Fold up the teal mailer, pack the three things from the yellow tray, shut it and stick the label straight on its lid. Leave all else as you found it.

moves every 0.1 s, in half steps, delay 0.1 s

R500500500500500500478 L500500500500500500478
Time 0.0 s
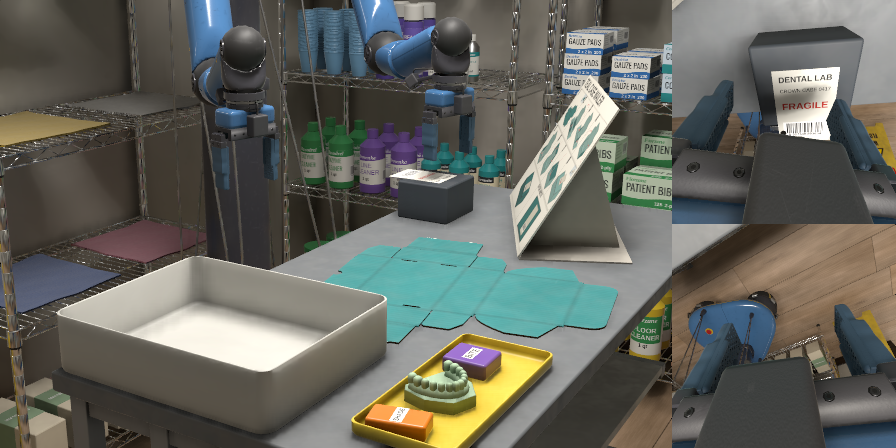C516 R459603663500600500425500434094e438569736 L554605725500600500425500433094e526562798

R522498514495502496500 L520494515488504494500
R555496537489504491500 L554486538472512485500
R575496555486506488500 L574482558463518479500
R583494559485508486500 L579478564461518476500
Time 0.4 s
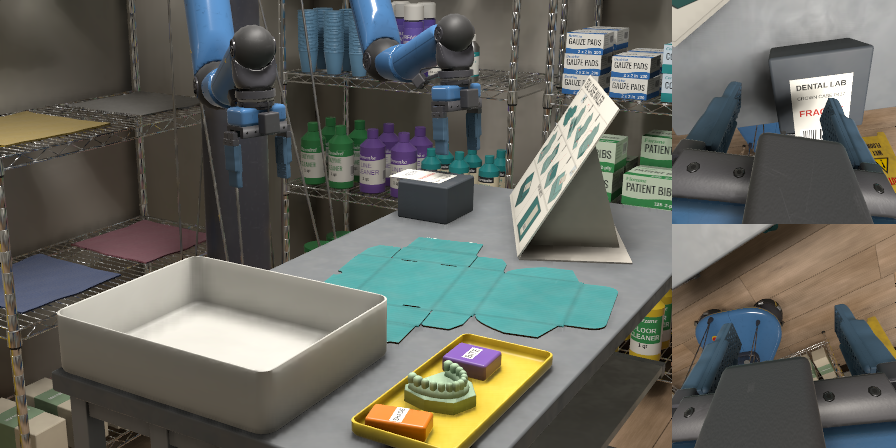C516 R467603667504600495424500435090e439571740 L561603729507599486421497438073e525566805

R582494558486506488500 L558482548470514482500
R579494557492506489500 L525492519486506490500
R577498554495506489500
R577500551496506491500 L498502494
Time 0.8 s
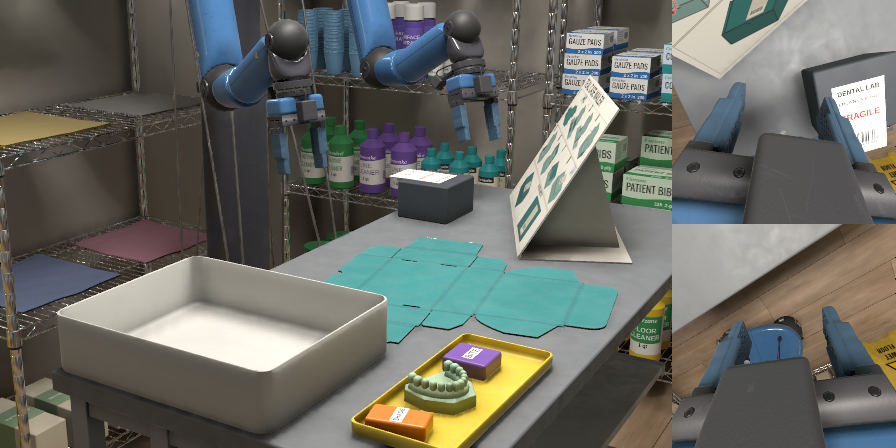C516 R485601681512598485420501439072e440574751 L571600738515594468416495446072e524573820

R577496551493506490500
R578494555490506490500
R580492559489506488500
R580494559489506488500
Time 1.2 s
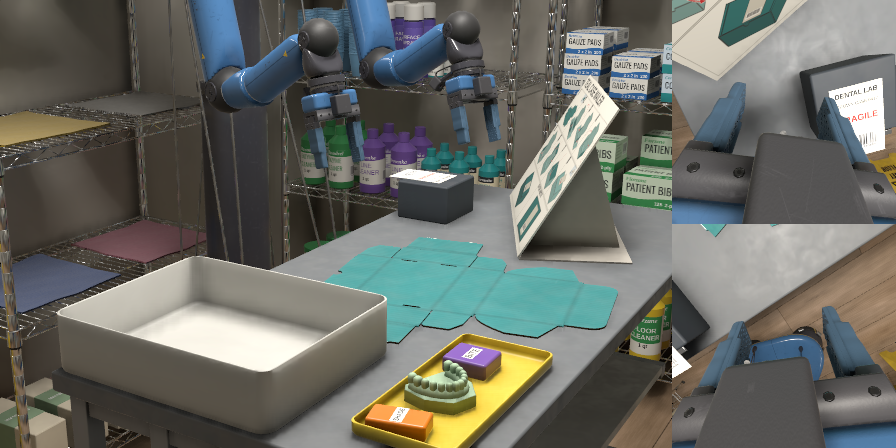C516 R502601692518596478418503443072e442576758 L571600737515594469416495445072e523573820

R557496540493504490500
R523498516
R503500500
hold
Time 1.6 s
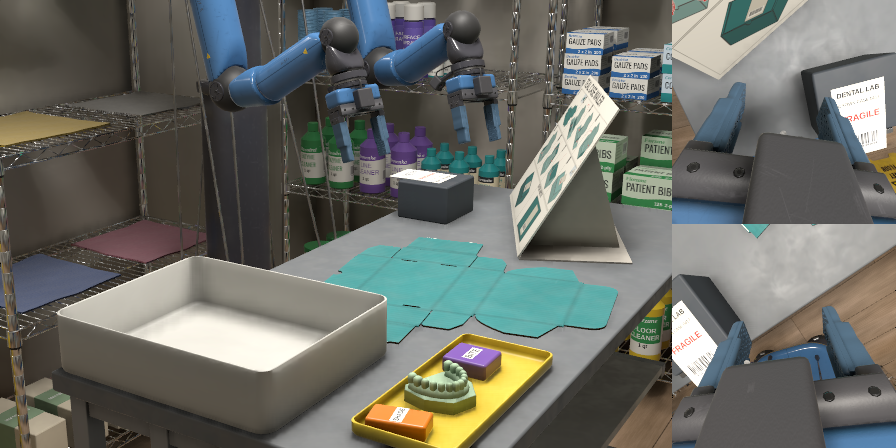C516 R513600699522594474416504445072e443576761 L571600737515594469416495445072e523573820

R499500498500500500500
hold
R500498503
L501500502
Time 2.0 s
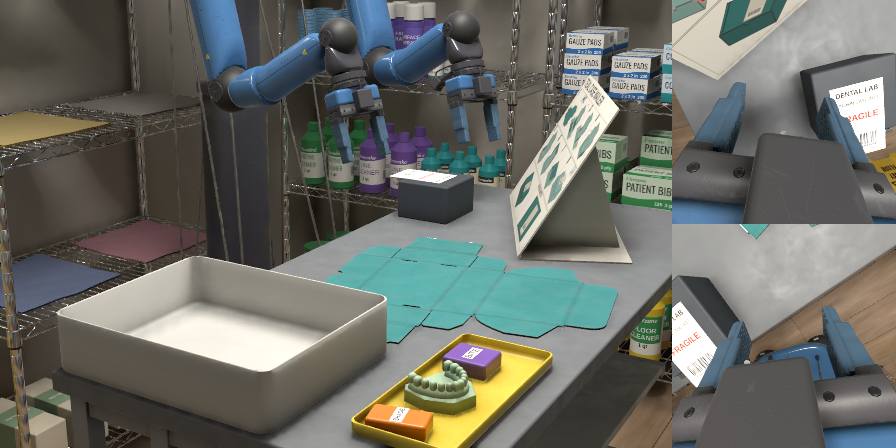C516 R512600699522594474416505445072e443576761 L571600737515594469416495445072e523573820

R500500500 L501500502
hold
hold
hold
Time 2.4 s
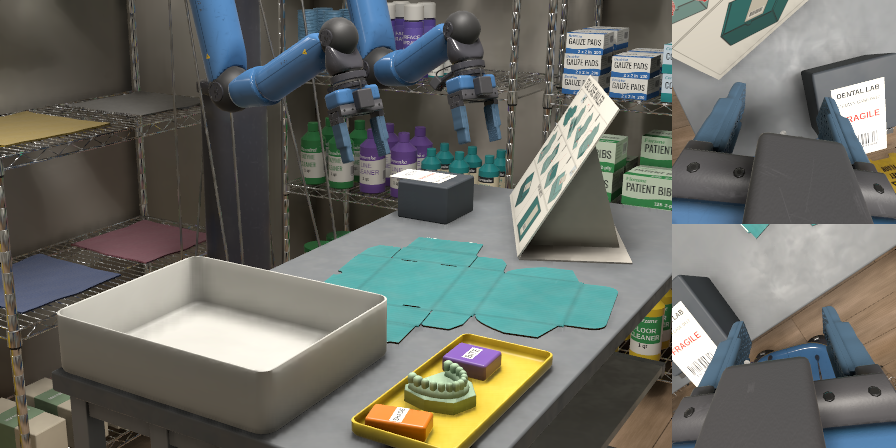C516 R512600699522594474416505445072e443576761 L571600737515594469416495445072e523573820

hold
B501496502
B502491504
B504485507
B505479510
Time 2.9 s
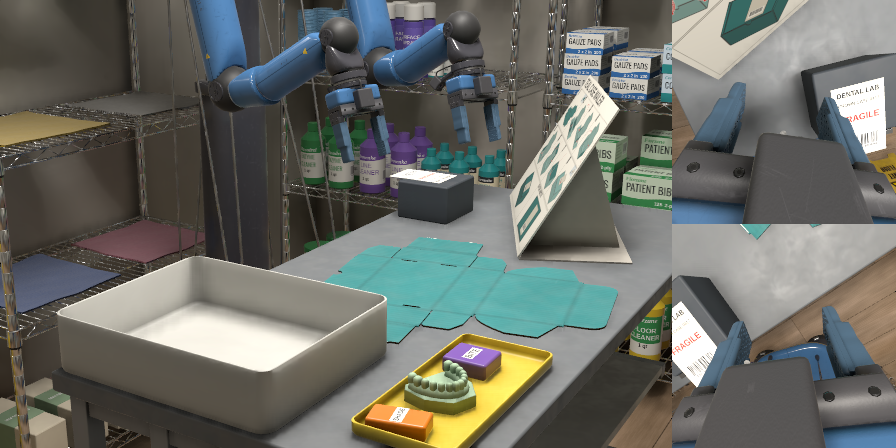C516 R512600698522594474417504445072e442576760 L571600737515594469417495445072e522573819

B507472513
B508467516
B509462519
B511457521
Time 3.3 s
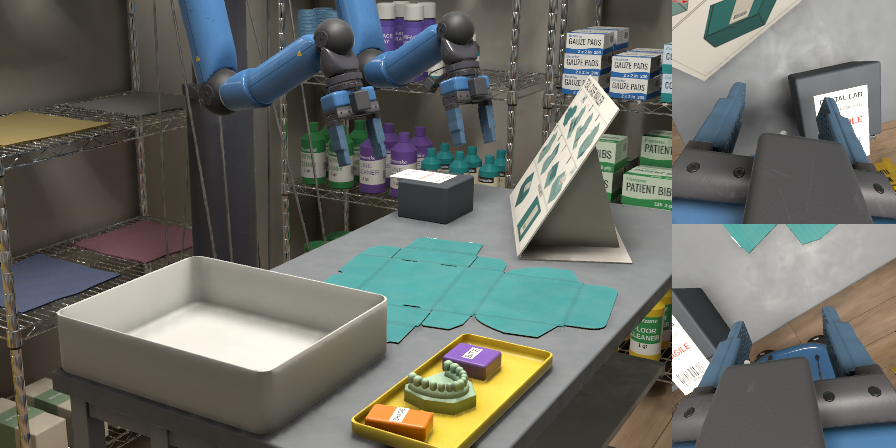C516 R510600690523594475419504442072e438576750 L568600731517594469419495442072e516573811

B512452523
B513448525
B514444527
B516441529
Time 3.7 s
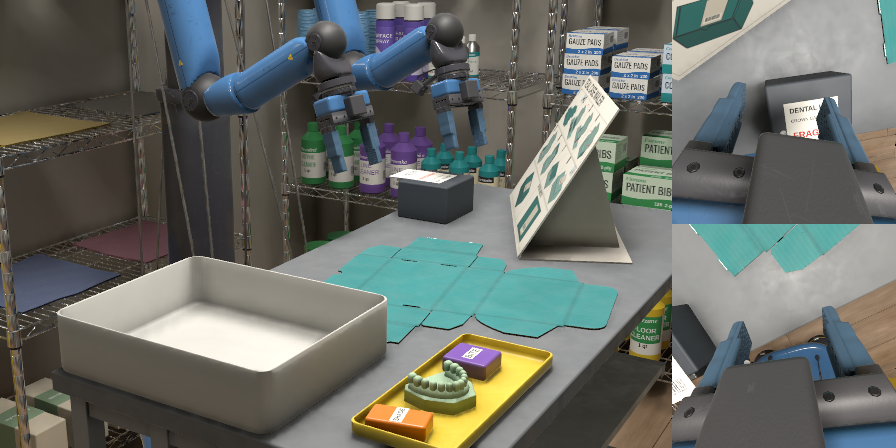C516 R508600677525594476423504436072e431576731 L562600722519594470423495436072e505573798

B516438530
B517435531
B518433532
B518432533
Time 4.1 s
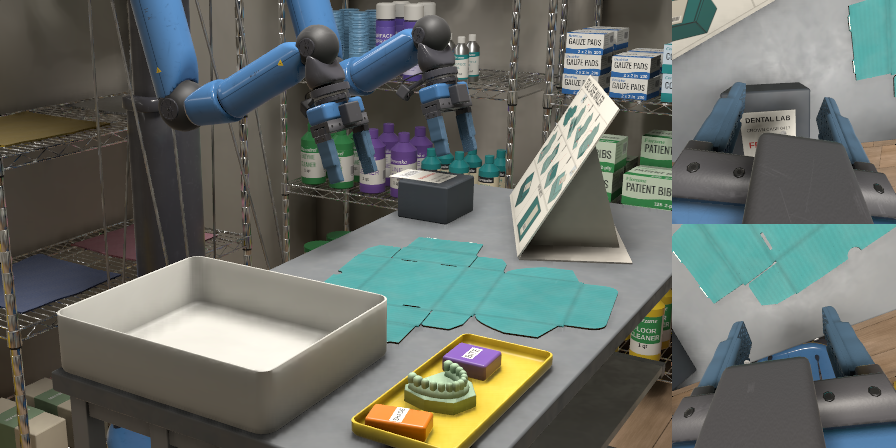C516 R506600659527594479429504429072e425576705 L556600708521594472429495429072e492573779

B518431534
B518429534
B518430534
B518431534
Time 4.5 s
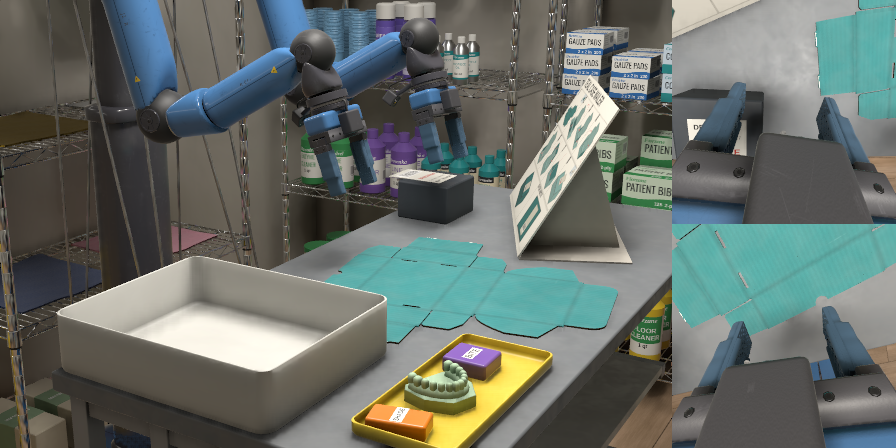C516 R506600638529594482437504422072e421576676 L550600693524594475437495422072e480573757

B518432533
B518434532
B517436531
B516439530
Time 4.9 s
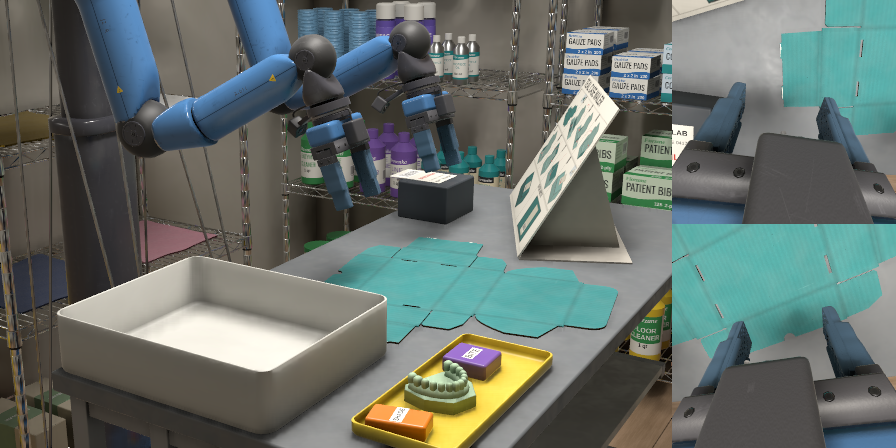C516 R508600618531594485445505416072e419576647 L547600677527594477445495416072e470573733

B515442528
B514445526
B512449524
B511454523
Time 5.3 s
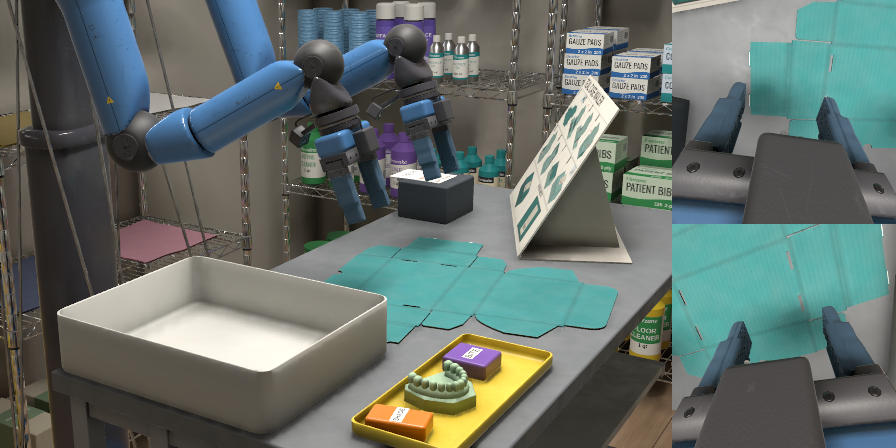C516 R512600601532594488453505412072e421576622 L545600663528594480453495412072e463573712

B511459520
B510464517
B508469515
B506475513
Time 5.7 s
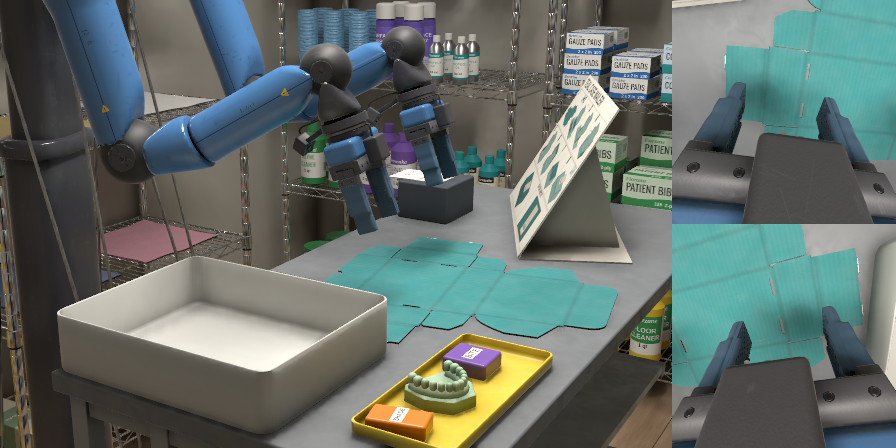C516 R515600589533594490459505409072e423576605 L544600653530594482458496409072e460573697

B504480510
B503486506
B502493503
hold
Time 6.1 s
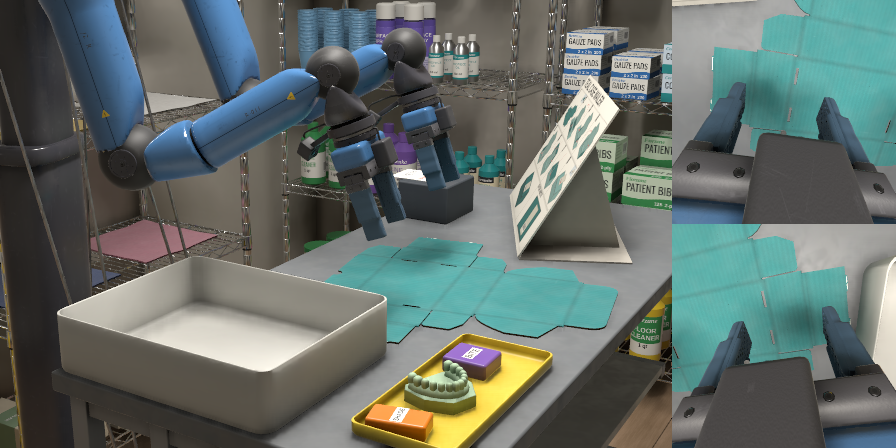C516 R517600583533594491461505408072e424576596 L544600648530594483461496408072e458573690

hold
hold
hold
hold
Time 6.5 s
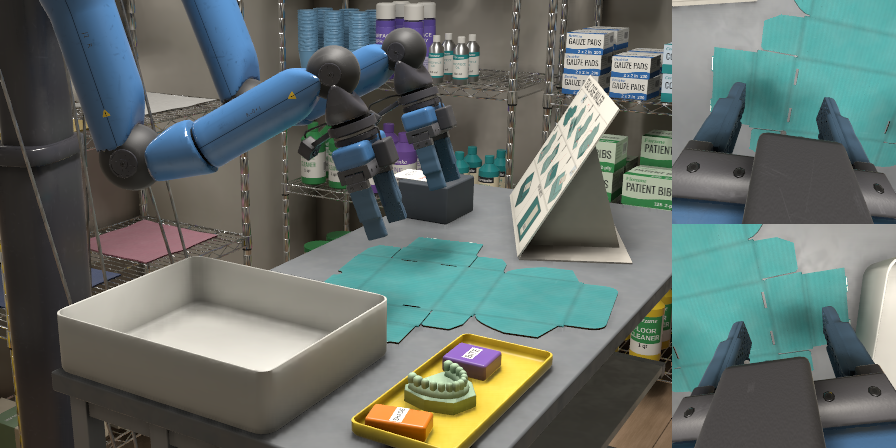C516 R517600583533594491462504408072e425576596 L545600648530594483461495408072e459573689

hold
hold
hold
hold
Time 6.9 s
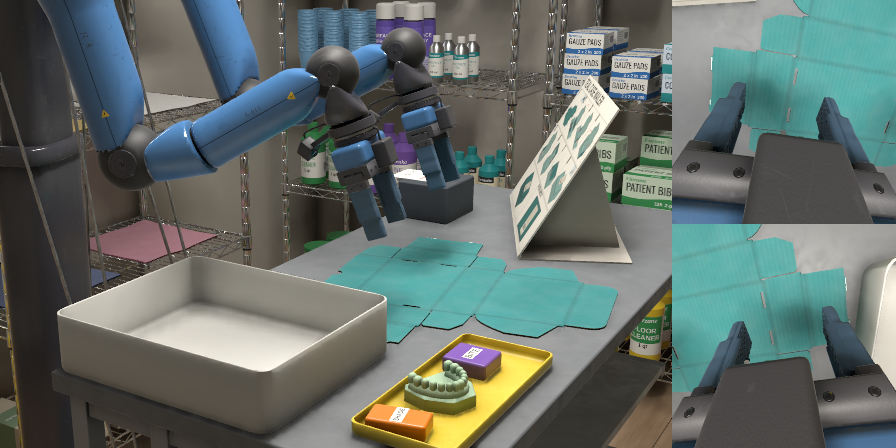C516 R517600583533594491462505408072e425576596 L544600648530594483461495408072e459573689

R521526495502500503500 L521526495502500503500
R544554486502498506500 L542554487502500506500
R555564484503498508500 L552564483503498508500
R555564484503500508500 L552564483503498508500
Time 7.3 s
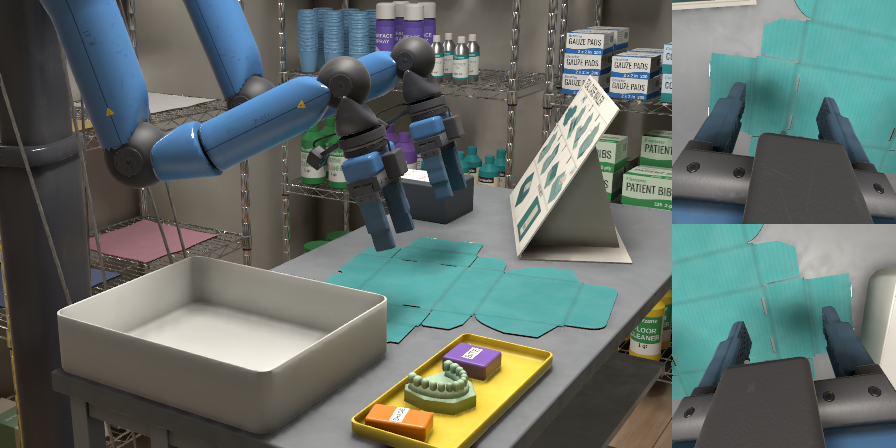C516 R522606582531595492462504408072e428575595 L549606647528595484462495408072e462571688

R552564483502500506500 L549564486503500508500
R545564488502498506500 L544566489502500506500
R531568493502498503500 L531568493502500503500
R518572495501500502500 L517570496501500502500
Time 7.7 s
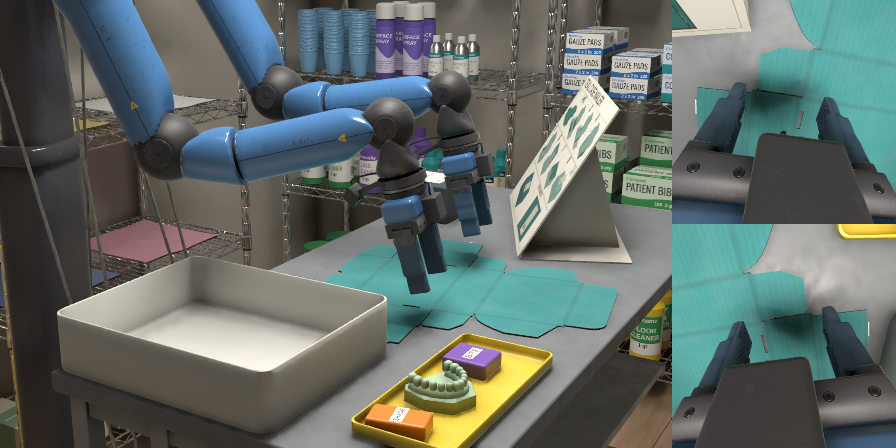C516 R533620578525597494463504407072e439571593 L560621643522597486462495407072e473565684

R507558495 L506556498
R503536498 L503538500
R500518500 L500518500
L500512500
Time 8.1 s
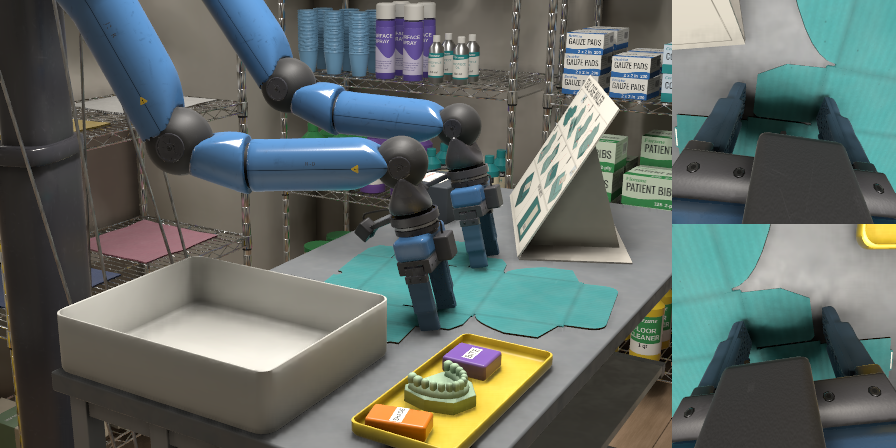C516 R536632578524597494462504407072e443569592 L562632643521597487463496407071e477562682

hold
hold
R498508501493500505500 L497508492
R498504501487500506500 L493504483
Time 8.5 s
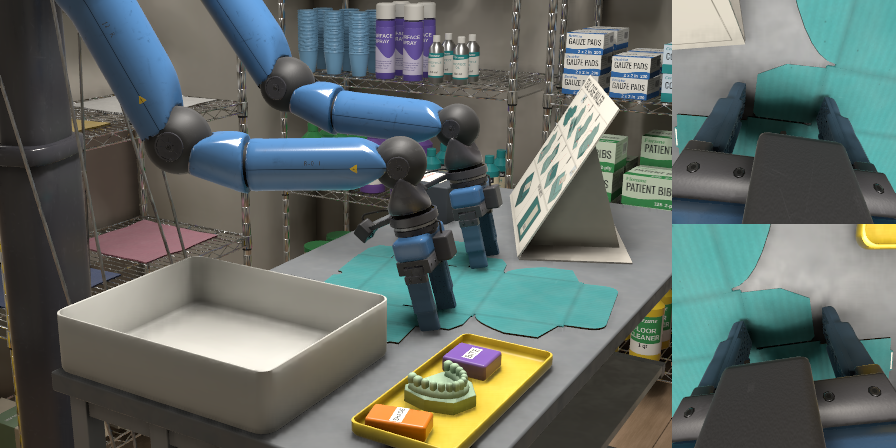C516 R536632578525597494463504407072e443569592 L562632643522597487462496407072e477562682

L493502483
R500508500497498502500 L494502487
L497500492502500499500
L497496492504500499500
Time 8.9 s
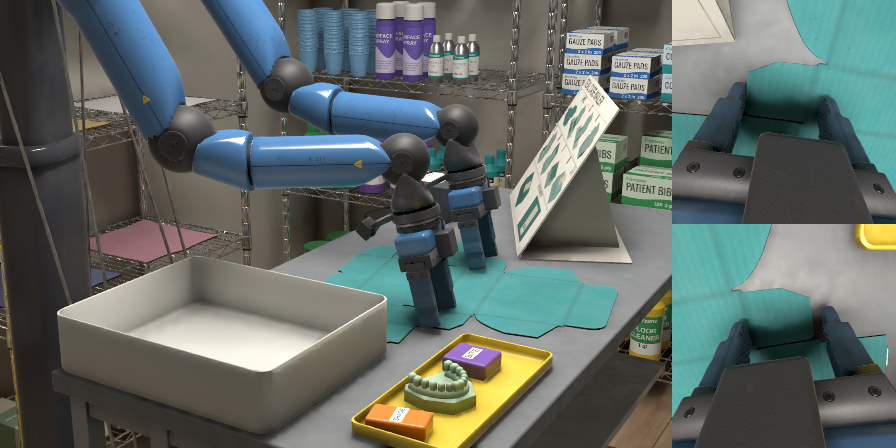C516 R536632578523597489463498407071e444569593 L561632641522597487463496407073e477563681

R498508501 L498492494509500499500
L500488493508500497500
L499476488497500500500
L497464485483500507500
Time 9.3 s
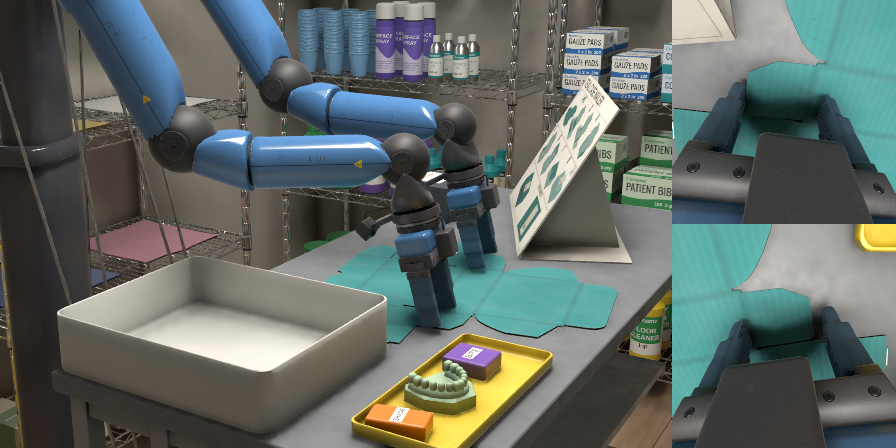C516 R536632578523597489463498407071e443569593 L561631640524597493463503407072e476563680

L495458482474500511500
L491456477468500513488
L492458474466500514500
L491466472466500514477
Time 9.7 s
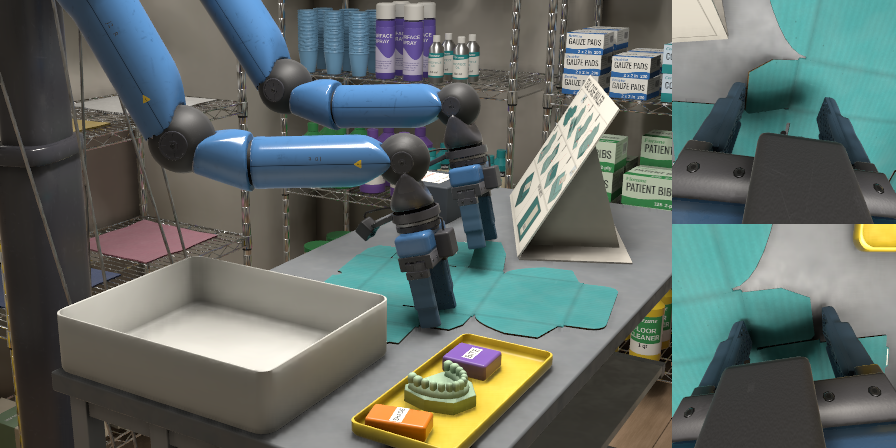C516 R536632577523597488463497407071e443569593 L560622638518596478464485408072e476563682

L488486469479500508500
L488508465492500503479
R498508501500500503500 L485526457
L482540454501502502500
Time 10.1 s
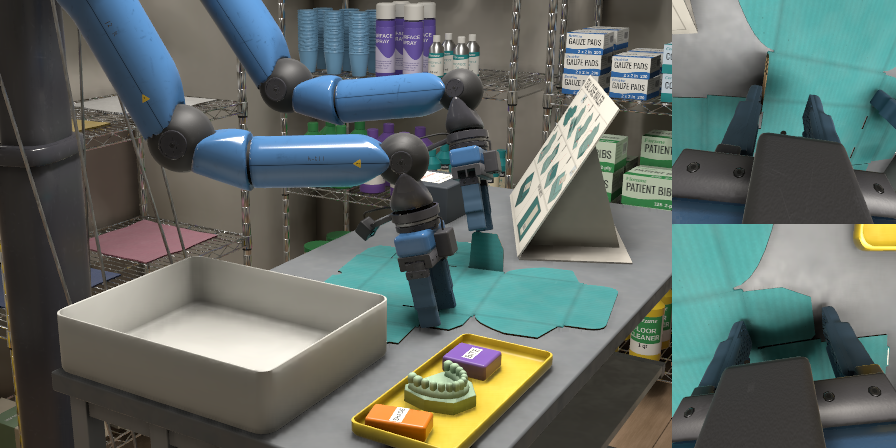C516 R536632578523597488463497407072e444569593 L558616632513592464465470411040e477563683

L483556458
L487568468504500502500
R506508498 L497556475503500498500
R504508499500500500500 L499542484507500495500
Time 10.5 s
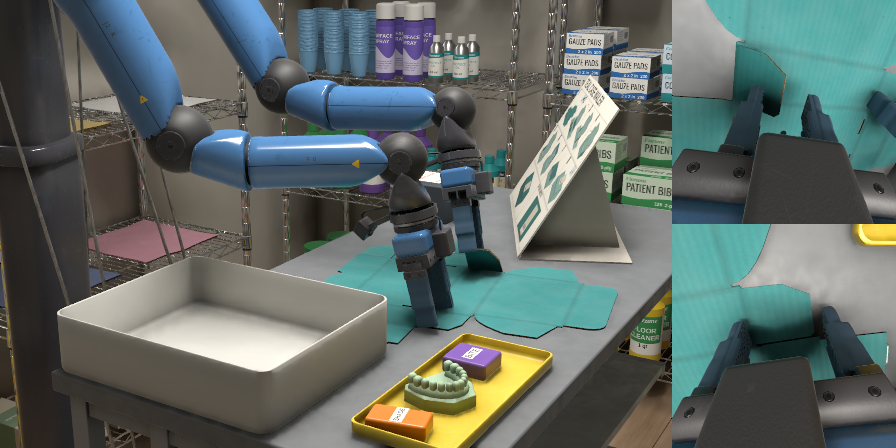C516 R535632578522597489463498407072e443569593 L553624623512593466465472411040e476563679

R502506499505502497500 L497532492
R500504500511502495500 L498518497
R503504508 L499514498
R509504516502500499500
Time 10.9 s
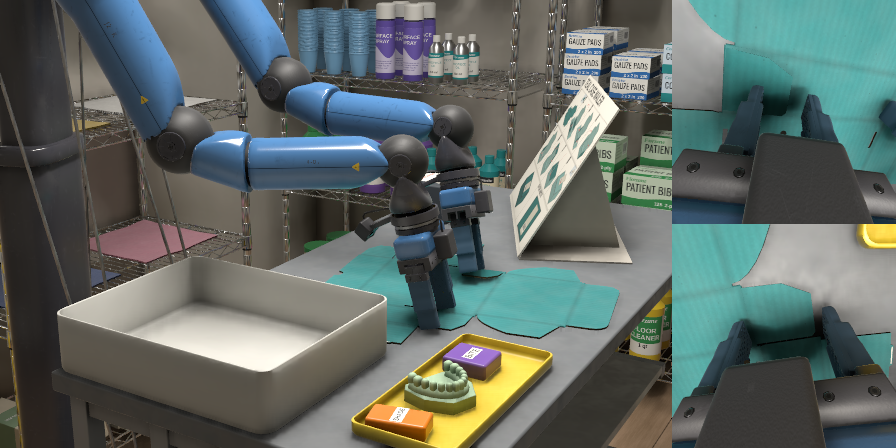C516 R536632578524597494463503407072e443569593 L553629622515594469464476410040e476562677

R510502515
R507502510
R507500507498500501500
R507496507497500502500
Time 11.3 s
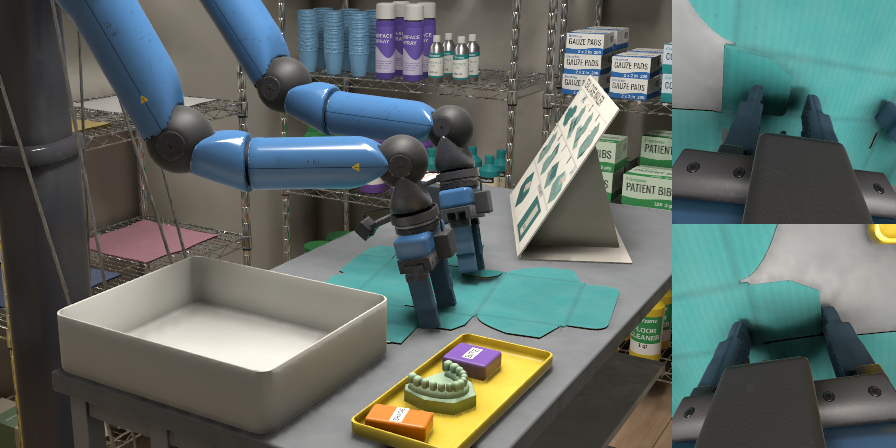C516 R536632580524597494463503407073e443569593 L553630622515594469464476410040e476562677

R507492507492500503500
R507488507492500503500
R507476510503498498500
R509464513517498493500
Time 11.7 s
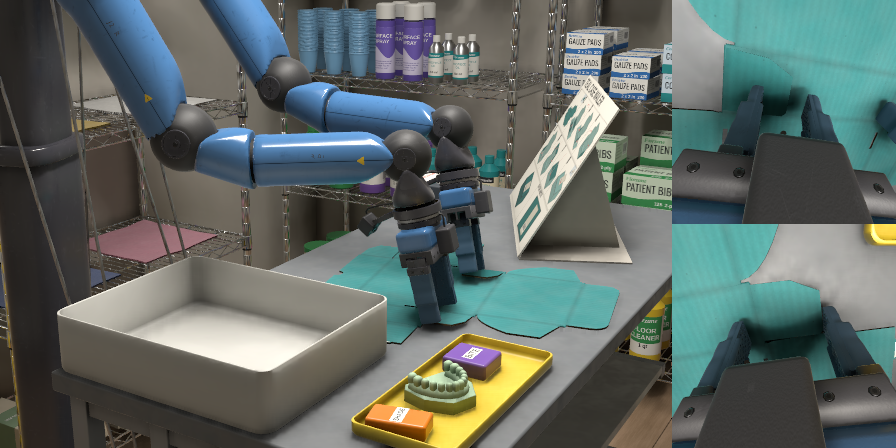C516 R536631580522597488462497407073e445569594 L553630622515594470464477410040e476562677

R511458519528500491500
R512458524532500487488
R513462525534500486500
R513468522532500487478
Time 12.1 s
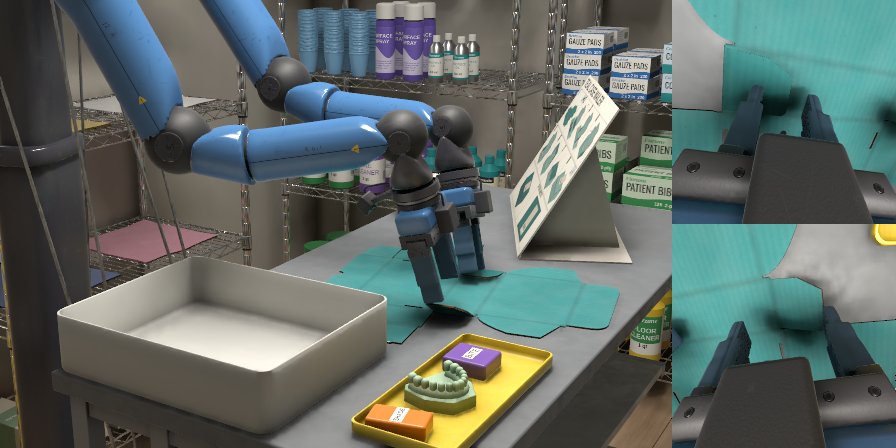C516 R538622583529596504463515408072e442570592 L553630622515594470464477410040e476562677

R514482524521500492500
R514502527506500498488
R516514533
R516522537498500501500
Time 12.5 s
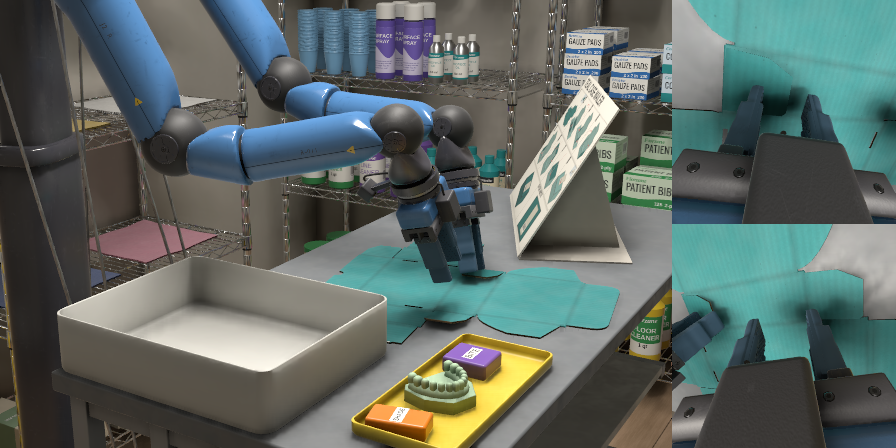C516 R540618589534592518465531412040e442570592 L553630622515594469464476410040e476562677

R516528537497500502500
R516534533497500502500
R512540524494500502500
R506542513492500503500 L499512498
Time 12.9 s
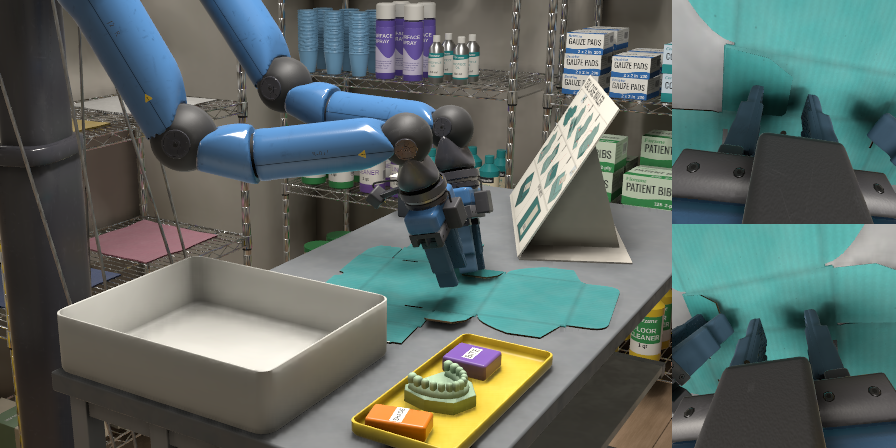C516 R543624597533593516464528411040e445569594 L553630622515594469464476410040e476562677

R503528505 L499506498
L499502498
L499500498
hold
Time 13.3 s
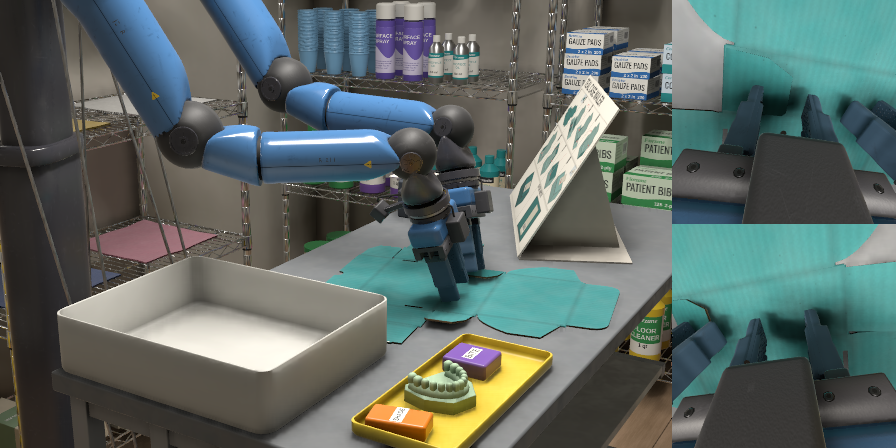C516 R544630599532594513464525410040e446568596 L553629622514594469464476410040e476562677

hold
R499496498 L498498501
R496482491501498504500 L501484509501502504500
R493470483501496509500 L507470520503502508500
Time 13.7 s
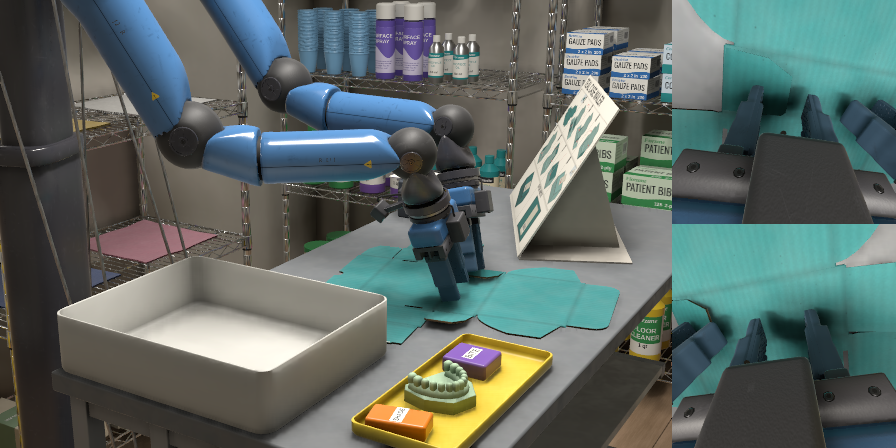C516 R544629599532594513464525410040e446568595 L553629621514594469464476410040e476562677

R493470476495498513500 L512468524512502506500
R489478471485498518500 L512478528522502504500
R487490468480498521500 L513488532528502502500
R489498466480498521500 L513498532530502501500
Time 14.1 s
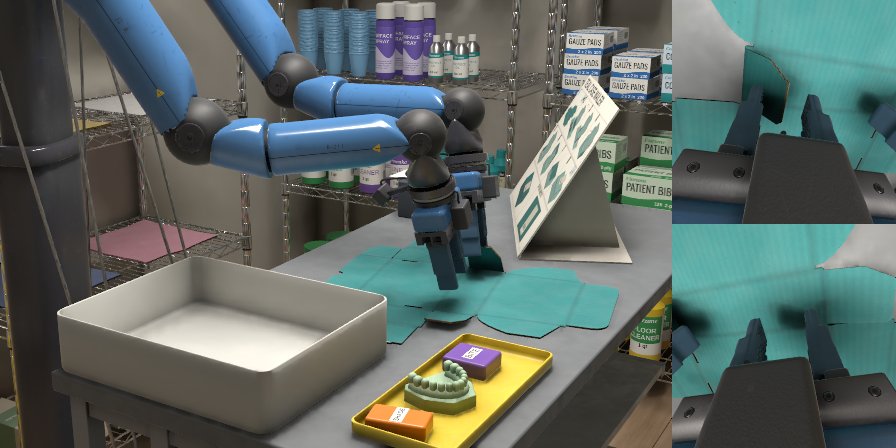C516 R542623594522597509464517409040e449566594 L555624627510597477464482409040e479560677

R493508469487498524500 L517508527526502509500
R499514471494500526500 L521514520520500515500
R503514473499500523500 L519512516516500516500
L510506510510500510500
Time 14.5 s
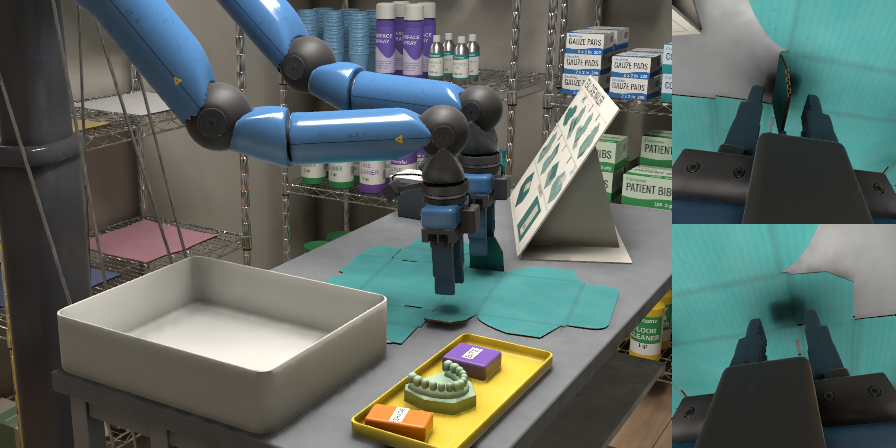C516 R541625587505600500463502407040e459560593 L559625633503600496463498407040e488550671

R499500498500500503500
R496498501
R497498502500500500460 L496496501499500498460
hold
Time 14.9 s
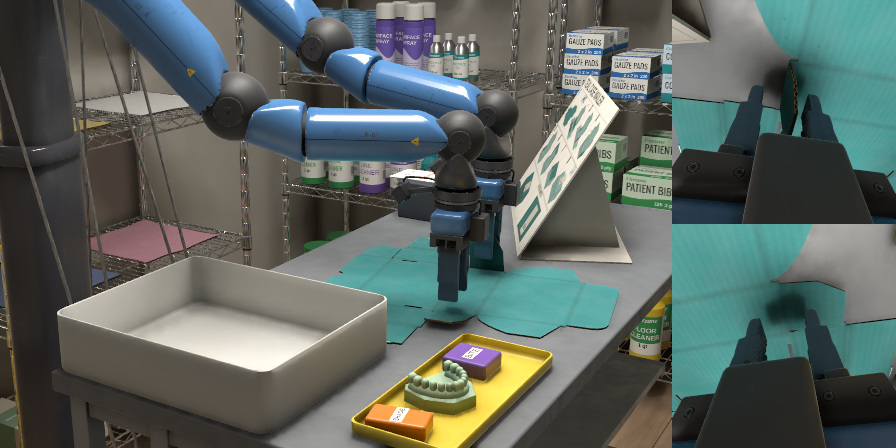C516 R541626585499600500463500407040e462557592 L561626634499600501463500407040e493544669

L500502500
R502500499
hold
hold
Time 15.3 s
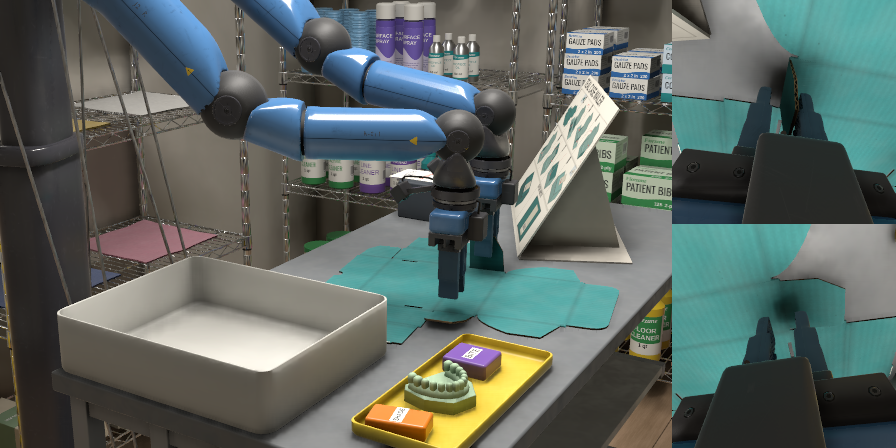C516 R541626585499600500463500407015e462557592 L560626634499600500463500407018e493544669

hold
hold
hold
hold
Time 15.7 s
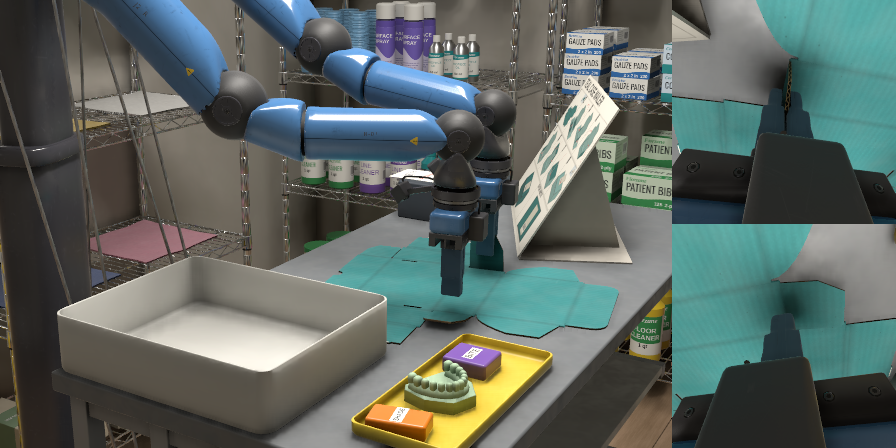C516 R541626585499600500463500407000e462557592 L560626634499600500463500407006e493544669

hold
hold
hold
L499498498
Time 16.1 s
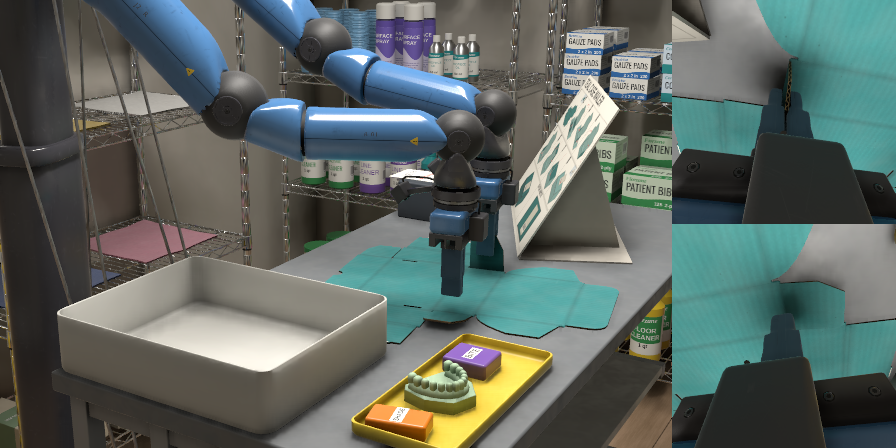C516 R541626585499600500463500407000e462557592 L560626634499600500463500407006e493544669

hold
hold
R491502484497500485540
R483502468495500472540
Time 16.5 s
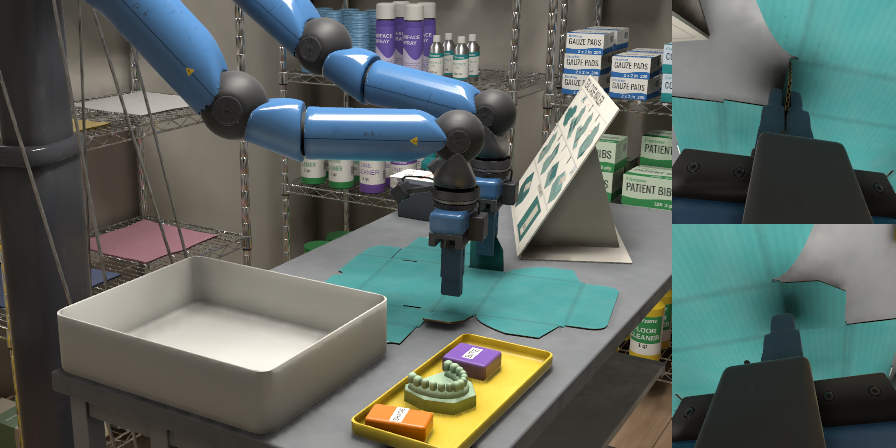C516 R541625585501600500463500407000e462557592 L560626634499600500463500407006e493544669

R475500461493500466540
R476498463494502467540
R484500477496502481540
R495500493498500494540
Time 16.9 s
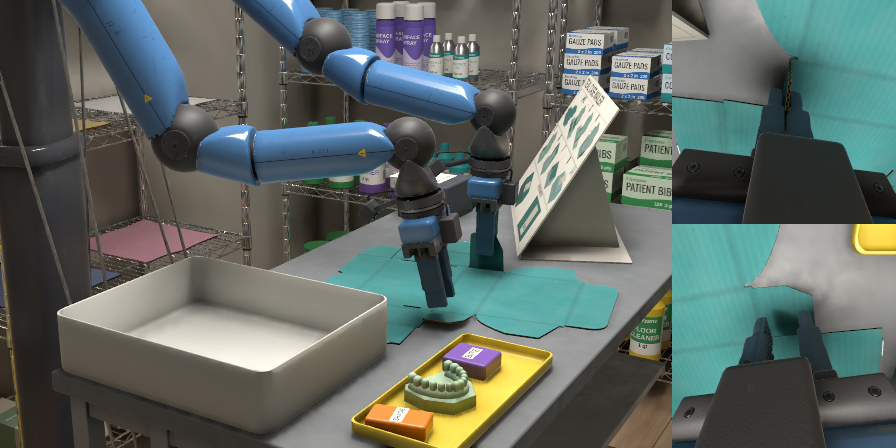C516 R536626577523597496463505407035e445568592 L560626633499600500463500407006e493544669

R503500500499500498530
hold
hold
hold
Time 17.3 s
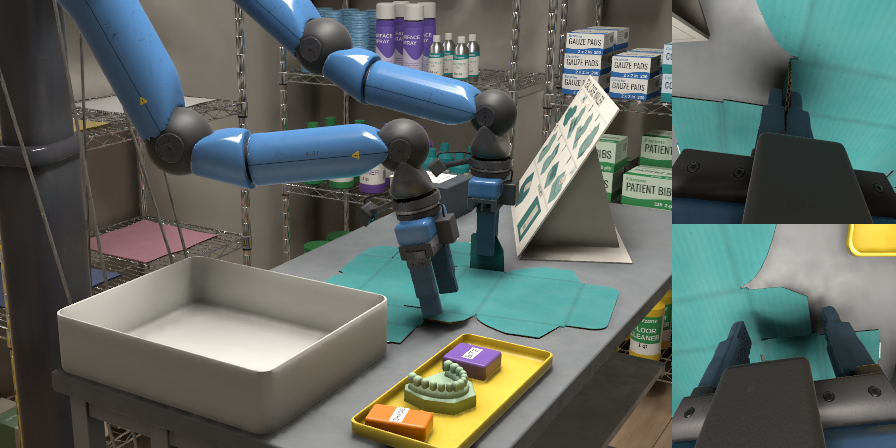C516 R536626577525597495463505407072e442570592 L561626634499600500463500407006e493544669

hold
R497502500
R500522500
R501538502
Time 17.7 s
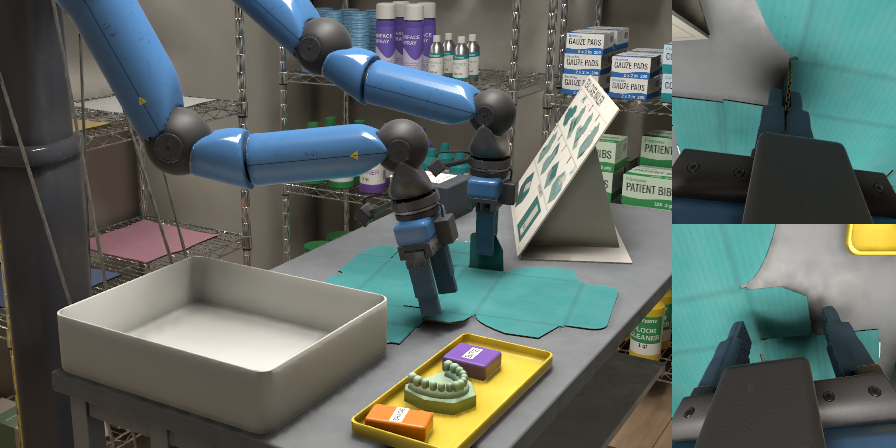C516 R536627577525597495463505407072e442570592 L560626634499600500463500407006e493544669

R505528514
R508508521
R505490518
R502480510
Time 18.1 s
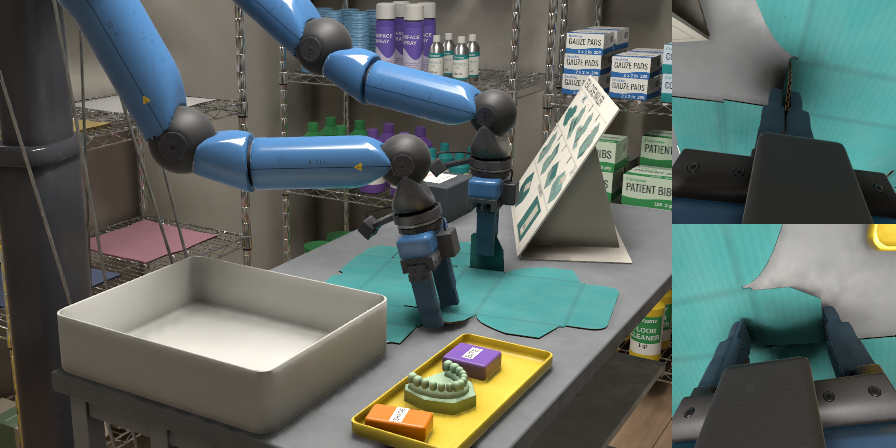C516 R537631580525597495463505407072e443569593 L560626634499600500463500407006e493544669

R503476508504500499500
R504474509508500497500
R505466514517500493500
R507462520525498490500
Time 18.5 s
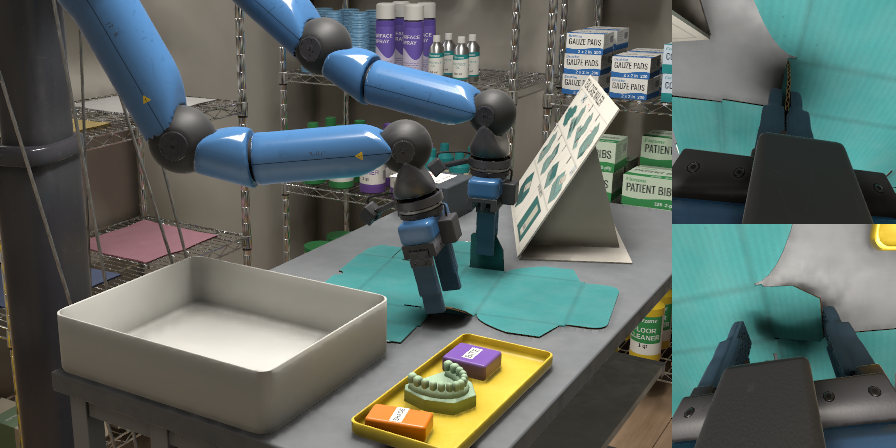C516 R538626582526596499463509408072e444569593 L560626634499600500463500407006e493544669

R509460523529498489500
R509464528529500489490
R511480529517500493500
R512496531504500499470
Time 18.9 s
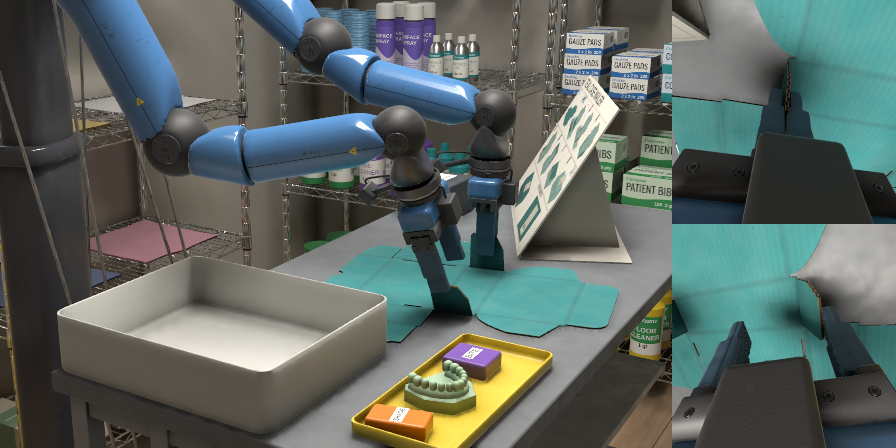C516 R540618587534592518465530411072e442570591 L560626634499600500463500407006e493544669

R514510534
R512522535497500500488
R510530532496500501500
R509534528496500501500
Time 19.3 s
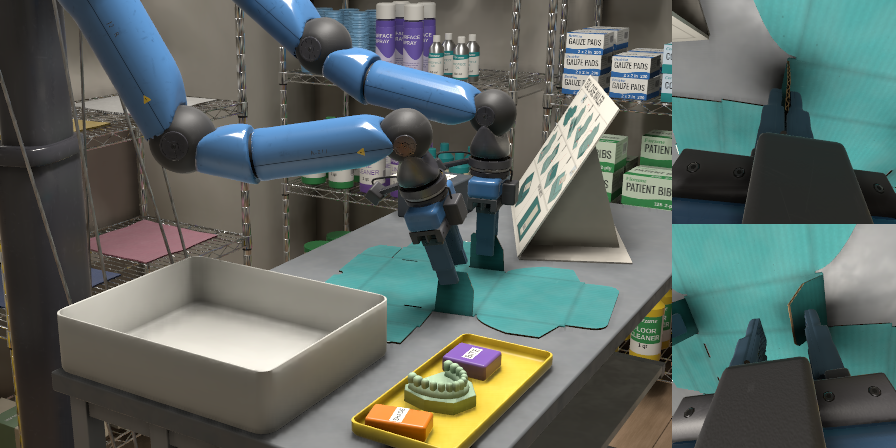C516 R543621594533593517465529411040e444569593 L560626634499600500463500407006e493544669

R507538520494500502500
R505540514494500502500
R502526506
R498508501498500501500
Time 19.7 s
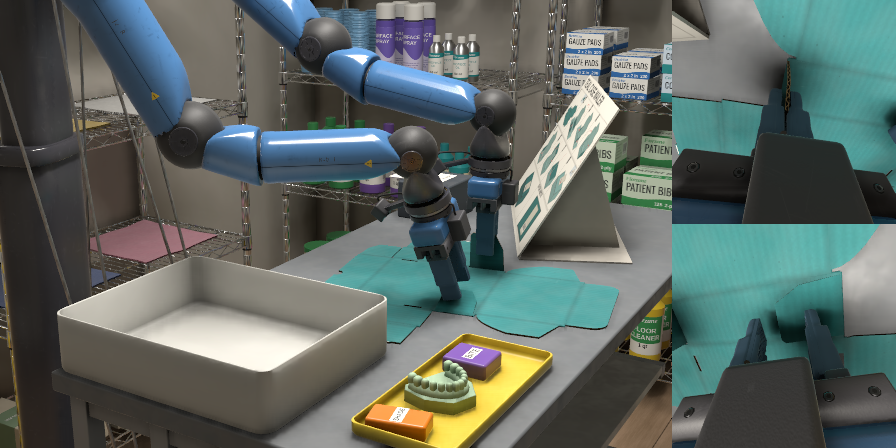C516 R545629598532594514464525410040e446568595 L560626634499600500463500407006e493544669

hold
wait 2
R499498498
R496484491502500503500
R492468481501498509500
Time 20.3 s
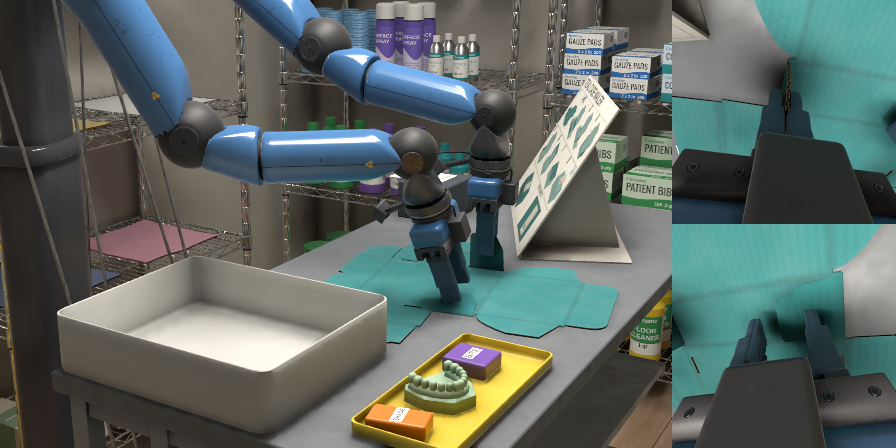C516 R544629598532594513464524410040e446568595 L560626634499600500463500407006e493544669

R492468474495498513500
R491478470487498516500
R488488469480498521500
R489498466479498522500
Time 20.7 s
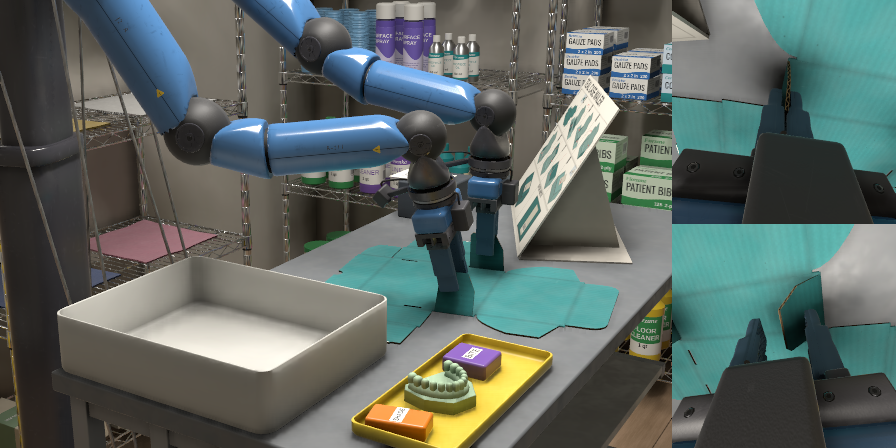C516 R542624593523597510464518409040e449566594 L560626634499600500463500407006e493544669

R495510465488498528500
R499516464496500532500
R500510476498500521500
hold
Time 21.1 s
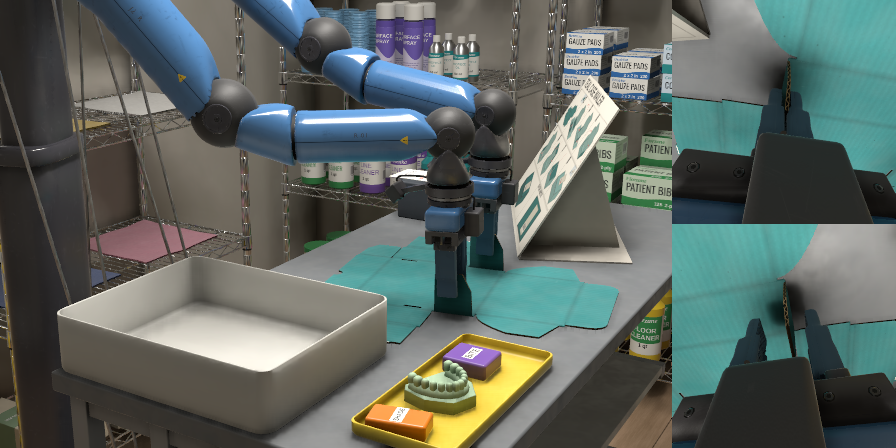C516 R541625585502600501463501407040e461558592 L560626634499600500463500407006e493544669

hold
R500496503500500500460
hold
R500500500
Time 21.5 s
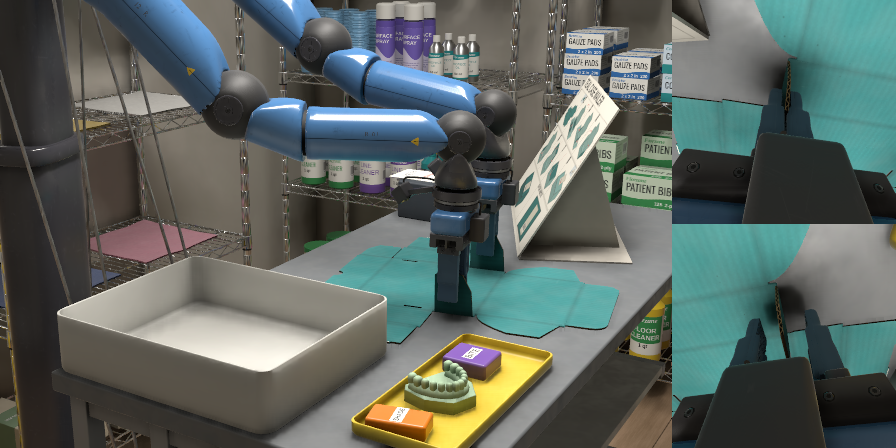C516 R541626584499600500463500407040e463556592 L560626634499600500463500407006e493544669

hold
hold
hold
hold
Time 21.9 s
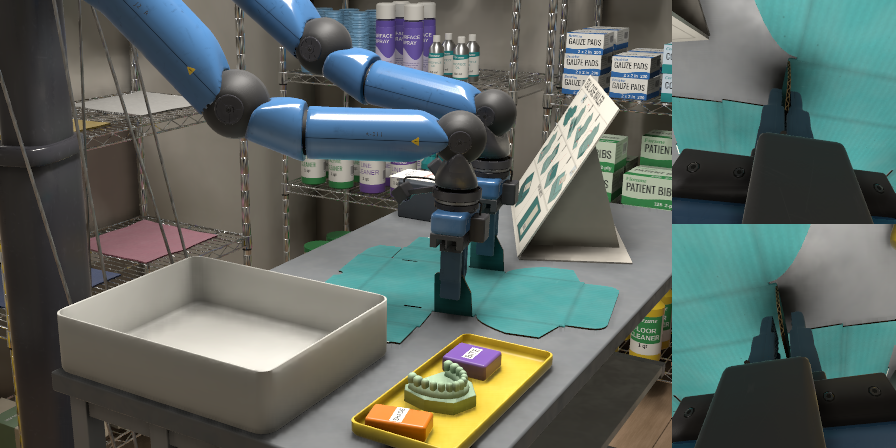C516 R541626584498600500463500407009e463556592 L560626634499600500463500407006e493544669

L500498500
hold
hold
R500498503498500490500 L498498501496500491500
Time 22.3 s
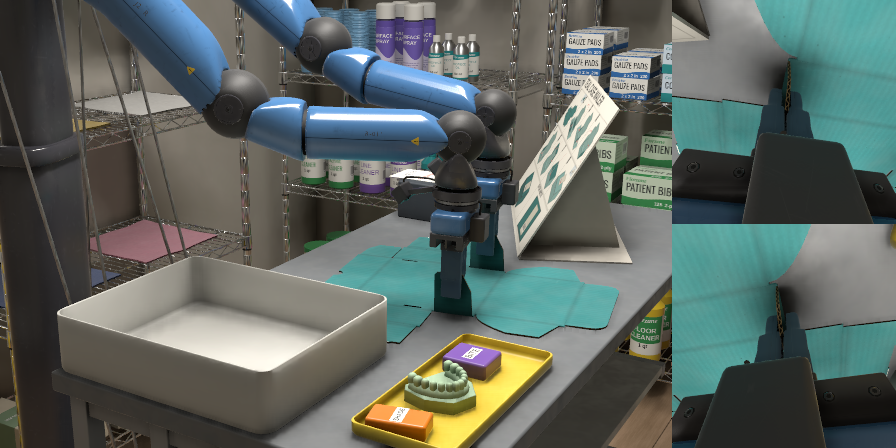C516 R541626584499600500463500407006e463556592 L560626634499600500463500407006e493544669

R496496505493500480500 L494496502492500479500
R491494509491500477500 L489496505490500475500
R489494508488500472500 L486494505487500468500
R487494506485500461500 L486494505484500460500
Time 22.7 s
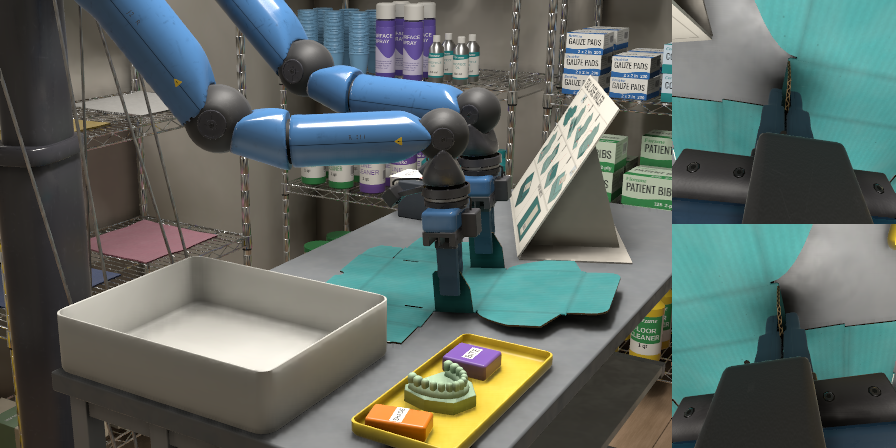C516 R541625585510599496463500407006e455563594 L560625634511599496463500407006e483555674

R485494506485500457500 L486494505484500455500
R485494506485500457500 L485496506484500455500
R485496506484500455500 L485498506484500455500
R485498506482500457500 L485498506482500457500
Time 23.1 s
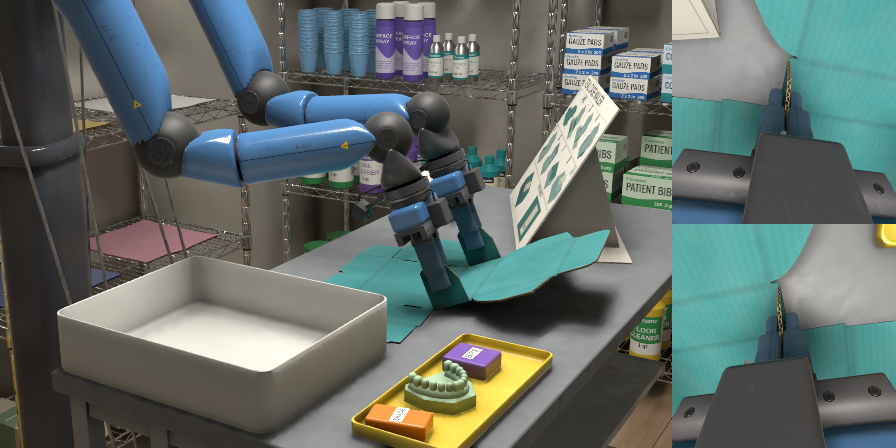C516 R538623587539591484463500407006e435573597 L557623635540590484463500407006e464570684

R483500507482500457500 L485500506482500457500
R483500507484500455500 L485502506484500455500
R482502505484500455500 L483504507484500455500
R483502504482500457500 L483504507483500458500
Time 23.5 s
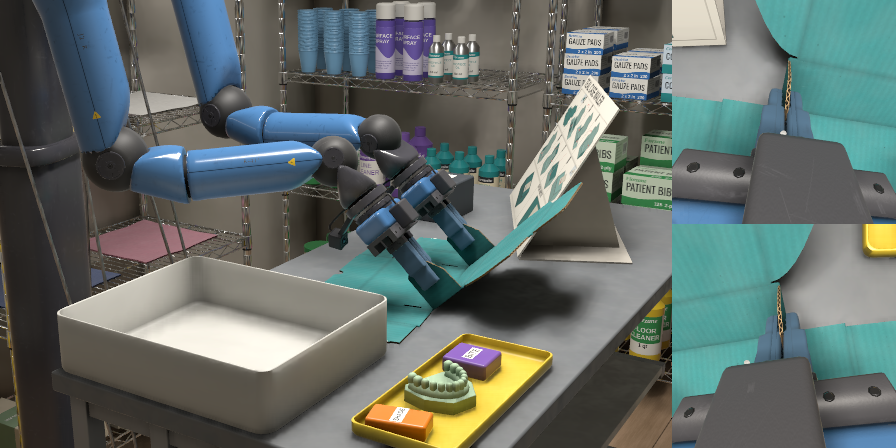C516 R534622588566570473462500407006e416578599 L553623636567569474463500407006e446577693

R489502505488498469500 L486504505487500470500
R496502505495498486500
hold
hold
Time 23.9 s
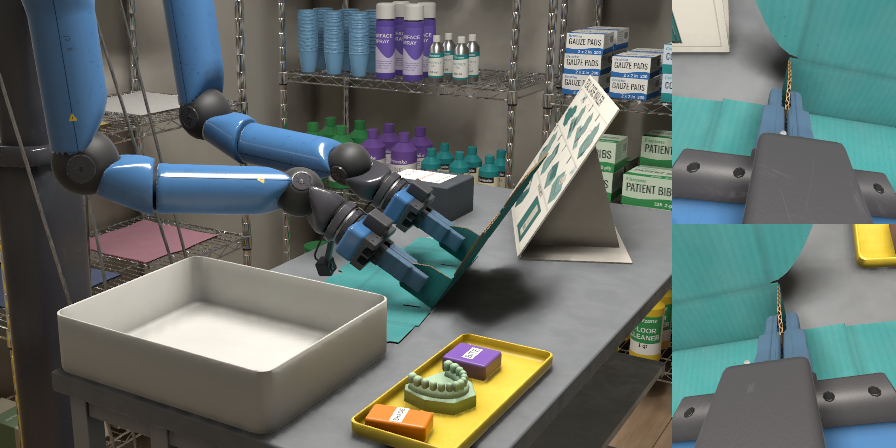C516 R531623589580551468463500407006e407578598 L551623638580551468463500407006e437578698

R505500497504500512500 L506502498505500511500
R511500495509500528500 L512502496511500529500
R517500493514500537500 L515502494515500539500
R517502493515500539500 L517502493516500540500
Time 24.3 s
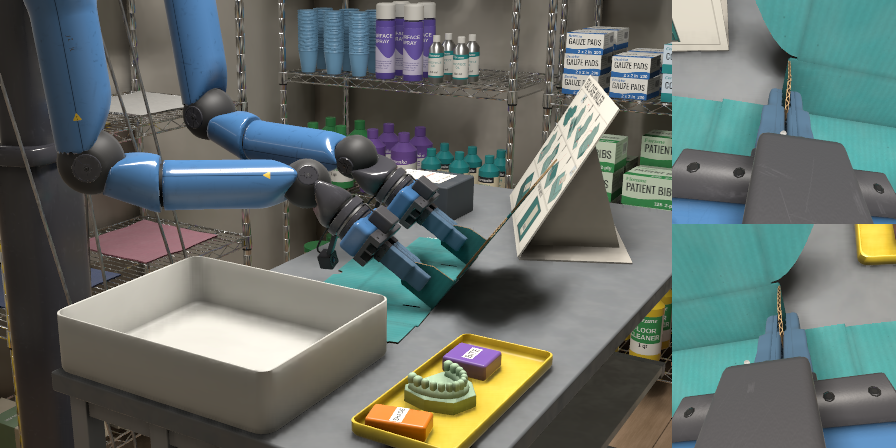C516 R532622588574560470463500407006e410578598 L552623637574560470463500407006e441577696

R517504493515500539500 L517504493516500540500
R515504494515500539518 L515506494516500540518
R512504496511500526500 L509504496509500528500
R506504498505500511500 L504504499504500512500
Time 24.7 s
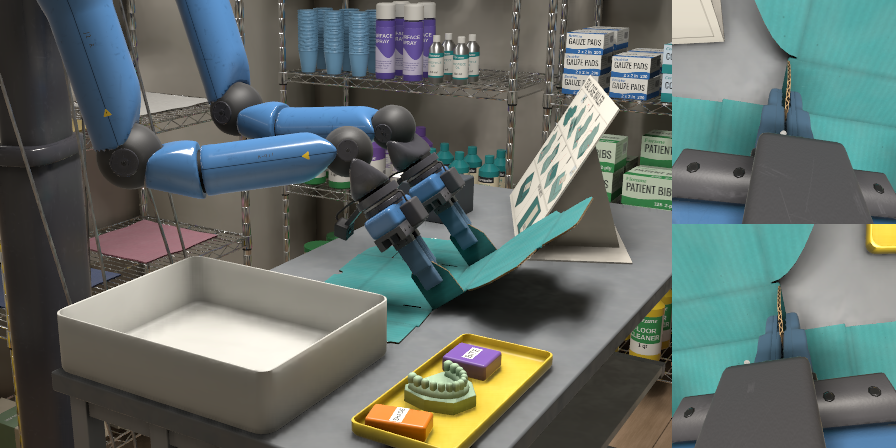C516 R536623587552583479463500407006e425576598 L555623636553582479463500407006e455574688

R500502500
R500498500499500498500
R500496500
R498498501499500498540 L497498500500500500540
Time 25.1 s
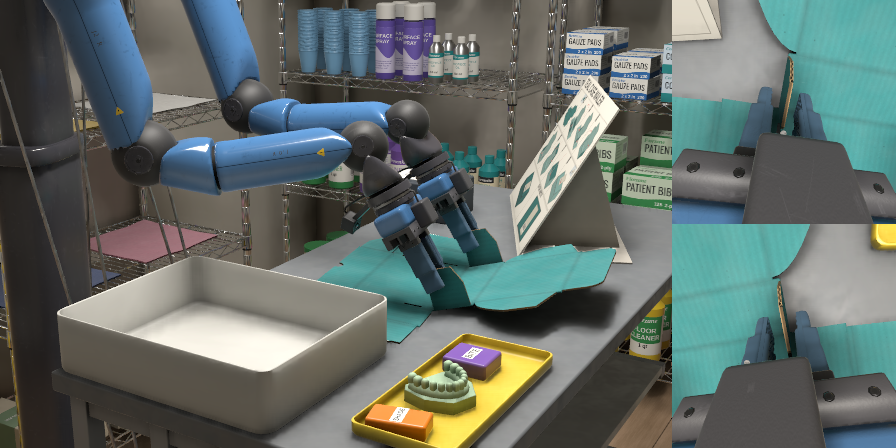C516 R537623587548586481463500407024e428575598 L556624636548586481463500407024e458573686

R475496510504500509540 L474496508504500509540
R440492522509500523533 L442492521509500523533
R419490527511500529500 L424490534511500529500
R411494526513500530500 L418490540511500529500
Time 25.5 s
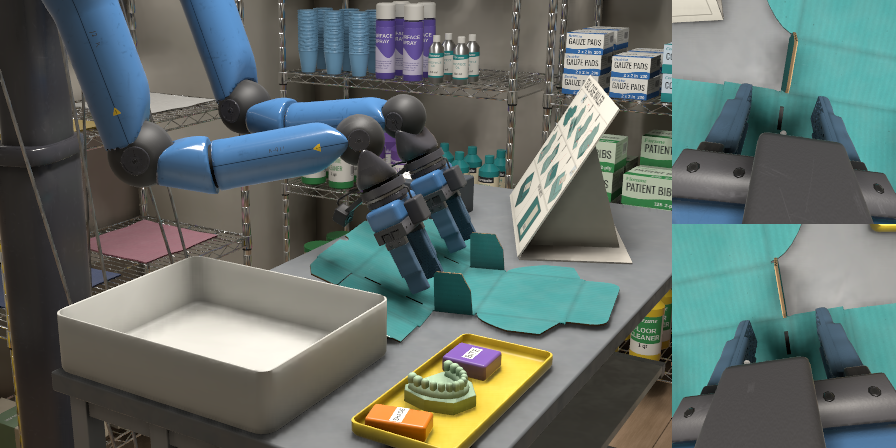C516 R531622589541590484463500407064e426576598 L550623638541590484463500407067e456573687

R411496519513500525500 L421496548508500526500
R411502509511500519500 L429500552506500523500
R413506502510500518500 L433506554502500520500
R415510501510500515500 L437510556503500518500
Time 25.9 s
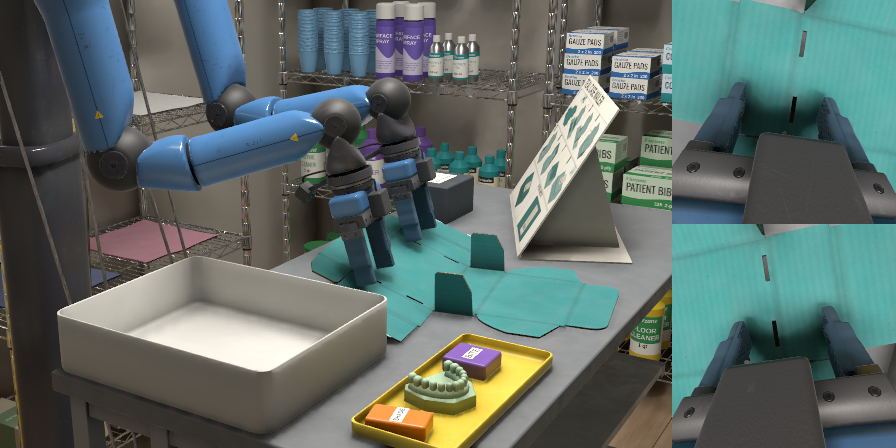C516 R511621594524597492463502407071e418577598 L533621648523597489463499407071e450576692

R430528500508500511500 L450528547502500513500
R451552500506500508500 L466552531501500509500
R476554500 L481554515
R493542500 L495542506500500503500
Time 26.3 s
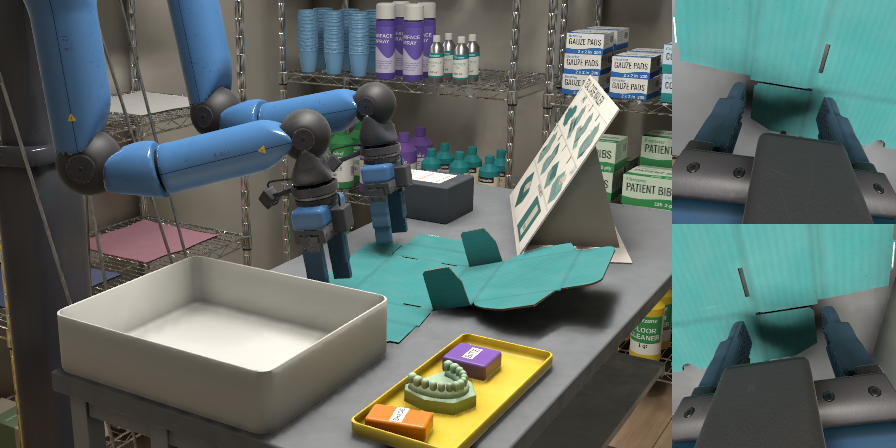C516 R496628594516599498463504407071e408578598 L522628658513599490463496407071e442577697

R500524500 L500524500
R500510500 L500510500
hold
hold
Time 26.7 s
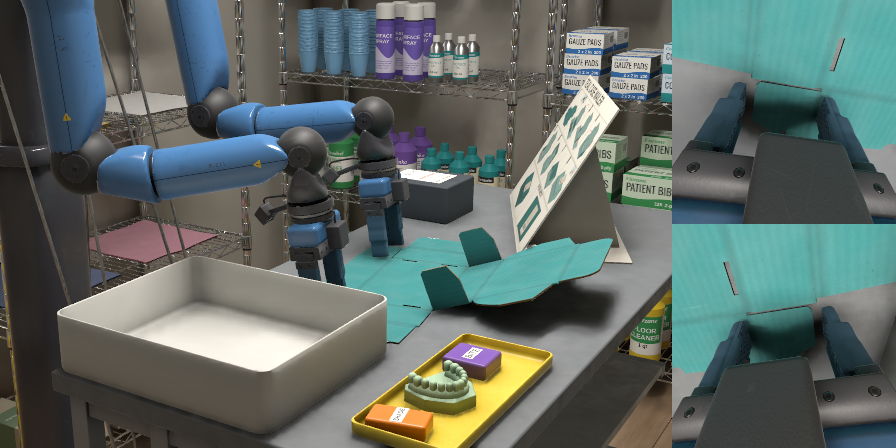C516 R495633594516599498463504407071e407578598 L521633659513599491463496407071e442577697

R500506500493500505500 L496506491
R500504500487500506500 L492504481
R500504500491500504500 L492502481
L494502485
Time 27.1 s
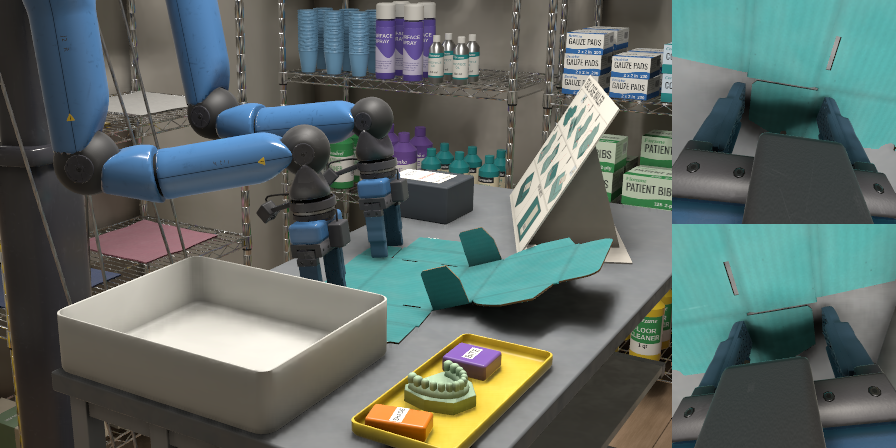C516 R495632594513599493463499407071e408578598 L521633657512599491463496407072e441578697

L495498489500500500500
L496496491503500498500
L499492491508500497500
L499486491508500497500
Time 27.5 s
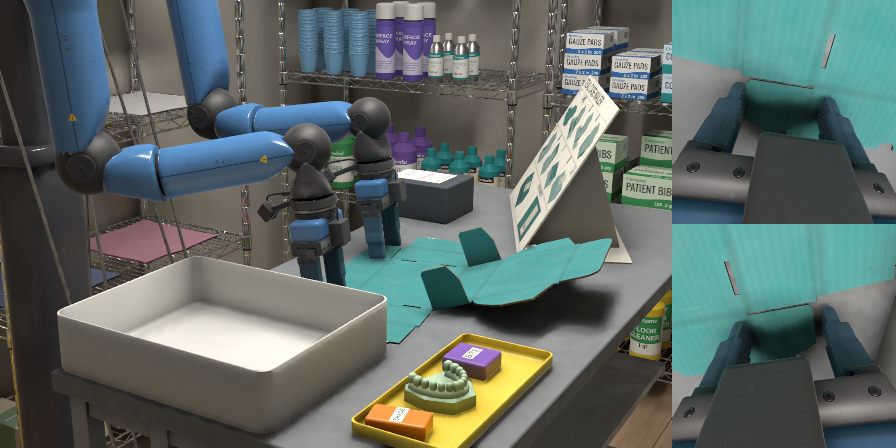C516 R495632594513599492463497407071e408578598 L520632657513599493463499407072e441578697

L498476490496500501500
L497466485483500507500
L493458480474500511500
L492456474466500511500
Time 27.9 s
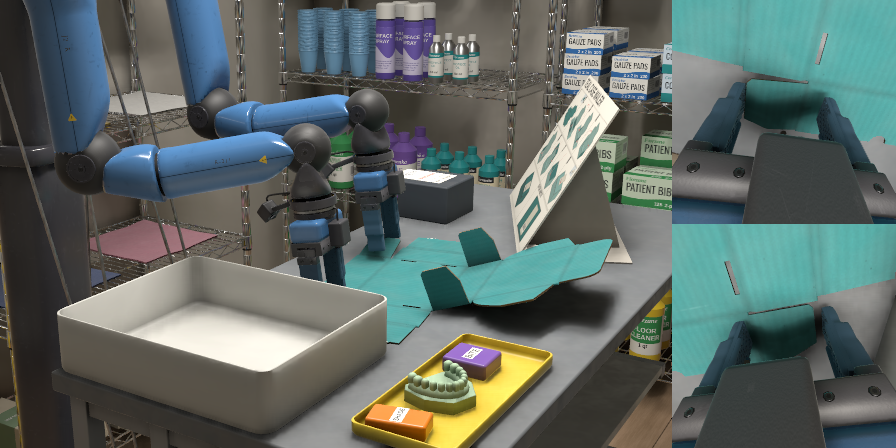C516 R495632594513599492463498407071e408578598 L519628656513599492463498407072e441577696

L489458466465500512500
L487464460466500514490
L486484459477500509500
L487506460491500504470
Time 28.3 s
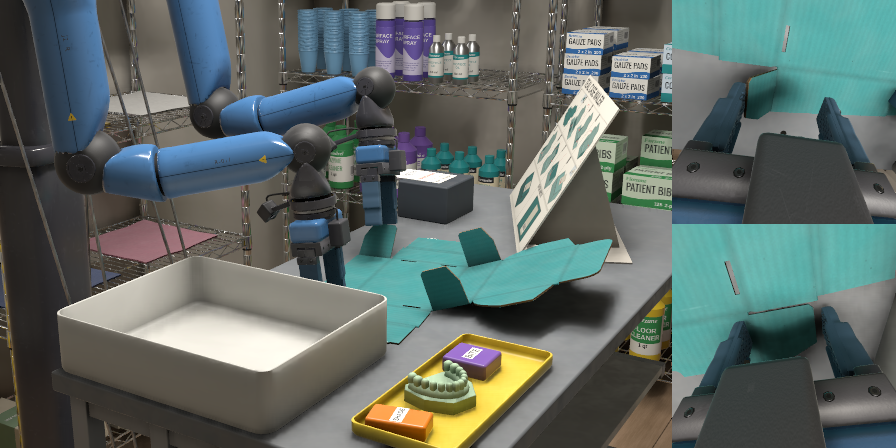C516 R495632594513599492463497407071e408578598 L517618650504595470465474410072e443577697

L485526457
L486542456497502502485
L488556462500502500500
L492564474503500500500
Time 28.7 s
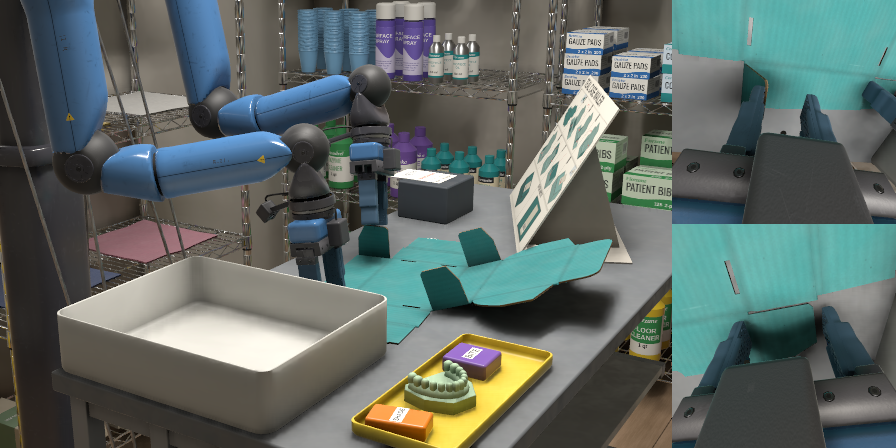C516 R495632594514599492462498407072e408578598 L514617642503595467465471411038e443577696

L498544480503500498500
L496538488505500497500
R502504499505500497500 L497530492
R500502500511500495500 L498518497
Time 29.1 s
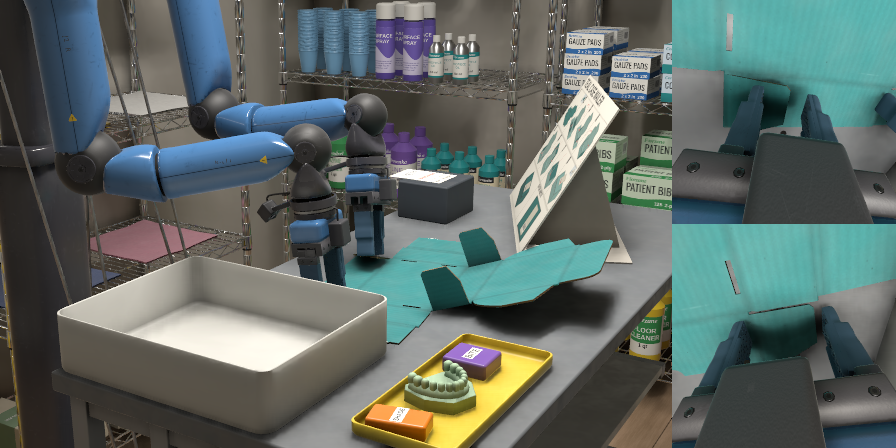C516 R495632594513599493463498407071e408578598 L513629638504596471464475410039e442577695

R503502508509500496500 L499514498500500500500
R508504514
R508504514
R506502513
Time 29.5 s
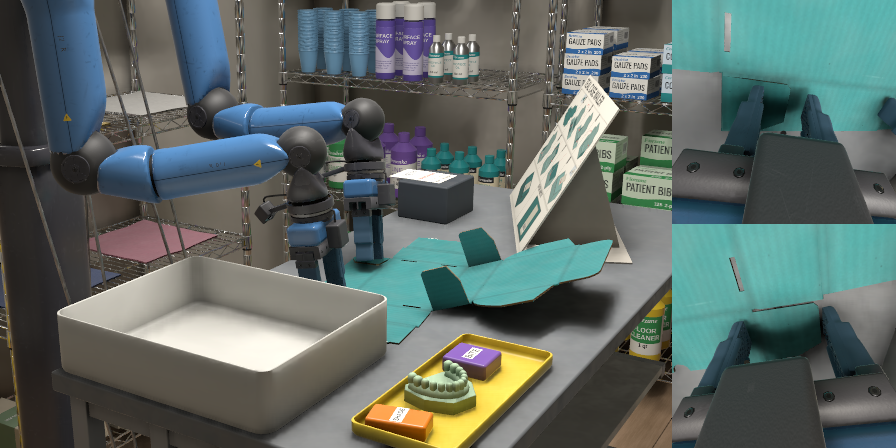C516 R495632595516599499463504407072e407578598 L512630637505596472464476410039e442577695

R507498510498500501500
R506496508497500502500
R506492508492500503500
R506488508492500503500
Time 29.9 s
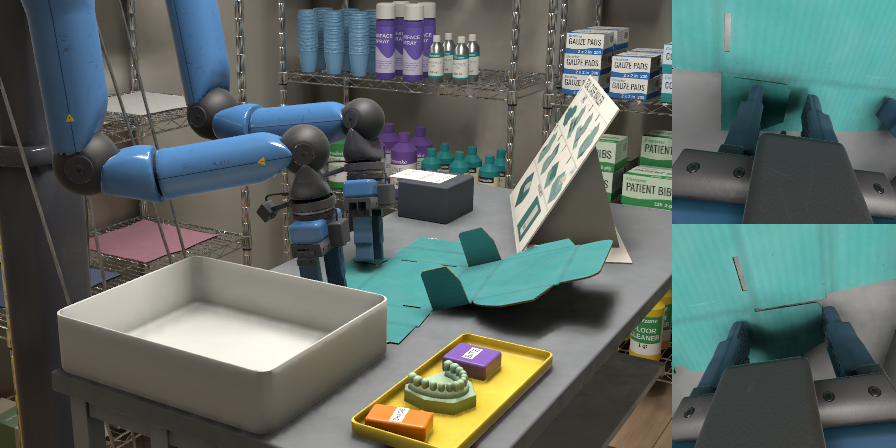C516 R495632596514599495463501407073e408578598 L512630637505596473464477410039e442577695

R508476511503500498500
R510464515519500492500
R512458521529500489500 L499512498
R514456527532500487500
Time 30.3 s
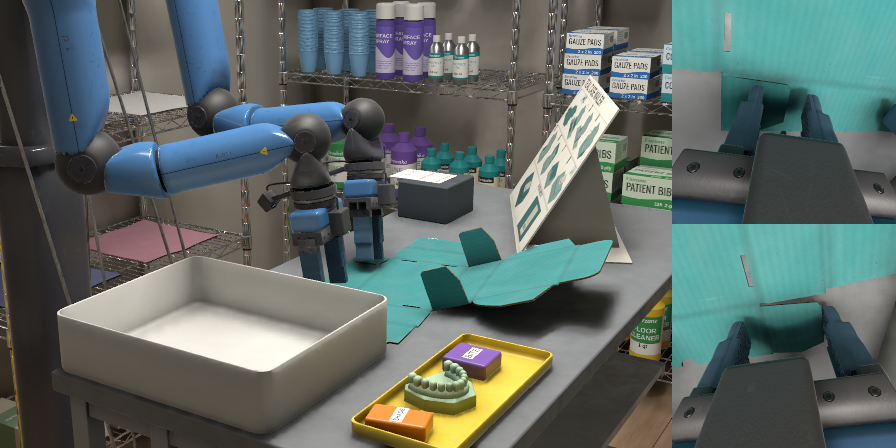C516 R496627597515599496463502407073e408578598 L512630637505596473464477410040e442577695

R517460535535500488500
R518466536535500488491
R516480533523500491500
R515498531508500497471
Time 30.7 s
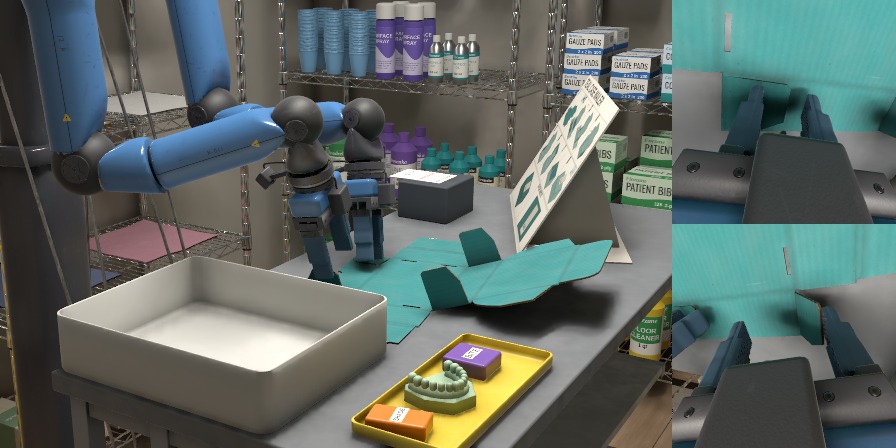C516 R499618603524595520465527411072e407578598 L513630638505596473464476410039e442577695

R516514533500500500500
R514524534497500500487
R513530532496500501500
R512536528497500502500
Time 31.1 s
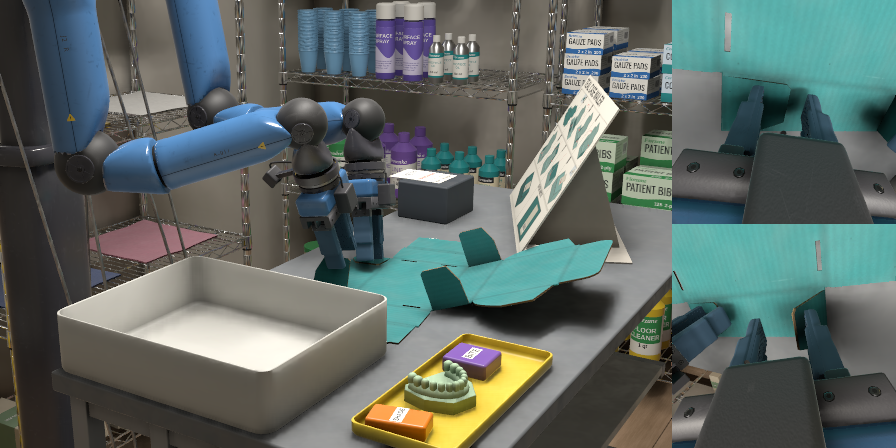C516 R501620610525594522465530411040e408578598 L513630638505596473464476410039e442577695

R511540519495500503500
R508540511494500502500
R503526505496500501500 L499506498
L499500498
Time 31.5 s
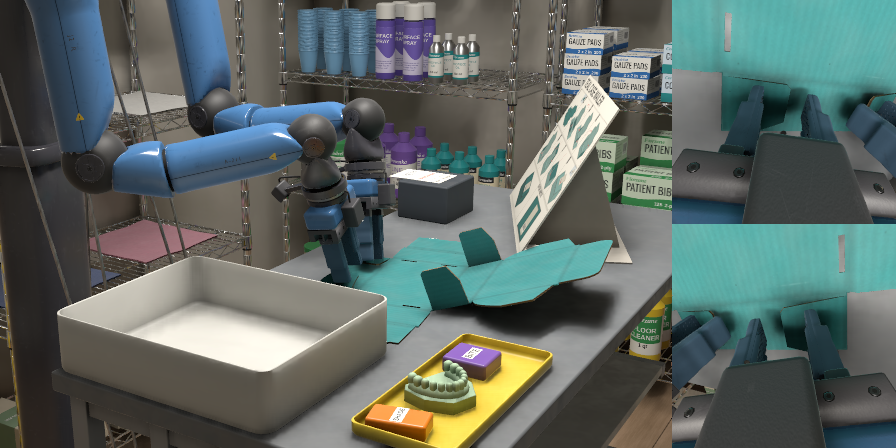C516 R503629615523596518464525410040e411578598 L513630638505596473464476410039e442577695

hold
hold
hold
R500498497 L500498500499500498500
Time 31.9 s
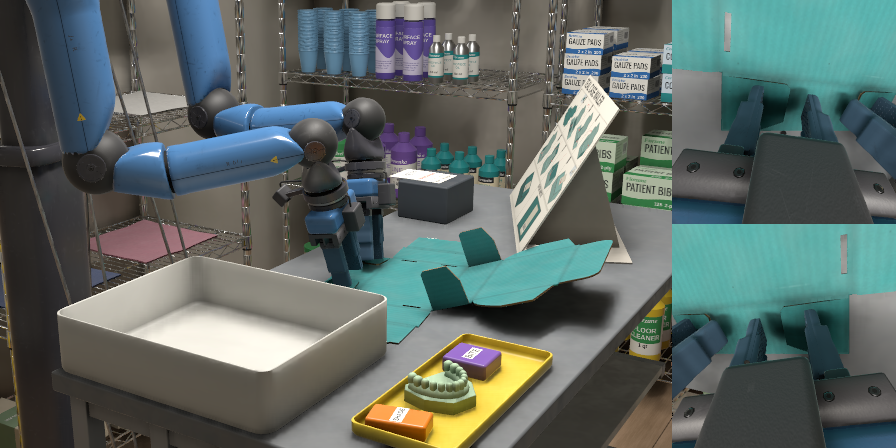C516 R503629615523596517464525410040e411578598 L513630637505596472464476410039e442577695

R496482488497502492500 L503480508496498491500
R492466479491504484500 L507464520494496485500
R487466475484504484500 L509466528501494477500
R486476473475504488500 L509476530511496473500
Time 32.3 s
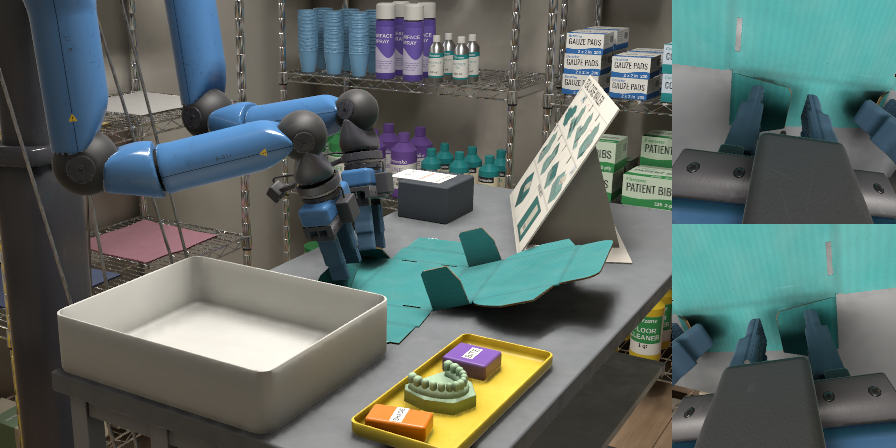C516 R502625612530595512464523410040e407578598 L514625640513595470464477410039e438578698

R487486470469504490500 L510486532517498471500
R488496469468502488500 L512496531517496471500
R492506474473502482500 L510506525509496472500
R491510480480502478500 L505510521500498468500
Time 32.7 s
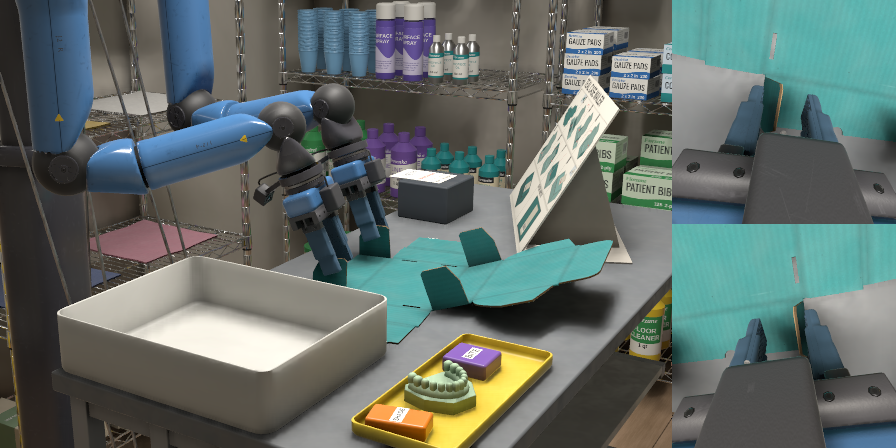C516 R499622606538592490463505407040e400578597 L516622647535592481463494407039e431578702

R487512485482500474500 L501512519494500467500
R486510488484500474500 L500510517494500470500
R493506493491500484500 L500506510497500482500
L500502503
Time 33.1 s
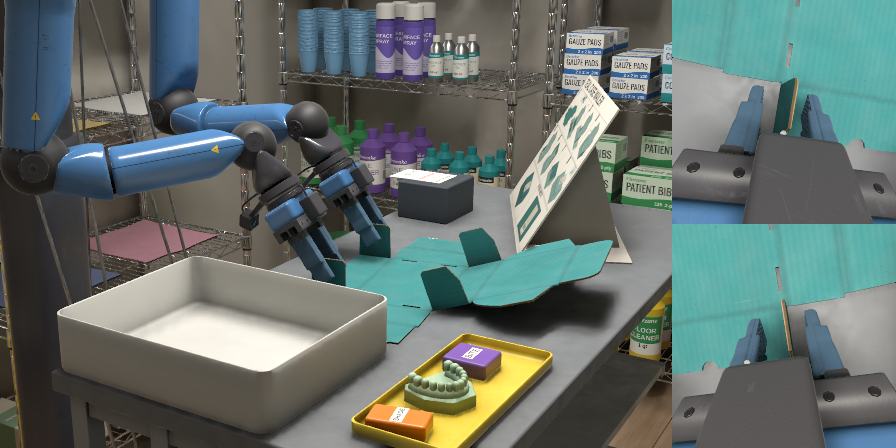C516 R497625603554582479463500407040e389577594 L516625651553582478463499407039e421578709

hold
R502502499500500500460 L503502500500500500460
hold
hold
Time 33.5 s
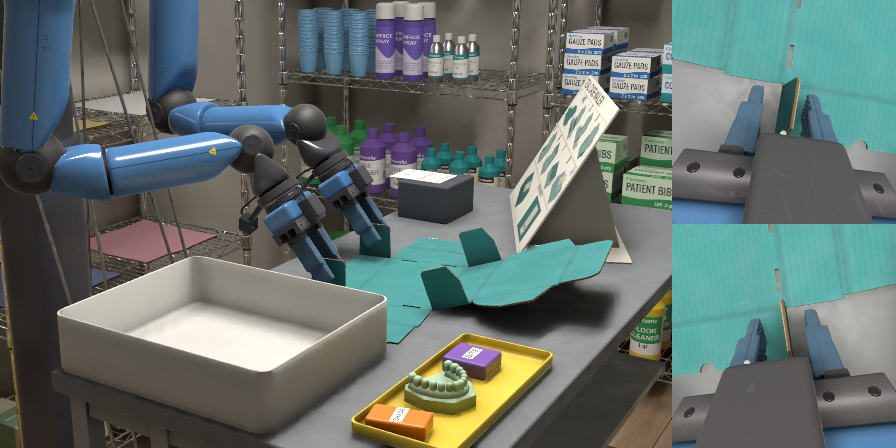C516 R497625602555581479463500407040e388577594 L517625651554581478463500407039e419577710

hold
hold
hold
hold
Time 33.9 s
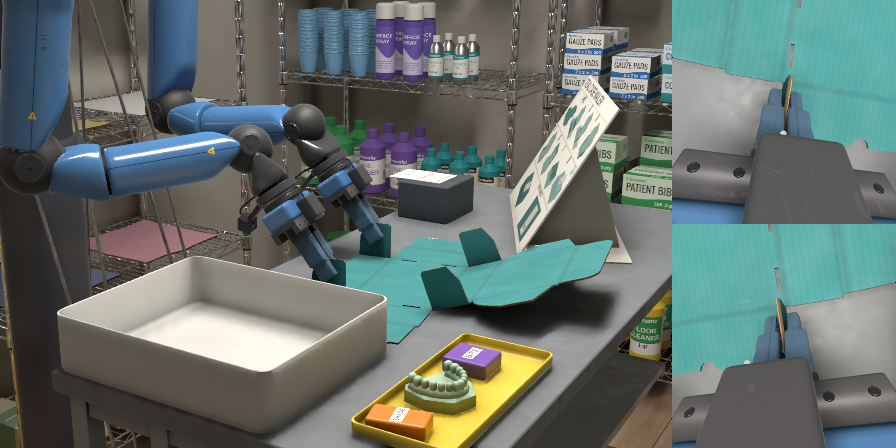C516 R497625602555581479463500407007e388577593 L517625651554581478463500407006e419577710

hold
hold
hold
R505500497507502517500 L505500497507500517500
R511498495511502534500 L509498496513500532500
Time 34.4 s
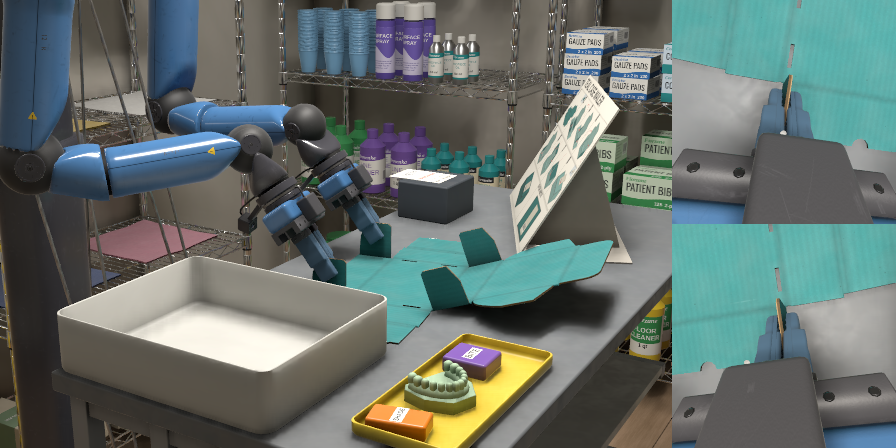C516 R497625602555581479463500407006e388577593 L517625651554581478463500407006e419577710

R514500495514500541500 L514498495516498540500
R517500496517500542500 L515500494515498543500
R517502496518500543500 L517502493515500543500
R515504494516502545500 L515504494516500545500
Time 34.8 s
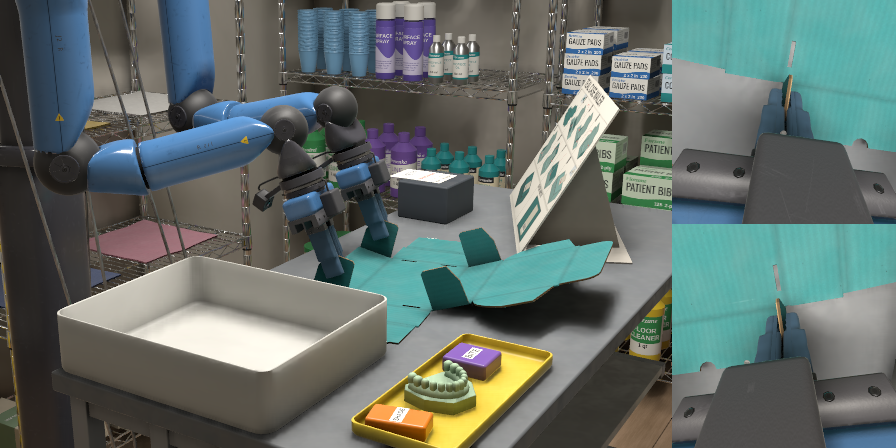C516 R499623601531594488463500407006e403578598 L519623650531594488463500407006e434578700

R515506494516502545500 L517506493516498545500
R517508493515502543500 L518506495517498542500
R517510493514500541500 L517508496517498542500
R515510494515500539518 L515510494515498539500
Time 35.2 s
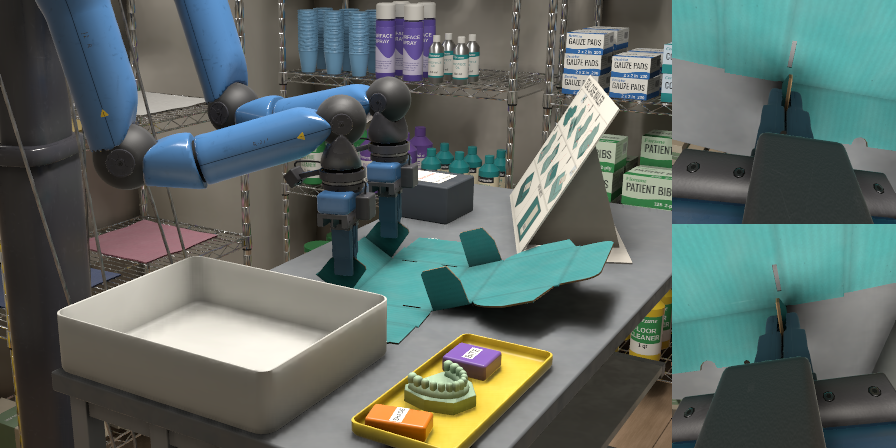C516 R503623600499600500463500407006e425576598 L522623649499600500463500407006e455574688

R509510496509502523500 L509510496509500523500
R503510498503502508500
hold
R503494500498500497500
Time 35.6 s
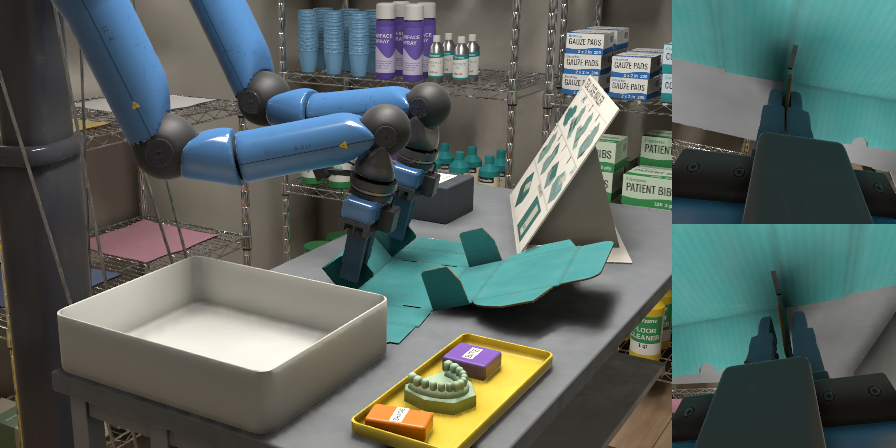C516 R505624599480598508463500407024e437572597 L524623648480598508463500407006e466569682

R510476498494500487500
R518456495492500479500
R521448492492500474500
R523450491490498475540
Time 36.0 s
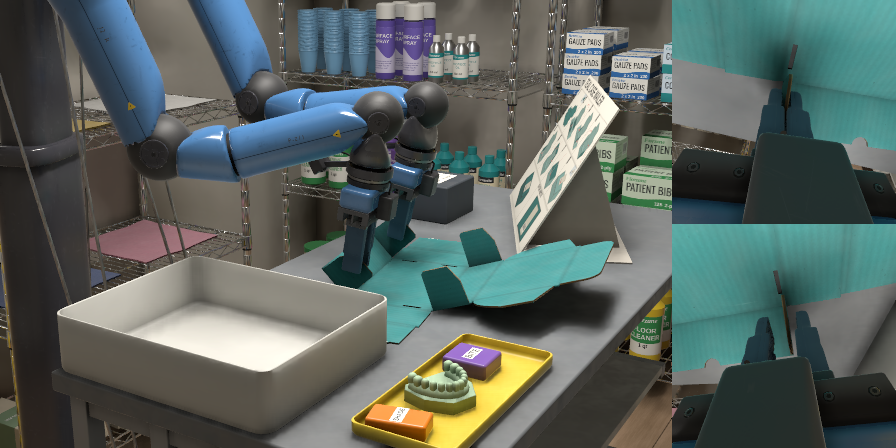C516 R506619599489599505463500407024e434573597 L524623648481598508463500407006e466569682

R537458486495482479540
R549470483501466484540
R546484485505452489540
R535494488504444492540
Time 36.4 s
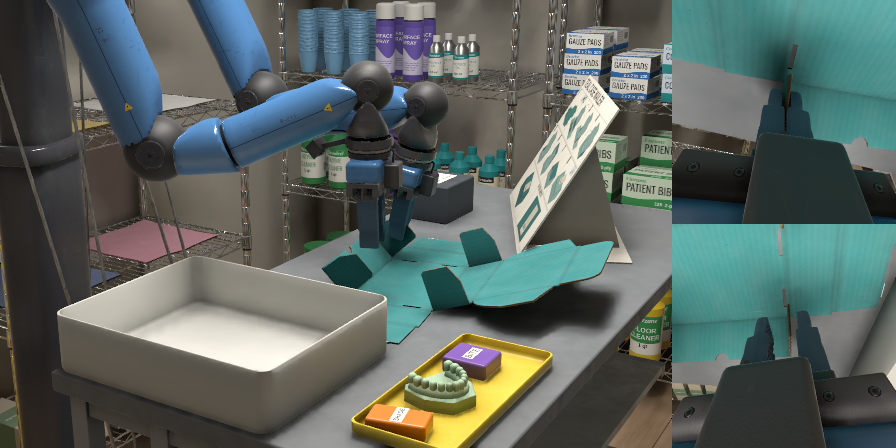C516 R514609596505600501476502403033e434573597 L524623648481598507463500407006e466569682

R525500490505440494540
R520500491505440497532 L502508499500498500500
R520502493504438499500
R521500492506438498500
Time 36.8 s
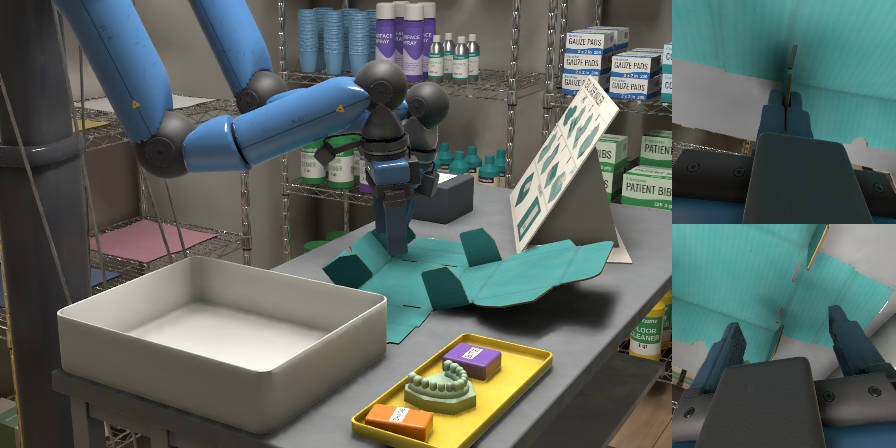C516 R519608594507599508520506402090e439571595 L524623648481598508463500407006e466569682

R521500492505440497500
R520502491507440495500
R519502492507440495500
R520504493507440495500
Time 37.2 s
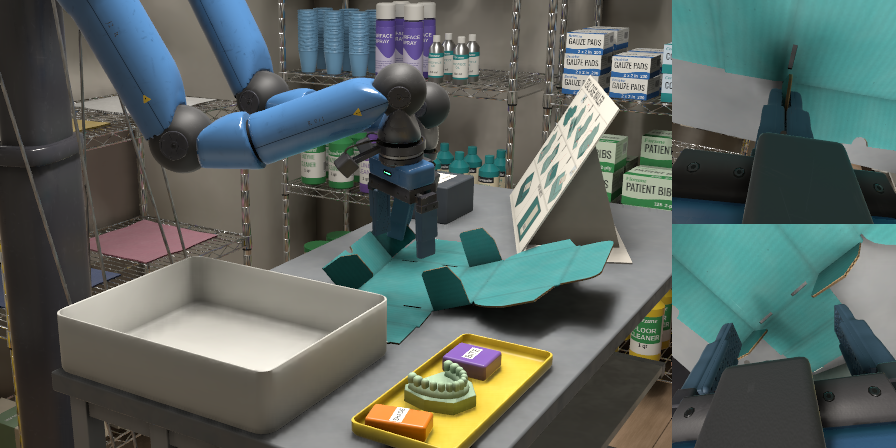C516 R524609592504599515563509423093e444569593 L524623648480598508463500407006e466569682

R520514491505438494500
R519522492507444493500 L501508502
R511516495505466497500
hold
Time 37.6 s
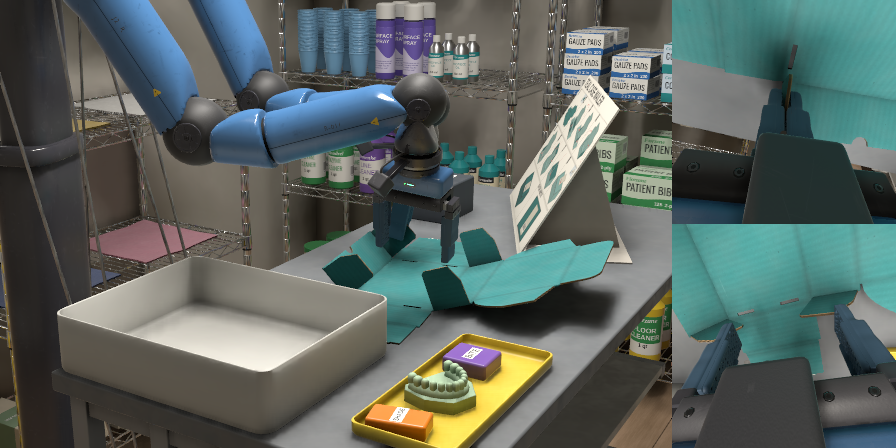C516 R528611590500598521591509458093e450565590 L524623648480598507463500407006e466569682

hold
hold
R509518496
R511532492501500502500
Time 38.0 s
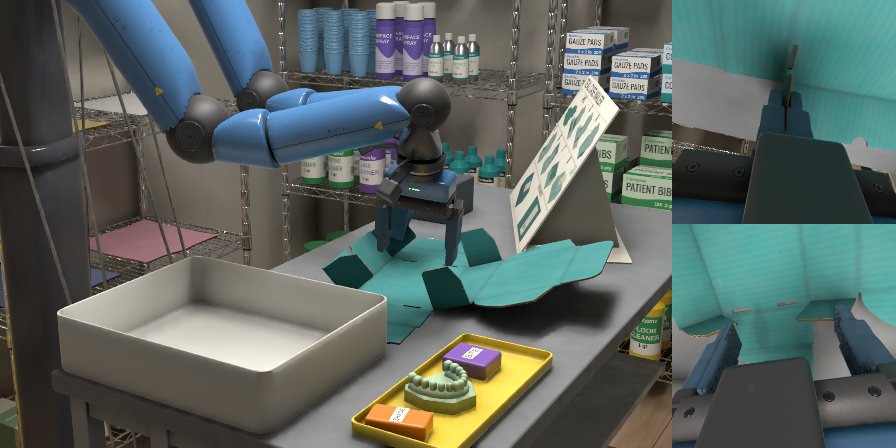C516 R528612590499598522593509463093e451565590 L524623648480598507463500407006e466569682

R498520497
R474510508498500501500
R460508516
R455510519
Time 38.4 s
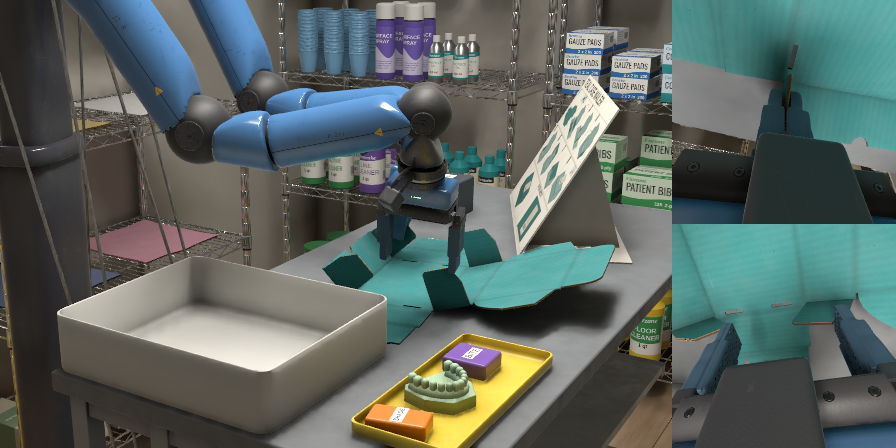C516 R528614589501598521593507463094e449566590 L524623648480598508463500407006e466569682

R455514519504500509500
R455518516505500514500
R454520518507500520500
R457522518509500523500
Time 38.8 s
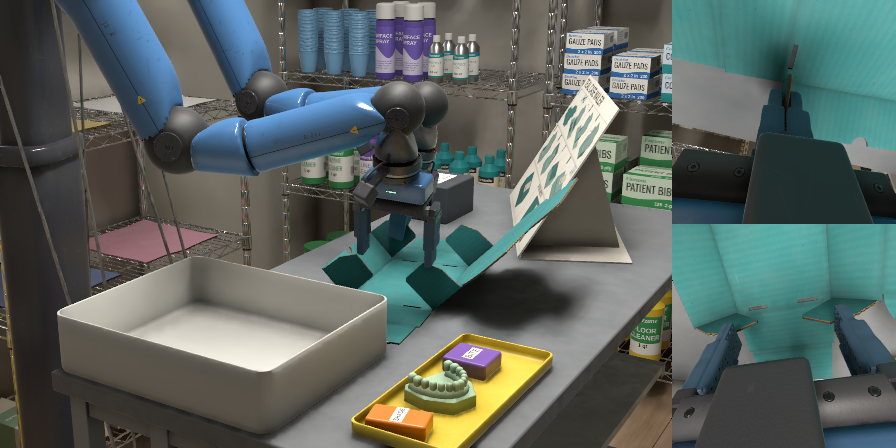C516 R520614593501598521593507463093e442570592 L524623648481598507463500407006e466569682

R472524509504500512500
R488526504500500500500
R496526501498500494500
R499524498497500495500 L502508499501500502520
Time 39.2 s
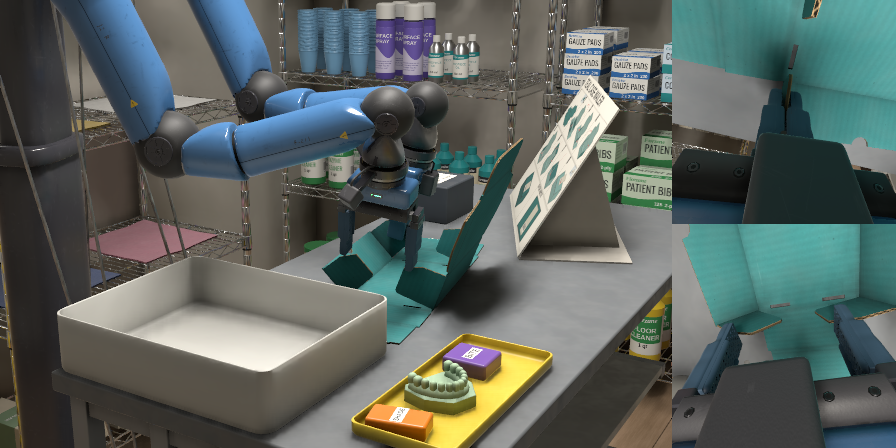C516 R514616595497597523592511463093e438571593 L524623648481598507463500407006e466569682

hold
hold
hold
R500520500501500502500
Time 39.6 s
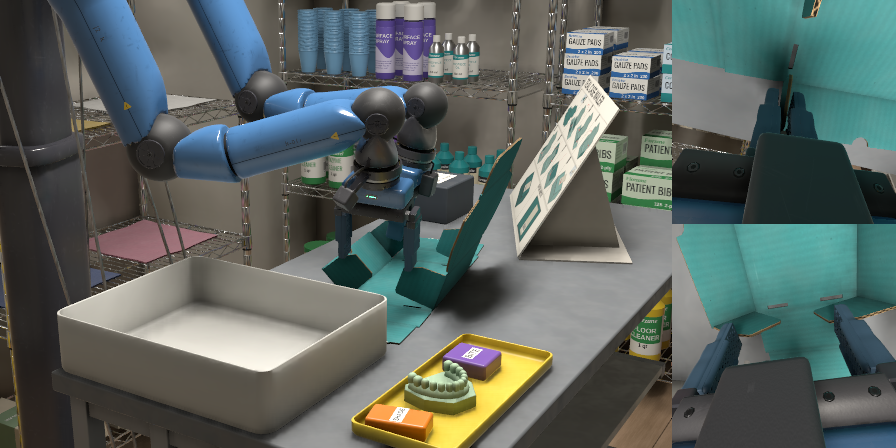C516 R514616595501598521593507463093e436572593 L524623648481598507463500407019e466569682

hold
R502520499500500503475 L506498498499500498500
R506522498 L513480494496500491500
R512522496500502503469 L520458491493500480500
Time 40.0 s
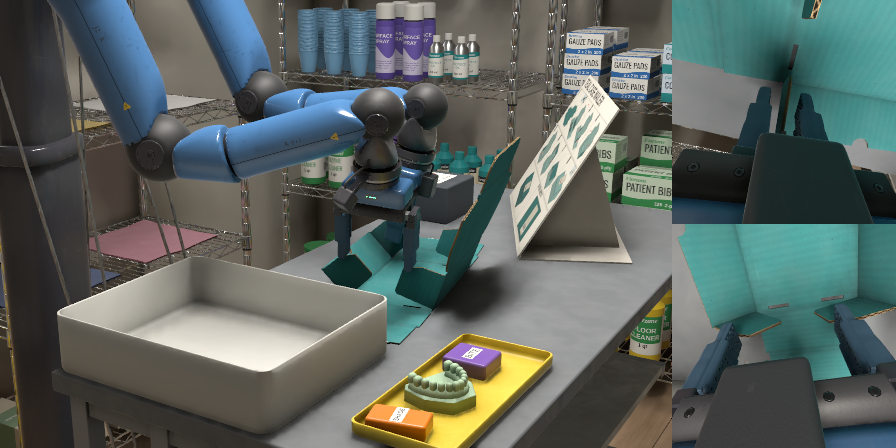C516 R514616595500598521593507464093e436572593 L524623648481598507463500407026e466569683

R515524494500502500500 L524448488492500474500
R514524492500500500466 L527452493491500477474
R511524495499500498500 L543464519493500480500
R508520497498500497492 L556476546497500485500
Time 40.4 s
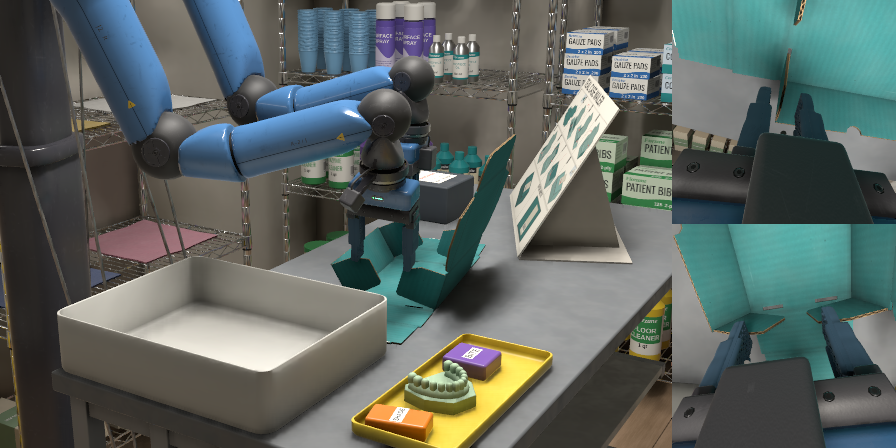C516 R516617594501598521593507463063e438571593 L528613646498600501463500407026e462571684

R503518498497500495500 L561488563499500491500
R503518498497500495500 L563498569502500496500
R503518498498500497500 L561510570502500496500
R503520498498500497482 L559518566501500494500
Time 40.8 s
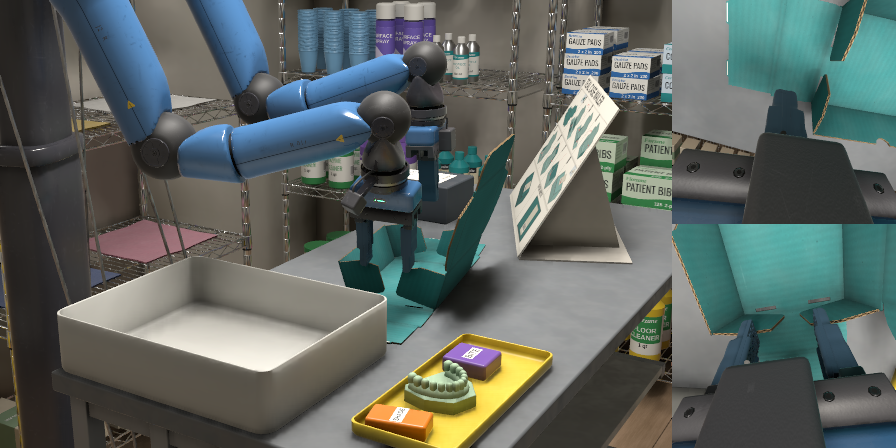C516 R518617594504598520593503463055e438572593 L540609659506600499463501407000e466570688

R503520498498500497500 L547536564
R502516499498500497485 L532552560
R500516500 L518568543
R497514500 L510572525
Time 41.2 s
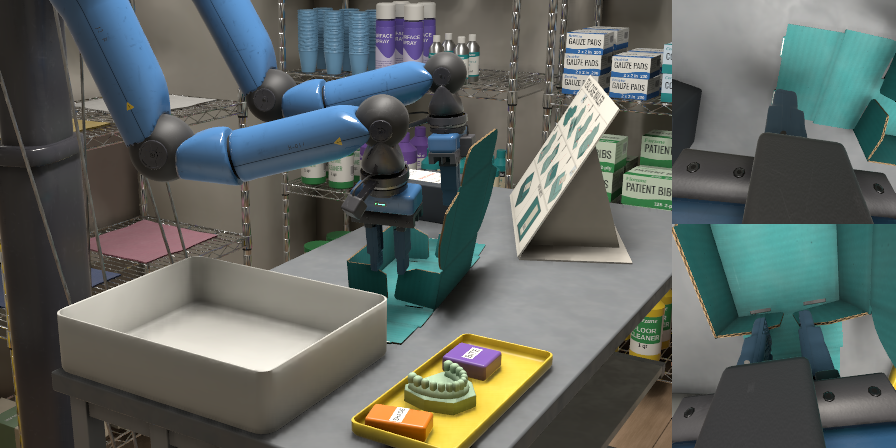C516 R519619593507598519593500463026e436572593 L551617673508600499463502407000e469569693

R497516500 L504548509
R497520500 L501518502
hold
hold
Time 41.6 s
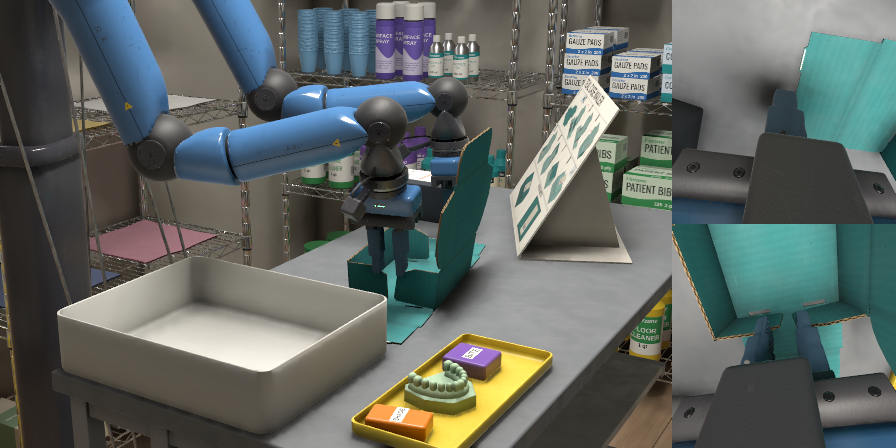C516 R519619593508598518593499463025e436572593 L552627677508600499463502407000e469569694

hold
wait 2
L503502498
L505504497
hold
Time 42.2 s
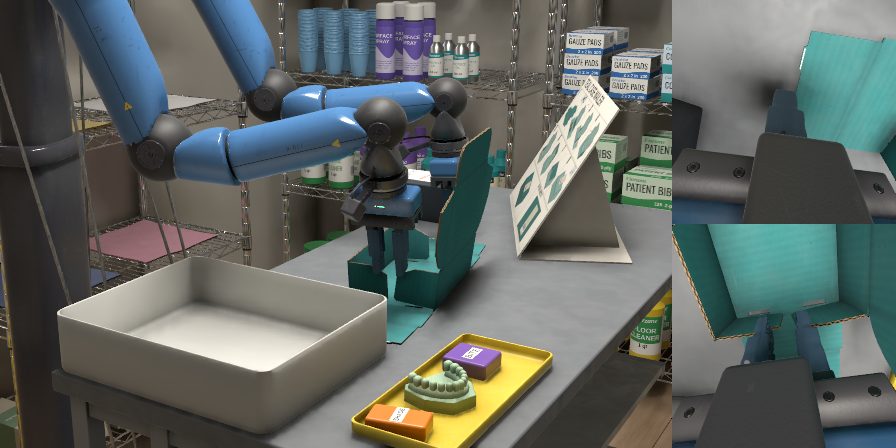C516 R519619593508598518593499463025e436572593 L552627677508600499463503407000e469569694

hold
hold
R497520500501500502494 L504516499
R497522500 L506532498
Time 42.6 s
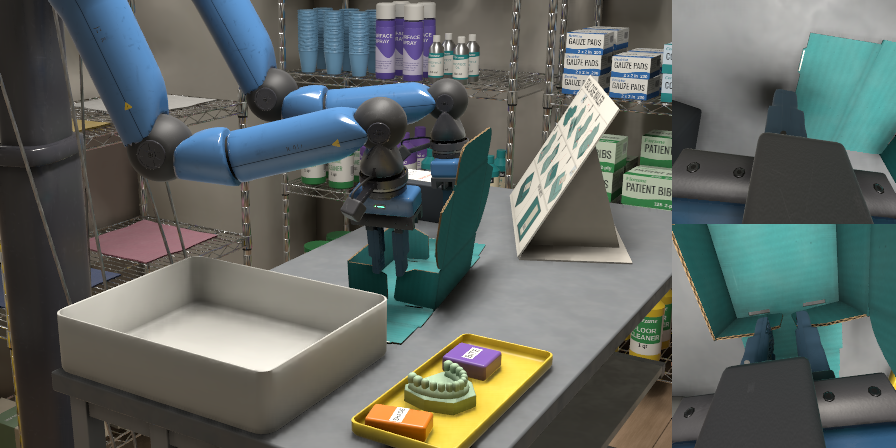C516 R519619593508598519593499463025e436572593 L552628676508600499463503407000e469569694

R497524500 L505532497
R497526500 L504522495
R499524498500500503494 L499512488
L496504483
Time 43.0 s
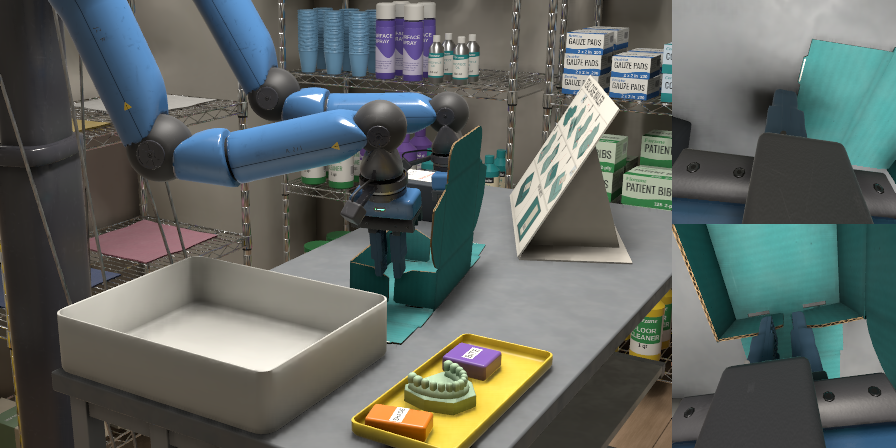C516 R519621594508598519593500463013e436572593 L552633676508600500463503407000e470569693

R500520497498500501497 L497496485498500501500
L498486487492500503500
L500474486491500504500
R500518500 L497466482486502505500
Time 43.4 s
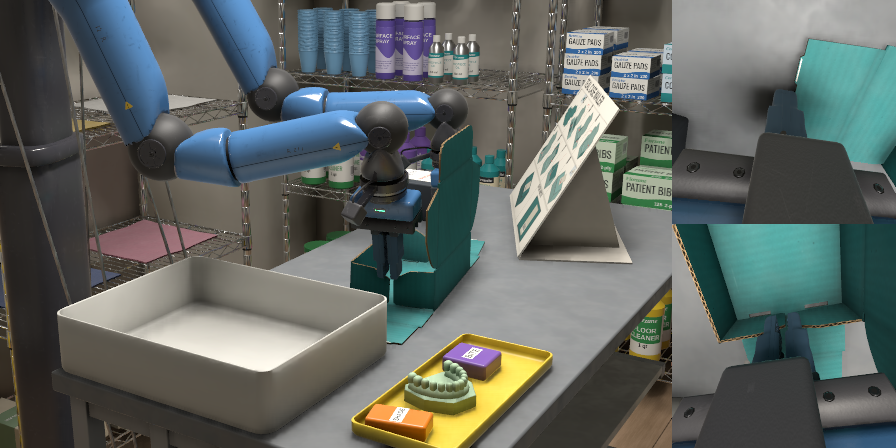C516 R519621593507598519593500464009e436572593 L552631675508600498464501407000e470569693

L493458473477502509500
L488456462469500512520
L485466454466500514500
L483478448466500514540
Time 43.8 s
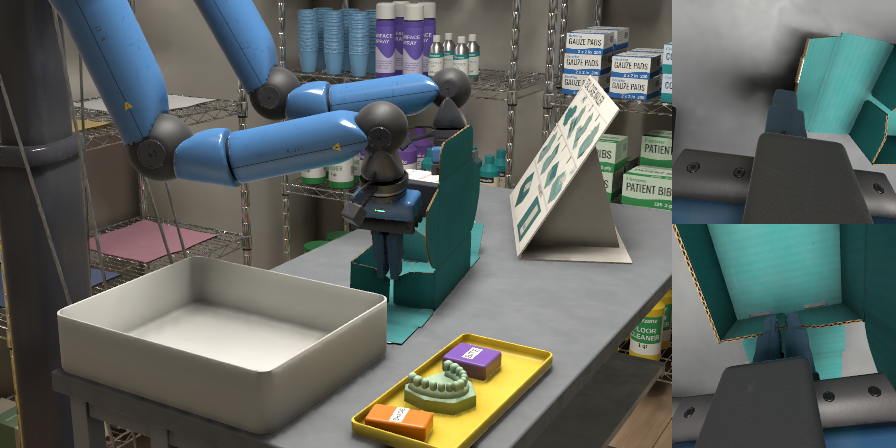C516 R519621593507598519593500464009e436572593 L550621670502598481464483408000e471568695

L482484447466500514540
L482484447466500514540
L481484445469500512540
L479486442475500510540
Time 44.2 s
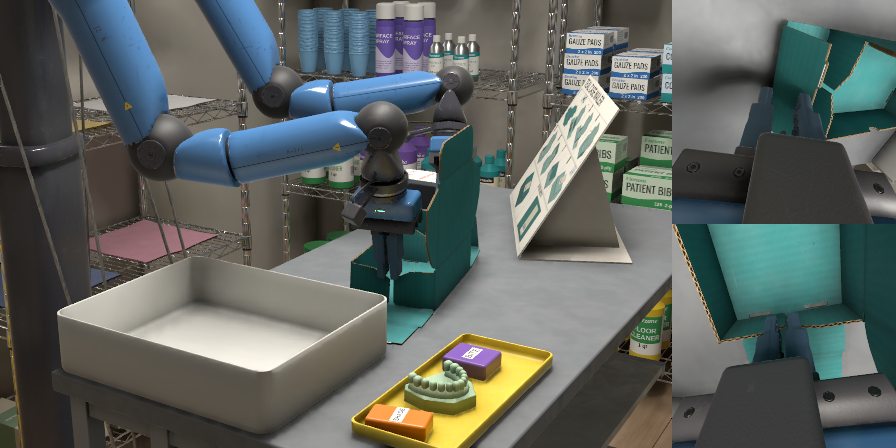C516 R519621593507598519593500464009e436572593 L546617658492590457467457416030e472568696

L478492437485500506528
L478498437
L479510439503500500494
L481522445508502497500
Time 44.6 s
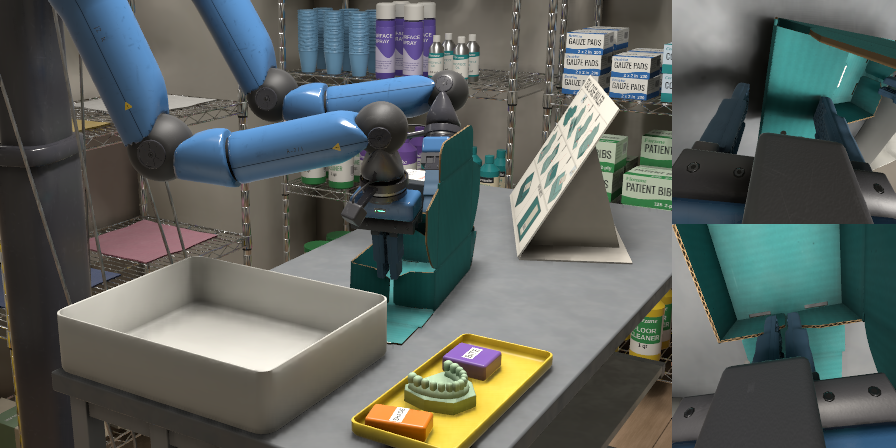C516 R519621593507598519593500464009e436572593 L540615645489586449469449420065e470569694

L488532462515502494500
L495536479524500493500
L500532493531500493500
L503524500534502493494
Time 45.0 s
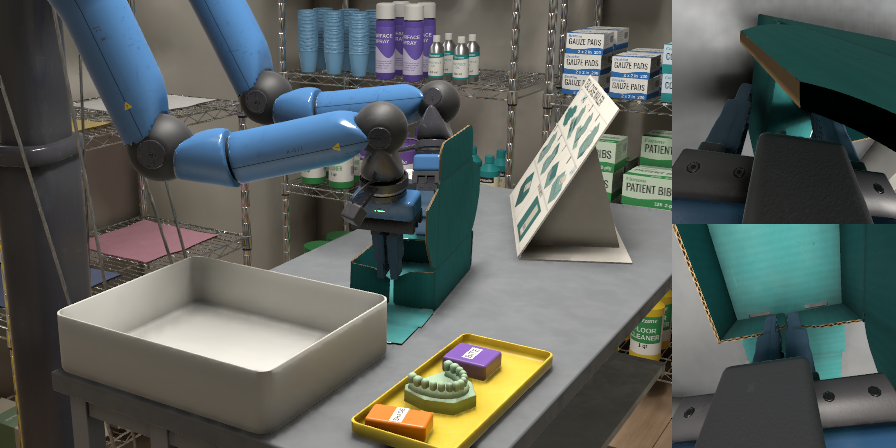C516 R519621593507598519593500464009e436572593 L537622638493592462466462414059e467569689

L504520502534502493500
L504520502535500495494
L504518502537502494500
L505518504533502494494
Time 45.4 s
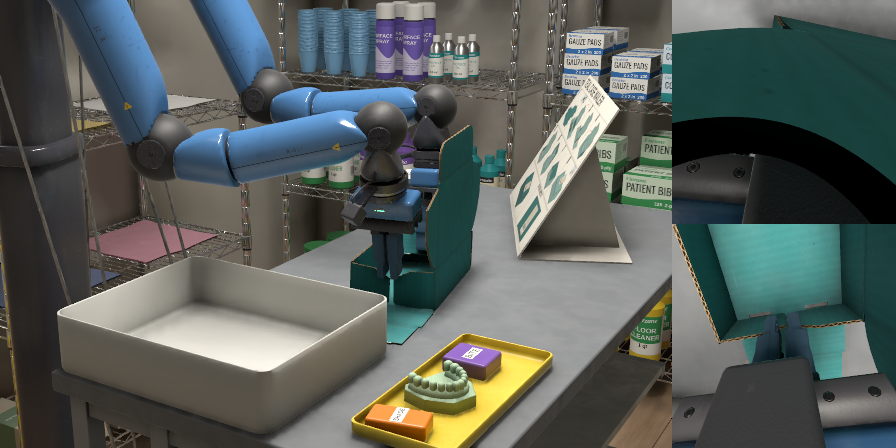C516 R519621593507598519593500464009e436572593 L537625639498599487464487408048e468568684

L504524502519500496500
L504530502509500499494
L504526502
L504514502500500500494
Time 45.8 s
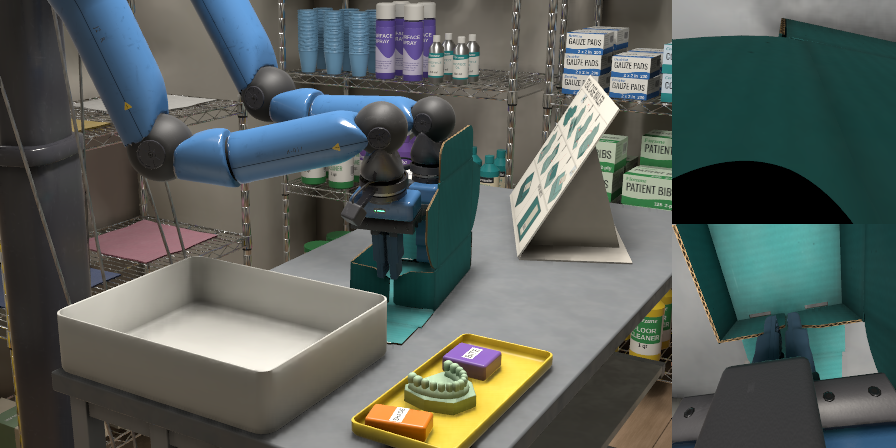C516 R519621593507598519593500464009e436572593 L537630640500600500463500407036e469566680

L505504504
L506502505500500500494
L506500508
L507498510500500500494
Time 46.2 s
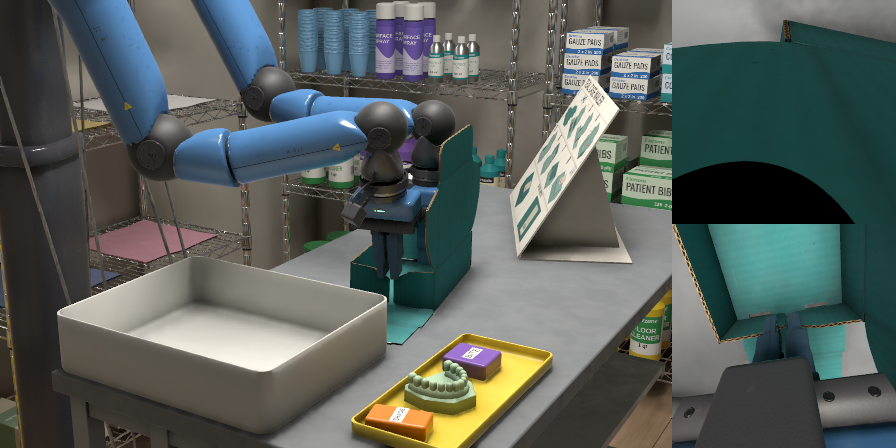C516 R519621593507598519593500464009e436572593 L538631640500600500463500407028e469566680

hold
L507500507500500500494
hold
L506500505
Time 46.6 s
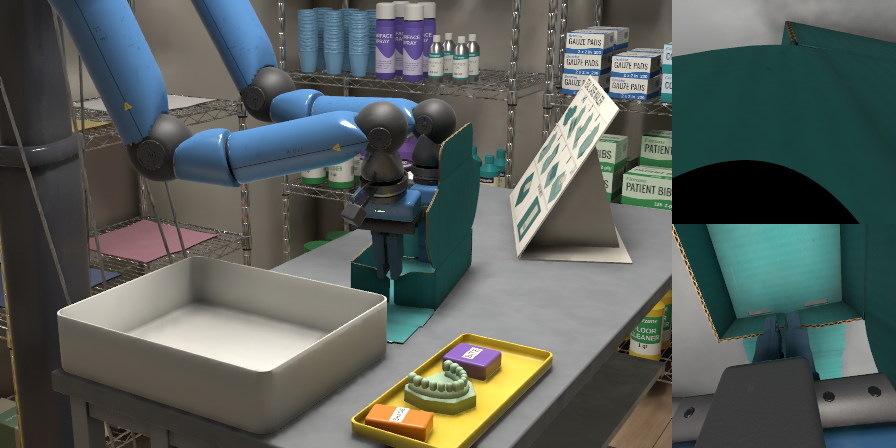C516 R519621593507598519593500464009e436572593 L538631641500600499463499407024e469567680

hold
L505498504503500500490
L505484504
L503472500502500499504
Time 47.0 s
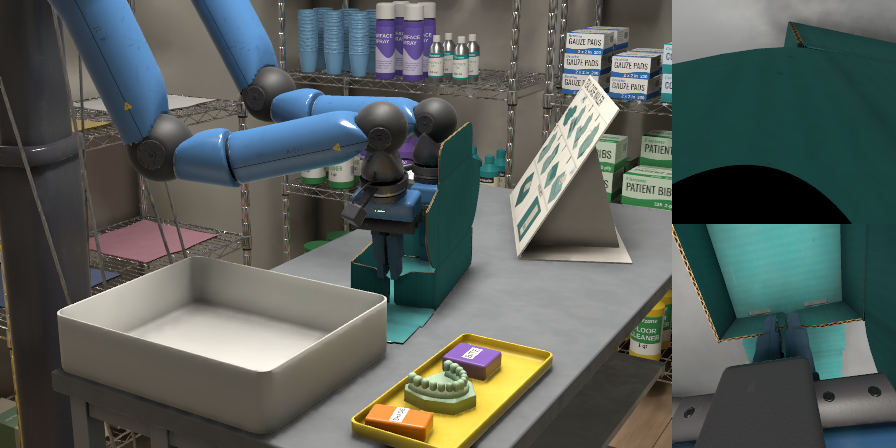C516 R519621593507598519593500464009e436572593 L538630641500600499463499407018e469567681

L502480499
R498518501
hold
hold
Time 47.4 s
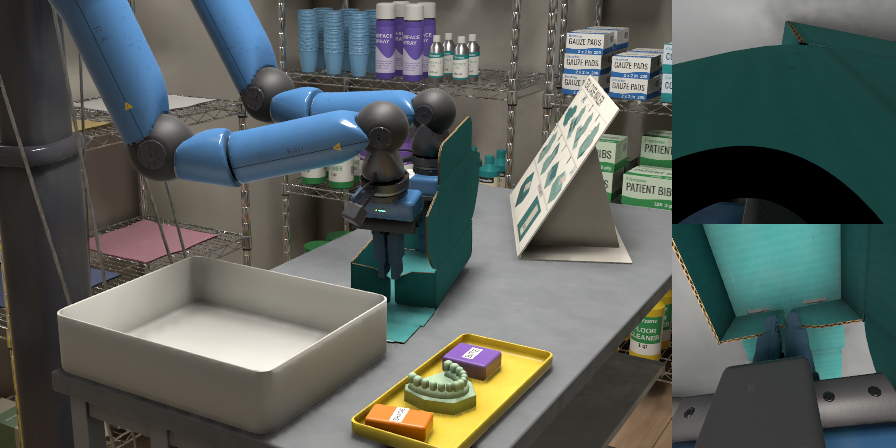C516 R519621593507598519593500464009e436572593 L538626641501600500463501407023e469567680

R503502500500500500500
hold
hold
hold
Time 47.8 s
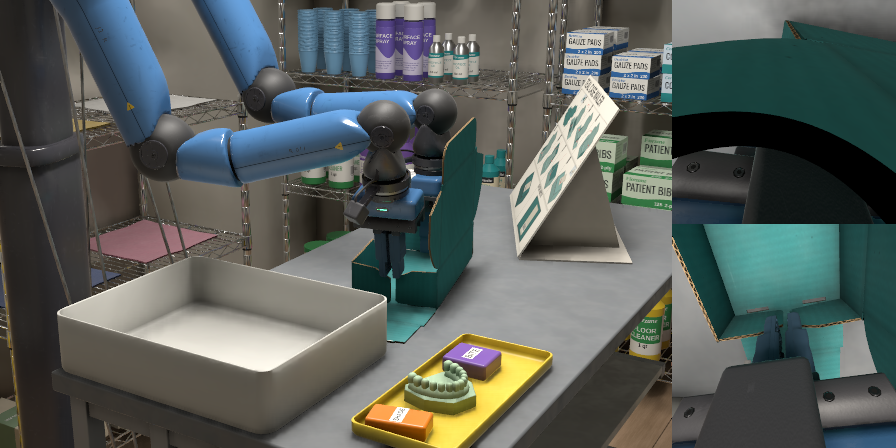C516 R519620593507598519593500464009e437572593 L539627641500600500463500407023e469567681

hold
L497508500
L497518500
L498520501
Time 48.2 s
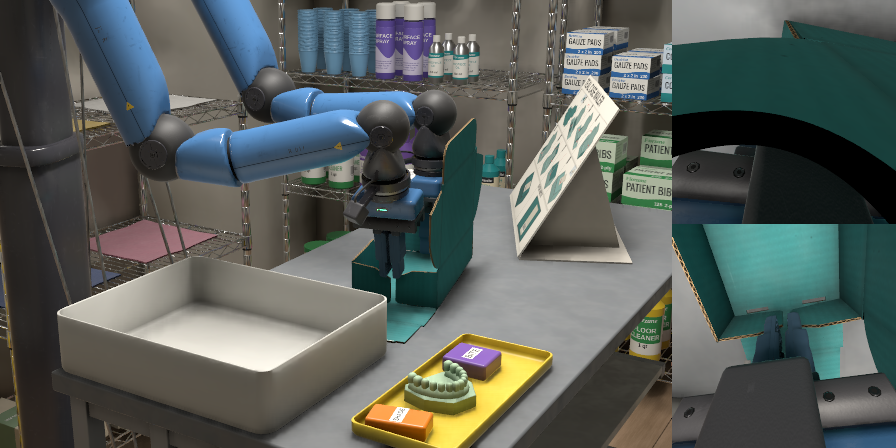C516 R519620593508598519593500464009e436572593 L538628641500600500463500407023e469567681

L501518502
hold
hold
hold
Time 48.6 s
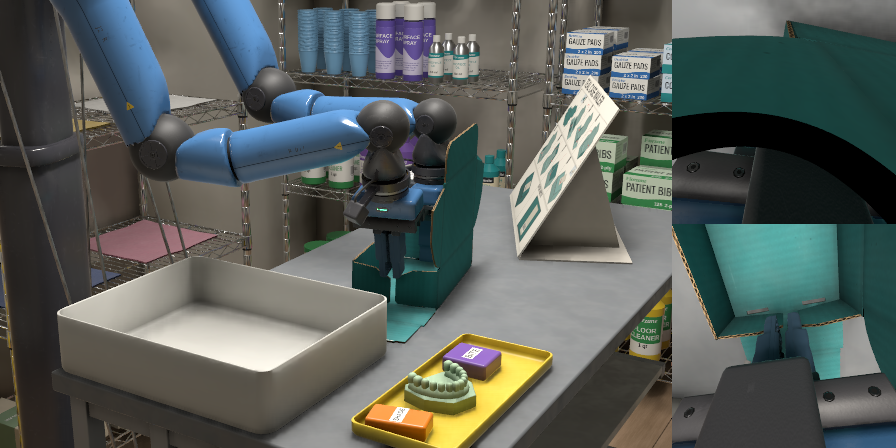C516 R519620593508598519593500464009e436572593 L538631642500600500463500407024e469567681

L500502500502500499492
hold
hold
L499500498501500502492
hold
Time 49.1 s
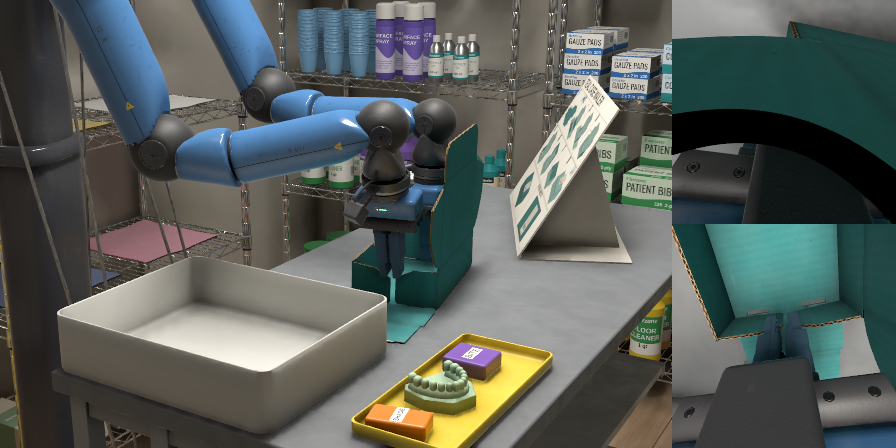C516 R519620593508598519593500464009e436572593 L538631642501600500463500407019e469567681

L499500498500500500493
hold
hold
hold
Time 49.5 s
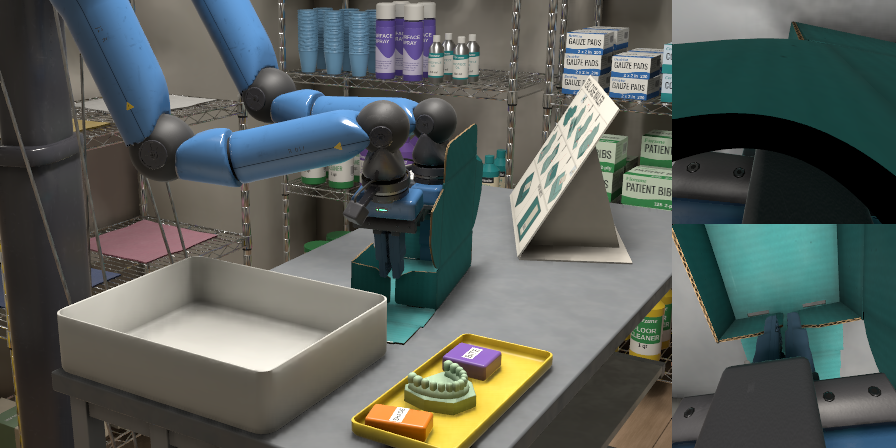C516 R519620593508598519593500464008e436572593 L538631642500600500464500407015e469567681

L499500498502502499494
hold
hold
hold
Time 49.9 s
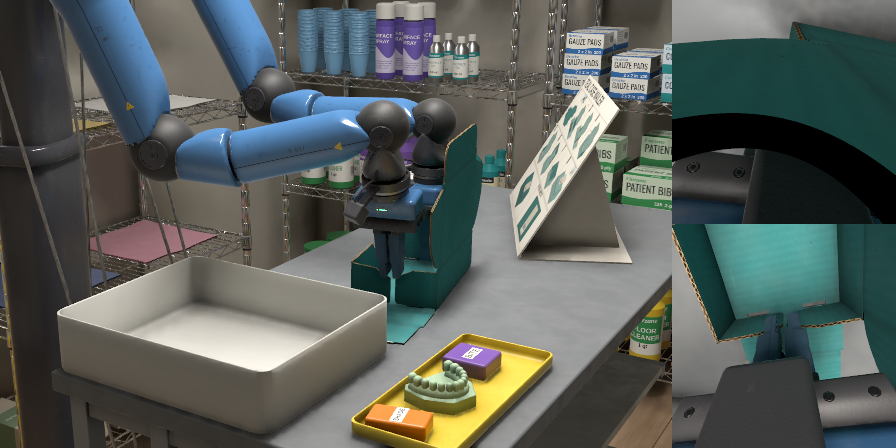C516 R519620593508598519593500464008e436572593 L538631642500600501463501407014e469567681

L500500497498500501492
hold
hold
hold
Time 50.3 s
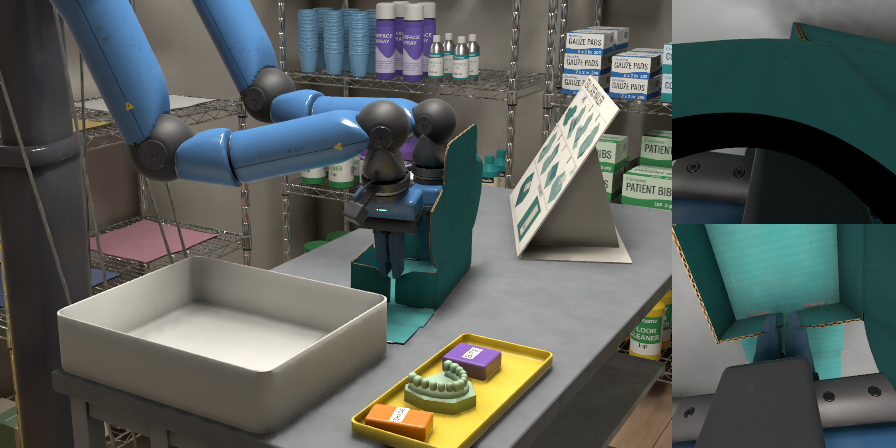C516 R519620593508598519593500464008e436572593 L538631642500600500464501407012e469567681

hold
hold
hold
hold
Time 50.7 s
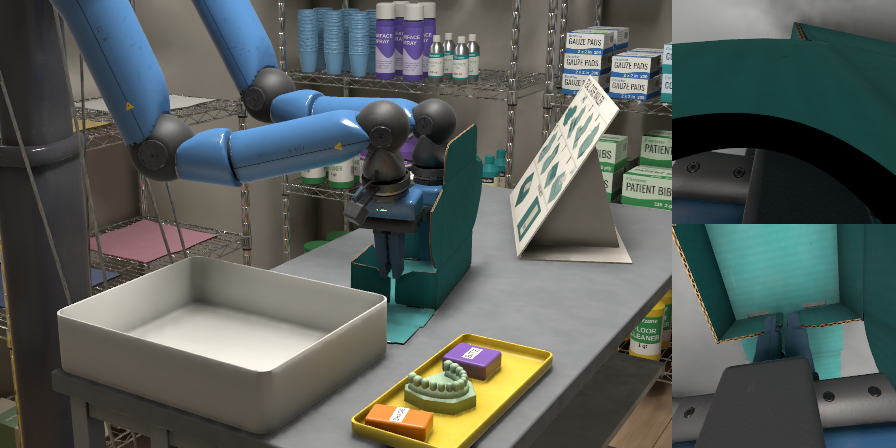C516 R519620593508598519593500464008e436572593 L538631642501600501464501407012e469567681

hold
L499498498498502501511
hold
hold
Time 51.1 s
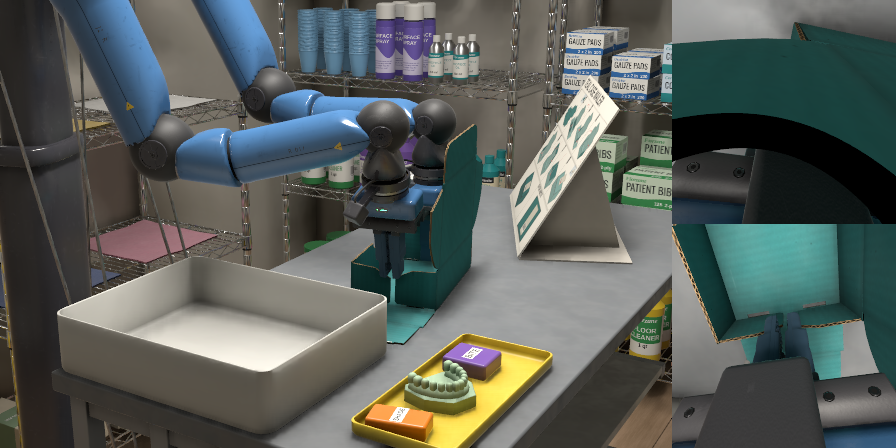C516 R519620593508598519593500464008e436572593 L538631642501600501463501407012e469567681

L499500498498500501500
hold
hold
hold
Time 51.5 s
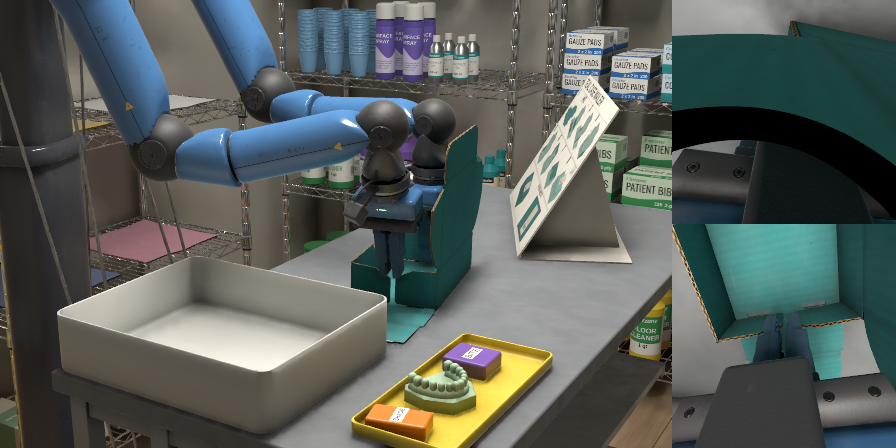C516 R519620593508598519593500464009e436572593 L538631642500600500463500407023e469567681

hold
hold
L500498503
hold
hold
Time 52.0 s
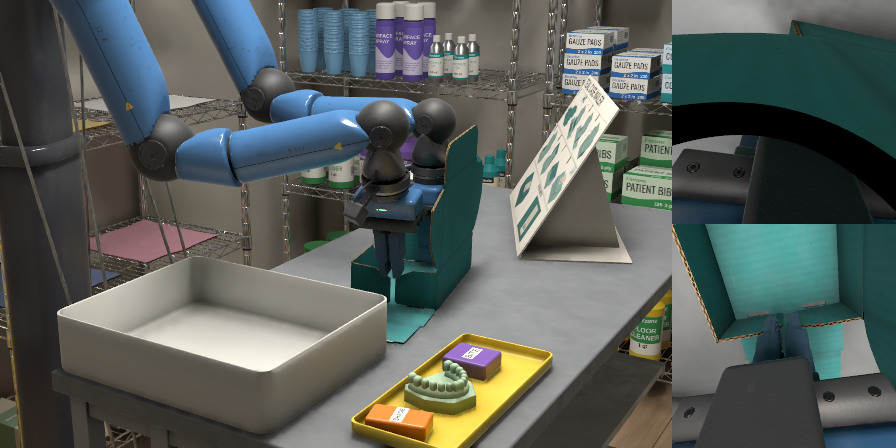C516 R519620593508598519593500464009e436572593 L538631642500600500463500407023e469567681

L501500502502500499500
L502498503508500497500
L503496505515500494500
L502496503512500496500
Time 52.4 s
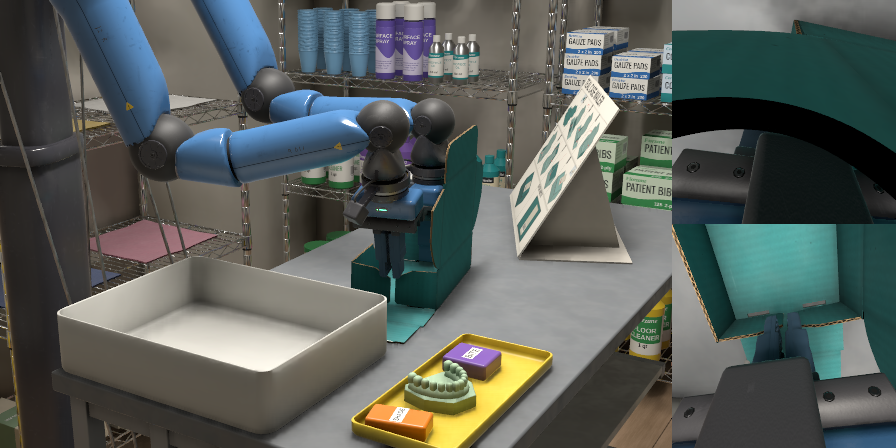C516 R519620593508598519593500464009e436572593 L538630642502600504463504407023e468567680

hold
hold
L501500502500500500476
hold
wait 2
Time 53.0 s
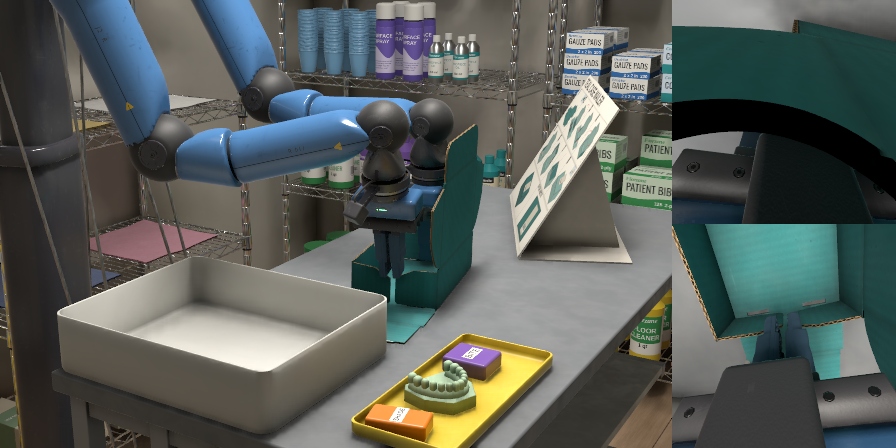C516 R519620593508598519593500464009e436572593 L538630643503600507464508407023e468567679

hold
hold
L500504503
L500510503508500497500
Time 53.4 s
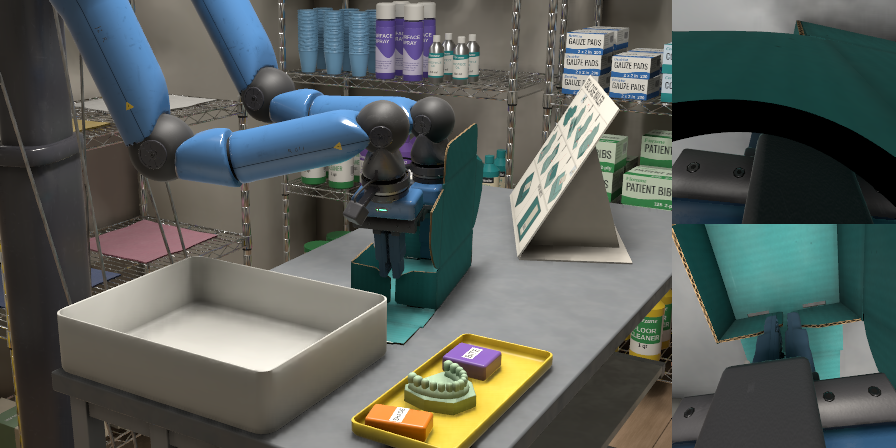C516 R519620593508598519593500464009e436572593 L538629642502600505464506407013e469567680

L501516504512500496500
L501516504517500493500
L501516504523500491500
L502518506526500489500
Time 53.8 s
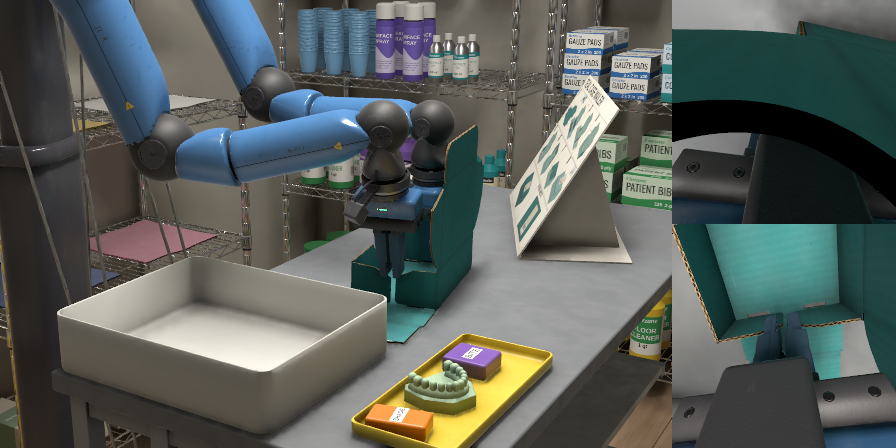C516 R520620593508598519593499464009e436572593 L539631643503600507464508407014e469566679

L500522507529500489500
R499504498 L500524507529500489500
L500524507529500489500
L500526507
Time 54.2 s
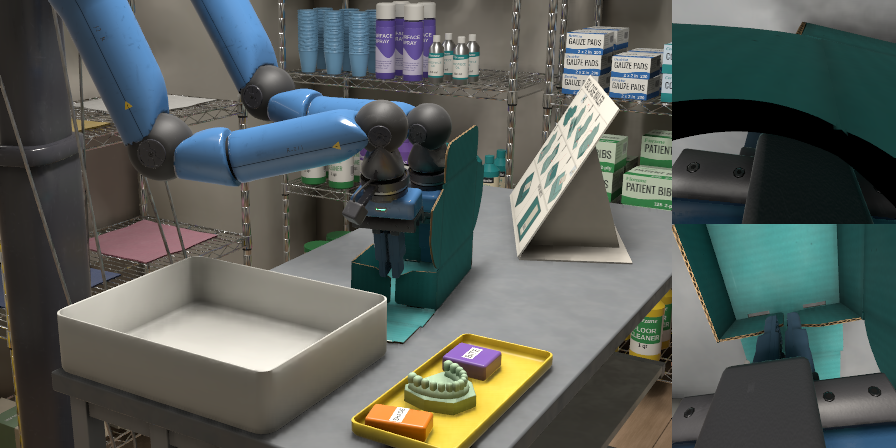C516 R519620593508598519593499464008e436572593 L539631643506599515464517408018e469566677

hold
hold
L499528506521500492500
L500532507526500492500
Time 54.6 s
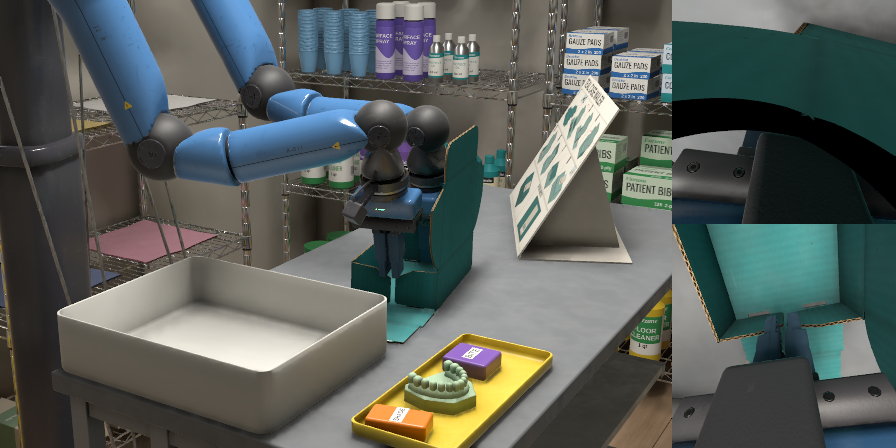C516 R519620593508598519593499464008e436572593 L539631644508598519464520409020e469565676

L500534507528500491500
L500536507528500491500
hold
hold
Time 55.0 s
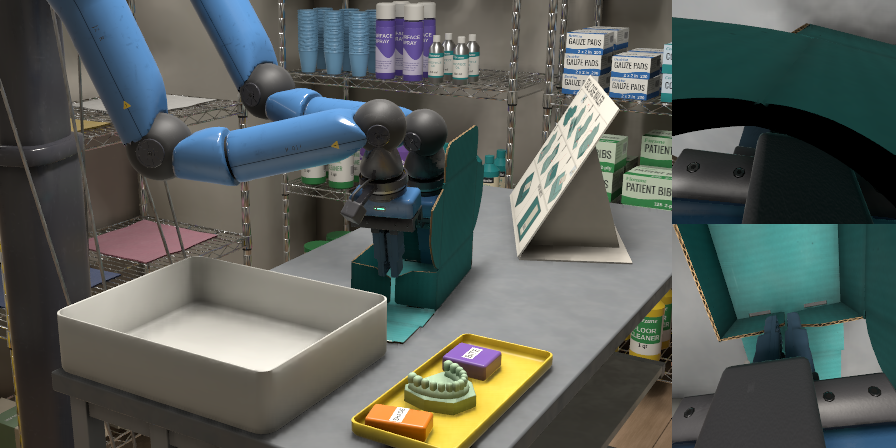C516 R519620593509598518593499464008e436572593 L539631644511596525465527410024e469564674

L499528506517500496500
L499518506515500497500
L498510504513500498500
L498502504510500498510
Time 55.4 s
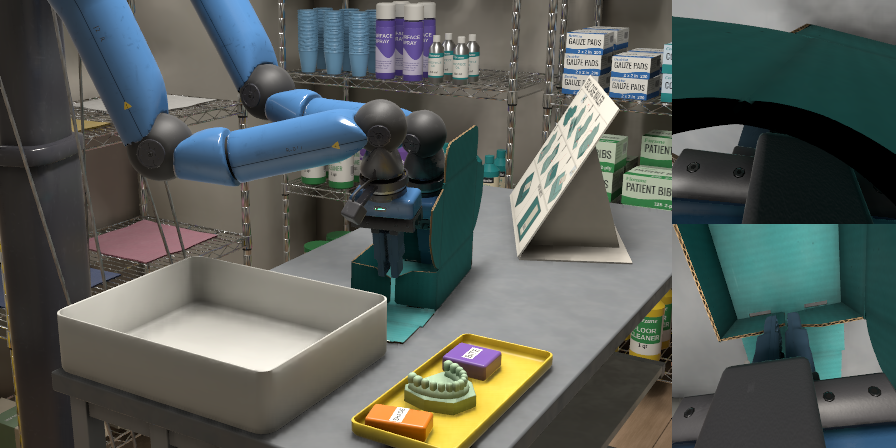C516 R519620593508598519593499464009e436572593 L539631644511596526465528411025e469565675

L498500504510500498508
hold
hold
hold
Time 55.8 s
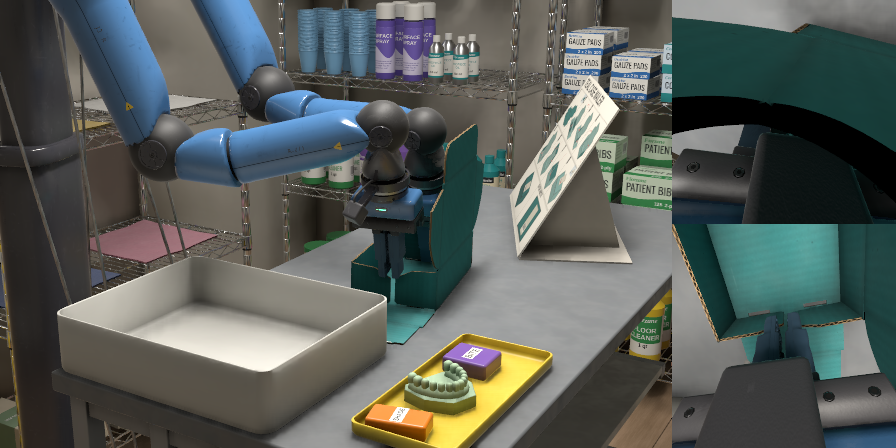C516 R519620593507598519593500464009e436572593 L539630644511596526465528411032e468565675

hold
hold
hold
R500494500 L500502497491500504496
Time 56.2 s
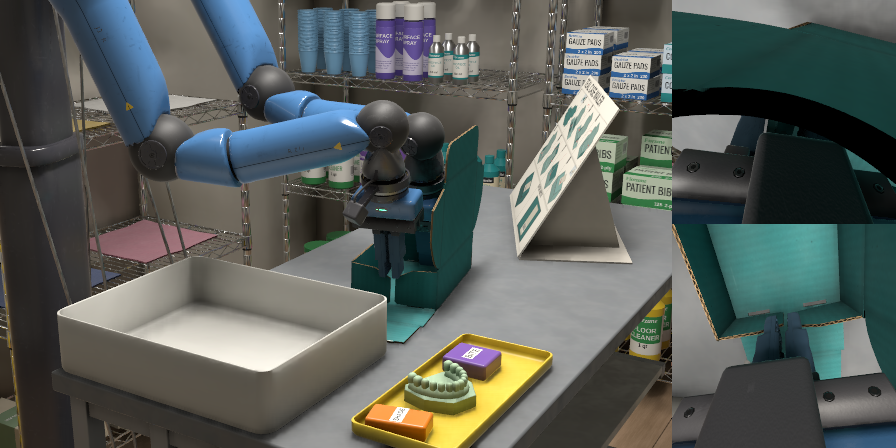C516 R519620593507598519593500464009e436572593 L539631644512595530465532412033e468565674

R501484504 L498502494479500508491
R507474524504500499500 L497502492474500511500
R513470547508500497500 L497500492474500511497
R516486565511502495500 L497498492474500508500
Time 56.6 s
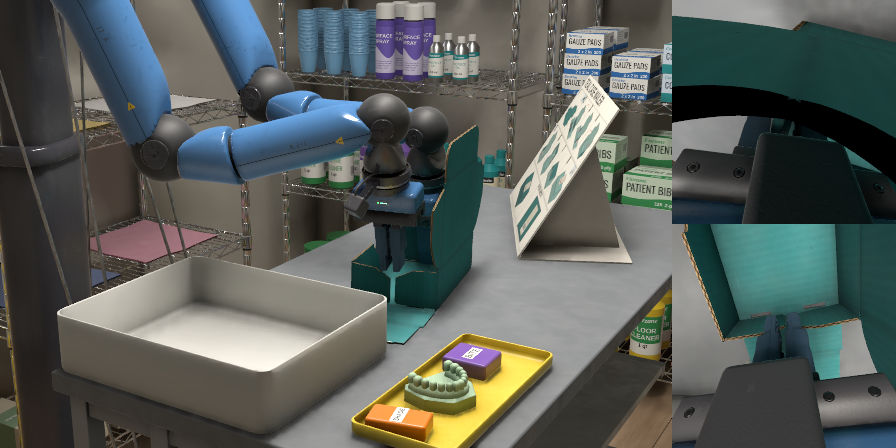C516 R520617595508598520593500464009e437572594 L539631643506598517464518409024e468566677

R519510572511502495500 L497498492477500509500
R520534567508500497500 L497500495485500506500
R520550557
R518560546 L500500500
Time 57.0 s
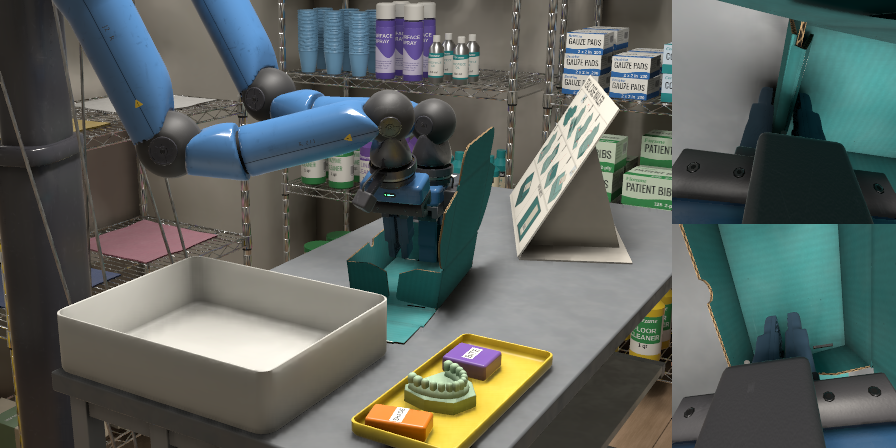C516 R524619610511596527593500463009e439571597 L538631642500600500463501407023e468567681

R514564534
R507552517
R501536504
R500526500
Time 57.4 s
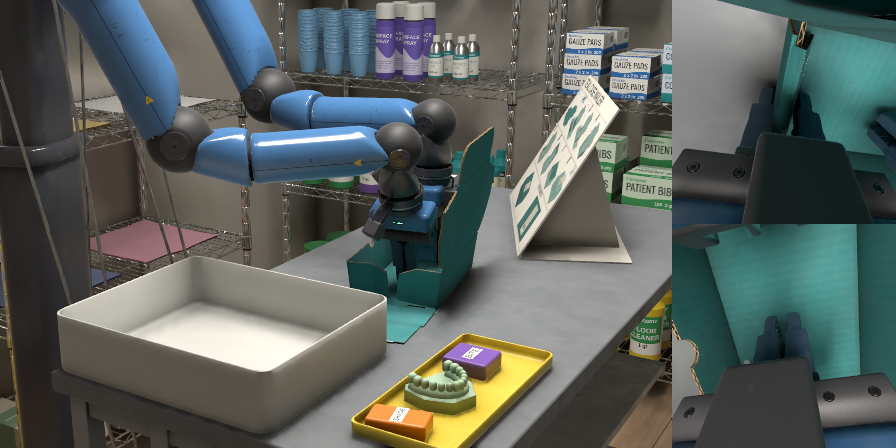C516 R527631617510596527593500463009e441570599 L538631642500600500463500407023e468567681

R499532498
R499534498
hold
hold
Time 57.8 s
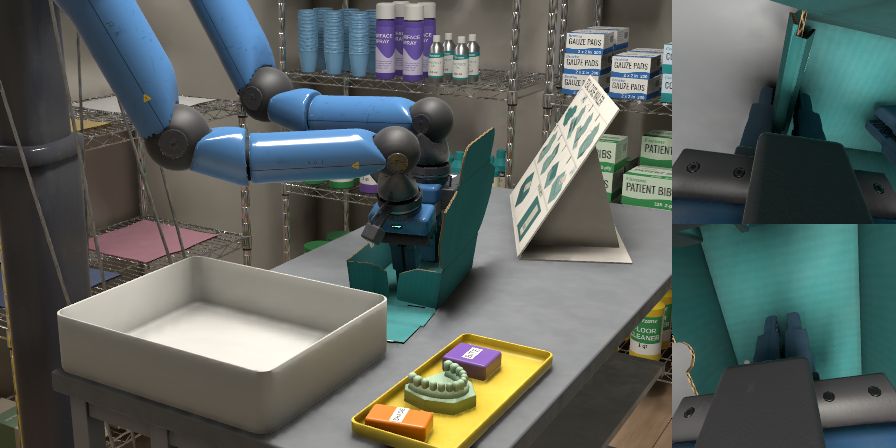C516 R527632617512596527593499463009e442570599 L537630642501600500463500407023e469567681

L503494498
L503482498
L506472498
L508470497
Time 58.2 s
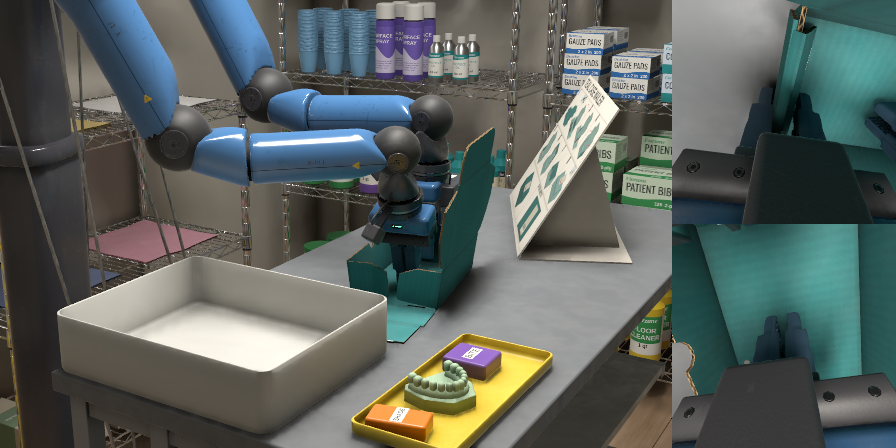C516 R527632617511596527593499463009e442570599 L537629642501600500463500407023e468567681

L508472497
L506474498
L507486500
hold
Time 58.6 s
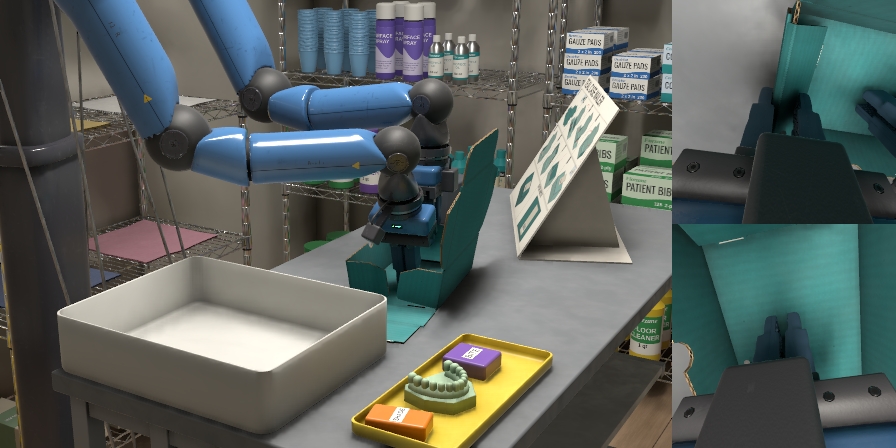C516 R527632617512596527593499463009e442570599 L537622642501600500463500407023e468567681

hold
L508504501501500502494
hold
hold
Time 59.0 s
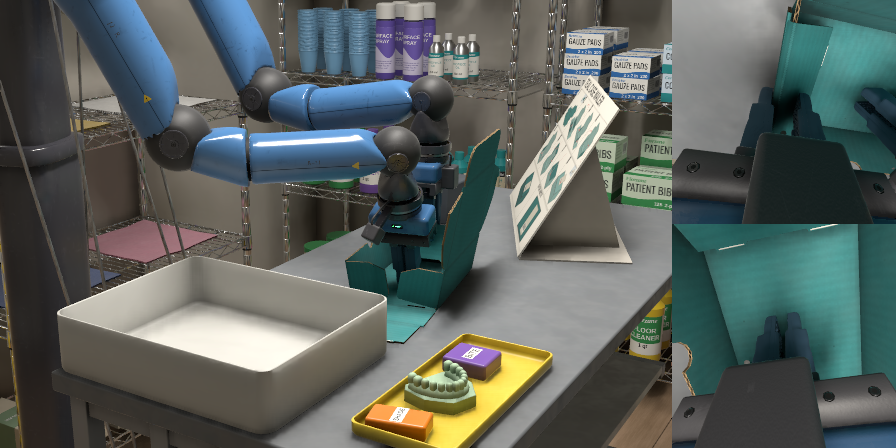C516 R527632617512596527593499463009e442570599 L537621642500600500463500407023e468567681

hold
L507506500500500500494
hold
L507506500500500500494
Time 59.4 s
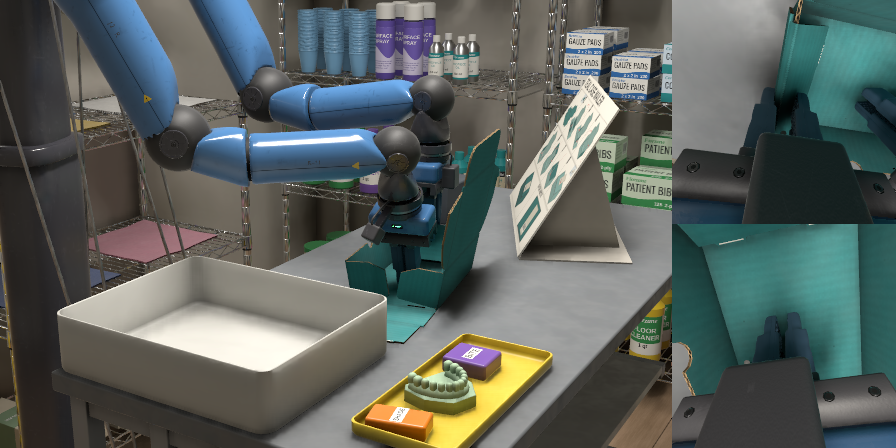C516 R527632617512596527593499463009e442570599 L537621642500600500463500407019e469567681

hold
hold
L507510500503500500490
L506512498
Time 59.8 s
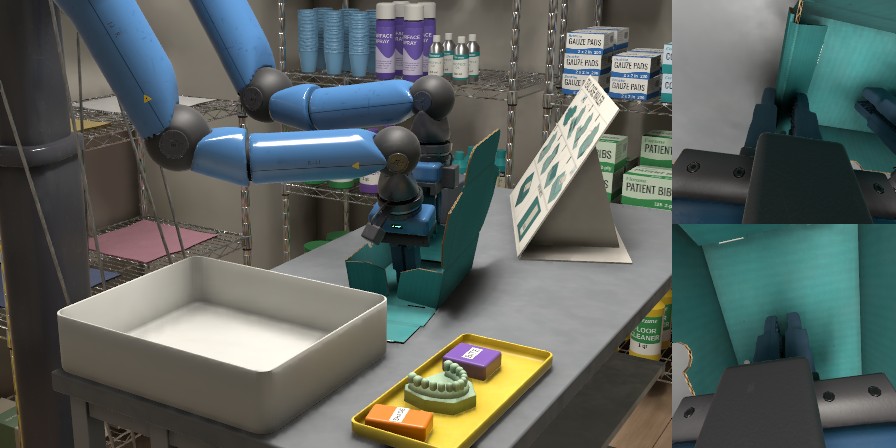C516 R527632617512596527593499463009e442570599 L537621642500600499463500407018e469567681

L506514498503500500492
L506514498501500502492
L506514498501500502492
hold
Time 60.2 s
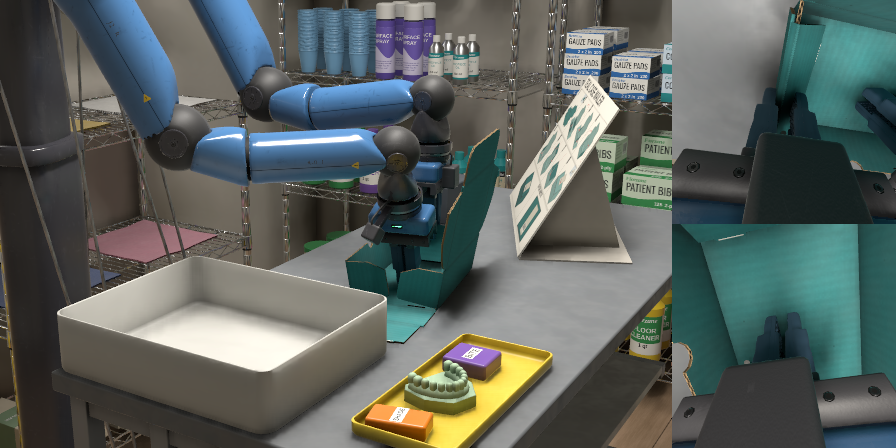C516 R527632617512596527593499463009e442570599 L537621642500600499463500407016e469567681

L506514498503500500500
hold
hold
hold
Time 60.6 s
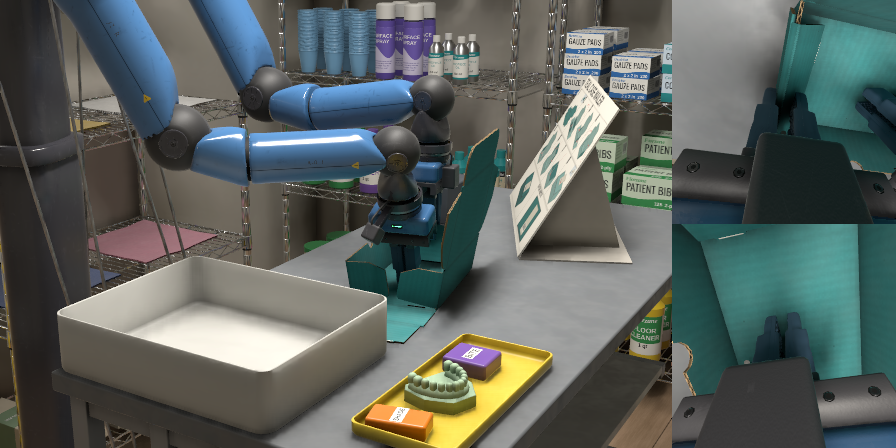C516 R527632617512596527593499463009e442570599 L537621642500600500463500407016e469567681

hold
R498518501 L508510497501500502510
R499496498 L510506498500500500503
R497464492
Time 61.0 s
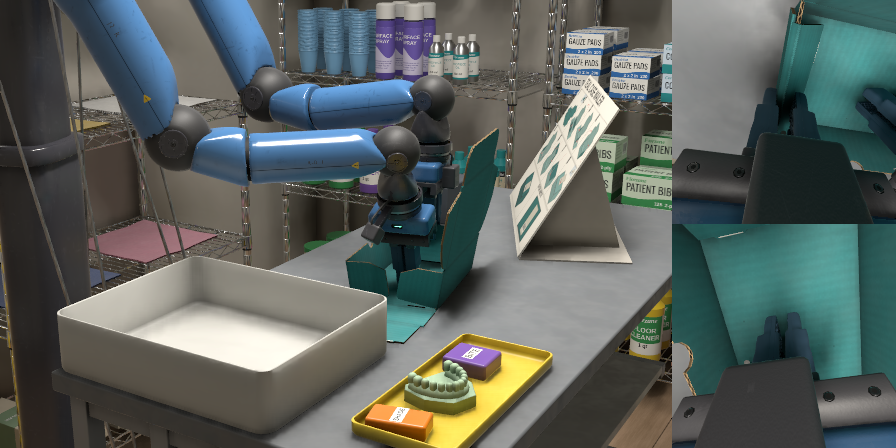C516 R527632617512596527593499463009e442570599 L537621642500600500463500407015e469567681

R500430483503500500540
R491420470500500500540 L498504501
R482428457498500501540
R476450441495500503540
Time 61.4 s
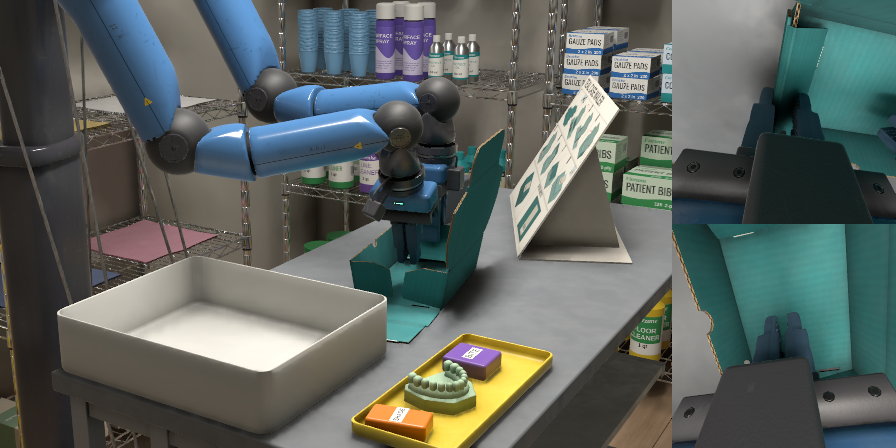C516 R527620613511596527593500463009e440571598 L539622642500600500463500407021e469567681

R476474427491500504528
R477500421489500505500 L502502499502500499497
R481516428489500505500
R486514456492500503500
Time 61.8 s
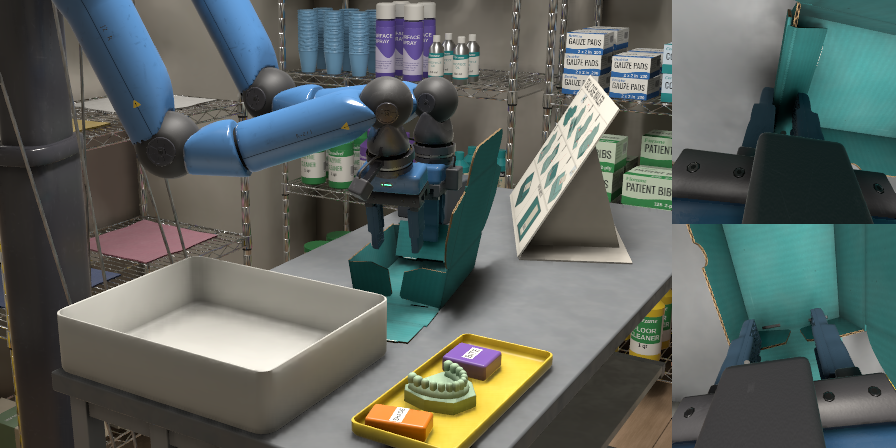C516 R521613599509597522593500463051e438572594 L539622642500600500463500407020e469567681

L500500500500500500500
R499502498498500501500
hold
hold
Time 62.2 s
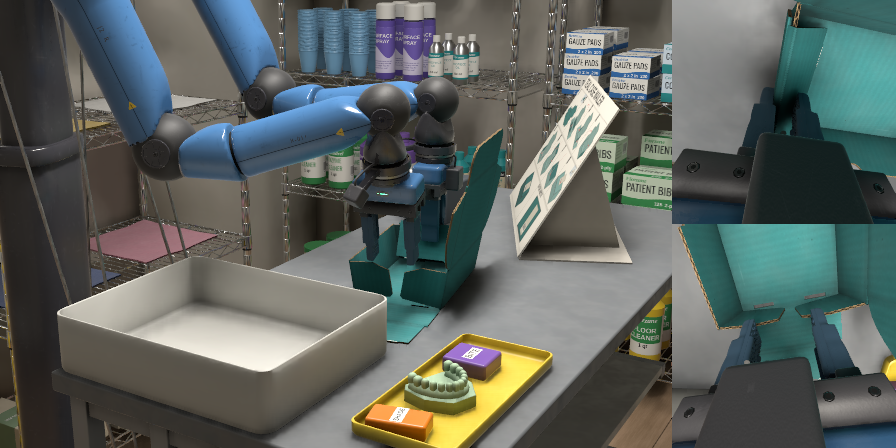C516 R520615593507598519593500463051e438572593 L539622642500600500463500407020e469567681

R500500500
hold
hold
L497500500
hold
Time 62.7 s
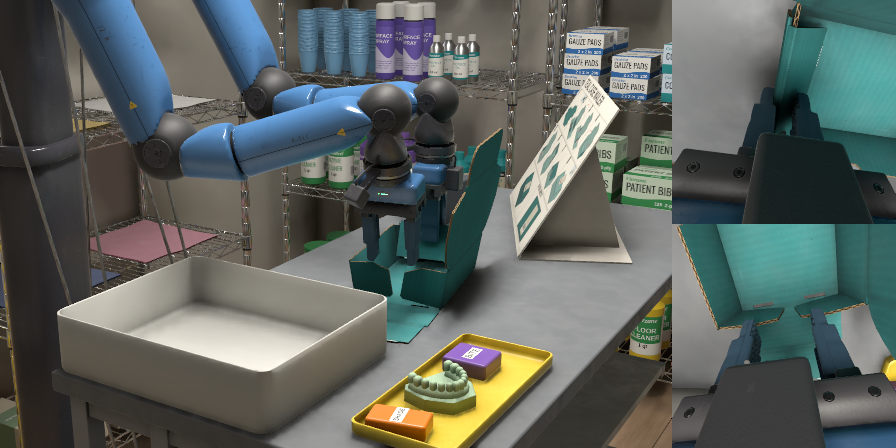C516 R520615593507598518593500463051e438572593 L539622642500600500463500407020e469567681

hold
hold
R504518502500500500503
R508534501500502500480
R507528500
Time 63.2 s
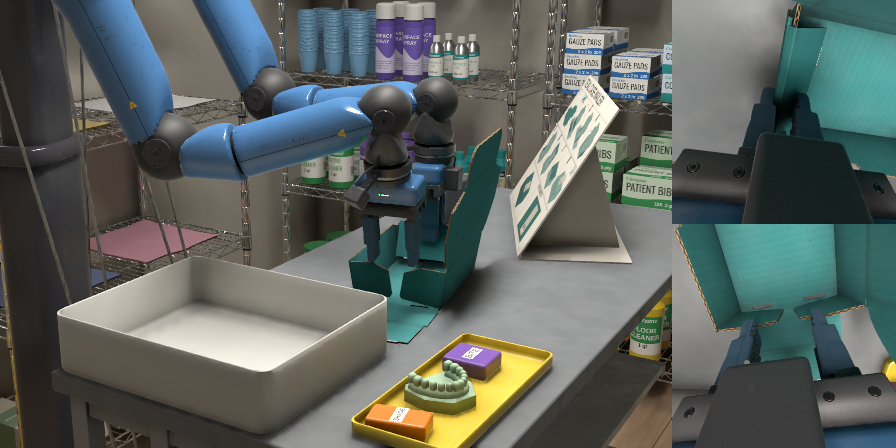C516 R520616593507598518593500463051e438572593 L539622642500600500463500407020e469567681

R504522499499500498469
R502524499
R496526501500500503478
R500520497
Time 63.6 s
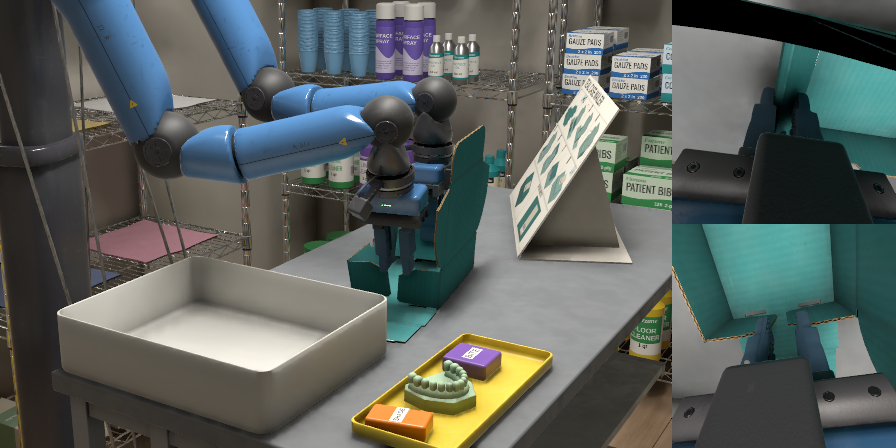C516 R521619594508598518593499463020e438571593 L538622642500600500463500407018e469567681

R497518500
R502500499500500500500 L502500499
hold
hold
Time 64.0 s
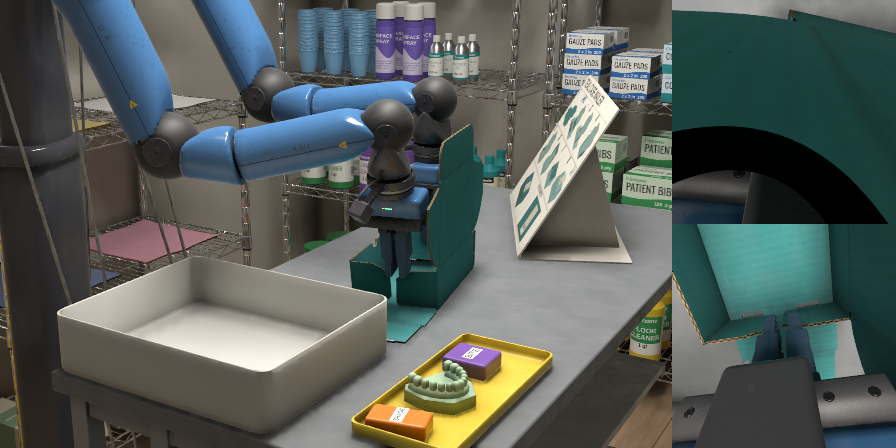C516 R522620593509598518593498462010e438572593 L538622642500600500463500407018e469567681

hold
hold
R498494501501500502500 L500500500500500500497
R497484500502500503532
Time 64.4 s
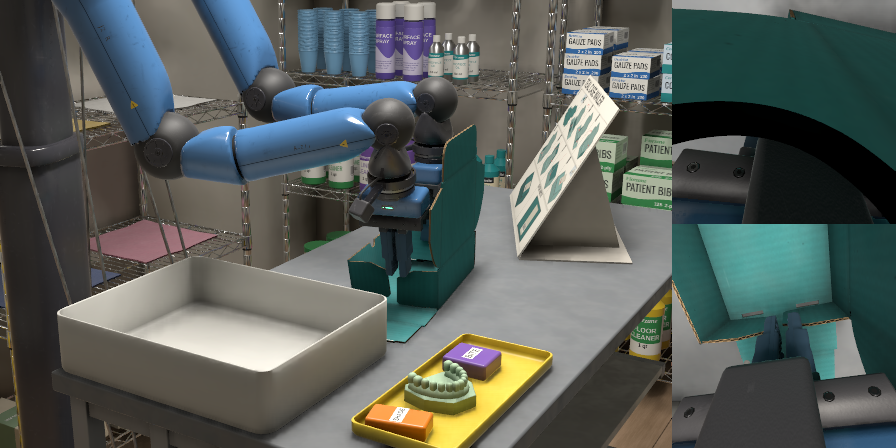C516 R522620593509598518593499462010e438571593 L539622642500600500463500407019e469567681

R496480501
R494480502
R495488503
R497494502
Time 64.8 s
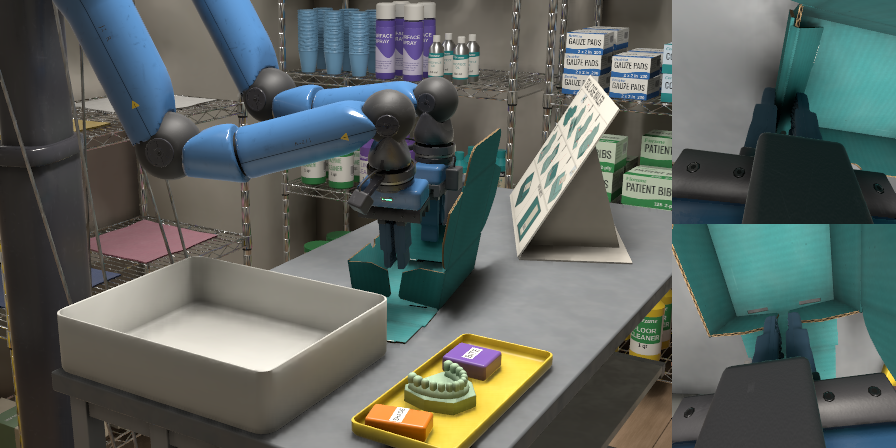C516 R521616593507598519593500462015e438571593 L539622642500600500463500407018e469567681

hold
R500500500
hold
hold
hold
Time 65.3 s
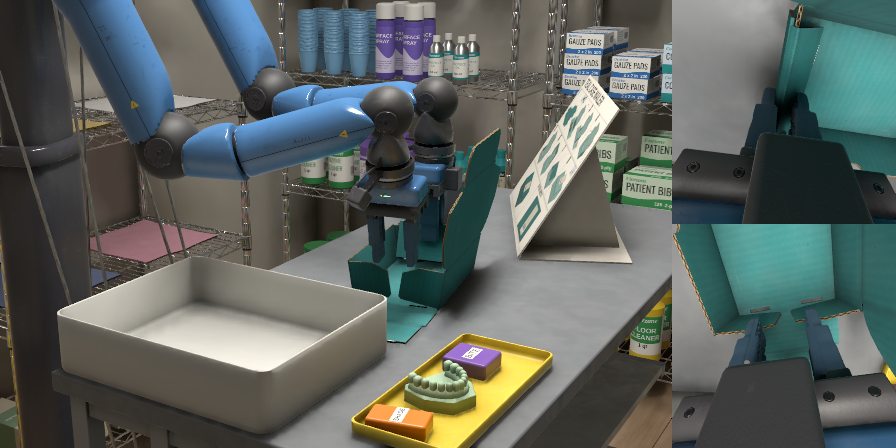C516 R521616594507598519593500462042e438571593 L539622642500600500463500407018e469567681

R499510498
R500518497500498500494
R502520499
R500514500500500500486
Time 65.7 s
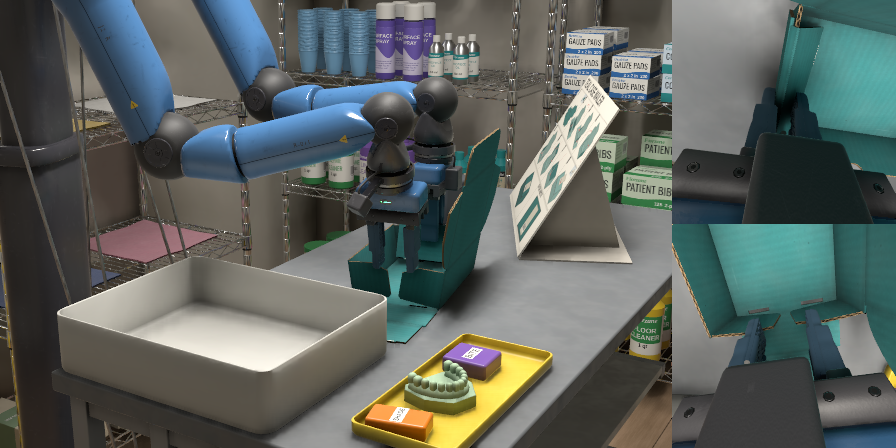C516 R521618593507598519593500463041e438571593 L539622642500600500463500407017e469567681

R500516500
R499520498498500501480
R497520500
R499516498
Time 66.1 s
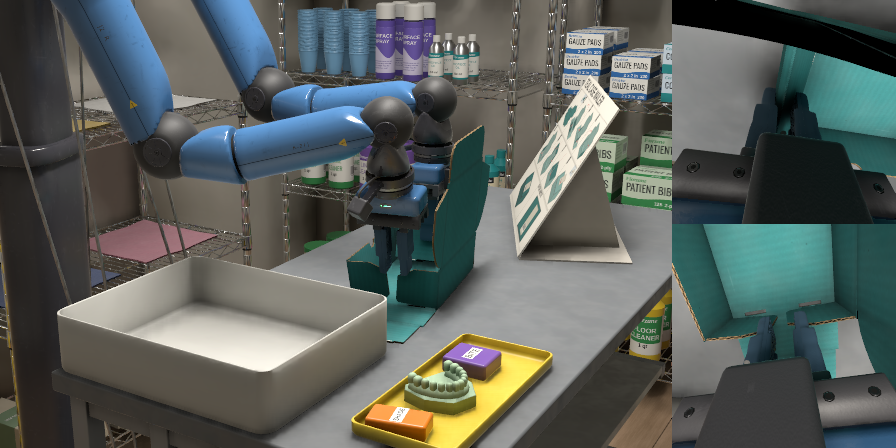C516 R521619594508598518593500463021e438571593 L538622642500600500463500407017e469567681

R500518500 L502502499500500500497
R500520500
hold
hold
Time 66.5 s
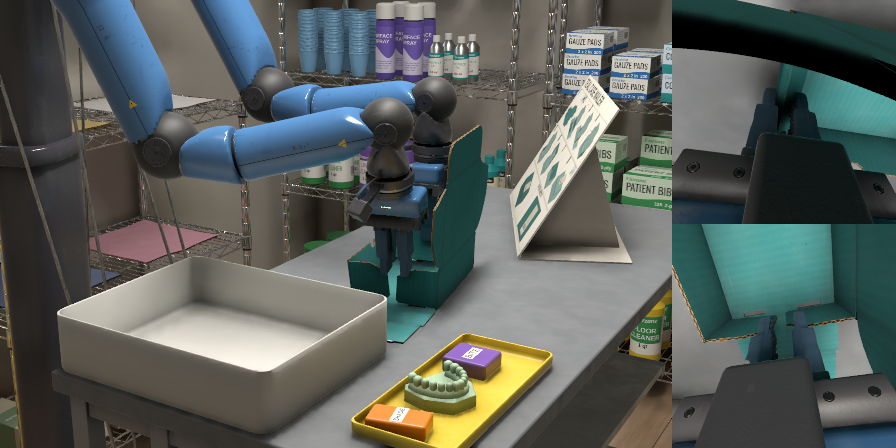C516 R521620594508598518593499463020e438571593 L538622642500600500463500407015e469567681

L500500497501498502497
hold
L502502496500500500497
hold
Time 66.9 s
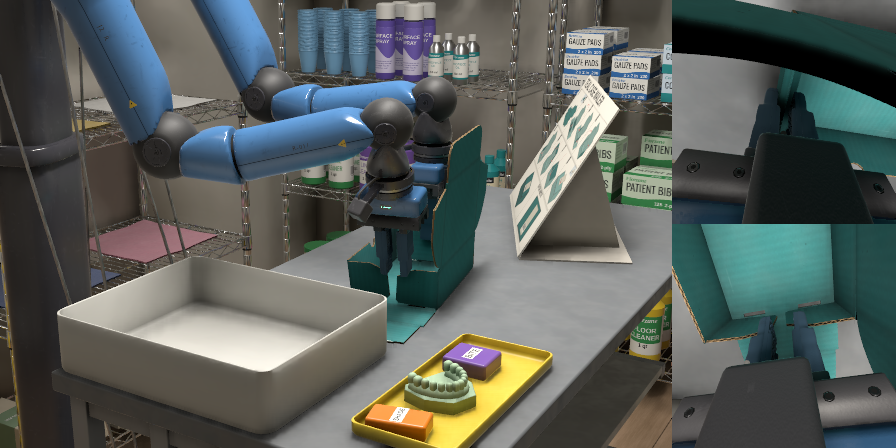C516 R521620594508598518593499463020e438572593 L538622643500600500463500407012e469567681

hold
hold
R499520498499500498493
R499520498498500494500
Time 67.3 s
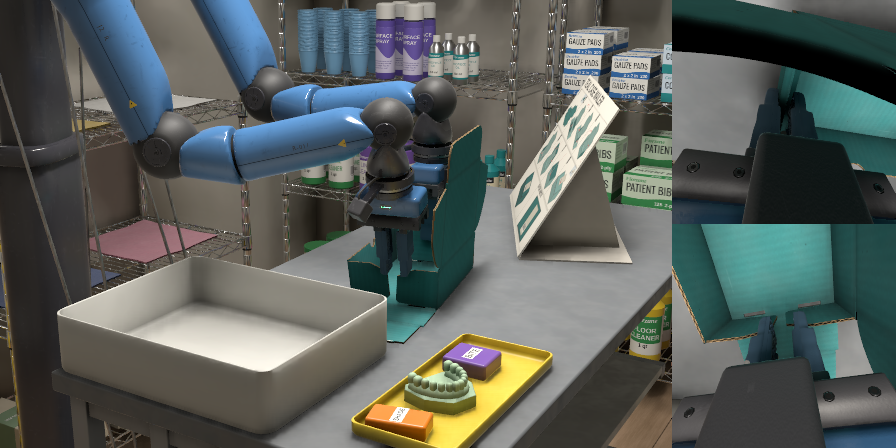C516 R521620594508598518593499463020e438572593 L538622643500600500463500407012e469567681

R499522498497500492500
R499524498495500493500
R502524499497500495500
R502520499498500497500 L502502496500500500497
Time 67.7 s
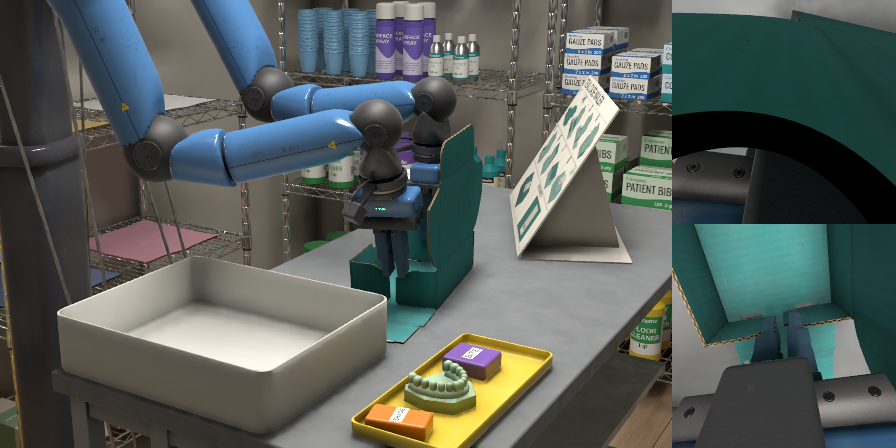C516 R521621593515598515592492463011e435573594 L538622643500600500463500407011e469567681

R499520498
hold
hold
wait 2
L504502495498500501495
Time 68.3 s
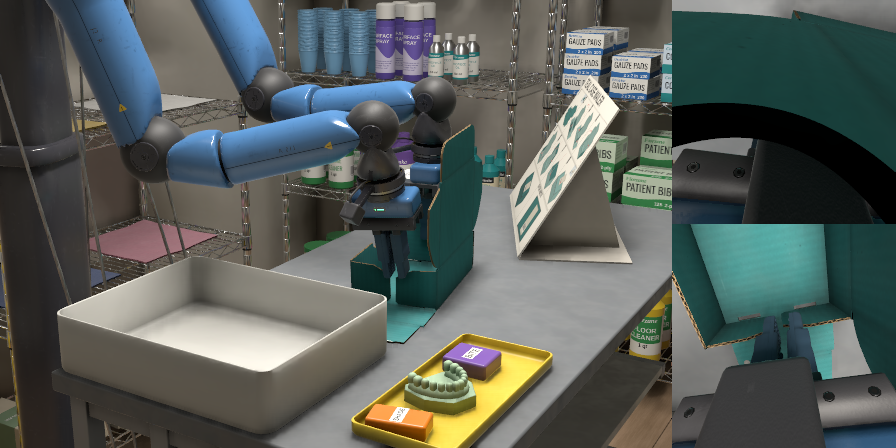C516 R521621593517597515592490463011e433573594 L538622643500600501463501407010e469567681

L504502495498500501495
L504502495500500500495
hold
hold
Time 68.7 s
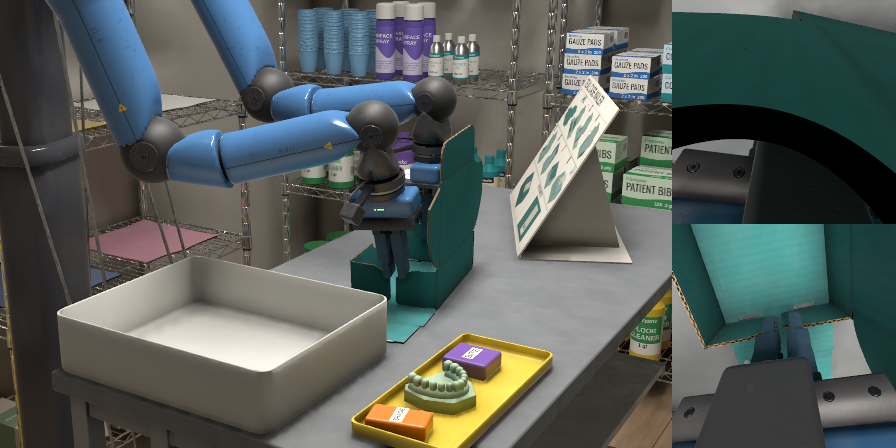C516 R521621593517597515592490463011e433573594 L538622643500600500463500407008e469567681

hold
hold
hold
L503502493
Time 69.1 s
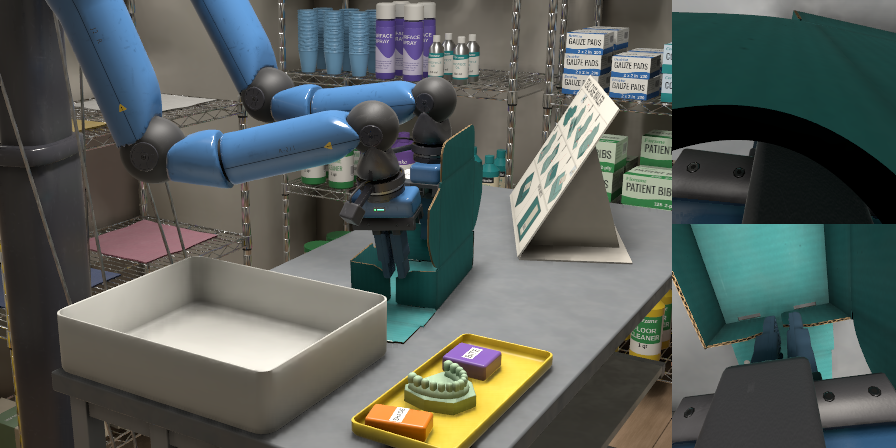C516 R521621593517597515592490463011e433573594 L538622643500600500463500407008e469567681

hold
hold
hold
hold
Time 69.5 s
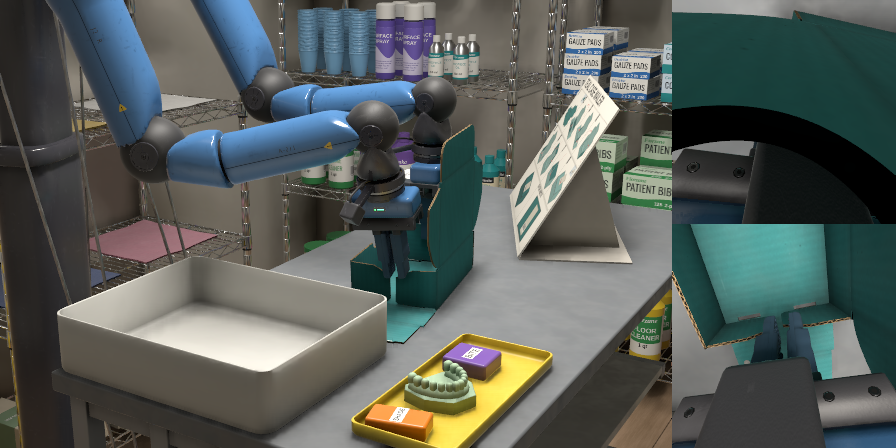C516 R521621593517597515592490463011e433573594 L538622643500600501463501407008e469567681

hold
hold
hold
hold
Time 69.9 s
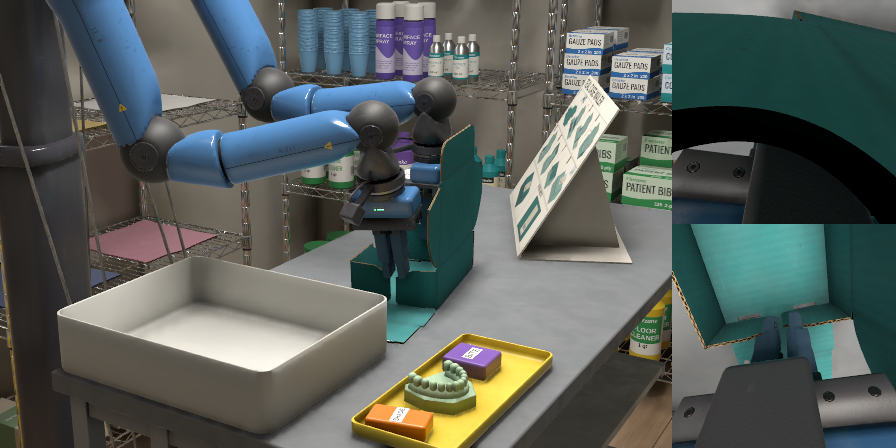C516 R521621593517597515592490463011e433573594 L538622643500600501463501407008e469567681

hold
L503508493498500501504
L504514495
L505520497
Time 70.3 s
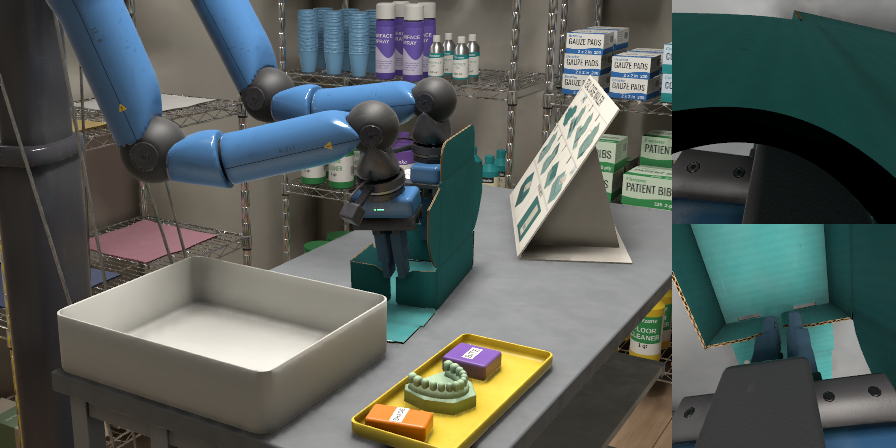C516 R521621593517597515592490463011e433573594 L538622643500600500463500407007e469567681

L505524497
L505526497
hold
hold
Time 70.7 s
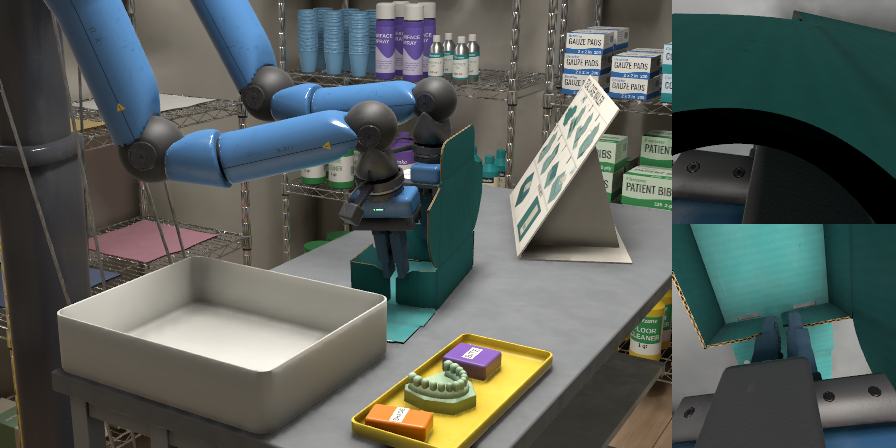C516 R521621593518597514592489463011e433573594 L538622643500600500463500407008e469566681

hold
hold
hold
hold
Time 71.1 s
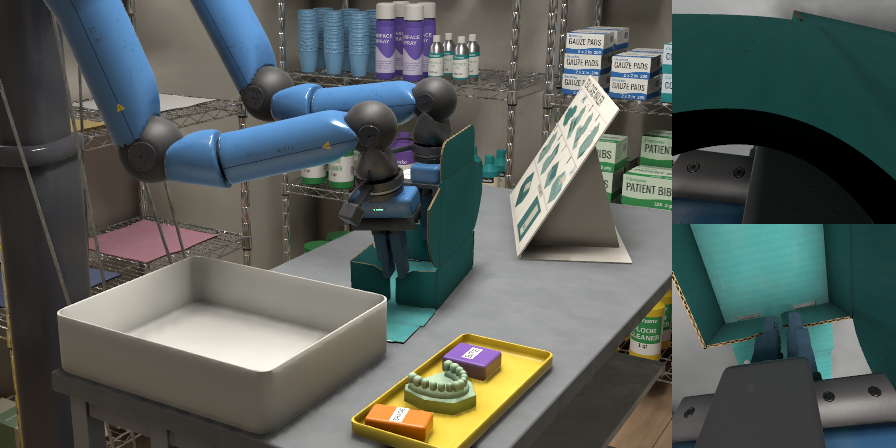C516 R521621593518597514592489463011e433573594 L538622643500600500463500407008e469567681

hold
L505530497
L508536497
L508542497
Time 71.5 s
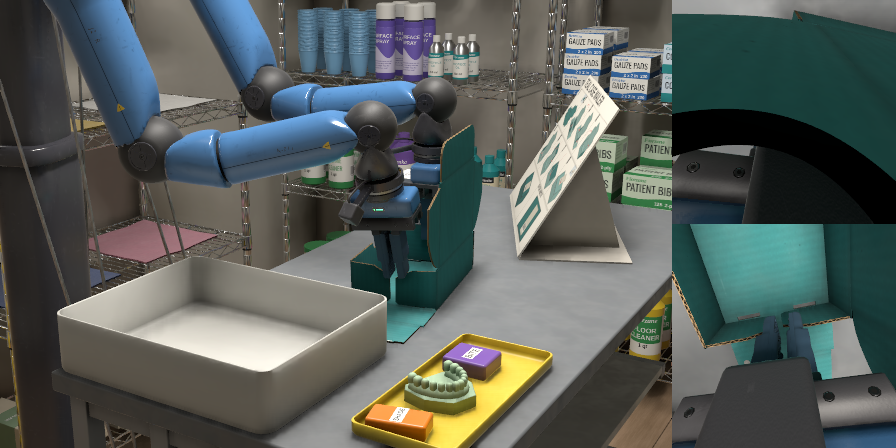C516 R521621593518597514592489463011e433573594 L538622643500600500463500407008e469567681

L506544498500500500504
L506546498
L506548498
hold
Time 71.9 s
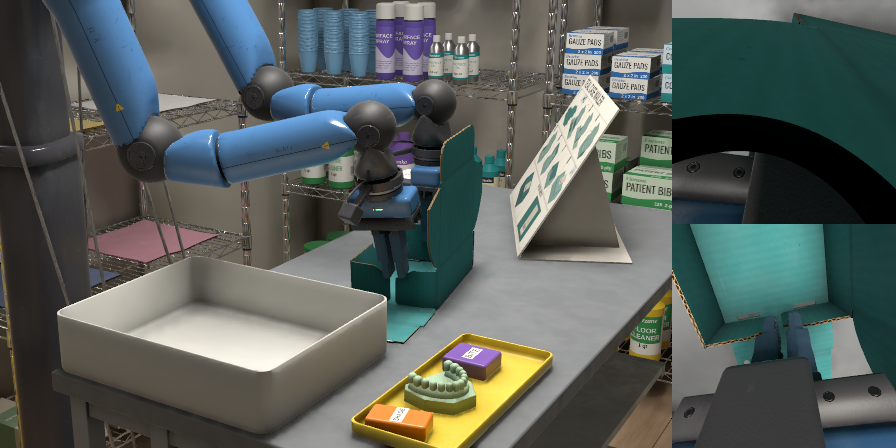C516 R521621593518597514592488463011e433573594 L539623643501600500463501407008e469566681

hold
hold
hold
hold
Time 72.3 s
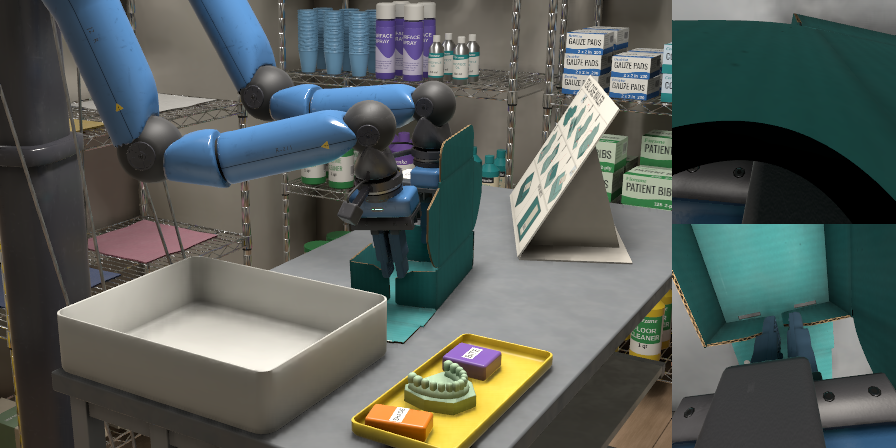C516 R521621593518597514592489463011e433573594 L539624643501600500463501407009e469566681

hold
R501508502 L503522500
R501494502 L500506500500502503500
R501474502 L500502500
R500454500501504502487 L500500503
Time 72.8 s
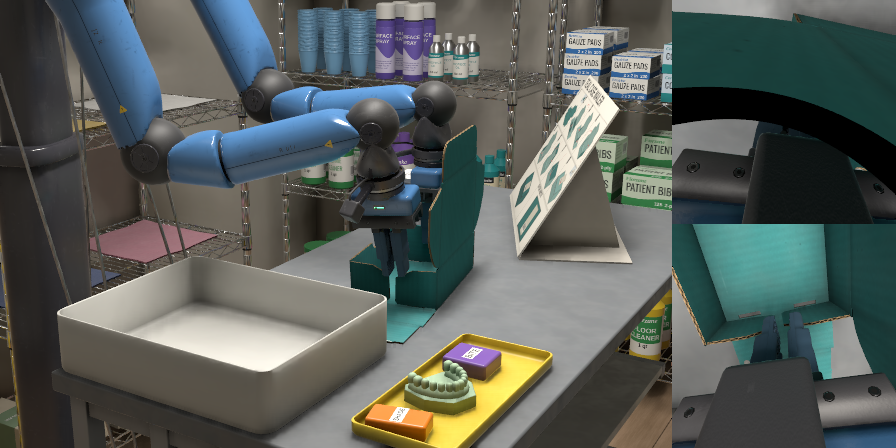C516 R521619593516598515592491463013e433574594 L539624643501600500462500407009e468568681

R497452495501526502500 L502500520
R493464490501550504500 L510502539
R495482489500560507500 L518502546
R496494488500564507500 L520502547
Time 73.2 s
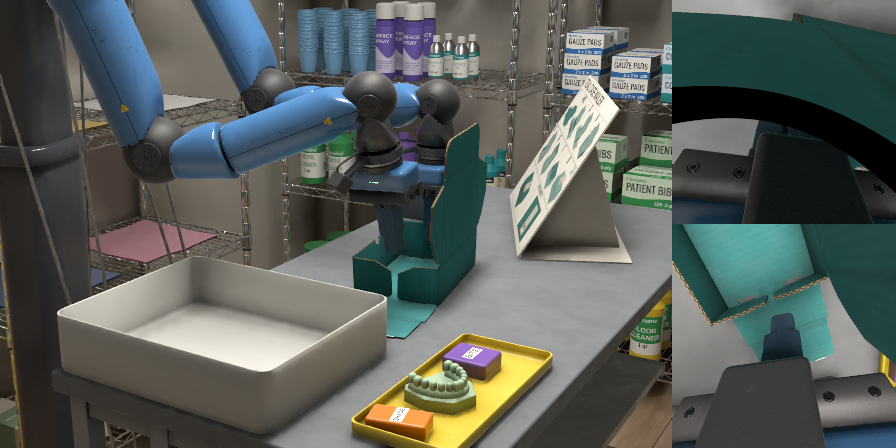C516 R520610592517598511580493440000e434573594 L541624648500600500462500408009e469568683

R498500487500564507500 L520502547
R495502486500562507500 L517502542501500502514
R494500487501562504500 L508502526
R494500487501564504500
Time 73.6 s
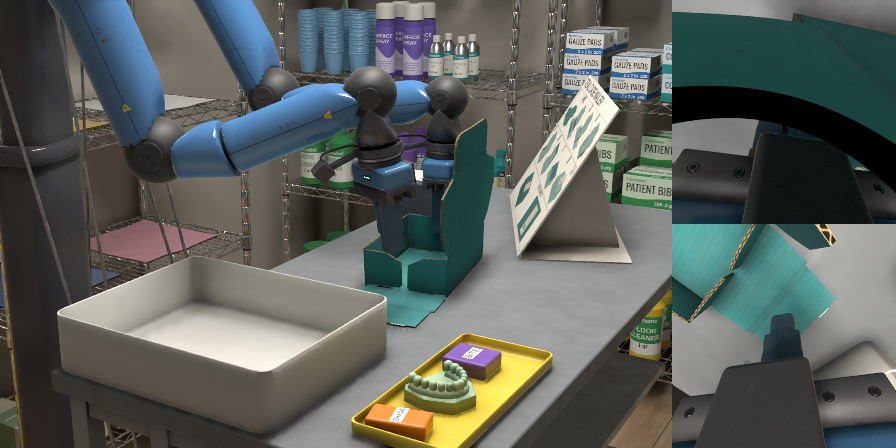C516 R520610589515599503543496410000e434573595 L545624657500600500462500408009e470568686

R492502486500564507500 L498502501
R491502484500562507500 L502496499
R491506480499562506500 L508466497
R487512475499562506500 L510442493
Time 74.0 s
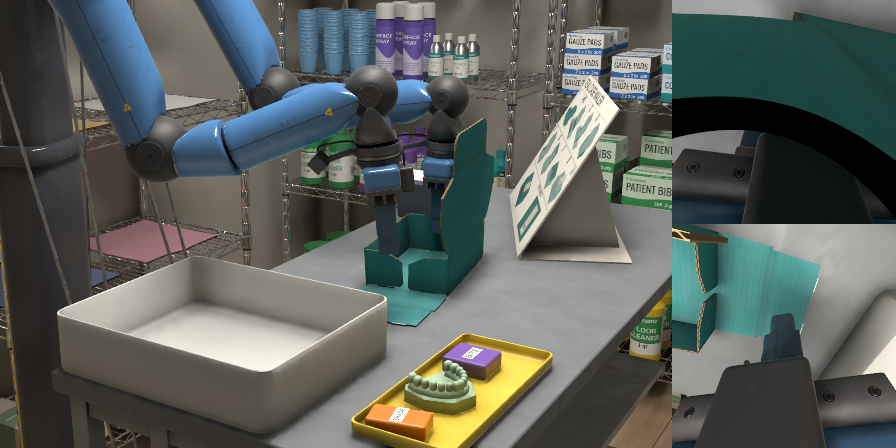C516 R518610585511599497496497400000e435573595 L545623658499600500462500408023e471567687

R481528462501550504500 L501458480
R476546448501536504500 L488488469
R481568455501520502500 L488508476
R489578471 L496518491
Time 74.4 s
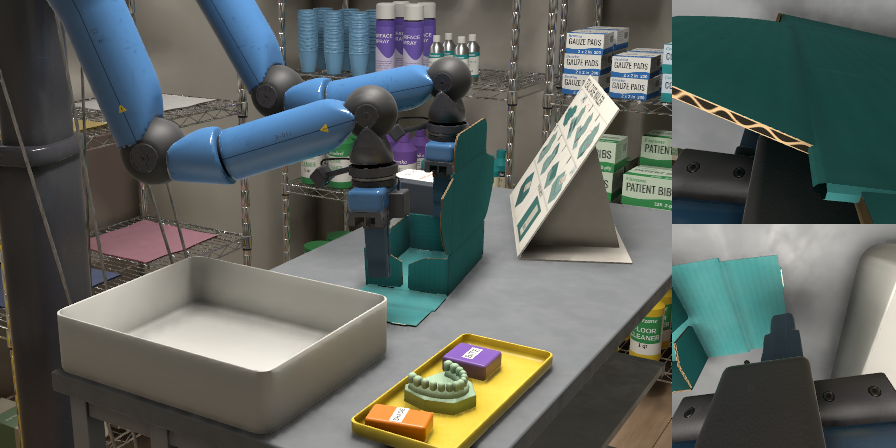C516 R514618577506600494463497407000e433573593 L545615653500600500462500408023e472566685

R494554487 L500522500
L501522502
L501526502
L501530502
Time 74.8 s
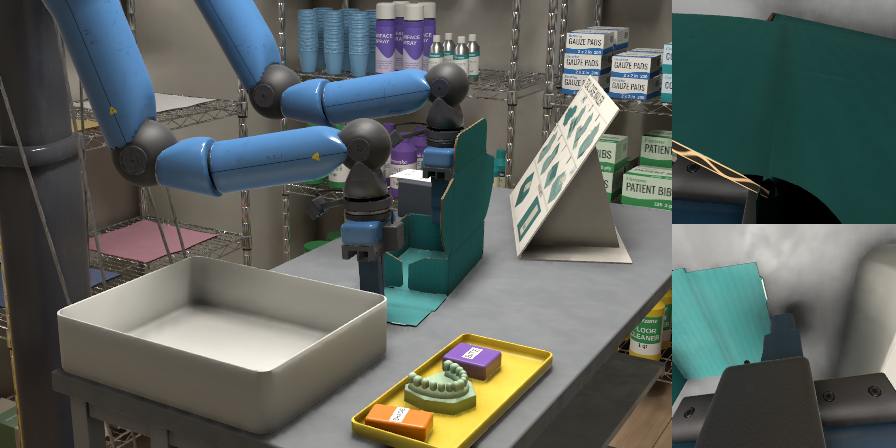C516 R512627574507600495462497407000e431574593 L544617653500600501462501408023e472566684

L501530502
hold
L501522502
L501514504
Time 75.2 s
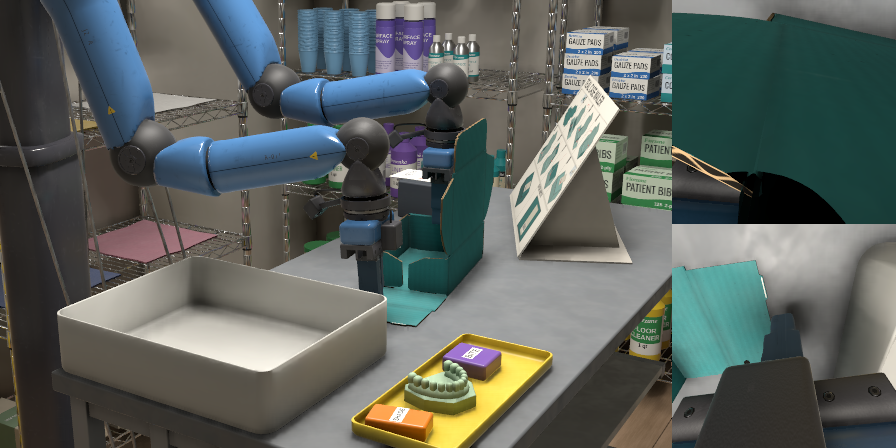C516 R512627574507600494462497407000e431574593 L544617653501600502462502408023e472566684

R506502501 L501512504497500502500
hold
hold
hold
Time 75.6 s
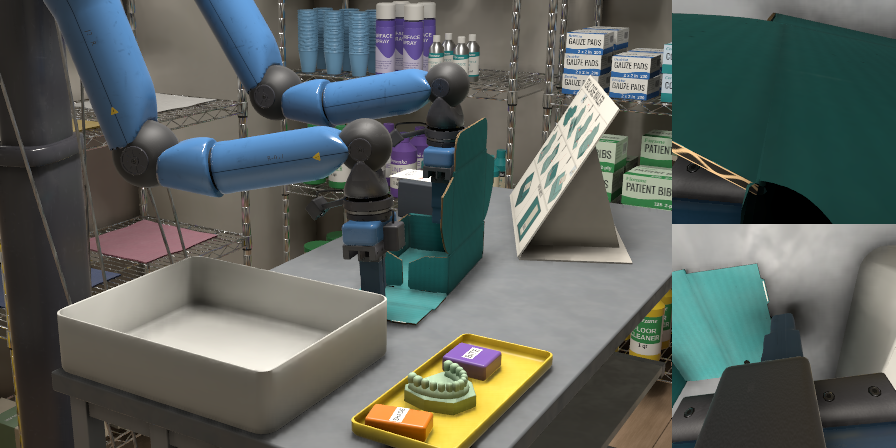C516 R512627574507600494462497407000e431574593 L544617653500600501462501408022e472566684

L501514502
hold
R506502501
R506504501
R506502501
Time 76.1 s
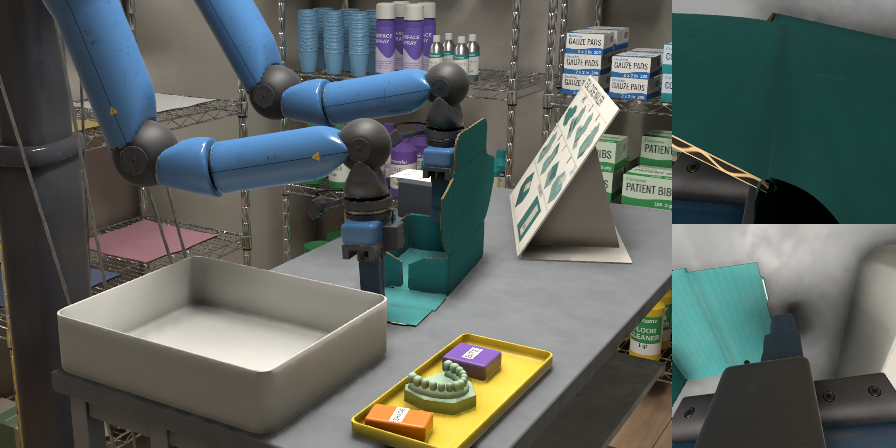C516 R512627574507600494462497407000e431574593 L544617653500600501462501408022e472566684

hold
hold
hold
R498518501500502500500
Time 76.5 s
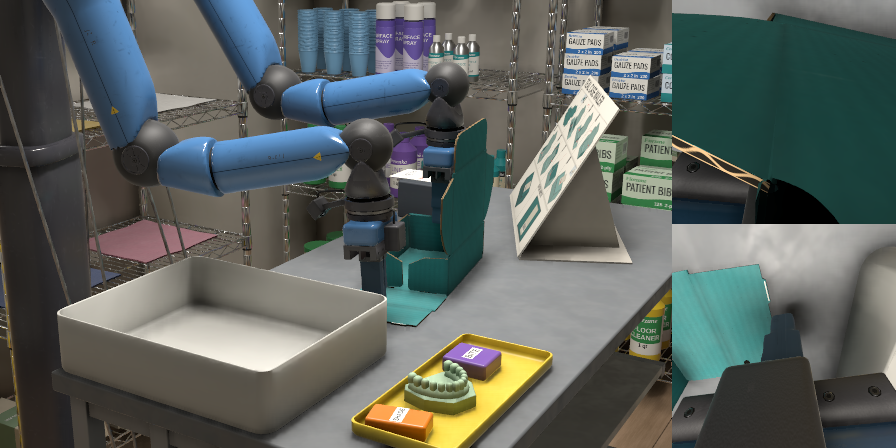C516 R513627574507600494462497407000e431574593 L544617653500600501462501408023e472566684

R495534503
R498532504
R503522505
R507512510
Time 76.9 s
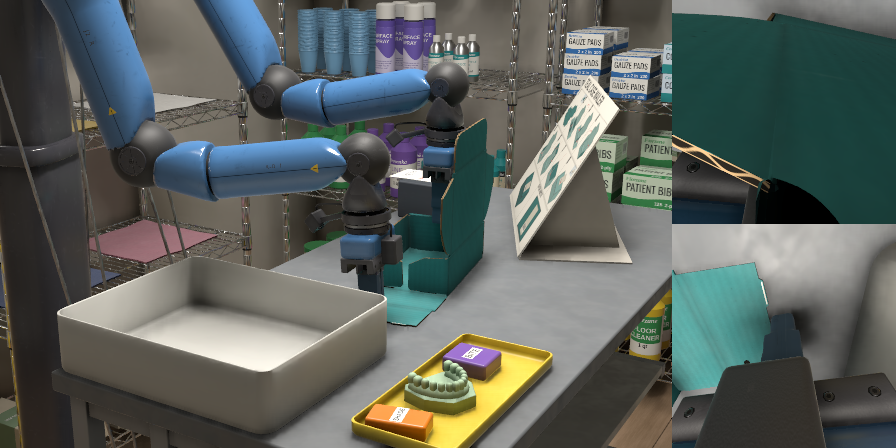C516 R512633575507600494462497408000e430574593 L544617653500600501462501408023e472566684

R509502516
R508496514503500500500
R507486510506500498500
R509472509509500496500
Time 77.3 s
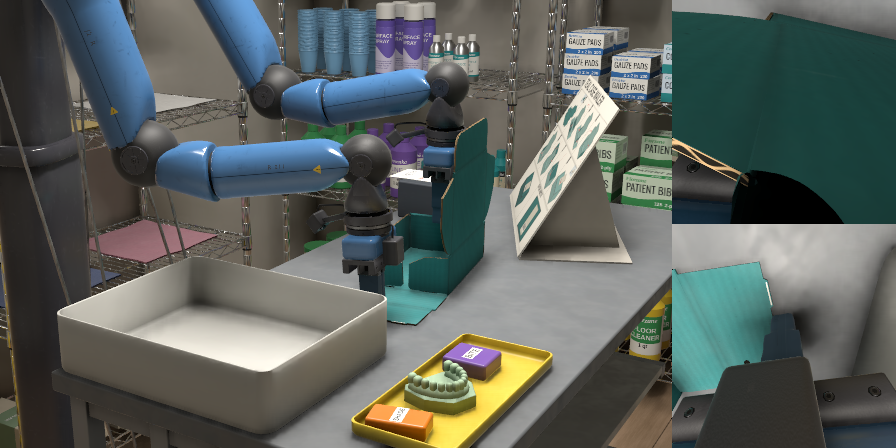C516 R512633577506600495461498408000e430574593 L545617653501600501462501408023e472566684

R508464511514500495500
R512458521521500492500
R517454532528500488520
R520462542534500486500
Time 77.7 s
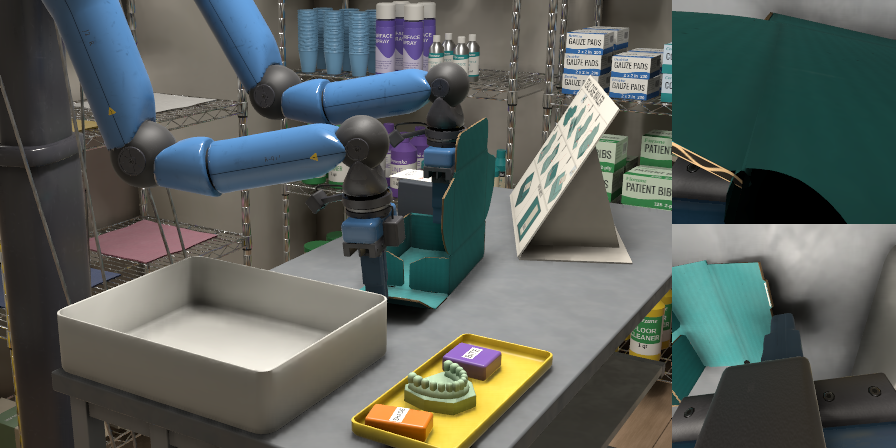C516 R514624580511599507462511408000e430574592 L545617653501600501462501407023e472566684

R522474548534500486540
R523482550534500486540
R523482550534500486540
R524484552529502489533
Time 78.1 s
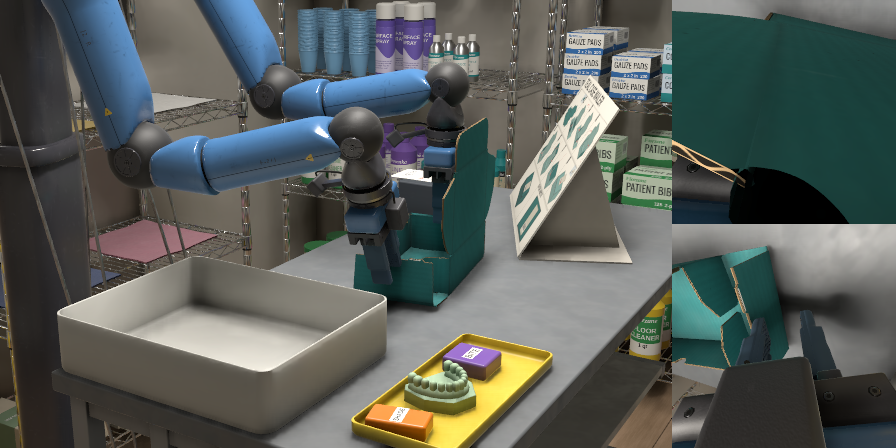C516 R518618590522592531464537414039e429574591 L545617653501600501462501407023e472566684

R525486556523502491520
R525490560515500494500
R526498562506500498494
R525510560498500501500
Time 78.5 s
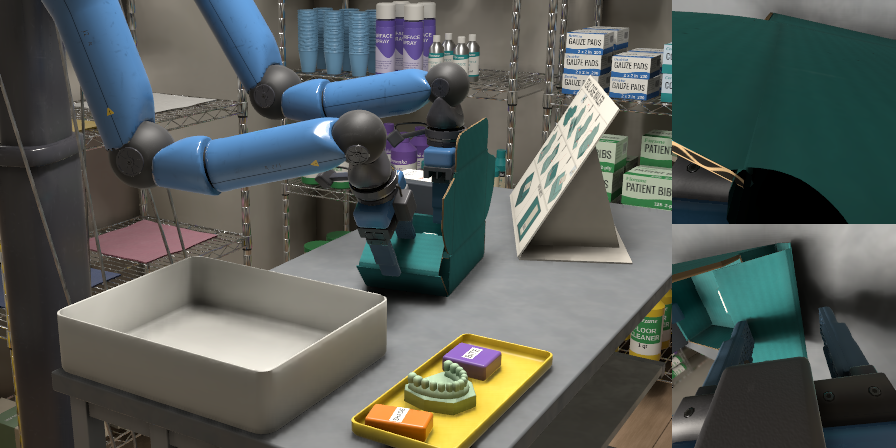C516 R523615602527586544466551421066e430574592 L545617653501600501462501407023e472566684

R523520554492500503500
R516528537485498506500
R510530518475498510500
R503524505471500515494
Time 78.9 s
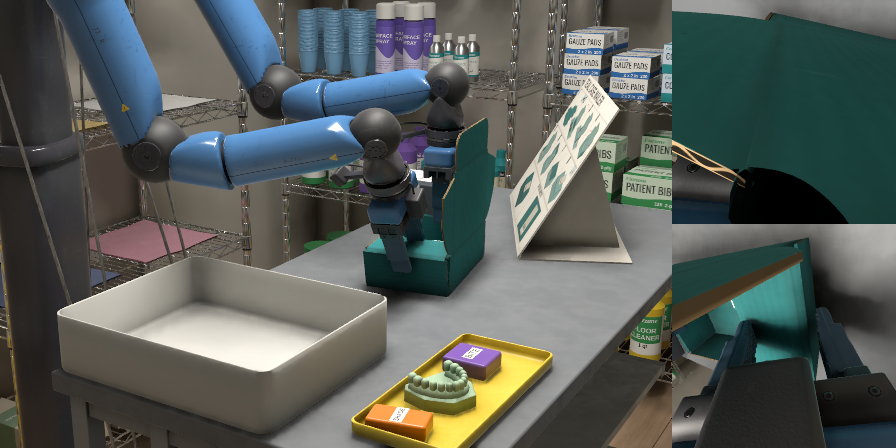C516 R527620612524590537465543417060e434573595 L545617653501600501462501407023e472566684

R501514502471500518500
R500510497469498519494
R500510497470498521500
R499508496470498521494
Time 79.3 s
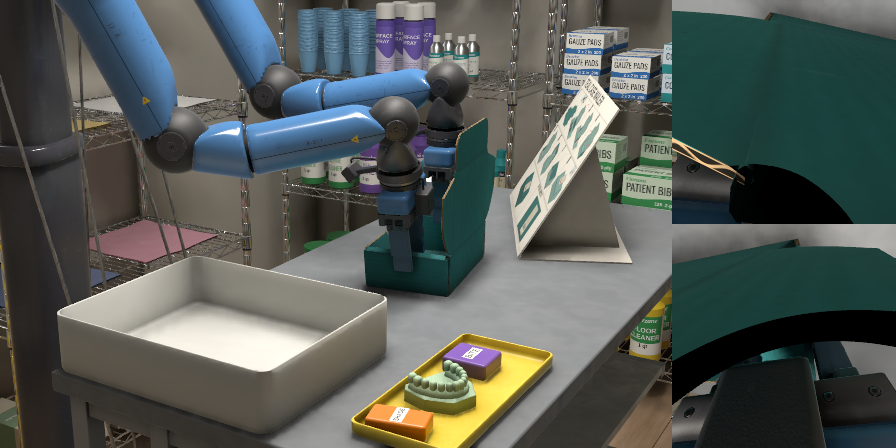C516 R527622612511598516462519410049e441571599 L545617653501600501462501407023e472566684

R499506496472498519500
R499504496482500513494
R499502496492500506500
R498500494498500501494
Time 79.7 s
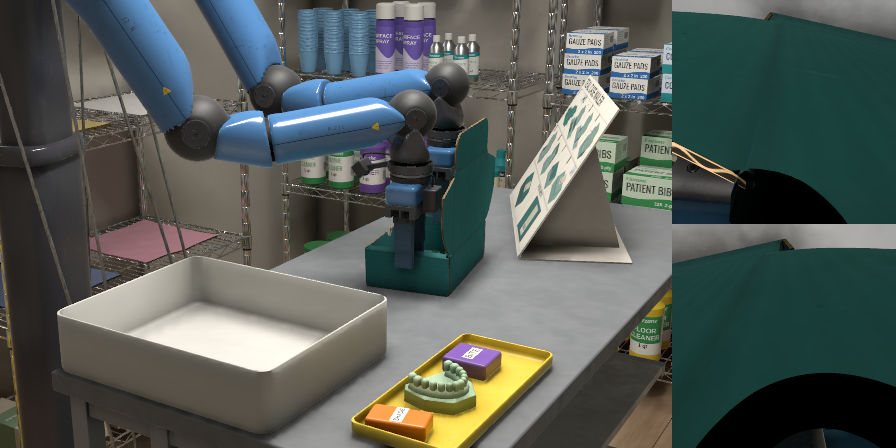C516 R527622612500600501461501408038e448567603 L545617653501600501462501408023e472566684

R497500492
R499500491498500501494
R498502490498500501500
R498502490500500500494
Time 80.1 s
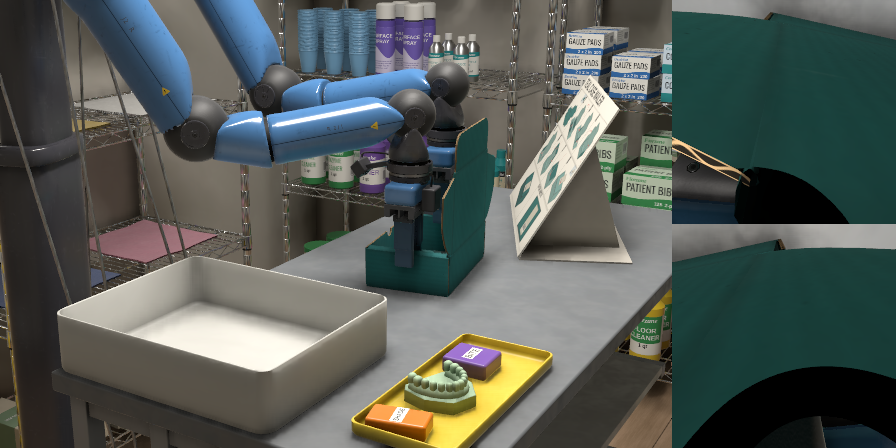C516 R527622611500600500461500408028e448567602 L545617653501600501462501408022e472566684

R498502490
R499502491498500501494
hold
R502500496498500501494
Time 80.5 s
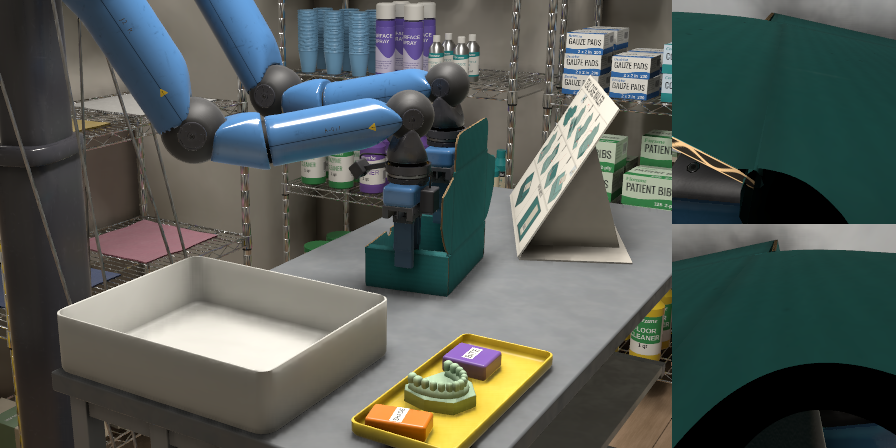C516 R526622610500600501462501408017e447568602 L545617653501600501462501408022e472566684

hold
R502498499500500500496
hold
hold
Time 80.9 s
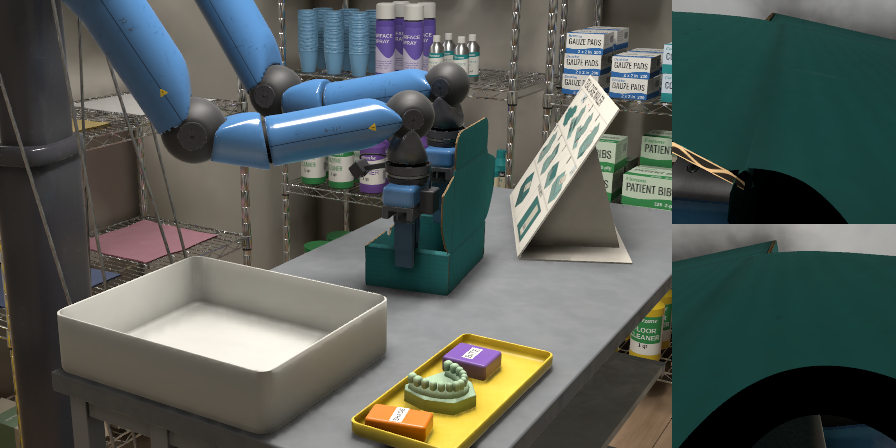C516 R526622609500600500462500408009e447567602 L545617653500600501462501408022e472566684

R503498498500500500495
R503498498500500500495
R503496498
hold
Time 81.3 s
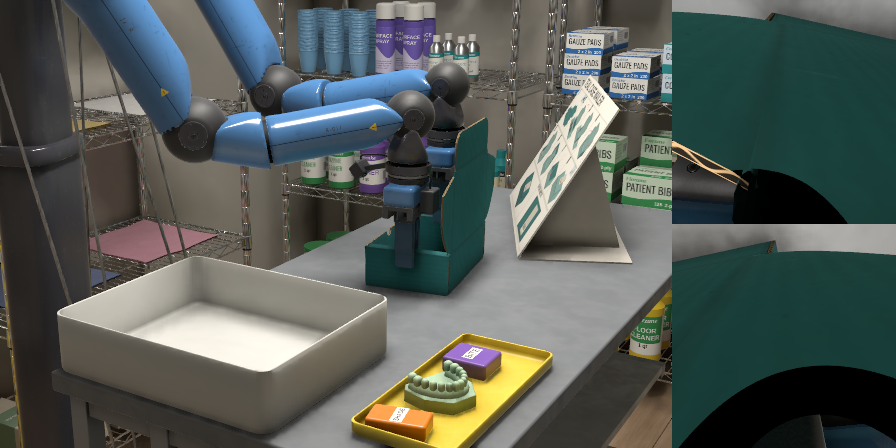C516 R526623609499600499462499408008e447567602 L545617653500600500462501408022e472566684

hold
R503504498503500498504
R503512498
R503516498
R503520498
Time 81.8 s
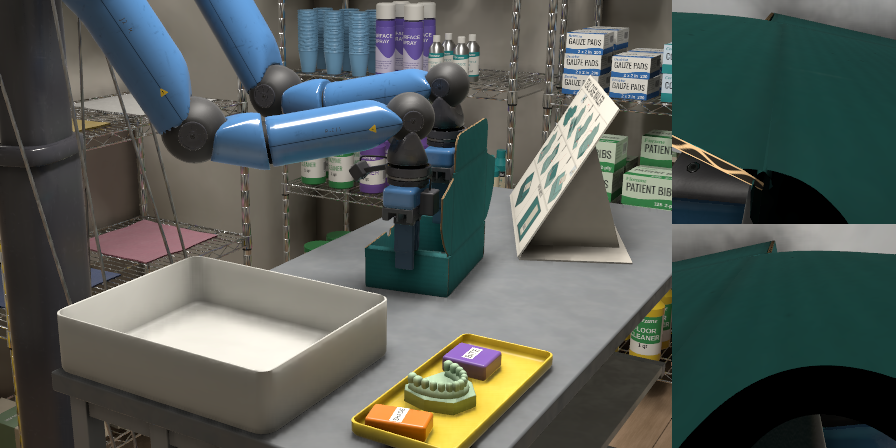C516 R526623609500600500462499408008e447567602 L545617652501600500462501408022e472566684

R504526495
R504532495
R504536495
R504540495
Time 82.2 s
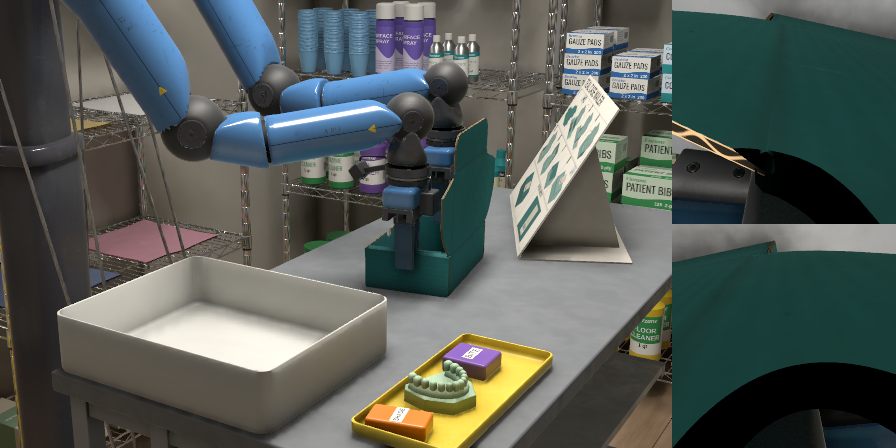C516 R526623609500600500462500408008e447567602 L544617653501600500462500408022e472566684

R504542495
R504544495501500502504
hold
hold
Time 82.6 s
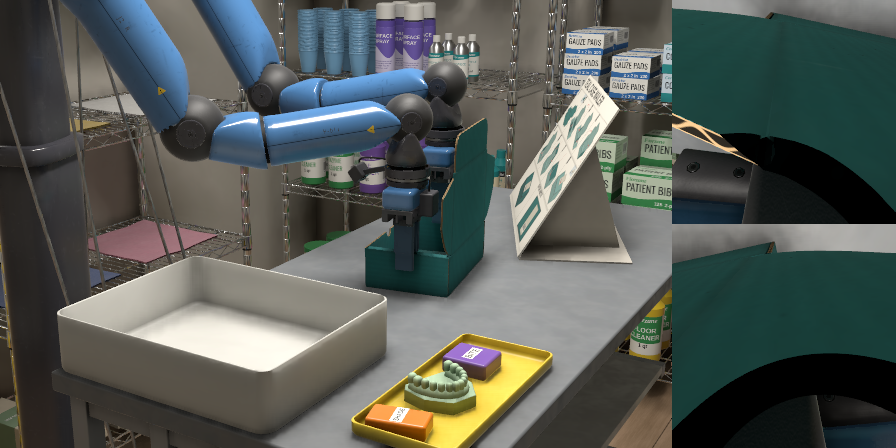C516 R526624609501600499462500408009e447567602 L544617653502600500461500408022e472566684

hold
hold
hold
hold
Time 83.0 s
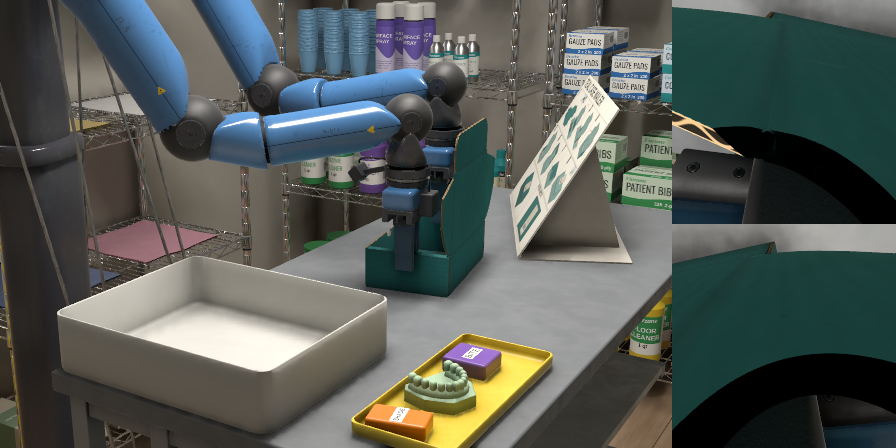C516 R526624609501600499462500408009e447567602 L544617653502600500461500408022e472566684

hold
hold
R503522498
R503506500501500502514
R501502502
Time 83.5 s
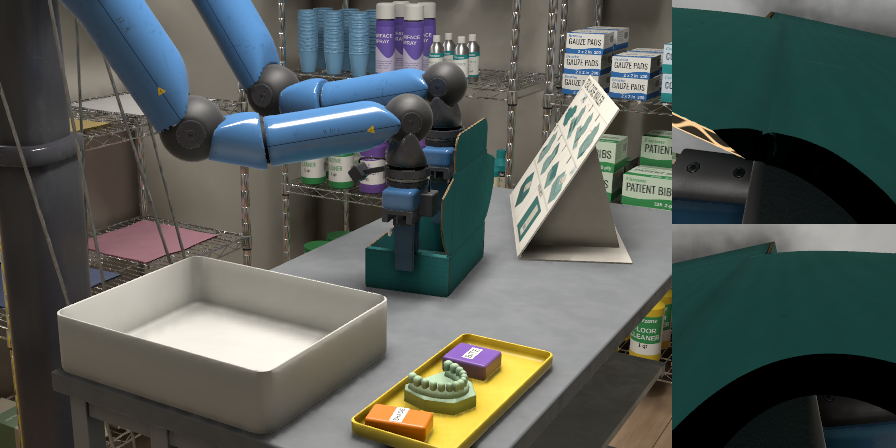C516 R526624609501600499462500408009e447567602 L544617653501600500461500408022e472566684

hold
hold
hold
hold
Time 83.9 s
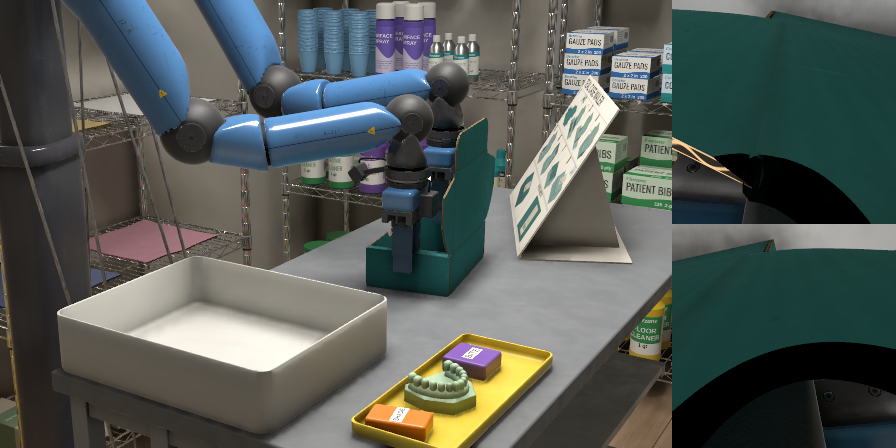C516 R526624609500600500462500408023e446568602 L544617653500600501462501408022e472566684

R504496499
R504468499
R505444504 L501510502
R510460518 L501488502
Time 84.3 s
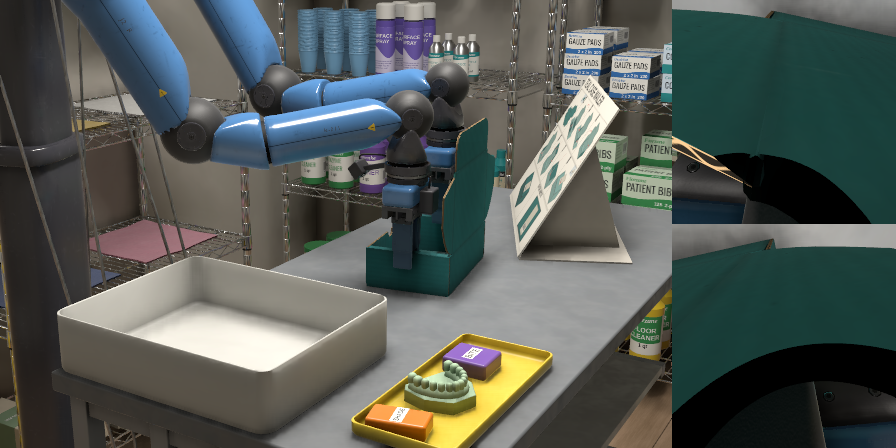C516 R526621609500600500462500408023e447568602 L544617653500600501462501408022e472566684

R515490531 L502462503497502500522
R509510523 L509438509491514497500
R503518508 L510430515481530494500
R498520501 L514442520473544489500
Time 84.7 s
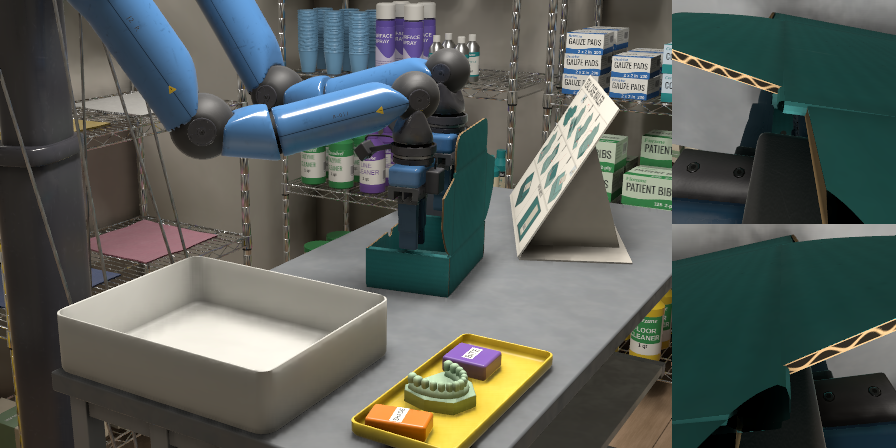C516 R528616613500600500462500408023e449566604 L545610654501600498458498409023e472566685

R497522500 L517460525469554487500
R497528500 L521470527466558487500
R497532500 L523474526466558487500
R496532498 L523476526466556487500
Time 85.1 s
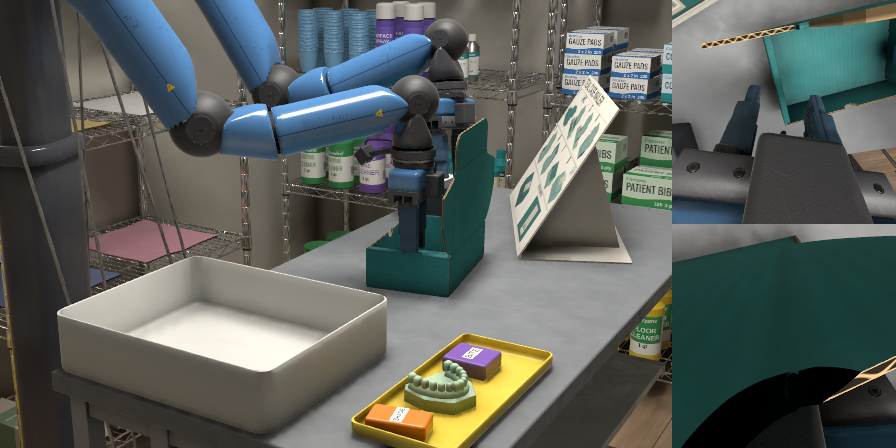C516 R528618614501600500462500408023e450566604 L548599659504596474426485434045e473567692

R496528498 L523476526467556484500
R496508498 L523474526466554480500
R494482495503502500540 L524474524464552476500
R481456469502502496540 L523472526462550473500
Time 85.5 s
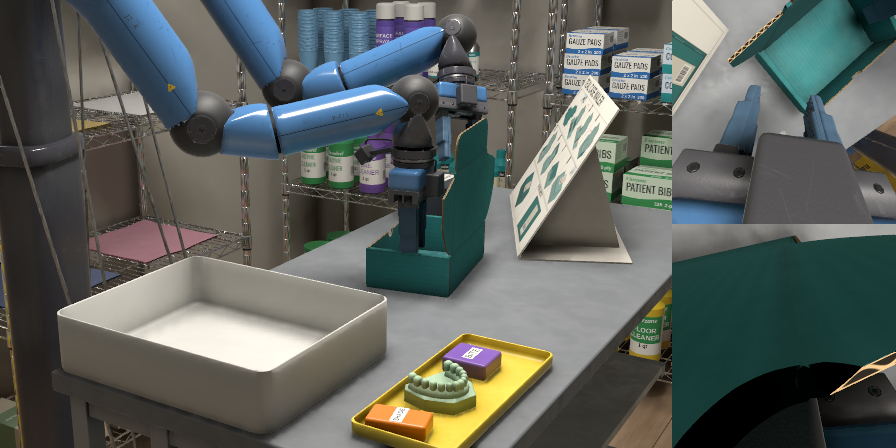C516 R528617614500600499462499408023e450566604 L552593665499586449404484475045e477565699

R466440441503500491540 L519468528464546469500
R459452417502500486540 L516466530463544465500
R464470403500500486540 L517468527466540462500
R477484394498502490540 L513482518478522476500
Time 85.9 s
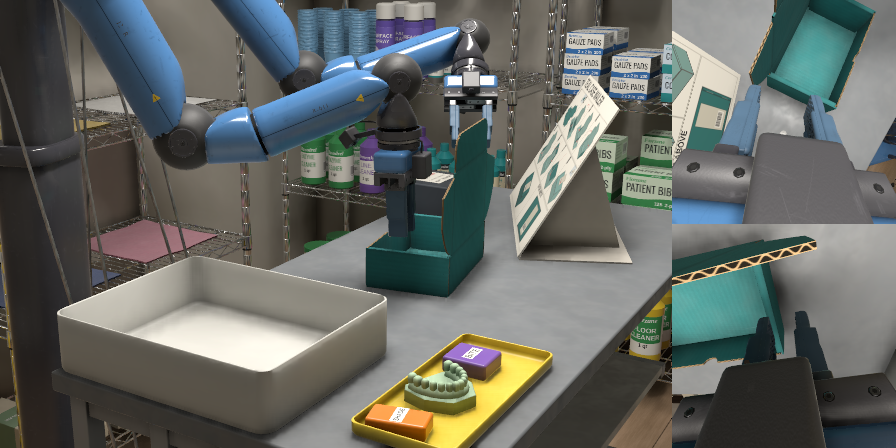C516 R523607602507600500461503408023e442570599 L558586671494569428401505514045e483561707

R489492390495504496540
R499494391494506499540
R507494391494510502540
R512496392495512503540
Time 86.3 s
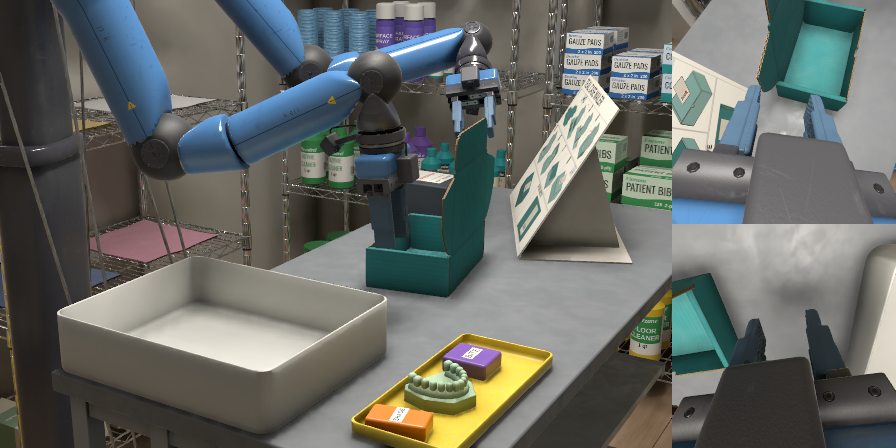C516 R519604579512599498459503409049e438572592 L559584673493562422404517522045e485560709

R516496394496514501531
R518496393494514495500
R522496392493512490500
R525498392492512489500
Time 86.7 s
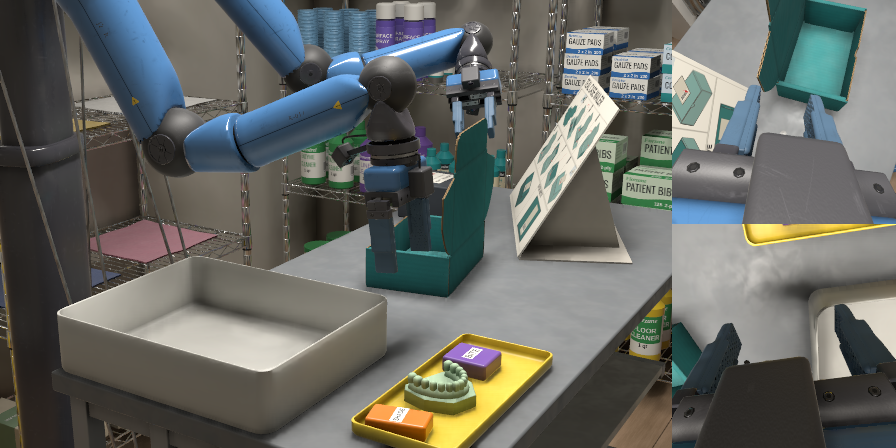C516 R522604555511599493450500413094e443568584 L559584673493562422404517522045e485560709

R522498399492512489500
R513498438495508493500
R503498481498504497500
hold
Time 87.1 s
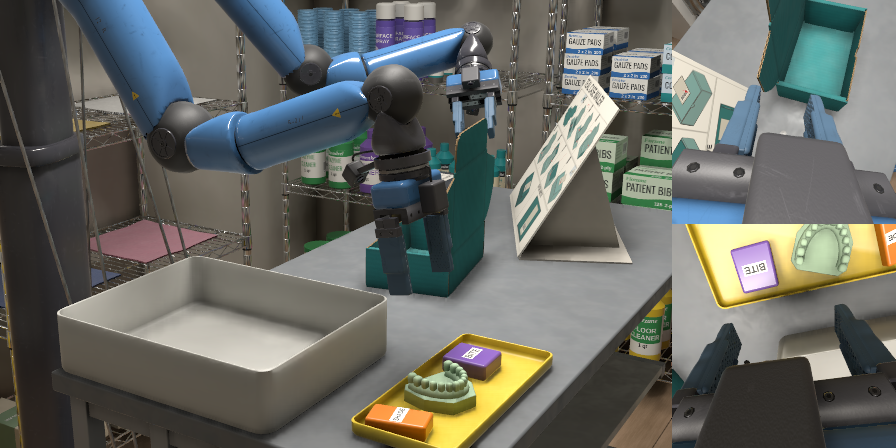C516 R526603535517598488443500418094e447565577 L559584673493562422404517522045e485560709

hold
hold
R500500500
R499500498
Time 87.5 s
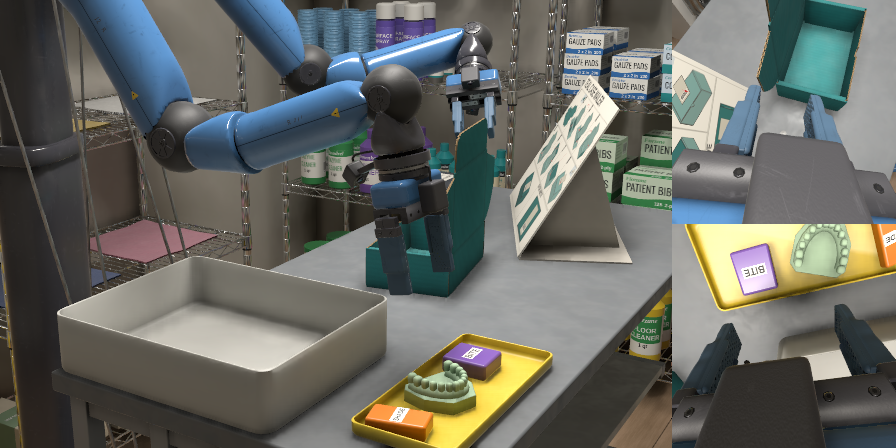C516 R526603535518598487443500418094e446565577 L559584673493562422404517522045e485560709

hold
R497498500
hold
R498500501
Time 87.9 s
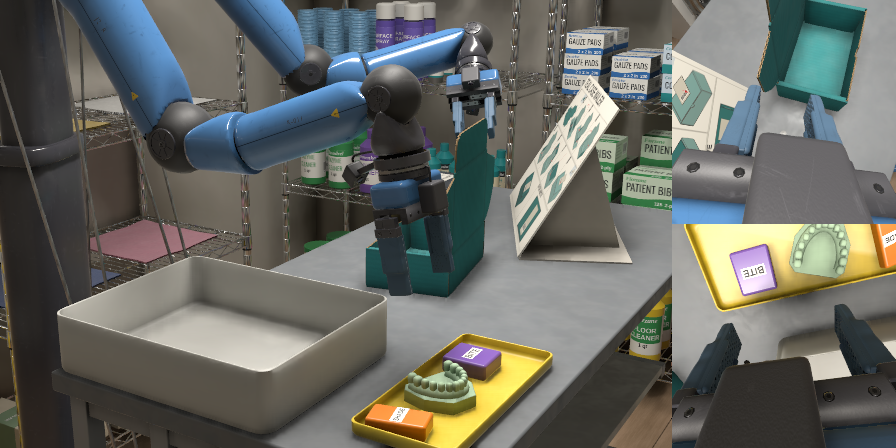C516 R526603535518598487443500418094e446565577 L559584673493562422404517522045e485560709

hold
B502500502
B507499508
B512498514
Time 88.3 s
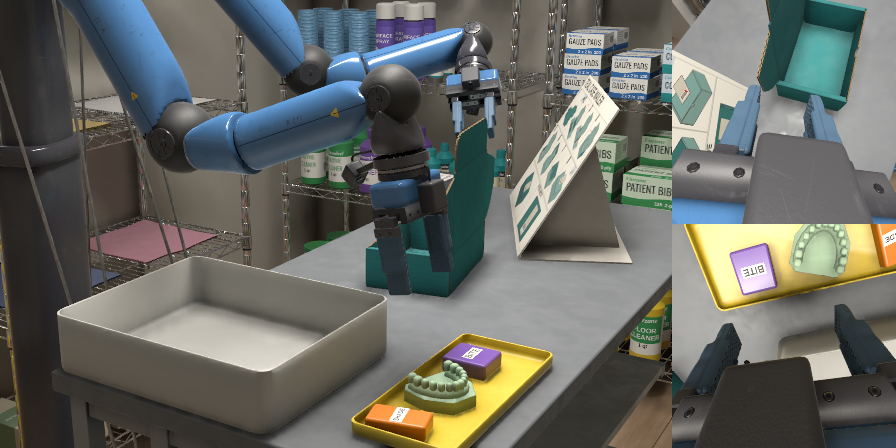C516 R526603535518598487443500418094e446565577 L559584673493562422404517522045e485560709

B513498515
B509498510
hold
hold
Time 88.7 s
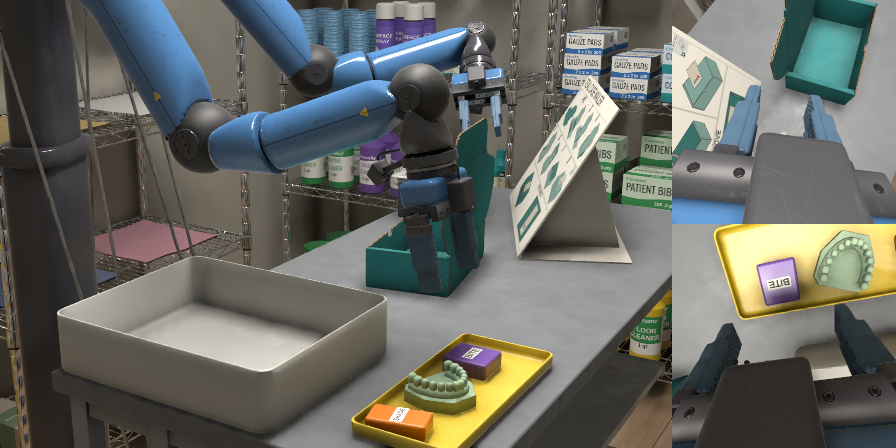C516 R536604538518598488446500416094e454565577 L564585677496562422403517518045e487560711

hold
hold
hold
hold
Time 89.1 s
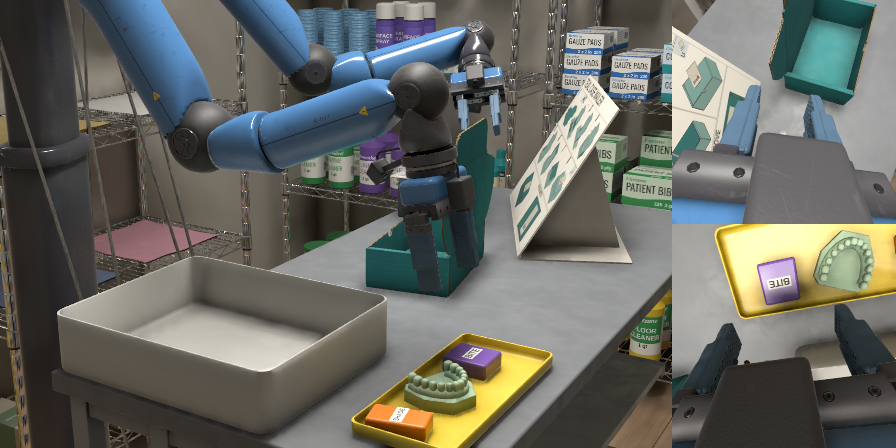C516 R535603538518598488446500416094e454565577 L562584677497562422403517518045e487560711

hold
hold
hold
hold
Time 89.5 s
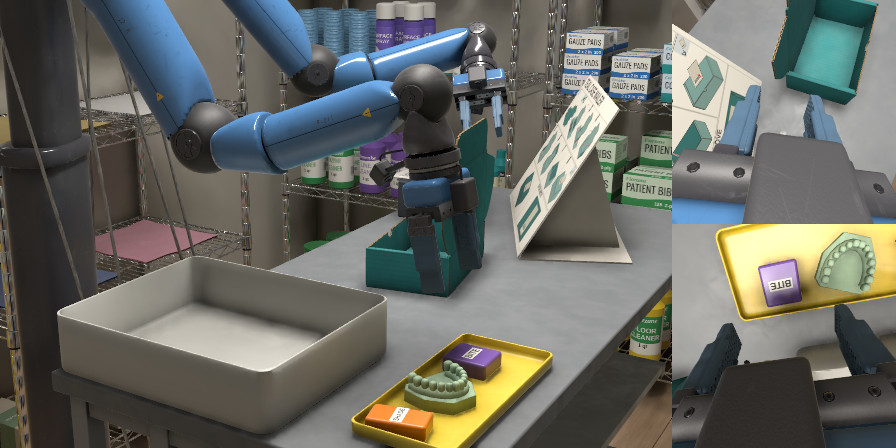C516 R536603538518598488446500416094e454565577 L564584677496562422403517518045e487560711

R497504500 L497504500
R500520500e500518500 L500520500e500518500
R501536502e500536500 L503536500e500536500
R503544500e500544500 L503544500e500544500
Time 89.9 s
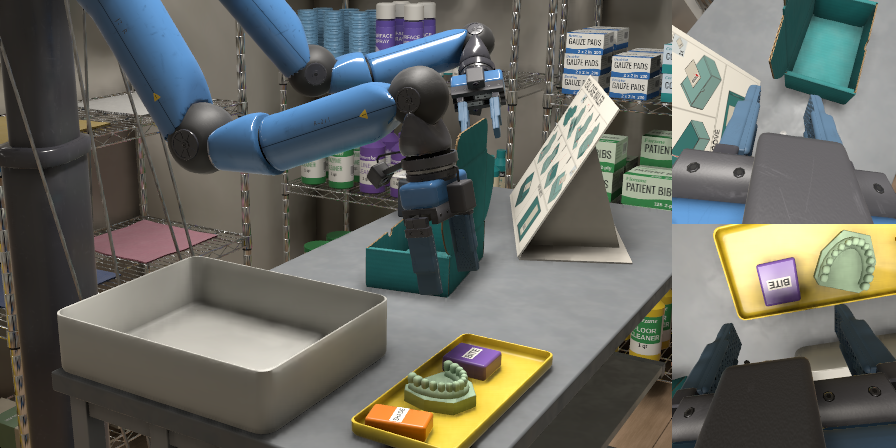C516 R535605538518598488446500416094e454567577 L563586677497562422403517518045e487561711

R502538499e502542499 L500538500e500542500
R499526498e502532499 L498526501e500534500
L497510500
R498500501
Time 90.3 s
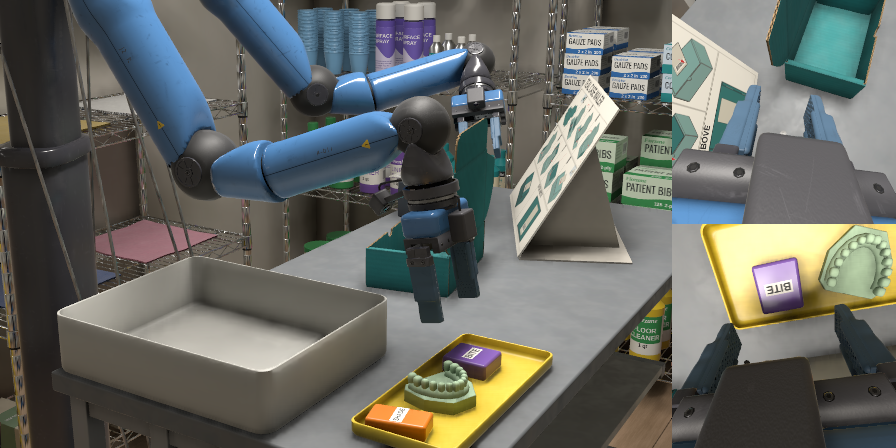C516 R536614538518598488446500416094e454575577 L563595677496562422403517518045e487570711

hold
hold
hold
R514526492500498500497
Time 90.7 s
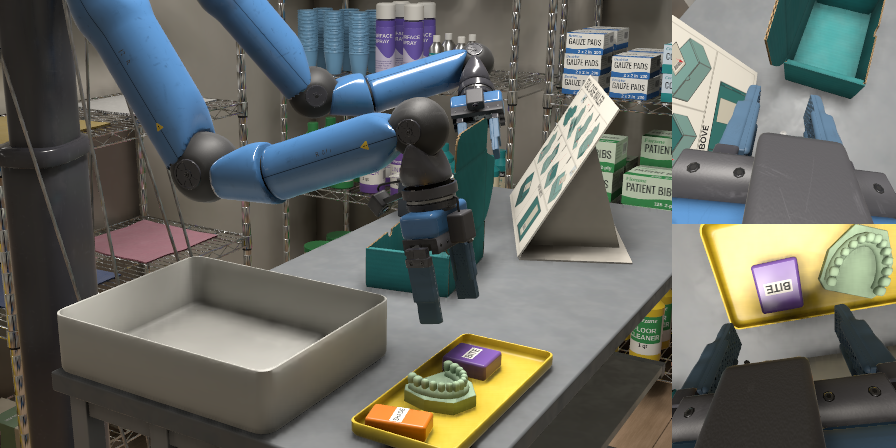C516 R535614538518598488446500416094e454576577 L563595677496562422403517518045e487570711

R530552487
R530564487500498500500
R522562490499498498497
R513538494
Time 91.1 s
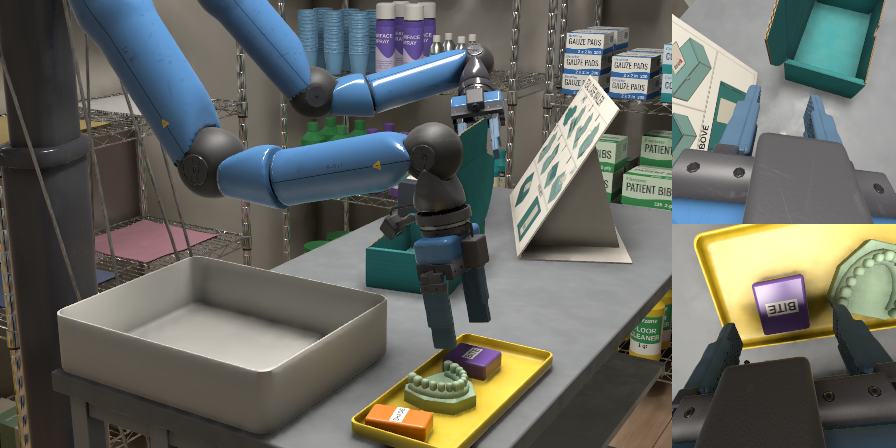C516 R540623536518598489447500415091e457573575 L563595677496562422403517518045e487570711

R503512498500500500497
hold
R498500501500500500497
R502510499
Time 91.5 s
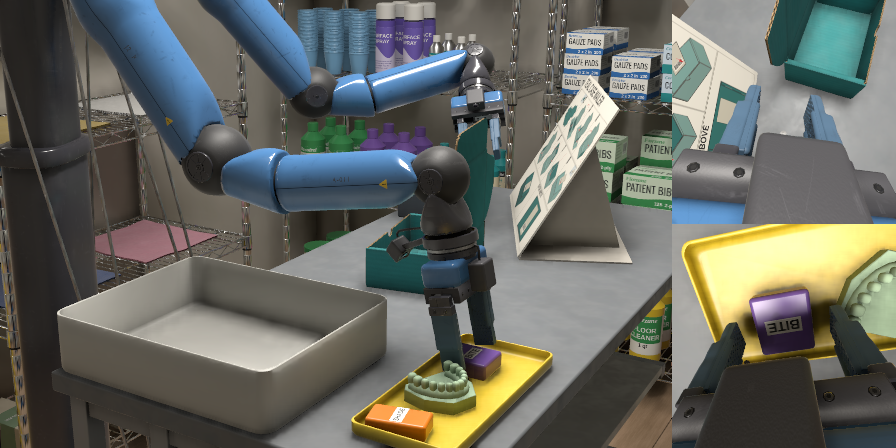C516 R542628535518598488448500415085e458573575 L563595677496562422403517518045e487570711

R503520498500500500497
R502518499
R500518500502498499497
hold
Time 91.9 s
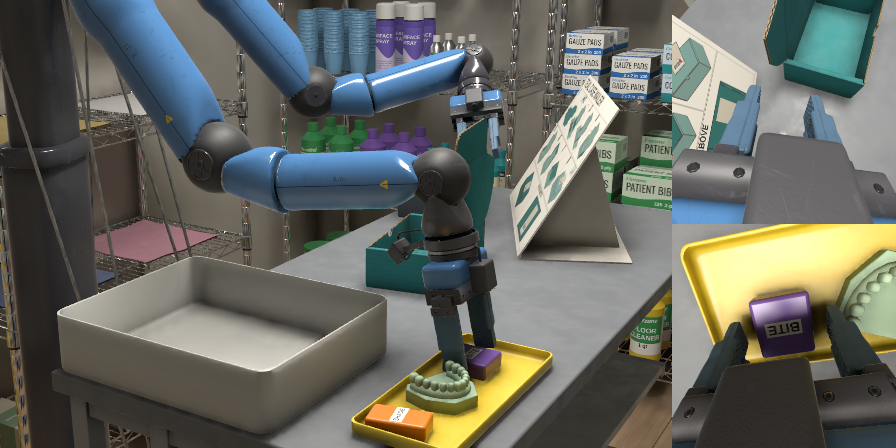C516 R542629535518597487447498415079e459572575 L563594678497562422403517518045e487570711

R500516500504500499497
hold
R500516503506500501497
hold
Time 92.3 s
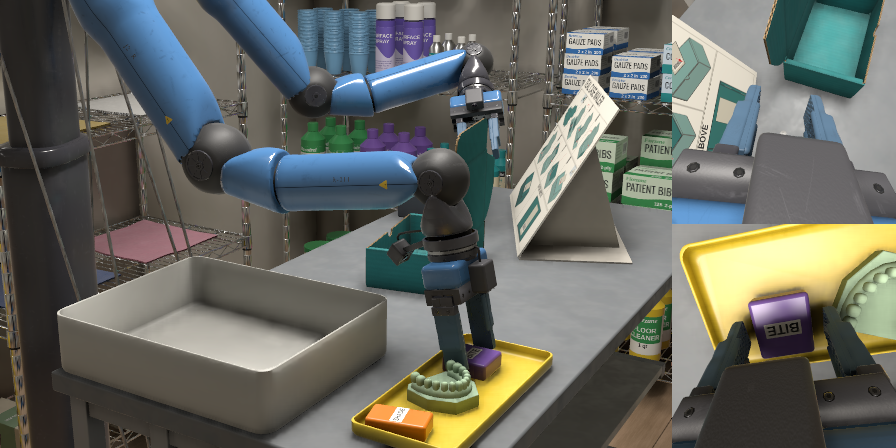C516 R542629535518597486447498415073e458572575 L563595678497562422403517518045e487570711

R500516503506498498497
hold
R500516503504500499497
R498516501506500501500
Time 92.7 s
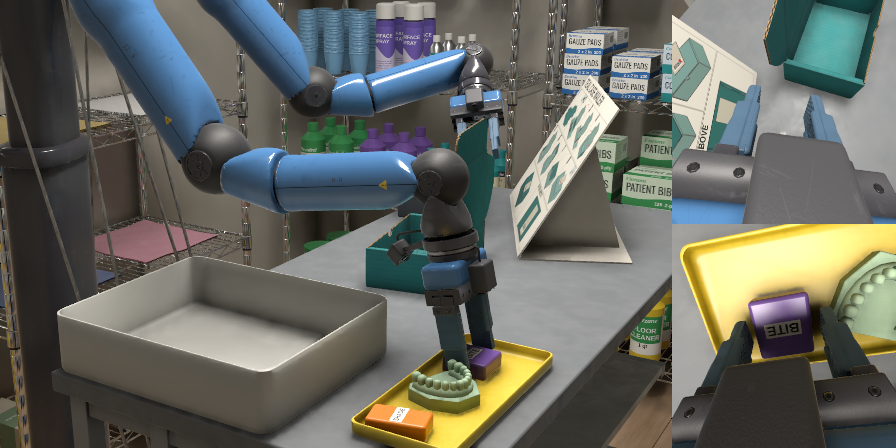C516 R542629535519597486448498415068e458572575 L563594678497562422403517518045e487570711

R500516503506500501497
hold
R498514501504498499497
hold
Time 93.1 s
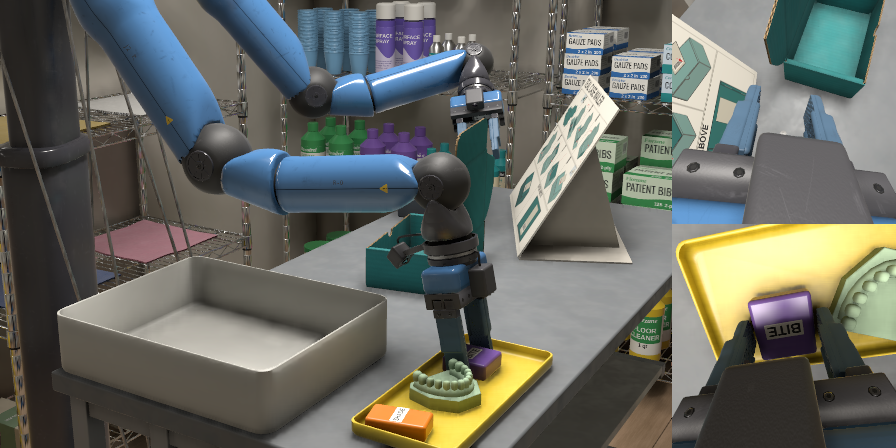C516 R542631535518598487448499415062e458572575 L563595678497562422403517518045e487570711

R500498500502500499497 L498498501
hold
R498498501500500500497
hold
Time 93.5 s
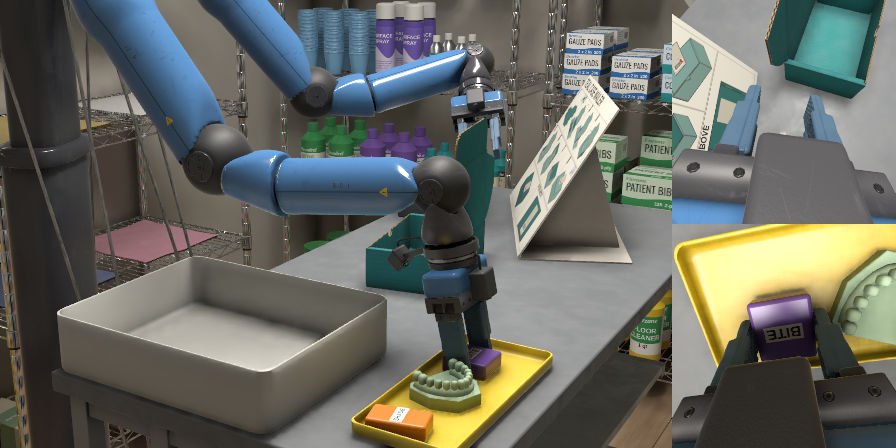C516 R542631535519598488448500415056e458572575 L563595677496562422403517518045e487570711

R500500500500500500497
hold
R500496500500500500497
R500484500
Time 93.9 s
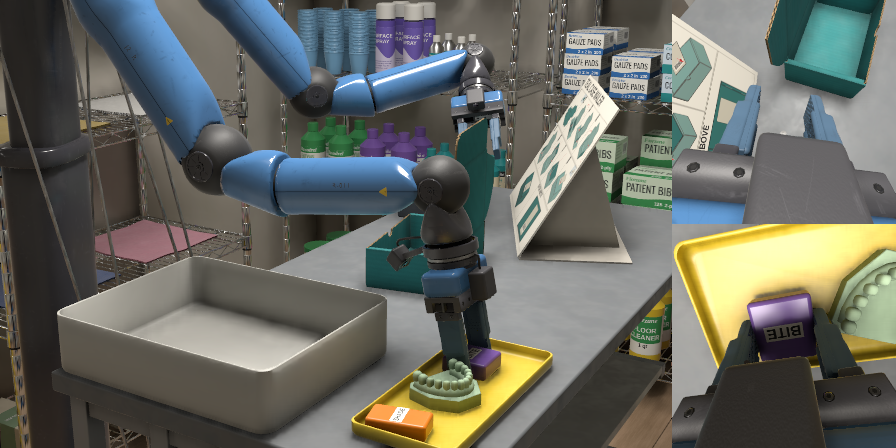C516 R542631535518598488448500415054e458572575 L563595677496562422403517518045e487570711

R500466500
R500434500
R500412500
R500438500500500500497
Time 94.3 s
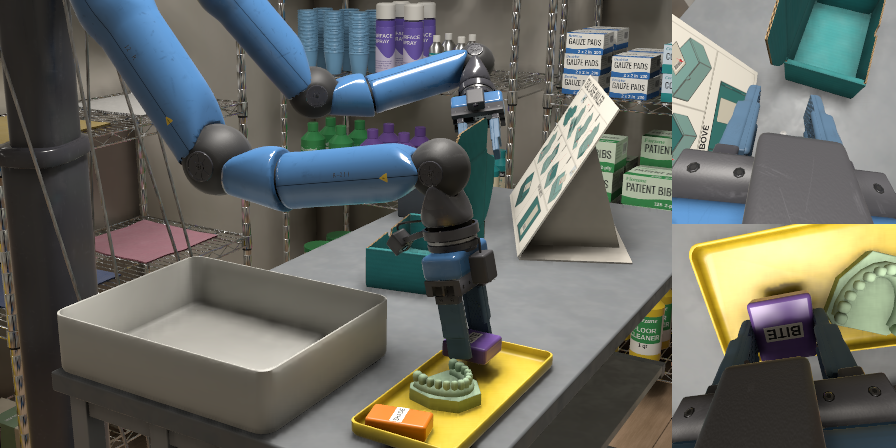C516 R542623535519598488448500415054e458572575 L563595677496562422403517518045e487570711

hold
hold
R500500500
R498494504
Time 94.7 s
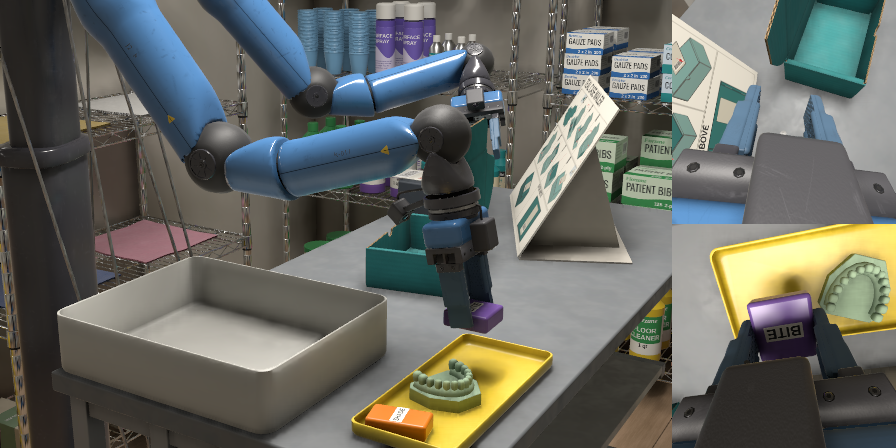C516 R542615535519598488448500415054e459572574 L563595677496562422403517518045e487570711

R489468522500498500500
R478444545500496500500
R465456568500494500500
R454482588500494500500
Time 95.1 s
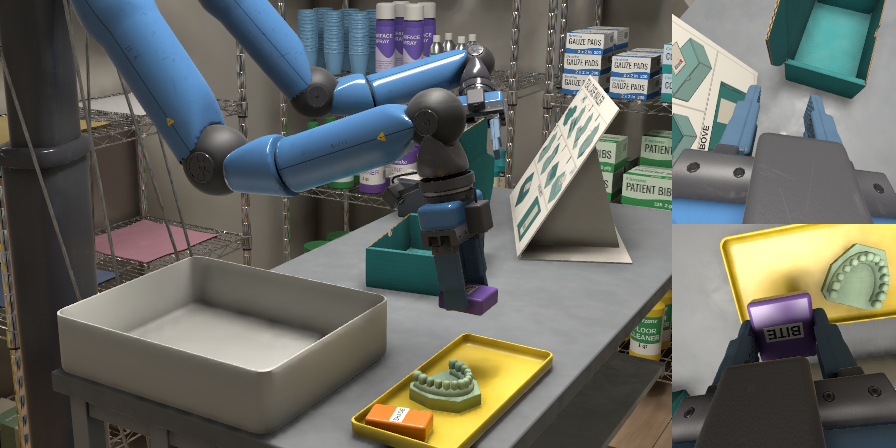C516 R540609540519598489449500414054e458573576 L563595677496562422403517518045e487570711

R451496598501492502500
R451498598501492502500
R453500596500492497500
R453502596498492494500
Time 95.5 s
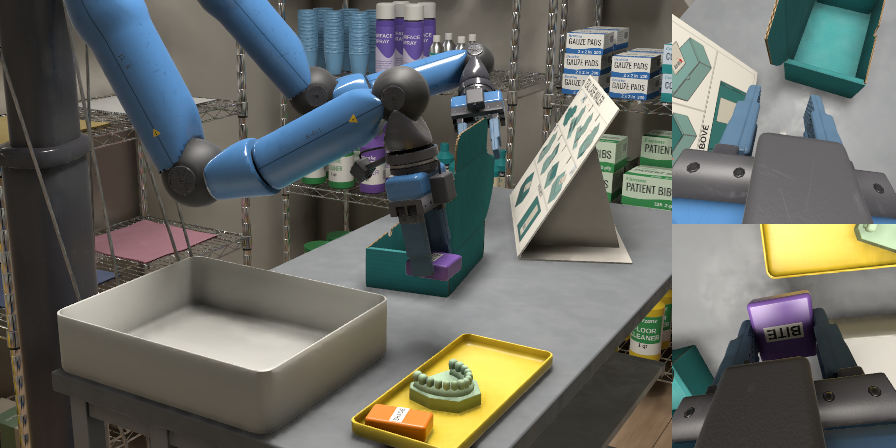C516 R530606560520598490454500411054e448580586 L563595677496562422403517518045e487570711

R455500600500492493500
R464500603501492494500
R484500604500494497500
R507500605502494499500
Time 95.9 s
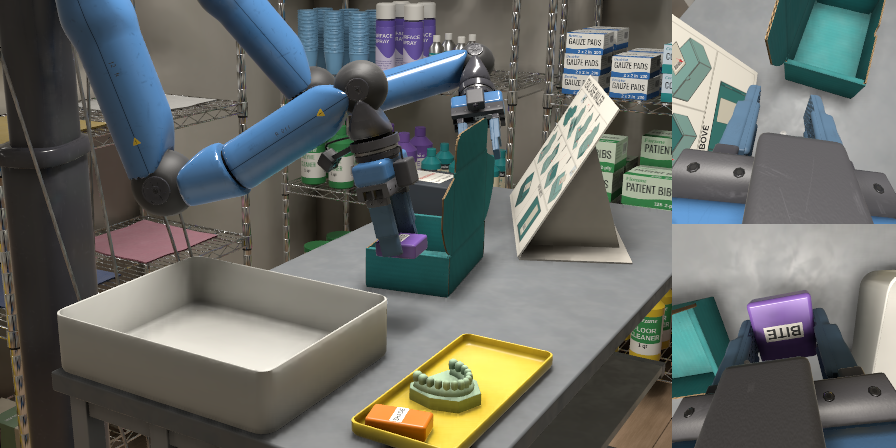C516 R521606582525596490459501409054e435585594 L563595677496562422403517518045e487570711

R528500603503496500500
R543500600502500503500
R548504596500500507500
R547510589501500509500
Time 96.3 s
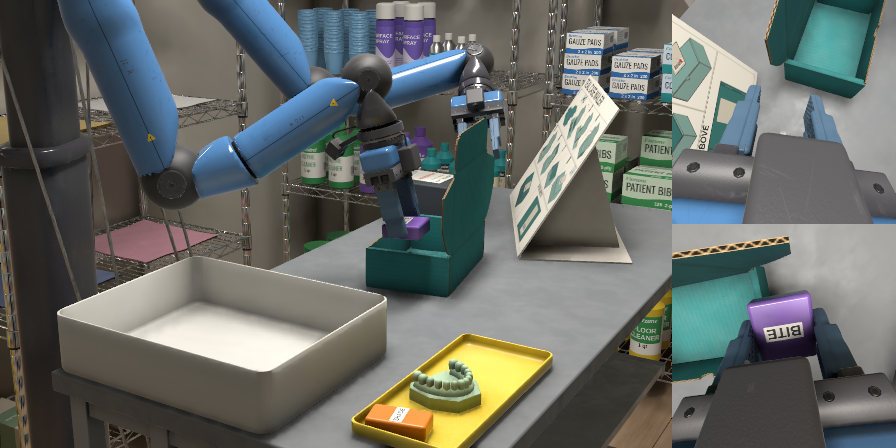C516 R526606604525596491461501408054e440584600 L563595677496562422403517518045e487570711

R544536567502500506500
R537564542
R521570517
R508560501
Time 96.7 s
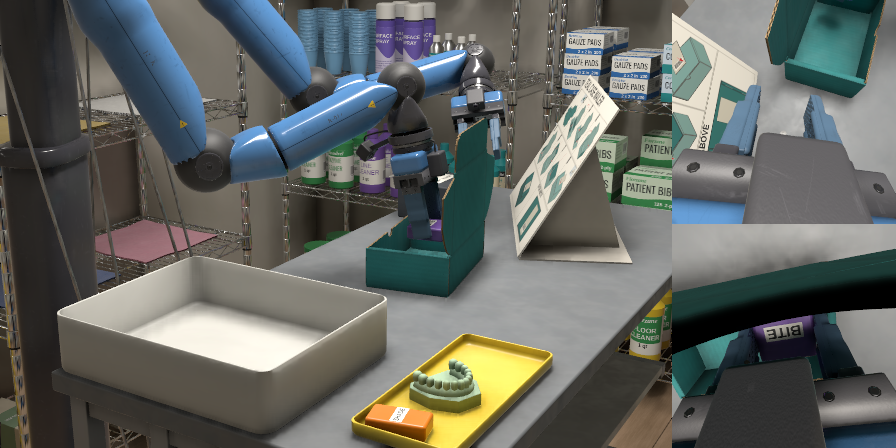C516 R536614619520598491461499408054e450579606 L563595678496562422403517518045e487570711

R502554496
R502550496
R500540497500500500500
R500526500
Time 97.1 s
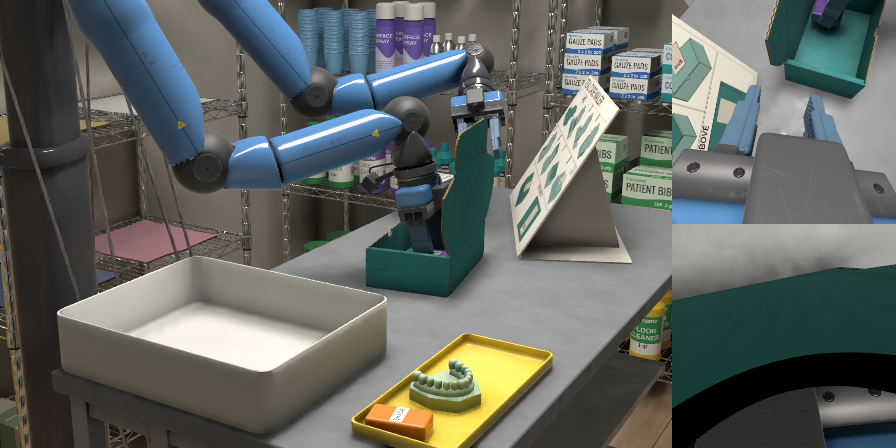C516 R538627619520598491461500408054e449580606 L563595677496562422403517518045e487570711

R500514500
R500508500500500500508
R497504500
hold
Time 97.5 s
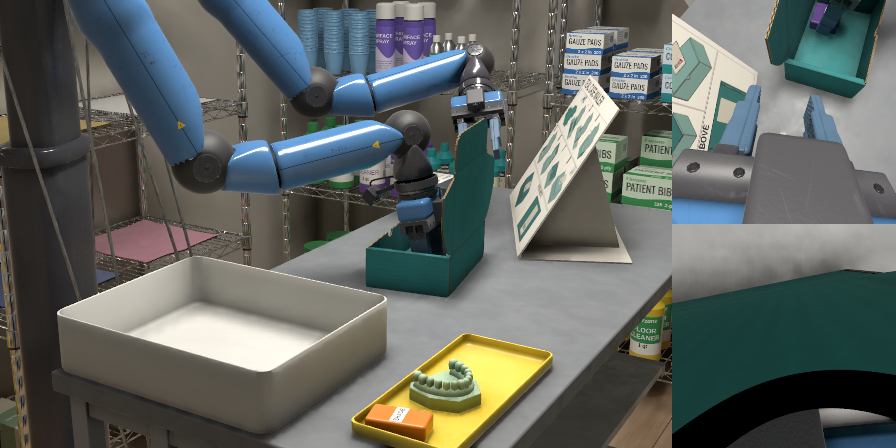C516 R538631619520598491461500408054e449580605 L563595677496562422403517518045e487570711

hold
hold
hold
R500492500
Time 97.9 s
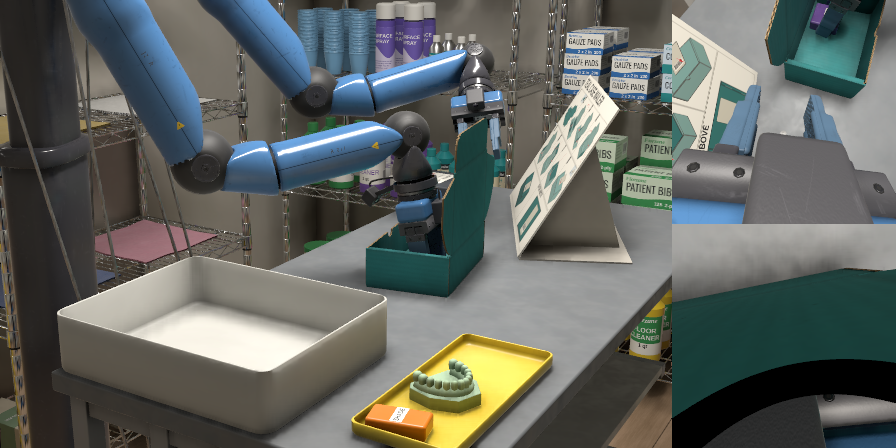C516 R538631619520598491461500408062e448580605 L563595677496562422403517518045e487570711

R498454501
R496416501500500500532
R495402493
R493410480
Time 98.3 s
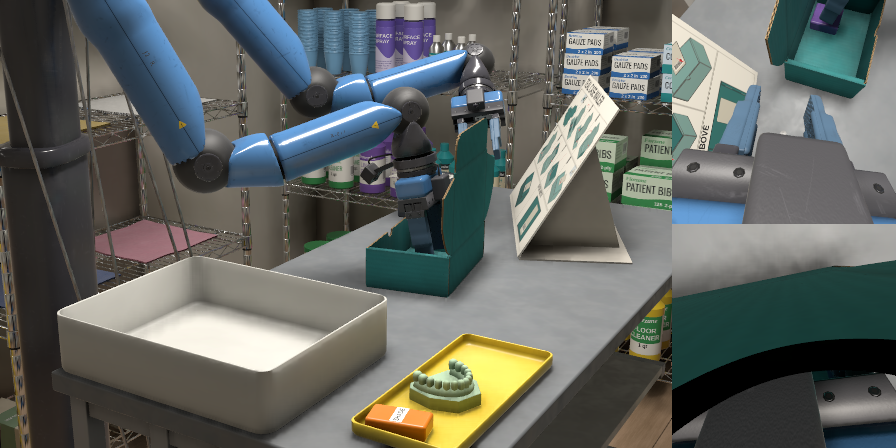C516 R537619619520598491461500408062e449580606 L563595677496562422403517518045e487570711

R483440448500500500500
R471472420
R455488412500500497500
R446492416500500493500
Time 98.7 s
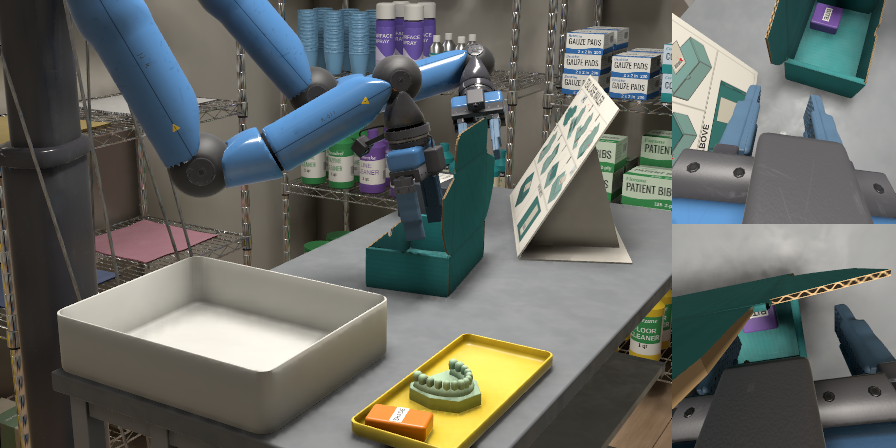C516 R532608607521597492461501408094e448581602 L563595678496562422403517518045e487570711

R444494417498504494500
R449494416498510494500
R460496411499520496500
R474498403499532498500
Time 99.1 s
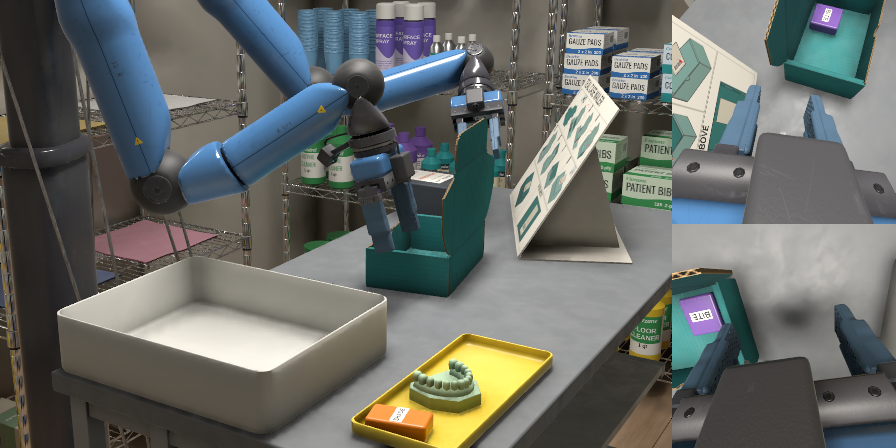C516 R520607588526596491457503410094e435585596 L563595677496562422403517518045e487570711

R489502398500542500500
R501502397500550500500
R504502397500554500500
R504502397501556502500
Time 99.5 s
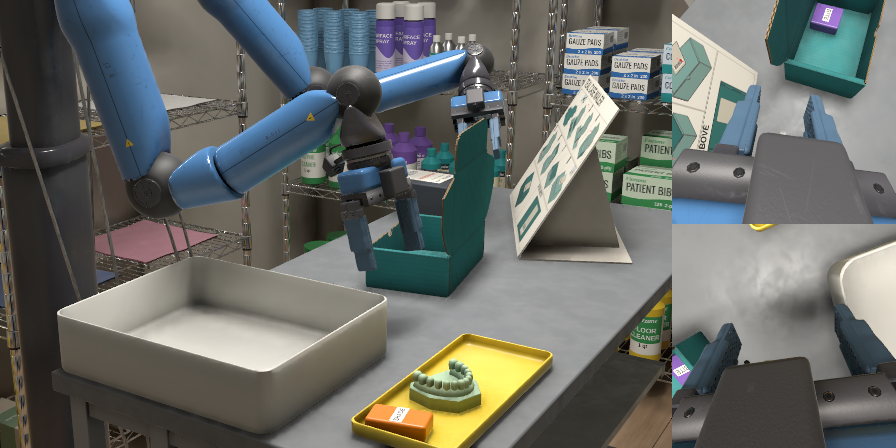C516 R518607566522596483430503429094e434586592 L563595677496562422403517518045e487570711

R504502397501556502500
R505500399501554502500
R505500399502554503500
R503502400502556503500
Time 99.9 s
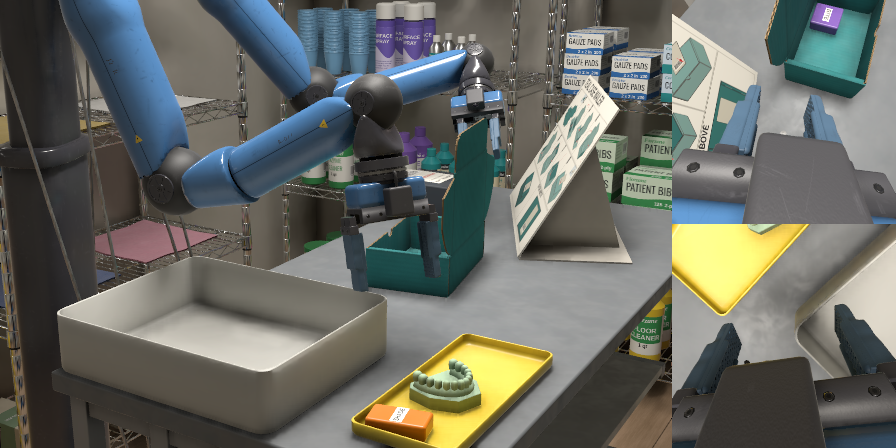C516 R519608544512597478407503464094e442582584 L563595677496562422403517518045e487570711

R503502400502556503500
R502500401503554505500
R502502401502554503500
R503506403498552501500
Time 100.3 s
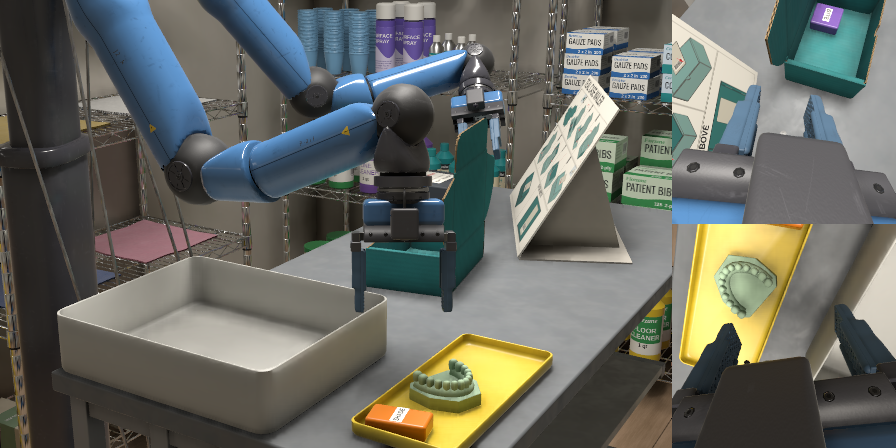C516 R519608521499598479400500506094e452575573 L563595677496562422403517518045e487570711

R501520407498540501500
R499530418499528498500
R498522452499514498500
R500508486
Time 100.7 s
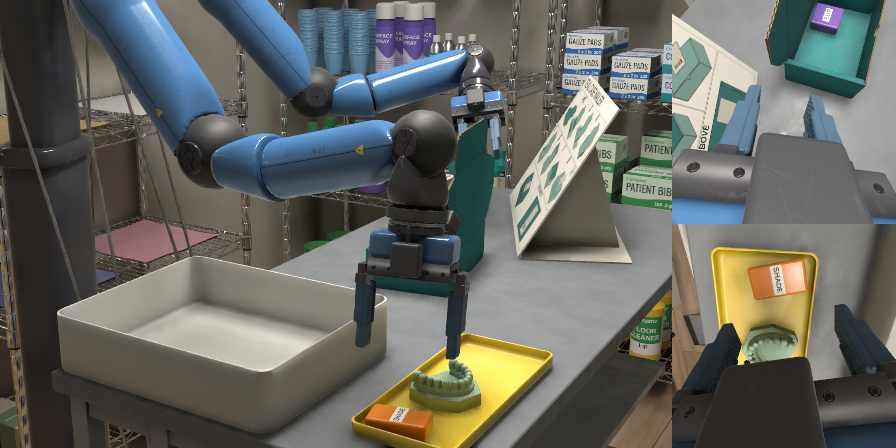C516 R519613502492598480406499534094e459567562 L563595677496562422403517518045e487570711

hold
hold
hold
hold
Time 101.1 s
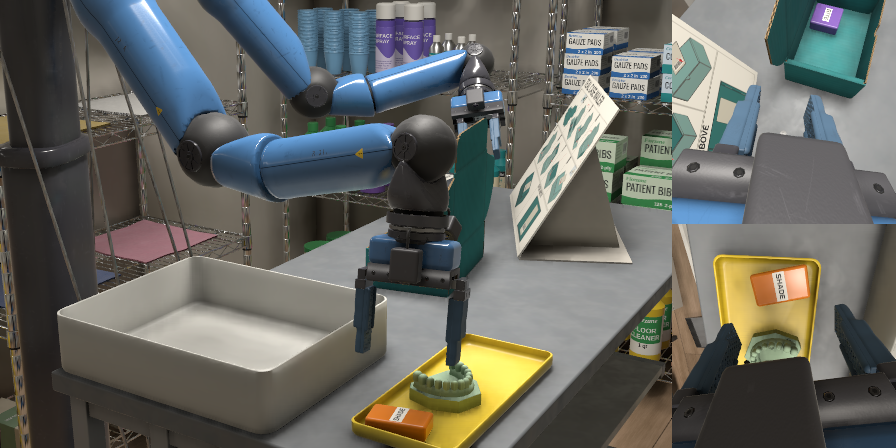C516 R519613502493598479406500534094e459566561 L563595677496562422403517518045e487570711

R495522479517500493497
R489544459532500490500
R487558460529500489500
R491562477519500492497
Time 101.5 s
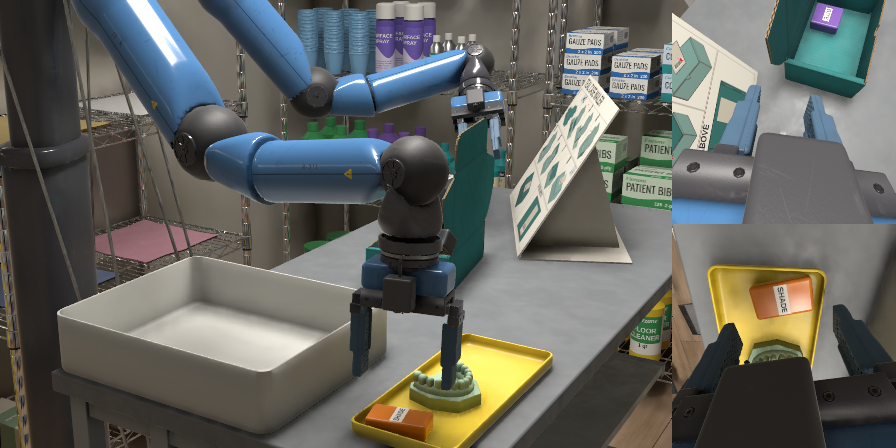C516 R518620497497600494406499534091e459563555 L563595678496562422403517518045e487570711

R494548492509500496500
R500524497502500499497
R512508496
R523500494500500500497
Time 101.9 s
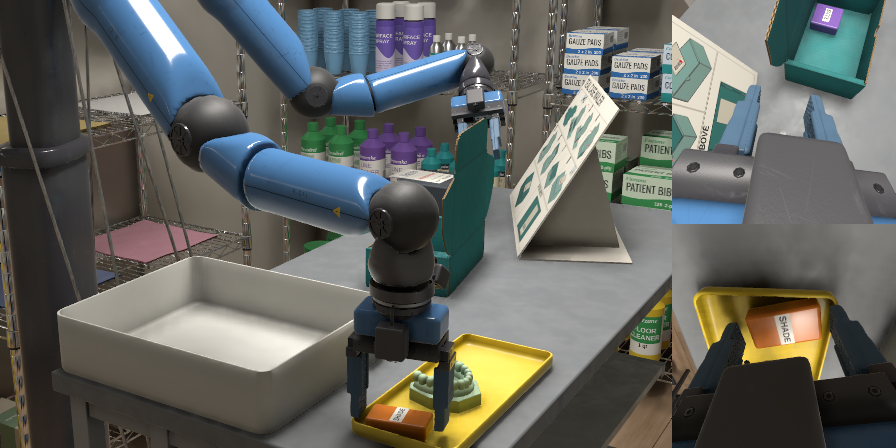C516 R517629494500600500406500534085e460559549 L563595677496562422403517518045e487570711

R526498492
R525498490497498500500
R512492496488498504500
R499484506479500508500
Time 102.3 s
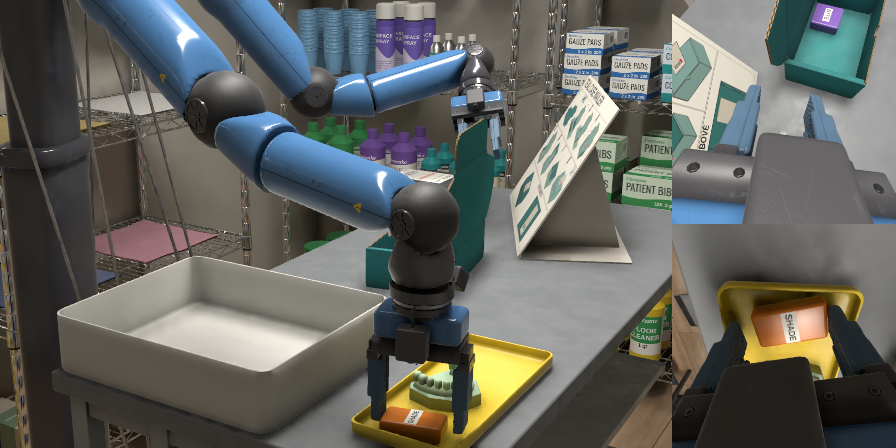C516 R522629492499600498406500533082e465550546 L563595677496562422403517518045e487570711

R496476512474500508500
R499470513474500508497
R500478507483500504497
R500492500494500502497
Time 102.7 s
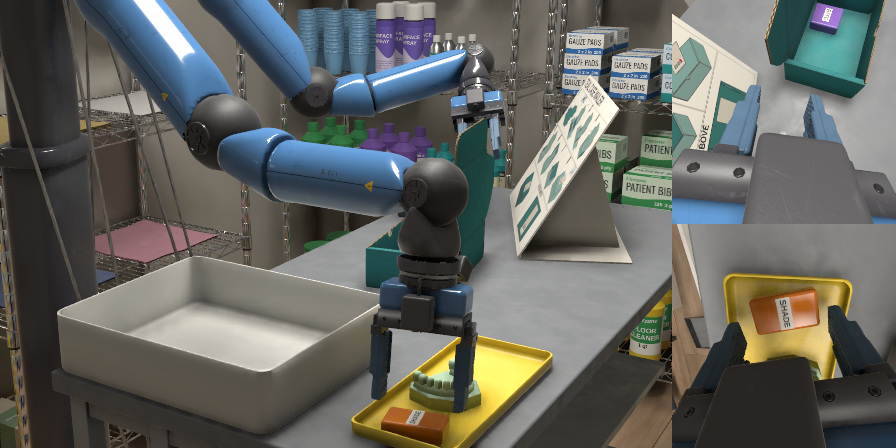C516 R522623495493598480406500533082e463559554 L563595678496562422403517518045e487570711

hold
hold
hold
hold
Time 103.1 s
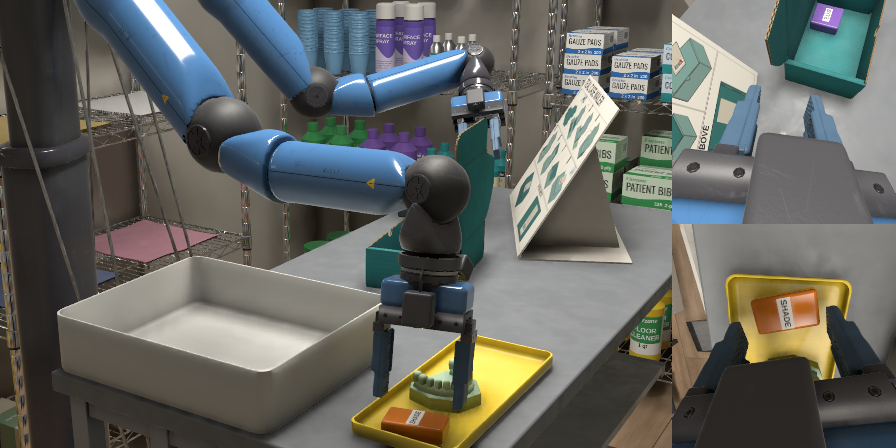C516 R522623494493598479406500533079e463560555 L563595677496562422403517518045e487570711

hold
hold
R496520498500500500497
R494536495500498500497
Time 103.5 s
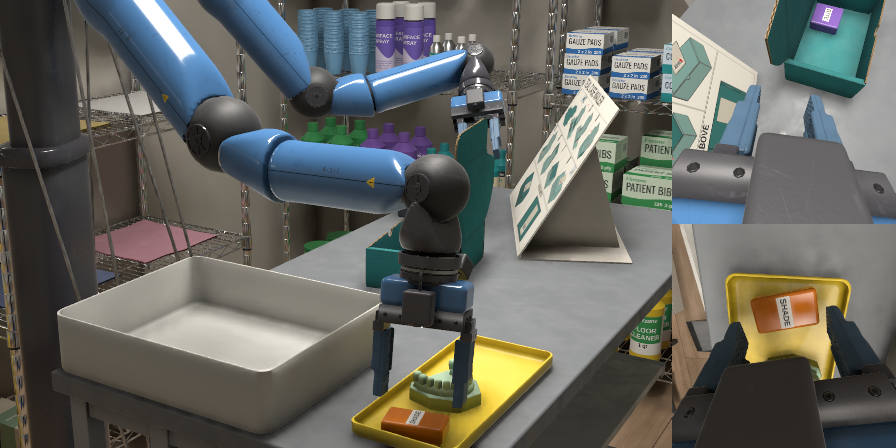C516 R522623494493598479406500533079e463560555 L563595678496562422403517518045e487570711

R494526495
R498508497
R499510498
R498518497
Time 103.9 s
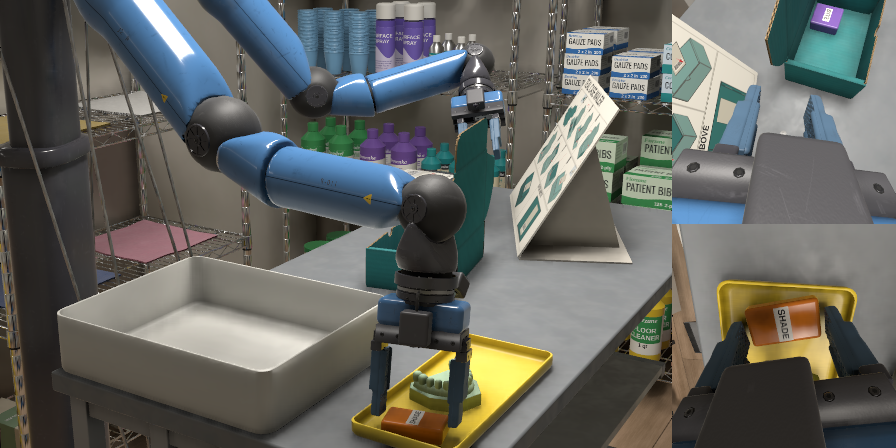C516 R521629493493598479405500532076e463560555 L563595677496562422403517518045e487570711

R498514497
hold
hold
R500498500500500500497
hold
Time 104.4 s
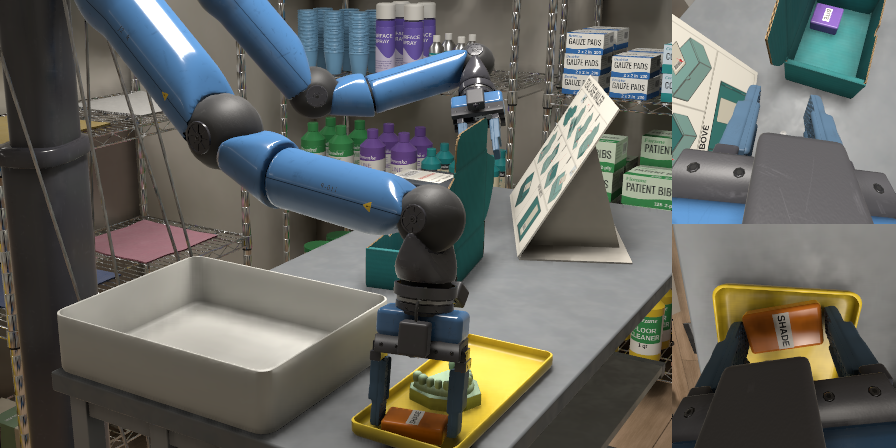C516 R521631493493598479405500532076e464559554 L563595677496562422403517518045e487570711

hold
hold
hold
R498500501500500500497
hold
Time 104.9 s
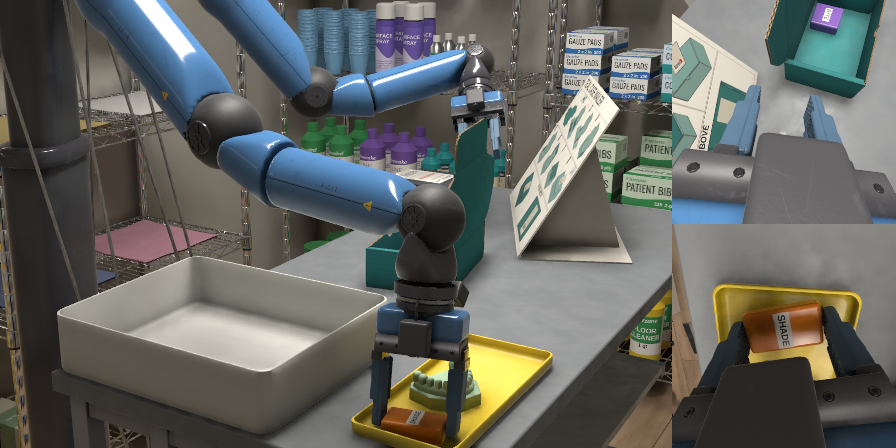C516 R521631493493598479405500532070e464559554 L563595677496562422403517518045e487570711

R500500500500500500497
hold
R500500500500500500497
R500496500
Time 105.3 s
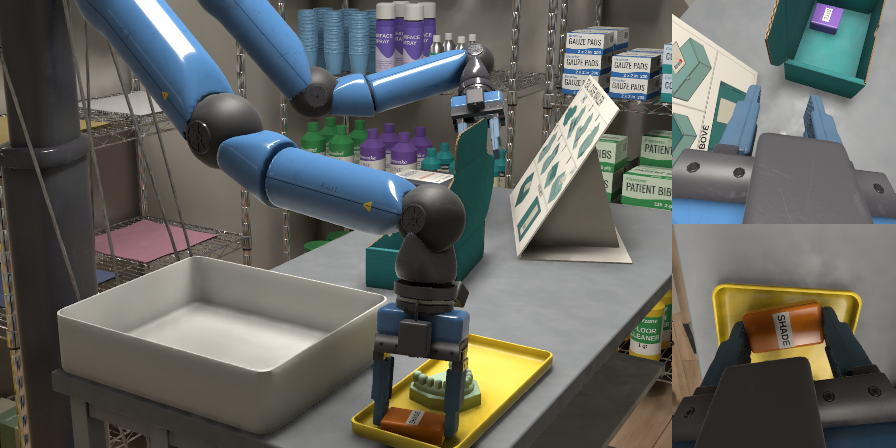C516 R521631493493598479405500532069e464559554 L563595677496562422403517518045e487570711

R500484500500500500497
R500466500
R500434500
R498414501
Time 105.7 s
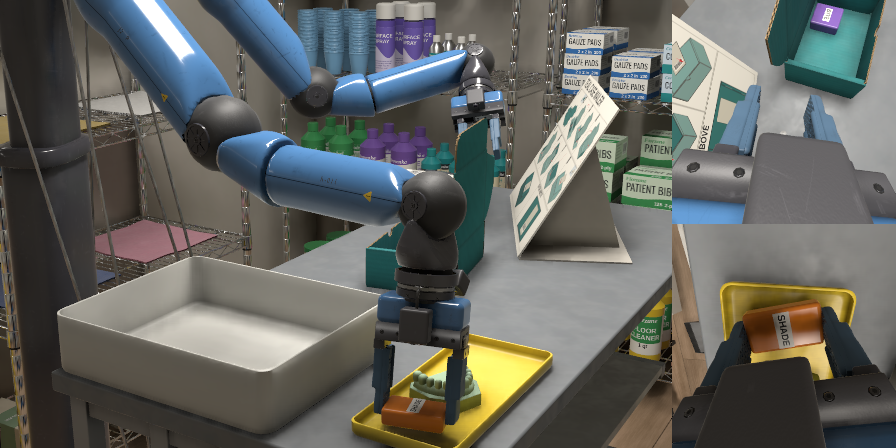C516 R521626493493598479405500532069e463560554 L563595677496562422403517518045e487570711

R498440501
R497478500
hold
hold
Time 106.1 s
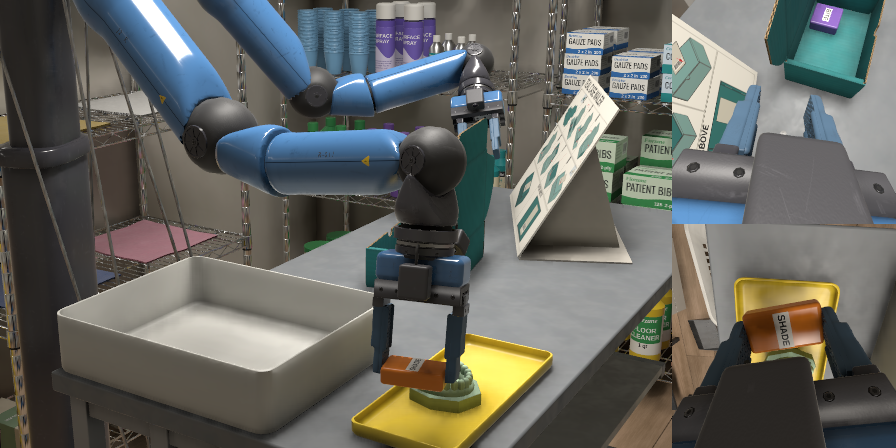C516 R521615493493598479405500532069e462560555 L563595677496562422403517518045e487570711

hold
hold
R499468523500490500500
R499442547500478500500
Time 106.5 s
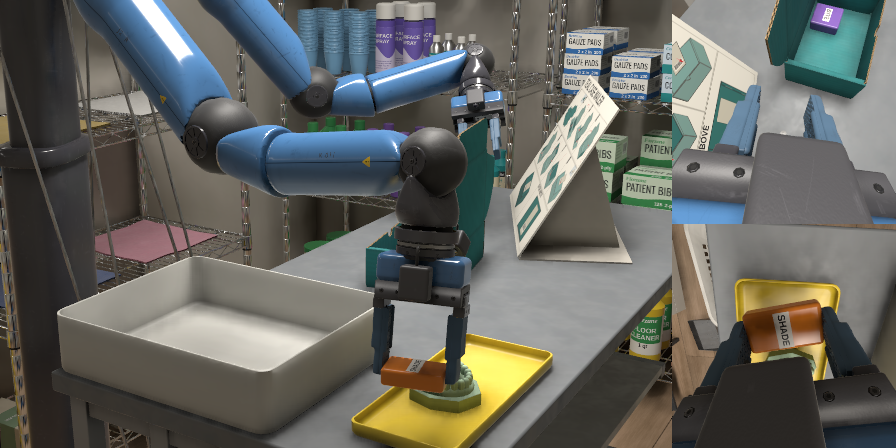C516 R521615493493598479405500531069e462560555 L563595677496562422403517518045e487570711

R495454574500468500500
R493482595500458500500
R493496602500454500500
R493500602501452502500
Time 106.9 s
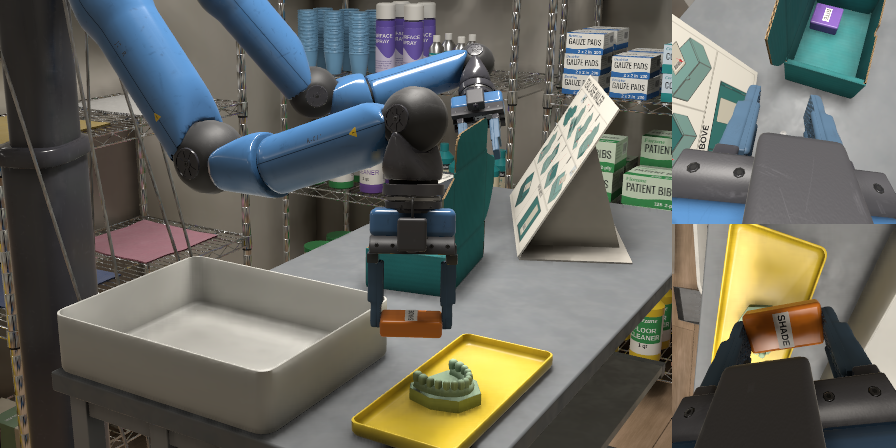C516 R520606511499597478400501505069e457569564 L563595677496562422403517518045e487570711

R494502604500452500500
R494502604498452497500
R494500604498452497500
R494500604498452497500
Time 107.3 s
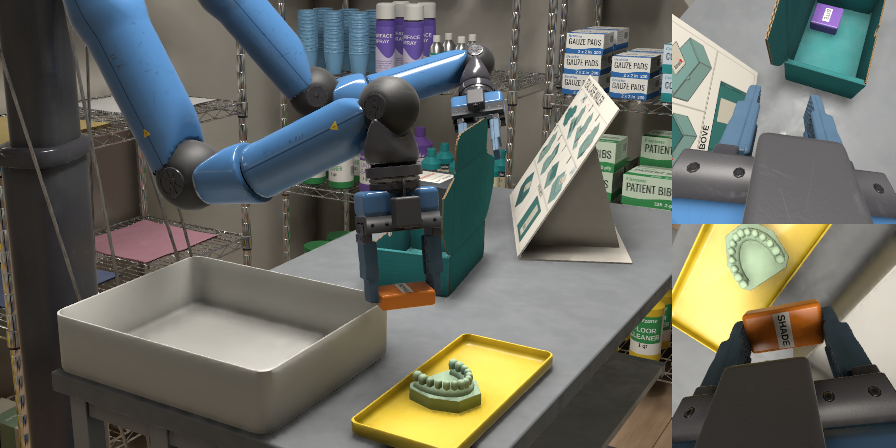C516 R519606533509597478405502469069e449578577 L563595677496562422403517518045e487570711

R494500604498452497500
R494500604498452497500
R494500604499452498500
R494500604499454498500
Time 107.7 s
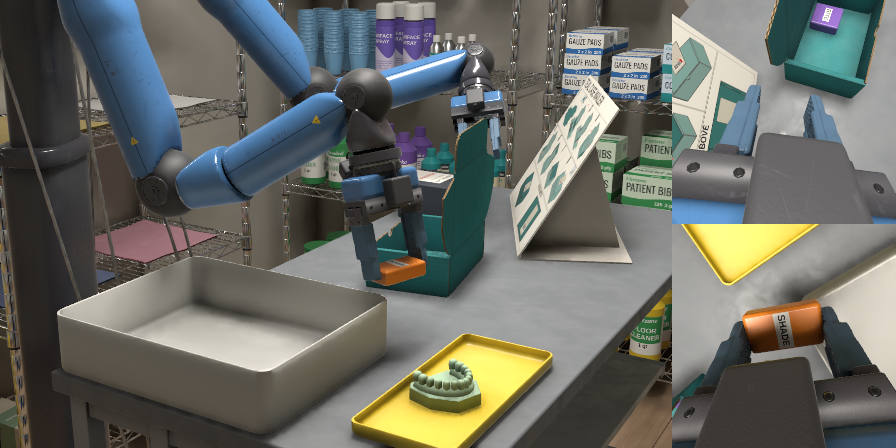C516 R519606556519596480423503437069e439584587 L563595677496562422403517518045e487570711

R494500604500454500500
R496500606500456500500
R498500606500460500500
R500500605500468500500
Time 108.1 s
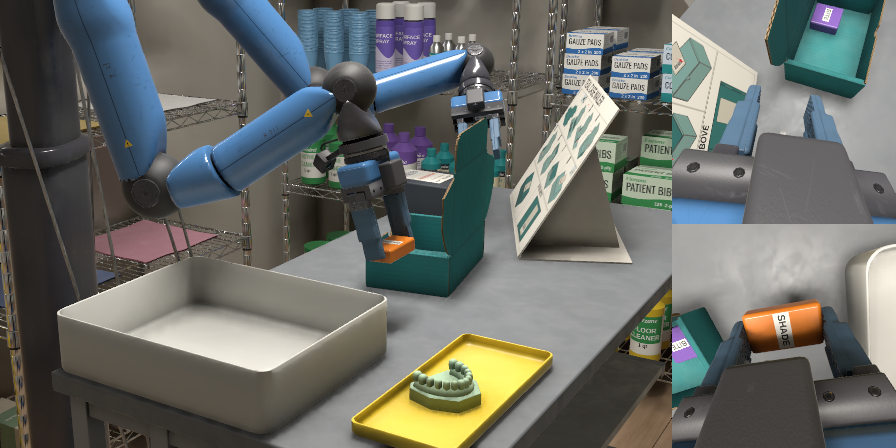C516 R518606579525596487448502414069e433586593 L563595677496562422403517518045e487570711

R504500604502478499500
R508500602502486499500
R512500601503494500500
R515500602
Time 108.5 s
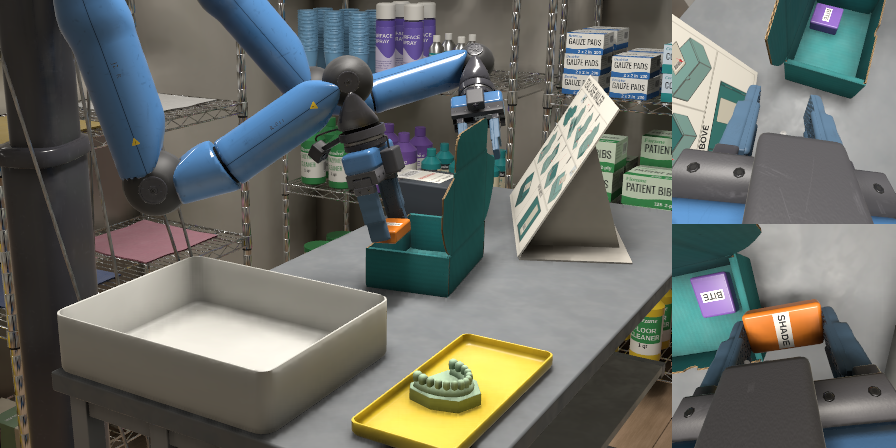C516 R519606602527596491462502408069e432586598 L563595677496562422403517518045e487570711

R515502602503500508500
R515510595502502513500
R518538571500502510500
R518564543
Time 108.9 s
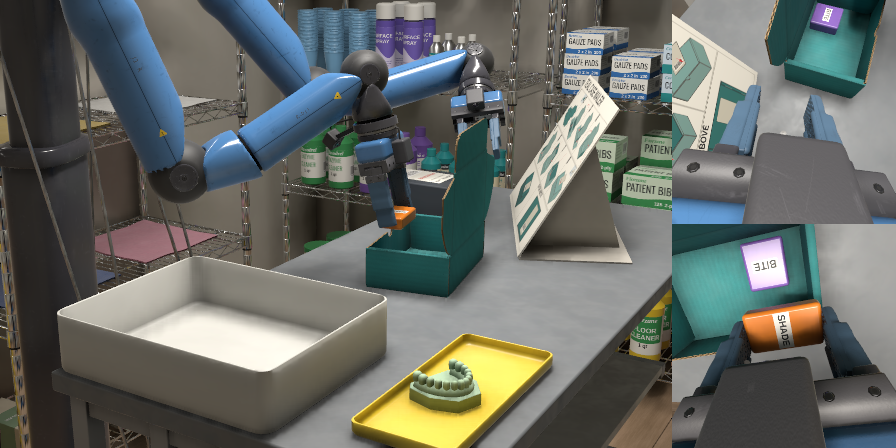C516 R523608623521597491461500408069e440584605 L563595677496562422403517518045e487570711

R513568518501500502500
R506558501
R502554496
R500552497
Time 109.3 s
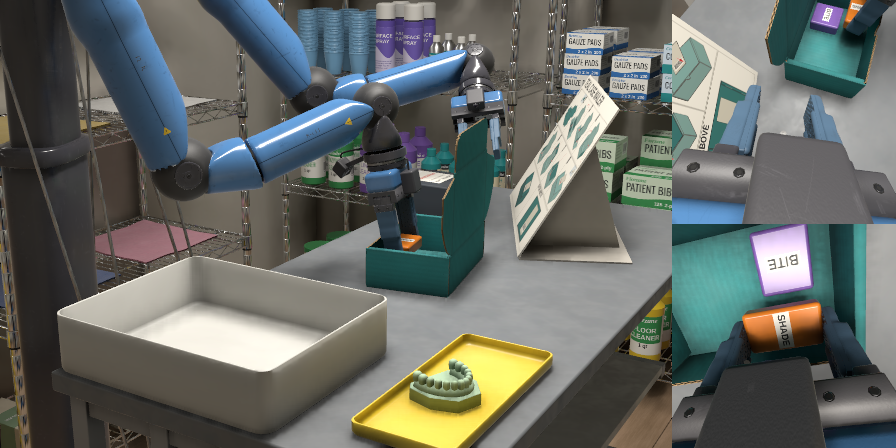C516 R526623627520598491461500408069e441583607 L563595677496562422403517518045e487570711

R500540497
R502526499
R500514500
R498508501500500500508
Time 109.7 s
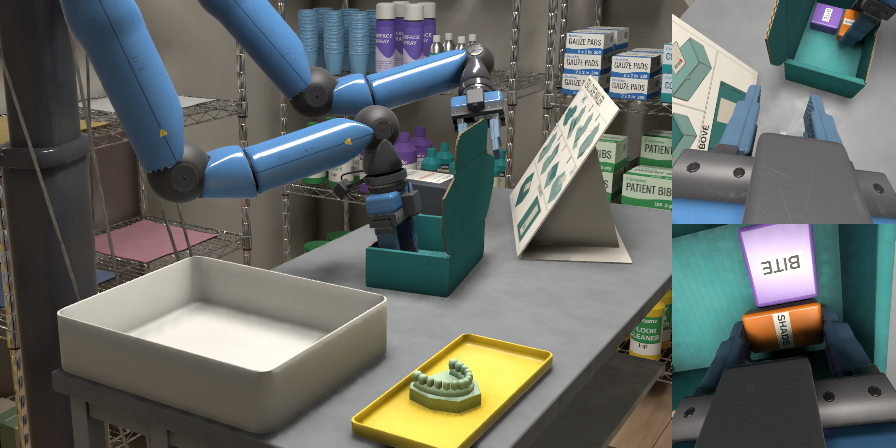C516 R526631626520598491461500408069e439584606 L563595677496562422403517518045e487570711

hold
R500500500
hold
hold
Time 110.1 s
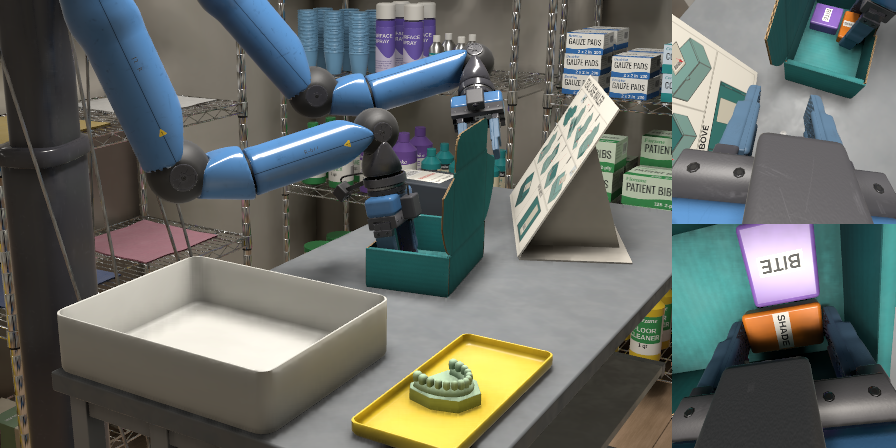C516 R526631626520598491461500408077e439584606 L563595677496562422403517518045e487570711

hold
R500492500
R496454501
R494416499500500500517
R497402492500498497500
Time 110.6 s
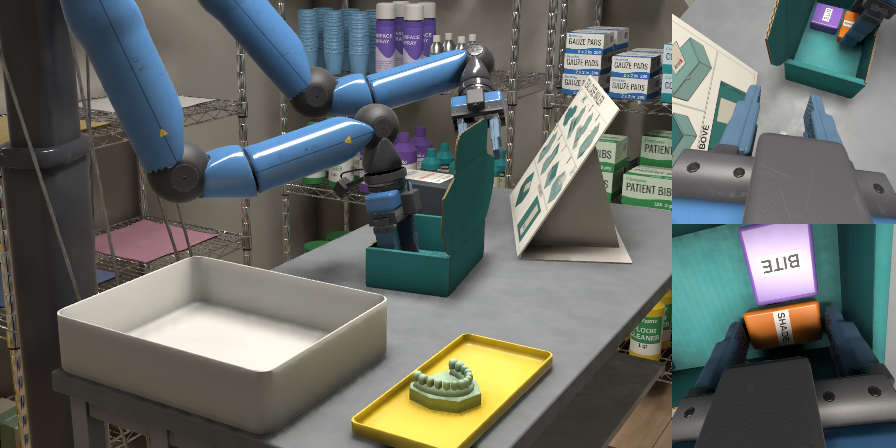C516 R526627626520598491461500408077e439584606 L563595677496562422403517518045e487570711

R500410476
R496442442499500496500
R491474411501500494500
R481490396499500496500
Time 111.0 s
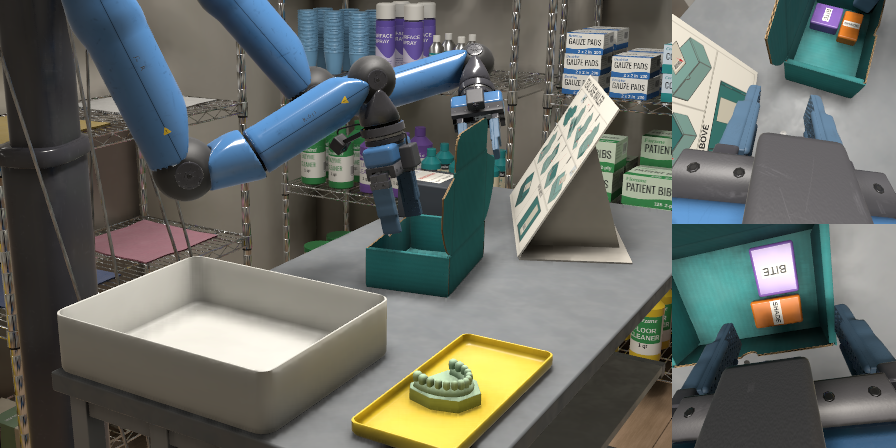C516 R525609620523597492462501408094e441583605 L563595678496562422403517518045e487570711

R477492394499500496500
R477492397498502497500
R479494397496506498500
R487496397497512500500
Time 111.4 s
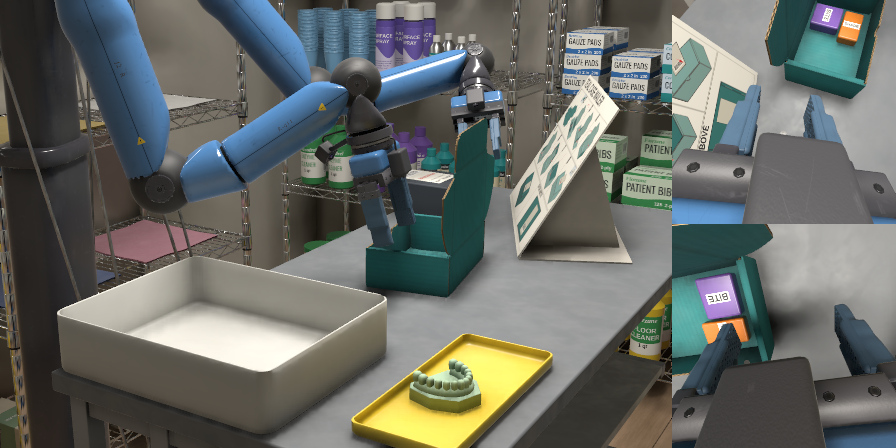C516 R521607597526596492462503408094e434586598 L563595677496562422403517518045e487570711

R498498396498516501500
R507500395500520503500
R513504393501526504500
R514504395500528507500
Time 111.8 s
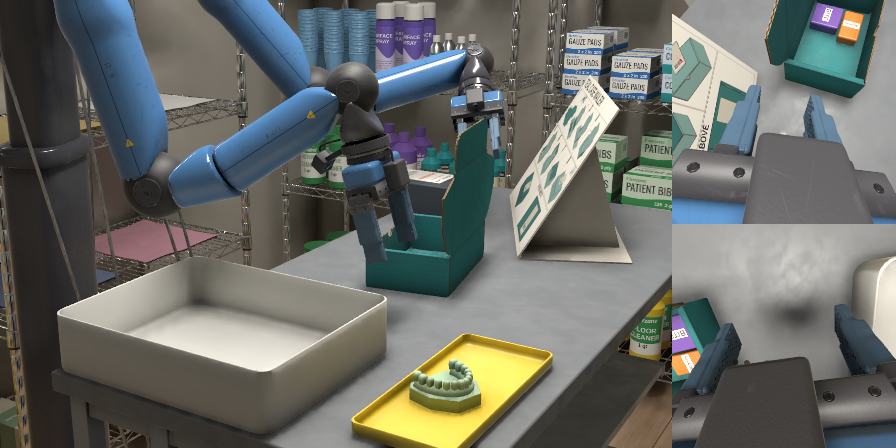C516 R519607575524596489451502413094e434586592 L563595678496562422403517518045e487570711

R516502396500528507500
R517502395501528504500
R517502395500526503500
R517504398498526501500
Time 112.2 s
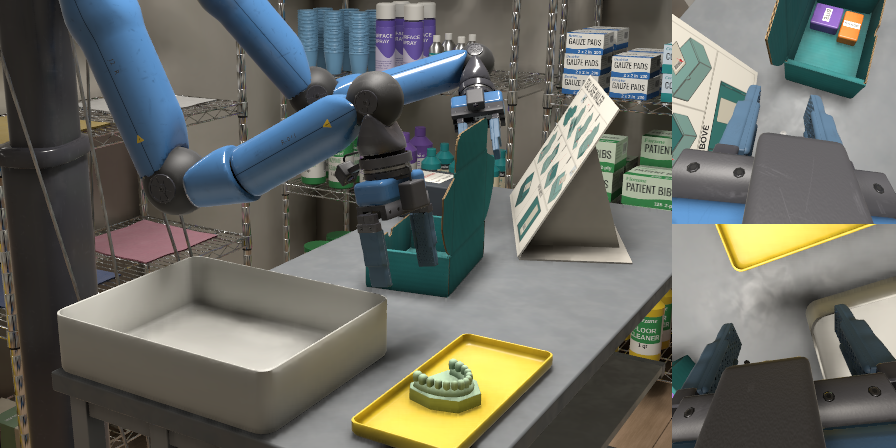C516 R522608551517598486434501425094e443582584 L563595677496562422403517518045e487570711

R517508398500526500500
R515522402500520500500
R510532413497514500500
R505524448497508500500
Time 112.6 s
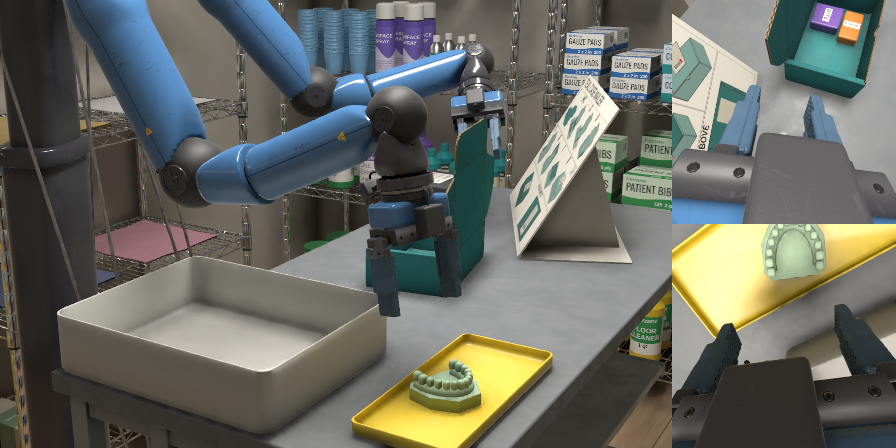C516 R526610529513598484422500438094e451577575 L563595677496562422403517518045e487570711

hold
hold
R500498503
hold
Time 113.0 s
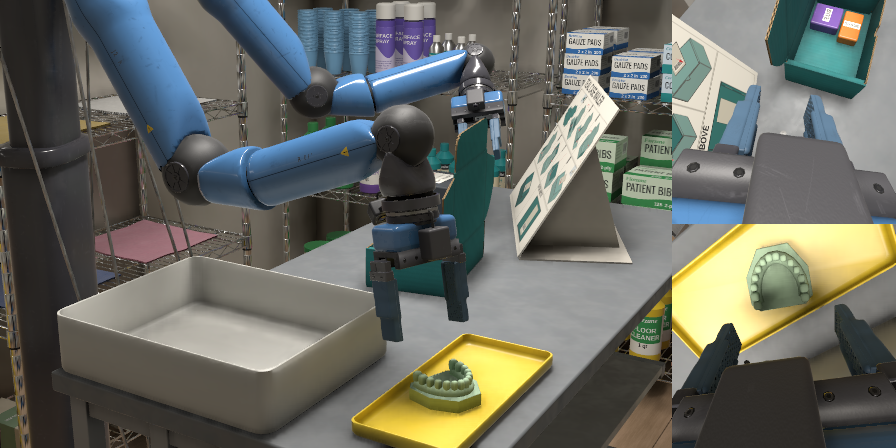C516 R526614522513598482420500441094e452575572 L563595677496562422403517518045e487570711

hold
R512526486
R523552474
R522564472
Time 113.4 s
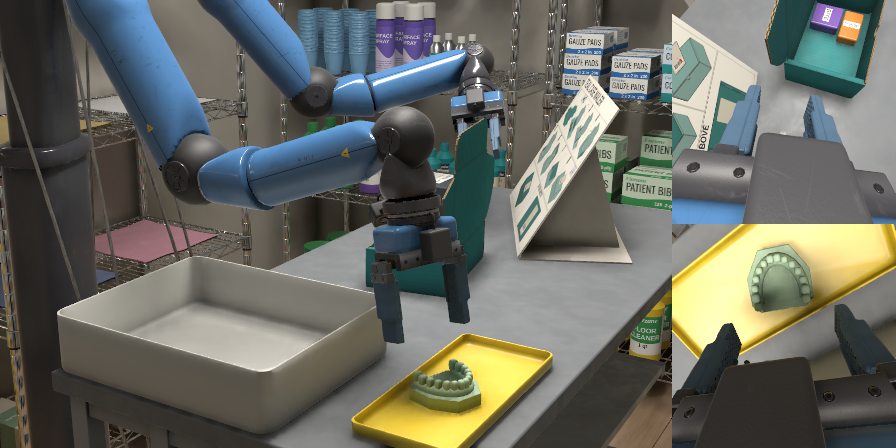C516 R527616521513598482420500440094e452575571 L563595677496562422403517518045e487570711

R515566480
R509550489
R504532495
R500514497
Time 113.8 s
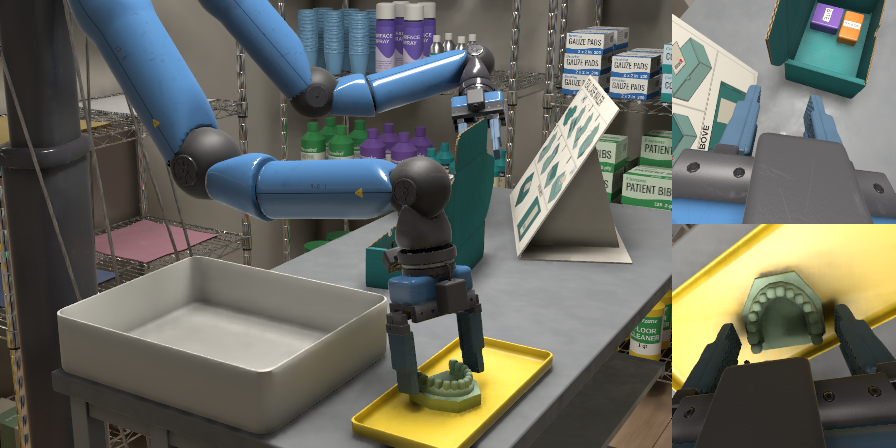C516 R531629516512598482420499441094e455572569 L563595677496562422403517518045e487570711

hold
hold
R500500500500500500497
hold
hold
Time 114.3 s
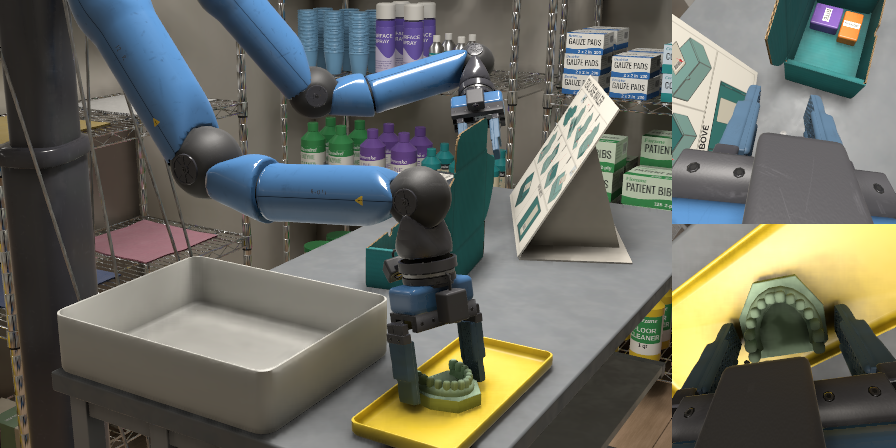C516 R531631516513598482420500441094e455572568 L563595677496562422403517518045e487570711

hold
R498498501500500500497
hold
R500500500500500500497
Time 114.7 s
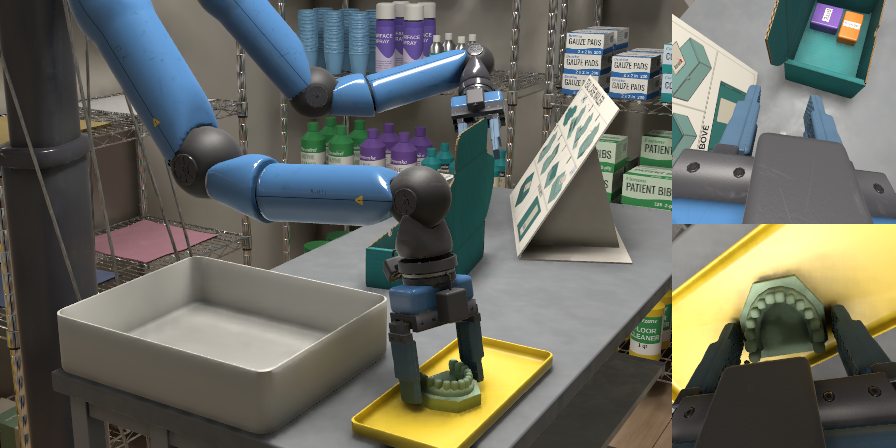C516 R531631516513598482420500441089e455572569 L563595677496562422403517518045e487570711

hold
R500500500500500500497
hold
R500500500500500500497
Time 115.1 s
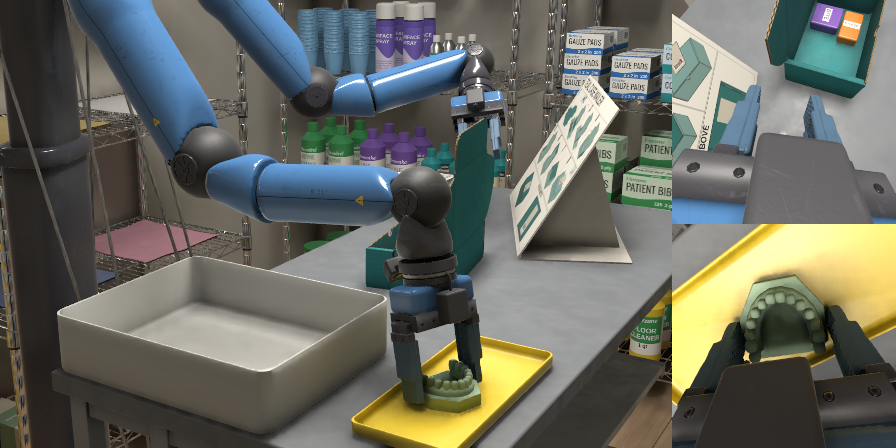C516 R531631516513598482420500441083e456572569 L563595677496562422403517518045e487570711

hold
R500498500500500500497
hold
R500496500500500500497
R500484500
R500466500500500500497
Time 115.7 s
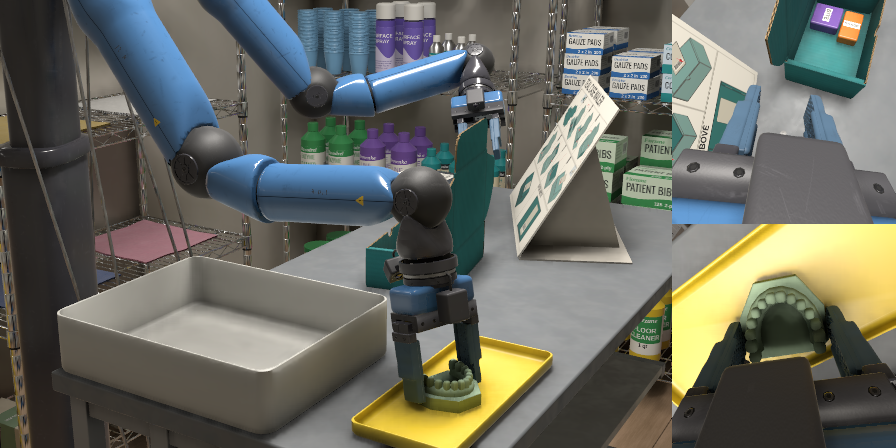C516 R531631516513598482420500441079e456572568 L563595677496562422403517518045e487570711

R500432500
R498410501
R498436501
R498478501
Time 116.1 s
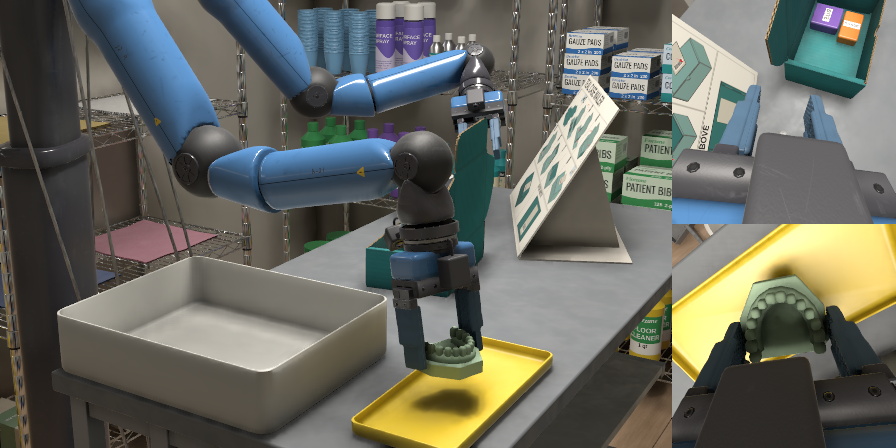C516 R531618516513598482420500440079e456571568 L563595677496562422403517518045e487570711

R500498500
hold
R500494503
R494466523500494500500
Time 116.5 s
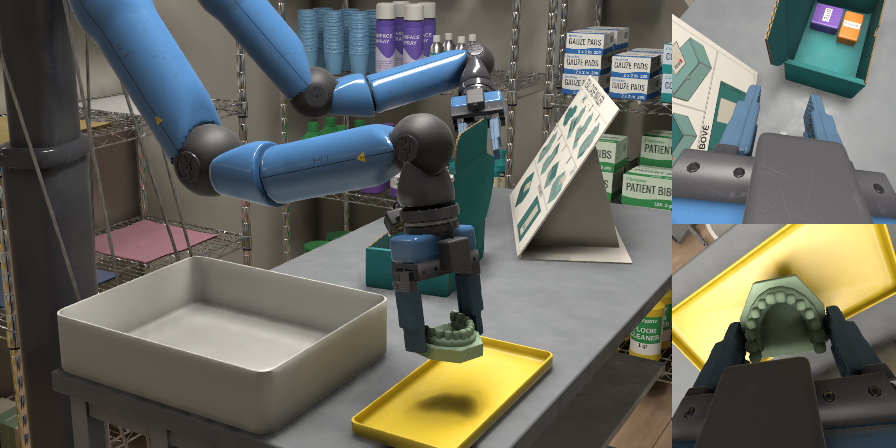C516 R531615516513598482420499441079e457571568 L563595677496562422403517518045e487570711

R488444550500488500500
R482456579500484500500
R477480599500480500500
R475494608500478500500
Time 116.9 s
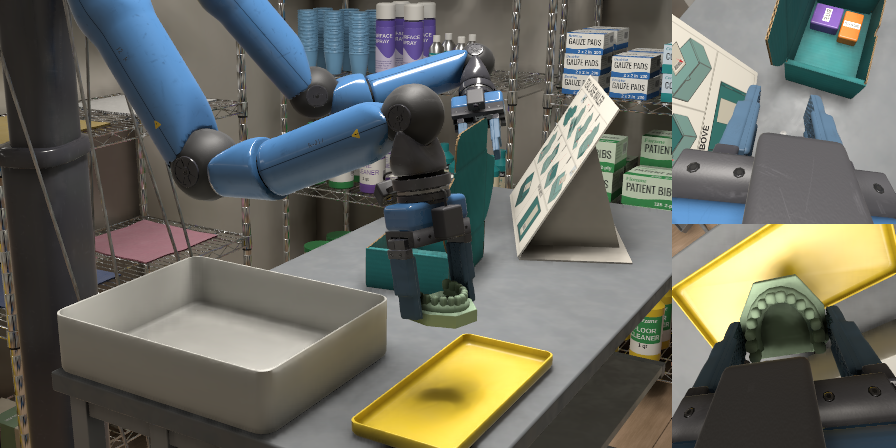C516 R529607526514598483424500435079e454574572 L563595677496562422403517518045e487570711

R476498609500476500500
R478500608500476497500
R477500606499476496500
R477500606499476496500
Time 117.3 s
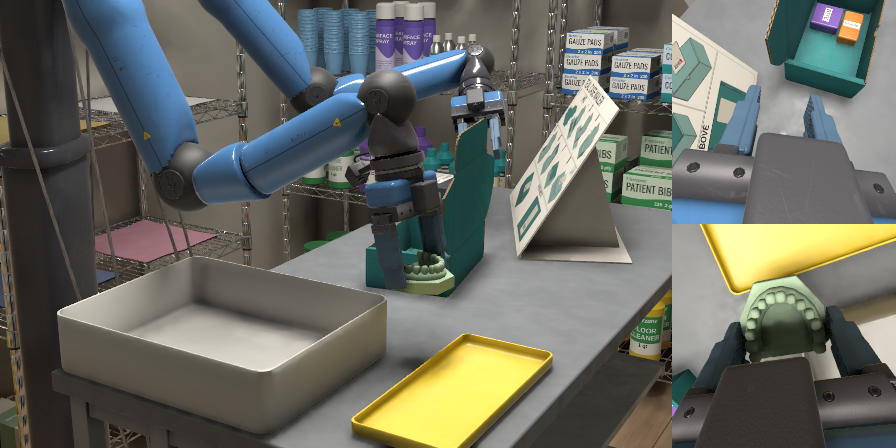C516 R525606550518597485437500422079e445581583 L563595677496562422403517518045e487570711

R478498608499476496500
R479498610499476496500
R482500610499478496500
R493500609500482497500
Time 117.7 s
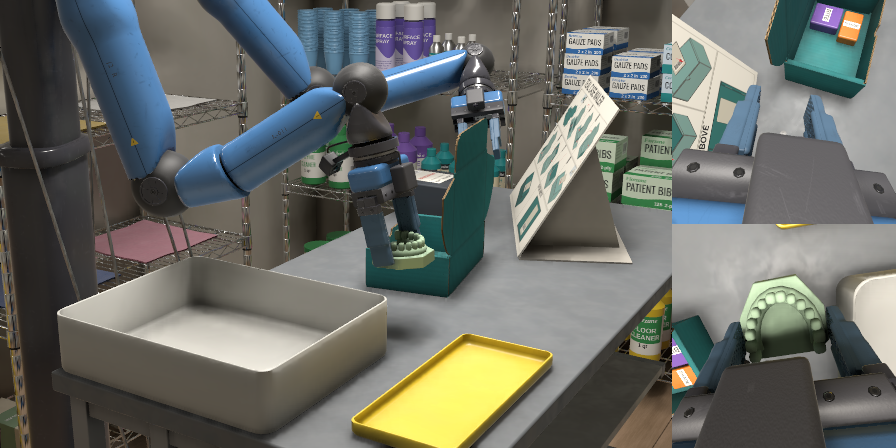C516 R520606573524596488452501412079e436585592 L563595677496562422403517518045e487570711

R506500610502486499500
R521500607503492500500
R532498605503496500500
R536498604504498502500
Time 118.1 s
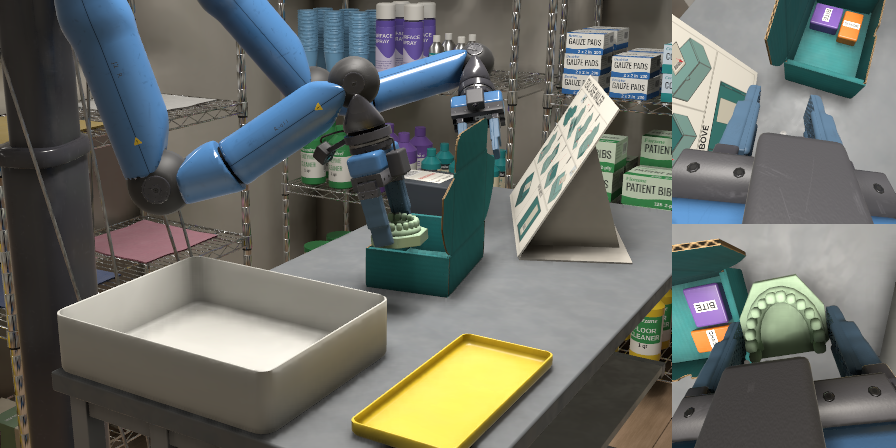C516 R521606597526596491461502408079e435586598 L563595677496562422403517518045e487570711

R538498603502500503500
R538498603501500504500
R538498603500500507500
R537500601
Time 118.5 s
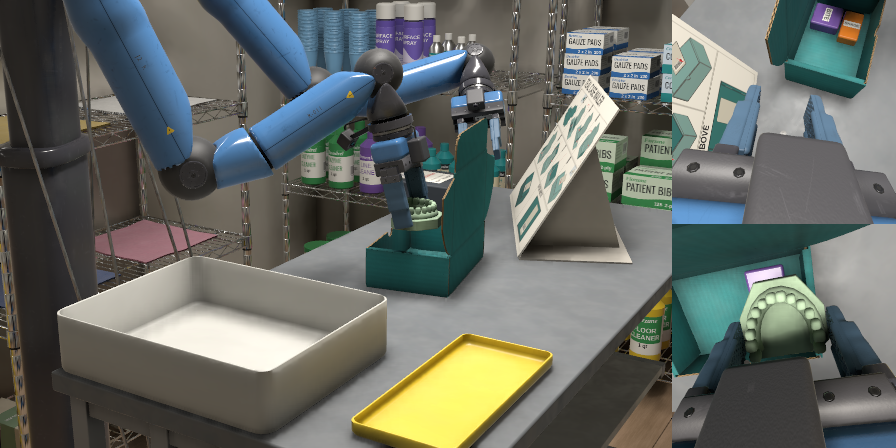C516 R530606620523597491462501408079e445581605 L563595677496562422403517518045e487570711

R538508596500500503500
R536538572501500502500
R532564546
R521568520
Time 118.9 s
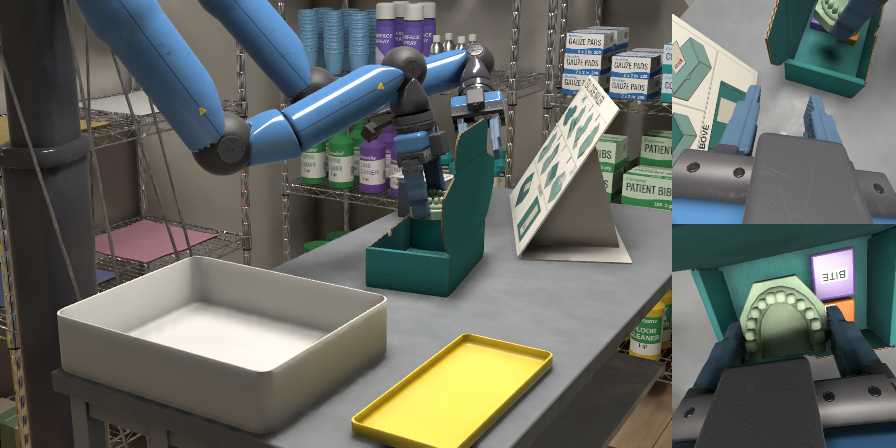C516 R538610639520598491461499408079e456575615 L563595678496562422403517518045e487570711

R509558503
R502552496
R500550497
R502540499
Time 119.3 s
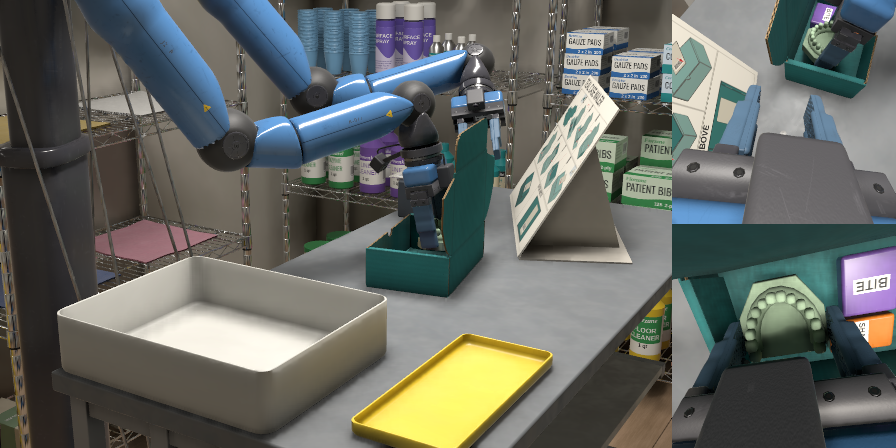C516 R541624642520598491461500408079e457574616 L563595677496562422403517518045e487570711

R500526500
R500514500
R499508498500500500508
hold
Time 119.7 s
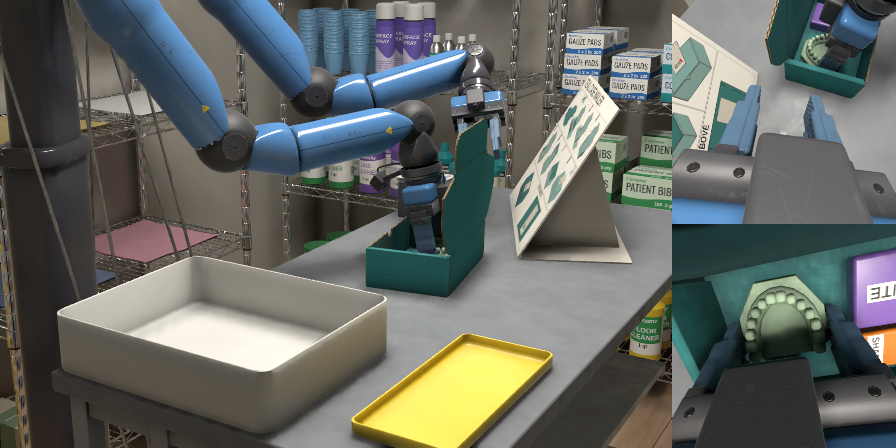C516 R542631642520598492461500408079e456574615 L563595677496562422403517518045e487570711

hold
hold
hold
hold
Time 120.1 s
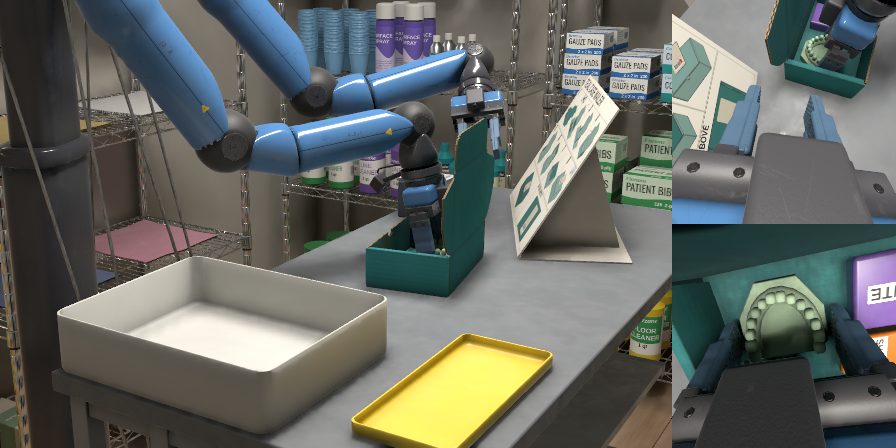C516 R542631642520598492461500408087e456574615 L563595677496562422403517518045e487570711

R500492500
R497456502
R494416502
R490402500500498500500
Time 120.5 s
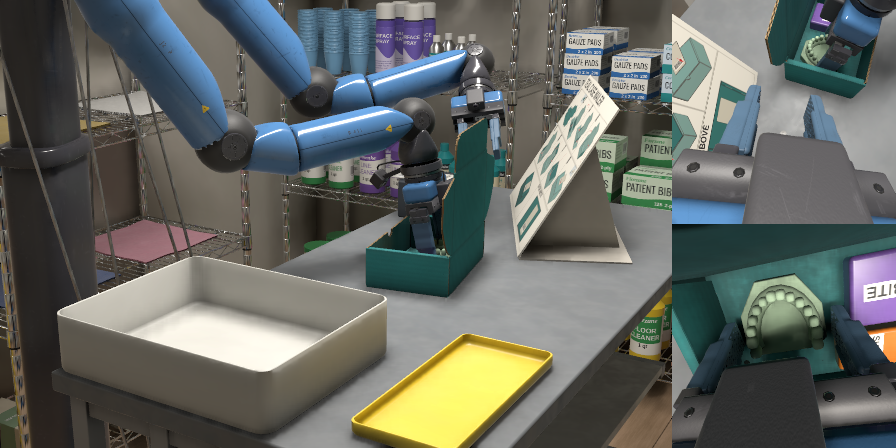C516 R542627642520598492461500408087e456574615 L563595677496562422403517518045e487570711

R488408494500492497497
R484426470505474489500
R480448443507458483500
R478468427510448479500
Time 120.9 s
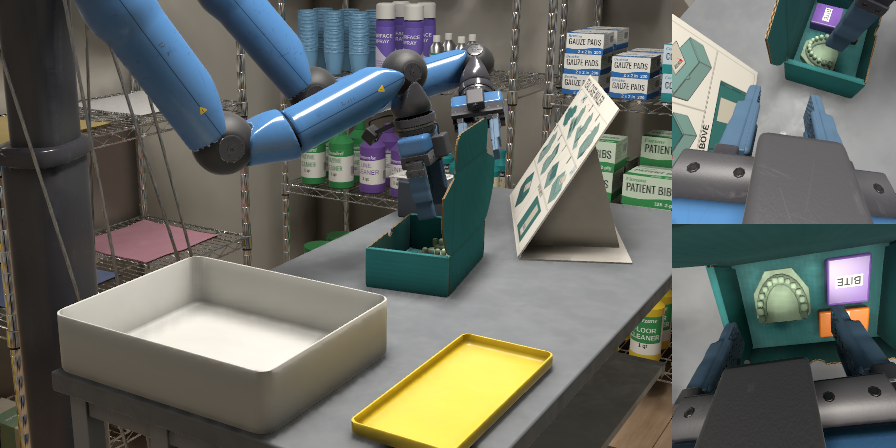C516 R539608639525597495470503405087e454576613 L563595678496562422403517518045e487570711

R479480422508444477497
R478484423510444476500
R477484426510444476497
R477484426510444476500
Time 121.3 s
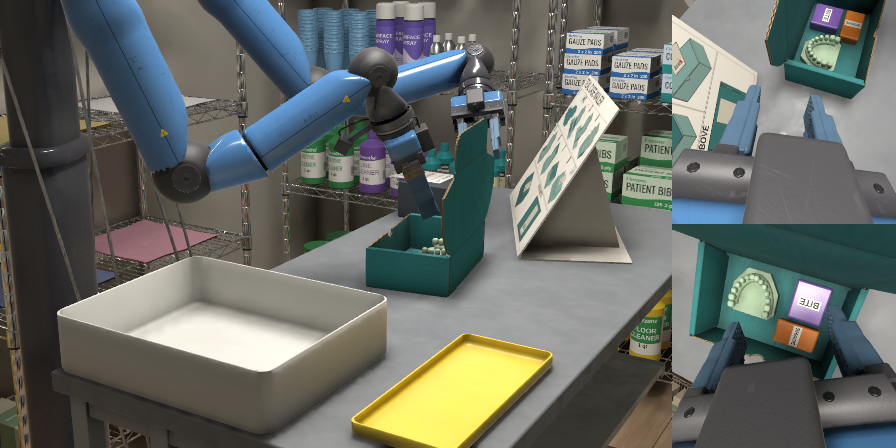C516 R534602623539591516512512401081e440584601 L563595677496562422403517518045e487570711

R477484426510444476497
R476484427510444476500
R476484427508446477497
R475484425508446477500
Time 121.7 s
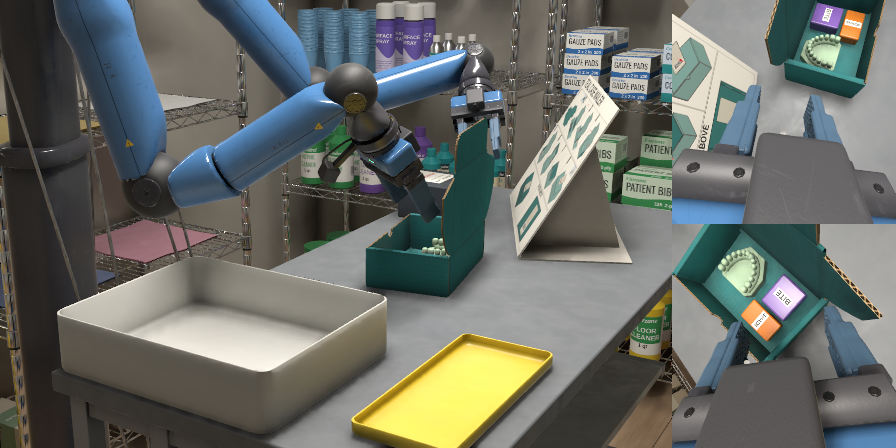C516 R529598607543581541554513417075e432586593 L563595678496562422403517518045e487570711

R472484425509444474497
R475484425510448469500
R478484430508458465497
R485490457506476477500
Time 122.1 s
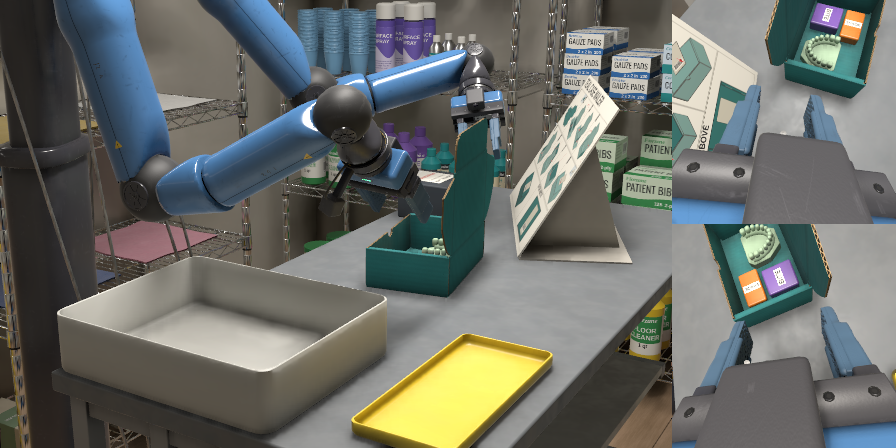C516 R523595590537569563584503447069e434585585 L563595677496562422403517518045e487570711

R494496487501492492497
hold
R501500502498500501497
R501500502
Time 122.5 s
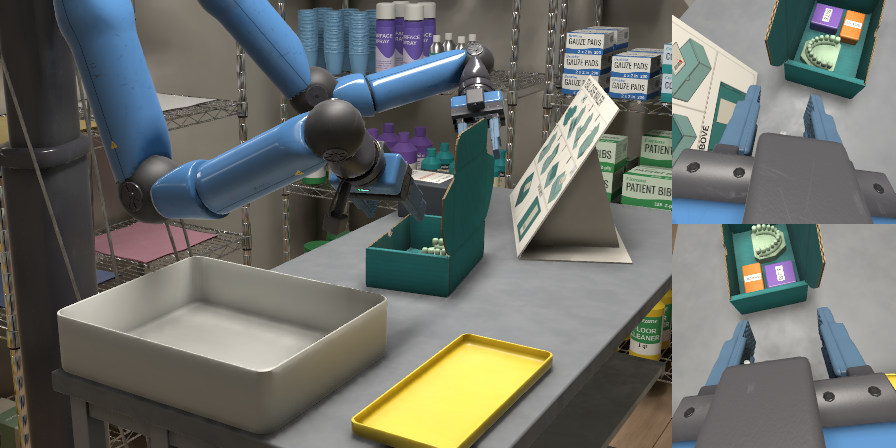C516 R521594584537563568590494456063e434585582 L563595677496562422403517518045e487570711

R500500500500500500497
hold
R500500500500500500497
hold
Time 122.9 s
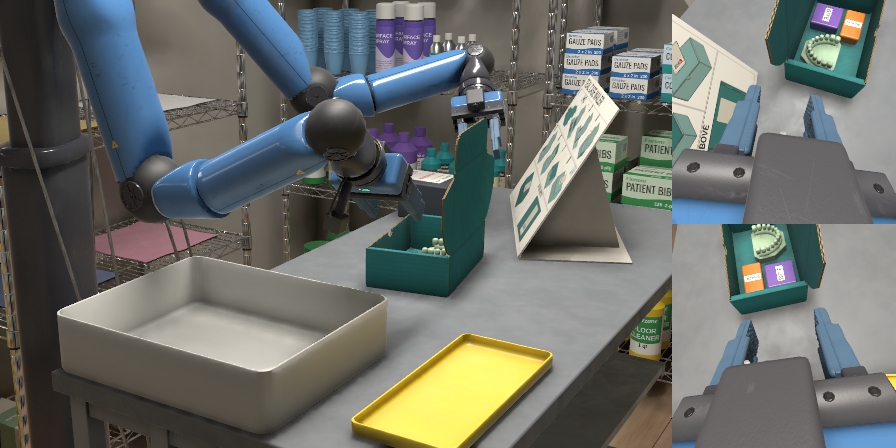C516 R521594585537563568590495456057e434585582 L563595677496562422403517518045e487570711

R500498500500500500497
hold
R500500500500500500497
hold
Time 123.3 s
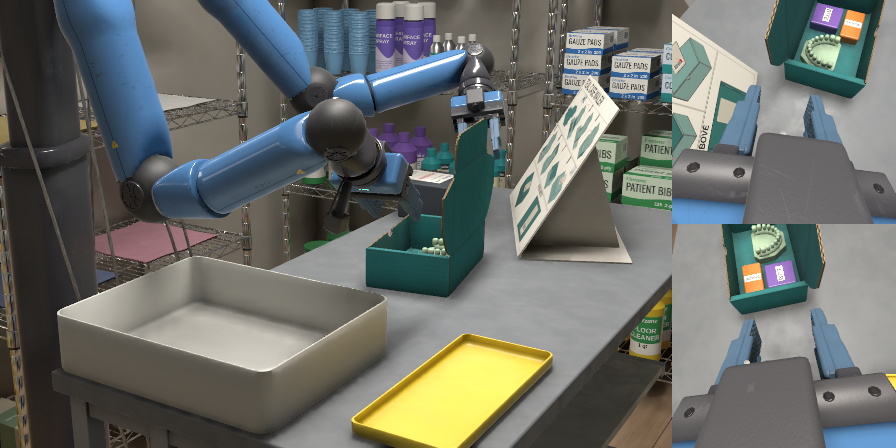C516 R521594585537563568590495456051e434585582 L563595677496562422403517518045e487570711

R500500500500500500497
R516490506492502503500 L506488484509500496500
R545472515479506505500 L517472459521498492500
R564462521471506503500 L525462441528498488500
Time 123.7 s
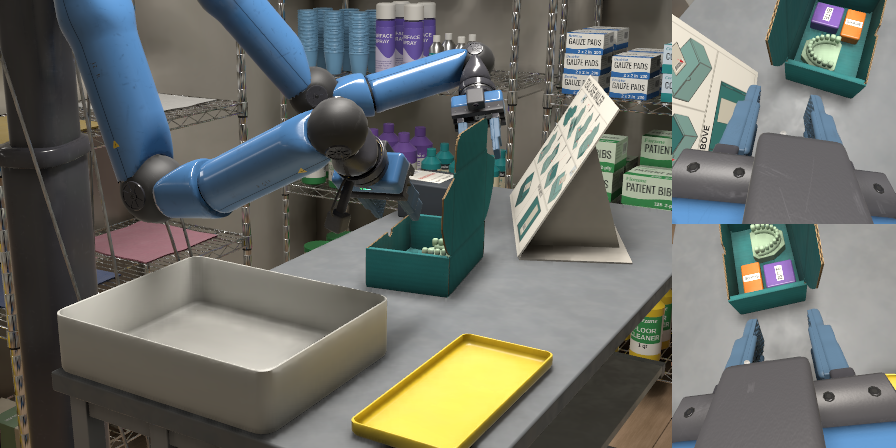C516 R522593585537565566590494456045e436584582 L564594676497564423403518518045e487570710

R569462522470506502500 L526460436530500487500
R558486528474502508500 L515482438531506495500
R541522535478494520500 L499518442531516510500
R526552541484490526500 L483550451528520519500
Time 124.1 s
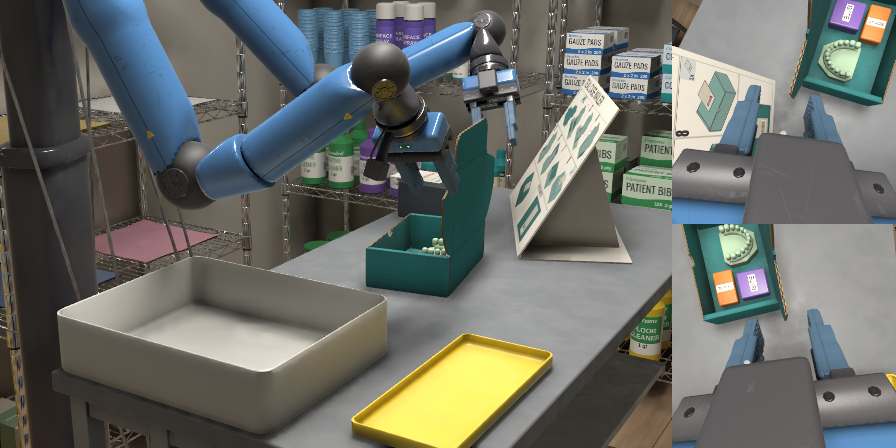C516 R536587590535579550588489455045e449579583 L568587663502580440405520524045e492567700

R516566540489490522460 L474564462523518523460
R507552527495494513460 L477550477515512519460
R501522512498498504460 L489522491506506508460
hold
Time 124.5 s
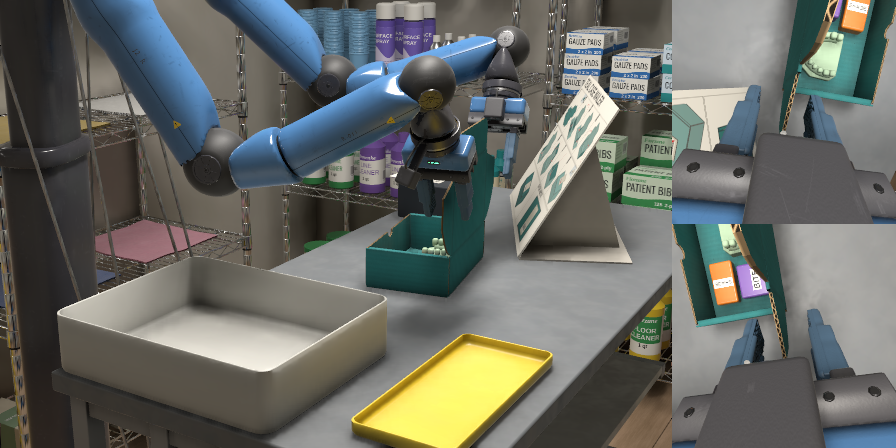C516 R541599598518588544592500461045e456576587 L564599654482588455407500538045e496562692

R496498501500500500460 L497498502499500498462
R497498500500500500472
hold
hold
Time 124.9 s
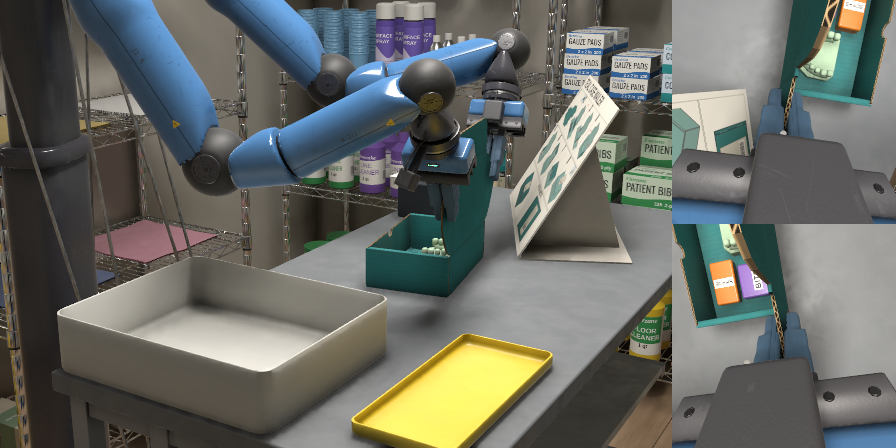C516 R540599598518588544592500462007e456576587 L563599654482588456408500539006e496562692

hold
hold
hold
R500500500500504500500 L500500500500494500500
R496500501500526500500 L497500502500472500500
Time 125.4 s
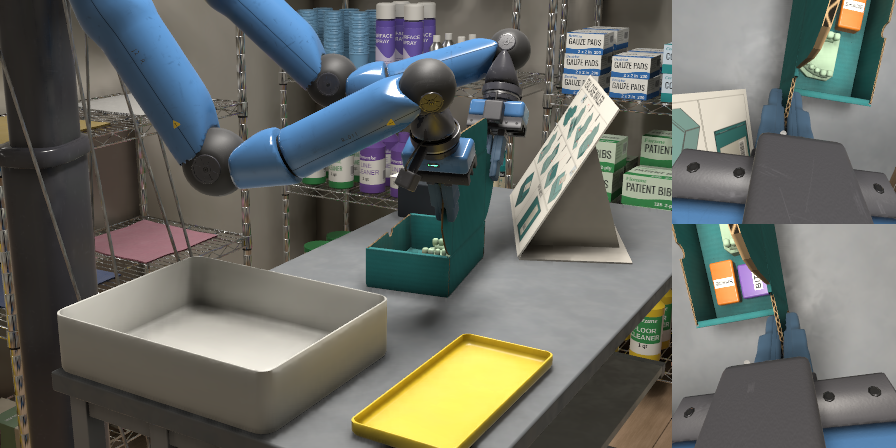C516 R540599598518588544592500462006e456576587 L563599654481588456408500539006e496562692

R491500504500552500500 L491500501500448500500
R487500509500562500500 L485500503500438500500
R487500509500564500500 L484500501500436500500
R490500510500564500500 L484500499500436500500
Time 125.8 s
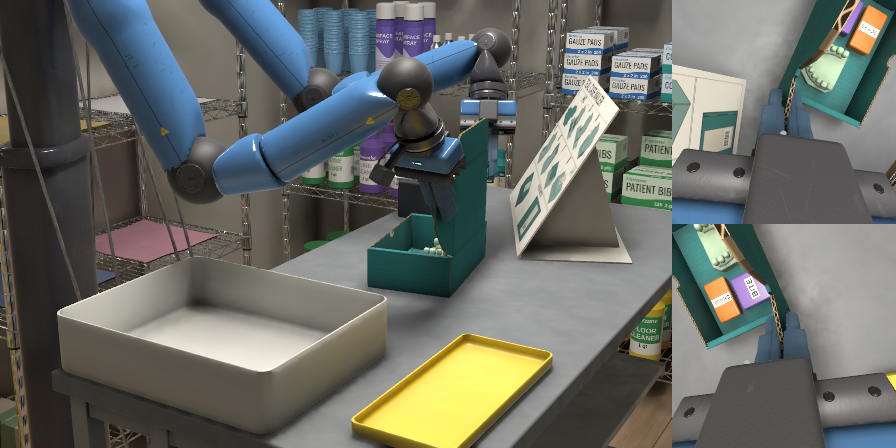C516 R539599599531588536576500435006e449580590 L562599654497588452400500507006e488570694

R492500510500564500500 L486500498500436500500
R494500512500564500500 L488500496500436500500
R495500513500564500500 L488500494501436502500
R498500514500564500500 L490500492501436502500
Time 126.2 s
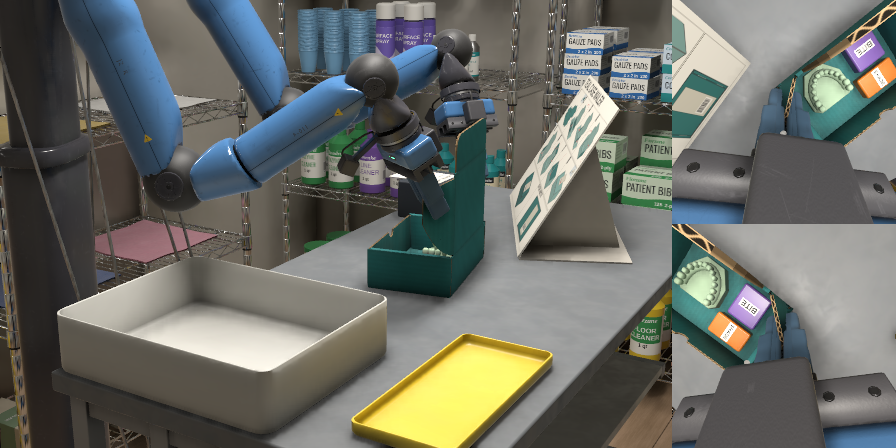C516 R537599602545588517536500407006e440584595 L559599654520588456409500459006e474578694

R498500514500564500500 L489500491501438502500
R499500513502562499500 L490500490501438502500
R502500513502558499539 L492500489498440501539
R503500508502540499500 L494500492498460501500
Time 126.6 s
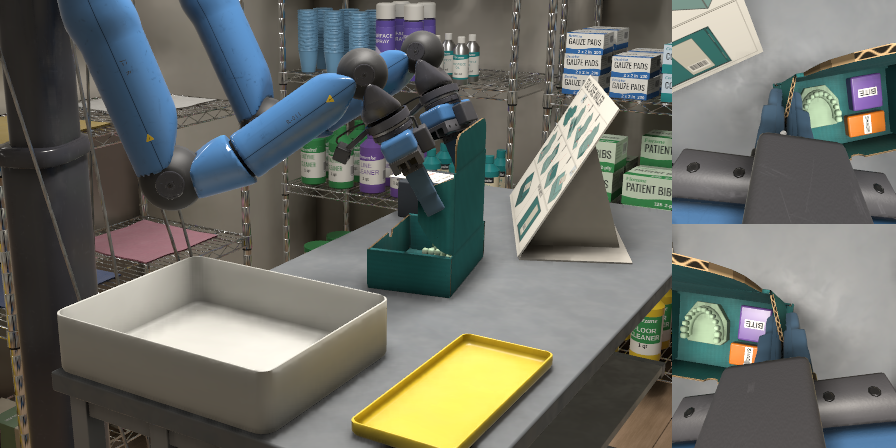C516 R536599604548588493487499401006e438585600 L557599652538588471439500421006e465582691

hold
R500500497501478502500 L501500502501522502500
R499500491500450500500 L505500507501550502500
R496500488500438500500 L507500510500562500500
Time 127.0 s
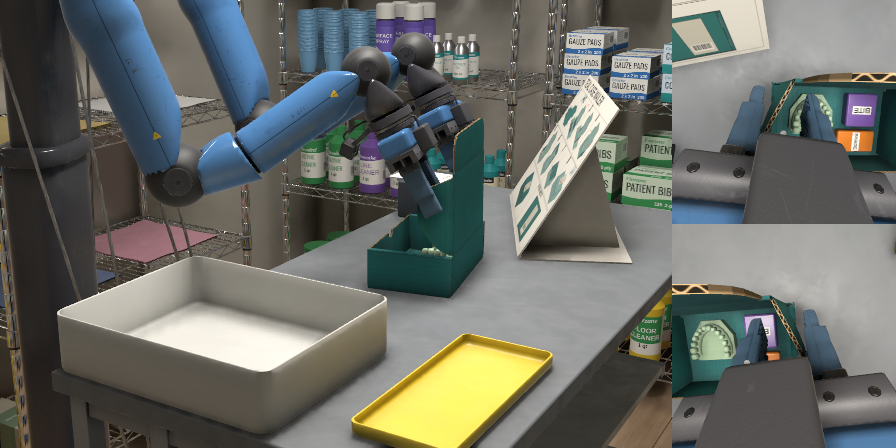C516 R537599605546588489476500403045e439584601 L556599652541588475448500415044e464582690

R495494486500436500500 L508494511500564500500
R489468481500438500500 L506470523500562500500
R482444474500442500500 L504446534497558500500
R487444470500442497500 L509446530491554494500
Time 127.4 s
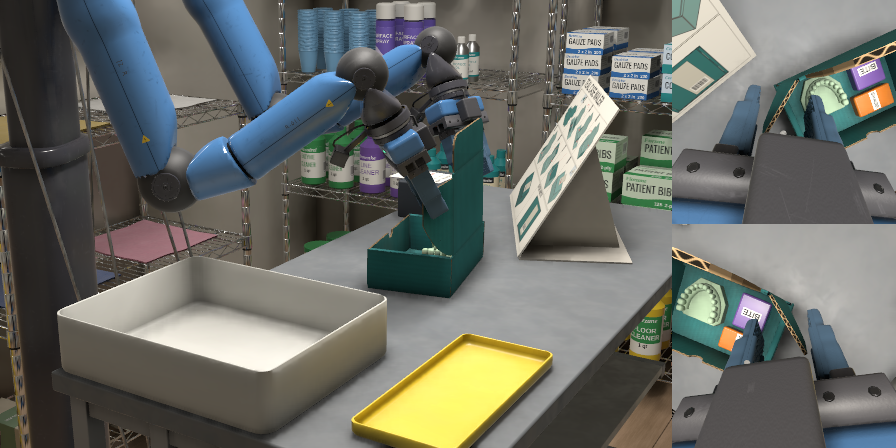C516 R535597602547588511523500403045e439584596 L558596655525588459415500448045e472579693

R499458471500442497500 L520460518484552491500
R518474473500442493500 L529476507478550493500
R533488474500440490500 L537488496475550496500
R539498475498440494500 L539496493474552498500
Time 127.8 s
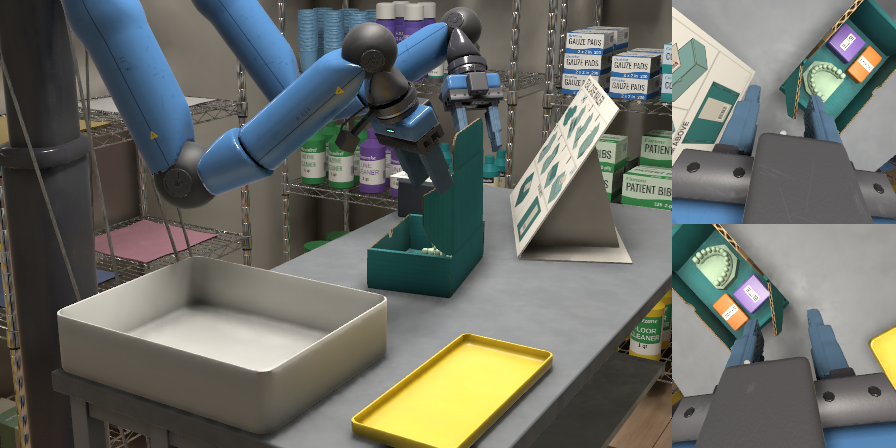C516 R535587596541586531563498422045e447581589 L562587659509581443401501486045e484573698

R536504475497444500500 L537500494476552500500
R522522482496458505500 L528508495481544504500
R509540489497470509500 L519516499487538506500
R503538493497480509500 L508530501493530505500
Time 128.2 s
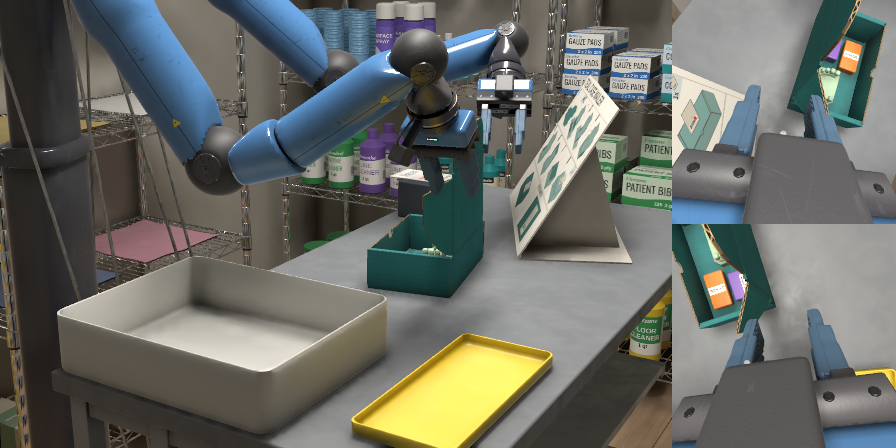C516 R543589591526586544589497454045e458574583 L570588657484569430403501523045e500559700

R499518496 L504554502497518502500
R497504500 L500560500498508501500
L500532500
hold
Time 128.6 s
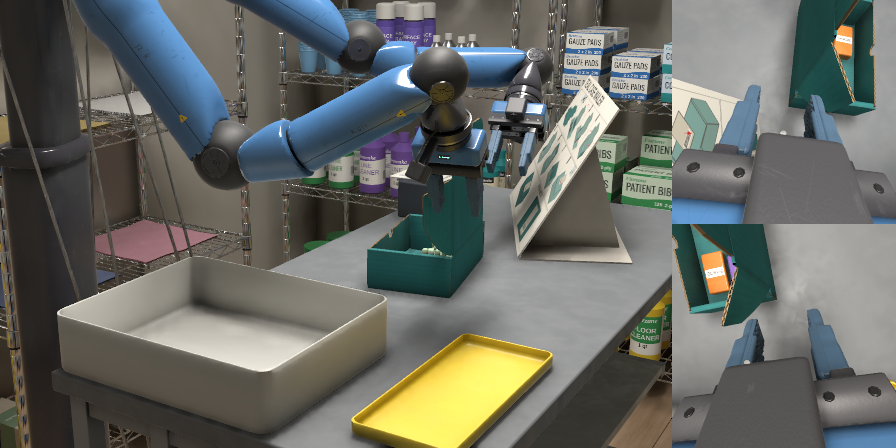C516 R543594589518588544592500462045e461573583 L571597658470566431408500539045e509547700

hold
hold
R490500514500498500500 L483500500500498500500
R483500529500496500500 L467500498500496500500
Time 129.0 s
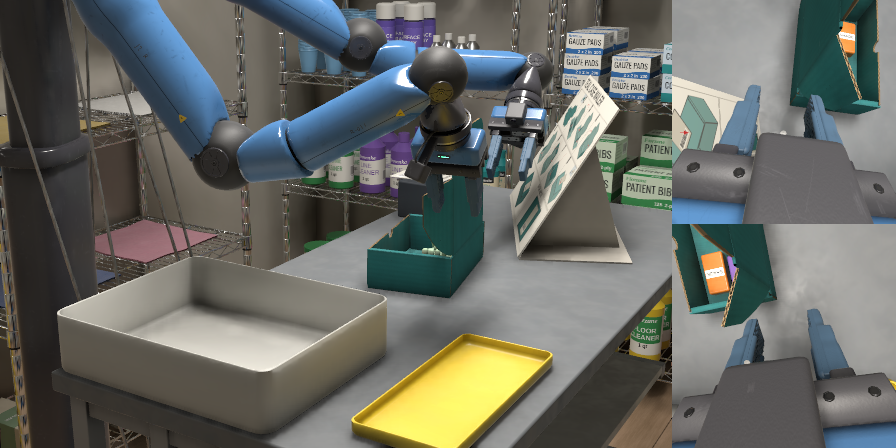C516 R543594590518588544592500462045e461573583 L571598658471566431408500539045e509547700

R482498534 L458500493
R486496536 L460498484
R493500539 L467500477
R503500539500498500500 L473500468
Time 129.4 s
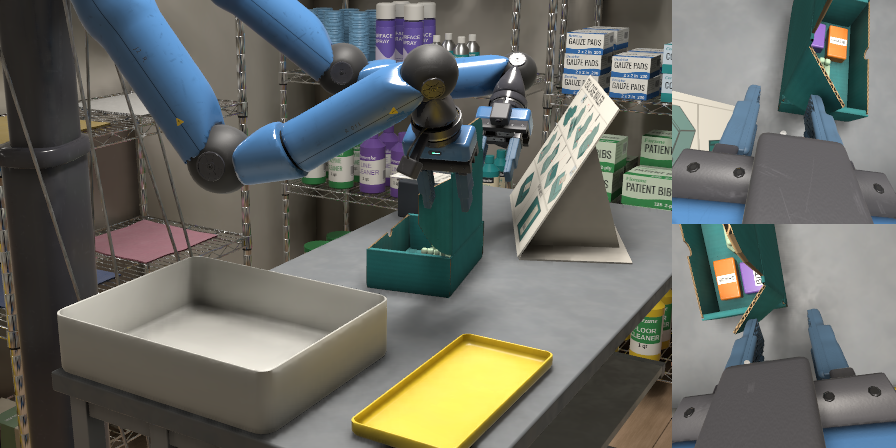C516 R540594596517588544593500463045e458575586 L564598656472566430407500537045e500559699

R509500538500496500500 L478500464500502500500
R512500538500496500500 L483500461500506500500
R518500533502496499500 L489500459498506501500
R522500528502494499500 L495500462498506501500
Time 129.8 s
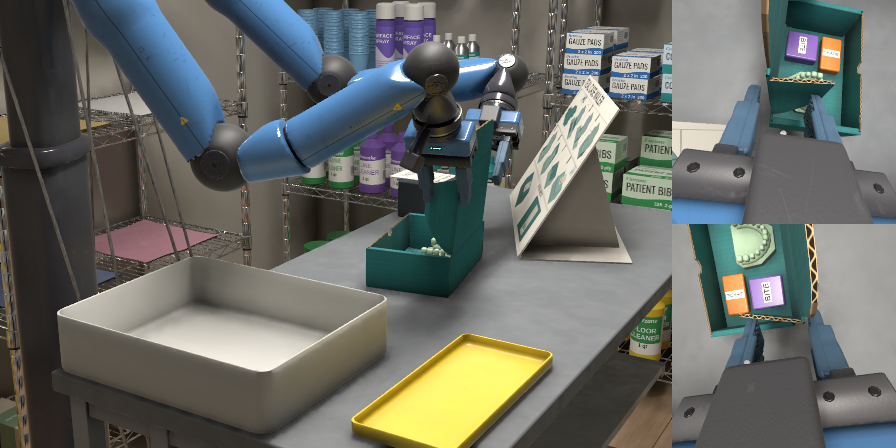C516 R541594605516588544594500465045e459575589 L559598649471566431408500539045e496563696

R514500517 L500500476
hold
hold
R498498501500500500460 L500500503499500498490
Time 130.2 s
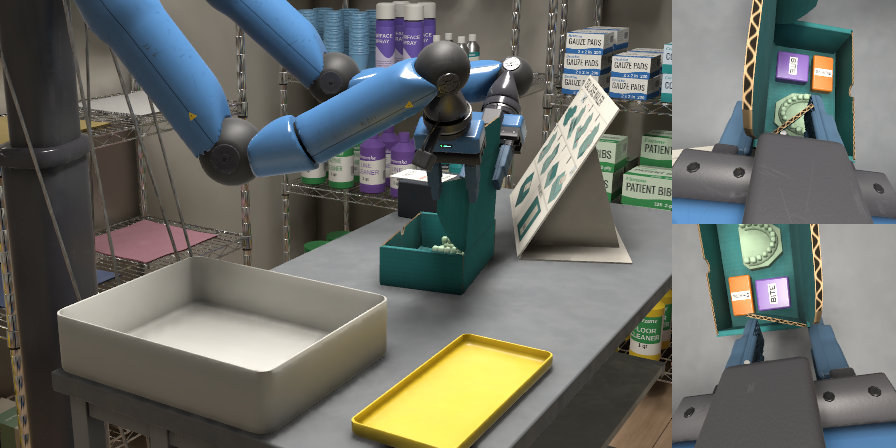C516 R544594608515588545595500468045e462573590 L558599644468566432409499542045e497562694

R498498501500500500460 L498498501499500498490
R501500502500500500460 L500498500500500500490
L500500500500500500490
R500500500500500500460 L500500500500500500490
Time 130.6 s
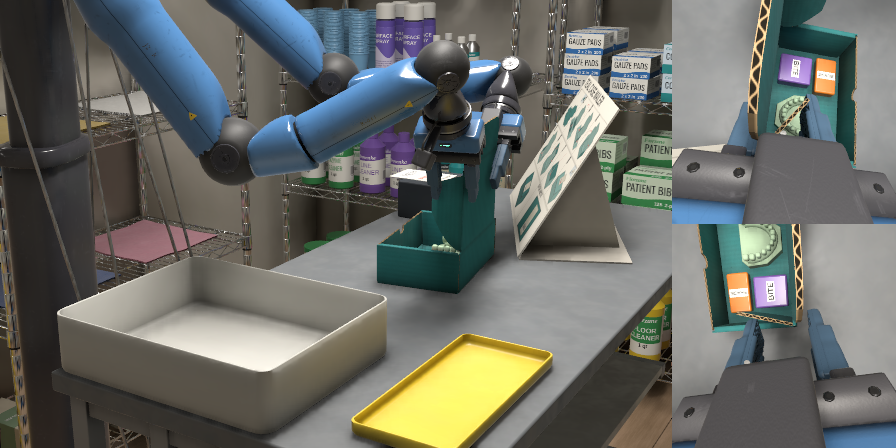C516 R544594609515588545595500468040e462573590 L558598644469566431409500541036e497562694

L497500500500500500490
L498500501502500499490
L500500500500500500490
L500498500500500500490
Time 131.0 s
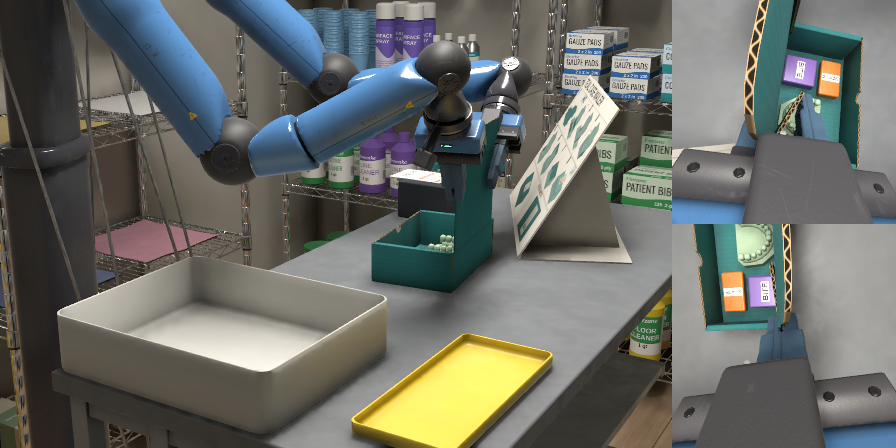C516 R544594609515588545595500468003e462573590 L558599644469566432409500542027e497562694

L500500500501500502490
L500500500501500502491
L498500501501500502494
L498500501500498500494
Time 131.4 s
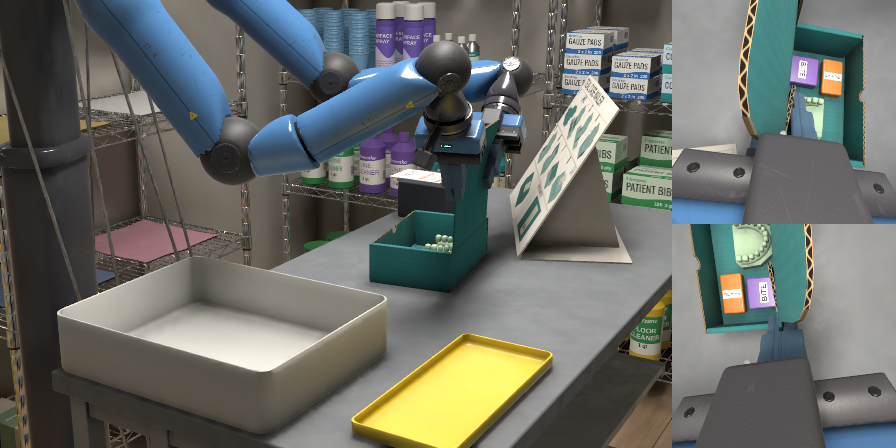C516 R544594609515588546595501468002e462573590 L558599644469566431409500542011e497562694

L500500500502498499495
hold
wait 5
R500498500500500500540
R500498500500500500540
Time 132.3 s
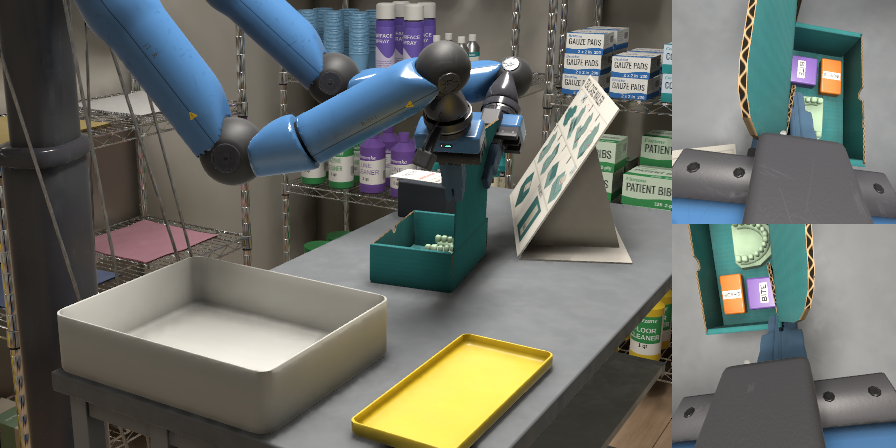C516 R544594609515588545595500468002e462573590 L558599644468566431409500542010e497562694

R500498500500500500540
R500498500500500500536
hold
R498500501
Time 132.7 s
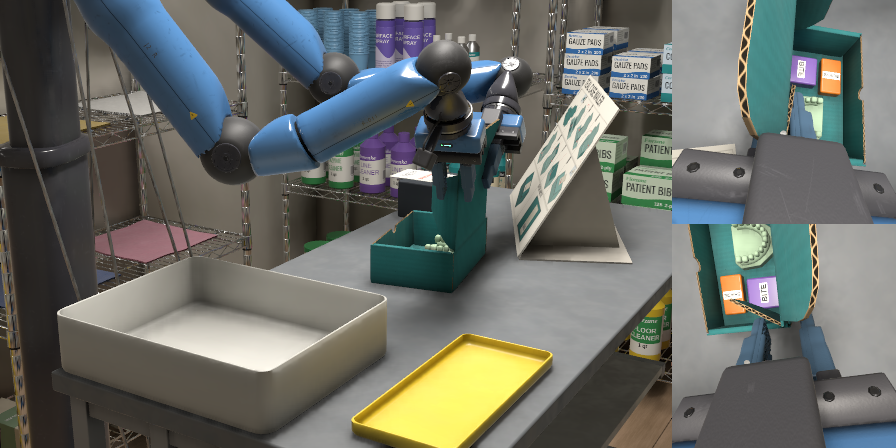C516 R544594609515588545595500468038e462573590 L558598644468565431409500542010e497562694

hold
hold
R494500492499504498500
R485500481499510498500
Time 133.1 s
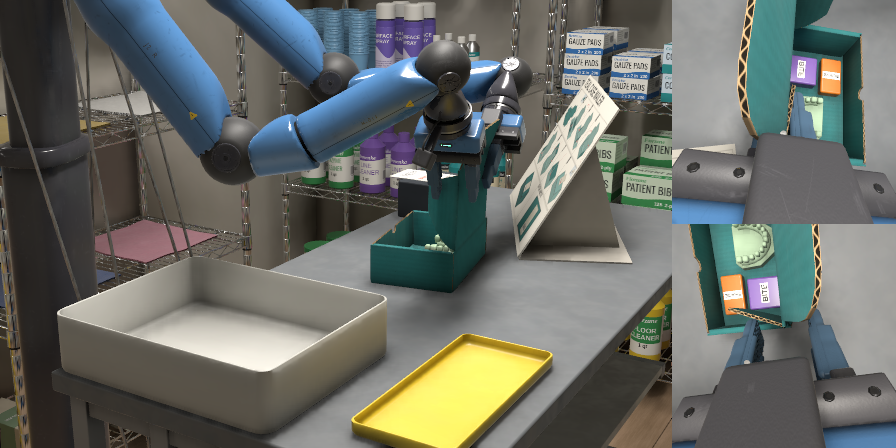C516 R544594609515588545595501468045e462573590 L558599644468565431409500542010e497562694

R489482471504514495506
R514448464510512483500
R538428466516508481500
R557426480520502491500
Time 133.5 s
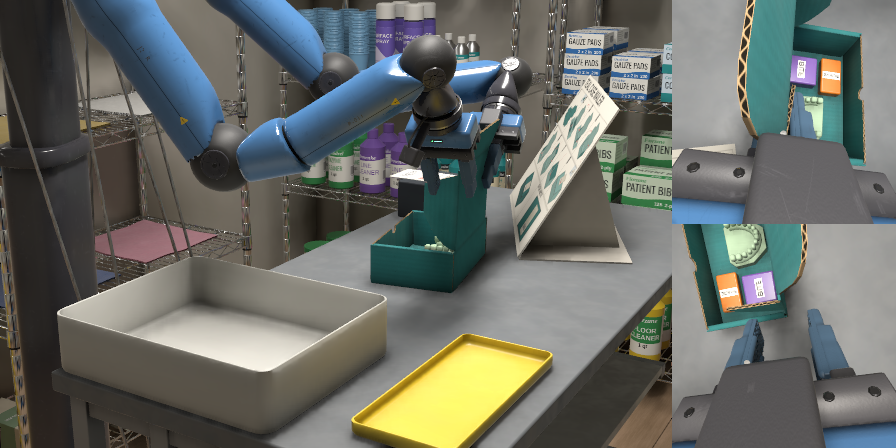C516 R544589603524585546592496460045e459575588 L558598644469565431409500542010e497562694

R563436507520496498500
R562450540515492504500
R551470567509494506500
R541484583
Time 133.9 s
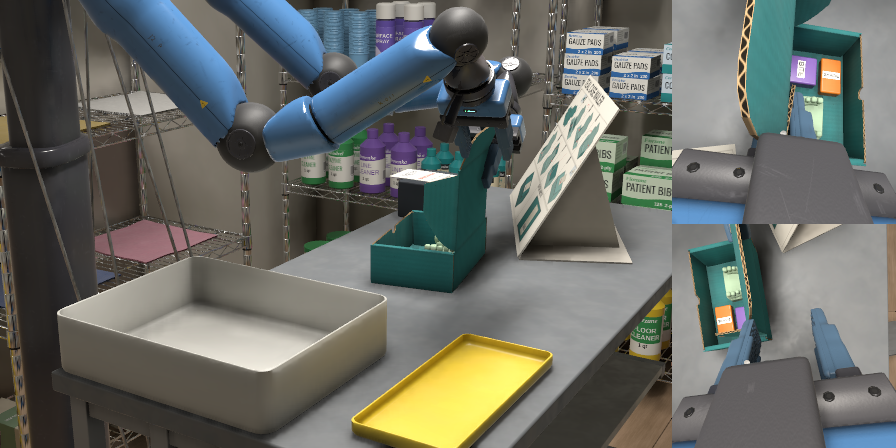C516 R556575604526577558592499461051e471565584 L558598644468565431409500542010e497562694

R536494604
R539506622
R520518620
R480520570 L501500480
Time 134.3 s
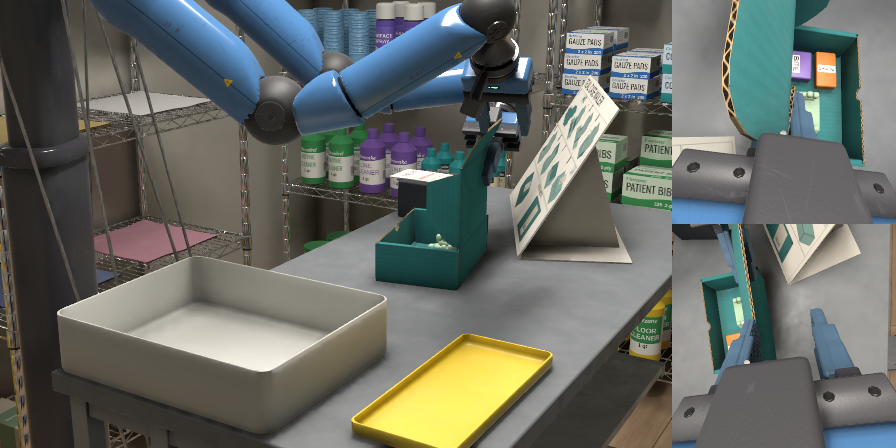C516 R565570621523577560593500464051e479558591 L558598646469565431409500541010e497562695

R453526540503502505500
R445536529505502511500
R452532519506502513500
R460542513506500513500
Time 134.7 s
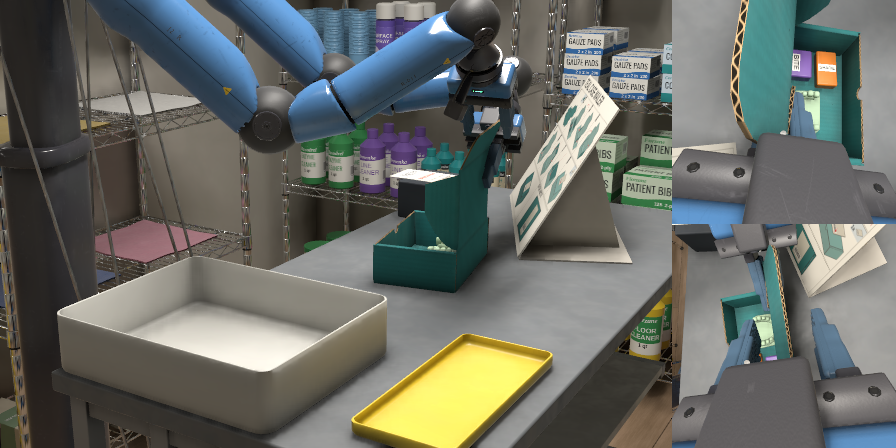C516 R558574631520577561593505463051e474564596 L558598644469566432409500542010e497562694

R471550511504500509491
R475556510501500502500
R481548508 L503500500500498503522
R486530505
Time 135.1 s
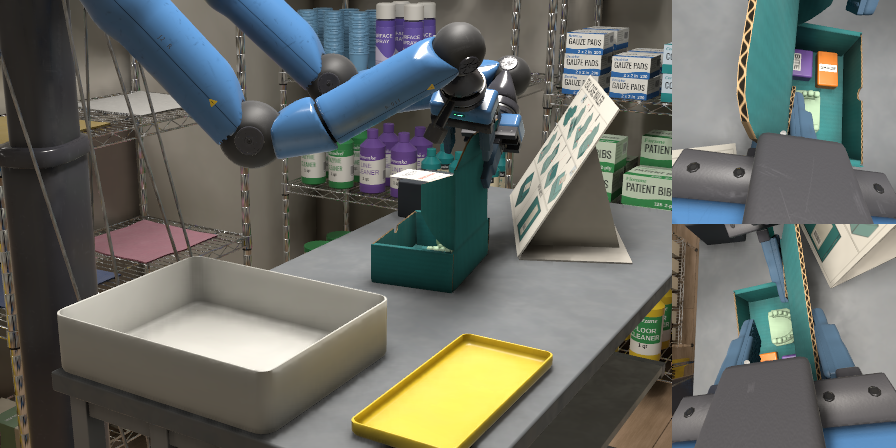C516 R552583634517576563592510462046e468569596 L557599644469566432410502543010e496562694

hold
hold
hold
hold
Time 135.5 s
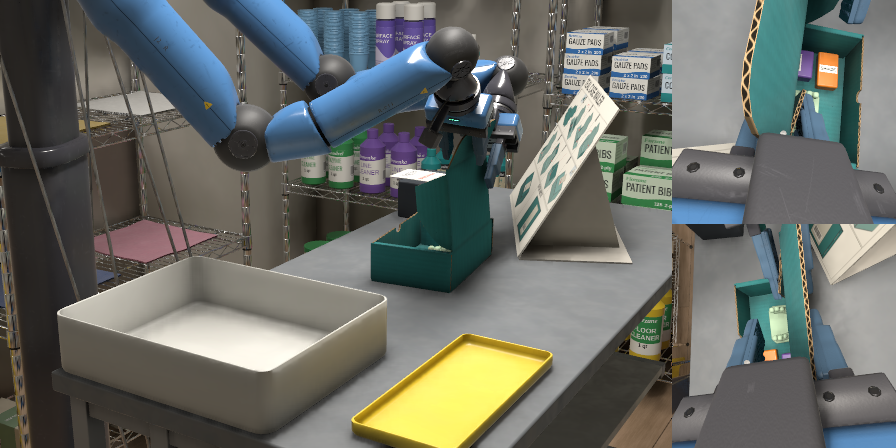C516 R550585634518577561592509462044e466570597 L557599644470566431409503542032e496563694

L506500505
L510498522502498503500
L517498535
L517500539500498500500
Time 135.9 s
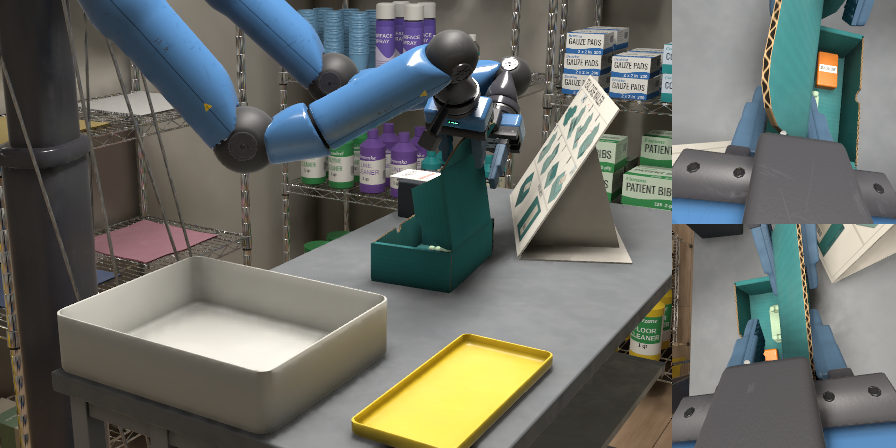C516 R550586634517577561592510462043e466570597 L558599646469566431409500541032e497562695

L516500537500496500500
L518500536
L518500536500498500500
L515500536500496500500
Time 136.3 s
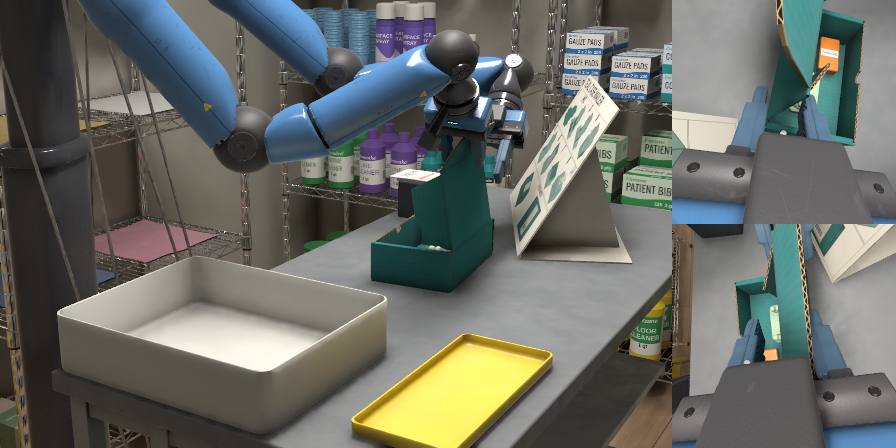C516 R550586634517577561592510462043e466570597 L562598654471566431408500539032e500559698

L511508544503492493528
L504518561506484481500
L480530558519484475500
L448538537534492476500
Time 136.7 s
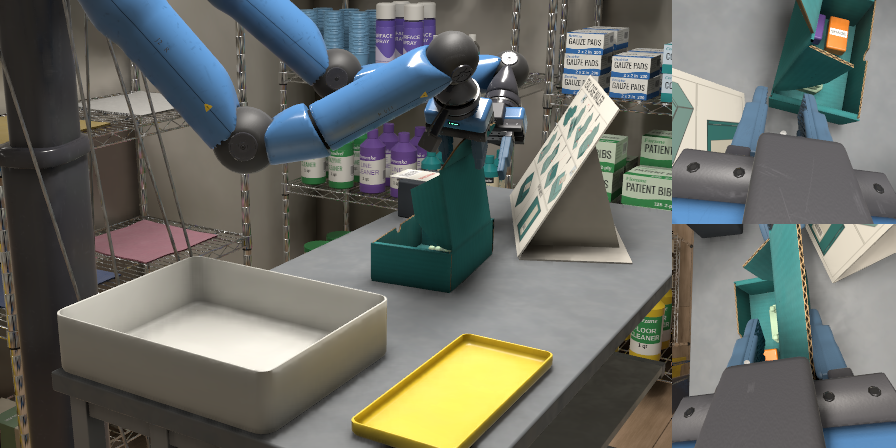C516 R550586634517577561592510462043e466570597 L564600664480569431406505533032e496563703

L430546512545500484500
L430558488542508500500
L444562473531512513500
L472550481515508511500
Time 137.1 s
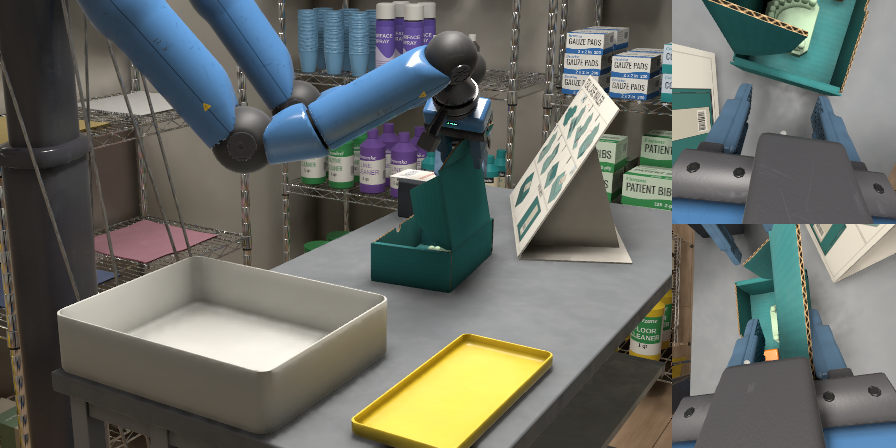C516 R550586634517577562592510462043e466570597 L551610669490588453406507533060e479576700

L494534492
L500524500501502502500
L500516500
L501516502
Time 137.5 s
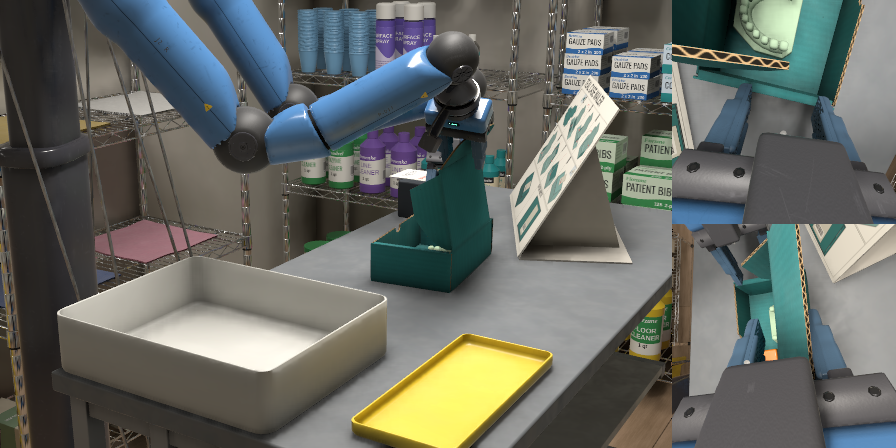C516 R550586634517577562592510462043e466570597 L547618666484590459407500537060e479576697

hold
hold
R499494488503498500503
R494476475
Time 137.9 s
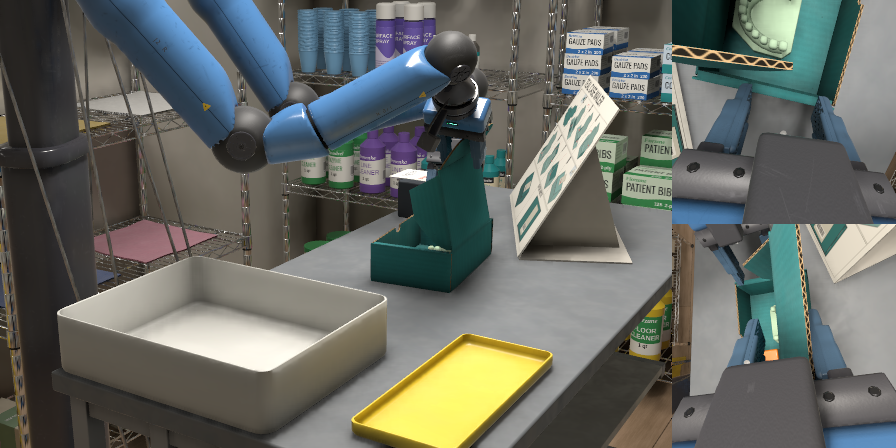C516 R550586634517577562592510462043e466570597 L547618666483590459407499538060e479576697

R494458460
R493446451503500498500
R492448442504502495500
R490460436504504492500
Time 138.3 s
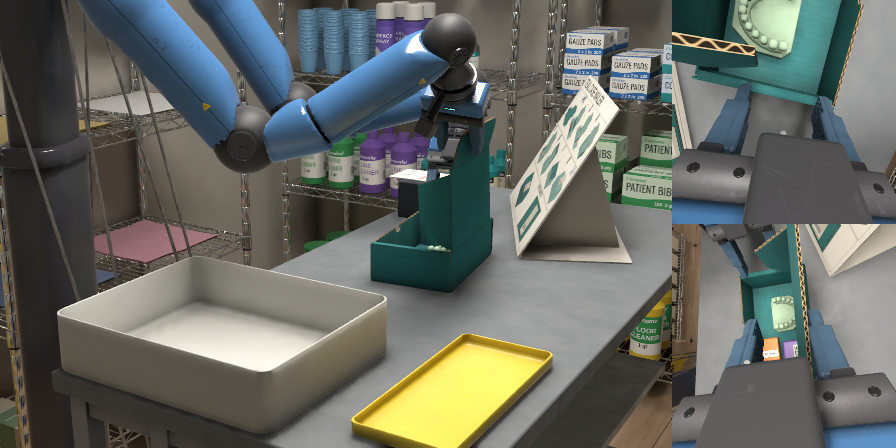C516 R548578626517576562592510463046e467569593 L548618666482590459407499538060e479576697

R490480429507508485500
R491496431508510480500
R495502457505506487500
hold
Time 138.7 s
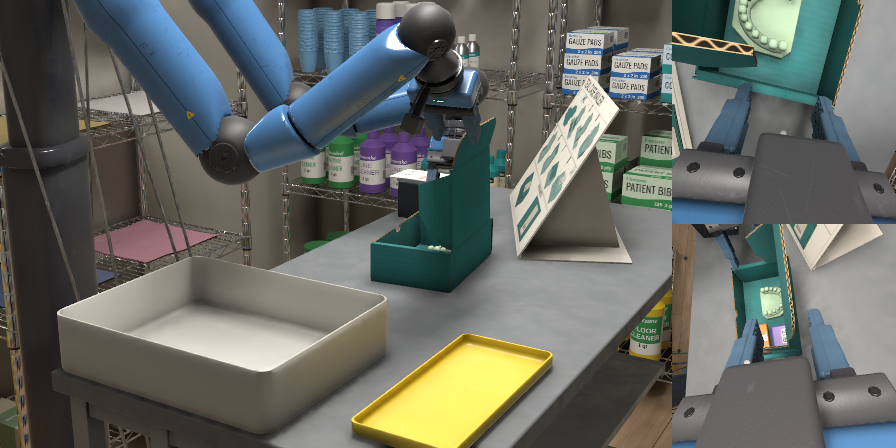C516 R544572611529571564591502458046e461573586 L547618666482590459407499538060e479576697

hold
hold
R504500502500500500500
hold
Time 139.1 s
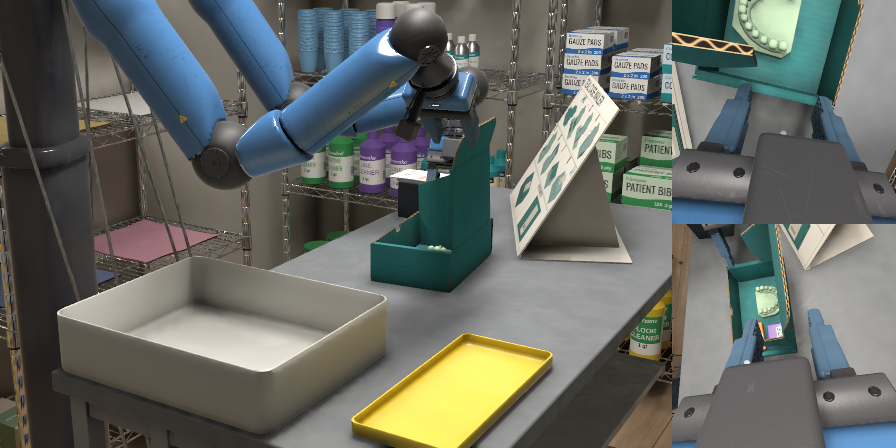C516 R544572610530570565590500457046e460573586 L548618666482590459407499538060e479576697

R499520491502500499500
R488554479503500498500
R482578471504500499500
R481582469504500499500
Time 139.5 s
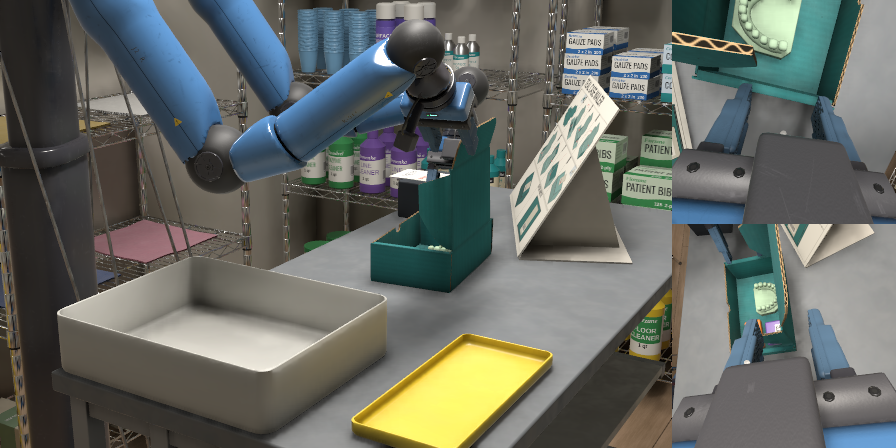C516 R543577608531569566591500457046e457576585 L548618666482590459407499538060e479576697

R489580484503500498500
R501580509
R512562531502500499500
R518528543500498500500
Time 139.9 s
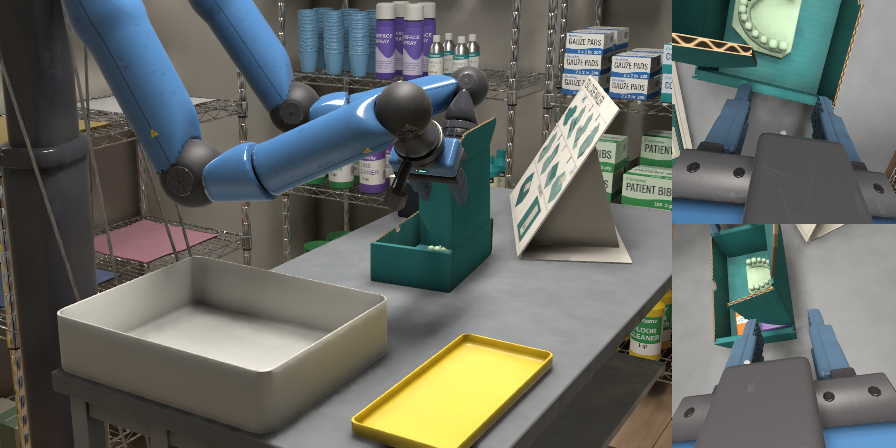C516 R540595604532566568591500458046e448580586 L548618666482590460407499538060e479576697

R523506543500496500500
R529500538500494500500
R527500528500494500500
hold
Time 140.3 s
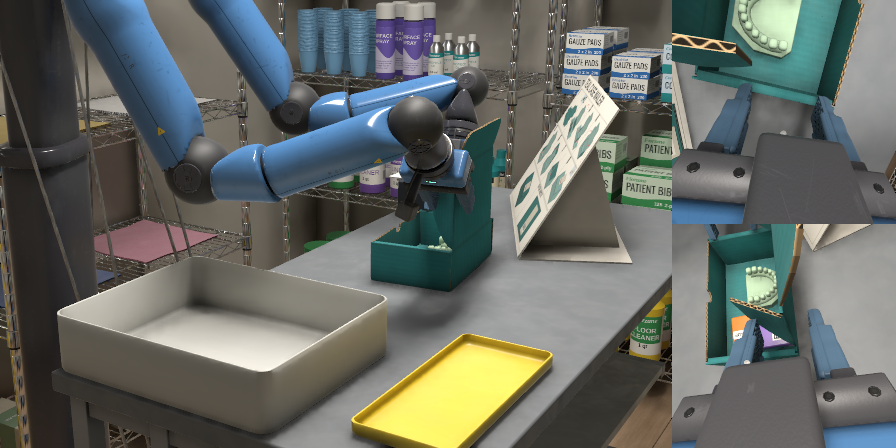C516 R544599613530566569592500461046e451579588 L548618666482590459407499538060e479576697

hold
R501502502500500500460
R503502500500500500460
R503502500498500501460
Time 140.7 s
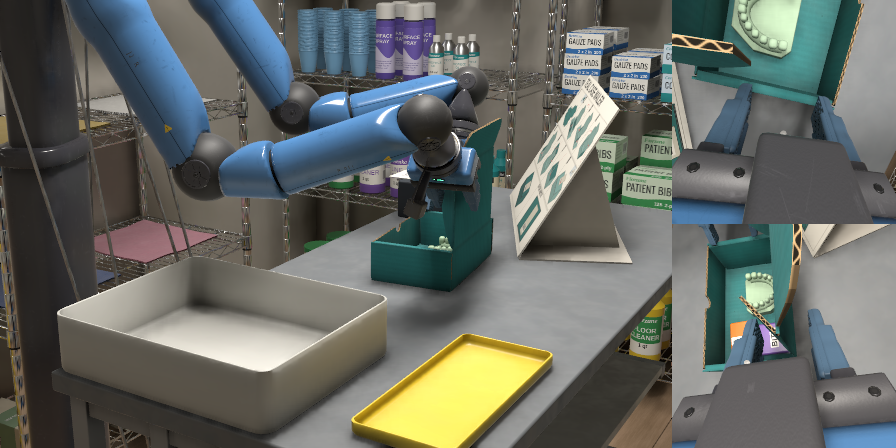C516 R546598615529566570593500462046e453578588 L548618666482590460407499538060e479576697

hold
R504500502500500500460
hold
hold
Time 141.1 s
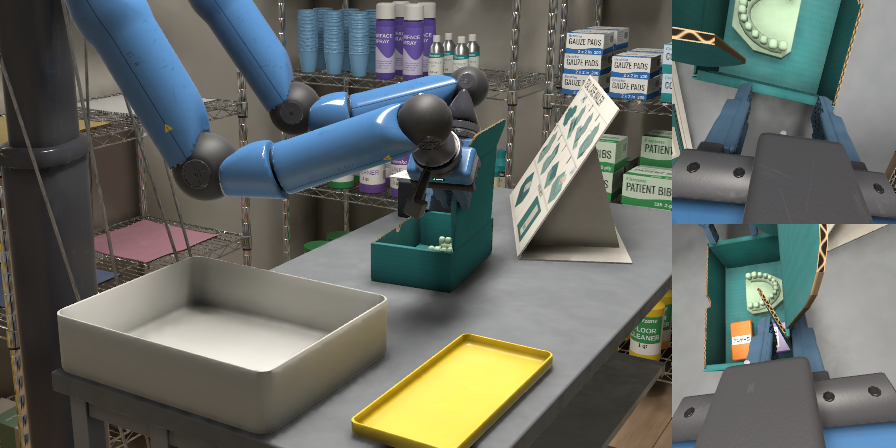C516 R546598615529566569593500462012e453578588 L548618666482590459407499538060e479576697

R503502500
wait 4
R506504501
hold
R506504501500502500500
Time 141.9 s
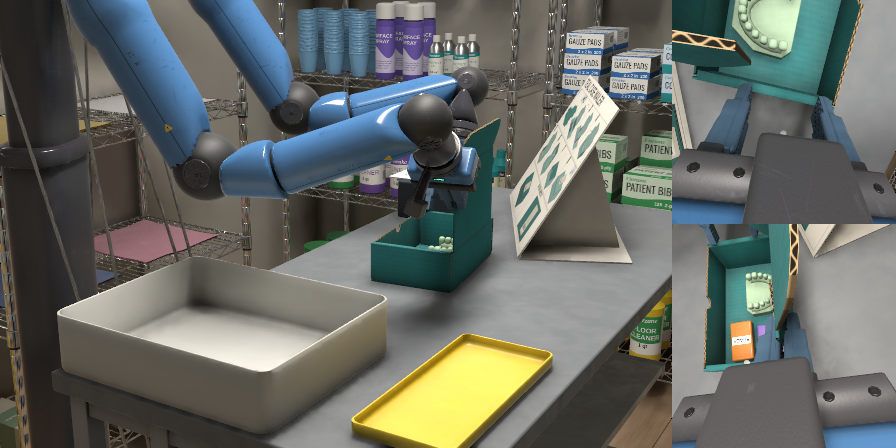C516 R546598615528566570593500462007e453578588 L548618666482590459407499538060e479576697

L500516500
hold
L500512500
L500498500
L504478502499498496492
L528448515490494482500
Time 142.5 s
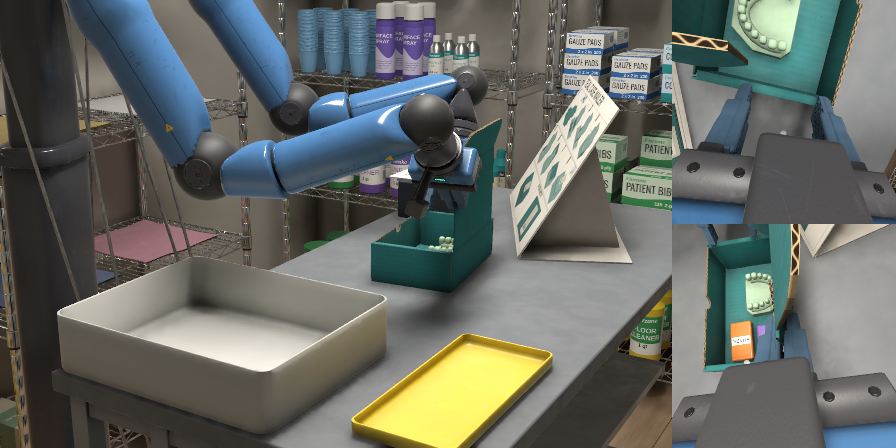C516 R546598615528566570593500462007e453578588 L547617666483590460407499537060e479576697

L550426523480492475500
L556422510467490484500
L554426487456492497500
L550428475454496510500
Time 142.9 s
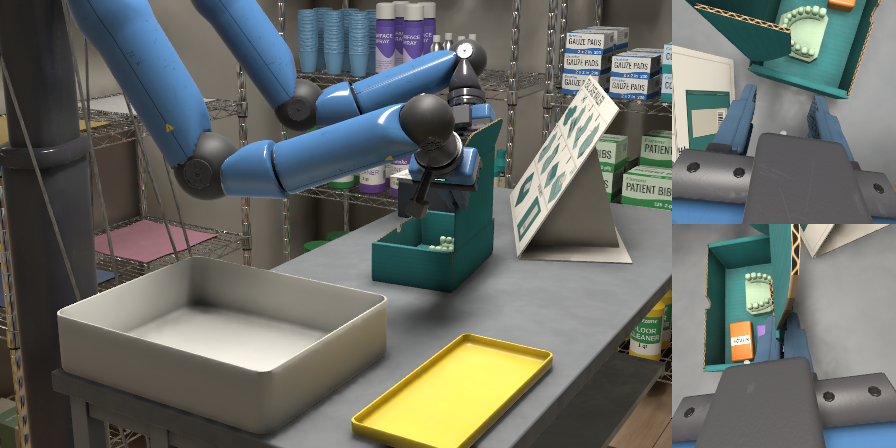C516 R546598615529566569592500462007e453578588 L557601668497582442406517529052e481575701

L547426470453500520500
L548424467456506524500
L549426468463508524500
L542444476478510518500
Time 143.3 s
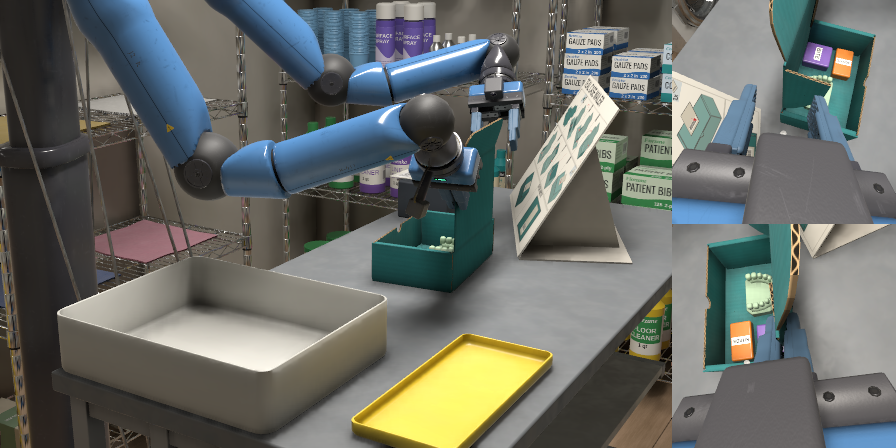C516 R546598615529566570592500462007e453578588 L568585661484556419404511526052e496564705

L532466483494512512500
L526476484501514509500
L526476484503514508500
L528472463504506502500
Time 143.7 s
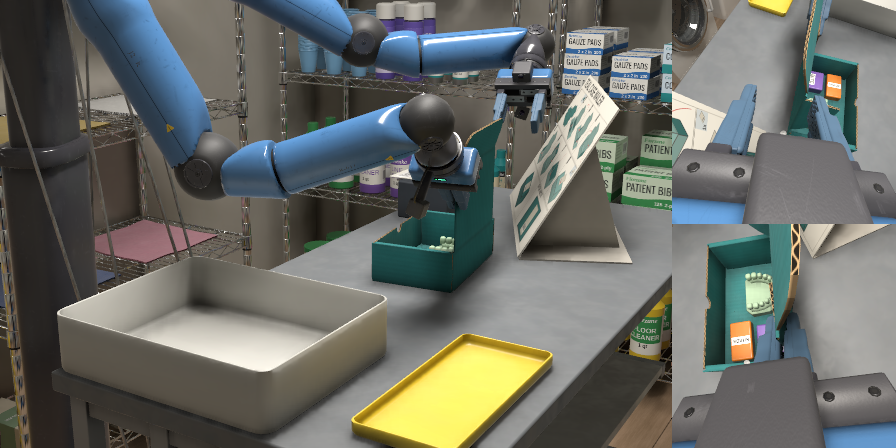C516 R546598615529566570592500462007e453578588 L575577657471550418406504535052e510545704

L529470436505498497500
L506482415504500499500
L478492403500508507500
L462502400497510507500
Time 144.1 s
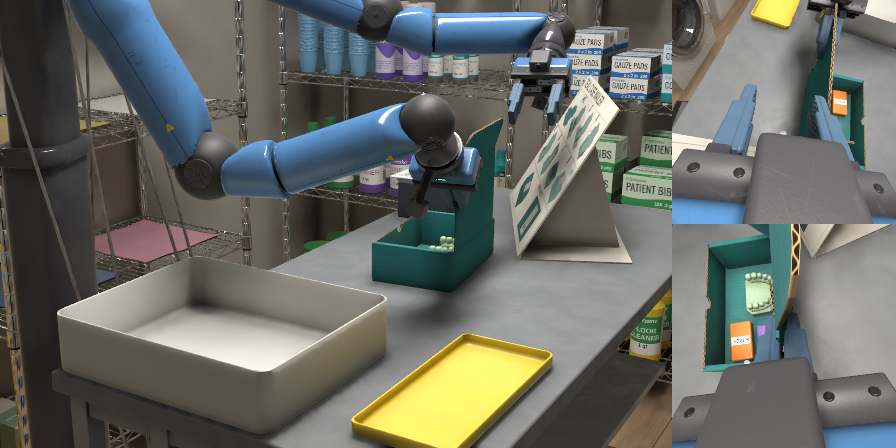C516 R546598615529566570592500462007e453578588 L577572642469551420407502538052e517533697

L461502405
L472502439
L490500478500500503500
hold
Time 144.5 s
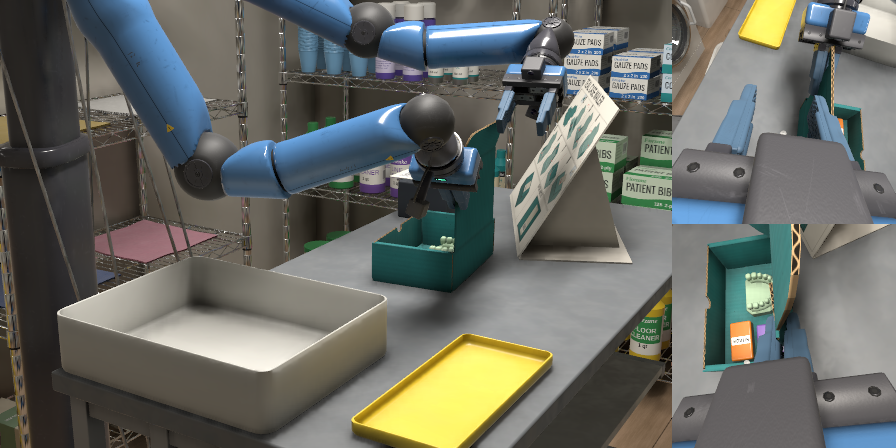C516 R546598615529566570592500462007e453578588 L570572625465550421409500541052e513539687

L501500502
hold
hold
L486504505
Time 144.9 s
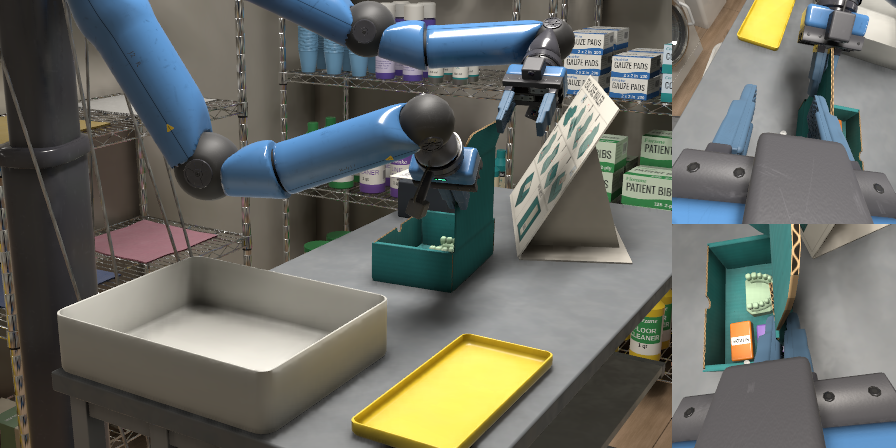C516 R546598615529566569592500462007e453578588 L570572625464550421409500541052e513539687

L465508510500502500500
R500504500 L454508515501504502500
L452506519502502506500
L456514521502500510500
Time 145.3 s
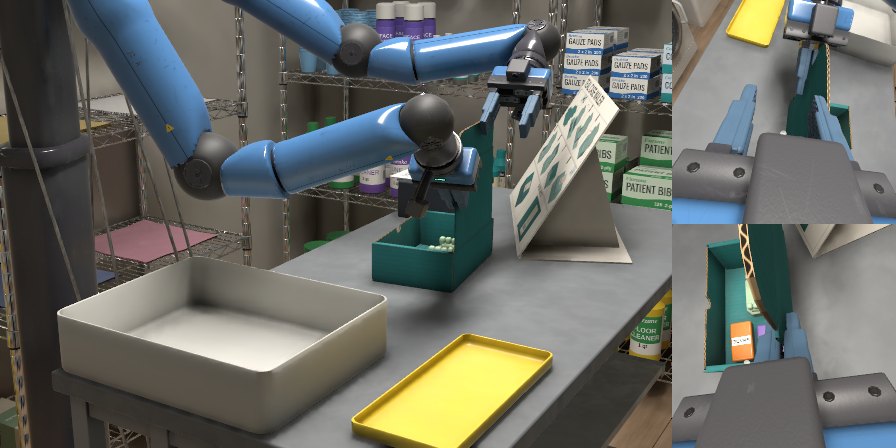C516 R546599615528566569593500462007e453578588 L563573628463550422409499542052e507548688

L459524519505500514500
L469536515508502514500
L476548512506502513490
L482554510
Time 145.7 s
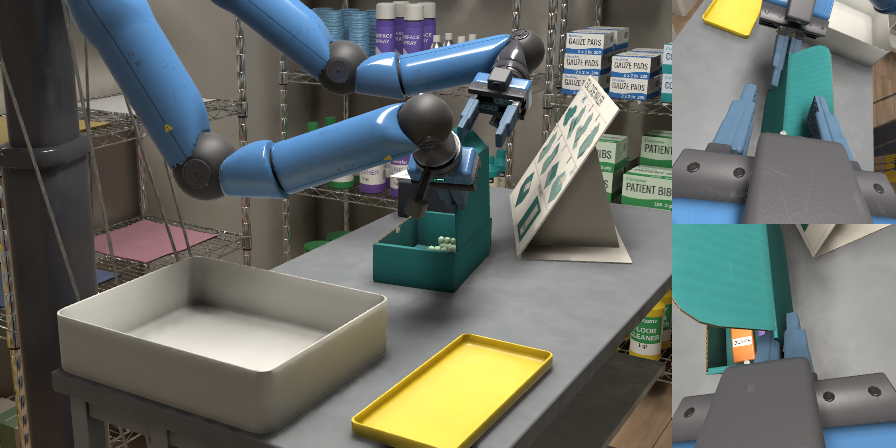C516 R546599615529566569593499462007e453578588 L555578632458549424410488542052e502556690

R504504499501502502525 L484552509499500496500
L489538505
L496518501
hold
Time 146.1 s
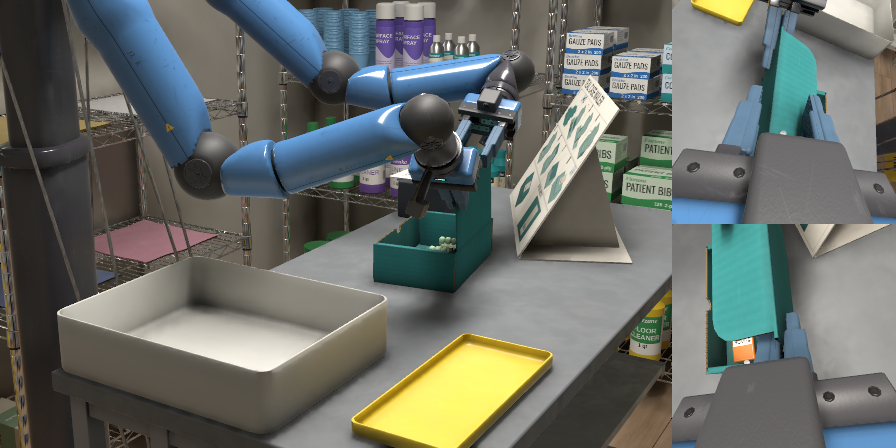C516 R546599615529566569593500462007e453578588 L552586633458549423410489542041e498561691

R502504499
hold
hold
hold
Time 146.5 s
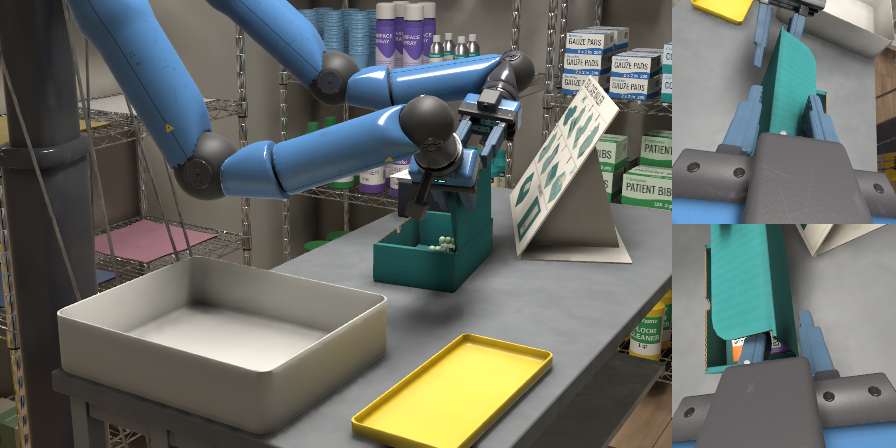C516 R546599615529566569592500462032e453578588 L552586633458549424410489542042e497561691

hold
R495500486500502500500
R488500465500504500500
R484500453500506500500
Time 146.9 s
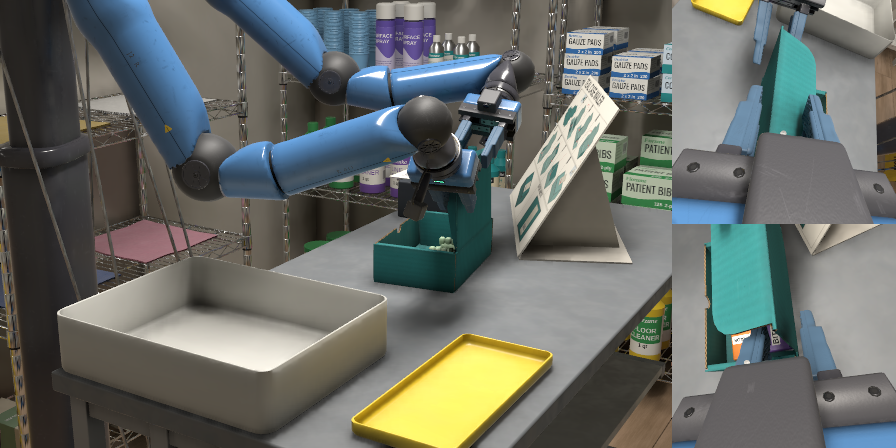C516 R546599613529566569592500461032e452578588 L552586633458549424410489542042e497561691

R481502452500506500528
R464510455491504504500 L502504499
R440518459480502509500
R428532492467500516500
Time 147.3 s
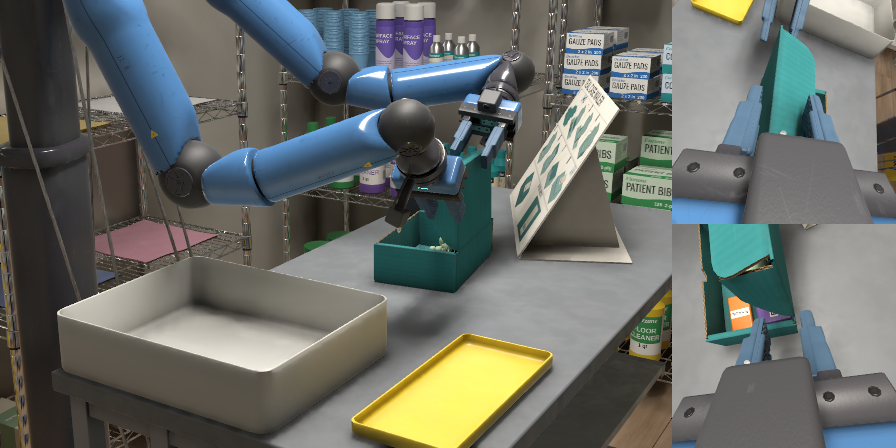C516 R539600602531570565590500457032e448580586 L552586633458549424410489542042e497561691

R429546530454498522500
R452558553459500519500
R481566560474500511500 L502504499499500498500
R497556541487500506500
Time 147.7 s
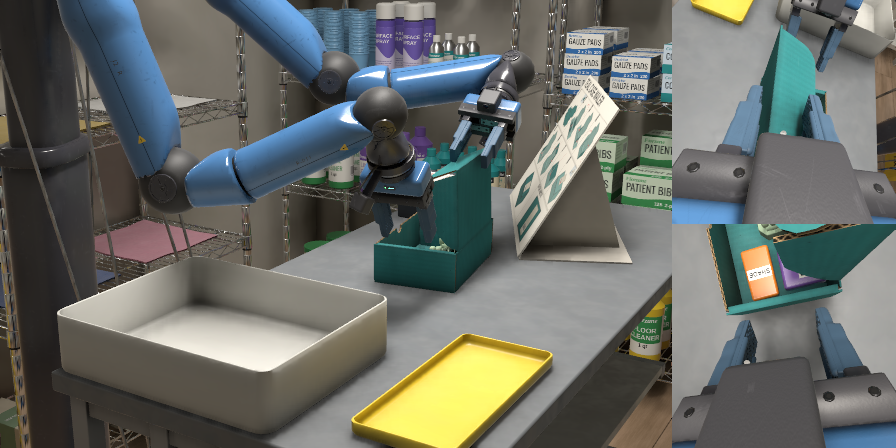C516 R526611609520588542590500457060e440584592 L551586633458549424410489542042e497561691

R500540514
R502526499
R500518497
R500520497
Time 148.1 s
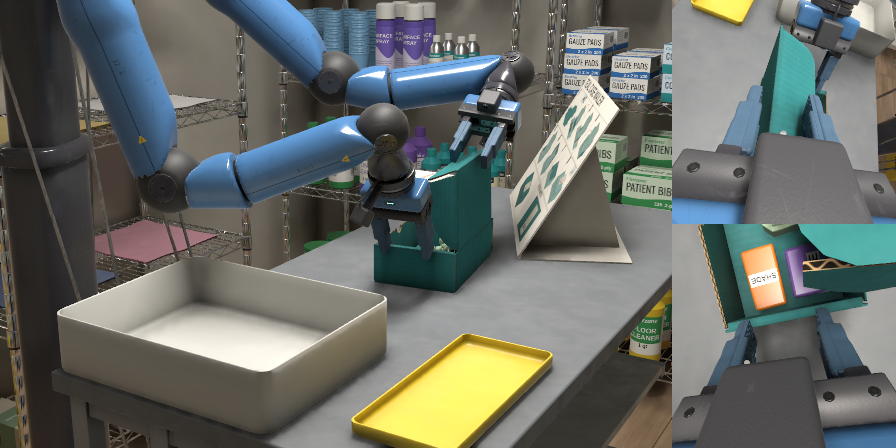C516 R526618613519590540591500457060e438585594 L551586633458549423410489542042e497561691

L503504498
hold
hold
L491512504501498494503
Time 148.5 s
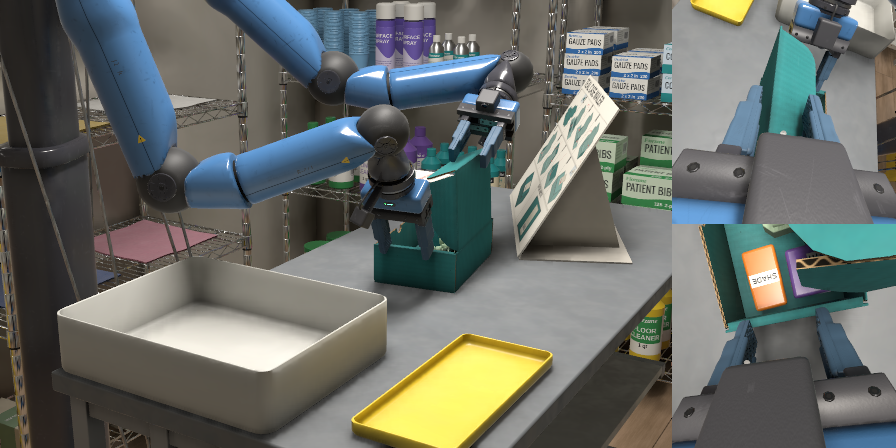C516 R526618613518589541590501457060e438584594 L551586634458549423410490542042e497561691

L477518509503496491507
L469524512504496488500
L468528513504498485507
L469536512507500485500
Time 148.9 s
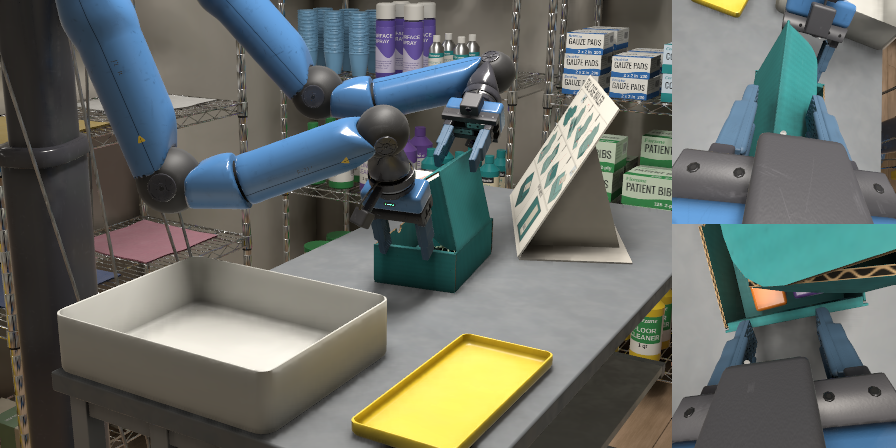C516 R526618613519589541590501457060e438584594 L545589636464553423408496540055e490568693

L472542509511502488500
L476546507517500486500
L479550505522500482500
L482548503521498478500
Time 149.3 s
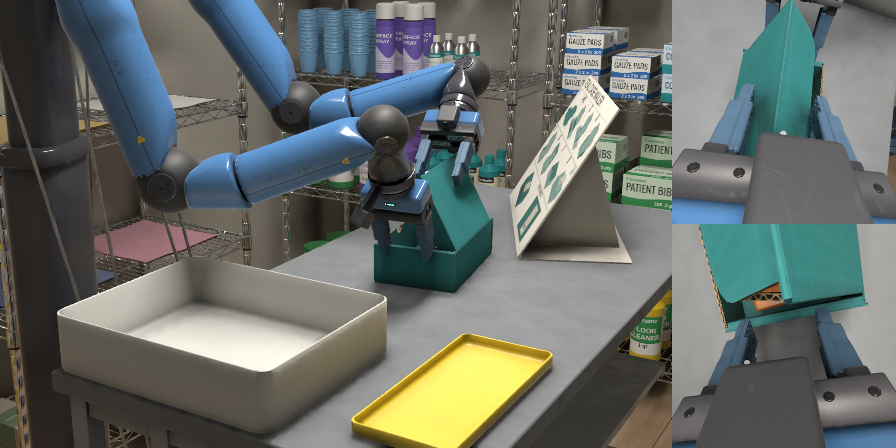C516 R526618613519589541590501457060e438584594 L539597639471564429408503540056e480575694

L487544502515498472500
L488540501511498470500
L491538501510496469500
L494536499508496470500
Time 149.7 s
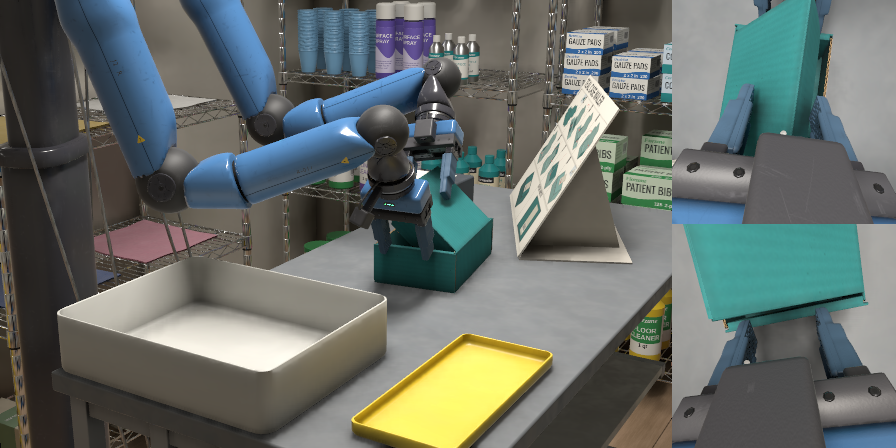C516 R526618613519589541590501457060e438584594 L535604640488576436410519539056e469581694

L497534500507496475500
L499528498514496495500
L499520498518498515500
L503512498513500515500
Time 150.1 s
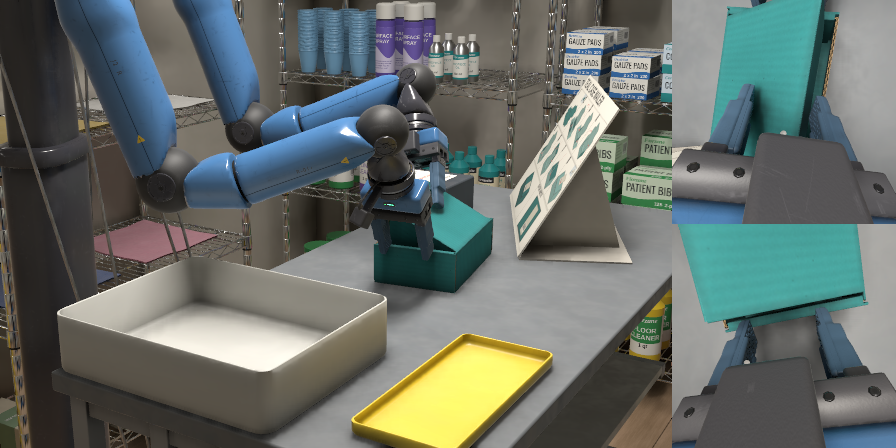C516 R526618613519589541590501457060e438584594 L533609640499581442412527539056e460585695

hold
hold
hold
hold
L500510500506500515506
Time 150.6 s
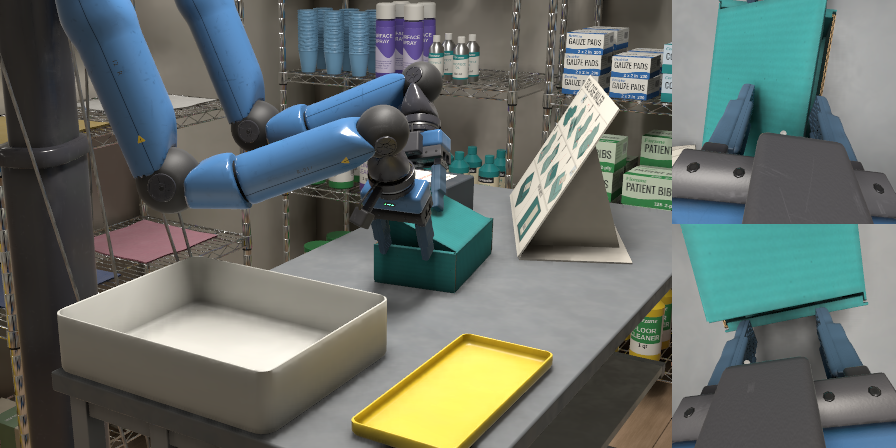C516 R526618613519589541590501457060e438584594 L533610641496583445411521540056e462584693

L494514502512500528500
L496520501515500531500
L497526500512500528500
L500532500507500517500
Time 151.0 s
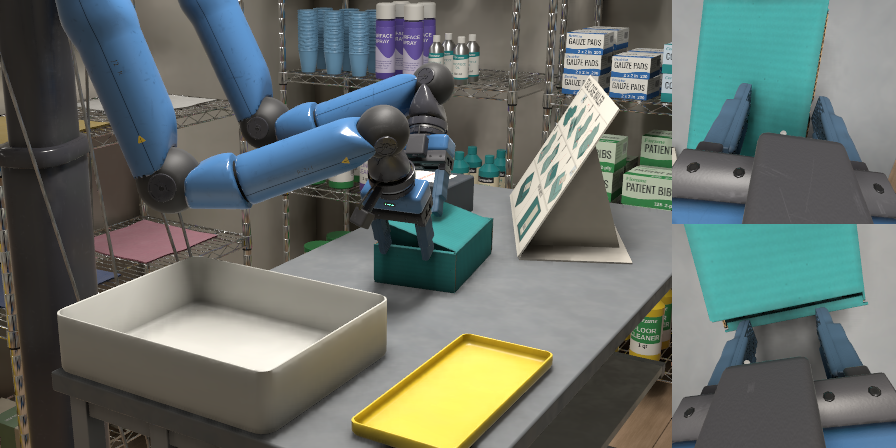C516 R526618613518589541590501457060e438584594 L531612641483585451409505540062e467581691

L502538499
L502542499
R502518499 L502538499
R502510499 L502520499
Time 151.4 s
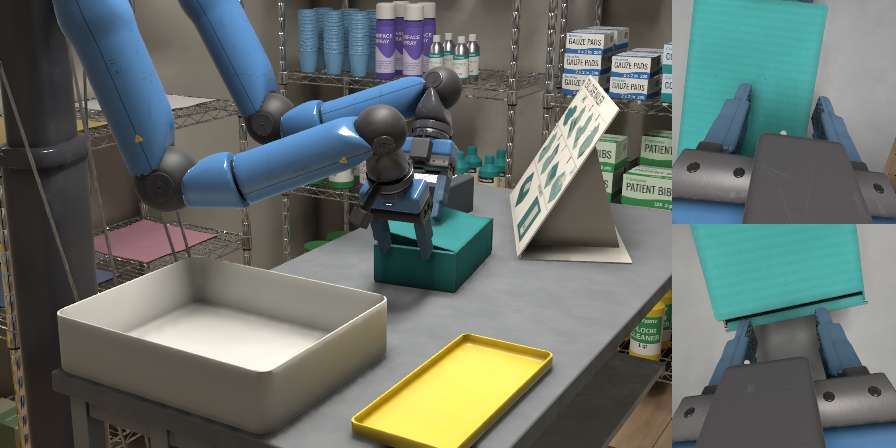C516 R526618613520589541590500457059e438584594 L531612641480585451409502541061e470580691

R503496500495498503476 L501498502505498507474
R512472499491498504500 L503466515496490491500
R522446500483498504500 L502440535488484472500
R537448504472498505500 L492452569492488464500
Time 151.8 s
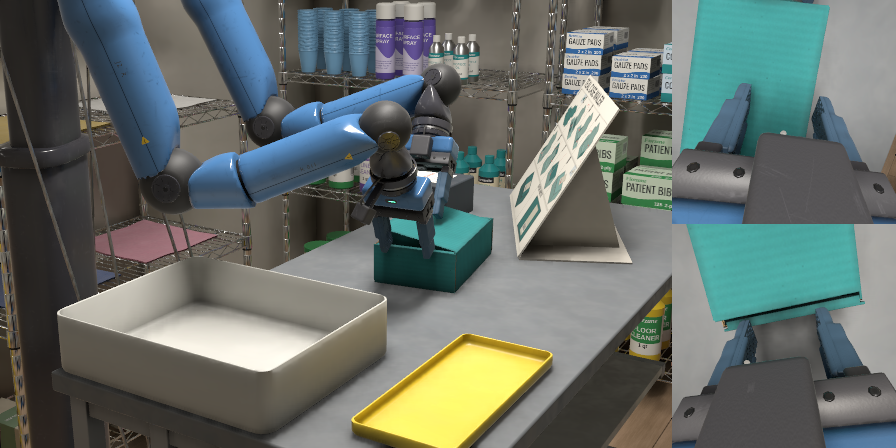C516 R528616612517591538590501457060e440584594 L532610642484585450407504538058e467582692

R552464505462500505500 L486482595500494466500
R566476503457500505500 L487500607507498471500
R568484499457500505500 L488506608511500473500
R545492498472500502500 L488506606510500476500
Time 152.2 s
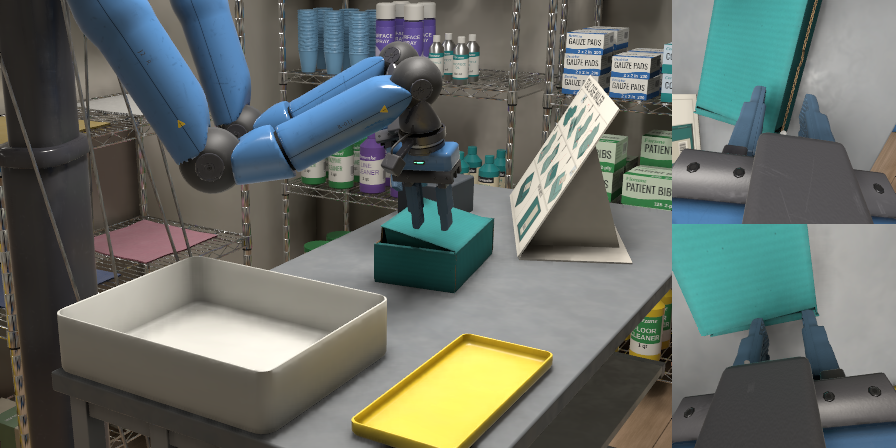C516 R538607613513598513591494458035e456577599 L530603661508585448410528532035e453587699

L486504605510502479500
L481502606507502478500
R496498498 L481500606506502477500
L484500606505500472500
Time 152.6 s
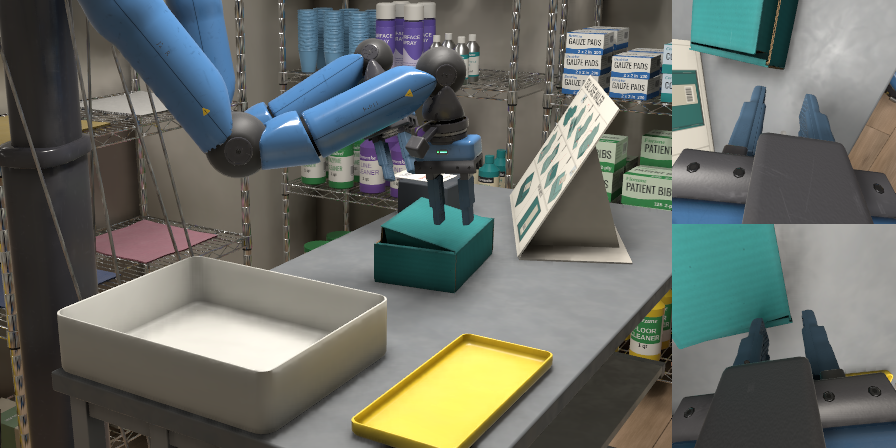C516 R544606612511599501591490459035e462573602 L527604684523585452416542534035e442588703

L487502607503498469500
L490504607503496469500
L488502606503496466500
L487502607503496466500
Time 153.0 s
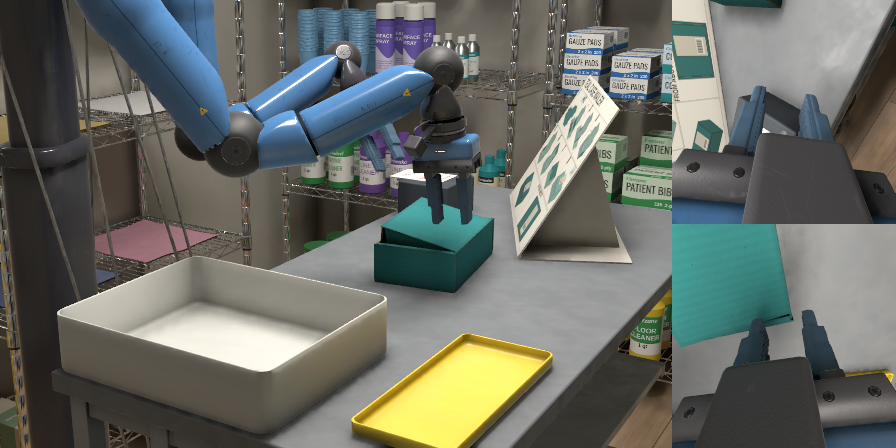C516 R544606612512599501591490459035e462573602 L524604707541579454427559534035e433589702

L487500607502496467500
L485500608502496467500
L487500600503496469500
L493500563503498481500
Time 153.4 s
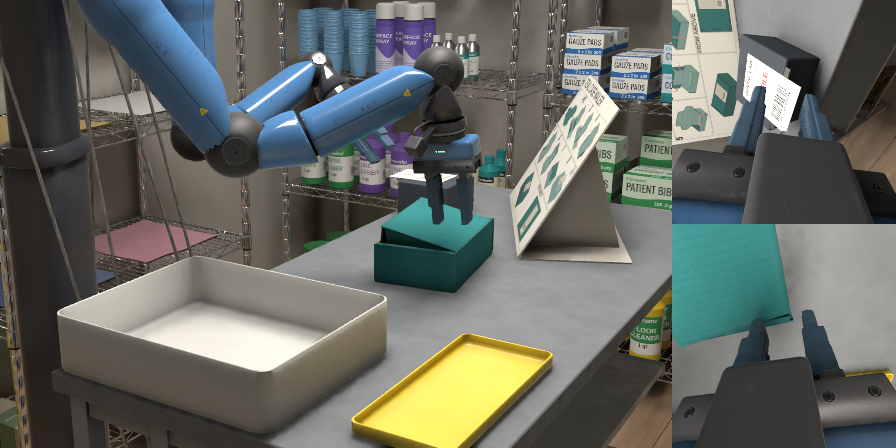C516 R544606612512599502591490459035e462573602 L521604730561566456443575532035e432589701

L499500523
hold
hold
hold
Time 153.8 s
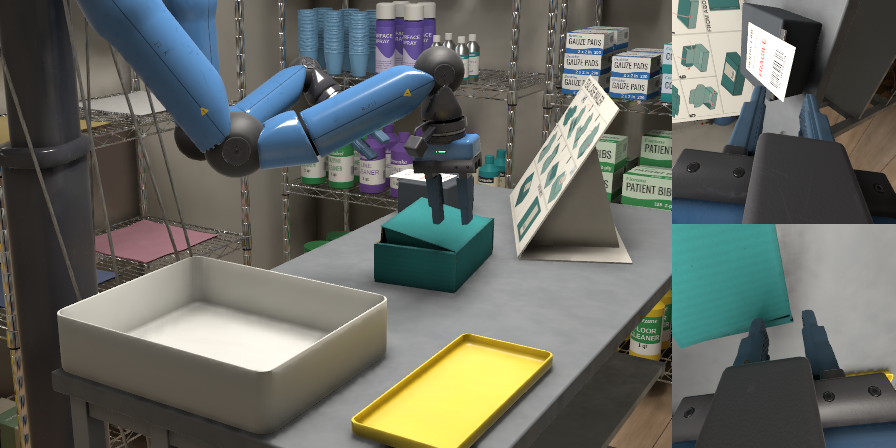C516 R544606612512599501591490459035e462573602 L520604739567561457449579533035e434589703

hold
R498498501 L500500503499500498500
R497498502
L500500500
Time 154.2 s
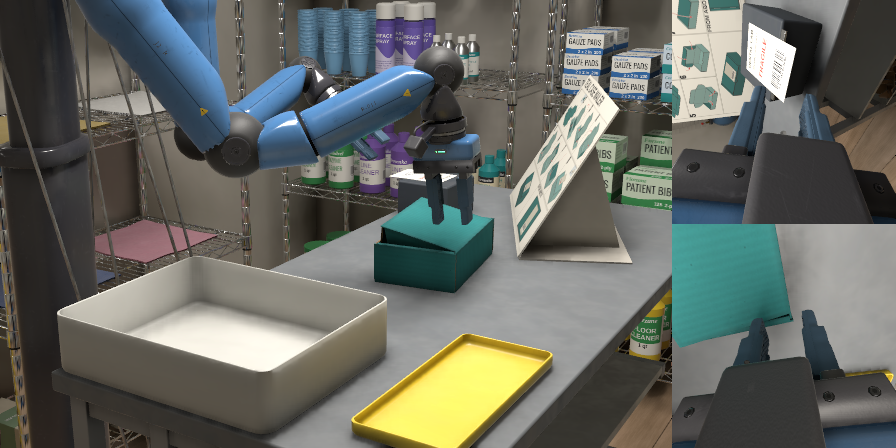C516 R544606612512599501591490459035e462573602 L520604738567560457449580533035e434589703

hold
hold
hold
R483500541500500497475
R468498583501500494500
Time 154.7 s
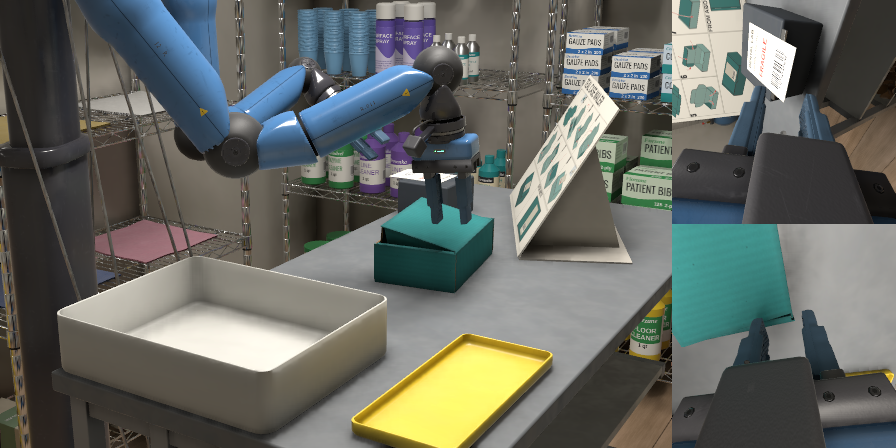C516 R543606612512599501591490459035e461573602 L520604738567560457449580533035e434589703

R461498601502500499500
R458500597500500507500
R459516587498500518500
R463530570496500525500
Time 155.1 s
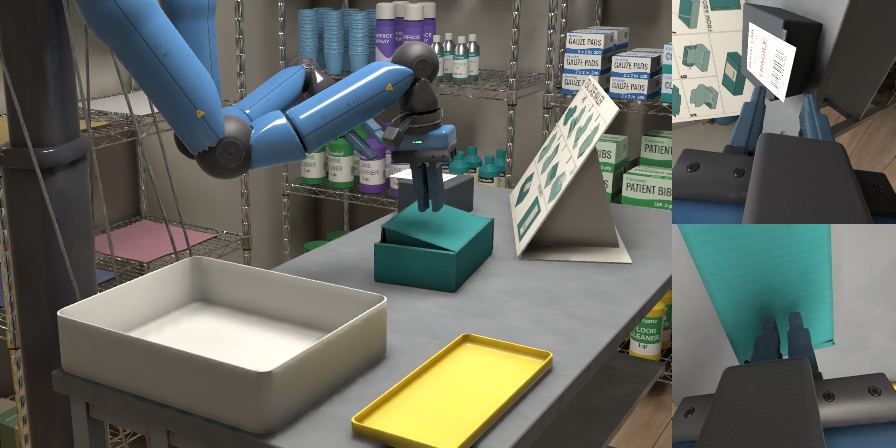C516 R536606632512599502591490459010e457575610 L520604739567560457449580533035e434589703

R476534539497500517500
R492530513
R497528500
R499532498
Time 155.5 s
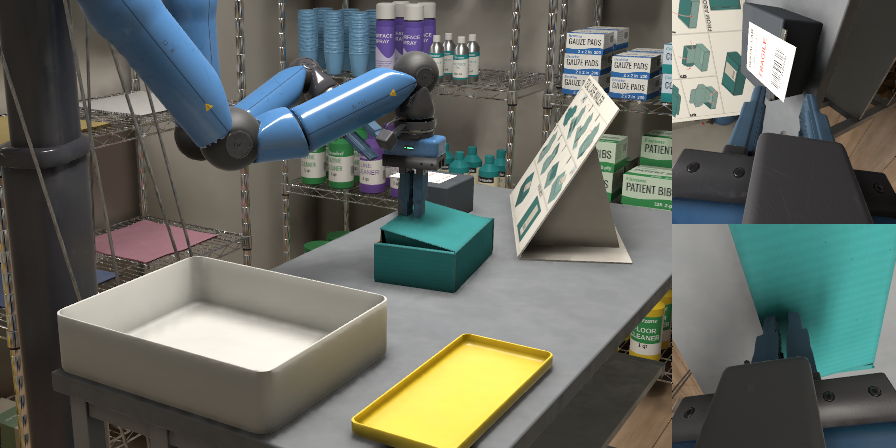C516 R531612642500600500591500459010e458573614 L520604739567560457449580533035e434589703

R499532498
hold
R500532497
hold
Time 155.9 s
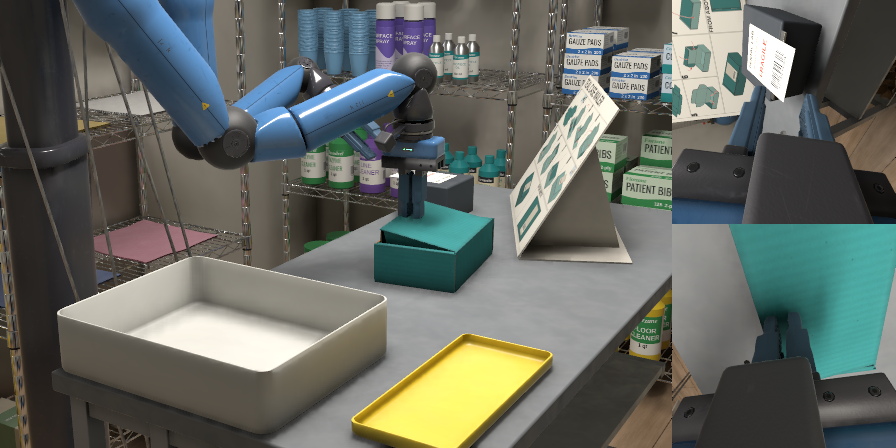C516 R530612642501600500591499459010e458573614 L519604738567560457450580533035e433589703

R499528498 L507496495500500503524
R499508498 L517476479501500512500
R499486498498500501540 L530460455502502520500
R502472499500500500540 L540472431501502529500
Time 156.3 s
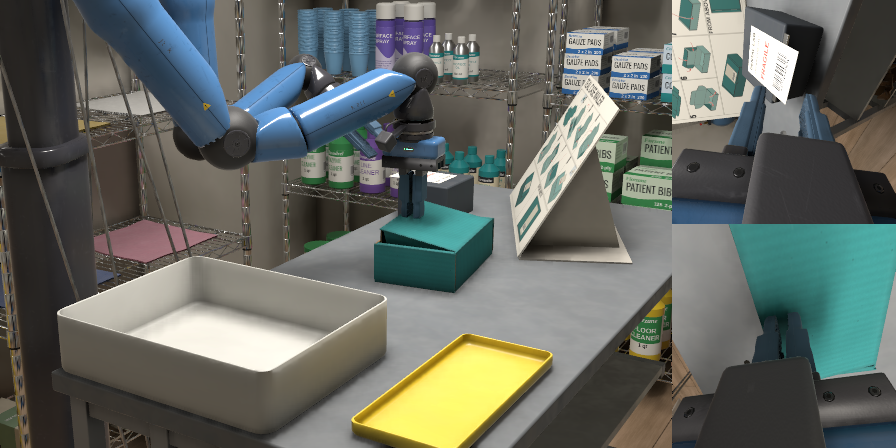C516 R530612642500600500591500459010e458573614 L521602736565563457447578533041e434589703

R502466499503500498540 L544494416501502536500
R499472498508500494540 L544504409502504538500
R502480499514498488540 L545506407502504538500
R502488499519498485528 L548510408501500533500
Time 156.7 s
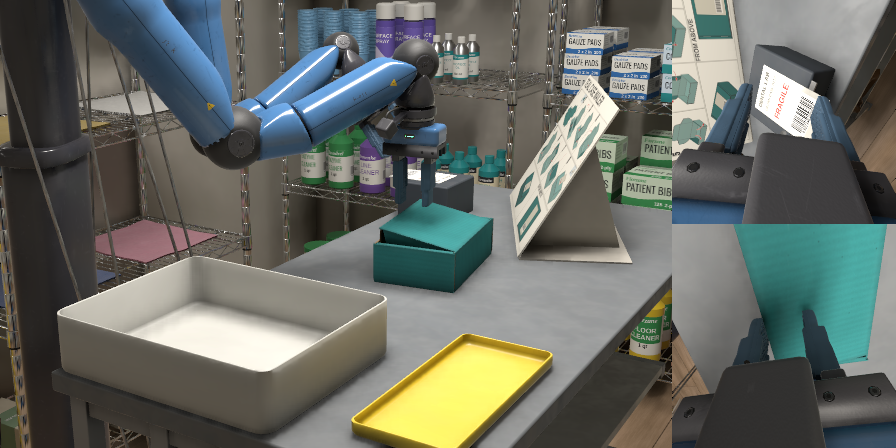C516 R531606642502600503591500459043e459573614 L530599719546578457429561535059e441588707

R504494499520498486500 L551510408499496527500
R504496499520498486500 L551510408497496524500
R503496500520500486500 L551508408496498522500
R502498499520500486500 L549508410493498522500
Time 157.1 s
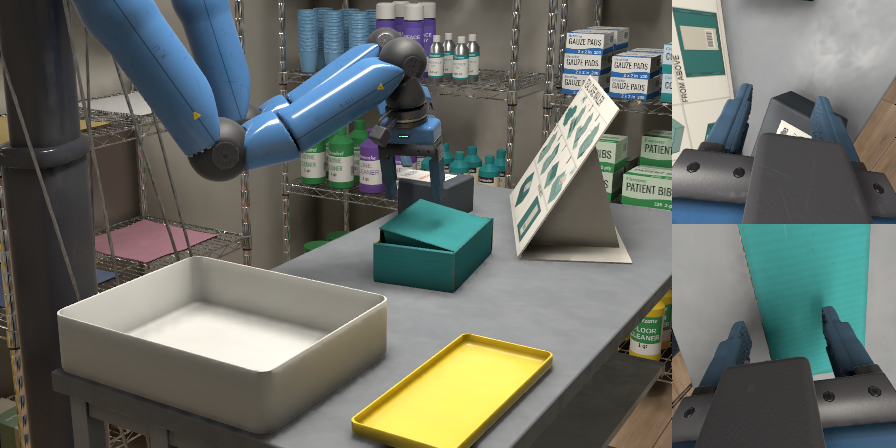C516 R531604642513598517592495460071e453577610 L541601699528586458417544534059e455586707

R500498500520498486500 L548508408491498526500
R500496500520498486500 L541516408494502533500
R503500500520498486500 L530526411499506540500
R503516500 L508548421505510543500
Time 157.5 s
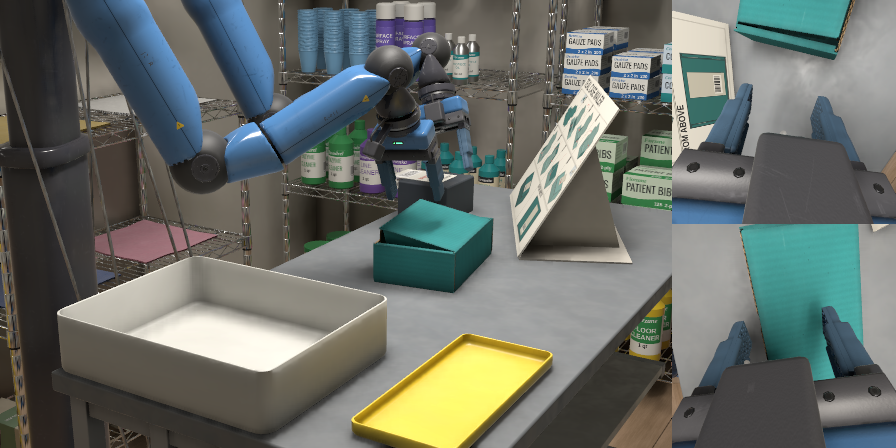C516 R532603642523592531591491460071e447581605 L551604678510589455409526533059e471581703

R502530499503500498500 L486566439509514538500
R500536500 L484558467508510521500
R497536500 L493536493
R496522501 L497522502500500500500
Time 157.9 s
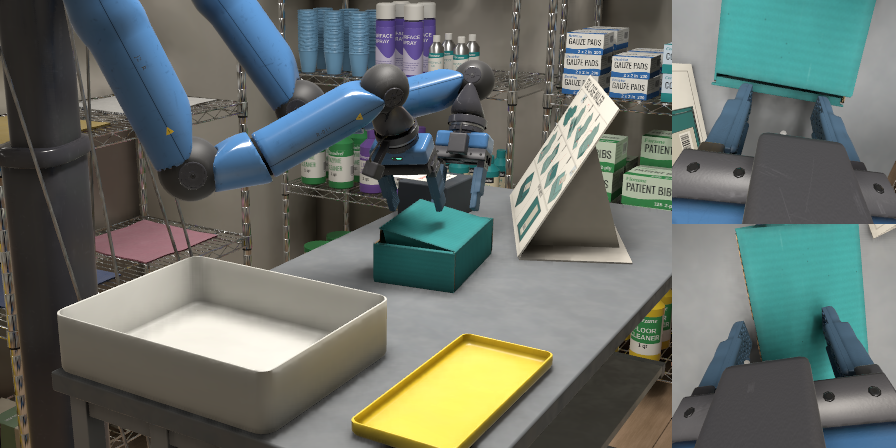C516 R532609642526590536591490460071e443582604 L550616665483590460409500540059e482574696

R498506501500500500488 L497516502
R506500498 L498516501
R512502496499500498486
R510504498
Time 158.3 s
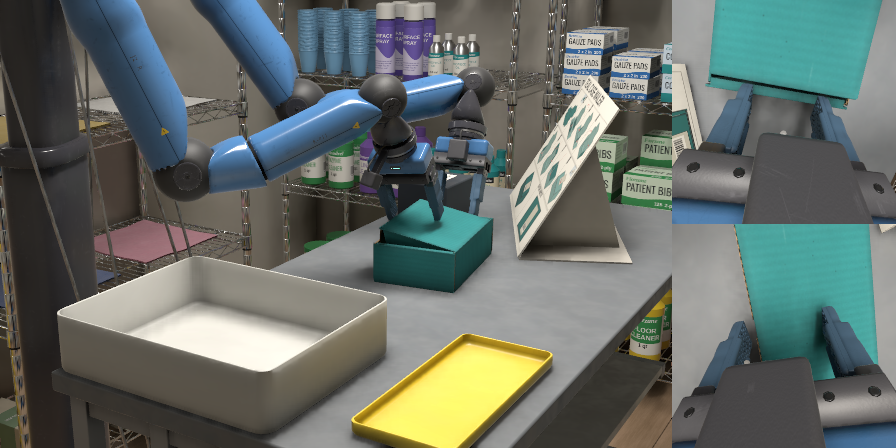C516 R532612642526590536591490460070e443583603 L550618665482590460409500540059e482574696

R509500499500500500500
R512488496508500511500
R514476495517502525500
R517470493521502530500
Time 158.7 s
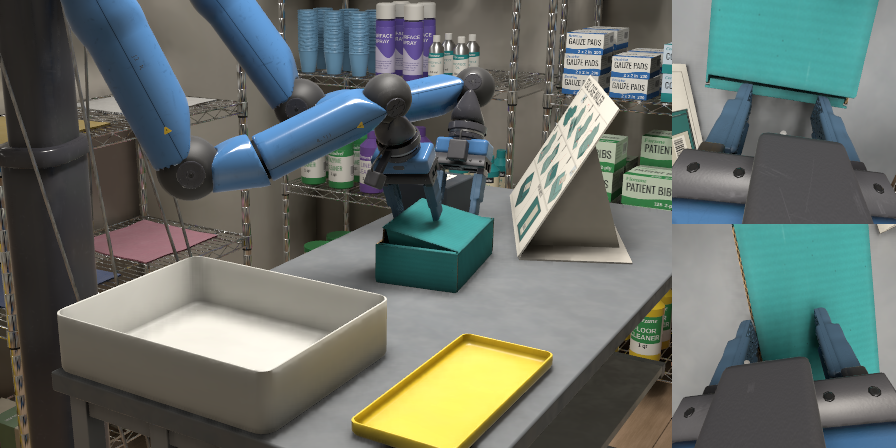C516 R533611641523590538591494460058e445582603 L550618665483590459409501540059e482574697

R520470493522500531500
R520470493520500532500
R521472492520502532500
R523474491520504532500
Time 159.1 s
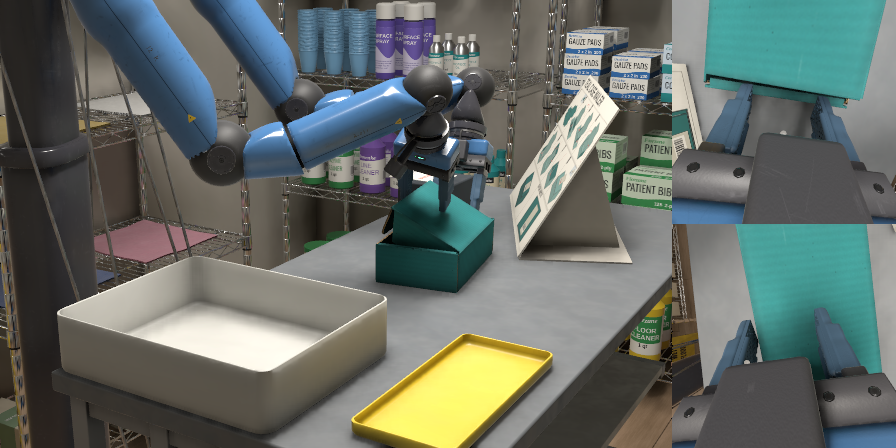C516 R536604640502585552589522461058e458575601 L550618665483590459409501540059e482574697

R523472491519504531512
R519466492511502519500
R514456492505502504500
R511436488510510486500
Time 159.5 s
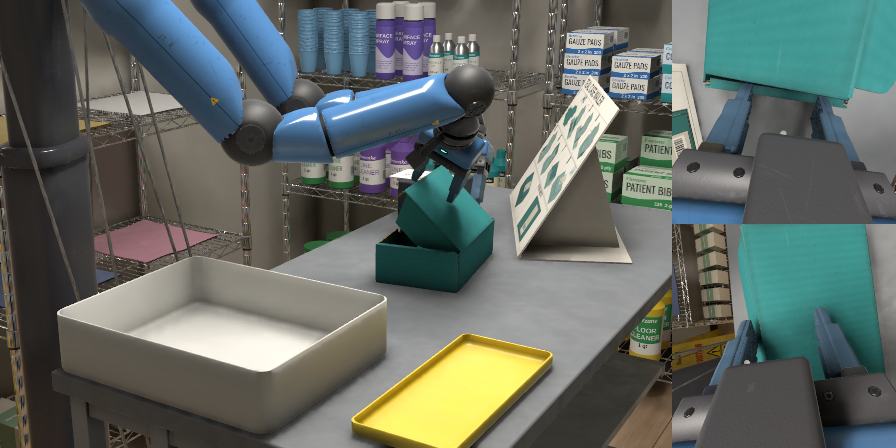C516 R539597638486576563582545464057e469567598 L550618665483590459409500540059e482574697

R508418477514518471500
R490438451507514461500
R473468426497506453500
R461490413490500454500
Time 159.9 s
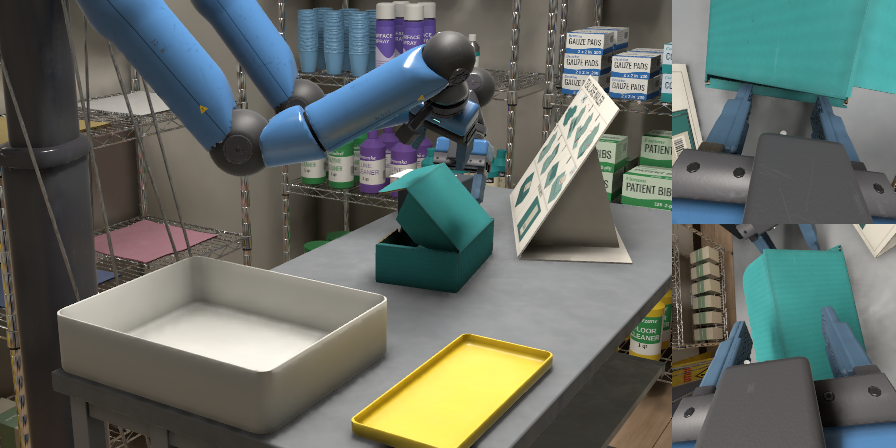C516 R540583632507573568585531458070e463572595 L550618665483590459409501540059e482574697

R457502413484496455475
R457516418482494454500
R462530424482494449500
R466546438483494444500
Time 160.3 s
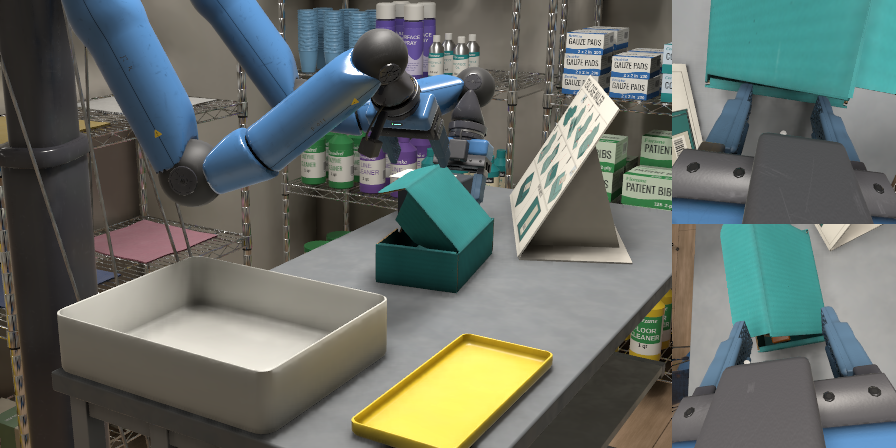C516 R530582614532573560591494458070e445582590 L550618665483590459409501540059e482574697

R474558452484496438500
R477562460484496435500
R478558464485496440500
R487538478489498464500
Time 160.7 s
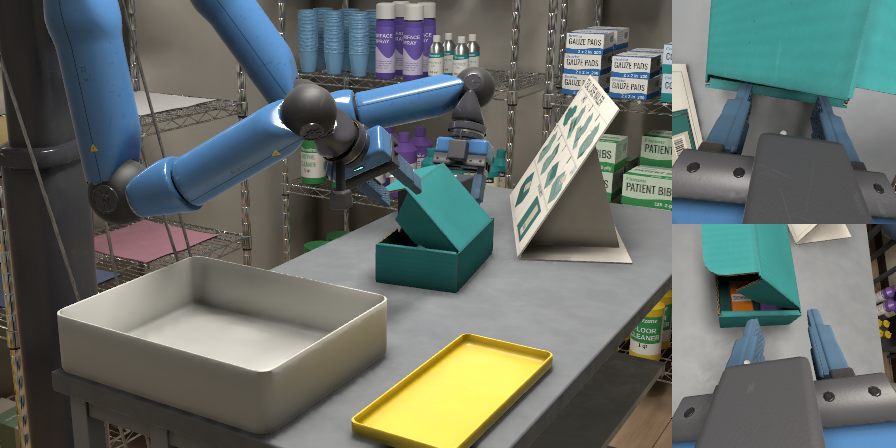C516 R523593602561559554579449466045e417589594 L550618665483590459409501540059e482574697

hold
hold
hold
hold
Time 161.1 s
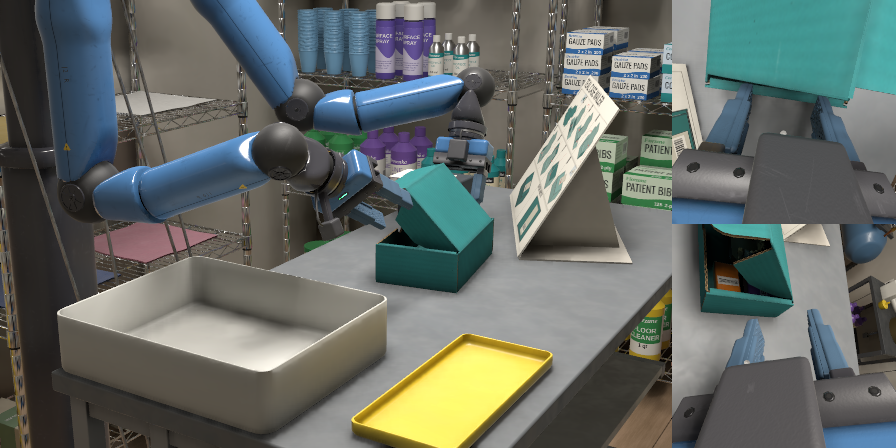C516 R521598599569551552570436469045e409589597 L550618665483590459409501540059e482574697

R503502500500500500500
R514508512
R533520533499498498500
R548530547498498497500
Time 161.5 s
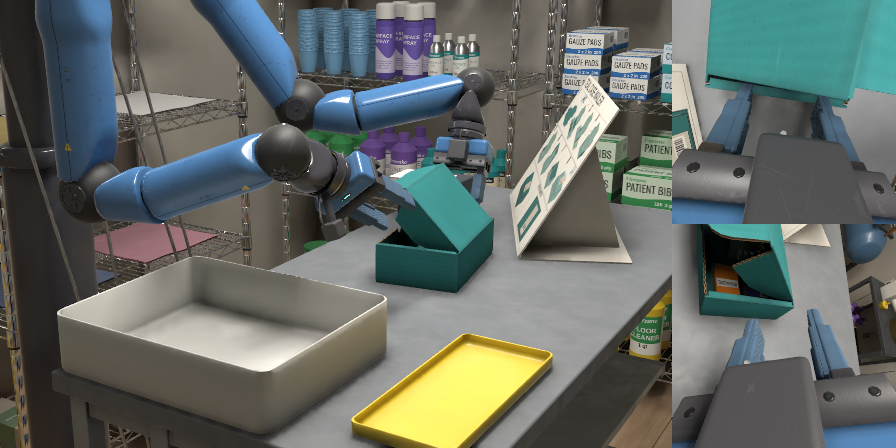C516 R523599601569550552570435469045e409589597 L550618665483590459409501540059e482574697

R551532552499498496500
R544524552498498497500
R530512547497496500500
R523502543497496500500
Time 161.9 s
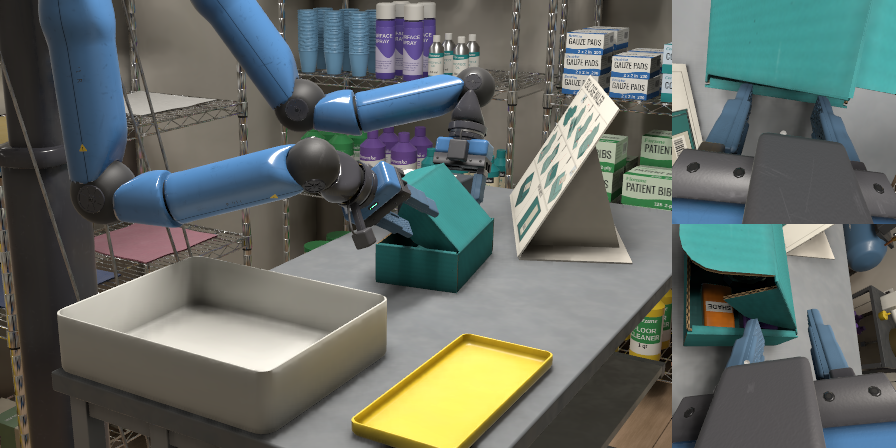C516 R532605612569550552569433472045e414589595 L550618665483590459409501540059e482574697

R525496539496496501500
R522492528497496502460
R512496514498498501460
R504500502500498500460
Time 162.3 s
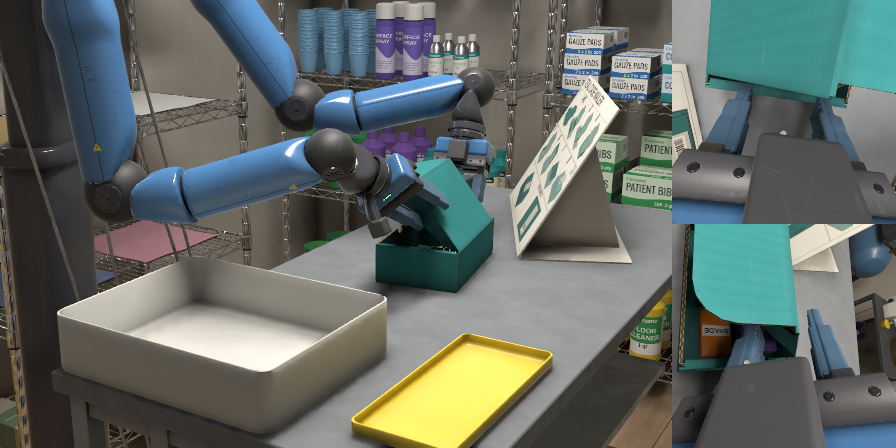C516 R537604619567551553570433476045e419588595 L550618665483590459409501540059e482574697

hold
R503502500
R503502500498502501469
hold
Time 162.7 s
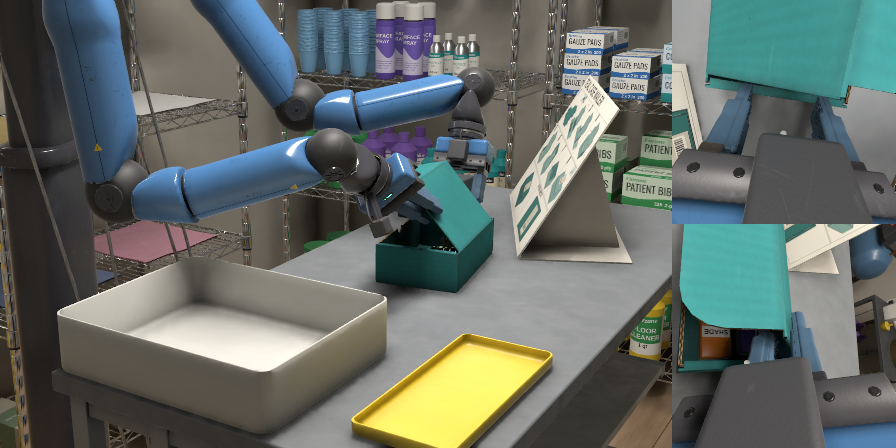C516 R536604620567551553570433476009e419588595 L550618665483590459409501540059e482574697

R503502500500500500500
R508498497505500511500
R517488493512500528500
R525484490516500540500
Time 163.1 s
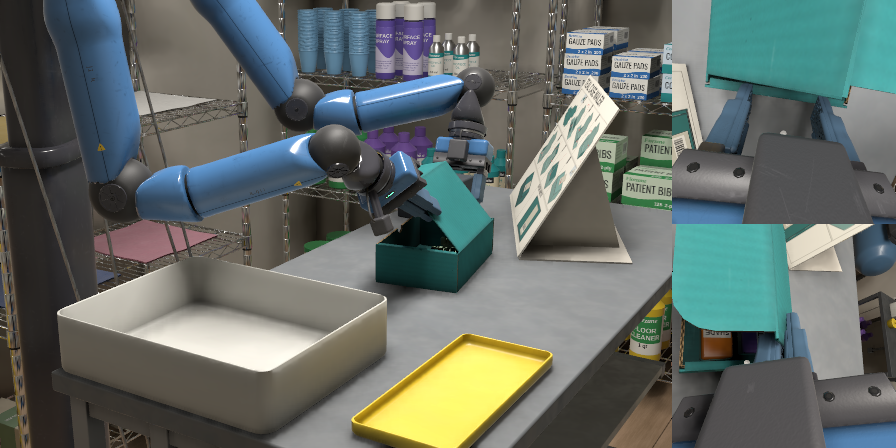C516 R537603619564554555574438474007e421588595 L550618665483590459409501540059e482574697

R529484489516500545500
R531488488518500543500
R531492488518502543500
R531494488516502545500
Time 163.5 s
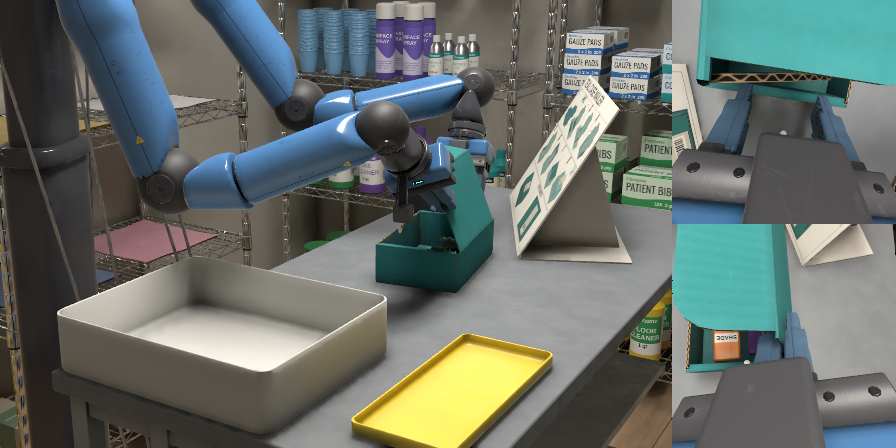C516 R543600617544564563590470468007e439584592 L550618665483590459409501540059e482574697

R531498488516500545500
R526500492511500534500
R512502496504500517500
hold
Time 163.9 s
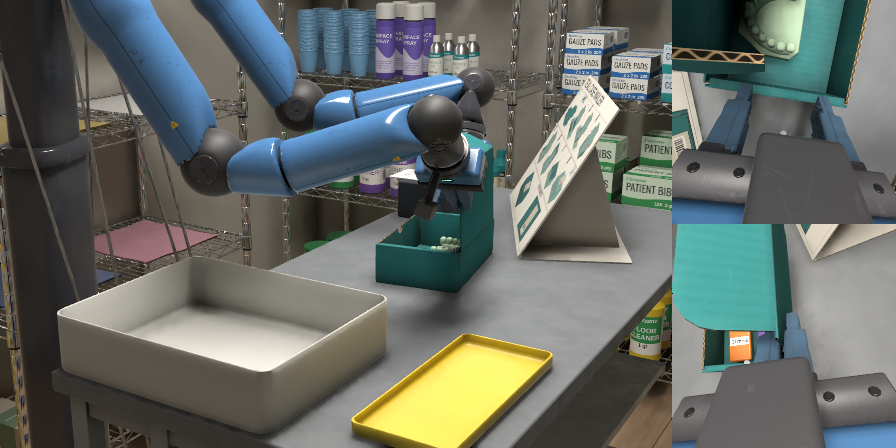C516 R548599615526566571594500466007e456576588 L550618665483590459409501540059e482574697

hold
hold
L498498501
L496480501502496499460
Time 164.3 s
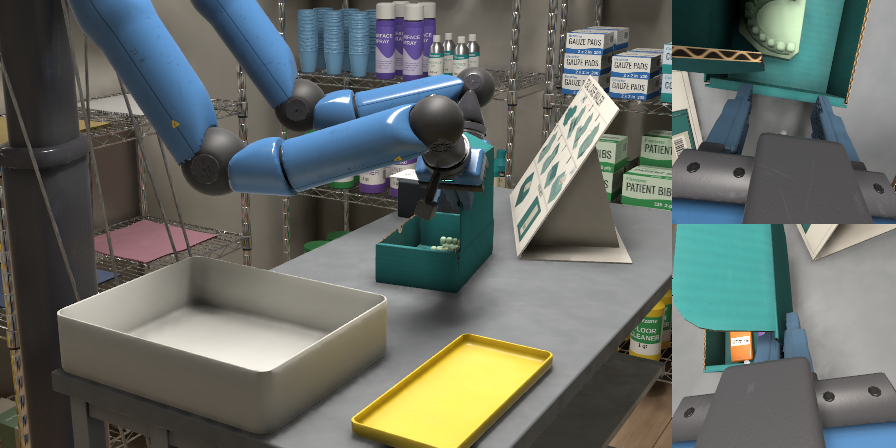C516 R548599615526566571594500466007e456576588 L550618665483590460409500540059e482574697

L482466498495478493460
L464462498490458490460
L462472490491444501500
L471484479494438516500
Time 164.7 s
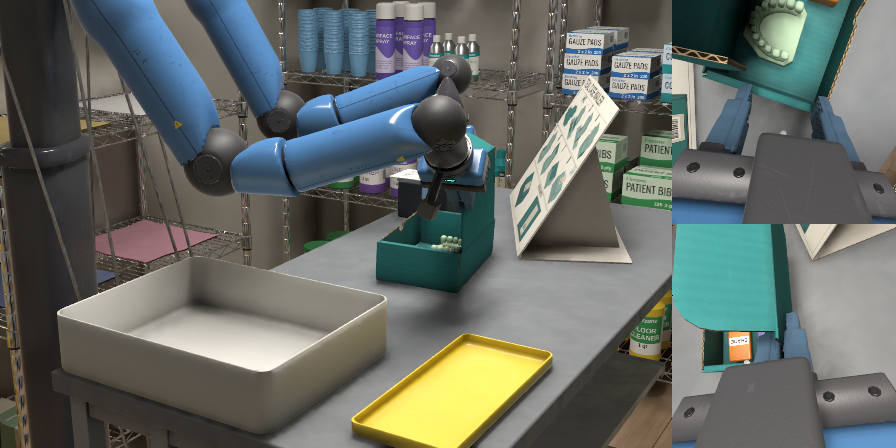C516 R548599614526566571594500466007e456576587 L545611664496589454402505519054e473579698

L482494471497436519460
L488498469496434515468
L489500471496434512500
L488500472494434509500
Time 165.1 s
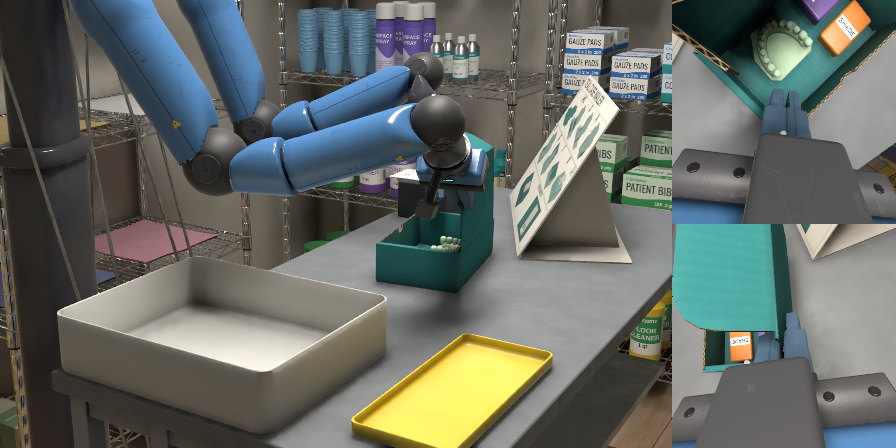C516 R548599615526566571594500466007e456576588 L541610658509588452405493470000e462584698

L488498472493432507500
L487500470496432508500
L488502465496432508500
L489504456495434506500
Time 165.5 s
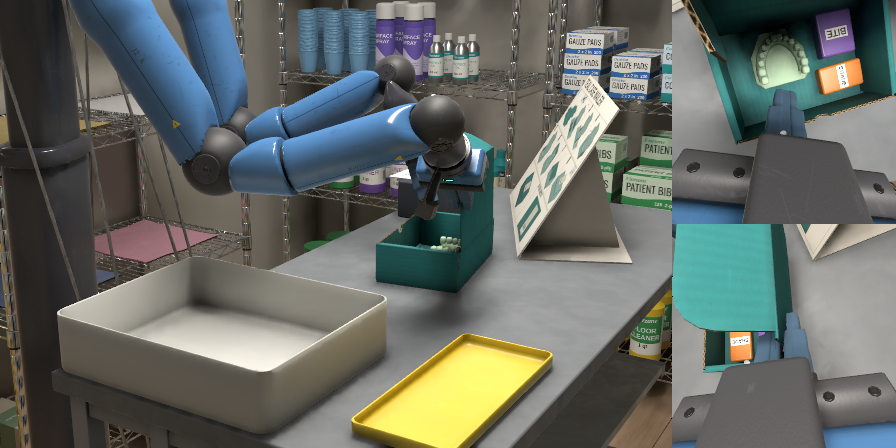C516 R548599615526566571594500466007e456576588 L538610652527587459433487427000e452587697

L493506434495448506500
L497512415496464505500
L500516402498480501500
L500516405
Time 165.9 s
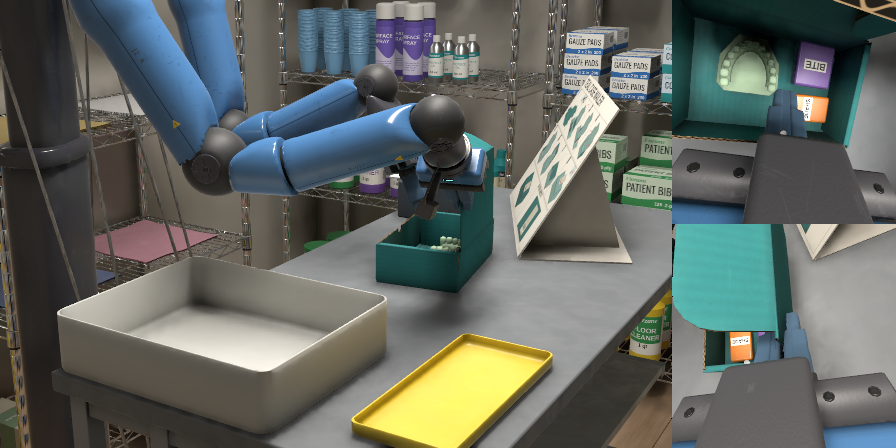C516 R548599615526566571594500466007e456576588 L536612636537587468462482409000e449587693

L500508441
L502502482
hold
hold
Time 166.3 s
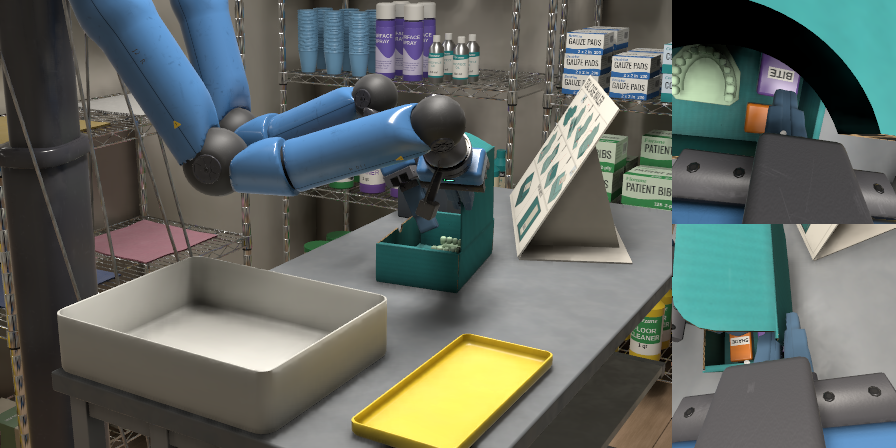C516 R548599615526566571594500466007e456576588 L536613625537587468464483409000e452586688

hold
L500500500
L507512495
L517530486500502500500
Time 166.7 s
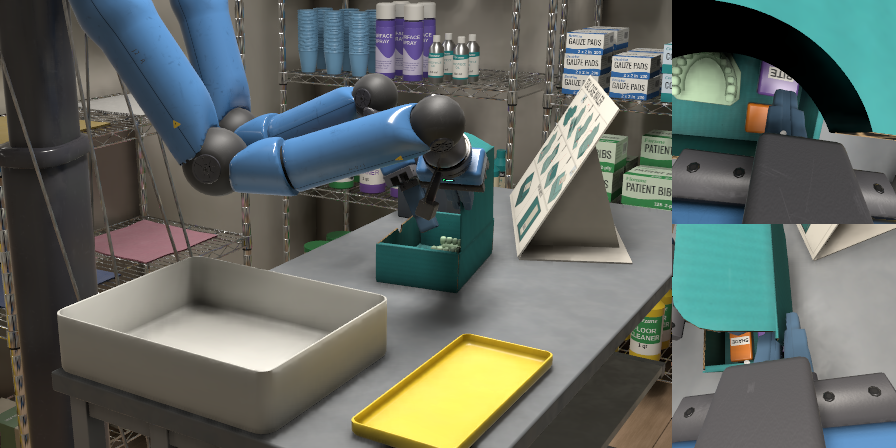C516 R548599615526566571594500466007e456576588 L536613625537587468463482409000e452586688

L525542480
L530546479500502500500
L521542485
L510534493
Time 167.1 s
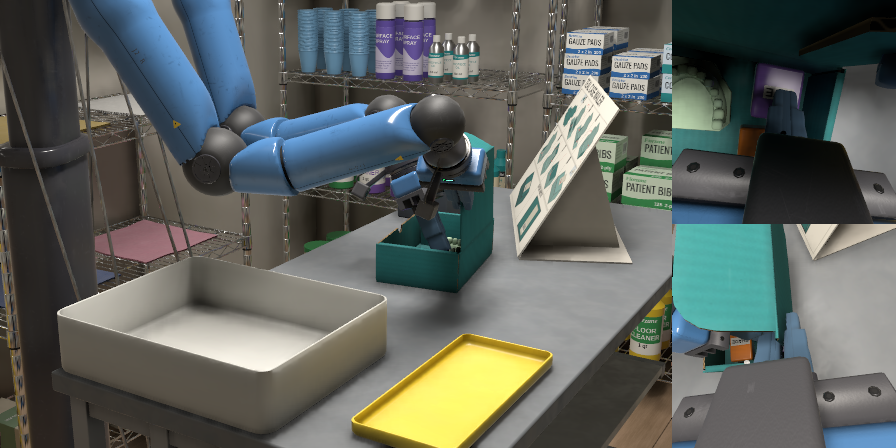C516 R548599615526566571594500466007e456576588 L542623621537587468462482409000e455585686

L504522502
L504508512
L507508520501500502500
L508508521
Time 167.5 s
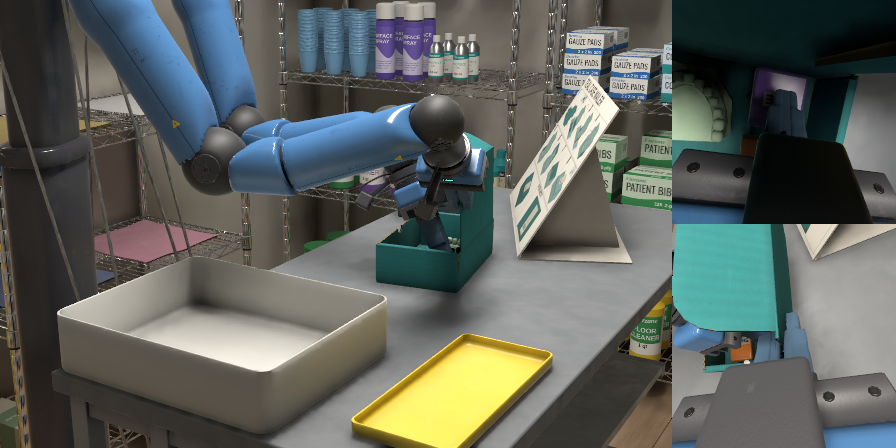C516 R548599615526566571594499466007e456576588 L543625622537587467462482409000e456584686

L505502521
L498488514
L482484505
L461490500
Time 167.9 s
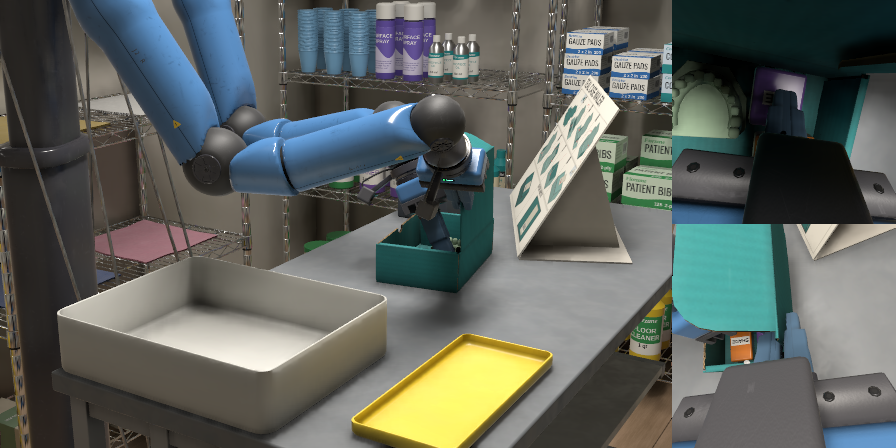C516 R548599615526566571594500466007e456576588 L543624625537587467462482409000e455585687

L448500499
L447502501
L458508500
L480520499
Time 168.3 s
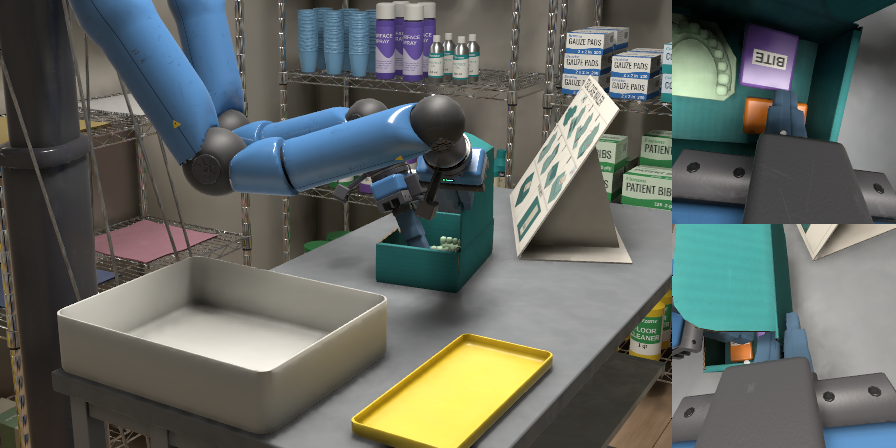C516 R548599615526566571594500466007e456576588 L532624625537587468462482409000e448587690

L497522502
L505512511
L507508517
L505508518
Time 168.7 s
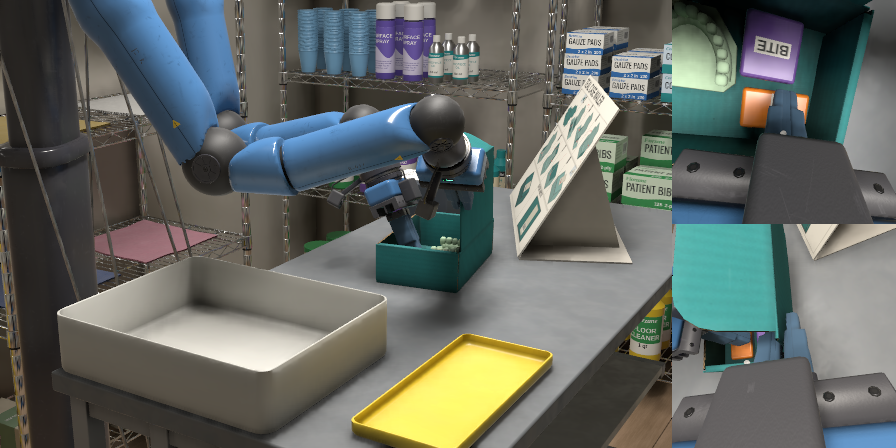C516 R548599615526566571594500466007e456576588 L531626627537587467462482409000e446587692

L505508518
L507508520
L504500517
L502486510
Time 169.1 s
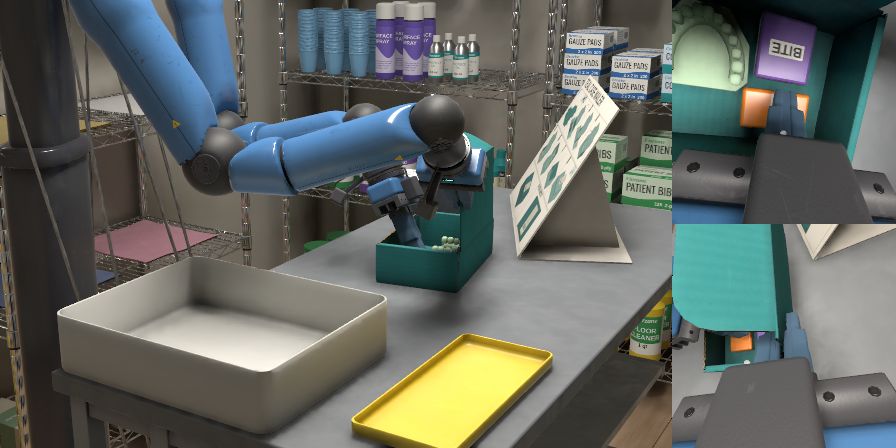C516 R548599615526566571594500466007e456576588 L532626630537587467462482409000e445588693

L505468504
L509454506
L511450509
L513450508
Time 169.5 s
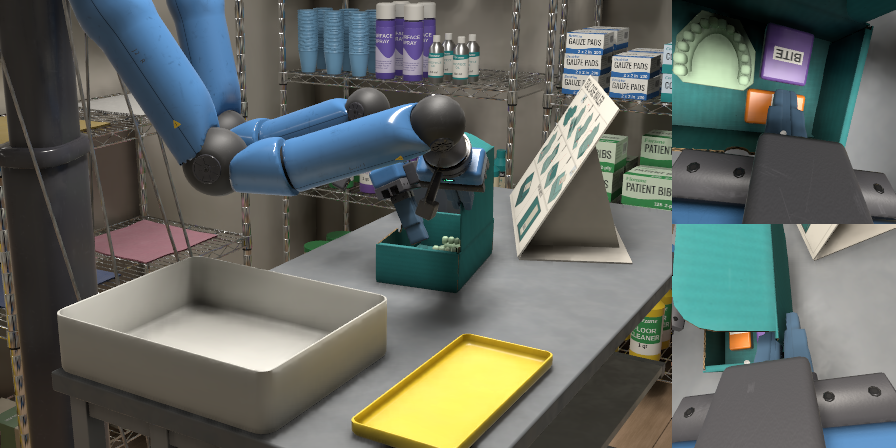C516 R548599615526566571594500466007e456576588 L533618632537587468462482409000e446587693

L509462506
L505484504
hold
hold
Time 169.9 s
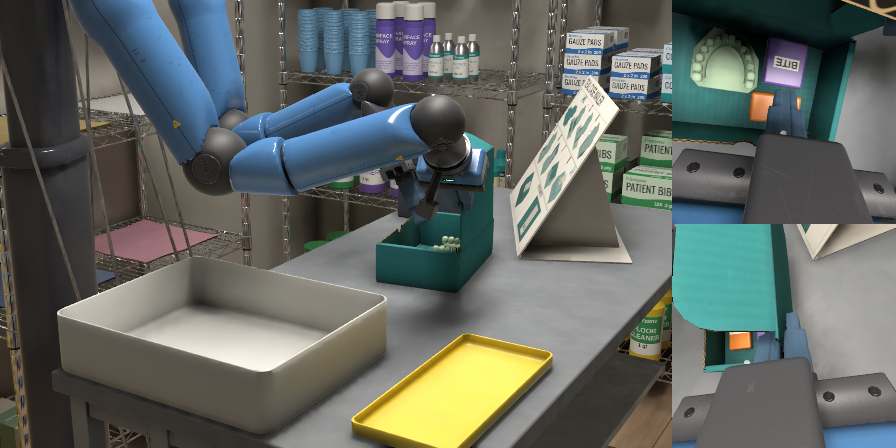C516 R548599615526566571594500466007e456576588 L535612633536587468462482409000e449587691

hold
hold
hold
L502500499
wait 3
L484472526494518495540
L467442547486538488540
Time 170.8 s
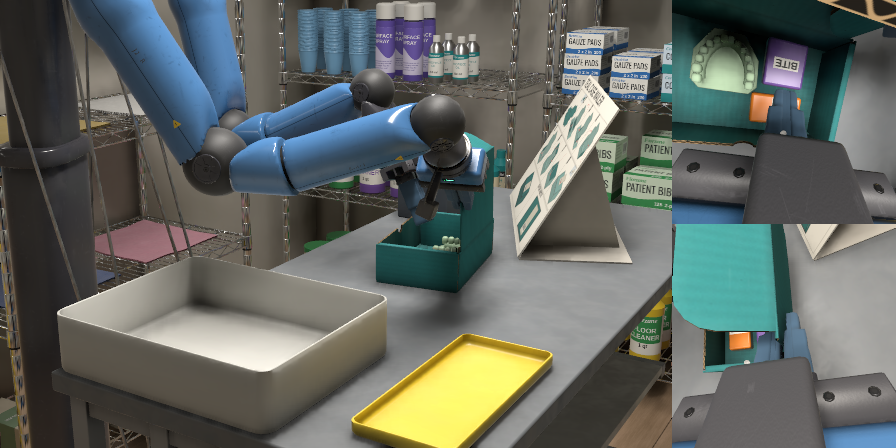C516 R548599615526566571594500466007e456576588 L534611633536587467460482410000e449587691

L464428550482550485540
L471424539480554485540
L486424525480558485540
L496426512481560484536
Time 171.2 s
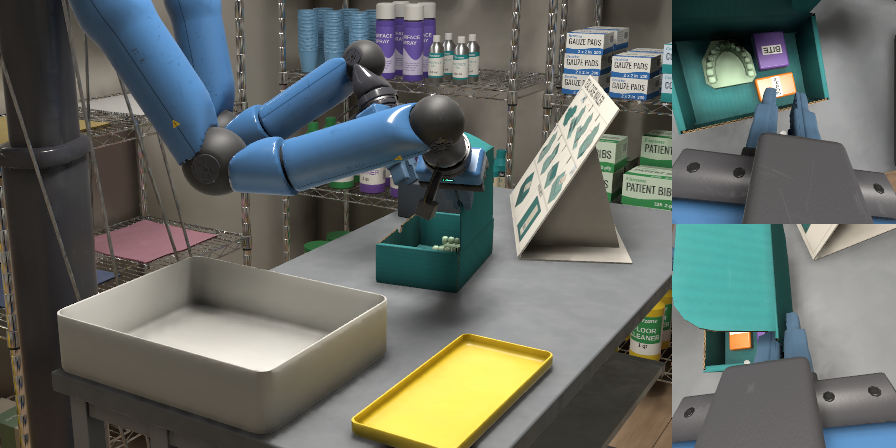C516 R548599615526566571594499466007e456576588 L527596643528577443428477434023e444588698

L503426505480560482500
L507428503480558482500
L515430497477556482500
L526434492473552479500
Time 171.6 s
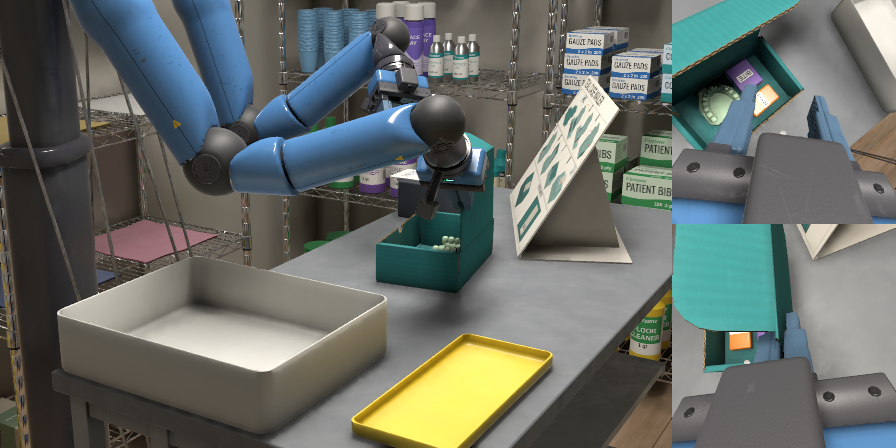C516 R548599615526566571594500466007e456576588 L528579644508564424405482475052e455586698

L551450482475546481500
L573468471479542488500
L581482466488538494500
L581494466496536498500
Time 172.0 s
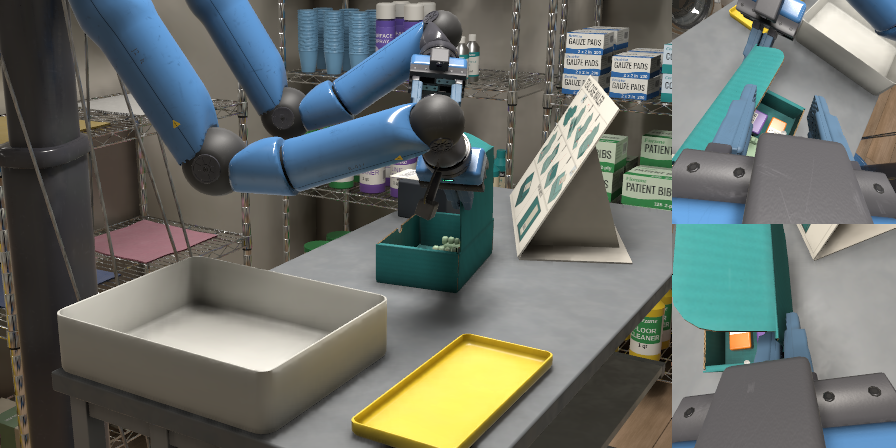C516 R548599615526566571594500466007e456576588 L541570639485550415401492513052e475578697

L570512471500532503500
L558526479503528505500
L539536485503520505500
L515540494503508505500
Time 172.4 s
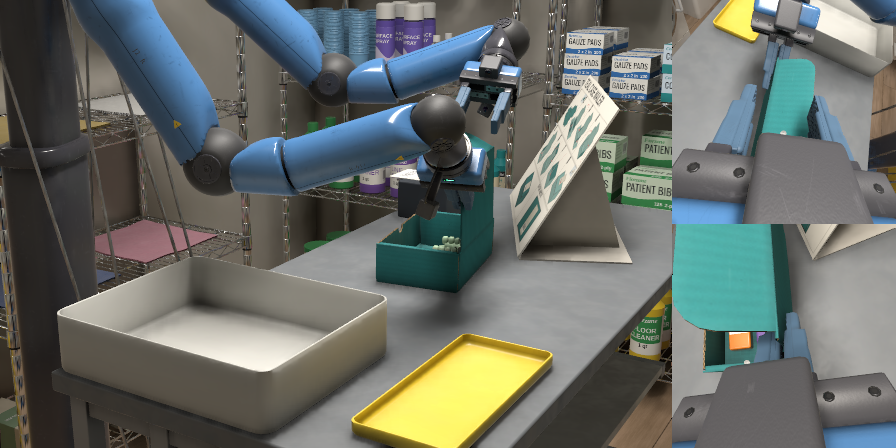C516 R548599615526566571594500466007e456576588 L555573633464549420407491536052e497562692

L500544500505500504500
L494542502505498504500
L491538504502500503490
L487538506499500496500
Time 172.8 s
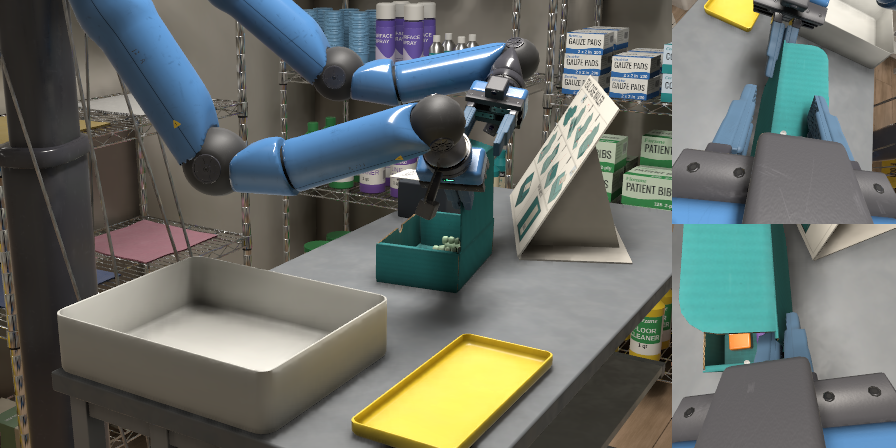C516 R548599615526566571594499466007e456576588 L555581633461549422408487538052e499559691

R503502500501500502525 L489532505498498494500
hold
hold
hold
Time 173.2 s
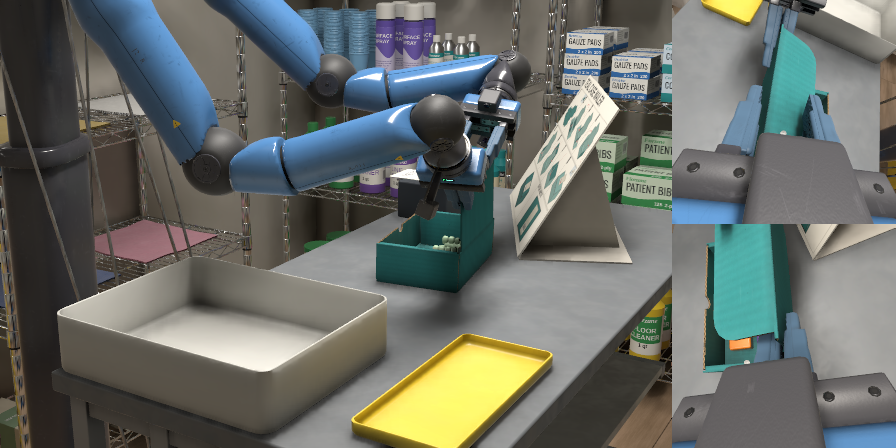C516 R548599615526566571594500466007e456576588 L553586634462549421408489537042e496562692

L500502500
L500502500
hold
hold
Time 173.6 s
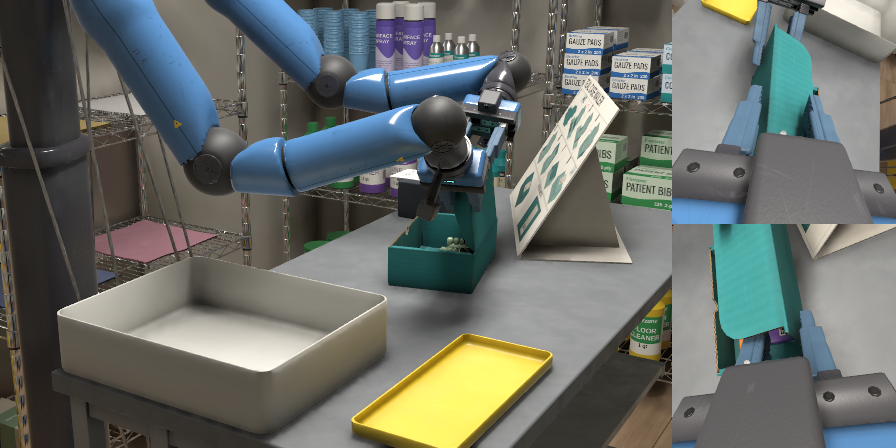C516 R548599615525566571594500466032e456576588 L553586634462549422408489537042e496563692

R496498491500502500500
R489500471500504500500
R486500456500504500500
R487500453500504500500
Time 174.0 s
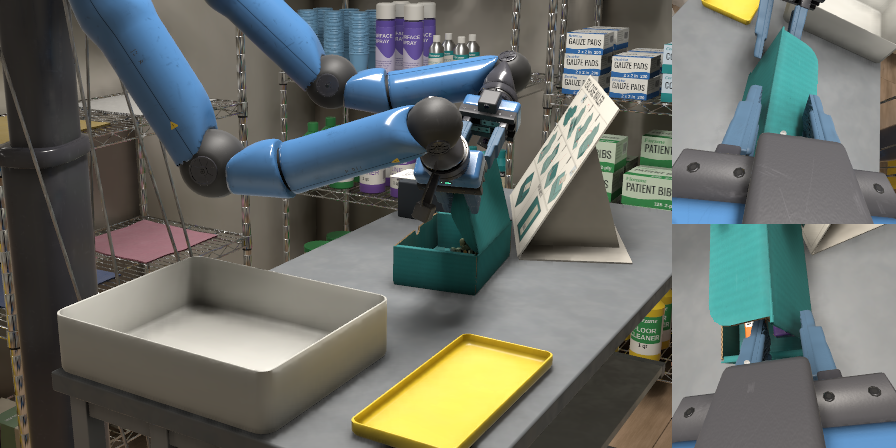C516 R547599611527566570593500464032e455577587 L553586634462549421408489537042e496562692

R471504455494504502528
R447514456485502506500
R431528478469500512500
R425542515455500519500
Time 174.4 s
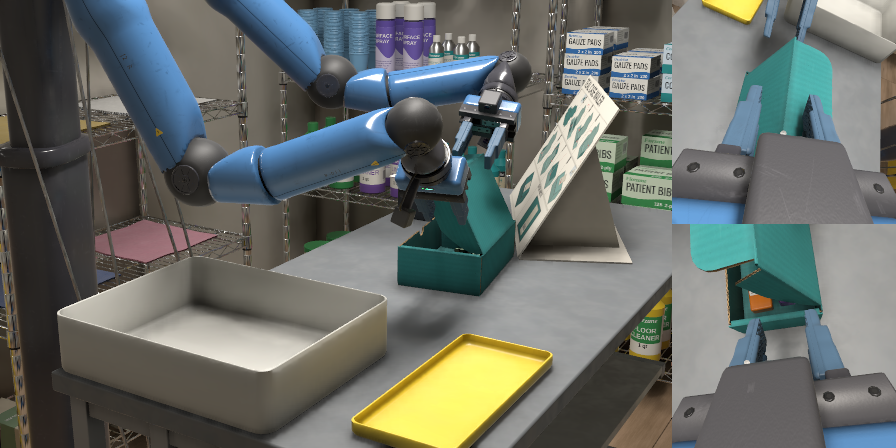C516 R538601601526572564593500462047e450579585 L553586634462549422408489537042e496563692

R440554544457500518500
R470564558469500512500
R490560548483500507500
R499546523492500503500
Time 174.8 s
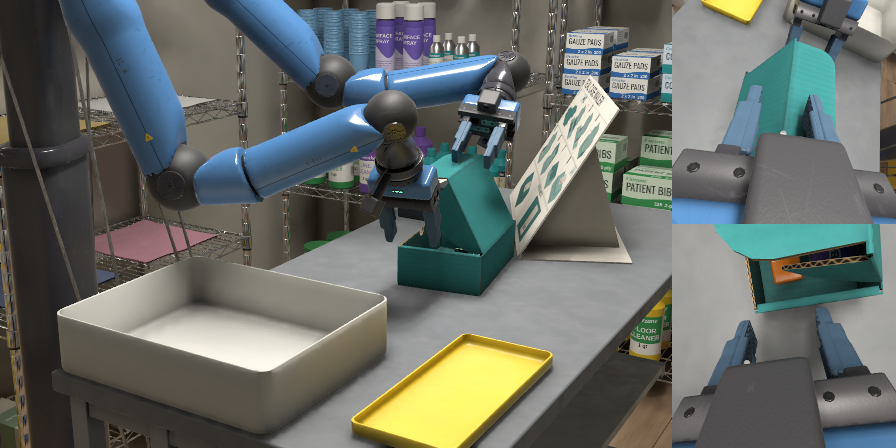C516 R528613611517589542593500462060e442583592 L553586634462549421408489537042e496563692

R500530503
R500520497
R499516498
R499516498
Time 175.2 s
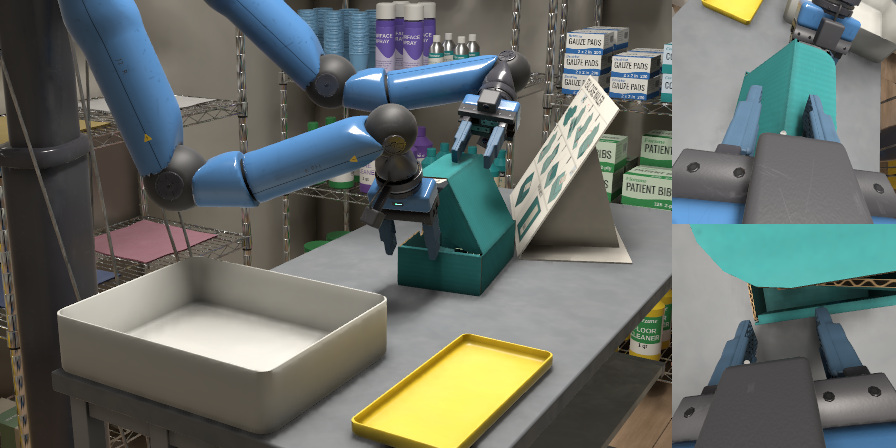C516 R528618612518590540593498462060e441584594 L552586634462549421408489537042e496562692

R499516498
hold
hold
hold
hold
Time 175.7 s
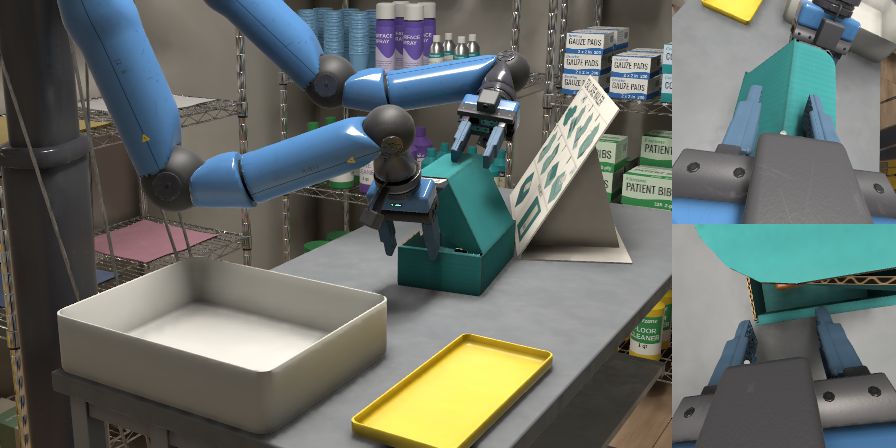C516 R529618612519589540593497462060e440584594 L552586634462549421408489537042e496563692

L505502497
hold
hold
hold
L495494503504502492514
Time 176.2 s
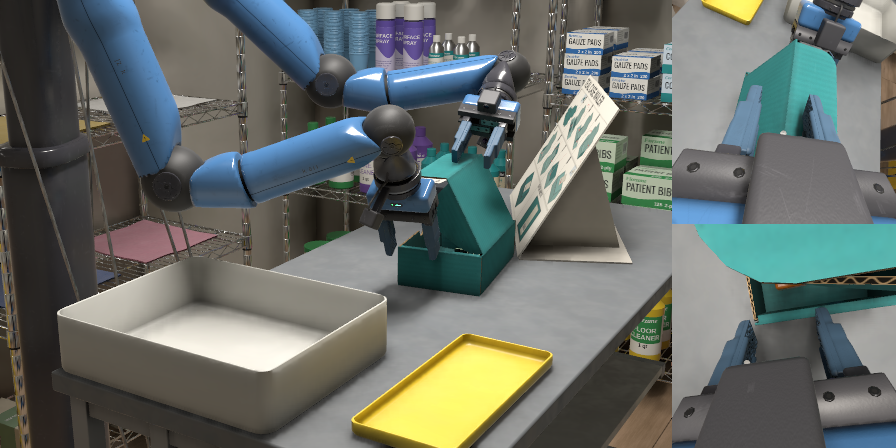C516 R529618612519589540593497462060e440584594 L553586634462549421408489537042e496562692

L486490505509504484500
L477492506509504481500
L476500507507504483500
L485508503505502489500
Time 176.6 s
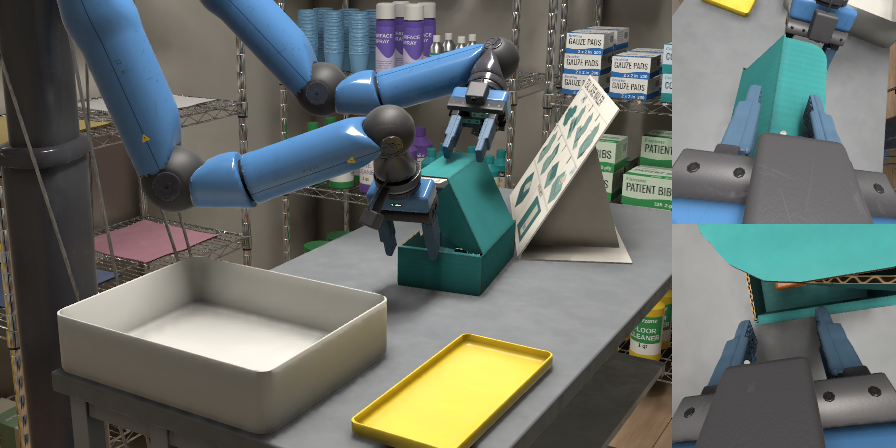C516 R529618612519589540593497462060e440584594 L549584635467558425408498539051e492566692

L497516500503500498500
L499524498504500499500
L496532501506500498500
L496536501508500497500
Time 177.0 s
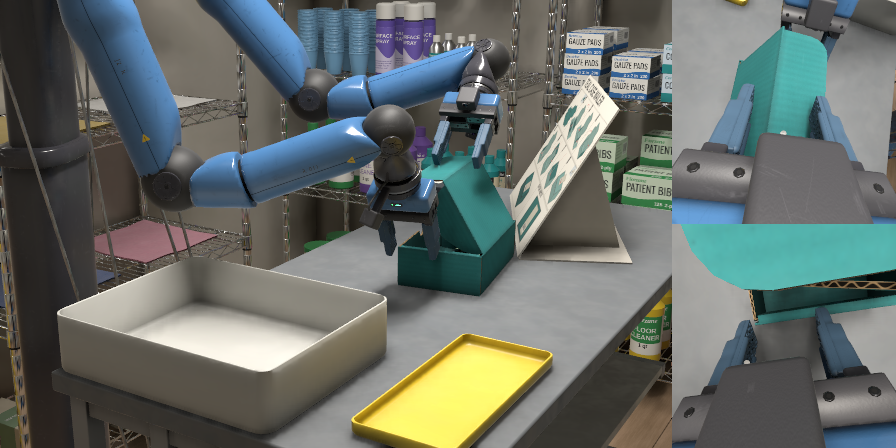C516 R529618612519589540593497462059e440584594 L547588636469561427408500539056e489569692

L497538500508500497500
L502538499508500494500
L503538498509500491500
L507538495509500489500
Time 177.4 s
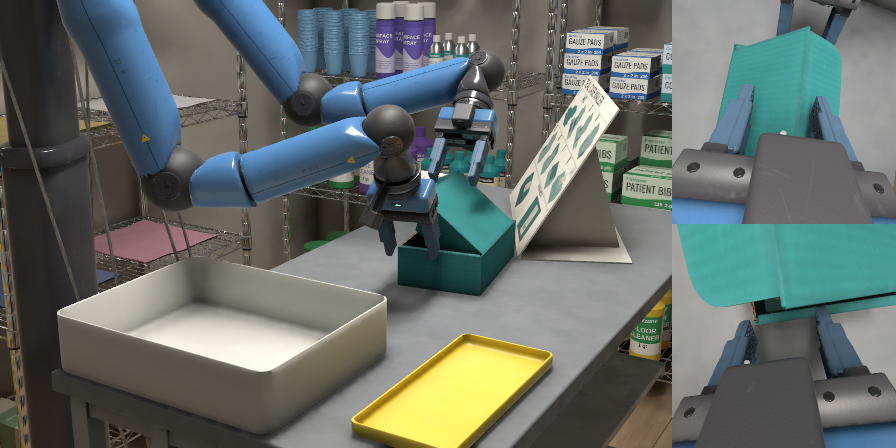C516 R529618612519589540593497462060e440584594 L546596636471567431408501540056e486571691

L509536496508500487500
L509524496506500491500
hold
hold
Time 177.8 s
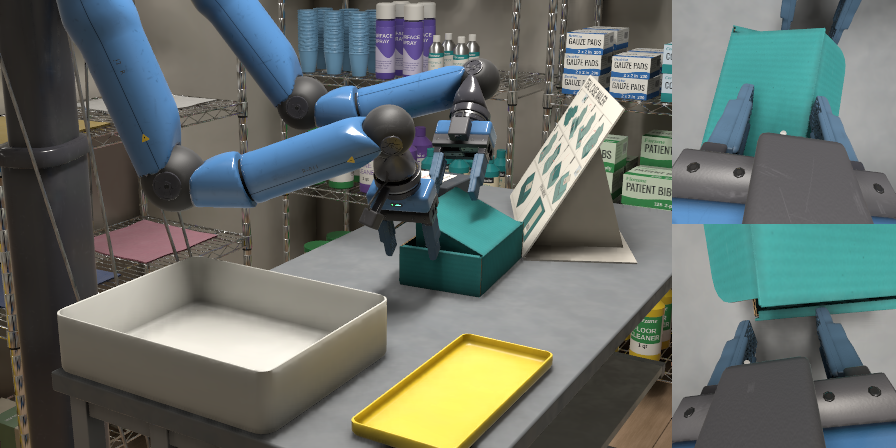C516 R529618612519590540592497462060e440584594 L546602636475572435409505540057e484572691

L508502497499498498500
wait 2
L487504509497506500500
R497512500 L468506517494512502531
R497496500 L463506521490510502500
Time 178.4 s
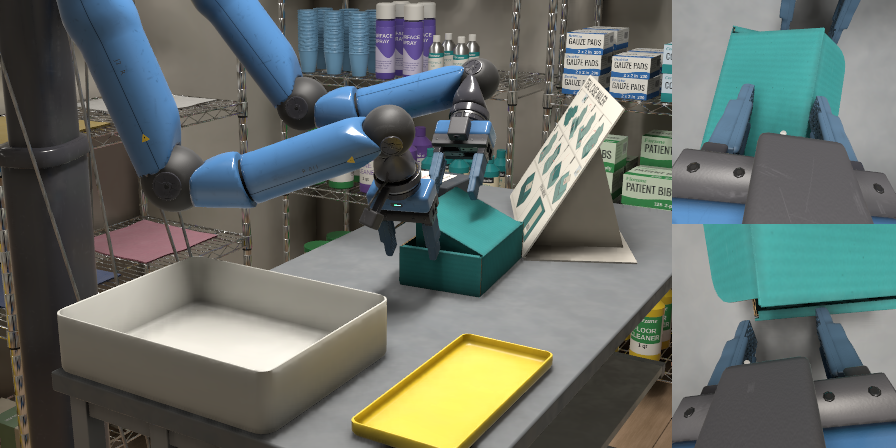C516 R529618612519590540592497462060e440584594 L545602636475571435409506541056e483573691

R503482498 L470502516490504502500
R532480487500508503500 L482500510490502500500
R554492477501516502500
R541510481501512502500 L500502500497500500500
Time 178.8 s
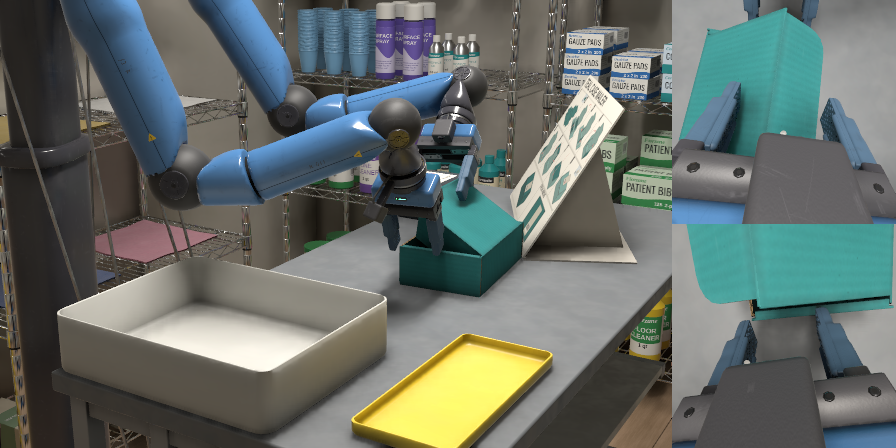C516 R531616611518590540592499460060e444583594 L539602640471566431411508545087e478577694

R514520492
R500524500
R498520501
R497522500
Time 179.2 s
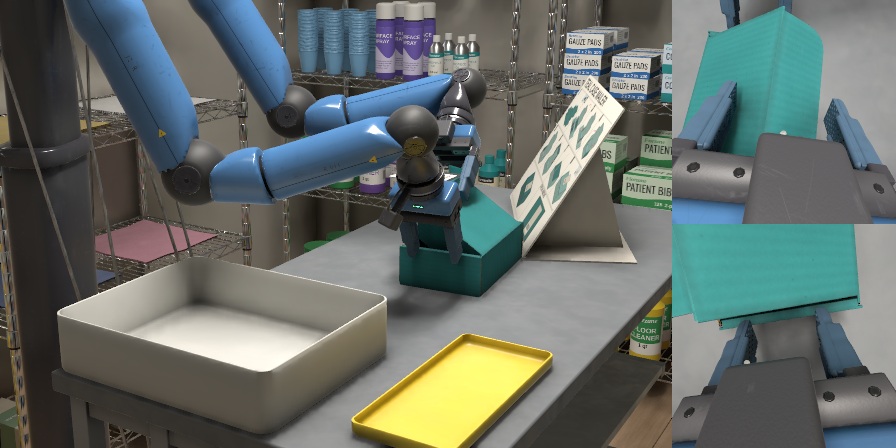C516 R537618608520590539589500455059e447581593 L539603640471565430411509545088e478577694

R496522501 L500502500
R485522506 L491504504497500500500
R474522511 L482504510494500499500
R467520516 L475502513492502499500
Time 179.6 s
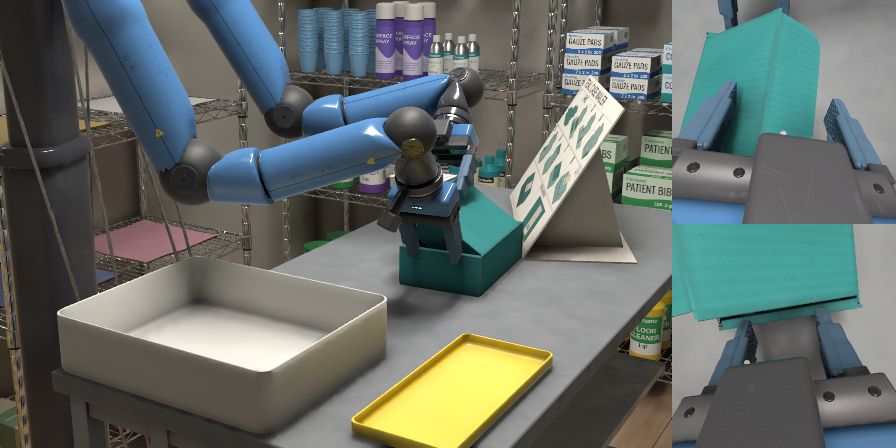C516 R537618609521589540589499455059e446581593 L537603641472565429411510545088e476577695

R465520517 L476500514492502499500
R474520511 L493500517492500499500
L514500520492500499500
L525500522490502500500
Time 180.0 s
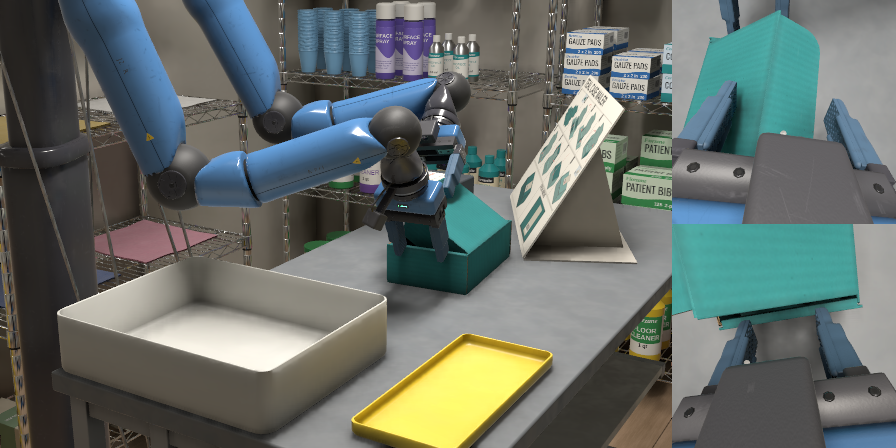C516 R532618611521589540589500455059e442583594 L533603644472560425412514545088e472580697

L527500521490502500500
L525502522492502499500
L521500520492502499500
L514500512494500499500
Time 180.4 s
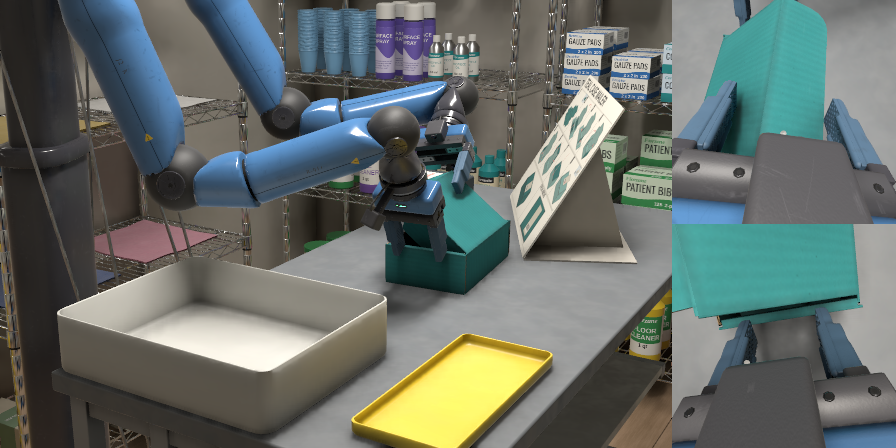C516 R531618611521589540589500455059e442583594 L538603648471555421413519545088e476578699

hold
hold
hold
L497506502503500505500
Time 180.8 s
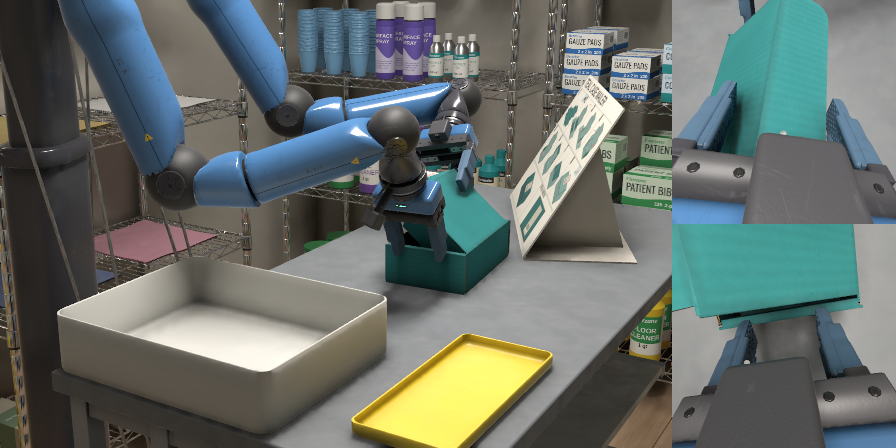C516 R531618611521589540589500455059e442583594 L539602650472553420413520544088e477577700

L493510505503502508500
L503510500
L514508495499502498500
L519508492499500496500
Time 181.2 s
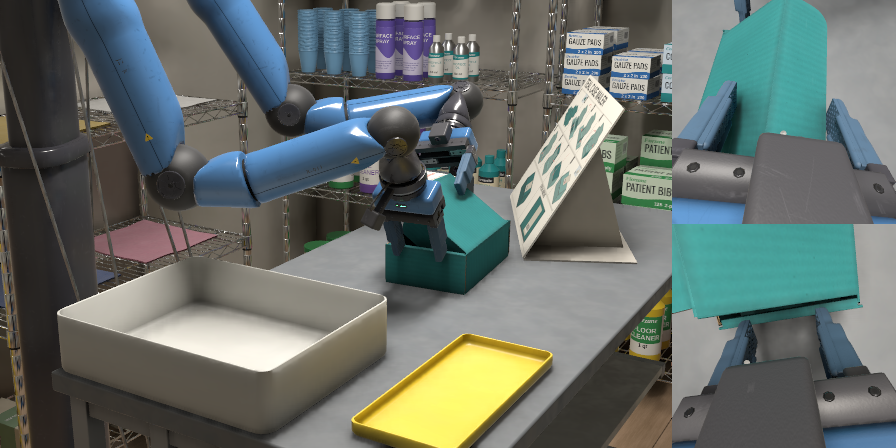C516 R531618611521589540589500455059e442583594 L539604650470553421413518545088e477577700

L522506490499500496500
R497520502 L524508488
L522512490499500498500
L522516490
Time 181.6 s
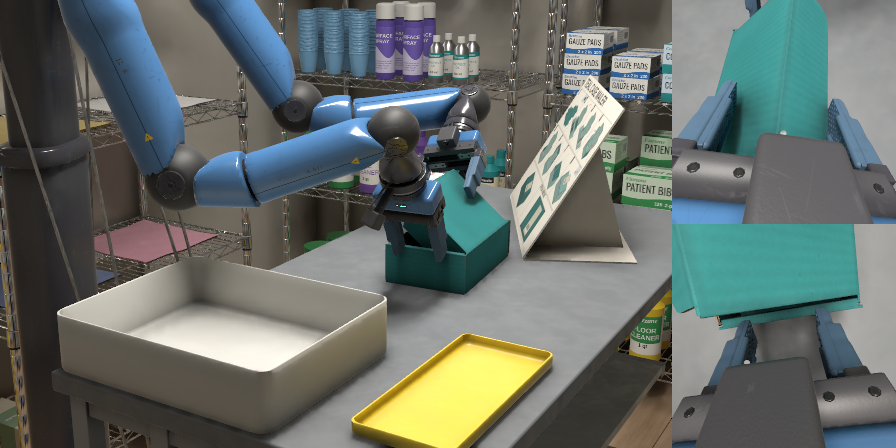C516 R531618611521589540589500455059e442583594 L543605648470553420413520546088e481575699

L522518490500498500494
L520514491501498502500
L516508491
L511504495
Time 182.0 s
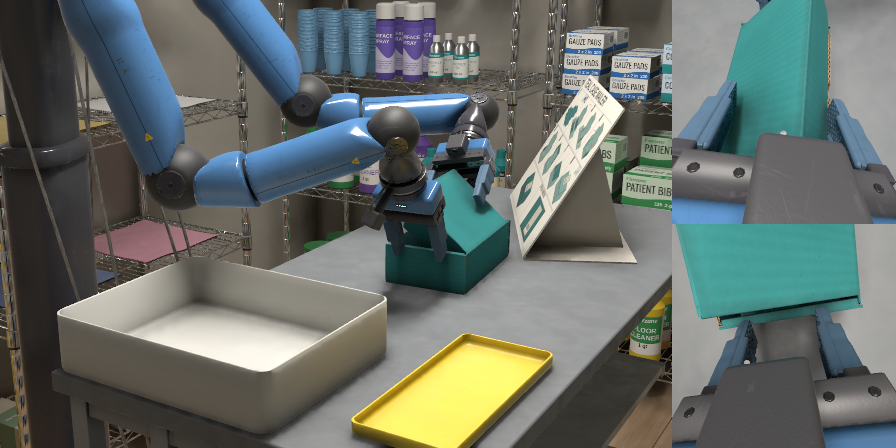C516 R531618611521589540589499455059e442583594 L547608646471553420413520545088e485573698

hold
hold
hold
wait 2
L497500500503500493491
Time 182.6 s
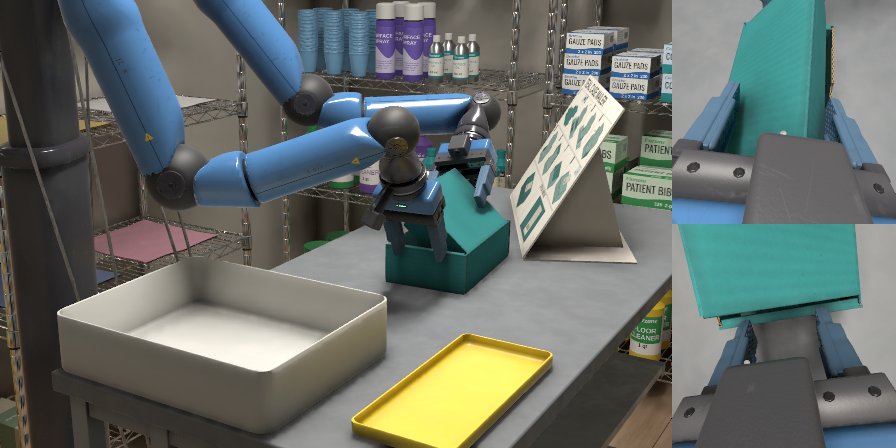C516 R531618611521589540589499455059e442583594 L547608646471553420413520545082e485572698

L490498502508498487483
L488500504509496484500
L491502501507496483477
L496506501507496483500
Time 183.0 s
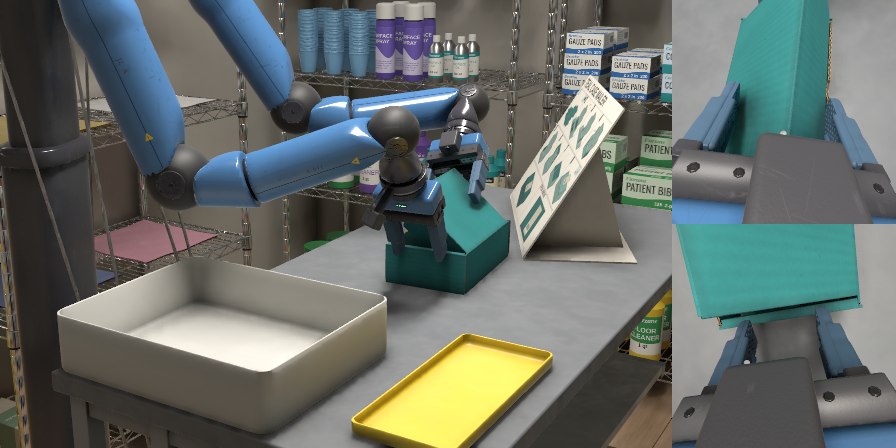C516 R531618611521589540589500455060e442583594 L545608647479559422414527544076e480576698

L490512500511496488490
L490516500519496499490
L492516499523496508500
L490520500524496513500
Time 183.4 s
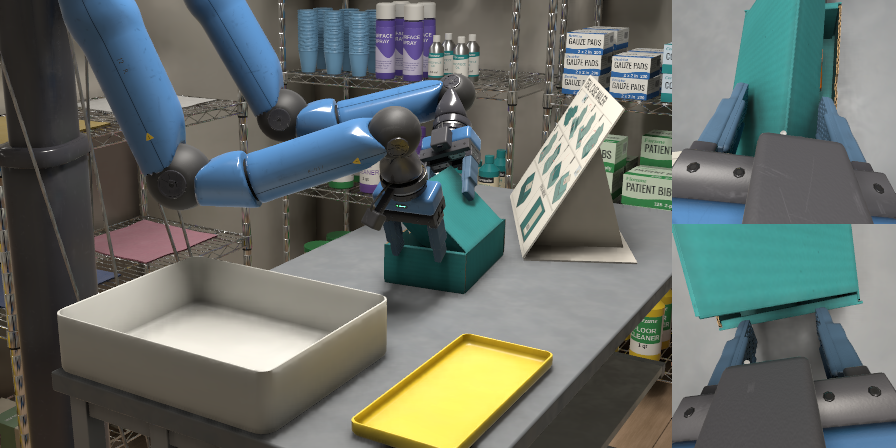C516 R531618611520589541589501455060e442583594 L545607647488567427416532543067e474579698

L490524500522496514500
L488526501517498517500
hold
hold
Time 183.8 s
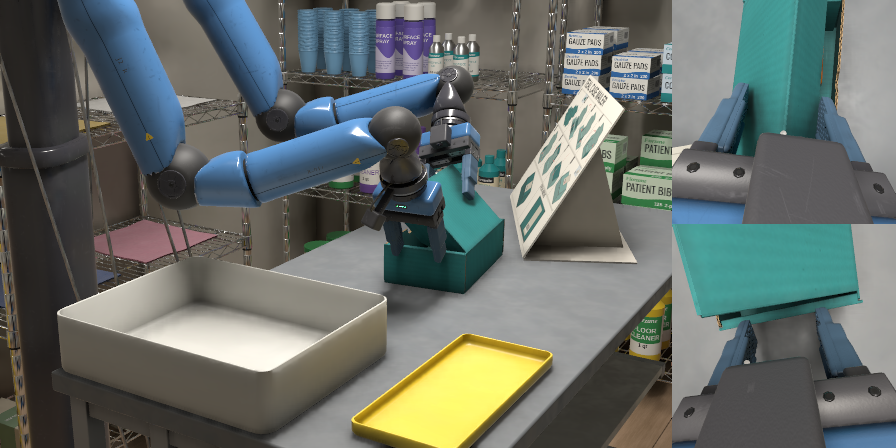C516 R531618611519589541589501455060e442583593 L545607647490573432415530544066e473579697

L496514501507500510500
L502502499500500503510
L504500499496496505503
L504506499497492509509
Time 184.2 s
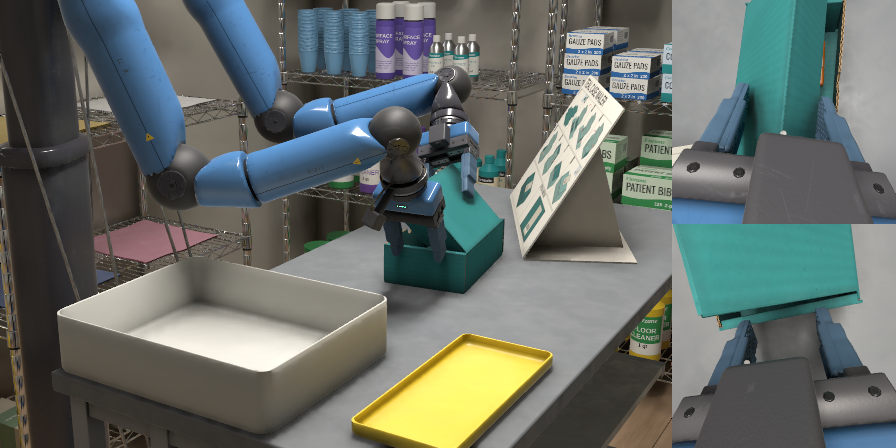C516 R531618611519589541589501455060e442583593 L545606647492571430416533543065e472580697

L502510499500494510500
L500504500500498507500
L497502502502500506508
L492500503502500506511
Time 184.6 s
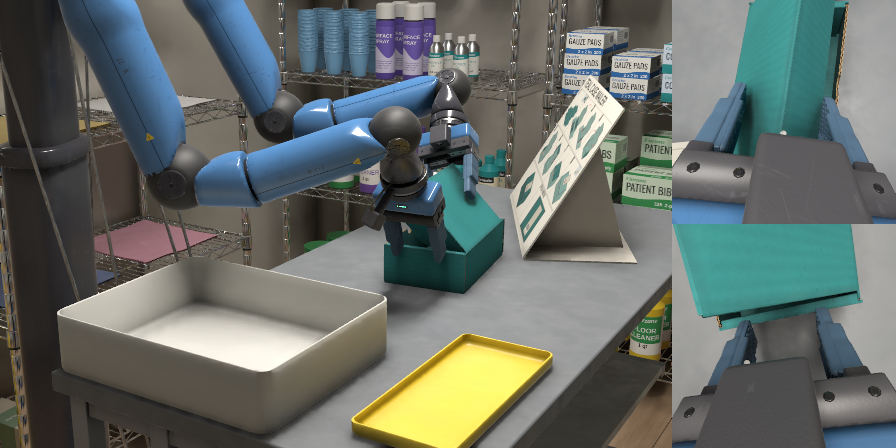C516 R531618611519589541589501455060e442583594 L545607647492570429413530539071e472580697

L489494505
L483490507
R500518500494502499500 L480488507
L479484508502502503500
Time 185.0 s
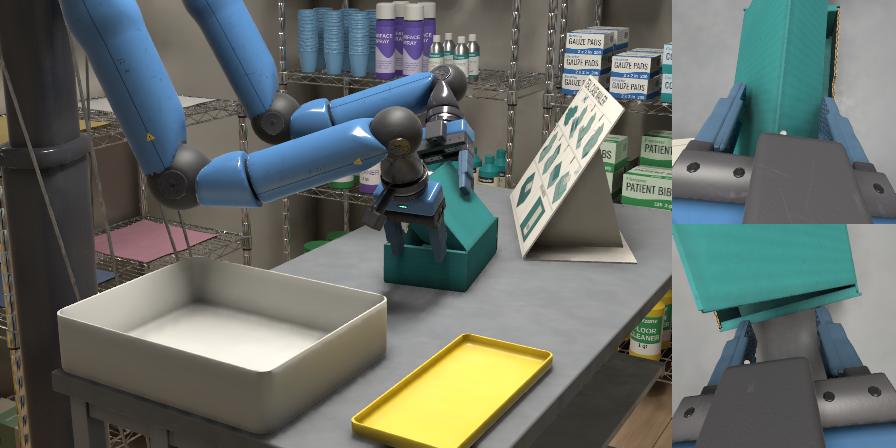C516 R531618611519589541590501455060e442583593 L542605649491570429412528539075e471580698

L483478507502502503500
L485476506502502506500
L476490497505500511500
L464510486506500515500
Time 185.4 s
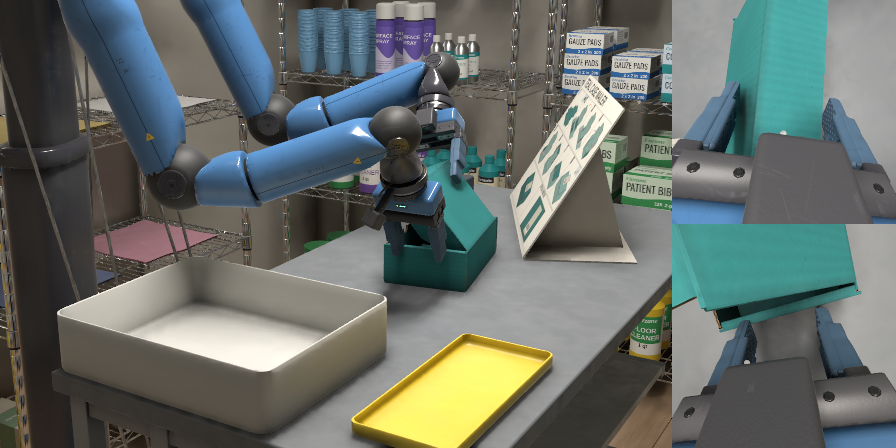C516 R531618611519589541589501455060e442583594 L538600650488571431412524540082e469581698

L463516475504502519500
L471514469502502520488
L490508478501502516500
L506504488500500507476
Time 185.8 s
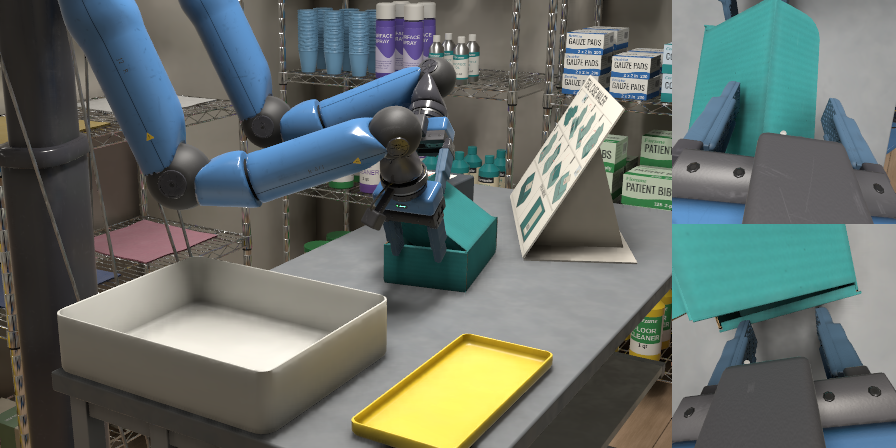C516 R531618611519589540589501455060e442583594 L530602645478571433409511541082e467582696

L514500492
L515500494
hold
hold
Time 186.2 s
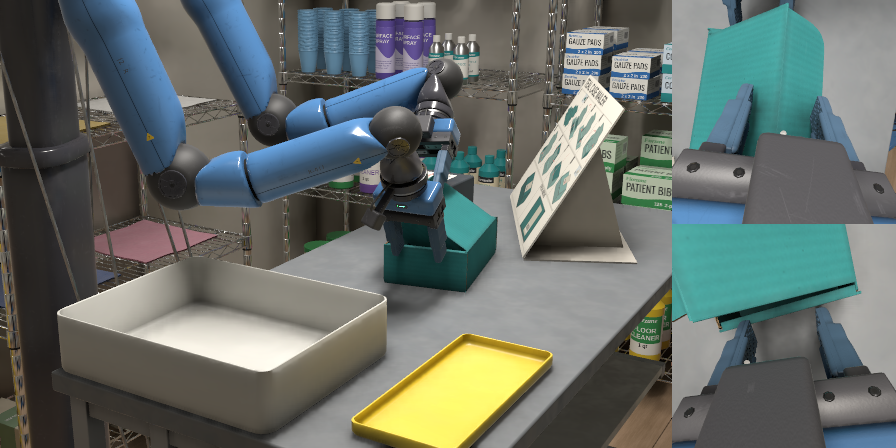C516 R531618611519589541589501455060e442583594 L532602644477571433409509541058e470581696

hold
R500504500
R498490501494498499500
R502486506496488498500
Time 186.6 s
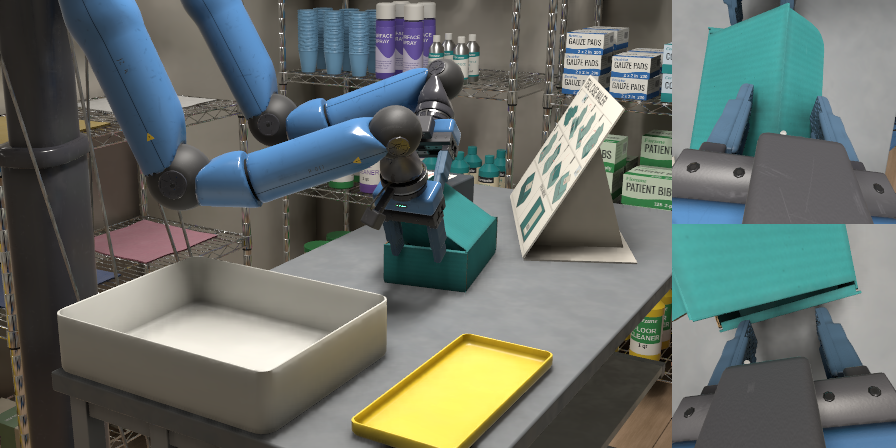C516 R531618611519590540589501455060e442583594 L532602644477571433409509541058e470581696

R503492508499480498500
R501508504500486500500
R498518501 L500500500
R498520501
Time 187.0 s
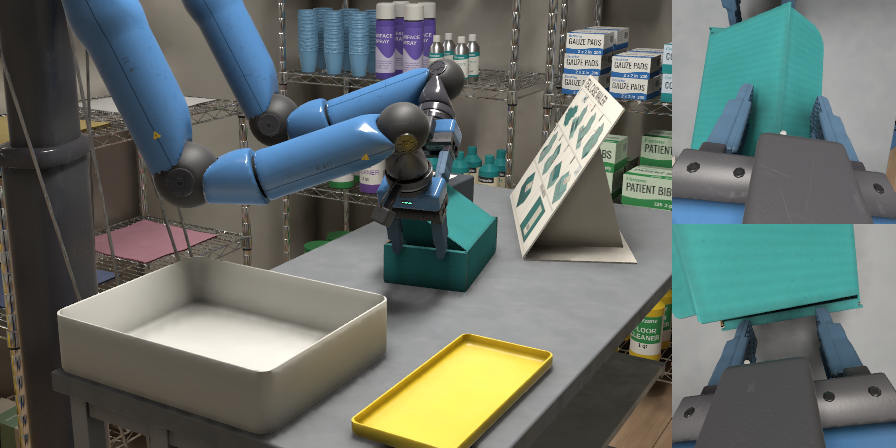C516 R531618612515590541593500464060e445582594 L533602644477571433409509541058e470581696

R497522500
L492502503501494492500
R497524500 L487502506500488483500
L489504505497490475500
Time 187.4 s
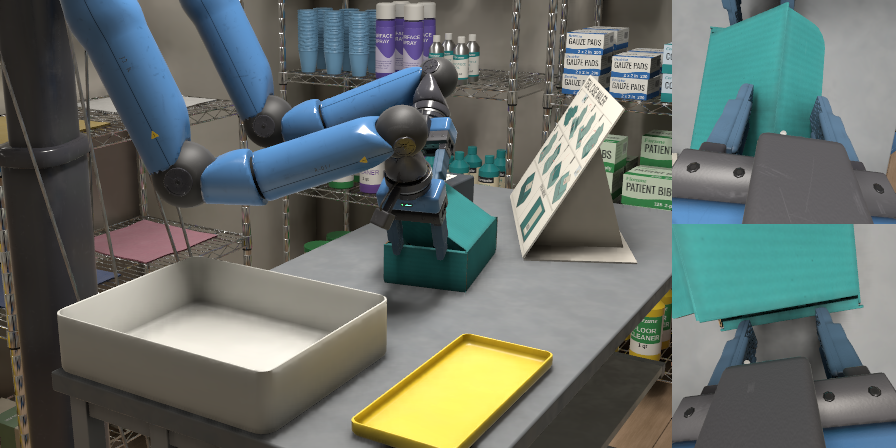C516 R531618612516589542593500464060e444582594 L531602644483572433408514538058e468582696

L497506502496494466500
L504510499497498468500
L509512496500498476500
L513514494499498481500
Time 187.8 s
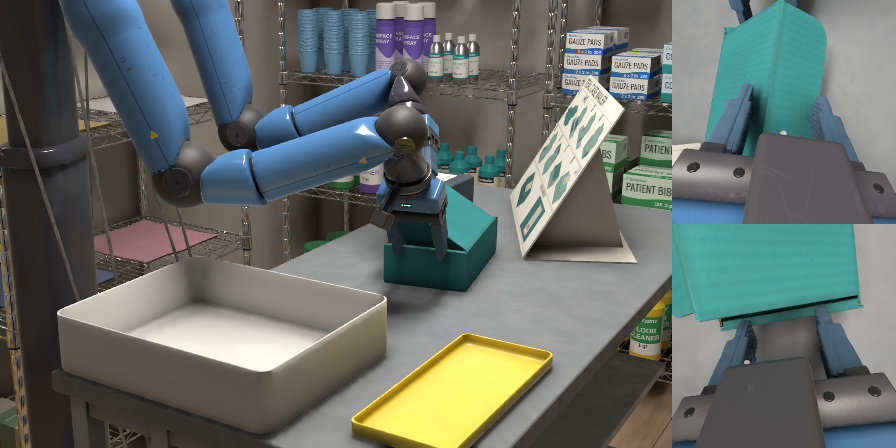C516 R531618612516589542593500464060e444582593 L530603645502572430413535534058e455586698

L515514494497498485500
L517514493496500491500
L518512495
L514508495
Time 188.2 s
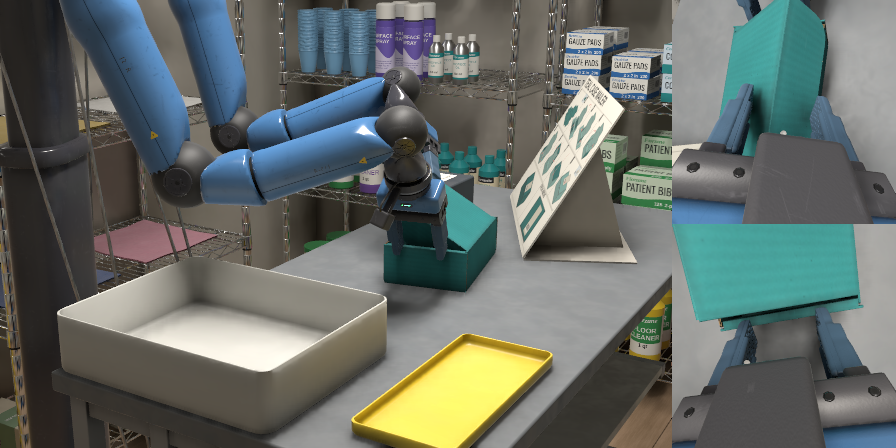C516 R531618612516589542593500464060e444582593 L532606644509570429416544532058e452587698

hold
hold
hold
L509506496502498499500
L515512494504496499500
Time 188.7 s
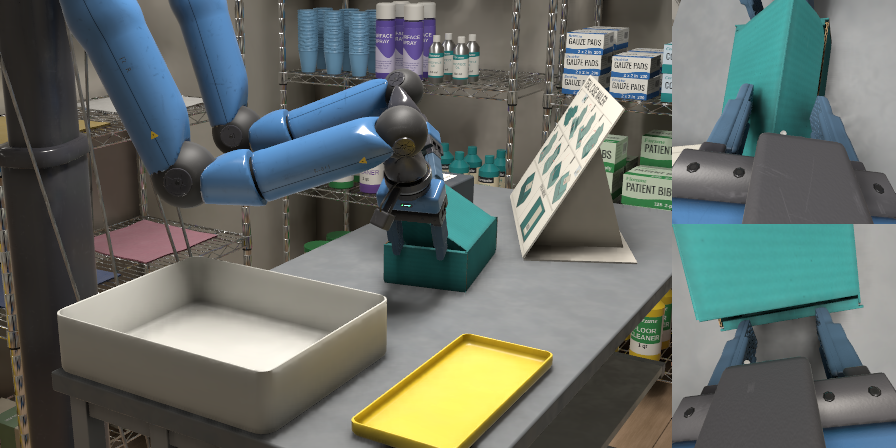C516 R531618612516589542593500464060e444582593 L533606643509570429416544532058e453587698

L517514493508496501500
L514516492511496505500
L511514495513496508500
L509512496514496512500
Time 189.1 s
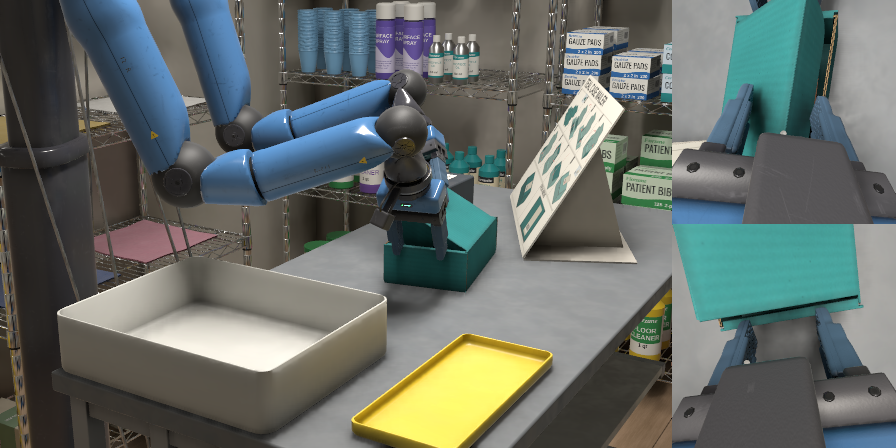C516 R531618612516589542593500464060e444582593 L536609642510574434415541533058e455586697

L508512497516496516497
L505510497515498519509
L503508498510498515500
hold
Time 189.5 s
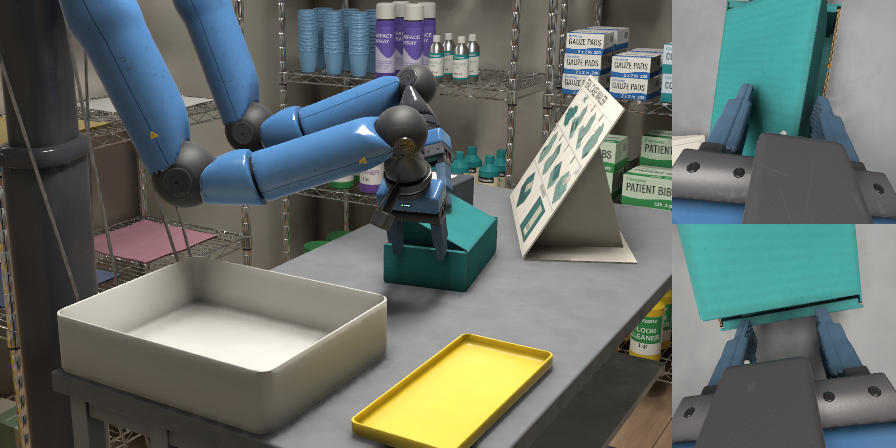C516 R531618612516589542593500464059e444582593 L536610642504581442411529534059e460584695

hold
L504506499
hold
hold
L502502499504500512504
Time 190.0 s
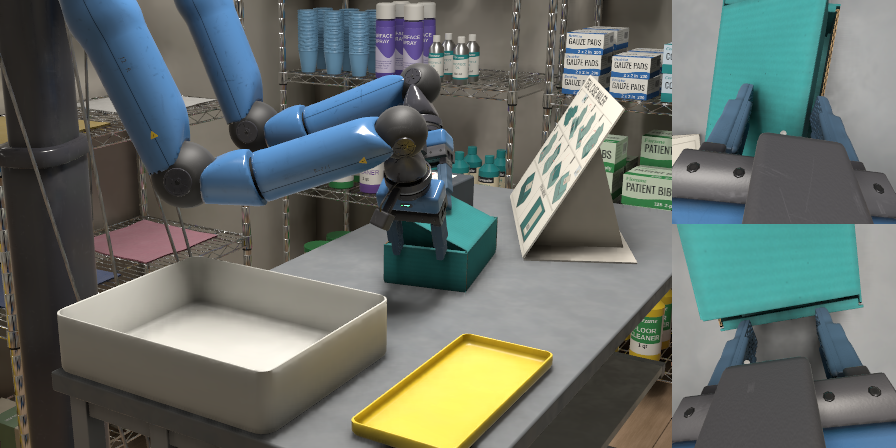C516 R531618612516589542593500464059e444582593 L536610642502582443410526534058e461584694

L498502501509500523500
L498508501509500528500
L496518501509500528500
L497522502510500525500
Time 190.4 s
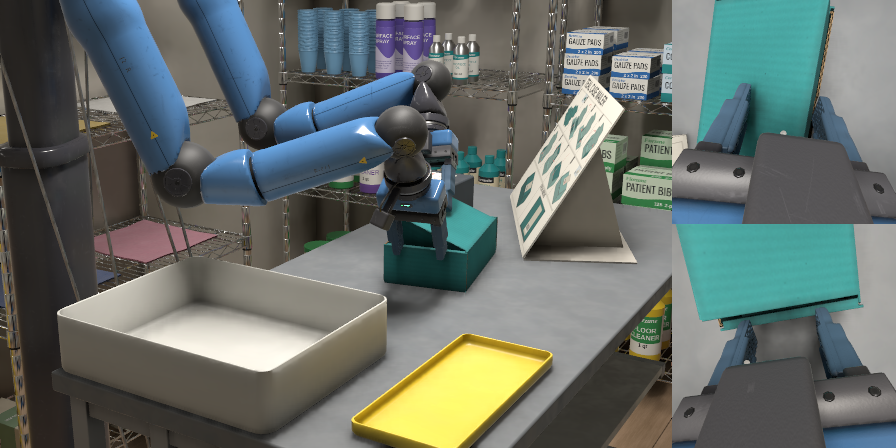C516 R531618612516589542593500464059e444582593 L536610642492584447407513535062e467582693

L498522501508500521500
L500524500
L502524499
L502518499501500502500
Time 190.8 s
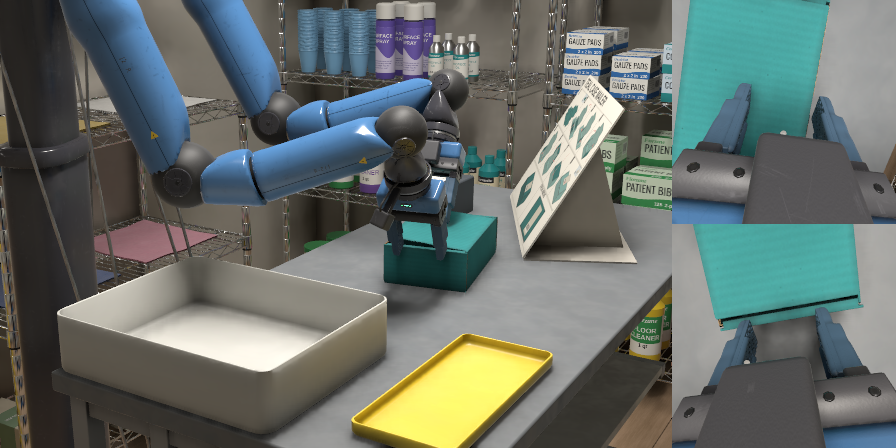C516 R531618612516589542593500464059e444582593 L535614642480585451406498535062e471580691

hold
hold
L503488500
R498520501 L504466502499500498474
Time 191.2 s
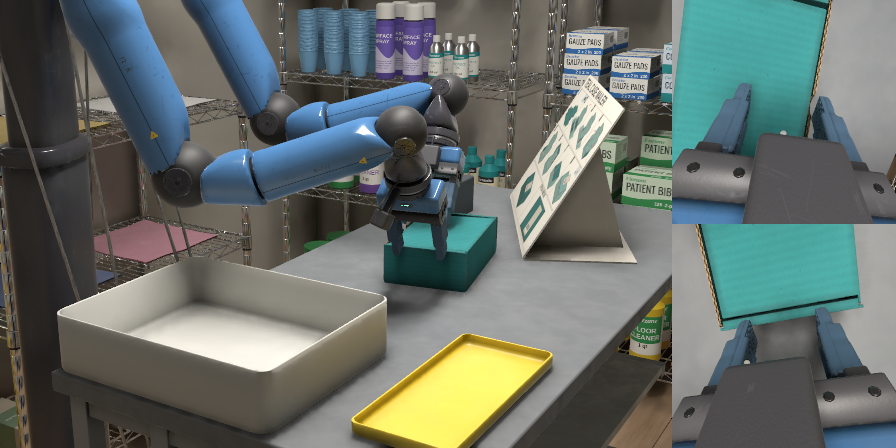C516 R531618612516589542593500464059e444582593 L534616643480585452406497535062e471580691

R498508501 L505440514493492483500
R500490500494500502476 L504432534488486469500
R506464501490500502500 L495456567492490464500
R518444502483498504500 L486484592500496466500
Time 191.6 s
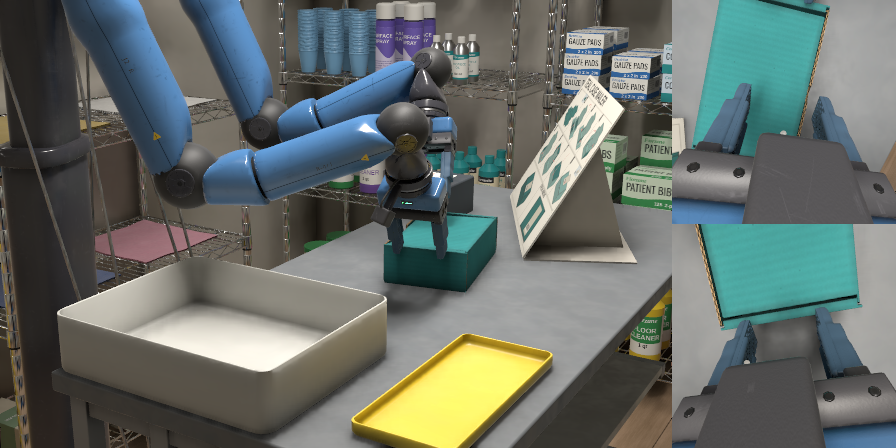C516 R532616612515590540593500464060e444582594 L535603648496584446405514529059e466582694

R537454504471500508500 L480500604507500471500
R555470505460502509500 L481504606511500473500
R567480505455500509500 L484506606510502476500
R564484504457500508500 L482506607510504479500
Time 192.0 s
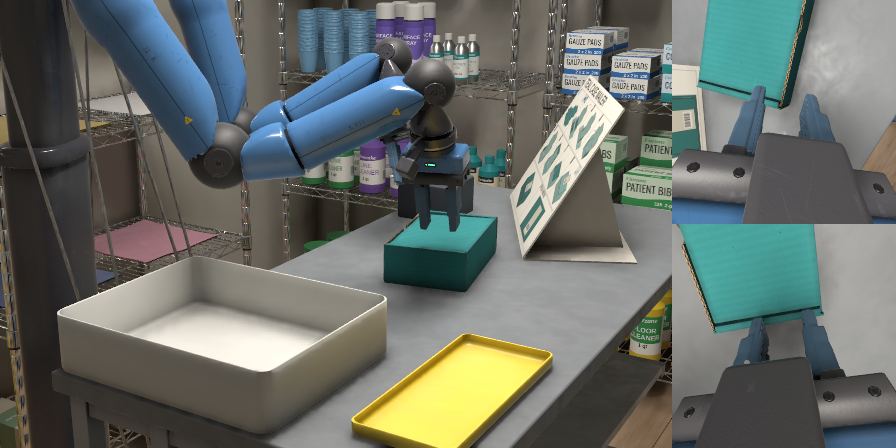C516 R541607613510598517593497464035e457576598 L531603670516585450410533529036e452587701

R538490503472500502500 L481506606508504477500
R510496500490500500500 L480504604506502477500
L479502603505500472500
L479502603504498468500
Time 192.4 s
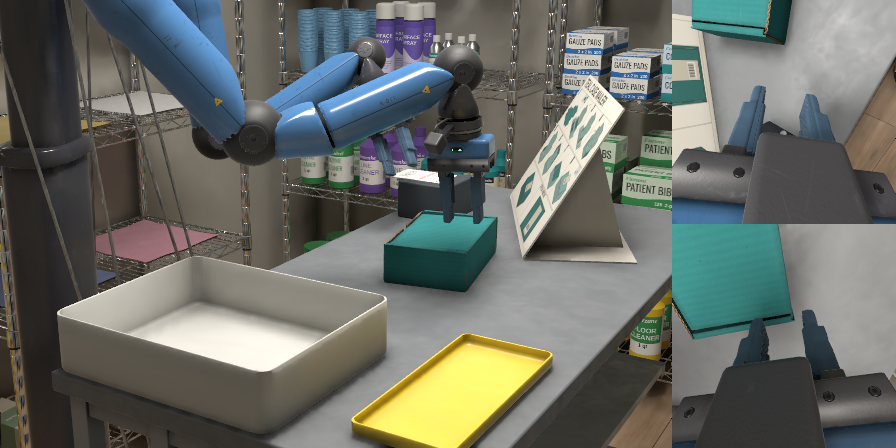C516 R548606613507600501594494465035e467569603 L528604694529584453418547533036e441588703

R500500500 L483502605503498466500
L484504606502498467500
L484504606502498467500
L484502606504498468500
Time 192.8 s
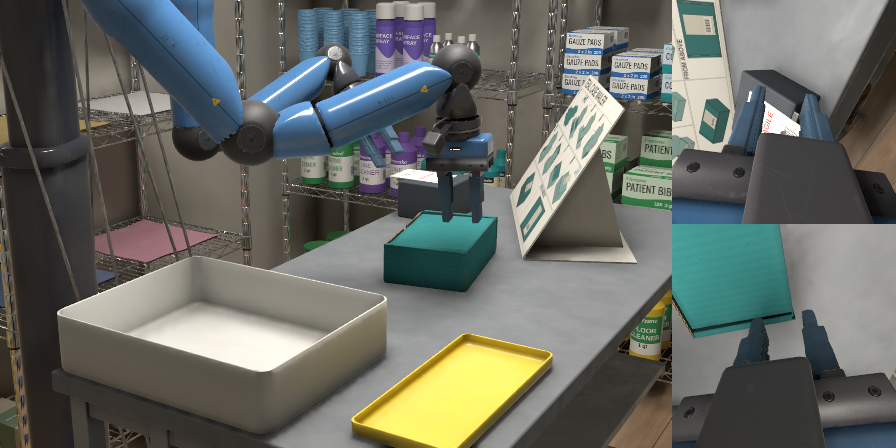C516 R548606613507600501593494465035e467569603 L524604716550574455432566532036e433589702

L484500606504498468500
L483500597503498469500
L489500561502498479500
hold
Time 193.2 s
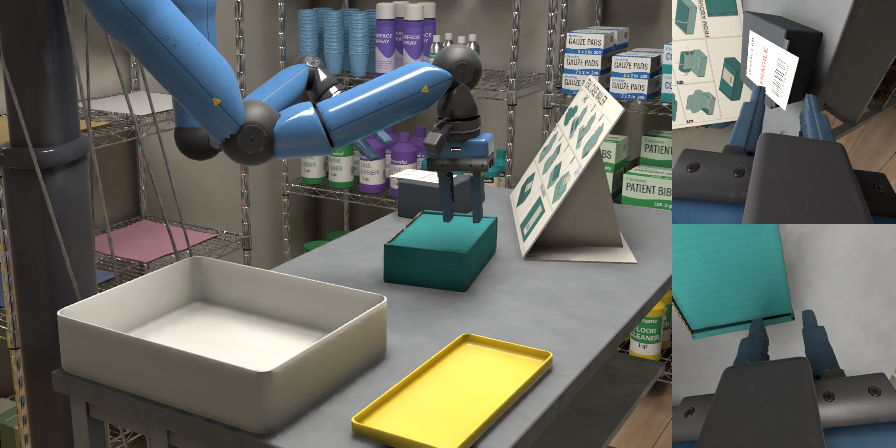C516 R548606613507600501593494465035e467569603 L521604738566561456448579533036e434589703

hold
L500500500
hold
hold
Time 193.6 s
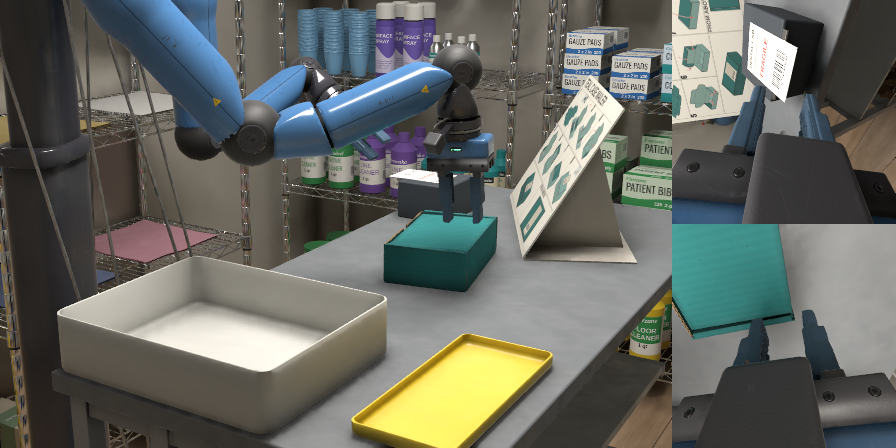C516 R548606613507600501593494465035e467569603 L521604738567560457449580533036e434589703

L498500501
L497500502
hold
hold
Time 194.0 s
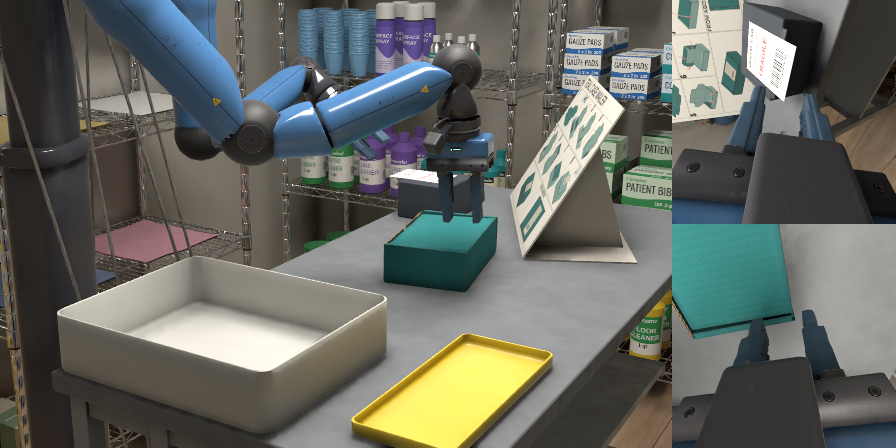C516 R548606613507600501594494465035e467569603 L520604739567560457449580533036e434589703

hold
L519516489
L538532478
L545538474
L542536476
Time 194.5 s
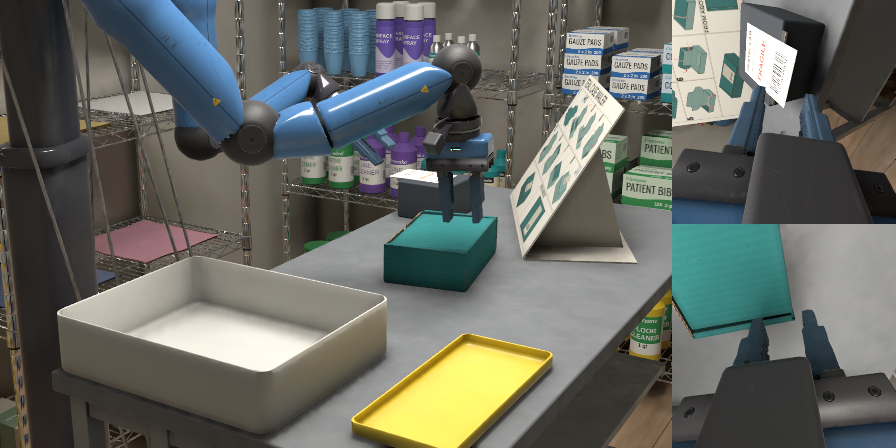C516 R548606613507600501593494465035e467569603 L524608736567561457449580533036e434589703

L532530480
L520520486
L510508493
hold
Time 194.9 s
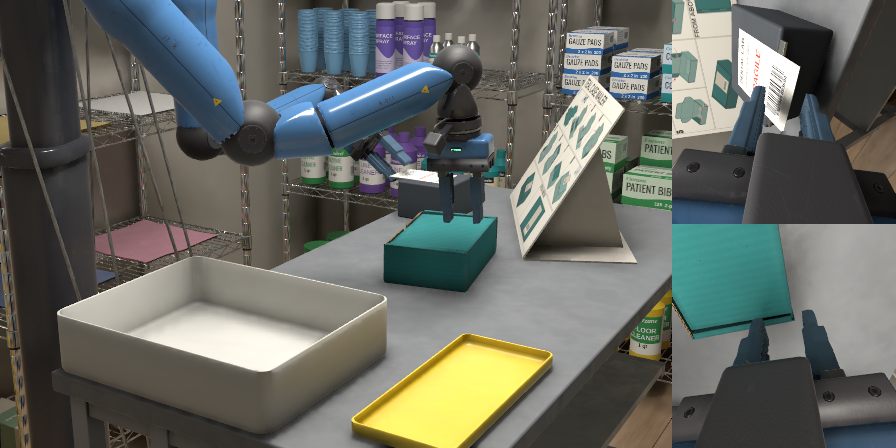C516 R548606613507600501594494465035e467569603 L532615732567561457449580533036e434589703

hold
L499500498500500500464
hold
hold
hold
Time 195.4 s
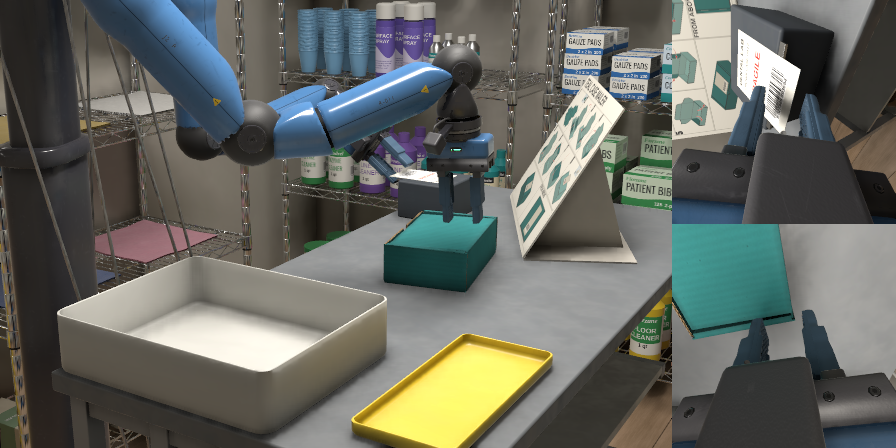C516 R548606613507600501593494465035e467569603 L532615731567561457449580533036e434589703

hold
hold
hold
hold
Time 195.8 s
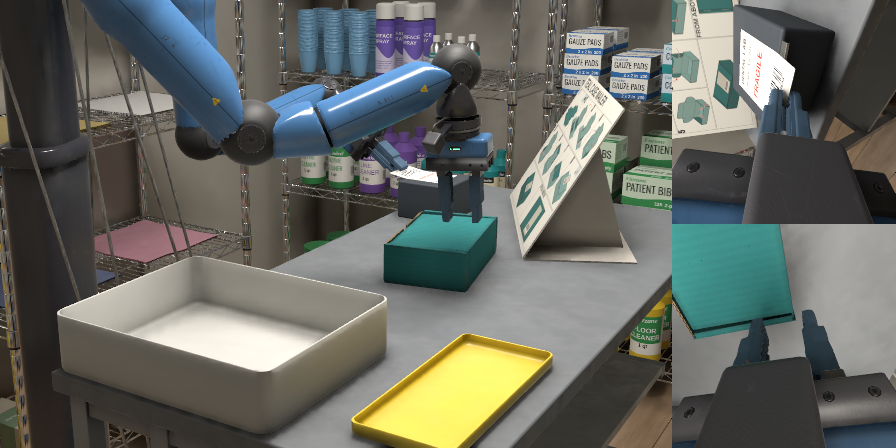C516 R547605613507600501594493465035e467569603 L532613732568559456450580533004e434589703

L503510500
L501498502
L498482504
L495466503
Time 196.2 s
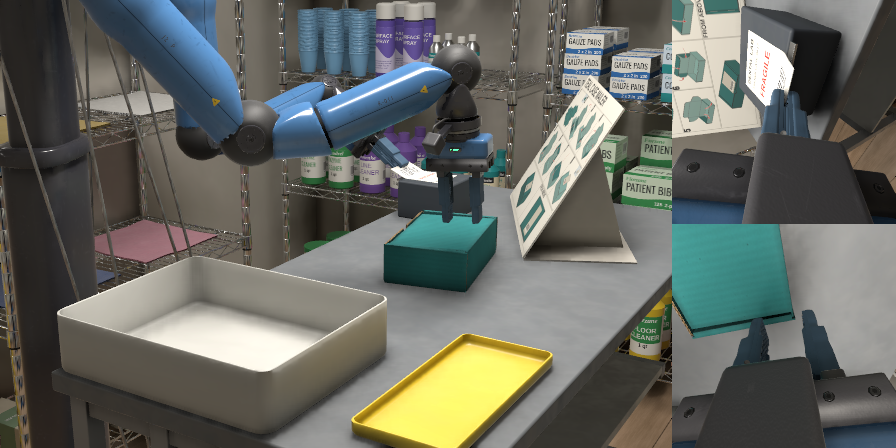C516 R548606613507600501593494465035e467569603 L532611731568559456451581532001e434589703

L490450507
L490438507
L492438503
L497440500
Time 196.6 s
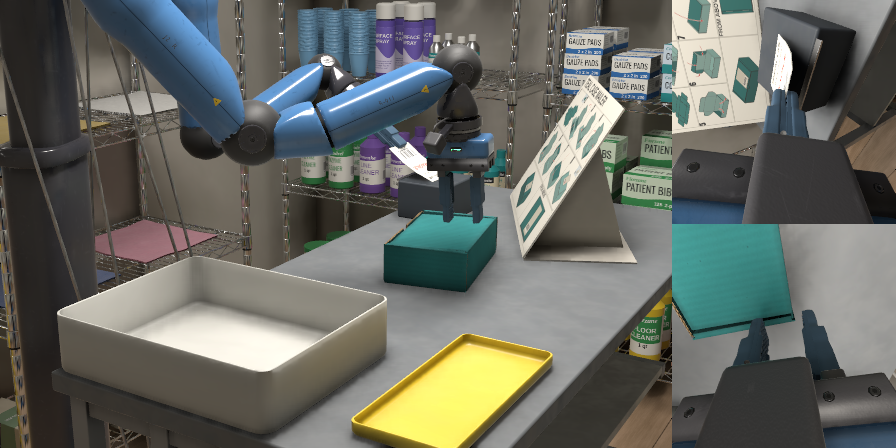C516 R548606614507600501594494465035e467569603 L530600733567560457449580533000e436589705

L500444500
L500466500
hold
hold
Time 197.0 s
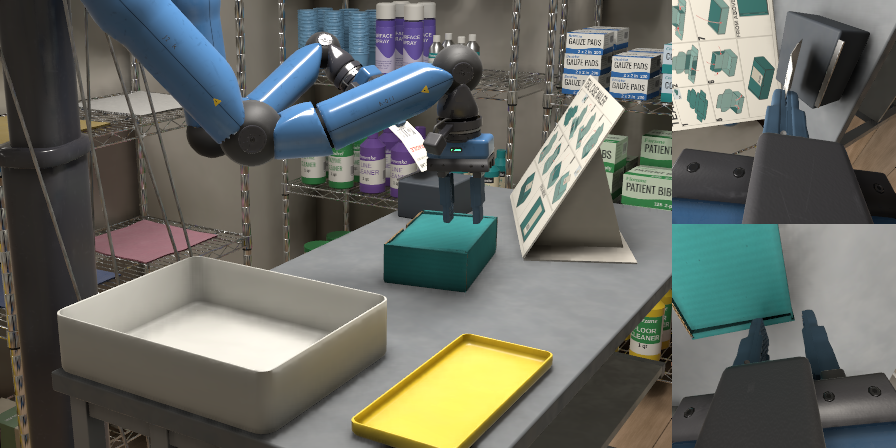C516 R548606613507600501594494465035e467569603 L530591733567561457449579533000e439588707

hold
L504498461500498500500
L509500423500496500500
L508502407500494500500
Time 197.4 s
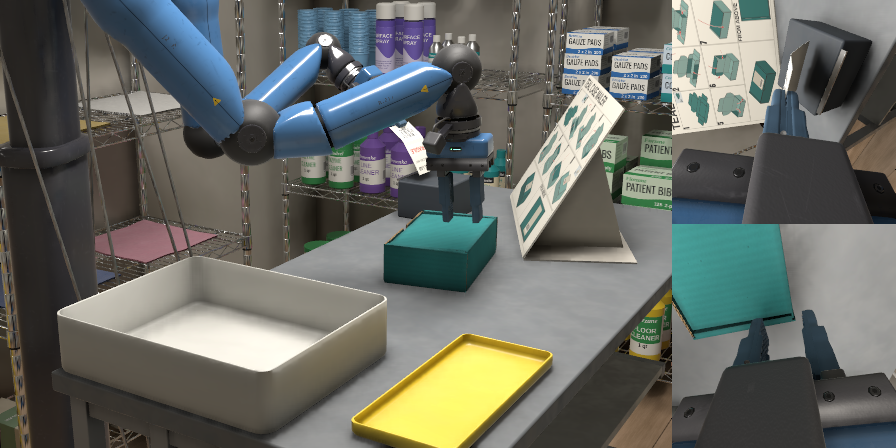C516 R548606614507600501593494465035e467569603 L531591727567561458449579532000e437589706

L506500408500494500500
L506500408499496498500
L507500409499496498500
L509500411500494500500
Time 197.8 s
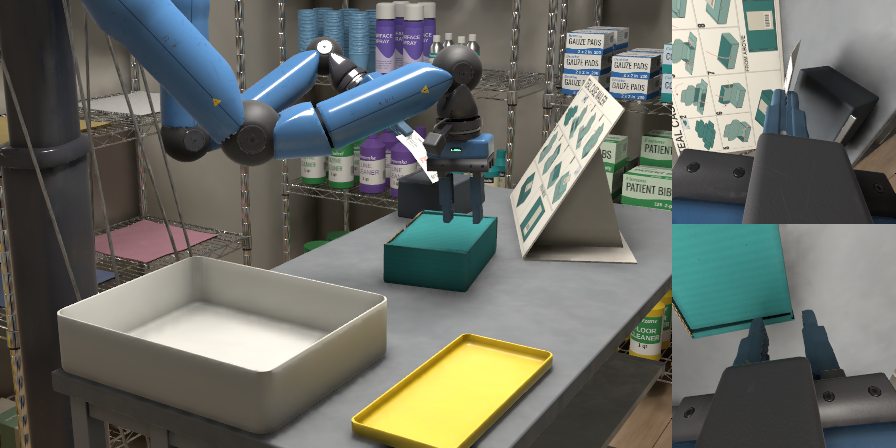C516 R548606613507600501593494465035e467569603 L533591707569561460447579530000e428589699

L507500409500494500500
L507500409499494498500
L507500409497494500500
L507500409498496501500
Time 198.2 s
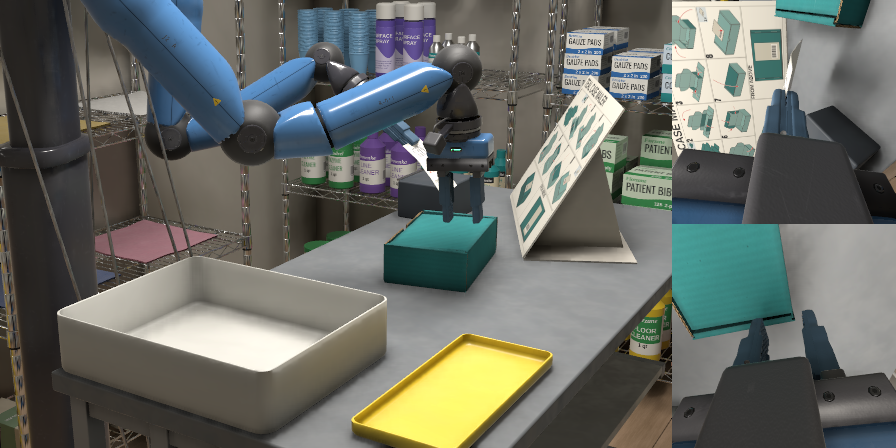C516 R548606613507600501594494465035e467569603 L534592687571561464446580528000e420588700

L507502409500496500500
L509502408499496498500
L509500408499494498500
L509500411500494500500
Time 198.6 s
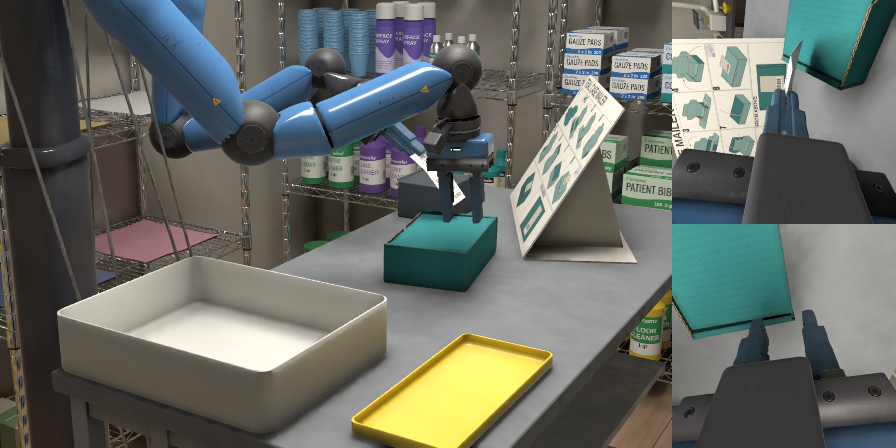C516 R548606613507600501593494465035e467569603 L536592667572560467445580526000e422588704

L507502409500496500500
L509500408500496500500
L509502411498496501500
L507518419498496501500
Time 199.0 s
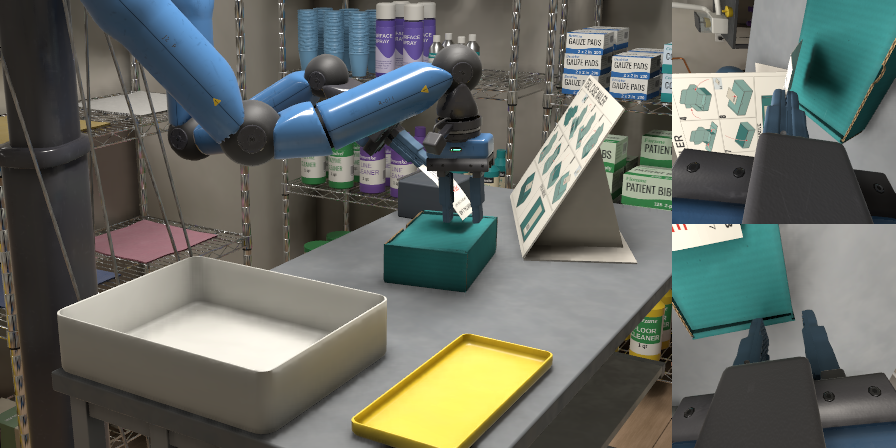C516 R548606613507600501593494465035e467569603 L538592647574560470444580523000e431589703

L504532432500496500500
L500530461
L496522491
L489518505
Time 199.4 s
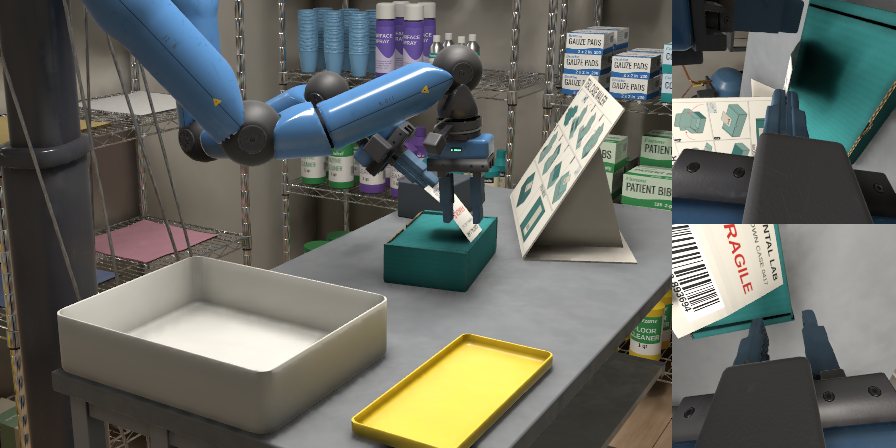C516 R548606613507600501594494465035e467569603 L538598635574561472443580522000e436589699

L484520509
L483524507
L482530505
L482534505
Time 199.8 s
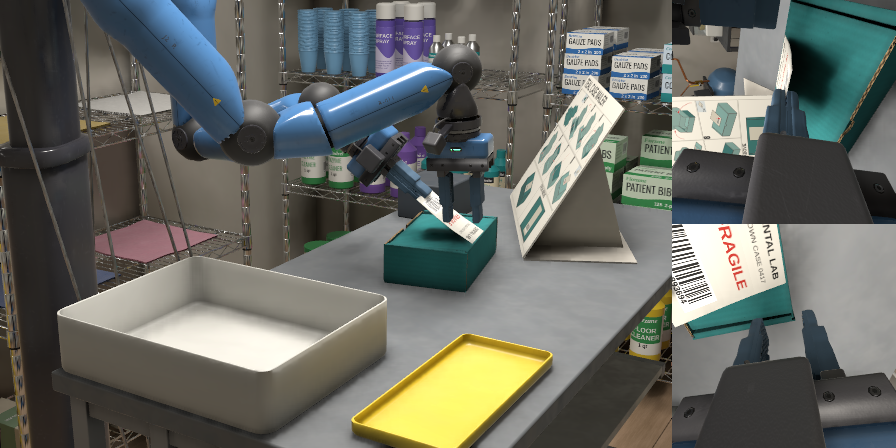C516 R548606613507600501594494465035e467569603 L535603636574561471444580522000e433589702

R501500504 L486534505
R500502532498500504500 L489532505
R500504559499500508500 L492528503
R500508573499502508500 L495526503
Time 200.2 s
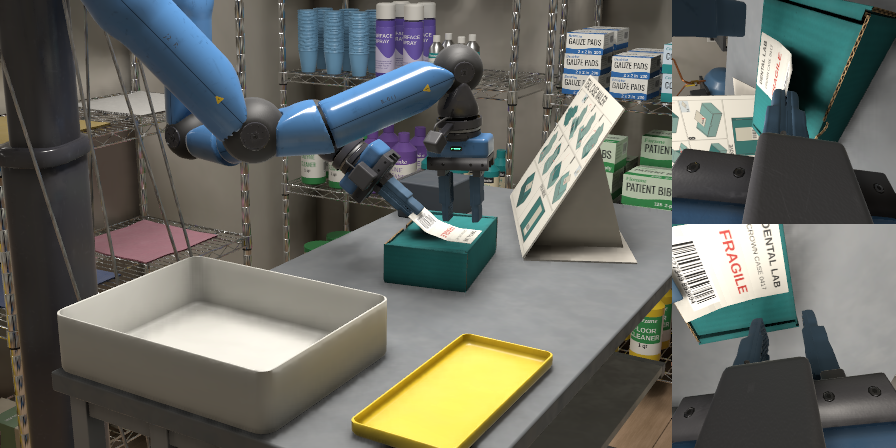C516 R548606618505600500594495465035e468568605 L532611637574561472444580522000e429589705

R500514570500502507500 L497524502
R494534551 L497514502
R488552528500500503500
R491550511
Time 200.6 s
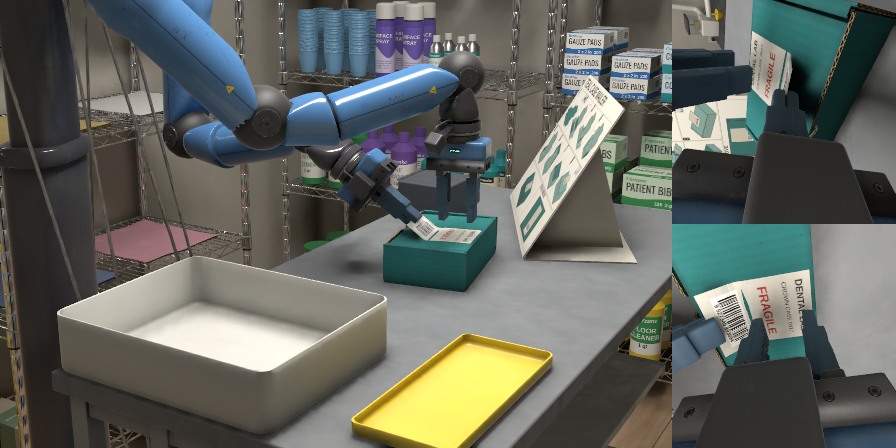C516 R547612631500600500593500464035e471564611 L532613637575559471445581522000e428589706

R500532503
R500516500
hold
R500508500
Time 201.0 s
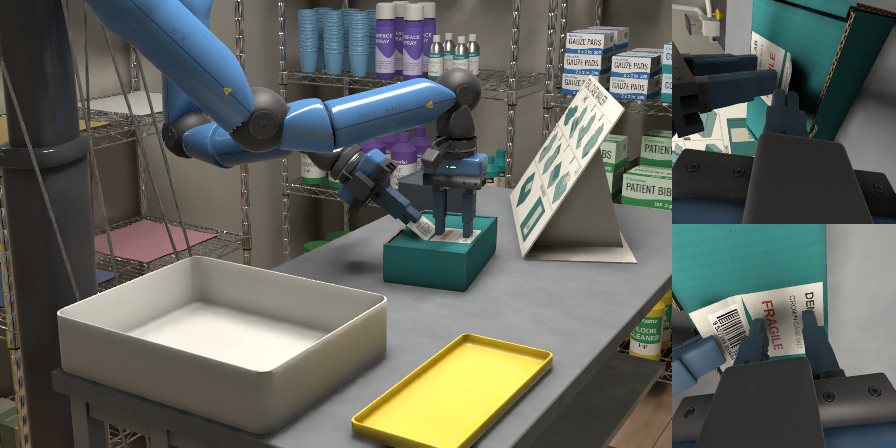C516 R547617632501600500593499464035e470565612 L532613637575559471445581522000e428589706

hold
L498508501501500504516
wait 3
L500506500
hold
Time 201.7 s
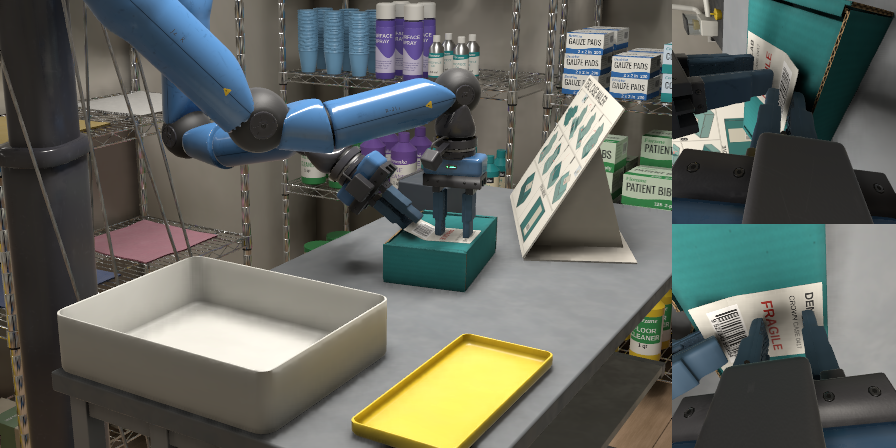C516 R547617632501600500593499464035e469566612 L532614638575560471445580522016e427589706

L497500500
L485496506
L469488512
L454470518
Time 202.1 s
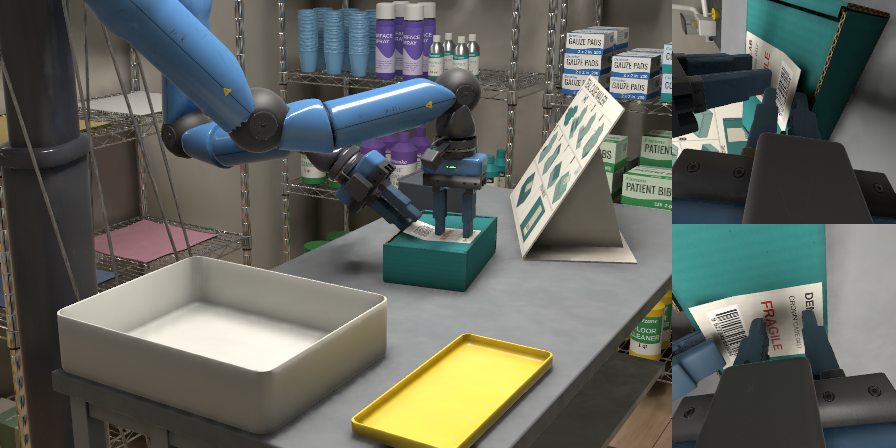C516 R547617632501600500593499464035e469566612 L530614638574560471444580522016e427588707

R500506500501500502493 L448452527
R500494500 L473446553
R496480501 L505446577
R479478508 L520448588
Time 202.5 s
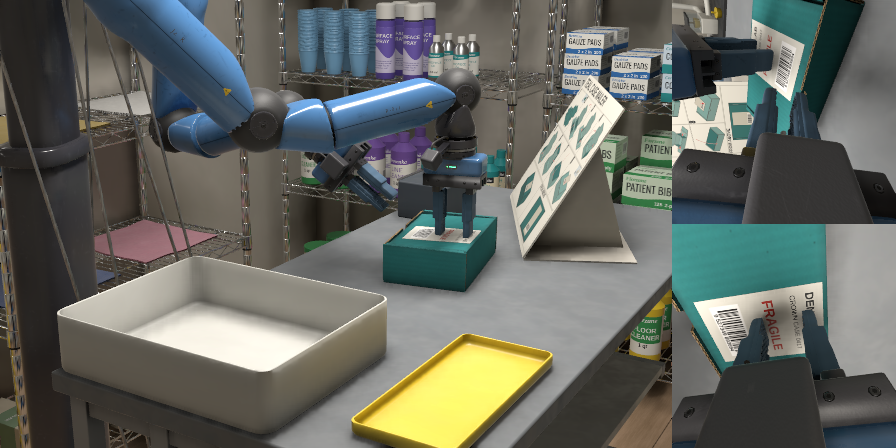C516 R546617632500600500593500464035e469566612 L521605645574560471444580522016e419587714

R457488515 L520448591
R453502516 L517446591
R460514513 L512448584
R479524508 L509468552
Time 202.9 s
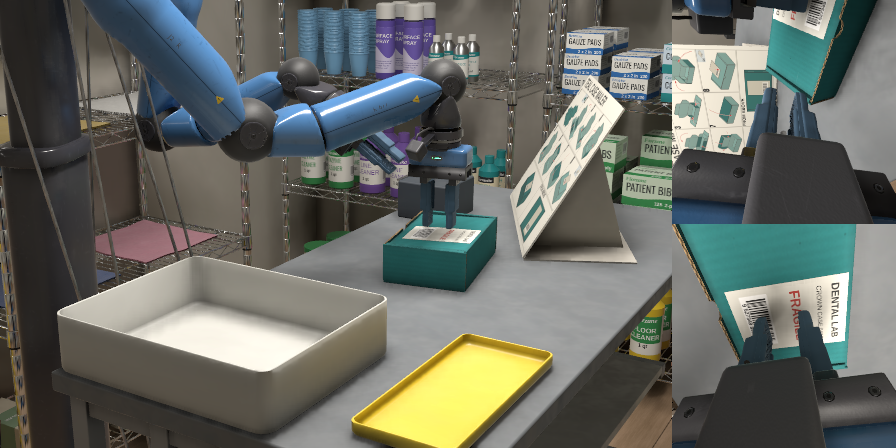C516 R540614634500600500593500464028e464570612 L525593665574560471444580522016e412586710

R494524502
R500516500
R500506500
R500494500
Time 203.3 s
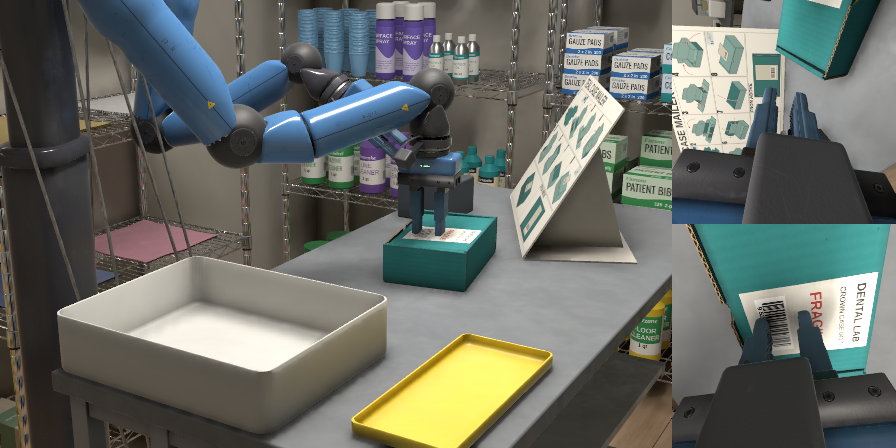C516 R537617635501600500593499464028e461572612 L526589672574560471444580522016e412586707

R500478497500500500532
R500454478505500487500
R495440457508500473500
R492442442507500471500 L497498500
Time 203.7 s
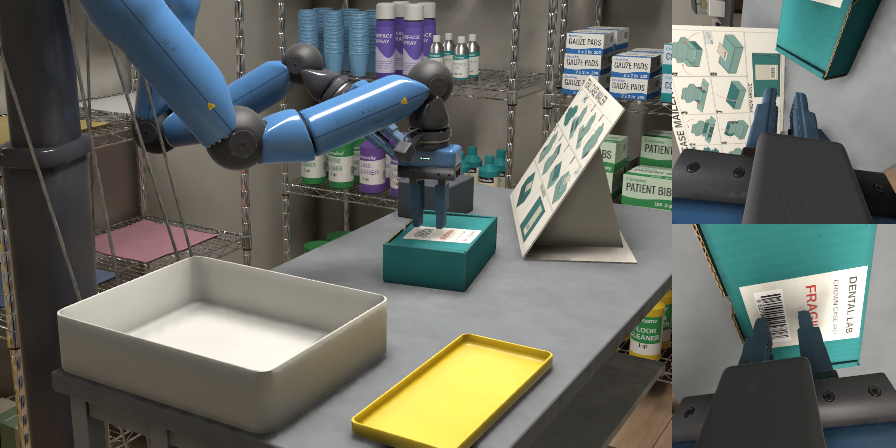C516 R537612634505600501593496464031e460573611 L527590672574561471444580522016e412586707

R492448432504500475500
R494454429501500477500
R496460427501500480500
R495462426497502482500
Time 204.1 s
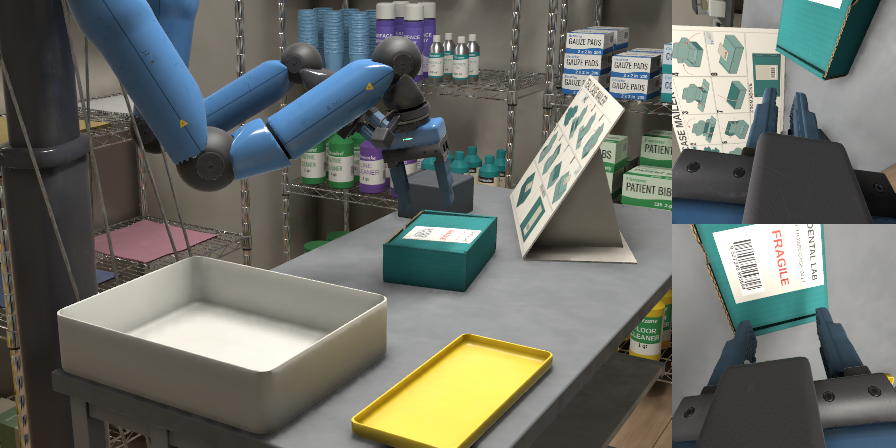C516 R535601620525597505591479464060e450579604 L526589671574560471444580522016e412586707

R494464431496502483500
R495476457
hold
hold
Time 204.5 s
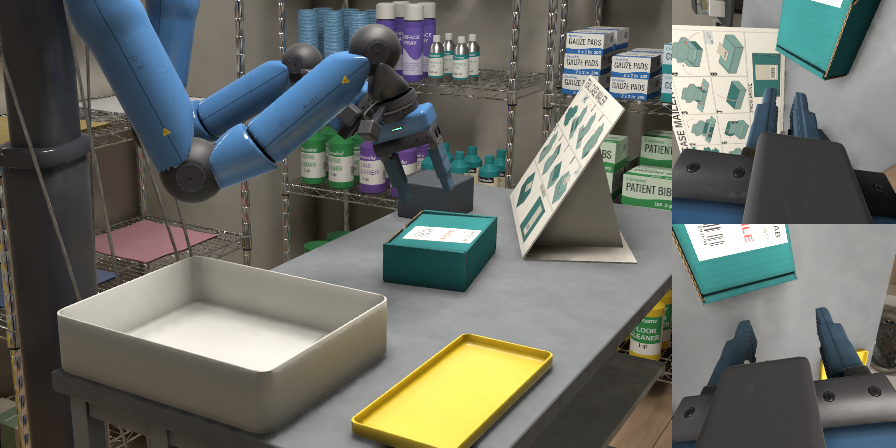C516 R533594606535593503588468464060e446582599 L527590672574560471444580522016e412586707

hold
hold
hold
L499500498500500500540
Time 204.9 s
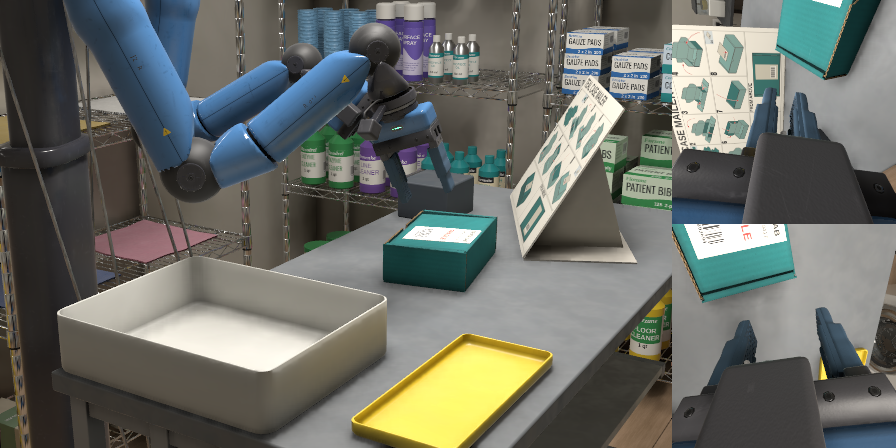C516 R534594606535594503588468464060e446582599 L527590672574560471444580522016e412586707

L499500498500500500540
L500498500500500500540
L500498500500500500535
L500500500
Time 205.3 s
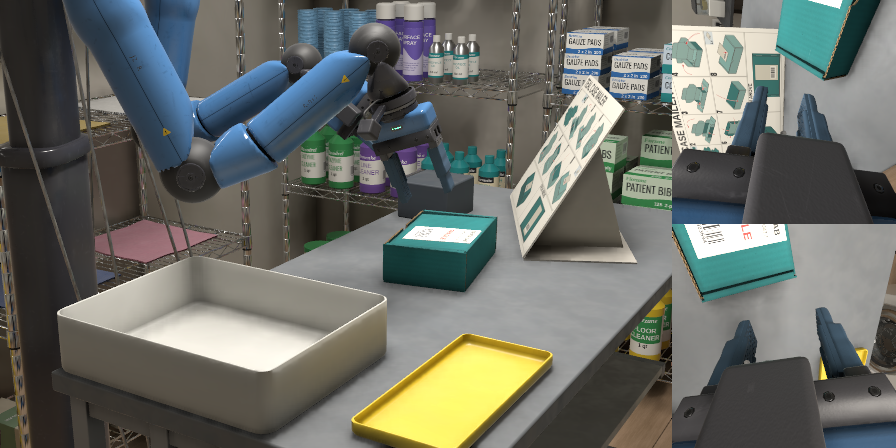C516 R533593606535594503588468464060e446582599 L527590671574561471444580522039e412586707

hold
hold
hold
hold
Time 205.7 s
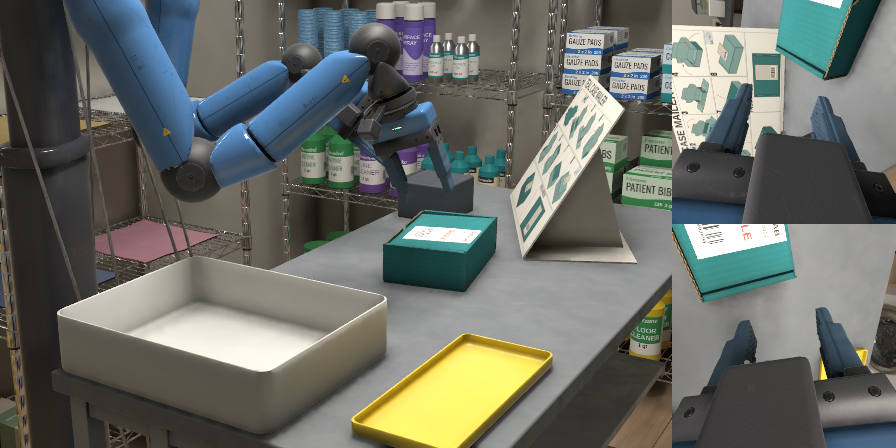C516 R534594606535594503588468464060e446582599 L527590671574560471444580522059e412586707

hold
hold
hold
hold
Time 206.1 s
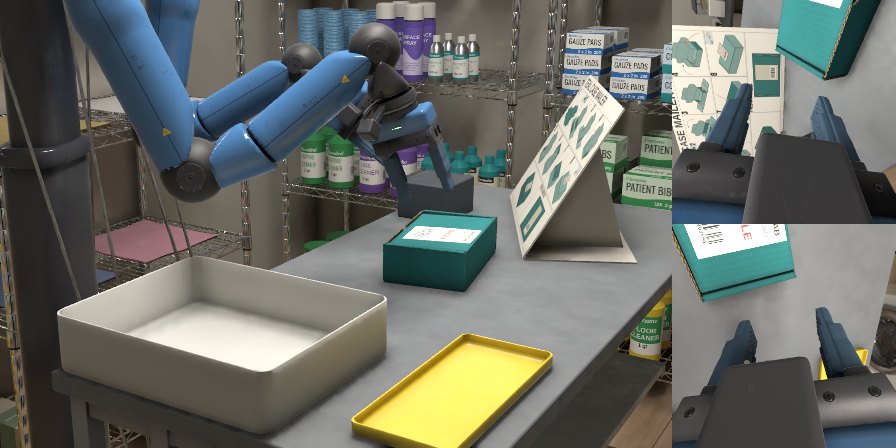C516 R533594606535594503588468464060e446582599 L527590671574560471444580522059e412586707

hold
hold
hold
hold
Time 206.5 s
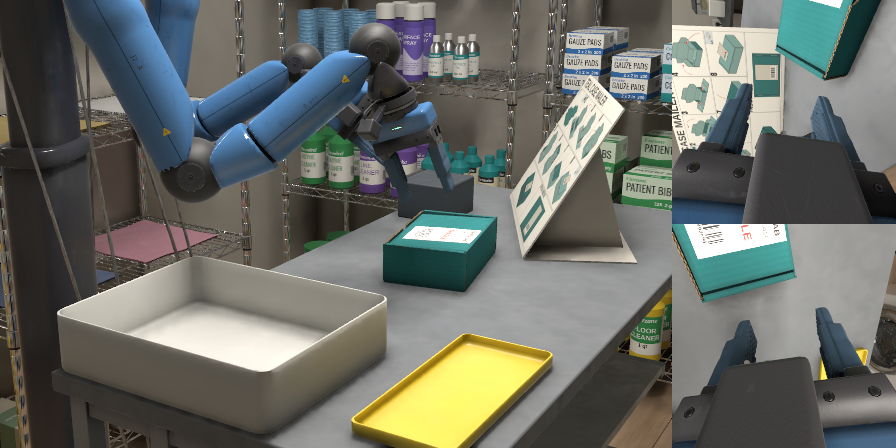C516 R534594606535594503588468464060e446582599 L527590671574561471444580522059e412586707

done
